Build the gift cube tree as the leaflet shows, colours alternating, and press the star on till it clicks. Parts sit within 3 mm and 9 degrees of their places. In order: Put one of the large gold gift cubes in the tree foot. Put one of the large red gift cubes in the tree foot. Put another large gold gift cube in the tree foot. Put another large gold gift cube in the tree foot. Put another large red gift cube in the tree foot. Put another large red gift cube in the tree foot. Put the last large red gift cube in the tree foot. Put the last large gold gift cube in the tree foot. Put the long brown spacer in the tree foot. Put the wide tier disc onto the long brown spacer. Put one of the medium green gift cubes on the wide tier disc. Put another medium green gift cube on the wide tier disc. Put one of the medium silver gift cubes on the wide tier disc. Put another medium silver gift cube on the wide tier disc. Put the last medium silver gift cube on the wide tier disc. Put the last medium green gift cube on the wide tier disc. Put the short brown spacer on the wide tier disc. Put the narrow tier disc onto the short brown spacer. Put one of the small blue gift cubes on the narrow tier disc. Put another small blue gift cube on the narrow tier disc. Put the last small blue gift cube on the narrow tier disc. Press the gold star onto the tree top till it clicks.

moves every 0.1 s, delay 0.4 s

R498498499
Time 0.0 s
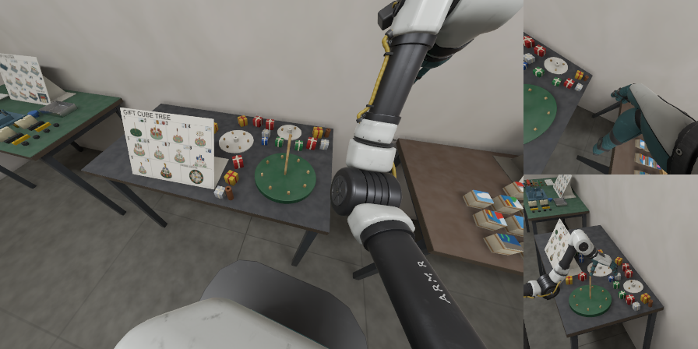C552 R580559354500600500538500593096t515488623i521606624m504606625r487607622l472604602e548574294 E521549

hold
Ri501500500r500489501l500498501
Ri502500500m501500500r500458494l502476507
Ri502500500m502500500r502437467l506446496
Rm502500500r503449447l507439468
Rr502477457l505461455
Rl501489465
Rr500500496l500500486
Rt500501500i501499500m500499500r500501495l500501493
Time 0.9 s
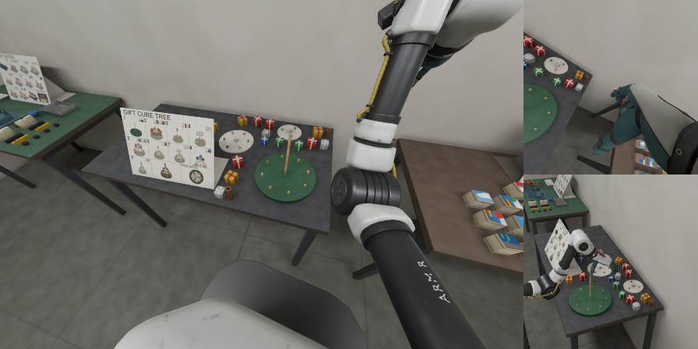C552 R580559354500600500538500593096t515488623i523605624m505606625r488550603l476563606e548574294 E521549

R504495502501502500500t500512501i500485501m500488500
R512491507503504501500i500485501
R521485512504507502500t500514501i500487500m500488500r500500499
R528481515506509503500t500506500i500496500m500490500
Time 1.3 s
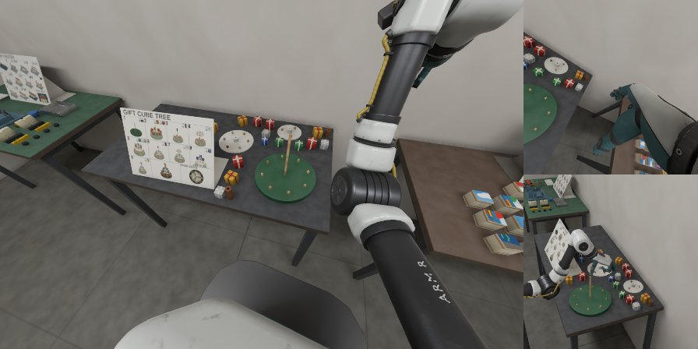C552 R580559354500600500538500593096t515488623i523605624m506606625r490540570l478538563e548574294 E521549

R533475515507511504500t500506500i500497500m500495500
R537473512508512504500t500501500i500499500m501500500
R536471500509513503500t500510500i500495500m500498500r500500499
R534471485509513502500t500502500i500499500m500499500r501500500
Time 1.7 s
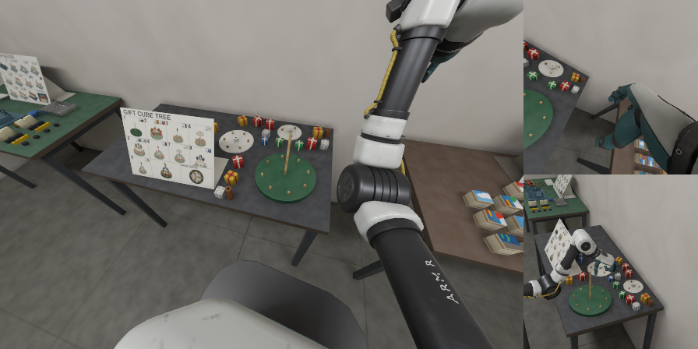C552 R587555358498600504544497590074t515502624i523589625m506593625r490540566l478539559e555569294 E521549

R529472473509512502500t500510500i500495500m500494499r500500499l501500499
R524474468508511502500t500497500i500501500m500499500r500500501l501500500
R519478470507509501500
R515482474505508501500
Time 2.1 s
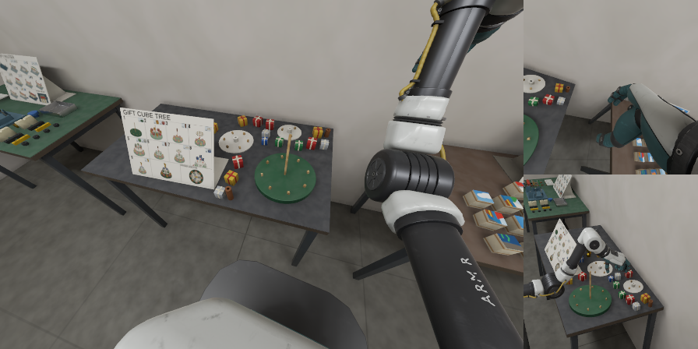C552 R601545361494599515558491581064t515509624i523586625m506589625r490540566l478539559e564562293 E521549

R509488483503505500500
hold
R499497498
R498498499500500500500
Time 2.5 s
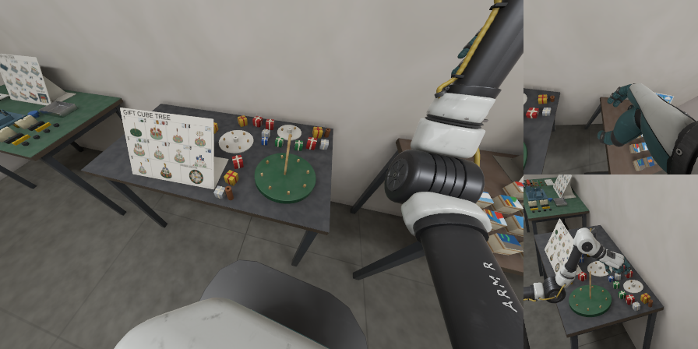C552 R611536350495596527570484570063t515508625i523586625m506587625r490540566l479539559e571562291 E521549

hold
B500500501
R498499499 B501502507
B502504518
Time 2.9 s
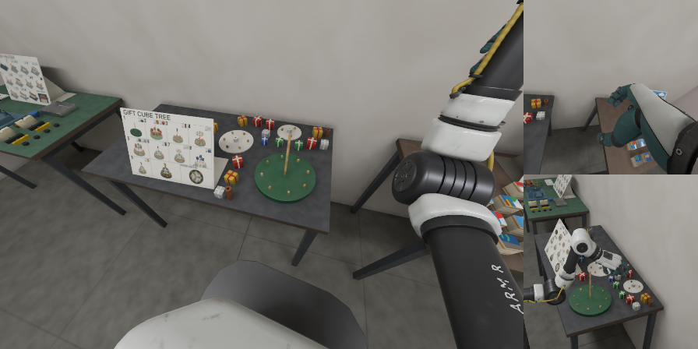C552 R613534347496596529572483567065t515507624i523586625m506587625r490540567l479539559e572562290 E521549

B503507530
B504511541
B505514552
B505516562
B506517569
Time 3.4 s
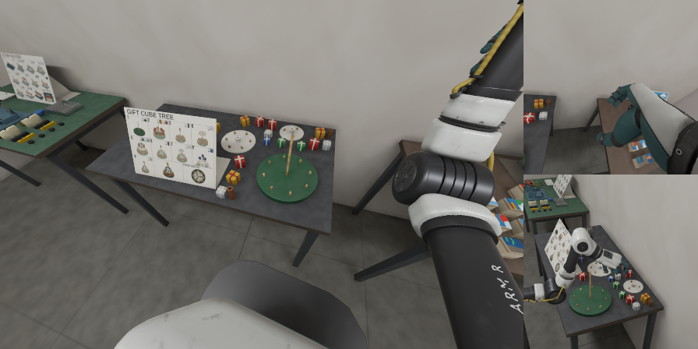C552 R613534347496596529572483567065t515507624i523586625m506587625r490540567l479539559e571562292 E521549

B506519575
B507520579
B507520581
B507520581
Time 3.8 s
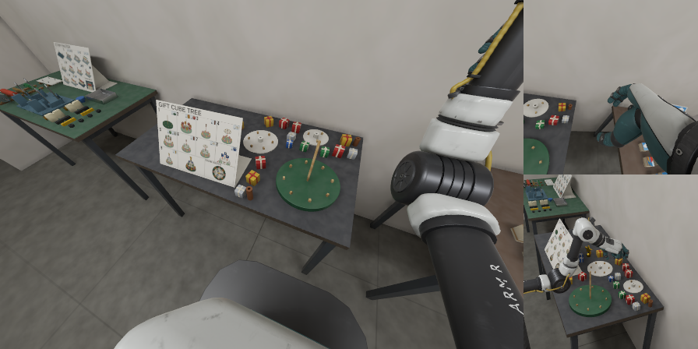C552 R612534347496596529572483567065t515507624i523586625m506587625r490540567l479539559e569562293 E521549

B506520579
B506518573
B506517568
B506515559
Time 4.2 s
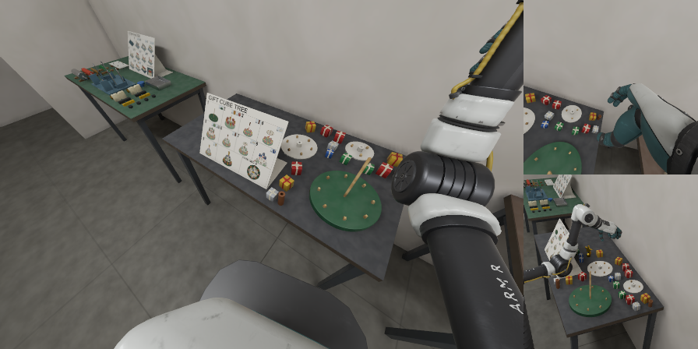C552 R613534347496596529572483567065t515507624i523586625m506587625r490540567l479539559e569562293 E521549

B505513550
B504510540
B502507529
B501504516
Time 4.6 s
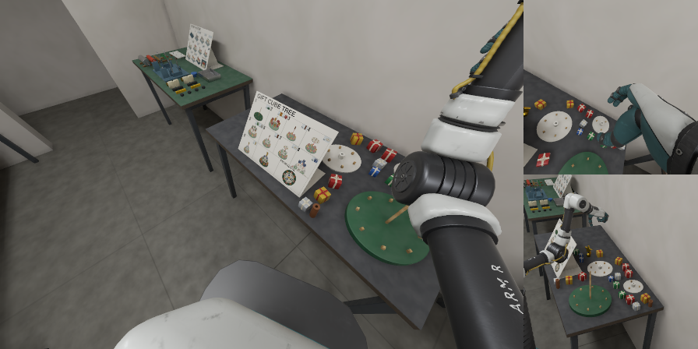C552 R613534347496596529572483567065t515507624i523586625m506587625r490540567l479539559e571562292 E521549

B501501507
B504498510
B509496521
B515494533
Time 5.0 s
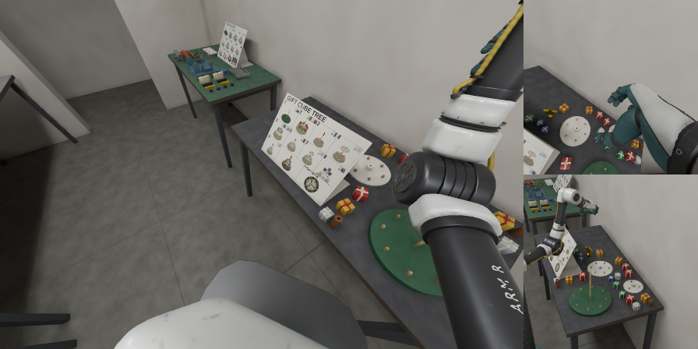C552 R613534346496596529572483567065t515507624i523586625m506587625r490540567l479539559e573562290 E521549

B521493545
B525491555
B528490564
B531489572
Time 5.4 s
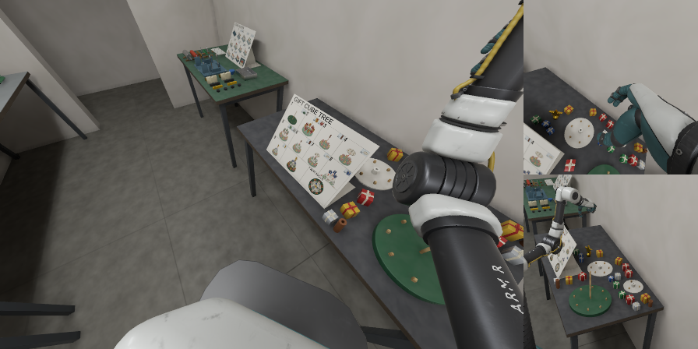C551 R613534347496596529572483567065t515507624i523586625m506587625r490540567l479539559e573562293 E521549

B534489576
B535489578
B535489580
B535489581
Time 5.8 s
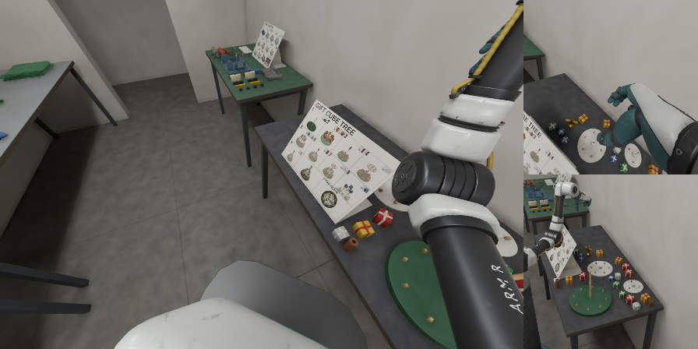C552 R613534347496596529572483567065t515507624i523586625m506587625r490540567l479539559e572562294 E521549

B534489577
B532489571
B529490565
B525491557
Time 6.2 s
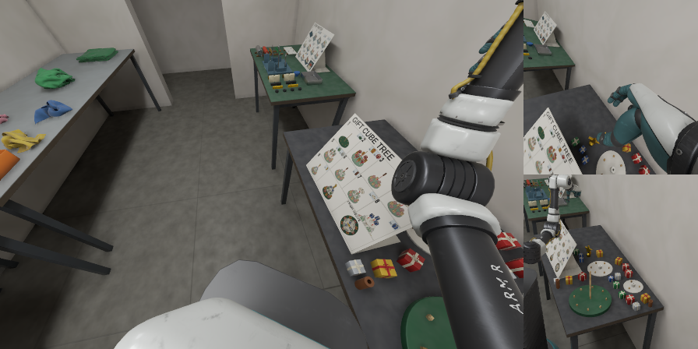C552 R612534347496596529572483567065t515507624i523586625m506587625r490540567l479539559e571562294 E521549

B520493546
B515495535
B510496523
B504498511
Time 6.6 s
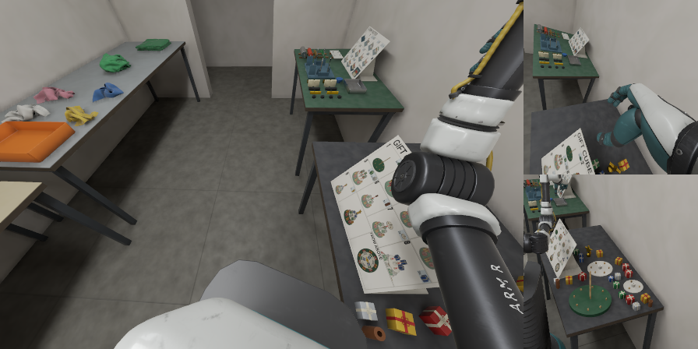C552 R612534347496596529572483567065t515507624i523586625m506587625r490540567l479539559e571562292 E521549

hold
hold
hold
hold
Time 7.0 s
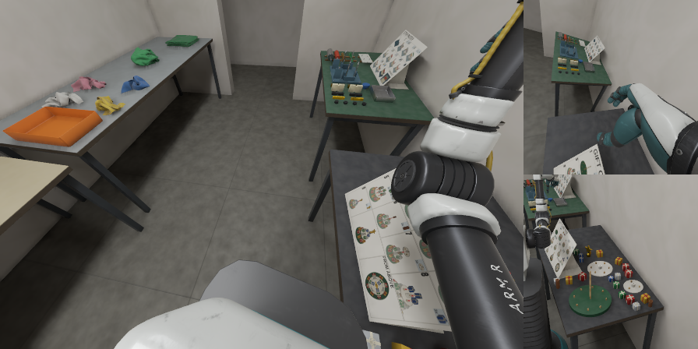C552 R612534346496596529572483567065t515507624i523586625m506587625r490540567l479539559e572562290 E521549

hold
E488499
E465498
E432495
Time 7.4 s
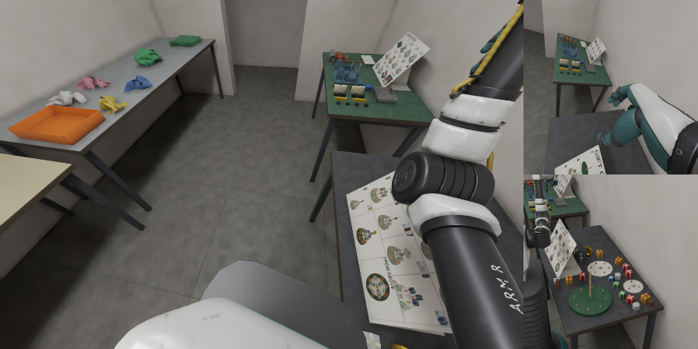C552 R613534347496596529572483567065t515507624i523586625m506587625r490540567l479539559e573562291 E521549

E400493
E373491
E355490
E348490
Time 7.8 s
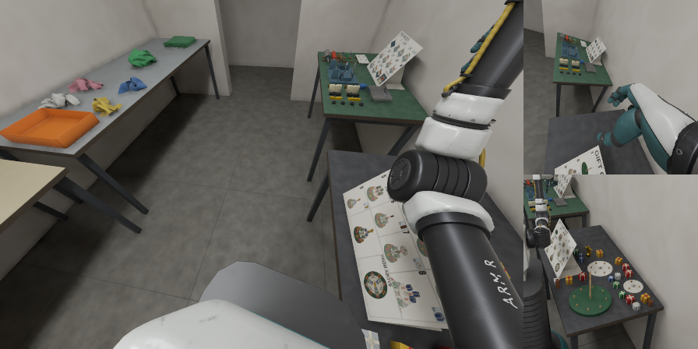C551 R603534355494596528567483573065t515507624i523586625m506587625r490540567l479539559e568562296 E517548

R499498498 E353490
E369492
E396493
E432496
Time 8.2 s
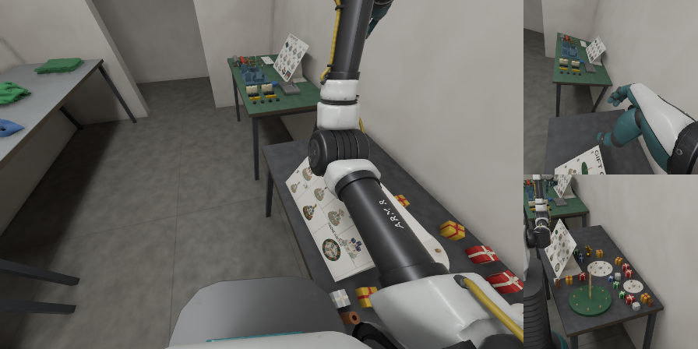C549 R526535389480596521521483596065t515507624i523586625m506587625r490540567l479539559e525563320 E487546

hold
hold
hold
hold
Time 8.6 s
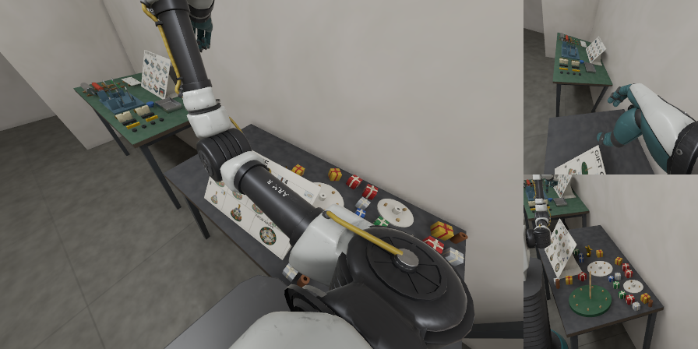C547 R439536379472596508469483593065t515507624i523586625m506587625r490540567l479539559e474564319 E456544

hold
hold
R501499499500501500500
R505505507501504498500
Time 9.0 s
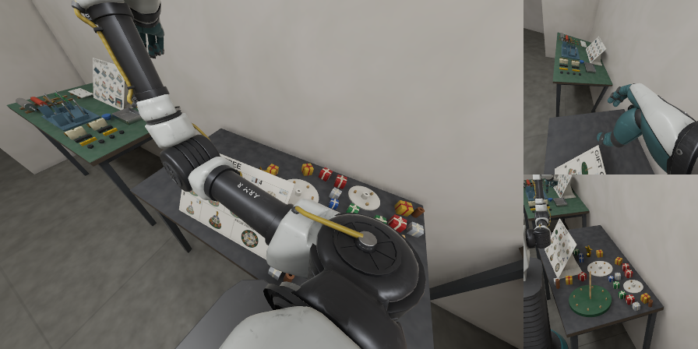C546 R427536373472596506461483590065t515507624i523586625m506587625r490540567l479539559e467564316 E451544

R510512516501508495500
R514519525501513493500
R517523531501516492500
R519526533500517491500
R520525533500517491500
R522525532501517492500
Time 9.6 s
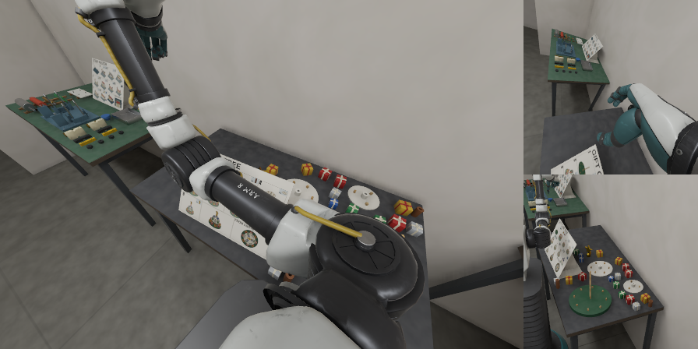C546 R430540378476597508467484593065t515507624i523586625m506587625r490540567l479539559e468566318 E451544

R524523530501517493500
R527522528501518493500
R530521527502518494500
R532519525503518494500
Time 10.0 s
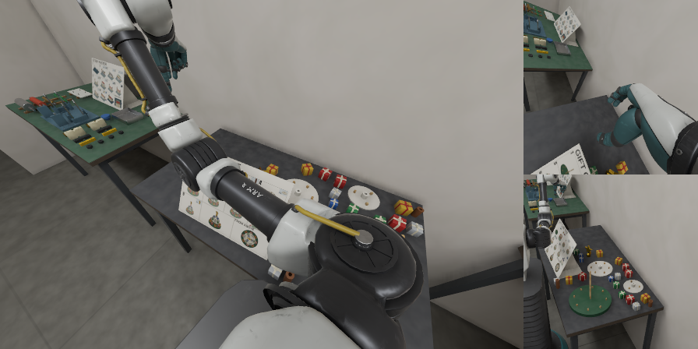C546 R438550392490599512488487598065t515507624i523586625m506587625r490540567l479539559e471568320 E451544

R535518523503518495500
R539517521502518496500
R543517519501518497500
R547517517499518498500
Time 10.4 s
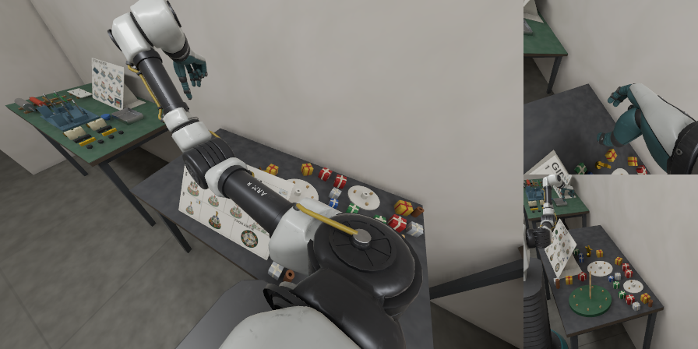C546 R450560404502599514511485598065t515507624i523586625m506587625r490540567l479539559e476571324 E451544

R549517516497517500500
R552516515495515502500
R554517514494514503500
R554517512493513505500
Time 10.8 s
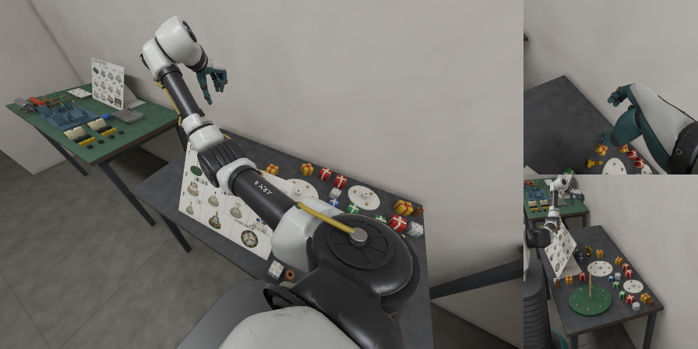C546 R466568413511598514534483592065t515507624i523586625m506587625r490540567l479539559e483574329 E451544

R553516510492512506500
R554515509491512508500
R555516508491512508500
R555517507492512509500
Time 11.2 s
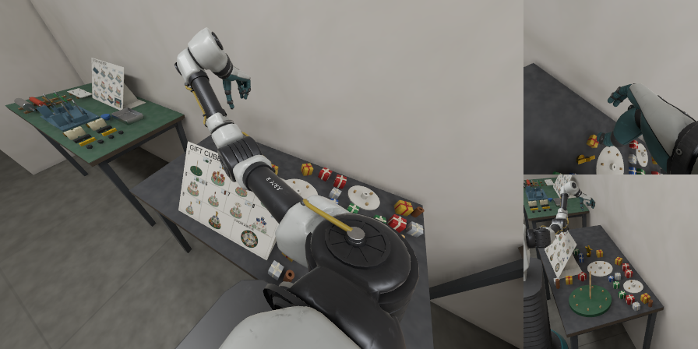C546 R487575419510599505553491584065t515507624i523586625m506587625r490540567l479539559e495575335 E451544

R555518506493512508500
R555518503495512507500
R554519501497513506500
R553521497499514505500
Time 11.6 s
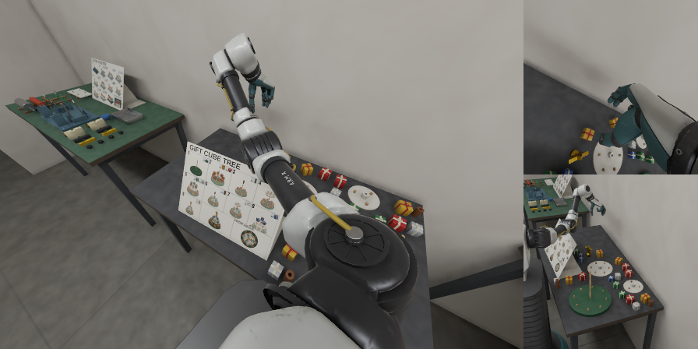C546 R508583422499600492566507574065t515507624i523586625m506587625r490540567l479539559e509574340 E451544

R552522494500515503500
R550523489501516500500
R547524485502517497500
R541525482503516494500
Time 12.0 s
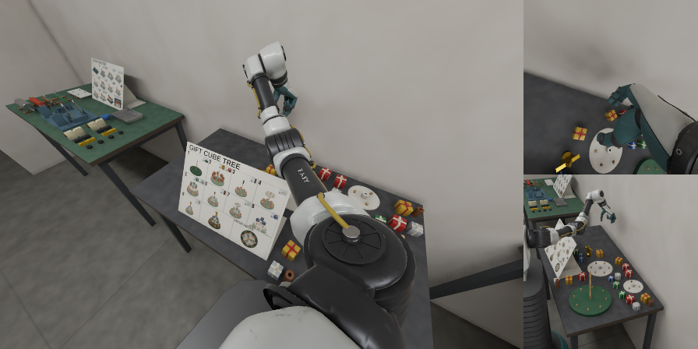C546 R529591424486598487577519561065t515507624i523586625m506587625r490540567l479539559e525575342 E451544

R537525480504515492500
R534529479504515491500
R532533480503515491500
R527540483502513493500
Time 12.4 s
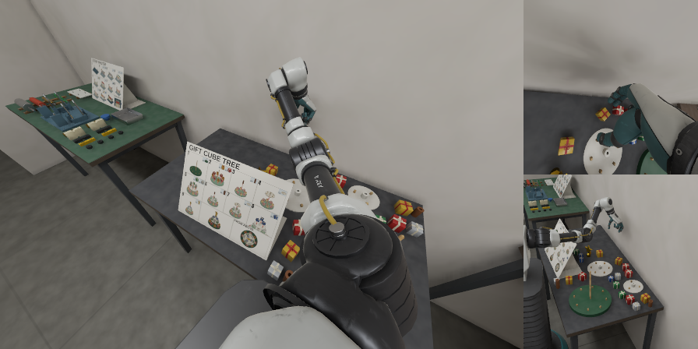C546 R548602420485599492589517543065t515507624i523586625m506587625r490540567l479539559e544583338 E451544

R520543487502509495500
R511540492501505497500
R505533495
R500519497500501499500
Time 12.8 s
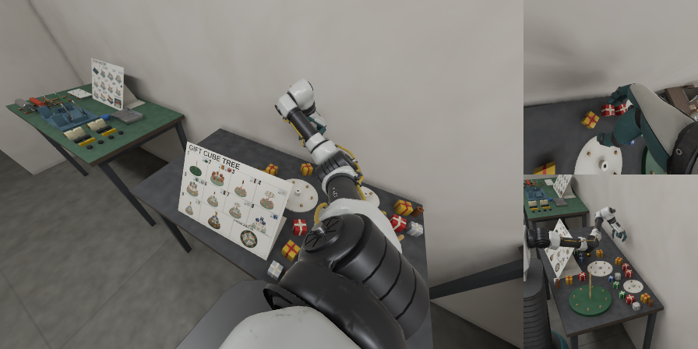C546 R562615413496600499597504524065t515507624i523586625m506587625r490540567l479539559e562587330 E451544

hold
hold
hold
hold
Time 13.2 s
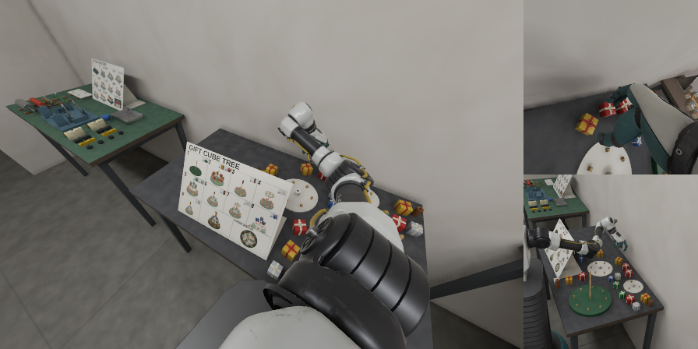C546 R566630411500600500598500518065t515507624i523586625m506587625r490540567l479539559e563591327 E451544

hold
hold
R500497497
R500496497
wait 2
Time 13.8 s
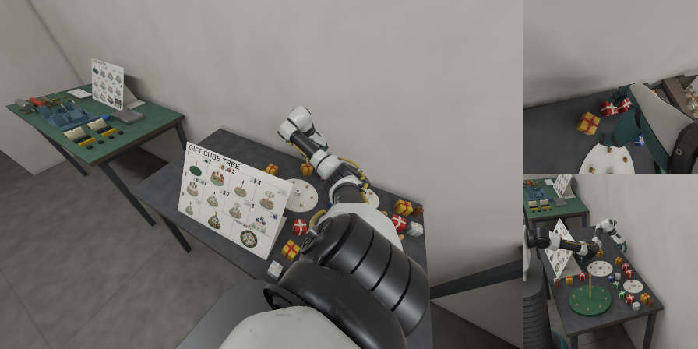C546 R566631411500600500598500517065t515507624i523586625m506587625r490540567l479539559e563592327 E451544

R499512499
R499527500
R499541500
R500543500
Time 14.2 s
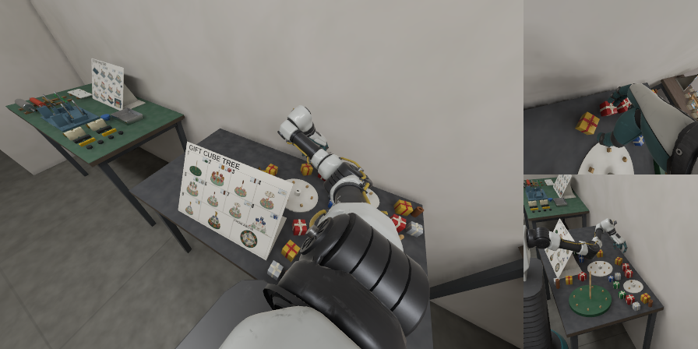C546 R566630411500600500598500517065t515507624i523586625m506587625r490540567l479539559e563591327 E451544

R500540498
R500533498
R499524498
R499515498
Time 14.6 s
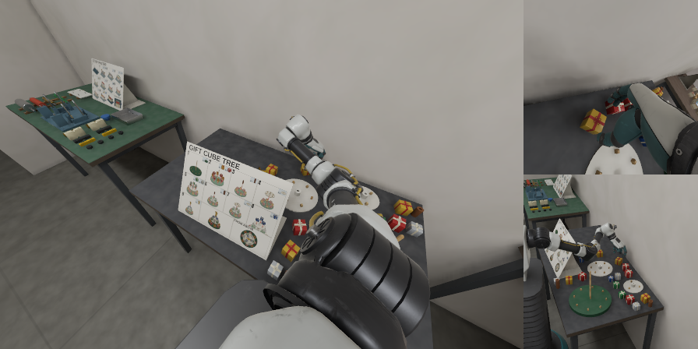C546 R566645411500600500598500517065t515507624i523586625m506587625r490540567l479539559e557598326 E451544

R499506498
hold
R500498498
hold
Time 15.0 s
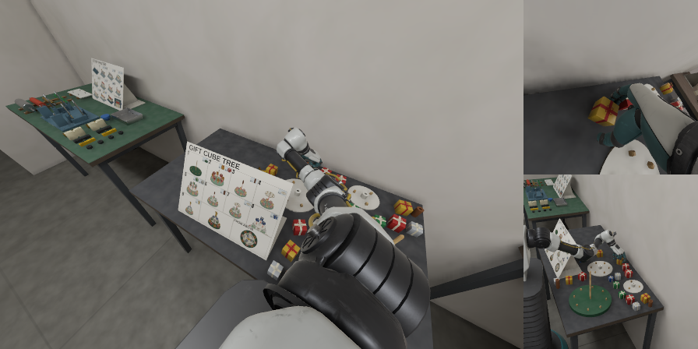C546 R566656411500600500598500517065t515507624i523586625m506587625r490540567l479539559e552603325 E451544

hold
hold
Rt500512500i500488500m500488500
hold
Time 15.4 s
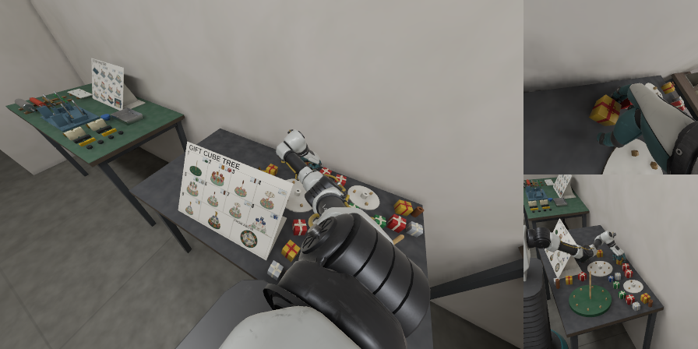C546 R566657411500600500598500517065t515507624i523586625m506587625r490540567l479539559e551603325 E451544

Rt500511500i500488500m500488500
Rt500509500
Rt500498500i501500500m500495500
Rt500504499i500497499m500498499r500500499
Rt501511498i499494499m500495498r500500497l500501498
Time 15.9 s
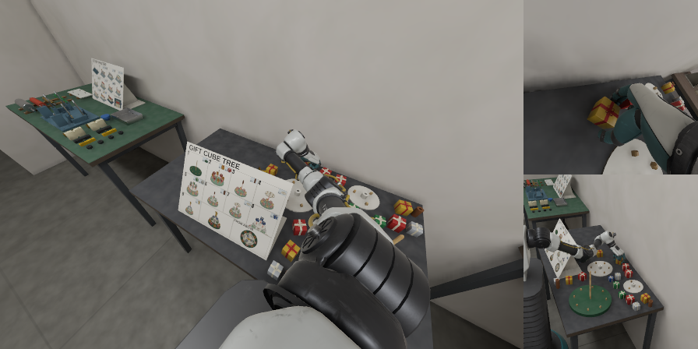C546 R566657411500600500598500517045t515517625i523576625m506577626r490540567l479539559e552603325 E451544

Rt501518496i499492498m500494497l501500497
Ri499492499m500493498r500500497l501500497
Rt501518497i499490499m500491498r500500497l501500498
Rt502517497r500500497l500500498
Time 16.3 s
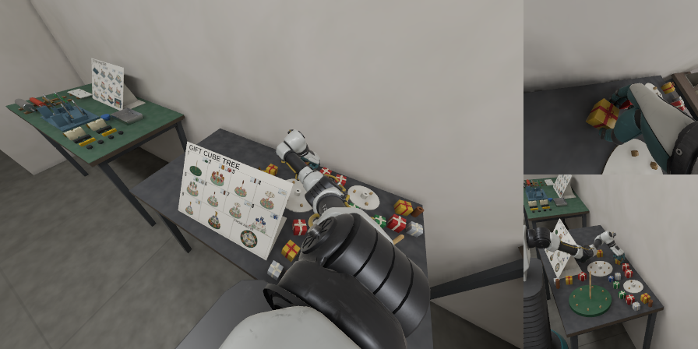C546 R566657411500600500598500517042t515517625i524574625m506573625r490540566l479539559e552603325 E451544

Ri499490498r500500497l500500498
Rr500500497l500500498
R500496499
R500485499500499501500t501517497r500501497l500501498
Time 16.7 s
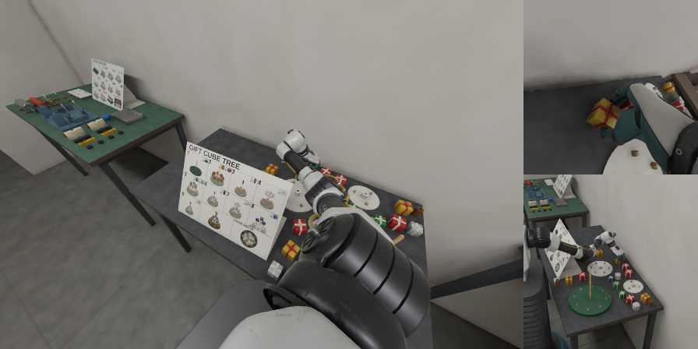C546 R566657411500600500598500517039t515519624i524573626m507573625r490540562l479539556e552603325 E451544

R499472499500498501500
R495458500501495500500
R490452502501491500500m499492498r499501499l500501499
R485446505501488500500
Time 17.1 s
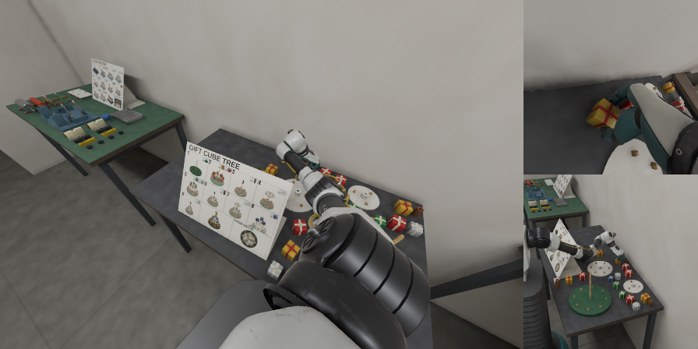C546 R566656411500600500598500517039t515519624i524573625m507573625r490540559l479539553e552602325 E451544

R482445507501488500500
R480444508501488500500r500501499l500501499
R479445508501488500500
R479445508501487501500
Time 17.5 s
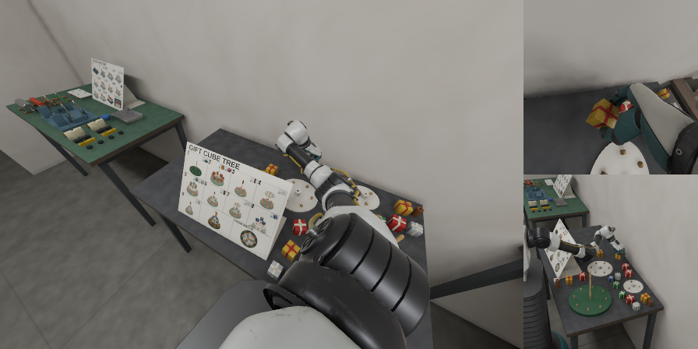C546 R563640412500600501596500526039t515518624i524573625m506572625r490541557l478541552e561596326 E451544

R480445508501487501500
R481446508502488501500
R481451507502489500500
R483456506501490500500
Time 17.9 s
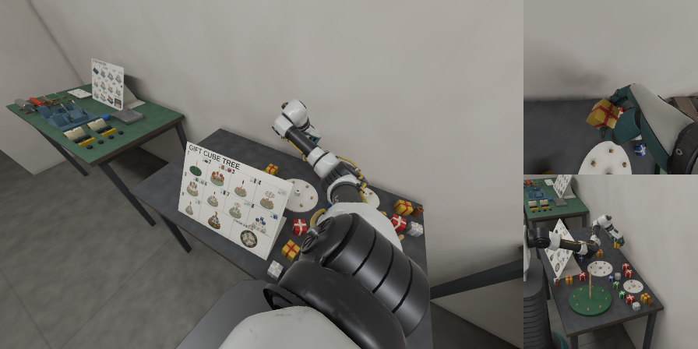C546 R555619416500600503591499542039t515518624i524573625m506572625r490542556l478542551e560590330 E451544

R487466504500492500500
R493480502501495500500
R497492500
hold
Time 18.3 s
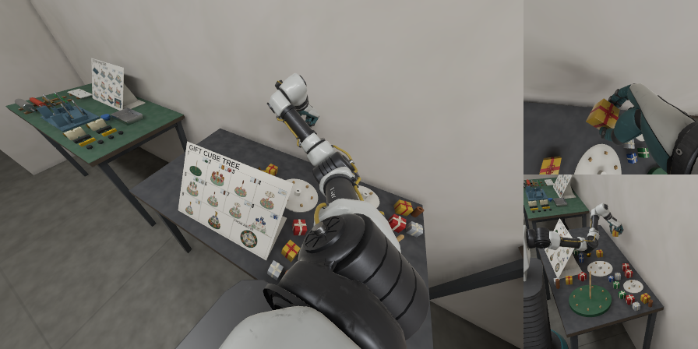C546 R548599420498600505583499556039t515518624i524573625m506572625r490542556l478542551e551586335 E451544

R501498498
hold
hold
B497502500
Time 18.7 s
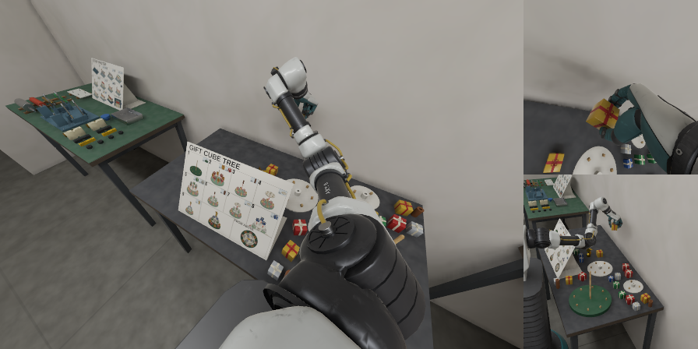C546 R545592421498600505579499561039t515518624i524573625m506572625r490542556l478542551e548585336 E451544

B488507499
B475515497
B464523495
B455529493
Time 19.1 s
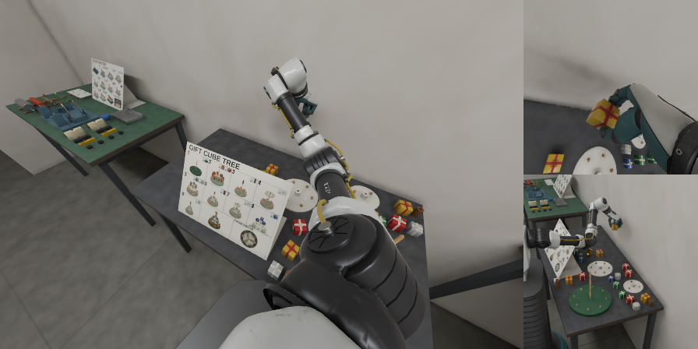C546 R545592421498600505579498561039t515518624i524573625m506572625r490542556l478542551e548585336 E451544

B449532492
B449532493
B453529494
B460525494
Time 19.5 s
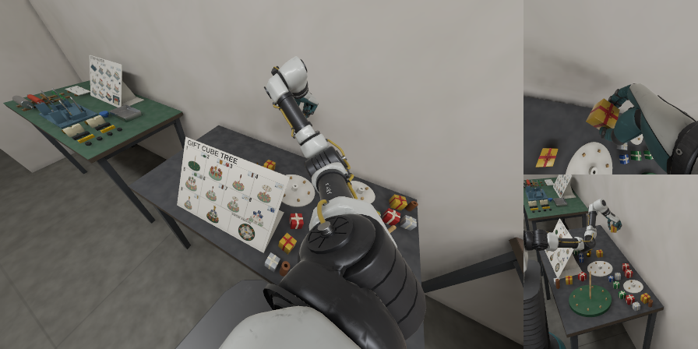C547 R546592420498600505579498561039t515518624i524573625m506572625r490542556l478542551e552584330 E451544

B471518495
B485510497
B493503499
B490498499
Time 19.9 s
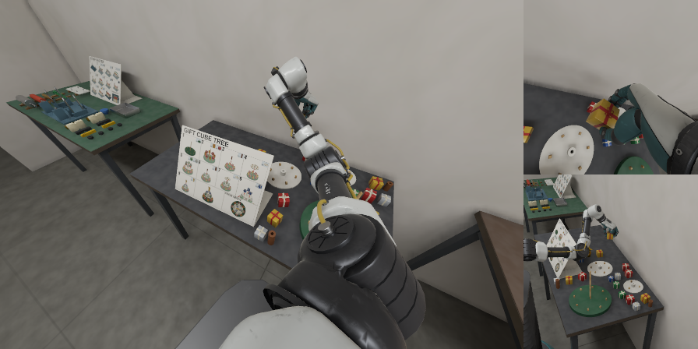C546 R545592421498600505579498561039t515518624i524573625m506572625r490542556l478542551e549585335 E451544

B480495497
B469493494
B459491492
B451490491
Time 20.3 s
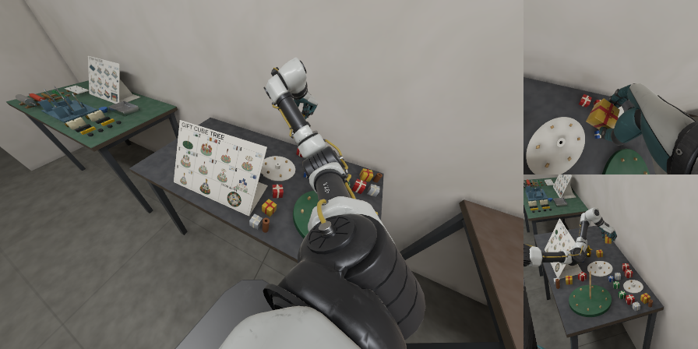C546 R545592422498600505579499561039t515518624i524573625m506572625r490542556l478542551e549585337 E451544

B445489490
B443488489
B440488489
B441488489
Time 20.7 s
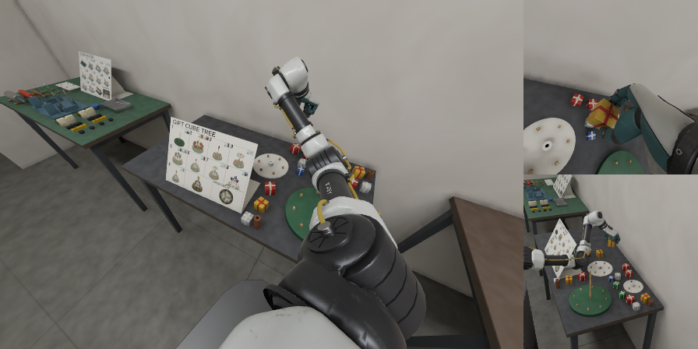C547 R546592420498600505579498561039t515518624i524573625m506572625r490542556l478542551e554584334 E451544

B445488490
R499497498t500518497r500501500 B450489491
B457491492
B466493493
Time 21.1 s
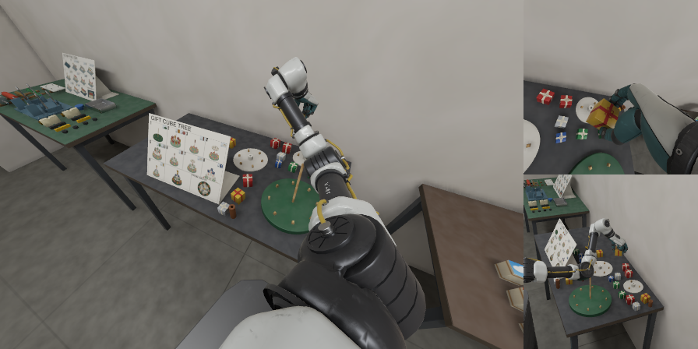C546 R545592421498600505579499561039t515518624i524573625m506572625r490542556l478542551e552585334 E451544

B476495495
B487497498
B495498499
B497495499
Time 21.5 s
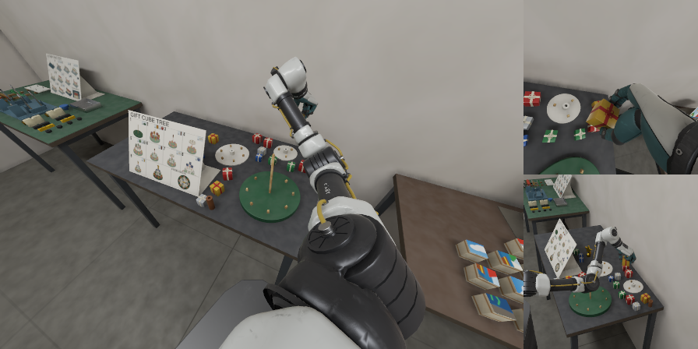C546 R545592421498600505579499561039t514518624i524573625m506572625r490543556l478542551e548585336 E451544

B494489498
B489482498
B485476496
B482472495
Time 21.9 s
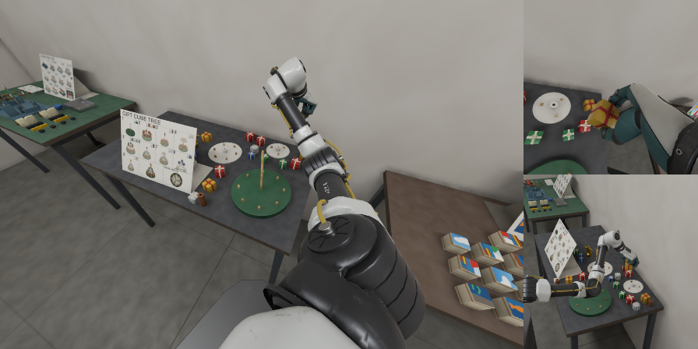C546 R545592421498600505579498561039t514518624i524573625m506572625r490543556l478542551e548585337 E451544

B481469495
Rt502518496 B480467495
R496498498500500500500 B479465495
B479466495
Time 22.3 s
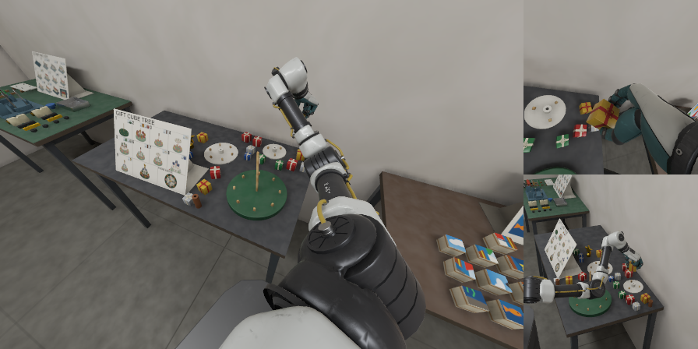C546 R546592421498600505579498561039t514518624i524573625m506572625r490543556l478542551e552585337 E451544

B481468495
B482470495
B484474495
B487479496
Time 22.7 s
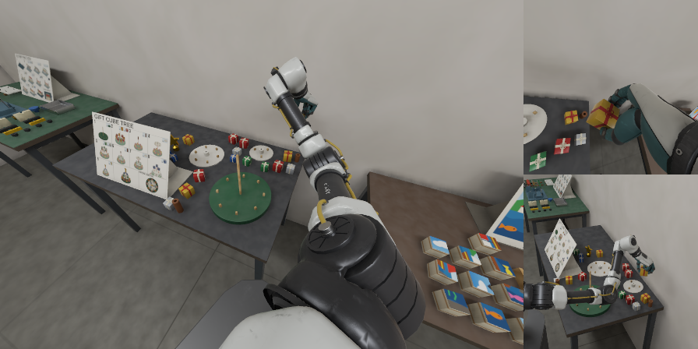C546 R545592421498600505579499561039t514519624i524573625m506573625r490543556l478542551e550585337 E451544

B491485497
R498497498t503517497 B495491499
hold
hold
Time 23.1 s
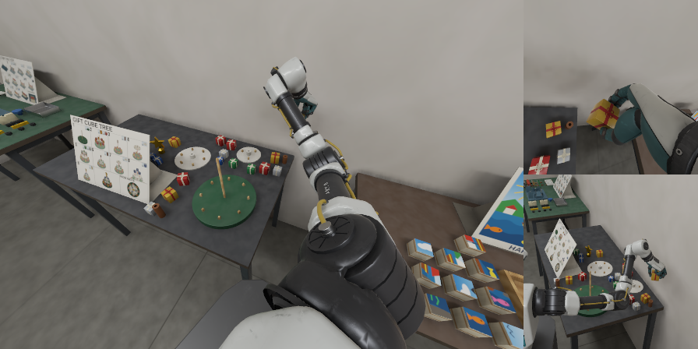C546 R545592421498600505579499561039t514519624i524573625m506573625r490543556l478542551e548585336 E451544

hold
hold
hold
hold
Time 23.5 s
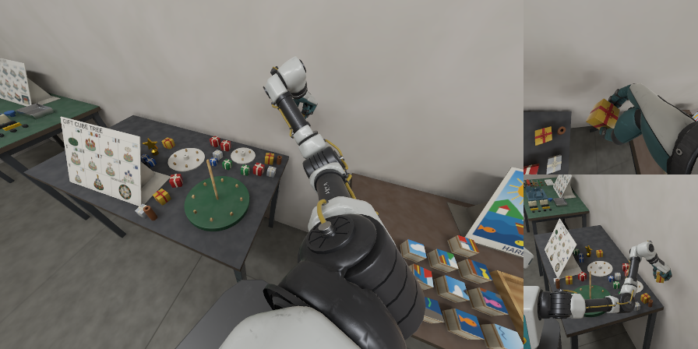C546 R545592421498600505579499561039t515518624i524573625m506572625r490543556l478542551e547585336 E451544

hold
hold
R488501499
R476505500
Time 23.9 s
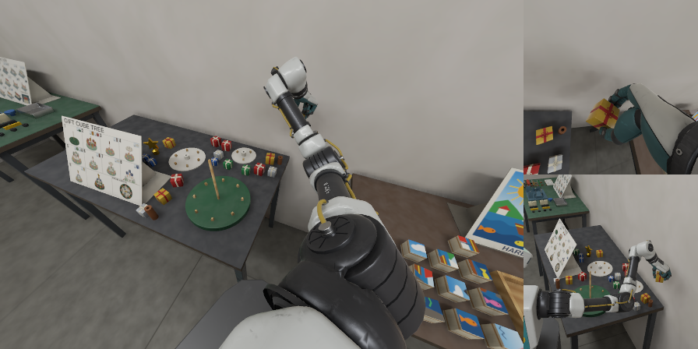C546 R545592421498600505579499561039t515518624i524573625m506572625r490543556l478542551e548585336 E451544

R461510501500499500500
R454511501
R448514499499499499500
R447514496t500518497
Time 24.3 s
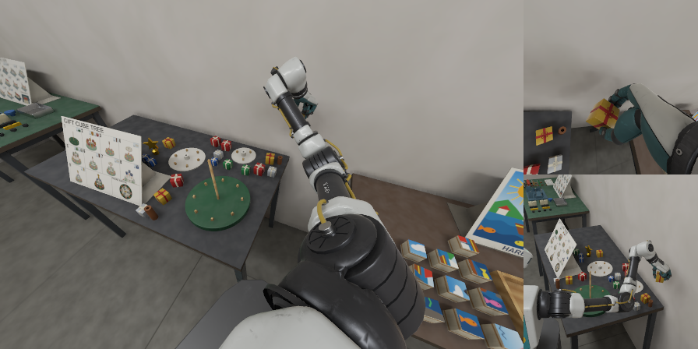C546 R542593421498600505579499561039t515518624i524573625m506572625r490543556l478542551e543587337 E451544

R447515492
R448515488500499500500
R450515485
R450515483500499500500
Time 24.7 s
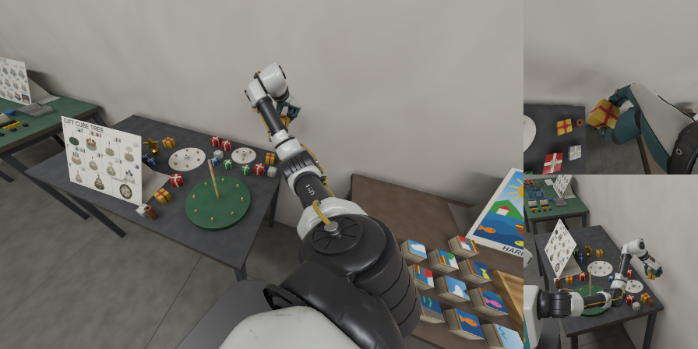C546 R524598422498600504578499562039t515518624i524573625m506572625r490543556l478542551e524590336 E451544

R449515482500499500500
R450515481499499500500
R450515479499499500500
R451516478
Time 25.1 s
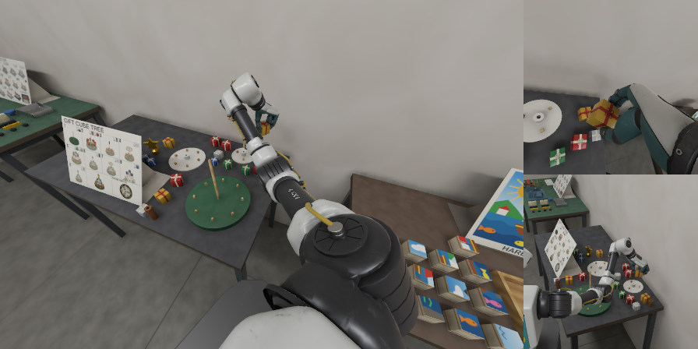C546 R504605418499600504578499563039t514518624i524573625m506572625r490543556l478542551e509594332 E451544

R452515477500499500500
R453515476500499500500
R453515473499498500500t502518496
R454515471
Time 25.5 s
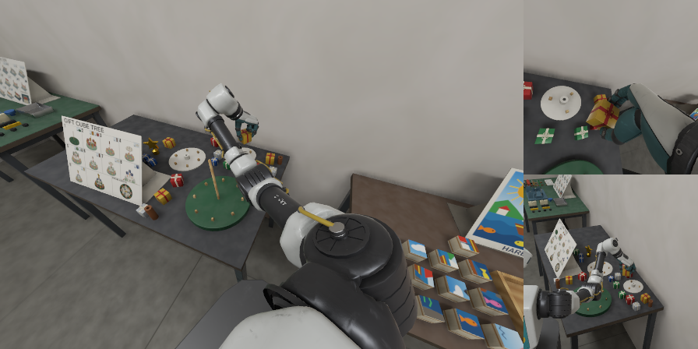C546 R484612411499600503577499564039t514518624i524573625m506572625r490543556l478542551e496596326 E451544

R457515468
R459516465
R463520463499499500500
R467524465
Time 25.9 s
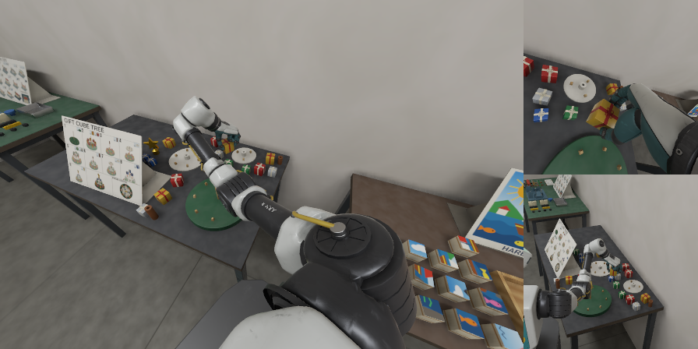C546 R465619402499600502576499565039t514518624i524573625m506572625r490543556l478542551e484597318 E451544

R476533472
R484540481500499499500
R493538490
R497531495
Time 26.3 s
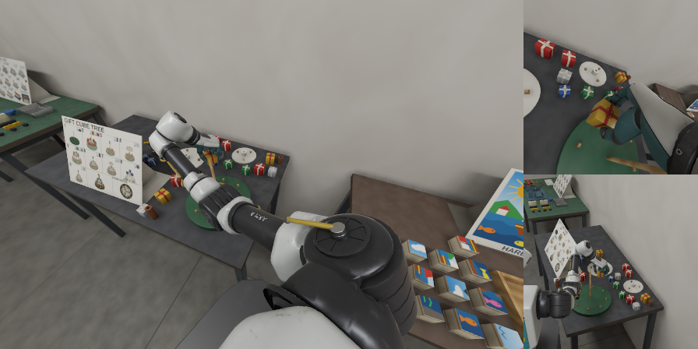C546 R449626389500600501575500566039t514518624i524573625m506572625r490543556l478542551e477600308 E451544

R500518498500500501500
R500506499
hold
hold
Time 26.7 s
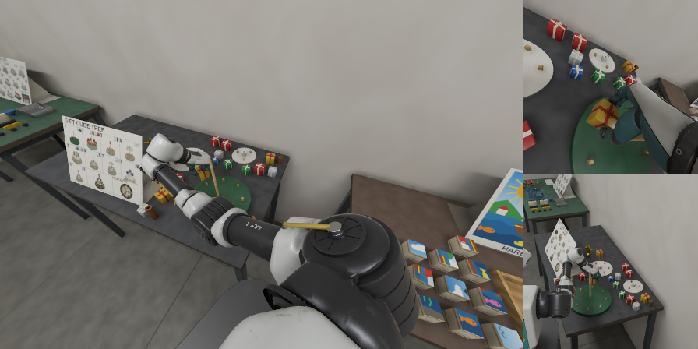C546 R443642382501600501575499567039t514518624i524573625m506572625r490543556l478542551e476603304 E451544

hold
hold
hold
R501498499
hold
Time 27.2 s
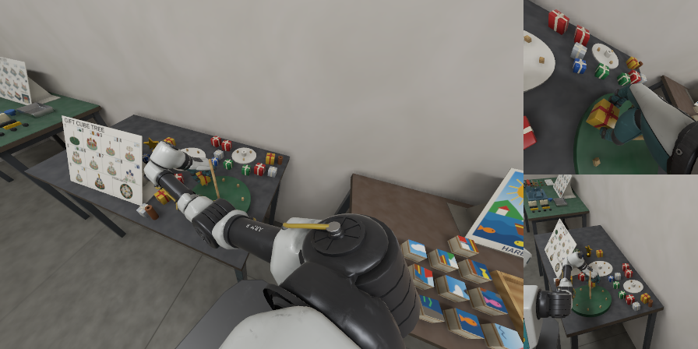C546 R443645382500600501575500567039t514518624i524573625m506572625r490543556l478542551e476604303 E451544

R501498499
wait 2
R501498498
R503498496500499499500
R504499495
R504501495501499499500
R504502497501499500500t503518497
R502503498
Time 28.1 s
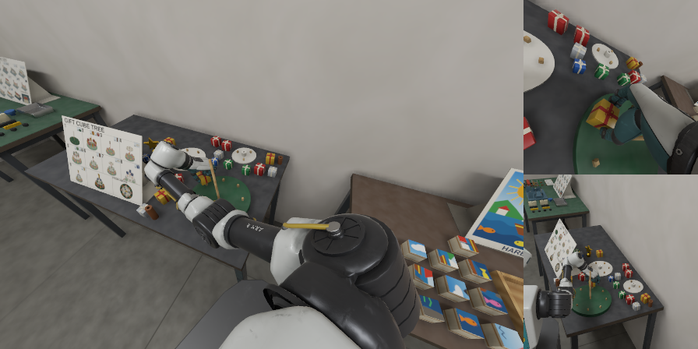C546 R443645382500600501574499567039t514518624i524573625m506572625r490543556l478542551e477604303 E451544

R501503498
R500503498
R500503498
R500503499
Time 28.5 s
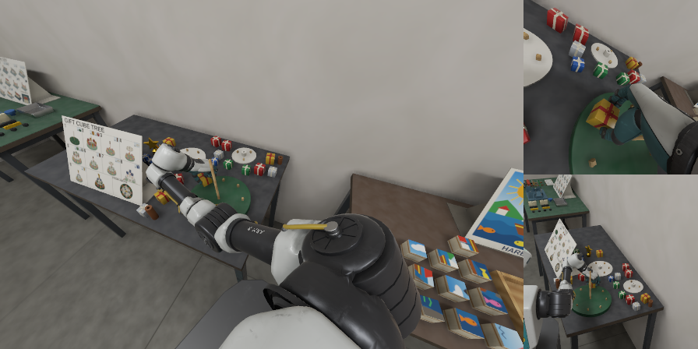C546 R445646381501600501573499568039t515518624i524573625m506572625r490543556l478542551e478607302 E451544

R500504499
R501504499
R501504499
R501504499
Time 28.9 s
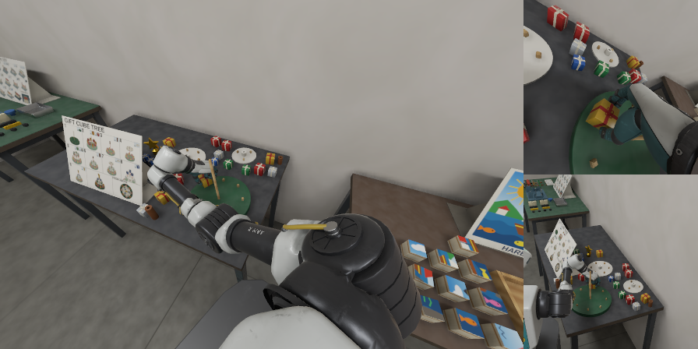C546 R445648381501600501573499568039t515518624i524573625m506572625r490543556l478542551e478607302 E451544

R501503499t501517497
hold
R501500499
R501500499500500499500
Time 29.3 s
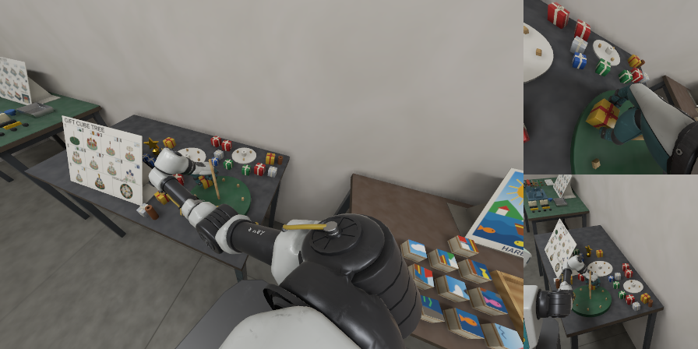C546 R445651381501600501573499568039t515518624i524573625m506572625r490543556l478542551e478607302 E451544

R500498499500500500500
hold
hold
hold
hold
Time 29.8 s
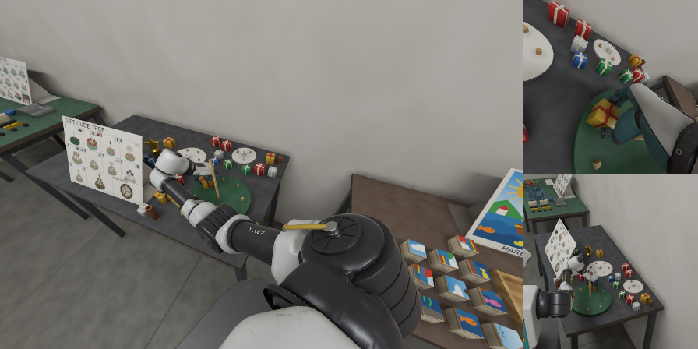C546 R445651381501600501573499568039t515518624i524572625m506572625r490543556l478542551e478607302 E451544

hold
Rt501517497i500493499
R501498499500500499500t500508499i500496500m500497499
R501497499t500499500i499500500m500501500
Rt500498500i500502500m500502500
R501495499t500496500i500504500m500504500
R500485498t500490500i500512500m500513500r500499502l500499502
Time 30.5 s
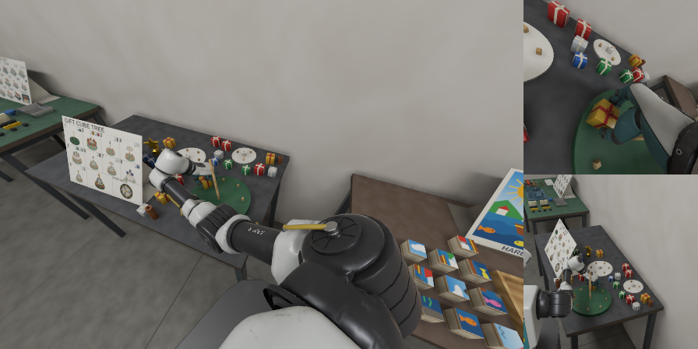C546 R445651381500600501573499568039t515518624i524573625m506572625r490543556l478542551e478607302 E451544

R500472499501499500500t500489500i500512500m500513500r500497504l500499503
R502457500501495500500t500494500m500509500r500498506l501498506
R506448502500492500500r500500504l500499504
R516446506500490500500r500500503
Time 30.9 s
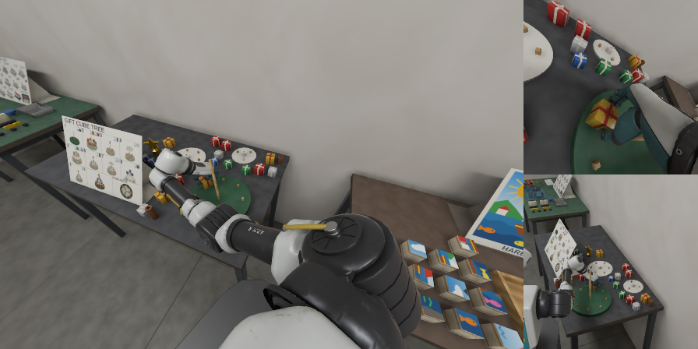C546 R445650381501600501573499568047t515514625i524576626m506576625r490543556l478542551e478607302 E451544

R526451512499489500500r500500502l500500502
R539468517499489500500r500500502
R548482523500489500500r500500502
R554493525500489500500r500500502l501500501
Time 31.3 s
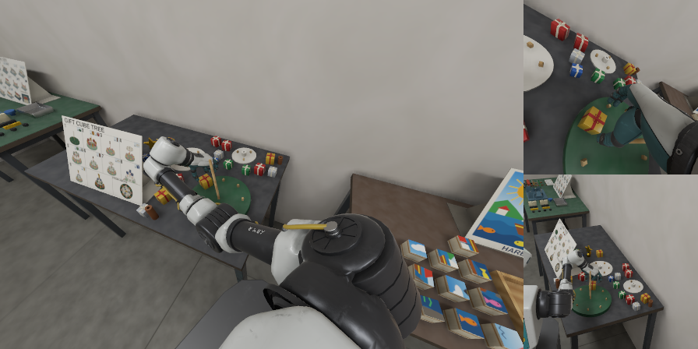C546 R446633382501600501568498573066t515506625i524586626m506587626r490541562l478540556e479607303 E451544

R555495526500489500500l501500501
R554497525500490500500
R554497524500491500500l500499501
R554498525500494500500
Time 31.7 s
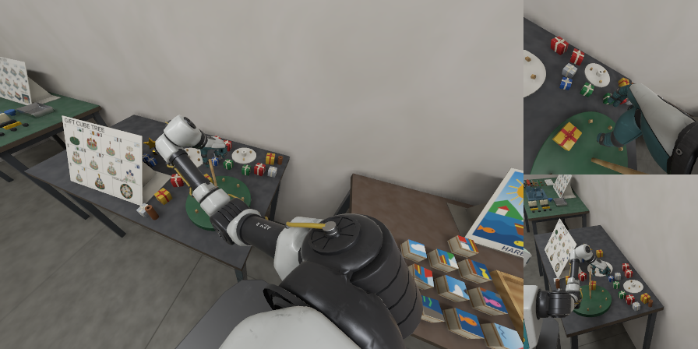C546 R463622390501600501556499583065t515506625i524587626m506587626r490541564l478540558e492611311 E451544

R554500525
R548513522
R540528518
R527543512
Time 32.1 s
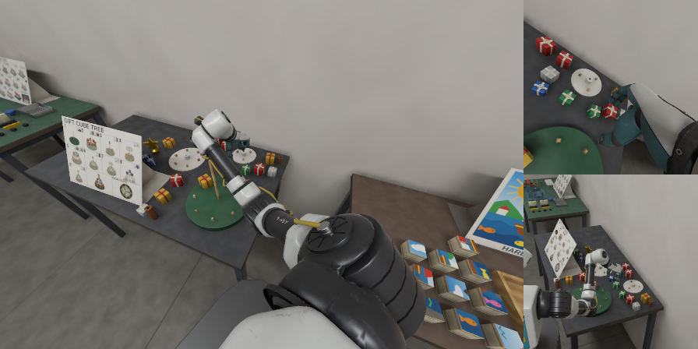C546 R484622400500600500544499590065t515506625i524587626m506587626r490541566l479539559e514613319 E451544

R516549506501500500500
R506545501
R502536499
R500519499
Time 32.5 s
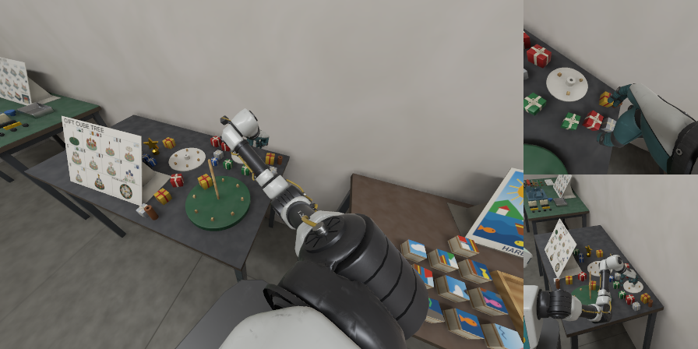C546 R502630409500600500543500590065t515506625i524587626m506587626r490541566l478539559e531612321 E451544

hold
hold
hold
hold
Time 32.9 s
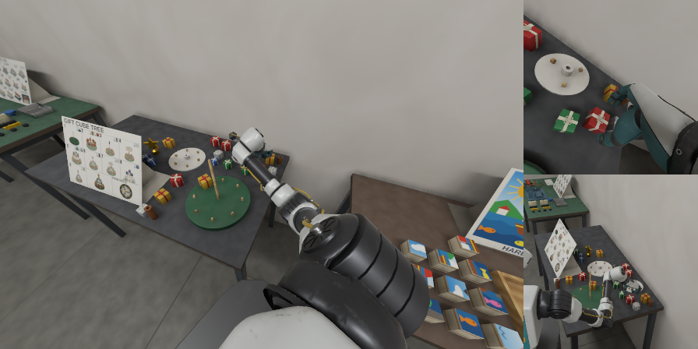C546 R505647410500600500543499590065t515506625i524587626m506587626r490541566l478539559e533616317 E451544

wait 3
R499505499t500511500i500489500m500488500
R499512499
R499516498t500510500i500489500m500488500
R500515499500500500500t500510500i500494500
R500512499t500503500i500494500m500495500
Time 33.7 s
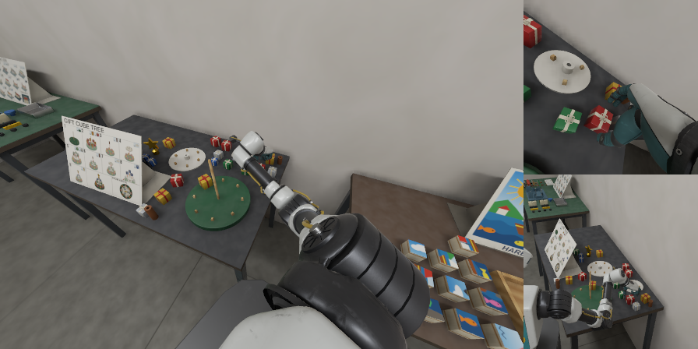C546 R505648410500600501543499590065t515507625i524586626m506587626r490541566l478539559e532616317 E451544

R500508499t500502499i500498499m500498499
R500504498t501508498i499495499m500495498r500500498l501501498
Rt502516496i499494498m500493497r500500497
Rt502517497i499493499m500493498l501500497
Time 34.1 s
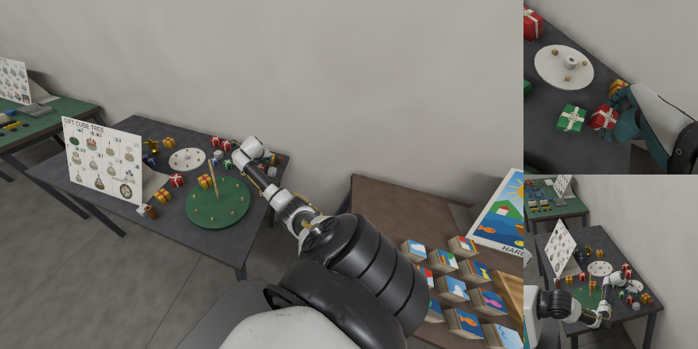C546 R504654410500600501543499590042t515517625i524574626m506574626r490541566l478539559e531617316 E451544

Rt501518497i499491499m500491498r500500497l500500498
Rt500517497r500500497l500500498
Rl500500498
Rr500500497l501501498
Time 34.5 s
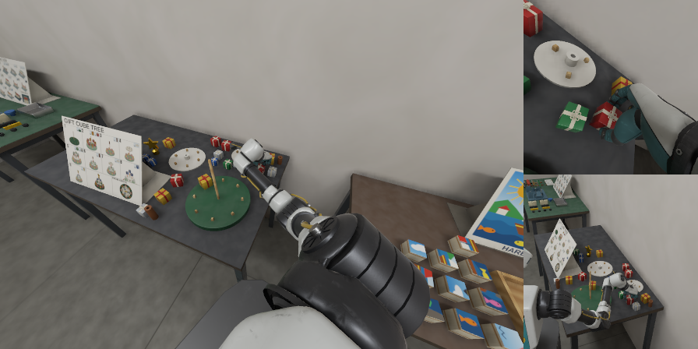C546 R504656410500600501543499590040t515518624i524573625m506573625r490541563l479540557e531618315 E451544

R500491499
R500479499500498500500r500501497l500501498
R498464494500494500500
R495455485500489500500
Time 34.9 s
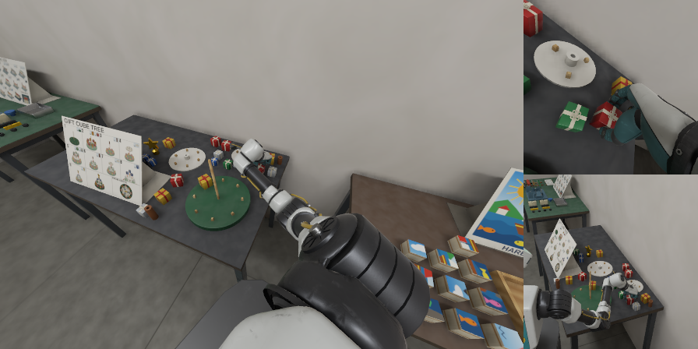C546 R504656410500600501543499590039t515518624i523573626m506572625r490541560l479540555e531618315 E451544

R490458472500485500500r499501498l500501498
R485471457500482500500
R480484446500481500500
R479491443499482500500
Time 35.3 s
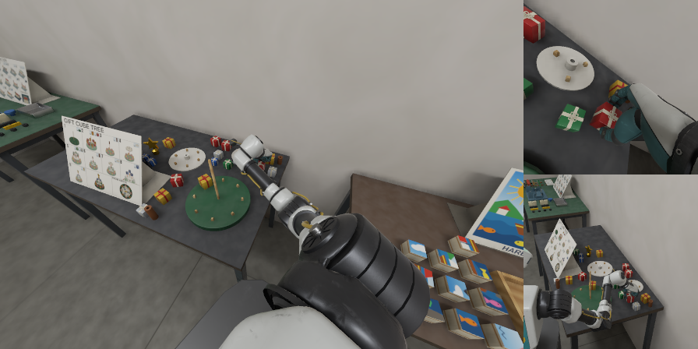C546 R504647409500600501539499592039t515518624i523573626m506572625r490541558l479541553e536616316 E451544

R478493442499486500500
R478494442499492500500
R478498443
R479504446
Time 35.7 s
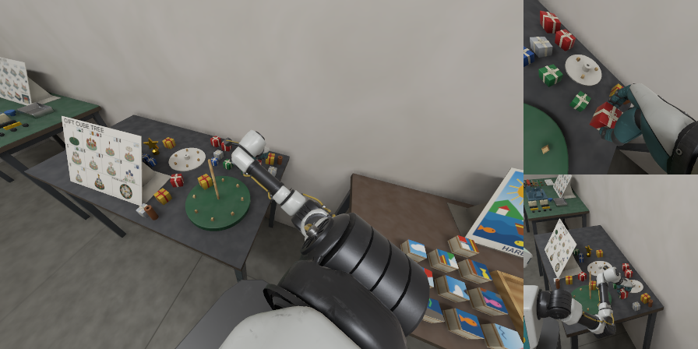C546 R497637392500600502516498599039t515518624i523573626m506572625r490542556l478542551e545620310 E451544

R484514458
R490523476
R496523491
R500514498
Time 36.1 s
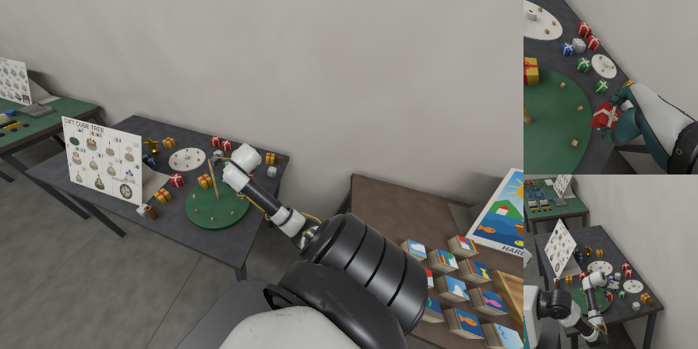C546 R489636370500600501506499600039t515518624i523573626m506572625r490542556l478542551e536630295 E451544

R500504499
hold
hold
hold
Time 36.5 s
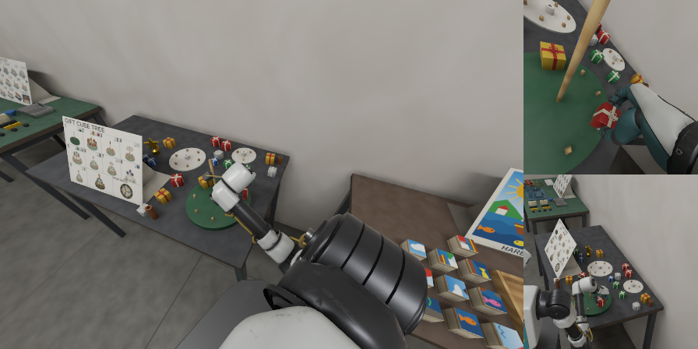C546 R486644362500600501506499600039t515518624i523573626m506572625r490542556l478542551e533634286 E451544

hold
hold
hold
hold
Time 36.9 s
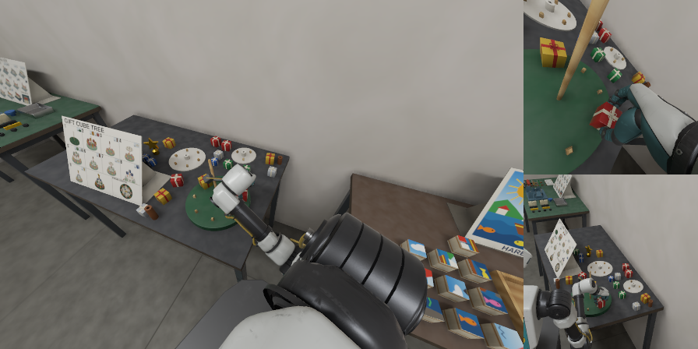C546 R486645362500600501506499600039t515518624i523573626m506572625r490542556l478542551e533634285 E451544

R500499500
hold
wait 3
R499500499501499501500
R499503499501498501500
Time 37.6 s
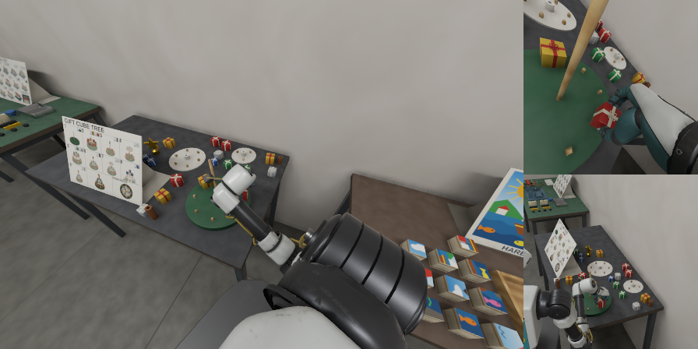C546 R486645362500600501506499600039t515518624i523573626m506572625r490542556l478542551e533634285 E451544

R500504499
R500504499
R500504499501500500500
R499505499
R499504499
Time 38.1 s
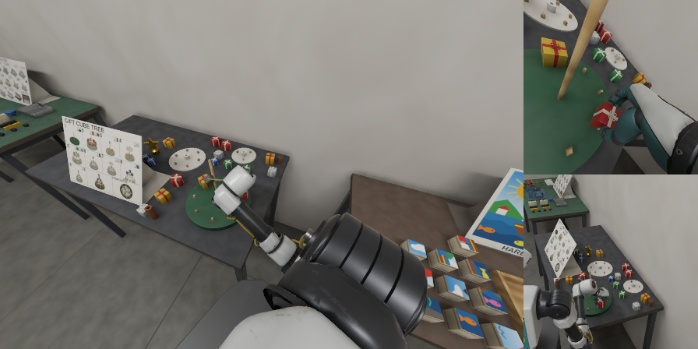C546 R486646362499600501504499600039t515518624i523573626m506572625r490542556l478542551e534634285 E451544

R500504499
R500504499
R500504499
R499502499
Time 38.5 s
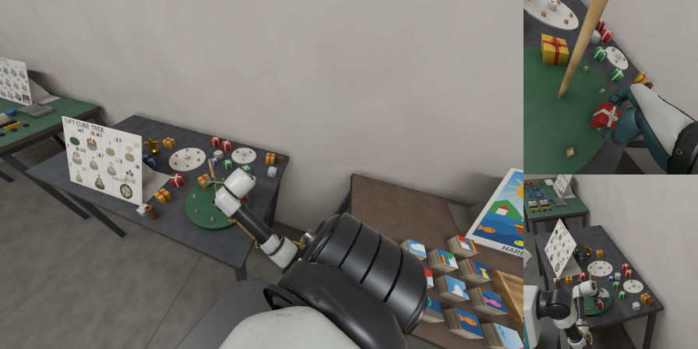C546 R485648362499600502504498600039t515518624i523573626m506572625r490542556l478542551e535634283 E451544

Rt502516497i500491498m499491497r500501500
hold
hold
R500499499t501508499i499496499m500495499
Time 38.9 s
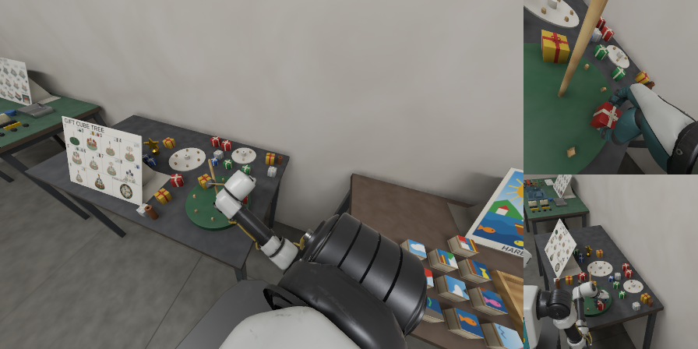C546 R486650362499600502504498600039t515518624i523572626m506572625r490542556l478542551e535634282 E451544

R500498499t500501500i499500500m501500500r500499500
Rt500498500i500502500m500503500
R499495499t500496500i500504500m500504500
R499486499t500490500i500512500m500511500r500499502l500499501
R500476502t500488500i500514500m500512500r500499506l500498505
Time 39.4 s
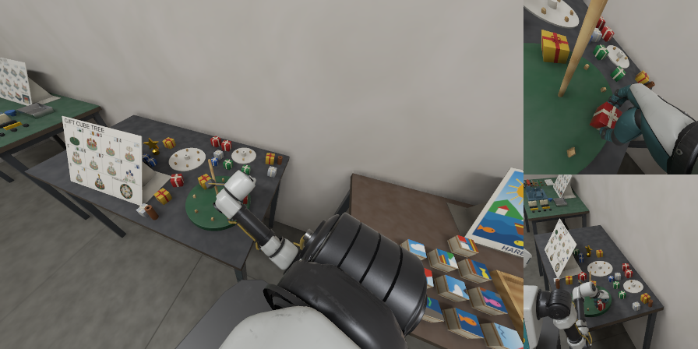C546 R486650362499600502504498600041t515517624i524573625m506573625r490543556l478542551e535634283 E451544

R507472515500501500500t500493500i500509500l500499504
R514475530500502500500t500498500l501498504
R520483542499503500500r500500502l501499504
R523492548499503500500r500500502l501499504
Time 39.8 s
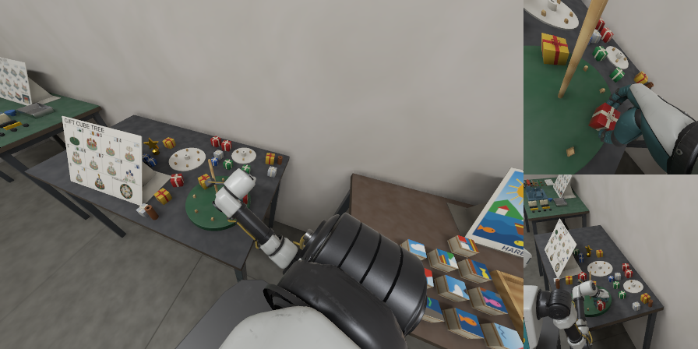C546 R486646362499600502504498600060t515508624i524584626m506583625r490541558l478540552e535634285 E451544

R524496551500503500500r500500502
R524497551500503500500r500500502
R524497550501503500500r500500502
R524497551501503500500
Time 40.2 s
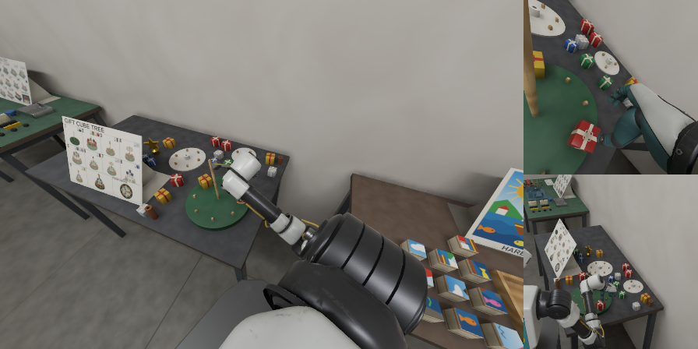C546 R493639377499600501507499600066t515506624i524587626m506587625r490541563l479539558e546625302 E451544

R524498550
R524498551500502500500
R524499551500503500500
R523499551501503499500
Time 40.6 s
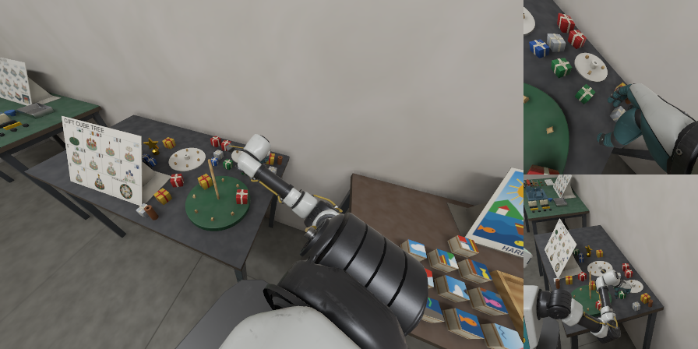C546 R503639398500600501511499599066t515506624i524587626m506587625r490541565l479539559e552614314 E451544

R522503549501503499500
R520509543
R513518528501501500500
R506523512501501499500
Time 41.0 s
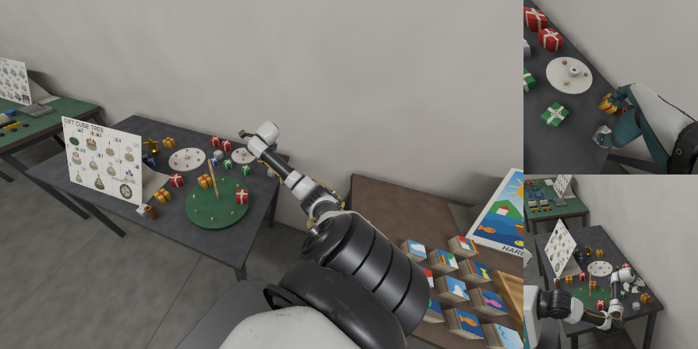C546 R513639418500600500515500599066t515506624i524587626m506587625r490541565l479539559e546607323 E451544

R501518501
R499507499
R499500498
hold
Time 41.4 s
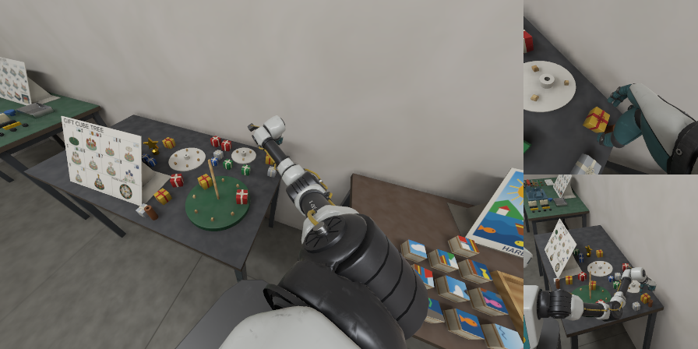C546 R519645431500600499518501598066t515506624i524587626m506587625r490541565l479539559e536603328 E451544

hold
hold
hold
R500497497
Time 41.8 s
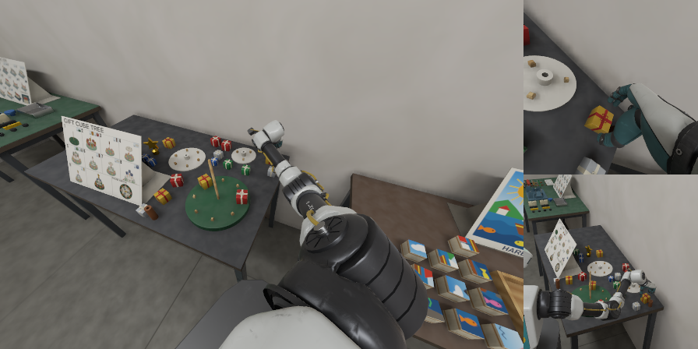C546 R519648431500600500518500598066t515506624i524587626m506587625r490541565l479539559e535604328 E451544

hold
R500497498
hold
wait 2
R500505498t500512500i500489500m500488500
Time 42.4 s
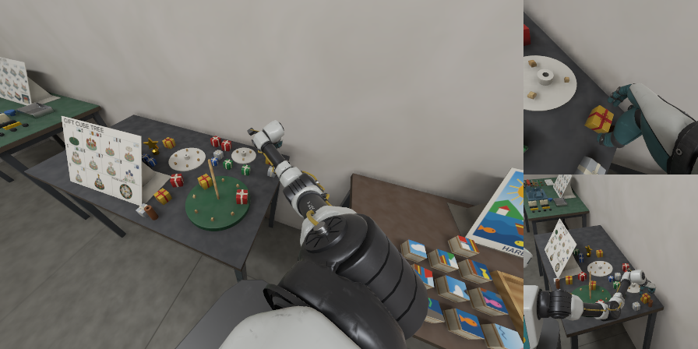C546 R519647431500600500518500598066t515506624i524587626m506587625r490541565l479539559e535604328 E451544

R501512498
R501516498t500512500i500489500m500488500
R501515499t500509500
R500512499t500498500i500494500m500499500
R499509498t501501499i500498499m500498499
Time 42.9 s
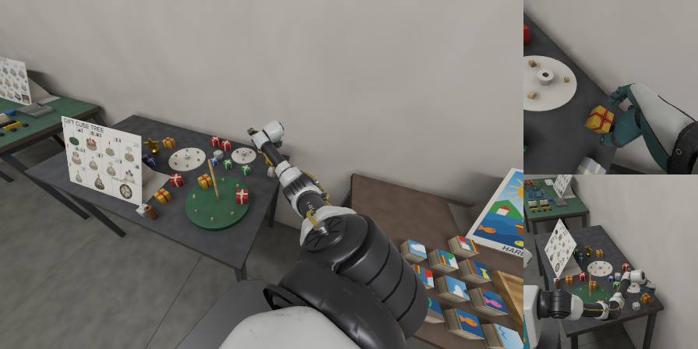C546 R519649431500600500518500598054t515512624i524581626m506581626r490541565l479539559e534604328 E451544

R500504498t501508499i499495499m500495499r500500498l500501499
R500500498501500501500t502517497i499494499m500493498r500500497l501500497
Rt501518497i499493499m500493498
R501498498500500500500t501518497i499491499m500491498r500500497l501500497
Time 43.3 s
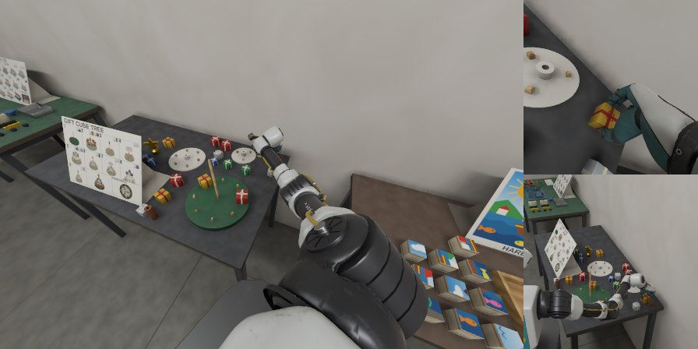C546 R519655431500600500518500598043t514516625i524574626m506575626r490541565l479539559e532605328 E451544

Rm500490498r500500497
Rl500500498
Ri500491498r500500497l500500498
R500491498500499500500
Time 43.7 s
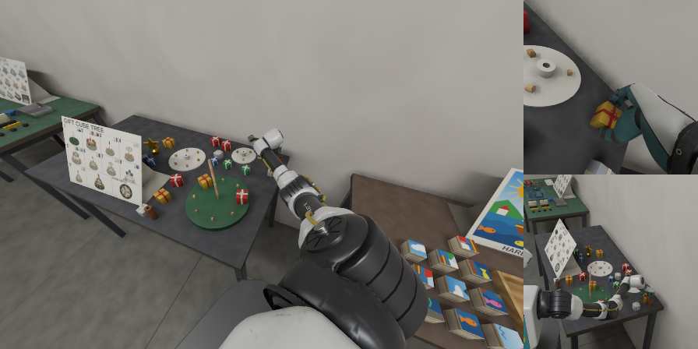C546 R519656431500600501518499598040t515519624i523574625m506573625r490541563l479539557e533605327 E451544

R500480497500498500500r500501497l500501498
R495471491501495500500
R486469480500489500500
R478475469500484500500t501518496r499501499l500501499
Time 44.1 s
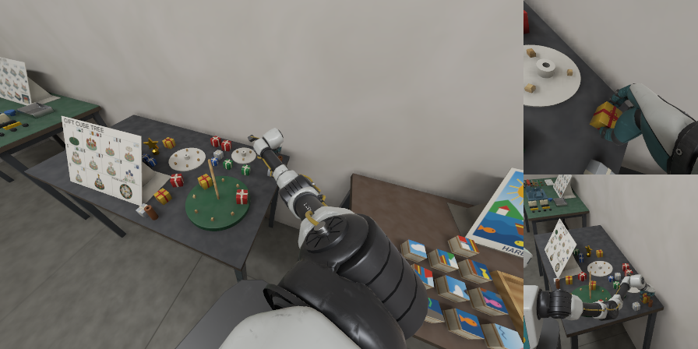C546 R519656431500600500518500598039t515518624i524572626m507573625r490540559l479539554e533605327 E451544

R473481463500482500500
R471487461499482500500
R470489461499482501500r500501499l500501499
R470490461499481501500
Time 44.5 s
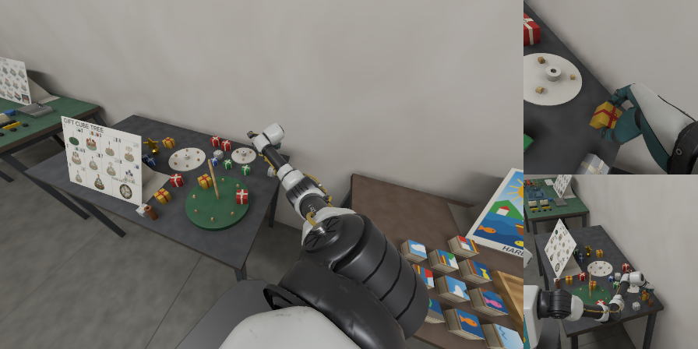C546 R515646427500600501507499600039t515518624i524572625m507572626r490541557l479540552e543607324 E451544

R470490461499481501500
R471490461500482500500
R471490461500482500500
R470490460499481500500
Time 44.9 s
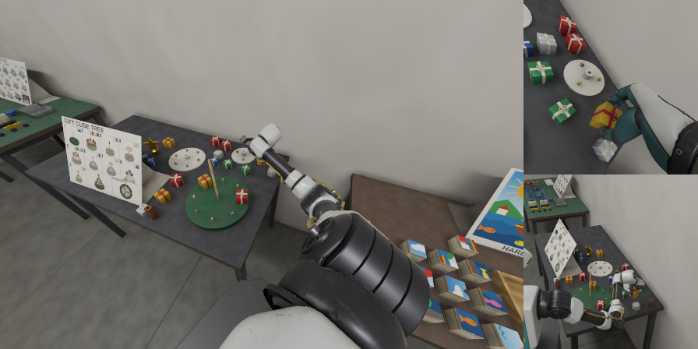C546 R504642412500600501483499599039t515518624i524572625m507572626r490542556l478541551e552609320 E451544

R470490462499482501500
R470494462499482501500
R472501464500482500500
R478510472500485500500
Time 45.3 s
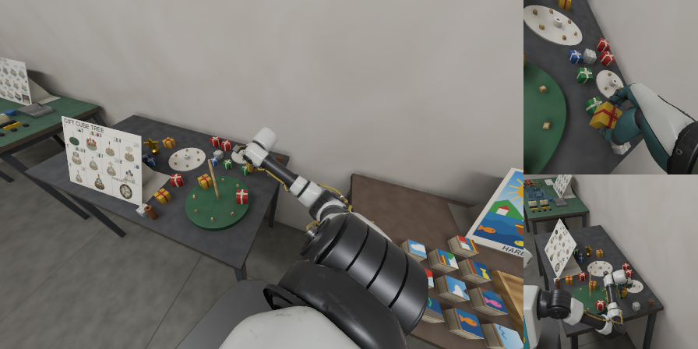C546 R492639397500600501459499591039t515518624i524572625m507572626r490543556l478542551e555611316 E451544

R487520483500491500500
R496520493499496500500
R499512498
R500503500
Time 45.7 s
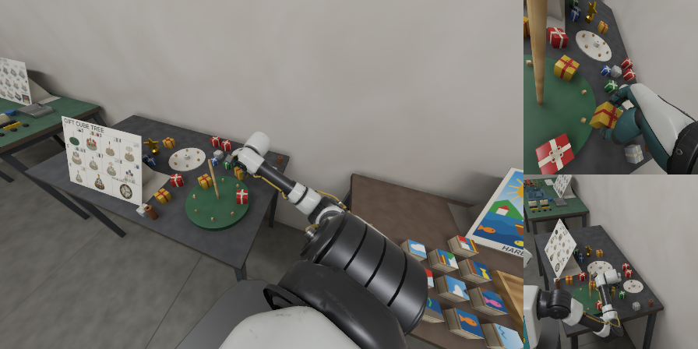C546 R481638383500600501438499578039t515518624i524572625m507572626r490543556l478542551e552616312 E451544

R499499499500500501500
hold
hold
hold
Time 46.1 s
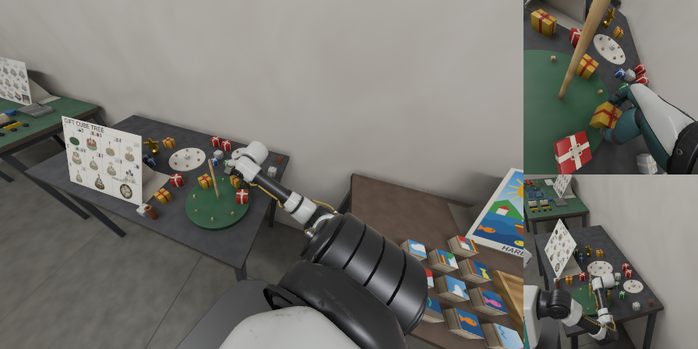C546 R479645380500600500433500574039t515518624i524572625m507572626r490543556l478542551e551619309 E451544

R500499499501501500500
R500501499502502499500
R499503499
R499504499
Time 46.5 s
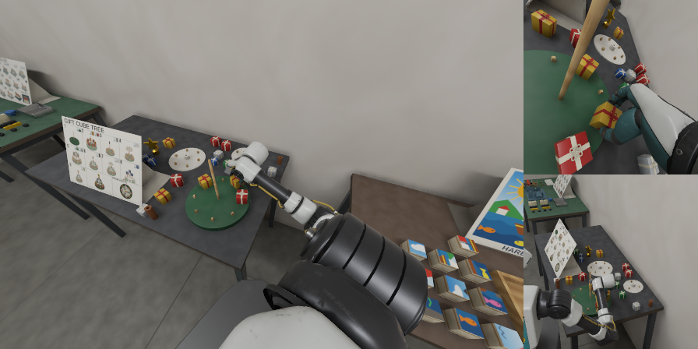C546 R479645380499600500433500574039t515518624i524572625m507572626r490543556l478542551e551619309 E451544

R499504500
R500505499
R500504499
R500504499t502518497i499493499m499491497
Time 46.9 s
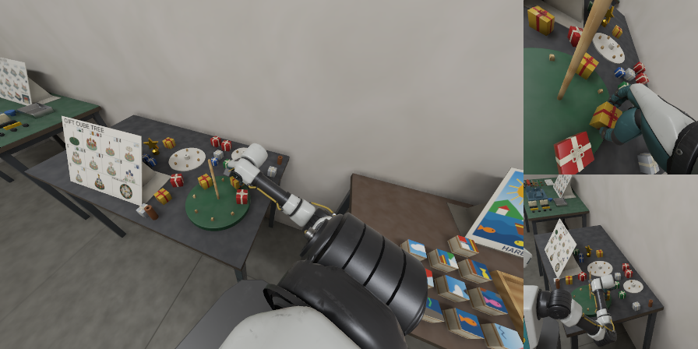C546 R479646380500600501434499575039t515518624i524572625m507572626r490543556l478542551e550620308 E451544

R500505498
R500504498
R500503498
R500501499
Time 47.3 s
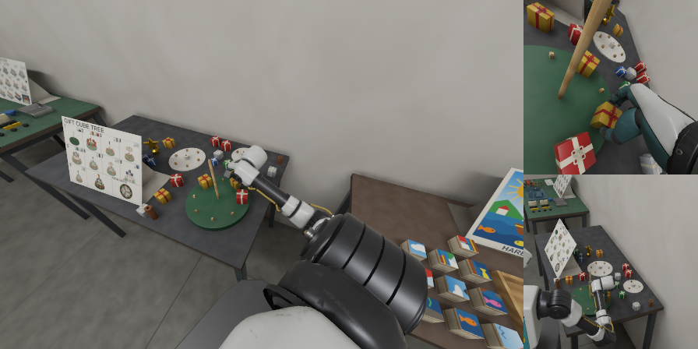C546 R478649380500600501434499575039t515518624i524572625m507573626r490543556l478542551e549621307 E451544

hold
hold
Rt501509499i500496499m500495499
R500497499t499500500i500499500m500499500
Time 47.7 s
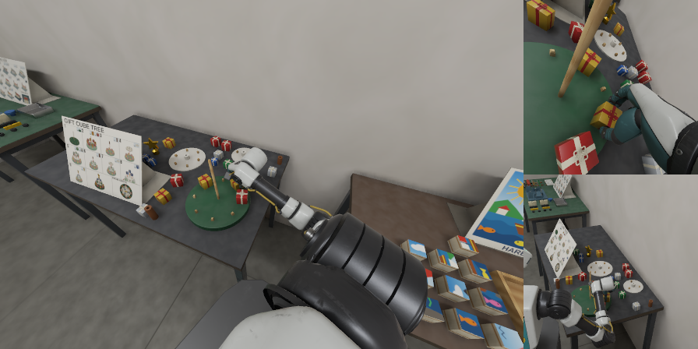C546 R479650380500600502434499575039t515519624i524573626m506573625r490543556l478542551e549621306 E451544

Rt500498500i500502500m500502500
R500495498t500496500i500504500m500504500
R500486498t500491500i500511500m500511500r500499502l500499501
R501474500t500488500i500513500m500513500r500497503l501497503
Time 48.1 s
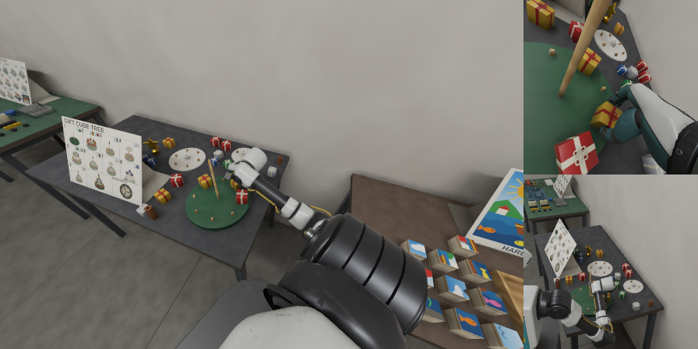C546 R479650380500600501434499575041t515518625i524573626m506574626r490543556l478542551e549621306 E451544

R506463509500497500500t500492500i500509500m500509500r500498506l500499504
R512458518500494500500t500497500r500499504l501499503
R520458528500491500500r500500503l500501504
R524462534500491500500r500500502l501499504
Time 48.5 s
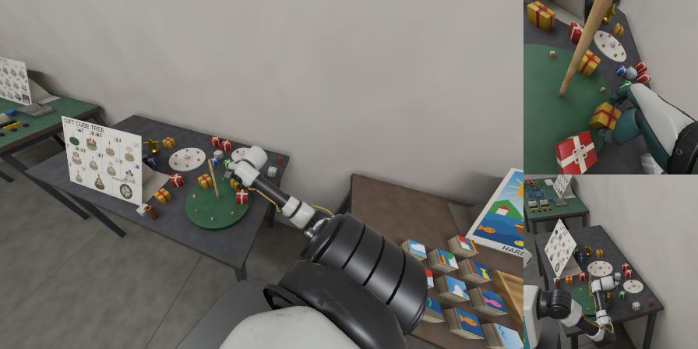C546 R479646380500600502434499575060t515509625i524584626m506584626r490541558l478540552e551620308 E451544

R527464538500491500500r500500502l501499504
R526464538500491500500r500500502
R526465536500491501500r500500502l500500501
R524467534500492501500r500500502
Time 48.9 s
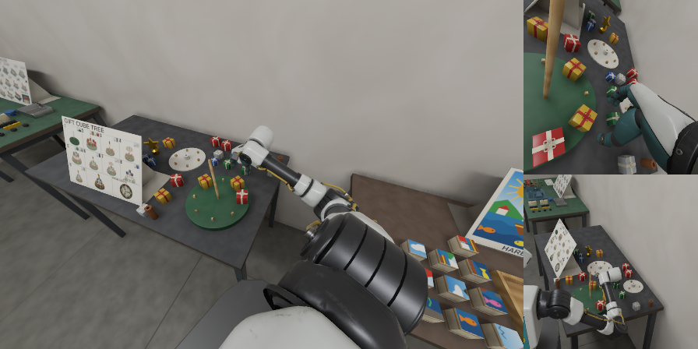C546 R486630390500600501427499568066t514506625i524587626m506587626r490540562l478540557e561603321 E451544

R521471529500493500500
R516477522500495500500
R509486512500497500500
hold
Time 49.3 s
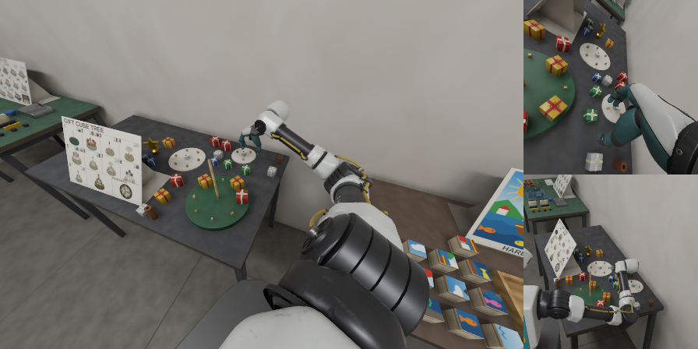C546 R496617405500600501419499559066t514506625i524587626m506587626r490540565l479539559e563589329 E451544

hold
hold
B502503500
B507512500
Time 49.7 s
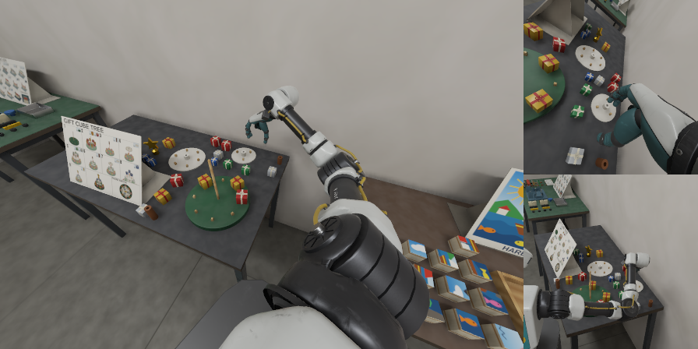C546 R501612412499600501416499555066t514506625i524587626m506587626r490540566l479539559e558587332 E451544

B514524500
B521536500
B526546500
B530552500
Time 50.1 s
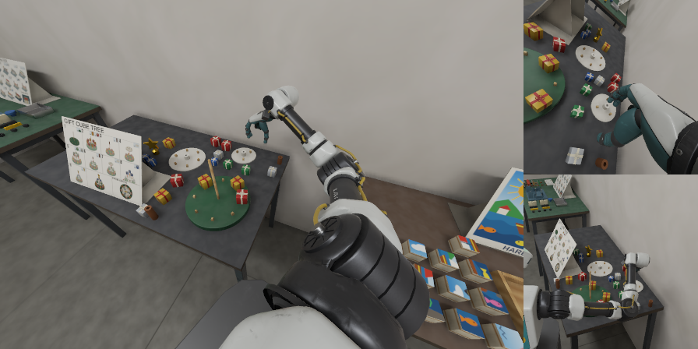C547 R500612411499600501416499555066t514506625i524587626m506587626r490540566l479539559e556587331 E451544

B531553500
R502500501 B529550500
B525544500
B520536500
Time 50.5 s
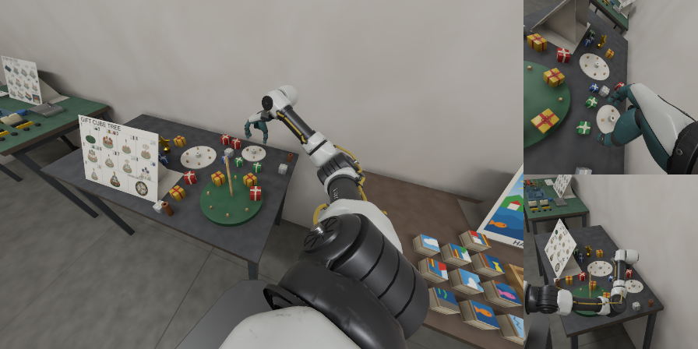C546 R500611411499600501416499555066t514506625i524587626m506587626r490540566l479539559e558587332 E451544

B513524500
B507511500
B505503500
B509503500
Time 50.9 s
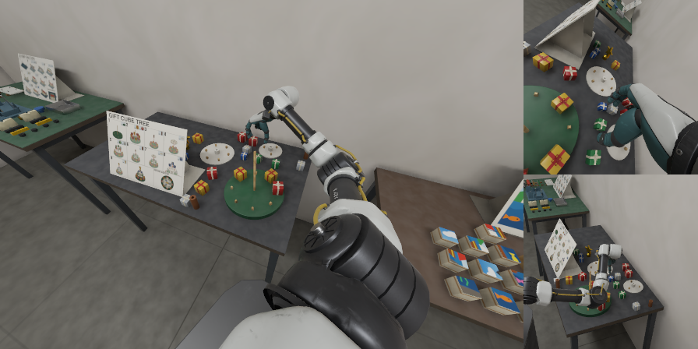C546 R502612412500600501416499555066t514506625i524587626m506587626r490540566l479539559e560586332 E451544

B517506500
B525509500
B531512500
B537515501
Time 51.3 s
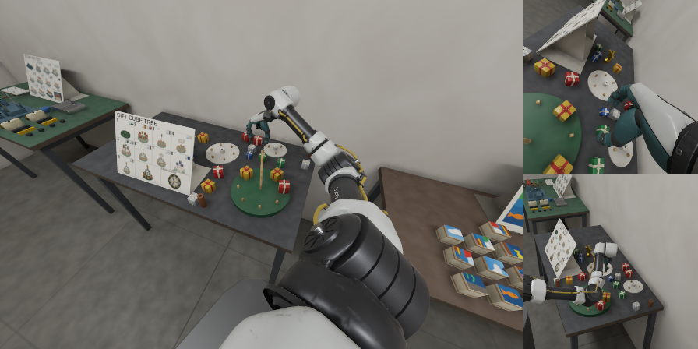C546 R501612412499600501416499555066t514506625i524587626m506587626r490540566l479539559e557586332 E451544

B542517501
B545518500
B548519500
B549519500
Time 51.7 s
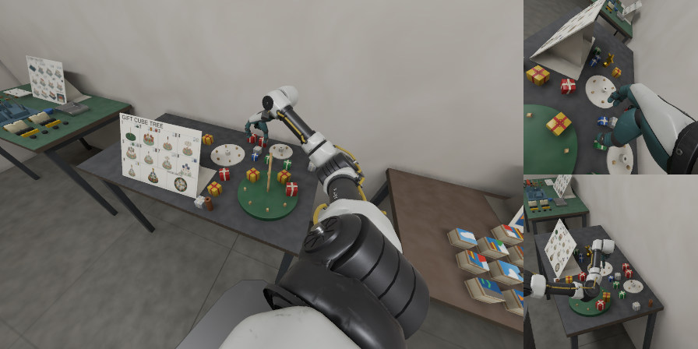C546 R500611412499600501416499555066t514506625i524587626m506587626r490540566l479539559e558587332 E451544

B549519500
B548518500
B546517500
B542516500
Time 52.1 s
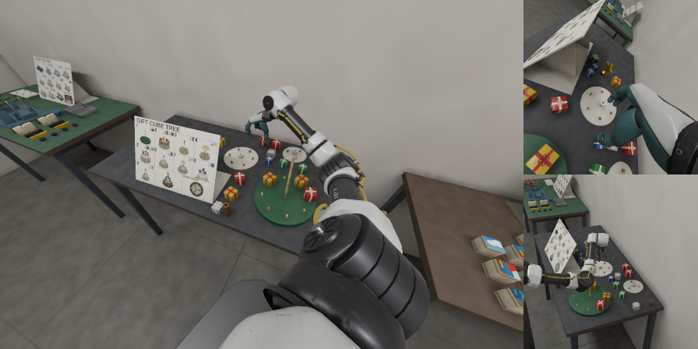C546 R501612412499600501416499555066t514506625i524587626m506587626r490540566l479539559e558587332 E451544

B537515500
B531512500
B525510500
B517507500
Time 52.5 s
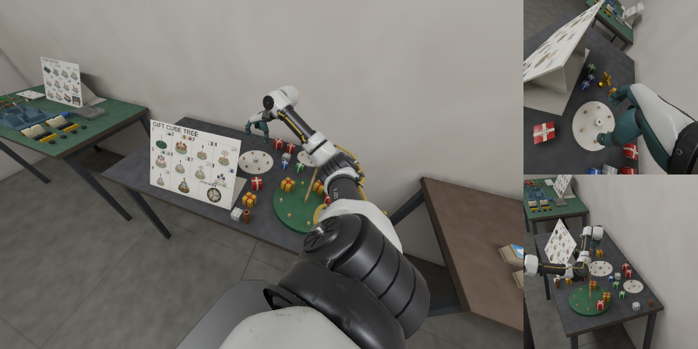C546 R501612412500600501416499555066t514506625i524587626m506587626r490540566l479539559e559586332 E451544

B510504500
B505500500
B508497500
B516494500
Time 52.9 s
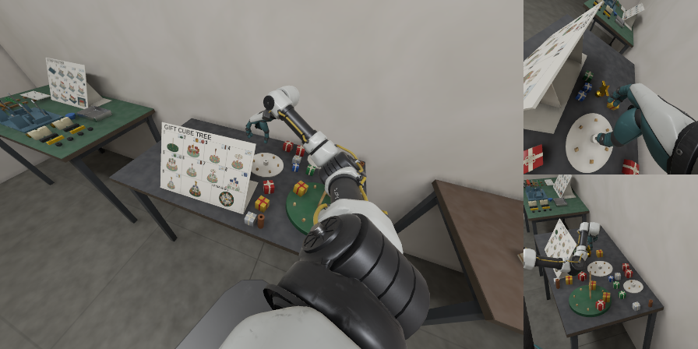C546 R502612411500600501416499555066t514506625i524587626m506587626r490540566l479539559e560586331 E451544

B526490500
B534487500
B541485499
B545484499
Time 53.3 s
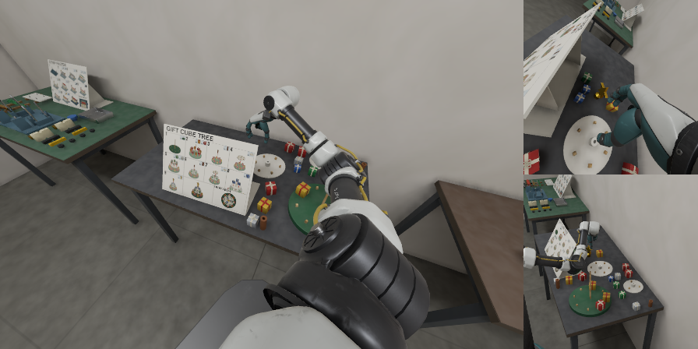C546 R501611412499600501416499555066t514506625i524587626m506587626r490540566l479539559e557587334 E451544

B545484499
B545484500
B542485500
B537486499
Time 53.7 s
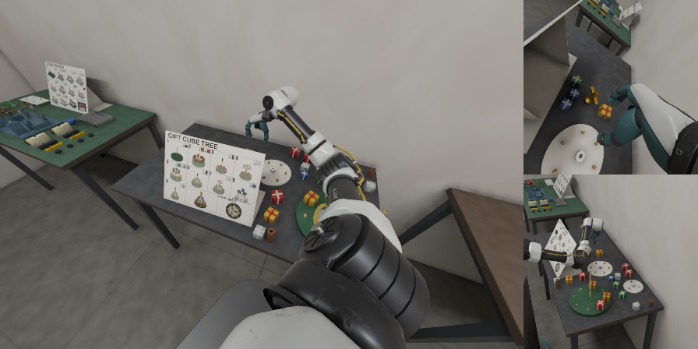C546 R501612412499600501416499555066t514506625i524587626m506587626r490540566l479539559e558587332 E451544

B530489499
B522492500
B512496500
hold
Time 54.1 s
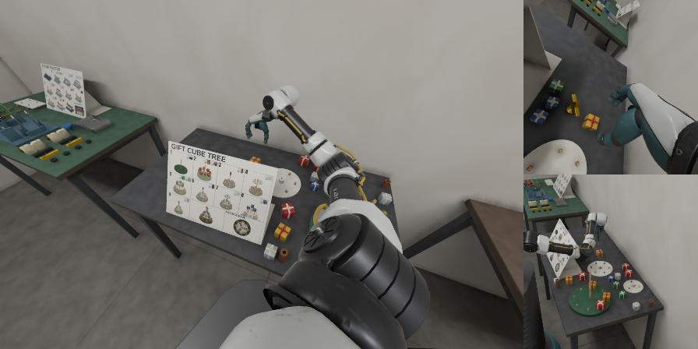C547 R501612411500600501416499555066t514506625i524587626m506587626r490540566l479539559e559586331 E451544

hold
hold
hold
hold
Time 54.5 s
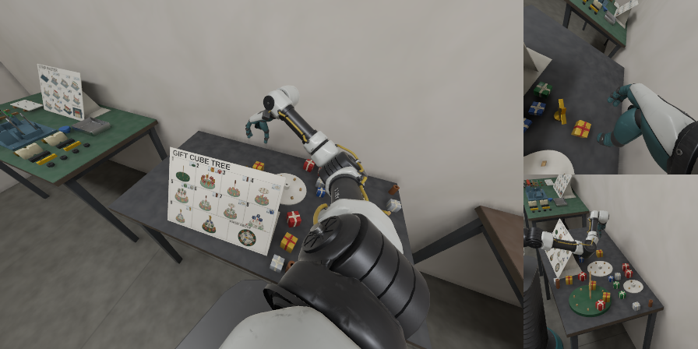C547 R501612411500600501416499555066t514506625i524587626m506587626r490540566l479539559e560586331 E451544

hold
hold
hold
hold
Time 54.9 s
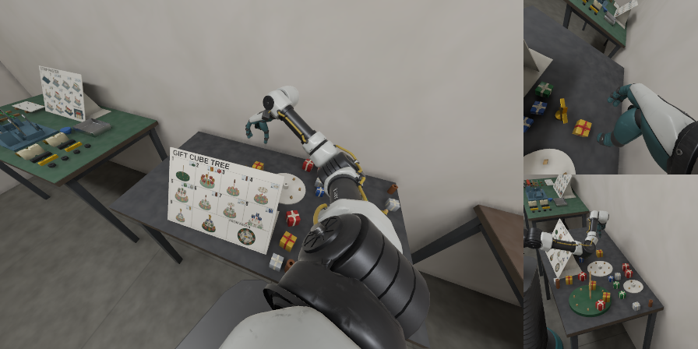C546 R501612412499600501416499555066t514506625i524587626m506587626r490540566l479539559e558587332 E451544

hold
hold
R501511499500498500500
R502526499500497500500
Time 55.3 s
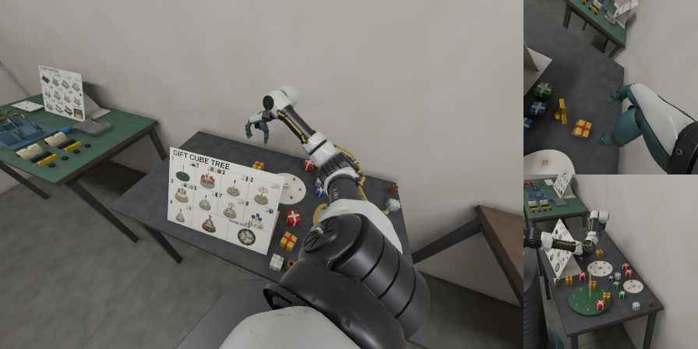C546 R501612412500600501416499555066t514506625i524587626m506587626r490540566l479539559e558587332 E451544

R503542500500495500500
R504550500500494500500
R503553500500493500500
R502553500500493500500
R501546499500495500500
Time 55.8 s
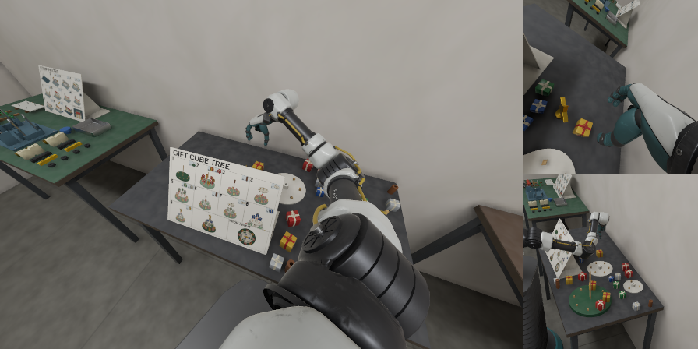C546 R501619412500600501415499552066t514506625i524587626m506587626r490540566l479539559e558590331 E451544

R501535498500497499500
R501519498
hold
R500498499501500500500
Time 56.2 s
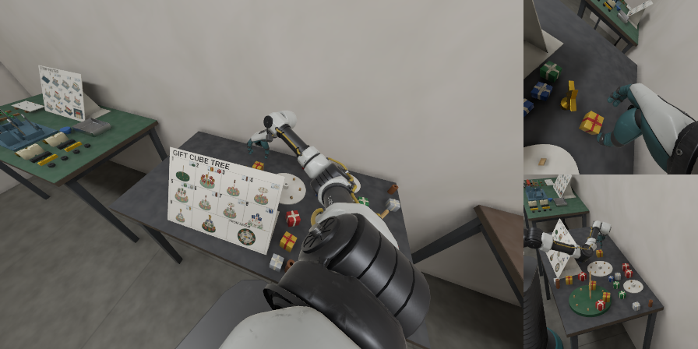C546 R503640413499600500410499544066t514506625i524587626m506587626r490540566l479539559e552597329 E451544

hold
hold
R500505498t501511500i500490500m500488500
R500511498
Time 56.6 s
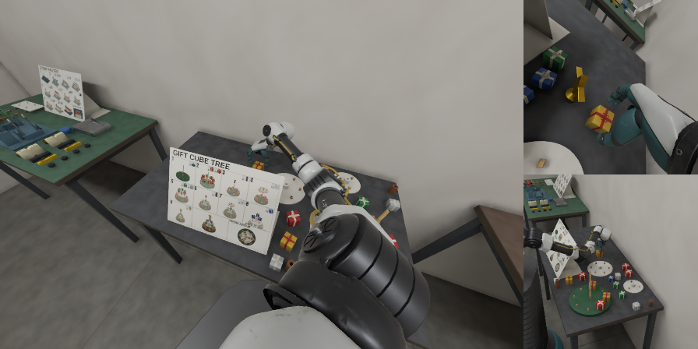C546 R503648412500600500410500543066t514506625i524587626m506587626r490540566l479539559e550599328 E451544

R500516498t500510500i500490500m500488500
R500515499t500510500i500494500
R500512499t500503500i500494500m500500499
R500508498t500499499i500498499m500498499
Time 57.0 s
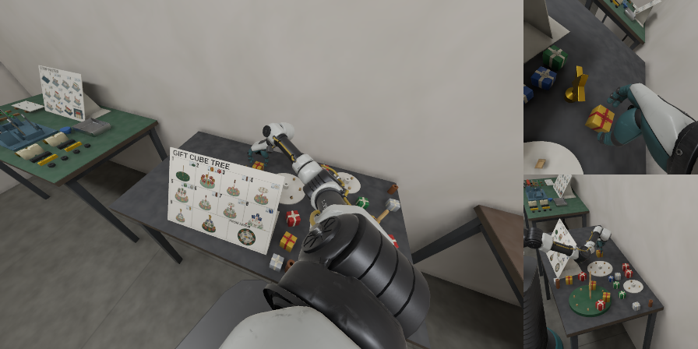C546 R503650412500600500410500543050t515514625i524580626m506578626r490540566l479539559e549600328 E451544

Rt500505499i499496499m500494499r500500499l500500499
Rt501513497i499493498m500492498r500500497l501500497
R500498499t501518497i499492499m500492498
Rr500500497l501501497
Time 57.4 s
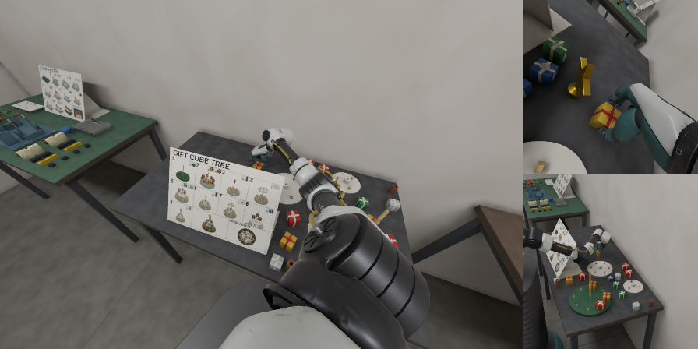C546 R503656413500600500410500543043t515517625i524575626m506575625r490540566l479539559e547602327 E451544

Rt501518497i499492499m499491498r500500497l501501497
hold
Rr500500497l500500498
R500492498r500501497l500500498
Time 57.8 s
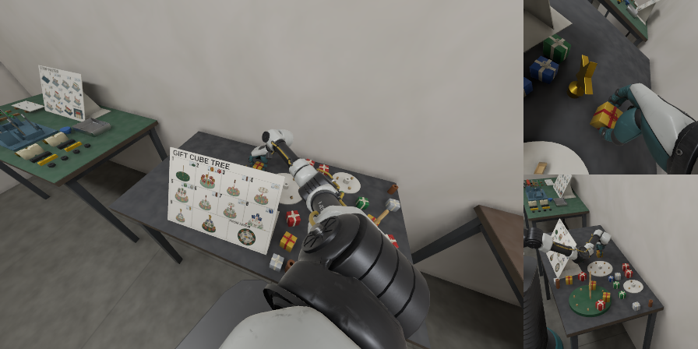C546 R503656413500600500410500543040t515518624i524573625m507573625r490540563l479539556e547602327 E451544

R500483498
R500471497500497500500r500501498l500501498
R498462495500493500500
R495455491500489501500
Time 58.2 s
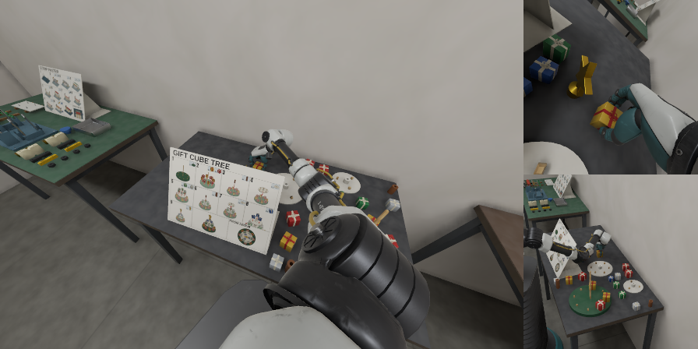C546 R503656412500600500410500543039t515518624i523573625m506572625r490540559l479540553e547602327 E451544

R492452487500487501500m500491497r499501499l500501499
R491452485500487500500
R492455484500487500500
R493460486499489500500r500502499
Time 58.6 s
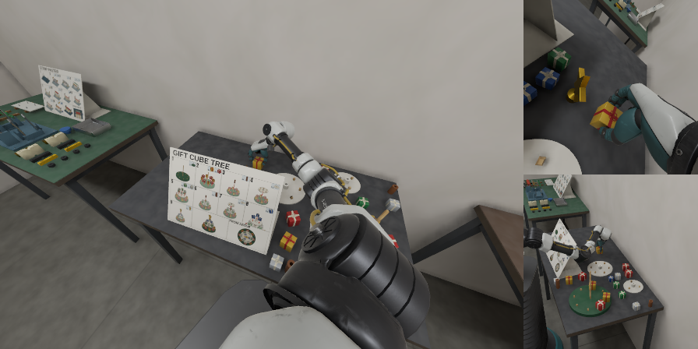C546 R502643411500600500406500535039t515518624i523573625m506572625r490541557l479541552e551597329 E451544

R494466488499491500500
R495476491500494500500
hold
hold
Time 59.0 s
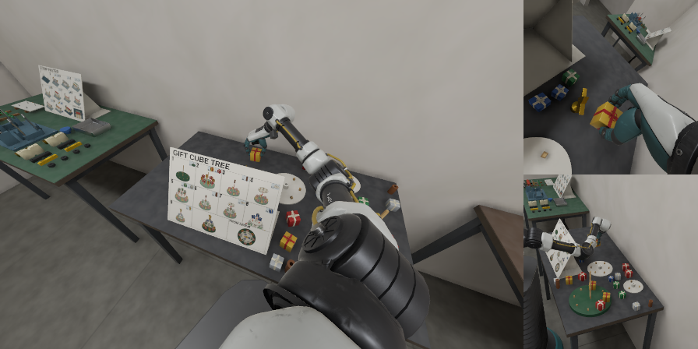C546 R498626406500600501402500518039t515518624i523573625m506572625r490542556l478542551e554591332 E451544

R500498499499500500500
R500498498
R500498498
B500500499
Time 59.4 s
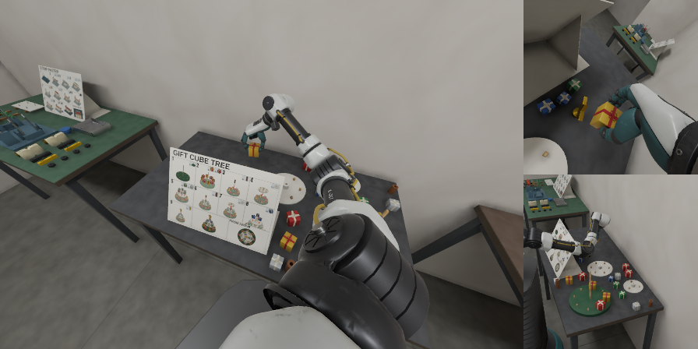C546 R497620404500600501401500513039t515518624i523573625m506572625r490543556l478542551e554590332 E451544

Rt500517496 B497504492
B491512478
B484520461
B479528447
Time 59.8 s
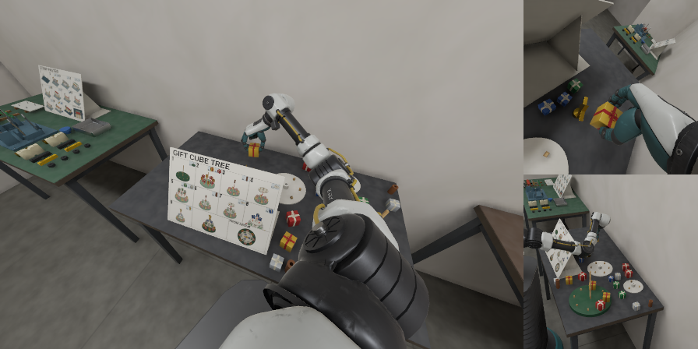C546 R497620404500600500401500513039t515518624i523573625m506572625r490543556l478542551e553590333 E451544

B475533437
B472537431
B472538428
B473537429
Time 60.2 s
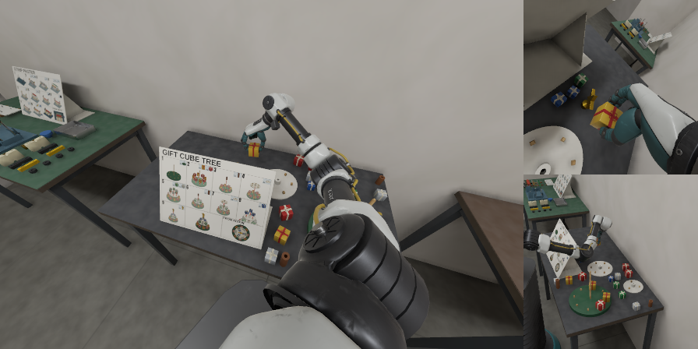C547 R497620403500600500401500513039t515518624i523573625m506572625r490543556l478542551e555589331 E451544

B476534435
B479529445
B483522459
B489513474
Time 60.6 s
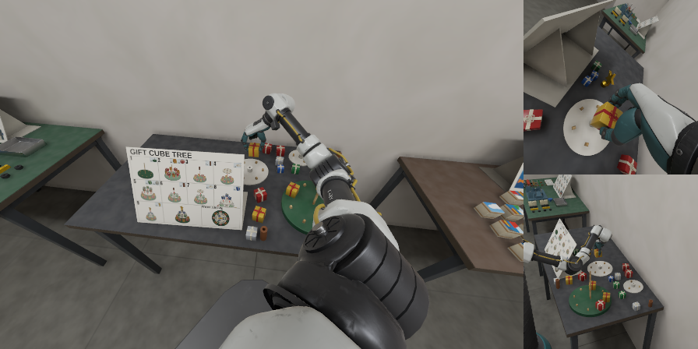C546 R497620404500600500401500513039t515518624i523573625m506572625r490543556l478542551e553590333 E451544

B496505488
B499500488
B497499475
B495499459
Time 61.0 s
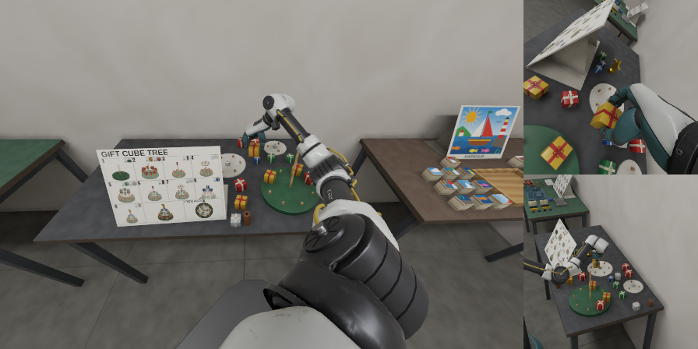C546 R497619405499600500401499513039t515518624i523573625m506572625r490543556l478542551e553590335 E451544

B493499445
B492499435
B491499429
B491498428
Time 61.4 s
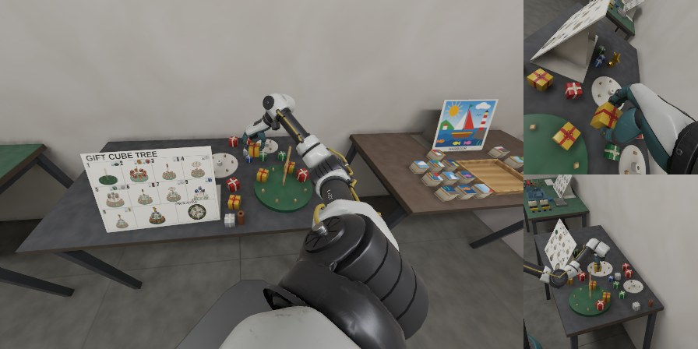C547 R498621404500600499401500513039t515518624i523573625m506572625r490543556l478542551e554589331 E451544

B492498431
B493499439
B494500449
B495499465
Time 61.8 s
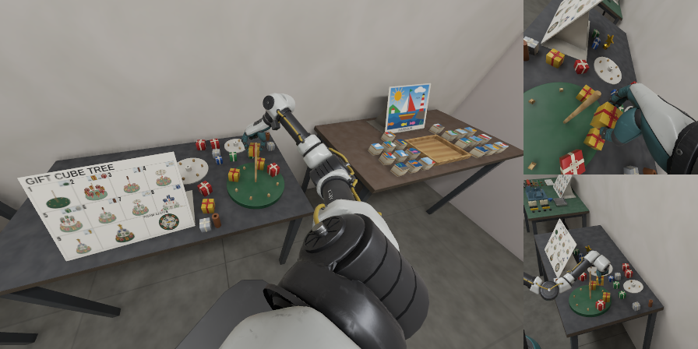C546 R497620404500600500401500513039t515518624i523573625m506572625r490543556l478542551e553589333 E451544

B497499481
hold
hold
hold
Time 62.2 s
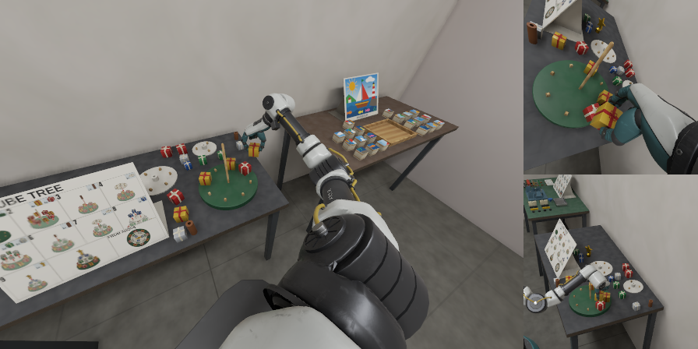C546 R497620404500600500401500513039t515518624i523573625m506572625r490543556l478542551e553590333 E451544

hold
Rt501517497i500493499m500490497
hold
hold
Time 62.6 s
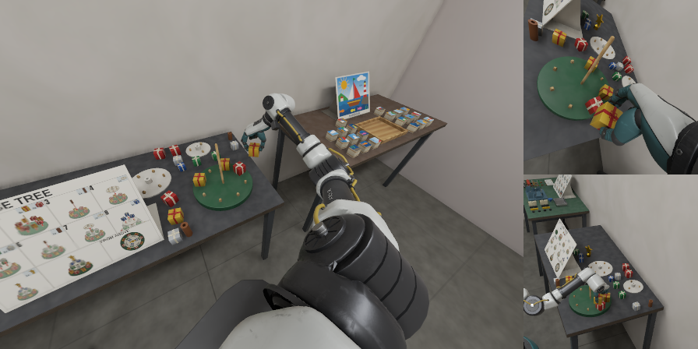C546 R497620404500600500401500513039t515518624i523573625m506572625r490543556l478542551e553590332 E451544

R499499497
R495506489500498500500
R490513480500496500500
R485522471500494500500
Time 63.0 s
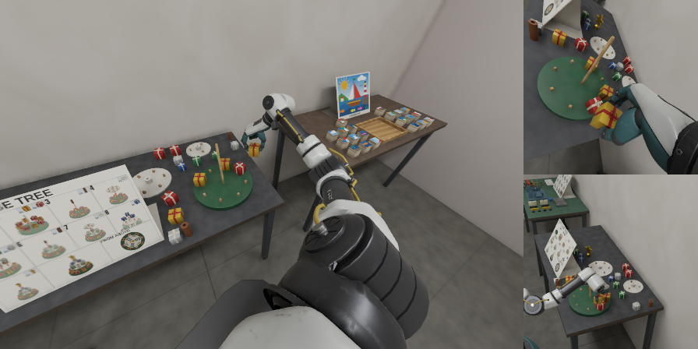C546 R497620404500600500401500513039t515518624i524573625m507572625r490543556l478542551e553590333 E451544

R482527465500493500500
R482533465500492500500
R485535471500492500500
R491535482500494500500
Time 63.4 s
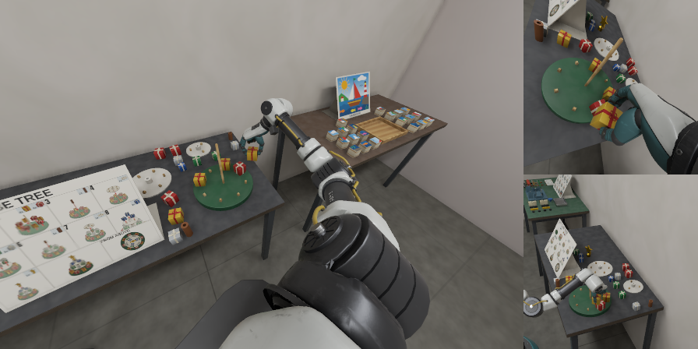C546 R494625398500600500400500509039t515518624i524573625m507572625r490543556l478542551e556592330 E451544

R496530491
R499518497
R500507499
hold
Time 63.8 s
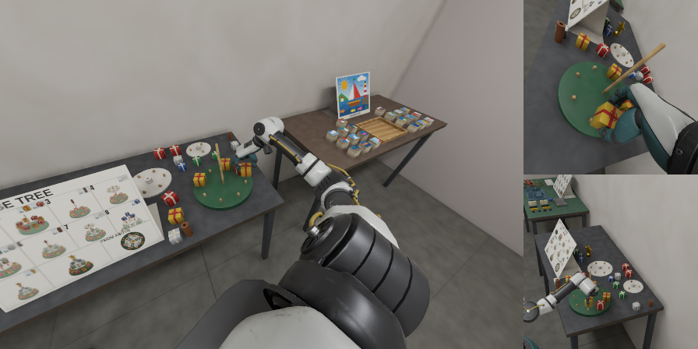C546 R488640387500600500400500498039t515518624i524573625m507572625r490543556l478542551e557600325 E451544

hold
hold
R500499499500499501500
R500501499t502517497m499490496
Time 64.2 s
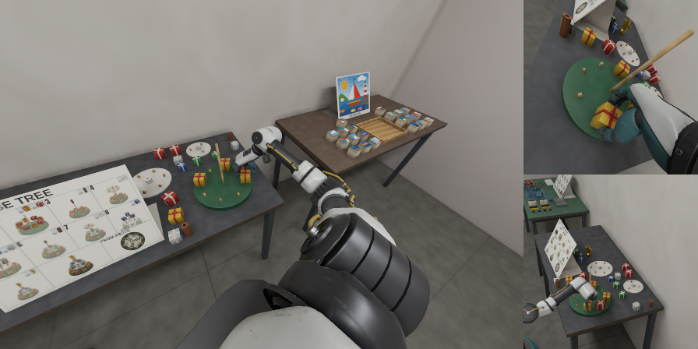C546 R487645386500600500400500498039t515518624i524573625m507572625r490543556l478542551e555603324 E451544

R500503499500499501500
R500504499
R500504499
R500504498
R500503498
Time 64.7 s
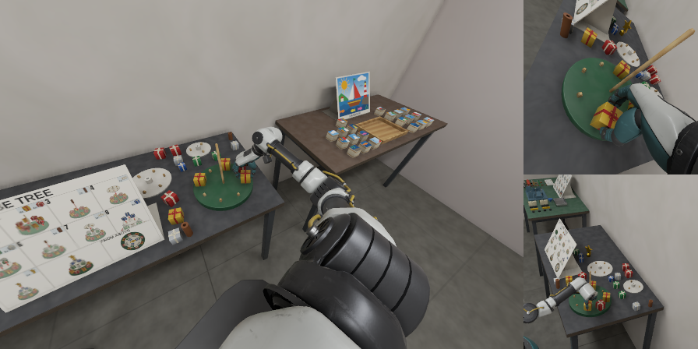C546 R487646387499600500400499497039t515518624i524573625m506572625r490543556l478542551e555603323 E451544

R500504499
R500504499
R500504499
R500502499
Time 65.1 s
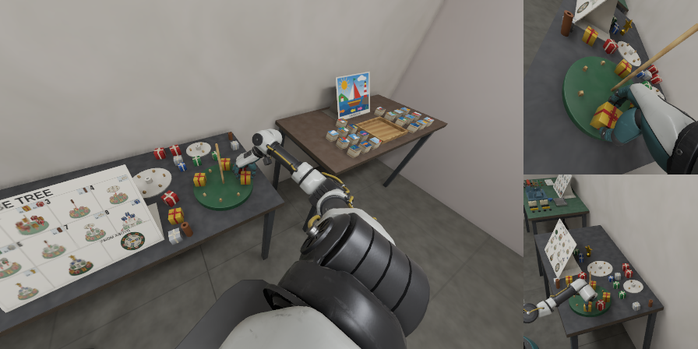C546 R487648386499600500400499497039t515518624i524573625m506572625r490543556l478542551e555604323 E451544

hold
R500499498
hold
hold
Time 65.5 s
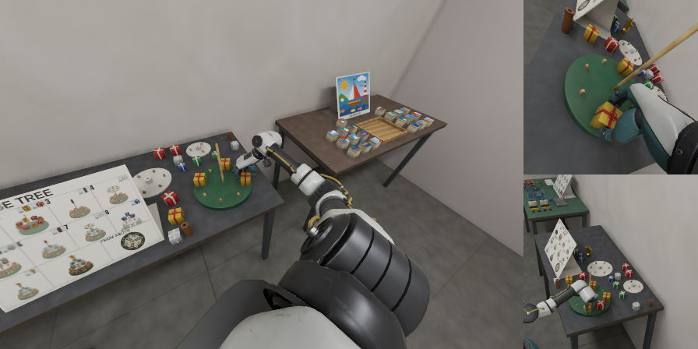C546 R487650387499600500400499497039t515518624i524573625m506572625r490543556l478542551e554605323 E451544

R500498499t501513498i500495499m500493498
Rt500504500i500498500m500497500
R500497499t500499500i500501500m500501500
R500495499t500497500i500503500m500503500
R500486498t500496500i500505500m500505500
R499476496t500488500i500514500m500514500r500498504l500498504
R492472484500503500500t500491500i500512500m500512500l500499503
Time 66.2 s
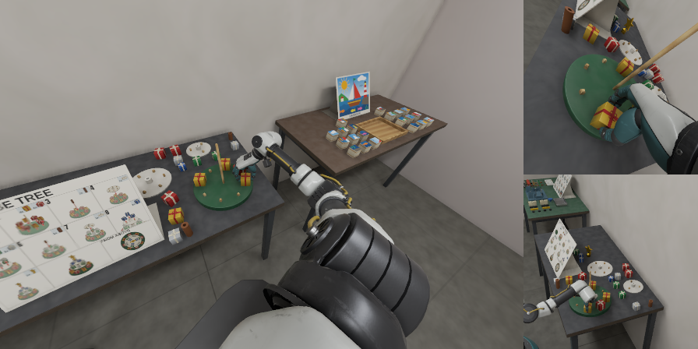C546 R487650387499600500400499497041t515517624i524573626m506573625r490543556l478542551e554605323 E451544

R483476470500506500500t500495500i500507500m500508500r500498507l501498506
R476483457500508500500r500500504l501499504
R472490452500509500500r500500504l500500503
R469496451500509500500r500500502l500500502
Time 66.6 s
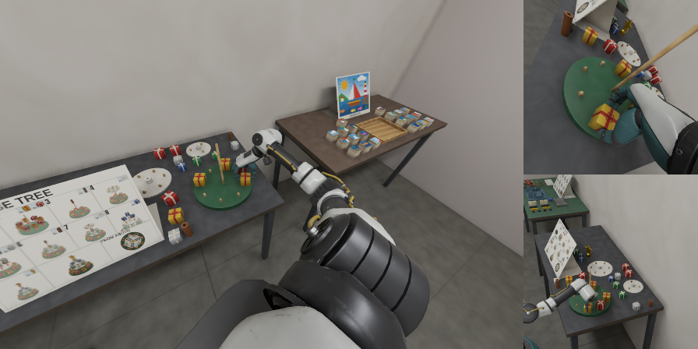C546 R487644386499600500400499497059t515509624i524583626m506583625r490542558l478540553e557602323 E451544

R465499453500509500500r500500502l500500502
R461499457500509500500
R456498462500509500500r500499501
R452498470500509500500r500499501
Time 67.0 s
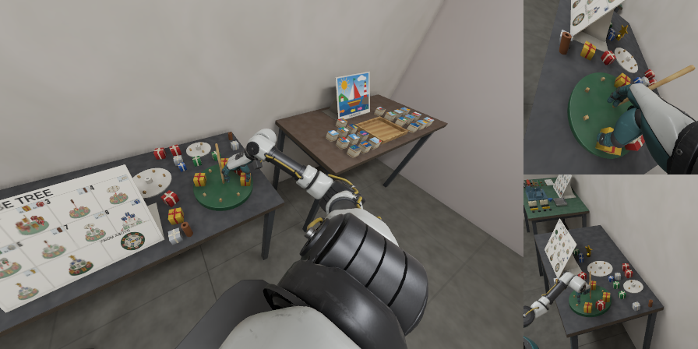C546 R477639370499600500400499508065t515507624i524587626m506587625r490541563l478540557e560607317 E451544

R449498478500509499500
R447498487500508499500
R444498494500508499500
R444499503501508499500
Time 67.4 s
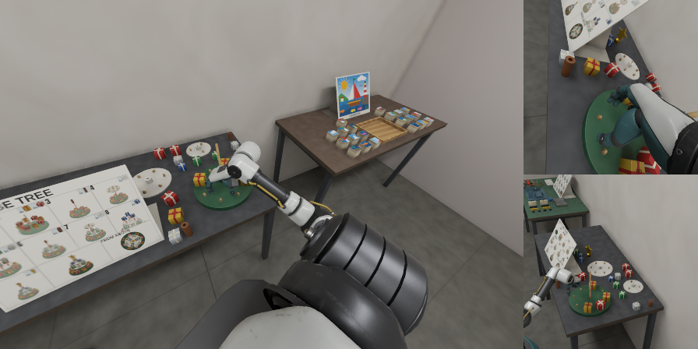C546 R461639354499600500402499521065t515507624i524587626m506587625r490541565l478539559e536627302 E451544

R445498510501509500500
R446498517501509500500
R448499520501509500500
R450504522502509500500
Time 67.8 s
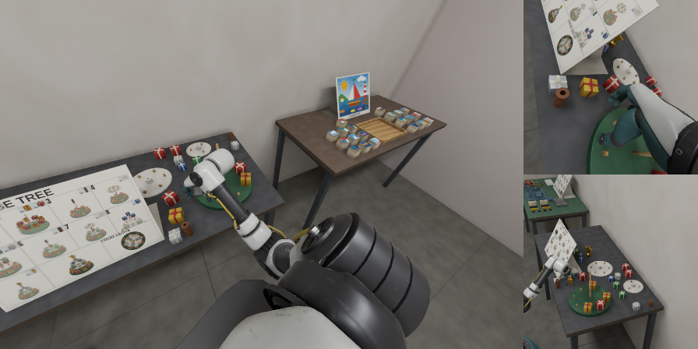C546 R440639350499600499405500532065t515507624i524587626m506587625r490540566l478539559e504629290 E451544

R454509521502508500500
R469517515501506500500
R485522508501504501500
R496518503
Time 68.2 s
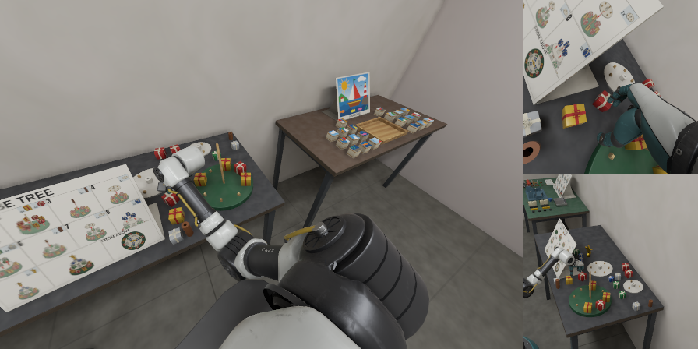C546 R419639357500600499410500543065t515507624i524587626m506587625r490540566l478539559e485619291 E451544

R500508501
R501500500
hold
hold
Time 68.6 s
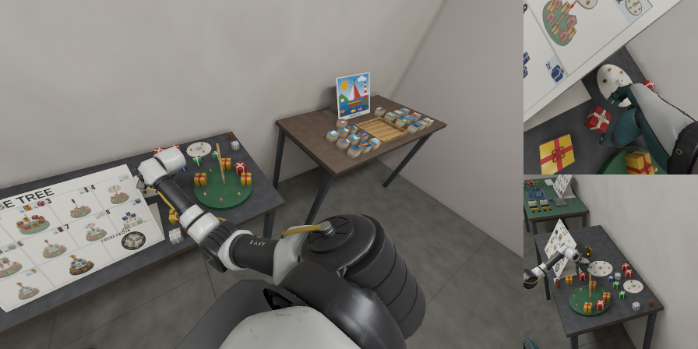C546 R408646362500600500413500550065t515507624i524587626m506587625r490540566l478539559e481615293 E451544

hold
hold
R501499500
hold
hold
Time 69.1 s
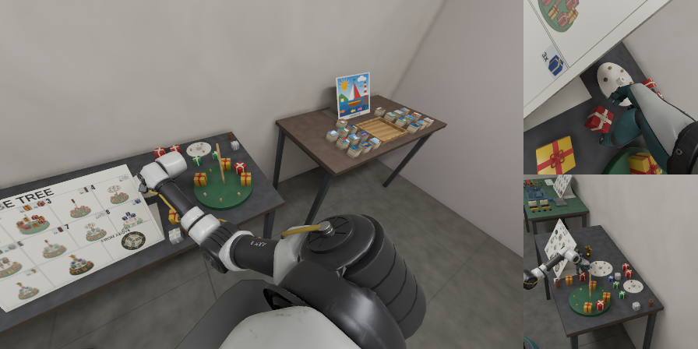C546 R408648363500600501413499550065t515507624i524587626m506587625r490540566l478539559e481615293 E451544

hold
R500505498t500511500i500490500m500489500
R500511498500501499500t500512500i500489500m500488500
R501517498t500511500i500489500m500488500
R500515499t500509500i500494500m500495500
R500514499t500498500i500494500
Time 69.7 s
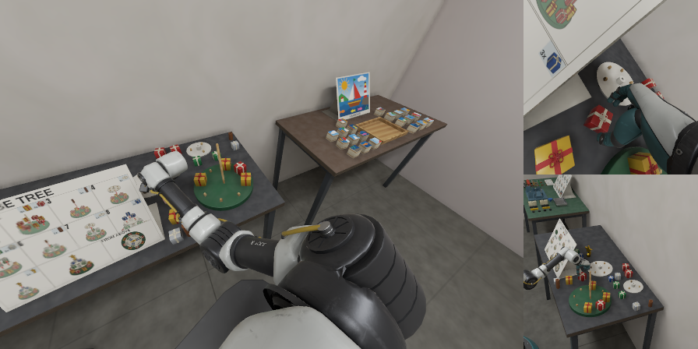C546 R408648363500600501413499550065t515507624i524586626m506587625r490540566l478539559e481615293 E451544

R500508499t500503499i499496499m500497499
R501504498t501511498i499494498m500494498r500500497l501500498
Rt501519497i499494499m500493498
Rt501517497i499494499r500500497l501500497
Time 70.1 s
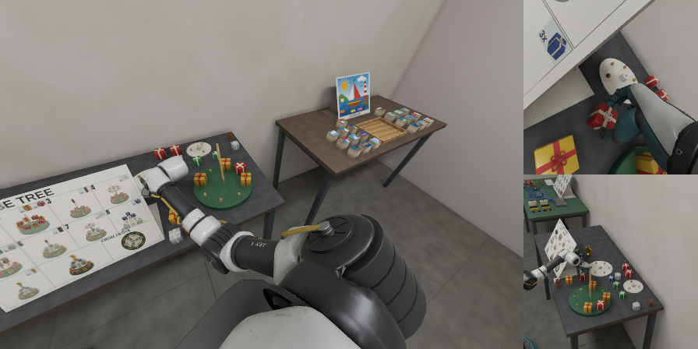C546 R408654363501600500414500551042t515518625i524575626m506575626r490540566l478539559e482616293 E451544

Rt501518497i499491499m499491498r500500497
Ri499490498l501500498
Rt502517497r500500497l500500498
Rl500500498
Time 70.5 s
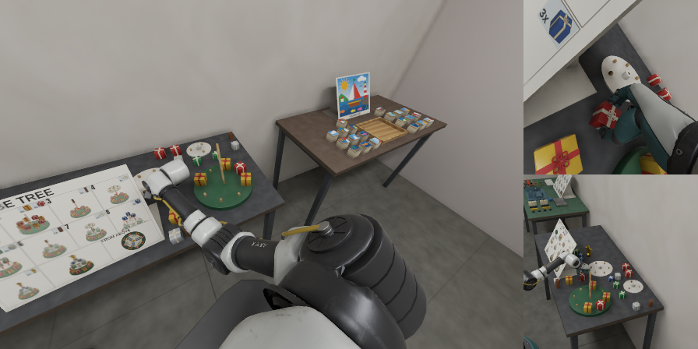C546 R409656363500600500414500551040t515519624i524573625m507573625r490540563l479539557e482616292 E451544

R500492499m500492498r500501497l500500498
R500479499
R506466497500501501500t501518496r500501498l500501498
R516458493500503500500
R531464488500504500500
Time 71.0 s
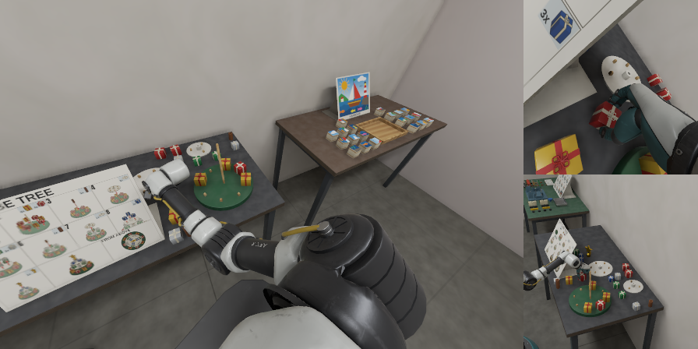C546 R409656363501600500414500551039t515518624i524573625m506573625r490540559l479540554e482616292 E451544

R544475483500504500500i499492499r499501499l500501499
R554489481500504499500
R557496482500505499500
R558498487499505499500t500517497r500502499
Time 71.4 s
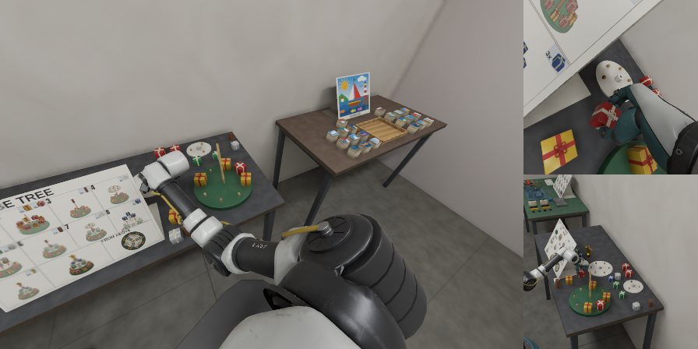C546 R414642361500600501416499554039t515519624i524573625m506573625r490541557l478540552e484618290 E451544

R559499493499504499500
R559499501500504499500
R558500510500505499500
R556500517500505499500
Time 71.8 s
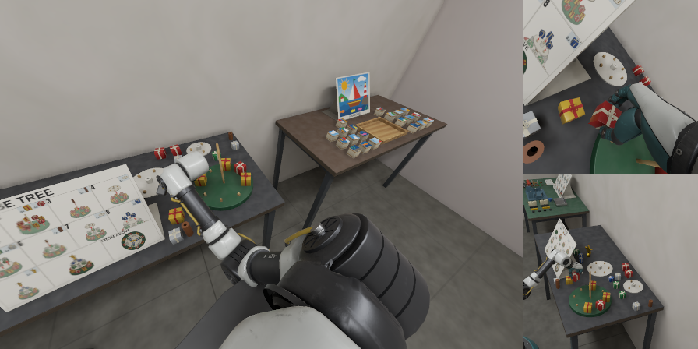C546 R436639354500600501419499559039t515519624i523573626m506573625r490542556l478541551e498628285 E451544

R554499522499504500500
R551498524499504500500
R549498525500504500500
R540502521500504500500
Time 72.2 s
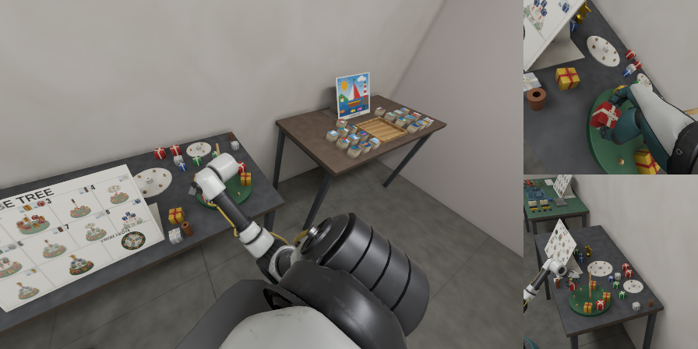C546 R459640357501600501423500564039t515519624i523573626m506573625r490543556l478541551e524632292 E451544

R525511513
R511515505
R502510501
hold
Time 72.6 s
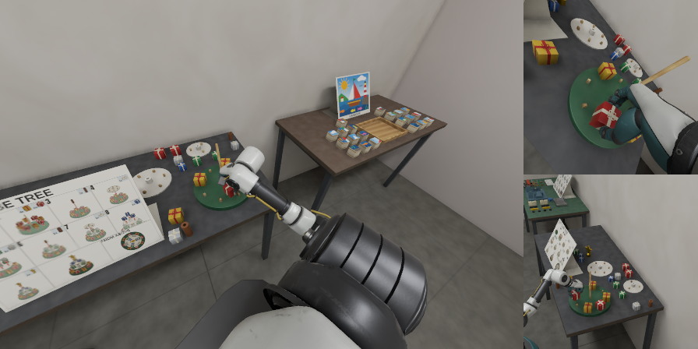C546 R478640367501600501427500568039t515519624i523573626m506573625r490543556l478541551e557619306 E451544

hold
R500499499
hold
hold
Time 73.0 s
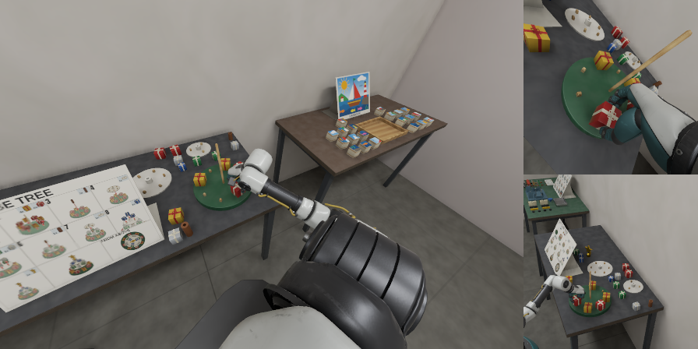C546 R481644368500600500427500569039t515519624i523573626m506573625r490543556l478541551e561617306 E451544

hold
hold
R498499499
hold
hold
R499498499
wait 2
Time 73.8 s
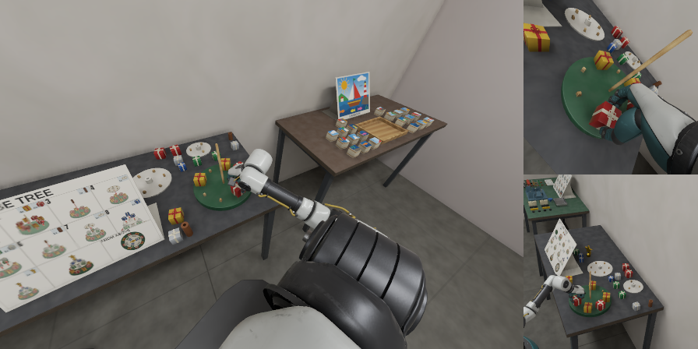C546 R481645368500600500427500569039t515519624i523573626m506573625r490543556l478541551e560617305 E451544

hold
R500500499500501501500
R501503500
R501504500501501501500
R500504500
R499504499
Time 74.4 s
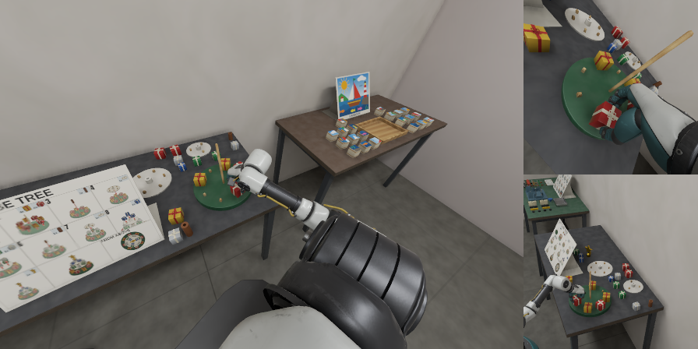C546 R480645368500600500428500569039t515519624i523573626m506573625r490543556l478541551e561617305 E451544

R499505499
R499505499
R500505499
R500504499
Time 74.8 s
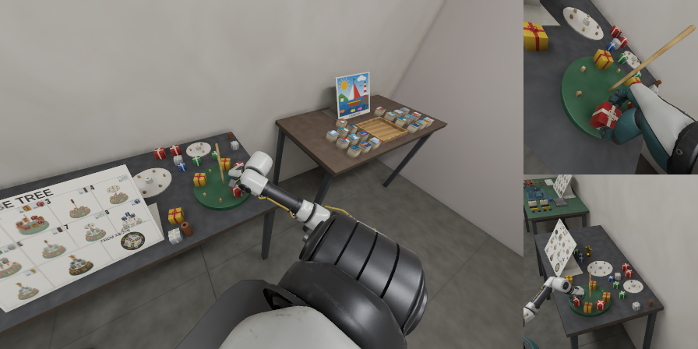C546 R481647369499600501428499570039t515519624i523573626m506573625r490543556l478541551e561618304 E451544

R500504499
hold
hold
hold
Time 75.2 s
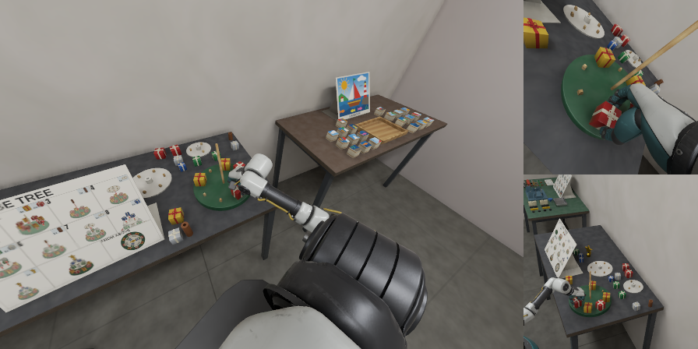C546 R481649369499600501428499570039t514519624i523573626m506573625r490543556l478541551e560619303 E451544

Rt501510499i500495499m500495499
R499498499t500501500i500499500m500499500
R499497499t500498500i500502500m500502500
R499495498t500496500i500504500m500504500
R500487498t500492500i500510500m500509500r500499502l500500502
R501478500500501500500t501488500i500513500m500512500r500497503
R507470508501506498500t501492500i500509500r500498507l501498505
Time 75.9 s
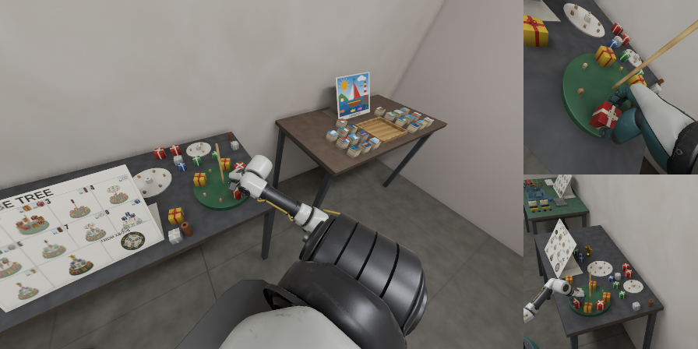C546 R481650369499600501428499570042t514517625i524574626m506574626r490543556l478541551e560620302 E451544

R513468516502511497500r500500505l500499503
R520473524503515496500m500501500r500500503l501498504
R525479529504516495500t500501500r500500502l501499503
R528484532504516495500t500501500r500500502
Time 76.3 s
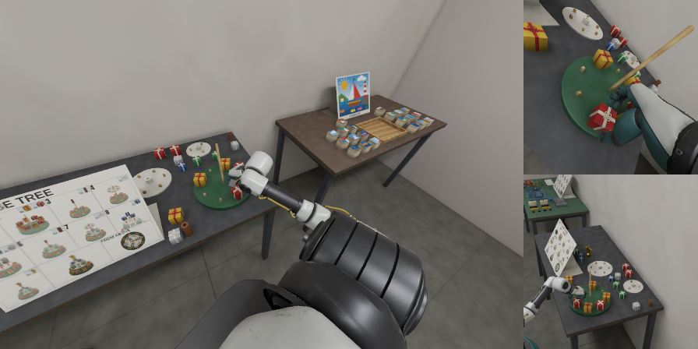C546 R482643369500600501430499572065t515507625i524586626m506586626r490541559l478541554e562616306 E451544

R528485533503516495500r500500502l500500502
R528486533502516494500r500500502
R528486533502516494500
R528486533503516494500r500499501
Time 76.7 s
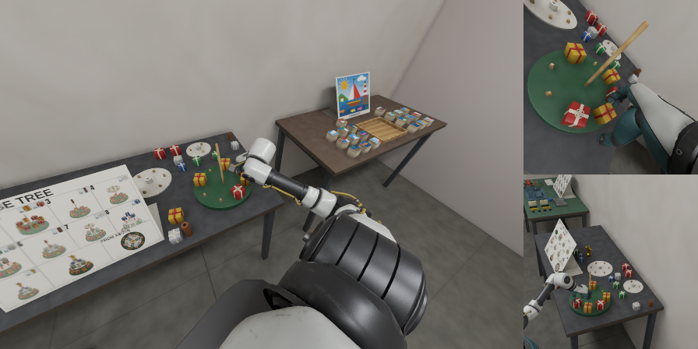C546 R492634381507600505447499585065t515507625i524587626m506587626r490541564l479539558e567607314 E451544

R528486533503516494500
R528487532502516494500
R527487531501515494500
R524488528501513494500
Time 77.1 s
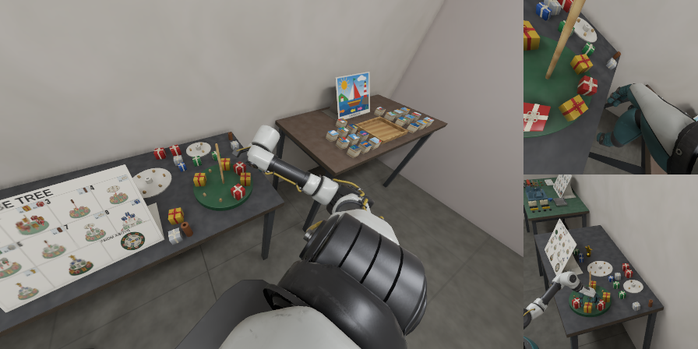C546 R504629394515599506467500594065t515507625i524587626m506587626r490541566l478539559e565602319 E451544

R519490522501511495500
R510494512
hold
hold
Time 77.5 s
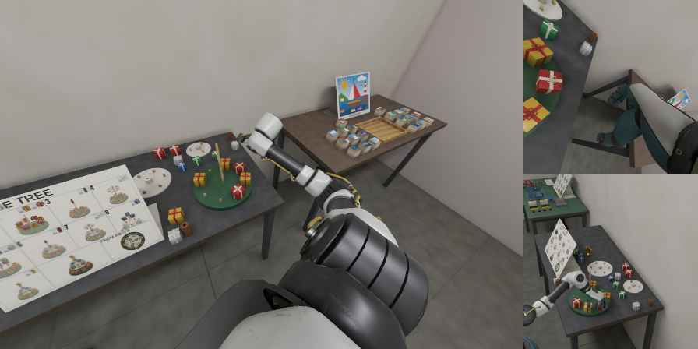C546 R515625407523597503487500599065t515507625i524587626m506587626r490540566l478539559e557602323 E451544

R500498498
hold
B502501505
B509504518
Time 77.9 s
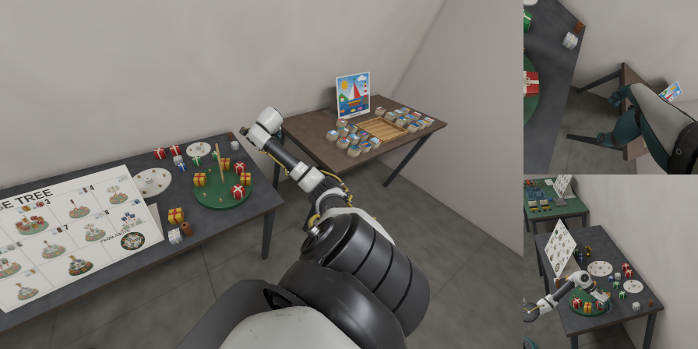C546 R518624410526597502492500600065t515507625i524587626m506587626r490540566l478539559e554603324 E451544

B518507536
B525511551
B529513560
B530513561
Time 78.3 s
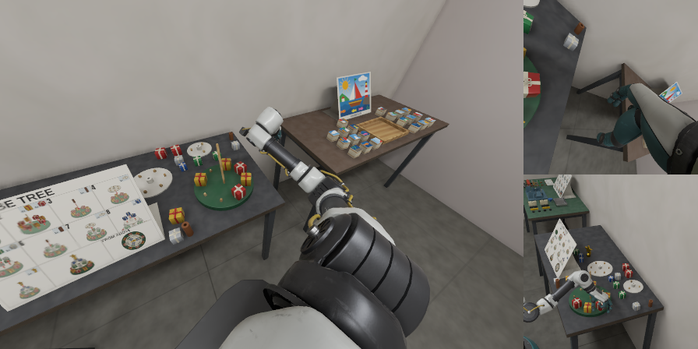C546 R517623410525597502492500600065t515507625i524587626m506587626r490540566l478539559e552603325 E451544

B526511555
B519509541
B510505521
B506500510
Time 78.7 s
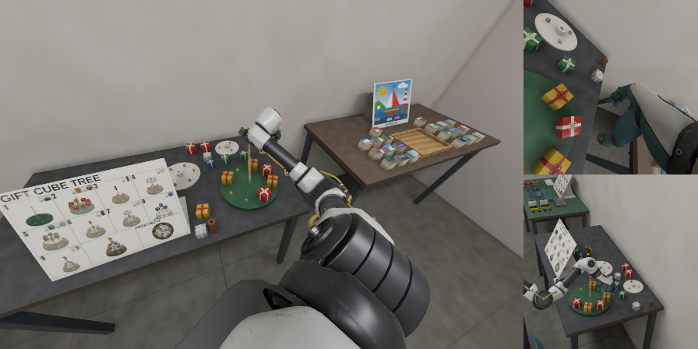C546 R518624410526597502492500600065t515507625i524587626m506587626r490540566l478539559e554603323 E451544

B511496514
B522494526
B533492537
B540491544
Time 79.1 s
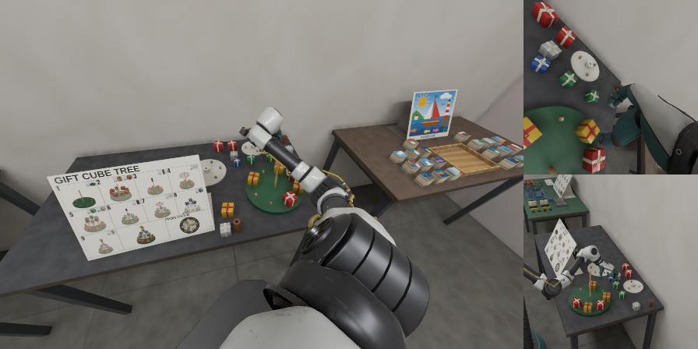C546 R519623410526596502492500600065t515507625i524587626m506587626r490540566l478539559e557602324 E451544

B543491549
B541491548
B537492543
B530493535
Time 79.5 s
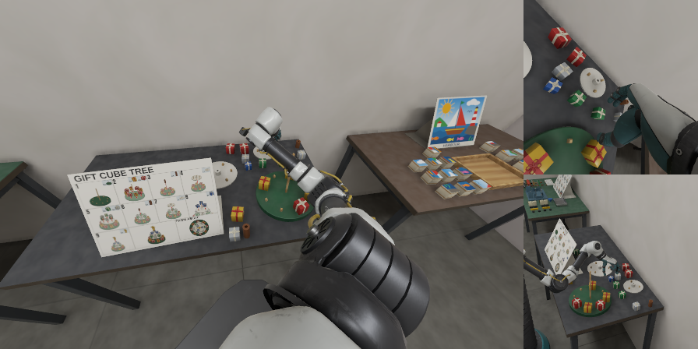C546 R517624411526597502492500600065t515507625i524587626m506587626r490540566l478539559e552603325 E451544

R502496496 B521495524
B509498512
hold
hold
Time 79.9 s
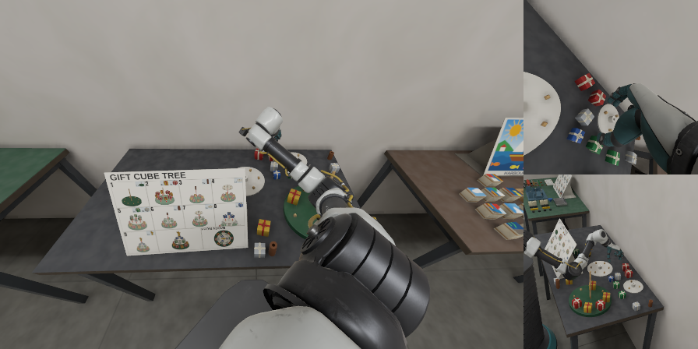C547 R518624409526597502492500600065t515507625i524587626m506587626r490540566l478539559e555603323 E451544

hold
hold
hold
hold
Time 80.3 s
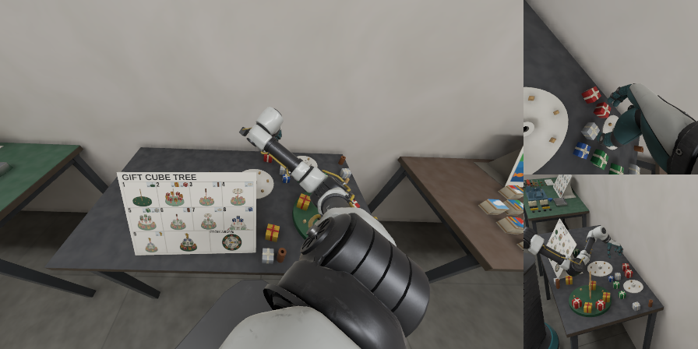C546 R518623410526597502492500600065t515507625i524587626m506587626r490540566l478539559e555602324 E451544

hold
hold
R506503506
R513508515
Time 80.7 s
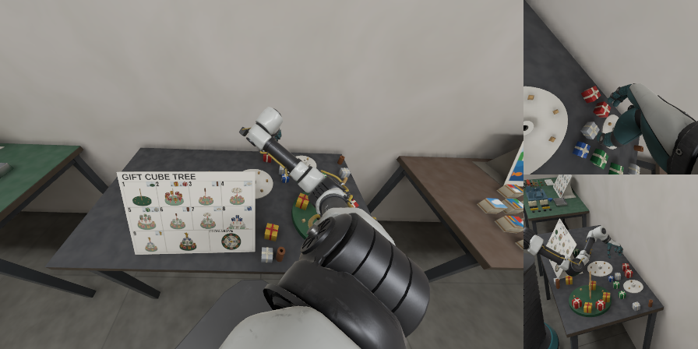C546 R518624410526597502492500600065t515507625i524587626m506587626r490540566l478539559e554603324 E451544

R519514523
R523517528
R526519532
R527521532
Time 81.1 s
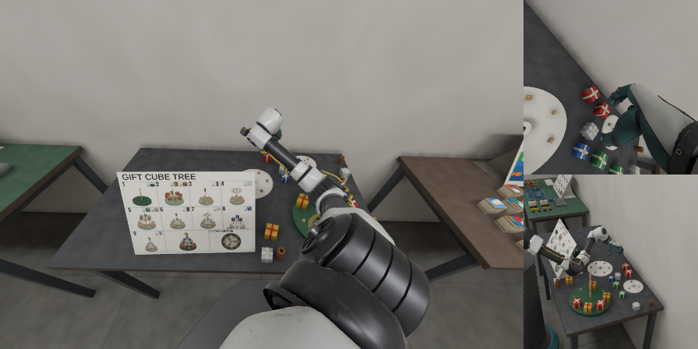C546 R520625413526597502492500600065t515507625i524587626m506587626r490540566l478539559e554602325 E451544

R524524529
R520528524
R512528514
R505525504
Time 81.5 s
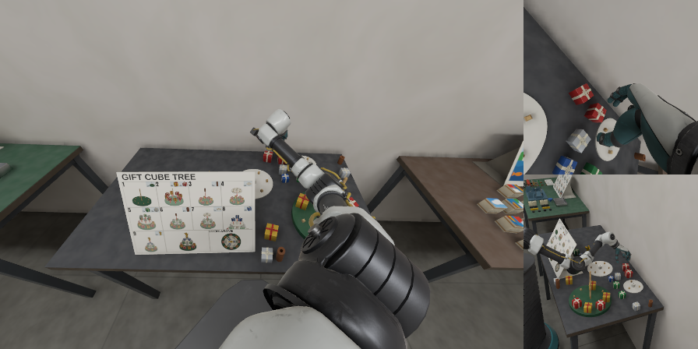C546 R530633425526597501492501600065t515507625i524587626m506587626r490540566l478539559e550601327 E451544

R501515499
R500505498
R500499498501500500500
hold
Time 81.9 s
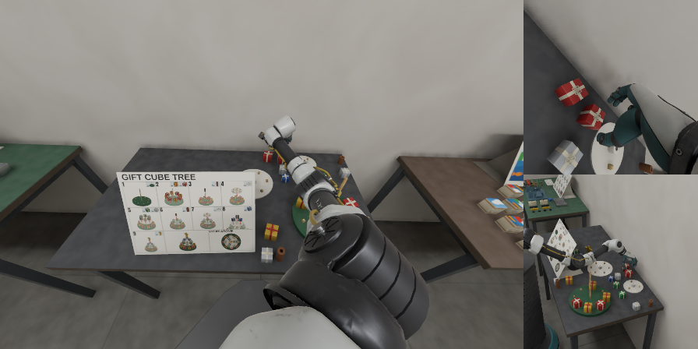C546 R536645432526597501492501600065t515507625i524587626m506587626r490540566l478539559e544601328 E451544

hold
R500505499501499500500t500511500i500490500m500488500
R499512500
R499518499t500511500i500490500m500488500
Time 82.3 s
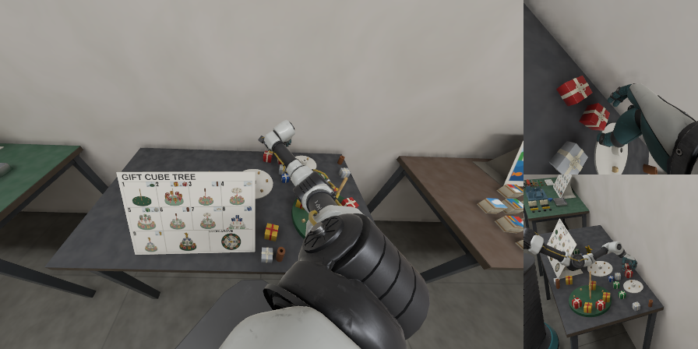C546 R536647432526597502492500600065t515507625i524587626m506587626r490540566l478539559e543602328 E451544

R499517499t500509500i500494500
R500514498t500503500i500493500m500495500
R500508498t500501499i500497499m500497499
R500504498t501508498i499495499m500495498r500500498l500500499
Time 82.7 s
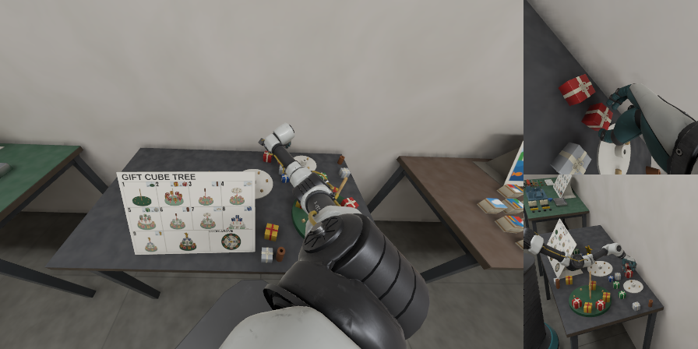C546 R535651433526597503491499600044t515517625i524577626m506575626r490540566l478539559e541603328 E451544

Rt502516497i499494498m500493497r500500497l501500497
Rt502518497i499493499m500493498
Rt501518497i500492499m500491498r500500497l501501497
R500498498r500500497l501501497
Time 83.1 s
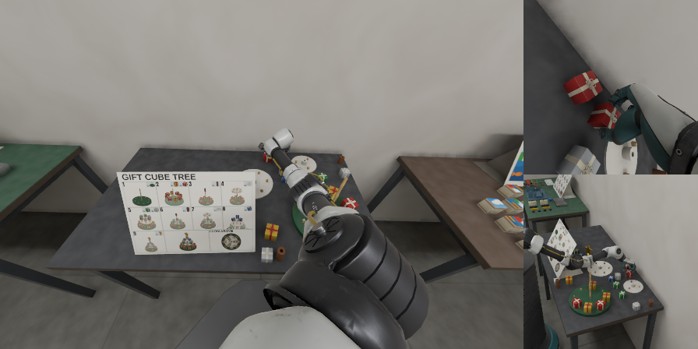C546 R535656433526597503491499600041t515517624i524573625m506573625r490540566l478539559e539604327 E451544

hold
Rr500500497l500500498
R500492498
R500481498500501500500r500501497l500500498
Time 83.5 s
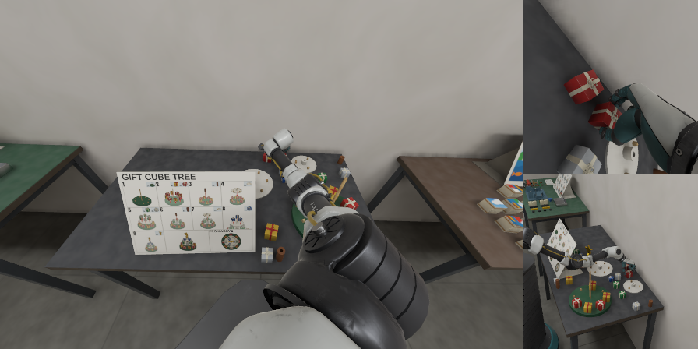C546 R535656433526597503491499600039t515518624i524573626m507573625r490540562l479540555e539604328 E451544

R499468496500505500500
R497461493500511500500
R493458488500515500500t502518496i499492498r499501499l500501499
R490459484500517500500
R489463483500516500500
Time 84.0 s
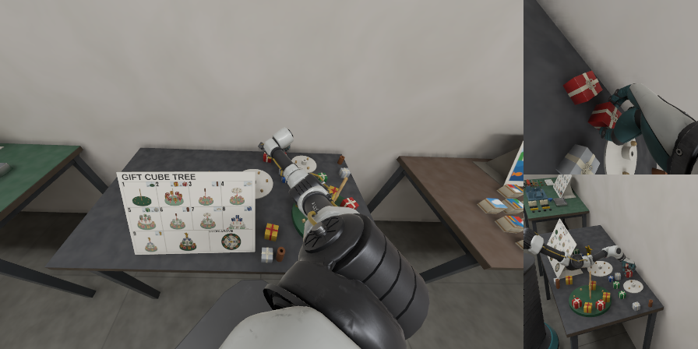C546 R535652432526597503492499600039t515518624i524573626m507573625r490540558l479540553e541603327 E451544

R489468484500515500500r500501499l500501499
R492476487500511500500
R496487493
hold
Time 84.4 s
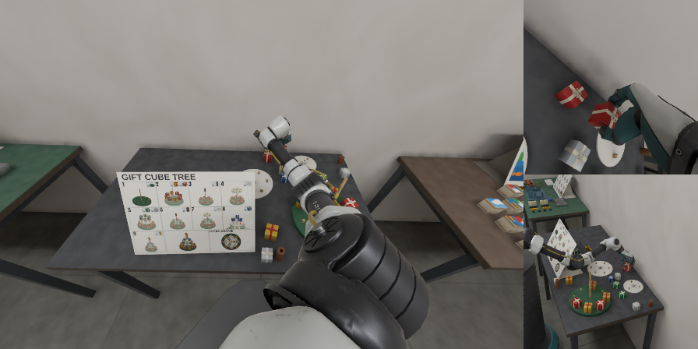C546 R532637428526597498512499599039t515519624i524573625m507573625r490541557l478541551e542602328 E451544

hold
hold
R500498498 B500501499
B498505491
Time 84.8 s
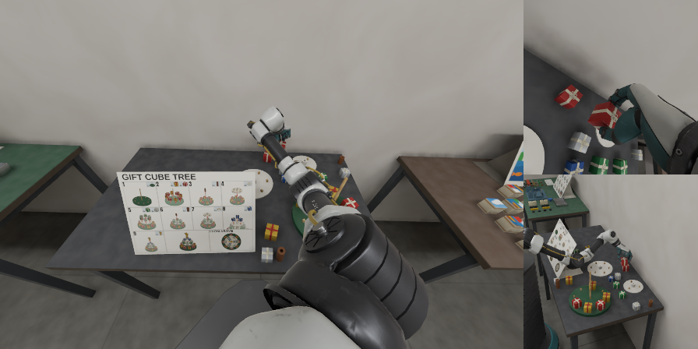C546 R530630424525597495524499597039t516519624i524573625m507573625r490542556l478542551e539602329 E451544

B495512475
B492521458
B490529444
B488534435
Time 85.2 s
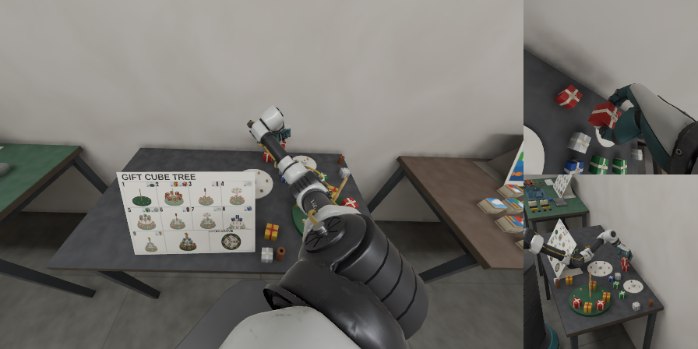C546 R530630424525597495524499597039t516519624i524573625m507573625r490542556l478542551e540602328 E451544

B488534433
B489533435
B490528444
B492521457
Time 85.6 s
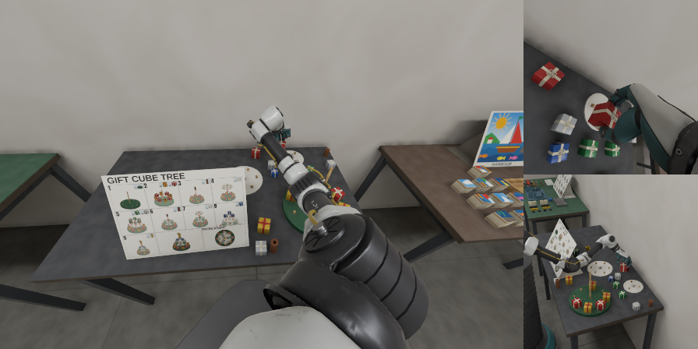C547 R529630423525597495524499597039t516519624i524573625m507573625r490542556l478542551e541602325 E451544

B495512475
hold
hold
hold
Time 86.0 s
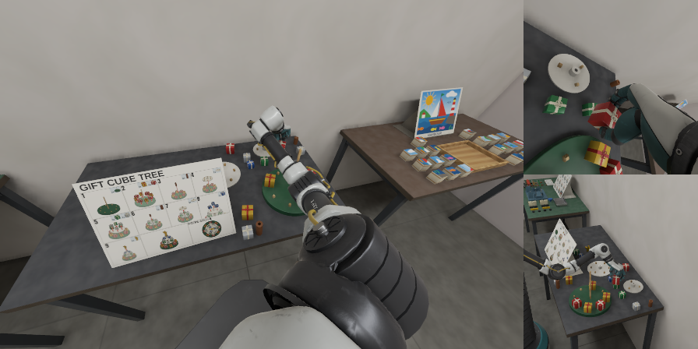C546 R530630425525597495524499597039t516519624i524573625m507573625r490542556l478542551e540602329 E451544

hold
hold
hold
hold
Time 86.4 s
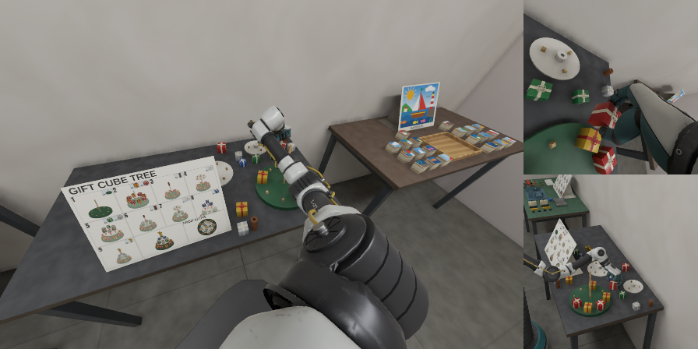C546 R530630424525597495524499597039t516519624i524573625m507573625r490542556l478542551e539602329 E451544

hold
hold
hold
hold
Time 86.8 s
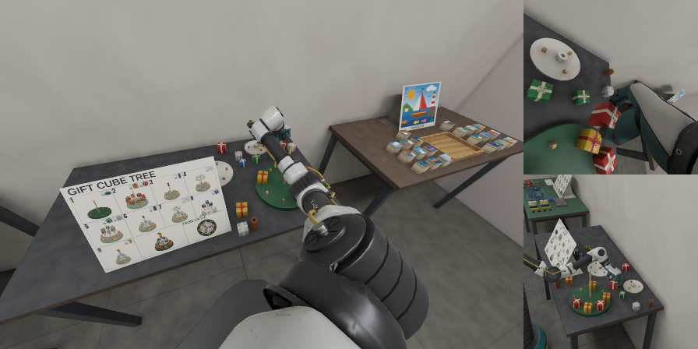C546 R530630424525597495524499597039t516519624i524573625m507573625r490542556l478542551e539602329 E451544

R495500491500507500500
R491502484500515500500
R487503480500519500500
R487503481500519500500
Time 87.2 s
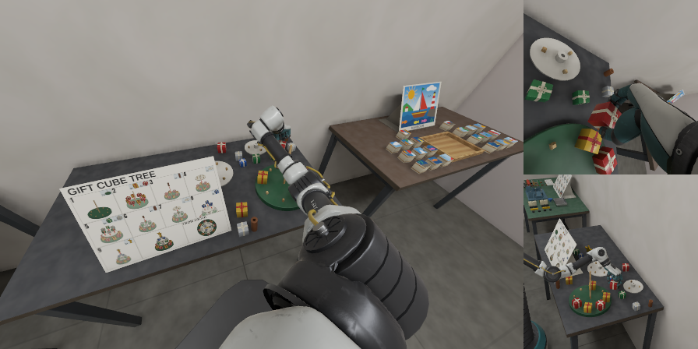C546 R530630424525597495524499597039t516519624i524573625m507573625r490542556l478542551e539602329 E451544

R487503481500518500500
R488504480499519500500
R488504481500519499500
R489506482500519499500
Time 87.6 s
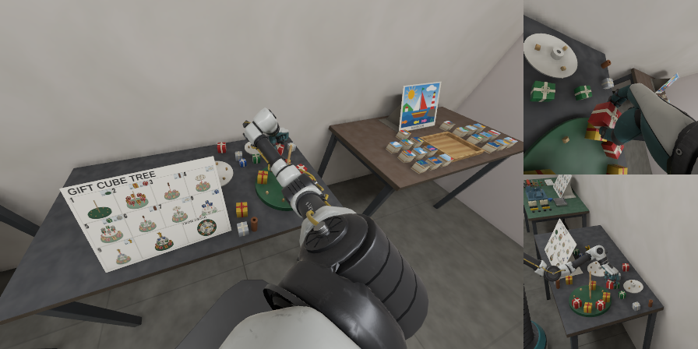C546 R525632418523597490545499589039t516519624i524573625m507573625r490542556l478542551e532605328 E451544

R491511485500518500500
R494515489499518500500
R497521494499513500500
R499523497500507500500
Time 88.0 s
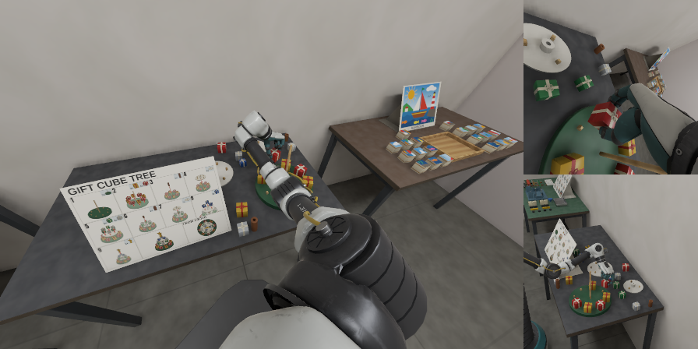C546 R520634411520597484567499574039t516519624i524573625m507573625r490542556l478542551e524606327 E451544

R500516498500503500500
R500506498
hold
hold
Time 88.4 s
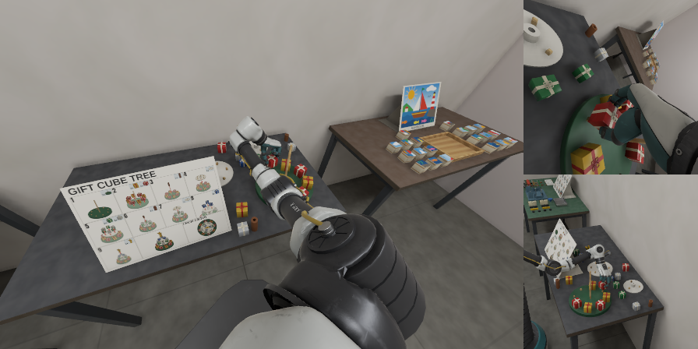C546 R519643408516597480579499561039t516519624i524573625m507573625r490542556l478542551e518606326 E451544

hold
hold
hold
R501497498
hold
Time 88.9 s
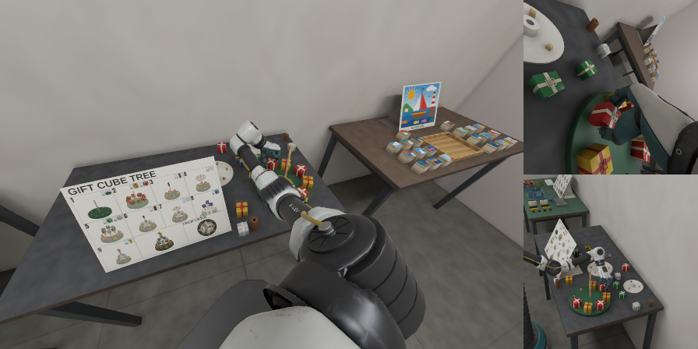C546 R519645408516597479580499560039t516519624i524573625m507573625r490542556l478542551e517606326 E451544

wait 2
R501499498500499500500
R500501498499497498500
R500503498499496498500
R499504498
R500504499
R500504499
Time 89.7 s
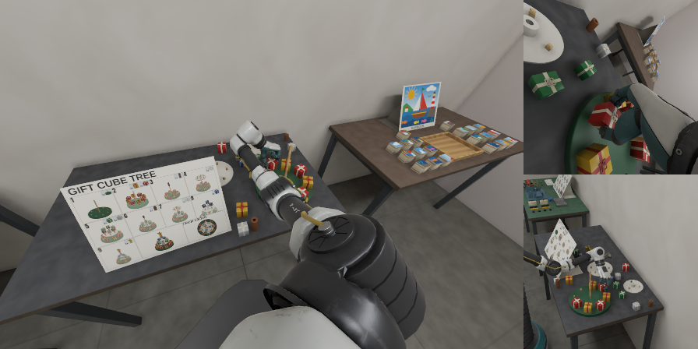C546 R519645408517596479579499561039t516519624i524573625m507573625r490542556l478542551e518606326 E451544

R500504498
R500504498
R501505498
R501504499
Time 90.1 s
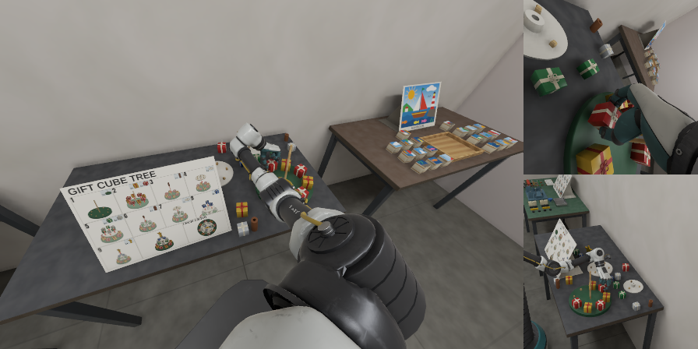C546 R519647408519596479578499563039t515519624i524573625m507573625r490542556l478542551e517607325 E451544

R501503499
hold
R500499498
hold
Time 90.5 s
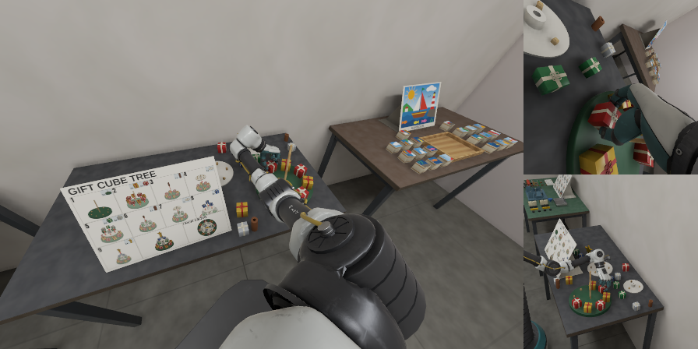C546 R519649408519596479578499563039t516518624i524573625m507572625r490542556l478542551e517607325 E451544

hold
R501498498t501509499i500496500m499496499
Rt500499500i500499500m500499500
R501497498t500498500i500502500m500502500
R500495498t500496500i500504500m500504500
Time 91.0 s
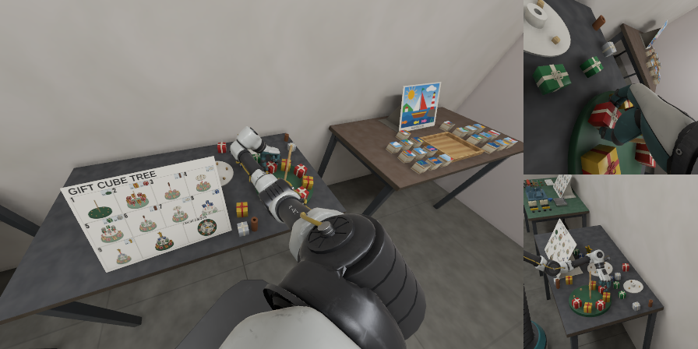C546 R519650408519596479578499563039t516518624i524573625m507572625r490542556l478542551e517607325 E451544

R500488498t499491500i500511500m500513500r500499502l500499501
R501479499t499488500i500512500m500514500r500497503l501498505
R504469502502496502500t499493500m500509500r500499506l500499504
R510463506504492504500t500498500r500499504l501498504
R520463513505489505500r500500503l500499504
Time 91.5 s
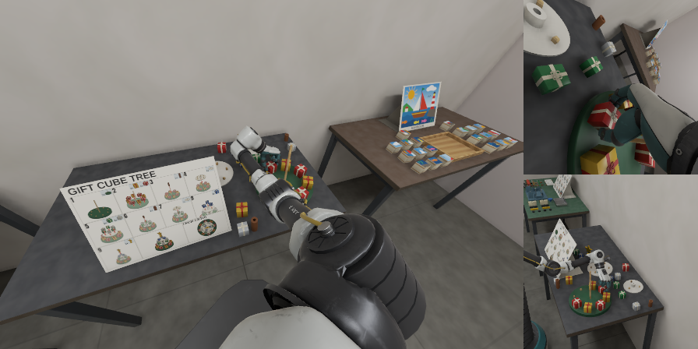C546 R519650407519596479578499563046t516515624i524576625m507576626r490542556l478542551e517607325 E451544

R528467519505488506500r500500502l501499504
R530470521505488506500r500500502
R529472520505489506500r500500502
R524477516504490505500r500500502
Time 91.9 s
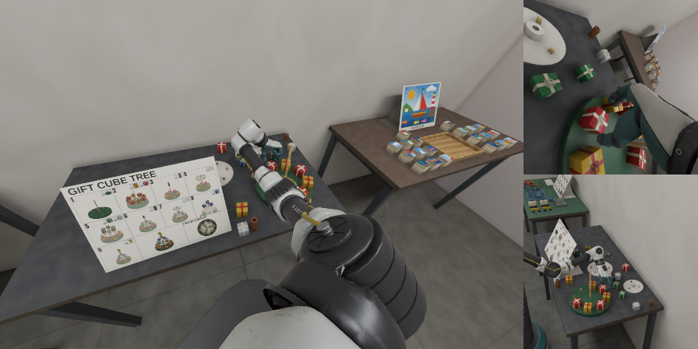C546 R522638410517597484573499568066t515506624i524587625m507587626r490540562l478539556e526606326 E451544

R519481512503493505500r500500502
R510488506502496503500
R504494502
hold
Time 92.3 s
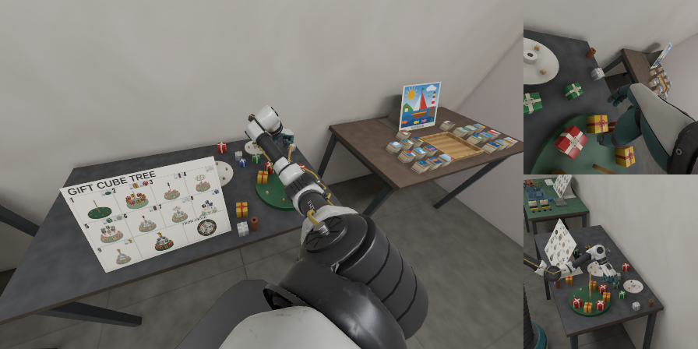C546 R532627418511599492561499579066t515506624i524587625m507587626r490540564l479539559e542601329 E451544

hold
hold
B500498503
B501494513
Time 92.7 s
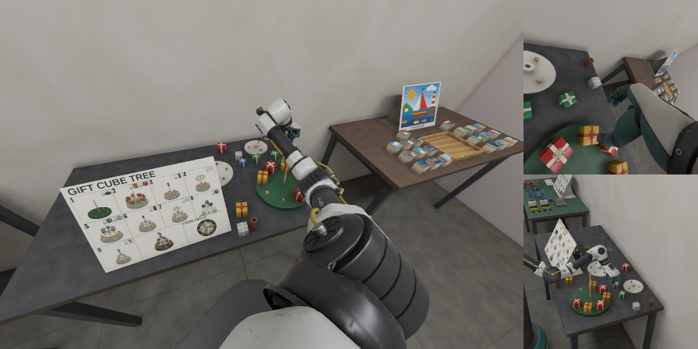C546 R536624421508600495557500582066t515506624i524587625m507587626r490540566l479539559e546598330 E451544

B502488528
B503481543
B504475555
B505470565
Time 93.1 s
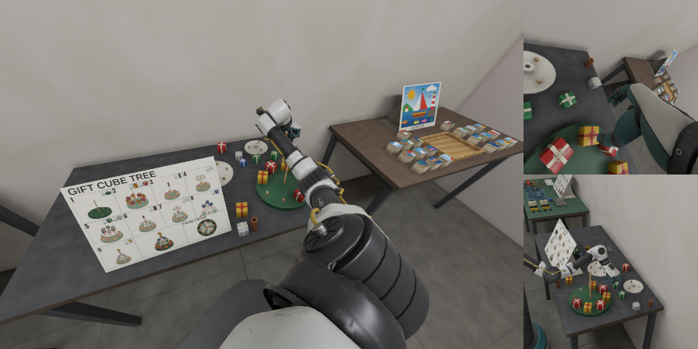C546 R536624422508600495557499582066t515506624i524587625m507587626r490540566l479539559e545598331 E451544

B505468571
B506466575
B506466576
B506468571
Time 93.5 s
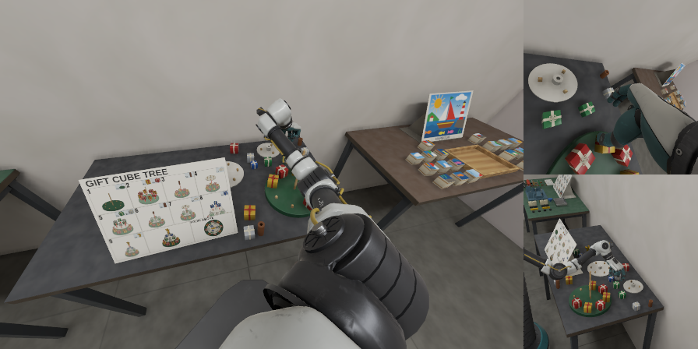C546 R536624422508600495557500582066t515506624i524587625m507587626r490540566l479539559e544598333 E451544

B505472564
B504475555
B503481543
B502487529
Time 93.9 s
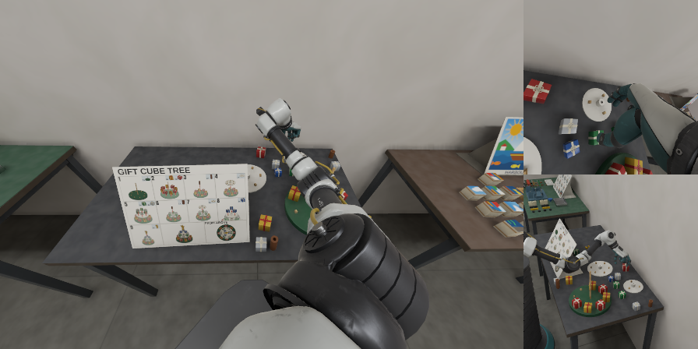C546 R536624421508600495557500582066t515506624i524587625m507587626r490540566l479539559e543598332 E451544

B501494514
R500496497
hold
hold
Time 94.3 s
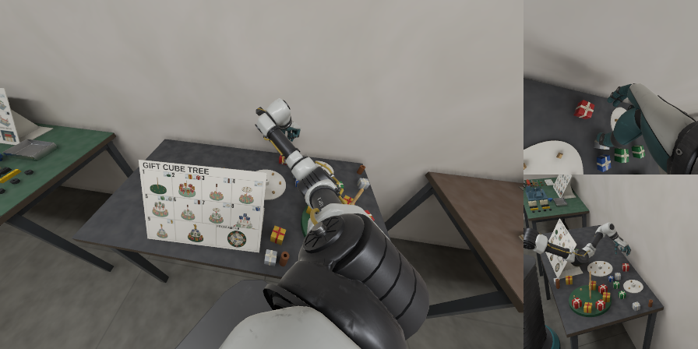C547 R536624421508600495557500582066t515506624i524587625m507587626r490540566l479539559e545598329 E451544

hold
hold
hold
hold
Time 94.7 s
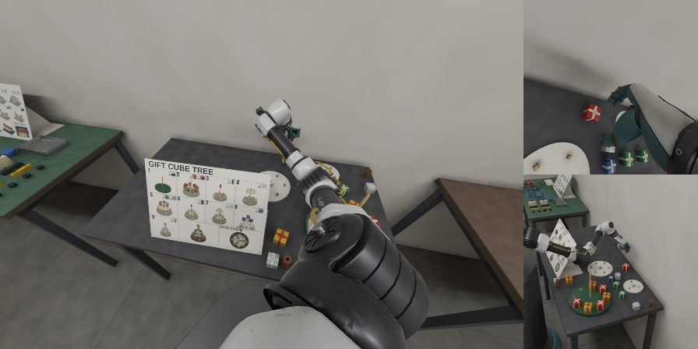C546 R536624421508600495557499582066t515506624i524587625m507587626r490540566l479539559e546598330 E451544

hold
R505506501501498501500
R511515506502496502500
R517523510502494503500
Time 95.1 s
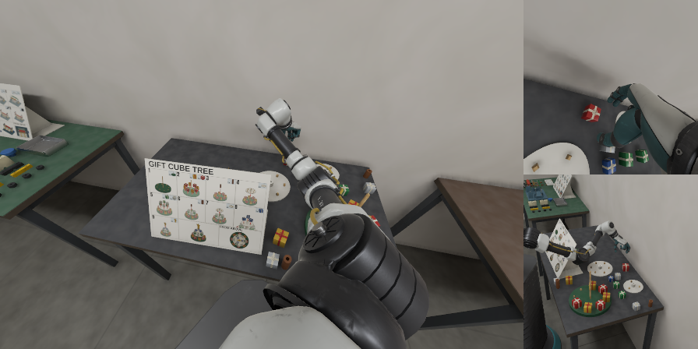C546 R536624421508600495557500582066t515506624i524587625m507587626r490540566l479539559e546598330 E451544

R519528511502493504500
R517532510503493505500
R514534507503493505500
R508531503502495503500
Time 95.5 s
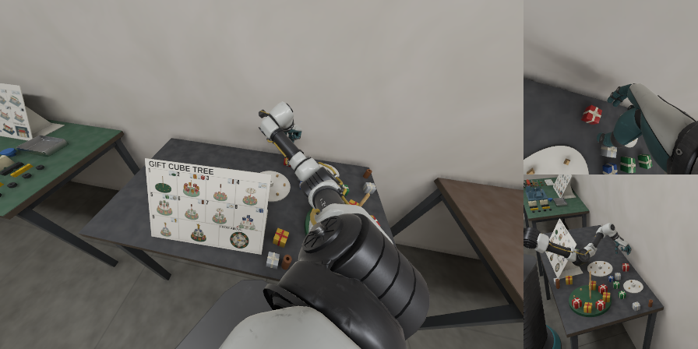C546 R540630424506600497553500585066t515506624i524587625m507587626r490540566l479539559e550598329 E451544

R503525500501497501500
R499514499
hold
R500498499501500500500
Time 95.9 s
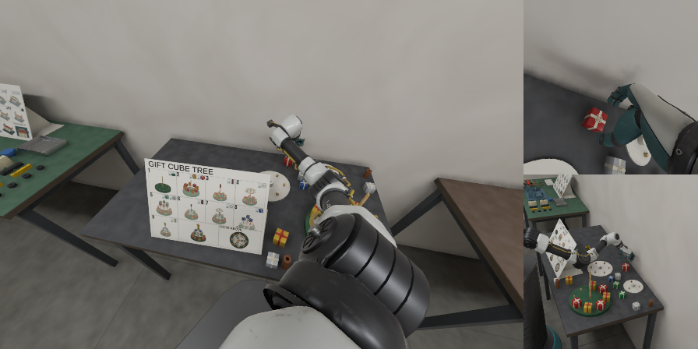C546 R545643428501600499545500589066t515506624i524587625m507587626r490540566l479539559e554599326 E451544

hold
hold
R500504499t500512500i499488500m500488500
R500511499501500501500
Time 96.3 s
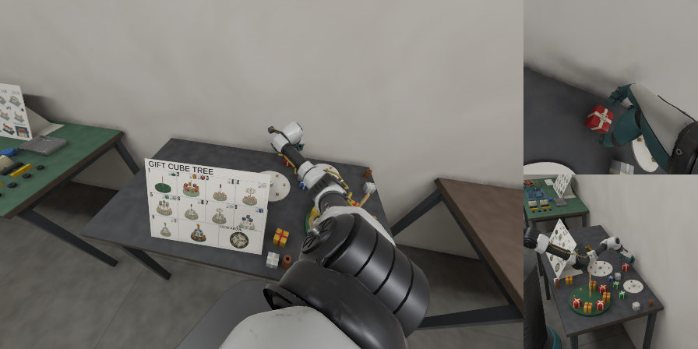C546 R545648428500600500544500590066t515506624i524587625m507587626r490540566l479539559e553601326 E451544

R500516499t500512500i500488500m500488500
R500516499t500509500
R499513498t500498500i500499500m500499500
R500508498t500504499i499497499m500497498r500500499
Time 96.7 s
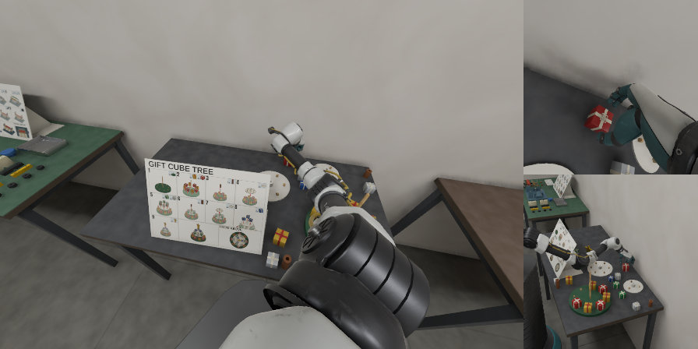C546 R545650428500600501544499590048t515515624i523578626m507578626r490540566l479539559e552602325 E451544

R500504498t501511498i499494499m500494498r500500497l500501498
Rt501517497i499492499m499492498l501500497
Rr500500497l501500497
Rt502518497i499491499m500491498r500500497l501500498
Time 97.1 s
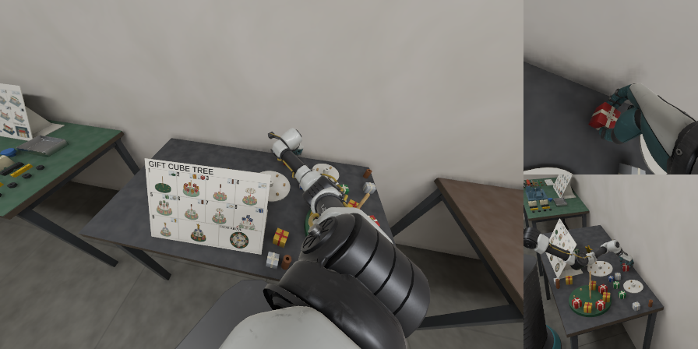C546 R545656428499600501544499590043t515517624i524574625m507574625r490540566l479539559e550604325 E451544

Rm500491498r500500497l500500498
Ri500491498r500500497l500500498
Rt501518496r500500497l500500498
R500492498
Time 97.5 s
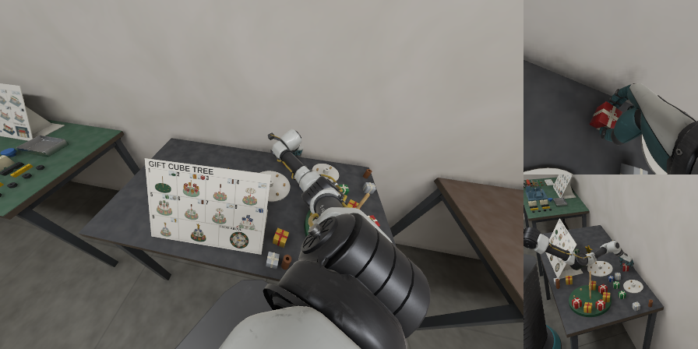C546 R545656428499600501544499590040t515518624i523573626m506573625r490540562l479539556e549604325 E451544

R500479498500502500500r500501498l500501498
R500462499500505500500
R500449499500510500500
R500442499500514500500r499501499l500501499
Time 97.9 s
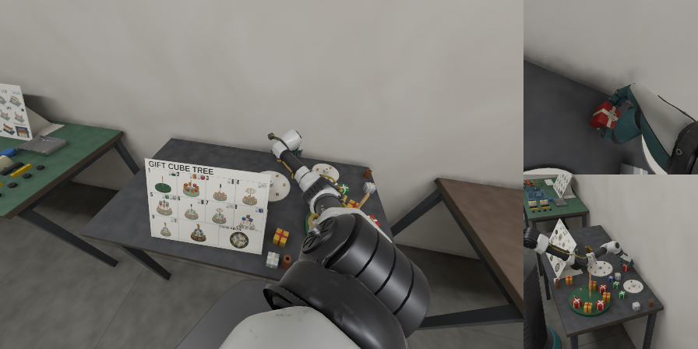C546 R545656428499600501544499590039t516518624i524572625m506573625r490540559l479539553e550604325 E451544

R500440498500516500500
R500446498500515500500
R500454499500513500500r500502499l500501499
R500468499500509500500
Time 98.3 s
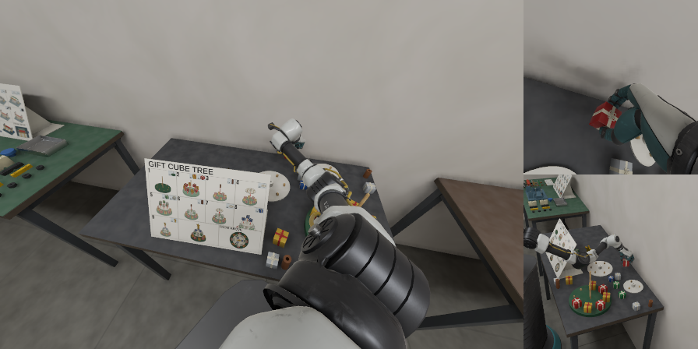C546 R545638428500600501555499584039t516519624i524572625m506572625r490541557l479540552e552599328 E451544

R500483498
hold
hold
hold
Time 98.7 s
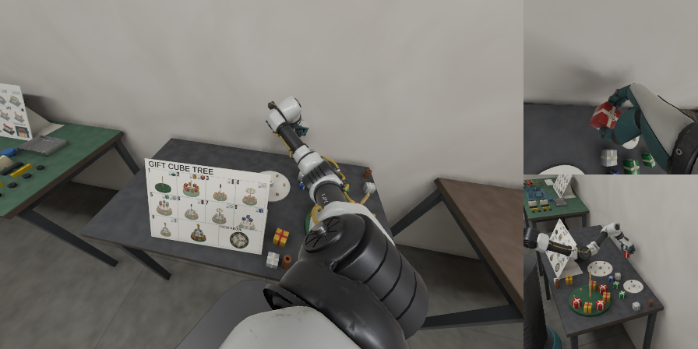C546 R545621428499600502569499572038t516519624i524572625m506572625r490542556l478542551e547593332 E451544

B500500499
B496504493
B489512480
B481521465
B474528452
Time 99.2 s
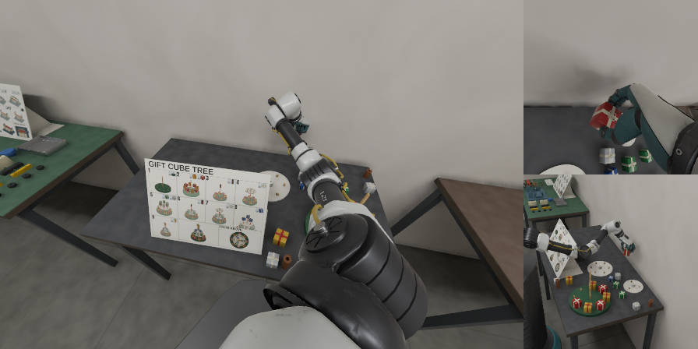C546 R545620428500600502569499572038t516519624i524572625m506572625r490543556l478542551e547593333 E451544

B468535440
B464541431
B462544427
Rt500516497 B461546425
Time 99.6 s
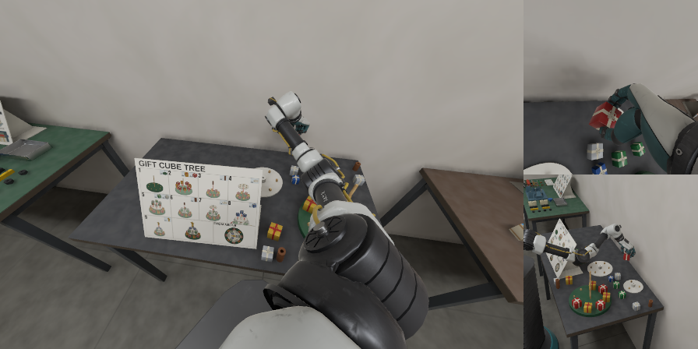C547 R545620427500600501569499572038t516520624i524572625m506572625r490543556l478542551e549593330 E451544

B461546425
B463543428
R499498499500500500500 B467537437
B472532446
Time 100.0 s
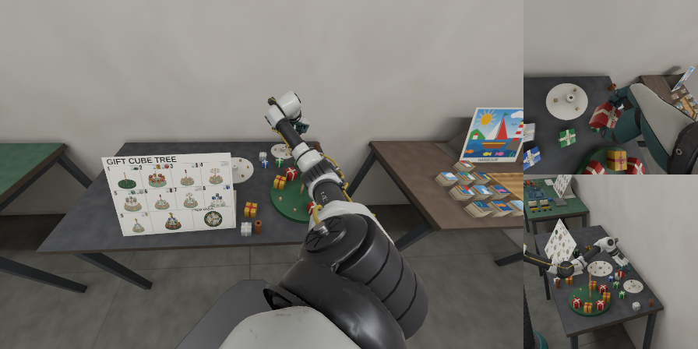C546 R545620428500600502569499572037t515520624i524572625m506572625r490543556l478542551e547593332 E451544

R498501502 B478524459
B486516473
B493507487
hold
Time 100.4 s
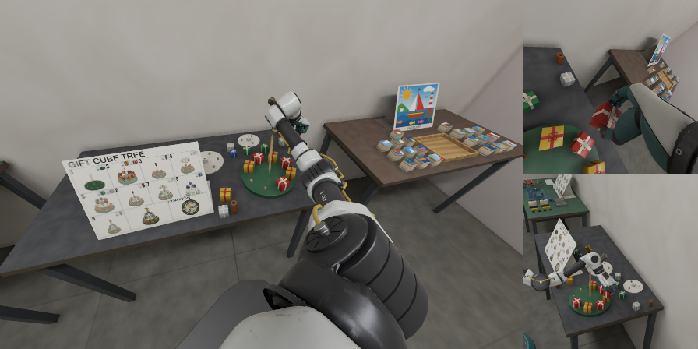C546 R545619429499600502569499572038t515519624i524572625m506572625r490543556l478542551e546593334 E451544

hold
hold
hold
hold
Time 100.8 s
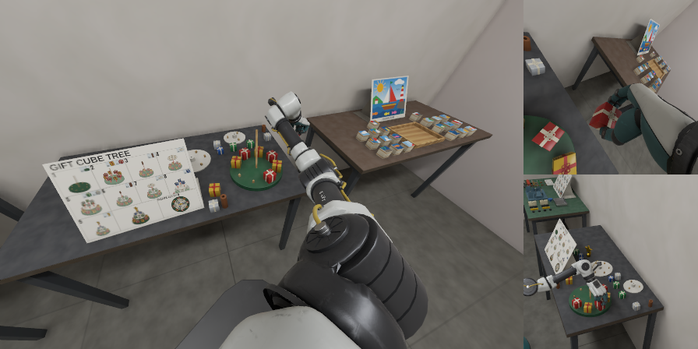C546 R545620429499600502569499572039t514518624i524572625m506572625r490543556l478542551e546593334 E451544

hold
hold
hold
R489495500498504500500t502518497i499492499m500492498
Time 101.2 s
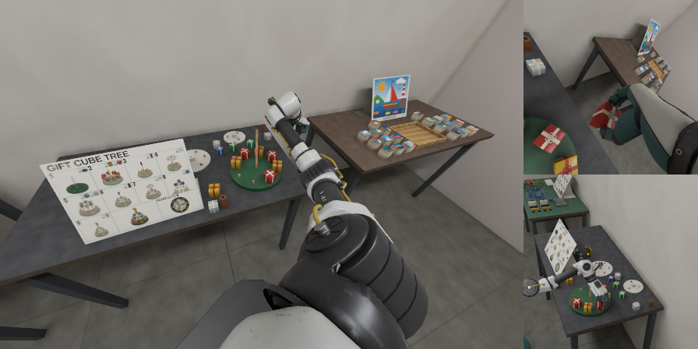C546 R545620428500600501569499572039t514518624i524572625m506572625r490543556l478542551e547593333 E451544

R477490500496507500500
R464487492496507498500
R461488480497503494500
R464493467499498491500
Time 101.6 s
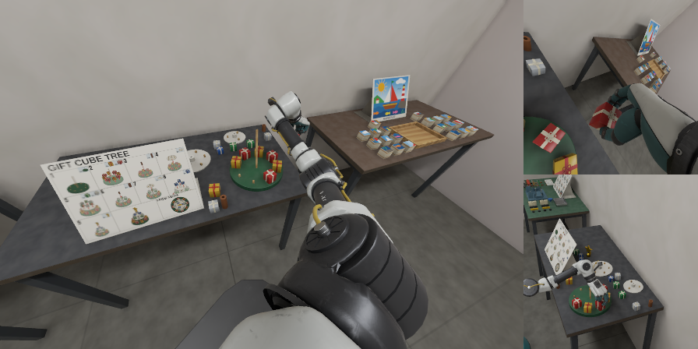C546 R544620428500600501571500571039t515518624i524572625m507572625r490543556l478542551e544593333 E451544

R473498457500493489500
R478502451502489489500
R480503450503488489500
R477505451504490490500
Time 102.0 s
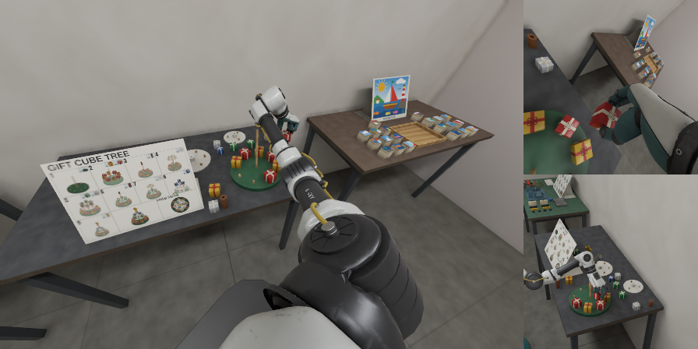C546 R530616422506600496574498567039t515519624i524572626m507573626r490543556l478542551e531595334 E451544

R472508451504493491500
R466511453504497494500
R462512458504501497500
R458515465504505501500
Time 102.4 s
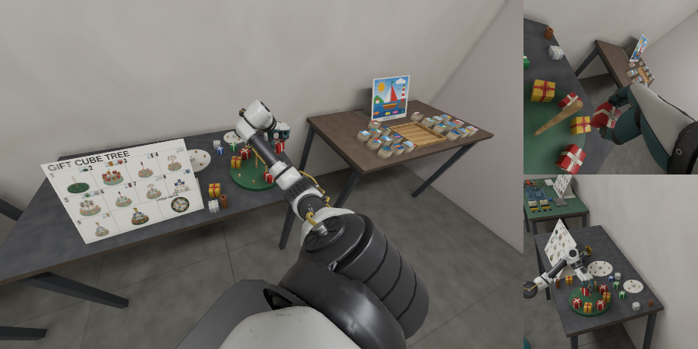C546 R521617404521598503562484576039t515519624i524572626m507573626r490543556l478542551e536609324 E451544

R456516472503509504500
R453518480502511506500
R452518488502512508500
R459517505500510511500
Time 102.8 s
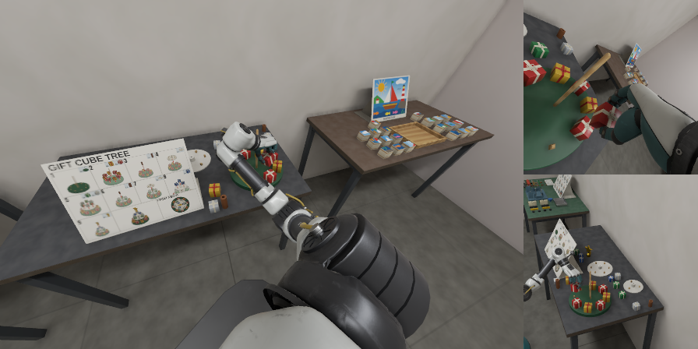C546 R507622388526596509562476575038t515519624i524572626m507572626r490543556l478542551e523621311 E451544

R467515521497508513500
R477517533495505514500t503516497i499491498
R485522534495502513500
R492526524497500509500
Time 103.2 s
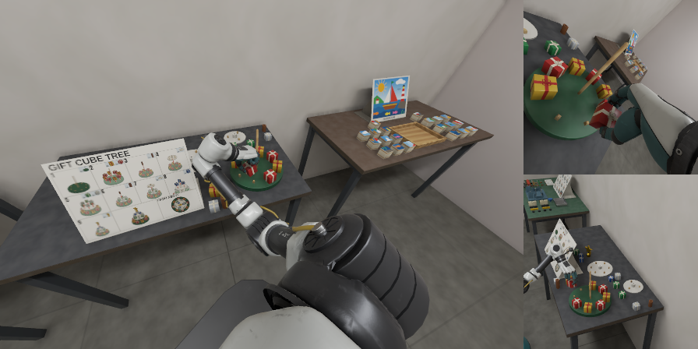C546 R489630384517598508574482564038t515520624i524572626m507572626r490543556l478542551e505621306 E451544

R497526510
R499518501t500517496
R500508498
hold
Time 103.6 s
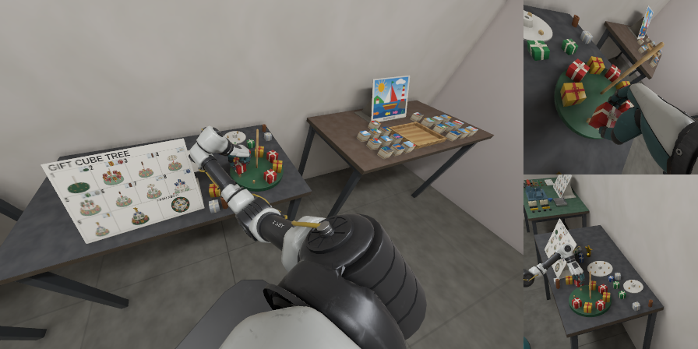C546 R481640396501600501579499561038t517519625i524572625m507572626r490543556l478542551e501613314 E451544

hold
hold
R501499499
R501501498500498499500
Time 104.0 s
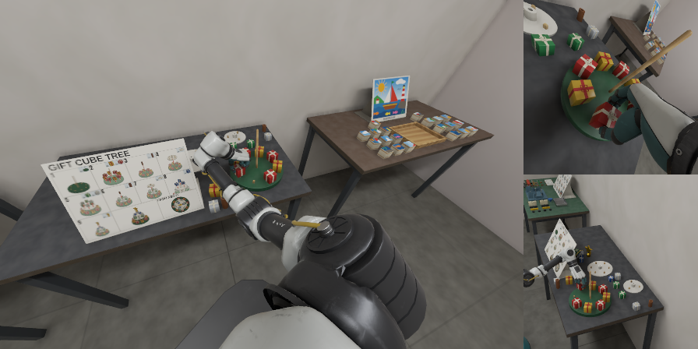C546 R481645397500600501579499562039t516518624i524572626m507572626r490543556l478542551e502614313 E451544

R500503498500497498500
R500503498
R500503499
R500504499
R500504499
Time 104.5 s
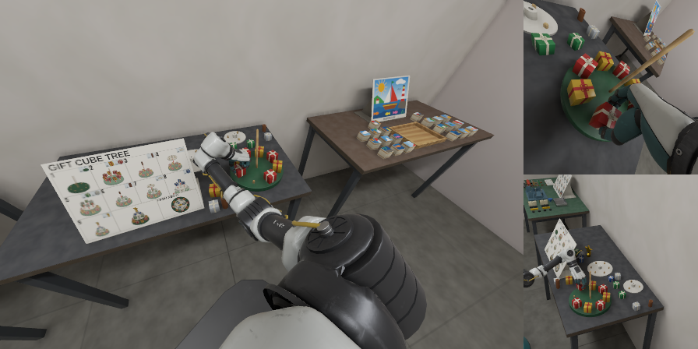C546 R481646397501600501577498563039t516518624i524572626m507572626r490543556l478542551e502615312 E451544

R501504499
R501504499
R501504499
R500503499
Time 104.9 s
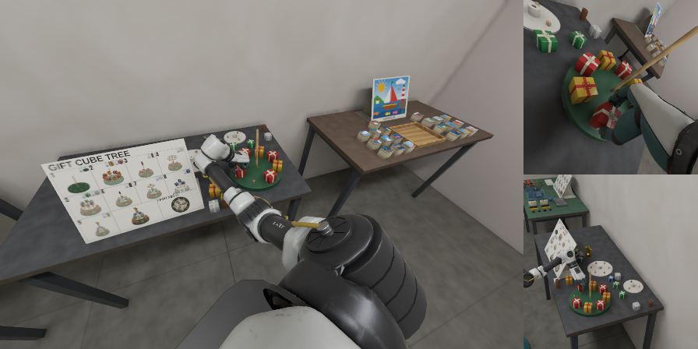C546 R481648397502600501577498564039t516518624i524572625m507572626r490543556l478542551e502615312 E451544

hold
hold
Rt500514498i499494499m500494499
R501498498t500505499i500498499m500498499
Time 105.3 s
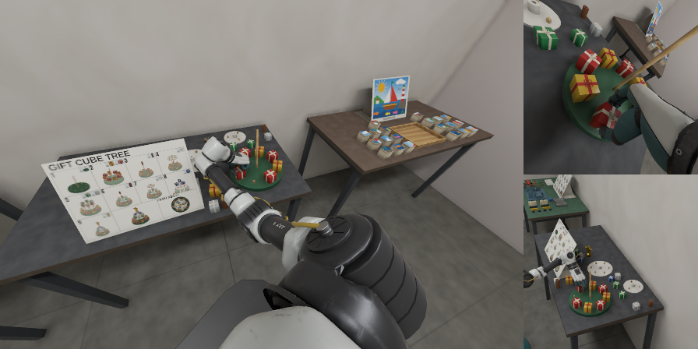C546 R481650397502600501577498564039t516518624i524572625m507572626r490543556l478542551e502615312 E451544

Rt500499500i500501500m500501500
R501495499t500497500i500503500m500503500
R500486499500499500500t500496500i500505500m500505500
R499475498500498500500t500488500i500514500m500515500r500498503l500499501
R495472494500492500500t500491500i500512500m500512500r500498506l501498505
R491476490500486500500t500495500r500498506l500498504
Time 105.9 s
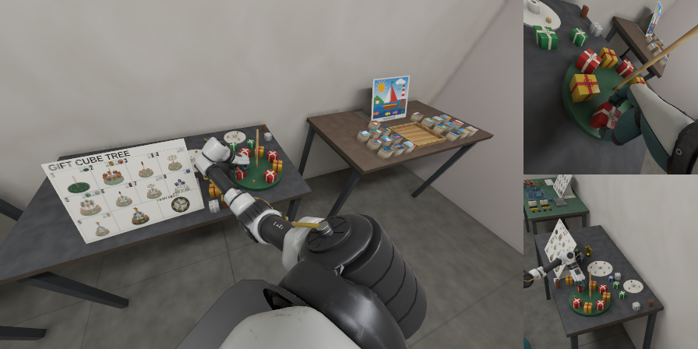C546 R481650397502600501577498564042t516516624i524573625m507573626r490543556l478542551e502615312 E451544

R485484486500481500500i500502500r500500503l501498504
R482491484500481500500m499500500r500500502l501499504
R480496482500481500500r500500502l501500504
R479498481500481501500r500500502
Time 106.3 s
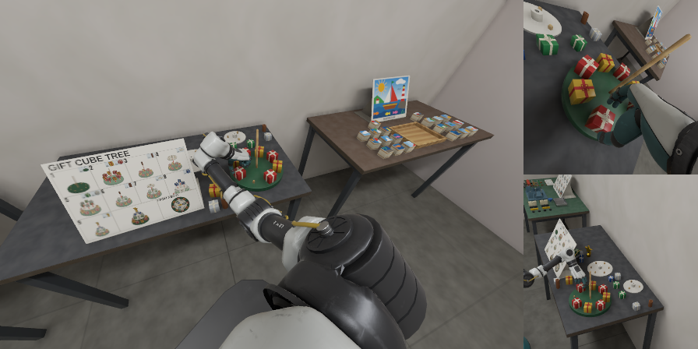C546 R480642396502600501572498569065t516506624i524586626m507586626r490541560l478540554e503616311 E451544

R479498481500481501500r500500502
R479498481500481501500r500500502l500500501
R480498481499481500500
R479498481499481500500
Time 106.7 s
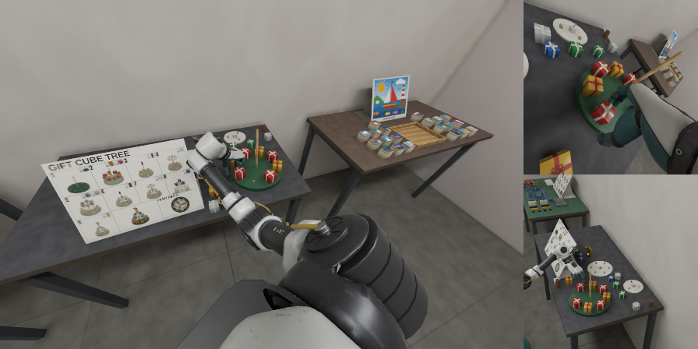C546 R473639390501600501552498585066t516507624i524587626m506587626r490540563l479539558e502620305 E451544

R480498482500481501500
R480500482500481501500
R481504483500481501500
R483510484499482500500
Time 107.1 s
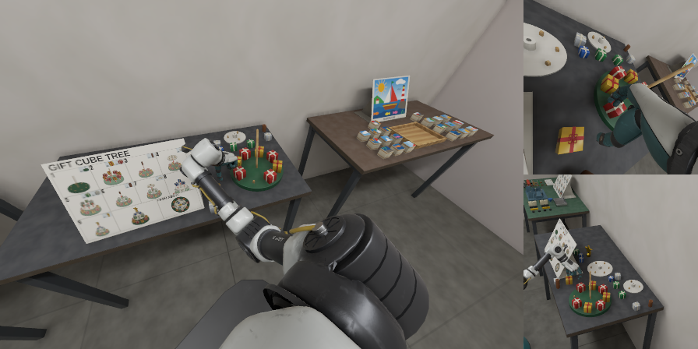C546 R464639383501600501527499596066t516507624i524587626m506587626r490540566l479539560e501623299 E451544

R489518490500486500500
R495522494500490501500
R500516497500495501500t499500500
R501505499
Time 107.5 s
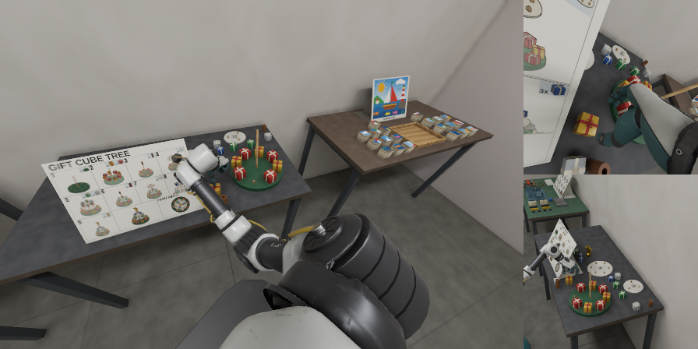C546 R456640377500600501501499600066t516507624i524587626m506587626r490540566l479539560e501626294 E451544

hold
hold
hold
R499505499t500512500i500489500m500488500
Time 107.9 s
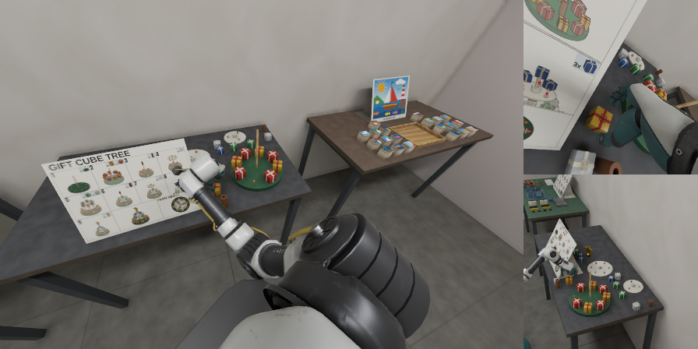C546 R454648375499600500489500599066t515506624i524587626m506587626r490540566l479539560e503628291 E451544

R499512499500500499500
R499517498t500511500i500489500m500487500
R500516499t500509500
R500513498t500498500i500494500m500499500
R501508499t501501500i500498500m500497499
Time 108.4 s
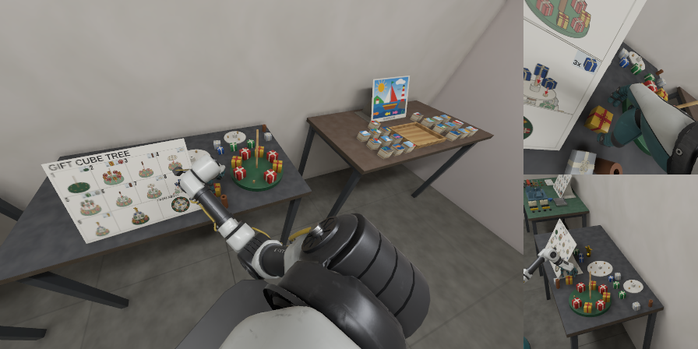C546 R454649375499600500489500599054t515512625i524581626m506581626r490540566l479539560e504628291 E451544

R500504498t501508499i499496499m500494498r500500499l500500498
Rt501517497i499494498m500492497r500500497
Rt501518496i499493498m500492497l501500497
Rt501519496i500491499m500491498r500500497
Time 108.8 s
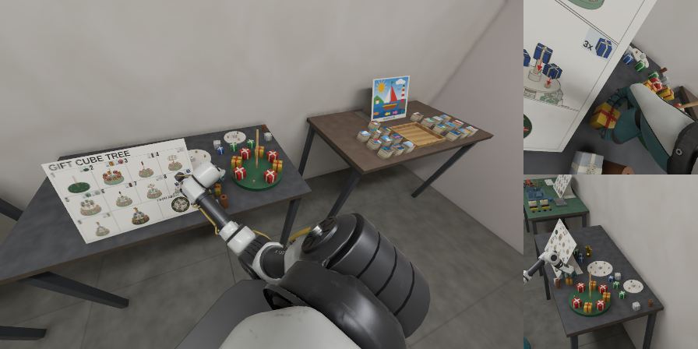C546 R454655375500600500489500599043t515516625i524574626m506574626r490540566l479539560e504629290 E451544

Rm500490498r500500497l501501497
Rt501517497
Rr500500497l500500498
R500491499l500500498
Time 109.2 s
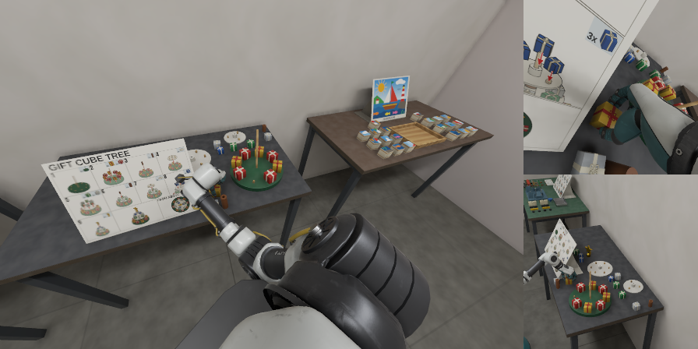C546 R454656375500600500489500599039t515519624i523573625m506573625r490540563l479539557e504629290 E451544

R501479499r500501497l500500498
R506464498501503500500
R515455495500507500500r500501498l500501498
R528459490500510500500
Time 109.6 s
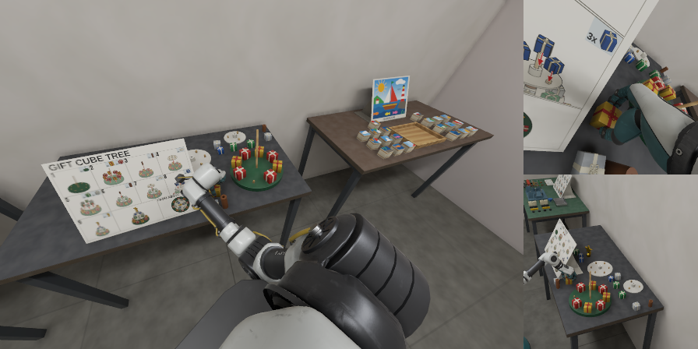C546 R454656375500600500489500599039t515518624i524572626m507572625r490540560l479540554e504629290 E451544

R542471486500511500500
R553485487499511500500r499501499l500501499
R558491494499511500500
R557492508499509499500
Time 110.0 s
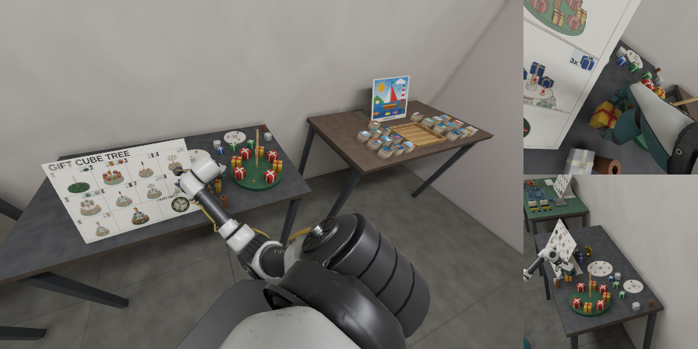C546 R458643374500600500495500600039t515518624i524572626m507572626r490541557l479540552e505628292 E451544

R551493525500505499500
R543497537
R538503540
R528512531
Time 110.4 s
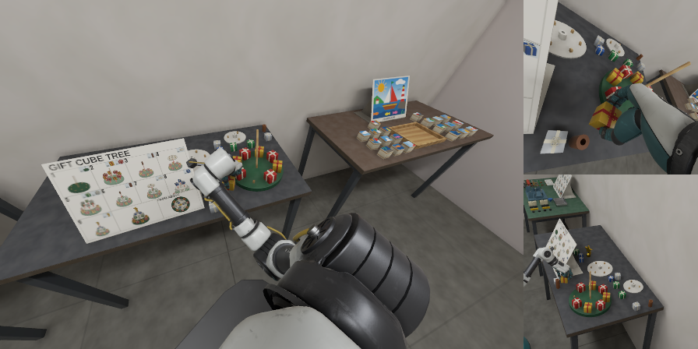C546 R478637371499600500510500599039t515518624i524572626m507572626r490542556l478542551e524630296 E451544

R515521517
R504522505
R500513500
hold
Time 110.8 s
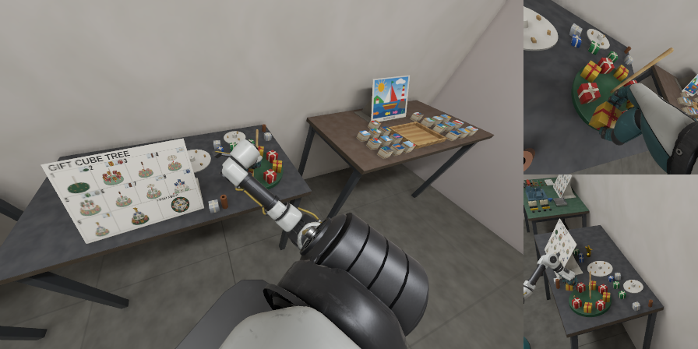C546 R495637384500600500513500599039t515518624i524572626m507572626r490542556l478542551e546621308 E451544

hold
hold
R500500499
R500502498501499499500
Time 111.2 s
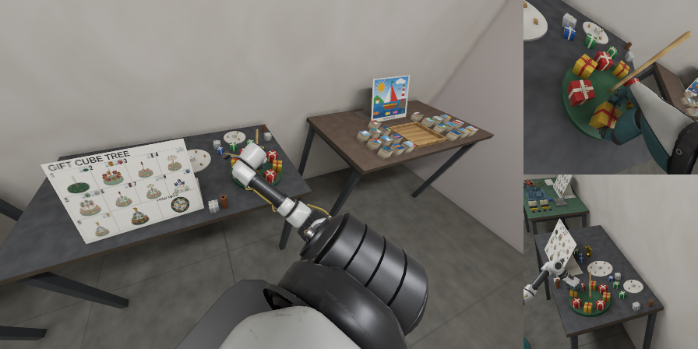C546 R497644387500600500513500599039t515518624i524572626m507572626r490542556l478542551e547622307 E451544

R500504498502499499500
R500504498
R500504499
R499503499
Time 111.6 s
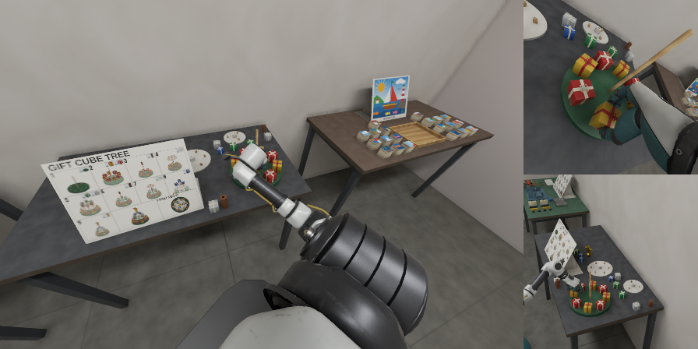C546 R497645387500600500512500599039t515518624i524572626m507572626r490542556l478542551e547622306 E451544

R499504499
R499504499
R500504499
R500504499
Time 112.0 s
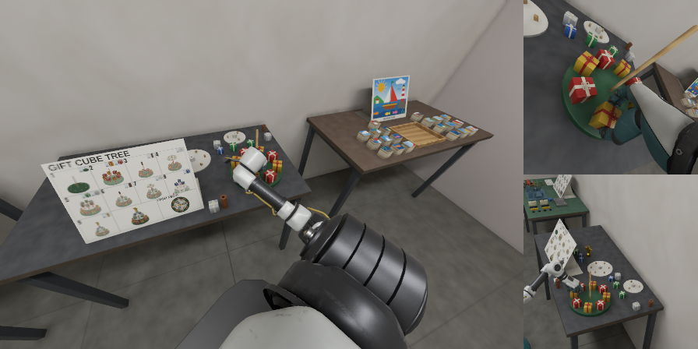C546 R497647387501600502512498599039t515518624i524572626m507572626r490542556l478542551e547623305 E451544

R500503499
hold
hold
Rt500513498i499494499m500493499r500501500
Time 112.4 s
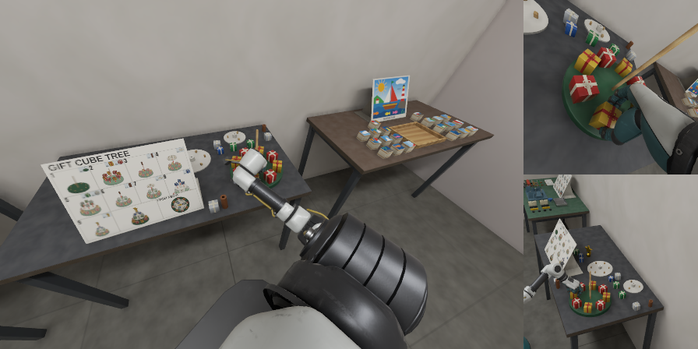C546 R497650387501600502512498599039t515518624i524572626m507572626r490542556l478542551e547623304 E451544

R500498499t500505500i500498500m500498500
Rt500499500i500501500m500501500r500499500
R500496499t500497500i500503500m500503500r500499500
R499487498t500495500i500505500m500505500
R499477498t500492499i500510499m500510499r500499504l500499504
R495467494501496505500t500496499i500507499m500507499l500499503
R490465488501493510500t500499500r500499507l501498505
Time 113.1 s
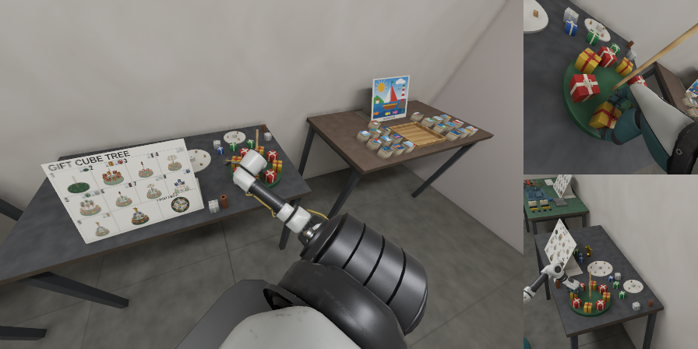C546 R498650387501600502512498599043t515516625i524574626m507574626r490542556l478542551e547623304 E451544

R481474478500491512500l500500503
R474487470499490513500r500500504l500501503
R469496466499489514500r500500502l500500502
R469498466499490514500r500500502
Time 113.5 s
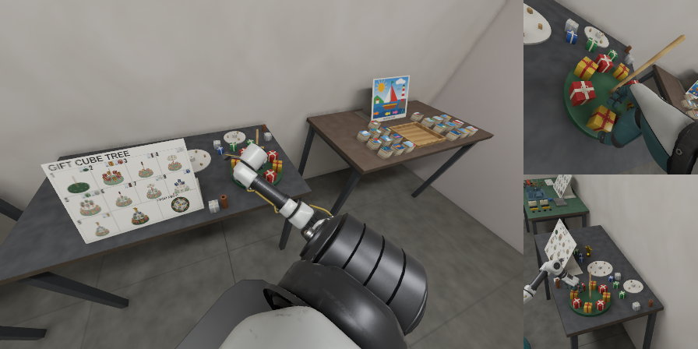C546 R496639385495600503508498600057t515510624i524583625m507583625r490541561l478540554e553619307 E451544

R469499466498490514500
R469499466497490514500r500500501l501500501
R469499467497490513500
R471500470497491512500l500500501
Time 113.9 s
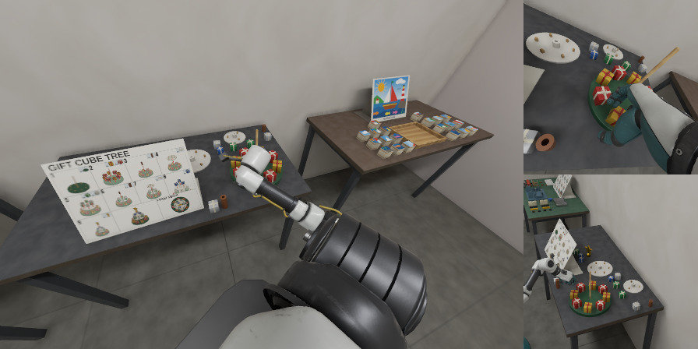C546 R484636373477597500494498600057t515511624i524583625m507583625r490540565l478540558e557620303 E451544

R479507478498493509500l500499501
R487513487499495506500
R494510494
hold
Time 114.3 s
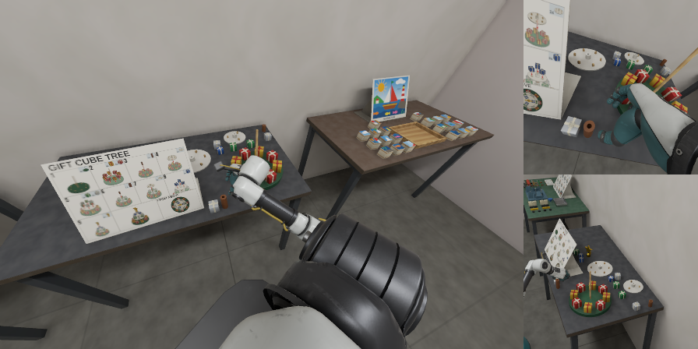C546 R471636360460591492481500598057t515511624i524583625m507583625r490540566l479540559e555626295 E451544

R500499499
hold
hold
hold
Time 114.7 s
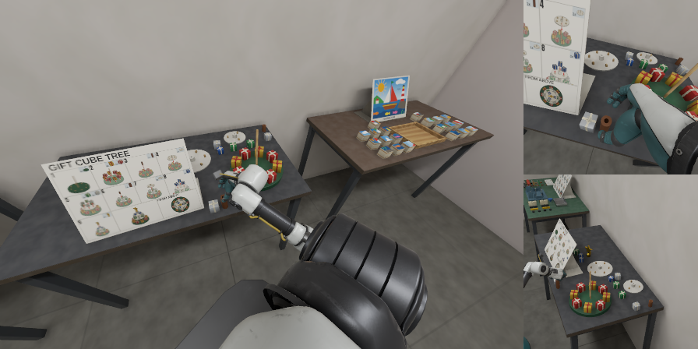C546 R467640357456589490476500597057t515511624i524583625m507583625r490540566l478539559e553628291 E451544

hold
R498499500
R498500500
hold
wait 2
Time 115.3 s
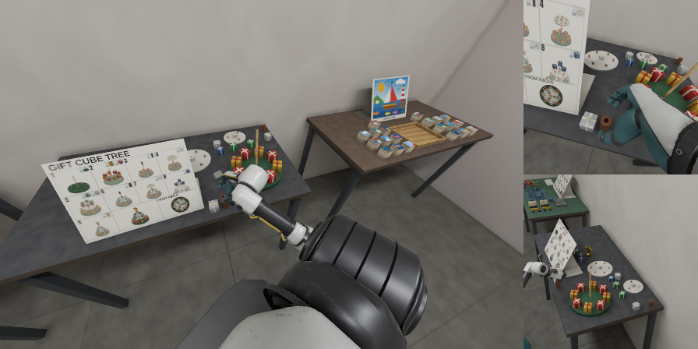C546 R467640357456589490476500597057t515511624i524583625m507583625r490540566l478539559e554628291 E451544

R500508499t500512500i499488500m500488500
R500518499
R499525499t500511500i500488500m499488500
R499525499t500510500i500489500m499488500
R499519499t500510500i500489500m500489500
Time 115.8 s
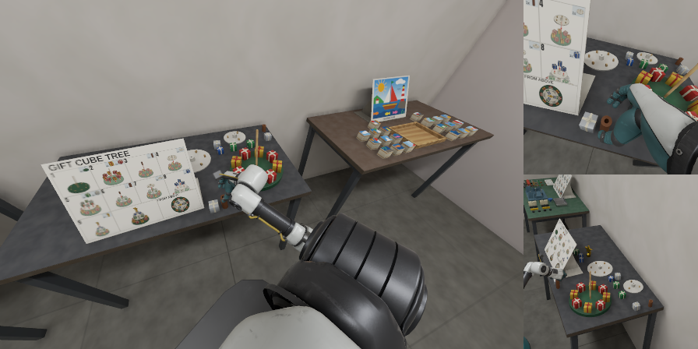C546 R467641357456589490476499597052t515513625i524580625m507580625r490540566l478539559e553628290 E451544

R500513499t500509500i500496500m500495500
R500506499t500500499i500498500
Rt500505498m500498499
Rt501509497i499495499m500495498r500500497l501500498
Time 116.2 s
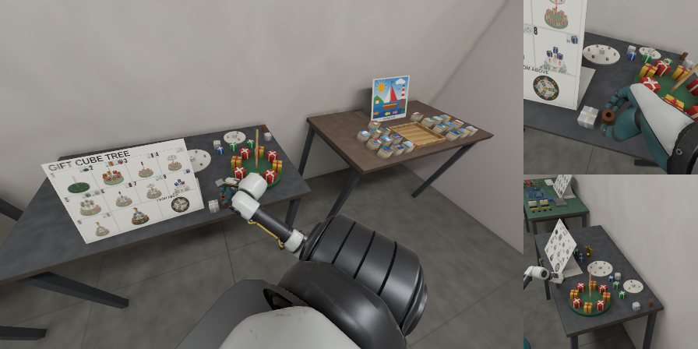C546 R467651357456589490476500597021t515528625i524564625m506564626r490540566l478539559e552630285 E451544

Rt501513496i499494498m500494497
Rr500500497l501501497
Rt501513497i499494498m500493498r500500497
Rt501512497l501500498
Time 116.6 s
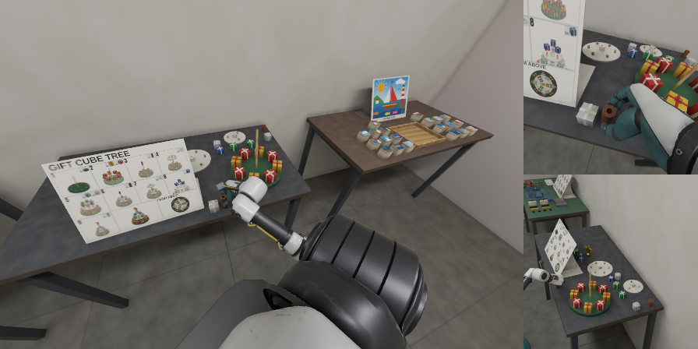C546 R467653357456589490476499597020t515529624i524564626m506563625r490540565l479539559e552631284 E451544

R499491500500499500500r500500497l500500498
R499479500500498500500t500508498i499496499m499495498l500500498
R497468503500494500500r500501497l500500498
R496462508500487500500r500501497l500501498
R494461513500482500500l500501498
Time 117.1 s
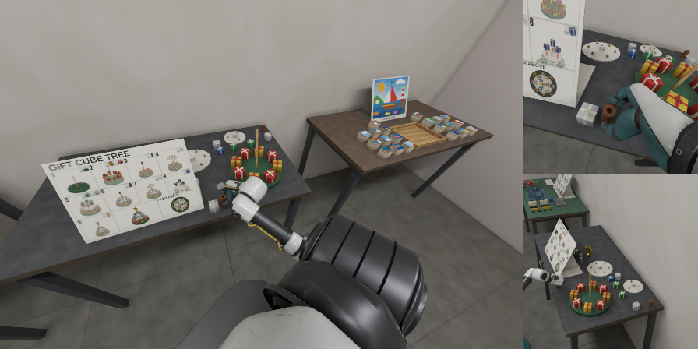C546 R467653357456589490476500597019t515529624i524563625m507562625r490540561l479540555e552630285 E451544

R493461516500481500500
R492462517500481500500t500511497i500495498r500501499l500501499
R492462518500481500500t501512497i499494498m500495498l500501499
R493462517500481500500t501513497m500494498
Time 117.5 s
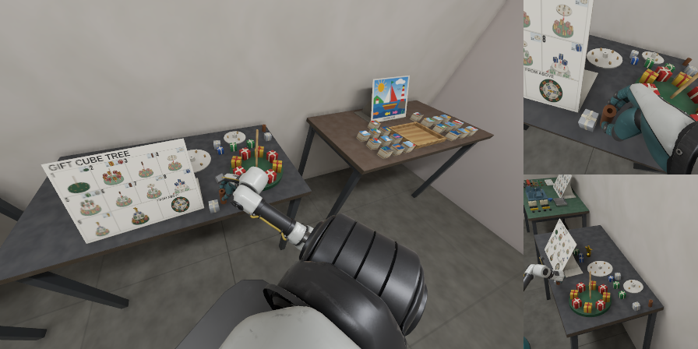C546 R467641359457589484465500594019t515529624i523563625m506562625r490541558l479540553e558622299 E451544

R494461517500481500500r499501499
R497460514500481500500t500510498i500495499m500495498
R500460511500481500500t500509498
R505459506500481501500t500508498i500496499m500496498
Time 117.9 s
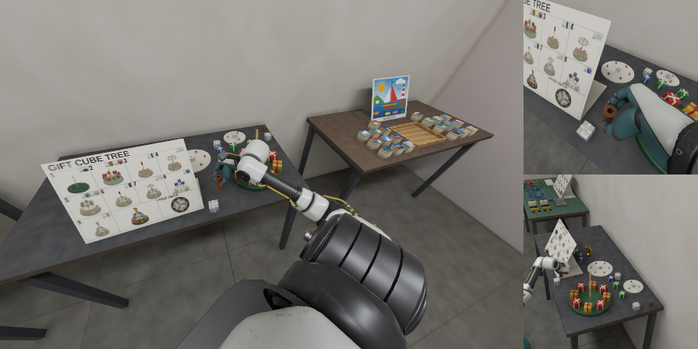C546 R464627366463589474442500581019t515529624i523563625m506562625r490542557l478542551e559609316 E451544

R509459502500481501500
R513461498500481500500i499496499
R515461495500481500500
R516462494500481500500
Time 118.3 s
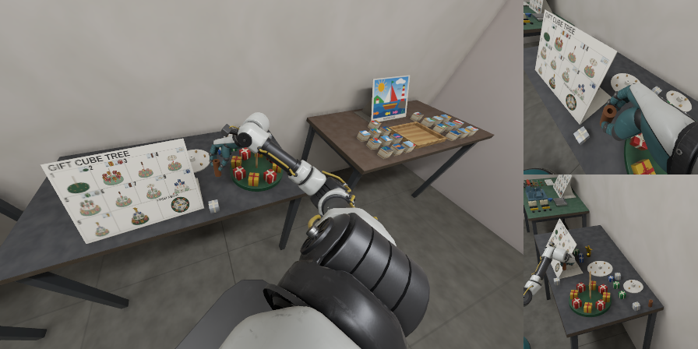C546 R464612371472589465422500563018t515529624i524563625m506562625r490542556l478542551e555599327 E451544

R517463493500481500500t501510498i499495499
R516464493500482500500t501509498
R515466493499483500500
R511474494499487500500t501510497
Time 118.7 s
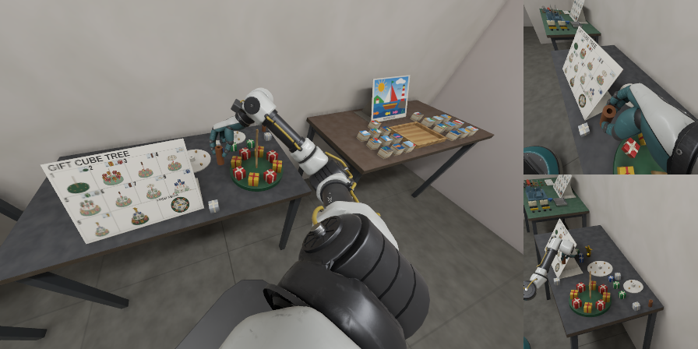C546 R469597370481589459409500541018t515529624i524563625m506562625r490542556l478542551e553589333 E451544

R506486496500493500500t501511497i499494498m500495498
Rt500508498i499495498m500496499
hold
hold
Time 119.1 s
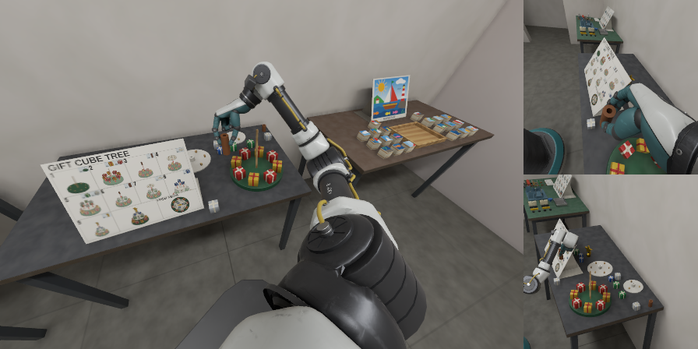C546 R476583368492589455402500518018t515529624i524563625m506562625r490542556l478542551e549583337 E451544

hold
hold
hold
hold
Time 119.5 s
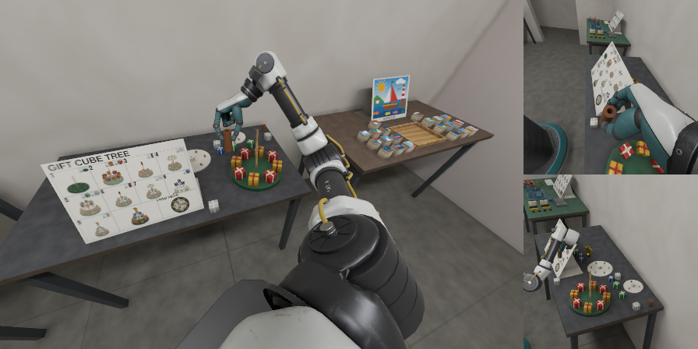C546 R477581367493589455401500514018t515529624i523563625m506562625r490542556l478542551e548583337 E451544

B501500498
B506501493
B513502486
R498499499 B521503479
B527504473
B533504466
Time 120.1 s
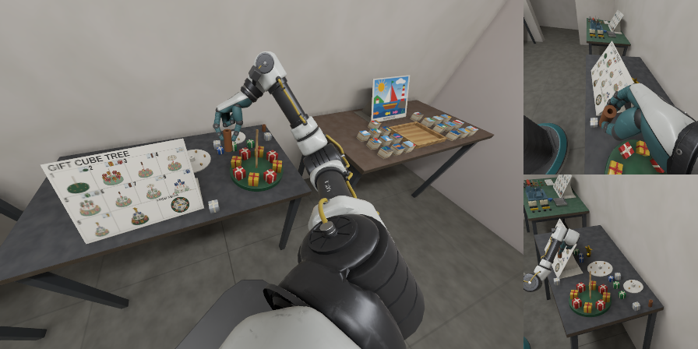C546 R477582367493589455401500514018t515529624i523563625m506562625r490542556l478542551e548583337 E451544

B539505460
B543505456
B546505452
B549505449
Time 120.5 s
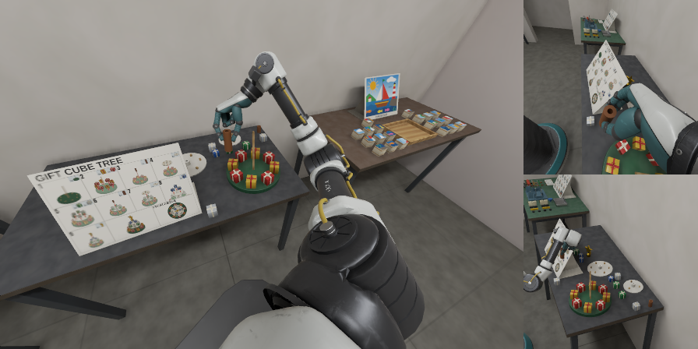C546 R477581367493589455401499514018t515529624i523563625m506562625r490542556l478542551e548583338 E451544

B550506448
B551506447
B550506449
B547505452
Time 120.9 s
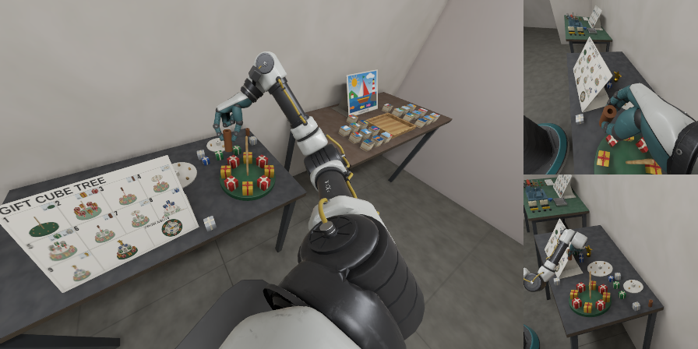C546 R477582367493589455401500514018t515529624i523563625m506562625r490542556l478542551e548583338 E451544

B545505453
B541505457
B536504463
B531504468
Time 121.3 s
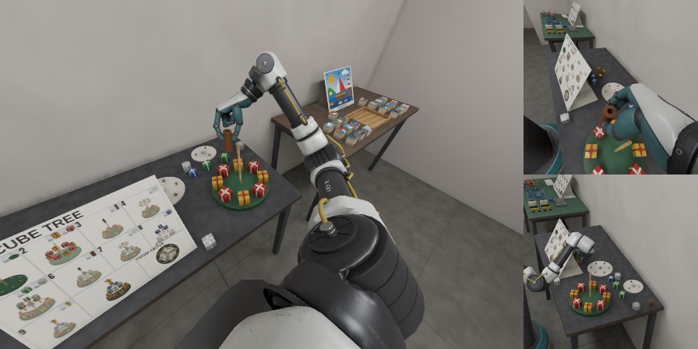C546 R477582367493589455401500514018t515529624i523563625m506562625r490542556l478542551e549583338 E451544

B525503474
B518503481
B510501489
hold
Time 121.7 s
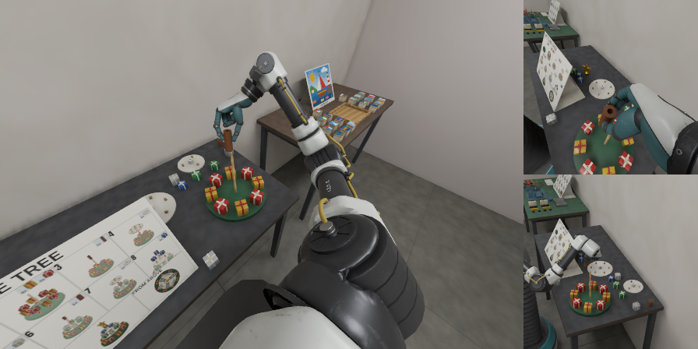C546 R478582367493589455401500514018t515529624i523563625m506562625r490542556l478542551e550583337 E451544

hold
hold
hold
hold
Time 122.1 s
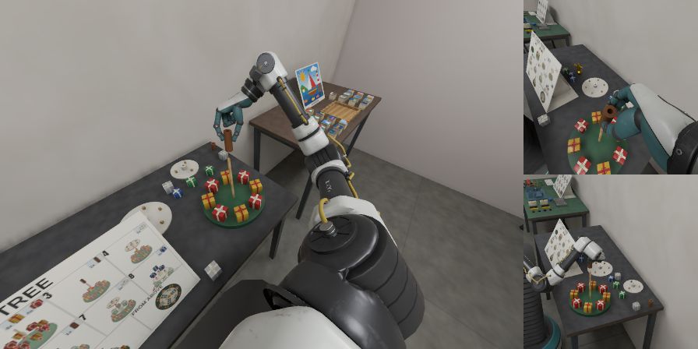C546 R478582367493589455401500514018t515529624i523563625m506562625r490542556l478542551e550583336 E451544

R494503497500499500500
R491508494
R492513494500499500500
R496514497500499500500
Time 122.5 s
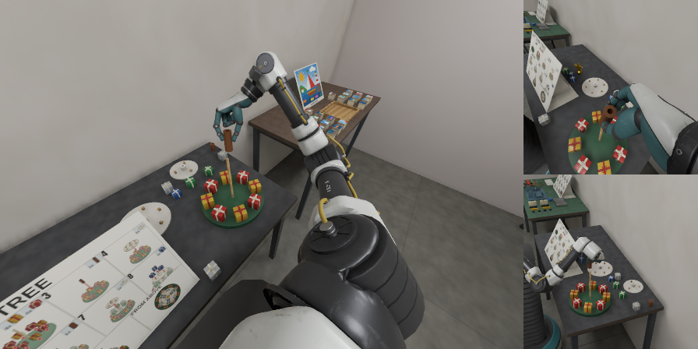C546 R477582367493589455401500514018t515529624i523563625m506562625r490542556l478542551e548583337 E451544

R499510498
R500504499
hold
hold
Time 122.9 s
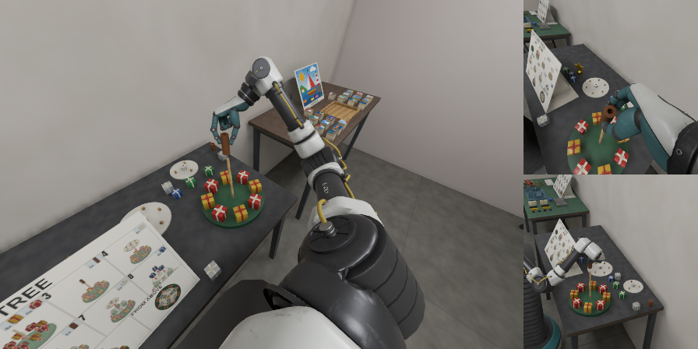C546 R475586366494589455401500513018t515529624i523563625m506562625r490542556l478542551e547586336 E451544

R500498498
hold
hold
hold
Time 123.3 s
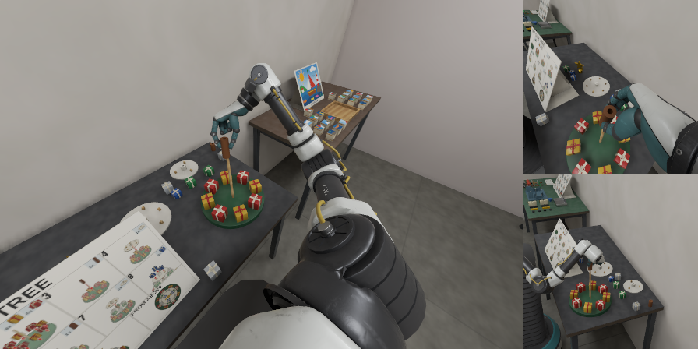C546 R474588366494589455401500513018t515529624i523563625m506562625r490542556l478542551e547587336 E451544

R500499498501500499500
R501500497505500499500
R502502496508500499500
R502503497507500499500
R501504498
R500504499501500500500
R500504499
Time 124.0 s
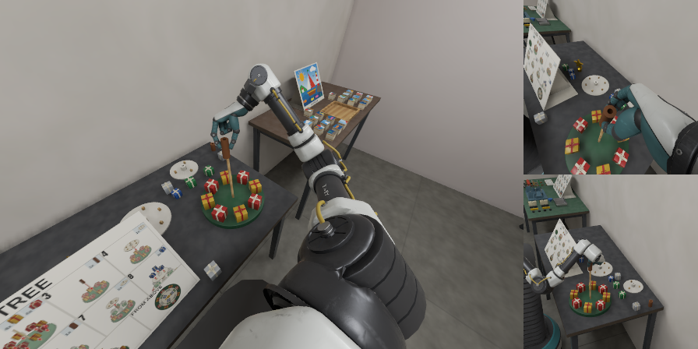C546 R475589366495591460401500513018t515529624i523563625m506562625r490542556l478542551e549587335 E451544

R500504499
R500504498
R500504498
R500504498
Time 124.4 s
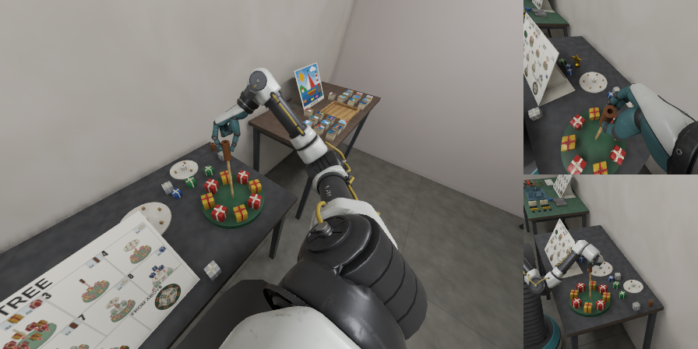C546 R475591366495593463401500513018t515529624i523563625m506562625r490542556l478542551e551587335 E451544

hold
R500500498
hold
hold
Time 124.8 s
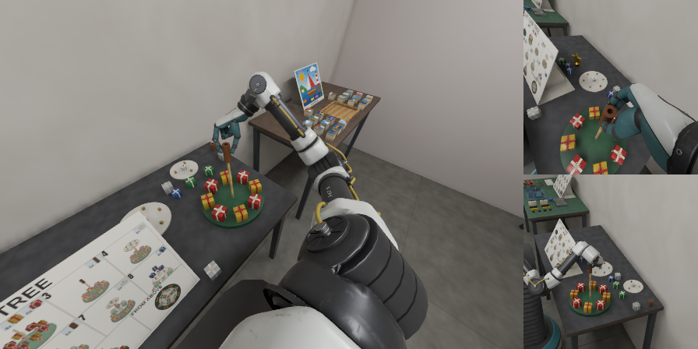C546 R475594366495593463401500513018t515529624i523563625m506562625r490542556l478542551e552588334 E451544

R500504499
R500510499
R500515499
R500517498t502508498
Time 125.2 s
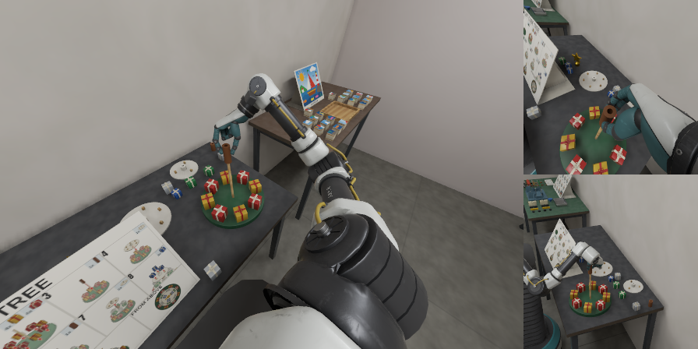C546 R475594366495593463401500513018t515529624i523563625m506562625r490542556l478542551e552588334 E451544

R500522498
R500526498
R500531498
R500534498
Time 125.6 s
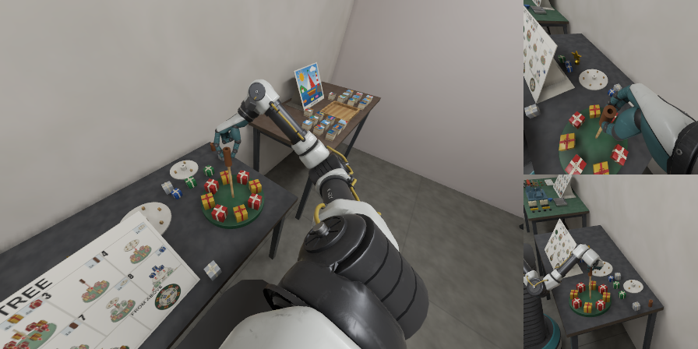C546 R475600366495593463401500512018t515529624i523563625m506562625r490542556l478542551e553590333 E451544

R500536498t501510497
R500536498t501511497i499494499m500495498
R500535499t501512497
R500535499i499493498
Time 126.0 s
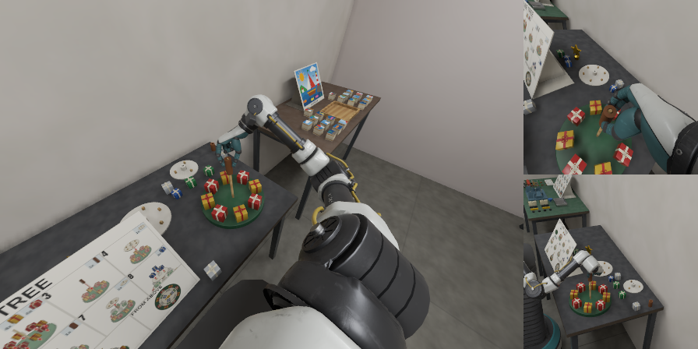C546 R475612366495593463401500512018t516529624i523563625m506562625r490542556l478542551e555594329 E451544

R500535498
R500534498t500508498i500495498m500496498
R500531498
R500525499t501509498
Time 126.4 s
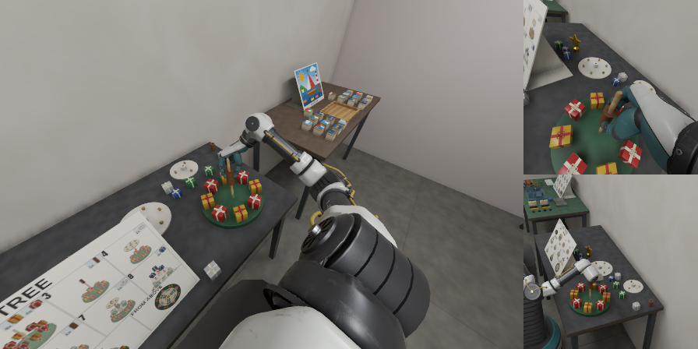C546 R475627366495593462401500512018t515530624i523563625m506562625r490542556l478542551e554601326 E451544

R500519499t501508498
R500514499
R500510498
R500507499
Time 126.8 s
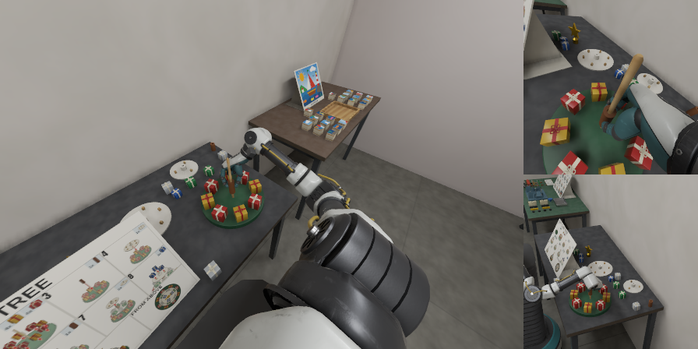C546 R475640366495593463401500512018t515529624i524563625m506562625r490542556l478542551e552606322 E451544

hold
hold
R500498498
hold
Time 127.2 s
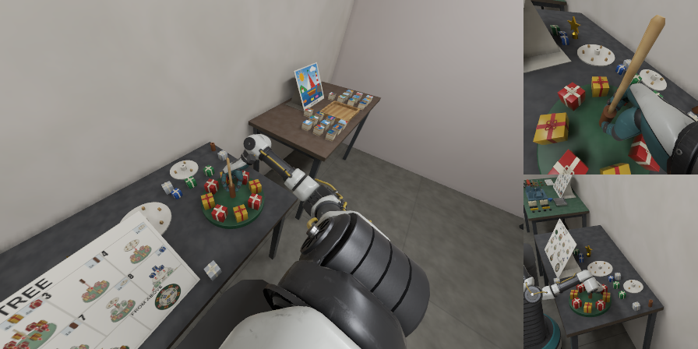C546 R475645366495593463401500512018t515529624i524563625m506562625r490542556l478542551e550609320 E451544

hold
R500499499
R500501499
R500502498
R500502498
R500503499
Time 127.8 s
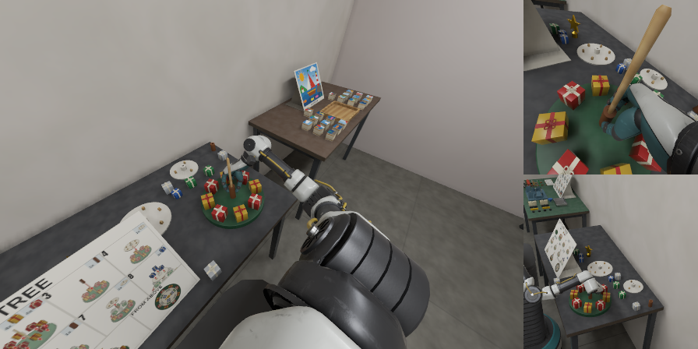C546 R475646366495593463401500513018t515529624i524563625m506562625r490542556l478542551e550609320 E451544

R500503499
R500498498t501510498i499495499
Rt501511497
hold
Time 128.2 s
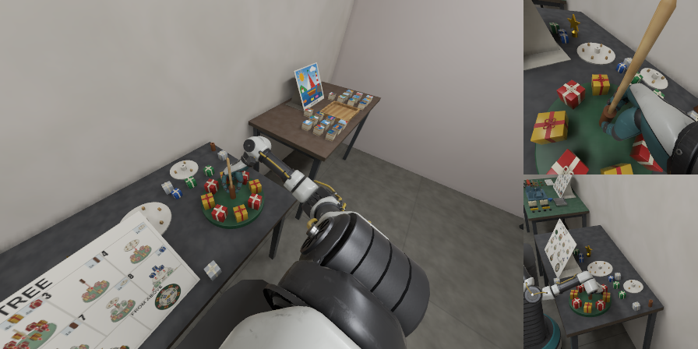C546 R475647366495593463401500512018t515529624i524563625m506562625r490542556l478542551e550610320 E451544

Rt502510497i498494498
hold
hold
R500497499t502507498i500496499m500497499
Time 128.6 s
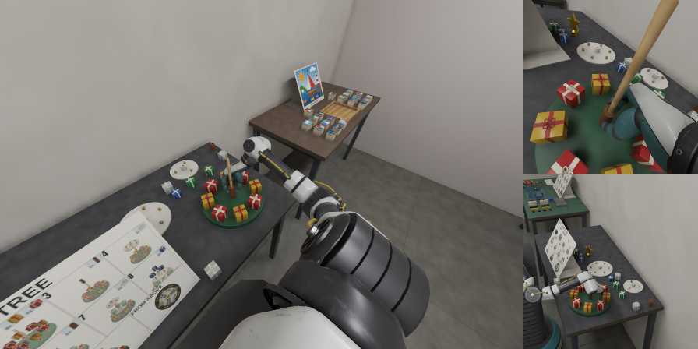C546 R475647366495593463401500512018t515530624i524563625m506562625r490542556l478542551e550610320 E451544

R501496499t501502500i500499500m500499500
Rt500499500i500501500m500501500
R500495498t500497500i500503500m500504500
R500486498t500495500i500505500m500507500
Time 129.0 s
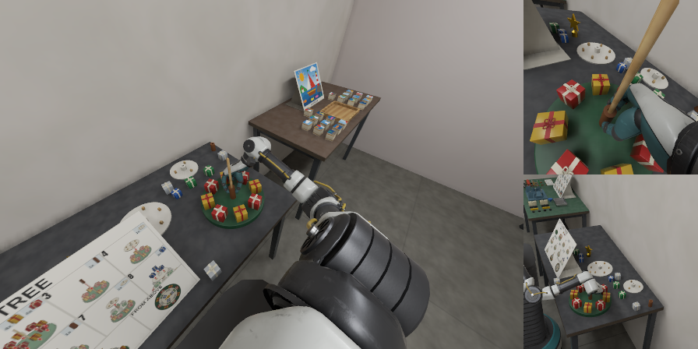C546 R475647366495593463401500512018t515529624i523563625m506562625r490542556l478542551e550609320 E451544

R499474500t500487500i500513500m500515500r500498503l500500503
R494464507502498499500t500490500i500511500m500512500r500498506l501498505
R486461515504496498500r500498505l500499503
R473471524507494497500l501498505
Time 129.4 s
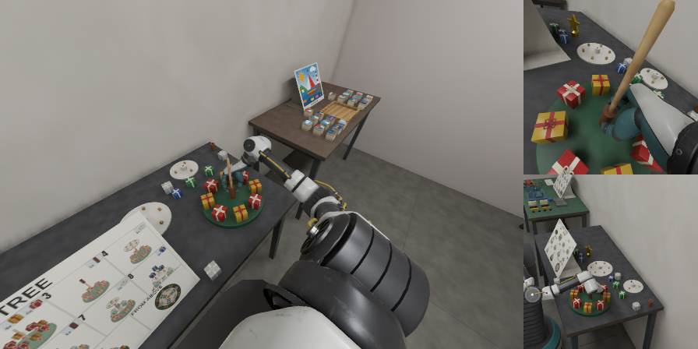C546 R475645366495593463401500512025t515526624i524566625m506565625r490542556l478542551e551609320 E451544

R462484528510494497500r500500502
R453492517513498499500
R450492502516502501500r500500502l500500502
R451491489517506503500r500500502
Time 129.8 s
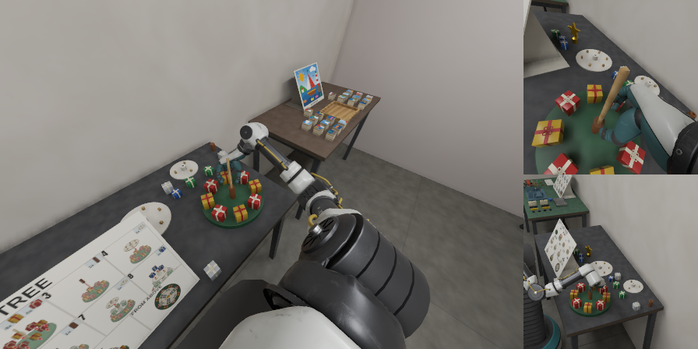C546 R470632372499595468400502508046t515517624i524577625m506577625r490540562l478540556e540606326 E451544

R453490481516509504500r500500502
R454493474514510505500r500500502
R454495469511509505500
R455499463505507506500
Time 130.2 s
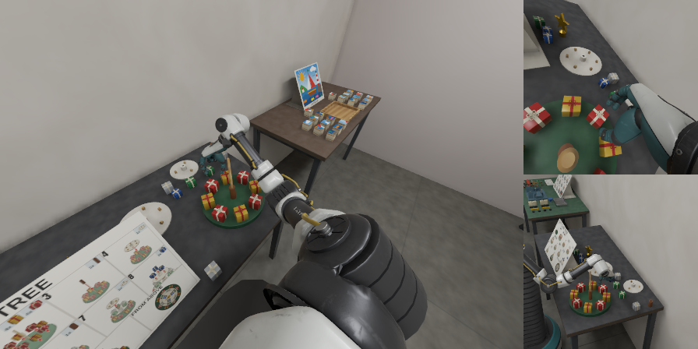C546 R452629376498599486400500509046t515516624i524577625m506577625r490540564l478539559e519610322 E451544

R459503460499505505500
R464509458492503505500
R466511457487500505500
R464514461484499504500
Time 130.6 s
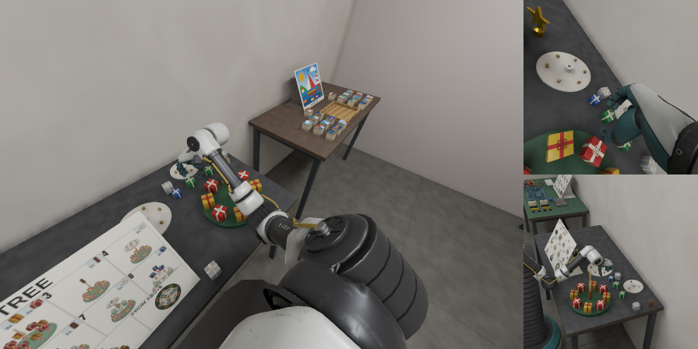C546 R433628366491600501403491521046t515516624i524577625m506577625r490540566l478539560e504619308 E451544

R459515466483500502500
R453515473483501499500
R450515478484502498500
R452518483485503498500
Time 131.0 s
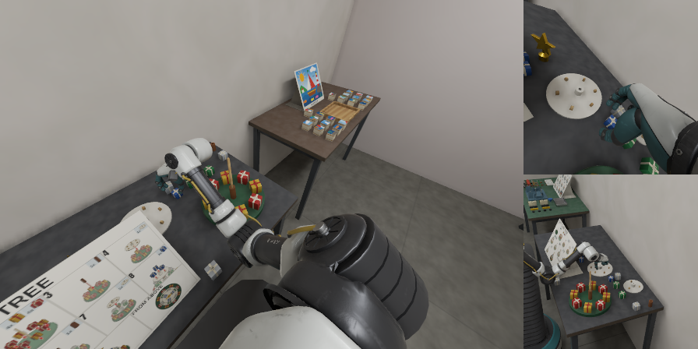C546 R418633350484598486404488524046t515516624i524577625m506577625r490540566l478539560e494622296 E451544

R457523485487503498500
R472527491491502498500
R487527495
R497518499
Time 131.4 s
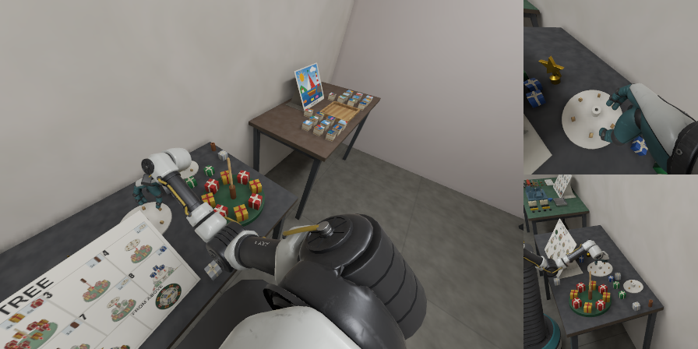C546 R399640340485592464404496528046t515516624i524577625m506577625r490540566l478539560e481614294 E451544

hold
R501499499
hold
hold
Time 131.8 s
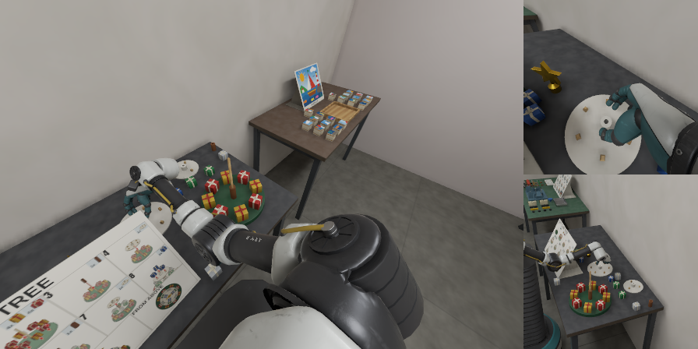C546 R391650337487589456405501530046t515516624i524577625m506577625r490540566l478539560e477610295 E451544

R500504499t500512500i500489500m500489500
R500511500500501501500i500488500
R500516499t500511500i500488500m500489500
R500515499t500504500i500498500m500496500
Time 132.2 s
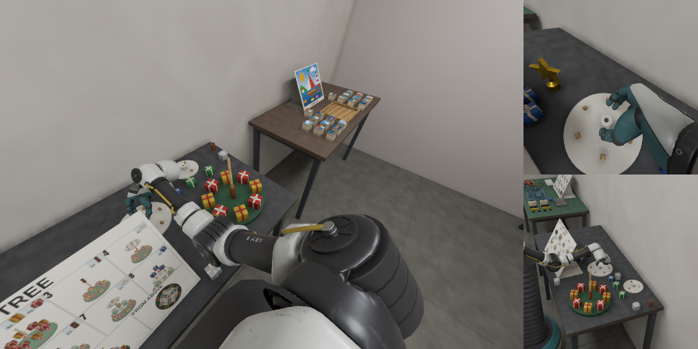C546 R391650337486589457405500530046t515516624i524577625m506577625r490540566l478539560e477610295 E451544

R500511499t501503499i500498499r500500499l501500499
R501508499t501509498i499496499m500496499r500500497l501500497
Rt501513496i499492498m500494498
Rr500500497
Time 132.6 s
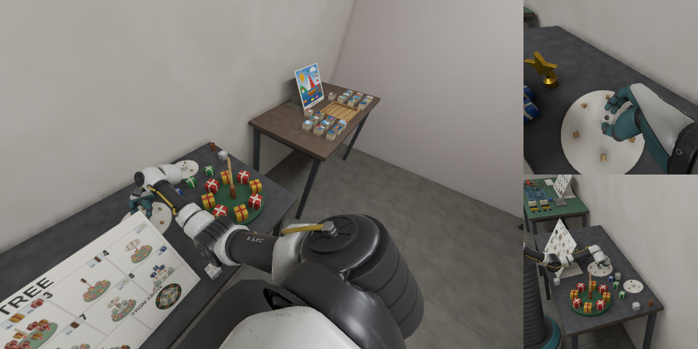C546 R391656337485589457405499531022t515528624i524565625m506565625r490540566l478539560e478611295 E451544

Rt501512497i499492498m500495498r500500497l501500498
Rl501501498
Rr500500497l500500498
Rr500501497l500500498
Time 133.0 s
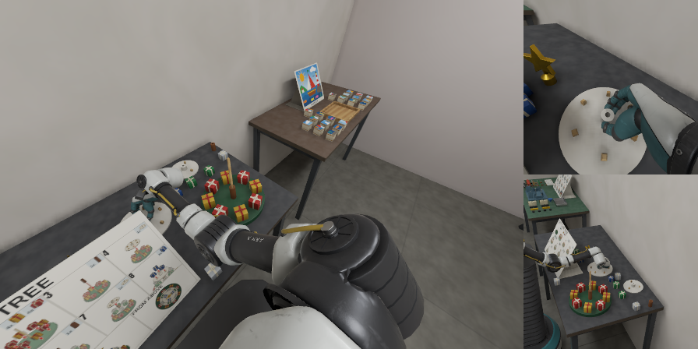C546 R391658338485589457405499531020t515530624i524565625m506564625r490540562l479539556e478611296 E451544

hold
R500492499t500512497r500501498l500501498
R501480499
R507466501500499500500
R518457504500498500500t502512497r500501498l500501498
R529454509500498500500
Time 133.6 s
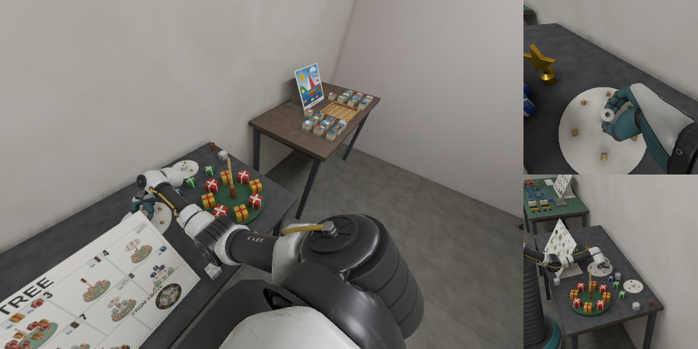C546 R391658338485589457405499531020t515530624i524565625m506564625r490540559l479540554e478611296 E451544

R537454512500498500500
R540456514500497500500m500494498r500502499
R542457514
R541458514499497500500
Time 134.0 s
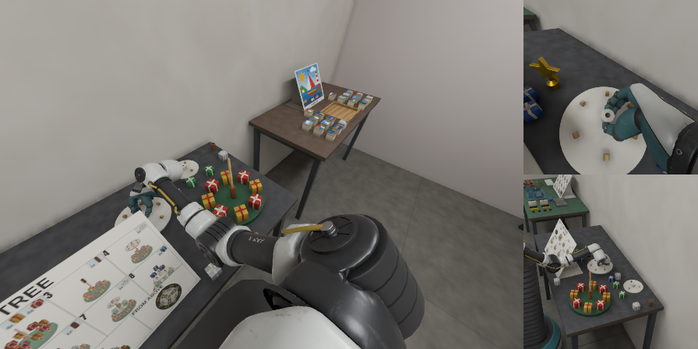C546 R396646339486589457405499530020t514529624i524564625m506564625r490541557l478541552e481613296 E451544

R541458513499497499500
R542458513500497499500
R542457514500497500500
R542457514
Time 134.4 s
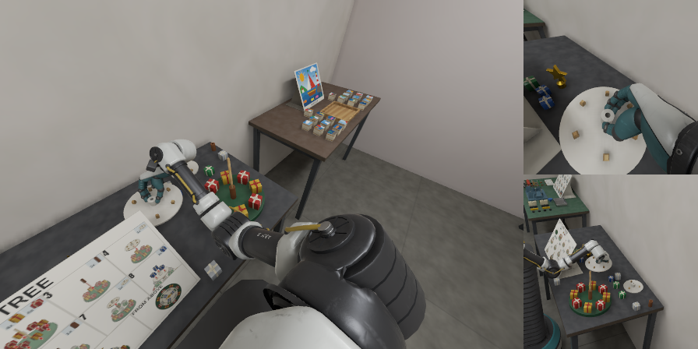C546 R412629344487589457404499528020t514529624i524564625m506564625r490543555l478541551e491615304 E451544

R542457514499497500500
R542457514t503512497
R542457514500497500500
R542457513
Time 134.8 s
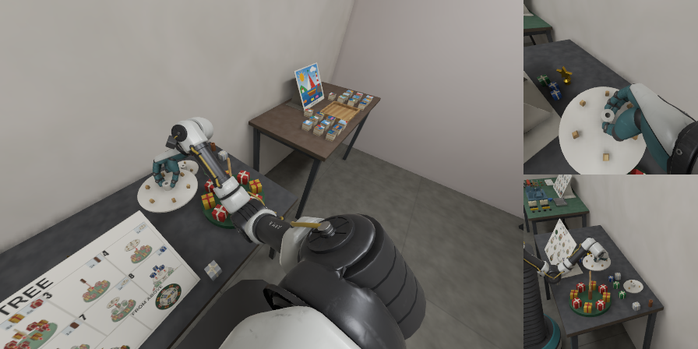C546 R428613350488589457403499524020t514529624i524564625m506564625r490543555l478541551e503612316 E451544

R541457513499497500500
R542457513499497500500
R541458514
R542463514500498500500
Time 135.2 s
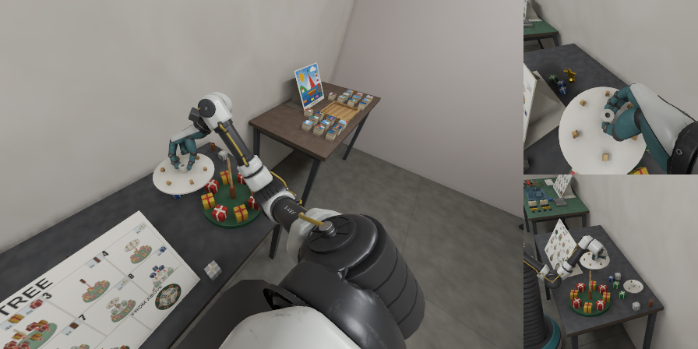C546 R445597356490589457402499521020t515529624i524565625m506564625r490543555l478541551e519603329 E451544

R544472514500498500500
R539494512500497500500
R527522508
R513539503499498500500
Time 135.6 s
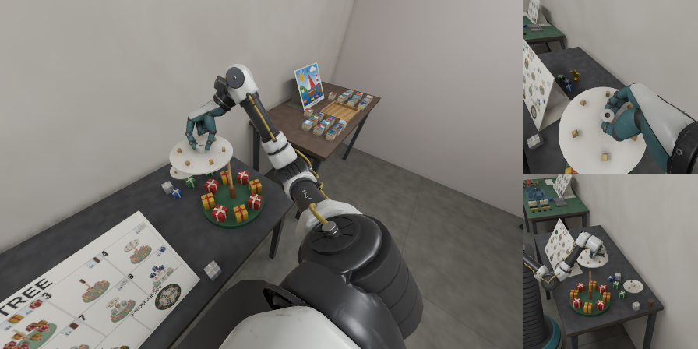C546 R461581361491589456402499518020t515529624i524565625m506564625r490543555l478541551e534589337 E451544

R504540500
R501527499500499500500
R500513498
hold
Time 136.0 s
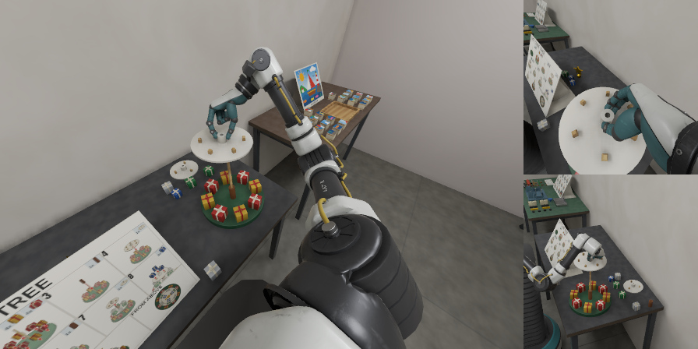C546 R474583366492589455401499515020t515529624i524565625m506564625r490543555l478541551e548585336 E451544

R500498498
hold
hold
R500499499
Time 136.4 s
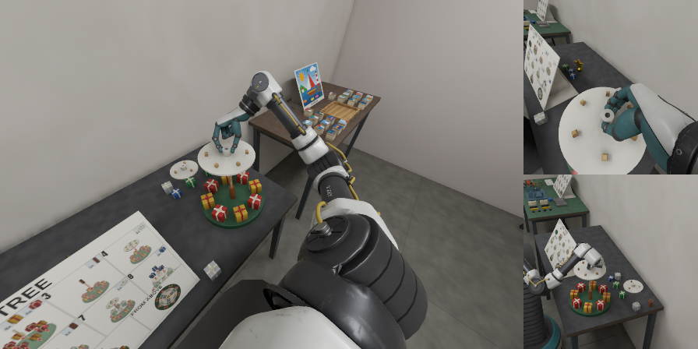C546 R475593366493589455401499513020t515529624i524565625m506564625r490543555l478541551e552587334 E451544

R499501499501502499500
R499503499501502498500
R500503499
R500503499
R500503499
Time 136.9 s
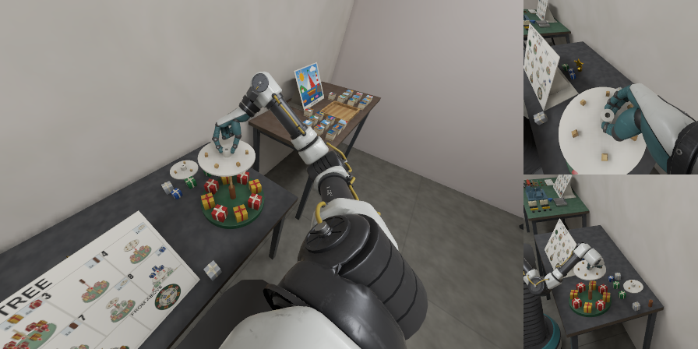C546 R475593366493589455401499514020t515529624i524565625m506564625r490543555l478541551e552587334 E451544

R500503499
R500503498
R500503498
R500503498
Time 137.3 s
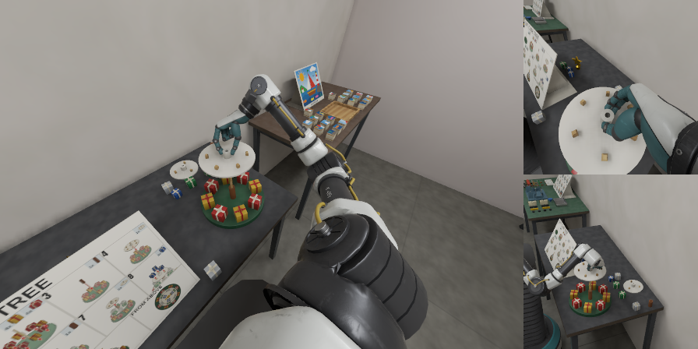C546 R475595366494589456401501515020t515529624i524565625m506564625r490543555l478541551e551588334 E451544

R500503499
R500503499
R500502499
hold
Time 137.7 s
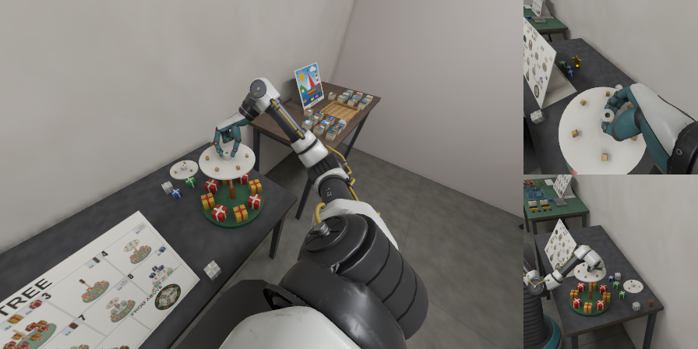C546 R475597366494589456401501515020t515529624i524565625m506564625r490543555l478541551e552589333 E451544

hold
hold
R500503498
R500508498
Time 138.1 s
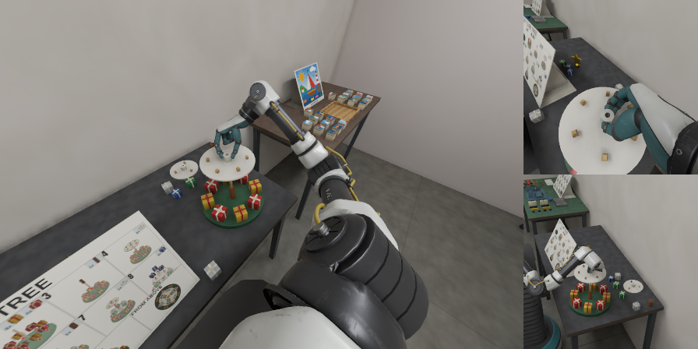C546 R475599366494589456401501515020t515529624i524565625m506564625r490543555l478541551e552590333 E451544

R500513498
R500514499
R500519499
R500522498
R500527498
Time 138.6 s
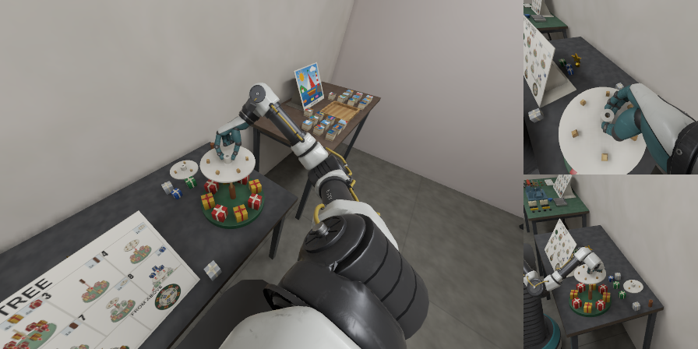C546 R475602366494589456401501515020t515529624i524565625m506564625r490543555l478541551e553591332 E451544

R500530498
R500532499
R500532499
R500528499
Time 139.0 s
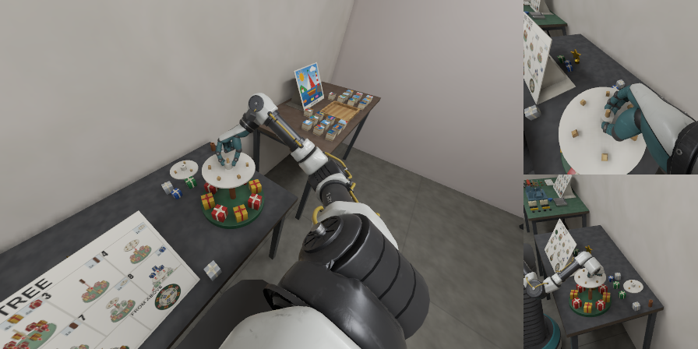C546 R475610366494589456401501515020t515529624i524565625m506564625r490543555l478541551e554594330 E451544

R500524498
R500518498
R500514498
R500509499
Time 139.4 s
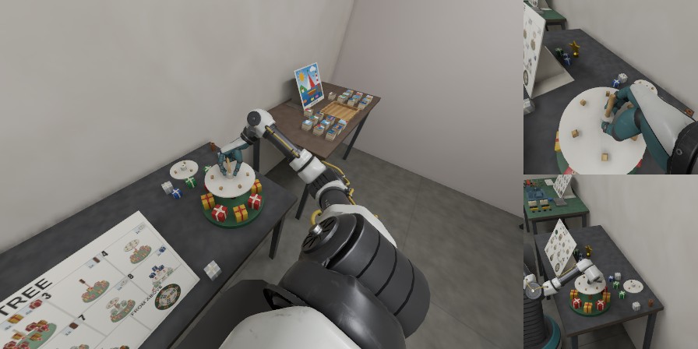C546 R475624366494589456401501515020t515529624i524565625m506564625r490543555l478541551e553600327 E451544

R500506499
hold
hold
hold
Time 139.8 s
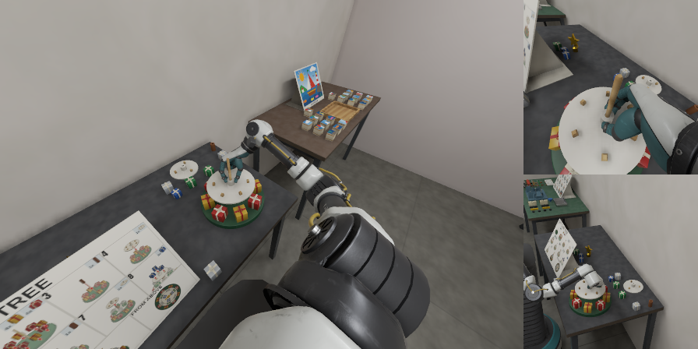C546 R475632366494589456401501515020t515529624i524565625m506564625r490543555l478541551e552603325 E451544

hold
hold
hold
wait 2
R500498499
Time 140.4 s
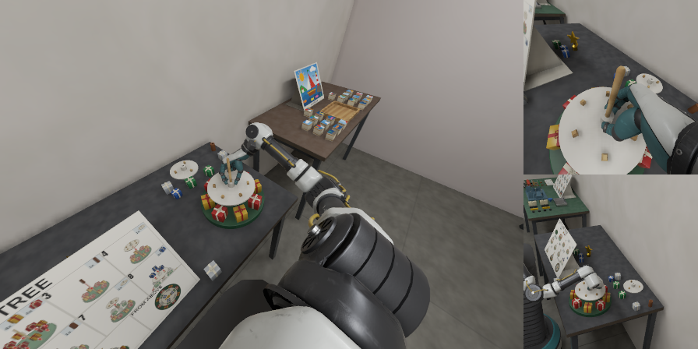C546 R475633366494589456401501515020t515529624i524565625m506564625r490543555l478541551e552603324 E451544

R500500499
R500502499
R500503499
R500503499
R500498499
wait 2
R500498498
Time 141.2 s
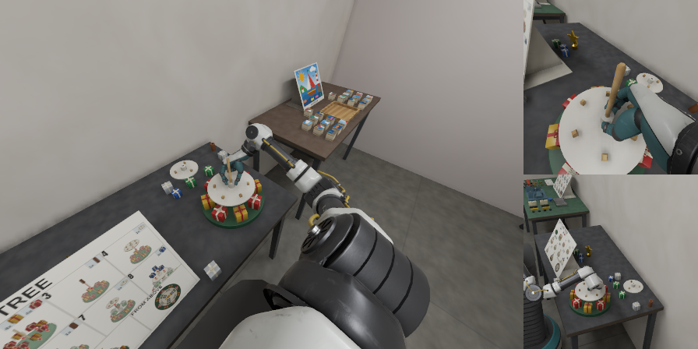C546 R475635366494589456401500515020t515529624i524565625m506564625r490543555l478541551e551604324 E451544

hold
hold
Rt501512497i499493498m499494497
Rt501506499i500497499m500497499
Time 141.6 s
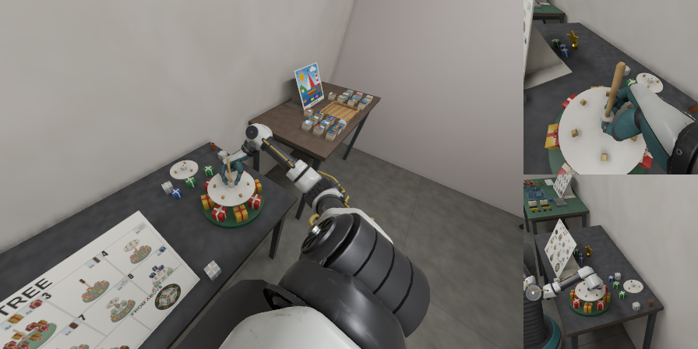C546 R475634366494589456401501515020t515529624i524565625m506564625r490543555l478541551e551604324 E451544

R500497499t500499500i500501500m500501500
R500496499t500498500i500503500m500503500
R500494499t500496500i500504500m500505500
R499485499502501500500t500489500i500511500m500512500r500498502l500499502
R496476502504502500500t500483500i500516500m500517500r500499503l500499503
R486474514509505499500t500486500r500498507l501498506
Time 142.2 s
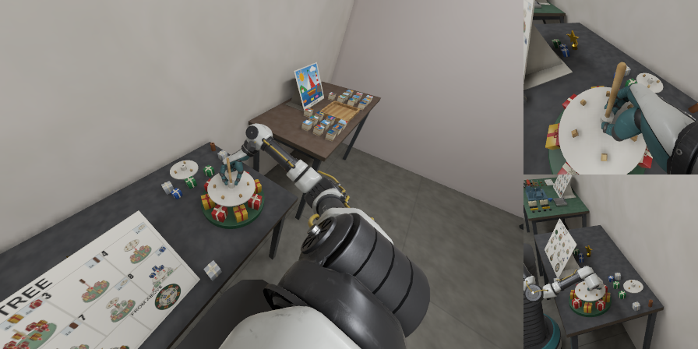C546 R475634366494589456401501515022t515528624i524566625m506564625r490543555l478541551e552604324 E451544

R474479526513508498500l500500504
R464486534515509497500r500499503l500500502
R462492537516510496500r500500502l500500502
R461495539516510495500r500500502
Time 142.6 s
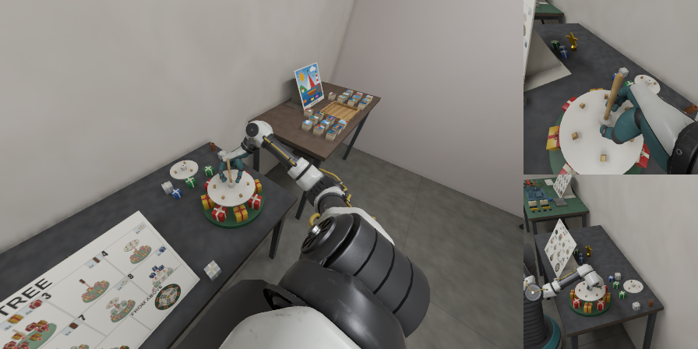C546 R474628368493591459401500517049t515515624i524579625m506579625r490542558l478540553e551602326 E451544

R462495539516510495500
R461495538516510494500r500500502l501500502
R463499536517510493500
R466513531517509493500r500500502
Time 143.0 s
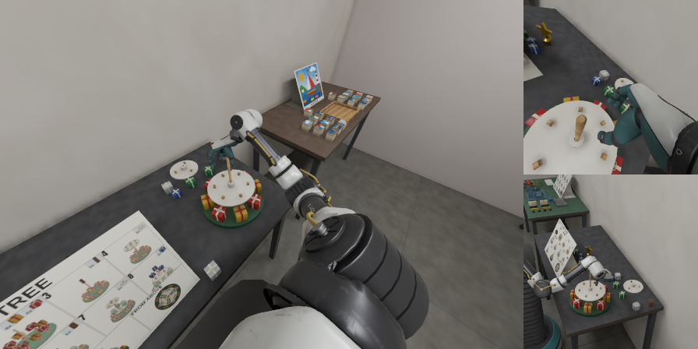C546 R461624383493598479404500530058t515510624i524583625m506583625r490541563l478540557e527606327 E451544

R472529525517509493500
R482543515516509492500
R490549507515509492500l500499500
R495547500511507494500
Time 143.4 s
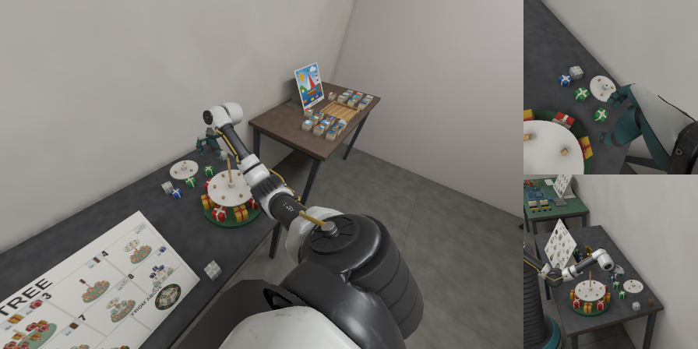C546 R447624399500600500409500542059t515510624i524583625m506583625r490541565l479540559e503602325 E451544

R498538498507504496500
R500522498504502498500
hold
hold
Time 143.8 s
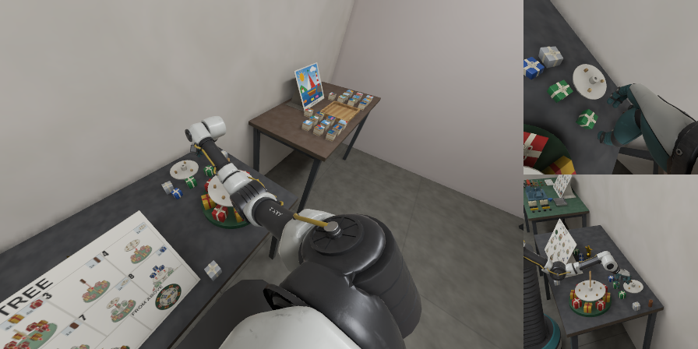C546 R441641406511598518415500553059t515510624i524583625m506583625r490541566l479539560e496606317 E451544

hold
R500506498t500512500i500488500m500489500
R499512498
R500517498t500512500i500488500m500488500
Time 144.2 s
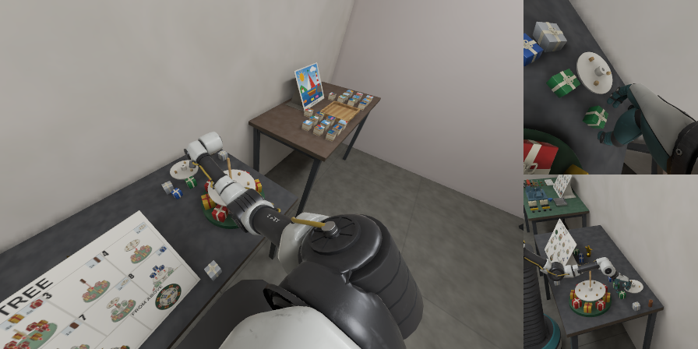C546 R441648406514597522417500555059t515510624i524583625m506583625r490540566l479539559e495608316 E451544

R500516499t500509500m500496500
R501513498t500499500i500495500m500496500
R501509498t501502499i499499499m500498499r500500499
Rt501509498i499496499m500495499r500500497l500501498
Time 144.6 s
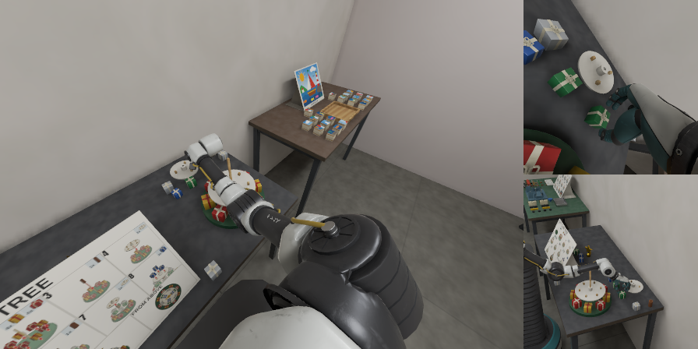C546 R440652406514597522417500555039t515520624i524573625m506574625r490540566l479539559e495608315 E451544

R500500499t502518496i499494498m500494498l501500497
Ri499493499r500500497l501500497
Rt501517496i499492499m500492498r499500497l501500497
hold
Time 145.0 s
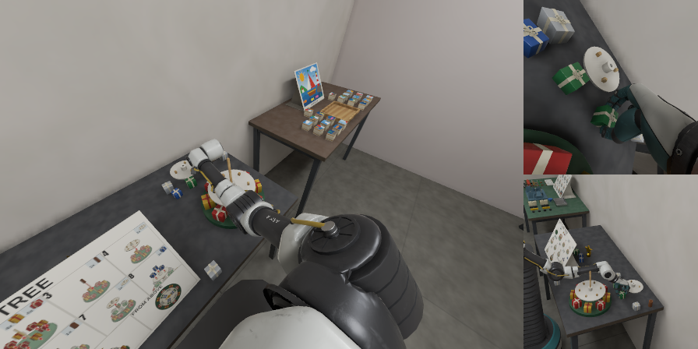C546 R441657406514597522417500555035t515520624i524570625m506570625r490540566l479539559e495609315 E451544

Ri499491498r500500497l500500498
Rl500500498
R501492499r500501497l500500498
R501480498
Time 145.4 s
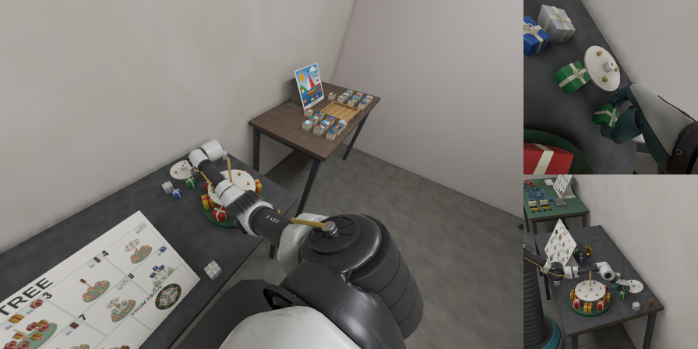C546 R440657406514596522417500555033t515522624i524570625m506570625r490540562l479539555e494609315 E451544

R501465498501499500500i499492498r500501498l500501498
R502453497501497500500
R507447495500496500500r500501498l500501499
R513444491500495500500
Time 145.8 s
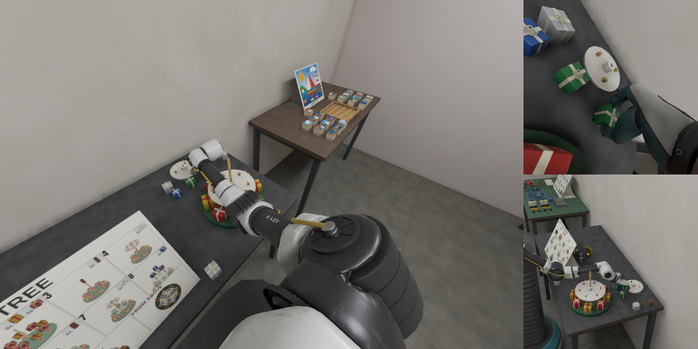C546 R441655406514597522417500555032t515522624i523569625m507570625r490541558l479539553e495609315 E451544

R524452485500495500500
R535464478500495500500r499501499l500501499
R544474473499496500500
R547481471499496500500
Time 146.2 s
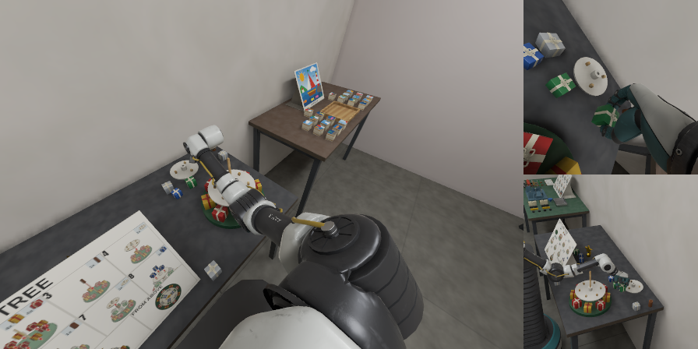C546 R443636404513596524414499551032t515522624i523569625m507570625r490542557l478540551e498609317 E451544

R548482470499495500500
R549484469499495500500
R545488471499495500500
R540495474499496500500
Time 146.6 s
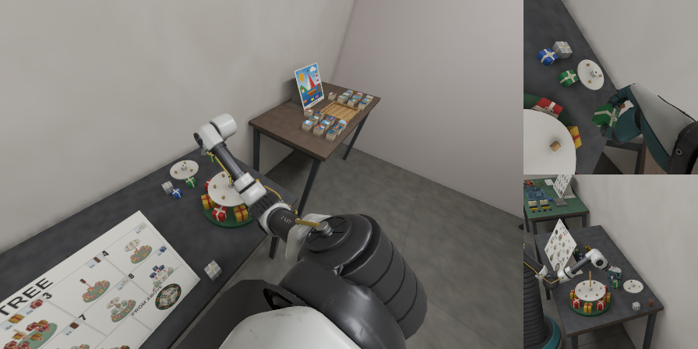C546 R458624395511596525411498546032t515522624i523569625m507570625r490543556l478541551e516615317 E451544

R533502478499497500500
R520513485499498500500
R509521492
R501517497499499500500
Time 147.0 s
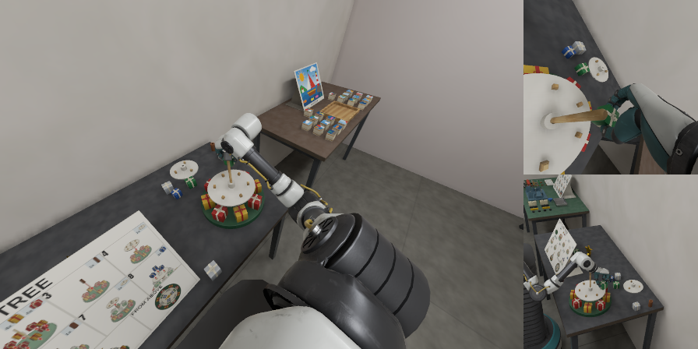C546 R476620384509596526408498540032t515522624i523569625m507570625r490543556l478541551e548611319 E451544

R499507500
R499500500
hold
hold
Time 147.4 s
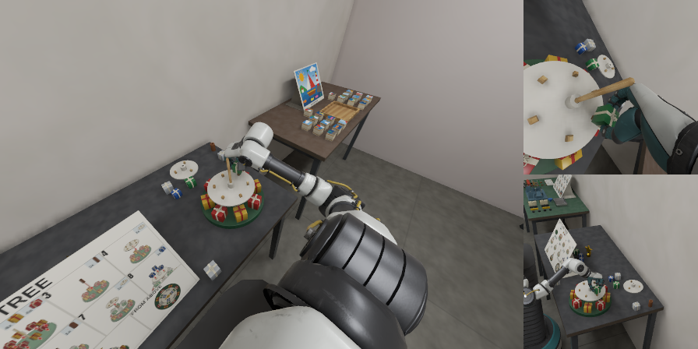C546 R481626380509596525408499538032t515522624i523569625m507570625r490543556l478541551e561606318 E451544

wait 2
R499500499
R499502499501501501500
R499503499502501501500
R500504499
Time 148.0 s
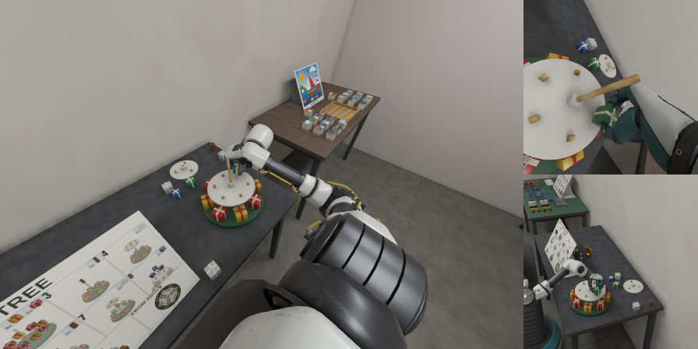C546 R481627380509596525407499538032t515522624i523569625m507570625r490543556l478541551e562606318 E451544

R499504499
R499504499
R499503499
R500504499
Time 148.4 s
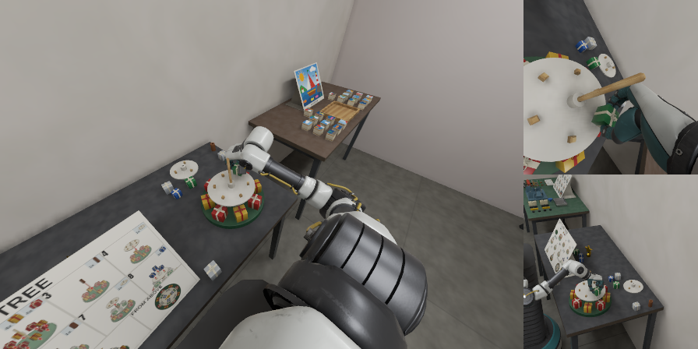C546 R481629381508596526408497538032t515522624i523569625m507570625r490543556l478541551e562607316 E451544

R500504499
R500504498
R499503498
R499501499
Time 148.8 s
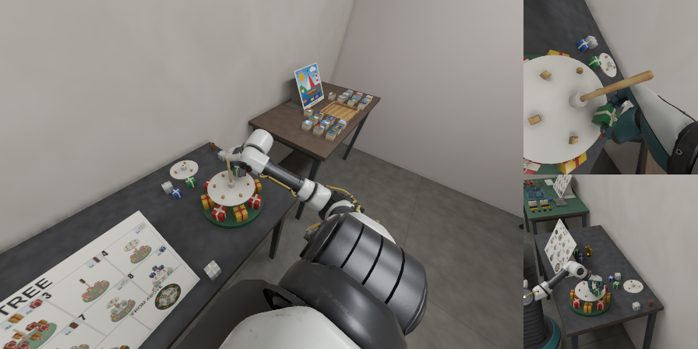C546 R481631381508596527408497538032t515522624i523569625m507570625r490543556l478541551e561609315 E451544

hold
hold
hold
hold
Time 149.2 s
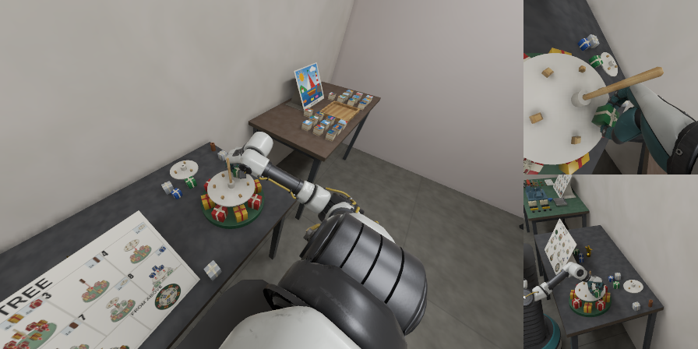C546 R481632380508596527408497538032t514522624i523569625m507570625r490543556l478541551e561610314 E451544

R500498499t501511498i500495499m499494498
R500497499t500503500i500498500m500498500
Rt500499500i500501500m500501500
R499495499t500497500i500503500m500504500
R499485499t500495500i500507500m500506500
R497474499499501501500t500488500i500514500m500513500r500497503l500499501
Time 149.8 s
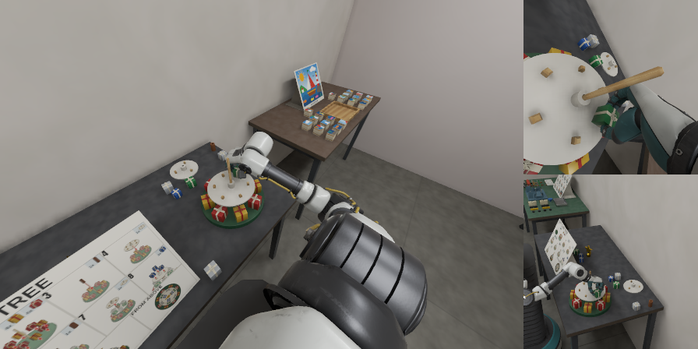C546 R481632381508596527408497538033t515521624i524570625m506570625r490543556l478541551e561609315 E451544

R488466500497504501500t501491500i500511500m500510500r500498506l501498505
R476465502496507502500t501495500i500506500m500506500r500499505l501499504
R464481504495508502500r500500503l501499506
R457500504495508502500r500500502
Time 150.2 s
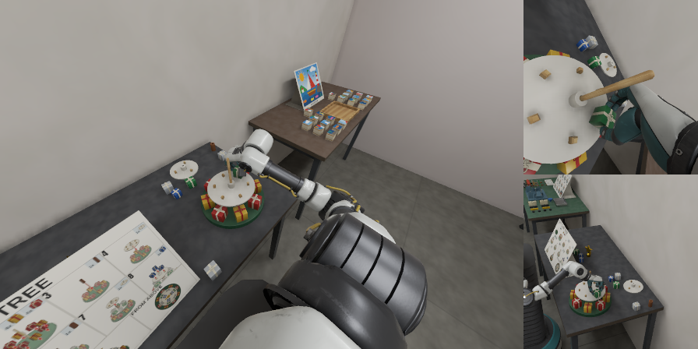C546 R481627381508596526408497539047t514515624i524577626m506577625r490542556l478541551e562607317 E451544

R451515504495509502500r500500502l500499504
R448521504495509502500r500500502l500500502
R446523504495510502500r500500502
R447523504495510502500r500500502
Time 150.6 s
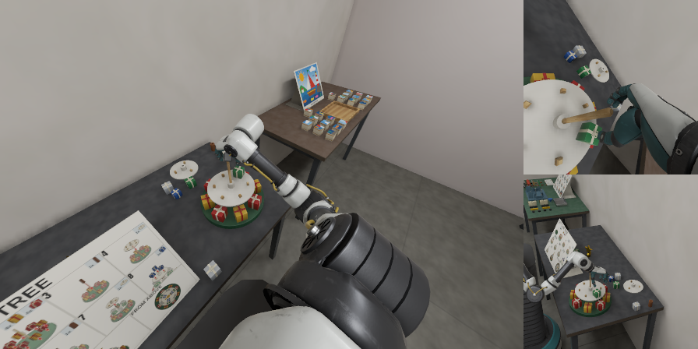C546 R469620382507598519412497548058t515510624i524583626m506583625r490540562l479539557e536616317 E451544

R447523505495510503500r500500502
R447524505496510503500
R449526505496510504500
R454529504496509504500
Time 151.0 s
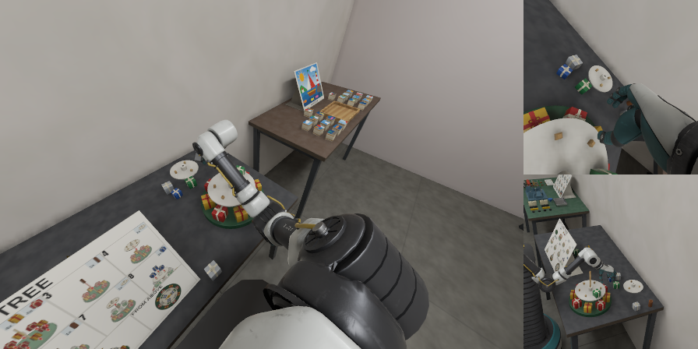C546 R448629384506599510420499559058t515510624i524583626m506583625r490540565l478539559e507618310 E451544

R467531503497507503500
R482532501499505502500
R495525500500503502500
hold
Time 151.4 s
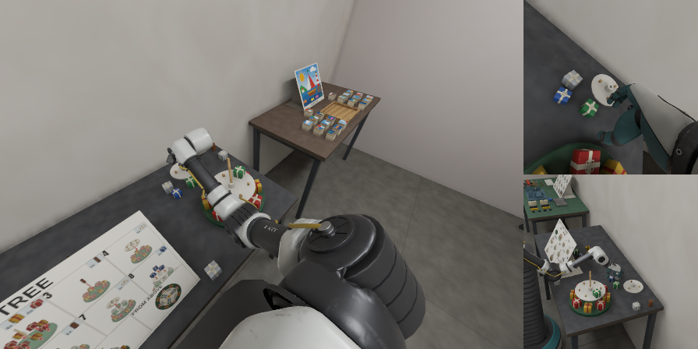C546 R428639386502600502428500569058t515510624i524583626m506583625r490540566l478539559e490612307 E451544

R501502500
R500499499
hold
R500500499t500507500i500493500m500493500
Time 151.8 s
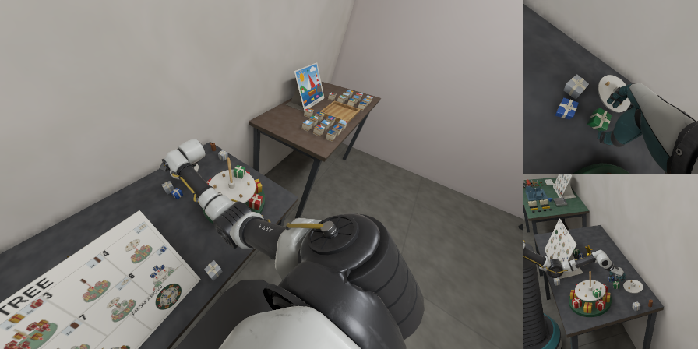C546 R423649387500600500431500572058t515510624i524583626m506583625r490540566l478539559e488611306 E451544

R501505499t500512500i500488500m500488500
R501511499t500512500i500488500m500488500
R501515499t500511500i500489500m500489500
R500514499t500503500i500494500m500495500
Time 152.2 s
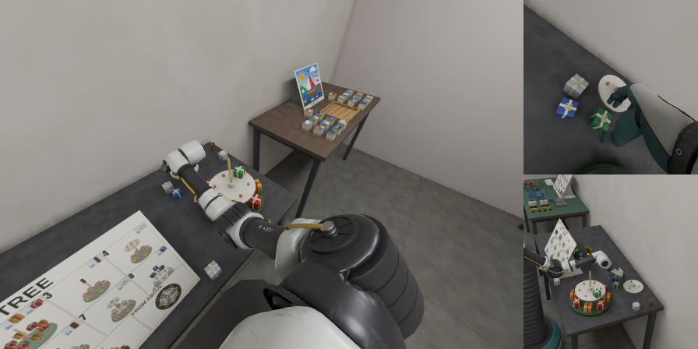C546 R423650387500600500431500572056t515511624i524582626m506582625r490540566l478539559e488611306 E451544

R500512498t500500499i500498499m500499499
R501509498t501508498i499496499m500497498r500500499l501500499
Rt501511498i499496499r500500497l501500497
R500500499501500500500t501513498i499495499m500495499
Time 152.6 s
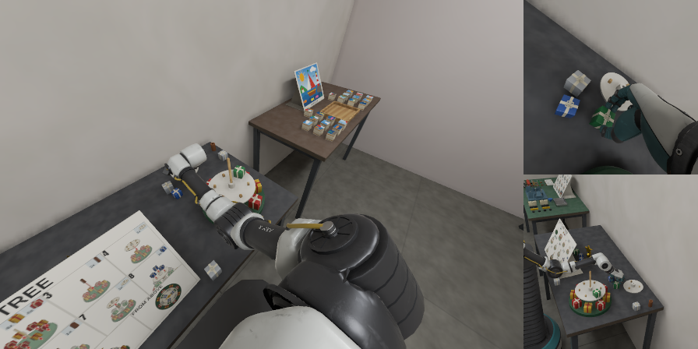C546 R423655387500600500431500572035t515521625i524570626m506570626r490540566l478539559e488612306 E451544

R500498499t501513498i499494499m500494499r500500497
Rt501514497i499493498r500500497l500500498
Rt501515497i499492498m499493498l500500498
Rt501516496r500500497l501501498
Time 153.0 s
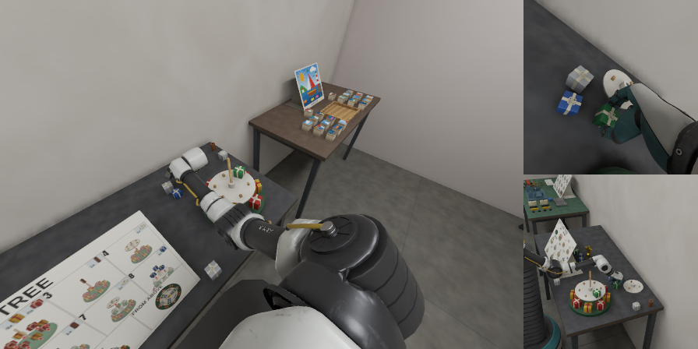C546 R423657387500600500431500572034t516521624i524570626m507570625r490540563l479539557e488612306 E451544

Rt501517496i499492498m499492497r500501497l501501498
R500490499500501500500
R500478499500502500500t501517496i500491498r500501498l500501498
R503463497500506500500
R508454493500510500500
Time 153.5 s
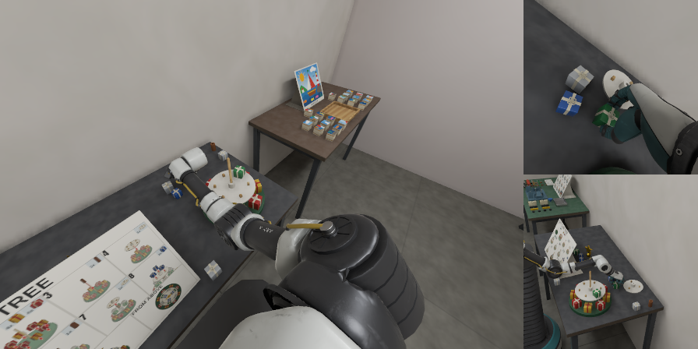C546 R423657387500600501431499572032t516522624i523569625m506569625r490540559l479540554e488612306 E451544

R517452487500515500500r500501498l500501499
R528457480500516500500
R537463474500517500500
R542467472500517499500
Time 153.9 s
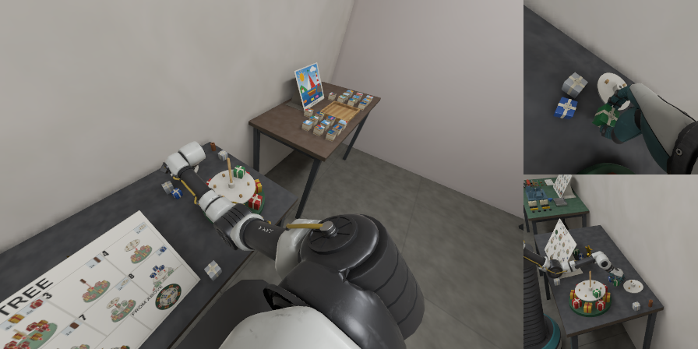C546 R425646386500600501437499578032t516522624i524569625m506569625r490541558l479541552e488612305 E451544

R543470471500518499500
R544471471499518499500
R543475471499517499500
R541481472499516499500
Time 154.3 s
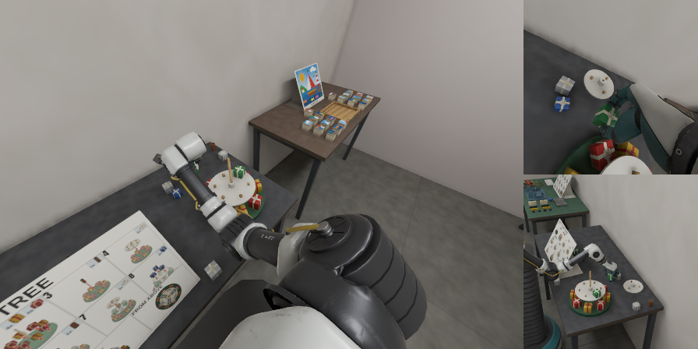C546 R438631378499600501456498590032t516522624i524569625m506569625r490542556l478542551e492619299 E451544

R532497477499513499500
R518514487500508499500
R506519495
R501511498
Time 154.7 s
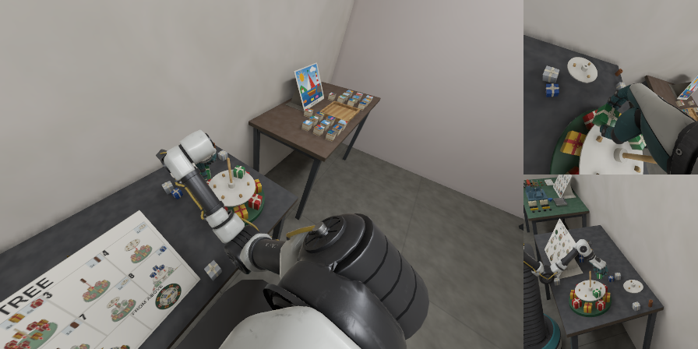C546 R454621367500600501478499598032t516522624i524569625m506569625r490542556l478542551e496624293 E451544

hold
hold
R500499498
hold
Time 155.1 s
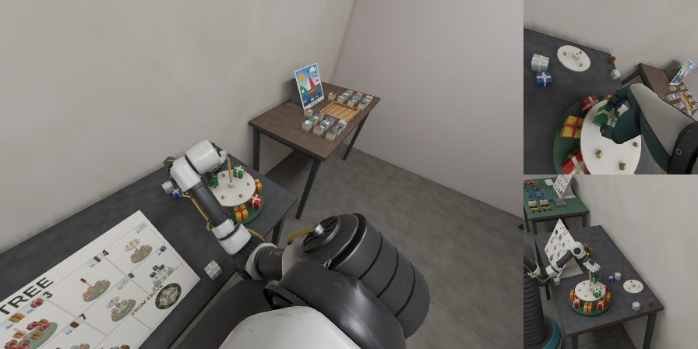C546 R459627364500600501485499599032t516522624i524569625m506569625r490542556l478542551e499628289 E451544

hold
R500499499500501500500
R500501499501502499500
R500502499502502499500
R500503499
R500504499
R500504499
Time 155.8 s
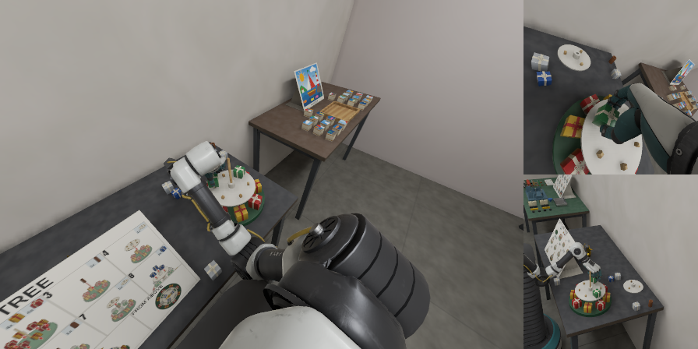C546 R459627364501600501486499599032t516522624i524569625m506569625r490542556l478542551e499628288 E451544

R500504499
R500504499t500517496m500493498r499501500
R500504498
R500504498500499500500
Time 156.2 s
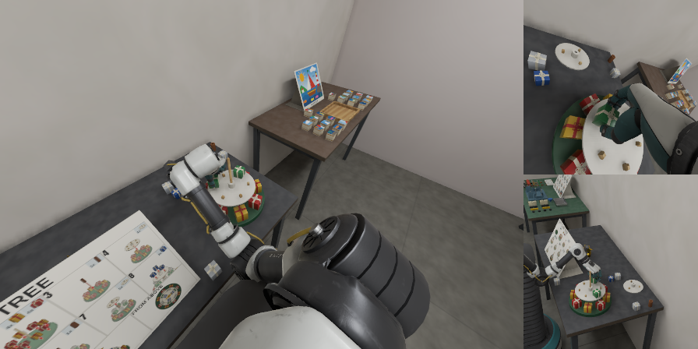C546 R459629364502600503487498599032t516522624i524569625m506569625r490542556l478542551e500628286 E451544

R500503498
hold
hold
Rt501516496
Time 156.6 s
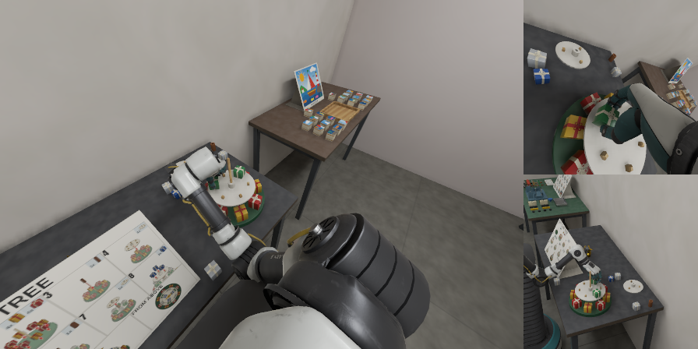C546 R459631364502600503487498599032t515522624i524569625m506570625r490543556l478542551e501629286 E451544

Rt500508499i499496499m500496499
Rt500499500i500501500m500501500
R500497499t500498500i500503500m500502500
R500495499t500496500i500504500m500504500
R500486498500499499500t500489500i500513500m500512500r500499502l500499502
R499478498500497499500t500489500m500512500r501497504l501498503
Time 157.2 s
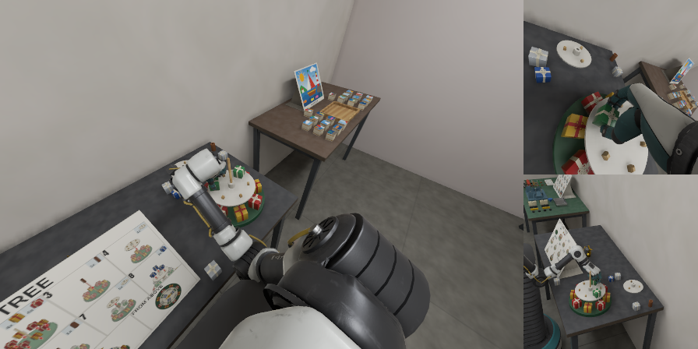C546 R459632364502600502486498599034t515521624i524570625m506570625r489543556l478542551e501629285 E451544

R493477497501491498500t500493500i500508500m500508500r500498506l501498506
R487483496501486497500r500499504l500499504
R482491494501482496500t501500500l500500503
R479496493501482496500r500500502l500500502
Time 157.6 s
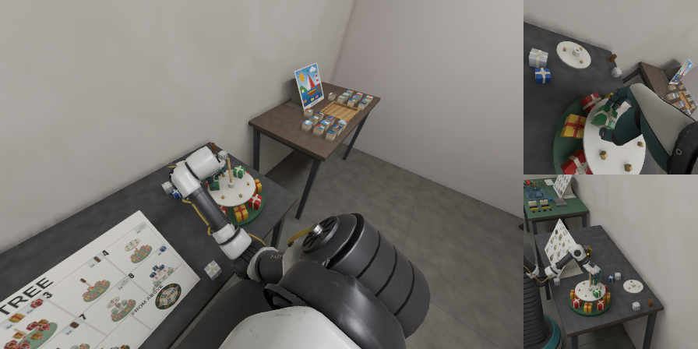C546 R459628363502600502485498599054t514512624i524581626m506581626r490541558l478541553e499628287 E451544

R478500492502482496500
R478501493502482496500r500500502
R479503493502482496500r500500502l500500501
R479504494502481497500r500500502
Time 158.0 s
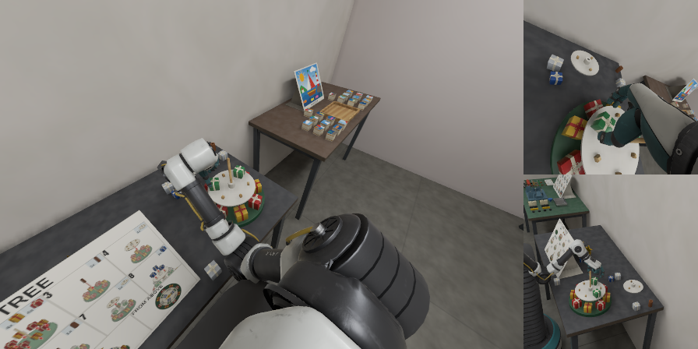C546 R452624362507600504464498593059t515510624i524583626m506583625r490540563l478540557e494626287 E451544

R479504493503481497500
R479504494503482497500l501499501
R480504494503482497500
R480504495503482497500
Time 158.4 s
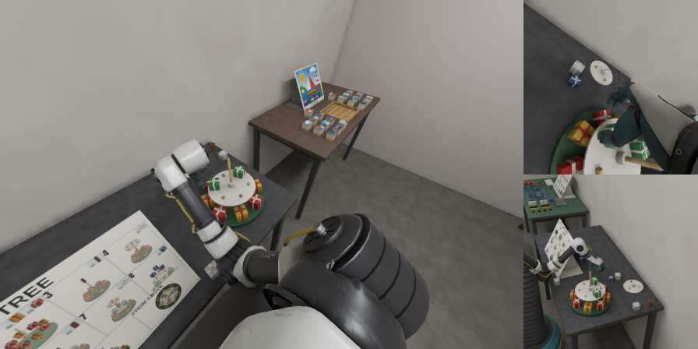C546 R444626360511599509441499581059t515510624i524583626m506583625r490540565l478540559e490624285 E451544

R479503496504482498500
R479504496504482498500
R480505498504482498500
R480505500504482498500
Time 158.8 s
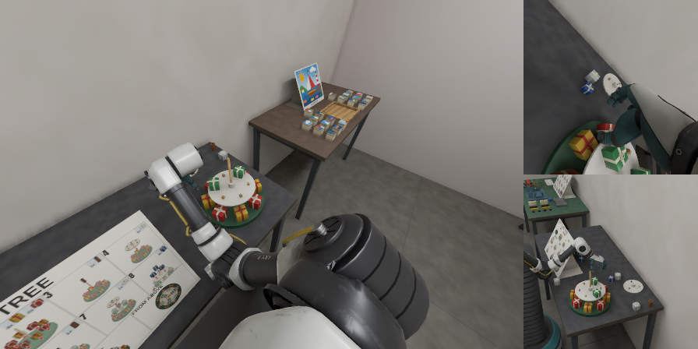C546 R436628359512598516423499563059t515510624i524583626m506583625r490540566l479539560e487623283 E451544

R480504502504482499500
R481504504504481499500
R482504507504482499500
R483504509504482499500
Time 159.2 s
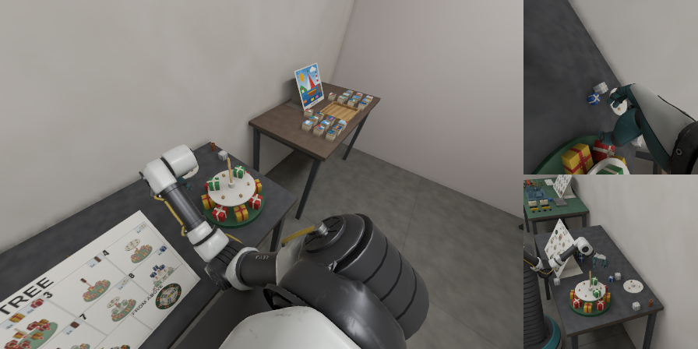C546 R428631359510597524409499542059t515510624i524583626m506583625r490540566l479539560e485622284 E451544

R483504509504482500500
R484504510504481500500
R484504511505481500500
R485503511505482501500
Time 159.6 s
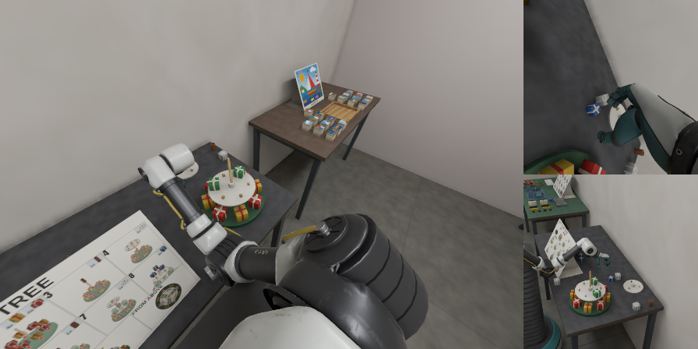C546 R420633362505595531402500518059t515510624i524583626m506583625r490540566l479539560e485619289 E451544

R485504511505482501500
R485503512504482501500
R486505512504481501500
R486505512504482502500
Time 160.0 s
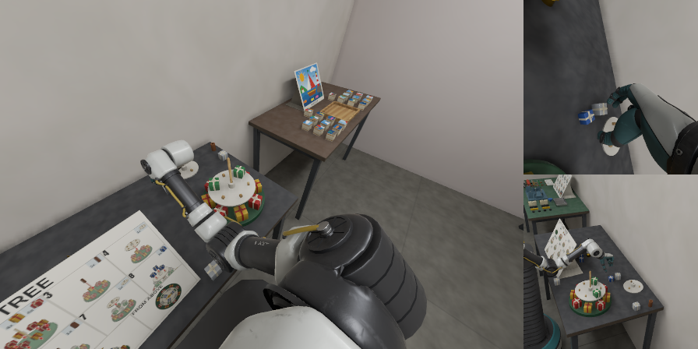C546 R413635367497593537400500492059t515510624i524583626m506583625r490540566l479539560e484616296 E451544

R487506512505482502500
R486507511504482502500
R488510510504481502500
R490512509504482503500
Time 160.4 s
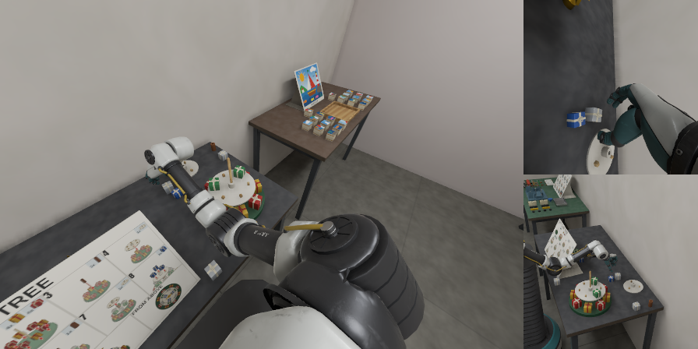C546 R407638372486591540405500467059t515510624i524583626m506583625r490540566l479539560e483610303 E451544

R494517506503486502500
R498520502502491502500
R500514498501495501500
R501504498
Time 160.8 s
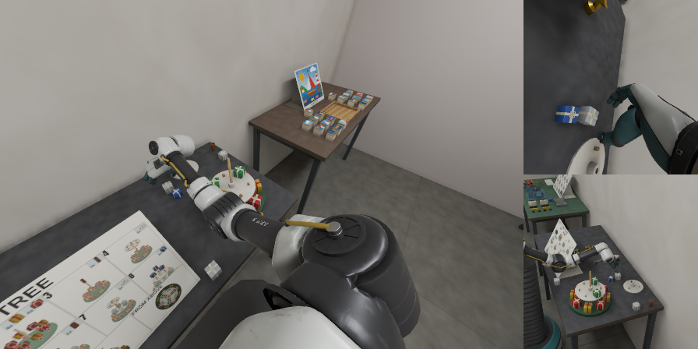C546 R401642377474588540417500445059t515510624i524583626m506583625r490540566l479539560e481601311 E451544

R500498499
hold
hold
hold
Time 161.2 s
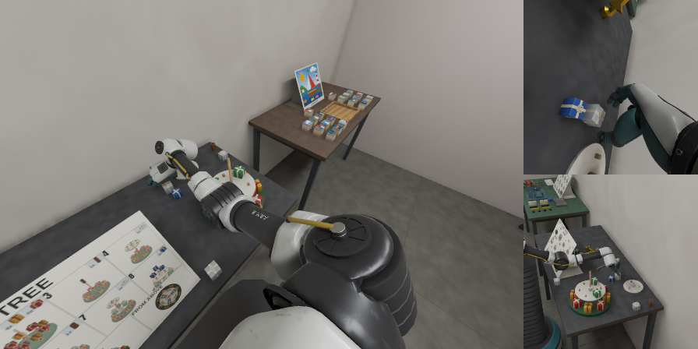C546 R401648378469587539422500438059t515510624i524583626m506583625r490540566l479539560e480598313 E451544

R501505498t500512500i500488500m500488500
R501513498
R501518498t500512500i500488500m500488500
R500517498t500509500i500494500
R500514498t500502500i500495500m500495500
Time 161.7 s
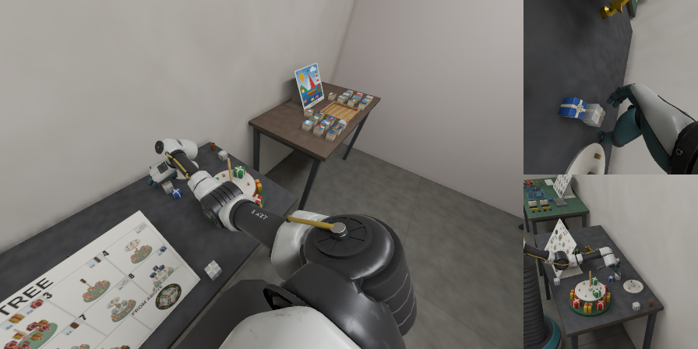C546 R400648378469587539422500438058t515510624i524583626m506583625r490540566l479539560e480598314 E451544

R501510498t501504499i499497499m500497499l500500499
R501504498t502511497i499495498m500494497r500500497l500500498
Rt502513497l501500497
Rr500500497
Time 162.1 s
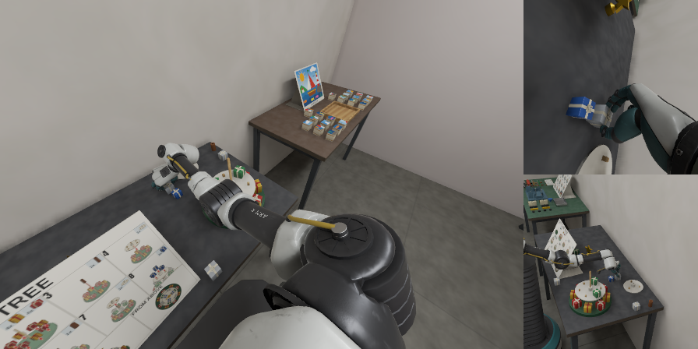C546 R400655378469587539422500438035t515521625i524570626m506571626r490540566l479539560e479595315 E451544

Rt501512498i499493499m499494499r500500497l501501497
Rr500500497
Rr500500497l500500498
Rr500500497l500500498
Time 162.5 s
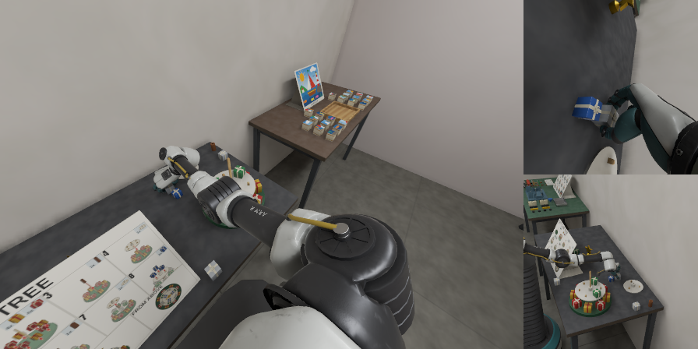C546 R401658378469587539422500438033t515522624i524570625m507570625r490540564l479539557e479594315 E451544

R500492498
R501481499501499500500i500494499r500501497l500501498
R506471499501495500500
R515465499500490500500
R524464499500486500500t500513497m500494498r500501499l500501499
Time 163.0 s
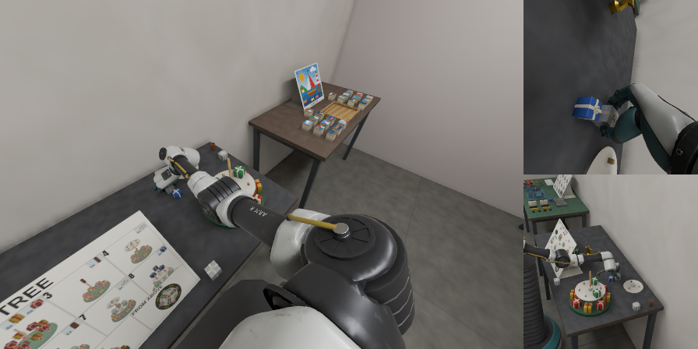C546 R400657378469587539422500438033t515521624i523569625m506569625r490540559l479540554e479595315 E451544

R531466499500484500500t500515497i499493499m500493498
R536469499499483500500t501517496i499492498m500492497r500501499l500501499
R537471499499482500500t501518496i499491498r499501499
R537471500499482499500
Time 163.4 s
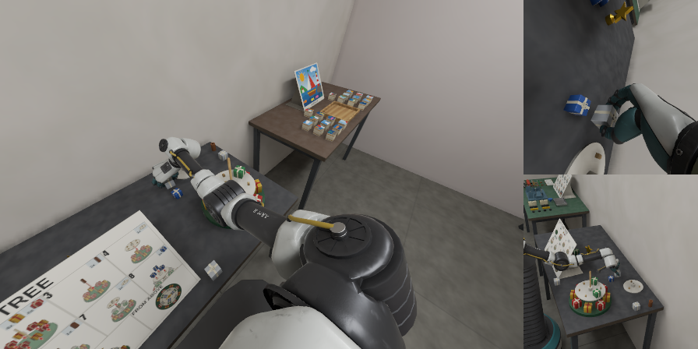C546 R405645378464586536429500429033t515521624i524569626m506569625r490541557l478541552e483599316 E451544

R537470500500483499500i499492498r500502499
R538470499500486500500
R540468498499491500500
R541468498
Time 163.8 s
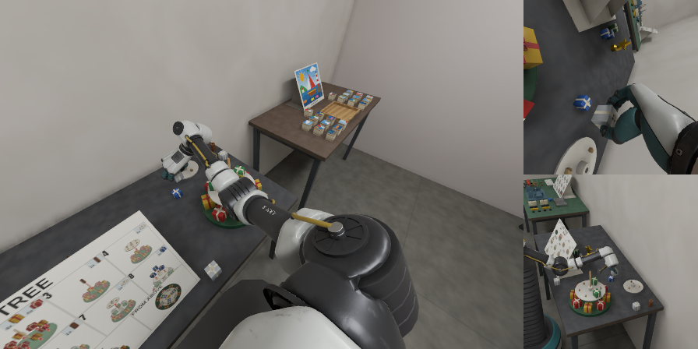C546 R419634377457586526448500415032t515522624i524569626m506569625r490542556l478542551e492599321 E451544

R540468499
R536472498
R530475498
R520483498
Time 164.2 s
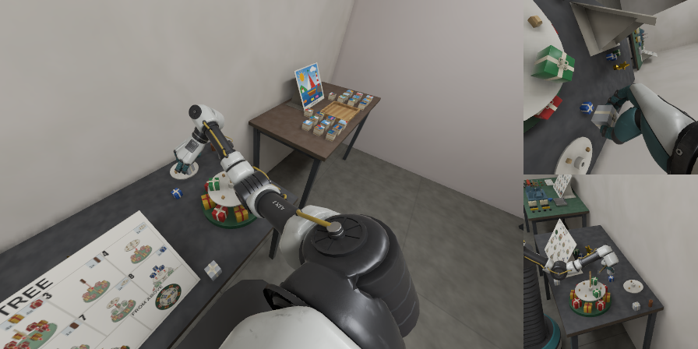C546 R434622377454587521460500409032t515522624i524569625m506569625r490543555l478542551e503600326 E451544

R510491499
Rt501512498i499495499m500495499
hold
hold
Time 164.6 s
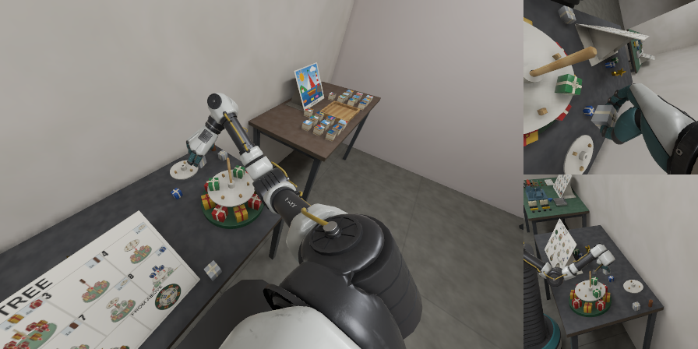C546 R446613377454587520460500409032t515522624i524569625m506569625r490543555l478542551e514600330 E451544

Rm500494498
B494506501
B485516501
B476527502
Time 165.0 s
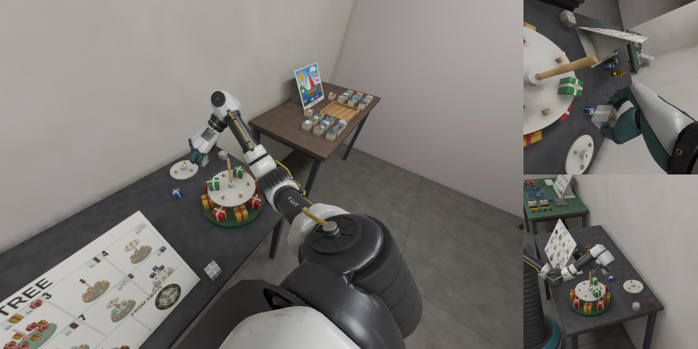C546 R447613377455587520460500408033t515521624i523569626m506569626r490543555l478542551e515600330 E451544

R500494492 B470534503
B468536503
B471532503
R501501504500500500500 B478525502
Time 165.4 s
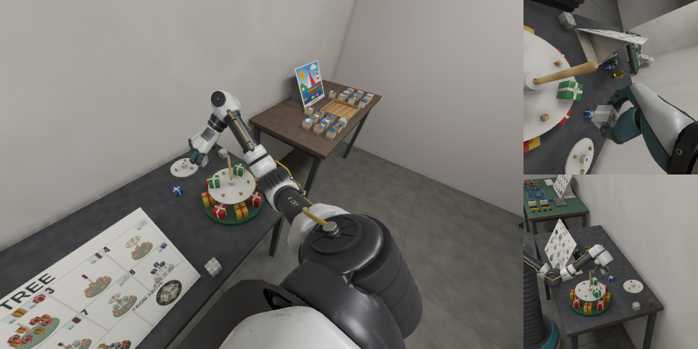C547 R447613375454587519460499408033t515521624i523569626m506569625r490543555l478542551e515600327 E451544

B487514502
hold
hold
hold
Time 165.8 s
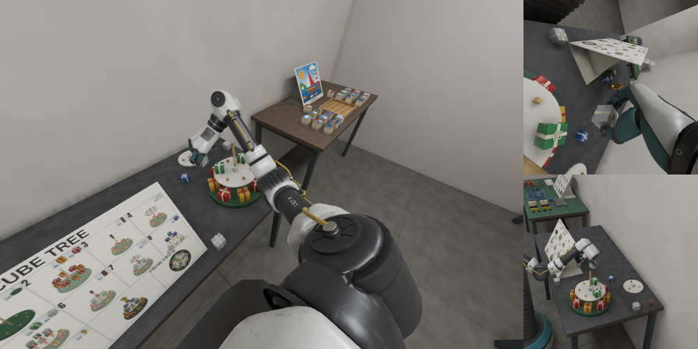C546 R447612378454587520460500408033t515521624i523569626m506569625r490543555l478542551e515600333 E451544

hold
hold
hold
hold
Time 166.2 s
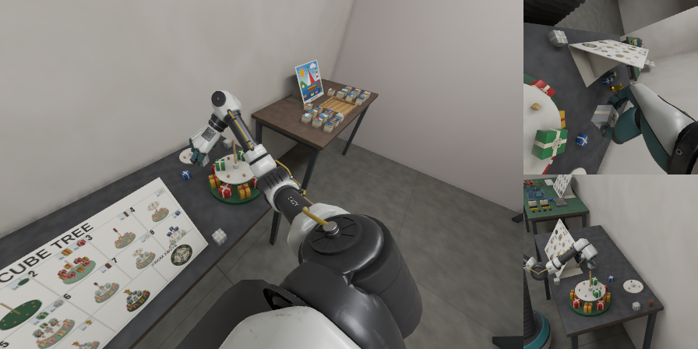C547 R447613377454587520460500408033t515521624i523569626m506569625r490543555l478542551e515599330 E451544

hold
hold
hold
hold
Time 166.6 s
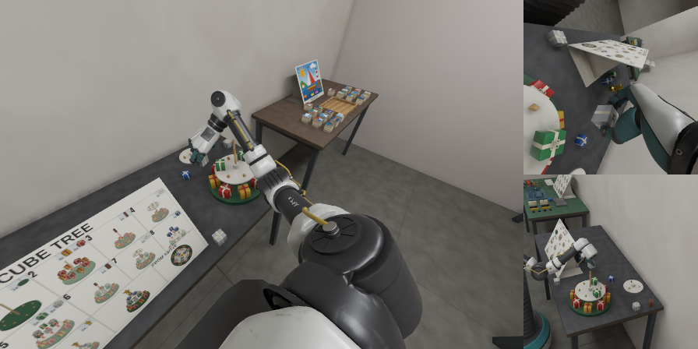C546 R447612377454587520460500408033t515521624i523569626m506569625r490543555l478542551e515600330 E451544

R512500498
R526503498
R540506499t502514497i500494498
R546508499t502513497
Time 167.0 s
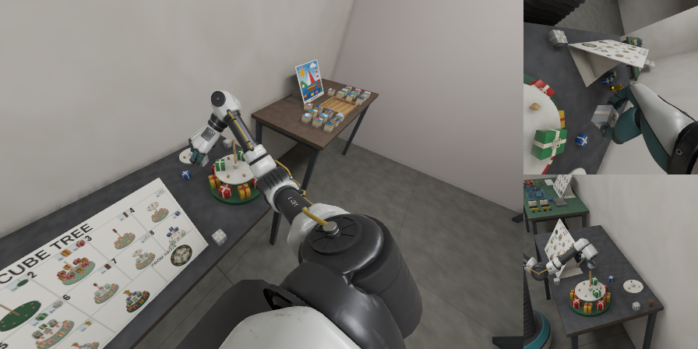C546 R447613377454587520460500408033t515521624i523569626m506569625r490543555l478542551e515600330 E451544

R546514499
R539520498t501515497i499493499m499493498
R524525498t500512498i499494499m499494498
R510525498
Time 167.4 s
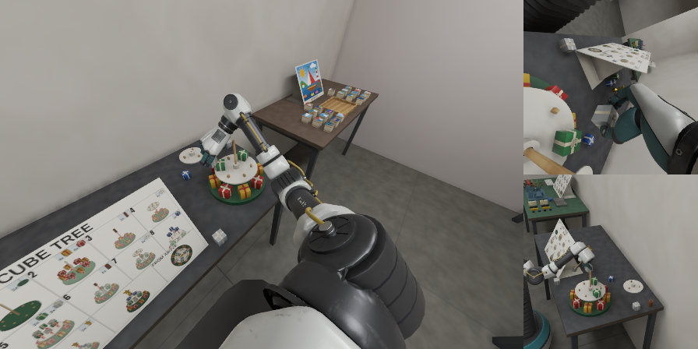C546 R460615377455587520460500408033t515521624i524569625m506569625r490543555l478542551e532600331 E451544

R501518499
R499507499
hold
hold
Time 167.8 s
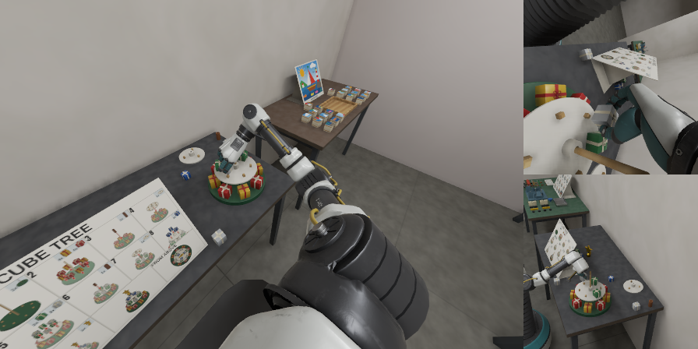C546 R471625377454587520460500408033t515521624i524569625m506569625r490543555l478542551e545600329 E451544

hold
R500500499500499500500
R500502500500498501500
R500504499
R500504499
R500504498
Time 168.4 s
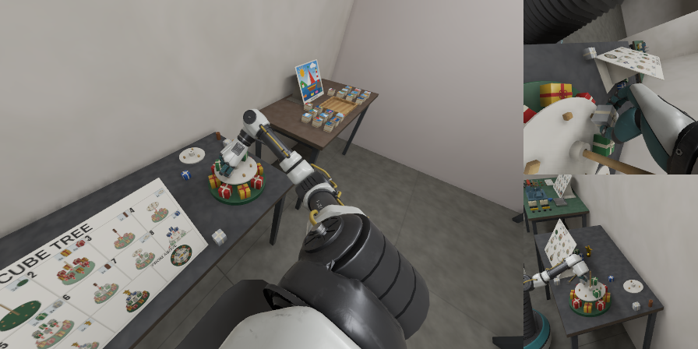C546 R471627377454587520460500408033t515521624i524569625m506569625r490543555l478542551e544601328 E451544

R500503499
R500504499
R501504499
R501504498500499500500
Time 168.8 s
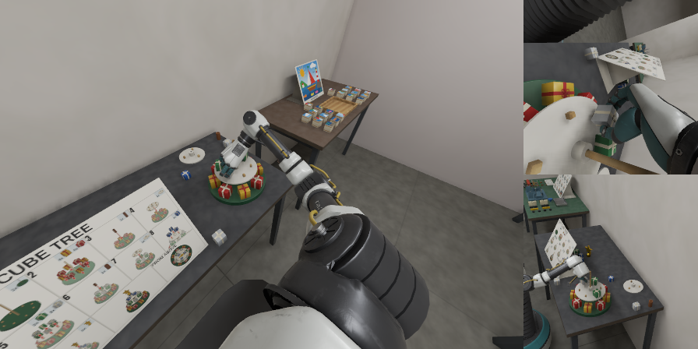C546 R471629377453586519462500408033t515521624i524569625m506569625r490543555l478542551e544602328 E451544

R501503498
hold
hold
hold
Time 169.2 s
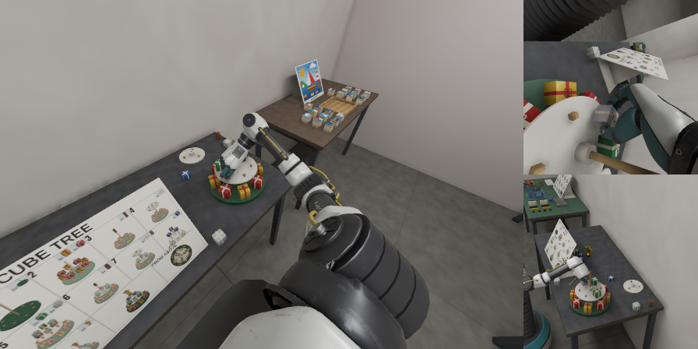C546 R471632377453586519462500408033t515521624i524569625m506569625r490543555l478542551e543603328 E451544

Rt500509498i500496499m500496499
R500497499t500503500i500499500m500499500
R500496499t500499500i500501500m500501500
R500494499t500497500i500503500m500503500
R500485498500500499500t500495500i500505500m500505500
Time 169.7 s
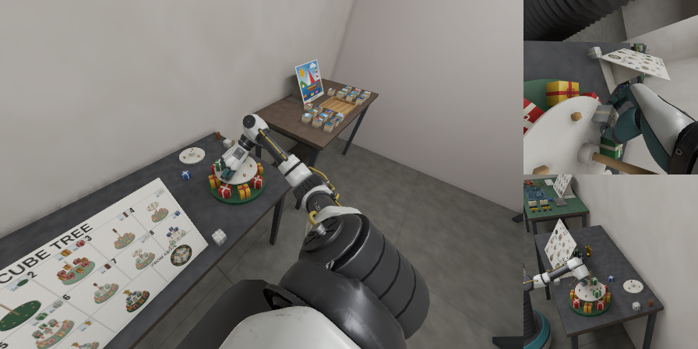C546 R471633377453586519462499407033t515521624i524569625m506569625r490543555l478542551e543603327 E451544

R500475496499501498500t500488500i500513500m500514500r500498504l500499501
R499465488498503495500t500492500i500511500m500511500l501498505
R498465476497506492500r500498507l500499504
R496481461496508490500r500499504l500499503
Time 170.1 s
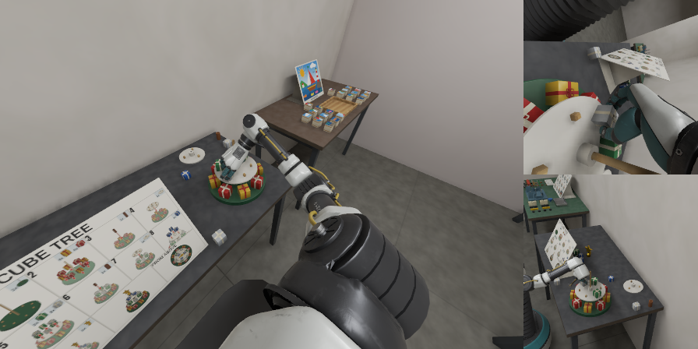C546 R471631377453586518462499407038t515519624i524572625m506572626r490543555l478542551e543602328 E451544

R496502450495509489500l500500502
R495517446494509489500r500500502
R495521446494509490500l501500502
R495522447493509490500r500500502
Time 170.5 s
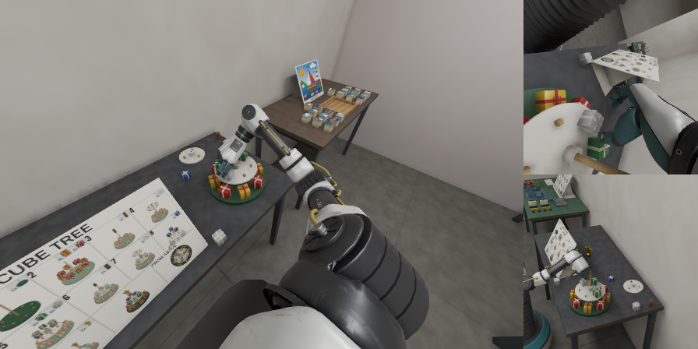C546 R471620371461590518457500410058t515510624i524583625m506583626r490541561l478540555e547600329 E451544

R496522447493509490500r500500502l500500502
R496522447493508490500
R496523447493508490500
R495526451493508491500
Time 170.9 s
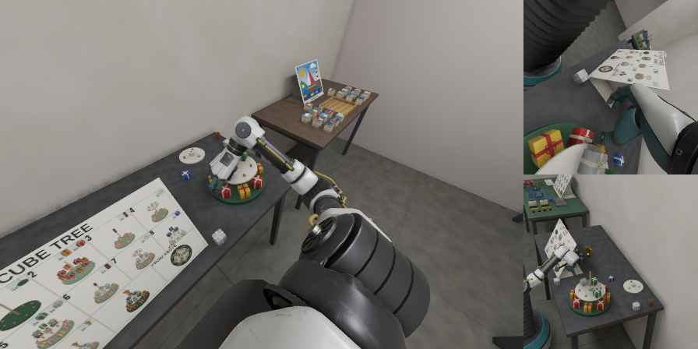C546 R469627350477596515446500416059t515510624i524583625m506584626r490541564l479540557e550609321 E451544

R496529457493508491500r500499501l501499501
R497531471494506493500
R498529486497504496500
R499518497
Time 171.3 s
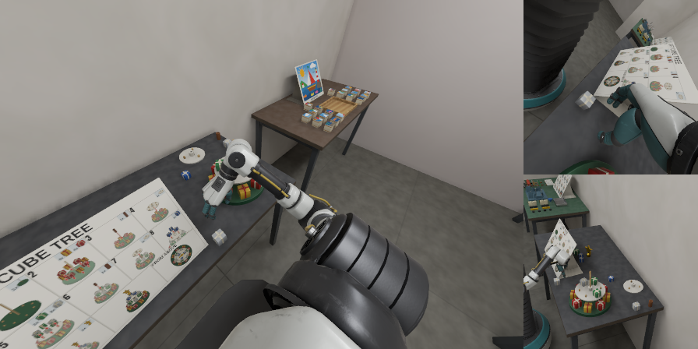C546 R468636329492599507437500423059t515510624i524583625m506584626r490541565l478540559e544623306 E451544

R500507499
R500499500500500500500
hold
R499498499
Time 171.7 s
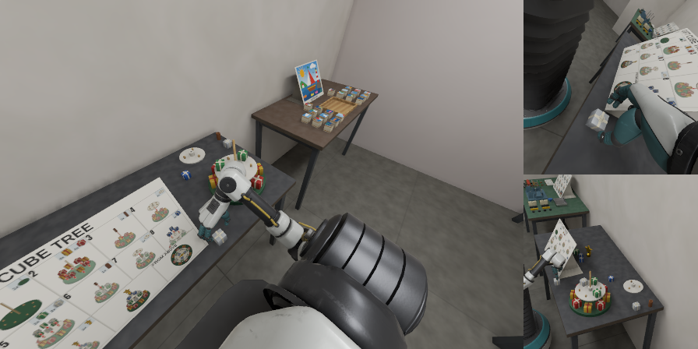C546 R468649320500600501431501428059t515510624i524583625m506584626r490540566l479539560e539630294 E451544

hold
R499500499t500506500i500494500m500494500
R498505499t500512500i500488500m500488500
R498511499t500512500i500488500m500487500
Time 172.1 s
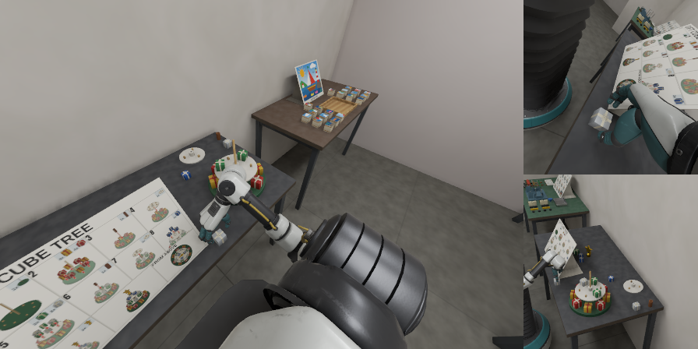C546 R468649320500600501431500428059t515510624i524583625m506584626r490540566l479539560e539630294 E451544

R498515499t500511500i500488500m500488500
R499516499t500504500i500494500m500494500
R500513499t500499500i500499500m500499500
R500509499t501507498i499497499m500497498r500500499l500501499
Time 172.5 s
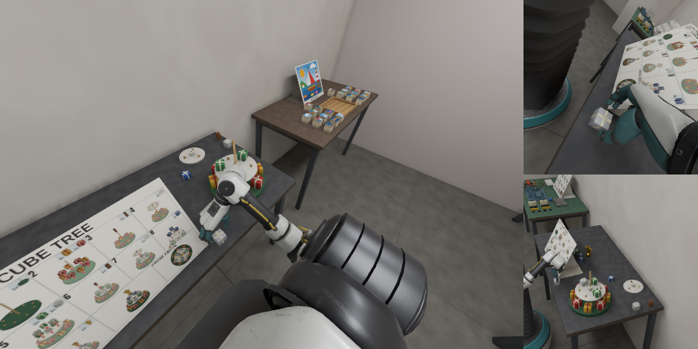C546 R467651320500600501431500428043t515518625i524575626m506575626r490540566l479539560e538631292 E451544

R500504499t501511498i499496499m500496498r500500497l500500498
Rt501514498i499494499m500494498l500500497
Rt500514497m500493498r500500497l500500497
Ri499493498r500500497
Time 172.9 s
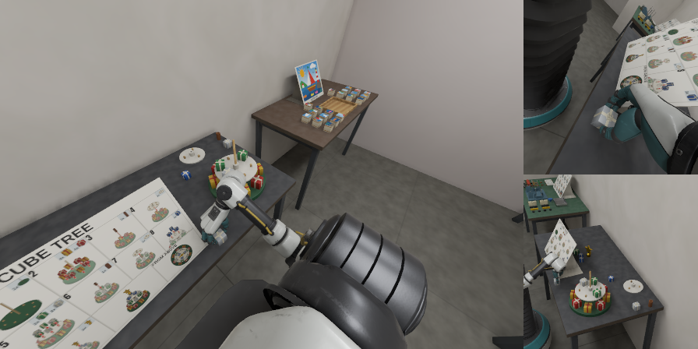C546 R467657320500600501431500428035t515519625i524570626m506570626r490540566l479539560e537632290 E451544

Rt501515497i499492498m500492498r500500497l501501498
Rt502516497r500500497l501501498
Rt502518496i499492498m500491497r500500497l500501498
R500493500500501500500
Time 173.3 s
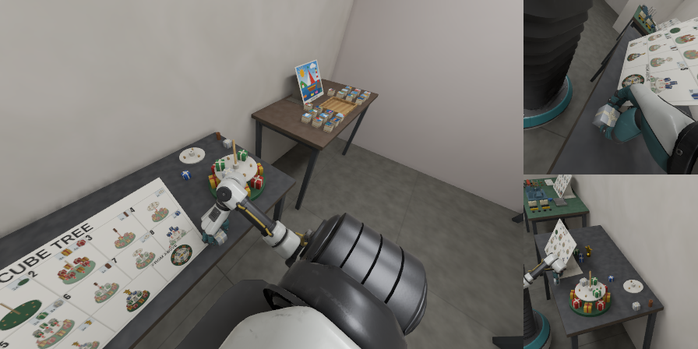C546 R467657320500600501431500428033t515522624i524570626m506569625r491540563l479539556e537632289 E451544

R500481500r499501498l500500498
R501468505500502500500
R504459513500505500500
R508458524500508500500r500501498l500501499
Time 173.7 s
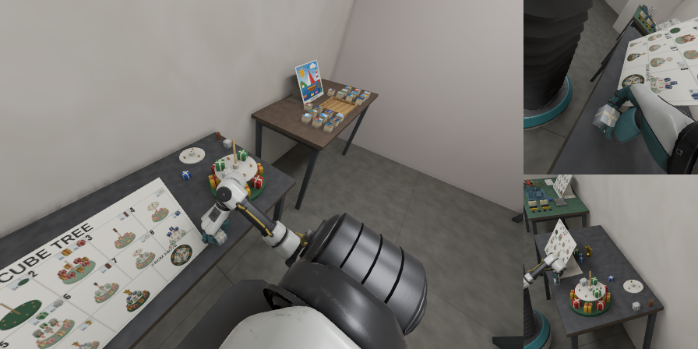C546 R467657320500600501431500428032t515522624i523569625m506569625r491540559l479540554e537632289 E451544

R511459533500509500500
R513462539500509500500
R514464542499509500500r500502499l500501499
R514466542500508500500
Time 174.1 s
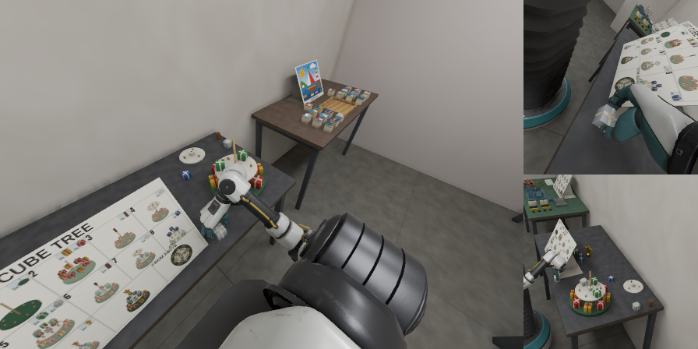C546 R468645323500600501427501431032t515522624i523569625m506569625r490541558l479540552e544625302 E451544

R514466542500508500500
R514466542500509500500
R514465543500509500500
R515465543500509500500
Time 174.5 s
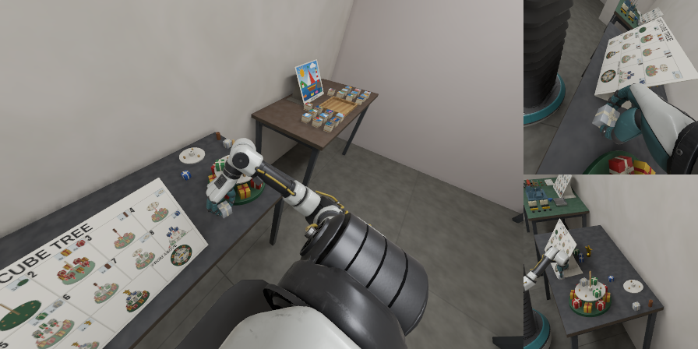C546 R474630339500600500419500441032t515522624i523569625m506569625r490542556l478542551e556607320 E451544

R514466543501509500500
R514467542501509500500
R514466541500508500500
R514465541500508500500
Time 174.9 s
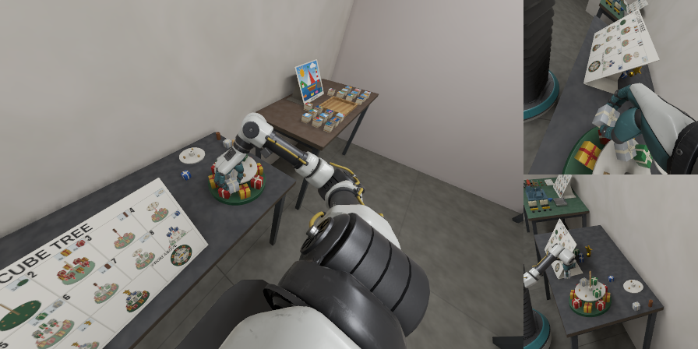C546 R480617356500600500413500451032t515522624i523569625m506569625r490543556l478542551e561592329 E451544

R514465542501509500500
R514476542501509500500
R514495541500509500500
R511519533500508499500
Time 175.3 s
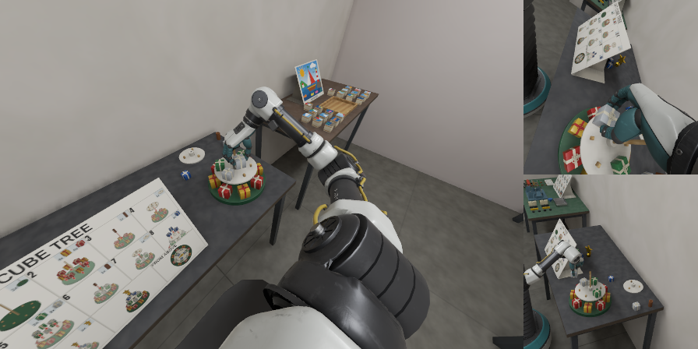C546 R486604374500600500408500462032t515522624i523569625m506569625r490543556l478542551e556586334 E451544

R507539520501509499500
R504551509501509499500
R503553503501508500500
R502547500501506500500
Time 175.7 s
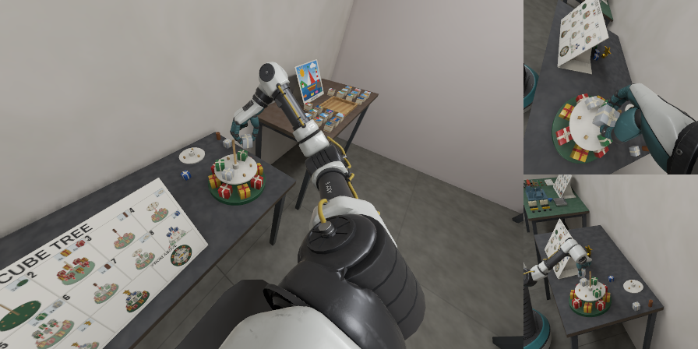C546 R492598391499600500404499474032t515522624i523569625m506569625r490543556l478542551e547584337 E451544

R500539499501504500500
R499525498
R499512498
hold
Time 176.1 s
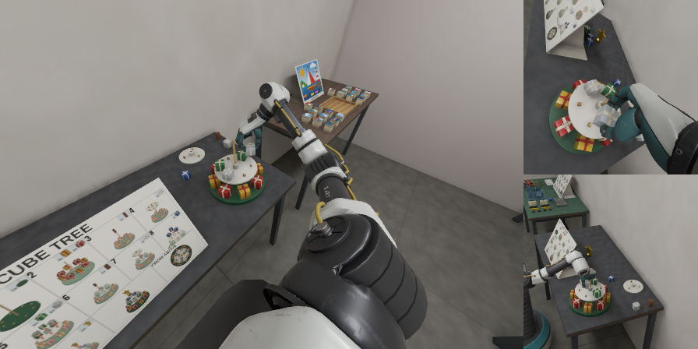C546 R493617395500600500401500485032t515522624i523569625m506569625r490543556l478542551e551591333 E451544

hold
hold
R501499498501500500500
R502501498502499500500
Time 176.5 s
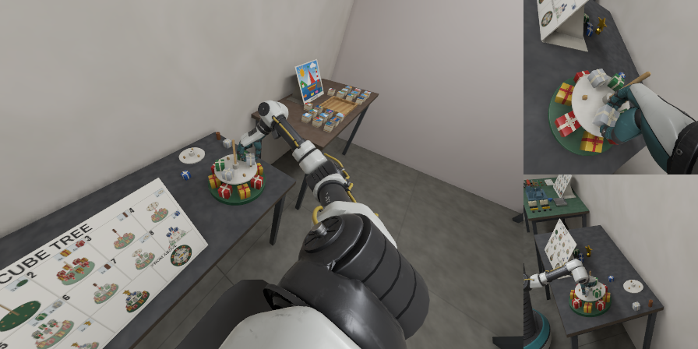C546 R493627395500600500401500487032t515522624i523569625m506569625r490543556l478542551e552593331 E451544

R502503498502498500500
R501503498
R500503498501500500500
R500503499
R500503499
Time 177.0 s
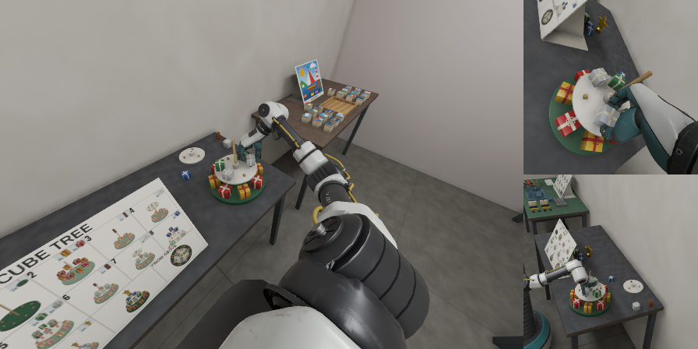C546 R493628395500600502401500486032t515522624i523569625m506569625r490543556l478542551e553593331 E451544

R500504498
R500504498
R500504498
R500502498
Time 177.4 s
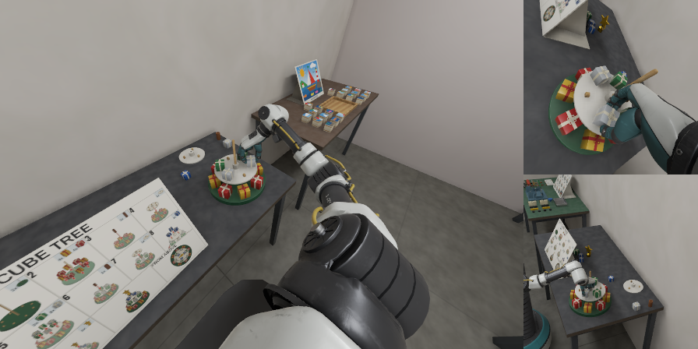C546 R494630395500600503401500486032t515522624i523569625m506569625r490543556l478542551e553594330 E451544

hold
hold
hold
Rt501509498i500496499m499496499
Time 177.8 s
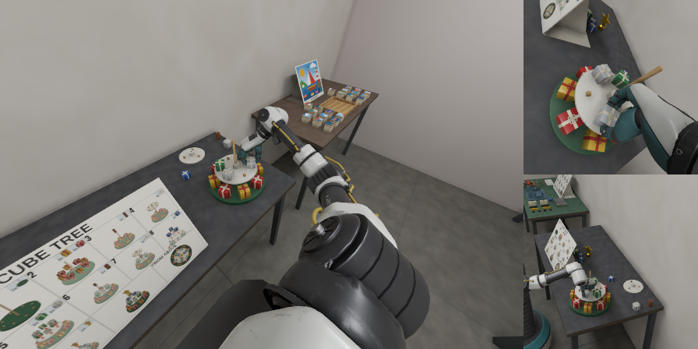C546 R494632395500600503401500486032t515522624i523569625m506569625r490543556l478542551e553595330 E451544

R500497499t500499500i500499500m500499500
R500496499t500498500i500502500m500502500
R500494499t500496500i500504500m500504500
R501486498500501500500t500491500i500512500m500512500r500499502l500499501
R502476500t500489500i500513500m500513500r500497503l501498505
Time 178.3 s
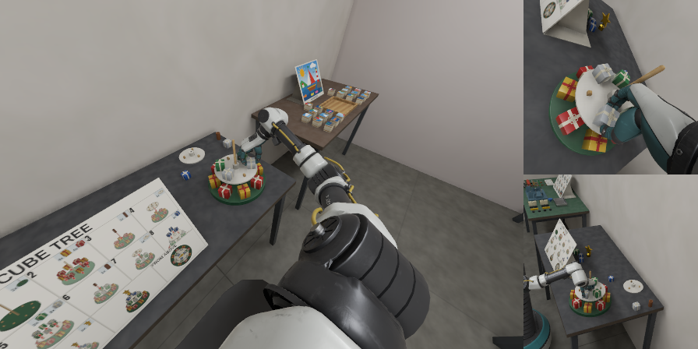C546 R493632395500600503401500486034t515521624i524569625m506569626r490543556l478542551e553595330 E451544

R510468509499504500500t500493500i500509500r500498506l500499503
R518465519498506500500t500498500m500504500r500499504l501499506
R526467529498508500500
R529470534498509499500r500500502l501499504
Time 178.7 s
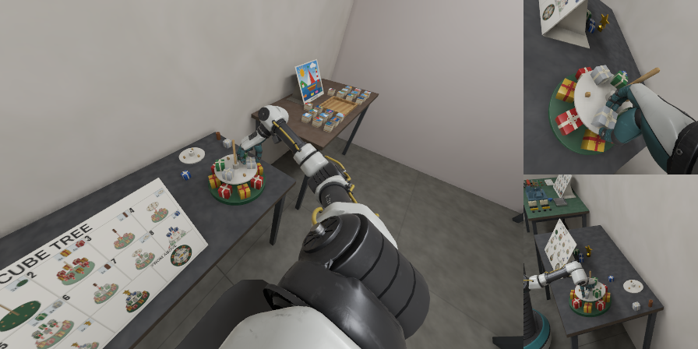C546 R494627395500600503401500486053t515512625i524580626m506580626r490542558l478541552e554593331 E451544

R529469533498509499500r500500502
R522466525498509500500r500500502
R505466503498508500500r500500502
R487469482498508499500r500500502
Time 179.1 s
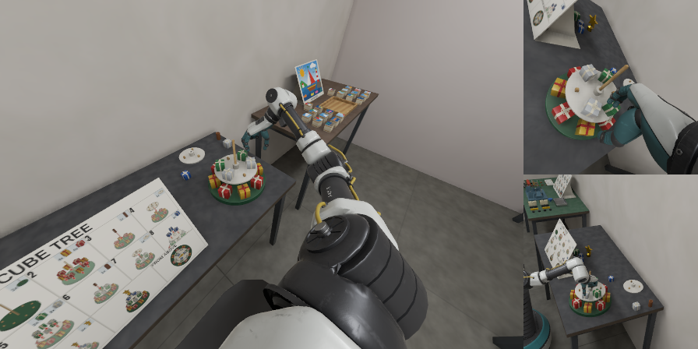C546 R503615406500600500400500497059t515510624i524583625m506584626r490540562l479540558e549585336 E451544

R475473467498508499500r500500502
R471476463498508500500
R472480466498507501500
R476483472498506501500
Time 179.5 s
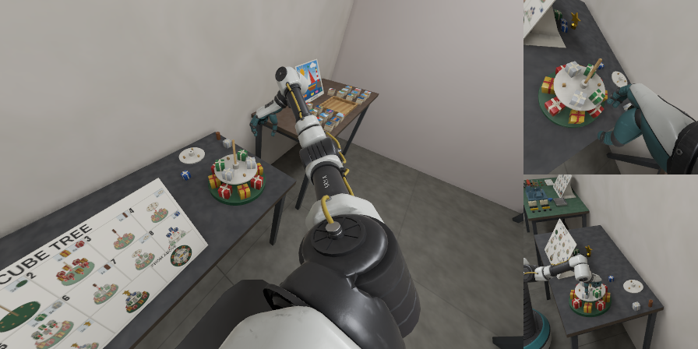C546 R506603409500600496400500508059t515510624i524583625m506584626r490540565l479539559e547580338 E451544

R485489482
hold
hold
R500498499
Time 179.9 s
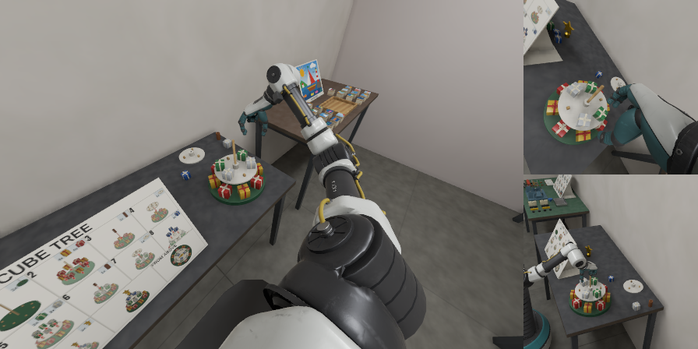C546 R495595397500600494402501518059t515510625i524583625m506584626r490540566l479539559e555581336 E451544

hold
B500499500
B501495502
B503487505
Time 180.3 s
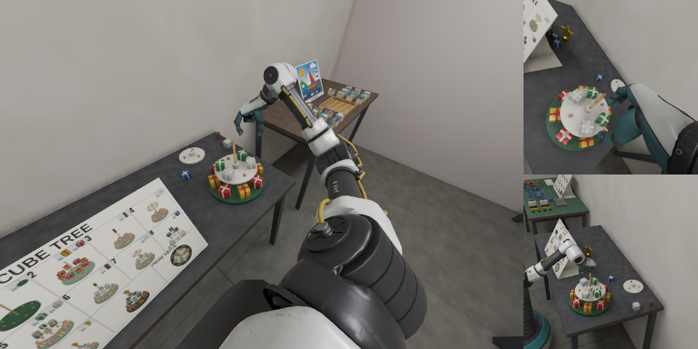C546 R494594395499600493402500519059t515510625i524583625m506584626r490540566l479539559e556581335 E451544

B505477508
B506469510
B507462513
B509456516
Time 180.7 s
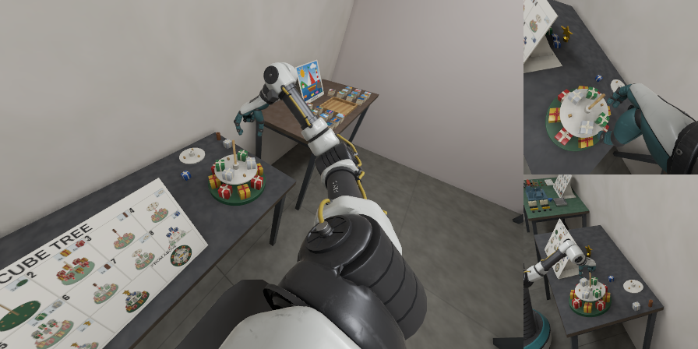C546 R494594396499600494402500519059t515510625i524583625m506584626r490540566l479539559e557581337 E451544

B510452517
B511448518
B511446519
B512446519
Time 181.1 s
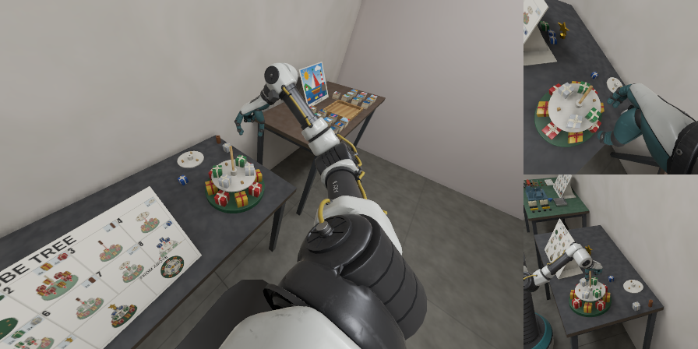C546 R494594396499600493402500519059t515510625i524583625m506584626r490540566l479539559e556581336 E451544

B512446519
B511449518
B510451517
B509457515
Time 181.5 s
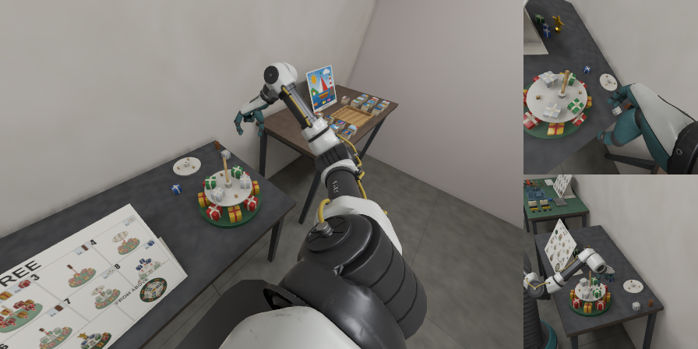C546 R494594395499600493402500519059t515510625i524583625m506584626r490540566l479539559e556581335 E451544

B507463513
B506471511
B504479508
B503487504
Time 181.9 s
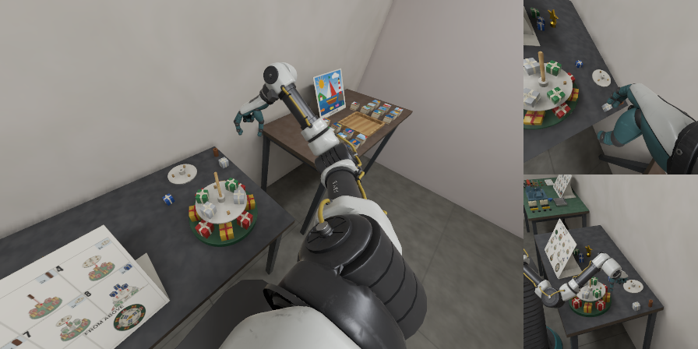C547 R493594395499600493402500519059t515510625i524583625m506584626r490540566l479539559e555581335 E451544

hold
hold
hold
hold
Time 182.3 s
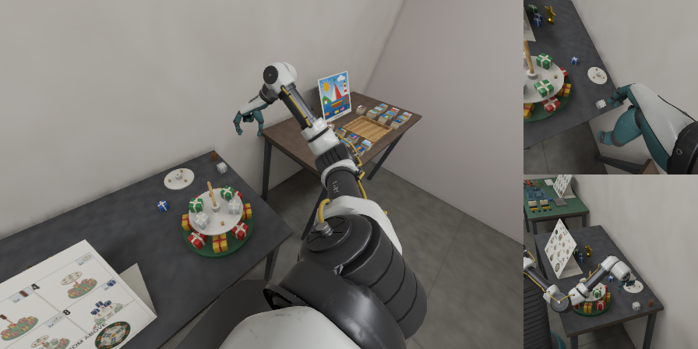C547 R493594394499600493402500519059t515510625i524583625m506584626r490540566l479539559e555581334 E451544

hold
hold
hold
hold
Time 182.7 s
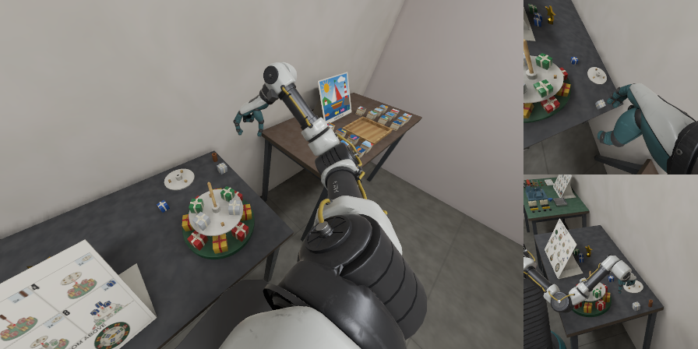C546 R494594395499600494402500519059t515510625i524583625m506584626r490540566l479539559e556581336 E451544

R492507501499504500500
R484518506498508501500
R475529510497512501500
R470535513496515501500
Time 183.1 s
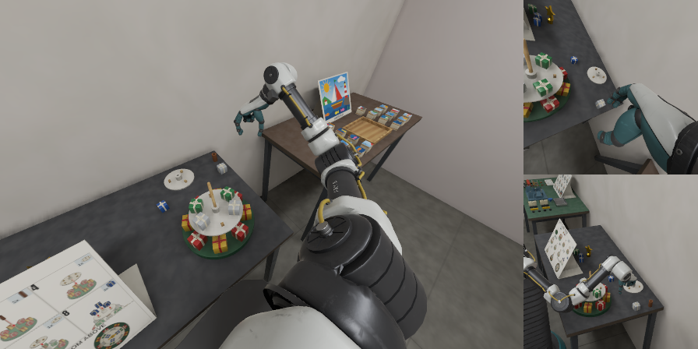C546 R494594395499600493402500519059t515510625i524583625m506584626r490540566l479539559e556581335 E451544

R466539513496516501500
R465541514496517502500
R465542514497518502500
R466542514497518502500
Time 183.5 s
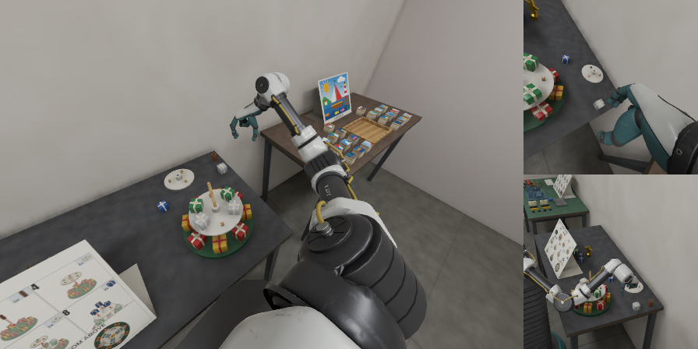C546 R485605399496599489406500533059t515510625i524583625m506584626r490540566l479539559e546590335 E451544

R466542514497518503500
R466542514497518503500
R469543512498518503500
R474542510498516503500
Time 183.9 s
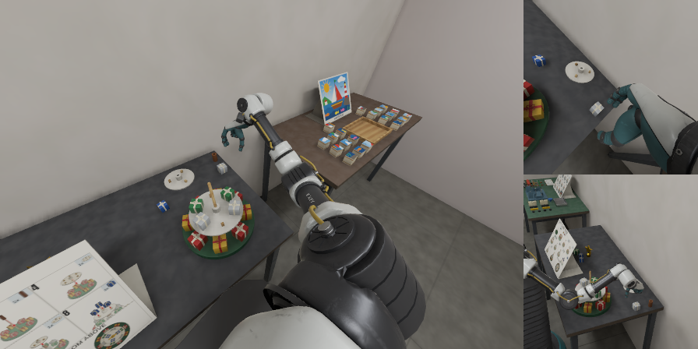C546 R471622405491598485416500554059t515510625i524583625m506584626r490540566l479539559e529599332 E451544

R484538506499512502500
R493531503500508501500
R499519500
hold
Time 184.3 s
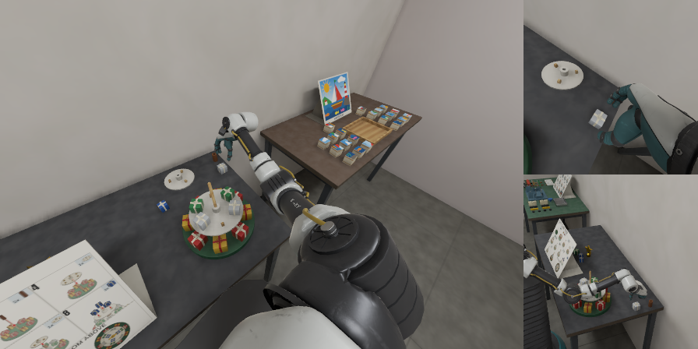C546 R459639410483597483431501572059t515510625i524583625m506584626r490540566l479539559e516602328 E451544

hold
hold
R500505499t500506500i500494500m500494500
R501512499500500501500t500512500i500488500m500488500
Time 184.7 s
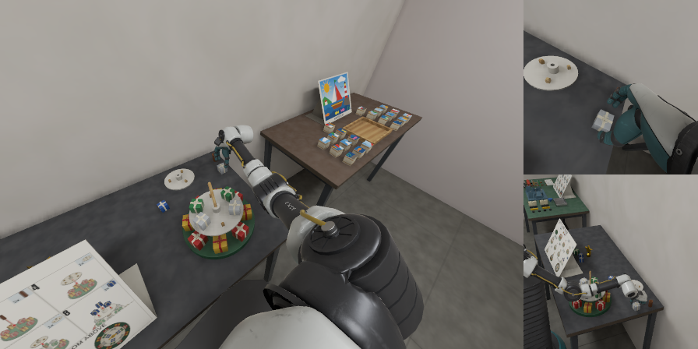C546 R457649412481597484436500577059t515510625i524583625m506584626r490540566l479539559e512603327 E451544

R501516499i500488500m500487500
R501516499t500511500i500489500m500488500
R500512498501500500500t500505500i500494500m500494500
R500508498t500502499i500498499m500499499
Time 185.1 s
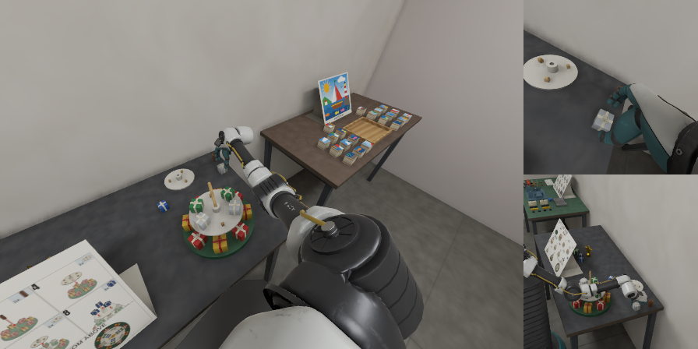C546 R457651412480597484436500577048t515515625i524578626m506578626r490540566l479539559e512603327 E451544

Rt500509498i499496499m500497498r500500498l500500499
R500500498t501516496i499494498m500494497r500500497l500500497
R500498498t501517496i499493498m500493497
Rt501517496i499491498m500491497r500500497
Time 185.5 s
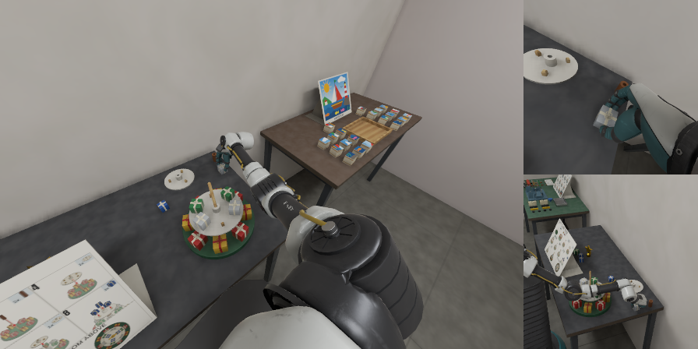C546 R457657412480597484436499577035t515520625i524570626m506570626r490540566l479539559e511603327 E451544

Rr500500497l501501498
Rl501501498
Rm499491498r500500497l501501498
R501491498l500500498
R501479497r500501497l500500498
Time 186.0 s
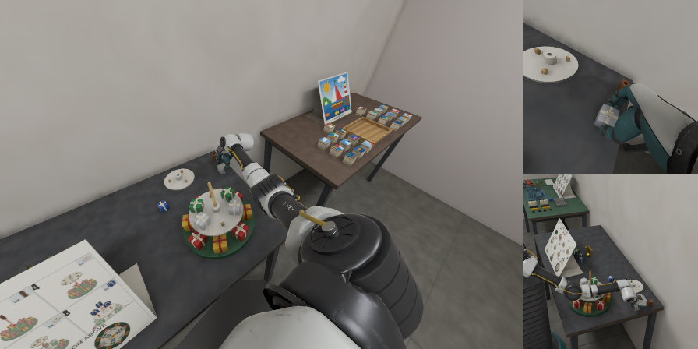C546 R457657412480597484436499577032t515522624i524570625m507570625r490540562l479539556e511603327 E451544

R501469491500501500500
R500467480500502500500t502517496l500501498
R500469470500503500500r499501499
R501470461500504500500
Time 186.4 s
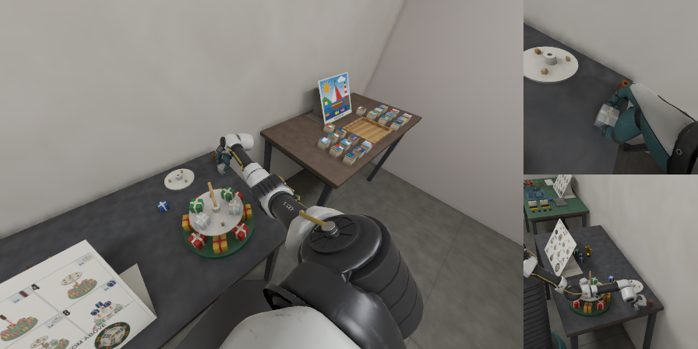C546 R457656412480597484436499577032t515522624i524569625m506569625r491540559l479540553e512604326 E451544

R501471454500505500500
R500473449499504500500t501517496r500501499
R500473447499504501500
R500472447499504501500
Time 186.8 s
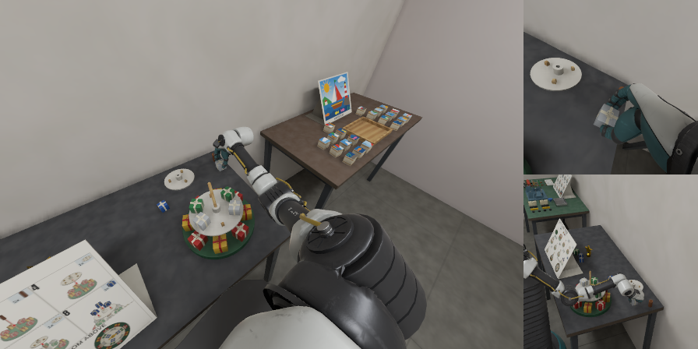C546 R457644404479597485439499579032t516522624i524569625m506569625r490542557l479541551e521612321 E451544

R500472447499505500500
R500472447499505500500
R499473446499505500500
R499478447500504500500
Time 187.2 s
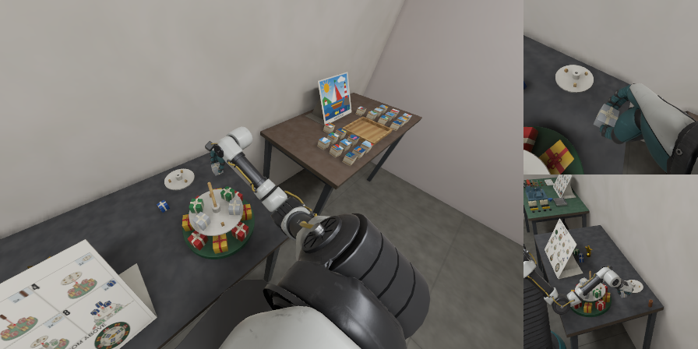C546 R457633384478597487444498583032t516522624i523569625m506569625r490542556l479541551e530620313 E451544

R499486450499504500500
R500503464
R500517481499501499500
R500518494
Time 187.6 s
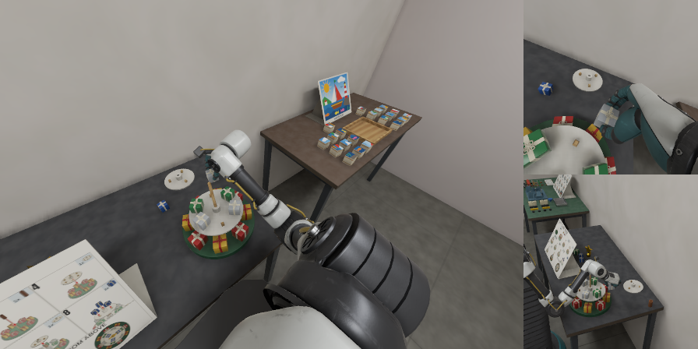C546 R457623364476597489450498587032t516522624i523569625m506569625r490542556l479541551e526627303 E451544

R499508498
R499501499
hold
hold
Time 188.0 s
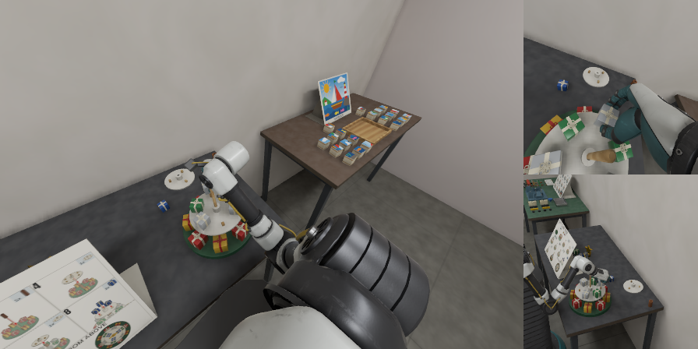C546 R457625352476597489453499588032t516522624i523569625m506569625r490542556l479541551e523632292 E451544

hold
hold
R500499499501500500500
R500501499502500499500t500517496l500501500
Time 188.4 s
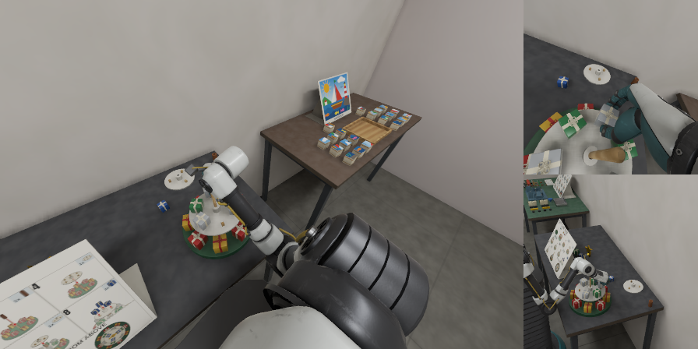C546 R457627352476597489453499588032t516522624i523569625m506569625r490542556l479541551e523632292 E451544

R500503498503501498500
R499504498
R499505498
R500505499
R501504499
R500504499
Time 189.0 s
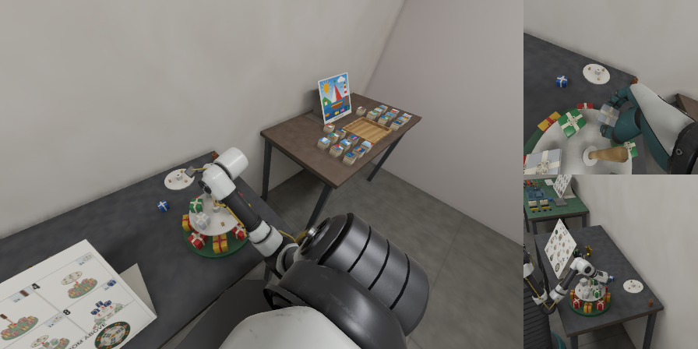C546 R457628352478597491454497589032t515522624i523569625m506569625r490542556l478542551e521633289 E451544

R500504499
R500504499
R500503499
hold
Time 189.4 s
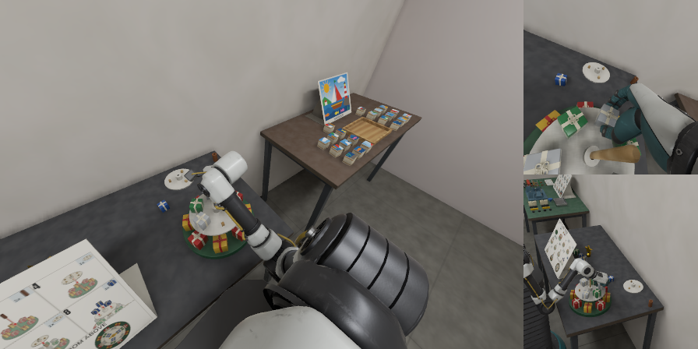C546 R457630352478597492454497589032t515522624i523569625m506569625r490543556l478542551e522633288 E451544

hold
hold
R500498499t500509498i500495499m500495498
R500497499t500501500i500499500m500499500
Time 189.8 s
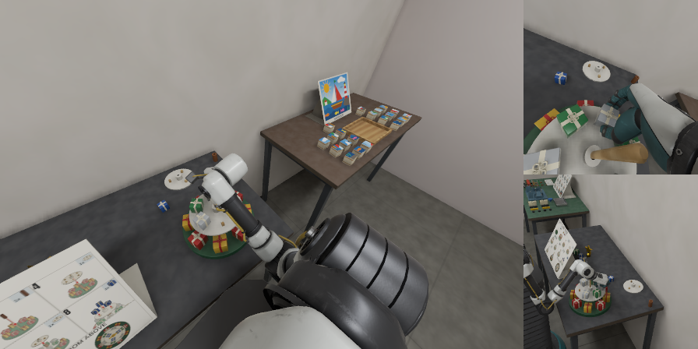C546 R457632352478597492454497589032t515522624i523569625m506569626r490543556l478542551e523633287 E451544

Rt500498500i500502500m500502500
R499495499t500497500i500504500m500504500
R500486499500501500500t500493500i500509500m500509500r500499502l500499501
R500475500t500493500m500508500r500499504l500498503
R500464507501503500500t500497500i500505500l501498506
R500458516502506499500i500501500m500501500r500499506l500499504
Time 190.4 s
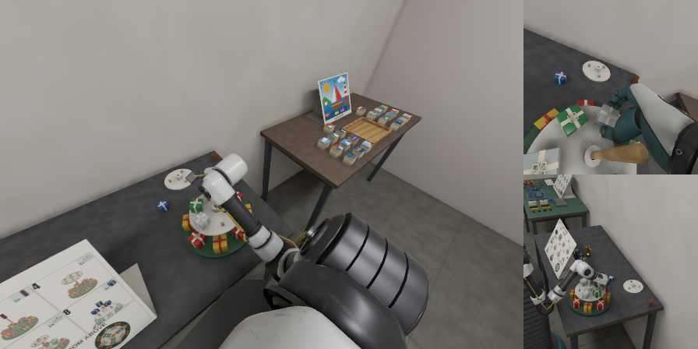C546 R457632352478597492454497589036t515520624i524571625m506571626r490543556l478542551e523633287 E451544

R502455525503508499500
R502456531503509499500r500499505l500500502
R502457535502509499500r500500502
R503456536502509498500r500500502
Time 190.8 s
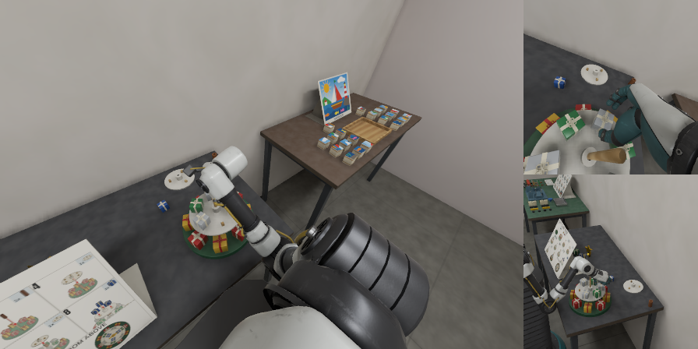C546 R457622355478597493457497590050t515514624i524579625m506579626r490541560l478540555e517630295 E451544

R503457535503509498500l500500501
R502458534503509498500
R502458534503509499500
R503460532503509499500
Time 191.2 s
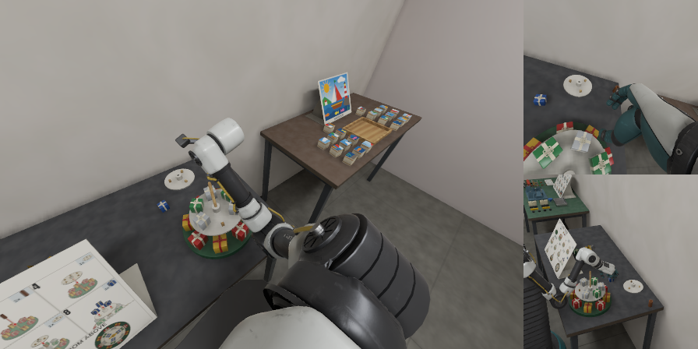C546 R459605368479598499468494595049t515515624i524579625m506579626r490540565l478540558e510619310 E451544

R503466526503507499500l501499501
R502473520502505499500
R501484511501503499500
hold
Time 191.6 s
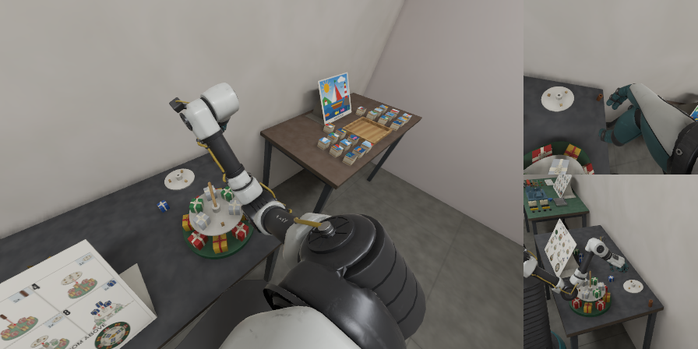C546 R460589382481598504480492598049t515515624i524579625m506579626r490540566l478540558e502607321 E451544

hold
R500498498
hold
B499502500
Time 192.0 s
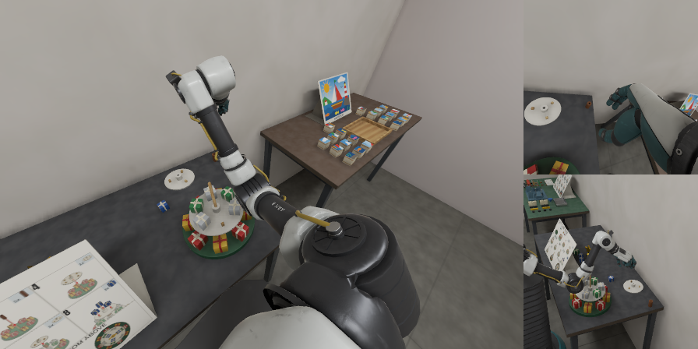C546 R461580390483598507486491599049t515515624i524579625m506579626r490540566l479539559e498600324 E451544

B497509498
B494519496
R498496495501500500500 B490529494
B487538493
B484546491
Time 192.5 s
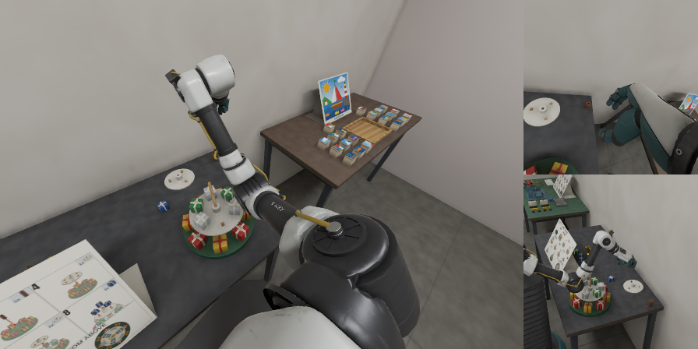C546 R461581390483598507486491599049t515515624i524579625m506579626r490540566l479539559e498600323 E451544

B482552490
B481555489
B481557489
B481557489
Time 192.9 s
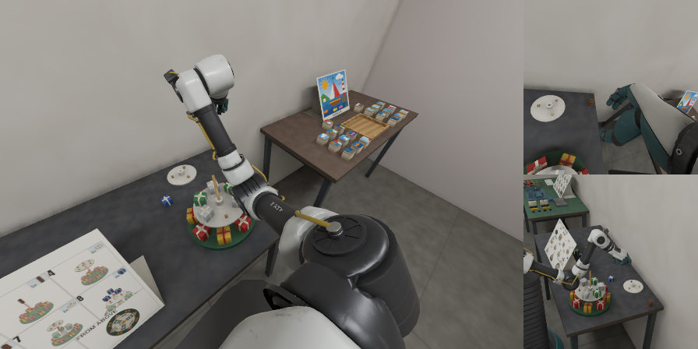C547 R460580389483598507486490598049t515515624i524579625m506579626r490540566l479539559e496600320 E451544

B482554490
B483550490
B485544491
B487536493
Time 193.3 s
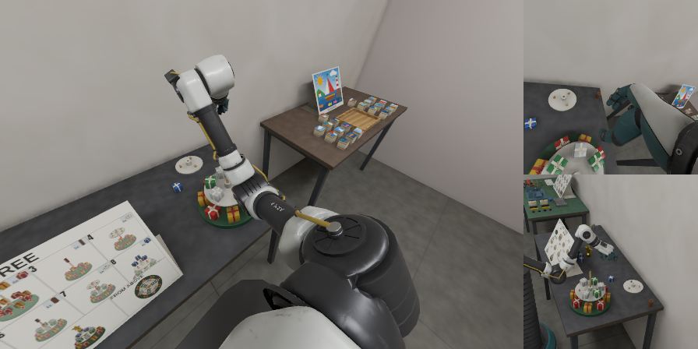C546 R460580390483598507486490598049t515515624i524579625m506579626r490540566l479539559e497600322 E451544

B490528495
B494518497
hold
B500506498
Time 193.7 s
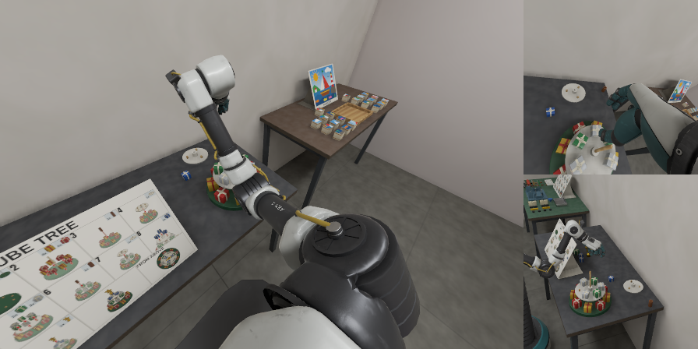C546 R461580391483598508486490598049t515515624i524579625m506579626r490540566l479539559e499600324 E451544

B500511497
B500521495
B500530494
B500539492
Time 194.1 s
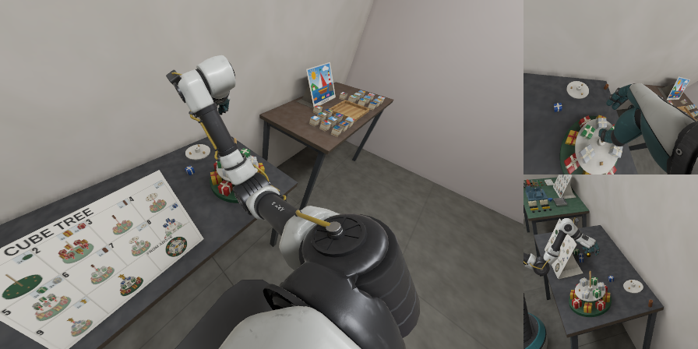C546 R461580391483598508486490598049t515515624i524579625m506579626r490540566l479539559e499600325 E451544

B499547491
B500554489
B500559487
B500563486
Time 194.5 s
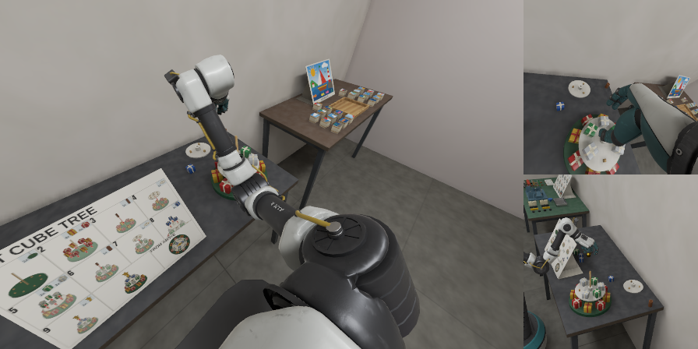C547 R460580389483598507486490598049t515515624i524579625m506579626r490540566l479539559e495600321 E451544

B500568486
B500570486
B500573485
R500498498 B500573484
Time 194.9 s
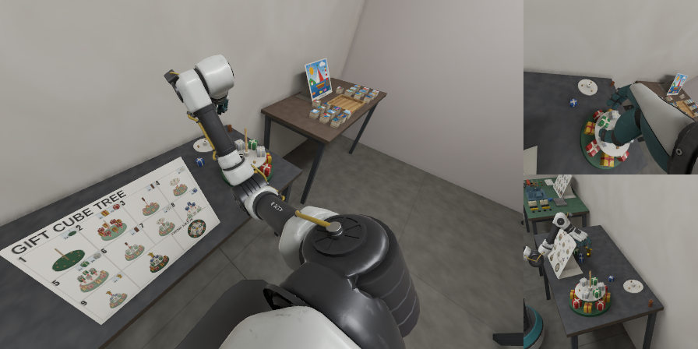C546 R460580390483598507486490598049t515515624i524579625m506579626r490540566l479539559e496600321 E451544

B501570485
B500568485
B500564487
B500560487
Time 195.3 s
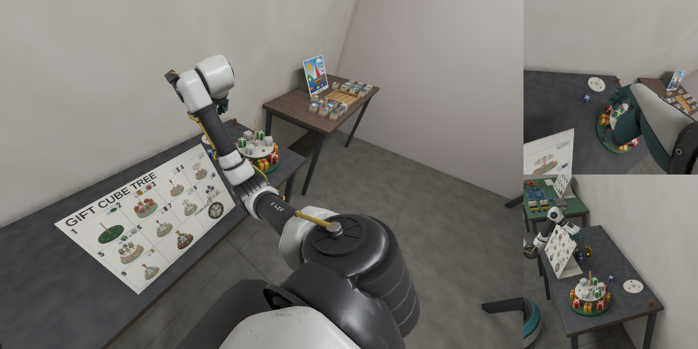C546 R460580390483598507486490598049t515515624i524579625m506579626r490540566l479539559e496600321 E451544

B500555488
B500548490
B500541492
B500532493
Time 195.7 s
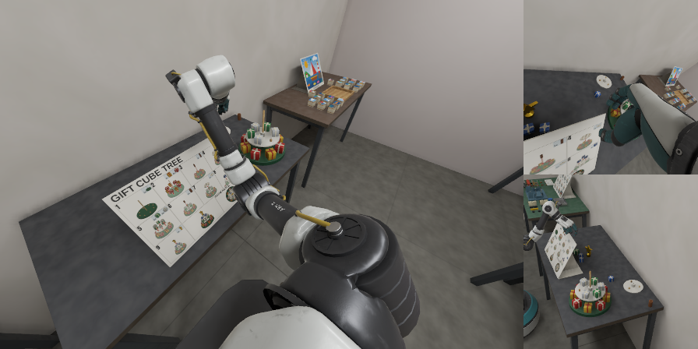C546 R461580390483598507486490598049t515515624i524579625m506579626r490540566l479539559e497600323 E451544

B500523495
B500514497
B500507499
B502508498
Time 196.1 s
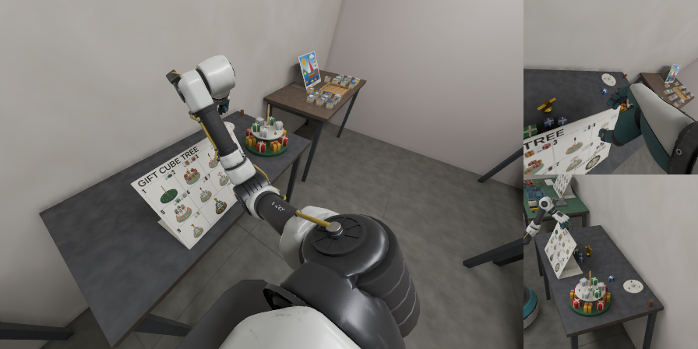C546 R461580390483598508486490598049t515515624i524579625m506579626r490540566l479539559e499600325 E451544

B506517496
B510529494
B514541492
B517550490
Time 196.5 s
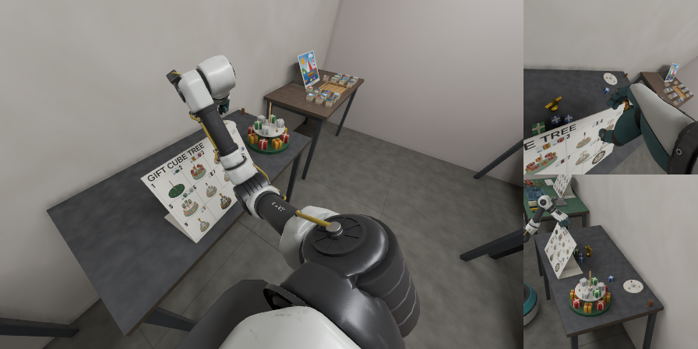C546 R461580390483598507486490598049t515515624i524579625m506579626r490540566l479539559e499600325 E451544

B520557489
B521561488
B522563487
B521561488
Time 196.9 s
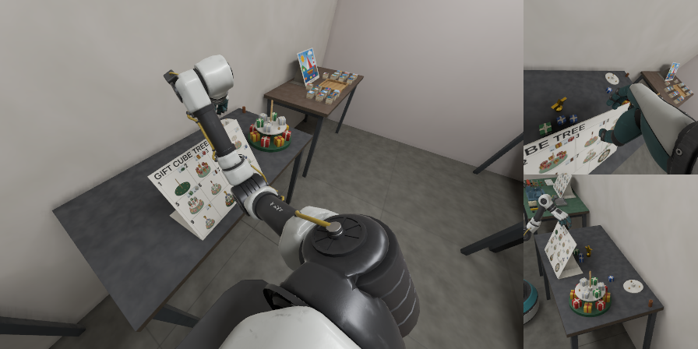C547 R459580389483598507486490598049t515515624i524579625m506579626r490540566l479539559e493600321 E451544

B520558488
B518551490
B515543491
B511532493
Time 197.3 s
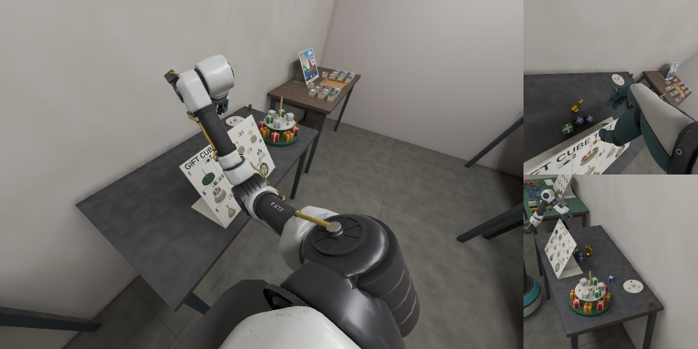C546 R460580390483598507486490598049t515515624i524579625m506579626r490540566l479539559e496600323 E451544

B507521496
hold
hold
hold
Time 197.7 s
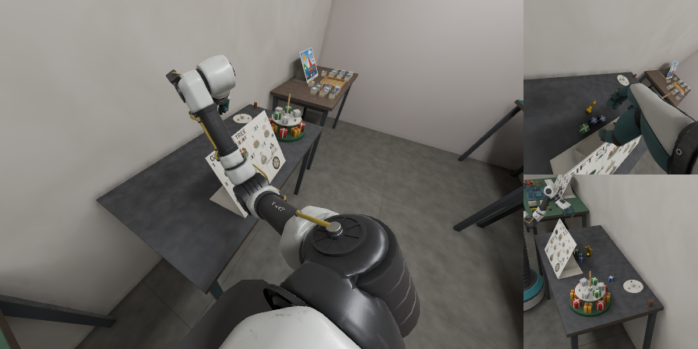C546 R461580390483598508486490598049t515515624i524579625m506579626r490540566l479539559e499600325 E451544

hold
hold
hold
R494508501501503499500
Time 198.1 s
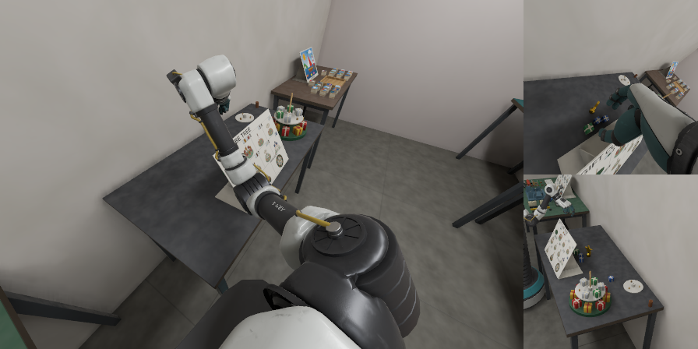C546 R461580390483598508486490598049t515515624i524579625m506579626r490540566l479539559e499600325 E451544

R491519505502507499500
R484531508502511498500
R480536510503513497500
R478542511503514496500
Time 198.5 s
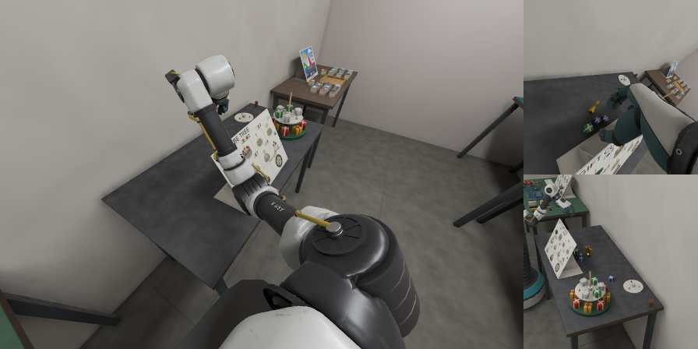C546 R461580390483598508486490599049t515515624i524579625m506579626r490540566l479539559e498601324 E451544

R480546512504515496500
R486547512504516496500
R494548512504516496500
R505549512503516496500
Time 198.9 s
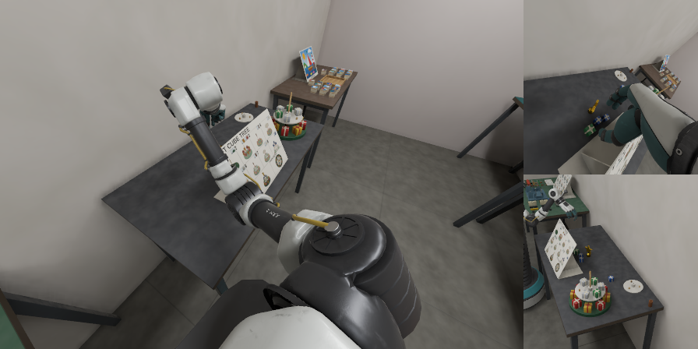C546 R454593394488598513501487599049t515515624i524579625m506579626r490540566l479539559e491605315 E451544

R513549512503515496500
R520545512503515496500
R522545511503516496500
R520544509502516496500
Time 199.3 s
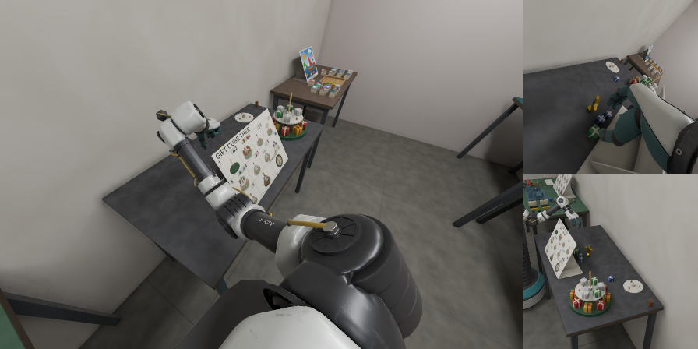C546 R450613400497598518521483596049t515515624i524579625m506579626r490540566l479539559e488609310 E451544

R516542507502514496500
R510536504501510497500
R505529501501505498500
R501516499
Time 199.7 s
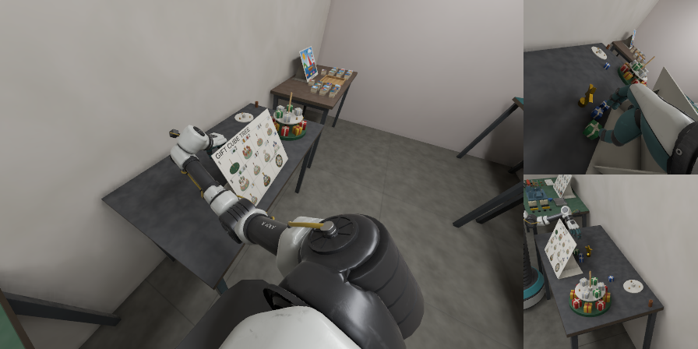C546 R458632405507597521540478589049t515515624i524579625m506579626r490540566l479539559e491611310 E451544

R500505498500501500500
hold
hold
R500498498
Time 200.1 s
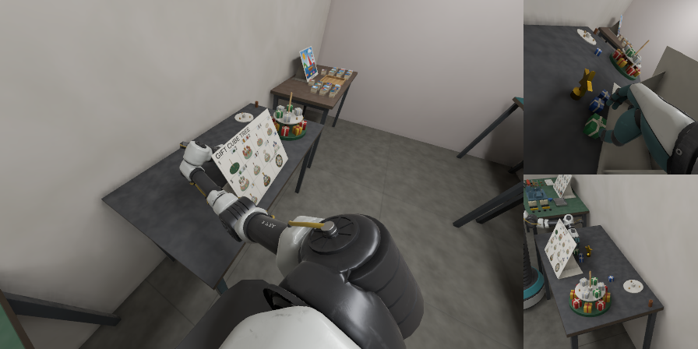C546 R462647407513597521549475583049t515515624i524579625m506579626r490540566l479539559e490610310 E451544

R501502499500499500500t500499500i500502500m500501499
R503510499
R503516500500499500500m500501500
R502519499
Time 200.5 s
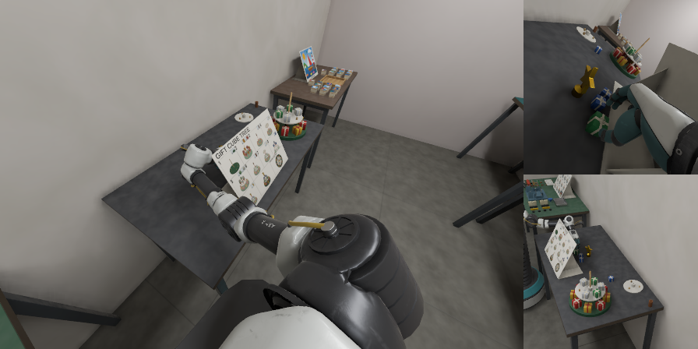C546 R462647407513597521550476583049t515515624i524579625m506579626r490540566l479539559e490610310 E451544

R501516499
R500512498
R500505499
R500501499
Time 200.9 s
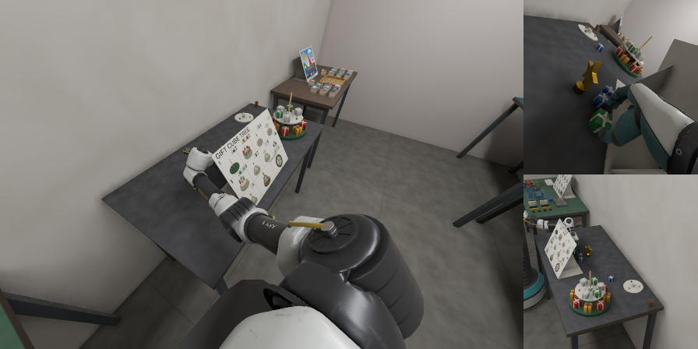C546 R462653407513597521549476584051t515514624i524580625m506580625r490540566l479539559e491611310 E451544

hold
hold
hold
Rt500512500i500488500m500488500
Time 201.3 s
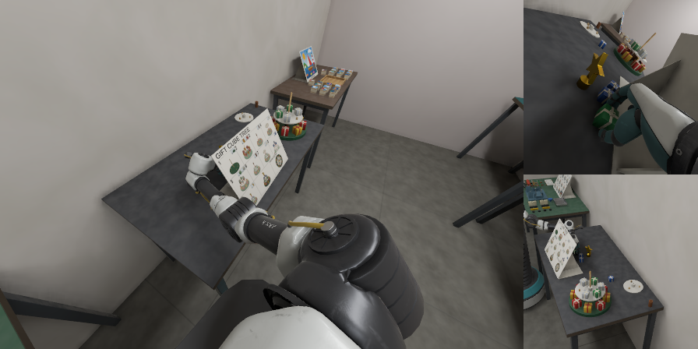C546 R463657407513597521549476584051t515514624i524580625m506580625r490540566l479539559e490610310 E451544

hold
Rt500511500i500488500m500489500
Rt501503499i500500499m500499499
Rt501510498i499498499m500497498r500500497l500500498
Rt502517496i499495498m500494497
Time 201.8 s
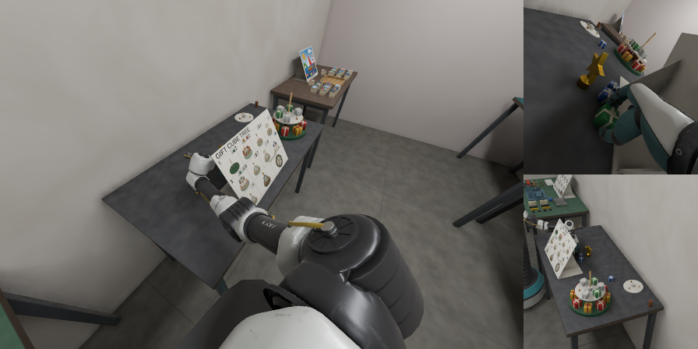C546 R463657407513597521549476584036t515521624i524572626m506572626r490540566l479539559e490610310 E451544

Rr500500497l501500497
Rt501517496i499491498m500491497r500500497
Rr500500497l501501497
Rr500500497
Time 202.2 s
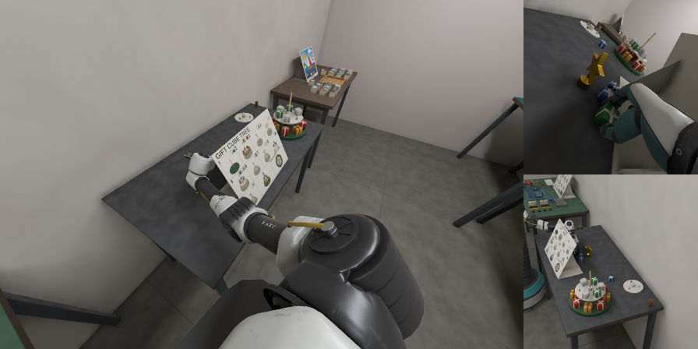C546 R463657407513597521549476584034t515523624i524572625m506572625r490540564l479539558e490610310 E451544

Rr500500497l500500498
R500496498m499492498l500500498
R500486498r500501497l500500498
R499475498
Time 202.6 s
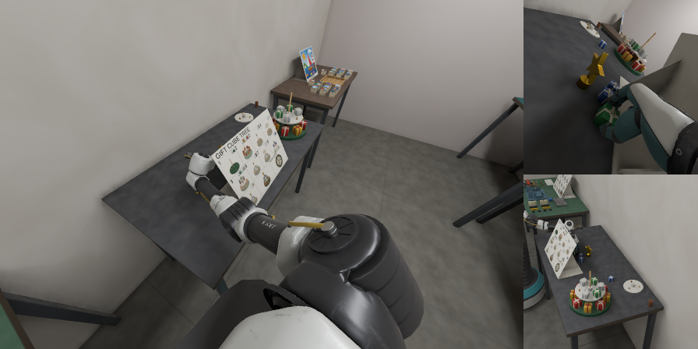C546 R463657407513597521549476584033t515523624i524571625m507571625r490540561l479540555e490610310 E451544

R494463498501502500500
R488457496500503500500r499501499l500501499
R481451494500504500500
R478451492500505500500
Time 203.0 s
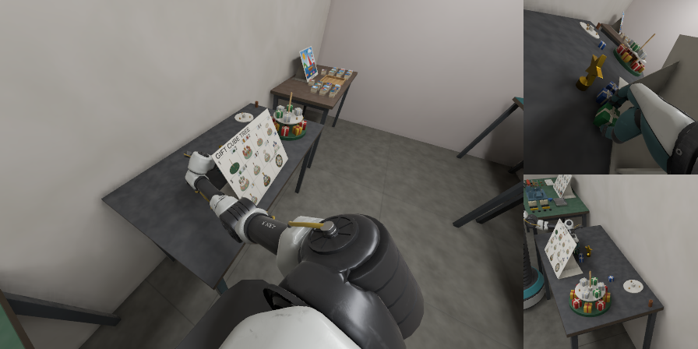C546 R462653407512597521549476584033t515523624i524571625m506571625r491541557l479540552e491611310 E451544

R478450491500505500500r500501499l500501499
R480449490500505500500
R489447490500505500500
R497447490499505500500
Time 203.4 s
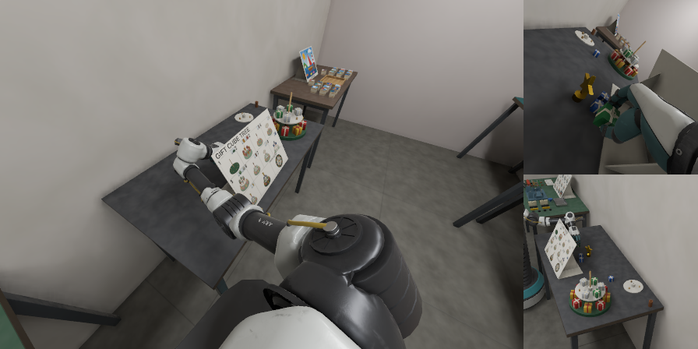C546 R456636406513597521553475581033t515523624i524571625m506571625r490542557l479541551e484605311 E451544

R508448490499505499500
R516449490500505499500
R521452490500505500500
R522456490500504500500
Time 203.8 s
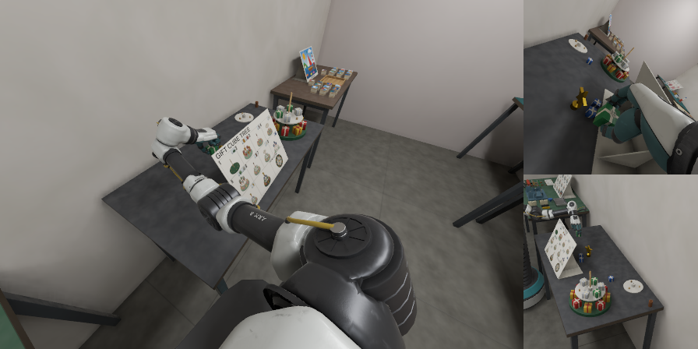C546 R451616402514597519559476577033t515523624i524571625m506571625r490542556l478542551e478596312 E451544

R519463492500504500500
R515470493
R509482495499502499500
Rt500517496r500501500
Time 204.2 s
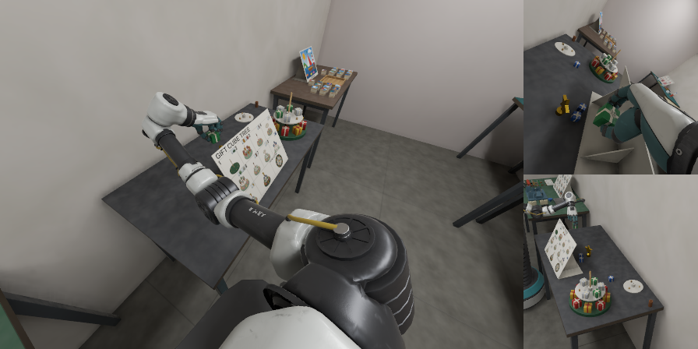C546 R458597399516597518564476573033t515523624i524571625m506571625r490542556l478542551e478593315 E451544

hold
R500498499
hold
B500499500
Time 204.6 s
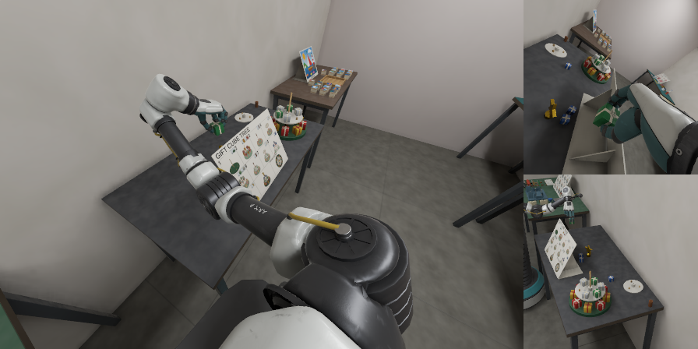C546 R462590397517597517566476572033t515523624i524571625m506571625r490543556l478542551e478591316 E451544

B499497501
B498494503
B497491505
B496488507
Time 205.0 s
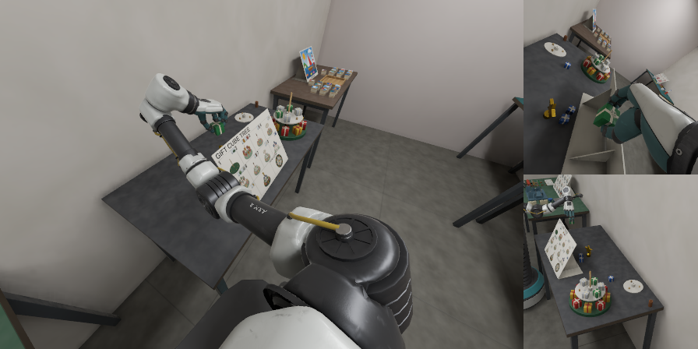C546 R462590397517597517566476572033t514523624i524571625m506571625r490543556l478542551e478591316 E451544

B495486509
B494483510
B493479512
B492476513
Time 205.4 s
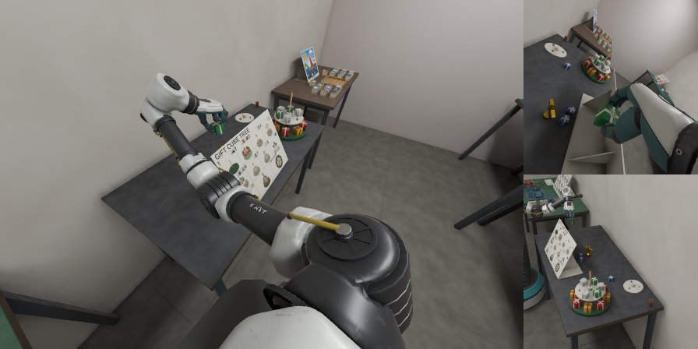C546 R462590397517597517566476572033t514523624i523571625m506571625r490543556l478542551e478591317 E451544

B491474515
B490471517
B489469518
B488466519
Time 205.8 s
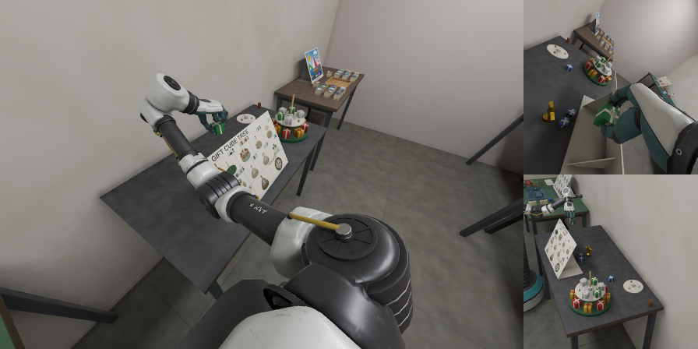C546 R462590397517597517566476572033t514523624i523571625m506571625r490543556l478542551e478591317 E451544

B488464521
B487462522
B486460523
B486458524
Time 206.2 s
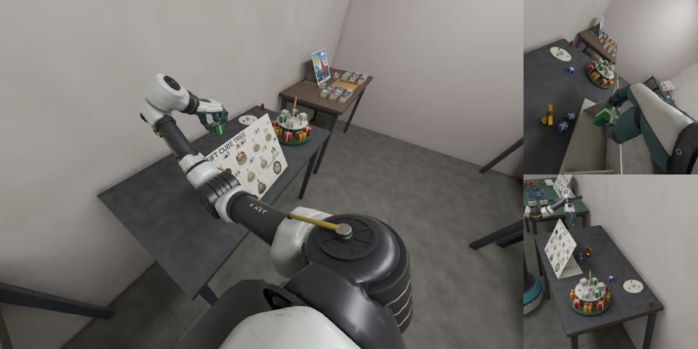C546 R462590397517597517566476572033t514523624i523571625m506571625r490543556l478542551e478591317 E451544

B486456525
B485454526
B484453527
B484452527
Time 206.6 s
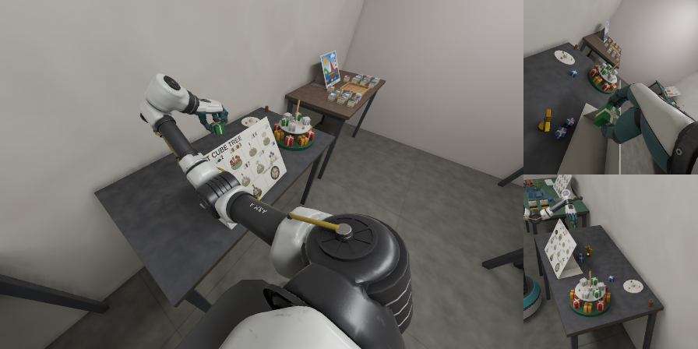C546 R462590397517597517566476572033t514523624i523571625m506571625r490543556l478542551e478591317 E451544

B484450528
B484449529
B483448530
B483448530
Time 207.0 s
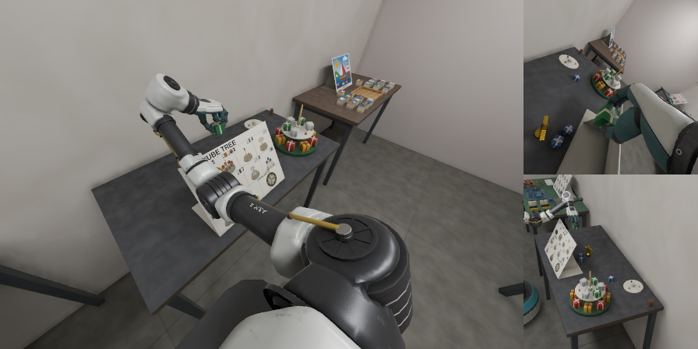C546 R462590397517597517566476572033t514523624i523571625m506571625r490543556l478542551e478591317 E451544

B483447530
B483448529
B483448530
B482447531
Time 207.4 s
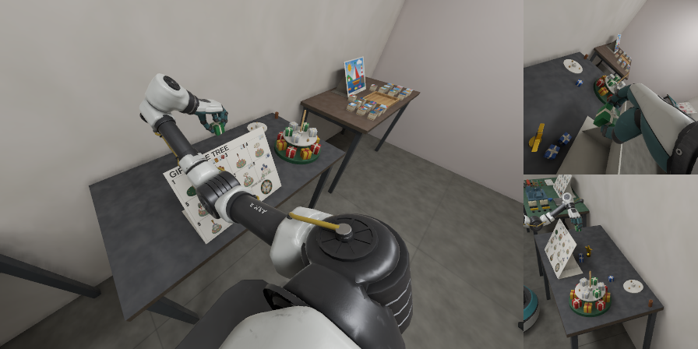C546 R462590397517597517566476572033t514523624i523571625m506571625r490543556l478542551e478591317 E451544

B483447530
B483448529
B483449529
B483450529
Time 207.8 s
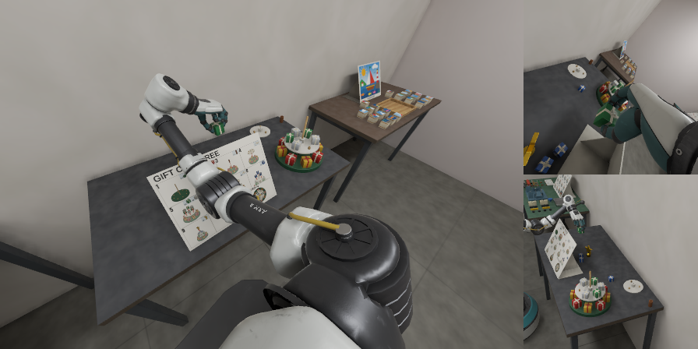C546 R462590397517597517566476572033t514523624i523571625m506571625r490543556l478542551e478591316 E451544

B484451528
Rt502517496 B484451527
B485454526
B485455526
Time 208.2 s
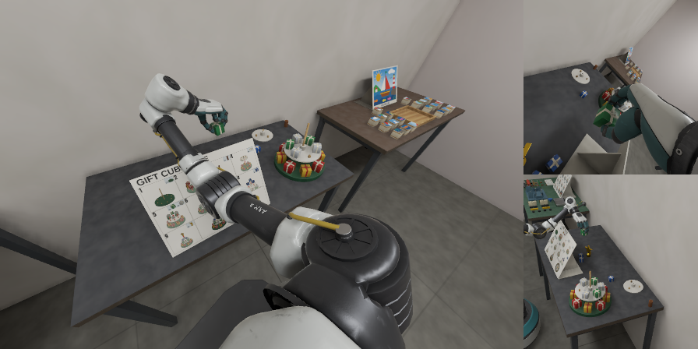C546 R462590397517597517566476572033t514523624i523571625m506571625r490543556l478542551e477591316 E451544

B486456525
B486458524
B487461523
B487463522
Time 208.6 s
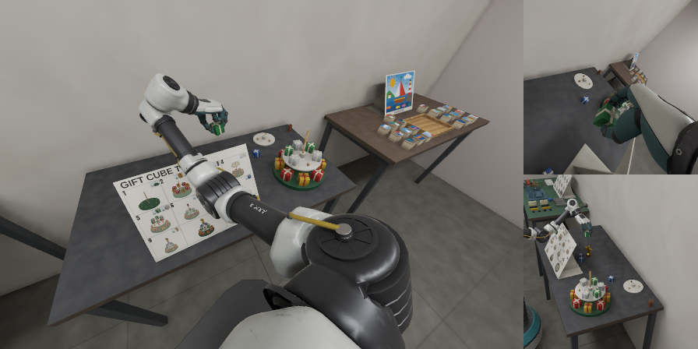C546 R462590397517597517566476572033t514523624i524571625m506571625r490543556l478542551e477591316 E451544

B488465520
B489466519
B490469517
B490472516
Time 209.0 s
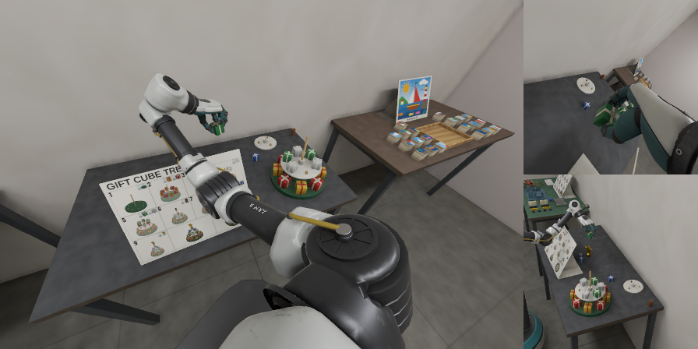C546 R462590397517597517566476572033t514523624i523571625m506571625r490543556l478542551e477591316 E451544

B491474515
B492477513
B493480511
B494484510
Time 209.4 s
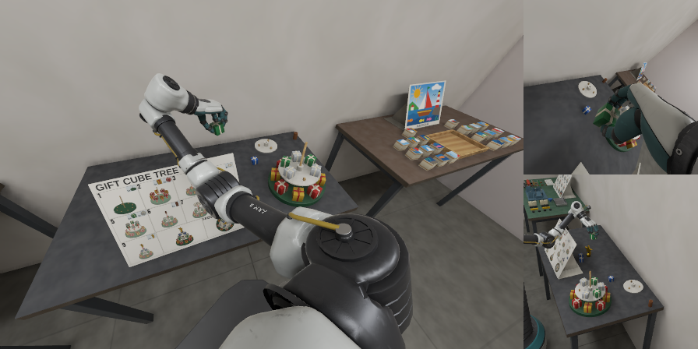C546 R462590397517597517566476572033t514523624i524571625m506571625r490543556l478542551e477591316 E451544

B495486509
B496489506
B498492504
B499495503
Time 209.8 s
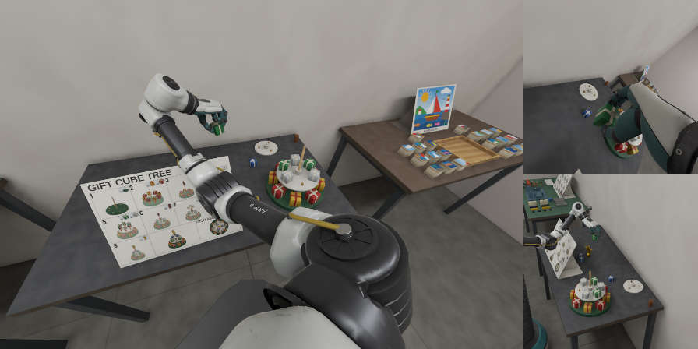C546 R462590397517597517566476572033t514523624i524571625m506571625r490543556l478542551e477591316 E451544

hold
B498498501
B496497503
B493495505
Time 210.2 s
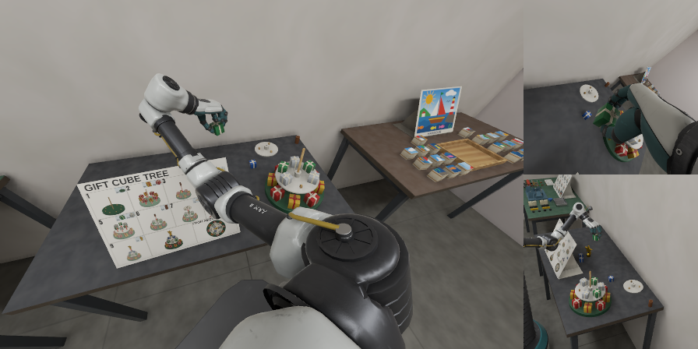C546 R462590397517597517566476572033t514523624i523571625m506571625r490543556l478542551e477591316 E451544

B490493507
B486490509
B484488511
B481486513
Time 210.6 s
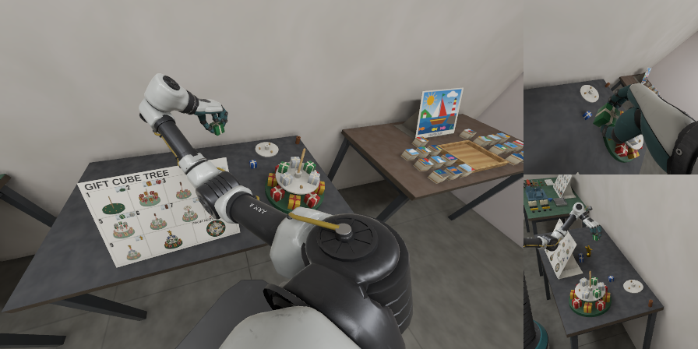C546 R462590397517597517566476572033t514523624i524571625m506571625r490543556l478542551e479591316 E451544

B478484515
B475482517
B473480519
B471478520
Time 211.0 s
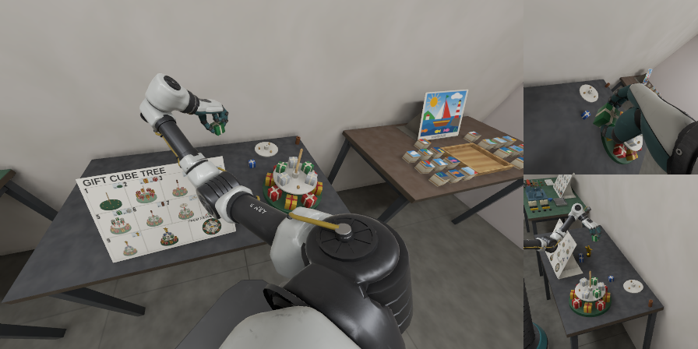C546 R463590397517597517566476572033t514523624i524571625m506571625r490543556l478542551e478591316 E451544

B469476522
B467474524
B464473525
B462472526
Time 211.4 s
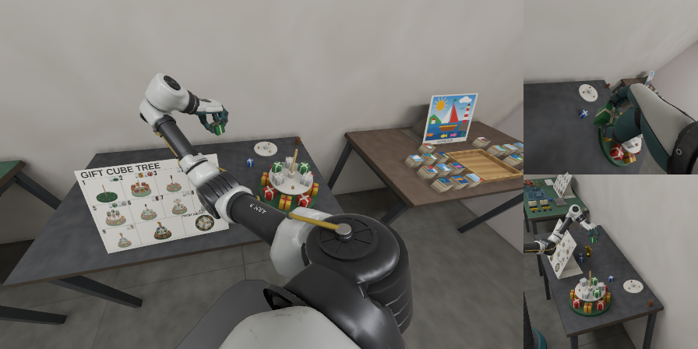C546 R462590397517597517566476572033t514523624i524571625m506571625r490543556l478542551e478591317 E451544

B461470527
B459468529
B458468529
B456467531
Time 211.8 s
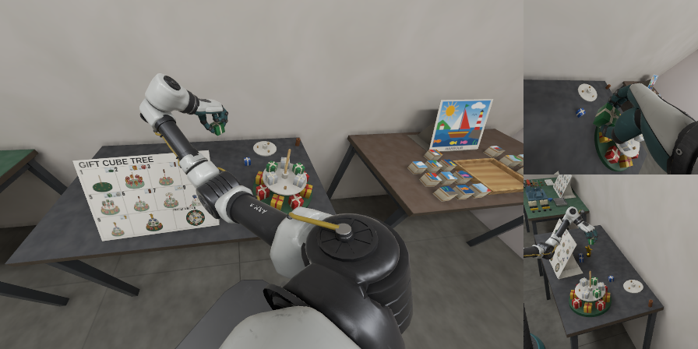C546 R462590397517597517566476572033t514523624i524571625m506571625r490543556l478542551e478591316 E451544

B456466531
B455465532
B454464533
B453464533
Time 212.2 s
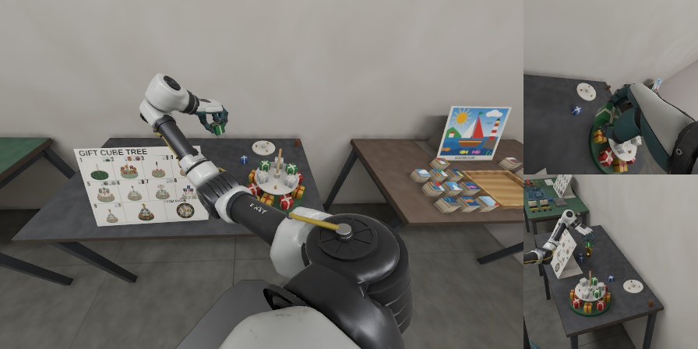C546 R462590397517597517566476572033t514523624i524571625m506571625r490543556l478542551e478591316 E451544

B453464533
B454464532
B453463533
B453464533
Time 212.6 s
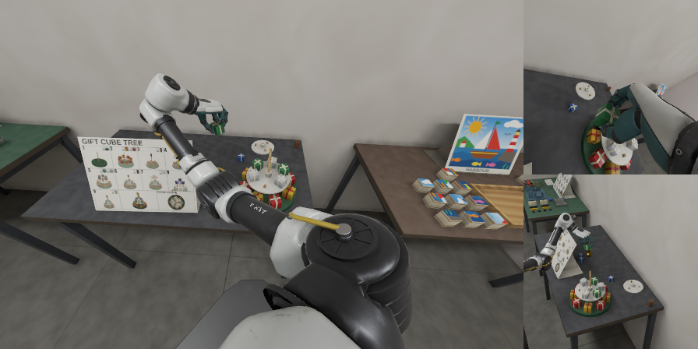C546 R462590397517597517566476572033t514523624i524571625m506571625r490543556l478542551e478591316 E451544

B454464533
B455466531
B456466531
B456466531
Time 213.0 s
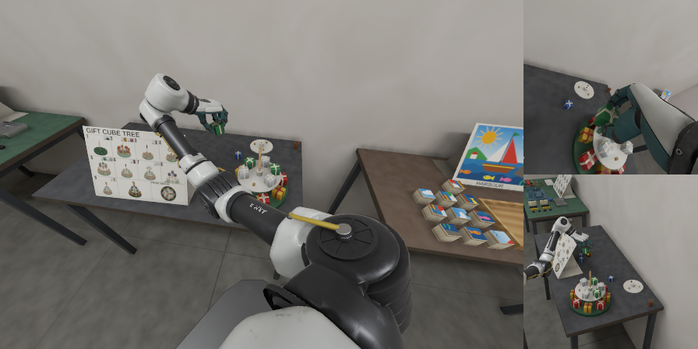C546 R462590397517597517566476572033t514523624i524571625m506571625r490543556l478542551e478591316 E451544

B458468530
B459469529
B461470528
B462471526
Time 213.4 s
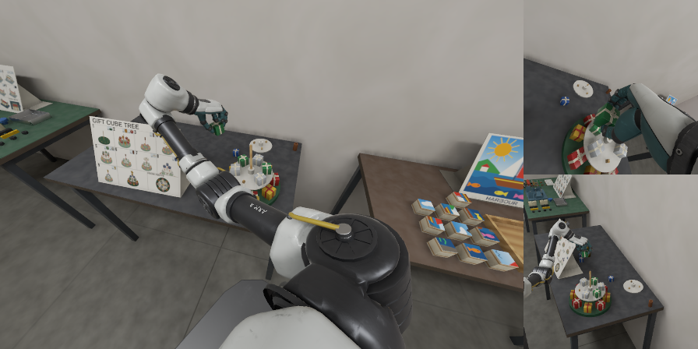C546 R462590397517597517566476572033t514523624i524571625m506571625r490543556l478542551e478591317 E451544

B464473525
B466474524
B469476522
B471478520
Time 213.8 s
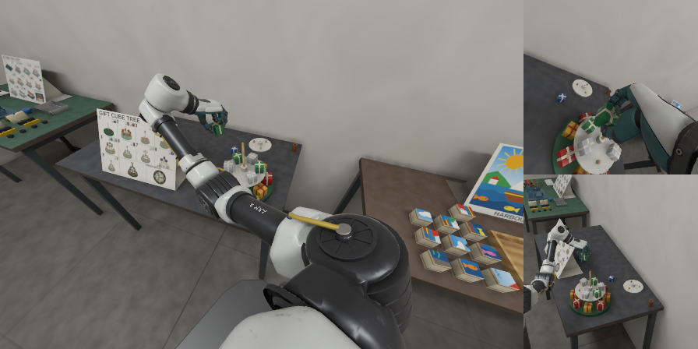C546 R462590397517597517566476572033t514523624i524571625m506571625r490543556l478542551e477591316 E451544

B473479519
B475482517
B478484515
B481486513
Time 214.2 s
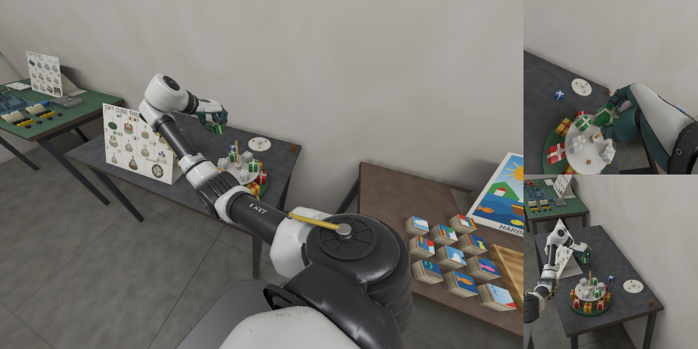C546 R462590397517597517566476572033t514523624i524571625m506571625r490543556l478542551e477591316 E451544

B484488511
B486490510
B490492508
B493494505
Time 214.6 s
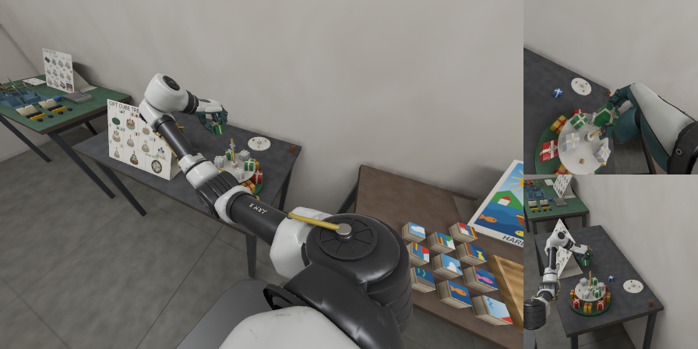C546 R462590397517597517566476572033t514523624i523571625m506571625r490543556l478542551e477591317 E451544

B496497503
hold
hold
hold
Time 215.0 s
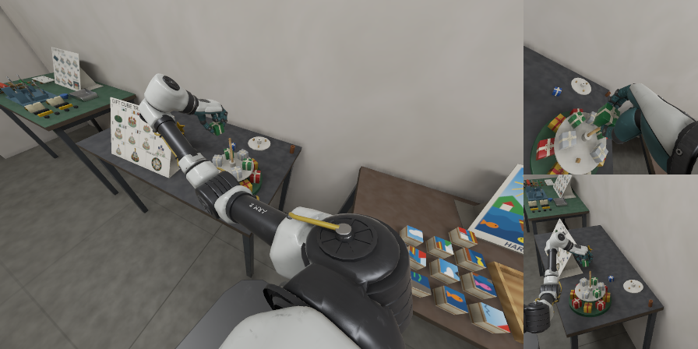C546 R462590397517597517566476572033t514523624i524571625m506571625r490543556l478542551e477591316 E451544

Rt502518495i500493499m500493498
hold
hold
hold
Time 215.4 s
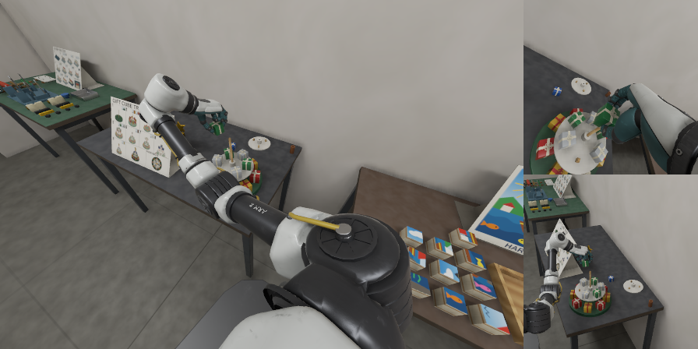C546 R462590397517597517566476572033t514523624i524571625m506571625r490543556l478542551e478591316 E451544

hold
R500507491
R501517484500499500500
R501528476500498500500
R501533473
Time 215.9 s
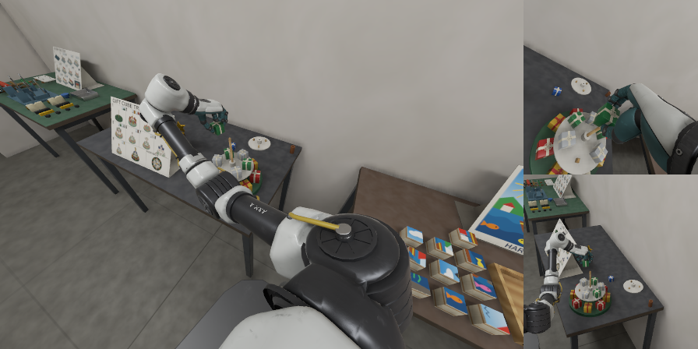C546 R462590397517597517566476572033t515524624i524572625m506572625r490543556l478542551e478591316 E451544

R500540472500498500500
R501543475501498500500
R500546482501498500500
R501545490500498500500
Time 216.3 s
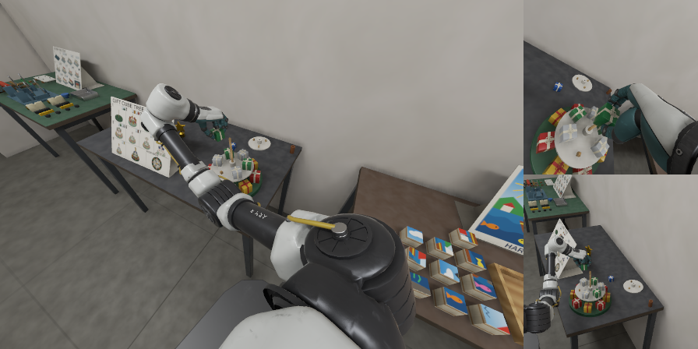C546 R462598391517597517564476573033t515524624i524572625m506572625r490543556l478542551e480602310 E451544

R500538496
R500530498
R500516499
R500506499
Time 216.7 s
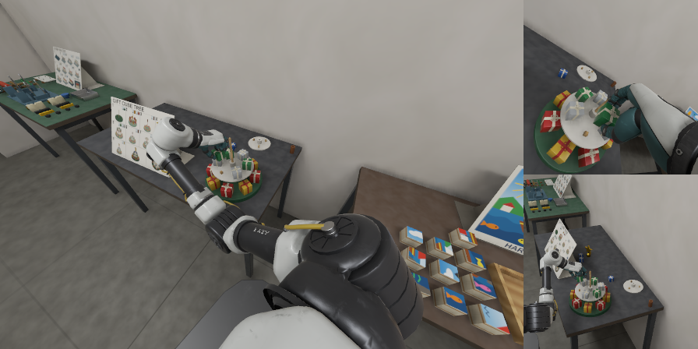C546 R462616383516597519562475574033t515524624i524572625m506572625r490543556l478542551e485614300 E451544

hold
hold
hold
R500499499500499501500
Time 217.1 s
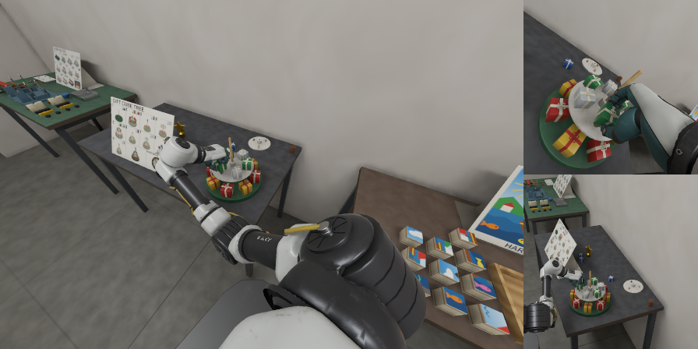C546 R462627383516597518562476575033t515524624i524572625m506572625r490543556l478542551e487617298 E451544

R500501499501498501500
R500503498501497501500
R500504498
R500504498
R500504499
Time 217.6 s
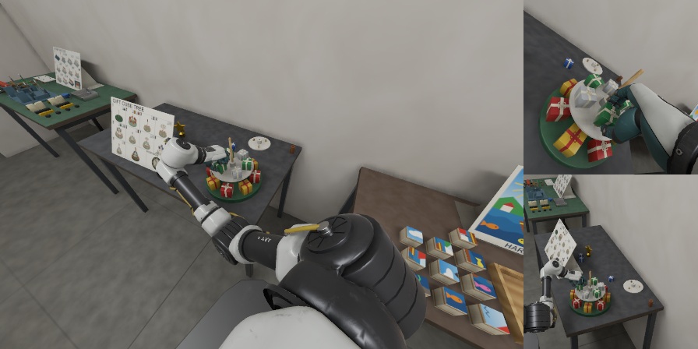C546 R462627383515597518561476575033t515524624i524572625m506572625r490543556l478542551e487617298 E451544

R500504499
R500504499
R500505499t503517496i499491499m499492498
R500505499
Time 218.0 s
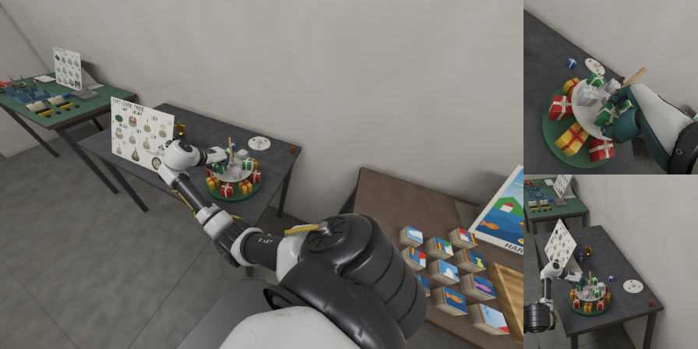C546 R462629383514597519560476576033t515524624i524572625m506572625r490543556l478542551e488618297 E451544

R501503499
hold
hold
hold
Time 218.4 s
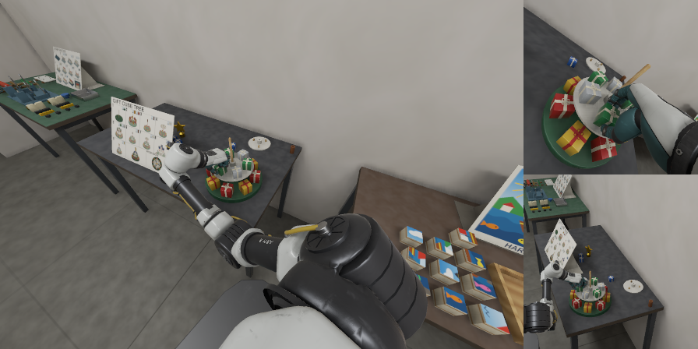C546 R462632383514597519560476577033t515524624i524572626m506572625r490543556l478542551e489619296 E451544

hold
Rt500509498i499496499m500496499
R500497499t500499500i500499500m500499500
R500496498t500498500i500502500m500502500
R500494498t500497500i500504500m500504500
R500485498500500501500t500494500i500509500m500508500r500499502l500499501
R503475496500500502500t500493500i500506500r500500504l501498505
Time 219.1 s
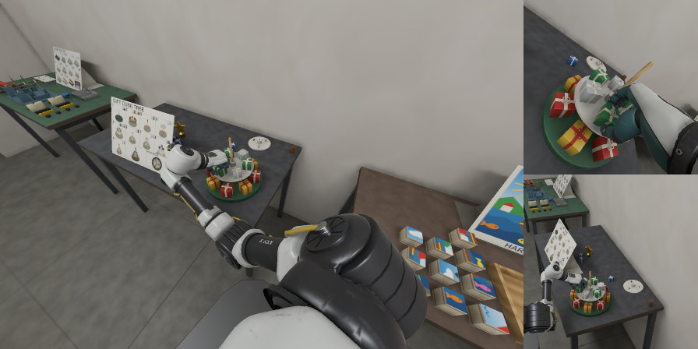C546 R462633383514597519560476577034t515523624i524572626m506571625r490543556l478542551e489619296 E451544

R515471488501497505500t500496500m500503499r500499505l500499504
R528474479502495509500i500500499r500499503l501498504
R542480475502494512500r500497504l500499504
R550485479502494513500l500499504
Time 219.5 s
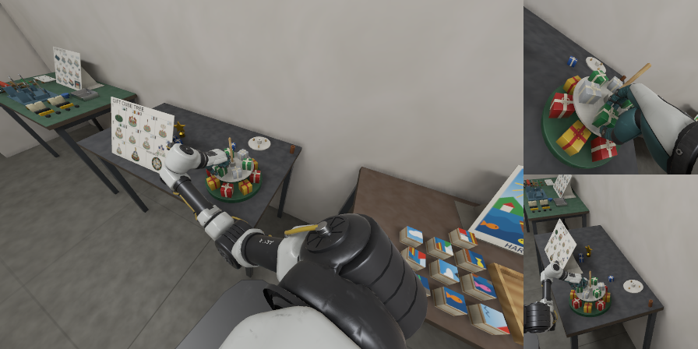C546 R462629383513597519560477576045t515518624i524578626m506577626r490543557l478541551e489618297 E451544

R550490498501493513500r500498503
R543492520501493512500i500499500r500500502
R534492532501495510500
R527493530501496509500r500501501
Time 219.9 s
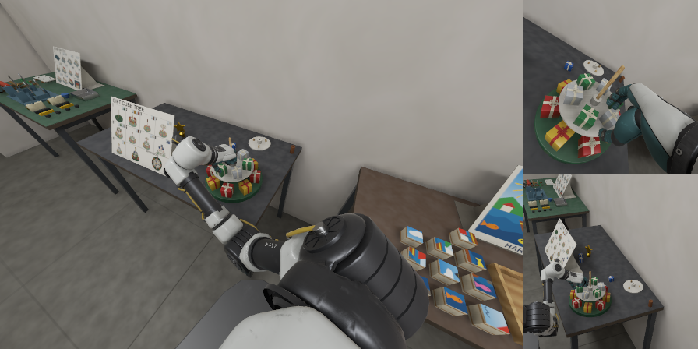C546 R474620375499598522558483580049t515515624i524579625m506579625r490540563l479539557e503627294 E451544

R516494518500497506500r500501501
R506496506
R500497500500500501500
hold
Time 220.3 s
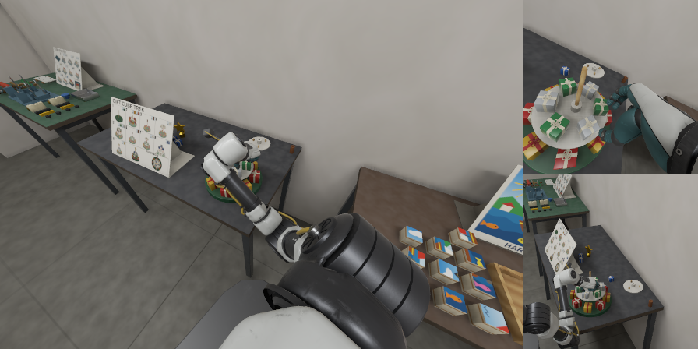C546 R489618383482596523553490584049t515515624i524579625m506579625r490540565l478539559e533623308 E451544

hold
B501499499
B508495493
Rl501500501 B520489484
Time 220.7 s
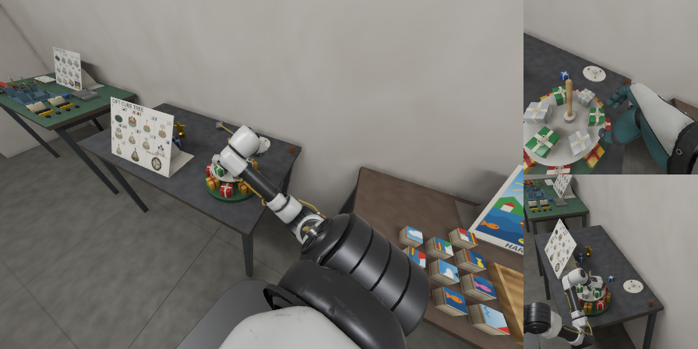C546 R492617386477595522552492585049t515515624i524579625m506579625r490540566l478539559e539621311 E451544

B530483476
B536480471
B536479471
B532482474
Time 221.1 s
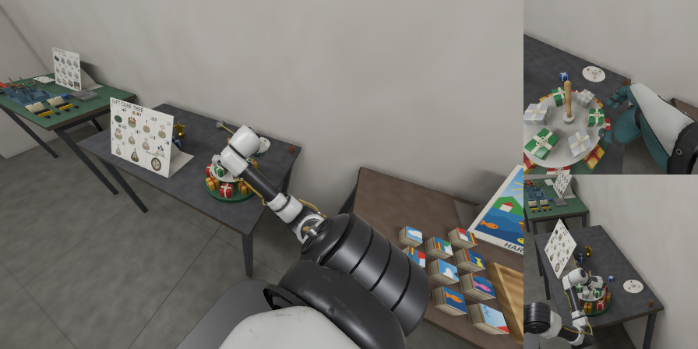C546 R492616387477595523552492585049t515515624i524579625m506579625r490540566l478539559e539621314 E451544

B522488482
B510495492
hold
hold
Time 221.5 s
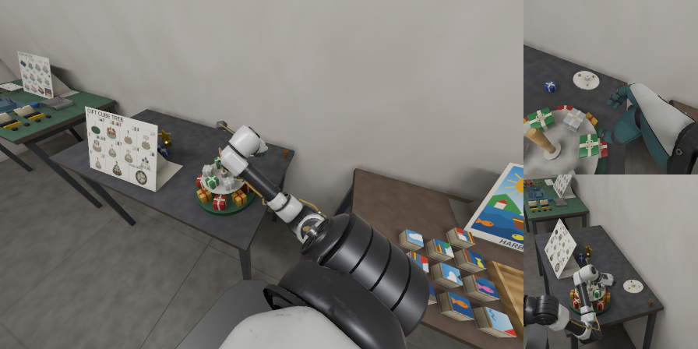C547 R493618386478595522552492585049t515515624i524579625m506579625r490541566l479539560e540621311 E451544

hold
hold
hold
hold
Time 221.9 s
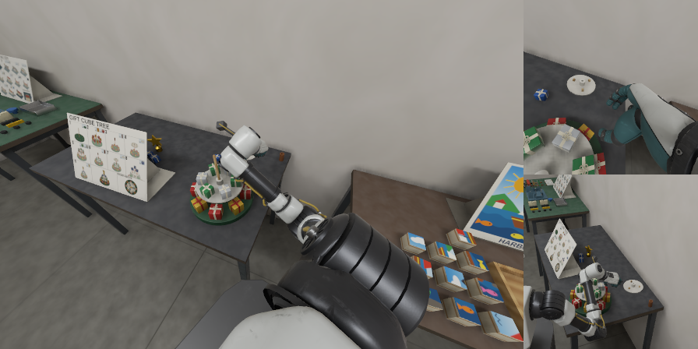C546 R492617385477595523552492585049t515515624i524578625m506579625r490541566l479539560e540621310 E451544

hold
hold
hold
hold
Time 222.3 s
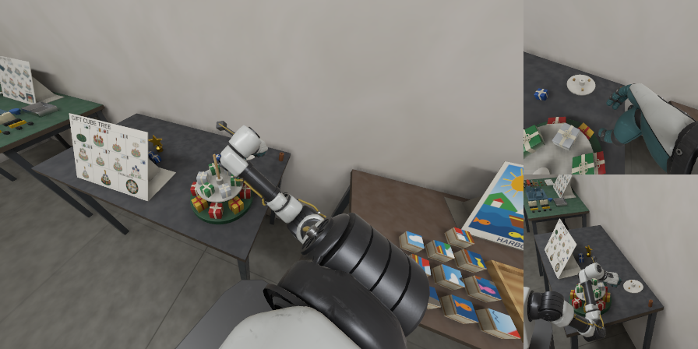C546 R492617386477595522552492585049t515515624i524578625m506579625r490541566l479539560e539621310 E451544

R507502507
R515506517
R524510526
R529511532
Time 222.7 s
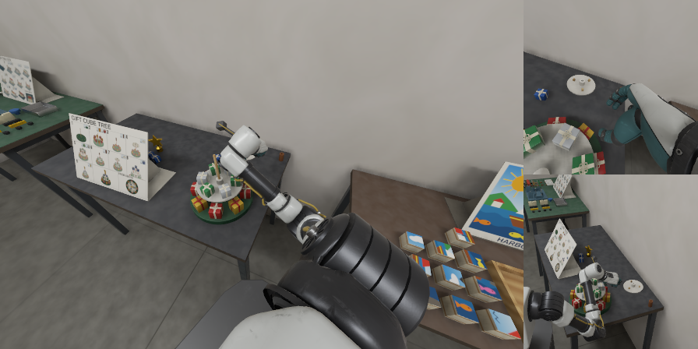C546 R492617386477595523552492585049t515515624i524579625m506579625r490541566l479539560e539621311 E451544

R532512535
R533513537
R533514537501499502500
R534514538501498504500
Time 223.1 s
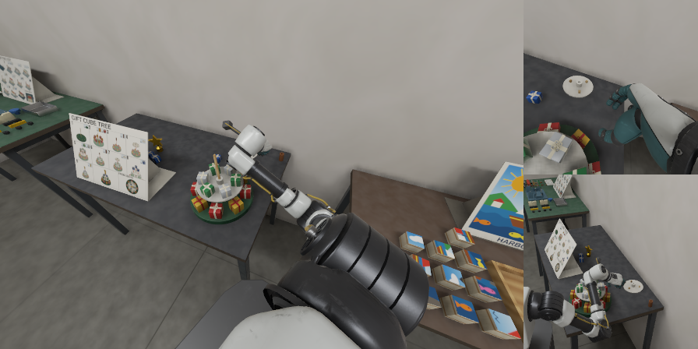C546 R499621394478595522552492585049t515515624i524578625m506579625r490541566l479539560e554613315 E451544

R535514539501498506500
R535514538501498507500
R535515538501497507500
R534516537501497506500
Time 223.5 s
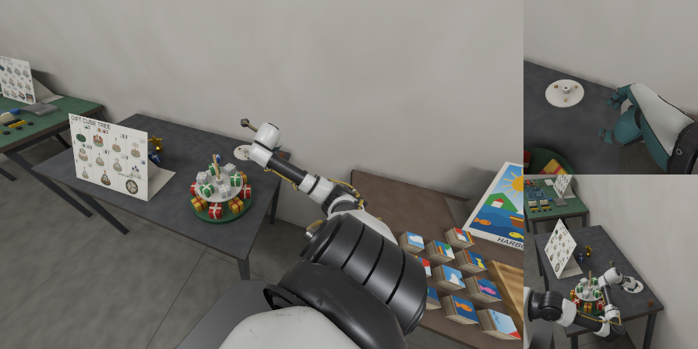C546 R512627409476594522551493586049t515515624i524578625m506579625r490541566l479539560e568599319 E451544

R532519535501498506500
R526523529501498505500
R517527519501498504500
R507527508
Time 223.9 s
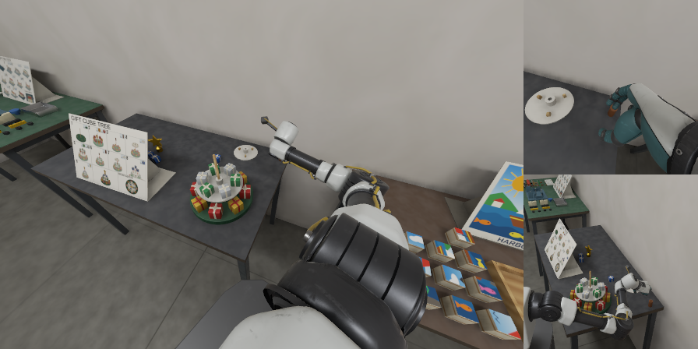C546 R526633425467592521548497588049t515515624i524578625m506579625r490541566l479539560e571592322 E451544

R501518501
R499507498
hold
hold
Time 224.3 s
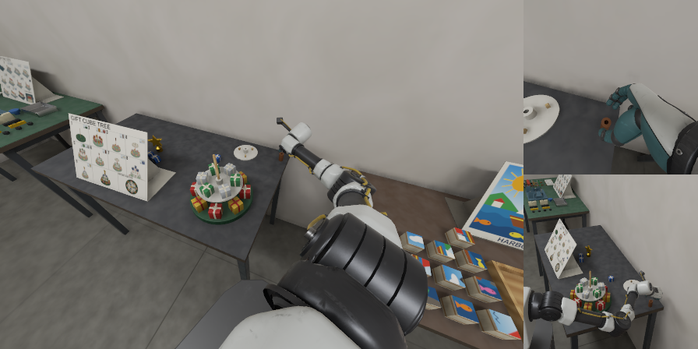C546 R535643435460589521546500589049t515515624i524578625m506579625r490541566l479539560e563597323 E451544

hold
hold
R500506498500500501500t500506500i500494500m500495500
R501513498t500512500i500488500m500489500
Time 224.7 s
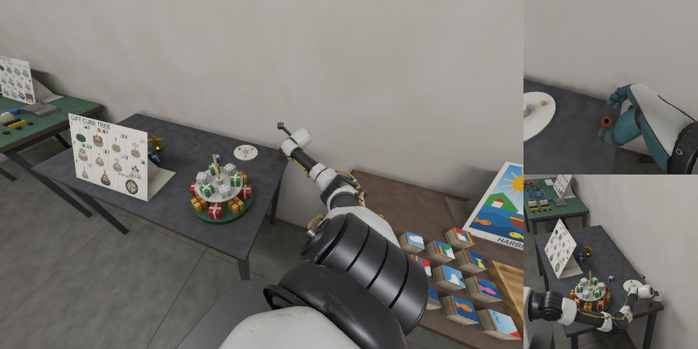C546 R535646435460589521546499589049t515515624i524578625m506579625r490541566l479539560e562599323 E451544

R501519498i500489500m500489500
R500518499t500510500i500489500m500489500
R499515498t500509500i500496500m500491500
R499509498t500502500i500496500m500496500
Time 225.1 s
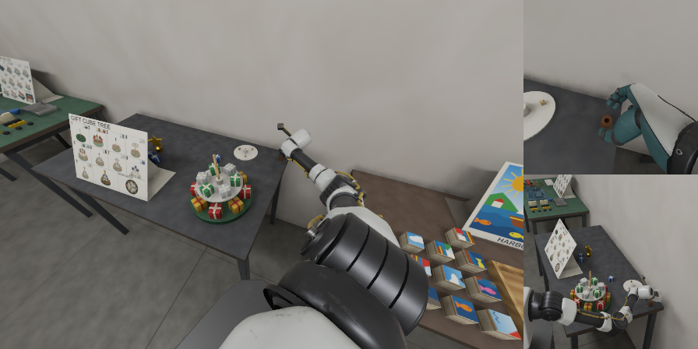C546 R535649435459589521546500589038t515520624i524573625m506574625r490541566l479539560e560600323 E451544

Rt500499500i499499500m500501500
R500500498t500504498i499496499m500499499r500500499l500500499
Rt501510497i499495498m500497498r500500497l500500497
Rt501509498i499496499m500497499l501500497
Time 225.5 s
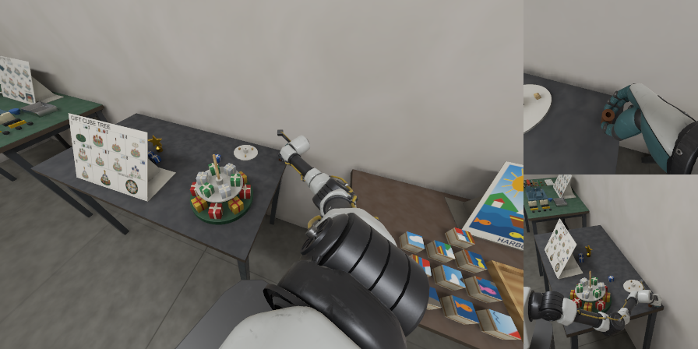C546 R535656435459589521546500589020t515529625i524565625m506563625r490541566l479539560e557603322 E451544

Rt501506499r500500497
Rt501506499i499495499r500500497l501501497
hold
R500491498t501508498i499494498m500497499r500500497l500500498
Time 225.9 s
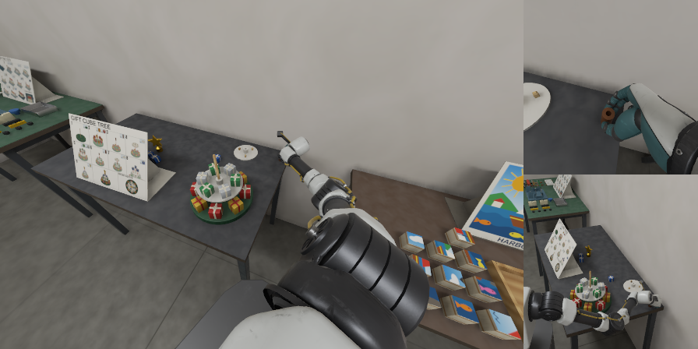C546 R535656435459589521546500589019t515530624i524564625m506563624r490541564l479539557e556603322 E451544

R499478498t501509498r500500497l500500498
R493465497500497500500l500500498
R482458494500494500500r499501497l500501498
R468457490500491500500t501510498m500497499
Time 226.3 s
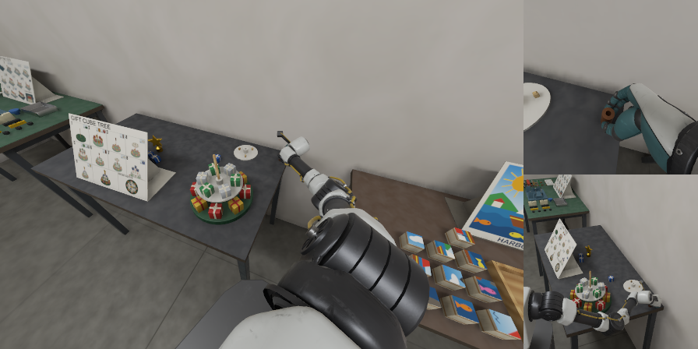C546 R535656435459589521546500589019t515529624i524564625m506562624r491540561l479540555e557603322 E451544

R458462487500491500500m500496499l500501499
R453467484500490500500t501511497i499493499r500501499l500501499
R452469480499490500500m500495499
R453468476499490500500t501511497m500495498r500501499l500501499
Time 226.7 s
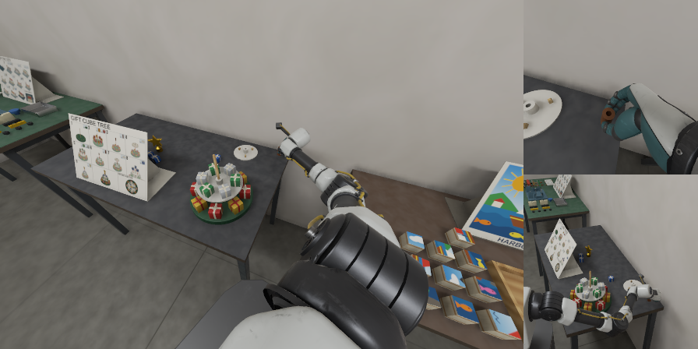C546 R529641434458589519540500592018t515530624i523564625m506562624r490541557l479540552e563598323 E451544

R457468473500490500500i499492498r500501499
R459468470500490501500
R460468468500490501500
R460468466500490501500
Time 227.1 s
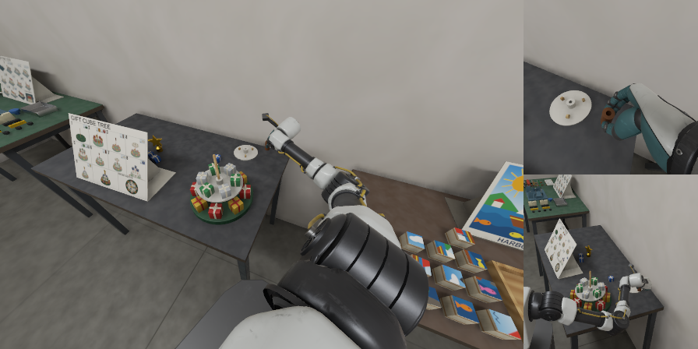C546 R510629426456589512528500596018t515530624i523564626m506562625r490542556l478541551e562597324 E451544

R461468465500490500500
R462468464499490500500
R464469463499490500500
R465468462500490500500
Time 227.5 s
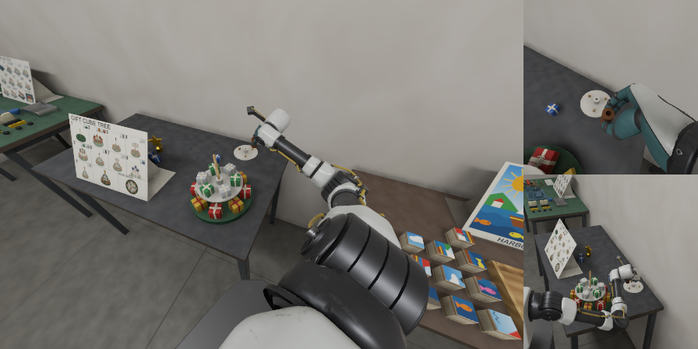C546 R494617414454589507515500599018t515530624i524563626m506562625r490543556l478542551e562597324 E451544

R466468460500490500500
R469468458500490500500
R472469456499490500500
R476470454500490500500
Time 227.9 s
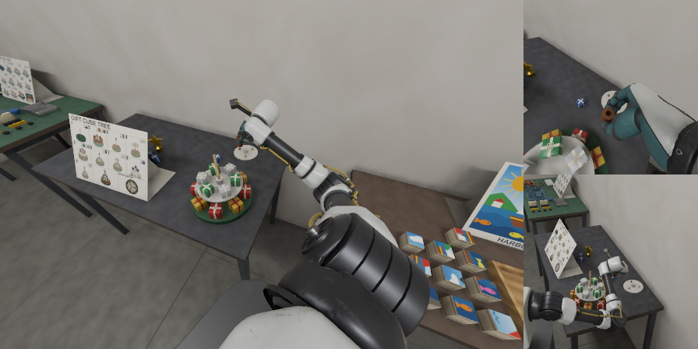C546 R479605400454589501501500600018t515530624i524563626m506562625r490543556l478542551e555600325 E451544

R479472453500491500500
R485482459500492500500
R489496470499494500500
R494505482
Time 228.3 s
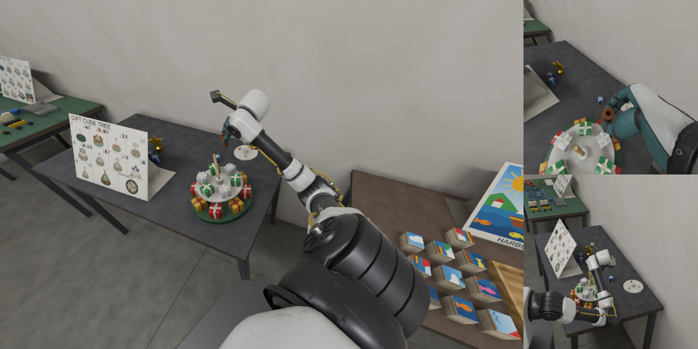C546 R468593383454589495488500599018t515530624i524563626m506562625r490543556l478542551e544605326 E451544

R497504492
R499500497500499500500t503511497
R499499499
hold
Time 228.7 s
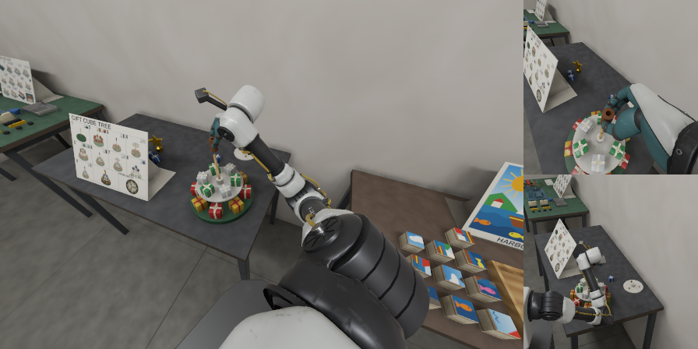C546 R464591371455589491480500598018t515530624i524563626m506562625r490543556l478542551e537609324 E451544

hold
hold
hold
hold
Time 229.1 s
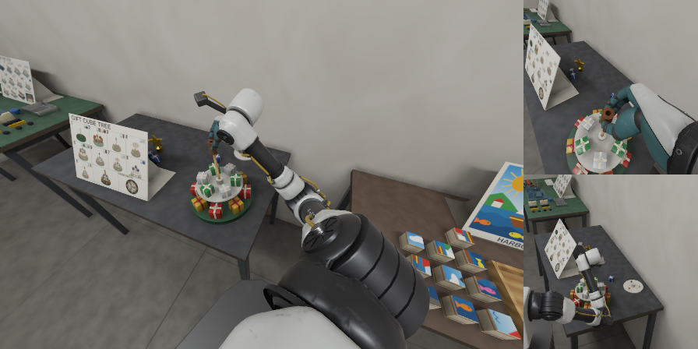C546 R463591370455589490479500598018t516530624i524564626m506562625r490543556l478542551e537609324 E451544

R500500498501500500500
R500503498
R500504498501500500500
R500505498
R499504498
R499504498t501511497
R499505499
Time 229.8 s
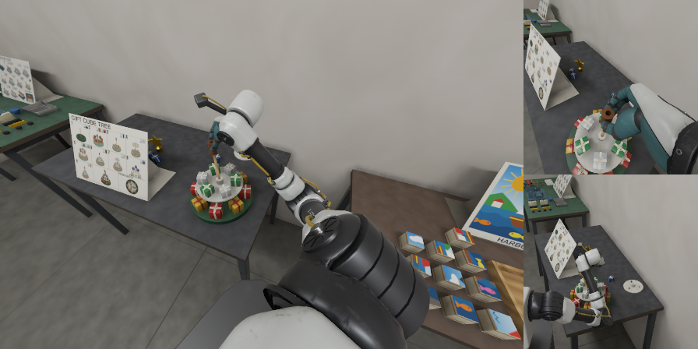C546 R463592370455589491479499598018t516530624i524564626m506562625r490543556l478542551e538610323 E451544

R500505499
R500505498
R499503498
R499502498
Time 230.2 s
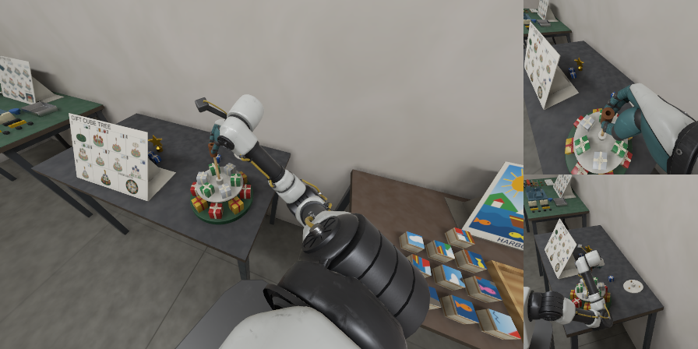C546 R463595370455589491479499598018t515530624i524564626m506562625r490543556l478542551e539611322 E451544

hold
hold
hold
R500502499
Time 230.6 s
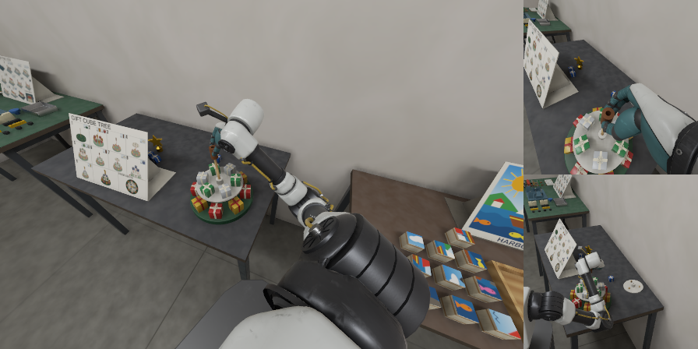C546 R463597370455589491479499598018t515530624i524563626m506562625r490543556l478542551e540612320 E451544

R499507499
R499512499
R499515498
R500519498
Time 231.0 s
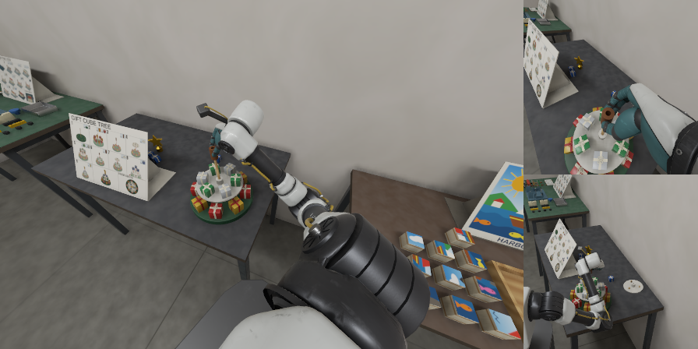C546 R463598370455589491479499598018t515530624i524563626m506562625r490543556l478542551e541612320 E451544

R500522498
R499526498
R499529499
R499528499
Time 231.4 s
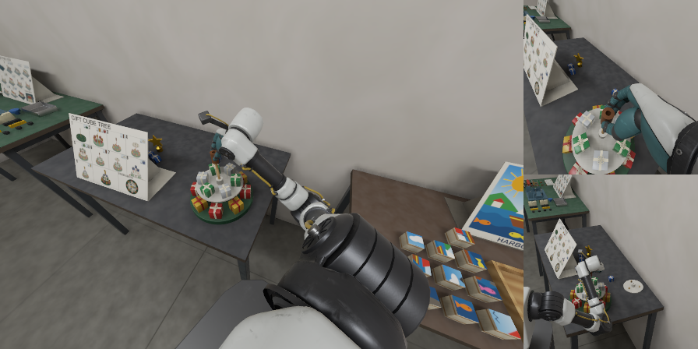C546 R463604370455589491479499598018t515530624i524563626m506562625r490543556l478542551e543615317 E451544

R500524499
R500519498
R500515498
R499510498
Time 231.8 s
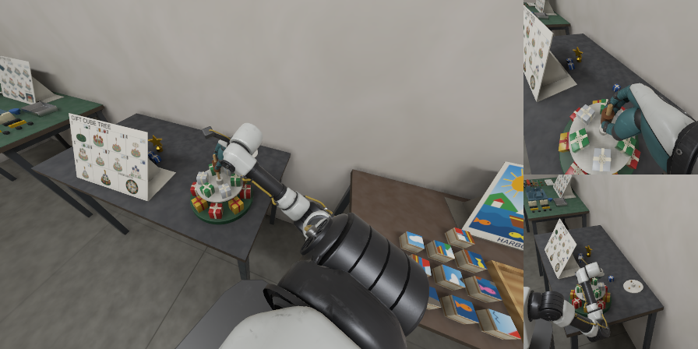C546 R463616370455589491479499598018t515530624i524563626m506562625r490543556l478542551e545619311 E451544

R499508499
hold
hold
hold
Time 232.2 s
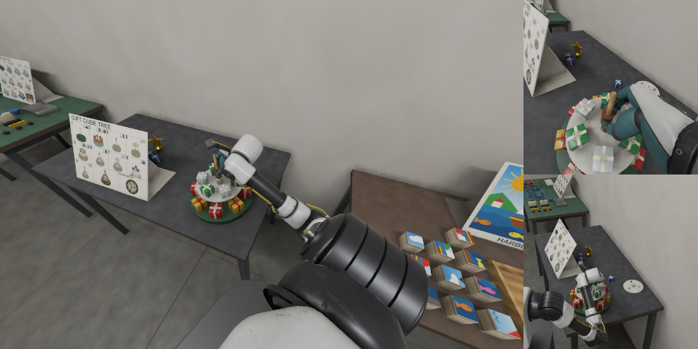C546 R463623370455589491479499598018t515530624i524564626m506562625r490543556l478542551e545622307 E451544

hold
hold
hold
R499498499
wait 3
R499500499
R499502499
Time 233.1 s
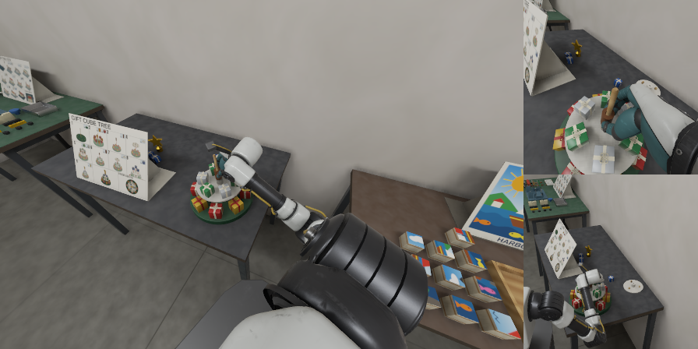C546 R463624370455589491479499598018t515530624i524563626m506562625r490543556l478542551e545623306 E451544

R499504498
R499504498
R499503499
R499498499
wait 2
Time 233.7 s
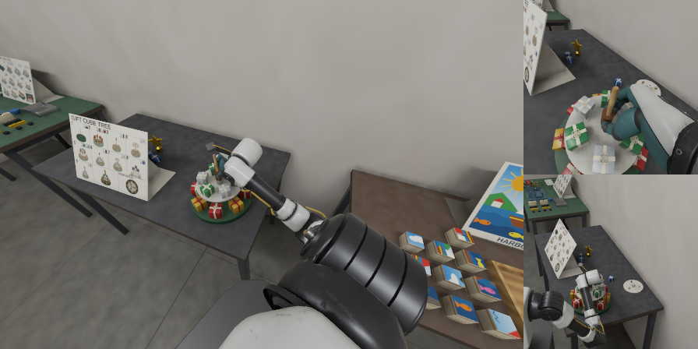C546 R463625370455589491479499598018t515530624i524563626m506562625r490543556l478542551e545623305 E451544

hold
hold
hold
Rt502508498i500495498m500496499
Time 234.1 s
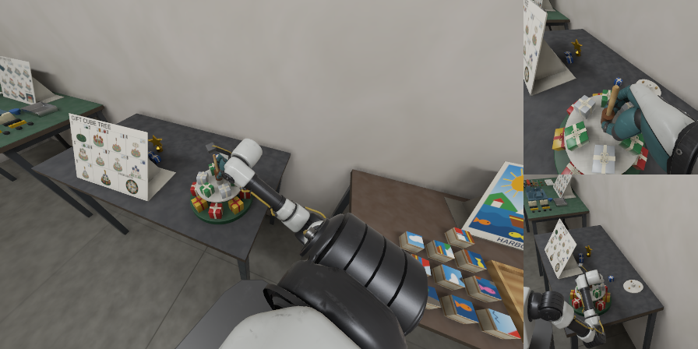C546 R463625370455589491479499598018t515530624i524563626m506562625r490543556l478542551e545623305 E451544

R499497499t501503500i500498500m500499500
Rt500499500i500501500m500501500
R499495499t500497500i499503500m500504500
R499487498t500495500i499505500m500505500
R501478499500501500500t501486499i500514499m500514500r500500503l500498504
R509473504500506499500t501489500i500512500r500499504l500499503
R519474510499511497500t500493500i500508499m500508500r500498507l501498506
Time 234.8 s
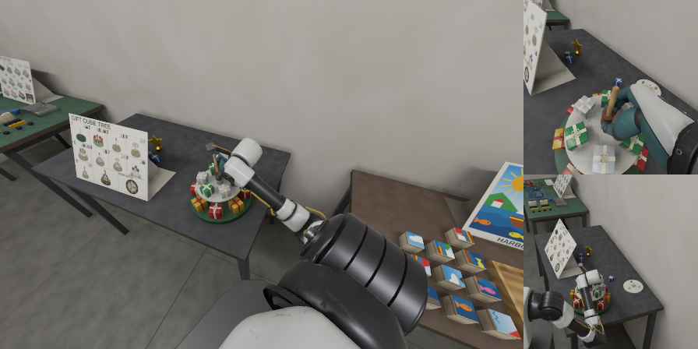C546 R463625370455589491479499598022t514528624i524565626m506564625r490543556l478542551e545623306 E451544

R528479515499515496500t500499500i500502500r500499504
R534487518498516496500r500500504l500500503
R535494522498516497500r500500502l500500502
R532495526498516497500i500499500r500500502l500500502
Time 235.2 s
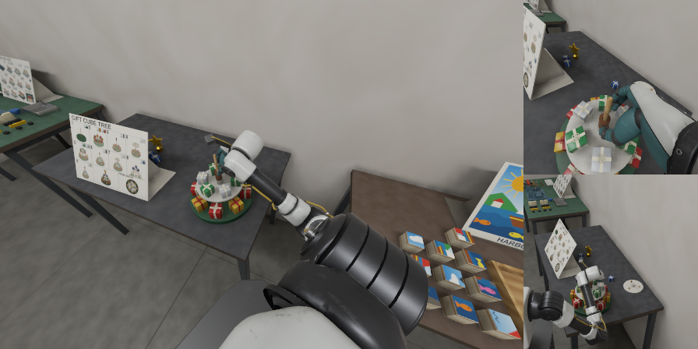C546 R467616372456590494486500599046t515516624i523578625m506577625r490541560l478540554e547619311 E451544

R520495534498513497500r500500502
R508494542498510497500r500500502
R496495546499506499500r500499501
R491496544
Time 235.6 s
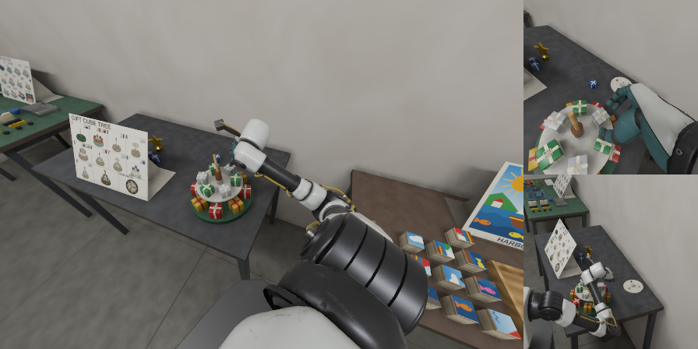C546 R480613381459591501509503600046t515516624i523578625m506577625r490541564l478539558e559606318 E451544

R490497538
R492496530
R495497516
hold
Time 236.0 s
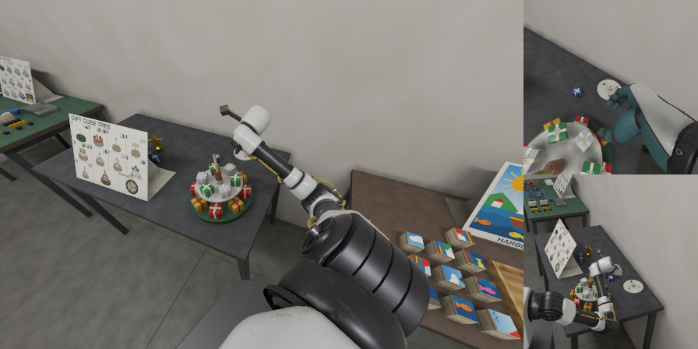C546 R481611398461592502518505598046t515516624i523577625m506577625r490540566l478539559e545608323 E451544

R499498499
hold
hold
B500500504
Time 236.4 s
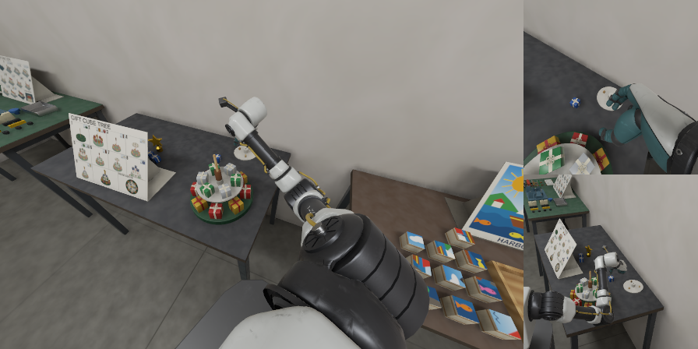C546 R480611407461592503518505598046t515516624i523577625m506577625r490540566l478539559e536607325 E451544

B500499516
B500498533
B500497549
B500496560
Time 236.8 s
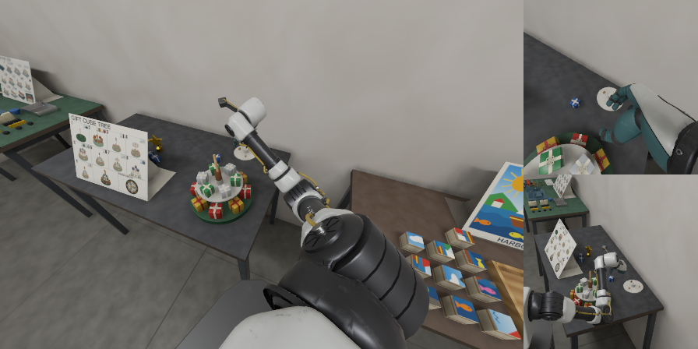C546 R479611407461592503518504598046t515516624i523577625m506577625r490540566l478539559e536607325 E451544

B500495567
B500495568
B500496563
B501497553
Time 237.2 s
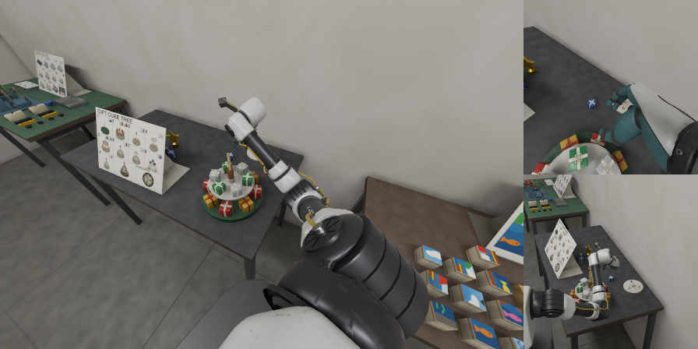C546 R479611407461592503518504598046t515516624i523577625m506577625r490540566l478539559e536607325 E451544

B501498539
B500498523
hold
R502498498500500500500
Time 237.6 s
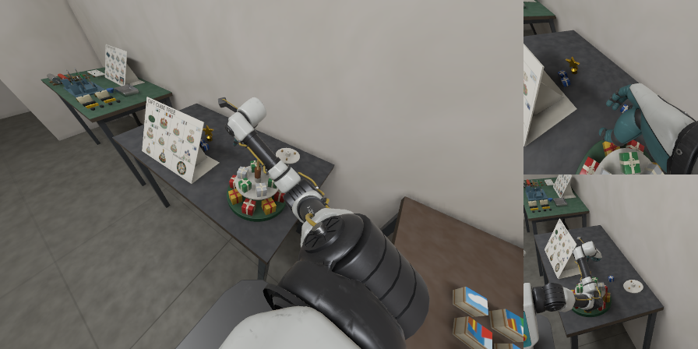C546 R479611407461592503518504598046t515516624i523577625m506577625r490540566l478539559e536607325 E451544

hold
hold
hold
R508502508
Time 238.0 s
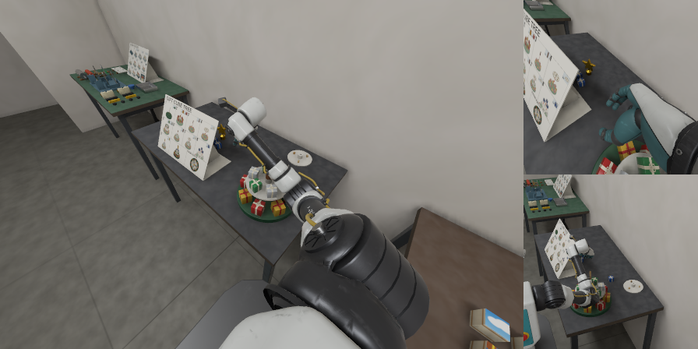C546 R479611407461592503518504598046t515516624i523577625m506577625r490540566l478539559e536607325 E451544

R518506518
R529510529
R534513534
R539515535
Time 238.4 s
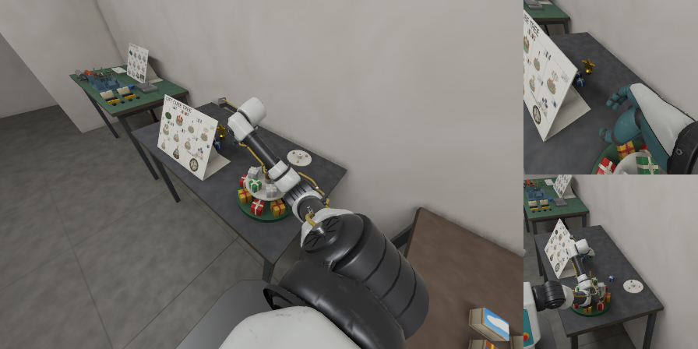C546 R480611408461592503518504598046t515516624i523577625m506577625r490540566l478539559e537607326 E451544

R542516534
R545515531501501500500
R548516528501503500500
R550516524501508501500
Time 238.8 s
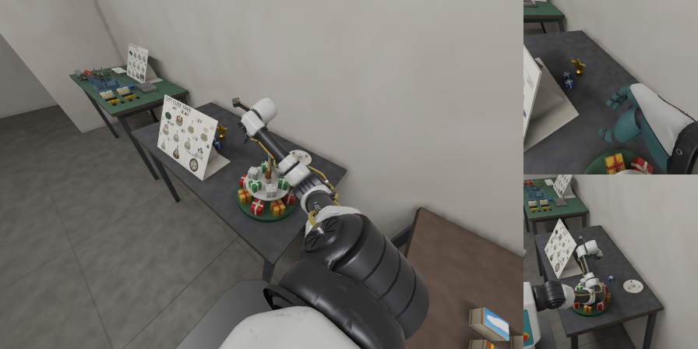C546 R493617421461592502518505598046t515516624i523577625m506577625r490540566l478539559e544601328 E451544

R550517520502514501500
R550516516503518501500
R552517513503520501500
R553516509503519501500
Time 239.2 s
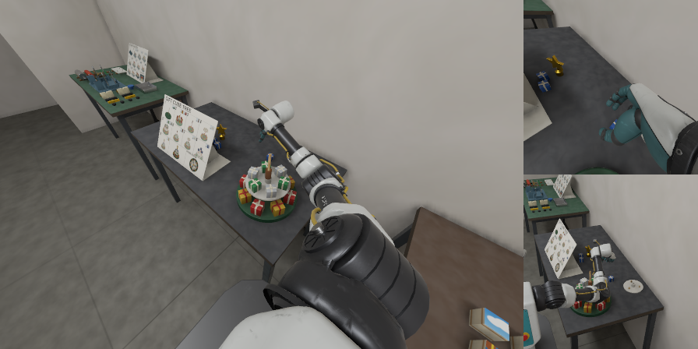C546 R512624433461592504522505597046t515516624i523577625m506577625r490540566l478539559e550596330 E451544

R553516506502519501500
R554516501502519501500
R554516498503519501500
R551519495503518500500
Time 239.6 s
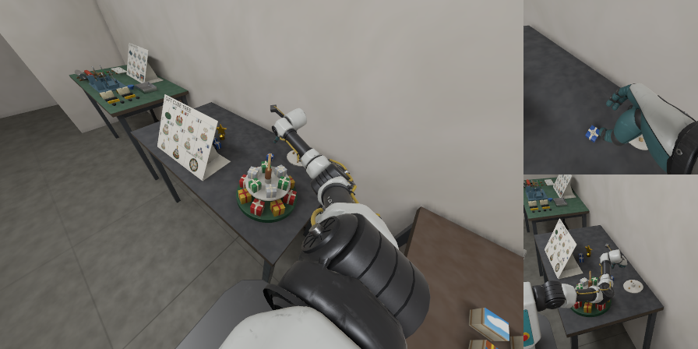C546 R532632439462591517546502589046t515516624i523577625m506577625r490540566l478539559e556594329 E451544

R546523494502517500500
R529527495502513500500
R513527496501508500500
R502518497
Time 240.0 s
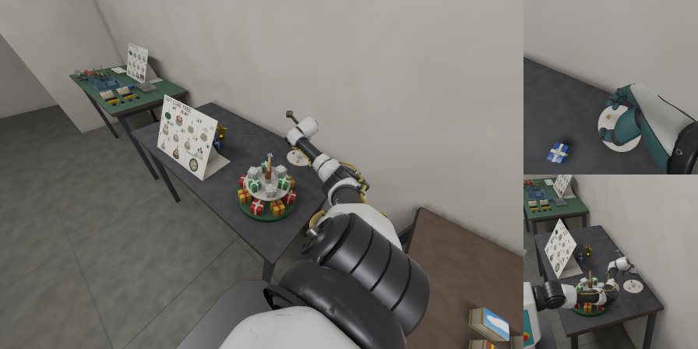C546 R553639440467590529567501574046t515516624i523577625m506577625r490540566l478539559e563593326 E451544

R499506498
hold
hold
hold
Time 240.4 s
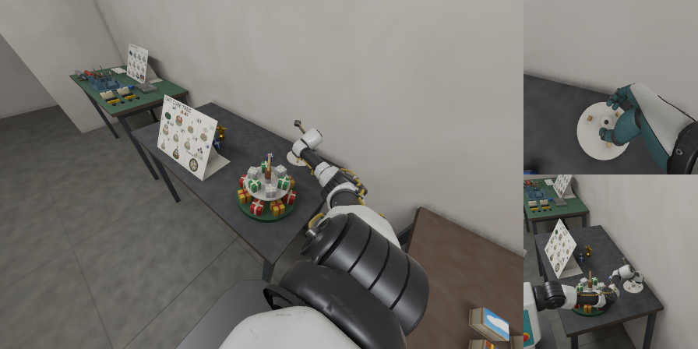C546 R562650439470589534576500565046t515516624i523577625m506577625r490540566l478539559e560598325 E451544

hold
R501503497501501500500t500506500i500494500m500495500
R501509497t500512500i500488500m500489500
R501514497i500488500m500489500
R500513498t500510500i500489500m500489500
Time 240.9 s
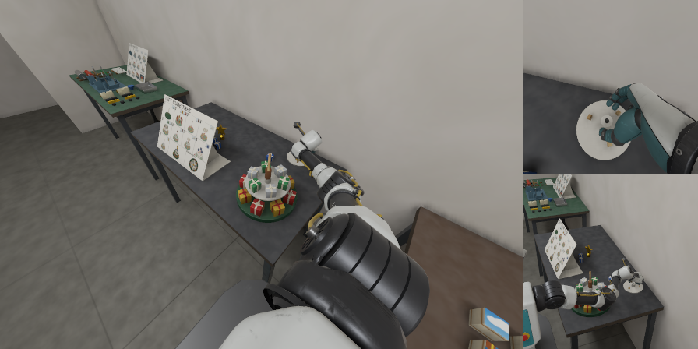C546 R562650440471589534576500565046t515516624i523577625m506577625r490540566l478539559e560598325 E451544

R499511497t500507500i500495500m500496500
R499506497t500497500i500498500m500496500
R499504497t501502499i499496499m500499500
Rt501507498i499493498m500497499r500500498l501500499
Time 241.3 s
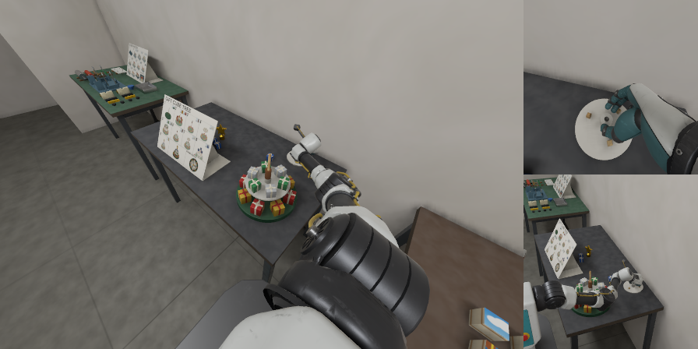C546 R562655439471589535576500565024t515527624i523565626m506567625r490540566l478539559e556600325 E451544

Rt502514496i499492497m500497498r500500497l501500497
Rm500496498
Rt502514497i499492498r500500497l501500497
R500497498t502513497m500496499r500500497
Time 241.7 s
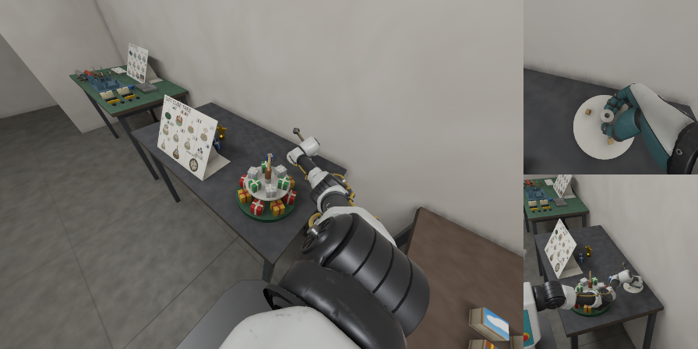C546 R562658439471589535576500565022t515526624i524564626m506563625r490540566l478539559e554601325 E451544

Rt502510498l500500498
R500490498t502508498i499493498m500497499r500500497l500500498
R499479499500499500500l500500498
R490469500500495500500t501509498r500501497l500501498
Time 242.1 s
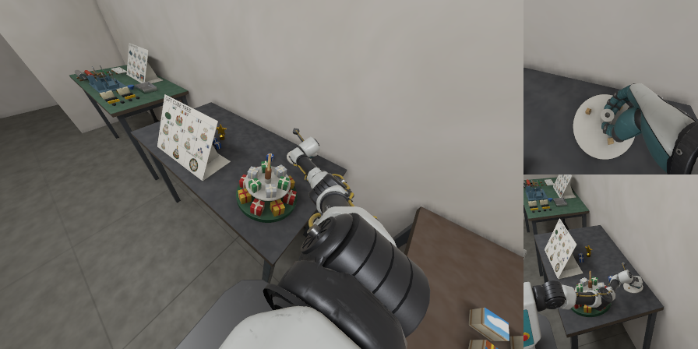C546 R562658439471589535576500565020t515528624i524564626m506563625r490540562l479539556e554601325 E451544

R476466501500490500500m500498499
R462468503500485500500
R453471505500483500500t502512497i498493498m500497499r499501499l500501499
R449474503500482501500t502513497i498492498
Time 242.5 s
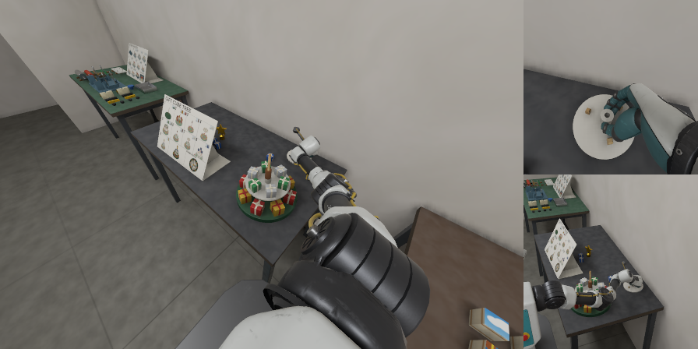C546 R562654439470589535576499565020t515528624i524563626m506562625r491540559l479540553e559599324 E451544

R447476498500482501500m500496499r499501499l500501499
R449476492500482500500r500501499
R450474487500482500500i499491497r500502499
R453473482500483500500
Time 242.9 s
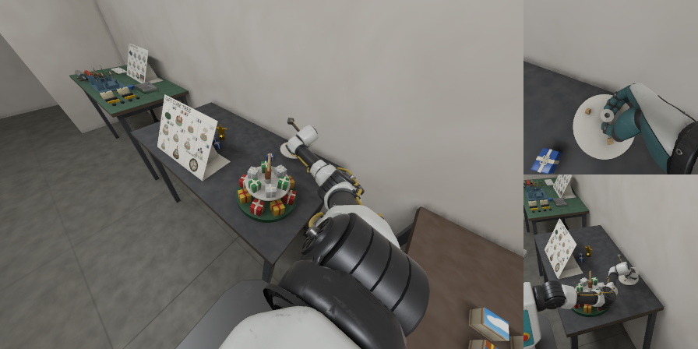C546 R546642442464589528561499579020t515528624i524563626m506562625r490541557l479541552e557597327 E451544

R456473478500483500500
R457473475500482501500
R457473473500482501500
R458472472500482501500
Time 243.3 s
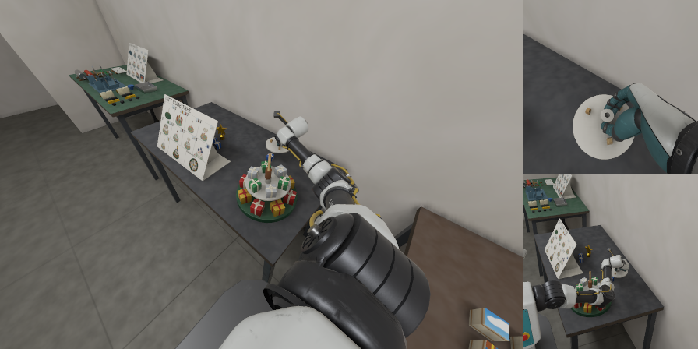C546 R526633438458589519540500592020t515528624i524563626m506562625r490543556l478542551e557596327 E451544

R459473470499482500500
R460472469499482500500
R460472468500483500500
R461472466500486500500
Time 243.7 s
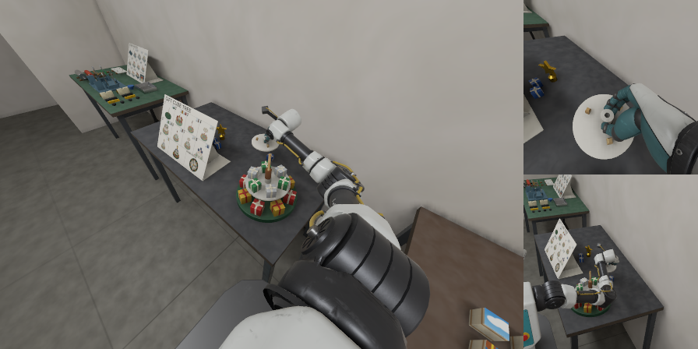C546 R508623429455589509517499598020t515528624i524563626m506562625r490543556l478542551e560595327 E451544

R462473465500492501500
R464473463
R465473461500499500500
R468473459
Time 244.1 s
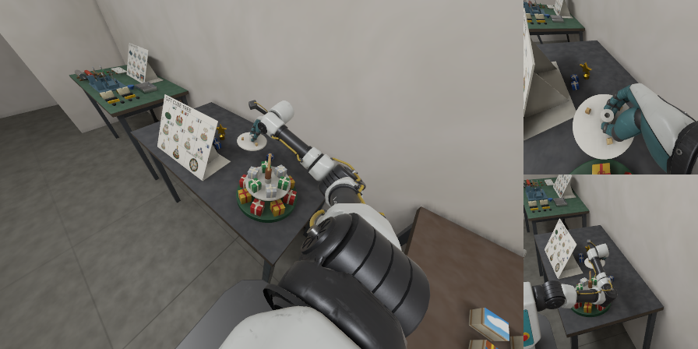C546 R492613417455589498494499600020t515528624i524563626m506562625r490543556l478542551e559594328 E451544

R470474456
R476475454
R481476451
R487478450
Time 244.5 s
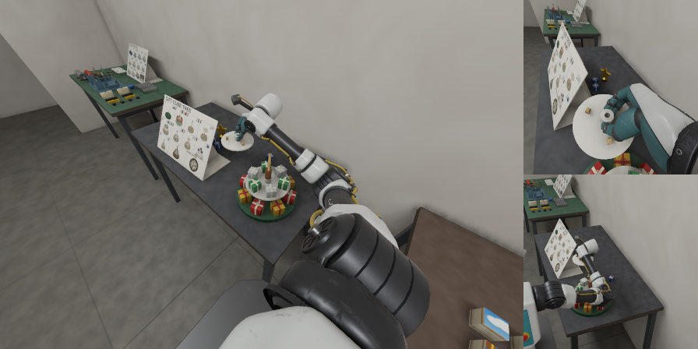C546 R478603402455589496489499599020t515528624i524563626m506562625r490543556l478542551e552599327 E451544

R491480449
R494482453
R495485461
R496490473
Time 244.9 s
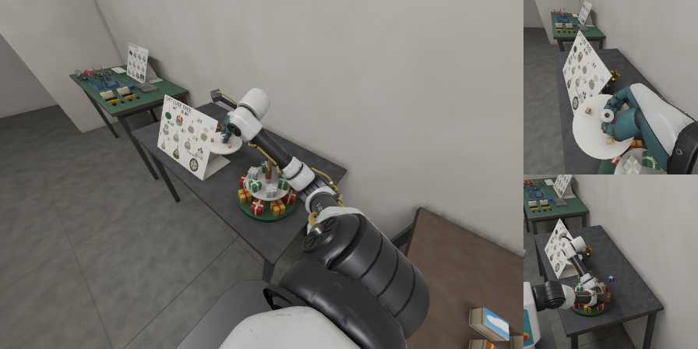C546 R469594384455589496489499599020t515528624i524563626m506562625r490543556l478542551e543605326 E451544

R497494486
hold
hold
Rt503513496
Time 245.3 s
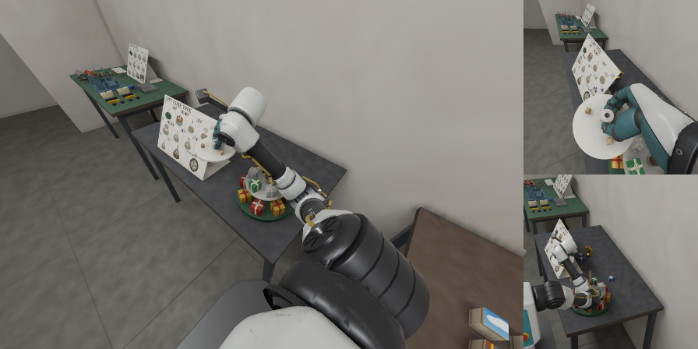C546 R466588367454589496489499599020t515528624i524563626m506562625r490543556l478542551e535610323 E451544

hold
hold
hold
R499499497
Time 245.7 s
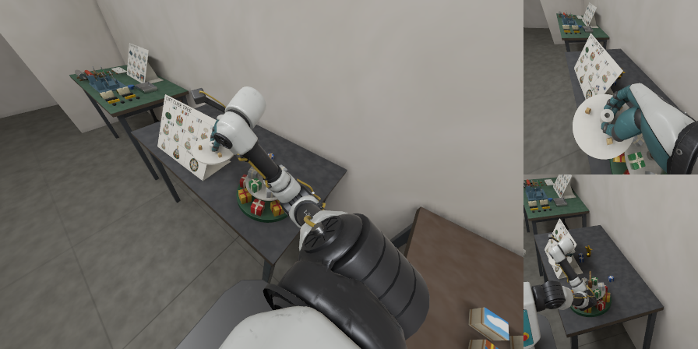C546 R466587366455589495489499599020t515528624i524563626m506562625r490543556l478542551e533611323 E451544

hold
hold
hold
hold
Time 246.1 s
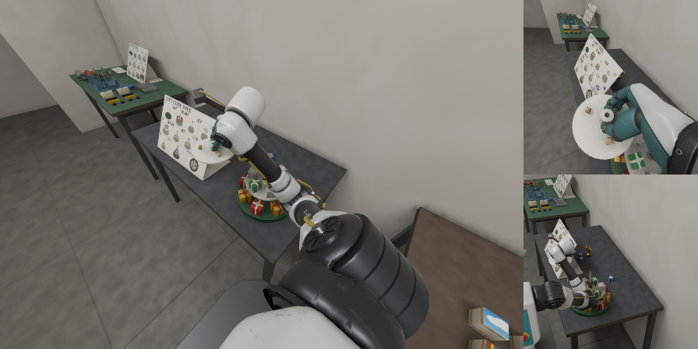C546 R466587366455589495489500599020t516528624i524563626m506562625r490543556l478542551e533611323 E451544

B503502495
B509505486
R497498499 B517509475
B524512465
B530515456
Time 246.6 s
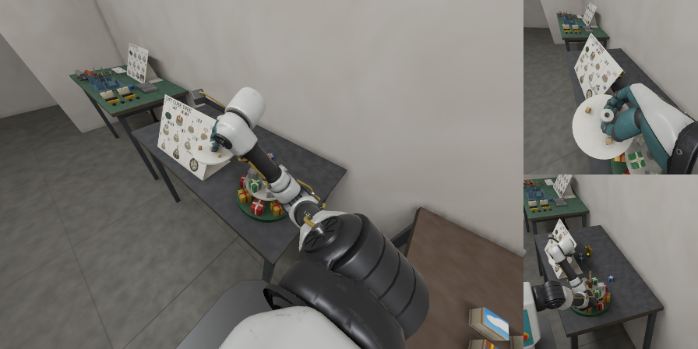C546 R466588365455589495489500599020t516528624i524563626m506562625r490543556l478542551e533611323 E451544

Rt501513497i498491497 B537518447
B541520440
B545522434
B549523428
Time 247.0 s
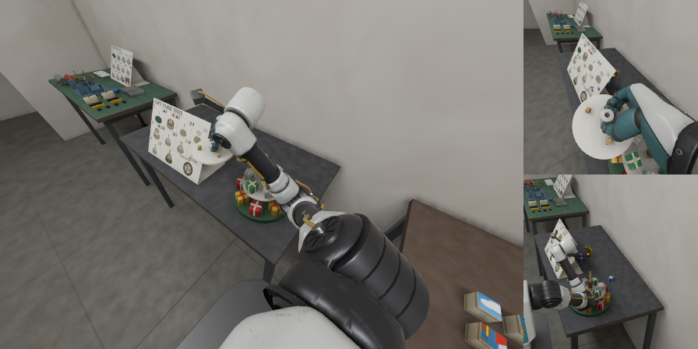C546 R466587365454589495489499599020t516528624i524563626m506562625r490543556l478542551e531611323 E451544

B552524425
B554525422
B553525422
B553525423
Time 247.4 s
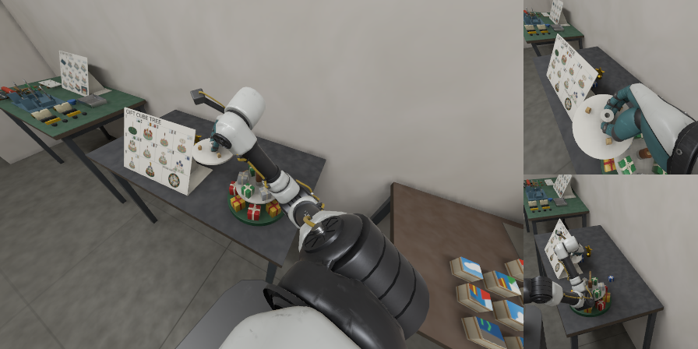C546 R466587366455589495489499599020t516528624i524563625m506562625r490543556l478542551e532611323 E451544

B551524427
B547522431
B544521435
B540519442
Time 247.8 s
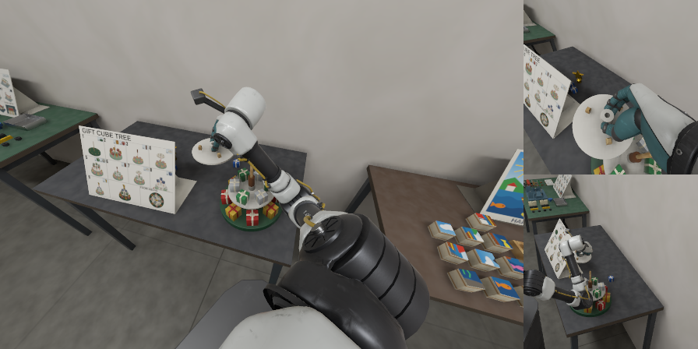C546 R466588366455589495489500599020t516528624i524563625m506562625r490543556l478542551e534611323 E451544

B534517450
B528514459
B520511469
B514507479
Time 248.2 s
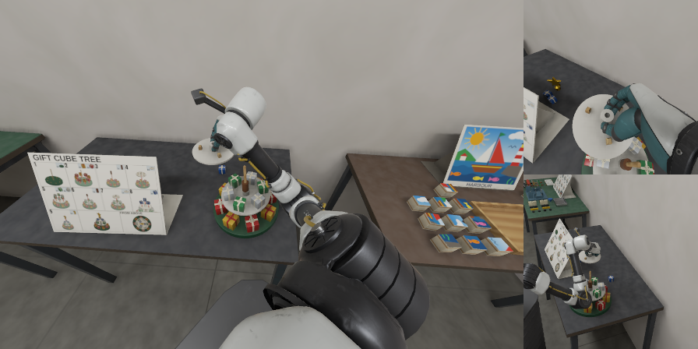C546 R466588366455589495489500599020t516528624i524563625m506562625r490543556l478542551e534611323 E451544

B507504490
B503504494
B504509487
B509517475
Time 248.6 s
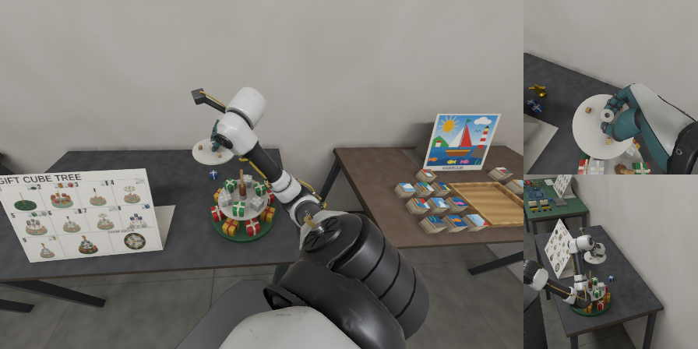C546 R467588365455589495489500599020t516528624i524563625m506562625r490543556l478542551e535611323 E451544

B514526464
B518534453
B522540443
B525545435
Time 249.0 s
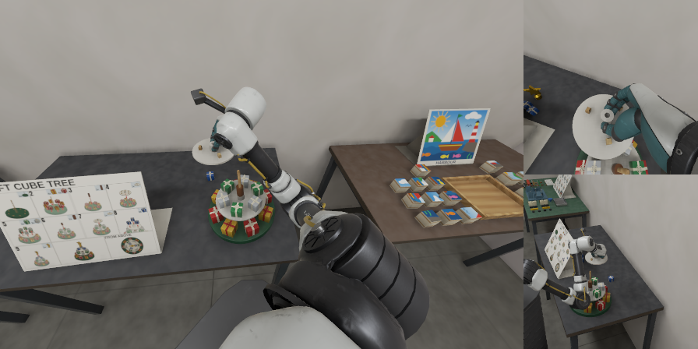C546 R466588365454589495489500599020t516528624i524563625m506562625r490543556l478542551e530611322 E451544

B528550429
R499499500t500513497 B530553424
B532555421
B533555420
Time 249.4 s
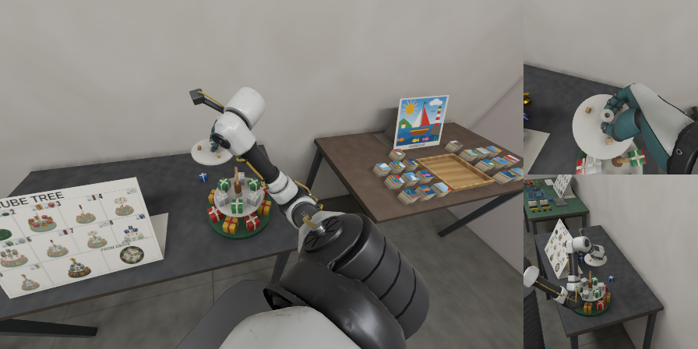C546 R466587365454589495489499599020t516528624i524563625m506562625r490543556l478542551e531611322 E451544

B533556419
B531553422
B529551427
B526546434
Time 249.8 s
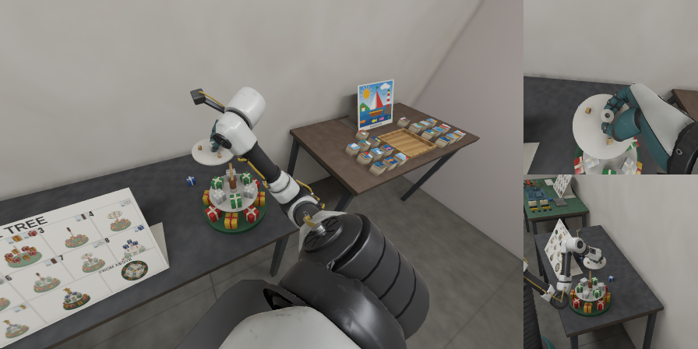C546 R466587365454589495489499599020t514528624i524563625m506562625r490543556l478542551e532611323 E451544

B522540443
B519534451
B515527461
Rt503513496i499492498 B509518474
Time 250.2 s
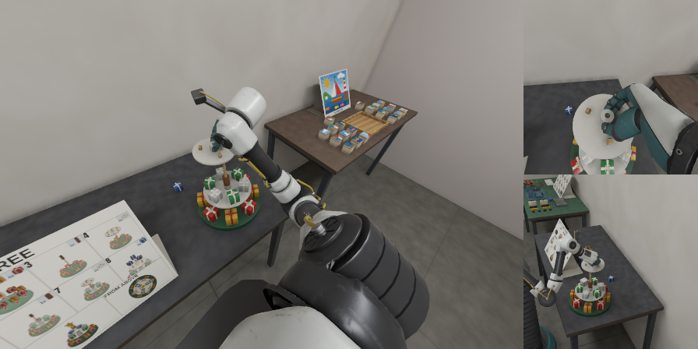C546 R466588366455589495489499599020t514528624i524563625m506562625r490543556l478542551e534611323 E451544

B505510486
hold
hold
hold
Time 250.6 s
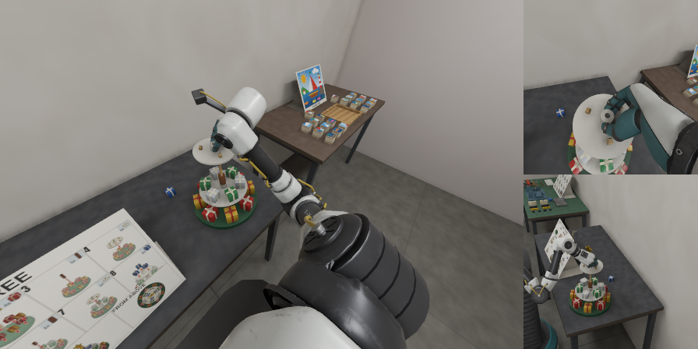C546 R467588366455589495489500599020t515528624i524563625m506562625r490543556l478542551e536611323 E451544

hold
hold
hold
hold
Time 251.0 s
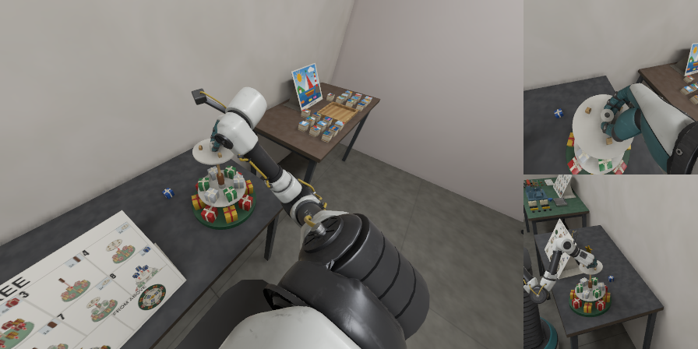C546 R466588366455589495489500599020t516528624i524564626m506562625r490543556l478542551e533611323 E451544

hold
R501508497
R501516496
R501514497
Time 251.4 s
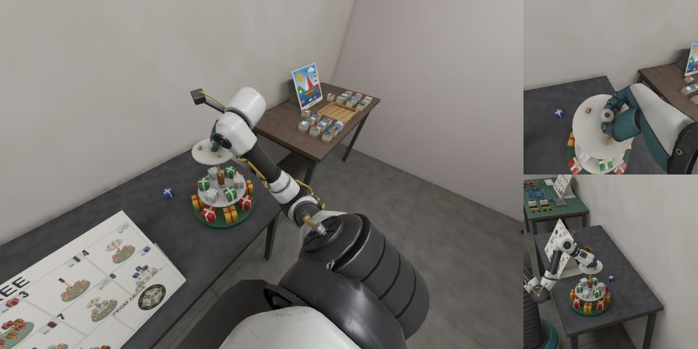C546 R466588365455589495489500599020t516528624i524564626m506562625r490543556l478542551e533611323 E451544

R500505498
hold
hold
hold
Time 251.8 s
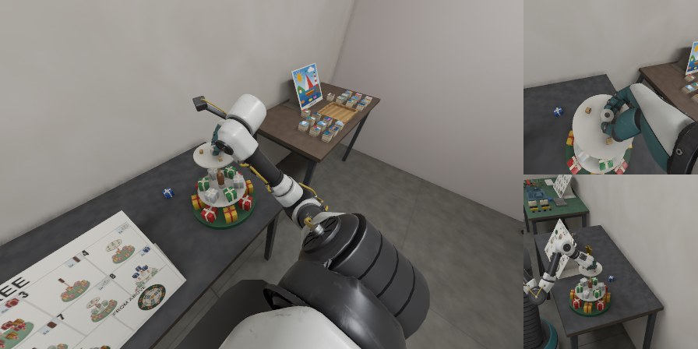C546 R466593365455589495489500599020t516528624i524564626m506562625r490543556l478542551e537613320 E451544

R499499498501498499500
R499501498502495497500t501512497i498491497
R499503498502494497500
R499504498
R499503498
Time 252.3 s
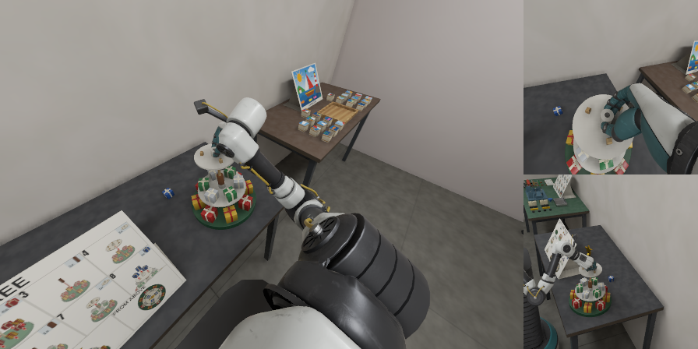C546 R466593365455589495488499599020t516528624i524564626m506562625r490543556l478542551e538613320 E451544

R499503498
R499503498
R499504499
R499504499
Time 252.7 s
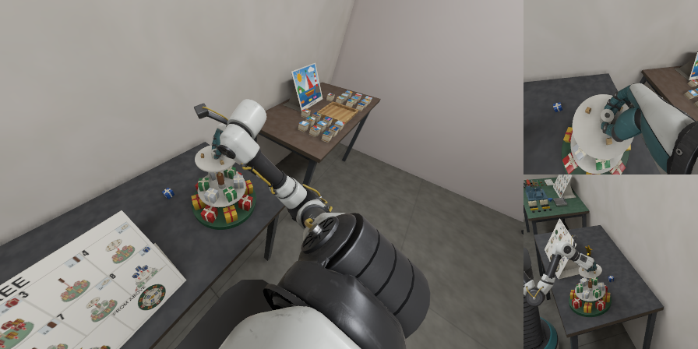C546 R467595365458590494483498598020t515528624i523563626m506562625r490543556l478542551e539613320 E451544

R499504499
R499503498
R499503498
R499502498
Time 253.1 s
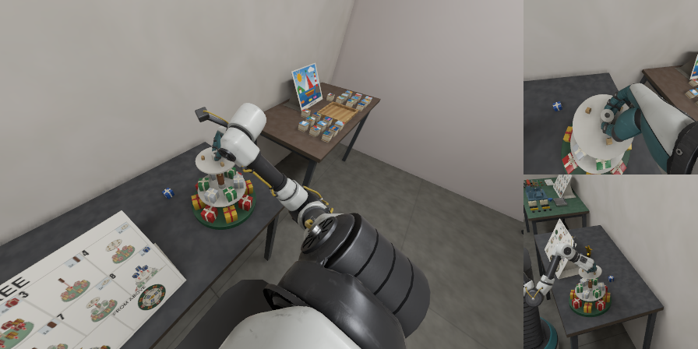C546 R466597365458590494483498598020t515528624i523563626m506562625r490543556l478542551e541614318 E451544

hold
hold
hold
R500503498
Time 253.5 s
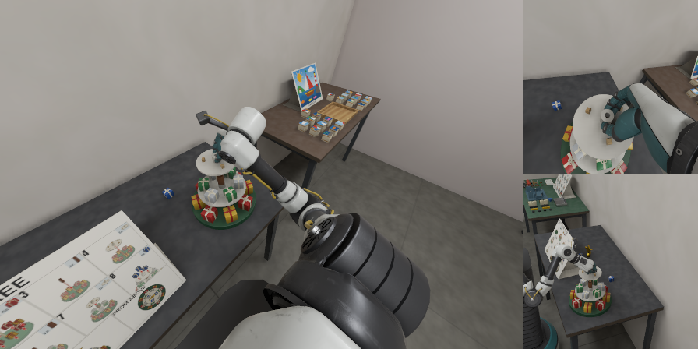C546 R466599365458590494483498598020t515528624i523563626m506562625r490543556l478542551e541615317 E451544

R500508498
R499512499
R499515499
R499518498
R499520498
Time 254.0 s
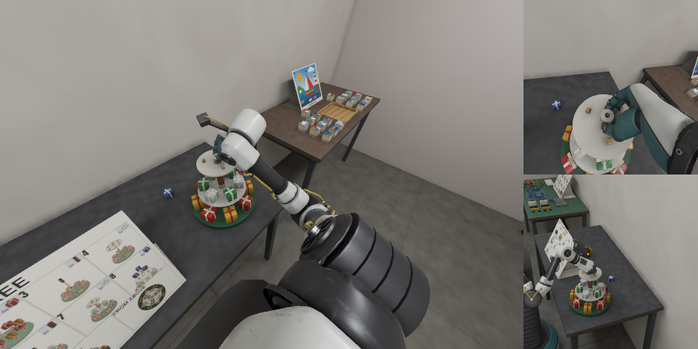C546 R467601364458590494483498598020t515528624i523563626m506562625r490543556l478542551e543615316 E451544

R499518499
R499516499
R499512498
R499508498
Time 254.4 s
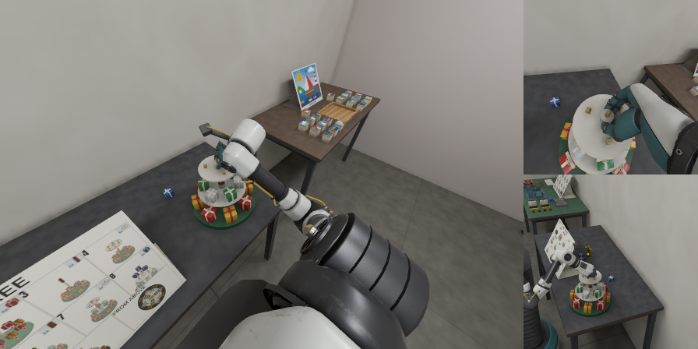C546 R466609365458590494483498598020t515528624i523563626m506562625r490543556l478542551e544619312 E451544

R500503499
hold
hold
hold
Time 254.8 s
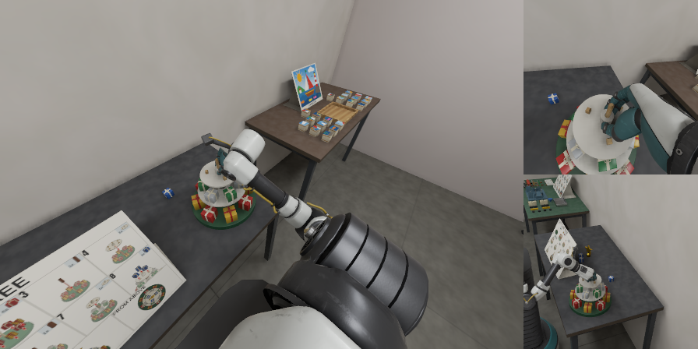C546 R466614365458590494483498598020t515528624i523563626m506562625r490543556l478542551e545621308 E451544

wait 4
R500499499
R500501499
R499503499
R499503499
R499503499
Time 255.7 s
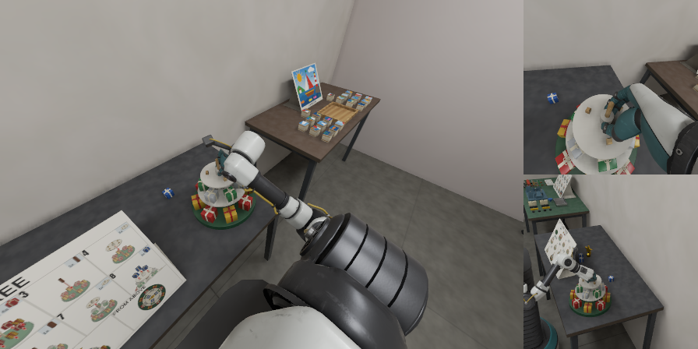C546 R467615365458590494483498598020t515528624i523563626m506562625r490543556l478542551e546621308 E451544

R499498499
hold
R499498499
hold
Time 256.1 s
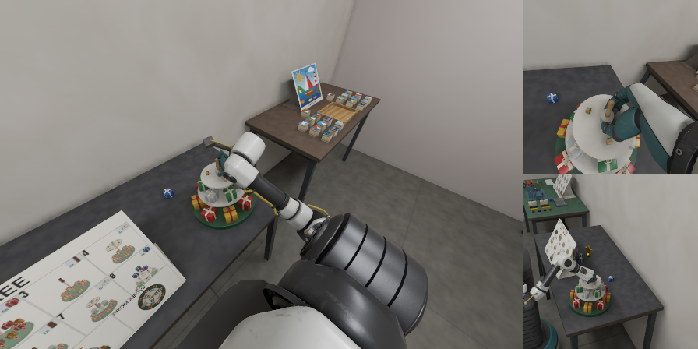C546 R467616365457590495483498598020t516528624i523563625m506562625r490543556l478542551e546621308 E451544

hold
Rt500513497
Rt500508498i500495499m500498499
Rt500501500i500499500m500499500
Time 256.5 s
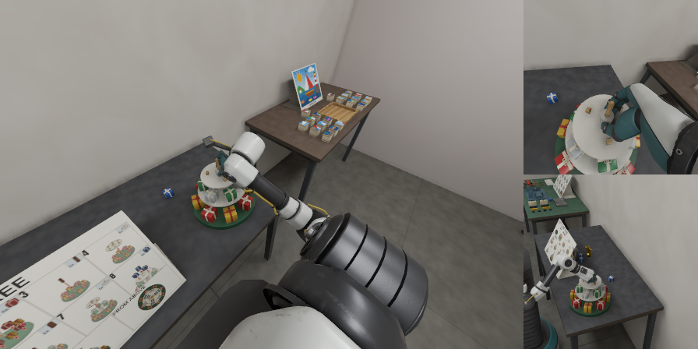C546 R467616365458590494483498598020t515528624i523563625m506562625r490543556l478542551e546621308 E451544

R499497499t500498500i500502500m500502500
Rt500496500i499504500m500504500
R499492499t501493500i499509500m500510500r500499501l500499501
R499482498500499499500t501485500i500515500m500517500r500500503
R498469499501496498500t500489500r500499504l501498505
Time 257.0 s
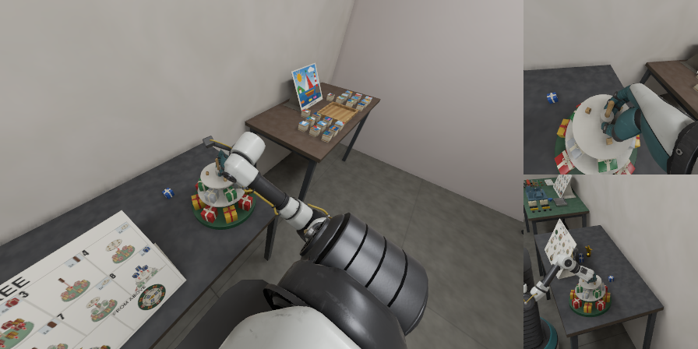C546 R467616365458590494483498598021t515527624i524564626m506562625r490543556l478542551e546621308 E451544

R493457500501492496500m500508500r500497504l501499504
R485457501501489494500t500499500r500498506l501498504
R472473502502488493500l501499503
R462492502502488493500
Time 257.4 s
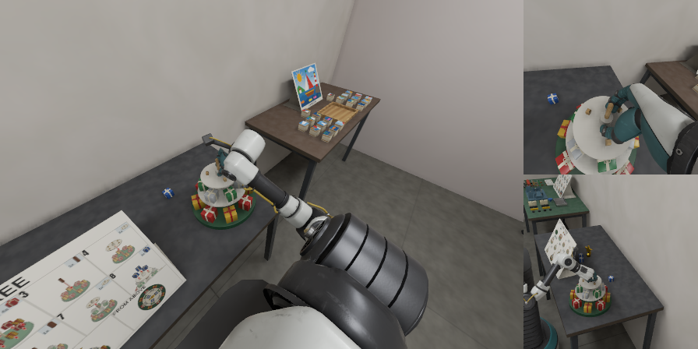C546 R467612365458591494482498598045t516516624i523576626m506576625r490542558l478541552e545619312 E451544

R455511501502488493500r500500502l500500502
R454524502503487493500r500500502
R453533502504486493500
R453534503504486494500l500501501
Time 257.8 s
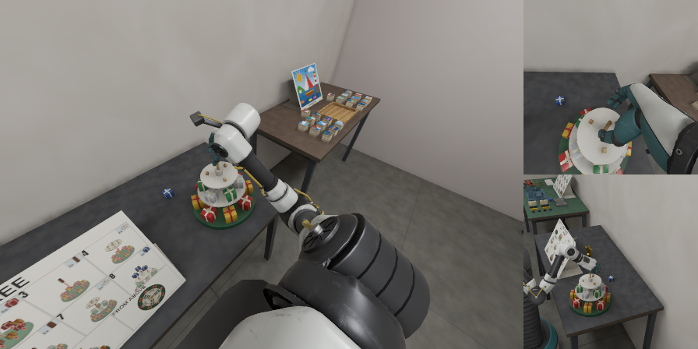C546 R459599366466594490468498595052t515513624i524580626m506580625r490540564l479539557e519617315 E451544

R453534502505487494500
R453534502505487494500
R453535502505487494500
R453535503506487494500
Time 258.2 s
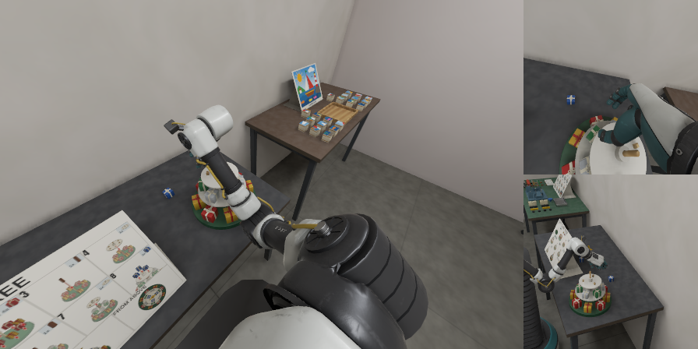C546 R442609367478597488451499587052t515513624i524581626m506580625r490540566l479539559e498618306 E451544

R454535503506487495500
R454536502506486495500
R459539502506487496500
R466542502507488496500
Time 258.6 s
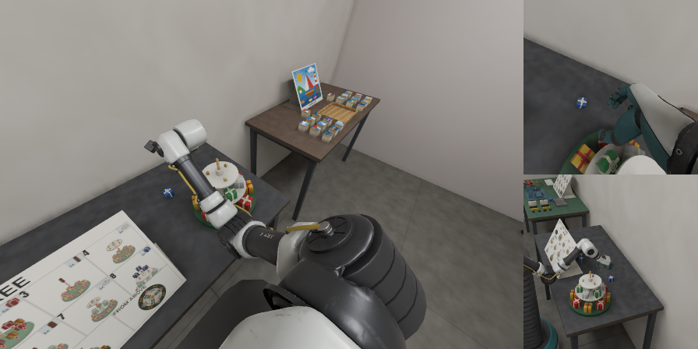C546 R423623369489599490435500576052t515513624i524581626m506580625r490540566l479539560e485614300 E451544

R479541501506491498500
R491536500504494499500
R499523500
R501510499
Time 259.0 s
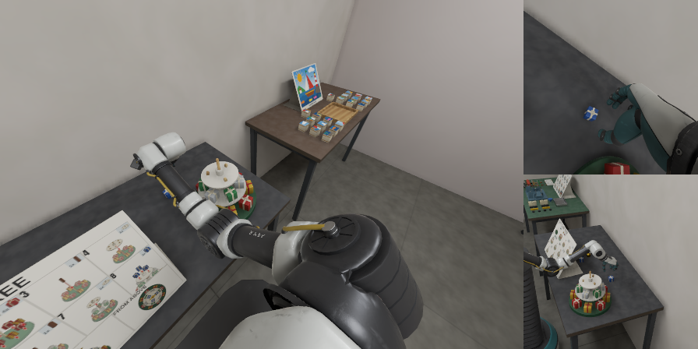C546 R406638370498600496422501562052t515513624i524581626m506580625r490540566l479539560e477607299 E451544

hold
hold
hold
hold
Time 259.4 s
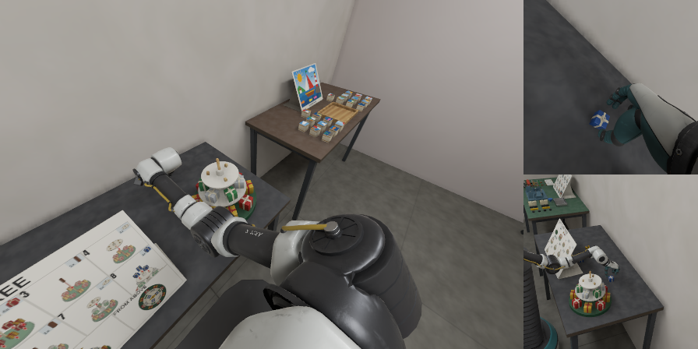C546 R402651371500600500417500556052t515513624i524581626m506580625r490540566l479539560e476607299 E451544

R501498499
R502498499
hold
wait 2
R501504499t500510500i500491500m500491500
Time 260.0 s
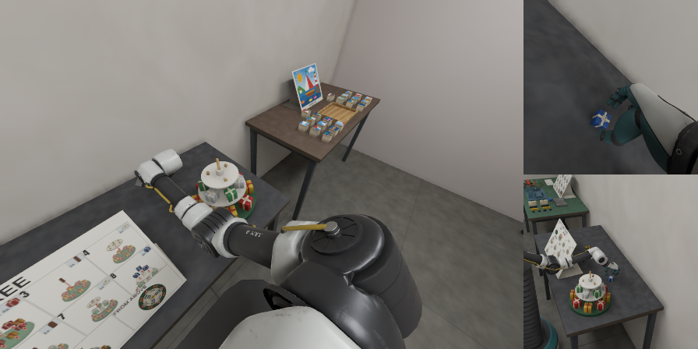C546 R402651371500600500417500556052t515513624i524581626m506580625r490540566l479539560e476607299 E451544

R501510499500499499500t500512500i500488500m500488500
R501514499t500512500i500487500m500488500
R500513499t500510500i500493500m500493500
R500510499t499500500i500494500m500495500
R500507498t500504499i500496499m500498499r500500499
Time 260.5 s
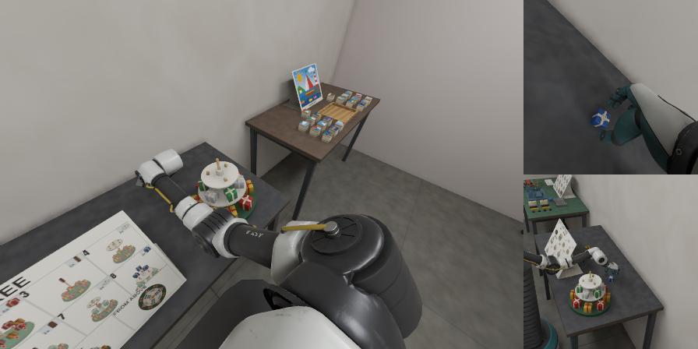C546 R403652371500600500417500556043t515518625i524576626m506576625r490540566l479539560e477607299 E451544

Rt501511497i499494498m500495498r500500497l500500497
Rt502519494i499493497m499494497l501500497
Rt502518495r500500497
Rt502518495i499490497m499492497r500500497l501501498
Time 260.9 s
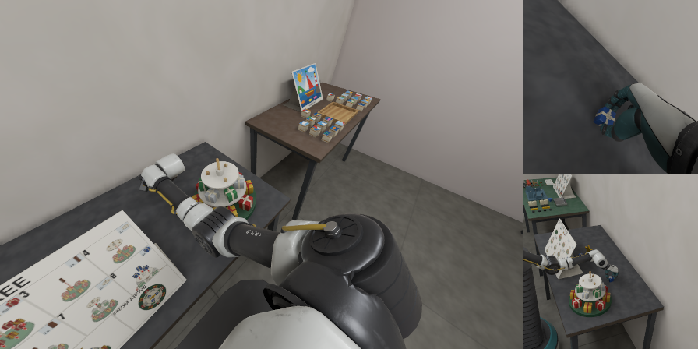C546 R403658371501600500417500556029t515523625i524567626m507567626r490540566l479539560e477607300 E451544

Rl500500498
Ri499490498r500500497l500500498
Rr500500497l500500498
R501492499
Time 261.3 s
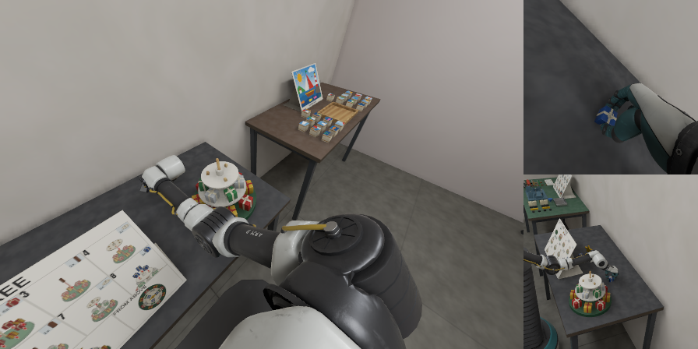C546 R403658371501600500417500556027t515526624i524567625m506567625r490540563l479539557e477607299 E451544

R501480499r500501497l500501498
R504465501501499500500
R508455504500498500500
R518452510500497500500r500501499l500501498
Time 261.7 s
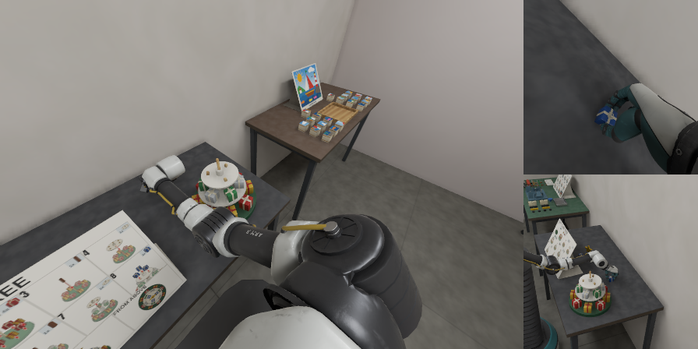C546 R403658371501600500417500556026t515526624i524567626m506567625r490540559l479540554e477607299 E451544

R528455517500496500500
R536460521500496500500
R541466522500496500500r499501499
R544469520500497500500
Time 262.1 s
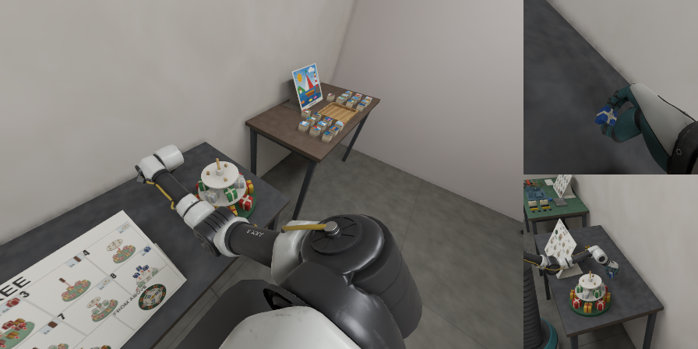C546 R406643373500600501416500554026t515526624i524567626m506567625r490541557l478541552e478607301 E451544

R546469517499497499500
R547468512499496499500
R549468507500496500500
R550468500500496500500
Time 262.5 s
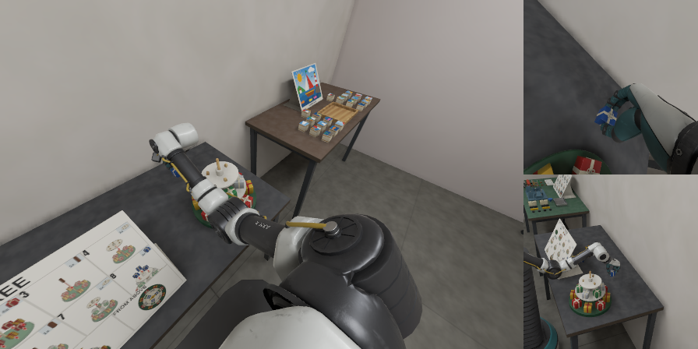C546 R422629382500600501413499549026t515526624i524567626m506567625r490542556l478542551e487608310 E451544

R549468494499497500500
R548469488499497499500
R548470484499497499500
R547474481500496500500
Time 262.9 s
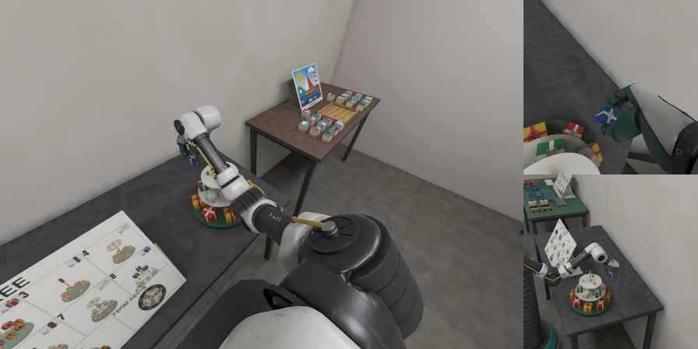C546 R441617385500600501411500545026t515526624i524567626m506567625r490542556l478542551e502609319 E451544

R547480479499496500500
R537494482
R521511488499499500500
R507518494
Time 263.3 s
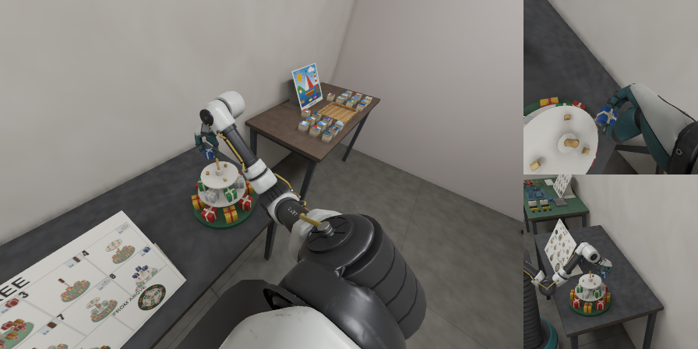C546 R460605380501600502409500541026t515526624i524567626m506567625r490542556l478542551e524608326 E451544

R500512498
R499503500499500500500i498489497m500492498r500501500
hold
hold
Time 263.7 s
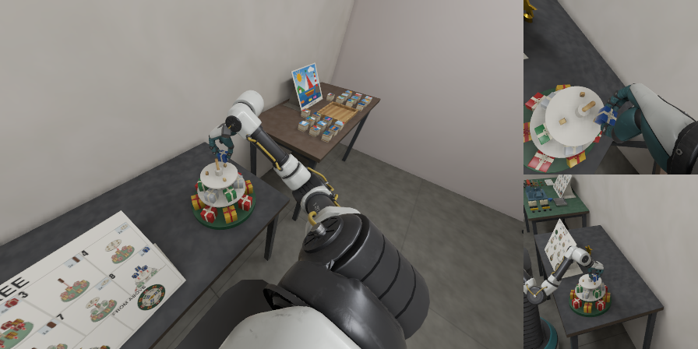C546 R470608375501600501408500538026t515526624i524567626m506567625r490542556l478542551e544604326 E451544

hold
hold
hold
hold
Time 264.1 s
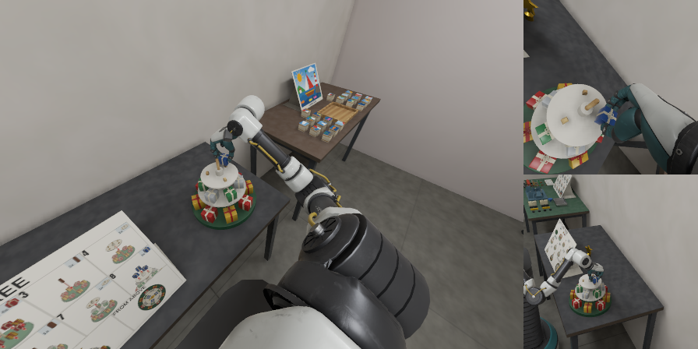C546 R470609375501600500408501538026t515526624i524567626m506567625r490543556l478542551e545604326 E451544

R499498498
hold
R499498498
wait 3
R500499498501500500500
R500501498502501501500
R500503498
R500504498
R500504499
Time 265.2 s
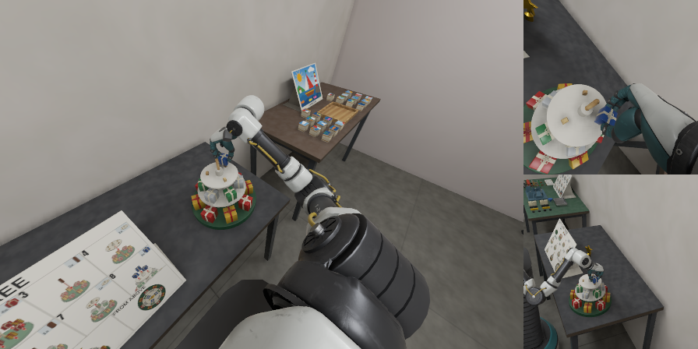C546 R470609375501600500408501538026t515526624i524567626m506567625r490543556l478542551e545605326 E451544

R500504499
R500504499
R499504499500499500500
R499504499500498500500
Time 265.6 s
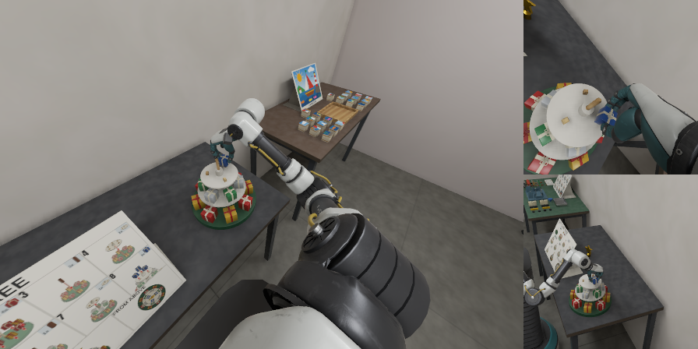C546 R470611374500600502408499539026t515526624i524567626m506567625r490543556l478542551e546605325 E451544

R499504499500498500500
R499503498
Rt501516496m500491497
hold
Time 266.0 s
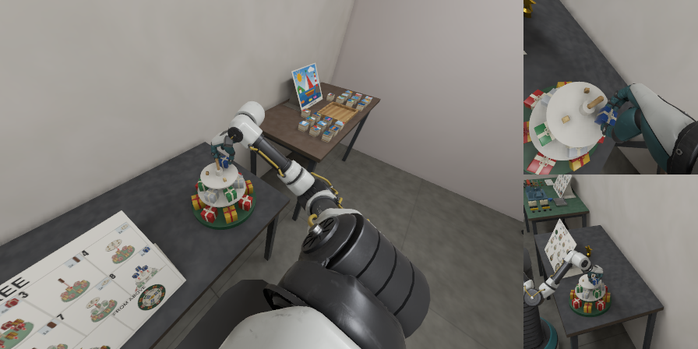C546 R470613375500600502408499538026t515526624i524567626m506567625r490543556l478542551e546606324 E451544

hold
R500497499t501509499i499495499m500496499
Rt500501500i500501500m500501500
R500497499t500498500i500503500m500503500
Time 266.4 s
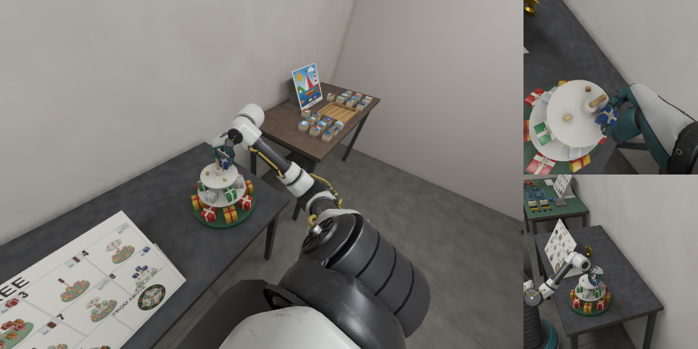C546 R469615375500600502407499537026t515525624i523566626m506567625r490543556l478542551e546607324 E451544

R500495498500499500500t500497499i500505500m500505500
R500485498t500490500i500512500m500511500r500499502l500499501
R501473499501497500500t500487500i500514500m500513500r500500504l501498505
R505460499501492500500t500491500i500510500r500499504l500499504
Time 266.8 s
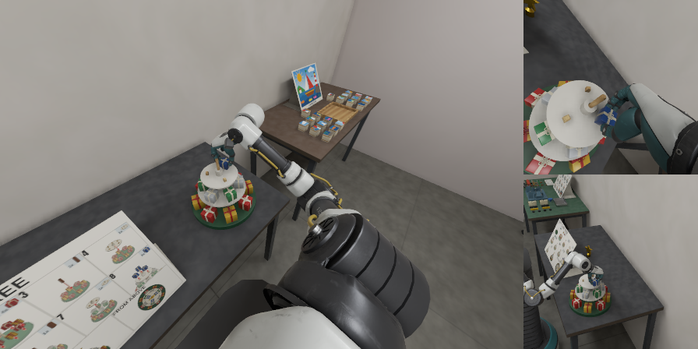C546 R470614375500600502407499537029t515524625i523567626m507568626r490543556l478542551e546606324 E451544

R509450499500486500500r500497504l501498504
R514445499499483500500r500498504l500499504
R516447498499483500500r500499505l501499504
R515453498500485500500
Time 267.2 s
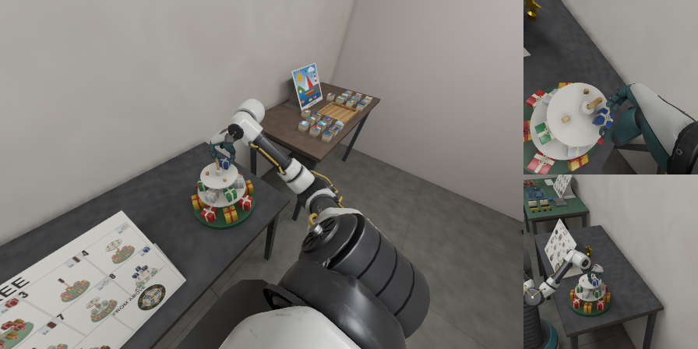C546 R470608375500600502406499534052t515513624i523580626m507580626r490542559l478540553e547601328 E451544

R511463498500489500500
R506477498500493500500r500500501l500500501
hold
hold
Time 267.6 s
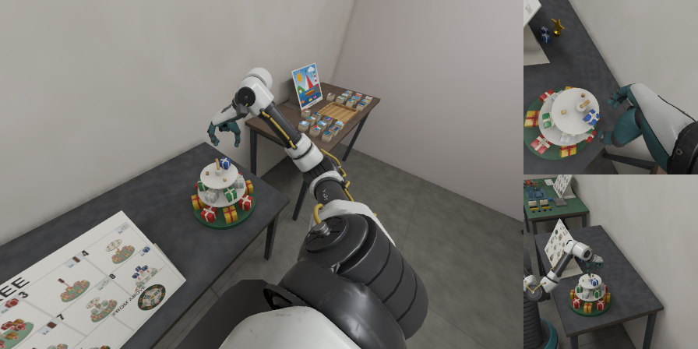C546 R475587374500600502401499512056t515511624i523582626m507583625r490540564l479539558e549587335 E451544

hold
B499500503
B494499511
B488497524
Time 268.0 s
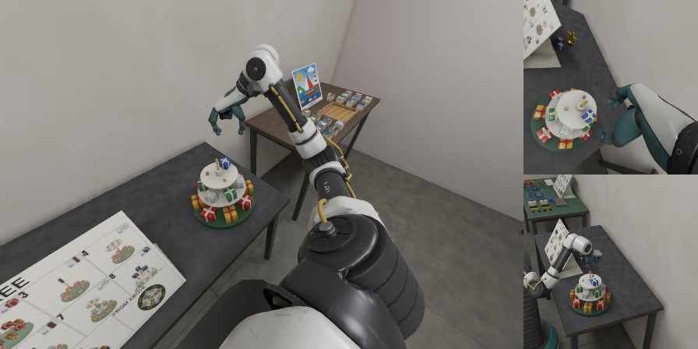C546 R478580374499600502400499504056t515511624i523582626m507583625r490540566l478539560e548584337 E451544

B481495537
B476494549
B471493558
B467491566
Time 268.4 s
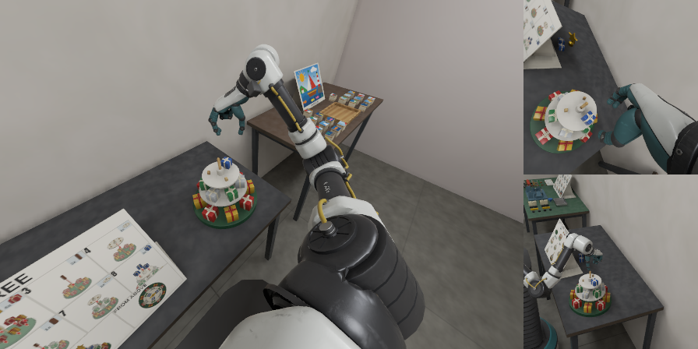C546 R478580374500600502400500504056t515511624i523582626m507583625r490540566l478539560e549584336 E451544

B463490574
R501498499 B462490577
B461489580
B461489579
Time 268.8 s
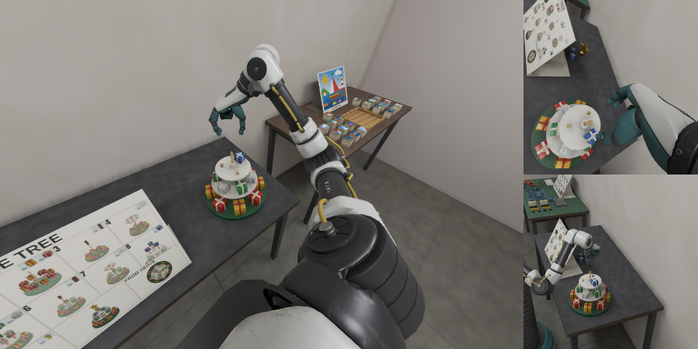C546 R478580374500600502400499504056t515511624i523582626m507583625r490540566l478539560e549584337 E451544

B462489576
B465490571
B468491565
B473493555
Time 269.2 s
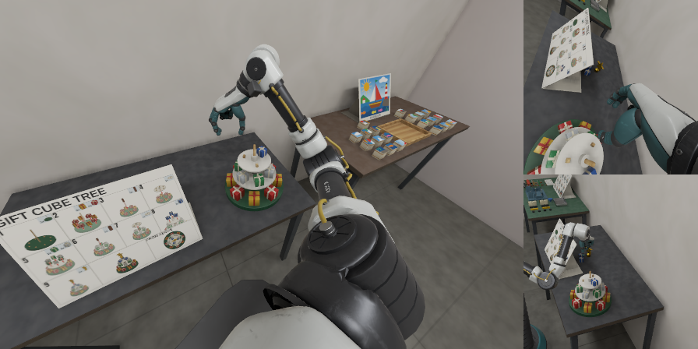C546 R478580374500600502400499504056t515511624i523582626m507583625r490540566l478539560e548584337 E451544

B477494546
B483496534
B490498520
B496499510
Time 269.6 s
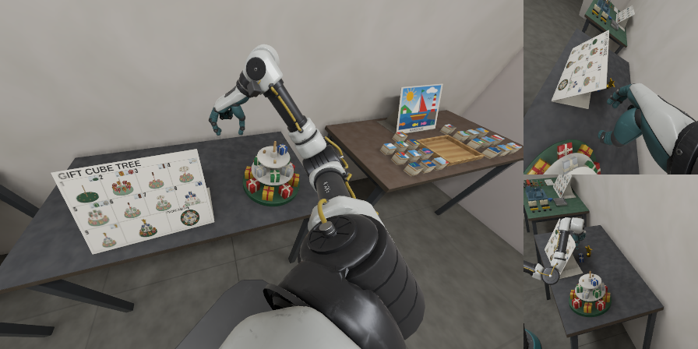C546 R478580374499600502400499504056t515511624i523582626m507583625r490540566l478539560e547584337 E451544

B500495509
B502488518
B503480531
B504473543
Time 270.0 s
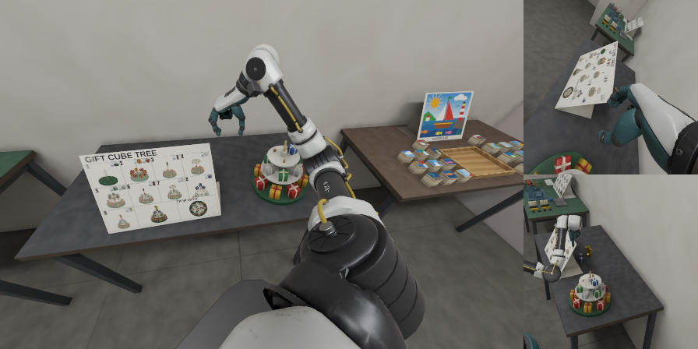C546 R477580374499600502400499504056t515511624i523582626m507583625r490540566l478539560e547584337 E451544

B505465554
B506459563
B507456570
B508452576
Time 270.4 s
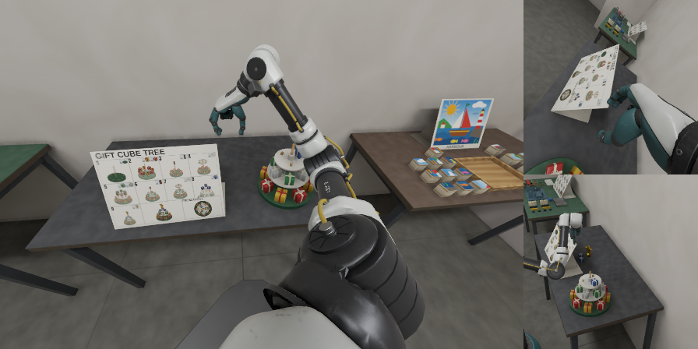C546 R478580375500600502400499504056t515511624i523582626m507583625r490540566l478539560e549584338 E451544

B509450578
B509450579
B509451578
B508453575
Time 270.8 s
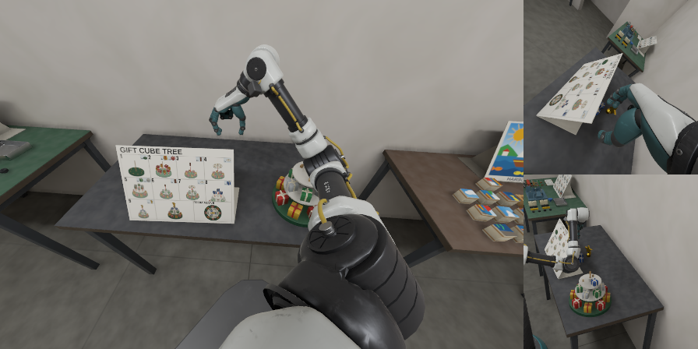C546 R478580375499600502400499504056t515511624i523582626m507583625r490540566l478539560e548584337 E451544

B507457569
B506462561
B505467551
B504474540
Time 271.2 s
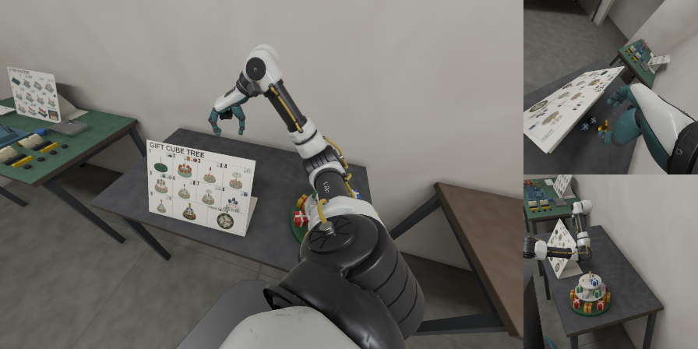C546 R477580374499600502400499504056t515511624i523582626m507583625r490540566l478539560e547584337 E451544

B502482528
B501491515
R500497497500500500500
hold
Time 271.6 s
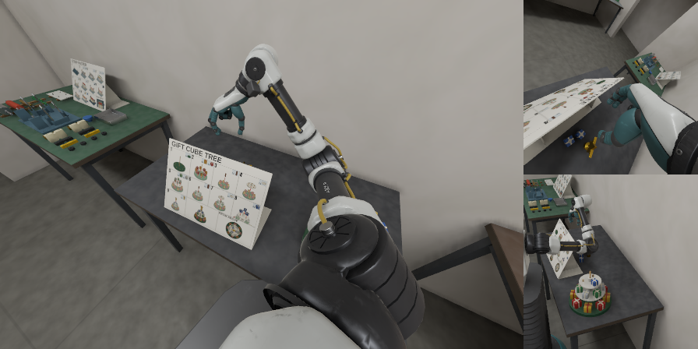C547 R477580374499600502400499504056t515511624i523582626m507583625r490540566l478539560e547584336 E451544

hold
hold
hold
R503509505500497500500
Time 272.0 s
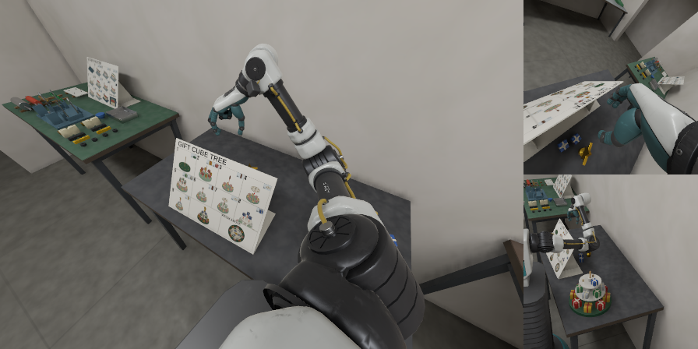C546 R477580374500600502400500504056t515511624i523582626m507583625r490540566l478539560e548584337 E451544

R504520509500493500500
R506532515500490500500
R508538519500488500500
R510544521500486500500
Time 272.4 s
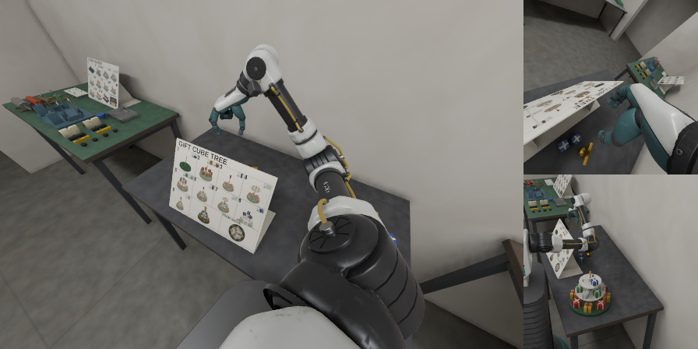C546 R478581375500600501400500503056t515511624i523582626m507583625r490540566l478539560e548584337 E451544

R511548520500485500500
R512550513500486500500
R513551506501486500500
R514550495501485500500
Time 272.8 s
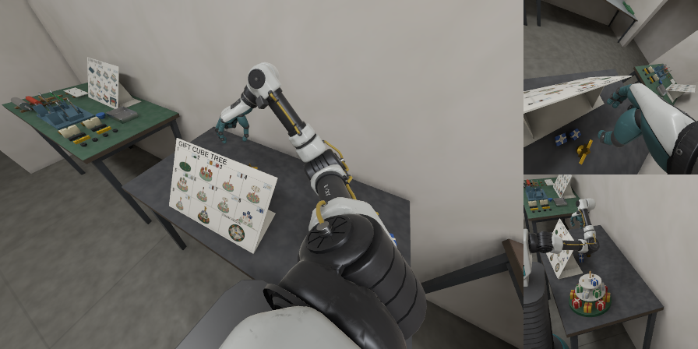C546 R481597383499600501401500487056t515511624i523582626m507583625r490540566l478539560e548588335 E451544

R515549486500485500500
R515548480500485499500
R515547478500486499500
R512546479500486500500
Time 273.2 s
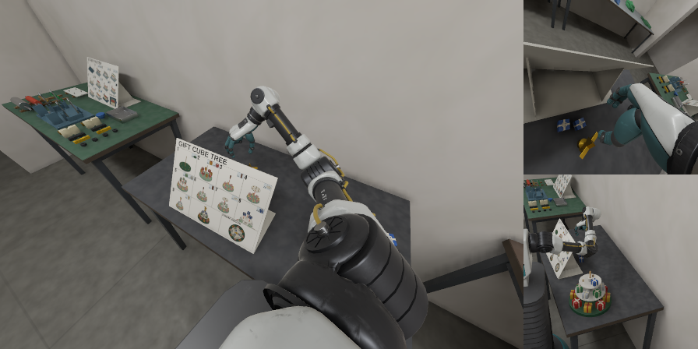C546 R486618386499600501406499467056t515511624i523582626m507583625r490540566l478539560e548593332 E451544

R511545482500487500500
R507539488500491500500
R503531493500494500500
R500517497
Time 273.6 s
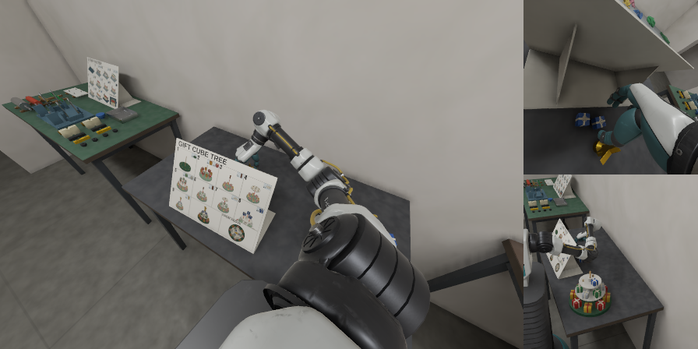C546 R492637378500600500414500449056t515511624i523582626m507583625r490540566l478539560e553599327 E451544

hold
R500499499
hold
hold
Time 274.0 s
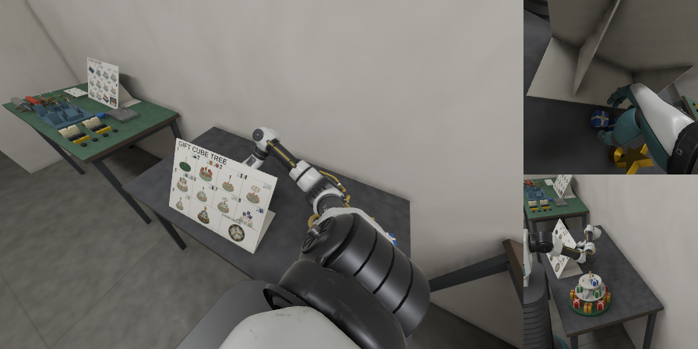C546 R494651375499600500420499441056t515511624i523582626m507583625r490540566l478539560e551604324 E451544

R500503498500501499500t500512500i500489500m500488500
R499509497501502499500
R499513497t500512500i500488499m500488499
R499513498t500510500i500493500m500493500
R500510499t500508500i500494500m500495500
R500506499500500500500t500498500i500499500m499500500
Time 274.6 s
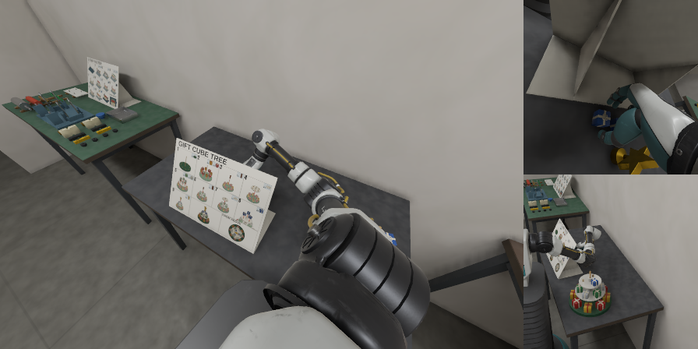C546 R494652375500600500419500441045t515517624i524577626m507577626r490540566l478539560e551605323 E451544

R500502499t501504499i500497499m500497499r500500499l501500499
Rt501511497i499494498m500494498r500500497l501500497
Rt502517495i499493498m500492497
Rr500500497l501500497
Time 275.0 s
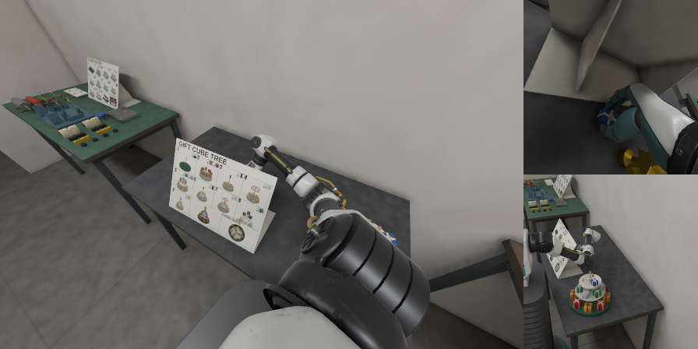C546 R493658375500600501419501442029t515525625i524569626m507569626r490540566l478539560e549607322 E451544

Rt501517496i499491498m499491497r500500497l501501497
Rt501516496
Rr500500497l500500498
R500492499r500501497l500500498
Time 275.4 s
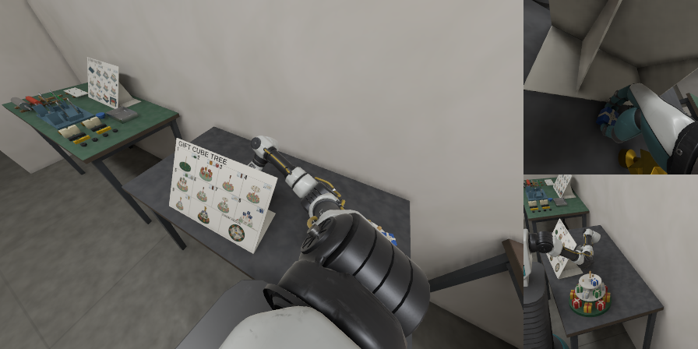C546 R493658375500600501418501442027t515526624i523568625m507568625r490540563l479539557e549607322 E451544

R500481499
R501468499
R501457499r500501498l500501499
R500450499
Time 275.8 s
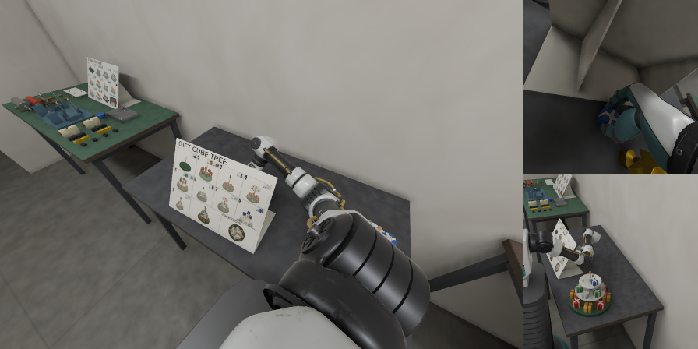C546 R493658375500600501418501442026t515526624i523567625m506567625r490540560l479539554e549607322 E451544

R499445499
R500446498t500517496r500501499l500501499
R500444498
R500445498
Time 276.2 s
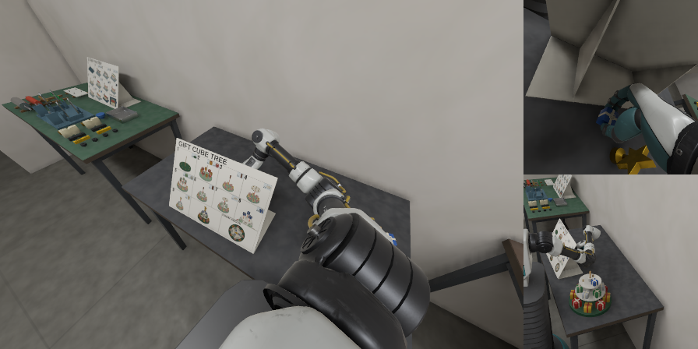C546 R494645375501600501418501442026t515526624i523567625m506567625r490541557l479540552e554601326 E451544

R500444499
R500444498
R499444498
R499445498
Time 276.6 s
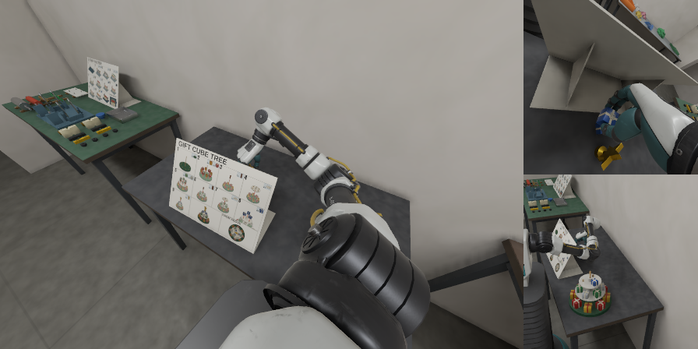C546 R493624375501600501418501442026t514526624i523567625m506567625r490542556l478541551e558591330 E451544

R499447497
R497456492
R494472485
R493484483
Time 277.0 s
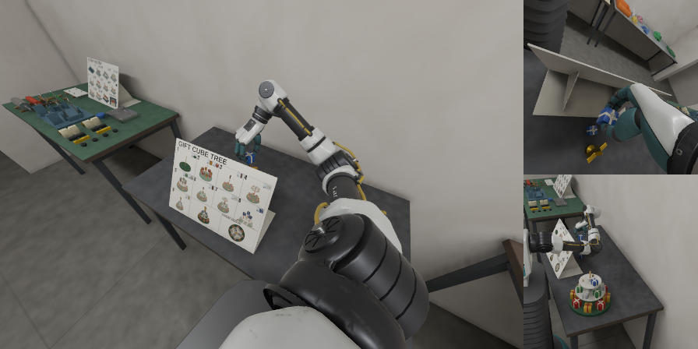C546 R493602375500600501418501442026t514526624i523567625m506567625r490542556l478541551e555583335 E451544

hold
hold
hold
hold
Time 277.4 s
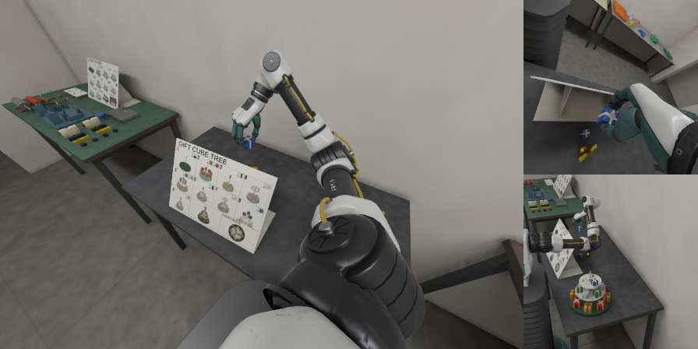C546 R492588371500600501418501442026t514526624i523567625m506567625r490542556l478541551e553580337 E451544

hold
B497502496
B488506482
B477512464
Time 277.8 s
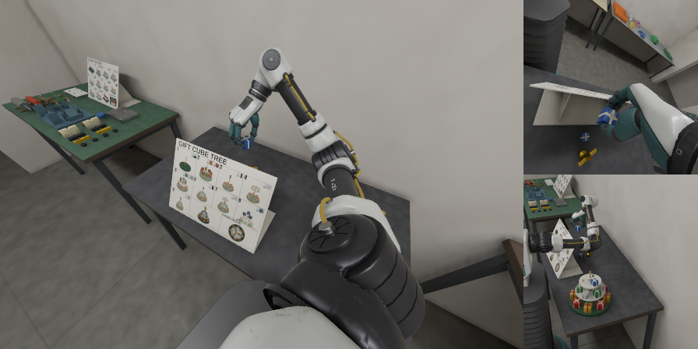C546 R491587370500600501418501442026t514526624i523567625m506567625r490542556l478541551e553580337 E451544

B468517449
B462521440
B461521439
B466519446
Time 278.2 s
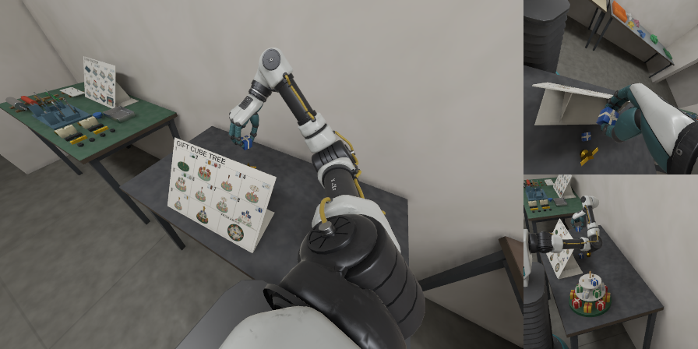C547 R492587369501600500418501442026t514526624i523567625m506567625r490542556l478541551e558579332 E451544

B475514459
B487507478
B493500487
B490495479
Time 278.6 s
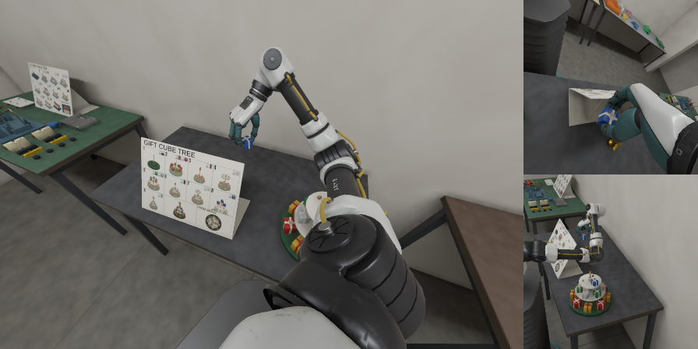C546 R491586370500600501418501442026t514526624i523567625m506567625r490542556l478541551e555580335 E451544

B482492462
B474490447
B469489439
B469489439
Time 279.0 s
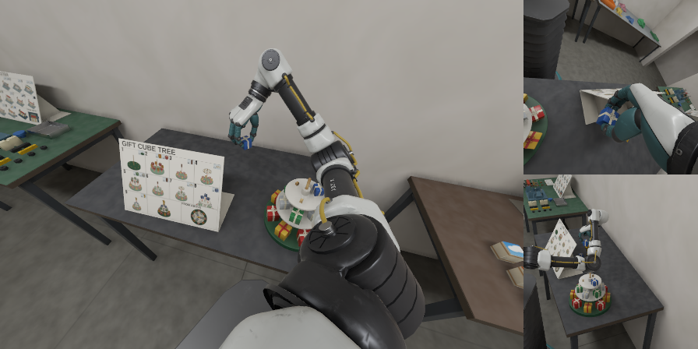C546 R491587371500600500418501442026t514526624i523567625m506567625r490542556l478541551e556580337 E451544

B474490448
B483493464
B492496482
hold
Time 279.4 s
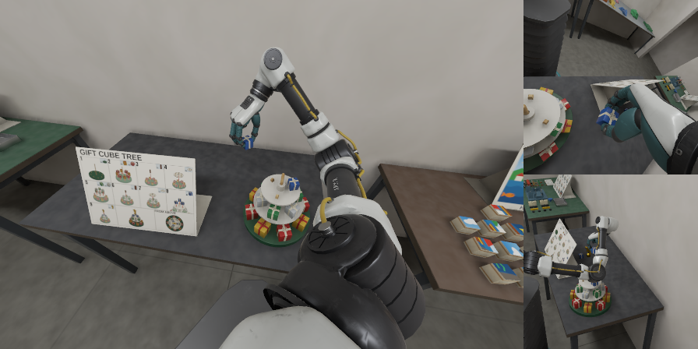C546 R492587370500600501418501442026t514526624i523567625m506567625r490542556l478541551e559579334 E451544

hold
hold
R503498498t502517496r499501499l500501500
hold
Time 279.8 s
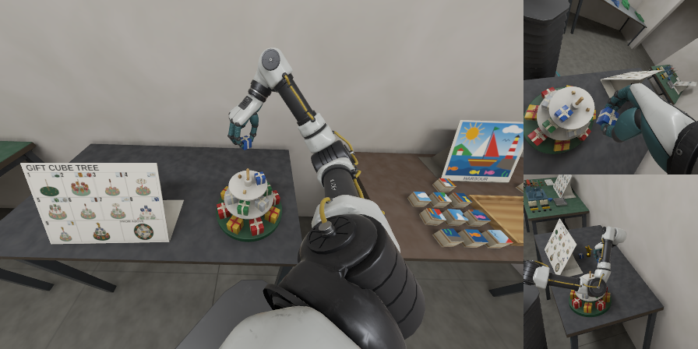C546 R490587370500600501418500442026t514526624i523567625m506567625r490542556l478541551e551580337 E451544

hold
hold
hold
R496505492500497500500
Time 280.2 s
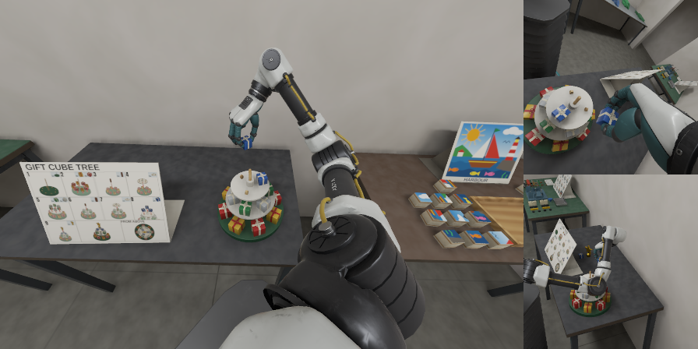C546 R491587370500600501418501442026t514525624i523567625m506567625r490543556l478542551e554580336 E451544

R494513485500494500500
R491521478500491500500
R490525476501489500500
R490530478501488500500
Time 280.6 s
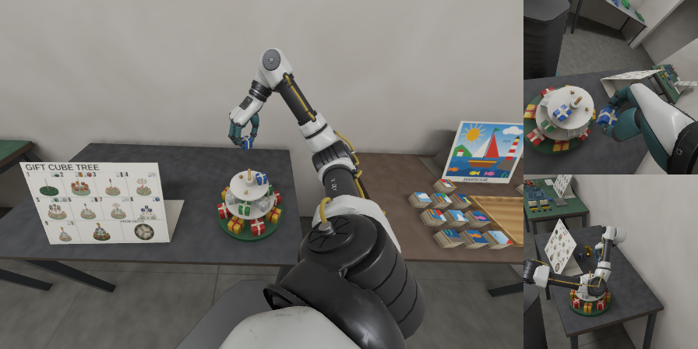C546 R491587370500600501418501442026t515526624i523567625m506567625r490543556l478542551e554580336 E451544

R492533484500489500500
R496530491500493500500
R499524496
R500513499
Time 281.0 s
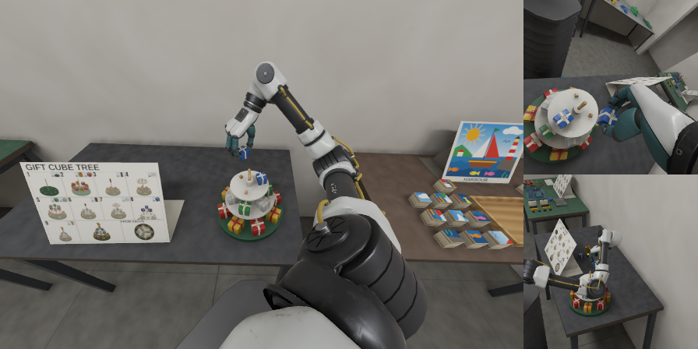C546 R487596362500600501427501432026t515526624i523567625m506567625r490543556l478542551e555586334 E451544

R500505499
hold
hold
hold
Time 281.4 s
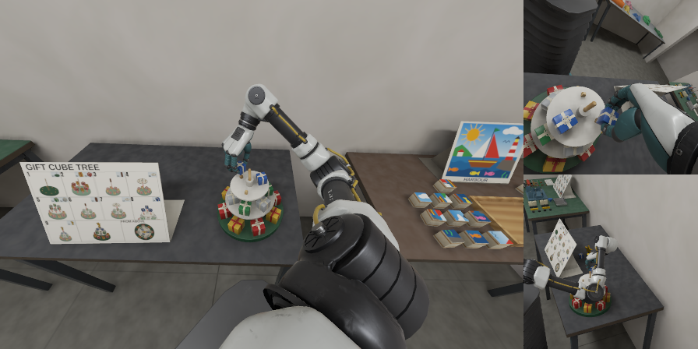C546 R486608359501600501433501426026t515526624i523567625m506567625r490543556l478542551e555591332 E451544

R501499498499500501500
R502501498498501501500
R503503498497501501500
R502503498
R501504498
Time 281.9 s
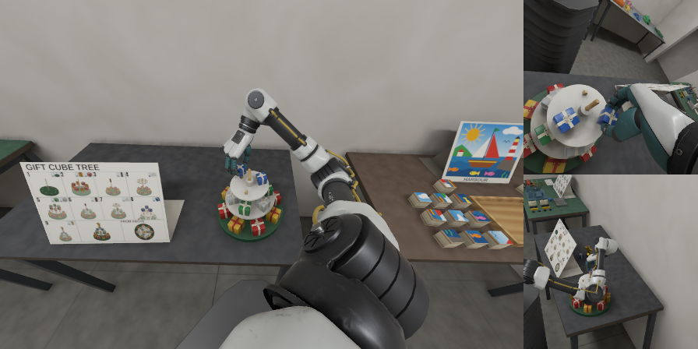C546 R486609359500600501433501426026t515526624i523567625m506567625r490543556l478542551e555591331 E451544

R500504498
R499504499
R499503499
R499504499500499500500
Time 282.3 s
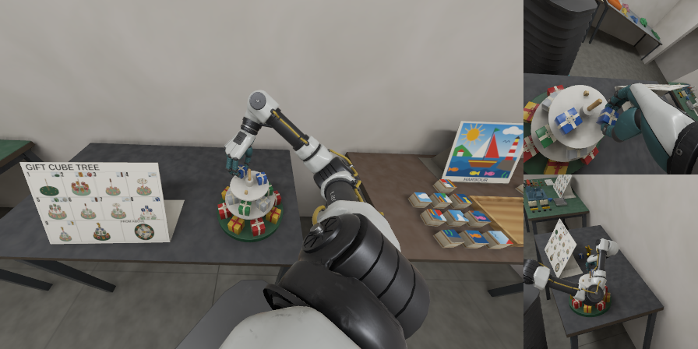C546 R487611359499600498432498427026t515526624i523567625m506567625r490543556l478542551e557590331 E451544

R500504498
R500503498500498500500
R500501498
hold
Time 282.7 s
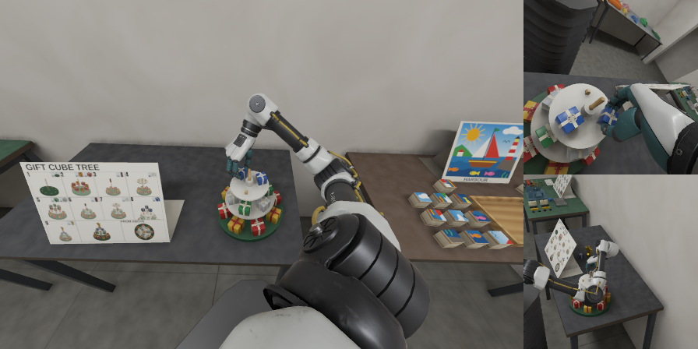C546 R487613359499600498432498427026t515526624i523567625m506567625r490543556l478542551e557591330 E451544

hold
Rt501515496i499492498m500493498
R500497499t501507498i500497499m500497499
Rt500499500i500501500m500501500
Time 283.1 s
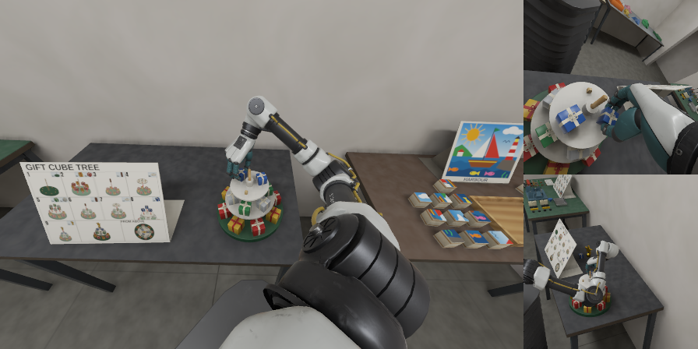C546 R487614359499600498434498425026t515526624i523567625m506567625r490543556l478542551e556592330 E451544

R500495499t500498500i500503500m500503500
R499487499500502500500t500496500i500504500m500504500
R499478500501504501500t500491500i500509500m500509500r500499502l500499501
R496474505501509501500t500493500r500498506l501498504
R494476510502514502500i500505500m500505500r500499504l501497505
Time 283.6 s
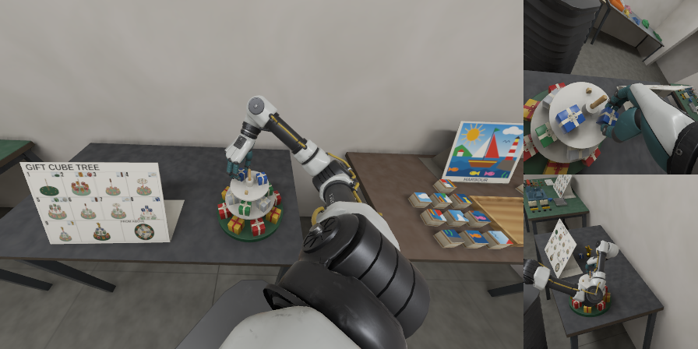C546 R487614359499600498434498425030t515523624i523569625m506569625r490543556l478542551e556592330 E451544

R490480514501518502500r501497504l500499504
R489483517502518502500r501498504l500500503
R488485518502518502500l500500503
R488486519502518501500r500500502
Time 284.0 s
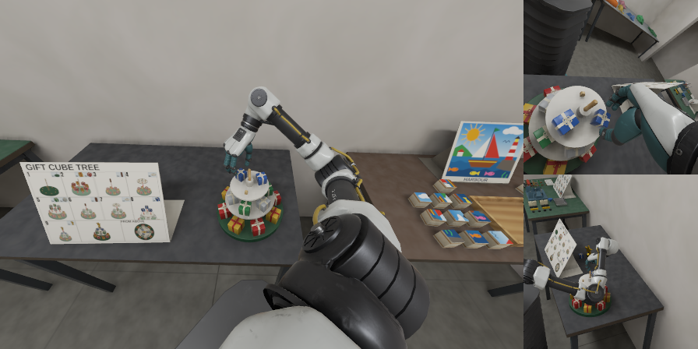C546 R485606361497600499426498433046t514516624i523577625m506577625r490541560l478540555e557588332 E451544

R487487520502519501500r499501502l501499502
R487488520503519501500
R487488519503518501500
R488488519503518501500r500500501
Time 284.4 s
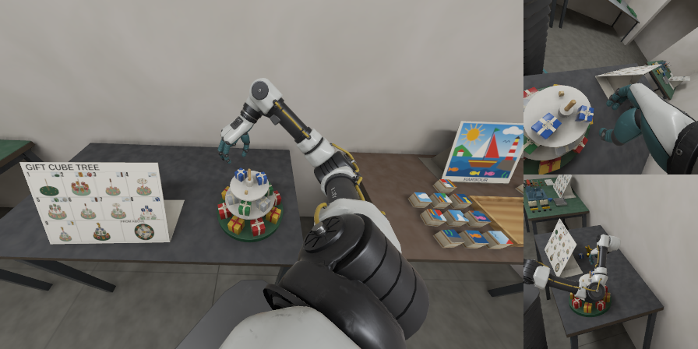C546 R481600369496600502411497454047t514516624i523577625m506577625r491539564l478540558e555587333 E451544

R488488520503518501500
R489488520503518501500
R490487520503518500500
R492486521503518500500
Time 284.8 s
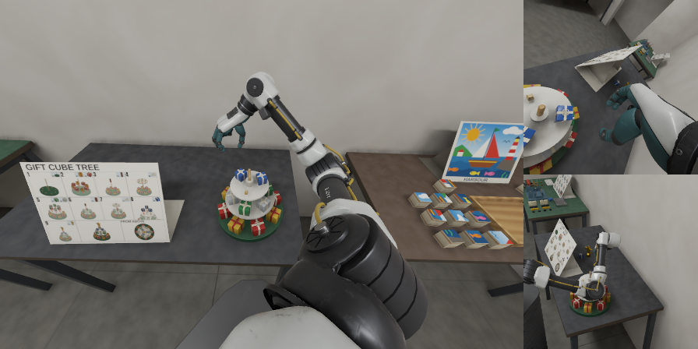C546 R476596377495600506403497478047t514516624i523577625m506577625r490540566l479539559e549589334 E451544

R494486521503518500500
R497486521503518500500
R502485520503518500500
R508484518503518499500
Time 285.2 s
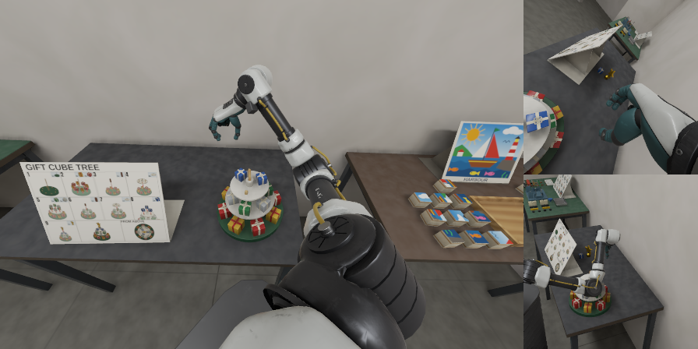C546 R472591387497599511400497503047t514516624i523577625m506577625r490540566l479539559e539592335 E451544

R513485516503519499500
R516486514503519499500
R518486513503518499500
R520486512503518499500
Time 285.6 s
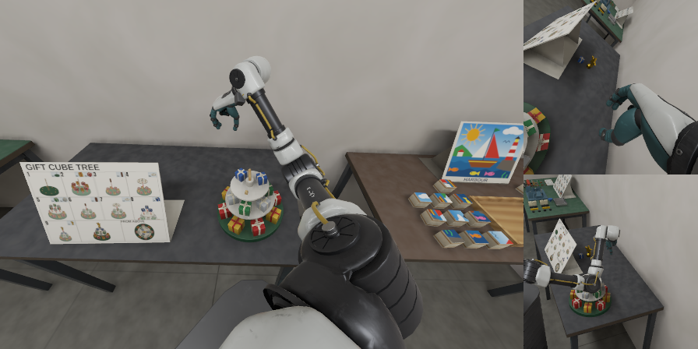C546 R473586395500599514404496528047t514516624i523577625m506577625r490540566l479539559e532591336 E451544

R521487511503518499500
R521488510502518499500
R521488510502518498500
R521487510502519498500
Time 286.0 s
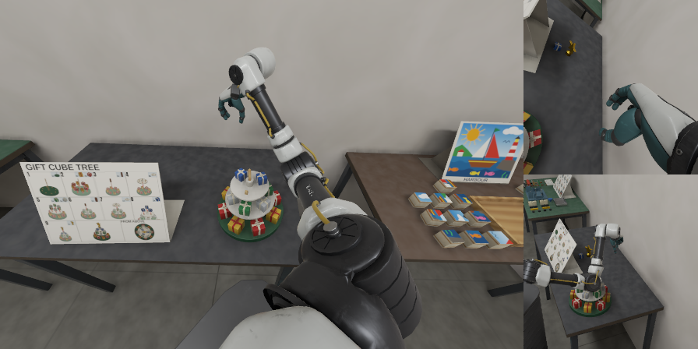C546 R480581401505598517414496551047t514516624i523577625m506577625r490540566l479539559e532590337 E451544

R521488509502518498500
R521488509502518498500
R522488509502518498500
R522488509502518498500
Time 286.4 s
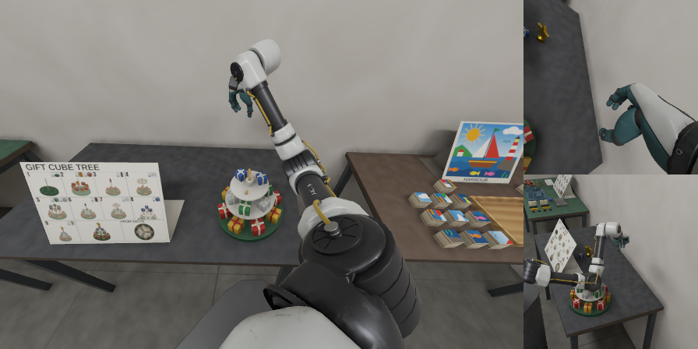C546 R489577406511598517430496571047t514516624i523577625m506577625r490540566l479539559e532588337 E451544

R522488509502518497500
R520489508501517497500
R513492505501511498500
hold
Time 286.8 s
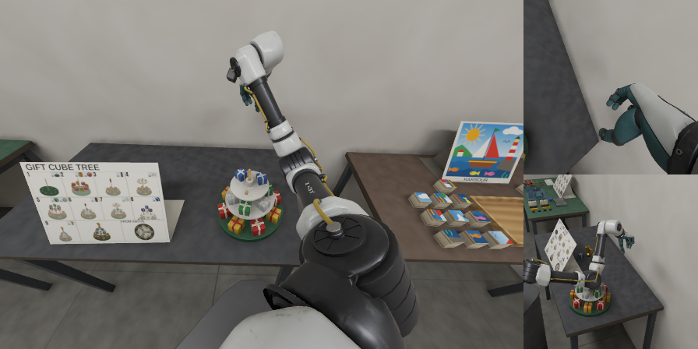C546 R498573410517597516449495586047t514516624i523577625m506577625r490540566l479539559e530586338 E451544

hold
hold
R500498498500500500500
hold
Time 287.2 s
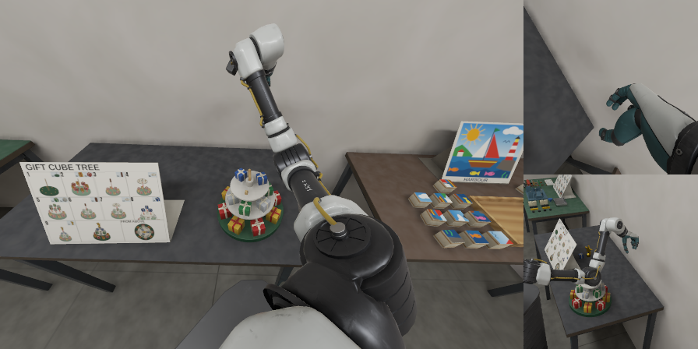C546 R504570413522597514464495593047t514516624i523577625m506577625r490540566l479539559e526585339 E451544

B502503499
B504507498
B506510496
B508513495
B510517494
B512520494
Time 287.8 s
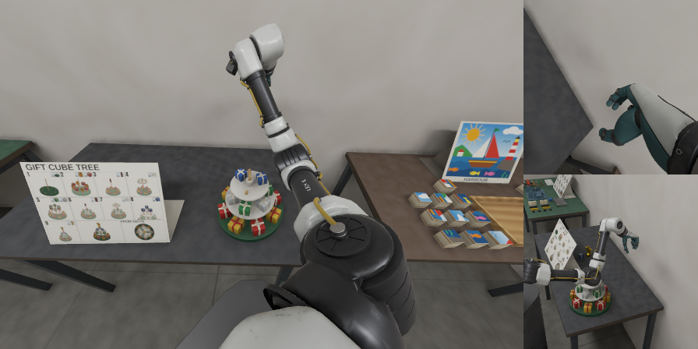C546 R504570413522597513464495593047t514516624i523577625m506577625r490540566l479539559e525585339 E451544

B514523493
B517527491
B519530490
B521533489
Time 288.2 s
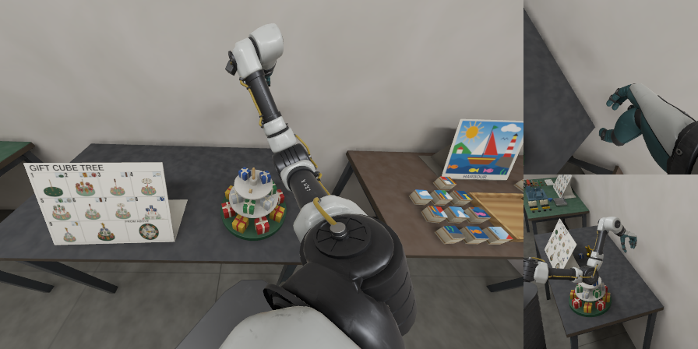C546 R504570413522597514464495593047t514516624i523577625m506577625r490540566l479539559e524585338 E451544

B522536488
B524539486
B526542486
R499498498 B528544485
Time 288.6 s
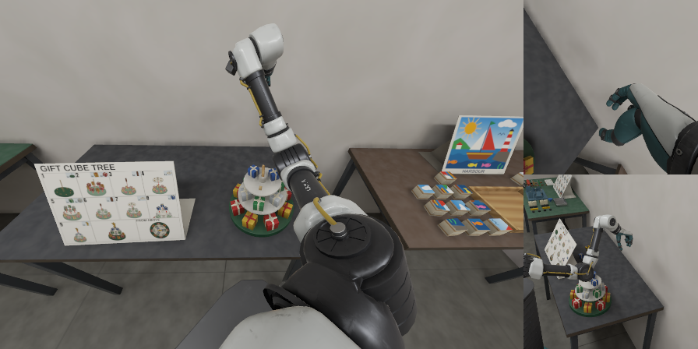C546 R504570413522597514464495593047t514516624i523577625m506577625r490540566l479539559e524585338 E451544

B529546484
B531549483
B532551483
B533553482
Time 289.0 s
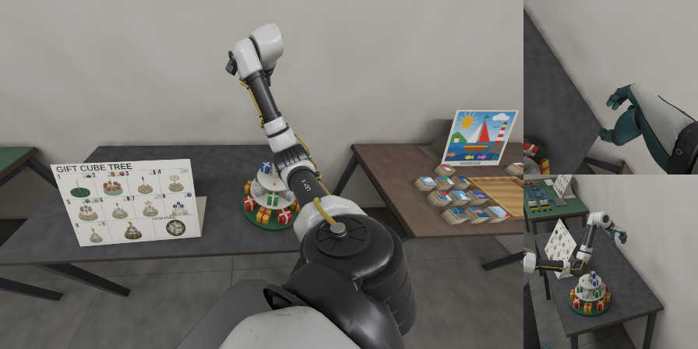C546 R504570413522597514464495593047t514516624i523577625m506577625r490540566l479539559e523585338 E451544

B534555482
B536558481
B538559480
B538560479
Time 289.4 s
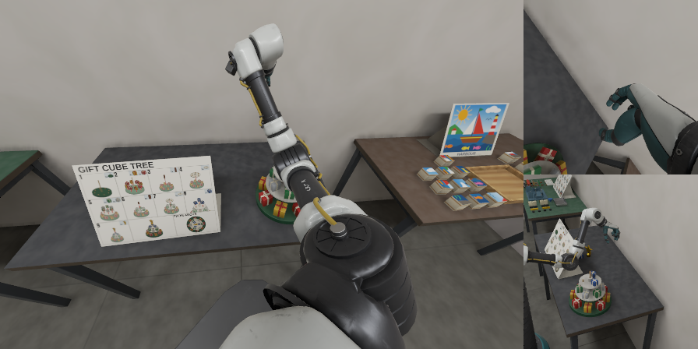C546 R504570413522597514464495593047t514516624i523577625m506577625r490540566l479539559e523585338 E451544

B539562479
B540563479
B541564478
B541565478
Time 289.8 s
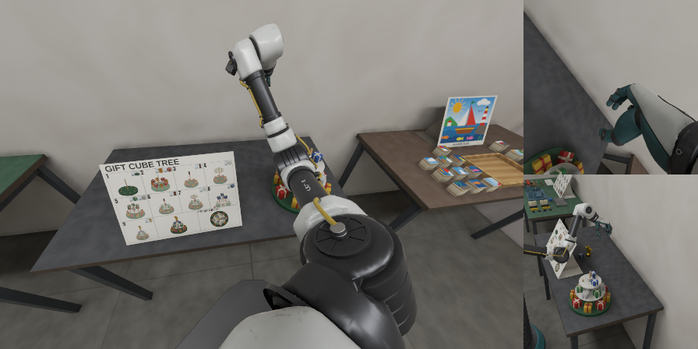C546 R504570413522597514464495593047t514516624i523577625m506577625r490540566l479539559e523585338 E451544

B541566478
B542566478
B543566477
B542566477
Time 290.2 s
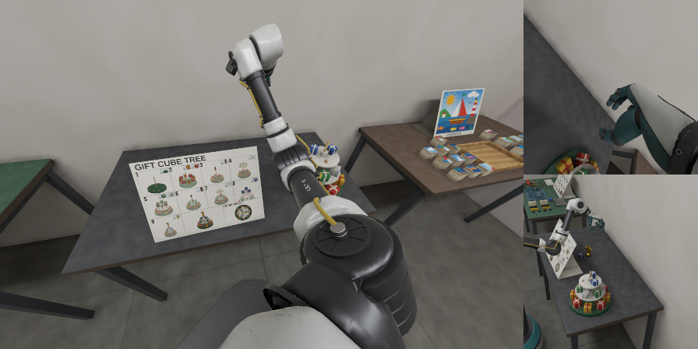C546 R504570413522597514464495593047t514516624i523577625m506577625r490540566l479539559e523585338 E451544

B542567477
B541566478
B542565478
B542565478
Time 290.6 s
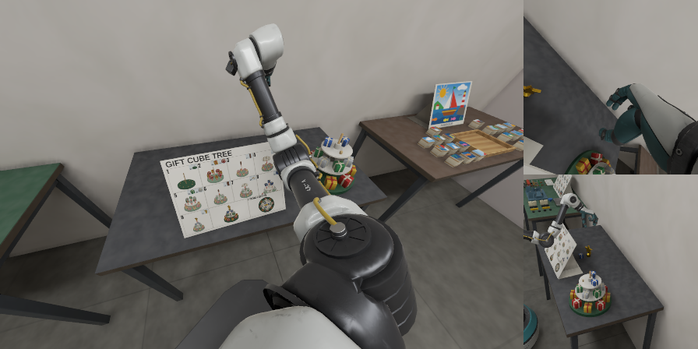C546 R504570413522597514464495593047t514516624i523577625m506577625r490540566l479539559e523585338 E451544

B541565478
B540564478
B540564478
B539561479
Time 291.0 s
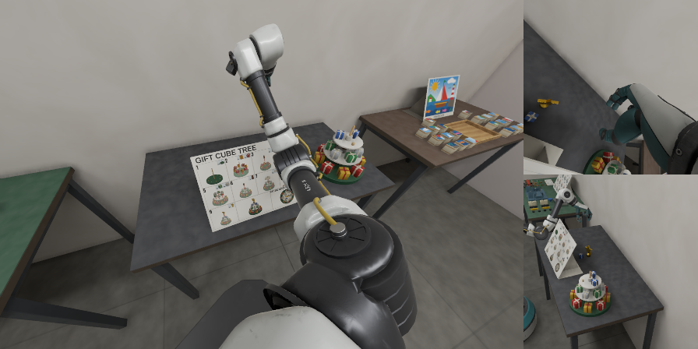C546 R504570413522597514464495593047t514516624i523577625m506577625r490540566l479539559e523585338 E451544

B538560480
B537558480
B536558480
B535556481
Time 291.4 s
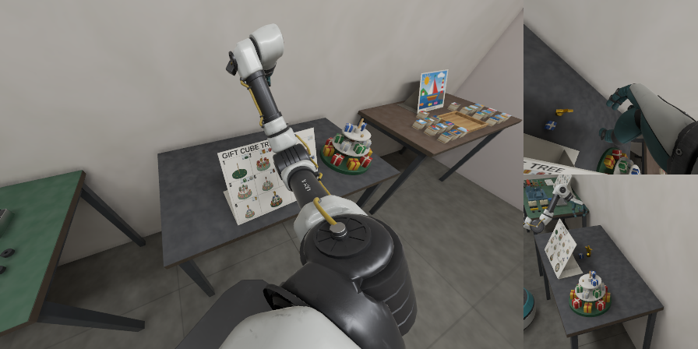C546 R504570413522597514464495593047t514516624i523577625m506577625r490540566l479539559e523585338 E451544

B534554482
B533552483
R500498499 B531549483
B529546484
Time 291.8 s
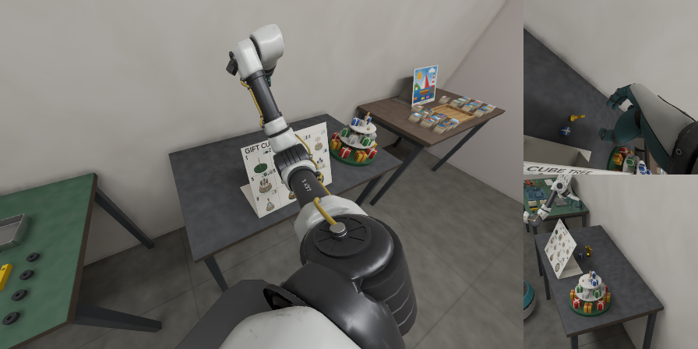C546 R504571413522597513464495593047t514516624i523577625m506577625r490540566l479539559e524585338 E451544

B527544485
B526542486
B524539487
B523536488
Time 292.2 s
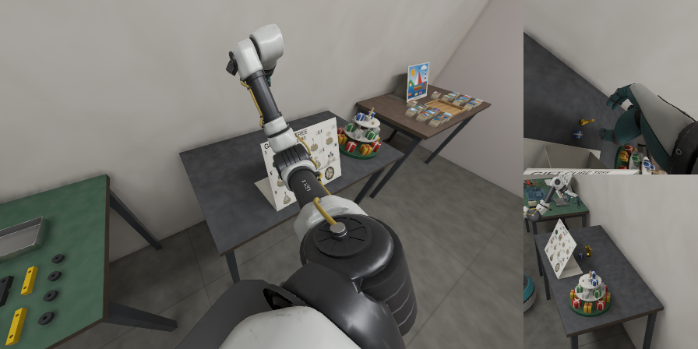C546 R504570413522597514464495593047t514516624i523577625m506577625r490540566l479539559e525585338 E451544

B520533489
B519530490
B516527491
B515524492
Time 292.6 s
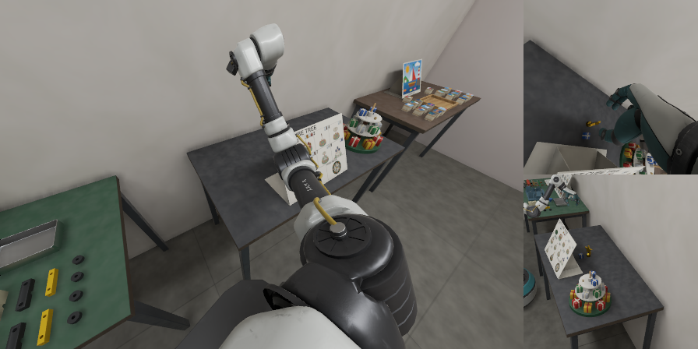C546 R504570413522597514464495593047t514516624i523577625m506577625r490540566l479539559e525585339 E451544

B512521493
B510517494
B508514495
B507510497
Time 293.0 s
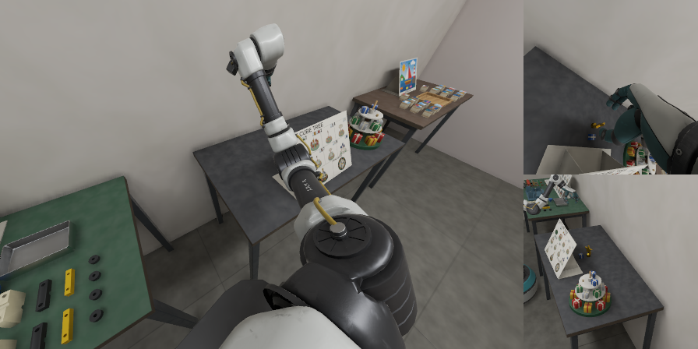C546 R504570413522597513464495593047t514516624i523577625m506577625r490540566l479539559e526585339 E451544

B504506498
B502503499
hold
hold
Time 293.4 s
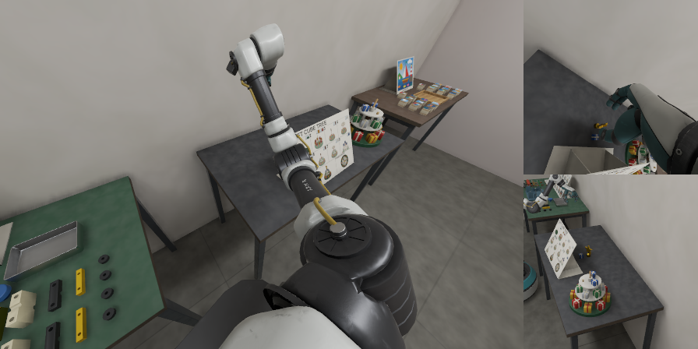C546 R504570413522597514464495593047t514516624i523577625m506577625r490540566l479539559e526585339 E451544

hold
hold
hold
R500500498
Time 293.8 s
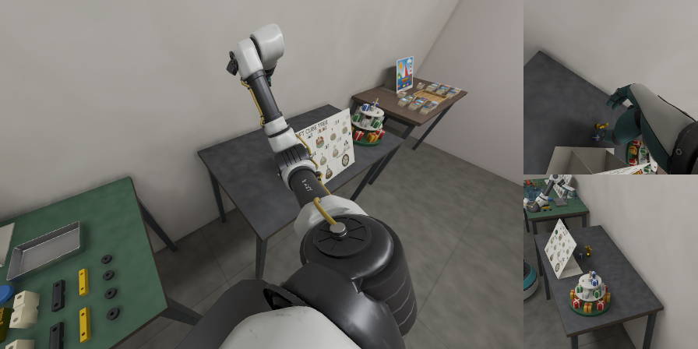C546 R504570413522597513464495593047t514516624i523577625m506577625r490540566l479539559e526585339 E451544

R500505499e503507501
R500512499e502514502
R500520499e502522503
R500524499e504525503
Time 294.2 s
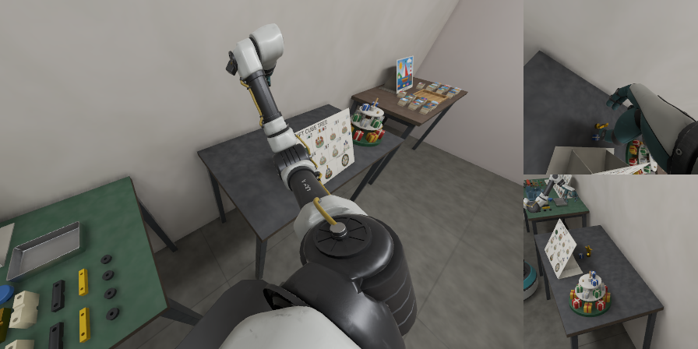C546 R504570413522597514464495593047t514516624i523577625m506577625r490540566l479539559e526585339 E451544

R500528499500500500500e507528503
R500528498e508528503
R500525498500500500500e508527503
R500523498e506525504
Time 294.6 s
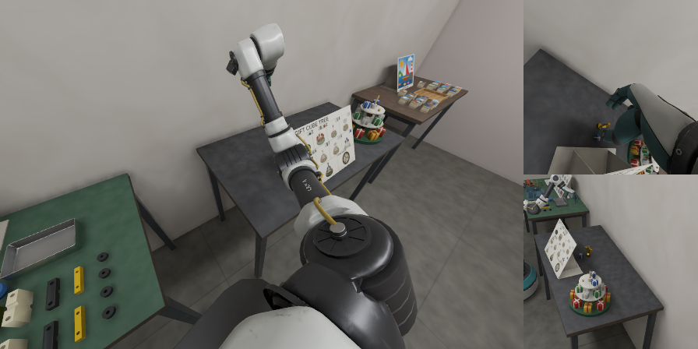C547 R505571412522597513464495593047t514516624i523577625m506577625r490540566l479539559e529587338 E451544

R500521499e505524504
R500521499e505523504
R500523498e507524504
R500522498e508524504
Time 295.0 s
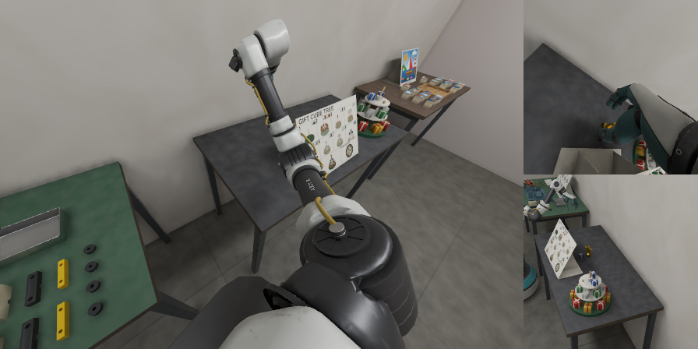C548 R509572409523597513464496593047t514516624i523577625m506577625r490540566l479539559e535587337 E451544

R500522498500500500500e508523504
R501520498e508522504
R501521498e509522505
R500520498e510522505
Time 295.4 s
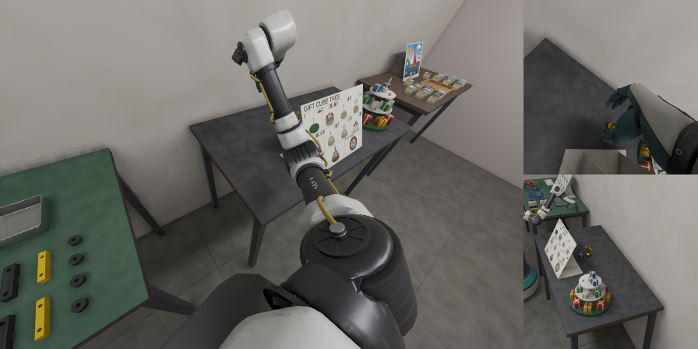C550 R513571406523597513464496593047t514516624i523577625m506577625r490540566l479539559e541586335 E451544

R500519498e511520504
R501516498e510518505
R501510498e505516506
R501504498e503510505
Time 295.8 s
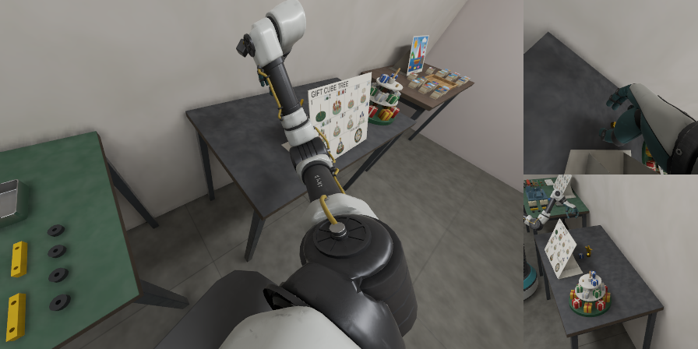C551 R518569402523596513465496594047t514516624i523577625m506577625r490540566l479539559e549583332 E451544

R500498498501500501500e503503502
R501496498
R500499498500500500500
hold
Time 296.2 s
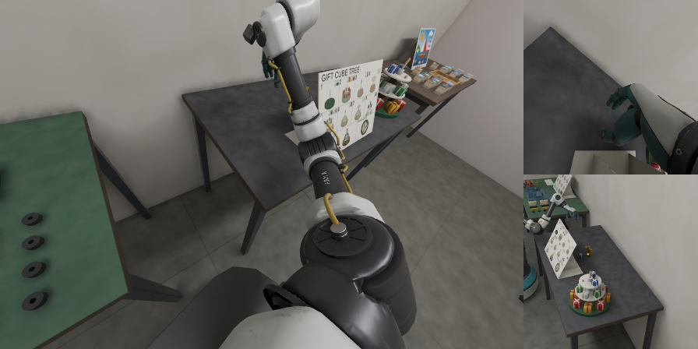C553 R524564397523597513465496594047t514516624i523577625m506577625r490540566l479539559e556579330 E451544

R499500499
B501500499
B506496493
B514491483
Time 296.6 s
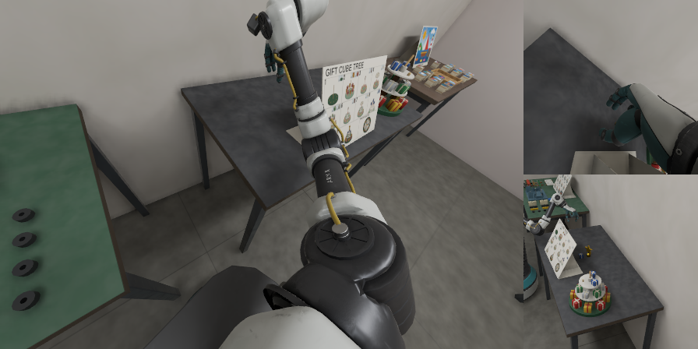C553 R524562397522597513465495594047t514516624i523577625m506577625r490540566l479539559e556578330 E451544

B519488478
B516491482
hold
hold
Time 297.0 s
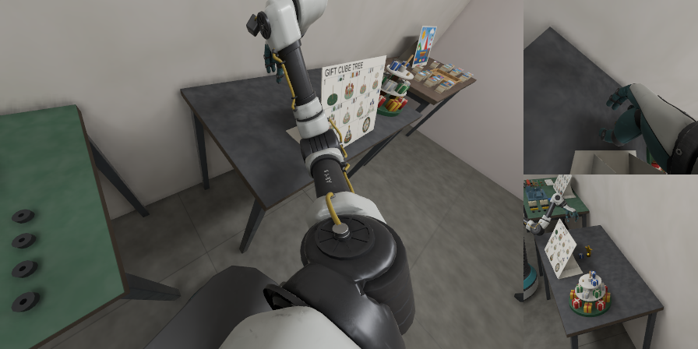C553 R524562397522597514465495594047t514516624i523577625m506577625r490540566l479539559e557578332 E451544

hold
hold
hold
hold
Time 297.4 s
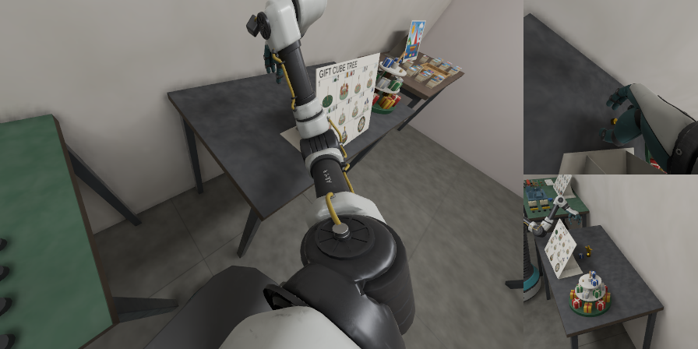C553 R524563396522597512465496594047t514516624i523577625m506577625r490540566l479539559e557577328 E451544

hold
hold
hold
hold
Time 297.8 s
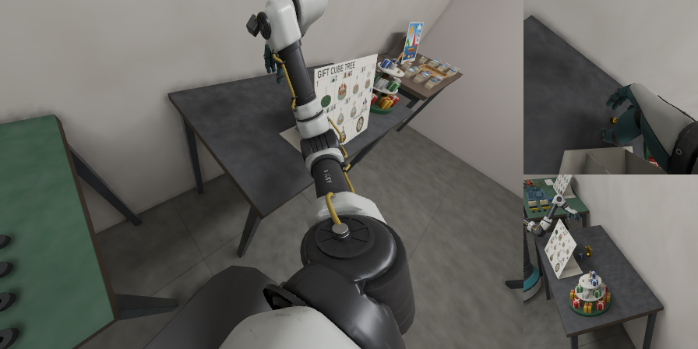C553 R524563397522597513465496594047t514516624i523577625m506577625r490540566l479539559e556578330 E451544

hold
R502501511501505500500
R504503525502510501500
R505506537502514501500
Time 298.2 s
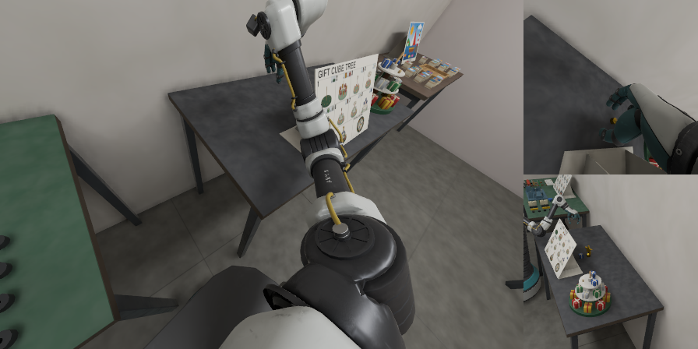C553 R524563397522597513465495594047t514516624i523577625m506577625r490540566l479539559e557578330 E451544

R506507543503516500500
R507508545504518499500
R509508546504518499500
R512508544504518499500
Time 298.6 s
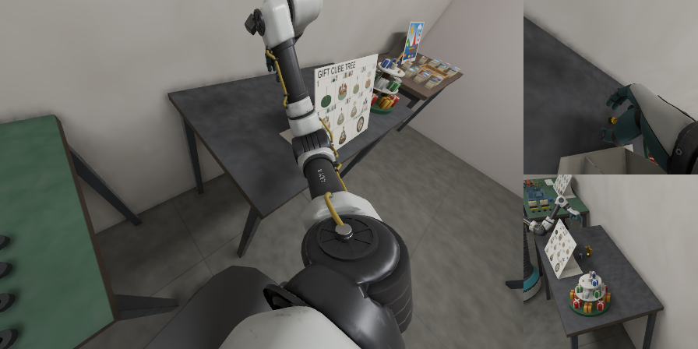C553 R526564405522597512476494597047t514516624i523577625m506577625r490540566l479539559e547579332 E451544

R515508541505517499500
R523510534505518499500
R532511526505518499500
R541511514505518499500
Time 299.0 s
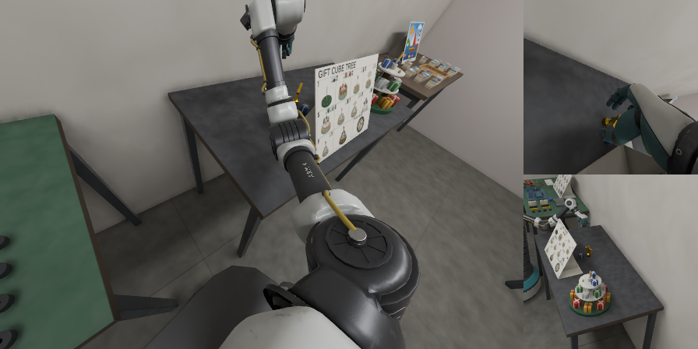C553 R530568423525596509500491600047t514516624i523577625m506577625r490540566l479539559e531573334 E451544

R546510504504518498500
R550509495504519498500
R548509491504518498500
R546512489504518498500
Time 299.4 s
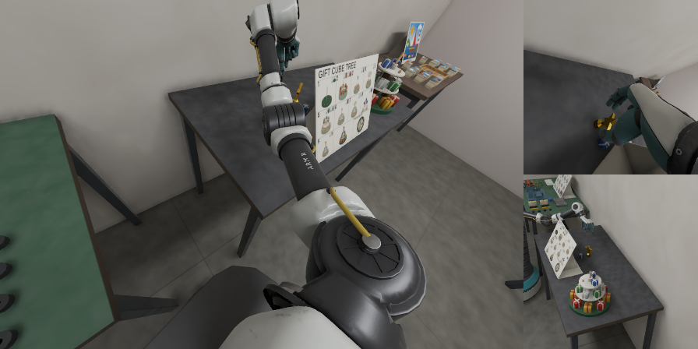C553 R541573435528596507524486596047t514516624i523577625m506577625r490540566l479539559e528564335 E451544

R545517489503518498500
R538525490503519498500
R530532492502518498500
R517536494502514498500
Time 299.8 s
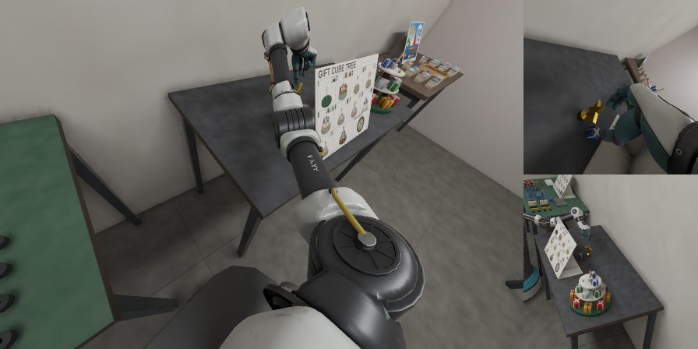C553 R560578433532595505547480586047t514516624i523577625m506577625r490540566l479539559e536569335 E451544

R508533496501509499500
R501521497501504499500
R500507497
hold
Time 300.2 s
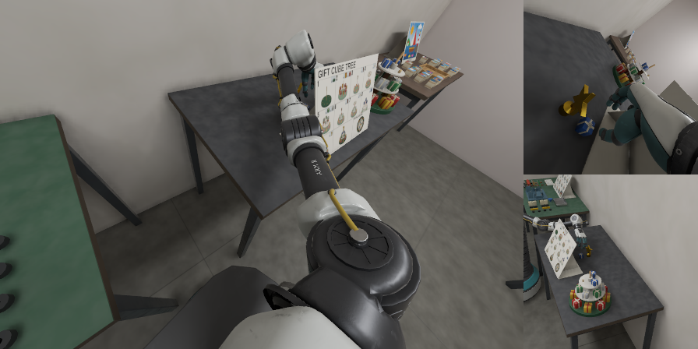C553 R573590430534594500565476572047t514516624i523577625m506577625r490540566l479539559e540572334 E451544

hold
hold
hold
R501498496
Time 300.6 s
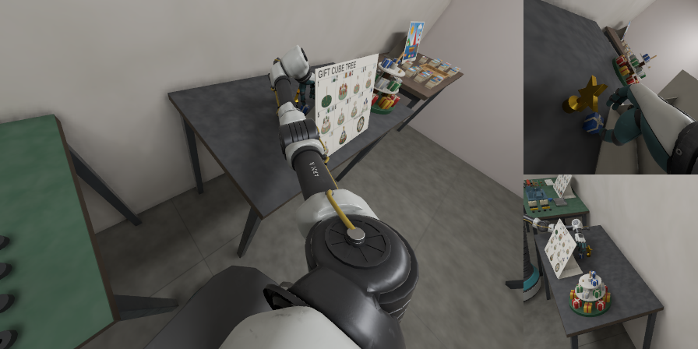C553 R573596430535594499567475570047t514516624i523577625m506577625r490540566l479539559e540574334 E451544

hold
hold
R500497497
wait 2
R500505497t501498500i500503500m500503500
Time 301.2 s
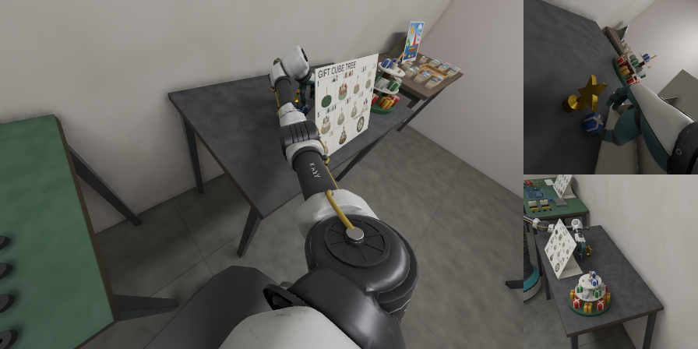C553 R573596430535594499567475570047t514516624i523577625m506577625r490540566l479539559e540575333 E451544

R501513497
R501519497
R500518497t500499500
R500514497
R500509497
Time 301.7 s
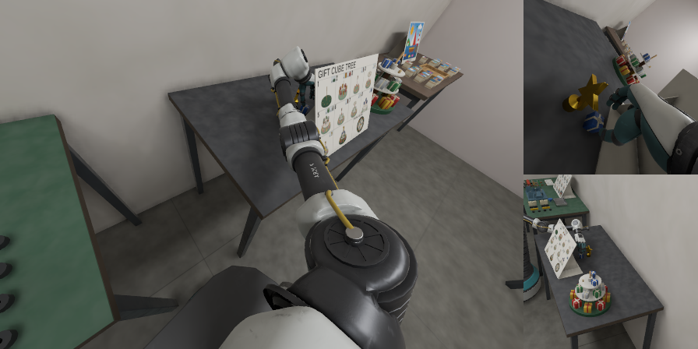C553 R573599430535594499567475570050t515514624i523579625m506580625r490540566l479539559e541576333 E451544

R500504497
hold
hold
hold
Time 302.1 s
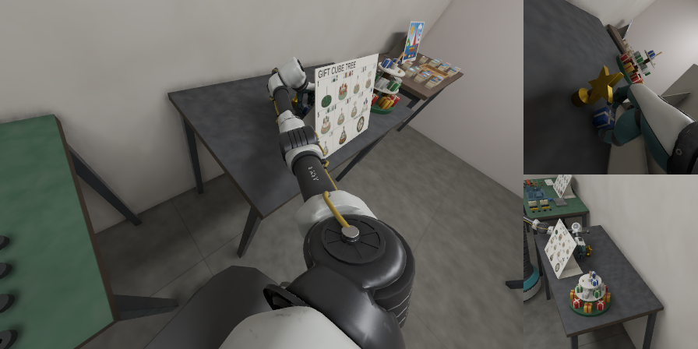C553 R573606429535594499567475570052t515514624i523580625m506580625r490540566l479539559e541579332 E451544

Rt500512500i500488500m500488500
hold
Rt500512500i500488500m500488500
Rt500508500
Rt500500499i500499500m500499500
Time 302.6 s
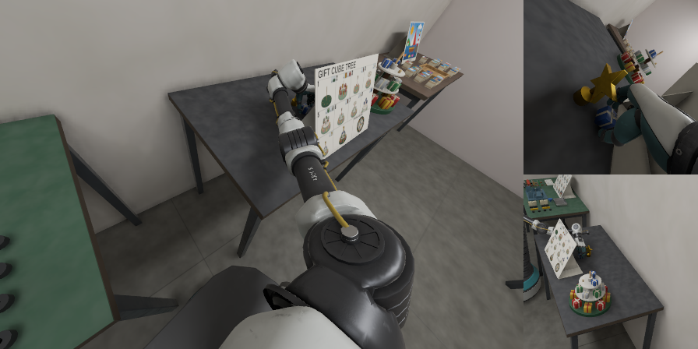C553 R573606429535594499567475570047t515516624i524578626m506578625r490540566l479539559e541579332 E451544

Rt500506498i500497499m500497498r500500499l500500499
Rt501513496i499494498m500494497r500500497l500500497
Rt501517496i499492498m500492497l501500497
Rr500500497l501501497
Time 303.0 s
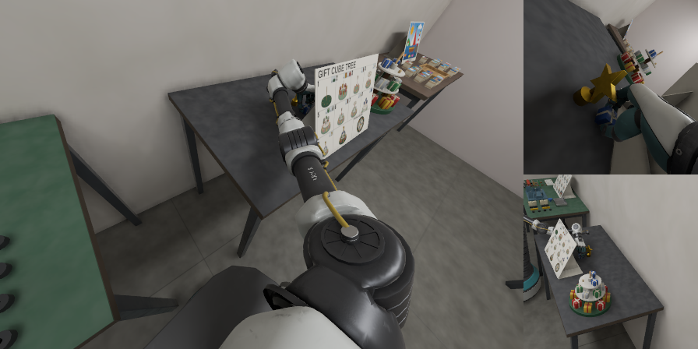C553 R573606430535594499567475570030t515524625i524568626m506569626r490540566l479539559e541579332 E451544

Rt502516496i499492498m500492498r500500497l501501497
hold
Rr500500497l500500498
Rt501516496r500501497l500500498
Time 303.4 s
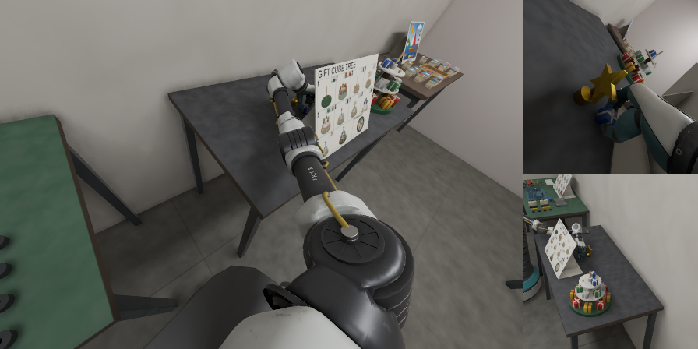C553 R573606429535594499567475570027t515525624i524567625m506568625r490540563l479539556e541579332 E451544

R500496497
R500489497
R501480497r500501498l500501499
R501472497
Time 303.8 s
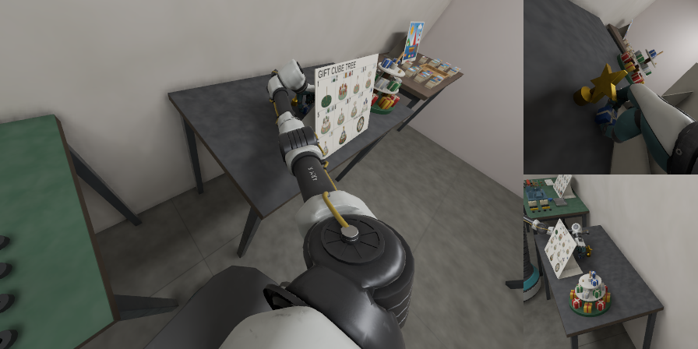C553 R573606429535594499567475570027t516525624i524567625m507567625r490540559l479540554e541579332 E451544

R501469497
R500470498r499501499l500501499
R500475497
R500484497
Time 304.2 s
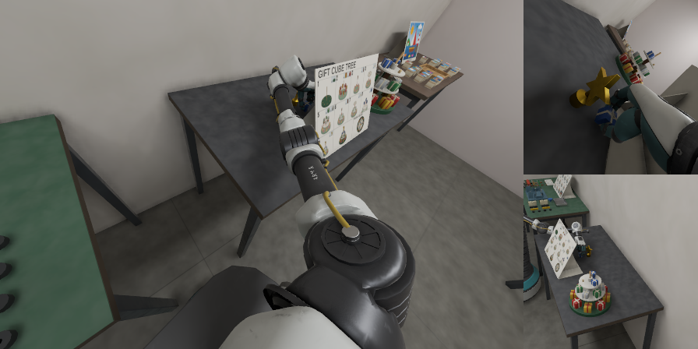C553 R573601429535594499567475570027t516525624i524567625m507567625r490541557l478541552e541577333 E451544

hold
hold
hold
B500504500
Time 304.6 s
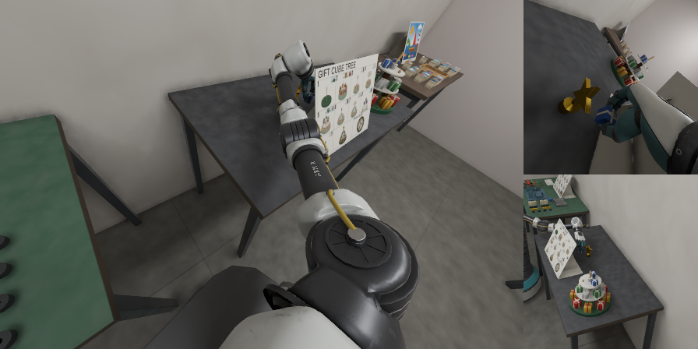C553 R573591429535594499567475570027t516525624i524567625m507567625r490542556l478542551e540573334 E451544

B501517500
B501532500
B501541499
B501539500
B501527500
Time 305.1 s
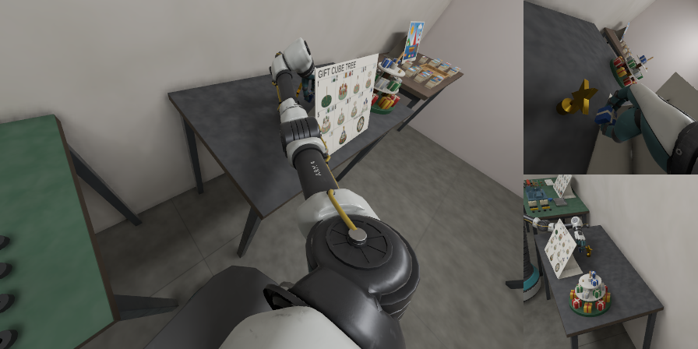C553 R573592429535594499567476570027t516525624i524567625m507567625r490542556l478542551e538573332 E451544

hold
hold
hold
hold
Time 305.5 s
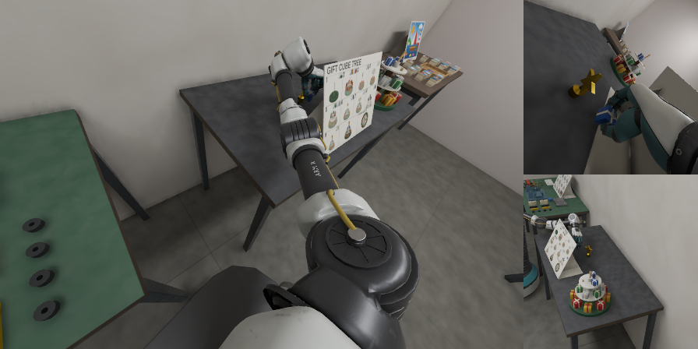C553 R573590430536593500567475570027t516525624i524567625m507567625r490542556l478542551e541573335 E451544

hold
R497495496500500500500
R500498497
hold
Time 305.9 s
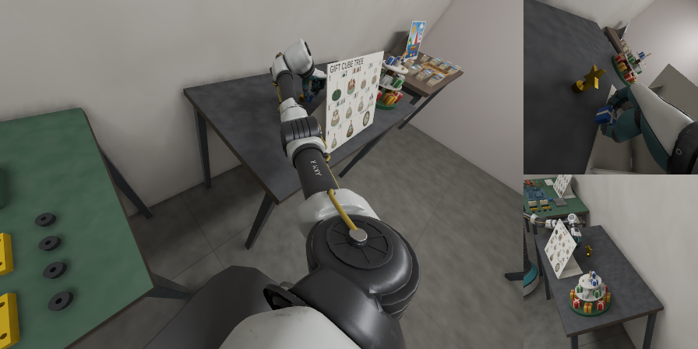C553 R574592429535594499567476570027t516525624i524567625m507567625r490542556l478542551e540572333 E451544

hold
hold
hold
R489495494500493502500
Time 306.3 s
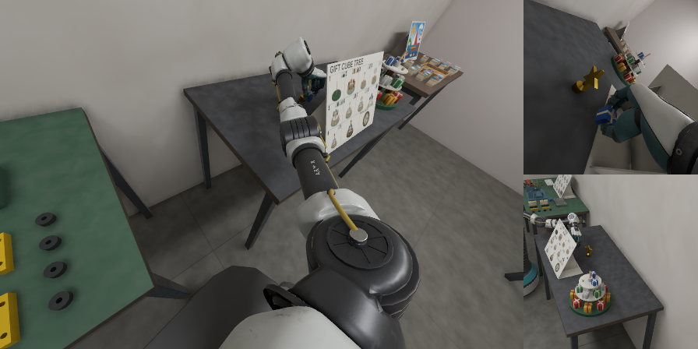C553 R573591429535594499567476570027t516525624i524567625m507567625r490542556l478542551e540572334 E451544

R477493492500486504500
R470492490500482505500
R468492490499481505500
R467492490499481505500
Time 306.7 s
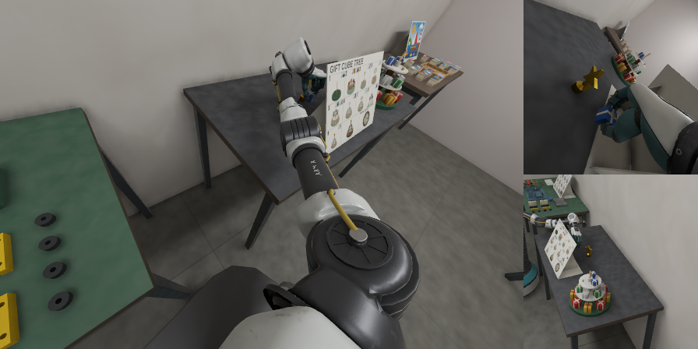C553 R572591429534594500566476572027t516525624i524567625m507567625r490542556l478542551e541574334 E451544

R467492490498480506500
R468491490498480506500
R469491491498481505500
R468491491498481505500
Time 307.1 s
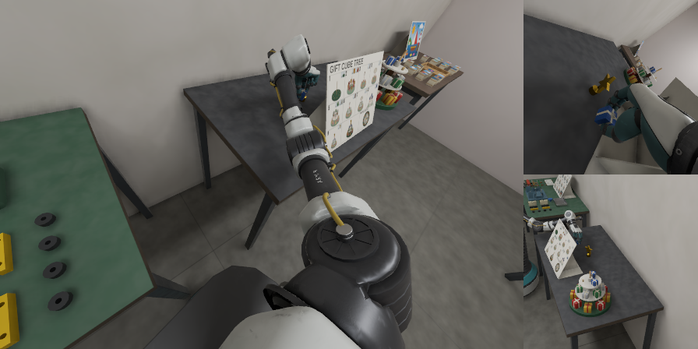C553 R559589426528596507547480586027t516525624i524567625m507567625r490542556l478542551e549582330 E451544

R468491492497481505500
R469491492497482505500
R472492492497483505500
R481494494498489503500
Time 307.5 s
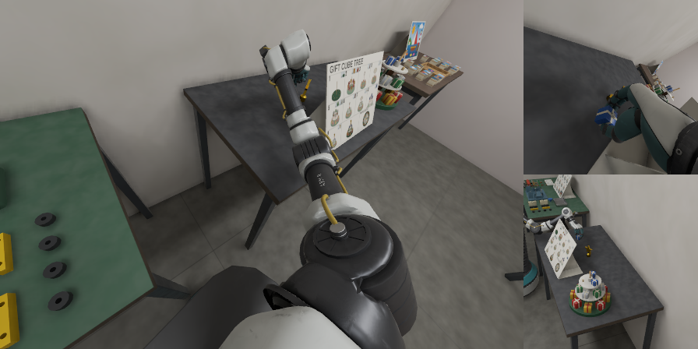C553 R546586424519598511523485596027t516525624i524567625m507567625r490542556l478542551e553583329 E451544

hold
R499499498500499501500
R501499499
hold
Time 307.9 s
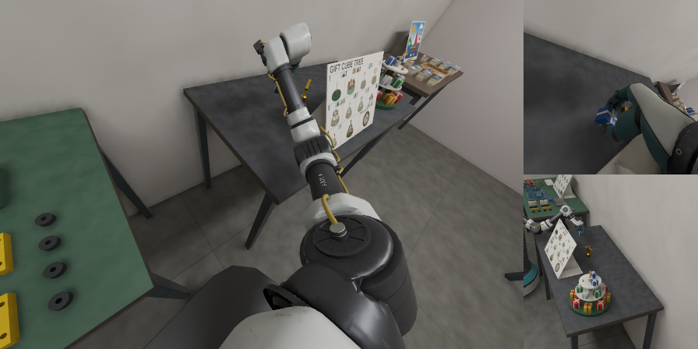C553 R535584421512599510502490599027t516525624i524567625m507567625r490542556l478542551e554582329 E451544

hold
hold
hold
hold
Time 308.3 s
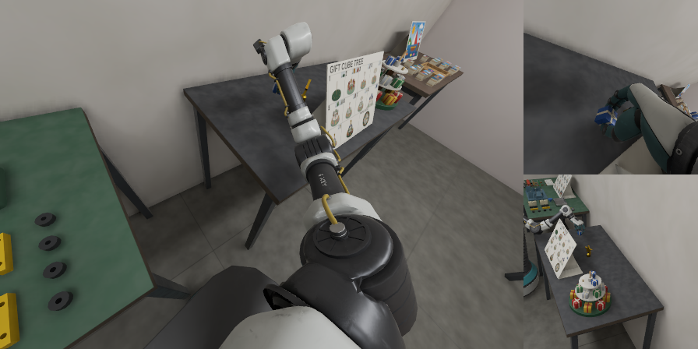C553 R535584421511599510502490599027t516525624i524567625m507567625r490542556l478542551e554582329 E451544

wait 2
R500486499501507499500
R500474499502514498500
R498466498502517497500
R499465498502518496500
R499465498501518496500
R499468498501517497500
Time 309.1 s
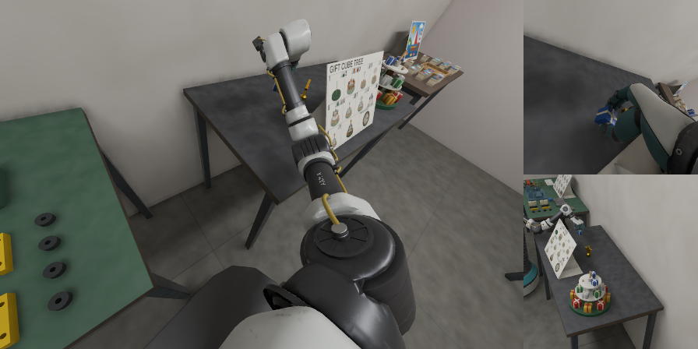C553 R535580422512599510510488599027t516525624i524567625m507567625r490542556l478542551e547581330 E451544

R499478498501511498500
hold
hold
hold
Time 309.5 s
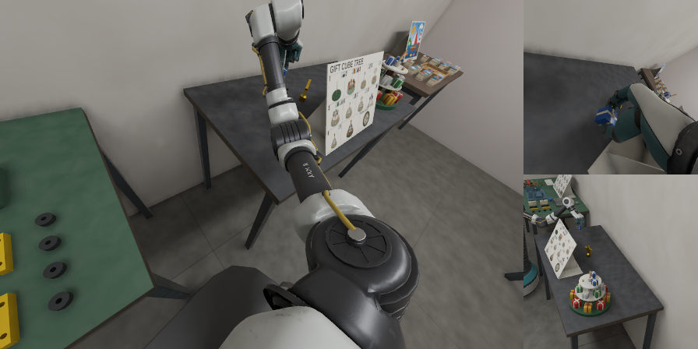C553 R535567422518598508533486594027t516525624i524567625m507567625r490542556l478542551e531573334 E451544

R501495498
R501488497e500489499
R501480497501500500500e500479496
R501471497e500469495
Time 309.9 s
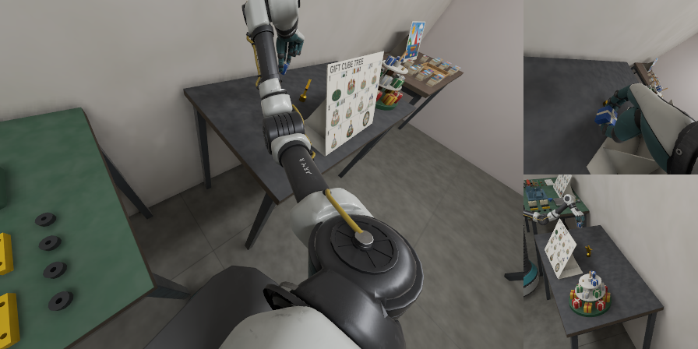C553 R535565422520598508536485592027t516525624i524567625m507567625r490542556l478542551e528571334 E451544

R501469497e498465495
R500470498500500500500e497464495
R499472499e498465495
R499474499e499467495
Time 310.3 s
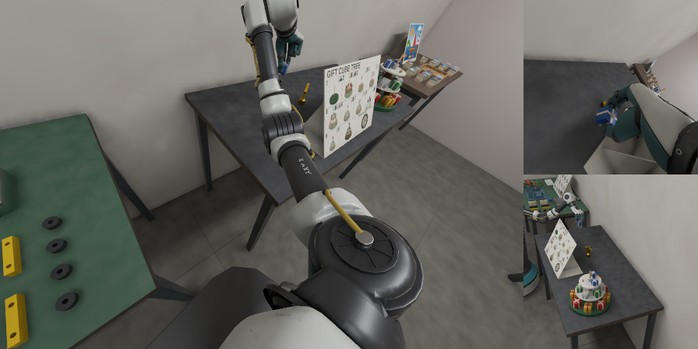C552 R532564423520598509536485592027t516525624i524567625m507567625r490542556l478542551e526571335 E451544

R500476499e500470495
R500478499e500471495
R500478499e500471495
R499478498e500470495
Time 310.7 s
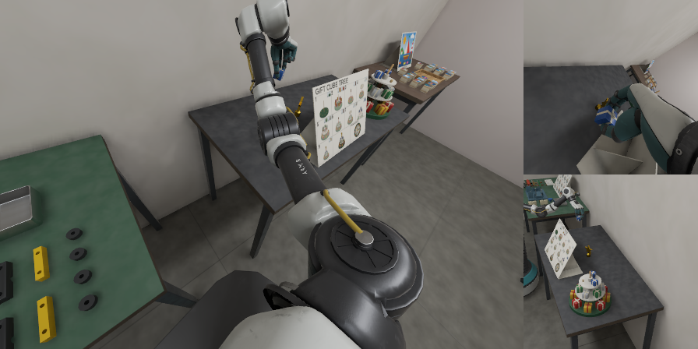C550 R526565428519598509536485592027t516525624i524567625m507567625r490542556l478542551e519569338 E451544

R499479498e500471495
R499483498e501474495
R499491499
R500498499
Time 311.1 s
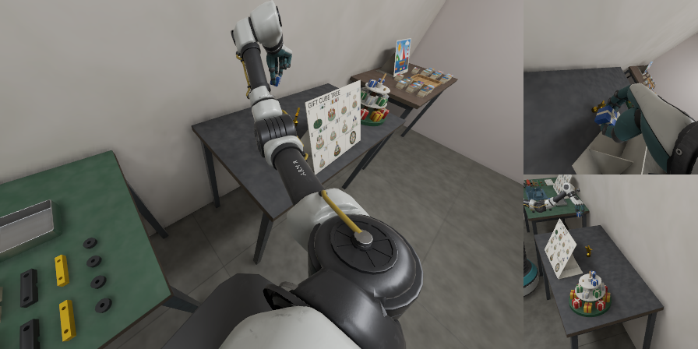C549 R522568432520598509535485592027t516525624i524567625m507567625r490542556l478542551e515568339 E451544

R500501499499500499500
hold
hold
hold
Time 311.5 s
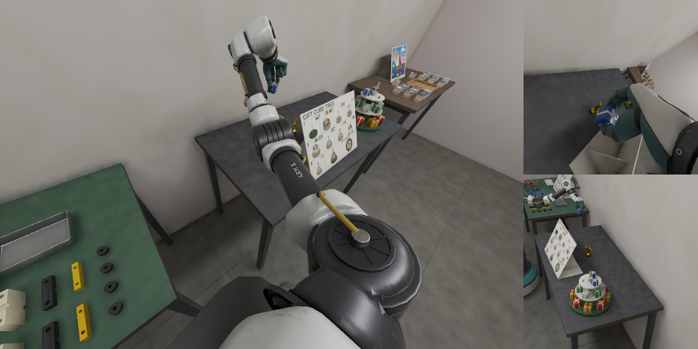C548 R519572434520598509535485592027t516525624i524567625m507567625r490542556l478542551e513569340 E451544

hold
B499497500
R500498498 B496491500
B494485500
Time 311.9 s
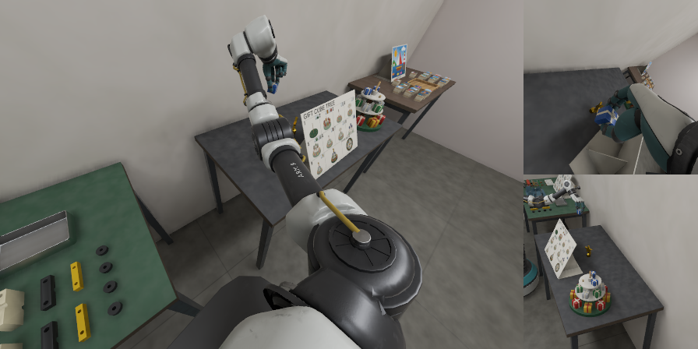C548 R519571434520598508535485592027t516525624i524567625m507567625r490542556l478542551e513568340 E451544

B492480500
B490474501
B487469501
B486466501
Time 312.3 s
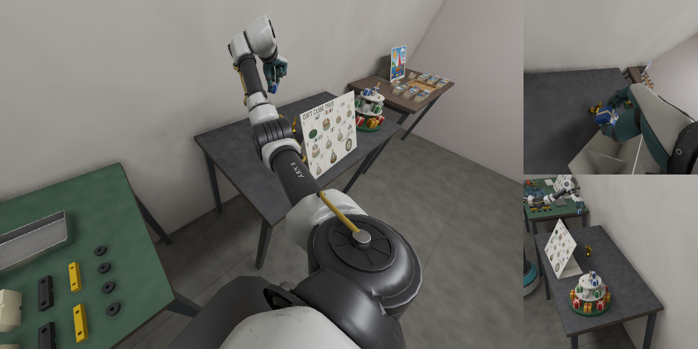C548 R519571434521598508535485592027t516525624i524567625m507567625r490542556l478542551e514568340 E451544

B485462500
B484459500
B482457501
B482456501
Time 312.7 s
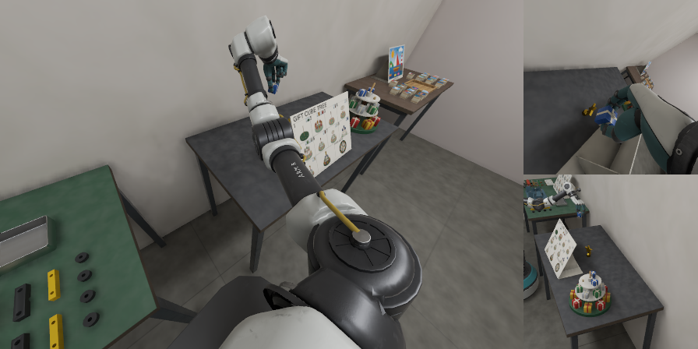C548 R519571434520598508535485592027t516525624i524567625m507567625r490542556l478542551e513568340 E451544

B482456501
B482456500
B483458500
B484460501
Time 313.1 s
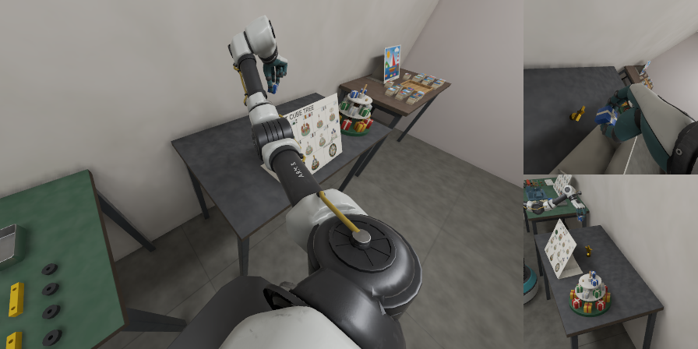C548 R519571434520598508535485592027t516525624i524567625m507567625r490542556l478542551e513568340 E451544

B485463501
B486467500
B488471500
B490476501
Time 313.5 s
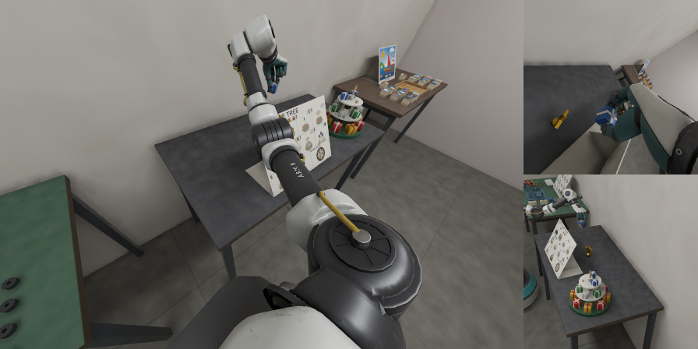C548 R519571434520598508535485592027t516525624i524567625m507567625r490542556l478542551e512568340 E451544

B493482501
B495487500
B497493500
B499496500
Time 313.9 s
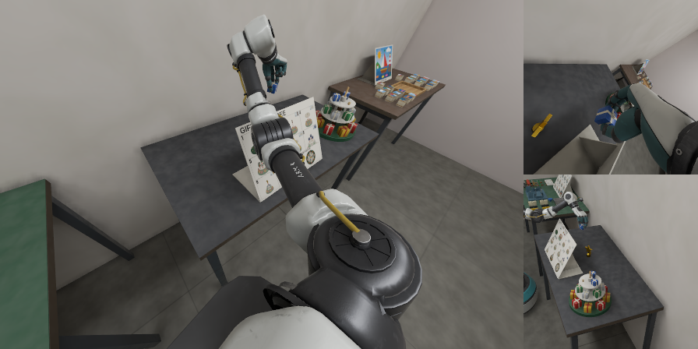C548 R518571434520598508535485592027t516525624i524567625m507567625r490542556l478542551e512569339 E451544

B501492500
B502484500
B503476500
B503468500
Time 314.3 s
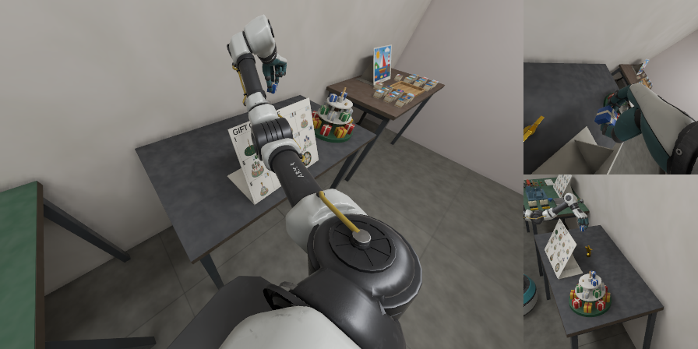C548 R518571434520598508535485592027t516525624i524567625m507567625r490542556l478542551e512569339 E451544

B504460500
B505454500
B505450499
B505447499
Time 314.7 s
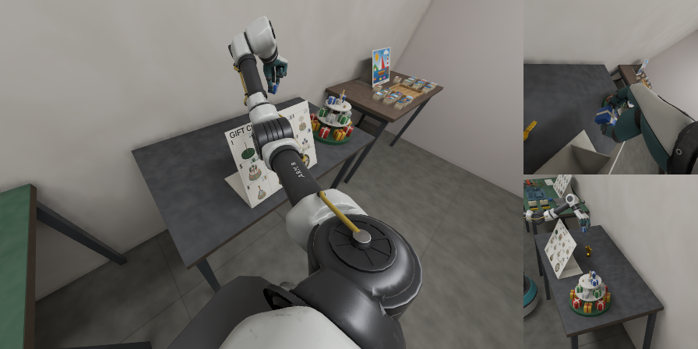C548 R520571435520598508535485592027t516525624i524567625m507567625r490542556l478542551e514568341 E451544

B506445500
B506444500
B506445500
B506448499
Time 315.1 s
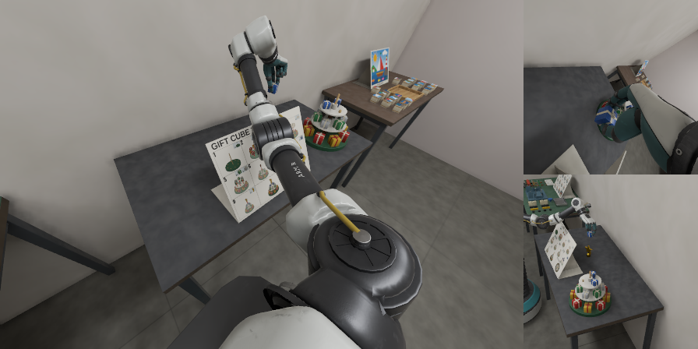C548 R519571434520598508535485592027t516525624i524567625m507567625r490542556l478542551e513568340 E451544

B505450500
B504456500
B504462500
B503469499
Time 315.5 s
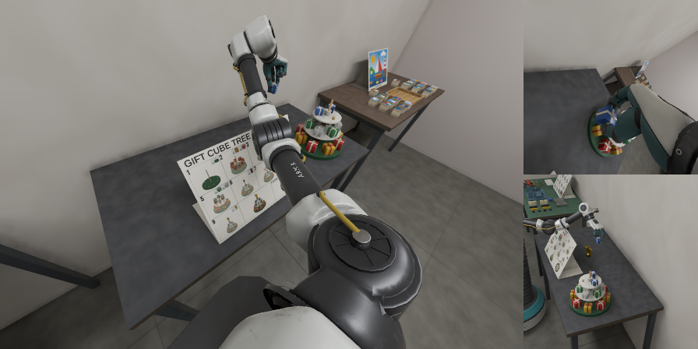C548 R519571434520598508535485592027t516525624i524567625m507567625r490542556l478542551e512568339 E451544

B502476500
Ri500493498m499492497r500501499 B502485500
hold
hold
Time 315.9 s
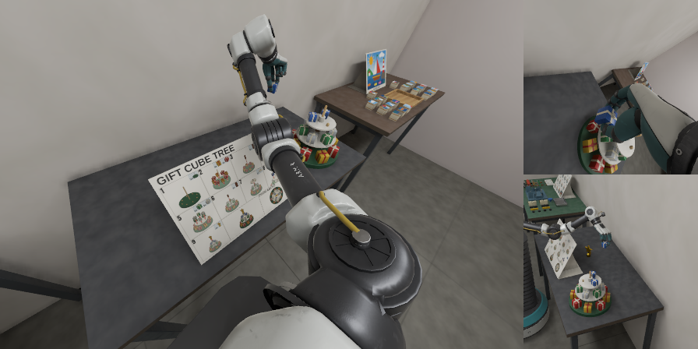C548 R518571433520598508535485592027t516525624i524567625m507567625r490542556l478542551e512569339 E451544

hold
hold
hold
hold
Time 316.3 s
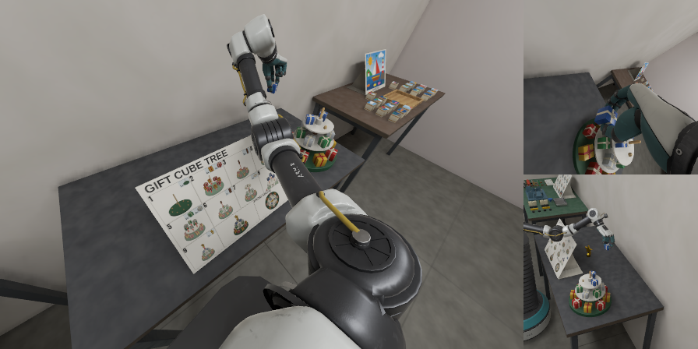C548 R518571433520598508535485592027t516525624i524567625m506567625r490543556l478542551e512569339 E451544

hold
hold
hold
hold
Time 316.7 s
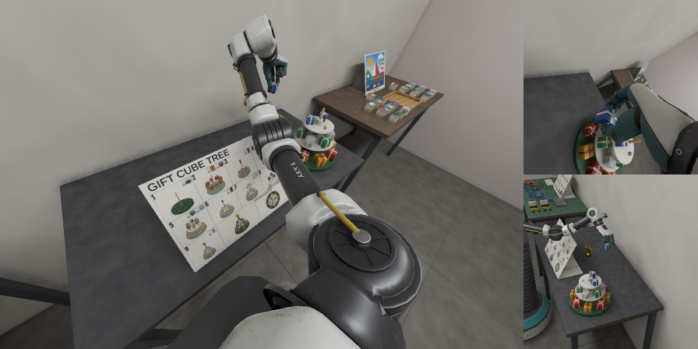C548 R519571434520598508535485592027t516525624i524567625m506567625r490543556l478542551e513568340 E451544

hold
R512499495500504499500
R524500491501507499500
R537501487501511498500
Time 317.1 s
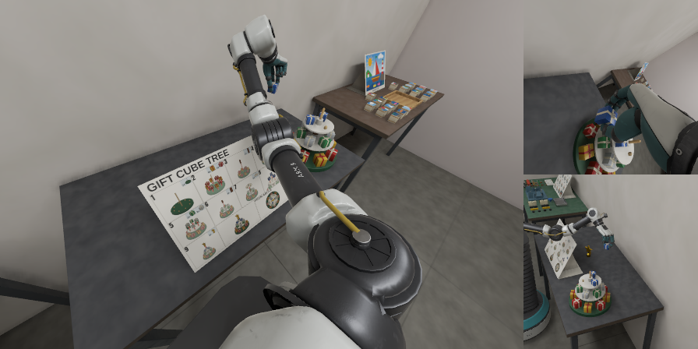C548 R519571434520598508535485592027t516525624i524567625m506567625r490543556l478542551e513568340 E451544

R544501484501514498500
R549501483501516497500
R551502482501516497500
R552502483500516497500
R553502482500517497500
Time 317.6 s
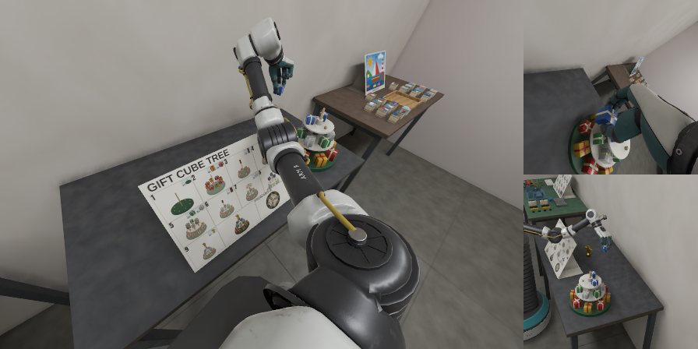C548 R529572431523597506545484588027t516525624i524567625m506567625r490543556l478542551e521573340 E451544

R552502482500517497500
R552503482500517496500
R552507483499517496500
R547513484499517497500
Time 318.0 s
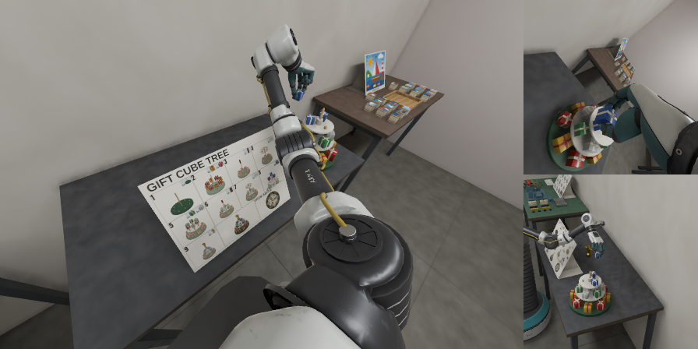C548 R550573424528596502563481576027t516525624i524567625m506567625r490543556l478542551e534577339 E451544

R537525487499516497500
R525535491500515497500
R512536495500510498500
R504530497500505499500
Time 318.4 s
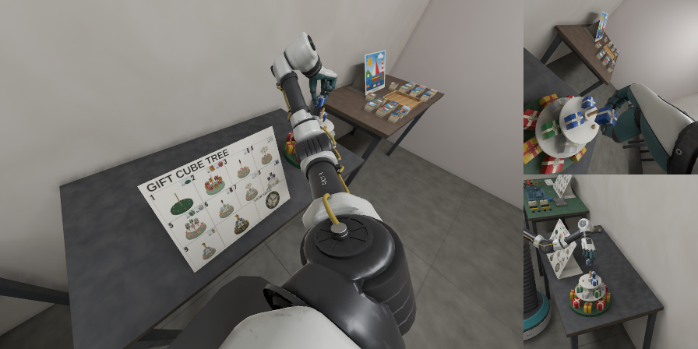C548 R570576418532595495578477559027t516525624i524567625m506567625r490543556l478542551e548578337 E451544

R500517497
R500507497
hold
R500498498500500500500
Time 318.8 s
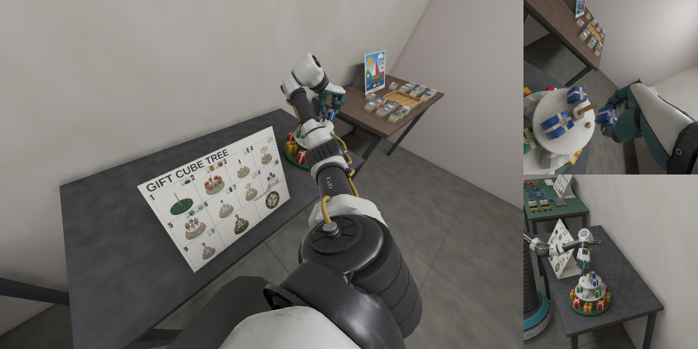C548 R579589415533594489586475545027t516525624i524567625m506567625r490543556l478542551e552582335 E451544

hold
hold
hold
R500499498498499502500
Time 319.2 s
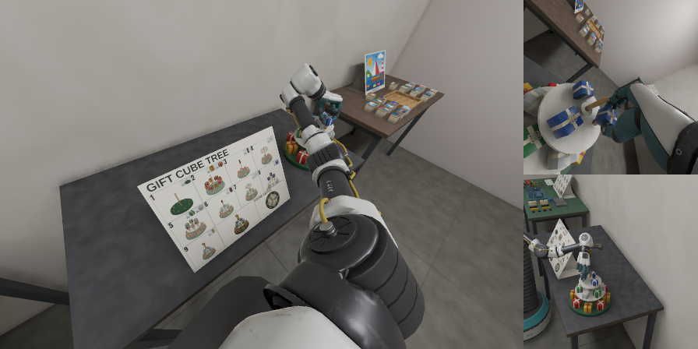C548 R579593415533594488586475544027t516525624i524567625m506567625r490543556l478542551e553583334 E451544

R501501498496498505500
R501503498495498505500
R501503498497499503500
R499504498
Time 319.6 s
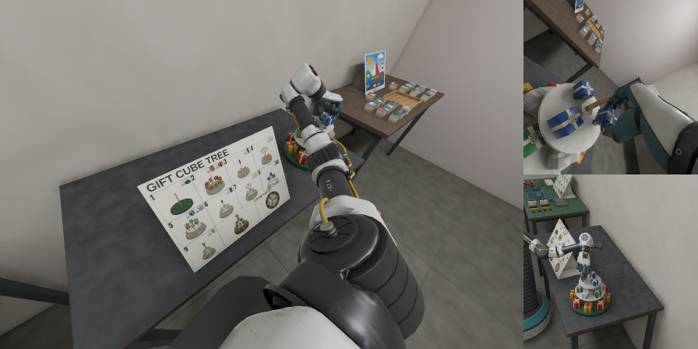C548 R579593415533594487586476545027t516525624i524567625m506567625r490543556l478542551e552583334 E451544

R500504497
R500504497
R501504498
R500504498500499500500
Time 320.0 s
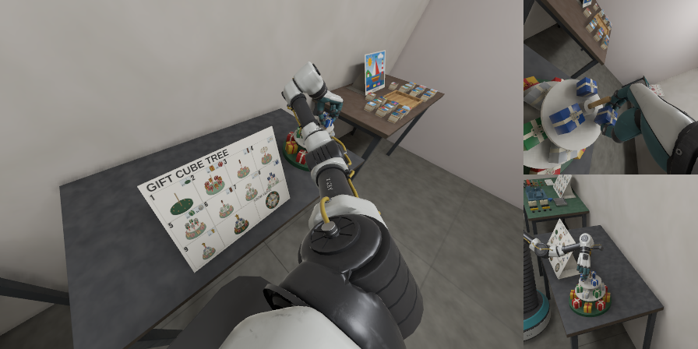C548 R579595415528595483586483547027t516525624i524567625m506567625r490543556l478542551e552582335 E451544

R500504498
R500502498
hold
hold
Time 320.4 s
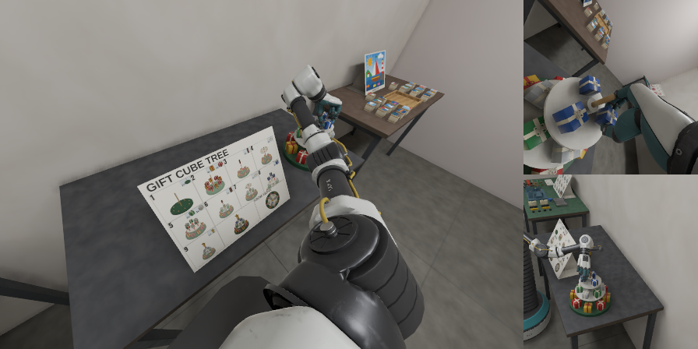C548 R579598415528595484586483548027t516525624i524567625m506567625r490543556l478542551e553583334 E451544

hold
Rt500508498i499496499m500496499
R501497498t499500500i500499500m500499500
Rt500498500i500502500m500502500
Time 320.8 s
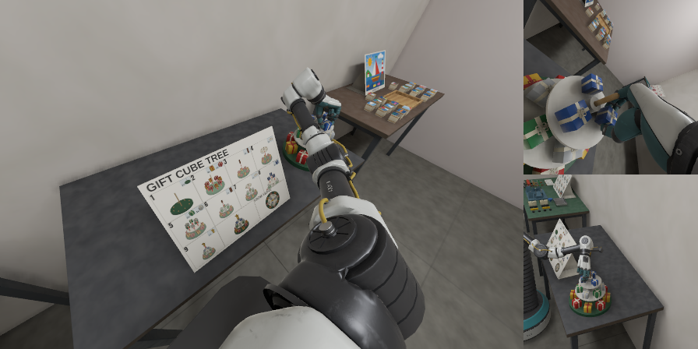C548 R579599415528594484586483548027t515525624i524567625m506567625r490543556l478542551e553583334 E451544

R500495497t500496500i500505500m500504500
R500488497t500494500i500508500m500508500r500499502l500499501
R500478497t500495500r500498506l500500503
R500467498t500497500r500499504l500499503
R500460498r500499503l501498505
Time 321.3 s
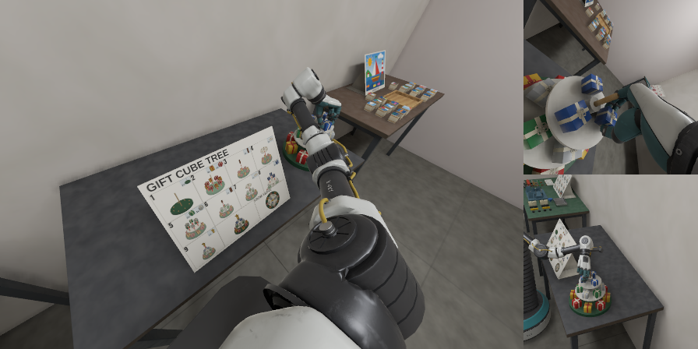C548 R579599415528594484586483548031t515522624i524568625m506569625r490543556l478542551e553583334 E451544

R500454498r500499505l501499503
R500450498l500500503
R500452498t500501500r500500504l500500502
R500455497
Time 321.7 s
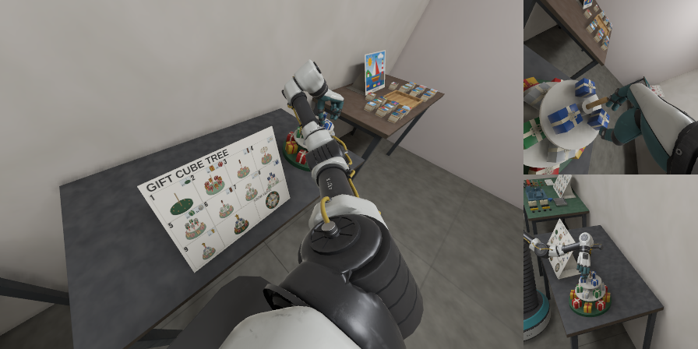C548 R579590415528595484586483548043t515517624i524575625m506576625r490541560l478541554e550579337 E451544

R500461497l501500501
R500469498l501500501
R500482498
R500492498
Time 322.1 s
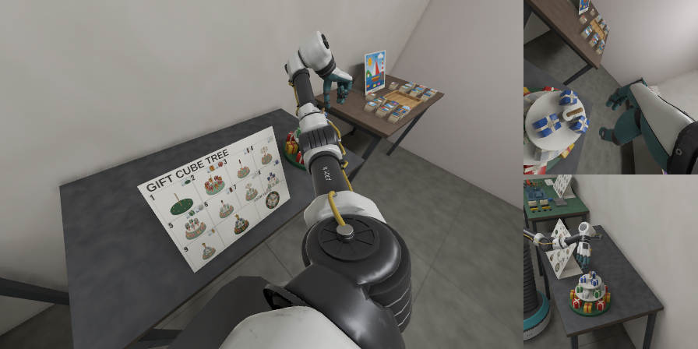C548 R579571414528595484586483548043t515518624i524575625m506576625r490540565l478540558e541568341 E451544

Rl500499501
hold
hold
hold
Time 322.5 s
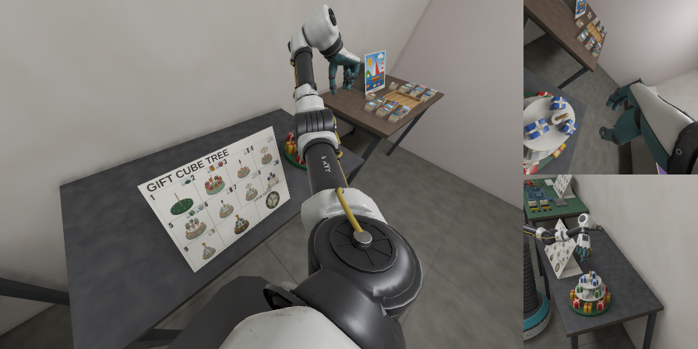C548 R579561414528595484586483548043t515518624i524575625m506576625r490540566l479540559e537561342 E451544

hold
R500499497
hold
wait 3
B499498502
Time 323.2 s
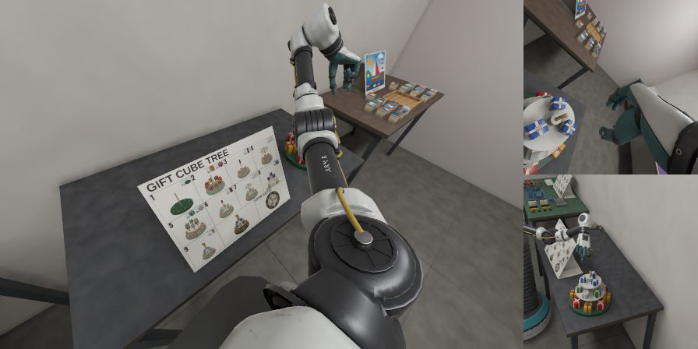C548 R579561414528594484586483548043t515518624i524575625m506576625r490540566l478539560e538562342 E451544

B497495507
B494490512
B491486517
B489482522
B487479526
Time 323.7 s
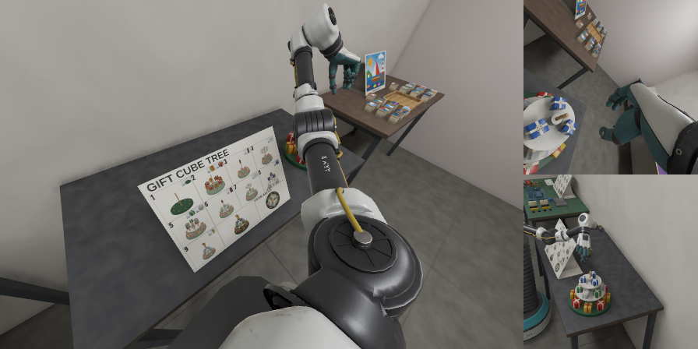C548 R579561414529594484586482548043t515518624i524575625m506576625r490540566l478539560e538562342 E451544

B484476531
B483473535
B482470538
B480467541
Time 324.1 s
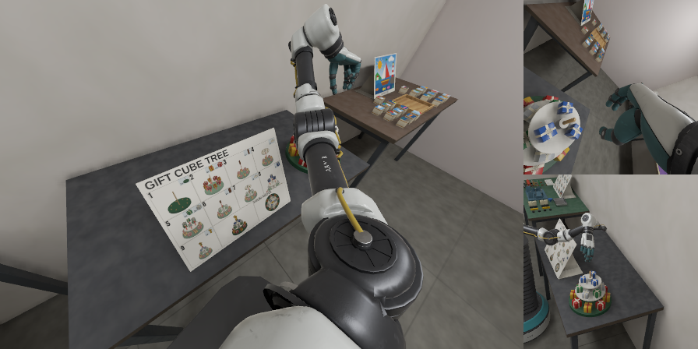C548 R580561414528594484586483548043t515518624i524575625m506576625r490540566l478539560e538561342 E451544

B478465544
B478463546
B478462546
B477461548
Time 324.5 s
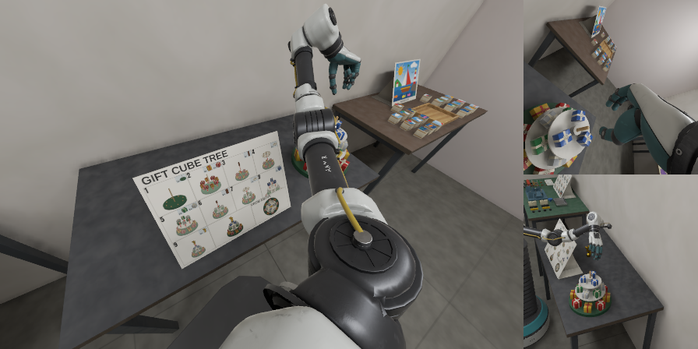C548 R579561415528594484586483548043t515518624i524575625m506576625r490540566l478539560e538562342 E451544

B476461549
B476460550
B477462547
B478463546
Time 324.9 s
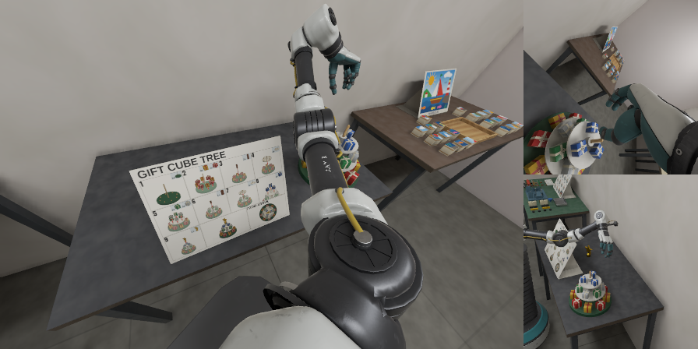C548 R579562414528594484586483548043t515518624i524575625m506576625r490540566l478539560e537562342 E451544

B478464545
B479465543
B480467541
B482470538
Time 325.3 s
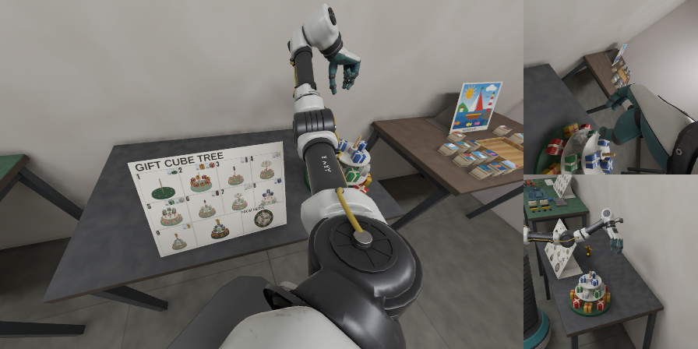C548 R579561414528594484586483548043t515518624i524575625m506576625r490540566l478539560e537562342 E451544

B484473534
B486476530
B487480525
B489484521
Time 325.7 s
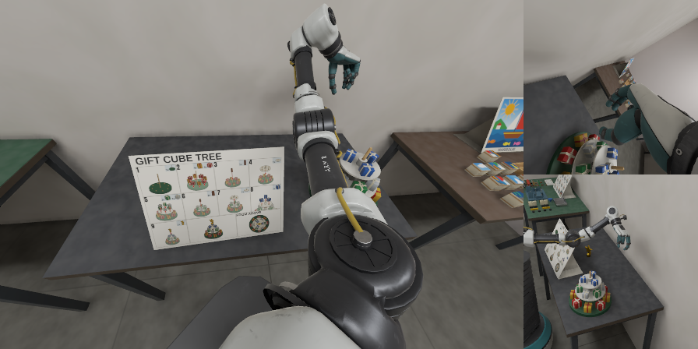C548 R579562414528594484586483548043t515518624i524575625m506576625r490540566l478539560e537562342 E451544

B492487516
B495491511
B497496506
hold
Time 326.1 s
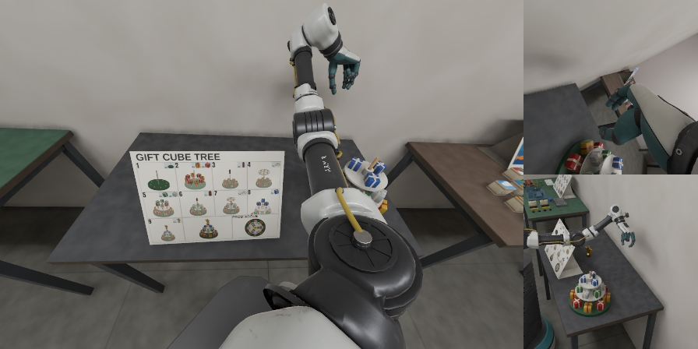C548 R579562414528594484586483548043t515518624i524575625m506576625r490540566l478539560e537562342 E451544

hold
hold
hold
hold
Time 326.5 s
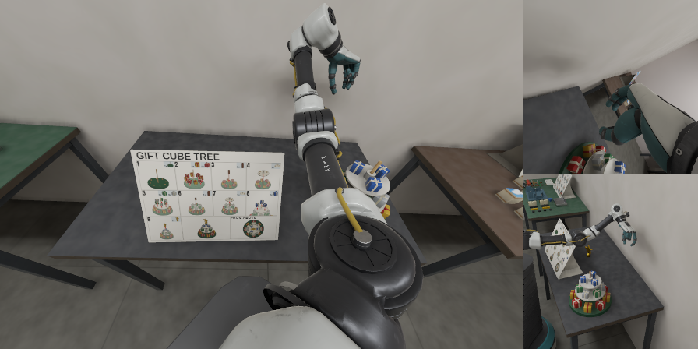C548 R579561414528594484586483548043t515518624i524575625m506576625r490540566l478539560e537562342 E451544

hold
hold
hold
R488493500505501501500
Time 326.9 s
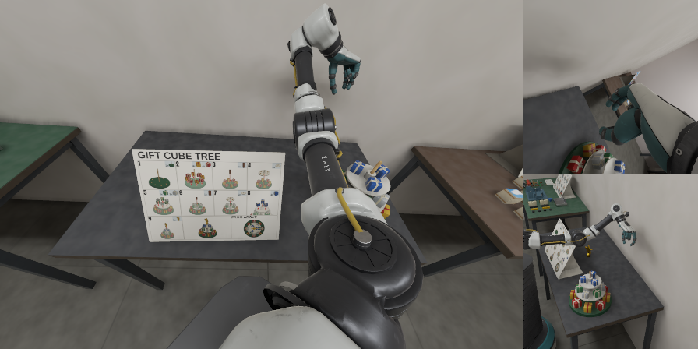C548 R579561414528594484586483548043t515518624i524575625m506576625r490540566l478539560e538562342 E451544

R476487503509503502500
R465481505513504503500
R460479505515504503500
R457477505517502503500
R458475505517500503500
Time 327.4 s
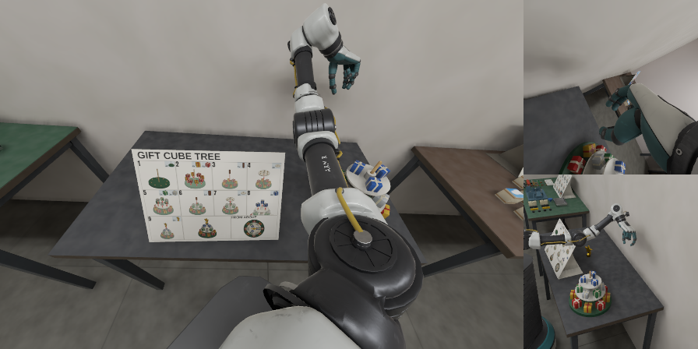C548 R576560415527595487586481547043t515518624i524575625m506576625r490540566l478539560e535561342 E451544

R464471501515495505500
R470467497513489506500
R480467493510485506500
R488469491507482506500
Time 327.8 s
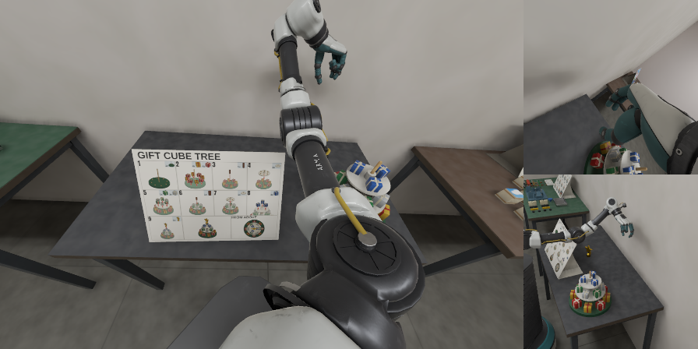C548 R560552419524597506589476539043t515518624i524575625m506576625r490540566l478539560e526560343 E451544

R496472489503481506500
R500475489501481506500
R502477489500481506500
R503478489500481505500
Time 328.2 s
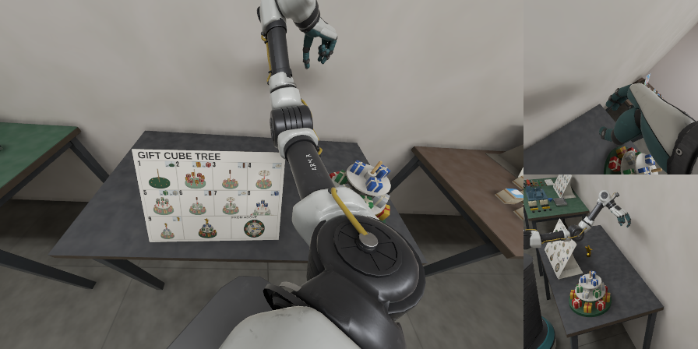C548 R549541419514596525584475548043t515518624i524575625m506576625r490540566l478539560e524560343 E451544

R502481490500481505500
R500483492499481505500
R497486494499481506500
R495488495500482507500
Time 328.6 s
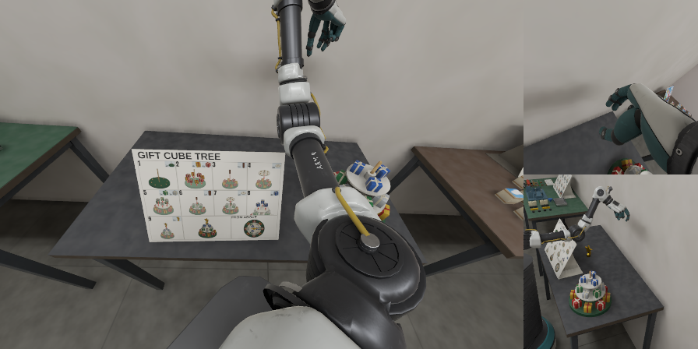C548 R548532416499596528571481568043t515518624i524575625m506576625r490540566l478539560e529557343 E451544

R492491496500482508500
R491494498500482508500
R489496500500482508500
R488498501500483508500
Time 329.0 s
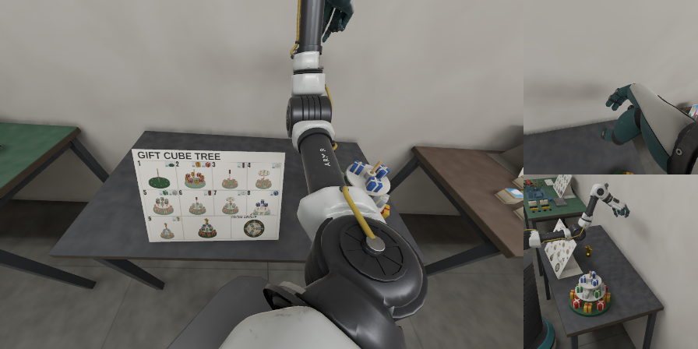C548 R547526413485596525552486584043t515518624i524575625m506576625r490540566l478539560e534552343 E451544

R485500502500483509500
R484502504500483510500
R482505505499483511500
R481506506499484511500
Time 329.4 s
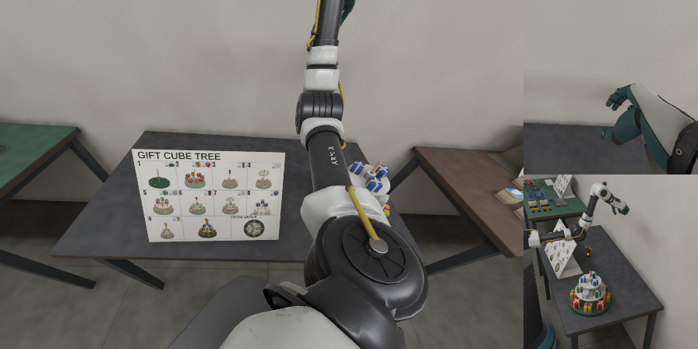C548 R543524413469593519531491595043t515518624i524575625m506576625r490540566l478539560e539551343 E451544

R478508507498485511500
R477509508498485511500
R476512507498485511500
R475514506497484511500
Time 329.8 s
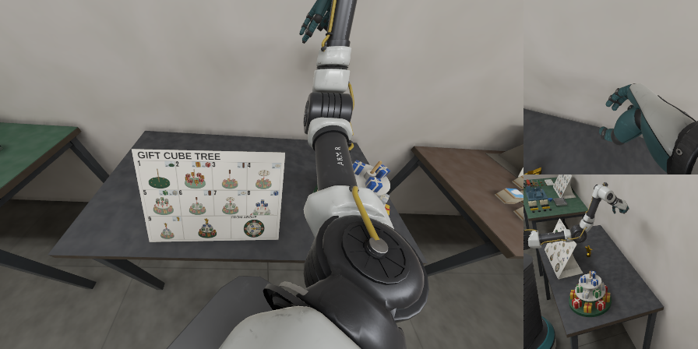C548 R535526415454588509509494599043t515518624i524575625m506576625r490540566l478539560e544551342 E451544

R474517505497484510500
R472519503496484509500
R470525500496485508500
R468529496496484508500
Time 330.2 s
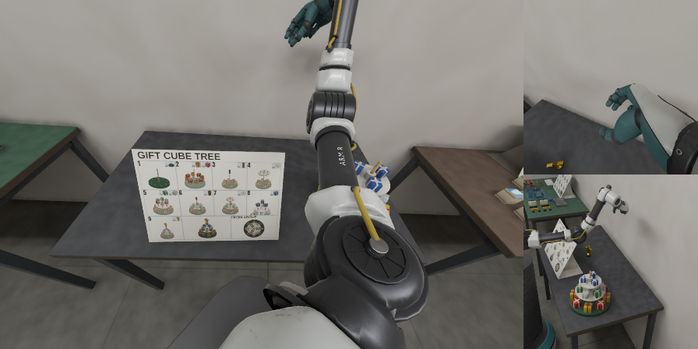C548 R525531419441580495488497599043t515518624i524575625m506576625r490540566l478539560e544550342 E451544

R467535491496484506500
R465539486497484505500
R466542481498485503500
R469543477499487502500
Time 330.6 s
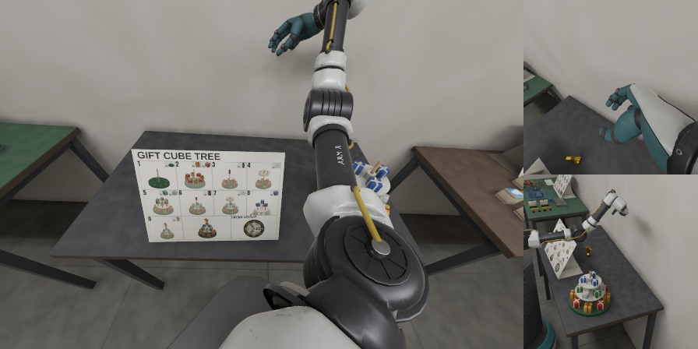C548 R513540420434572476466500594043t515518624i524575625m506576625r490540566l478539560e541551342 E451544

R471544473500488500500
R473543471501490499500
R475543469502491498500
R476544468502492498500
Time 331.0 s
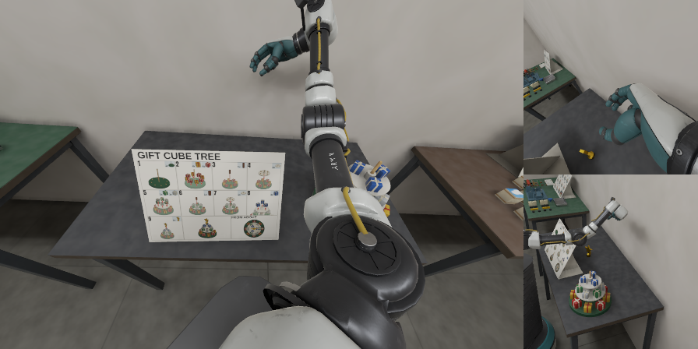C548 R500556414437567459446501584043t515518624i524575625m506576625r490540566l478539560e544563341 E451544

R477544468503492498500
R477544469503492498500
R477545470503493497500
R478545471503493498500
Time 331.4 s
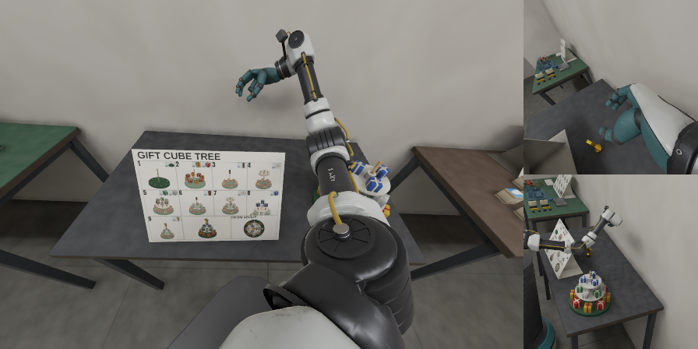C548 R489574403445568452435501576043t515518624i524575625m506576625r490540566l478539560e554576336 E451544

R479546472503494498500
R482546475503494498500
R489540484502496499500
R494533491
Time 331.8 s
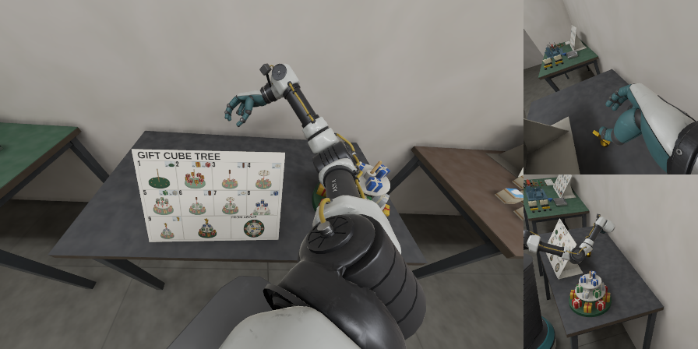C548 R480593392452572449428501569043t515518624i524575625m506576625r490540566l478539560e558584332 E451544

R499519496
R500506498
hold
hold
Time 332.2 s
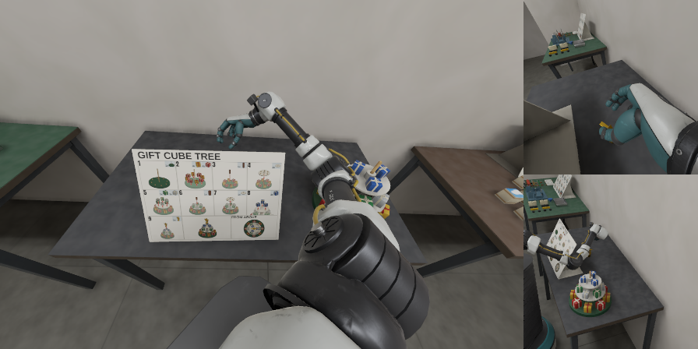C548 R474611384457574448423500564043t515518624i524575625m506576625r490540566l478539560e558593328 E451544

hold
hold
hold
R500498499
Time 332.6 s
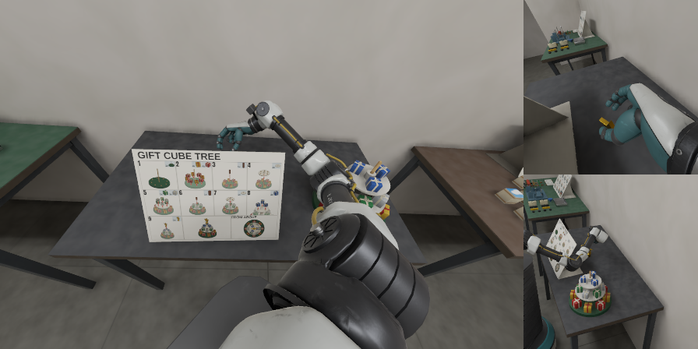C548 R474615384457574448423500564043t515518624i524575625m506576625r490540566l478539560e558594327 E451544

hold
R500498499
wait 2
R501507499500501500500t500505500i499496500m500495500
R501517499501502499500
R501526499i500496500m500495500
R500528499501501500500t500504500i500496500m500495500
R500526499t500504500i500496500m500495500
R500522498i500496500m500495500
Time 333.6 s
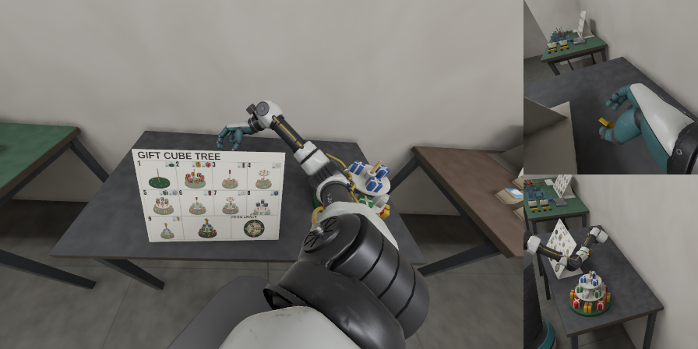C548 R474617384457574449423500564038t515520624i524573625m506573625r490540566l478539560e558595327 E451544

R500515498t500504500i500496500m500495500
R500510498t500504500i500496500m500495500
Rt500504500i500496500m500495500
Rt500504500i500496500m500495500
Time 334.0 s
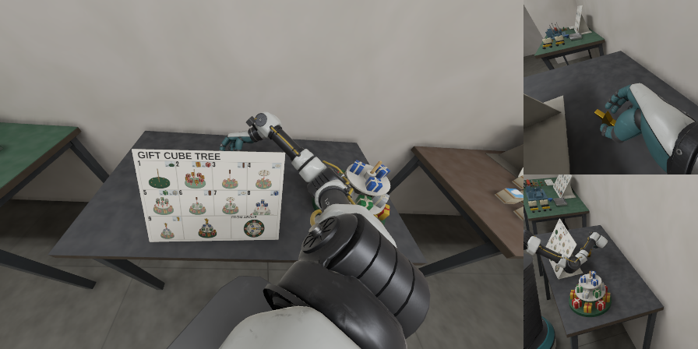C548 R474628384456575450424500565028t515525624i524568625m506567625r490540566l478539560e556599324 E451544

Rt500504500i500496500m500495500
Rt500504500i500496500m500495500
Rt500504500i500495500m500495500
Rt499500500i500495500m500494500
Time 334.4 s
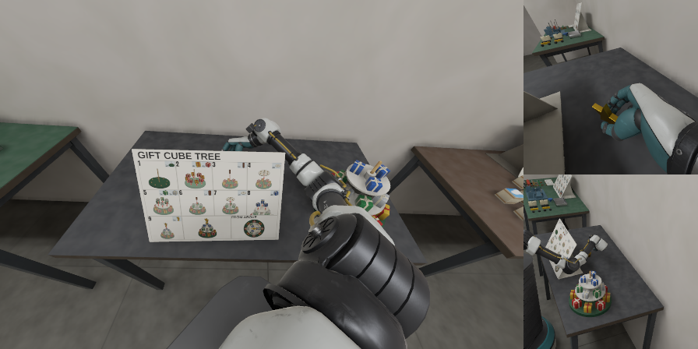C548 R474632384456575450424500565018t515530624i524564625m506561625r490540566l478539560e555601324 E451544

Rt500502499i500499500m500499499
R501492499t502521492i498492496m499491494r500500499l501501498
R501480498t505539482i497485493m499484490r500500497
R500465496500499500500t507545473i496479489m498478486l501500497
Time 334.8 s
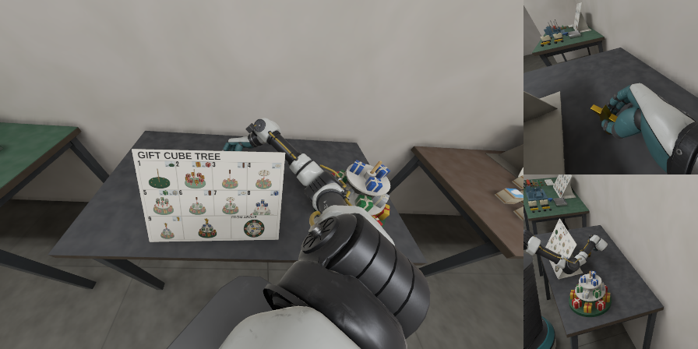C548 R474632384456575450424500565010t515532625i524559626m506556626r490540566l478539560e555601324 E451544

R499453492500497500500t506543475i496478490r500500497l501500497
R498446488500495500500i496478489r500500497
R498442485500495500500r500500497l500500498
R498442483500495500500t505541475r500500497l500500498
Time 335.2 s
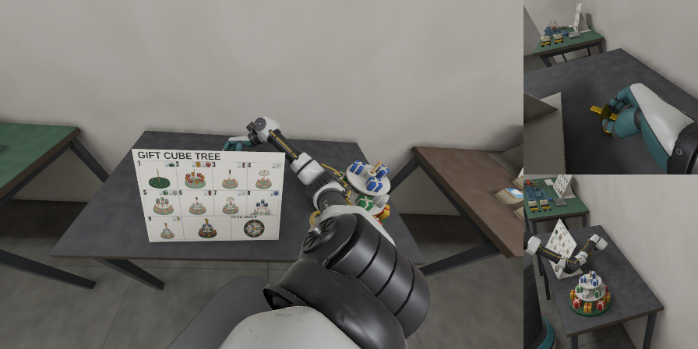C548 R474627384456575450424500565006t515536624i524558625m503555625r490540564l479540558e557598325 E451544

R498442482500495500500
R498443481499494500500r500501497l500501498
R498442482499495500500
R499443482500496500500
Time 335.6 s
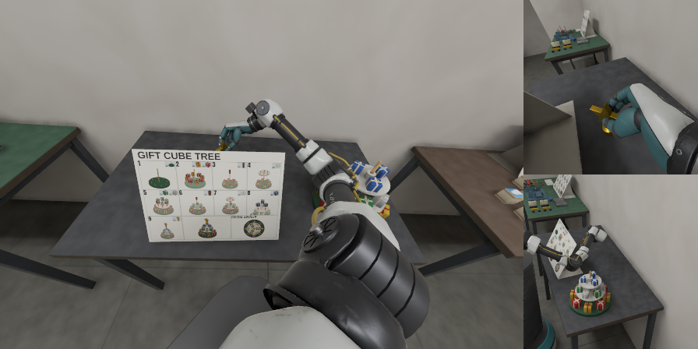C548 R474607380460575448421500561005t516536624i524558625m507555625r490540561l479539555e561589329 E451544

R499442481r500501499l500501499
R499444482
R498445482
R498451484r499501499l500501499
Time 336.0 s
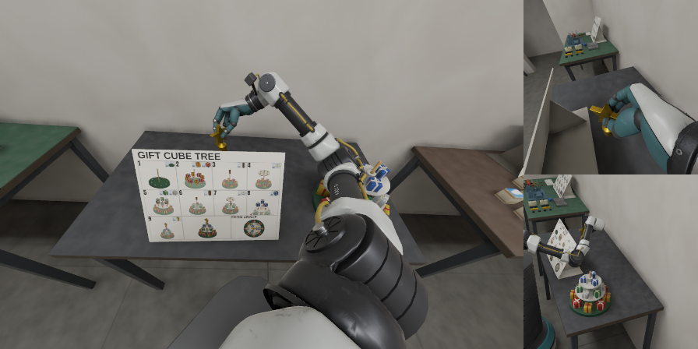C548 R473585373464575445417500555005t516536623i525558625m507556625r490541558l479540553e561581332 E451544

R498458486
R499471490
hold
hold
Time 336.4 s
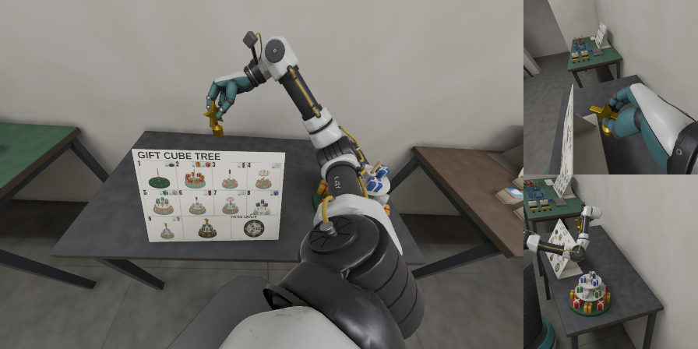C548 R472563366464575445416500554005t516536623i525558625m507556625r490542557l478541552e556576336 E451544

hold
R500498498
hold
B497499493
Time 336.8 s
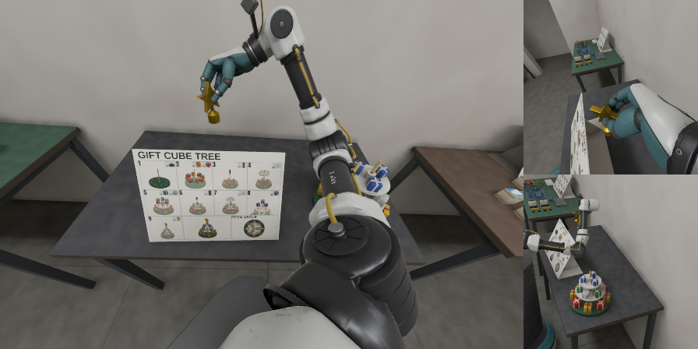C548 R472554363464575444416500554005t516536623i525558625m507556625r489542556l478542551e552575337 E451544

B493497482
B488495469
B483493457
B479491446
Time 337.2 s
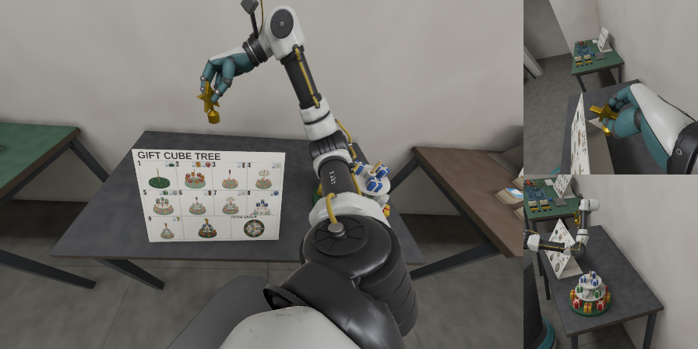C548 R472554363464575444416500554005t516536623i525558625m507556625r489542556l478542551e553575337 E451544

B475490436
B472490429
B470489424
B470489422
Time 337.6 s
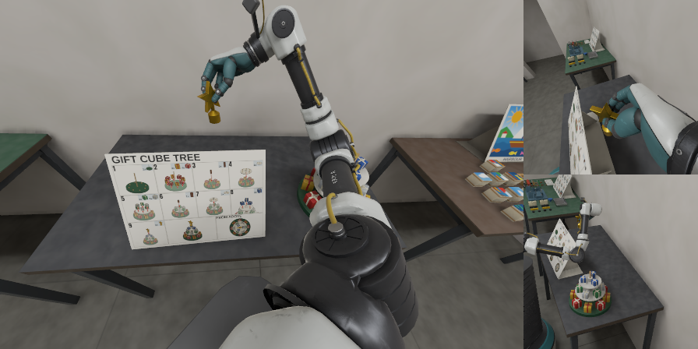C548 R473554363464575444416500554005t516536623i525558625m507556625r489542556l478542551e554574337 E451544

Rt505541476i495478489m498477485r500501499 B469488421
B470489424
B472490429
B475491435
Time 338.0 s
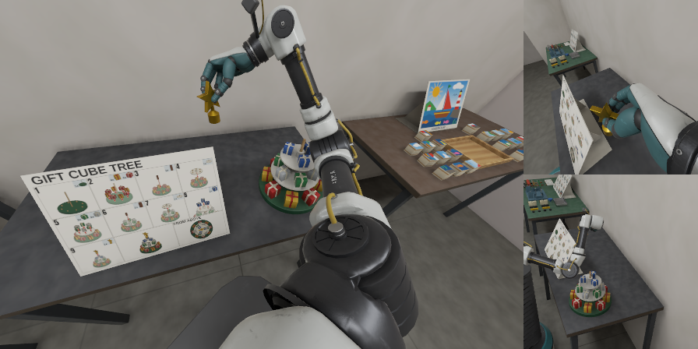C548 R472554363464575444416500554005t516536623i525558625m507556625r489542556l478542551e553574337 E451544

B478491444
B483493456
B487495466
B493497480
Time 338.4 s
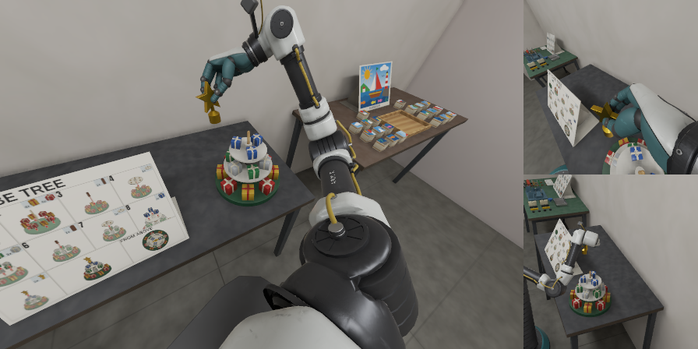C548 R472554363464575444416500554005t516536623i522558625m505555625r490543556l478542551e551575337 E451544

hold
hold
R492505509 B500500500
R489510517500501500500t504540477i497477489
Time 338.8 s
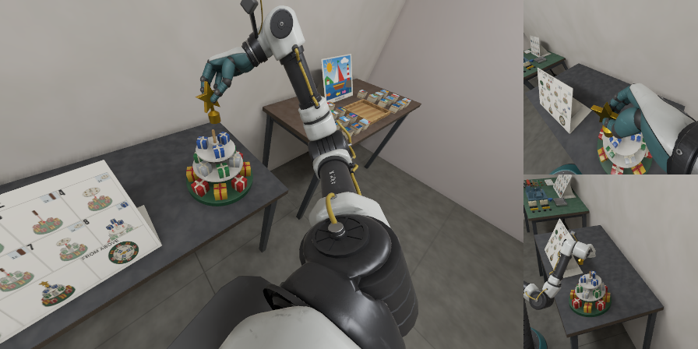C548 R472554363464575444416500554005t516536623i522558625m505555625r490543556l478542551e551575338 E451544

R485516524
R483519525500502500500
R485523518
R491523509t504541476i494479490
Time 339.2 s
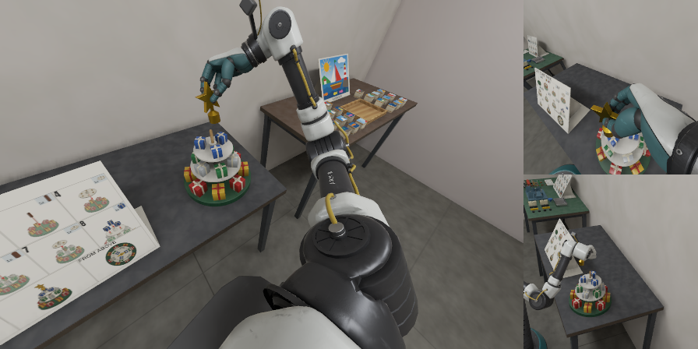C548 R470556366464575444416500555005t516536623i523558625m505555625r490543556l478542551e548577338 E451544

R498515502
R501505499
R501499498i499477488
hold
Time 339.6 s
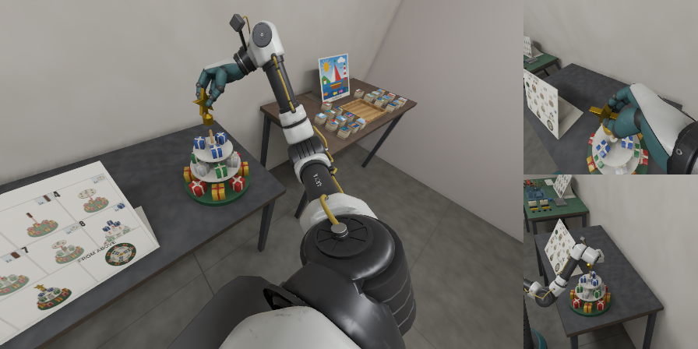C548 R465565374463575444417501556005t515536623i524557625m506556625r490543556l478542551e539581338 E451544

hold
Ri496479489
hold
R500498498501497502500
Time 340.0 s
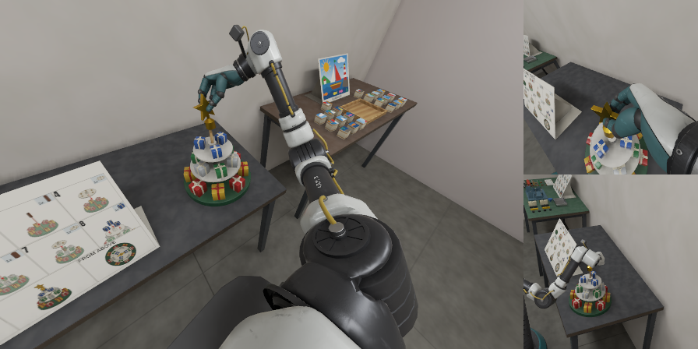C548 R465567375463575445417500556005t515536623i523557625m505556625r490543556l478542551e540582337 E451544

R501498498502493505500
R501498498503491506500
R501499497503491506500
R500500497503491506500
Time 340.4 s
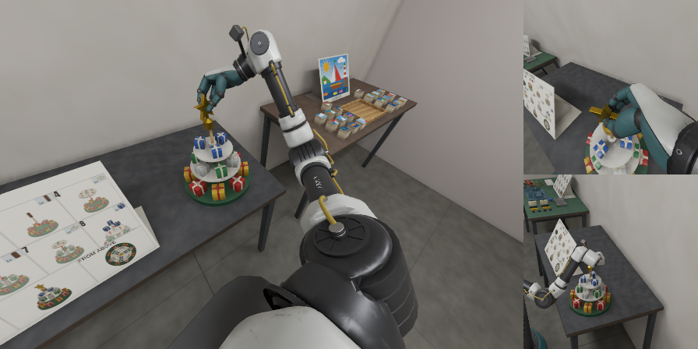C548 R465567375463575445416499555005t515536623i525557624m506556625r490543556l478542551e540582337 E451544

R501502497502491505500
R501504498502494503500
R500505498
R500504498
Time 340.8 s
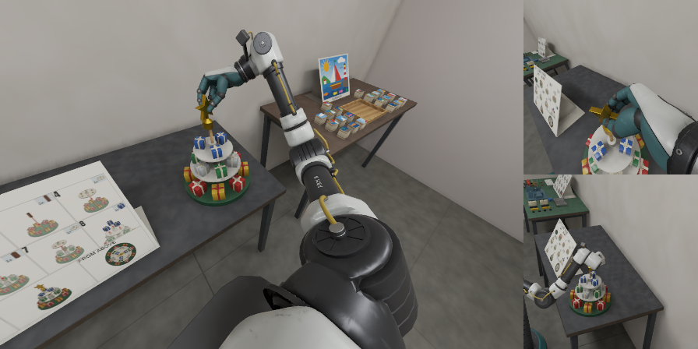C548 R465567374464574443411490544005t515536623i525557624m506556625r490543556l478542551e540582337 E451544

R500503498
R501504498
R500498499
R500498499
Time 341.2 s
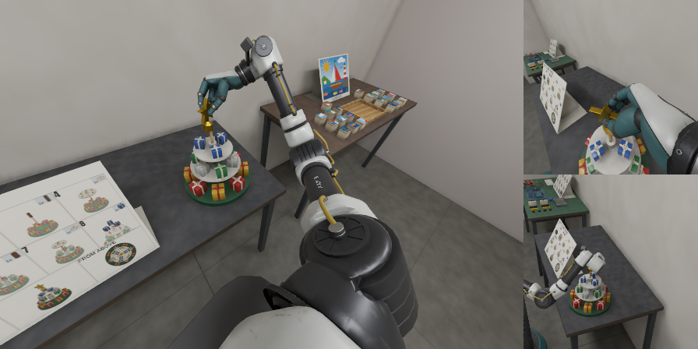C548 R465570374465574442409487539005t515536623i525557624m506556625r490543556l478542551e540582337 E451544

hold
hold
hold
hold
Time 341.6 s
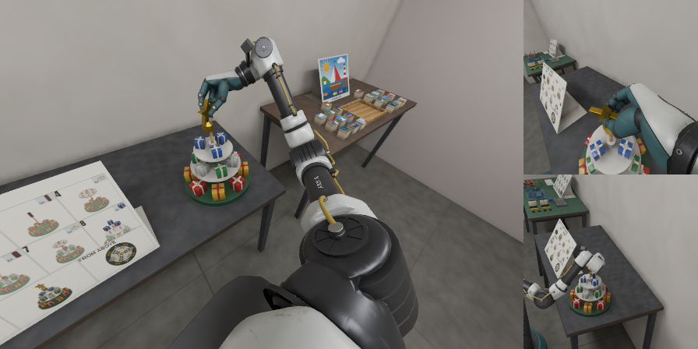C548 R465570374465574442409487539005t515536623i525557624m506556625r490543556l478542551e540582337 E451544

hold
R500497498
R500495498
R500493498i495479490m498476484
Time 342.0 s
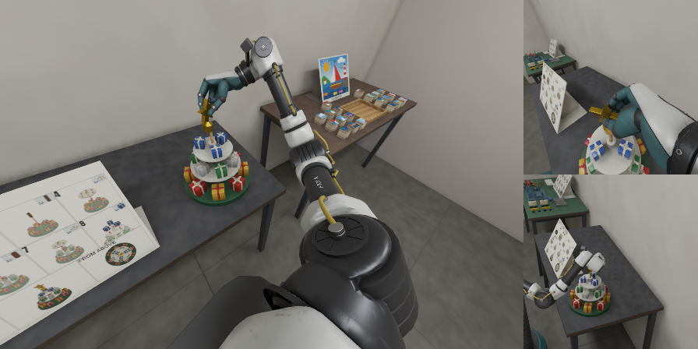C548 R465570374465574442409487539005t515536623i525557624m506556625r490543556l478542551e540582337 E451544

R500493498
hold
hold
hold
R500498499499501499500
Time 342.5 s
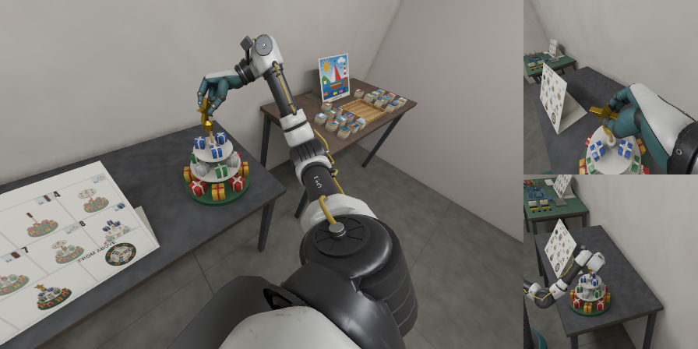C548 R465568374465574442409487539005t515536623i521557625m507556625r490543556l478542551e540582337 E451544

R500497499498504497500
R501499499498506495500
R501501498498507495500
R501504498498505496500
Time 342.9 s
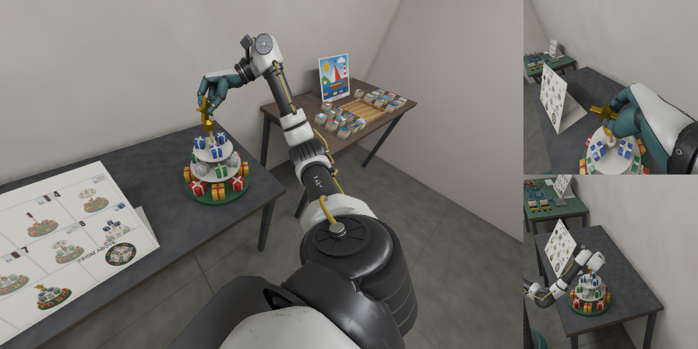C548 R465568374465574442409488539005t515536623i521558625m507556625r490543556l478542551e540582338 E451544

R500504499
R500504499500501499500
R500504498
R500503498
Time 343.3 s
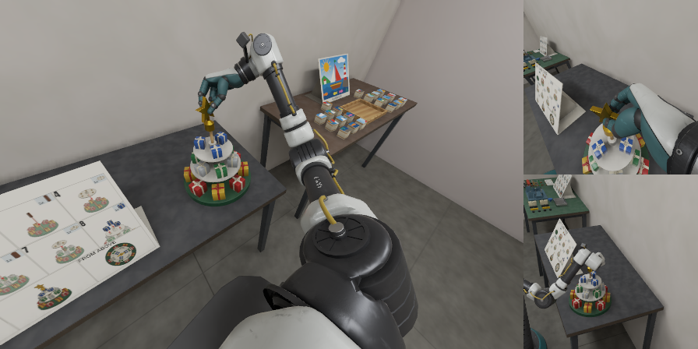C548 R465569374465574443412495547005t515536623i521558625m507556625r490543556l478542551e541582337 E451544

hold
R500499498
Rt503540477
hold
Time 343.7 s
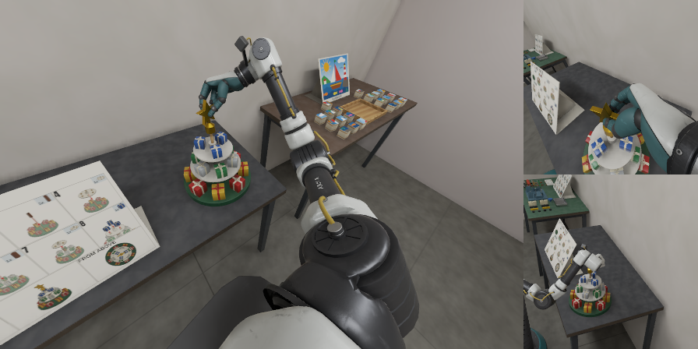C548 R465571374465574443412496548005t515536623i521557625m507556625r490543556l478542551e541583337 E451544

hold
R501500498
R500503498
R500504498
R500504498
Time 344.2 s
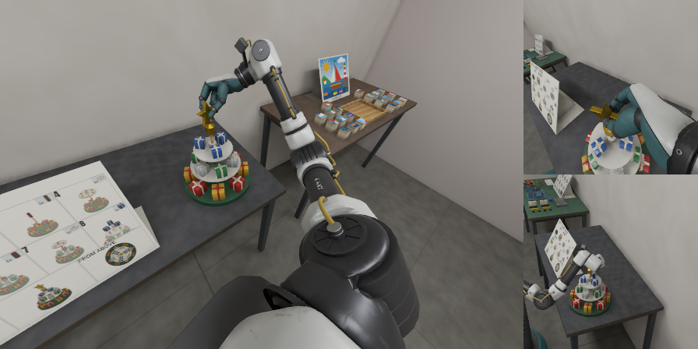C548 R465571374465574443412496548005t515536623i521557625m507556625r490543556l478542551e542583337 E451544

R500504498
R500504498
R500504498
R500506499
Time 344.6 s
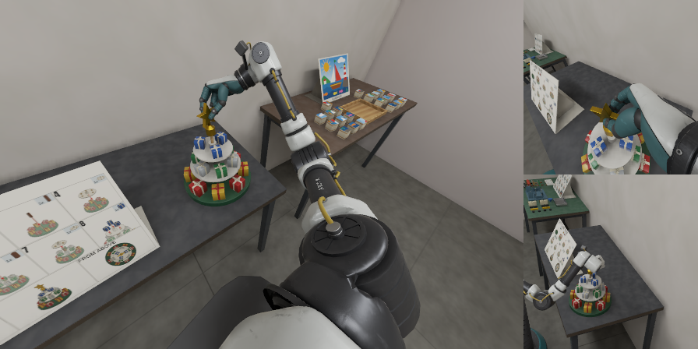C548 R465573374465574443412496548005t515536623i521557625m507556625r490543556l478542551e543584336 E451544

R500508499
R500510498499500499500
R500512498t506542475m498478487
R499514499
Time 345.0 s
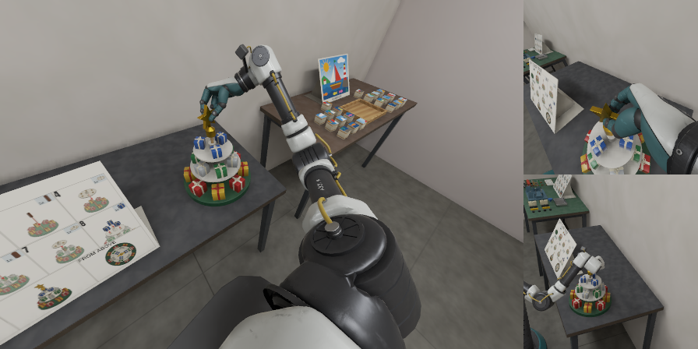C548 R465575375465574443412495548005t515536623i521557625m507556625r490543556l478542551e543585336 E451544

R499515498
R499499499500500499500
hold
hold
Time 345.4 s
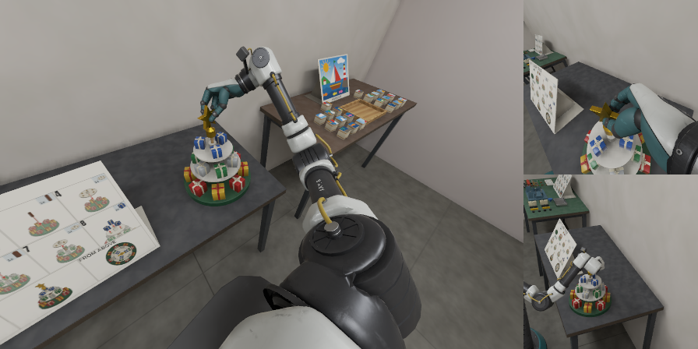C548 R465575375464574443412494548005t517537623i521557625m506556625r490543556l478542551e543585337 E451544

hold
hold
hold
R499499498499500498500
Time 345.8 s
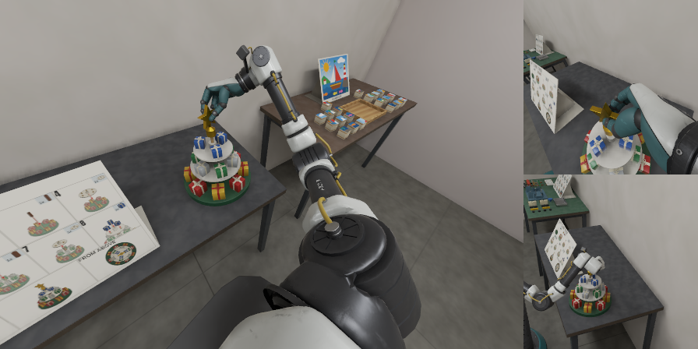C548 R465575375464574443412494547005t516537623i521558625m506556625r490543556l478542551e543585336 E451544

R499498498
R499497498
R500496498
R500495498
R500494498
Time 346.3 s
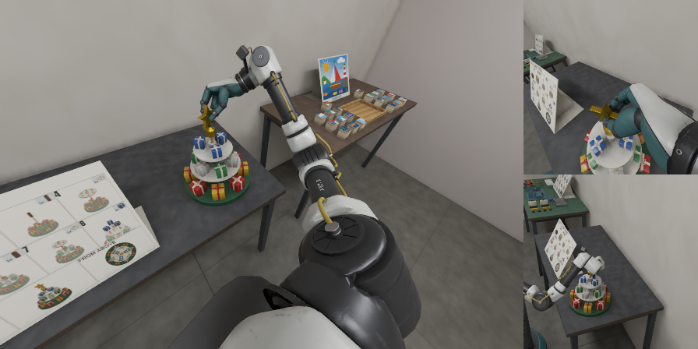C548 R465575374465574443412496547005t516537623i520557625m506556625r490543556l478542551e542585336 E451544

hold
Rt507542474i499479490
hold
hold
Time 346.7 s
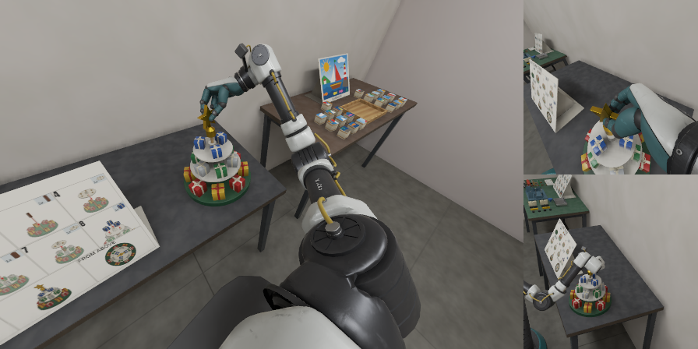C548 R465574374466574442412496548005t515536623i520557625m505556625r490543556l478542551e542584336 E451544

Rt503524490i497489496m500488494
R500493498t499500500i498499500m499500500
R501493498t500498500i498502500m499502500
R501493498t500497499i498504499m499504499
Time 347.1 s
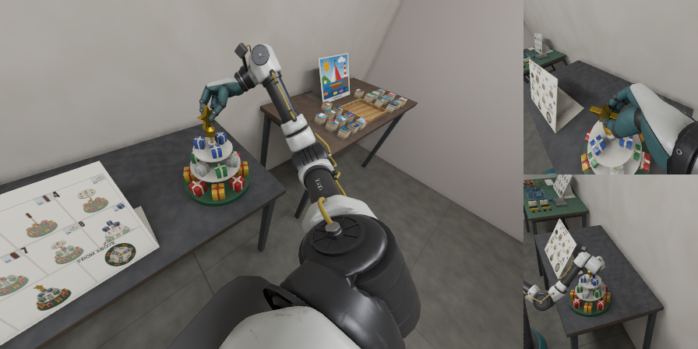C548 R465574374466574442412497548005t516536623i525557625m506556625r490543556l478542551e543584335 E451544

R501497499500500500500t501491499i499511499m500511499r500499502l500499501
R500497499t500479500i500524499m501523498r500498506l501498505
R500490499t500477501i501524501m501524500r500499504l500499503
R500481497t500484501i501514501m501516500r501497504l501498505
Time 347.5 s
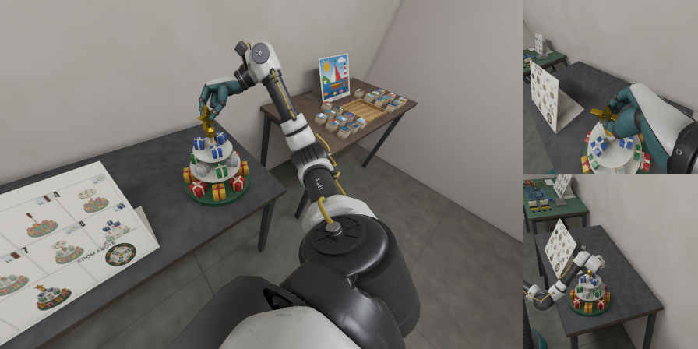C548 R465573374465574443412496548011t515534624i522560625m505559626r490543556l478542551e542584336 E451544

R499475489503500499500r500499505l501499504
R498473478506500498500m500501500
R498477463509501497500r500501503
R497483452511501497500i501500500r500500502l500500502
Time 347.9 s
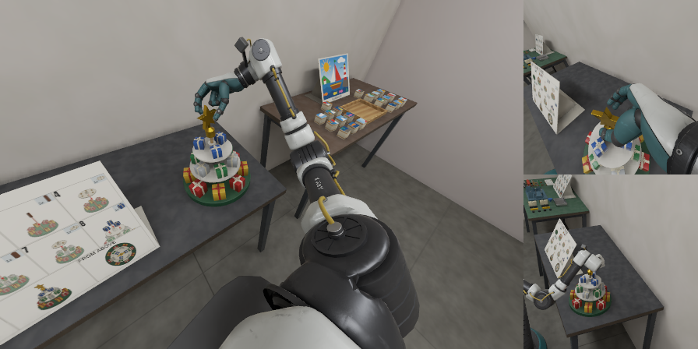C548 R465569374465574442412496548058t515511624i523585625m506584625r490541561l478540555e540583337 E451544

R496487446513501497500
R496488446513501497500r500500501l500500501
R495488448513501497500
R495489452512501497500
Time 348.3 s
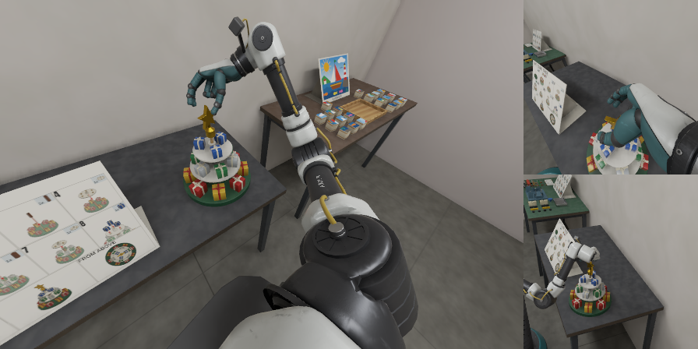C548 R464561362467581451413494548061t515509624i523584626m506585625r490540565l479539559e544581337 E451544

R495490459510501497500
R497492467507501497500
R498494480504500499500
hold
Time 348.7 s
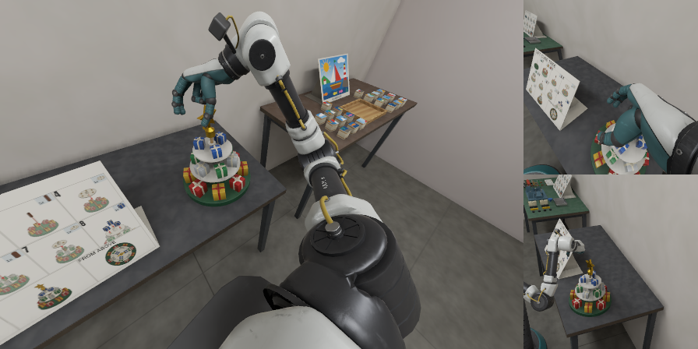C548 R462557343470590468413488548061t515509624i524584626m506585625r490540566l479539560e544583337 E451544

hold
hold
hold
hold
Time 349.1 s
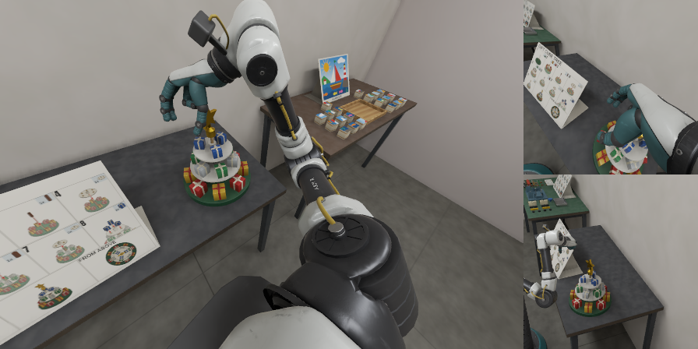C548 R462556334472592474413487548061t515509624i524584626m506585625r490540566l479539560e537584337 E451544

hold
R498498497
hold
hold
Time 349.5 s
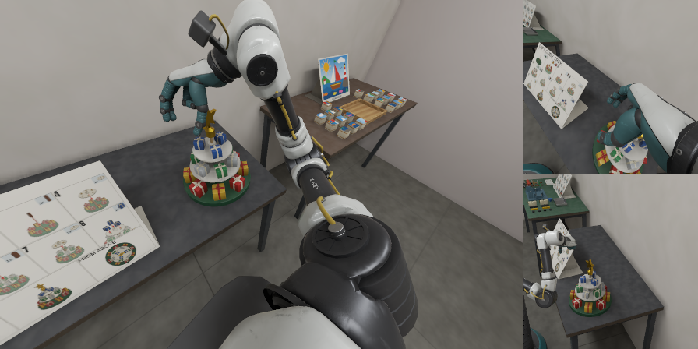C548 R462556334472592474413487548061t515509624i524584626m506585625r490540566l479539560e537584337 E451544

hold
hold
hold
hold
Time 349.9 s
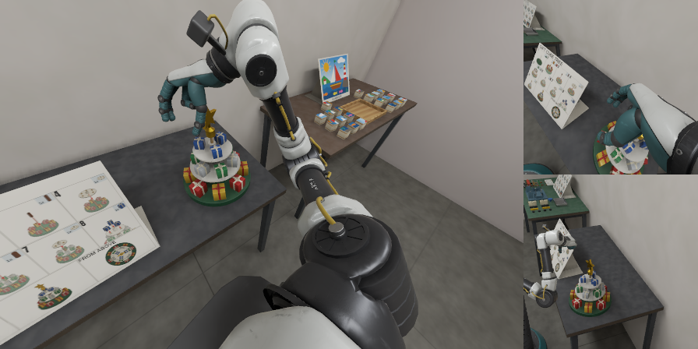C548 R461556334472592474413487548061t515509624i524584626m506585625r490540566l479539560e536585337 E451544

hold
hold
hold
hold
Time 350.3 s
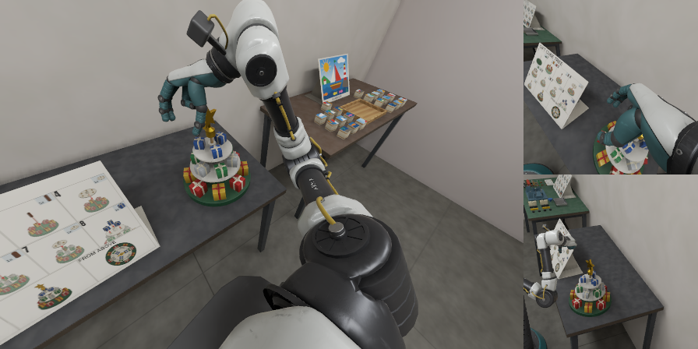C548 R461556334472592474413487548061t515509624i524584626m506585625r490540566l479539560e536585337 E451544

hold
hold
hold
hold
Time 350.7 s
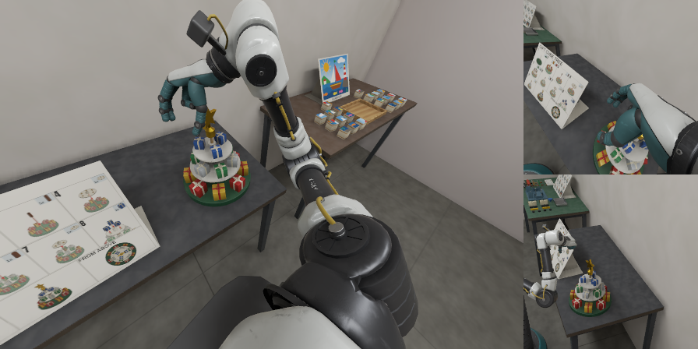C548 R461556334472592474413487548061t515509624i524584626m506585625r490540566l479539560e536585337 E451544

done
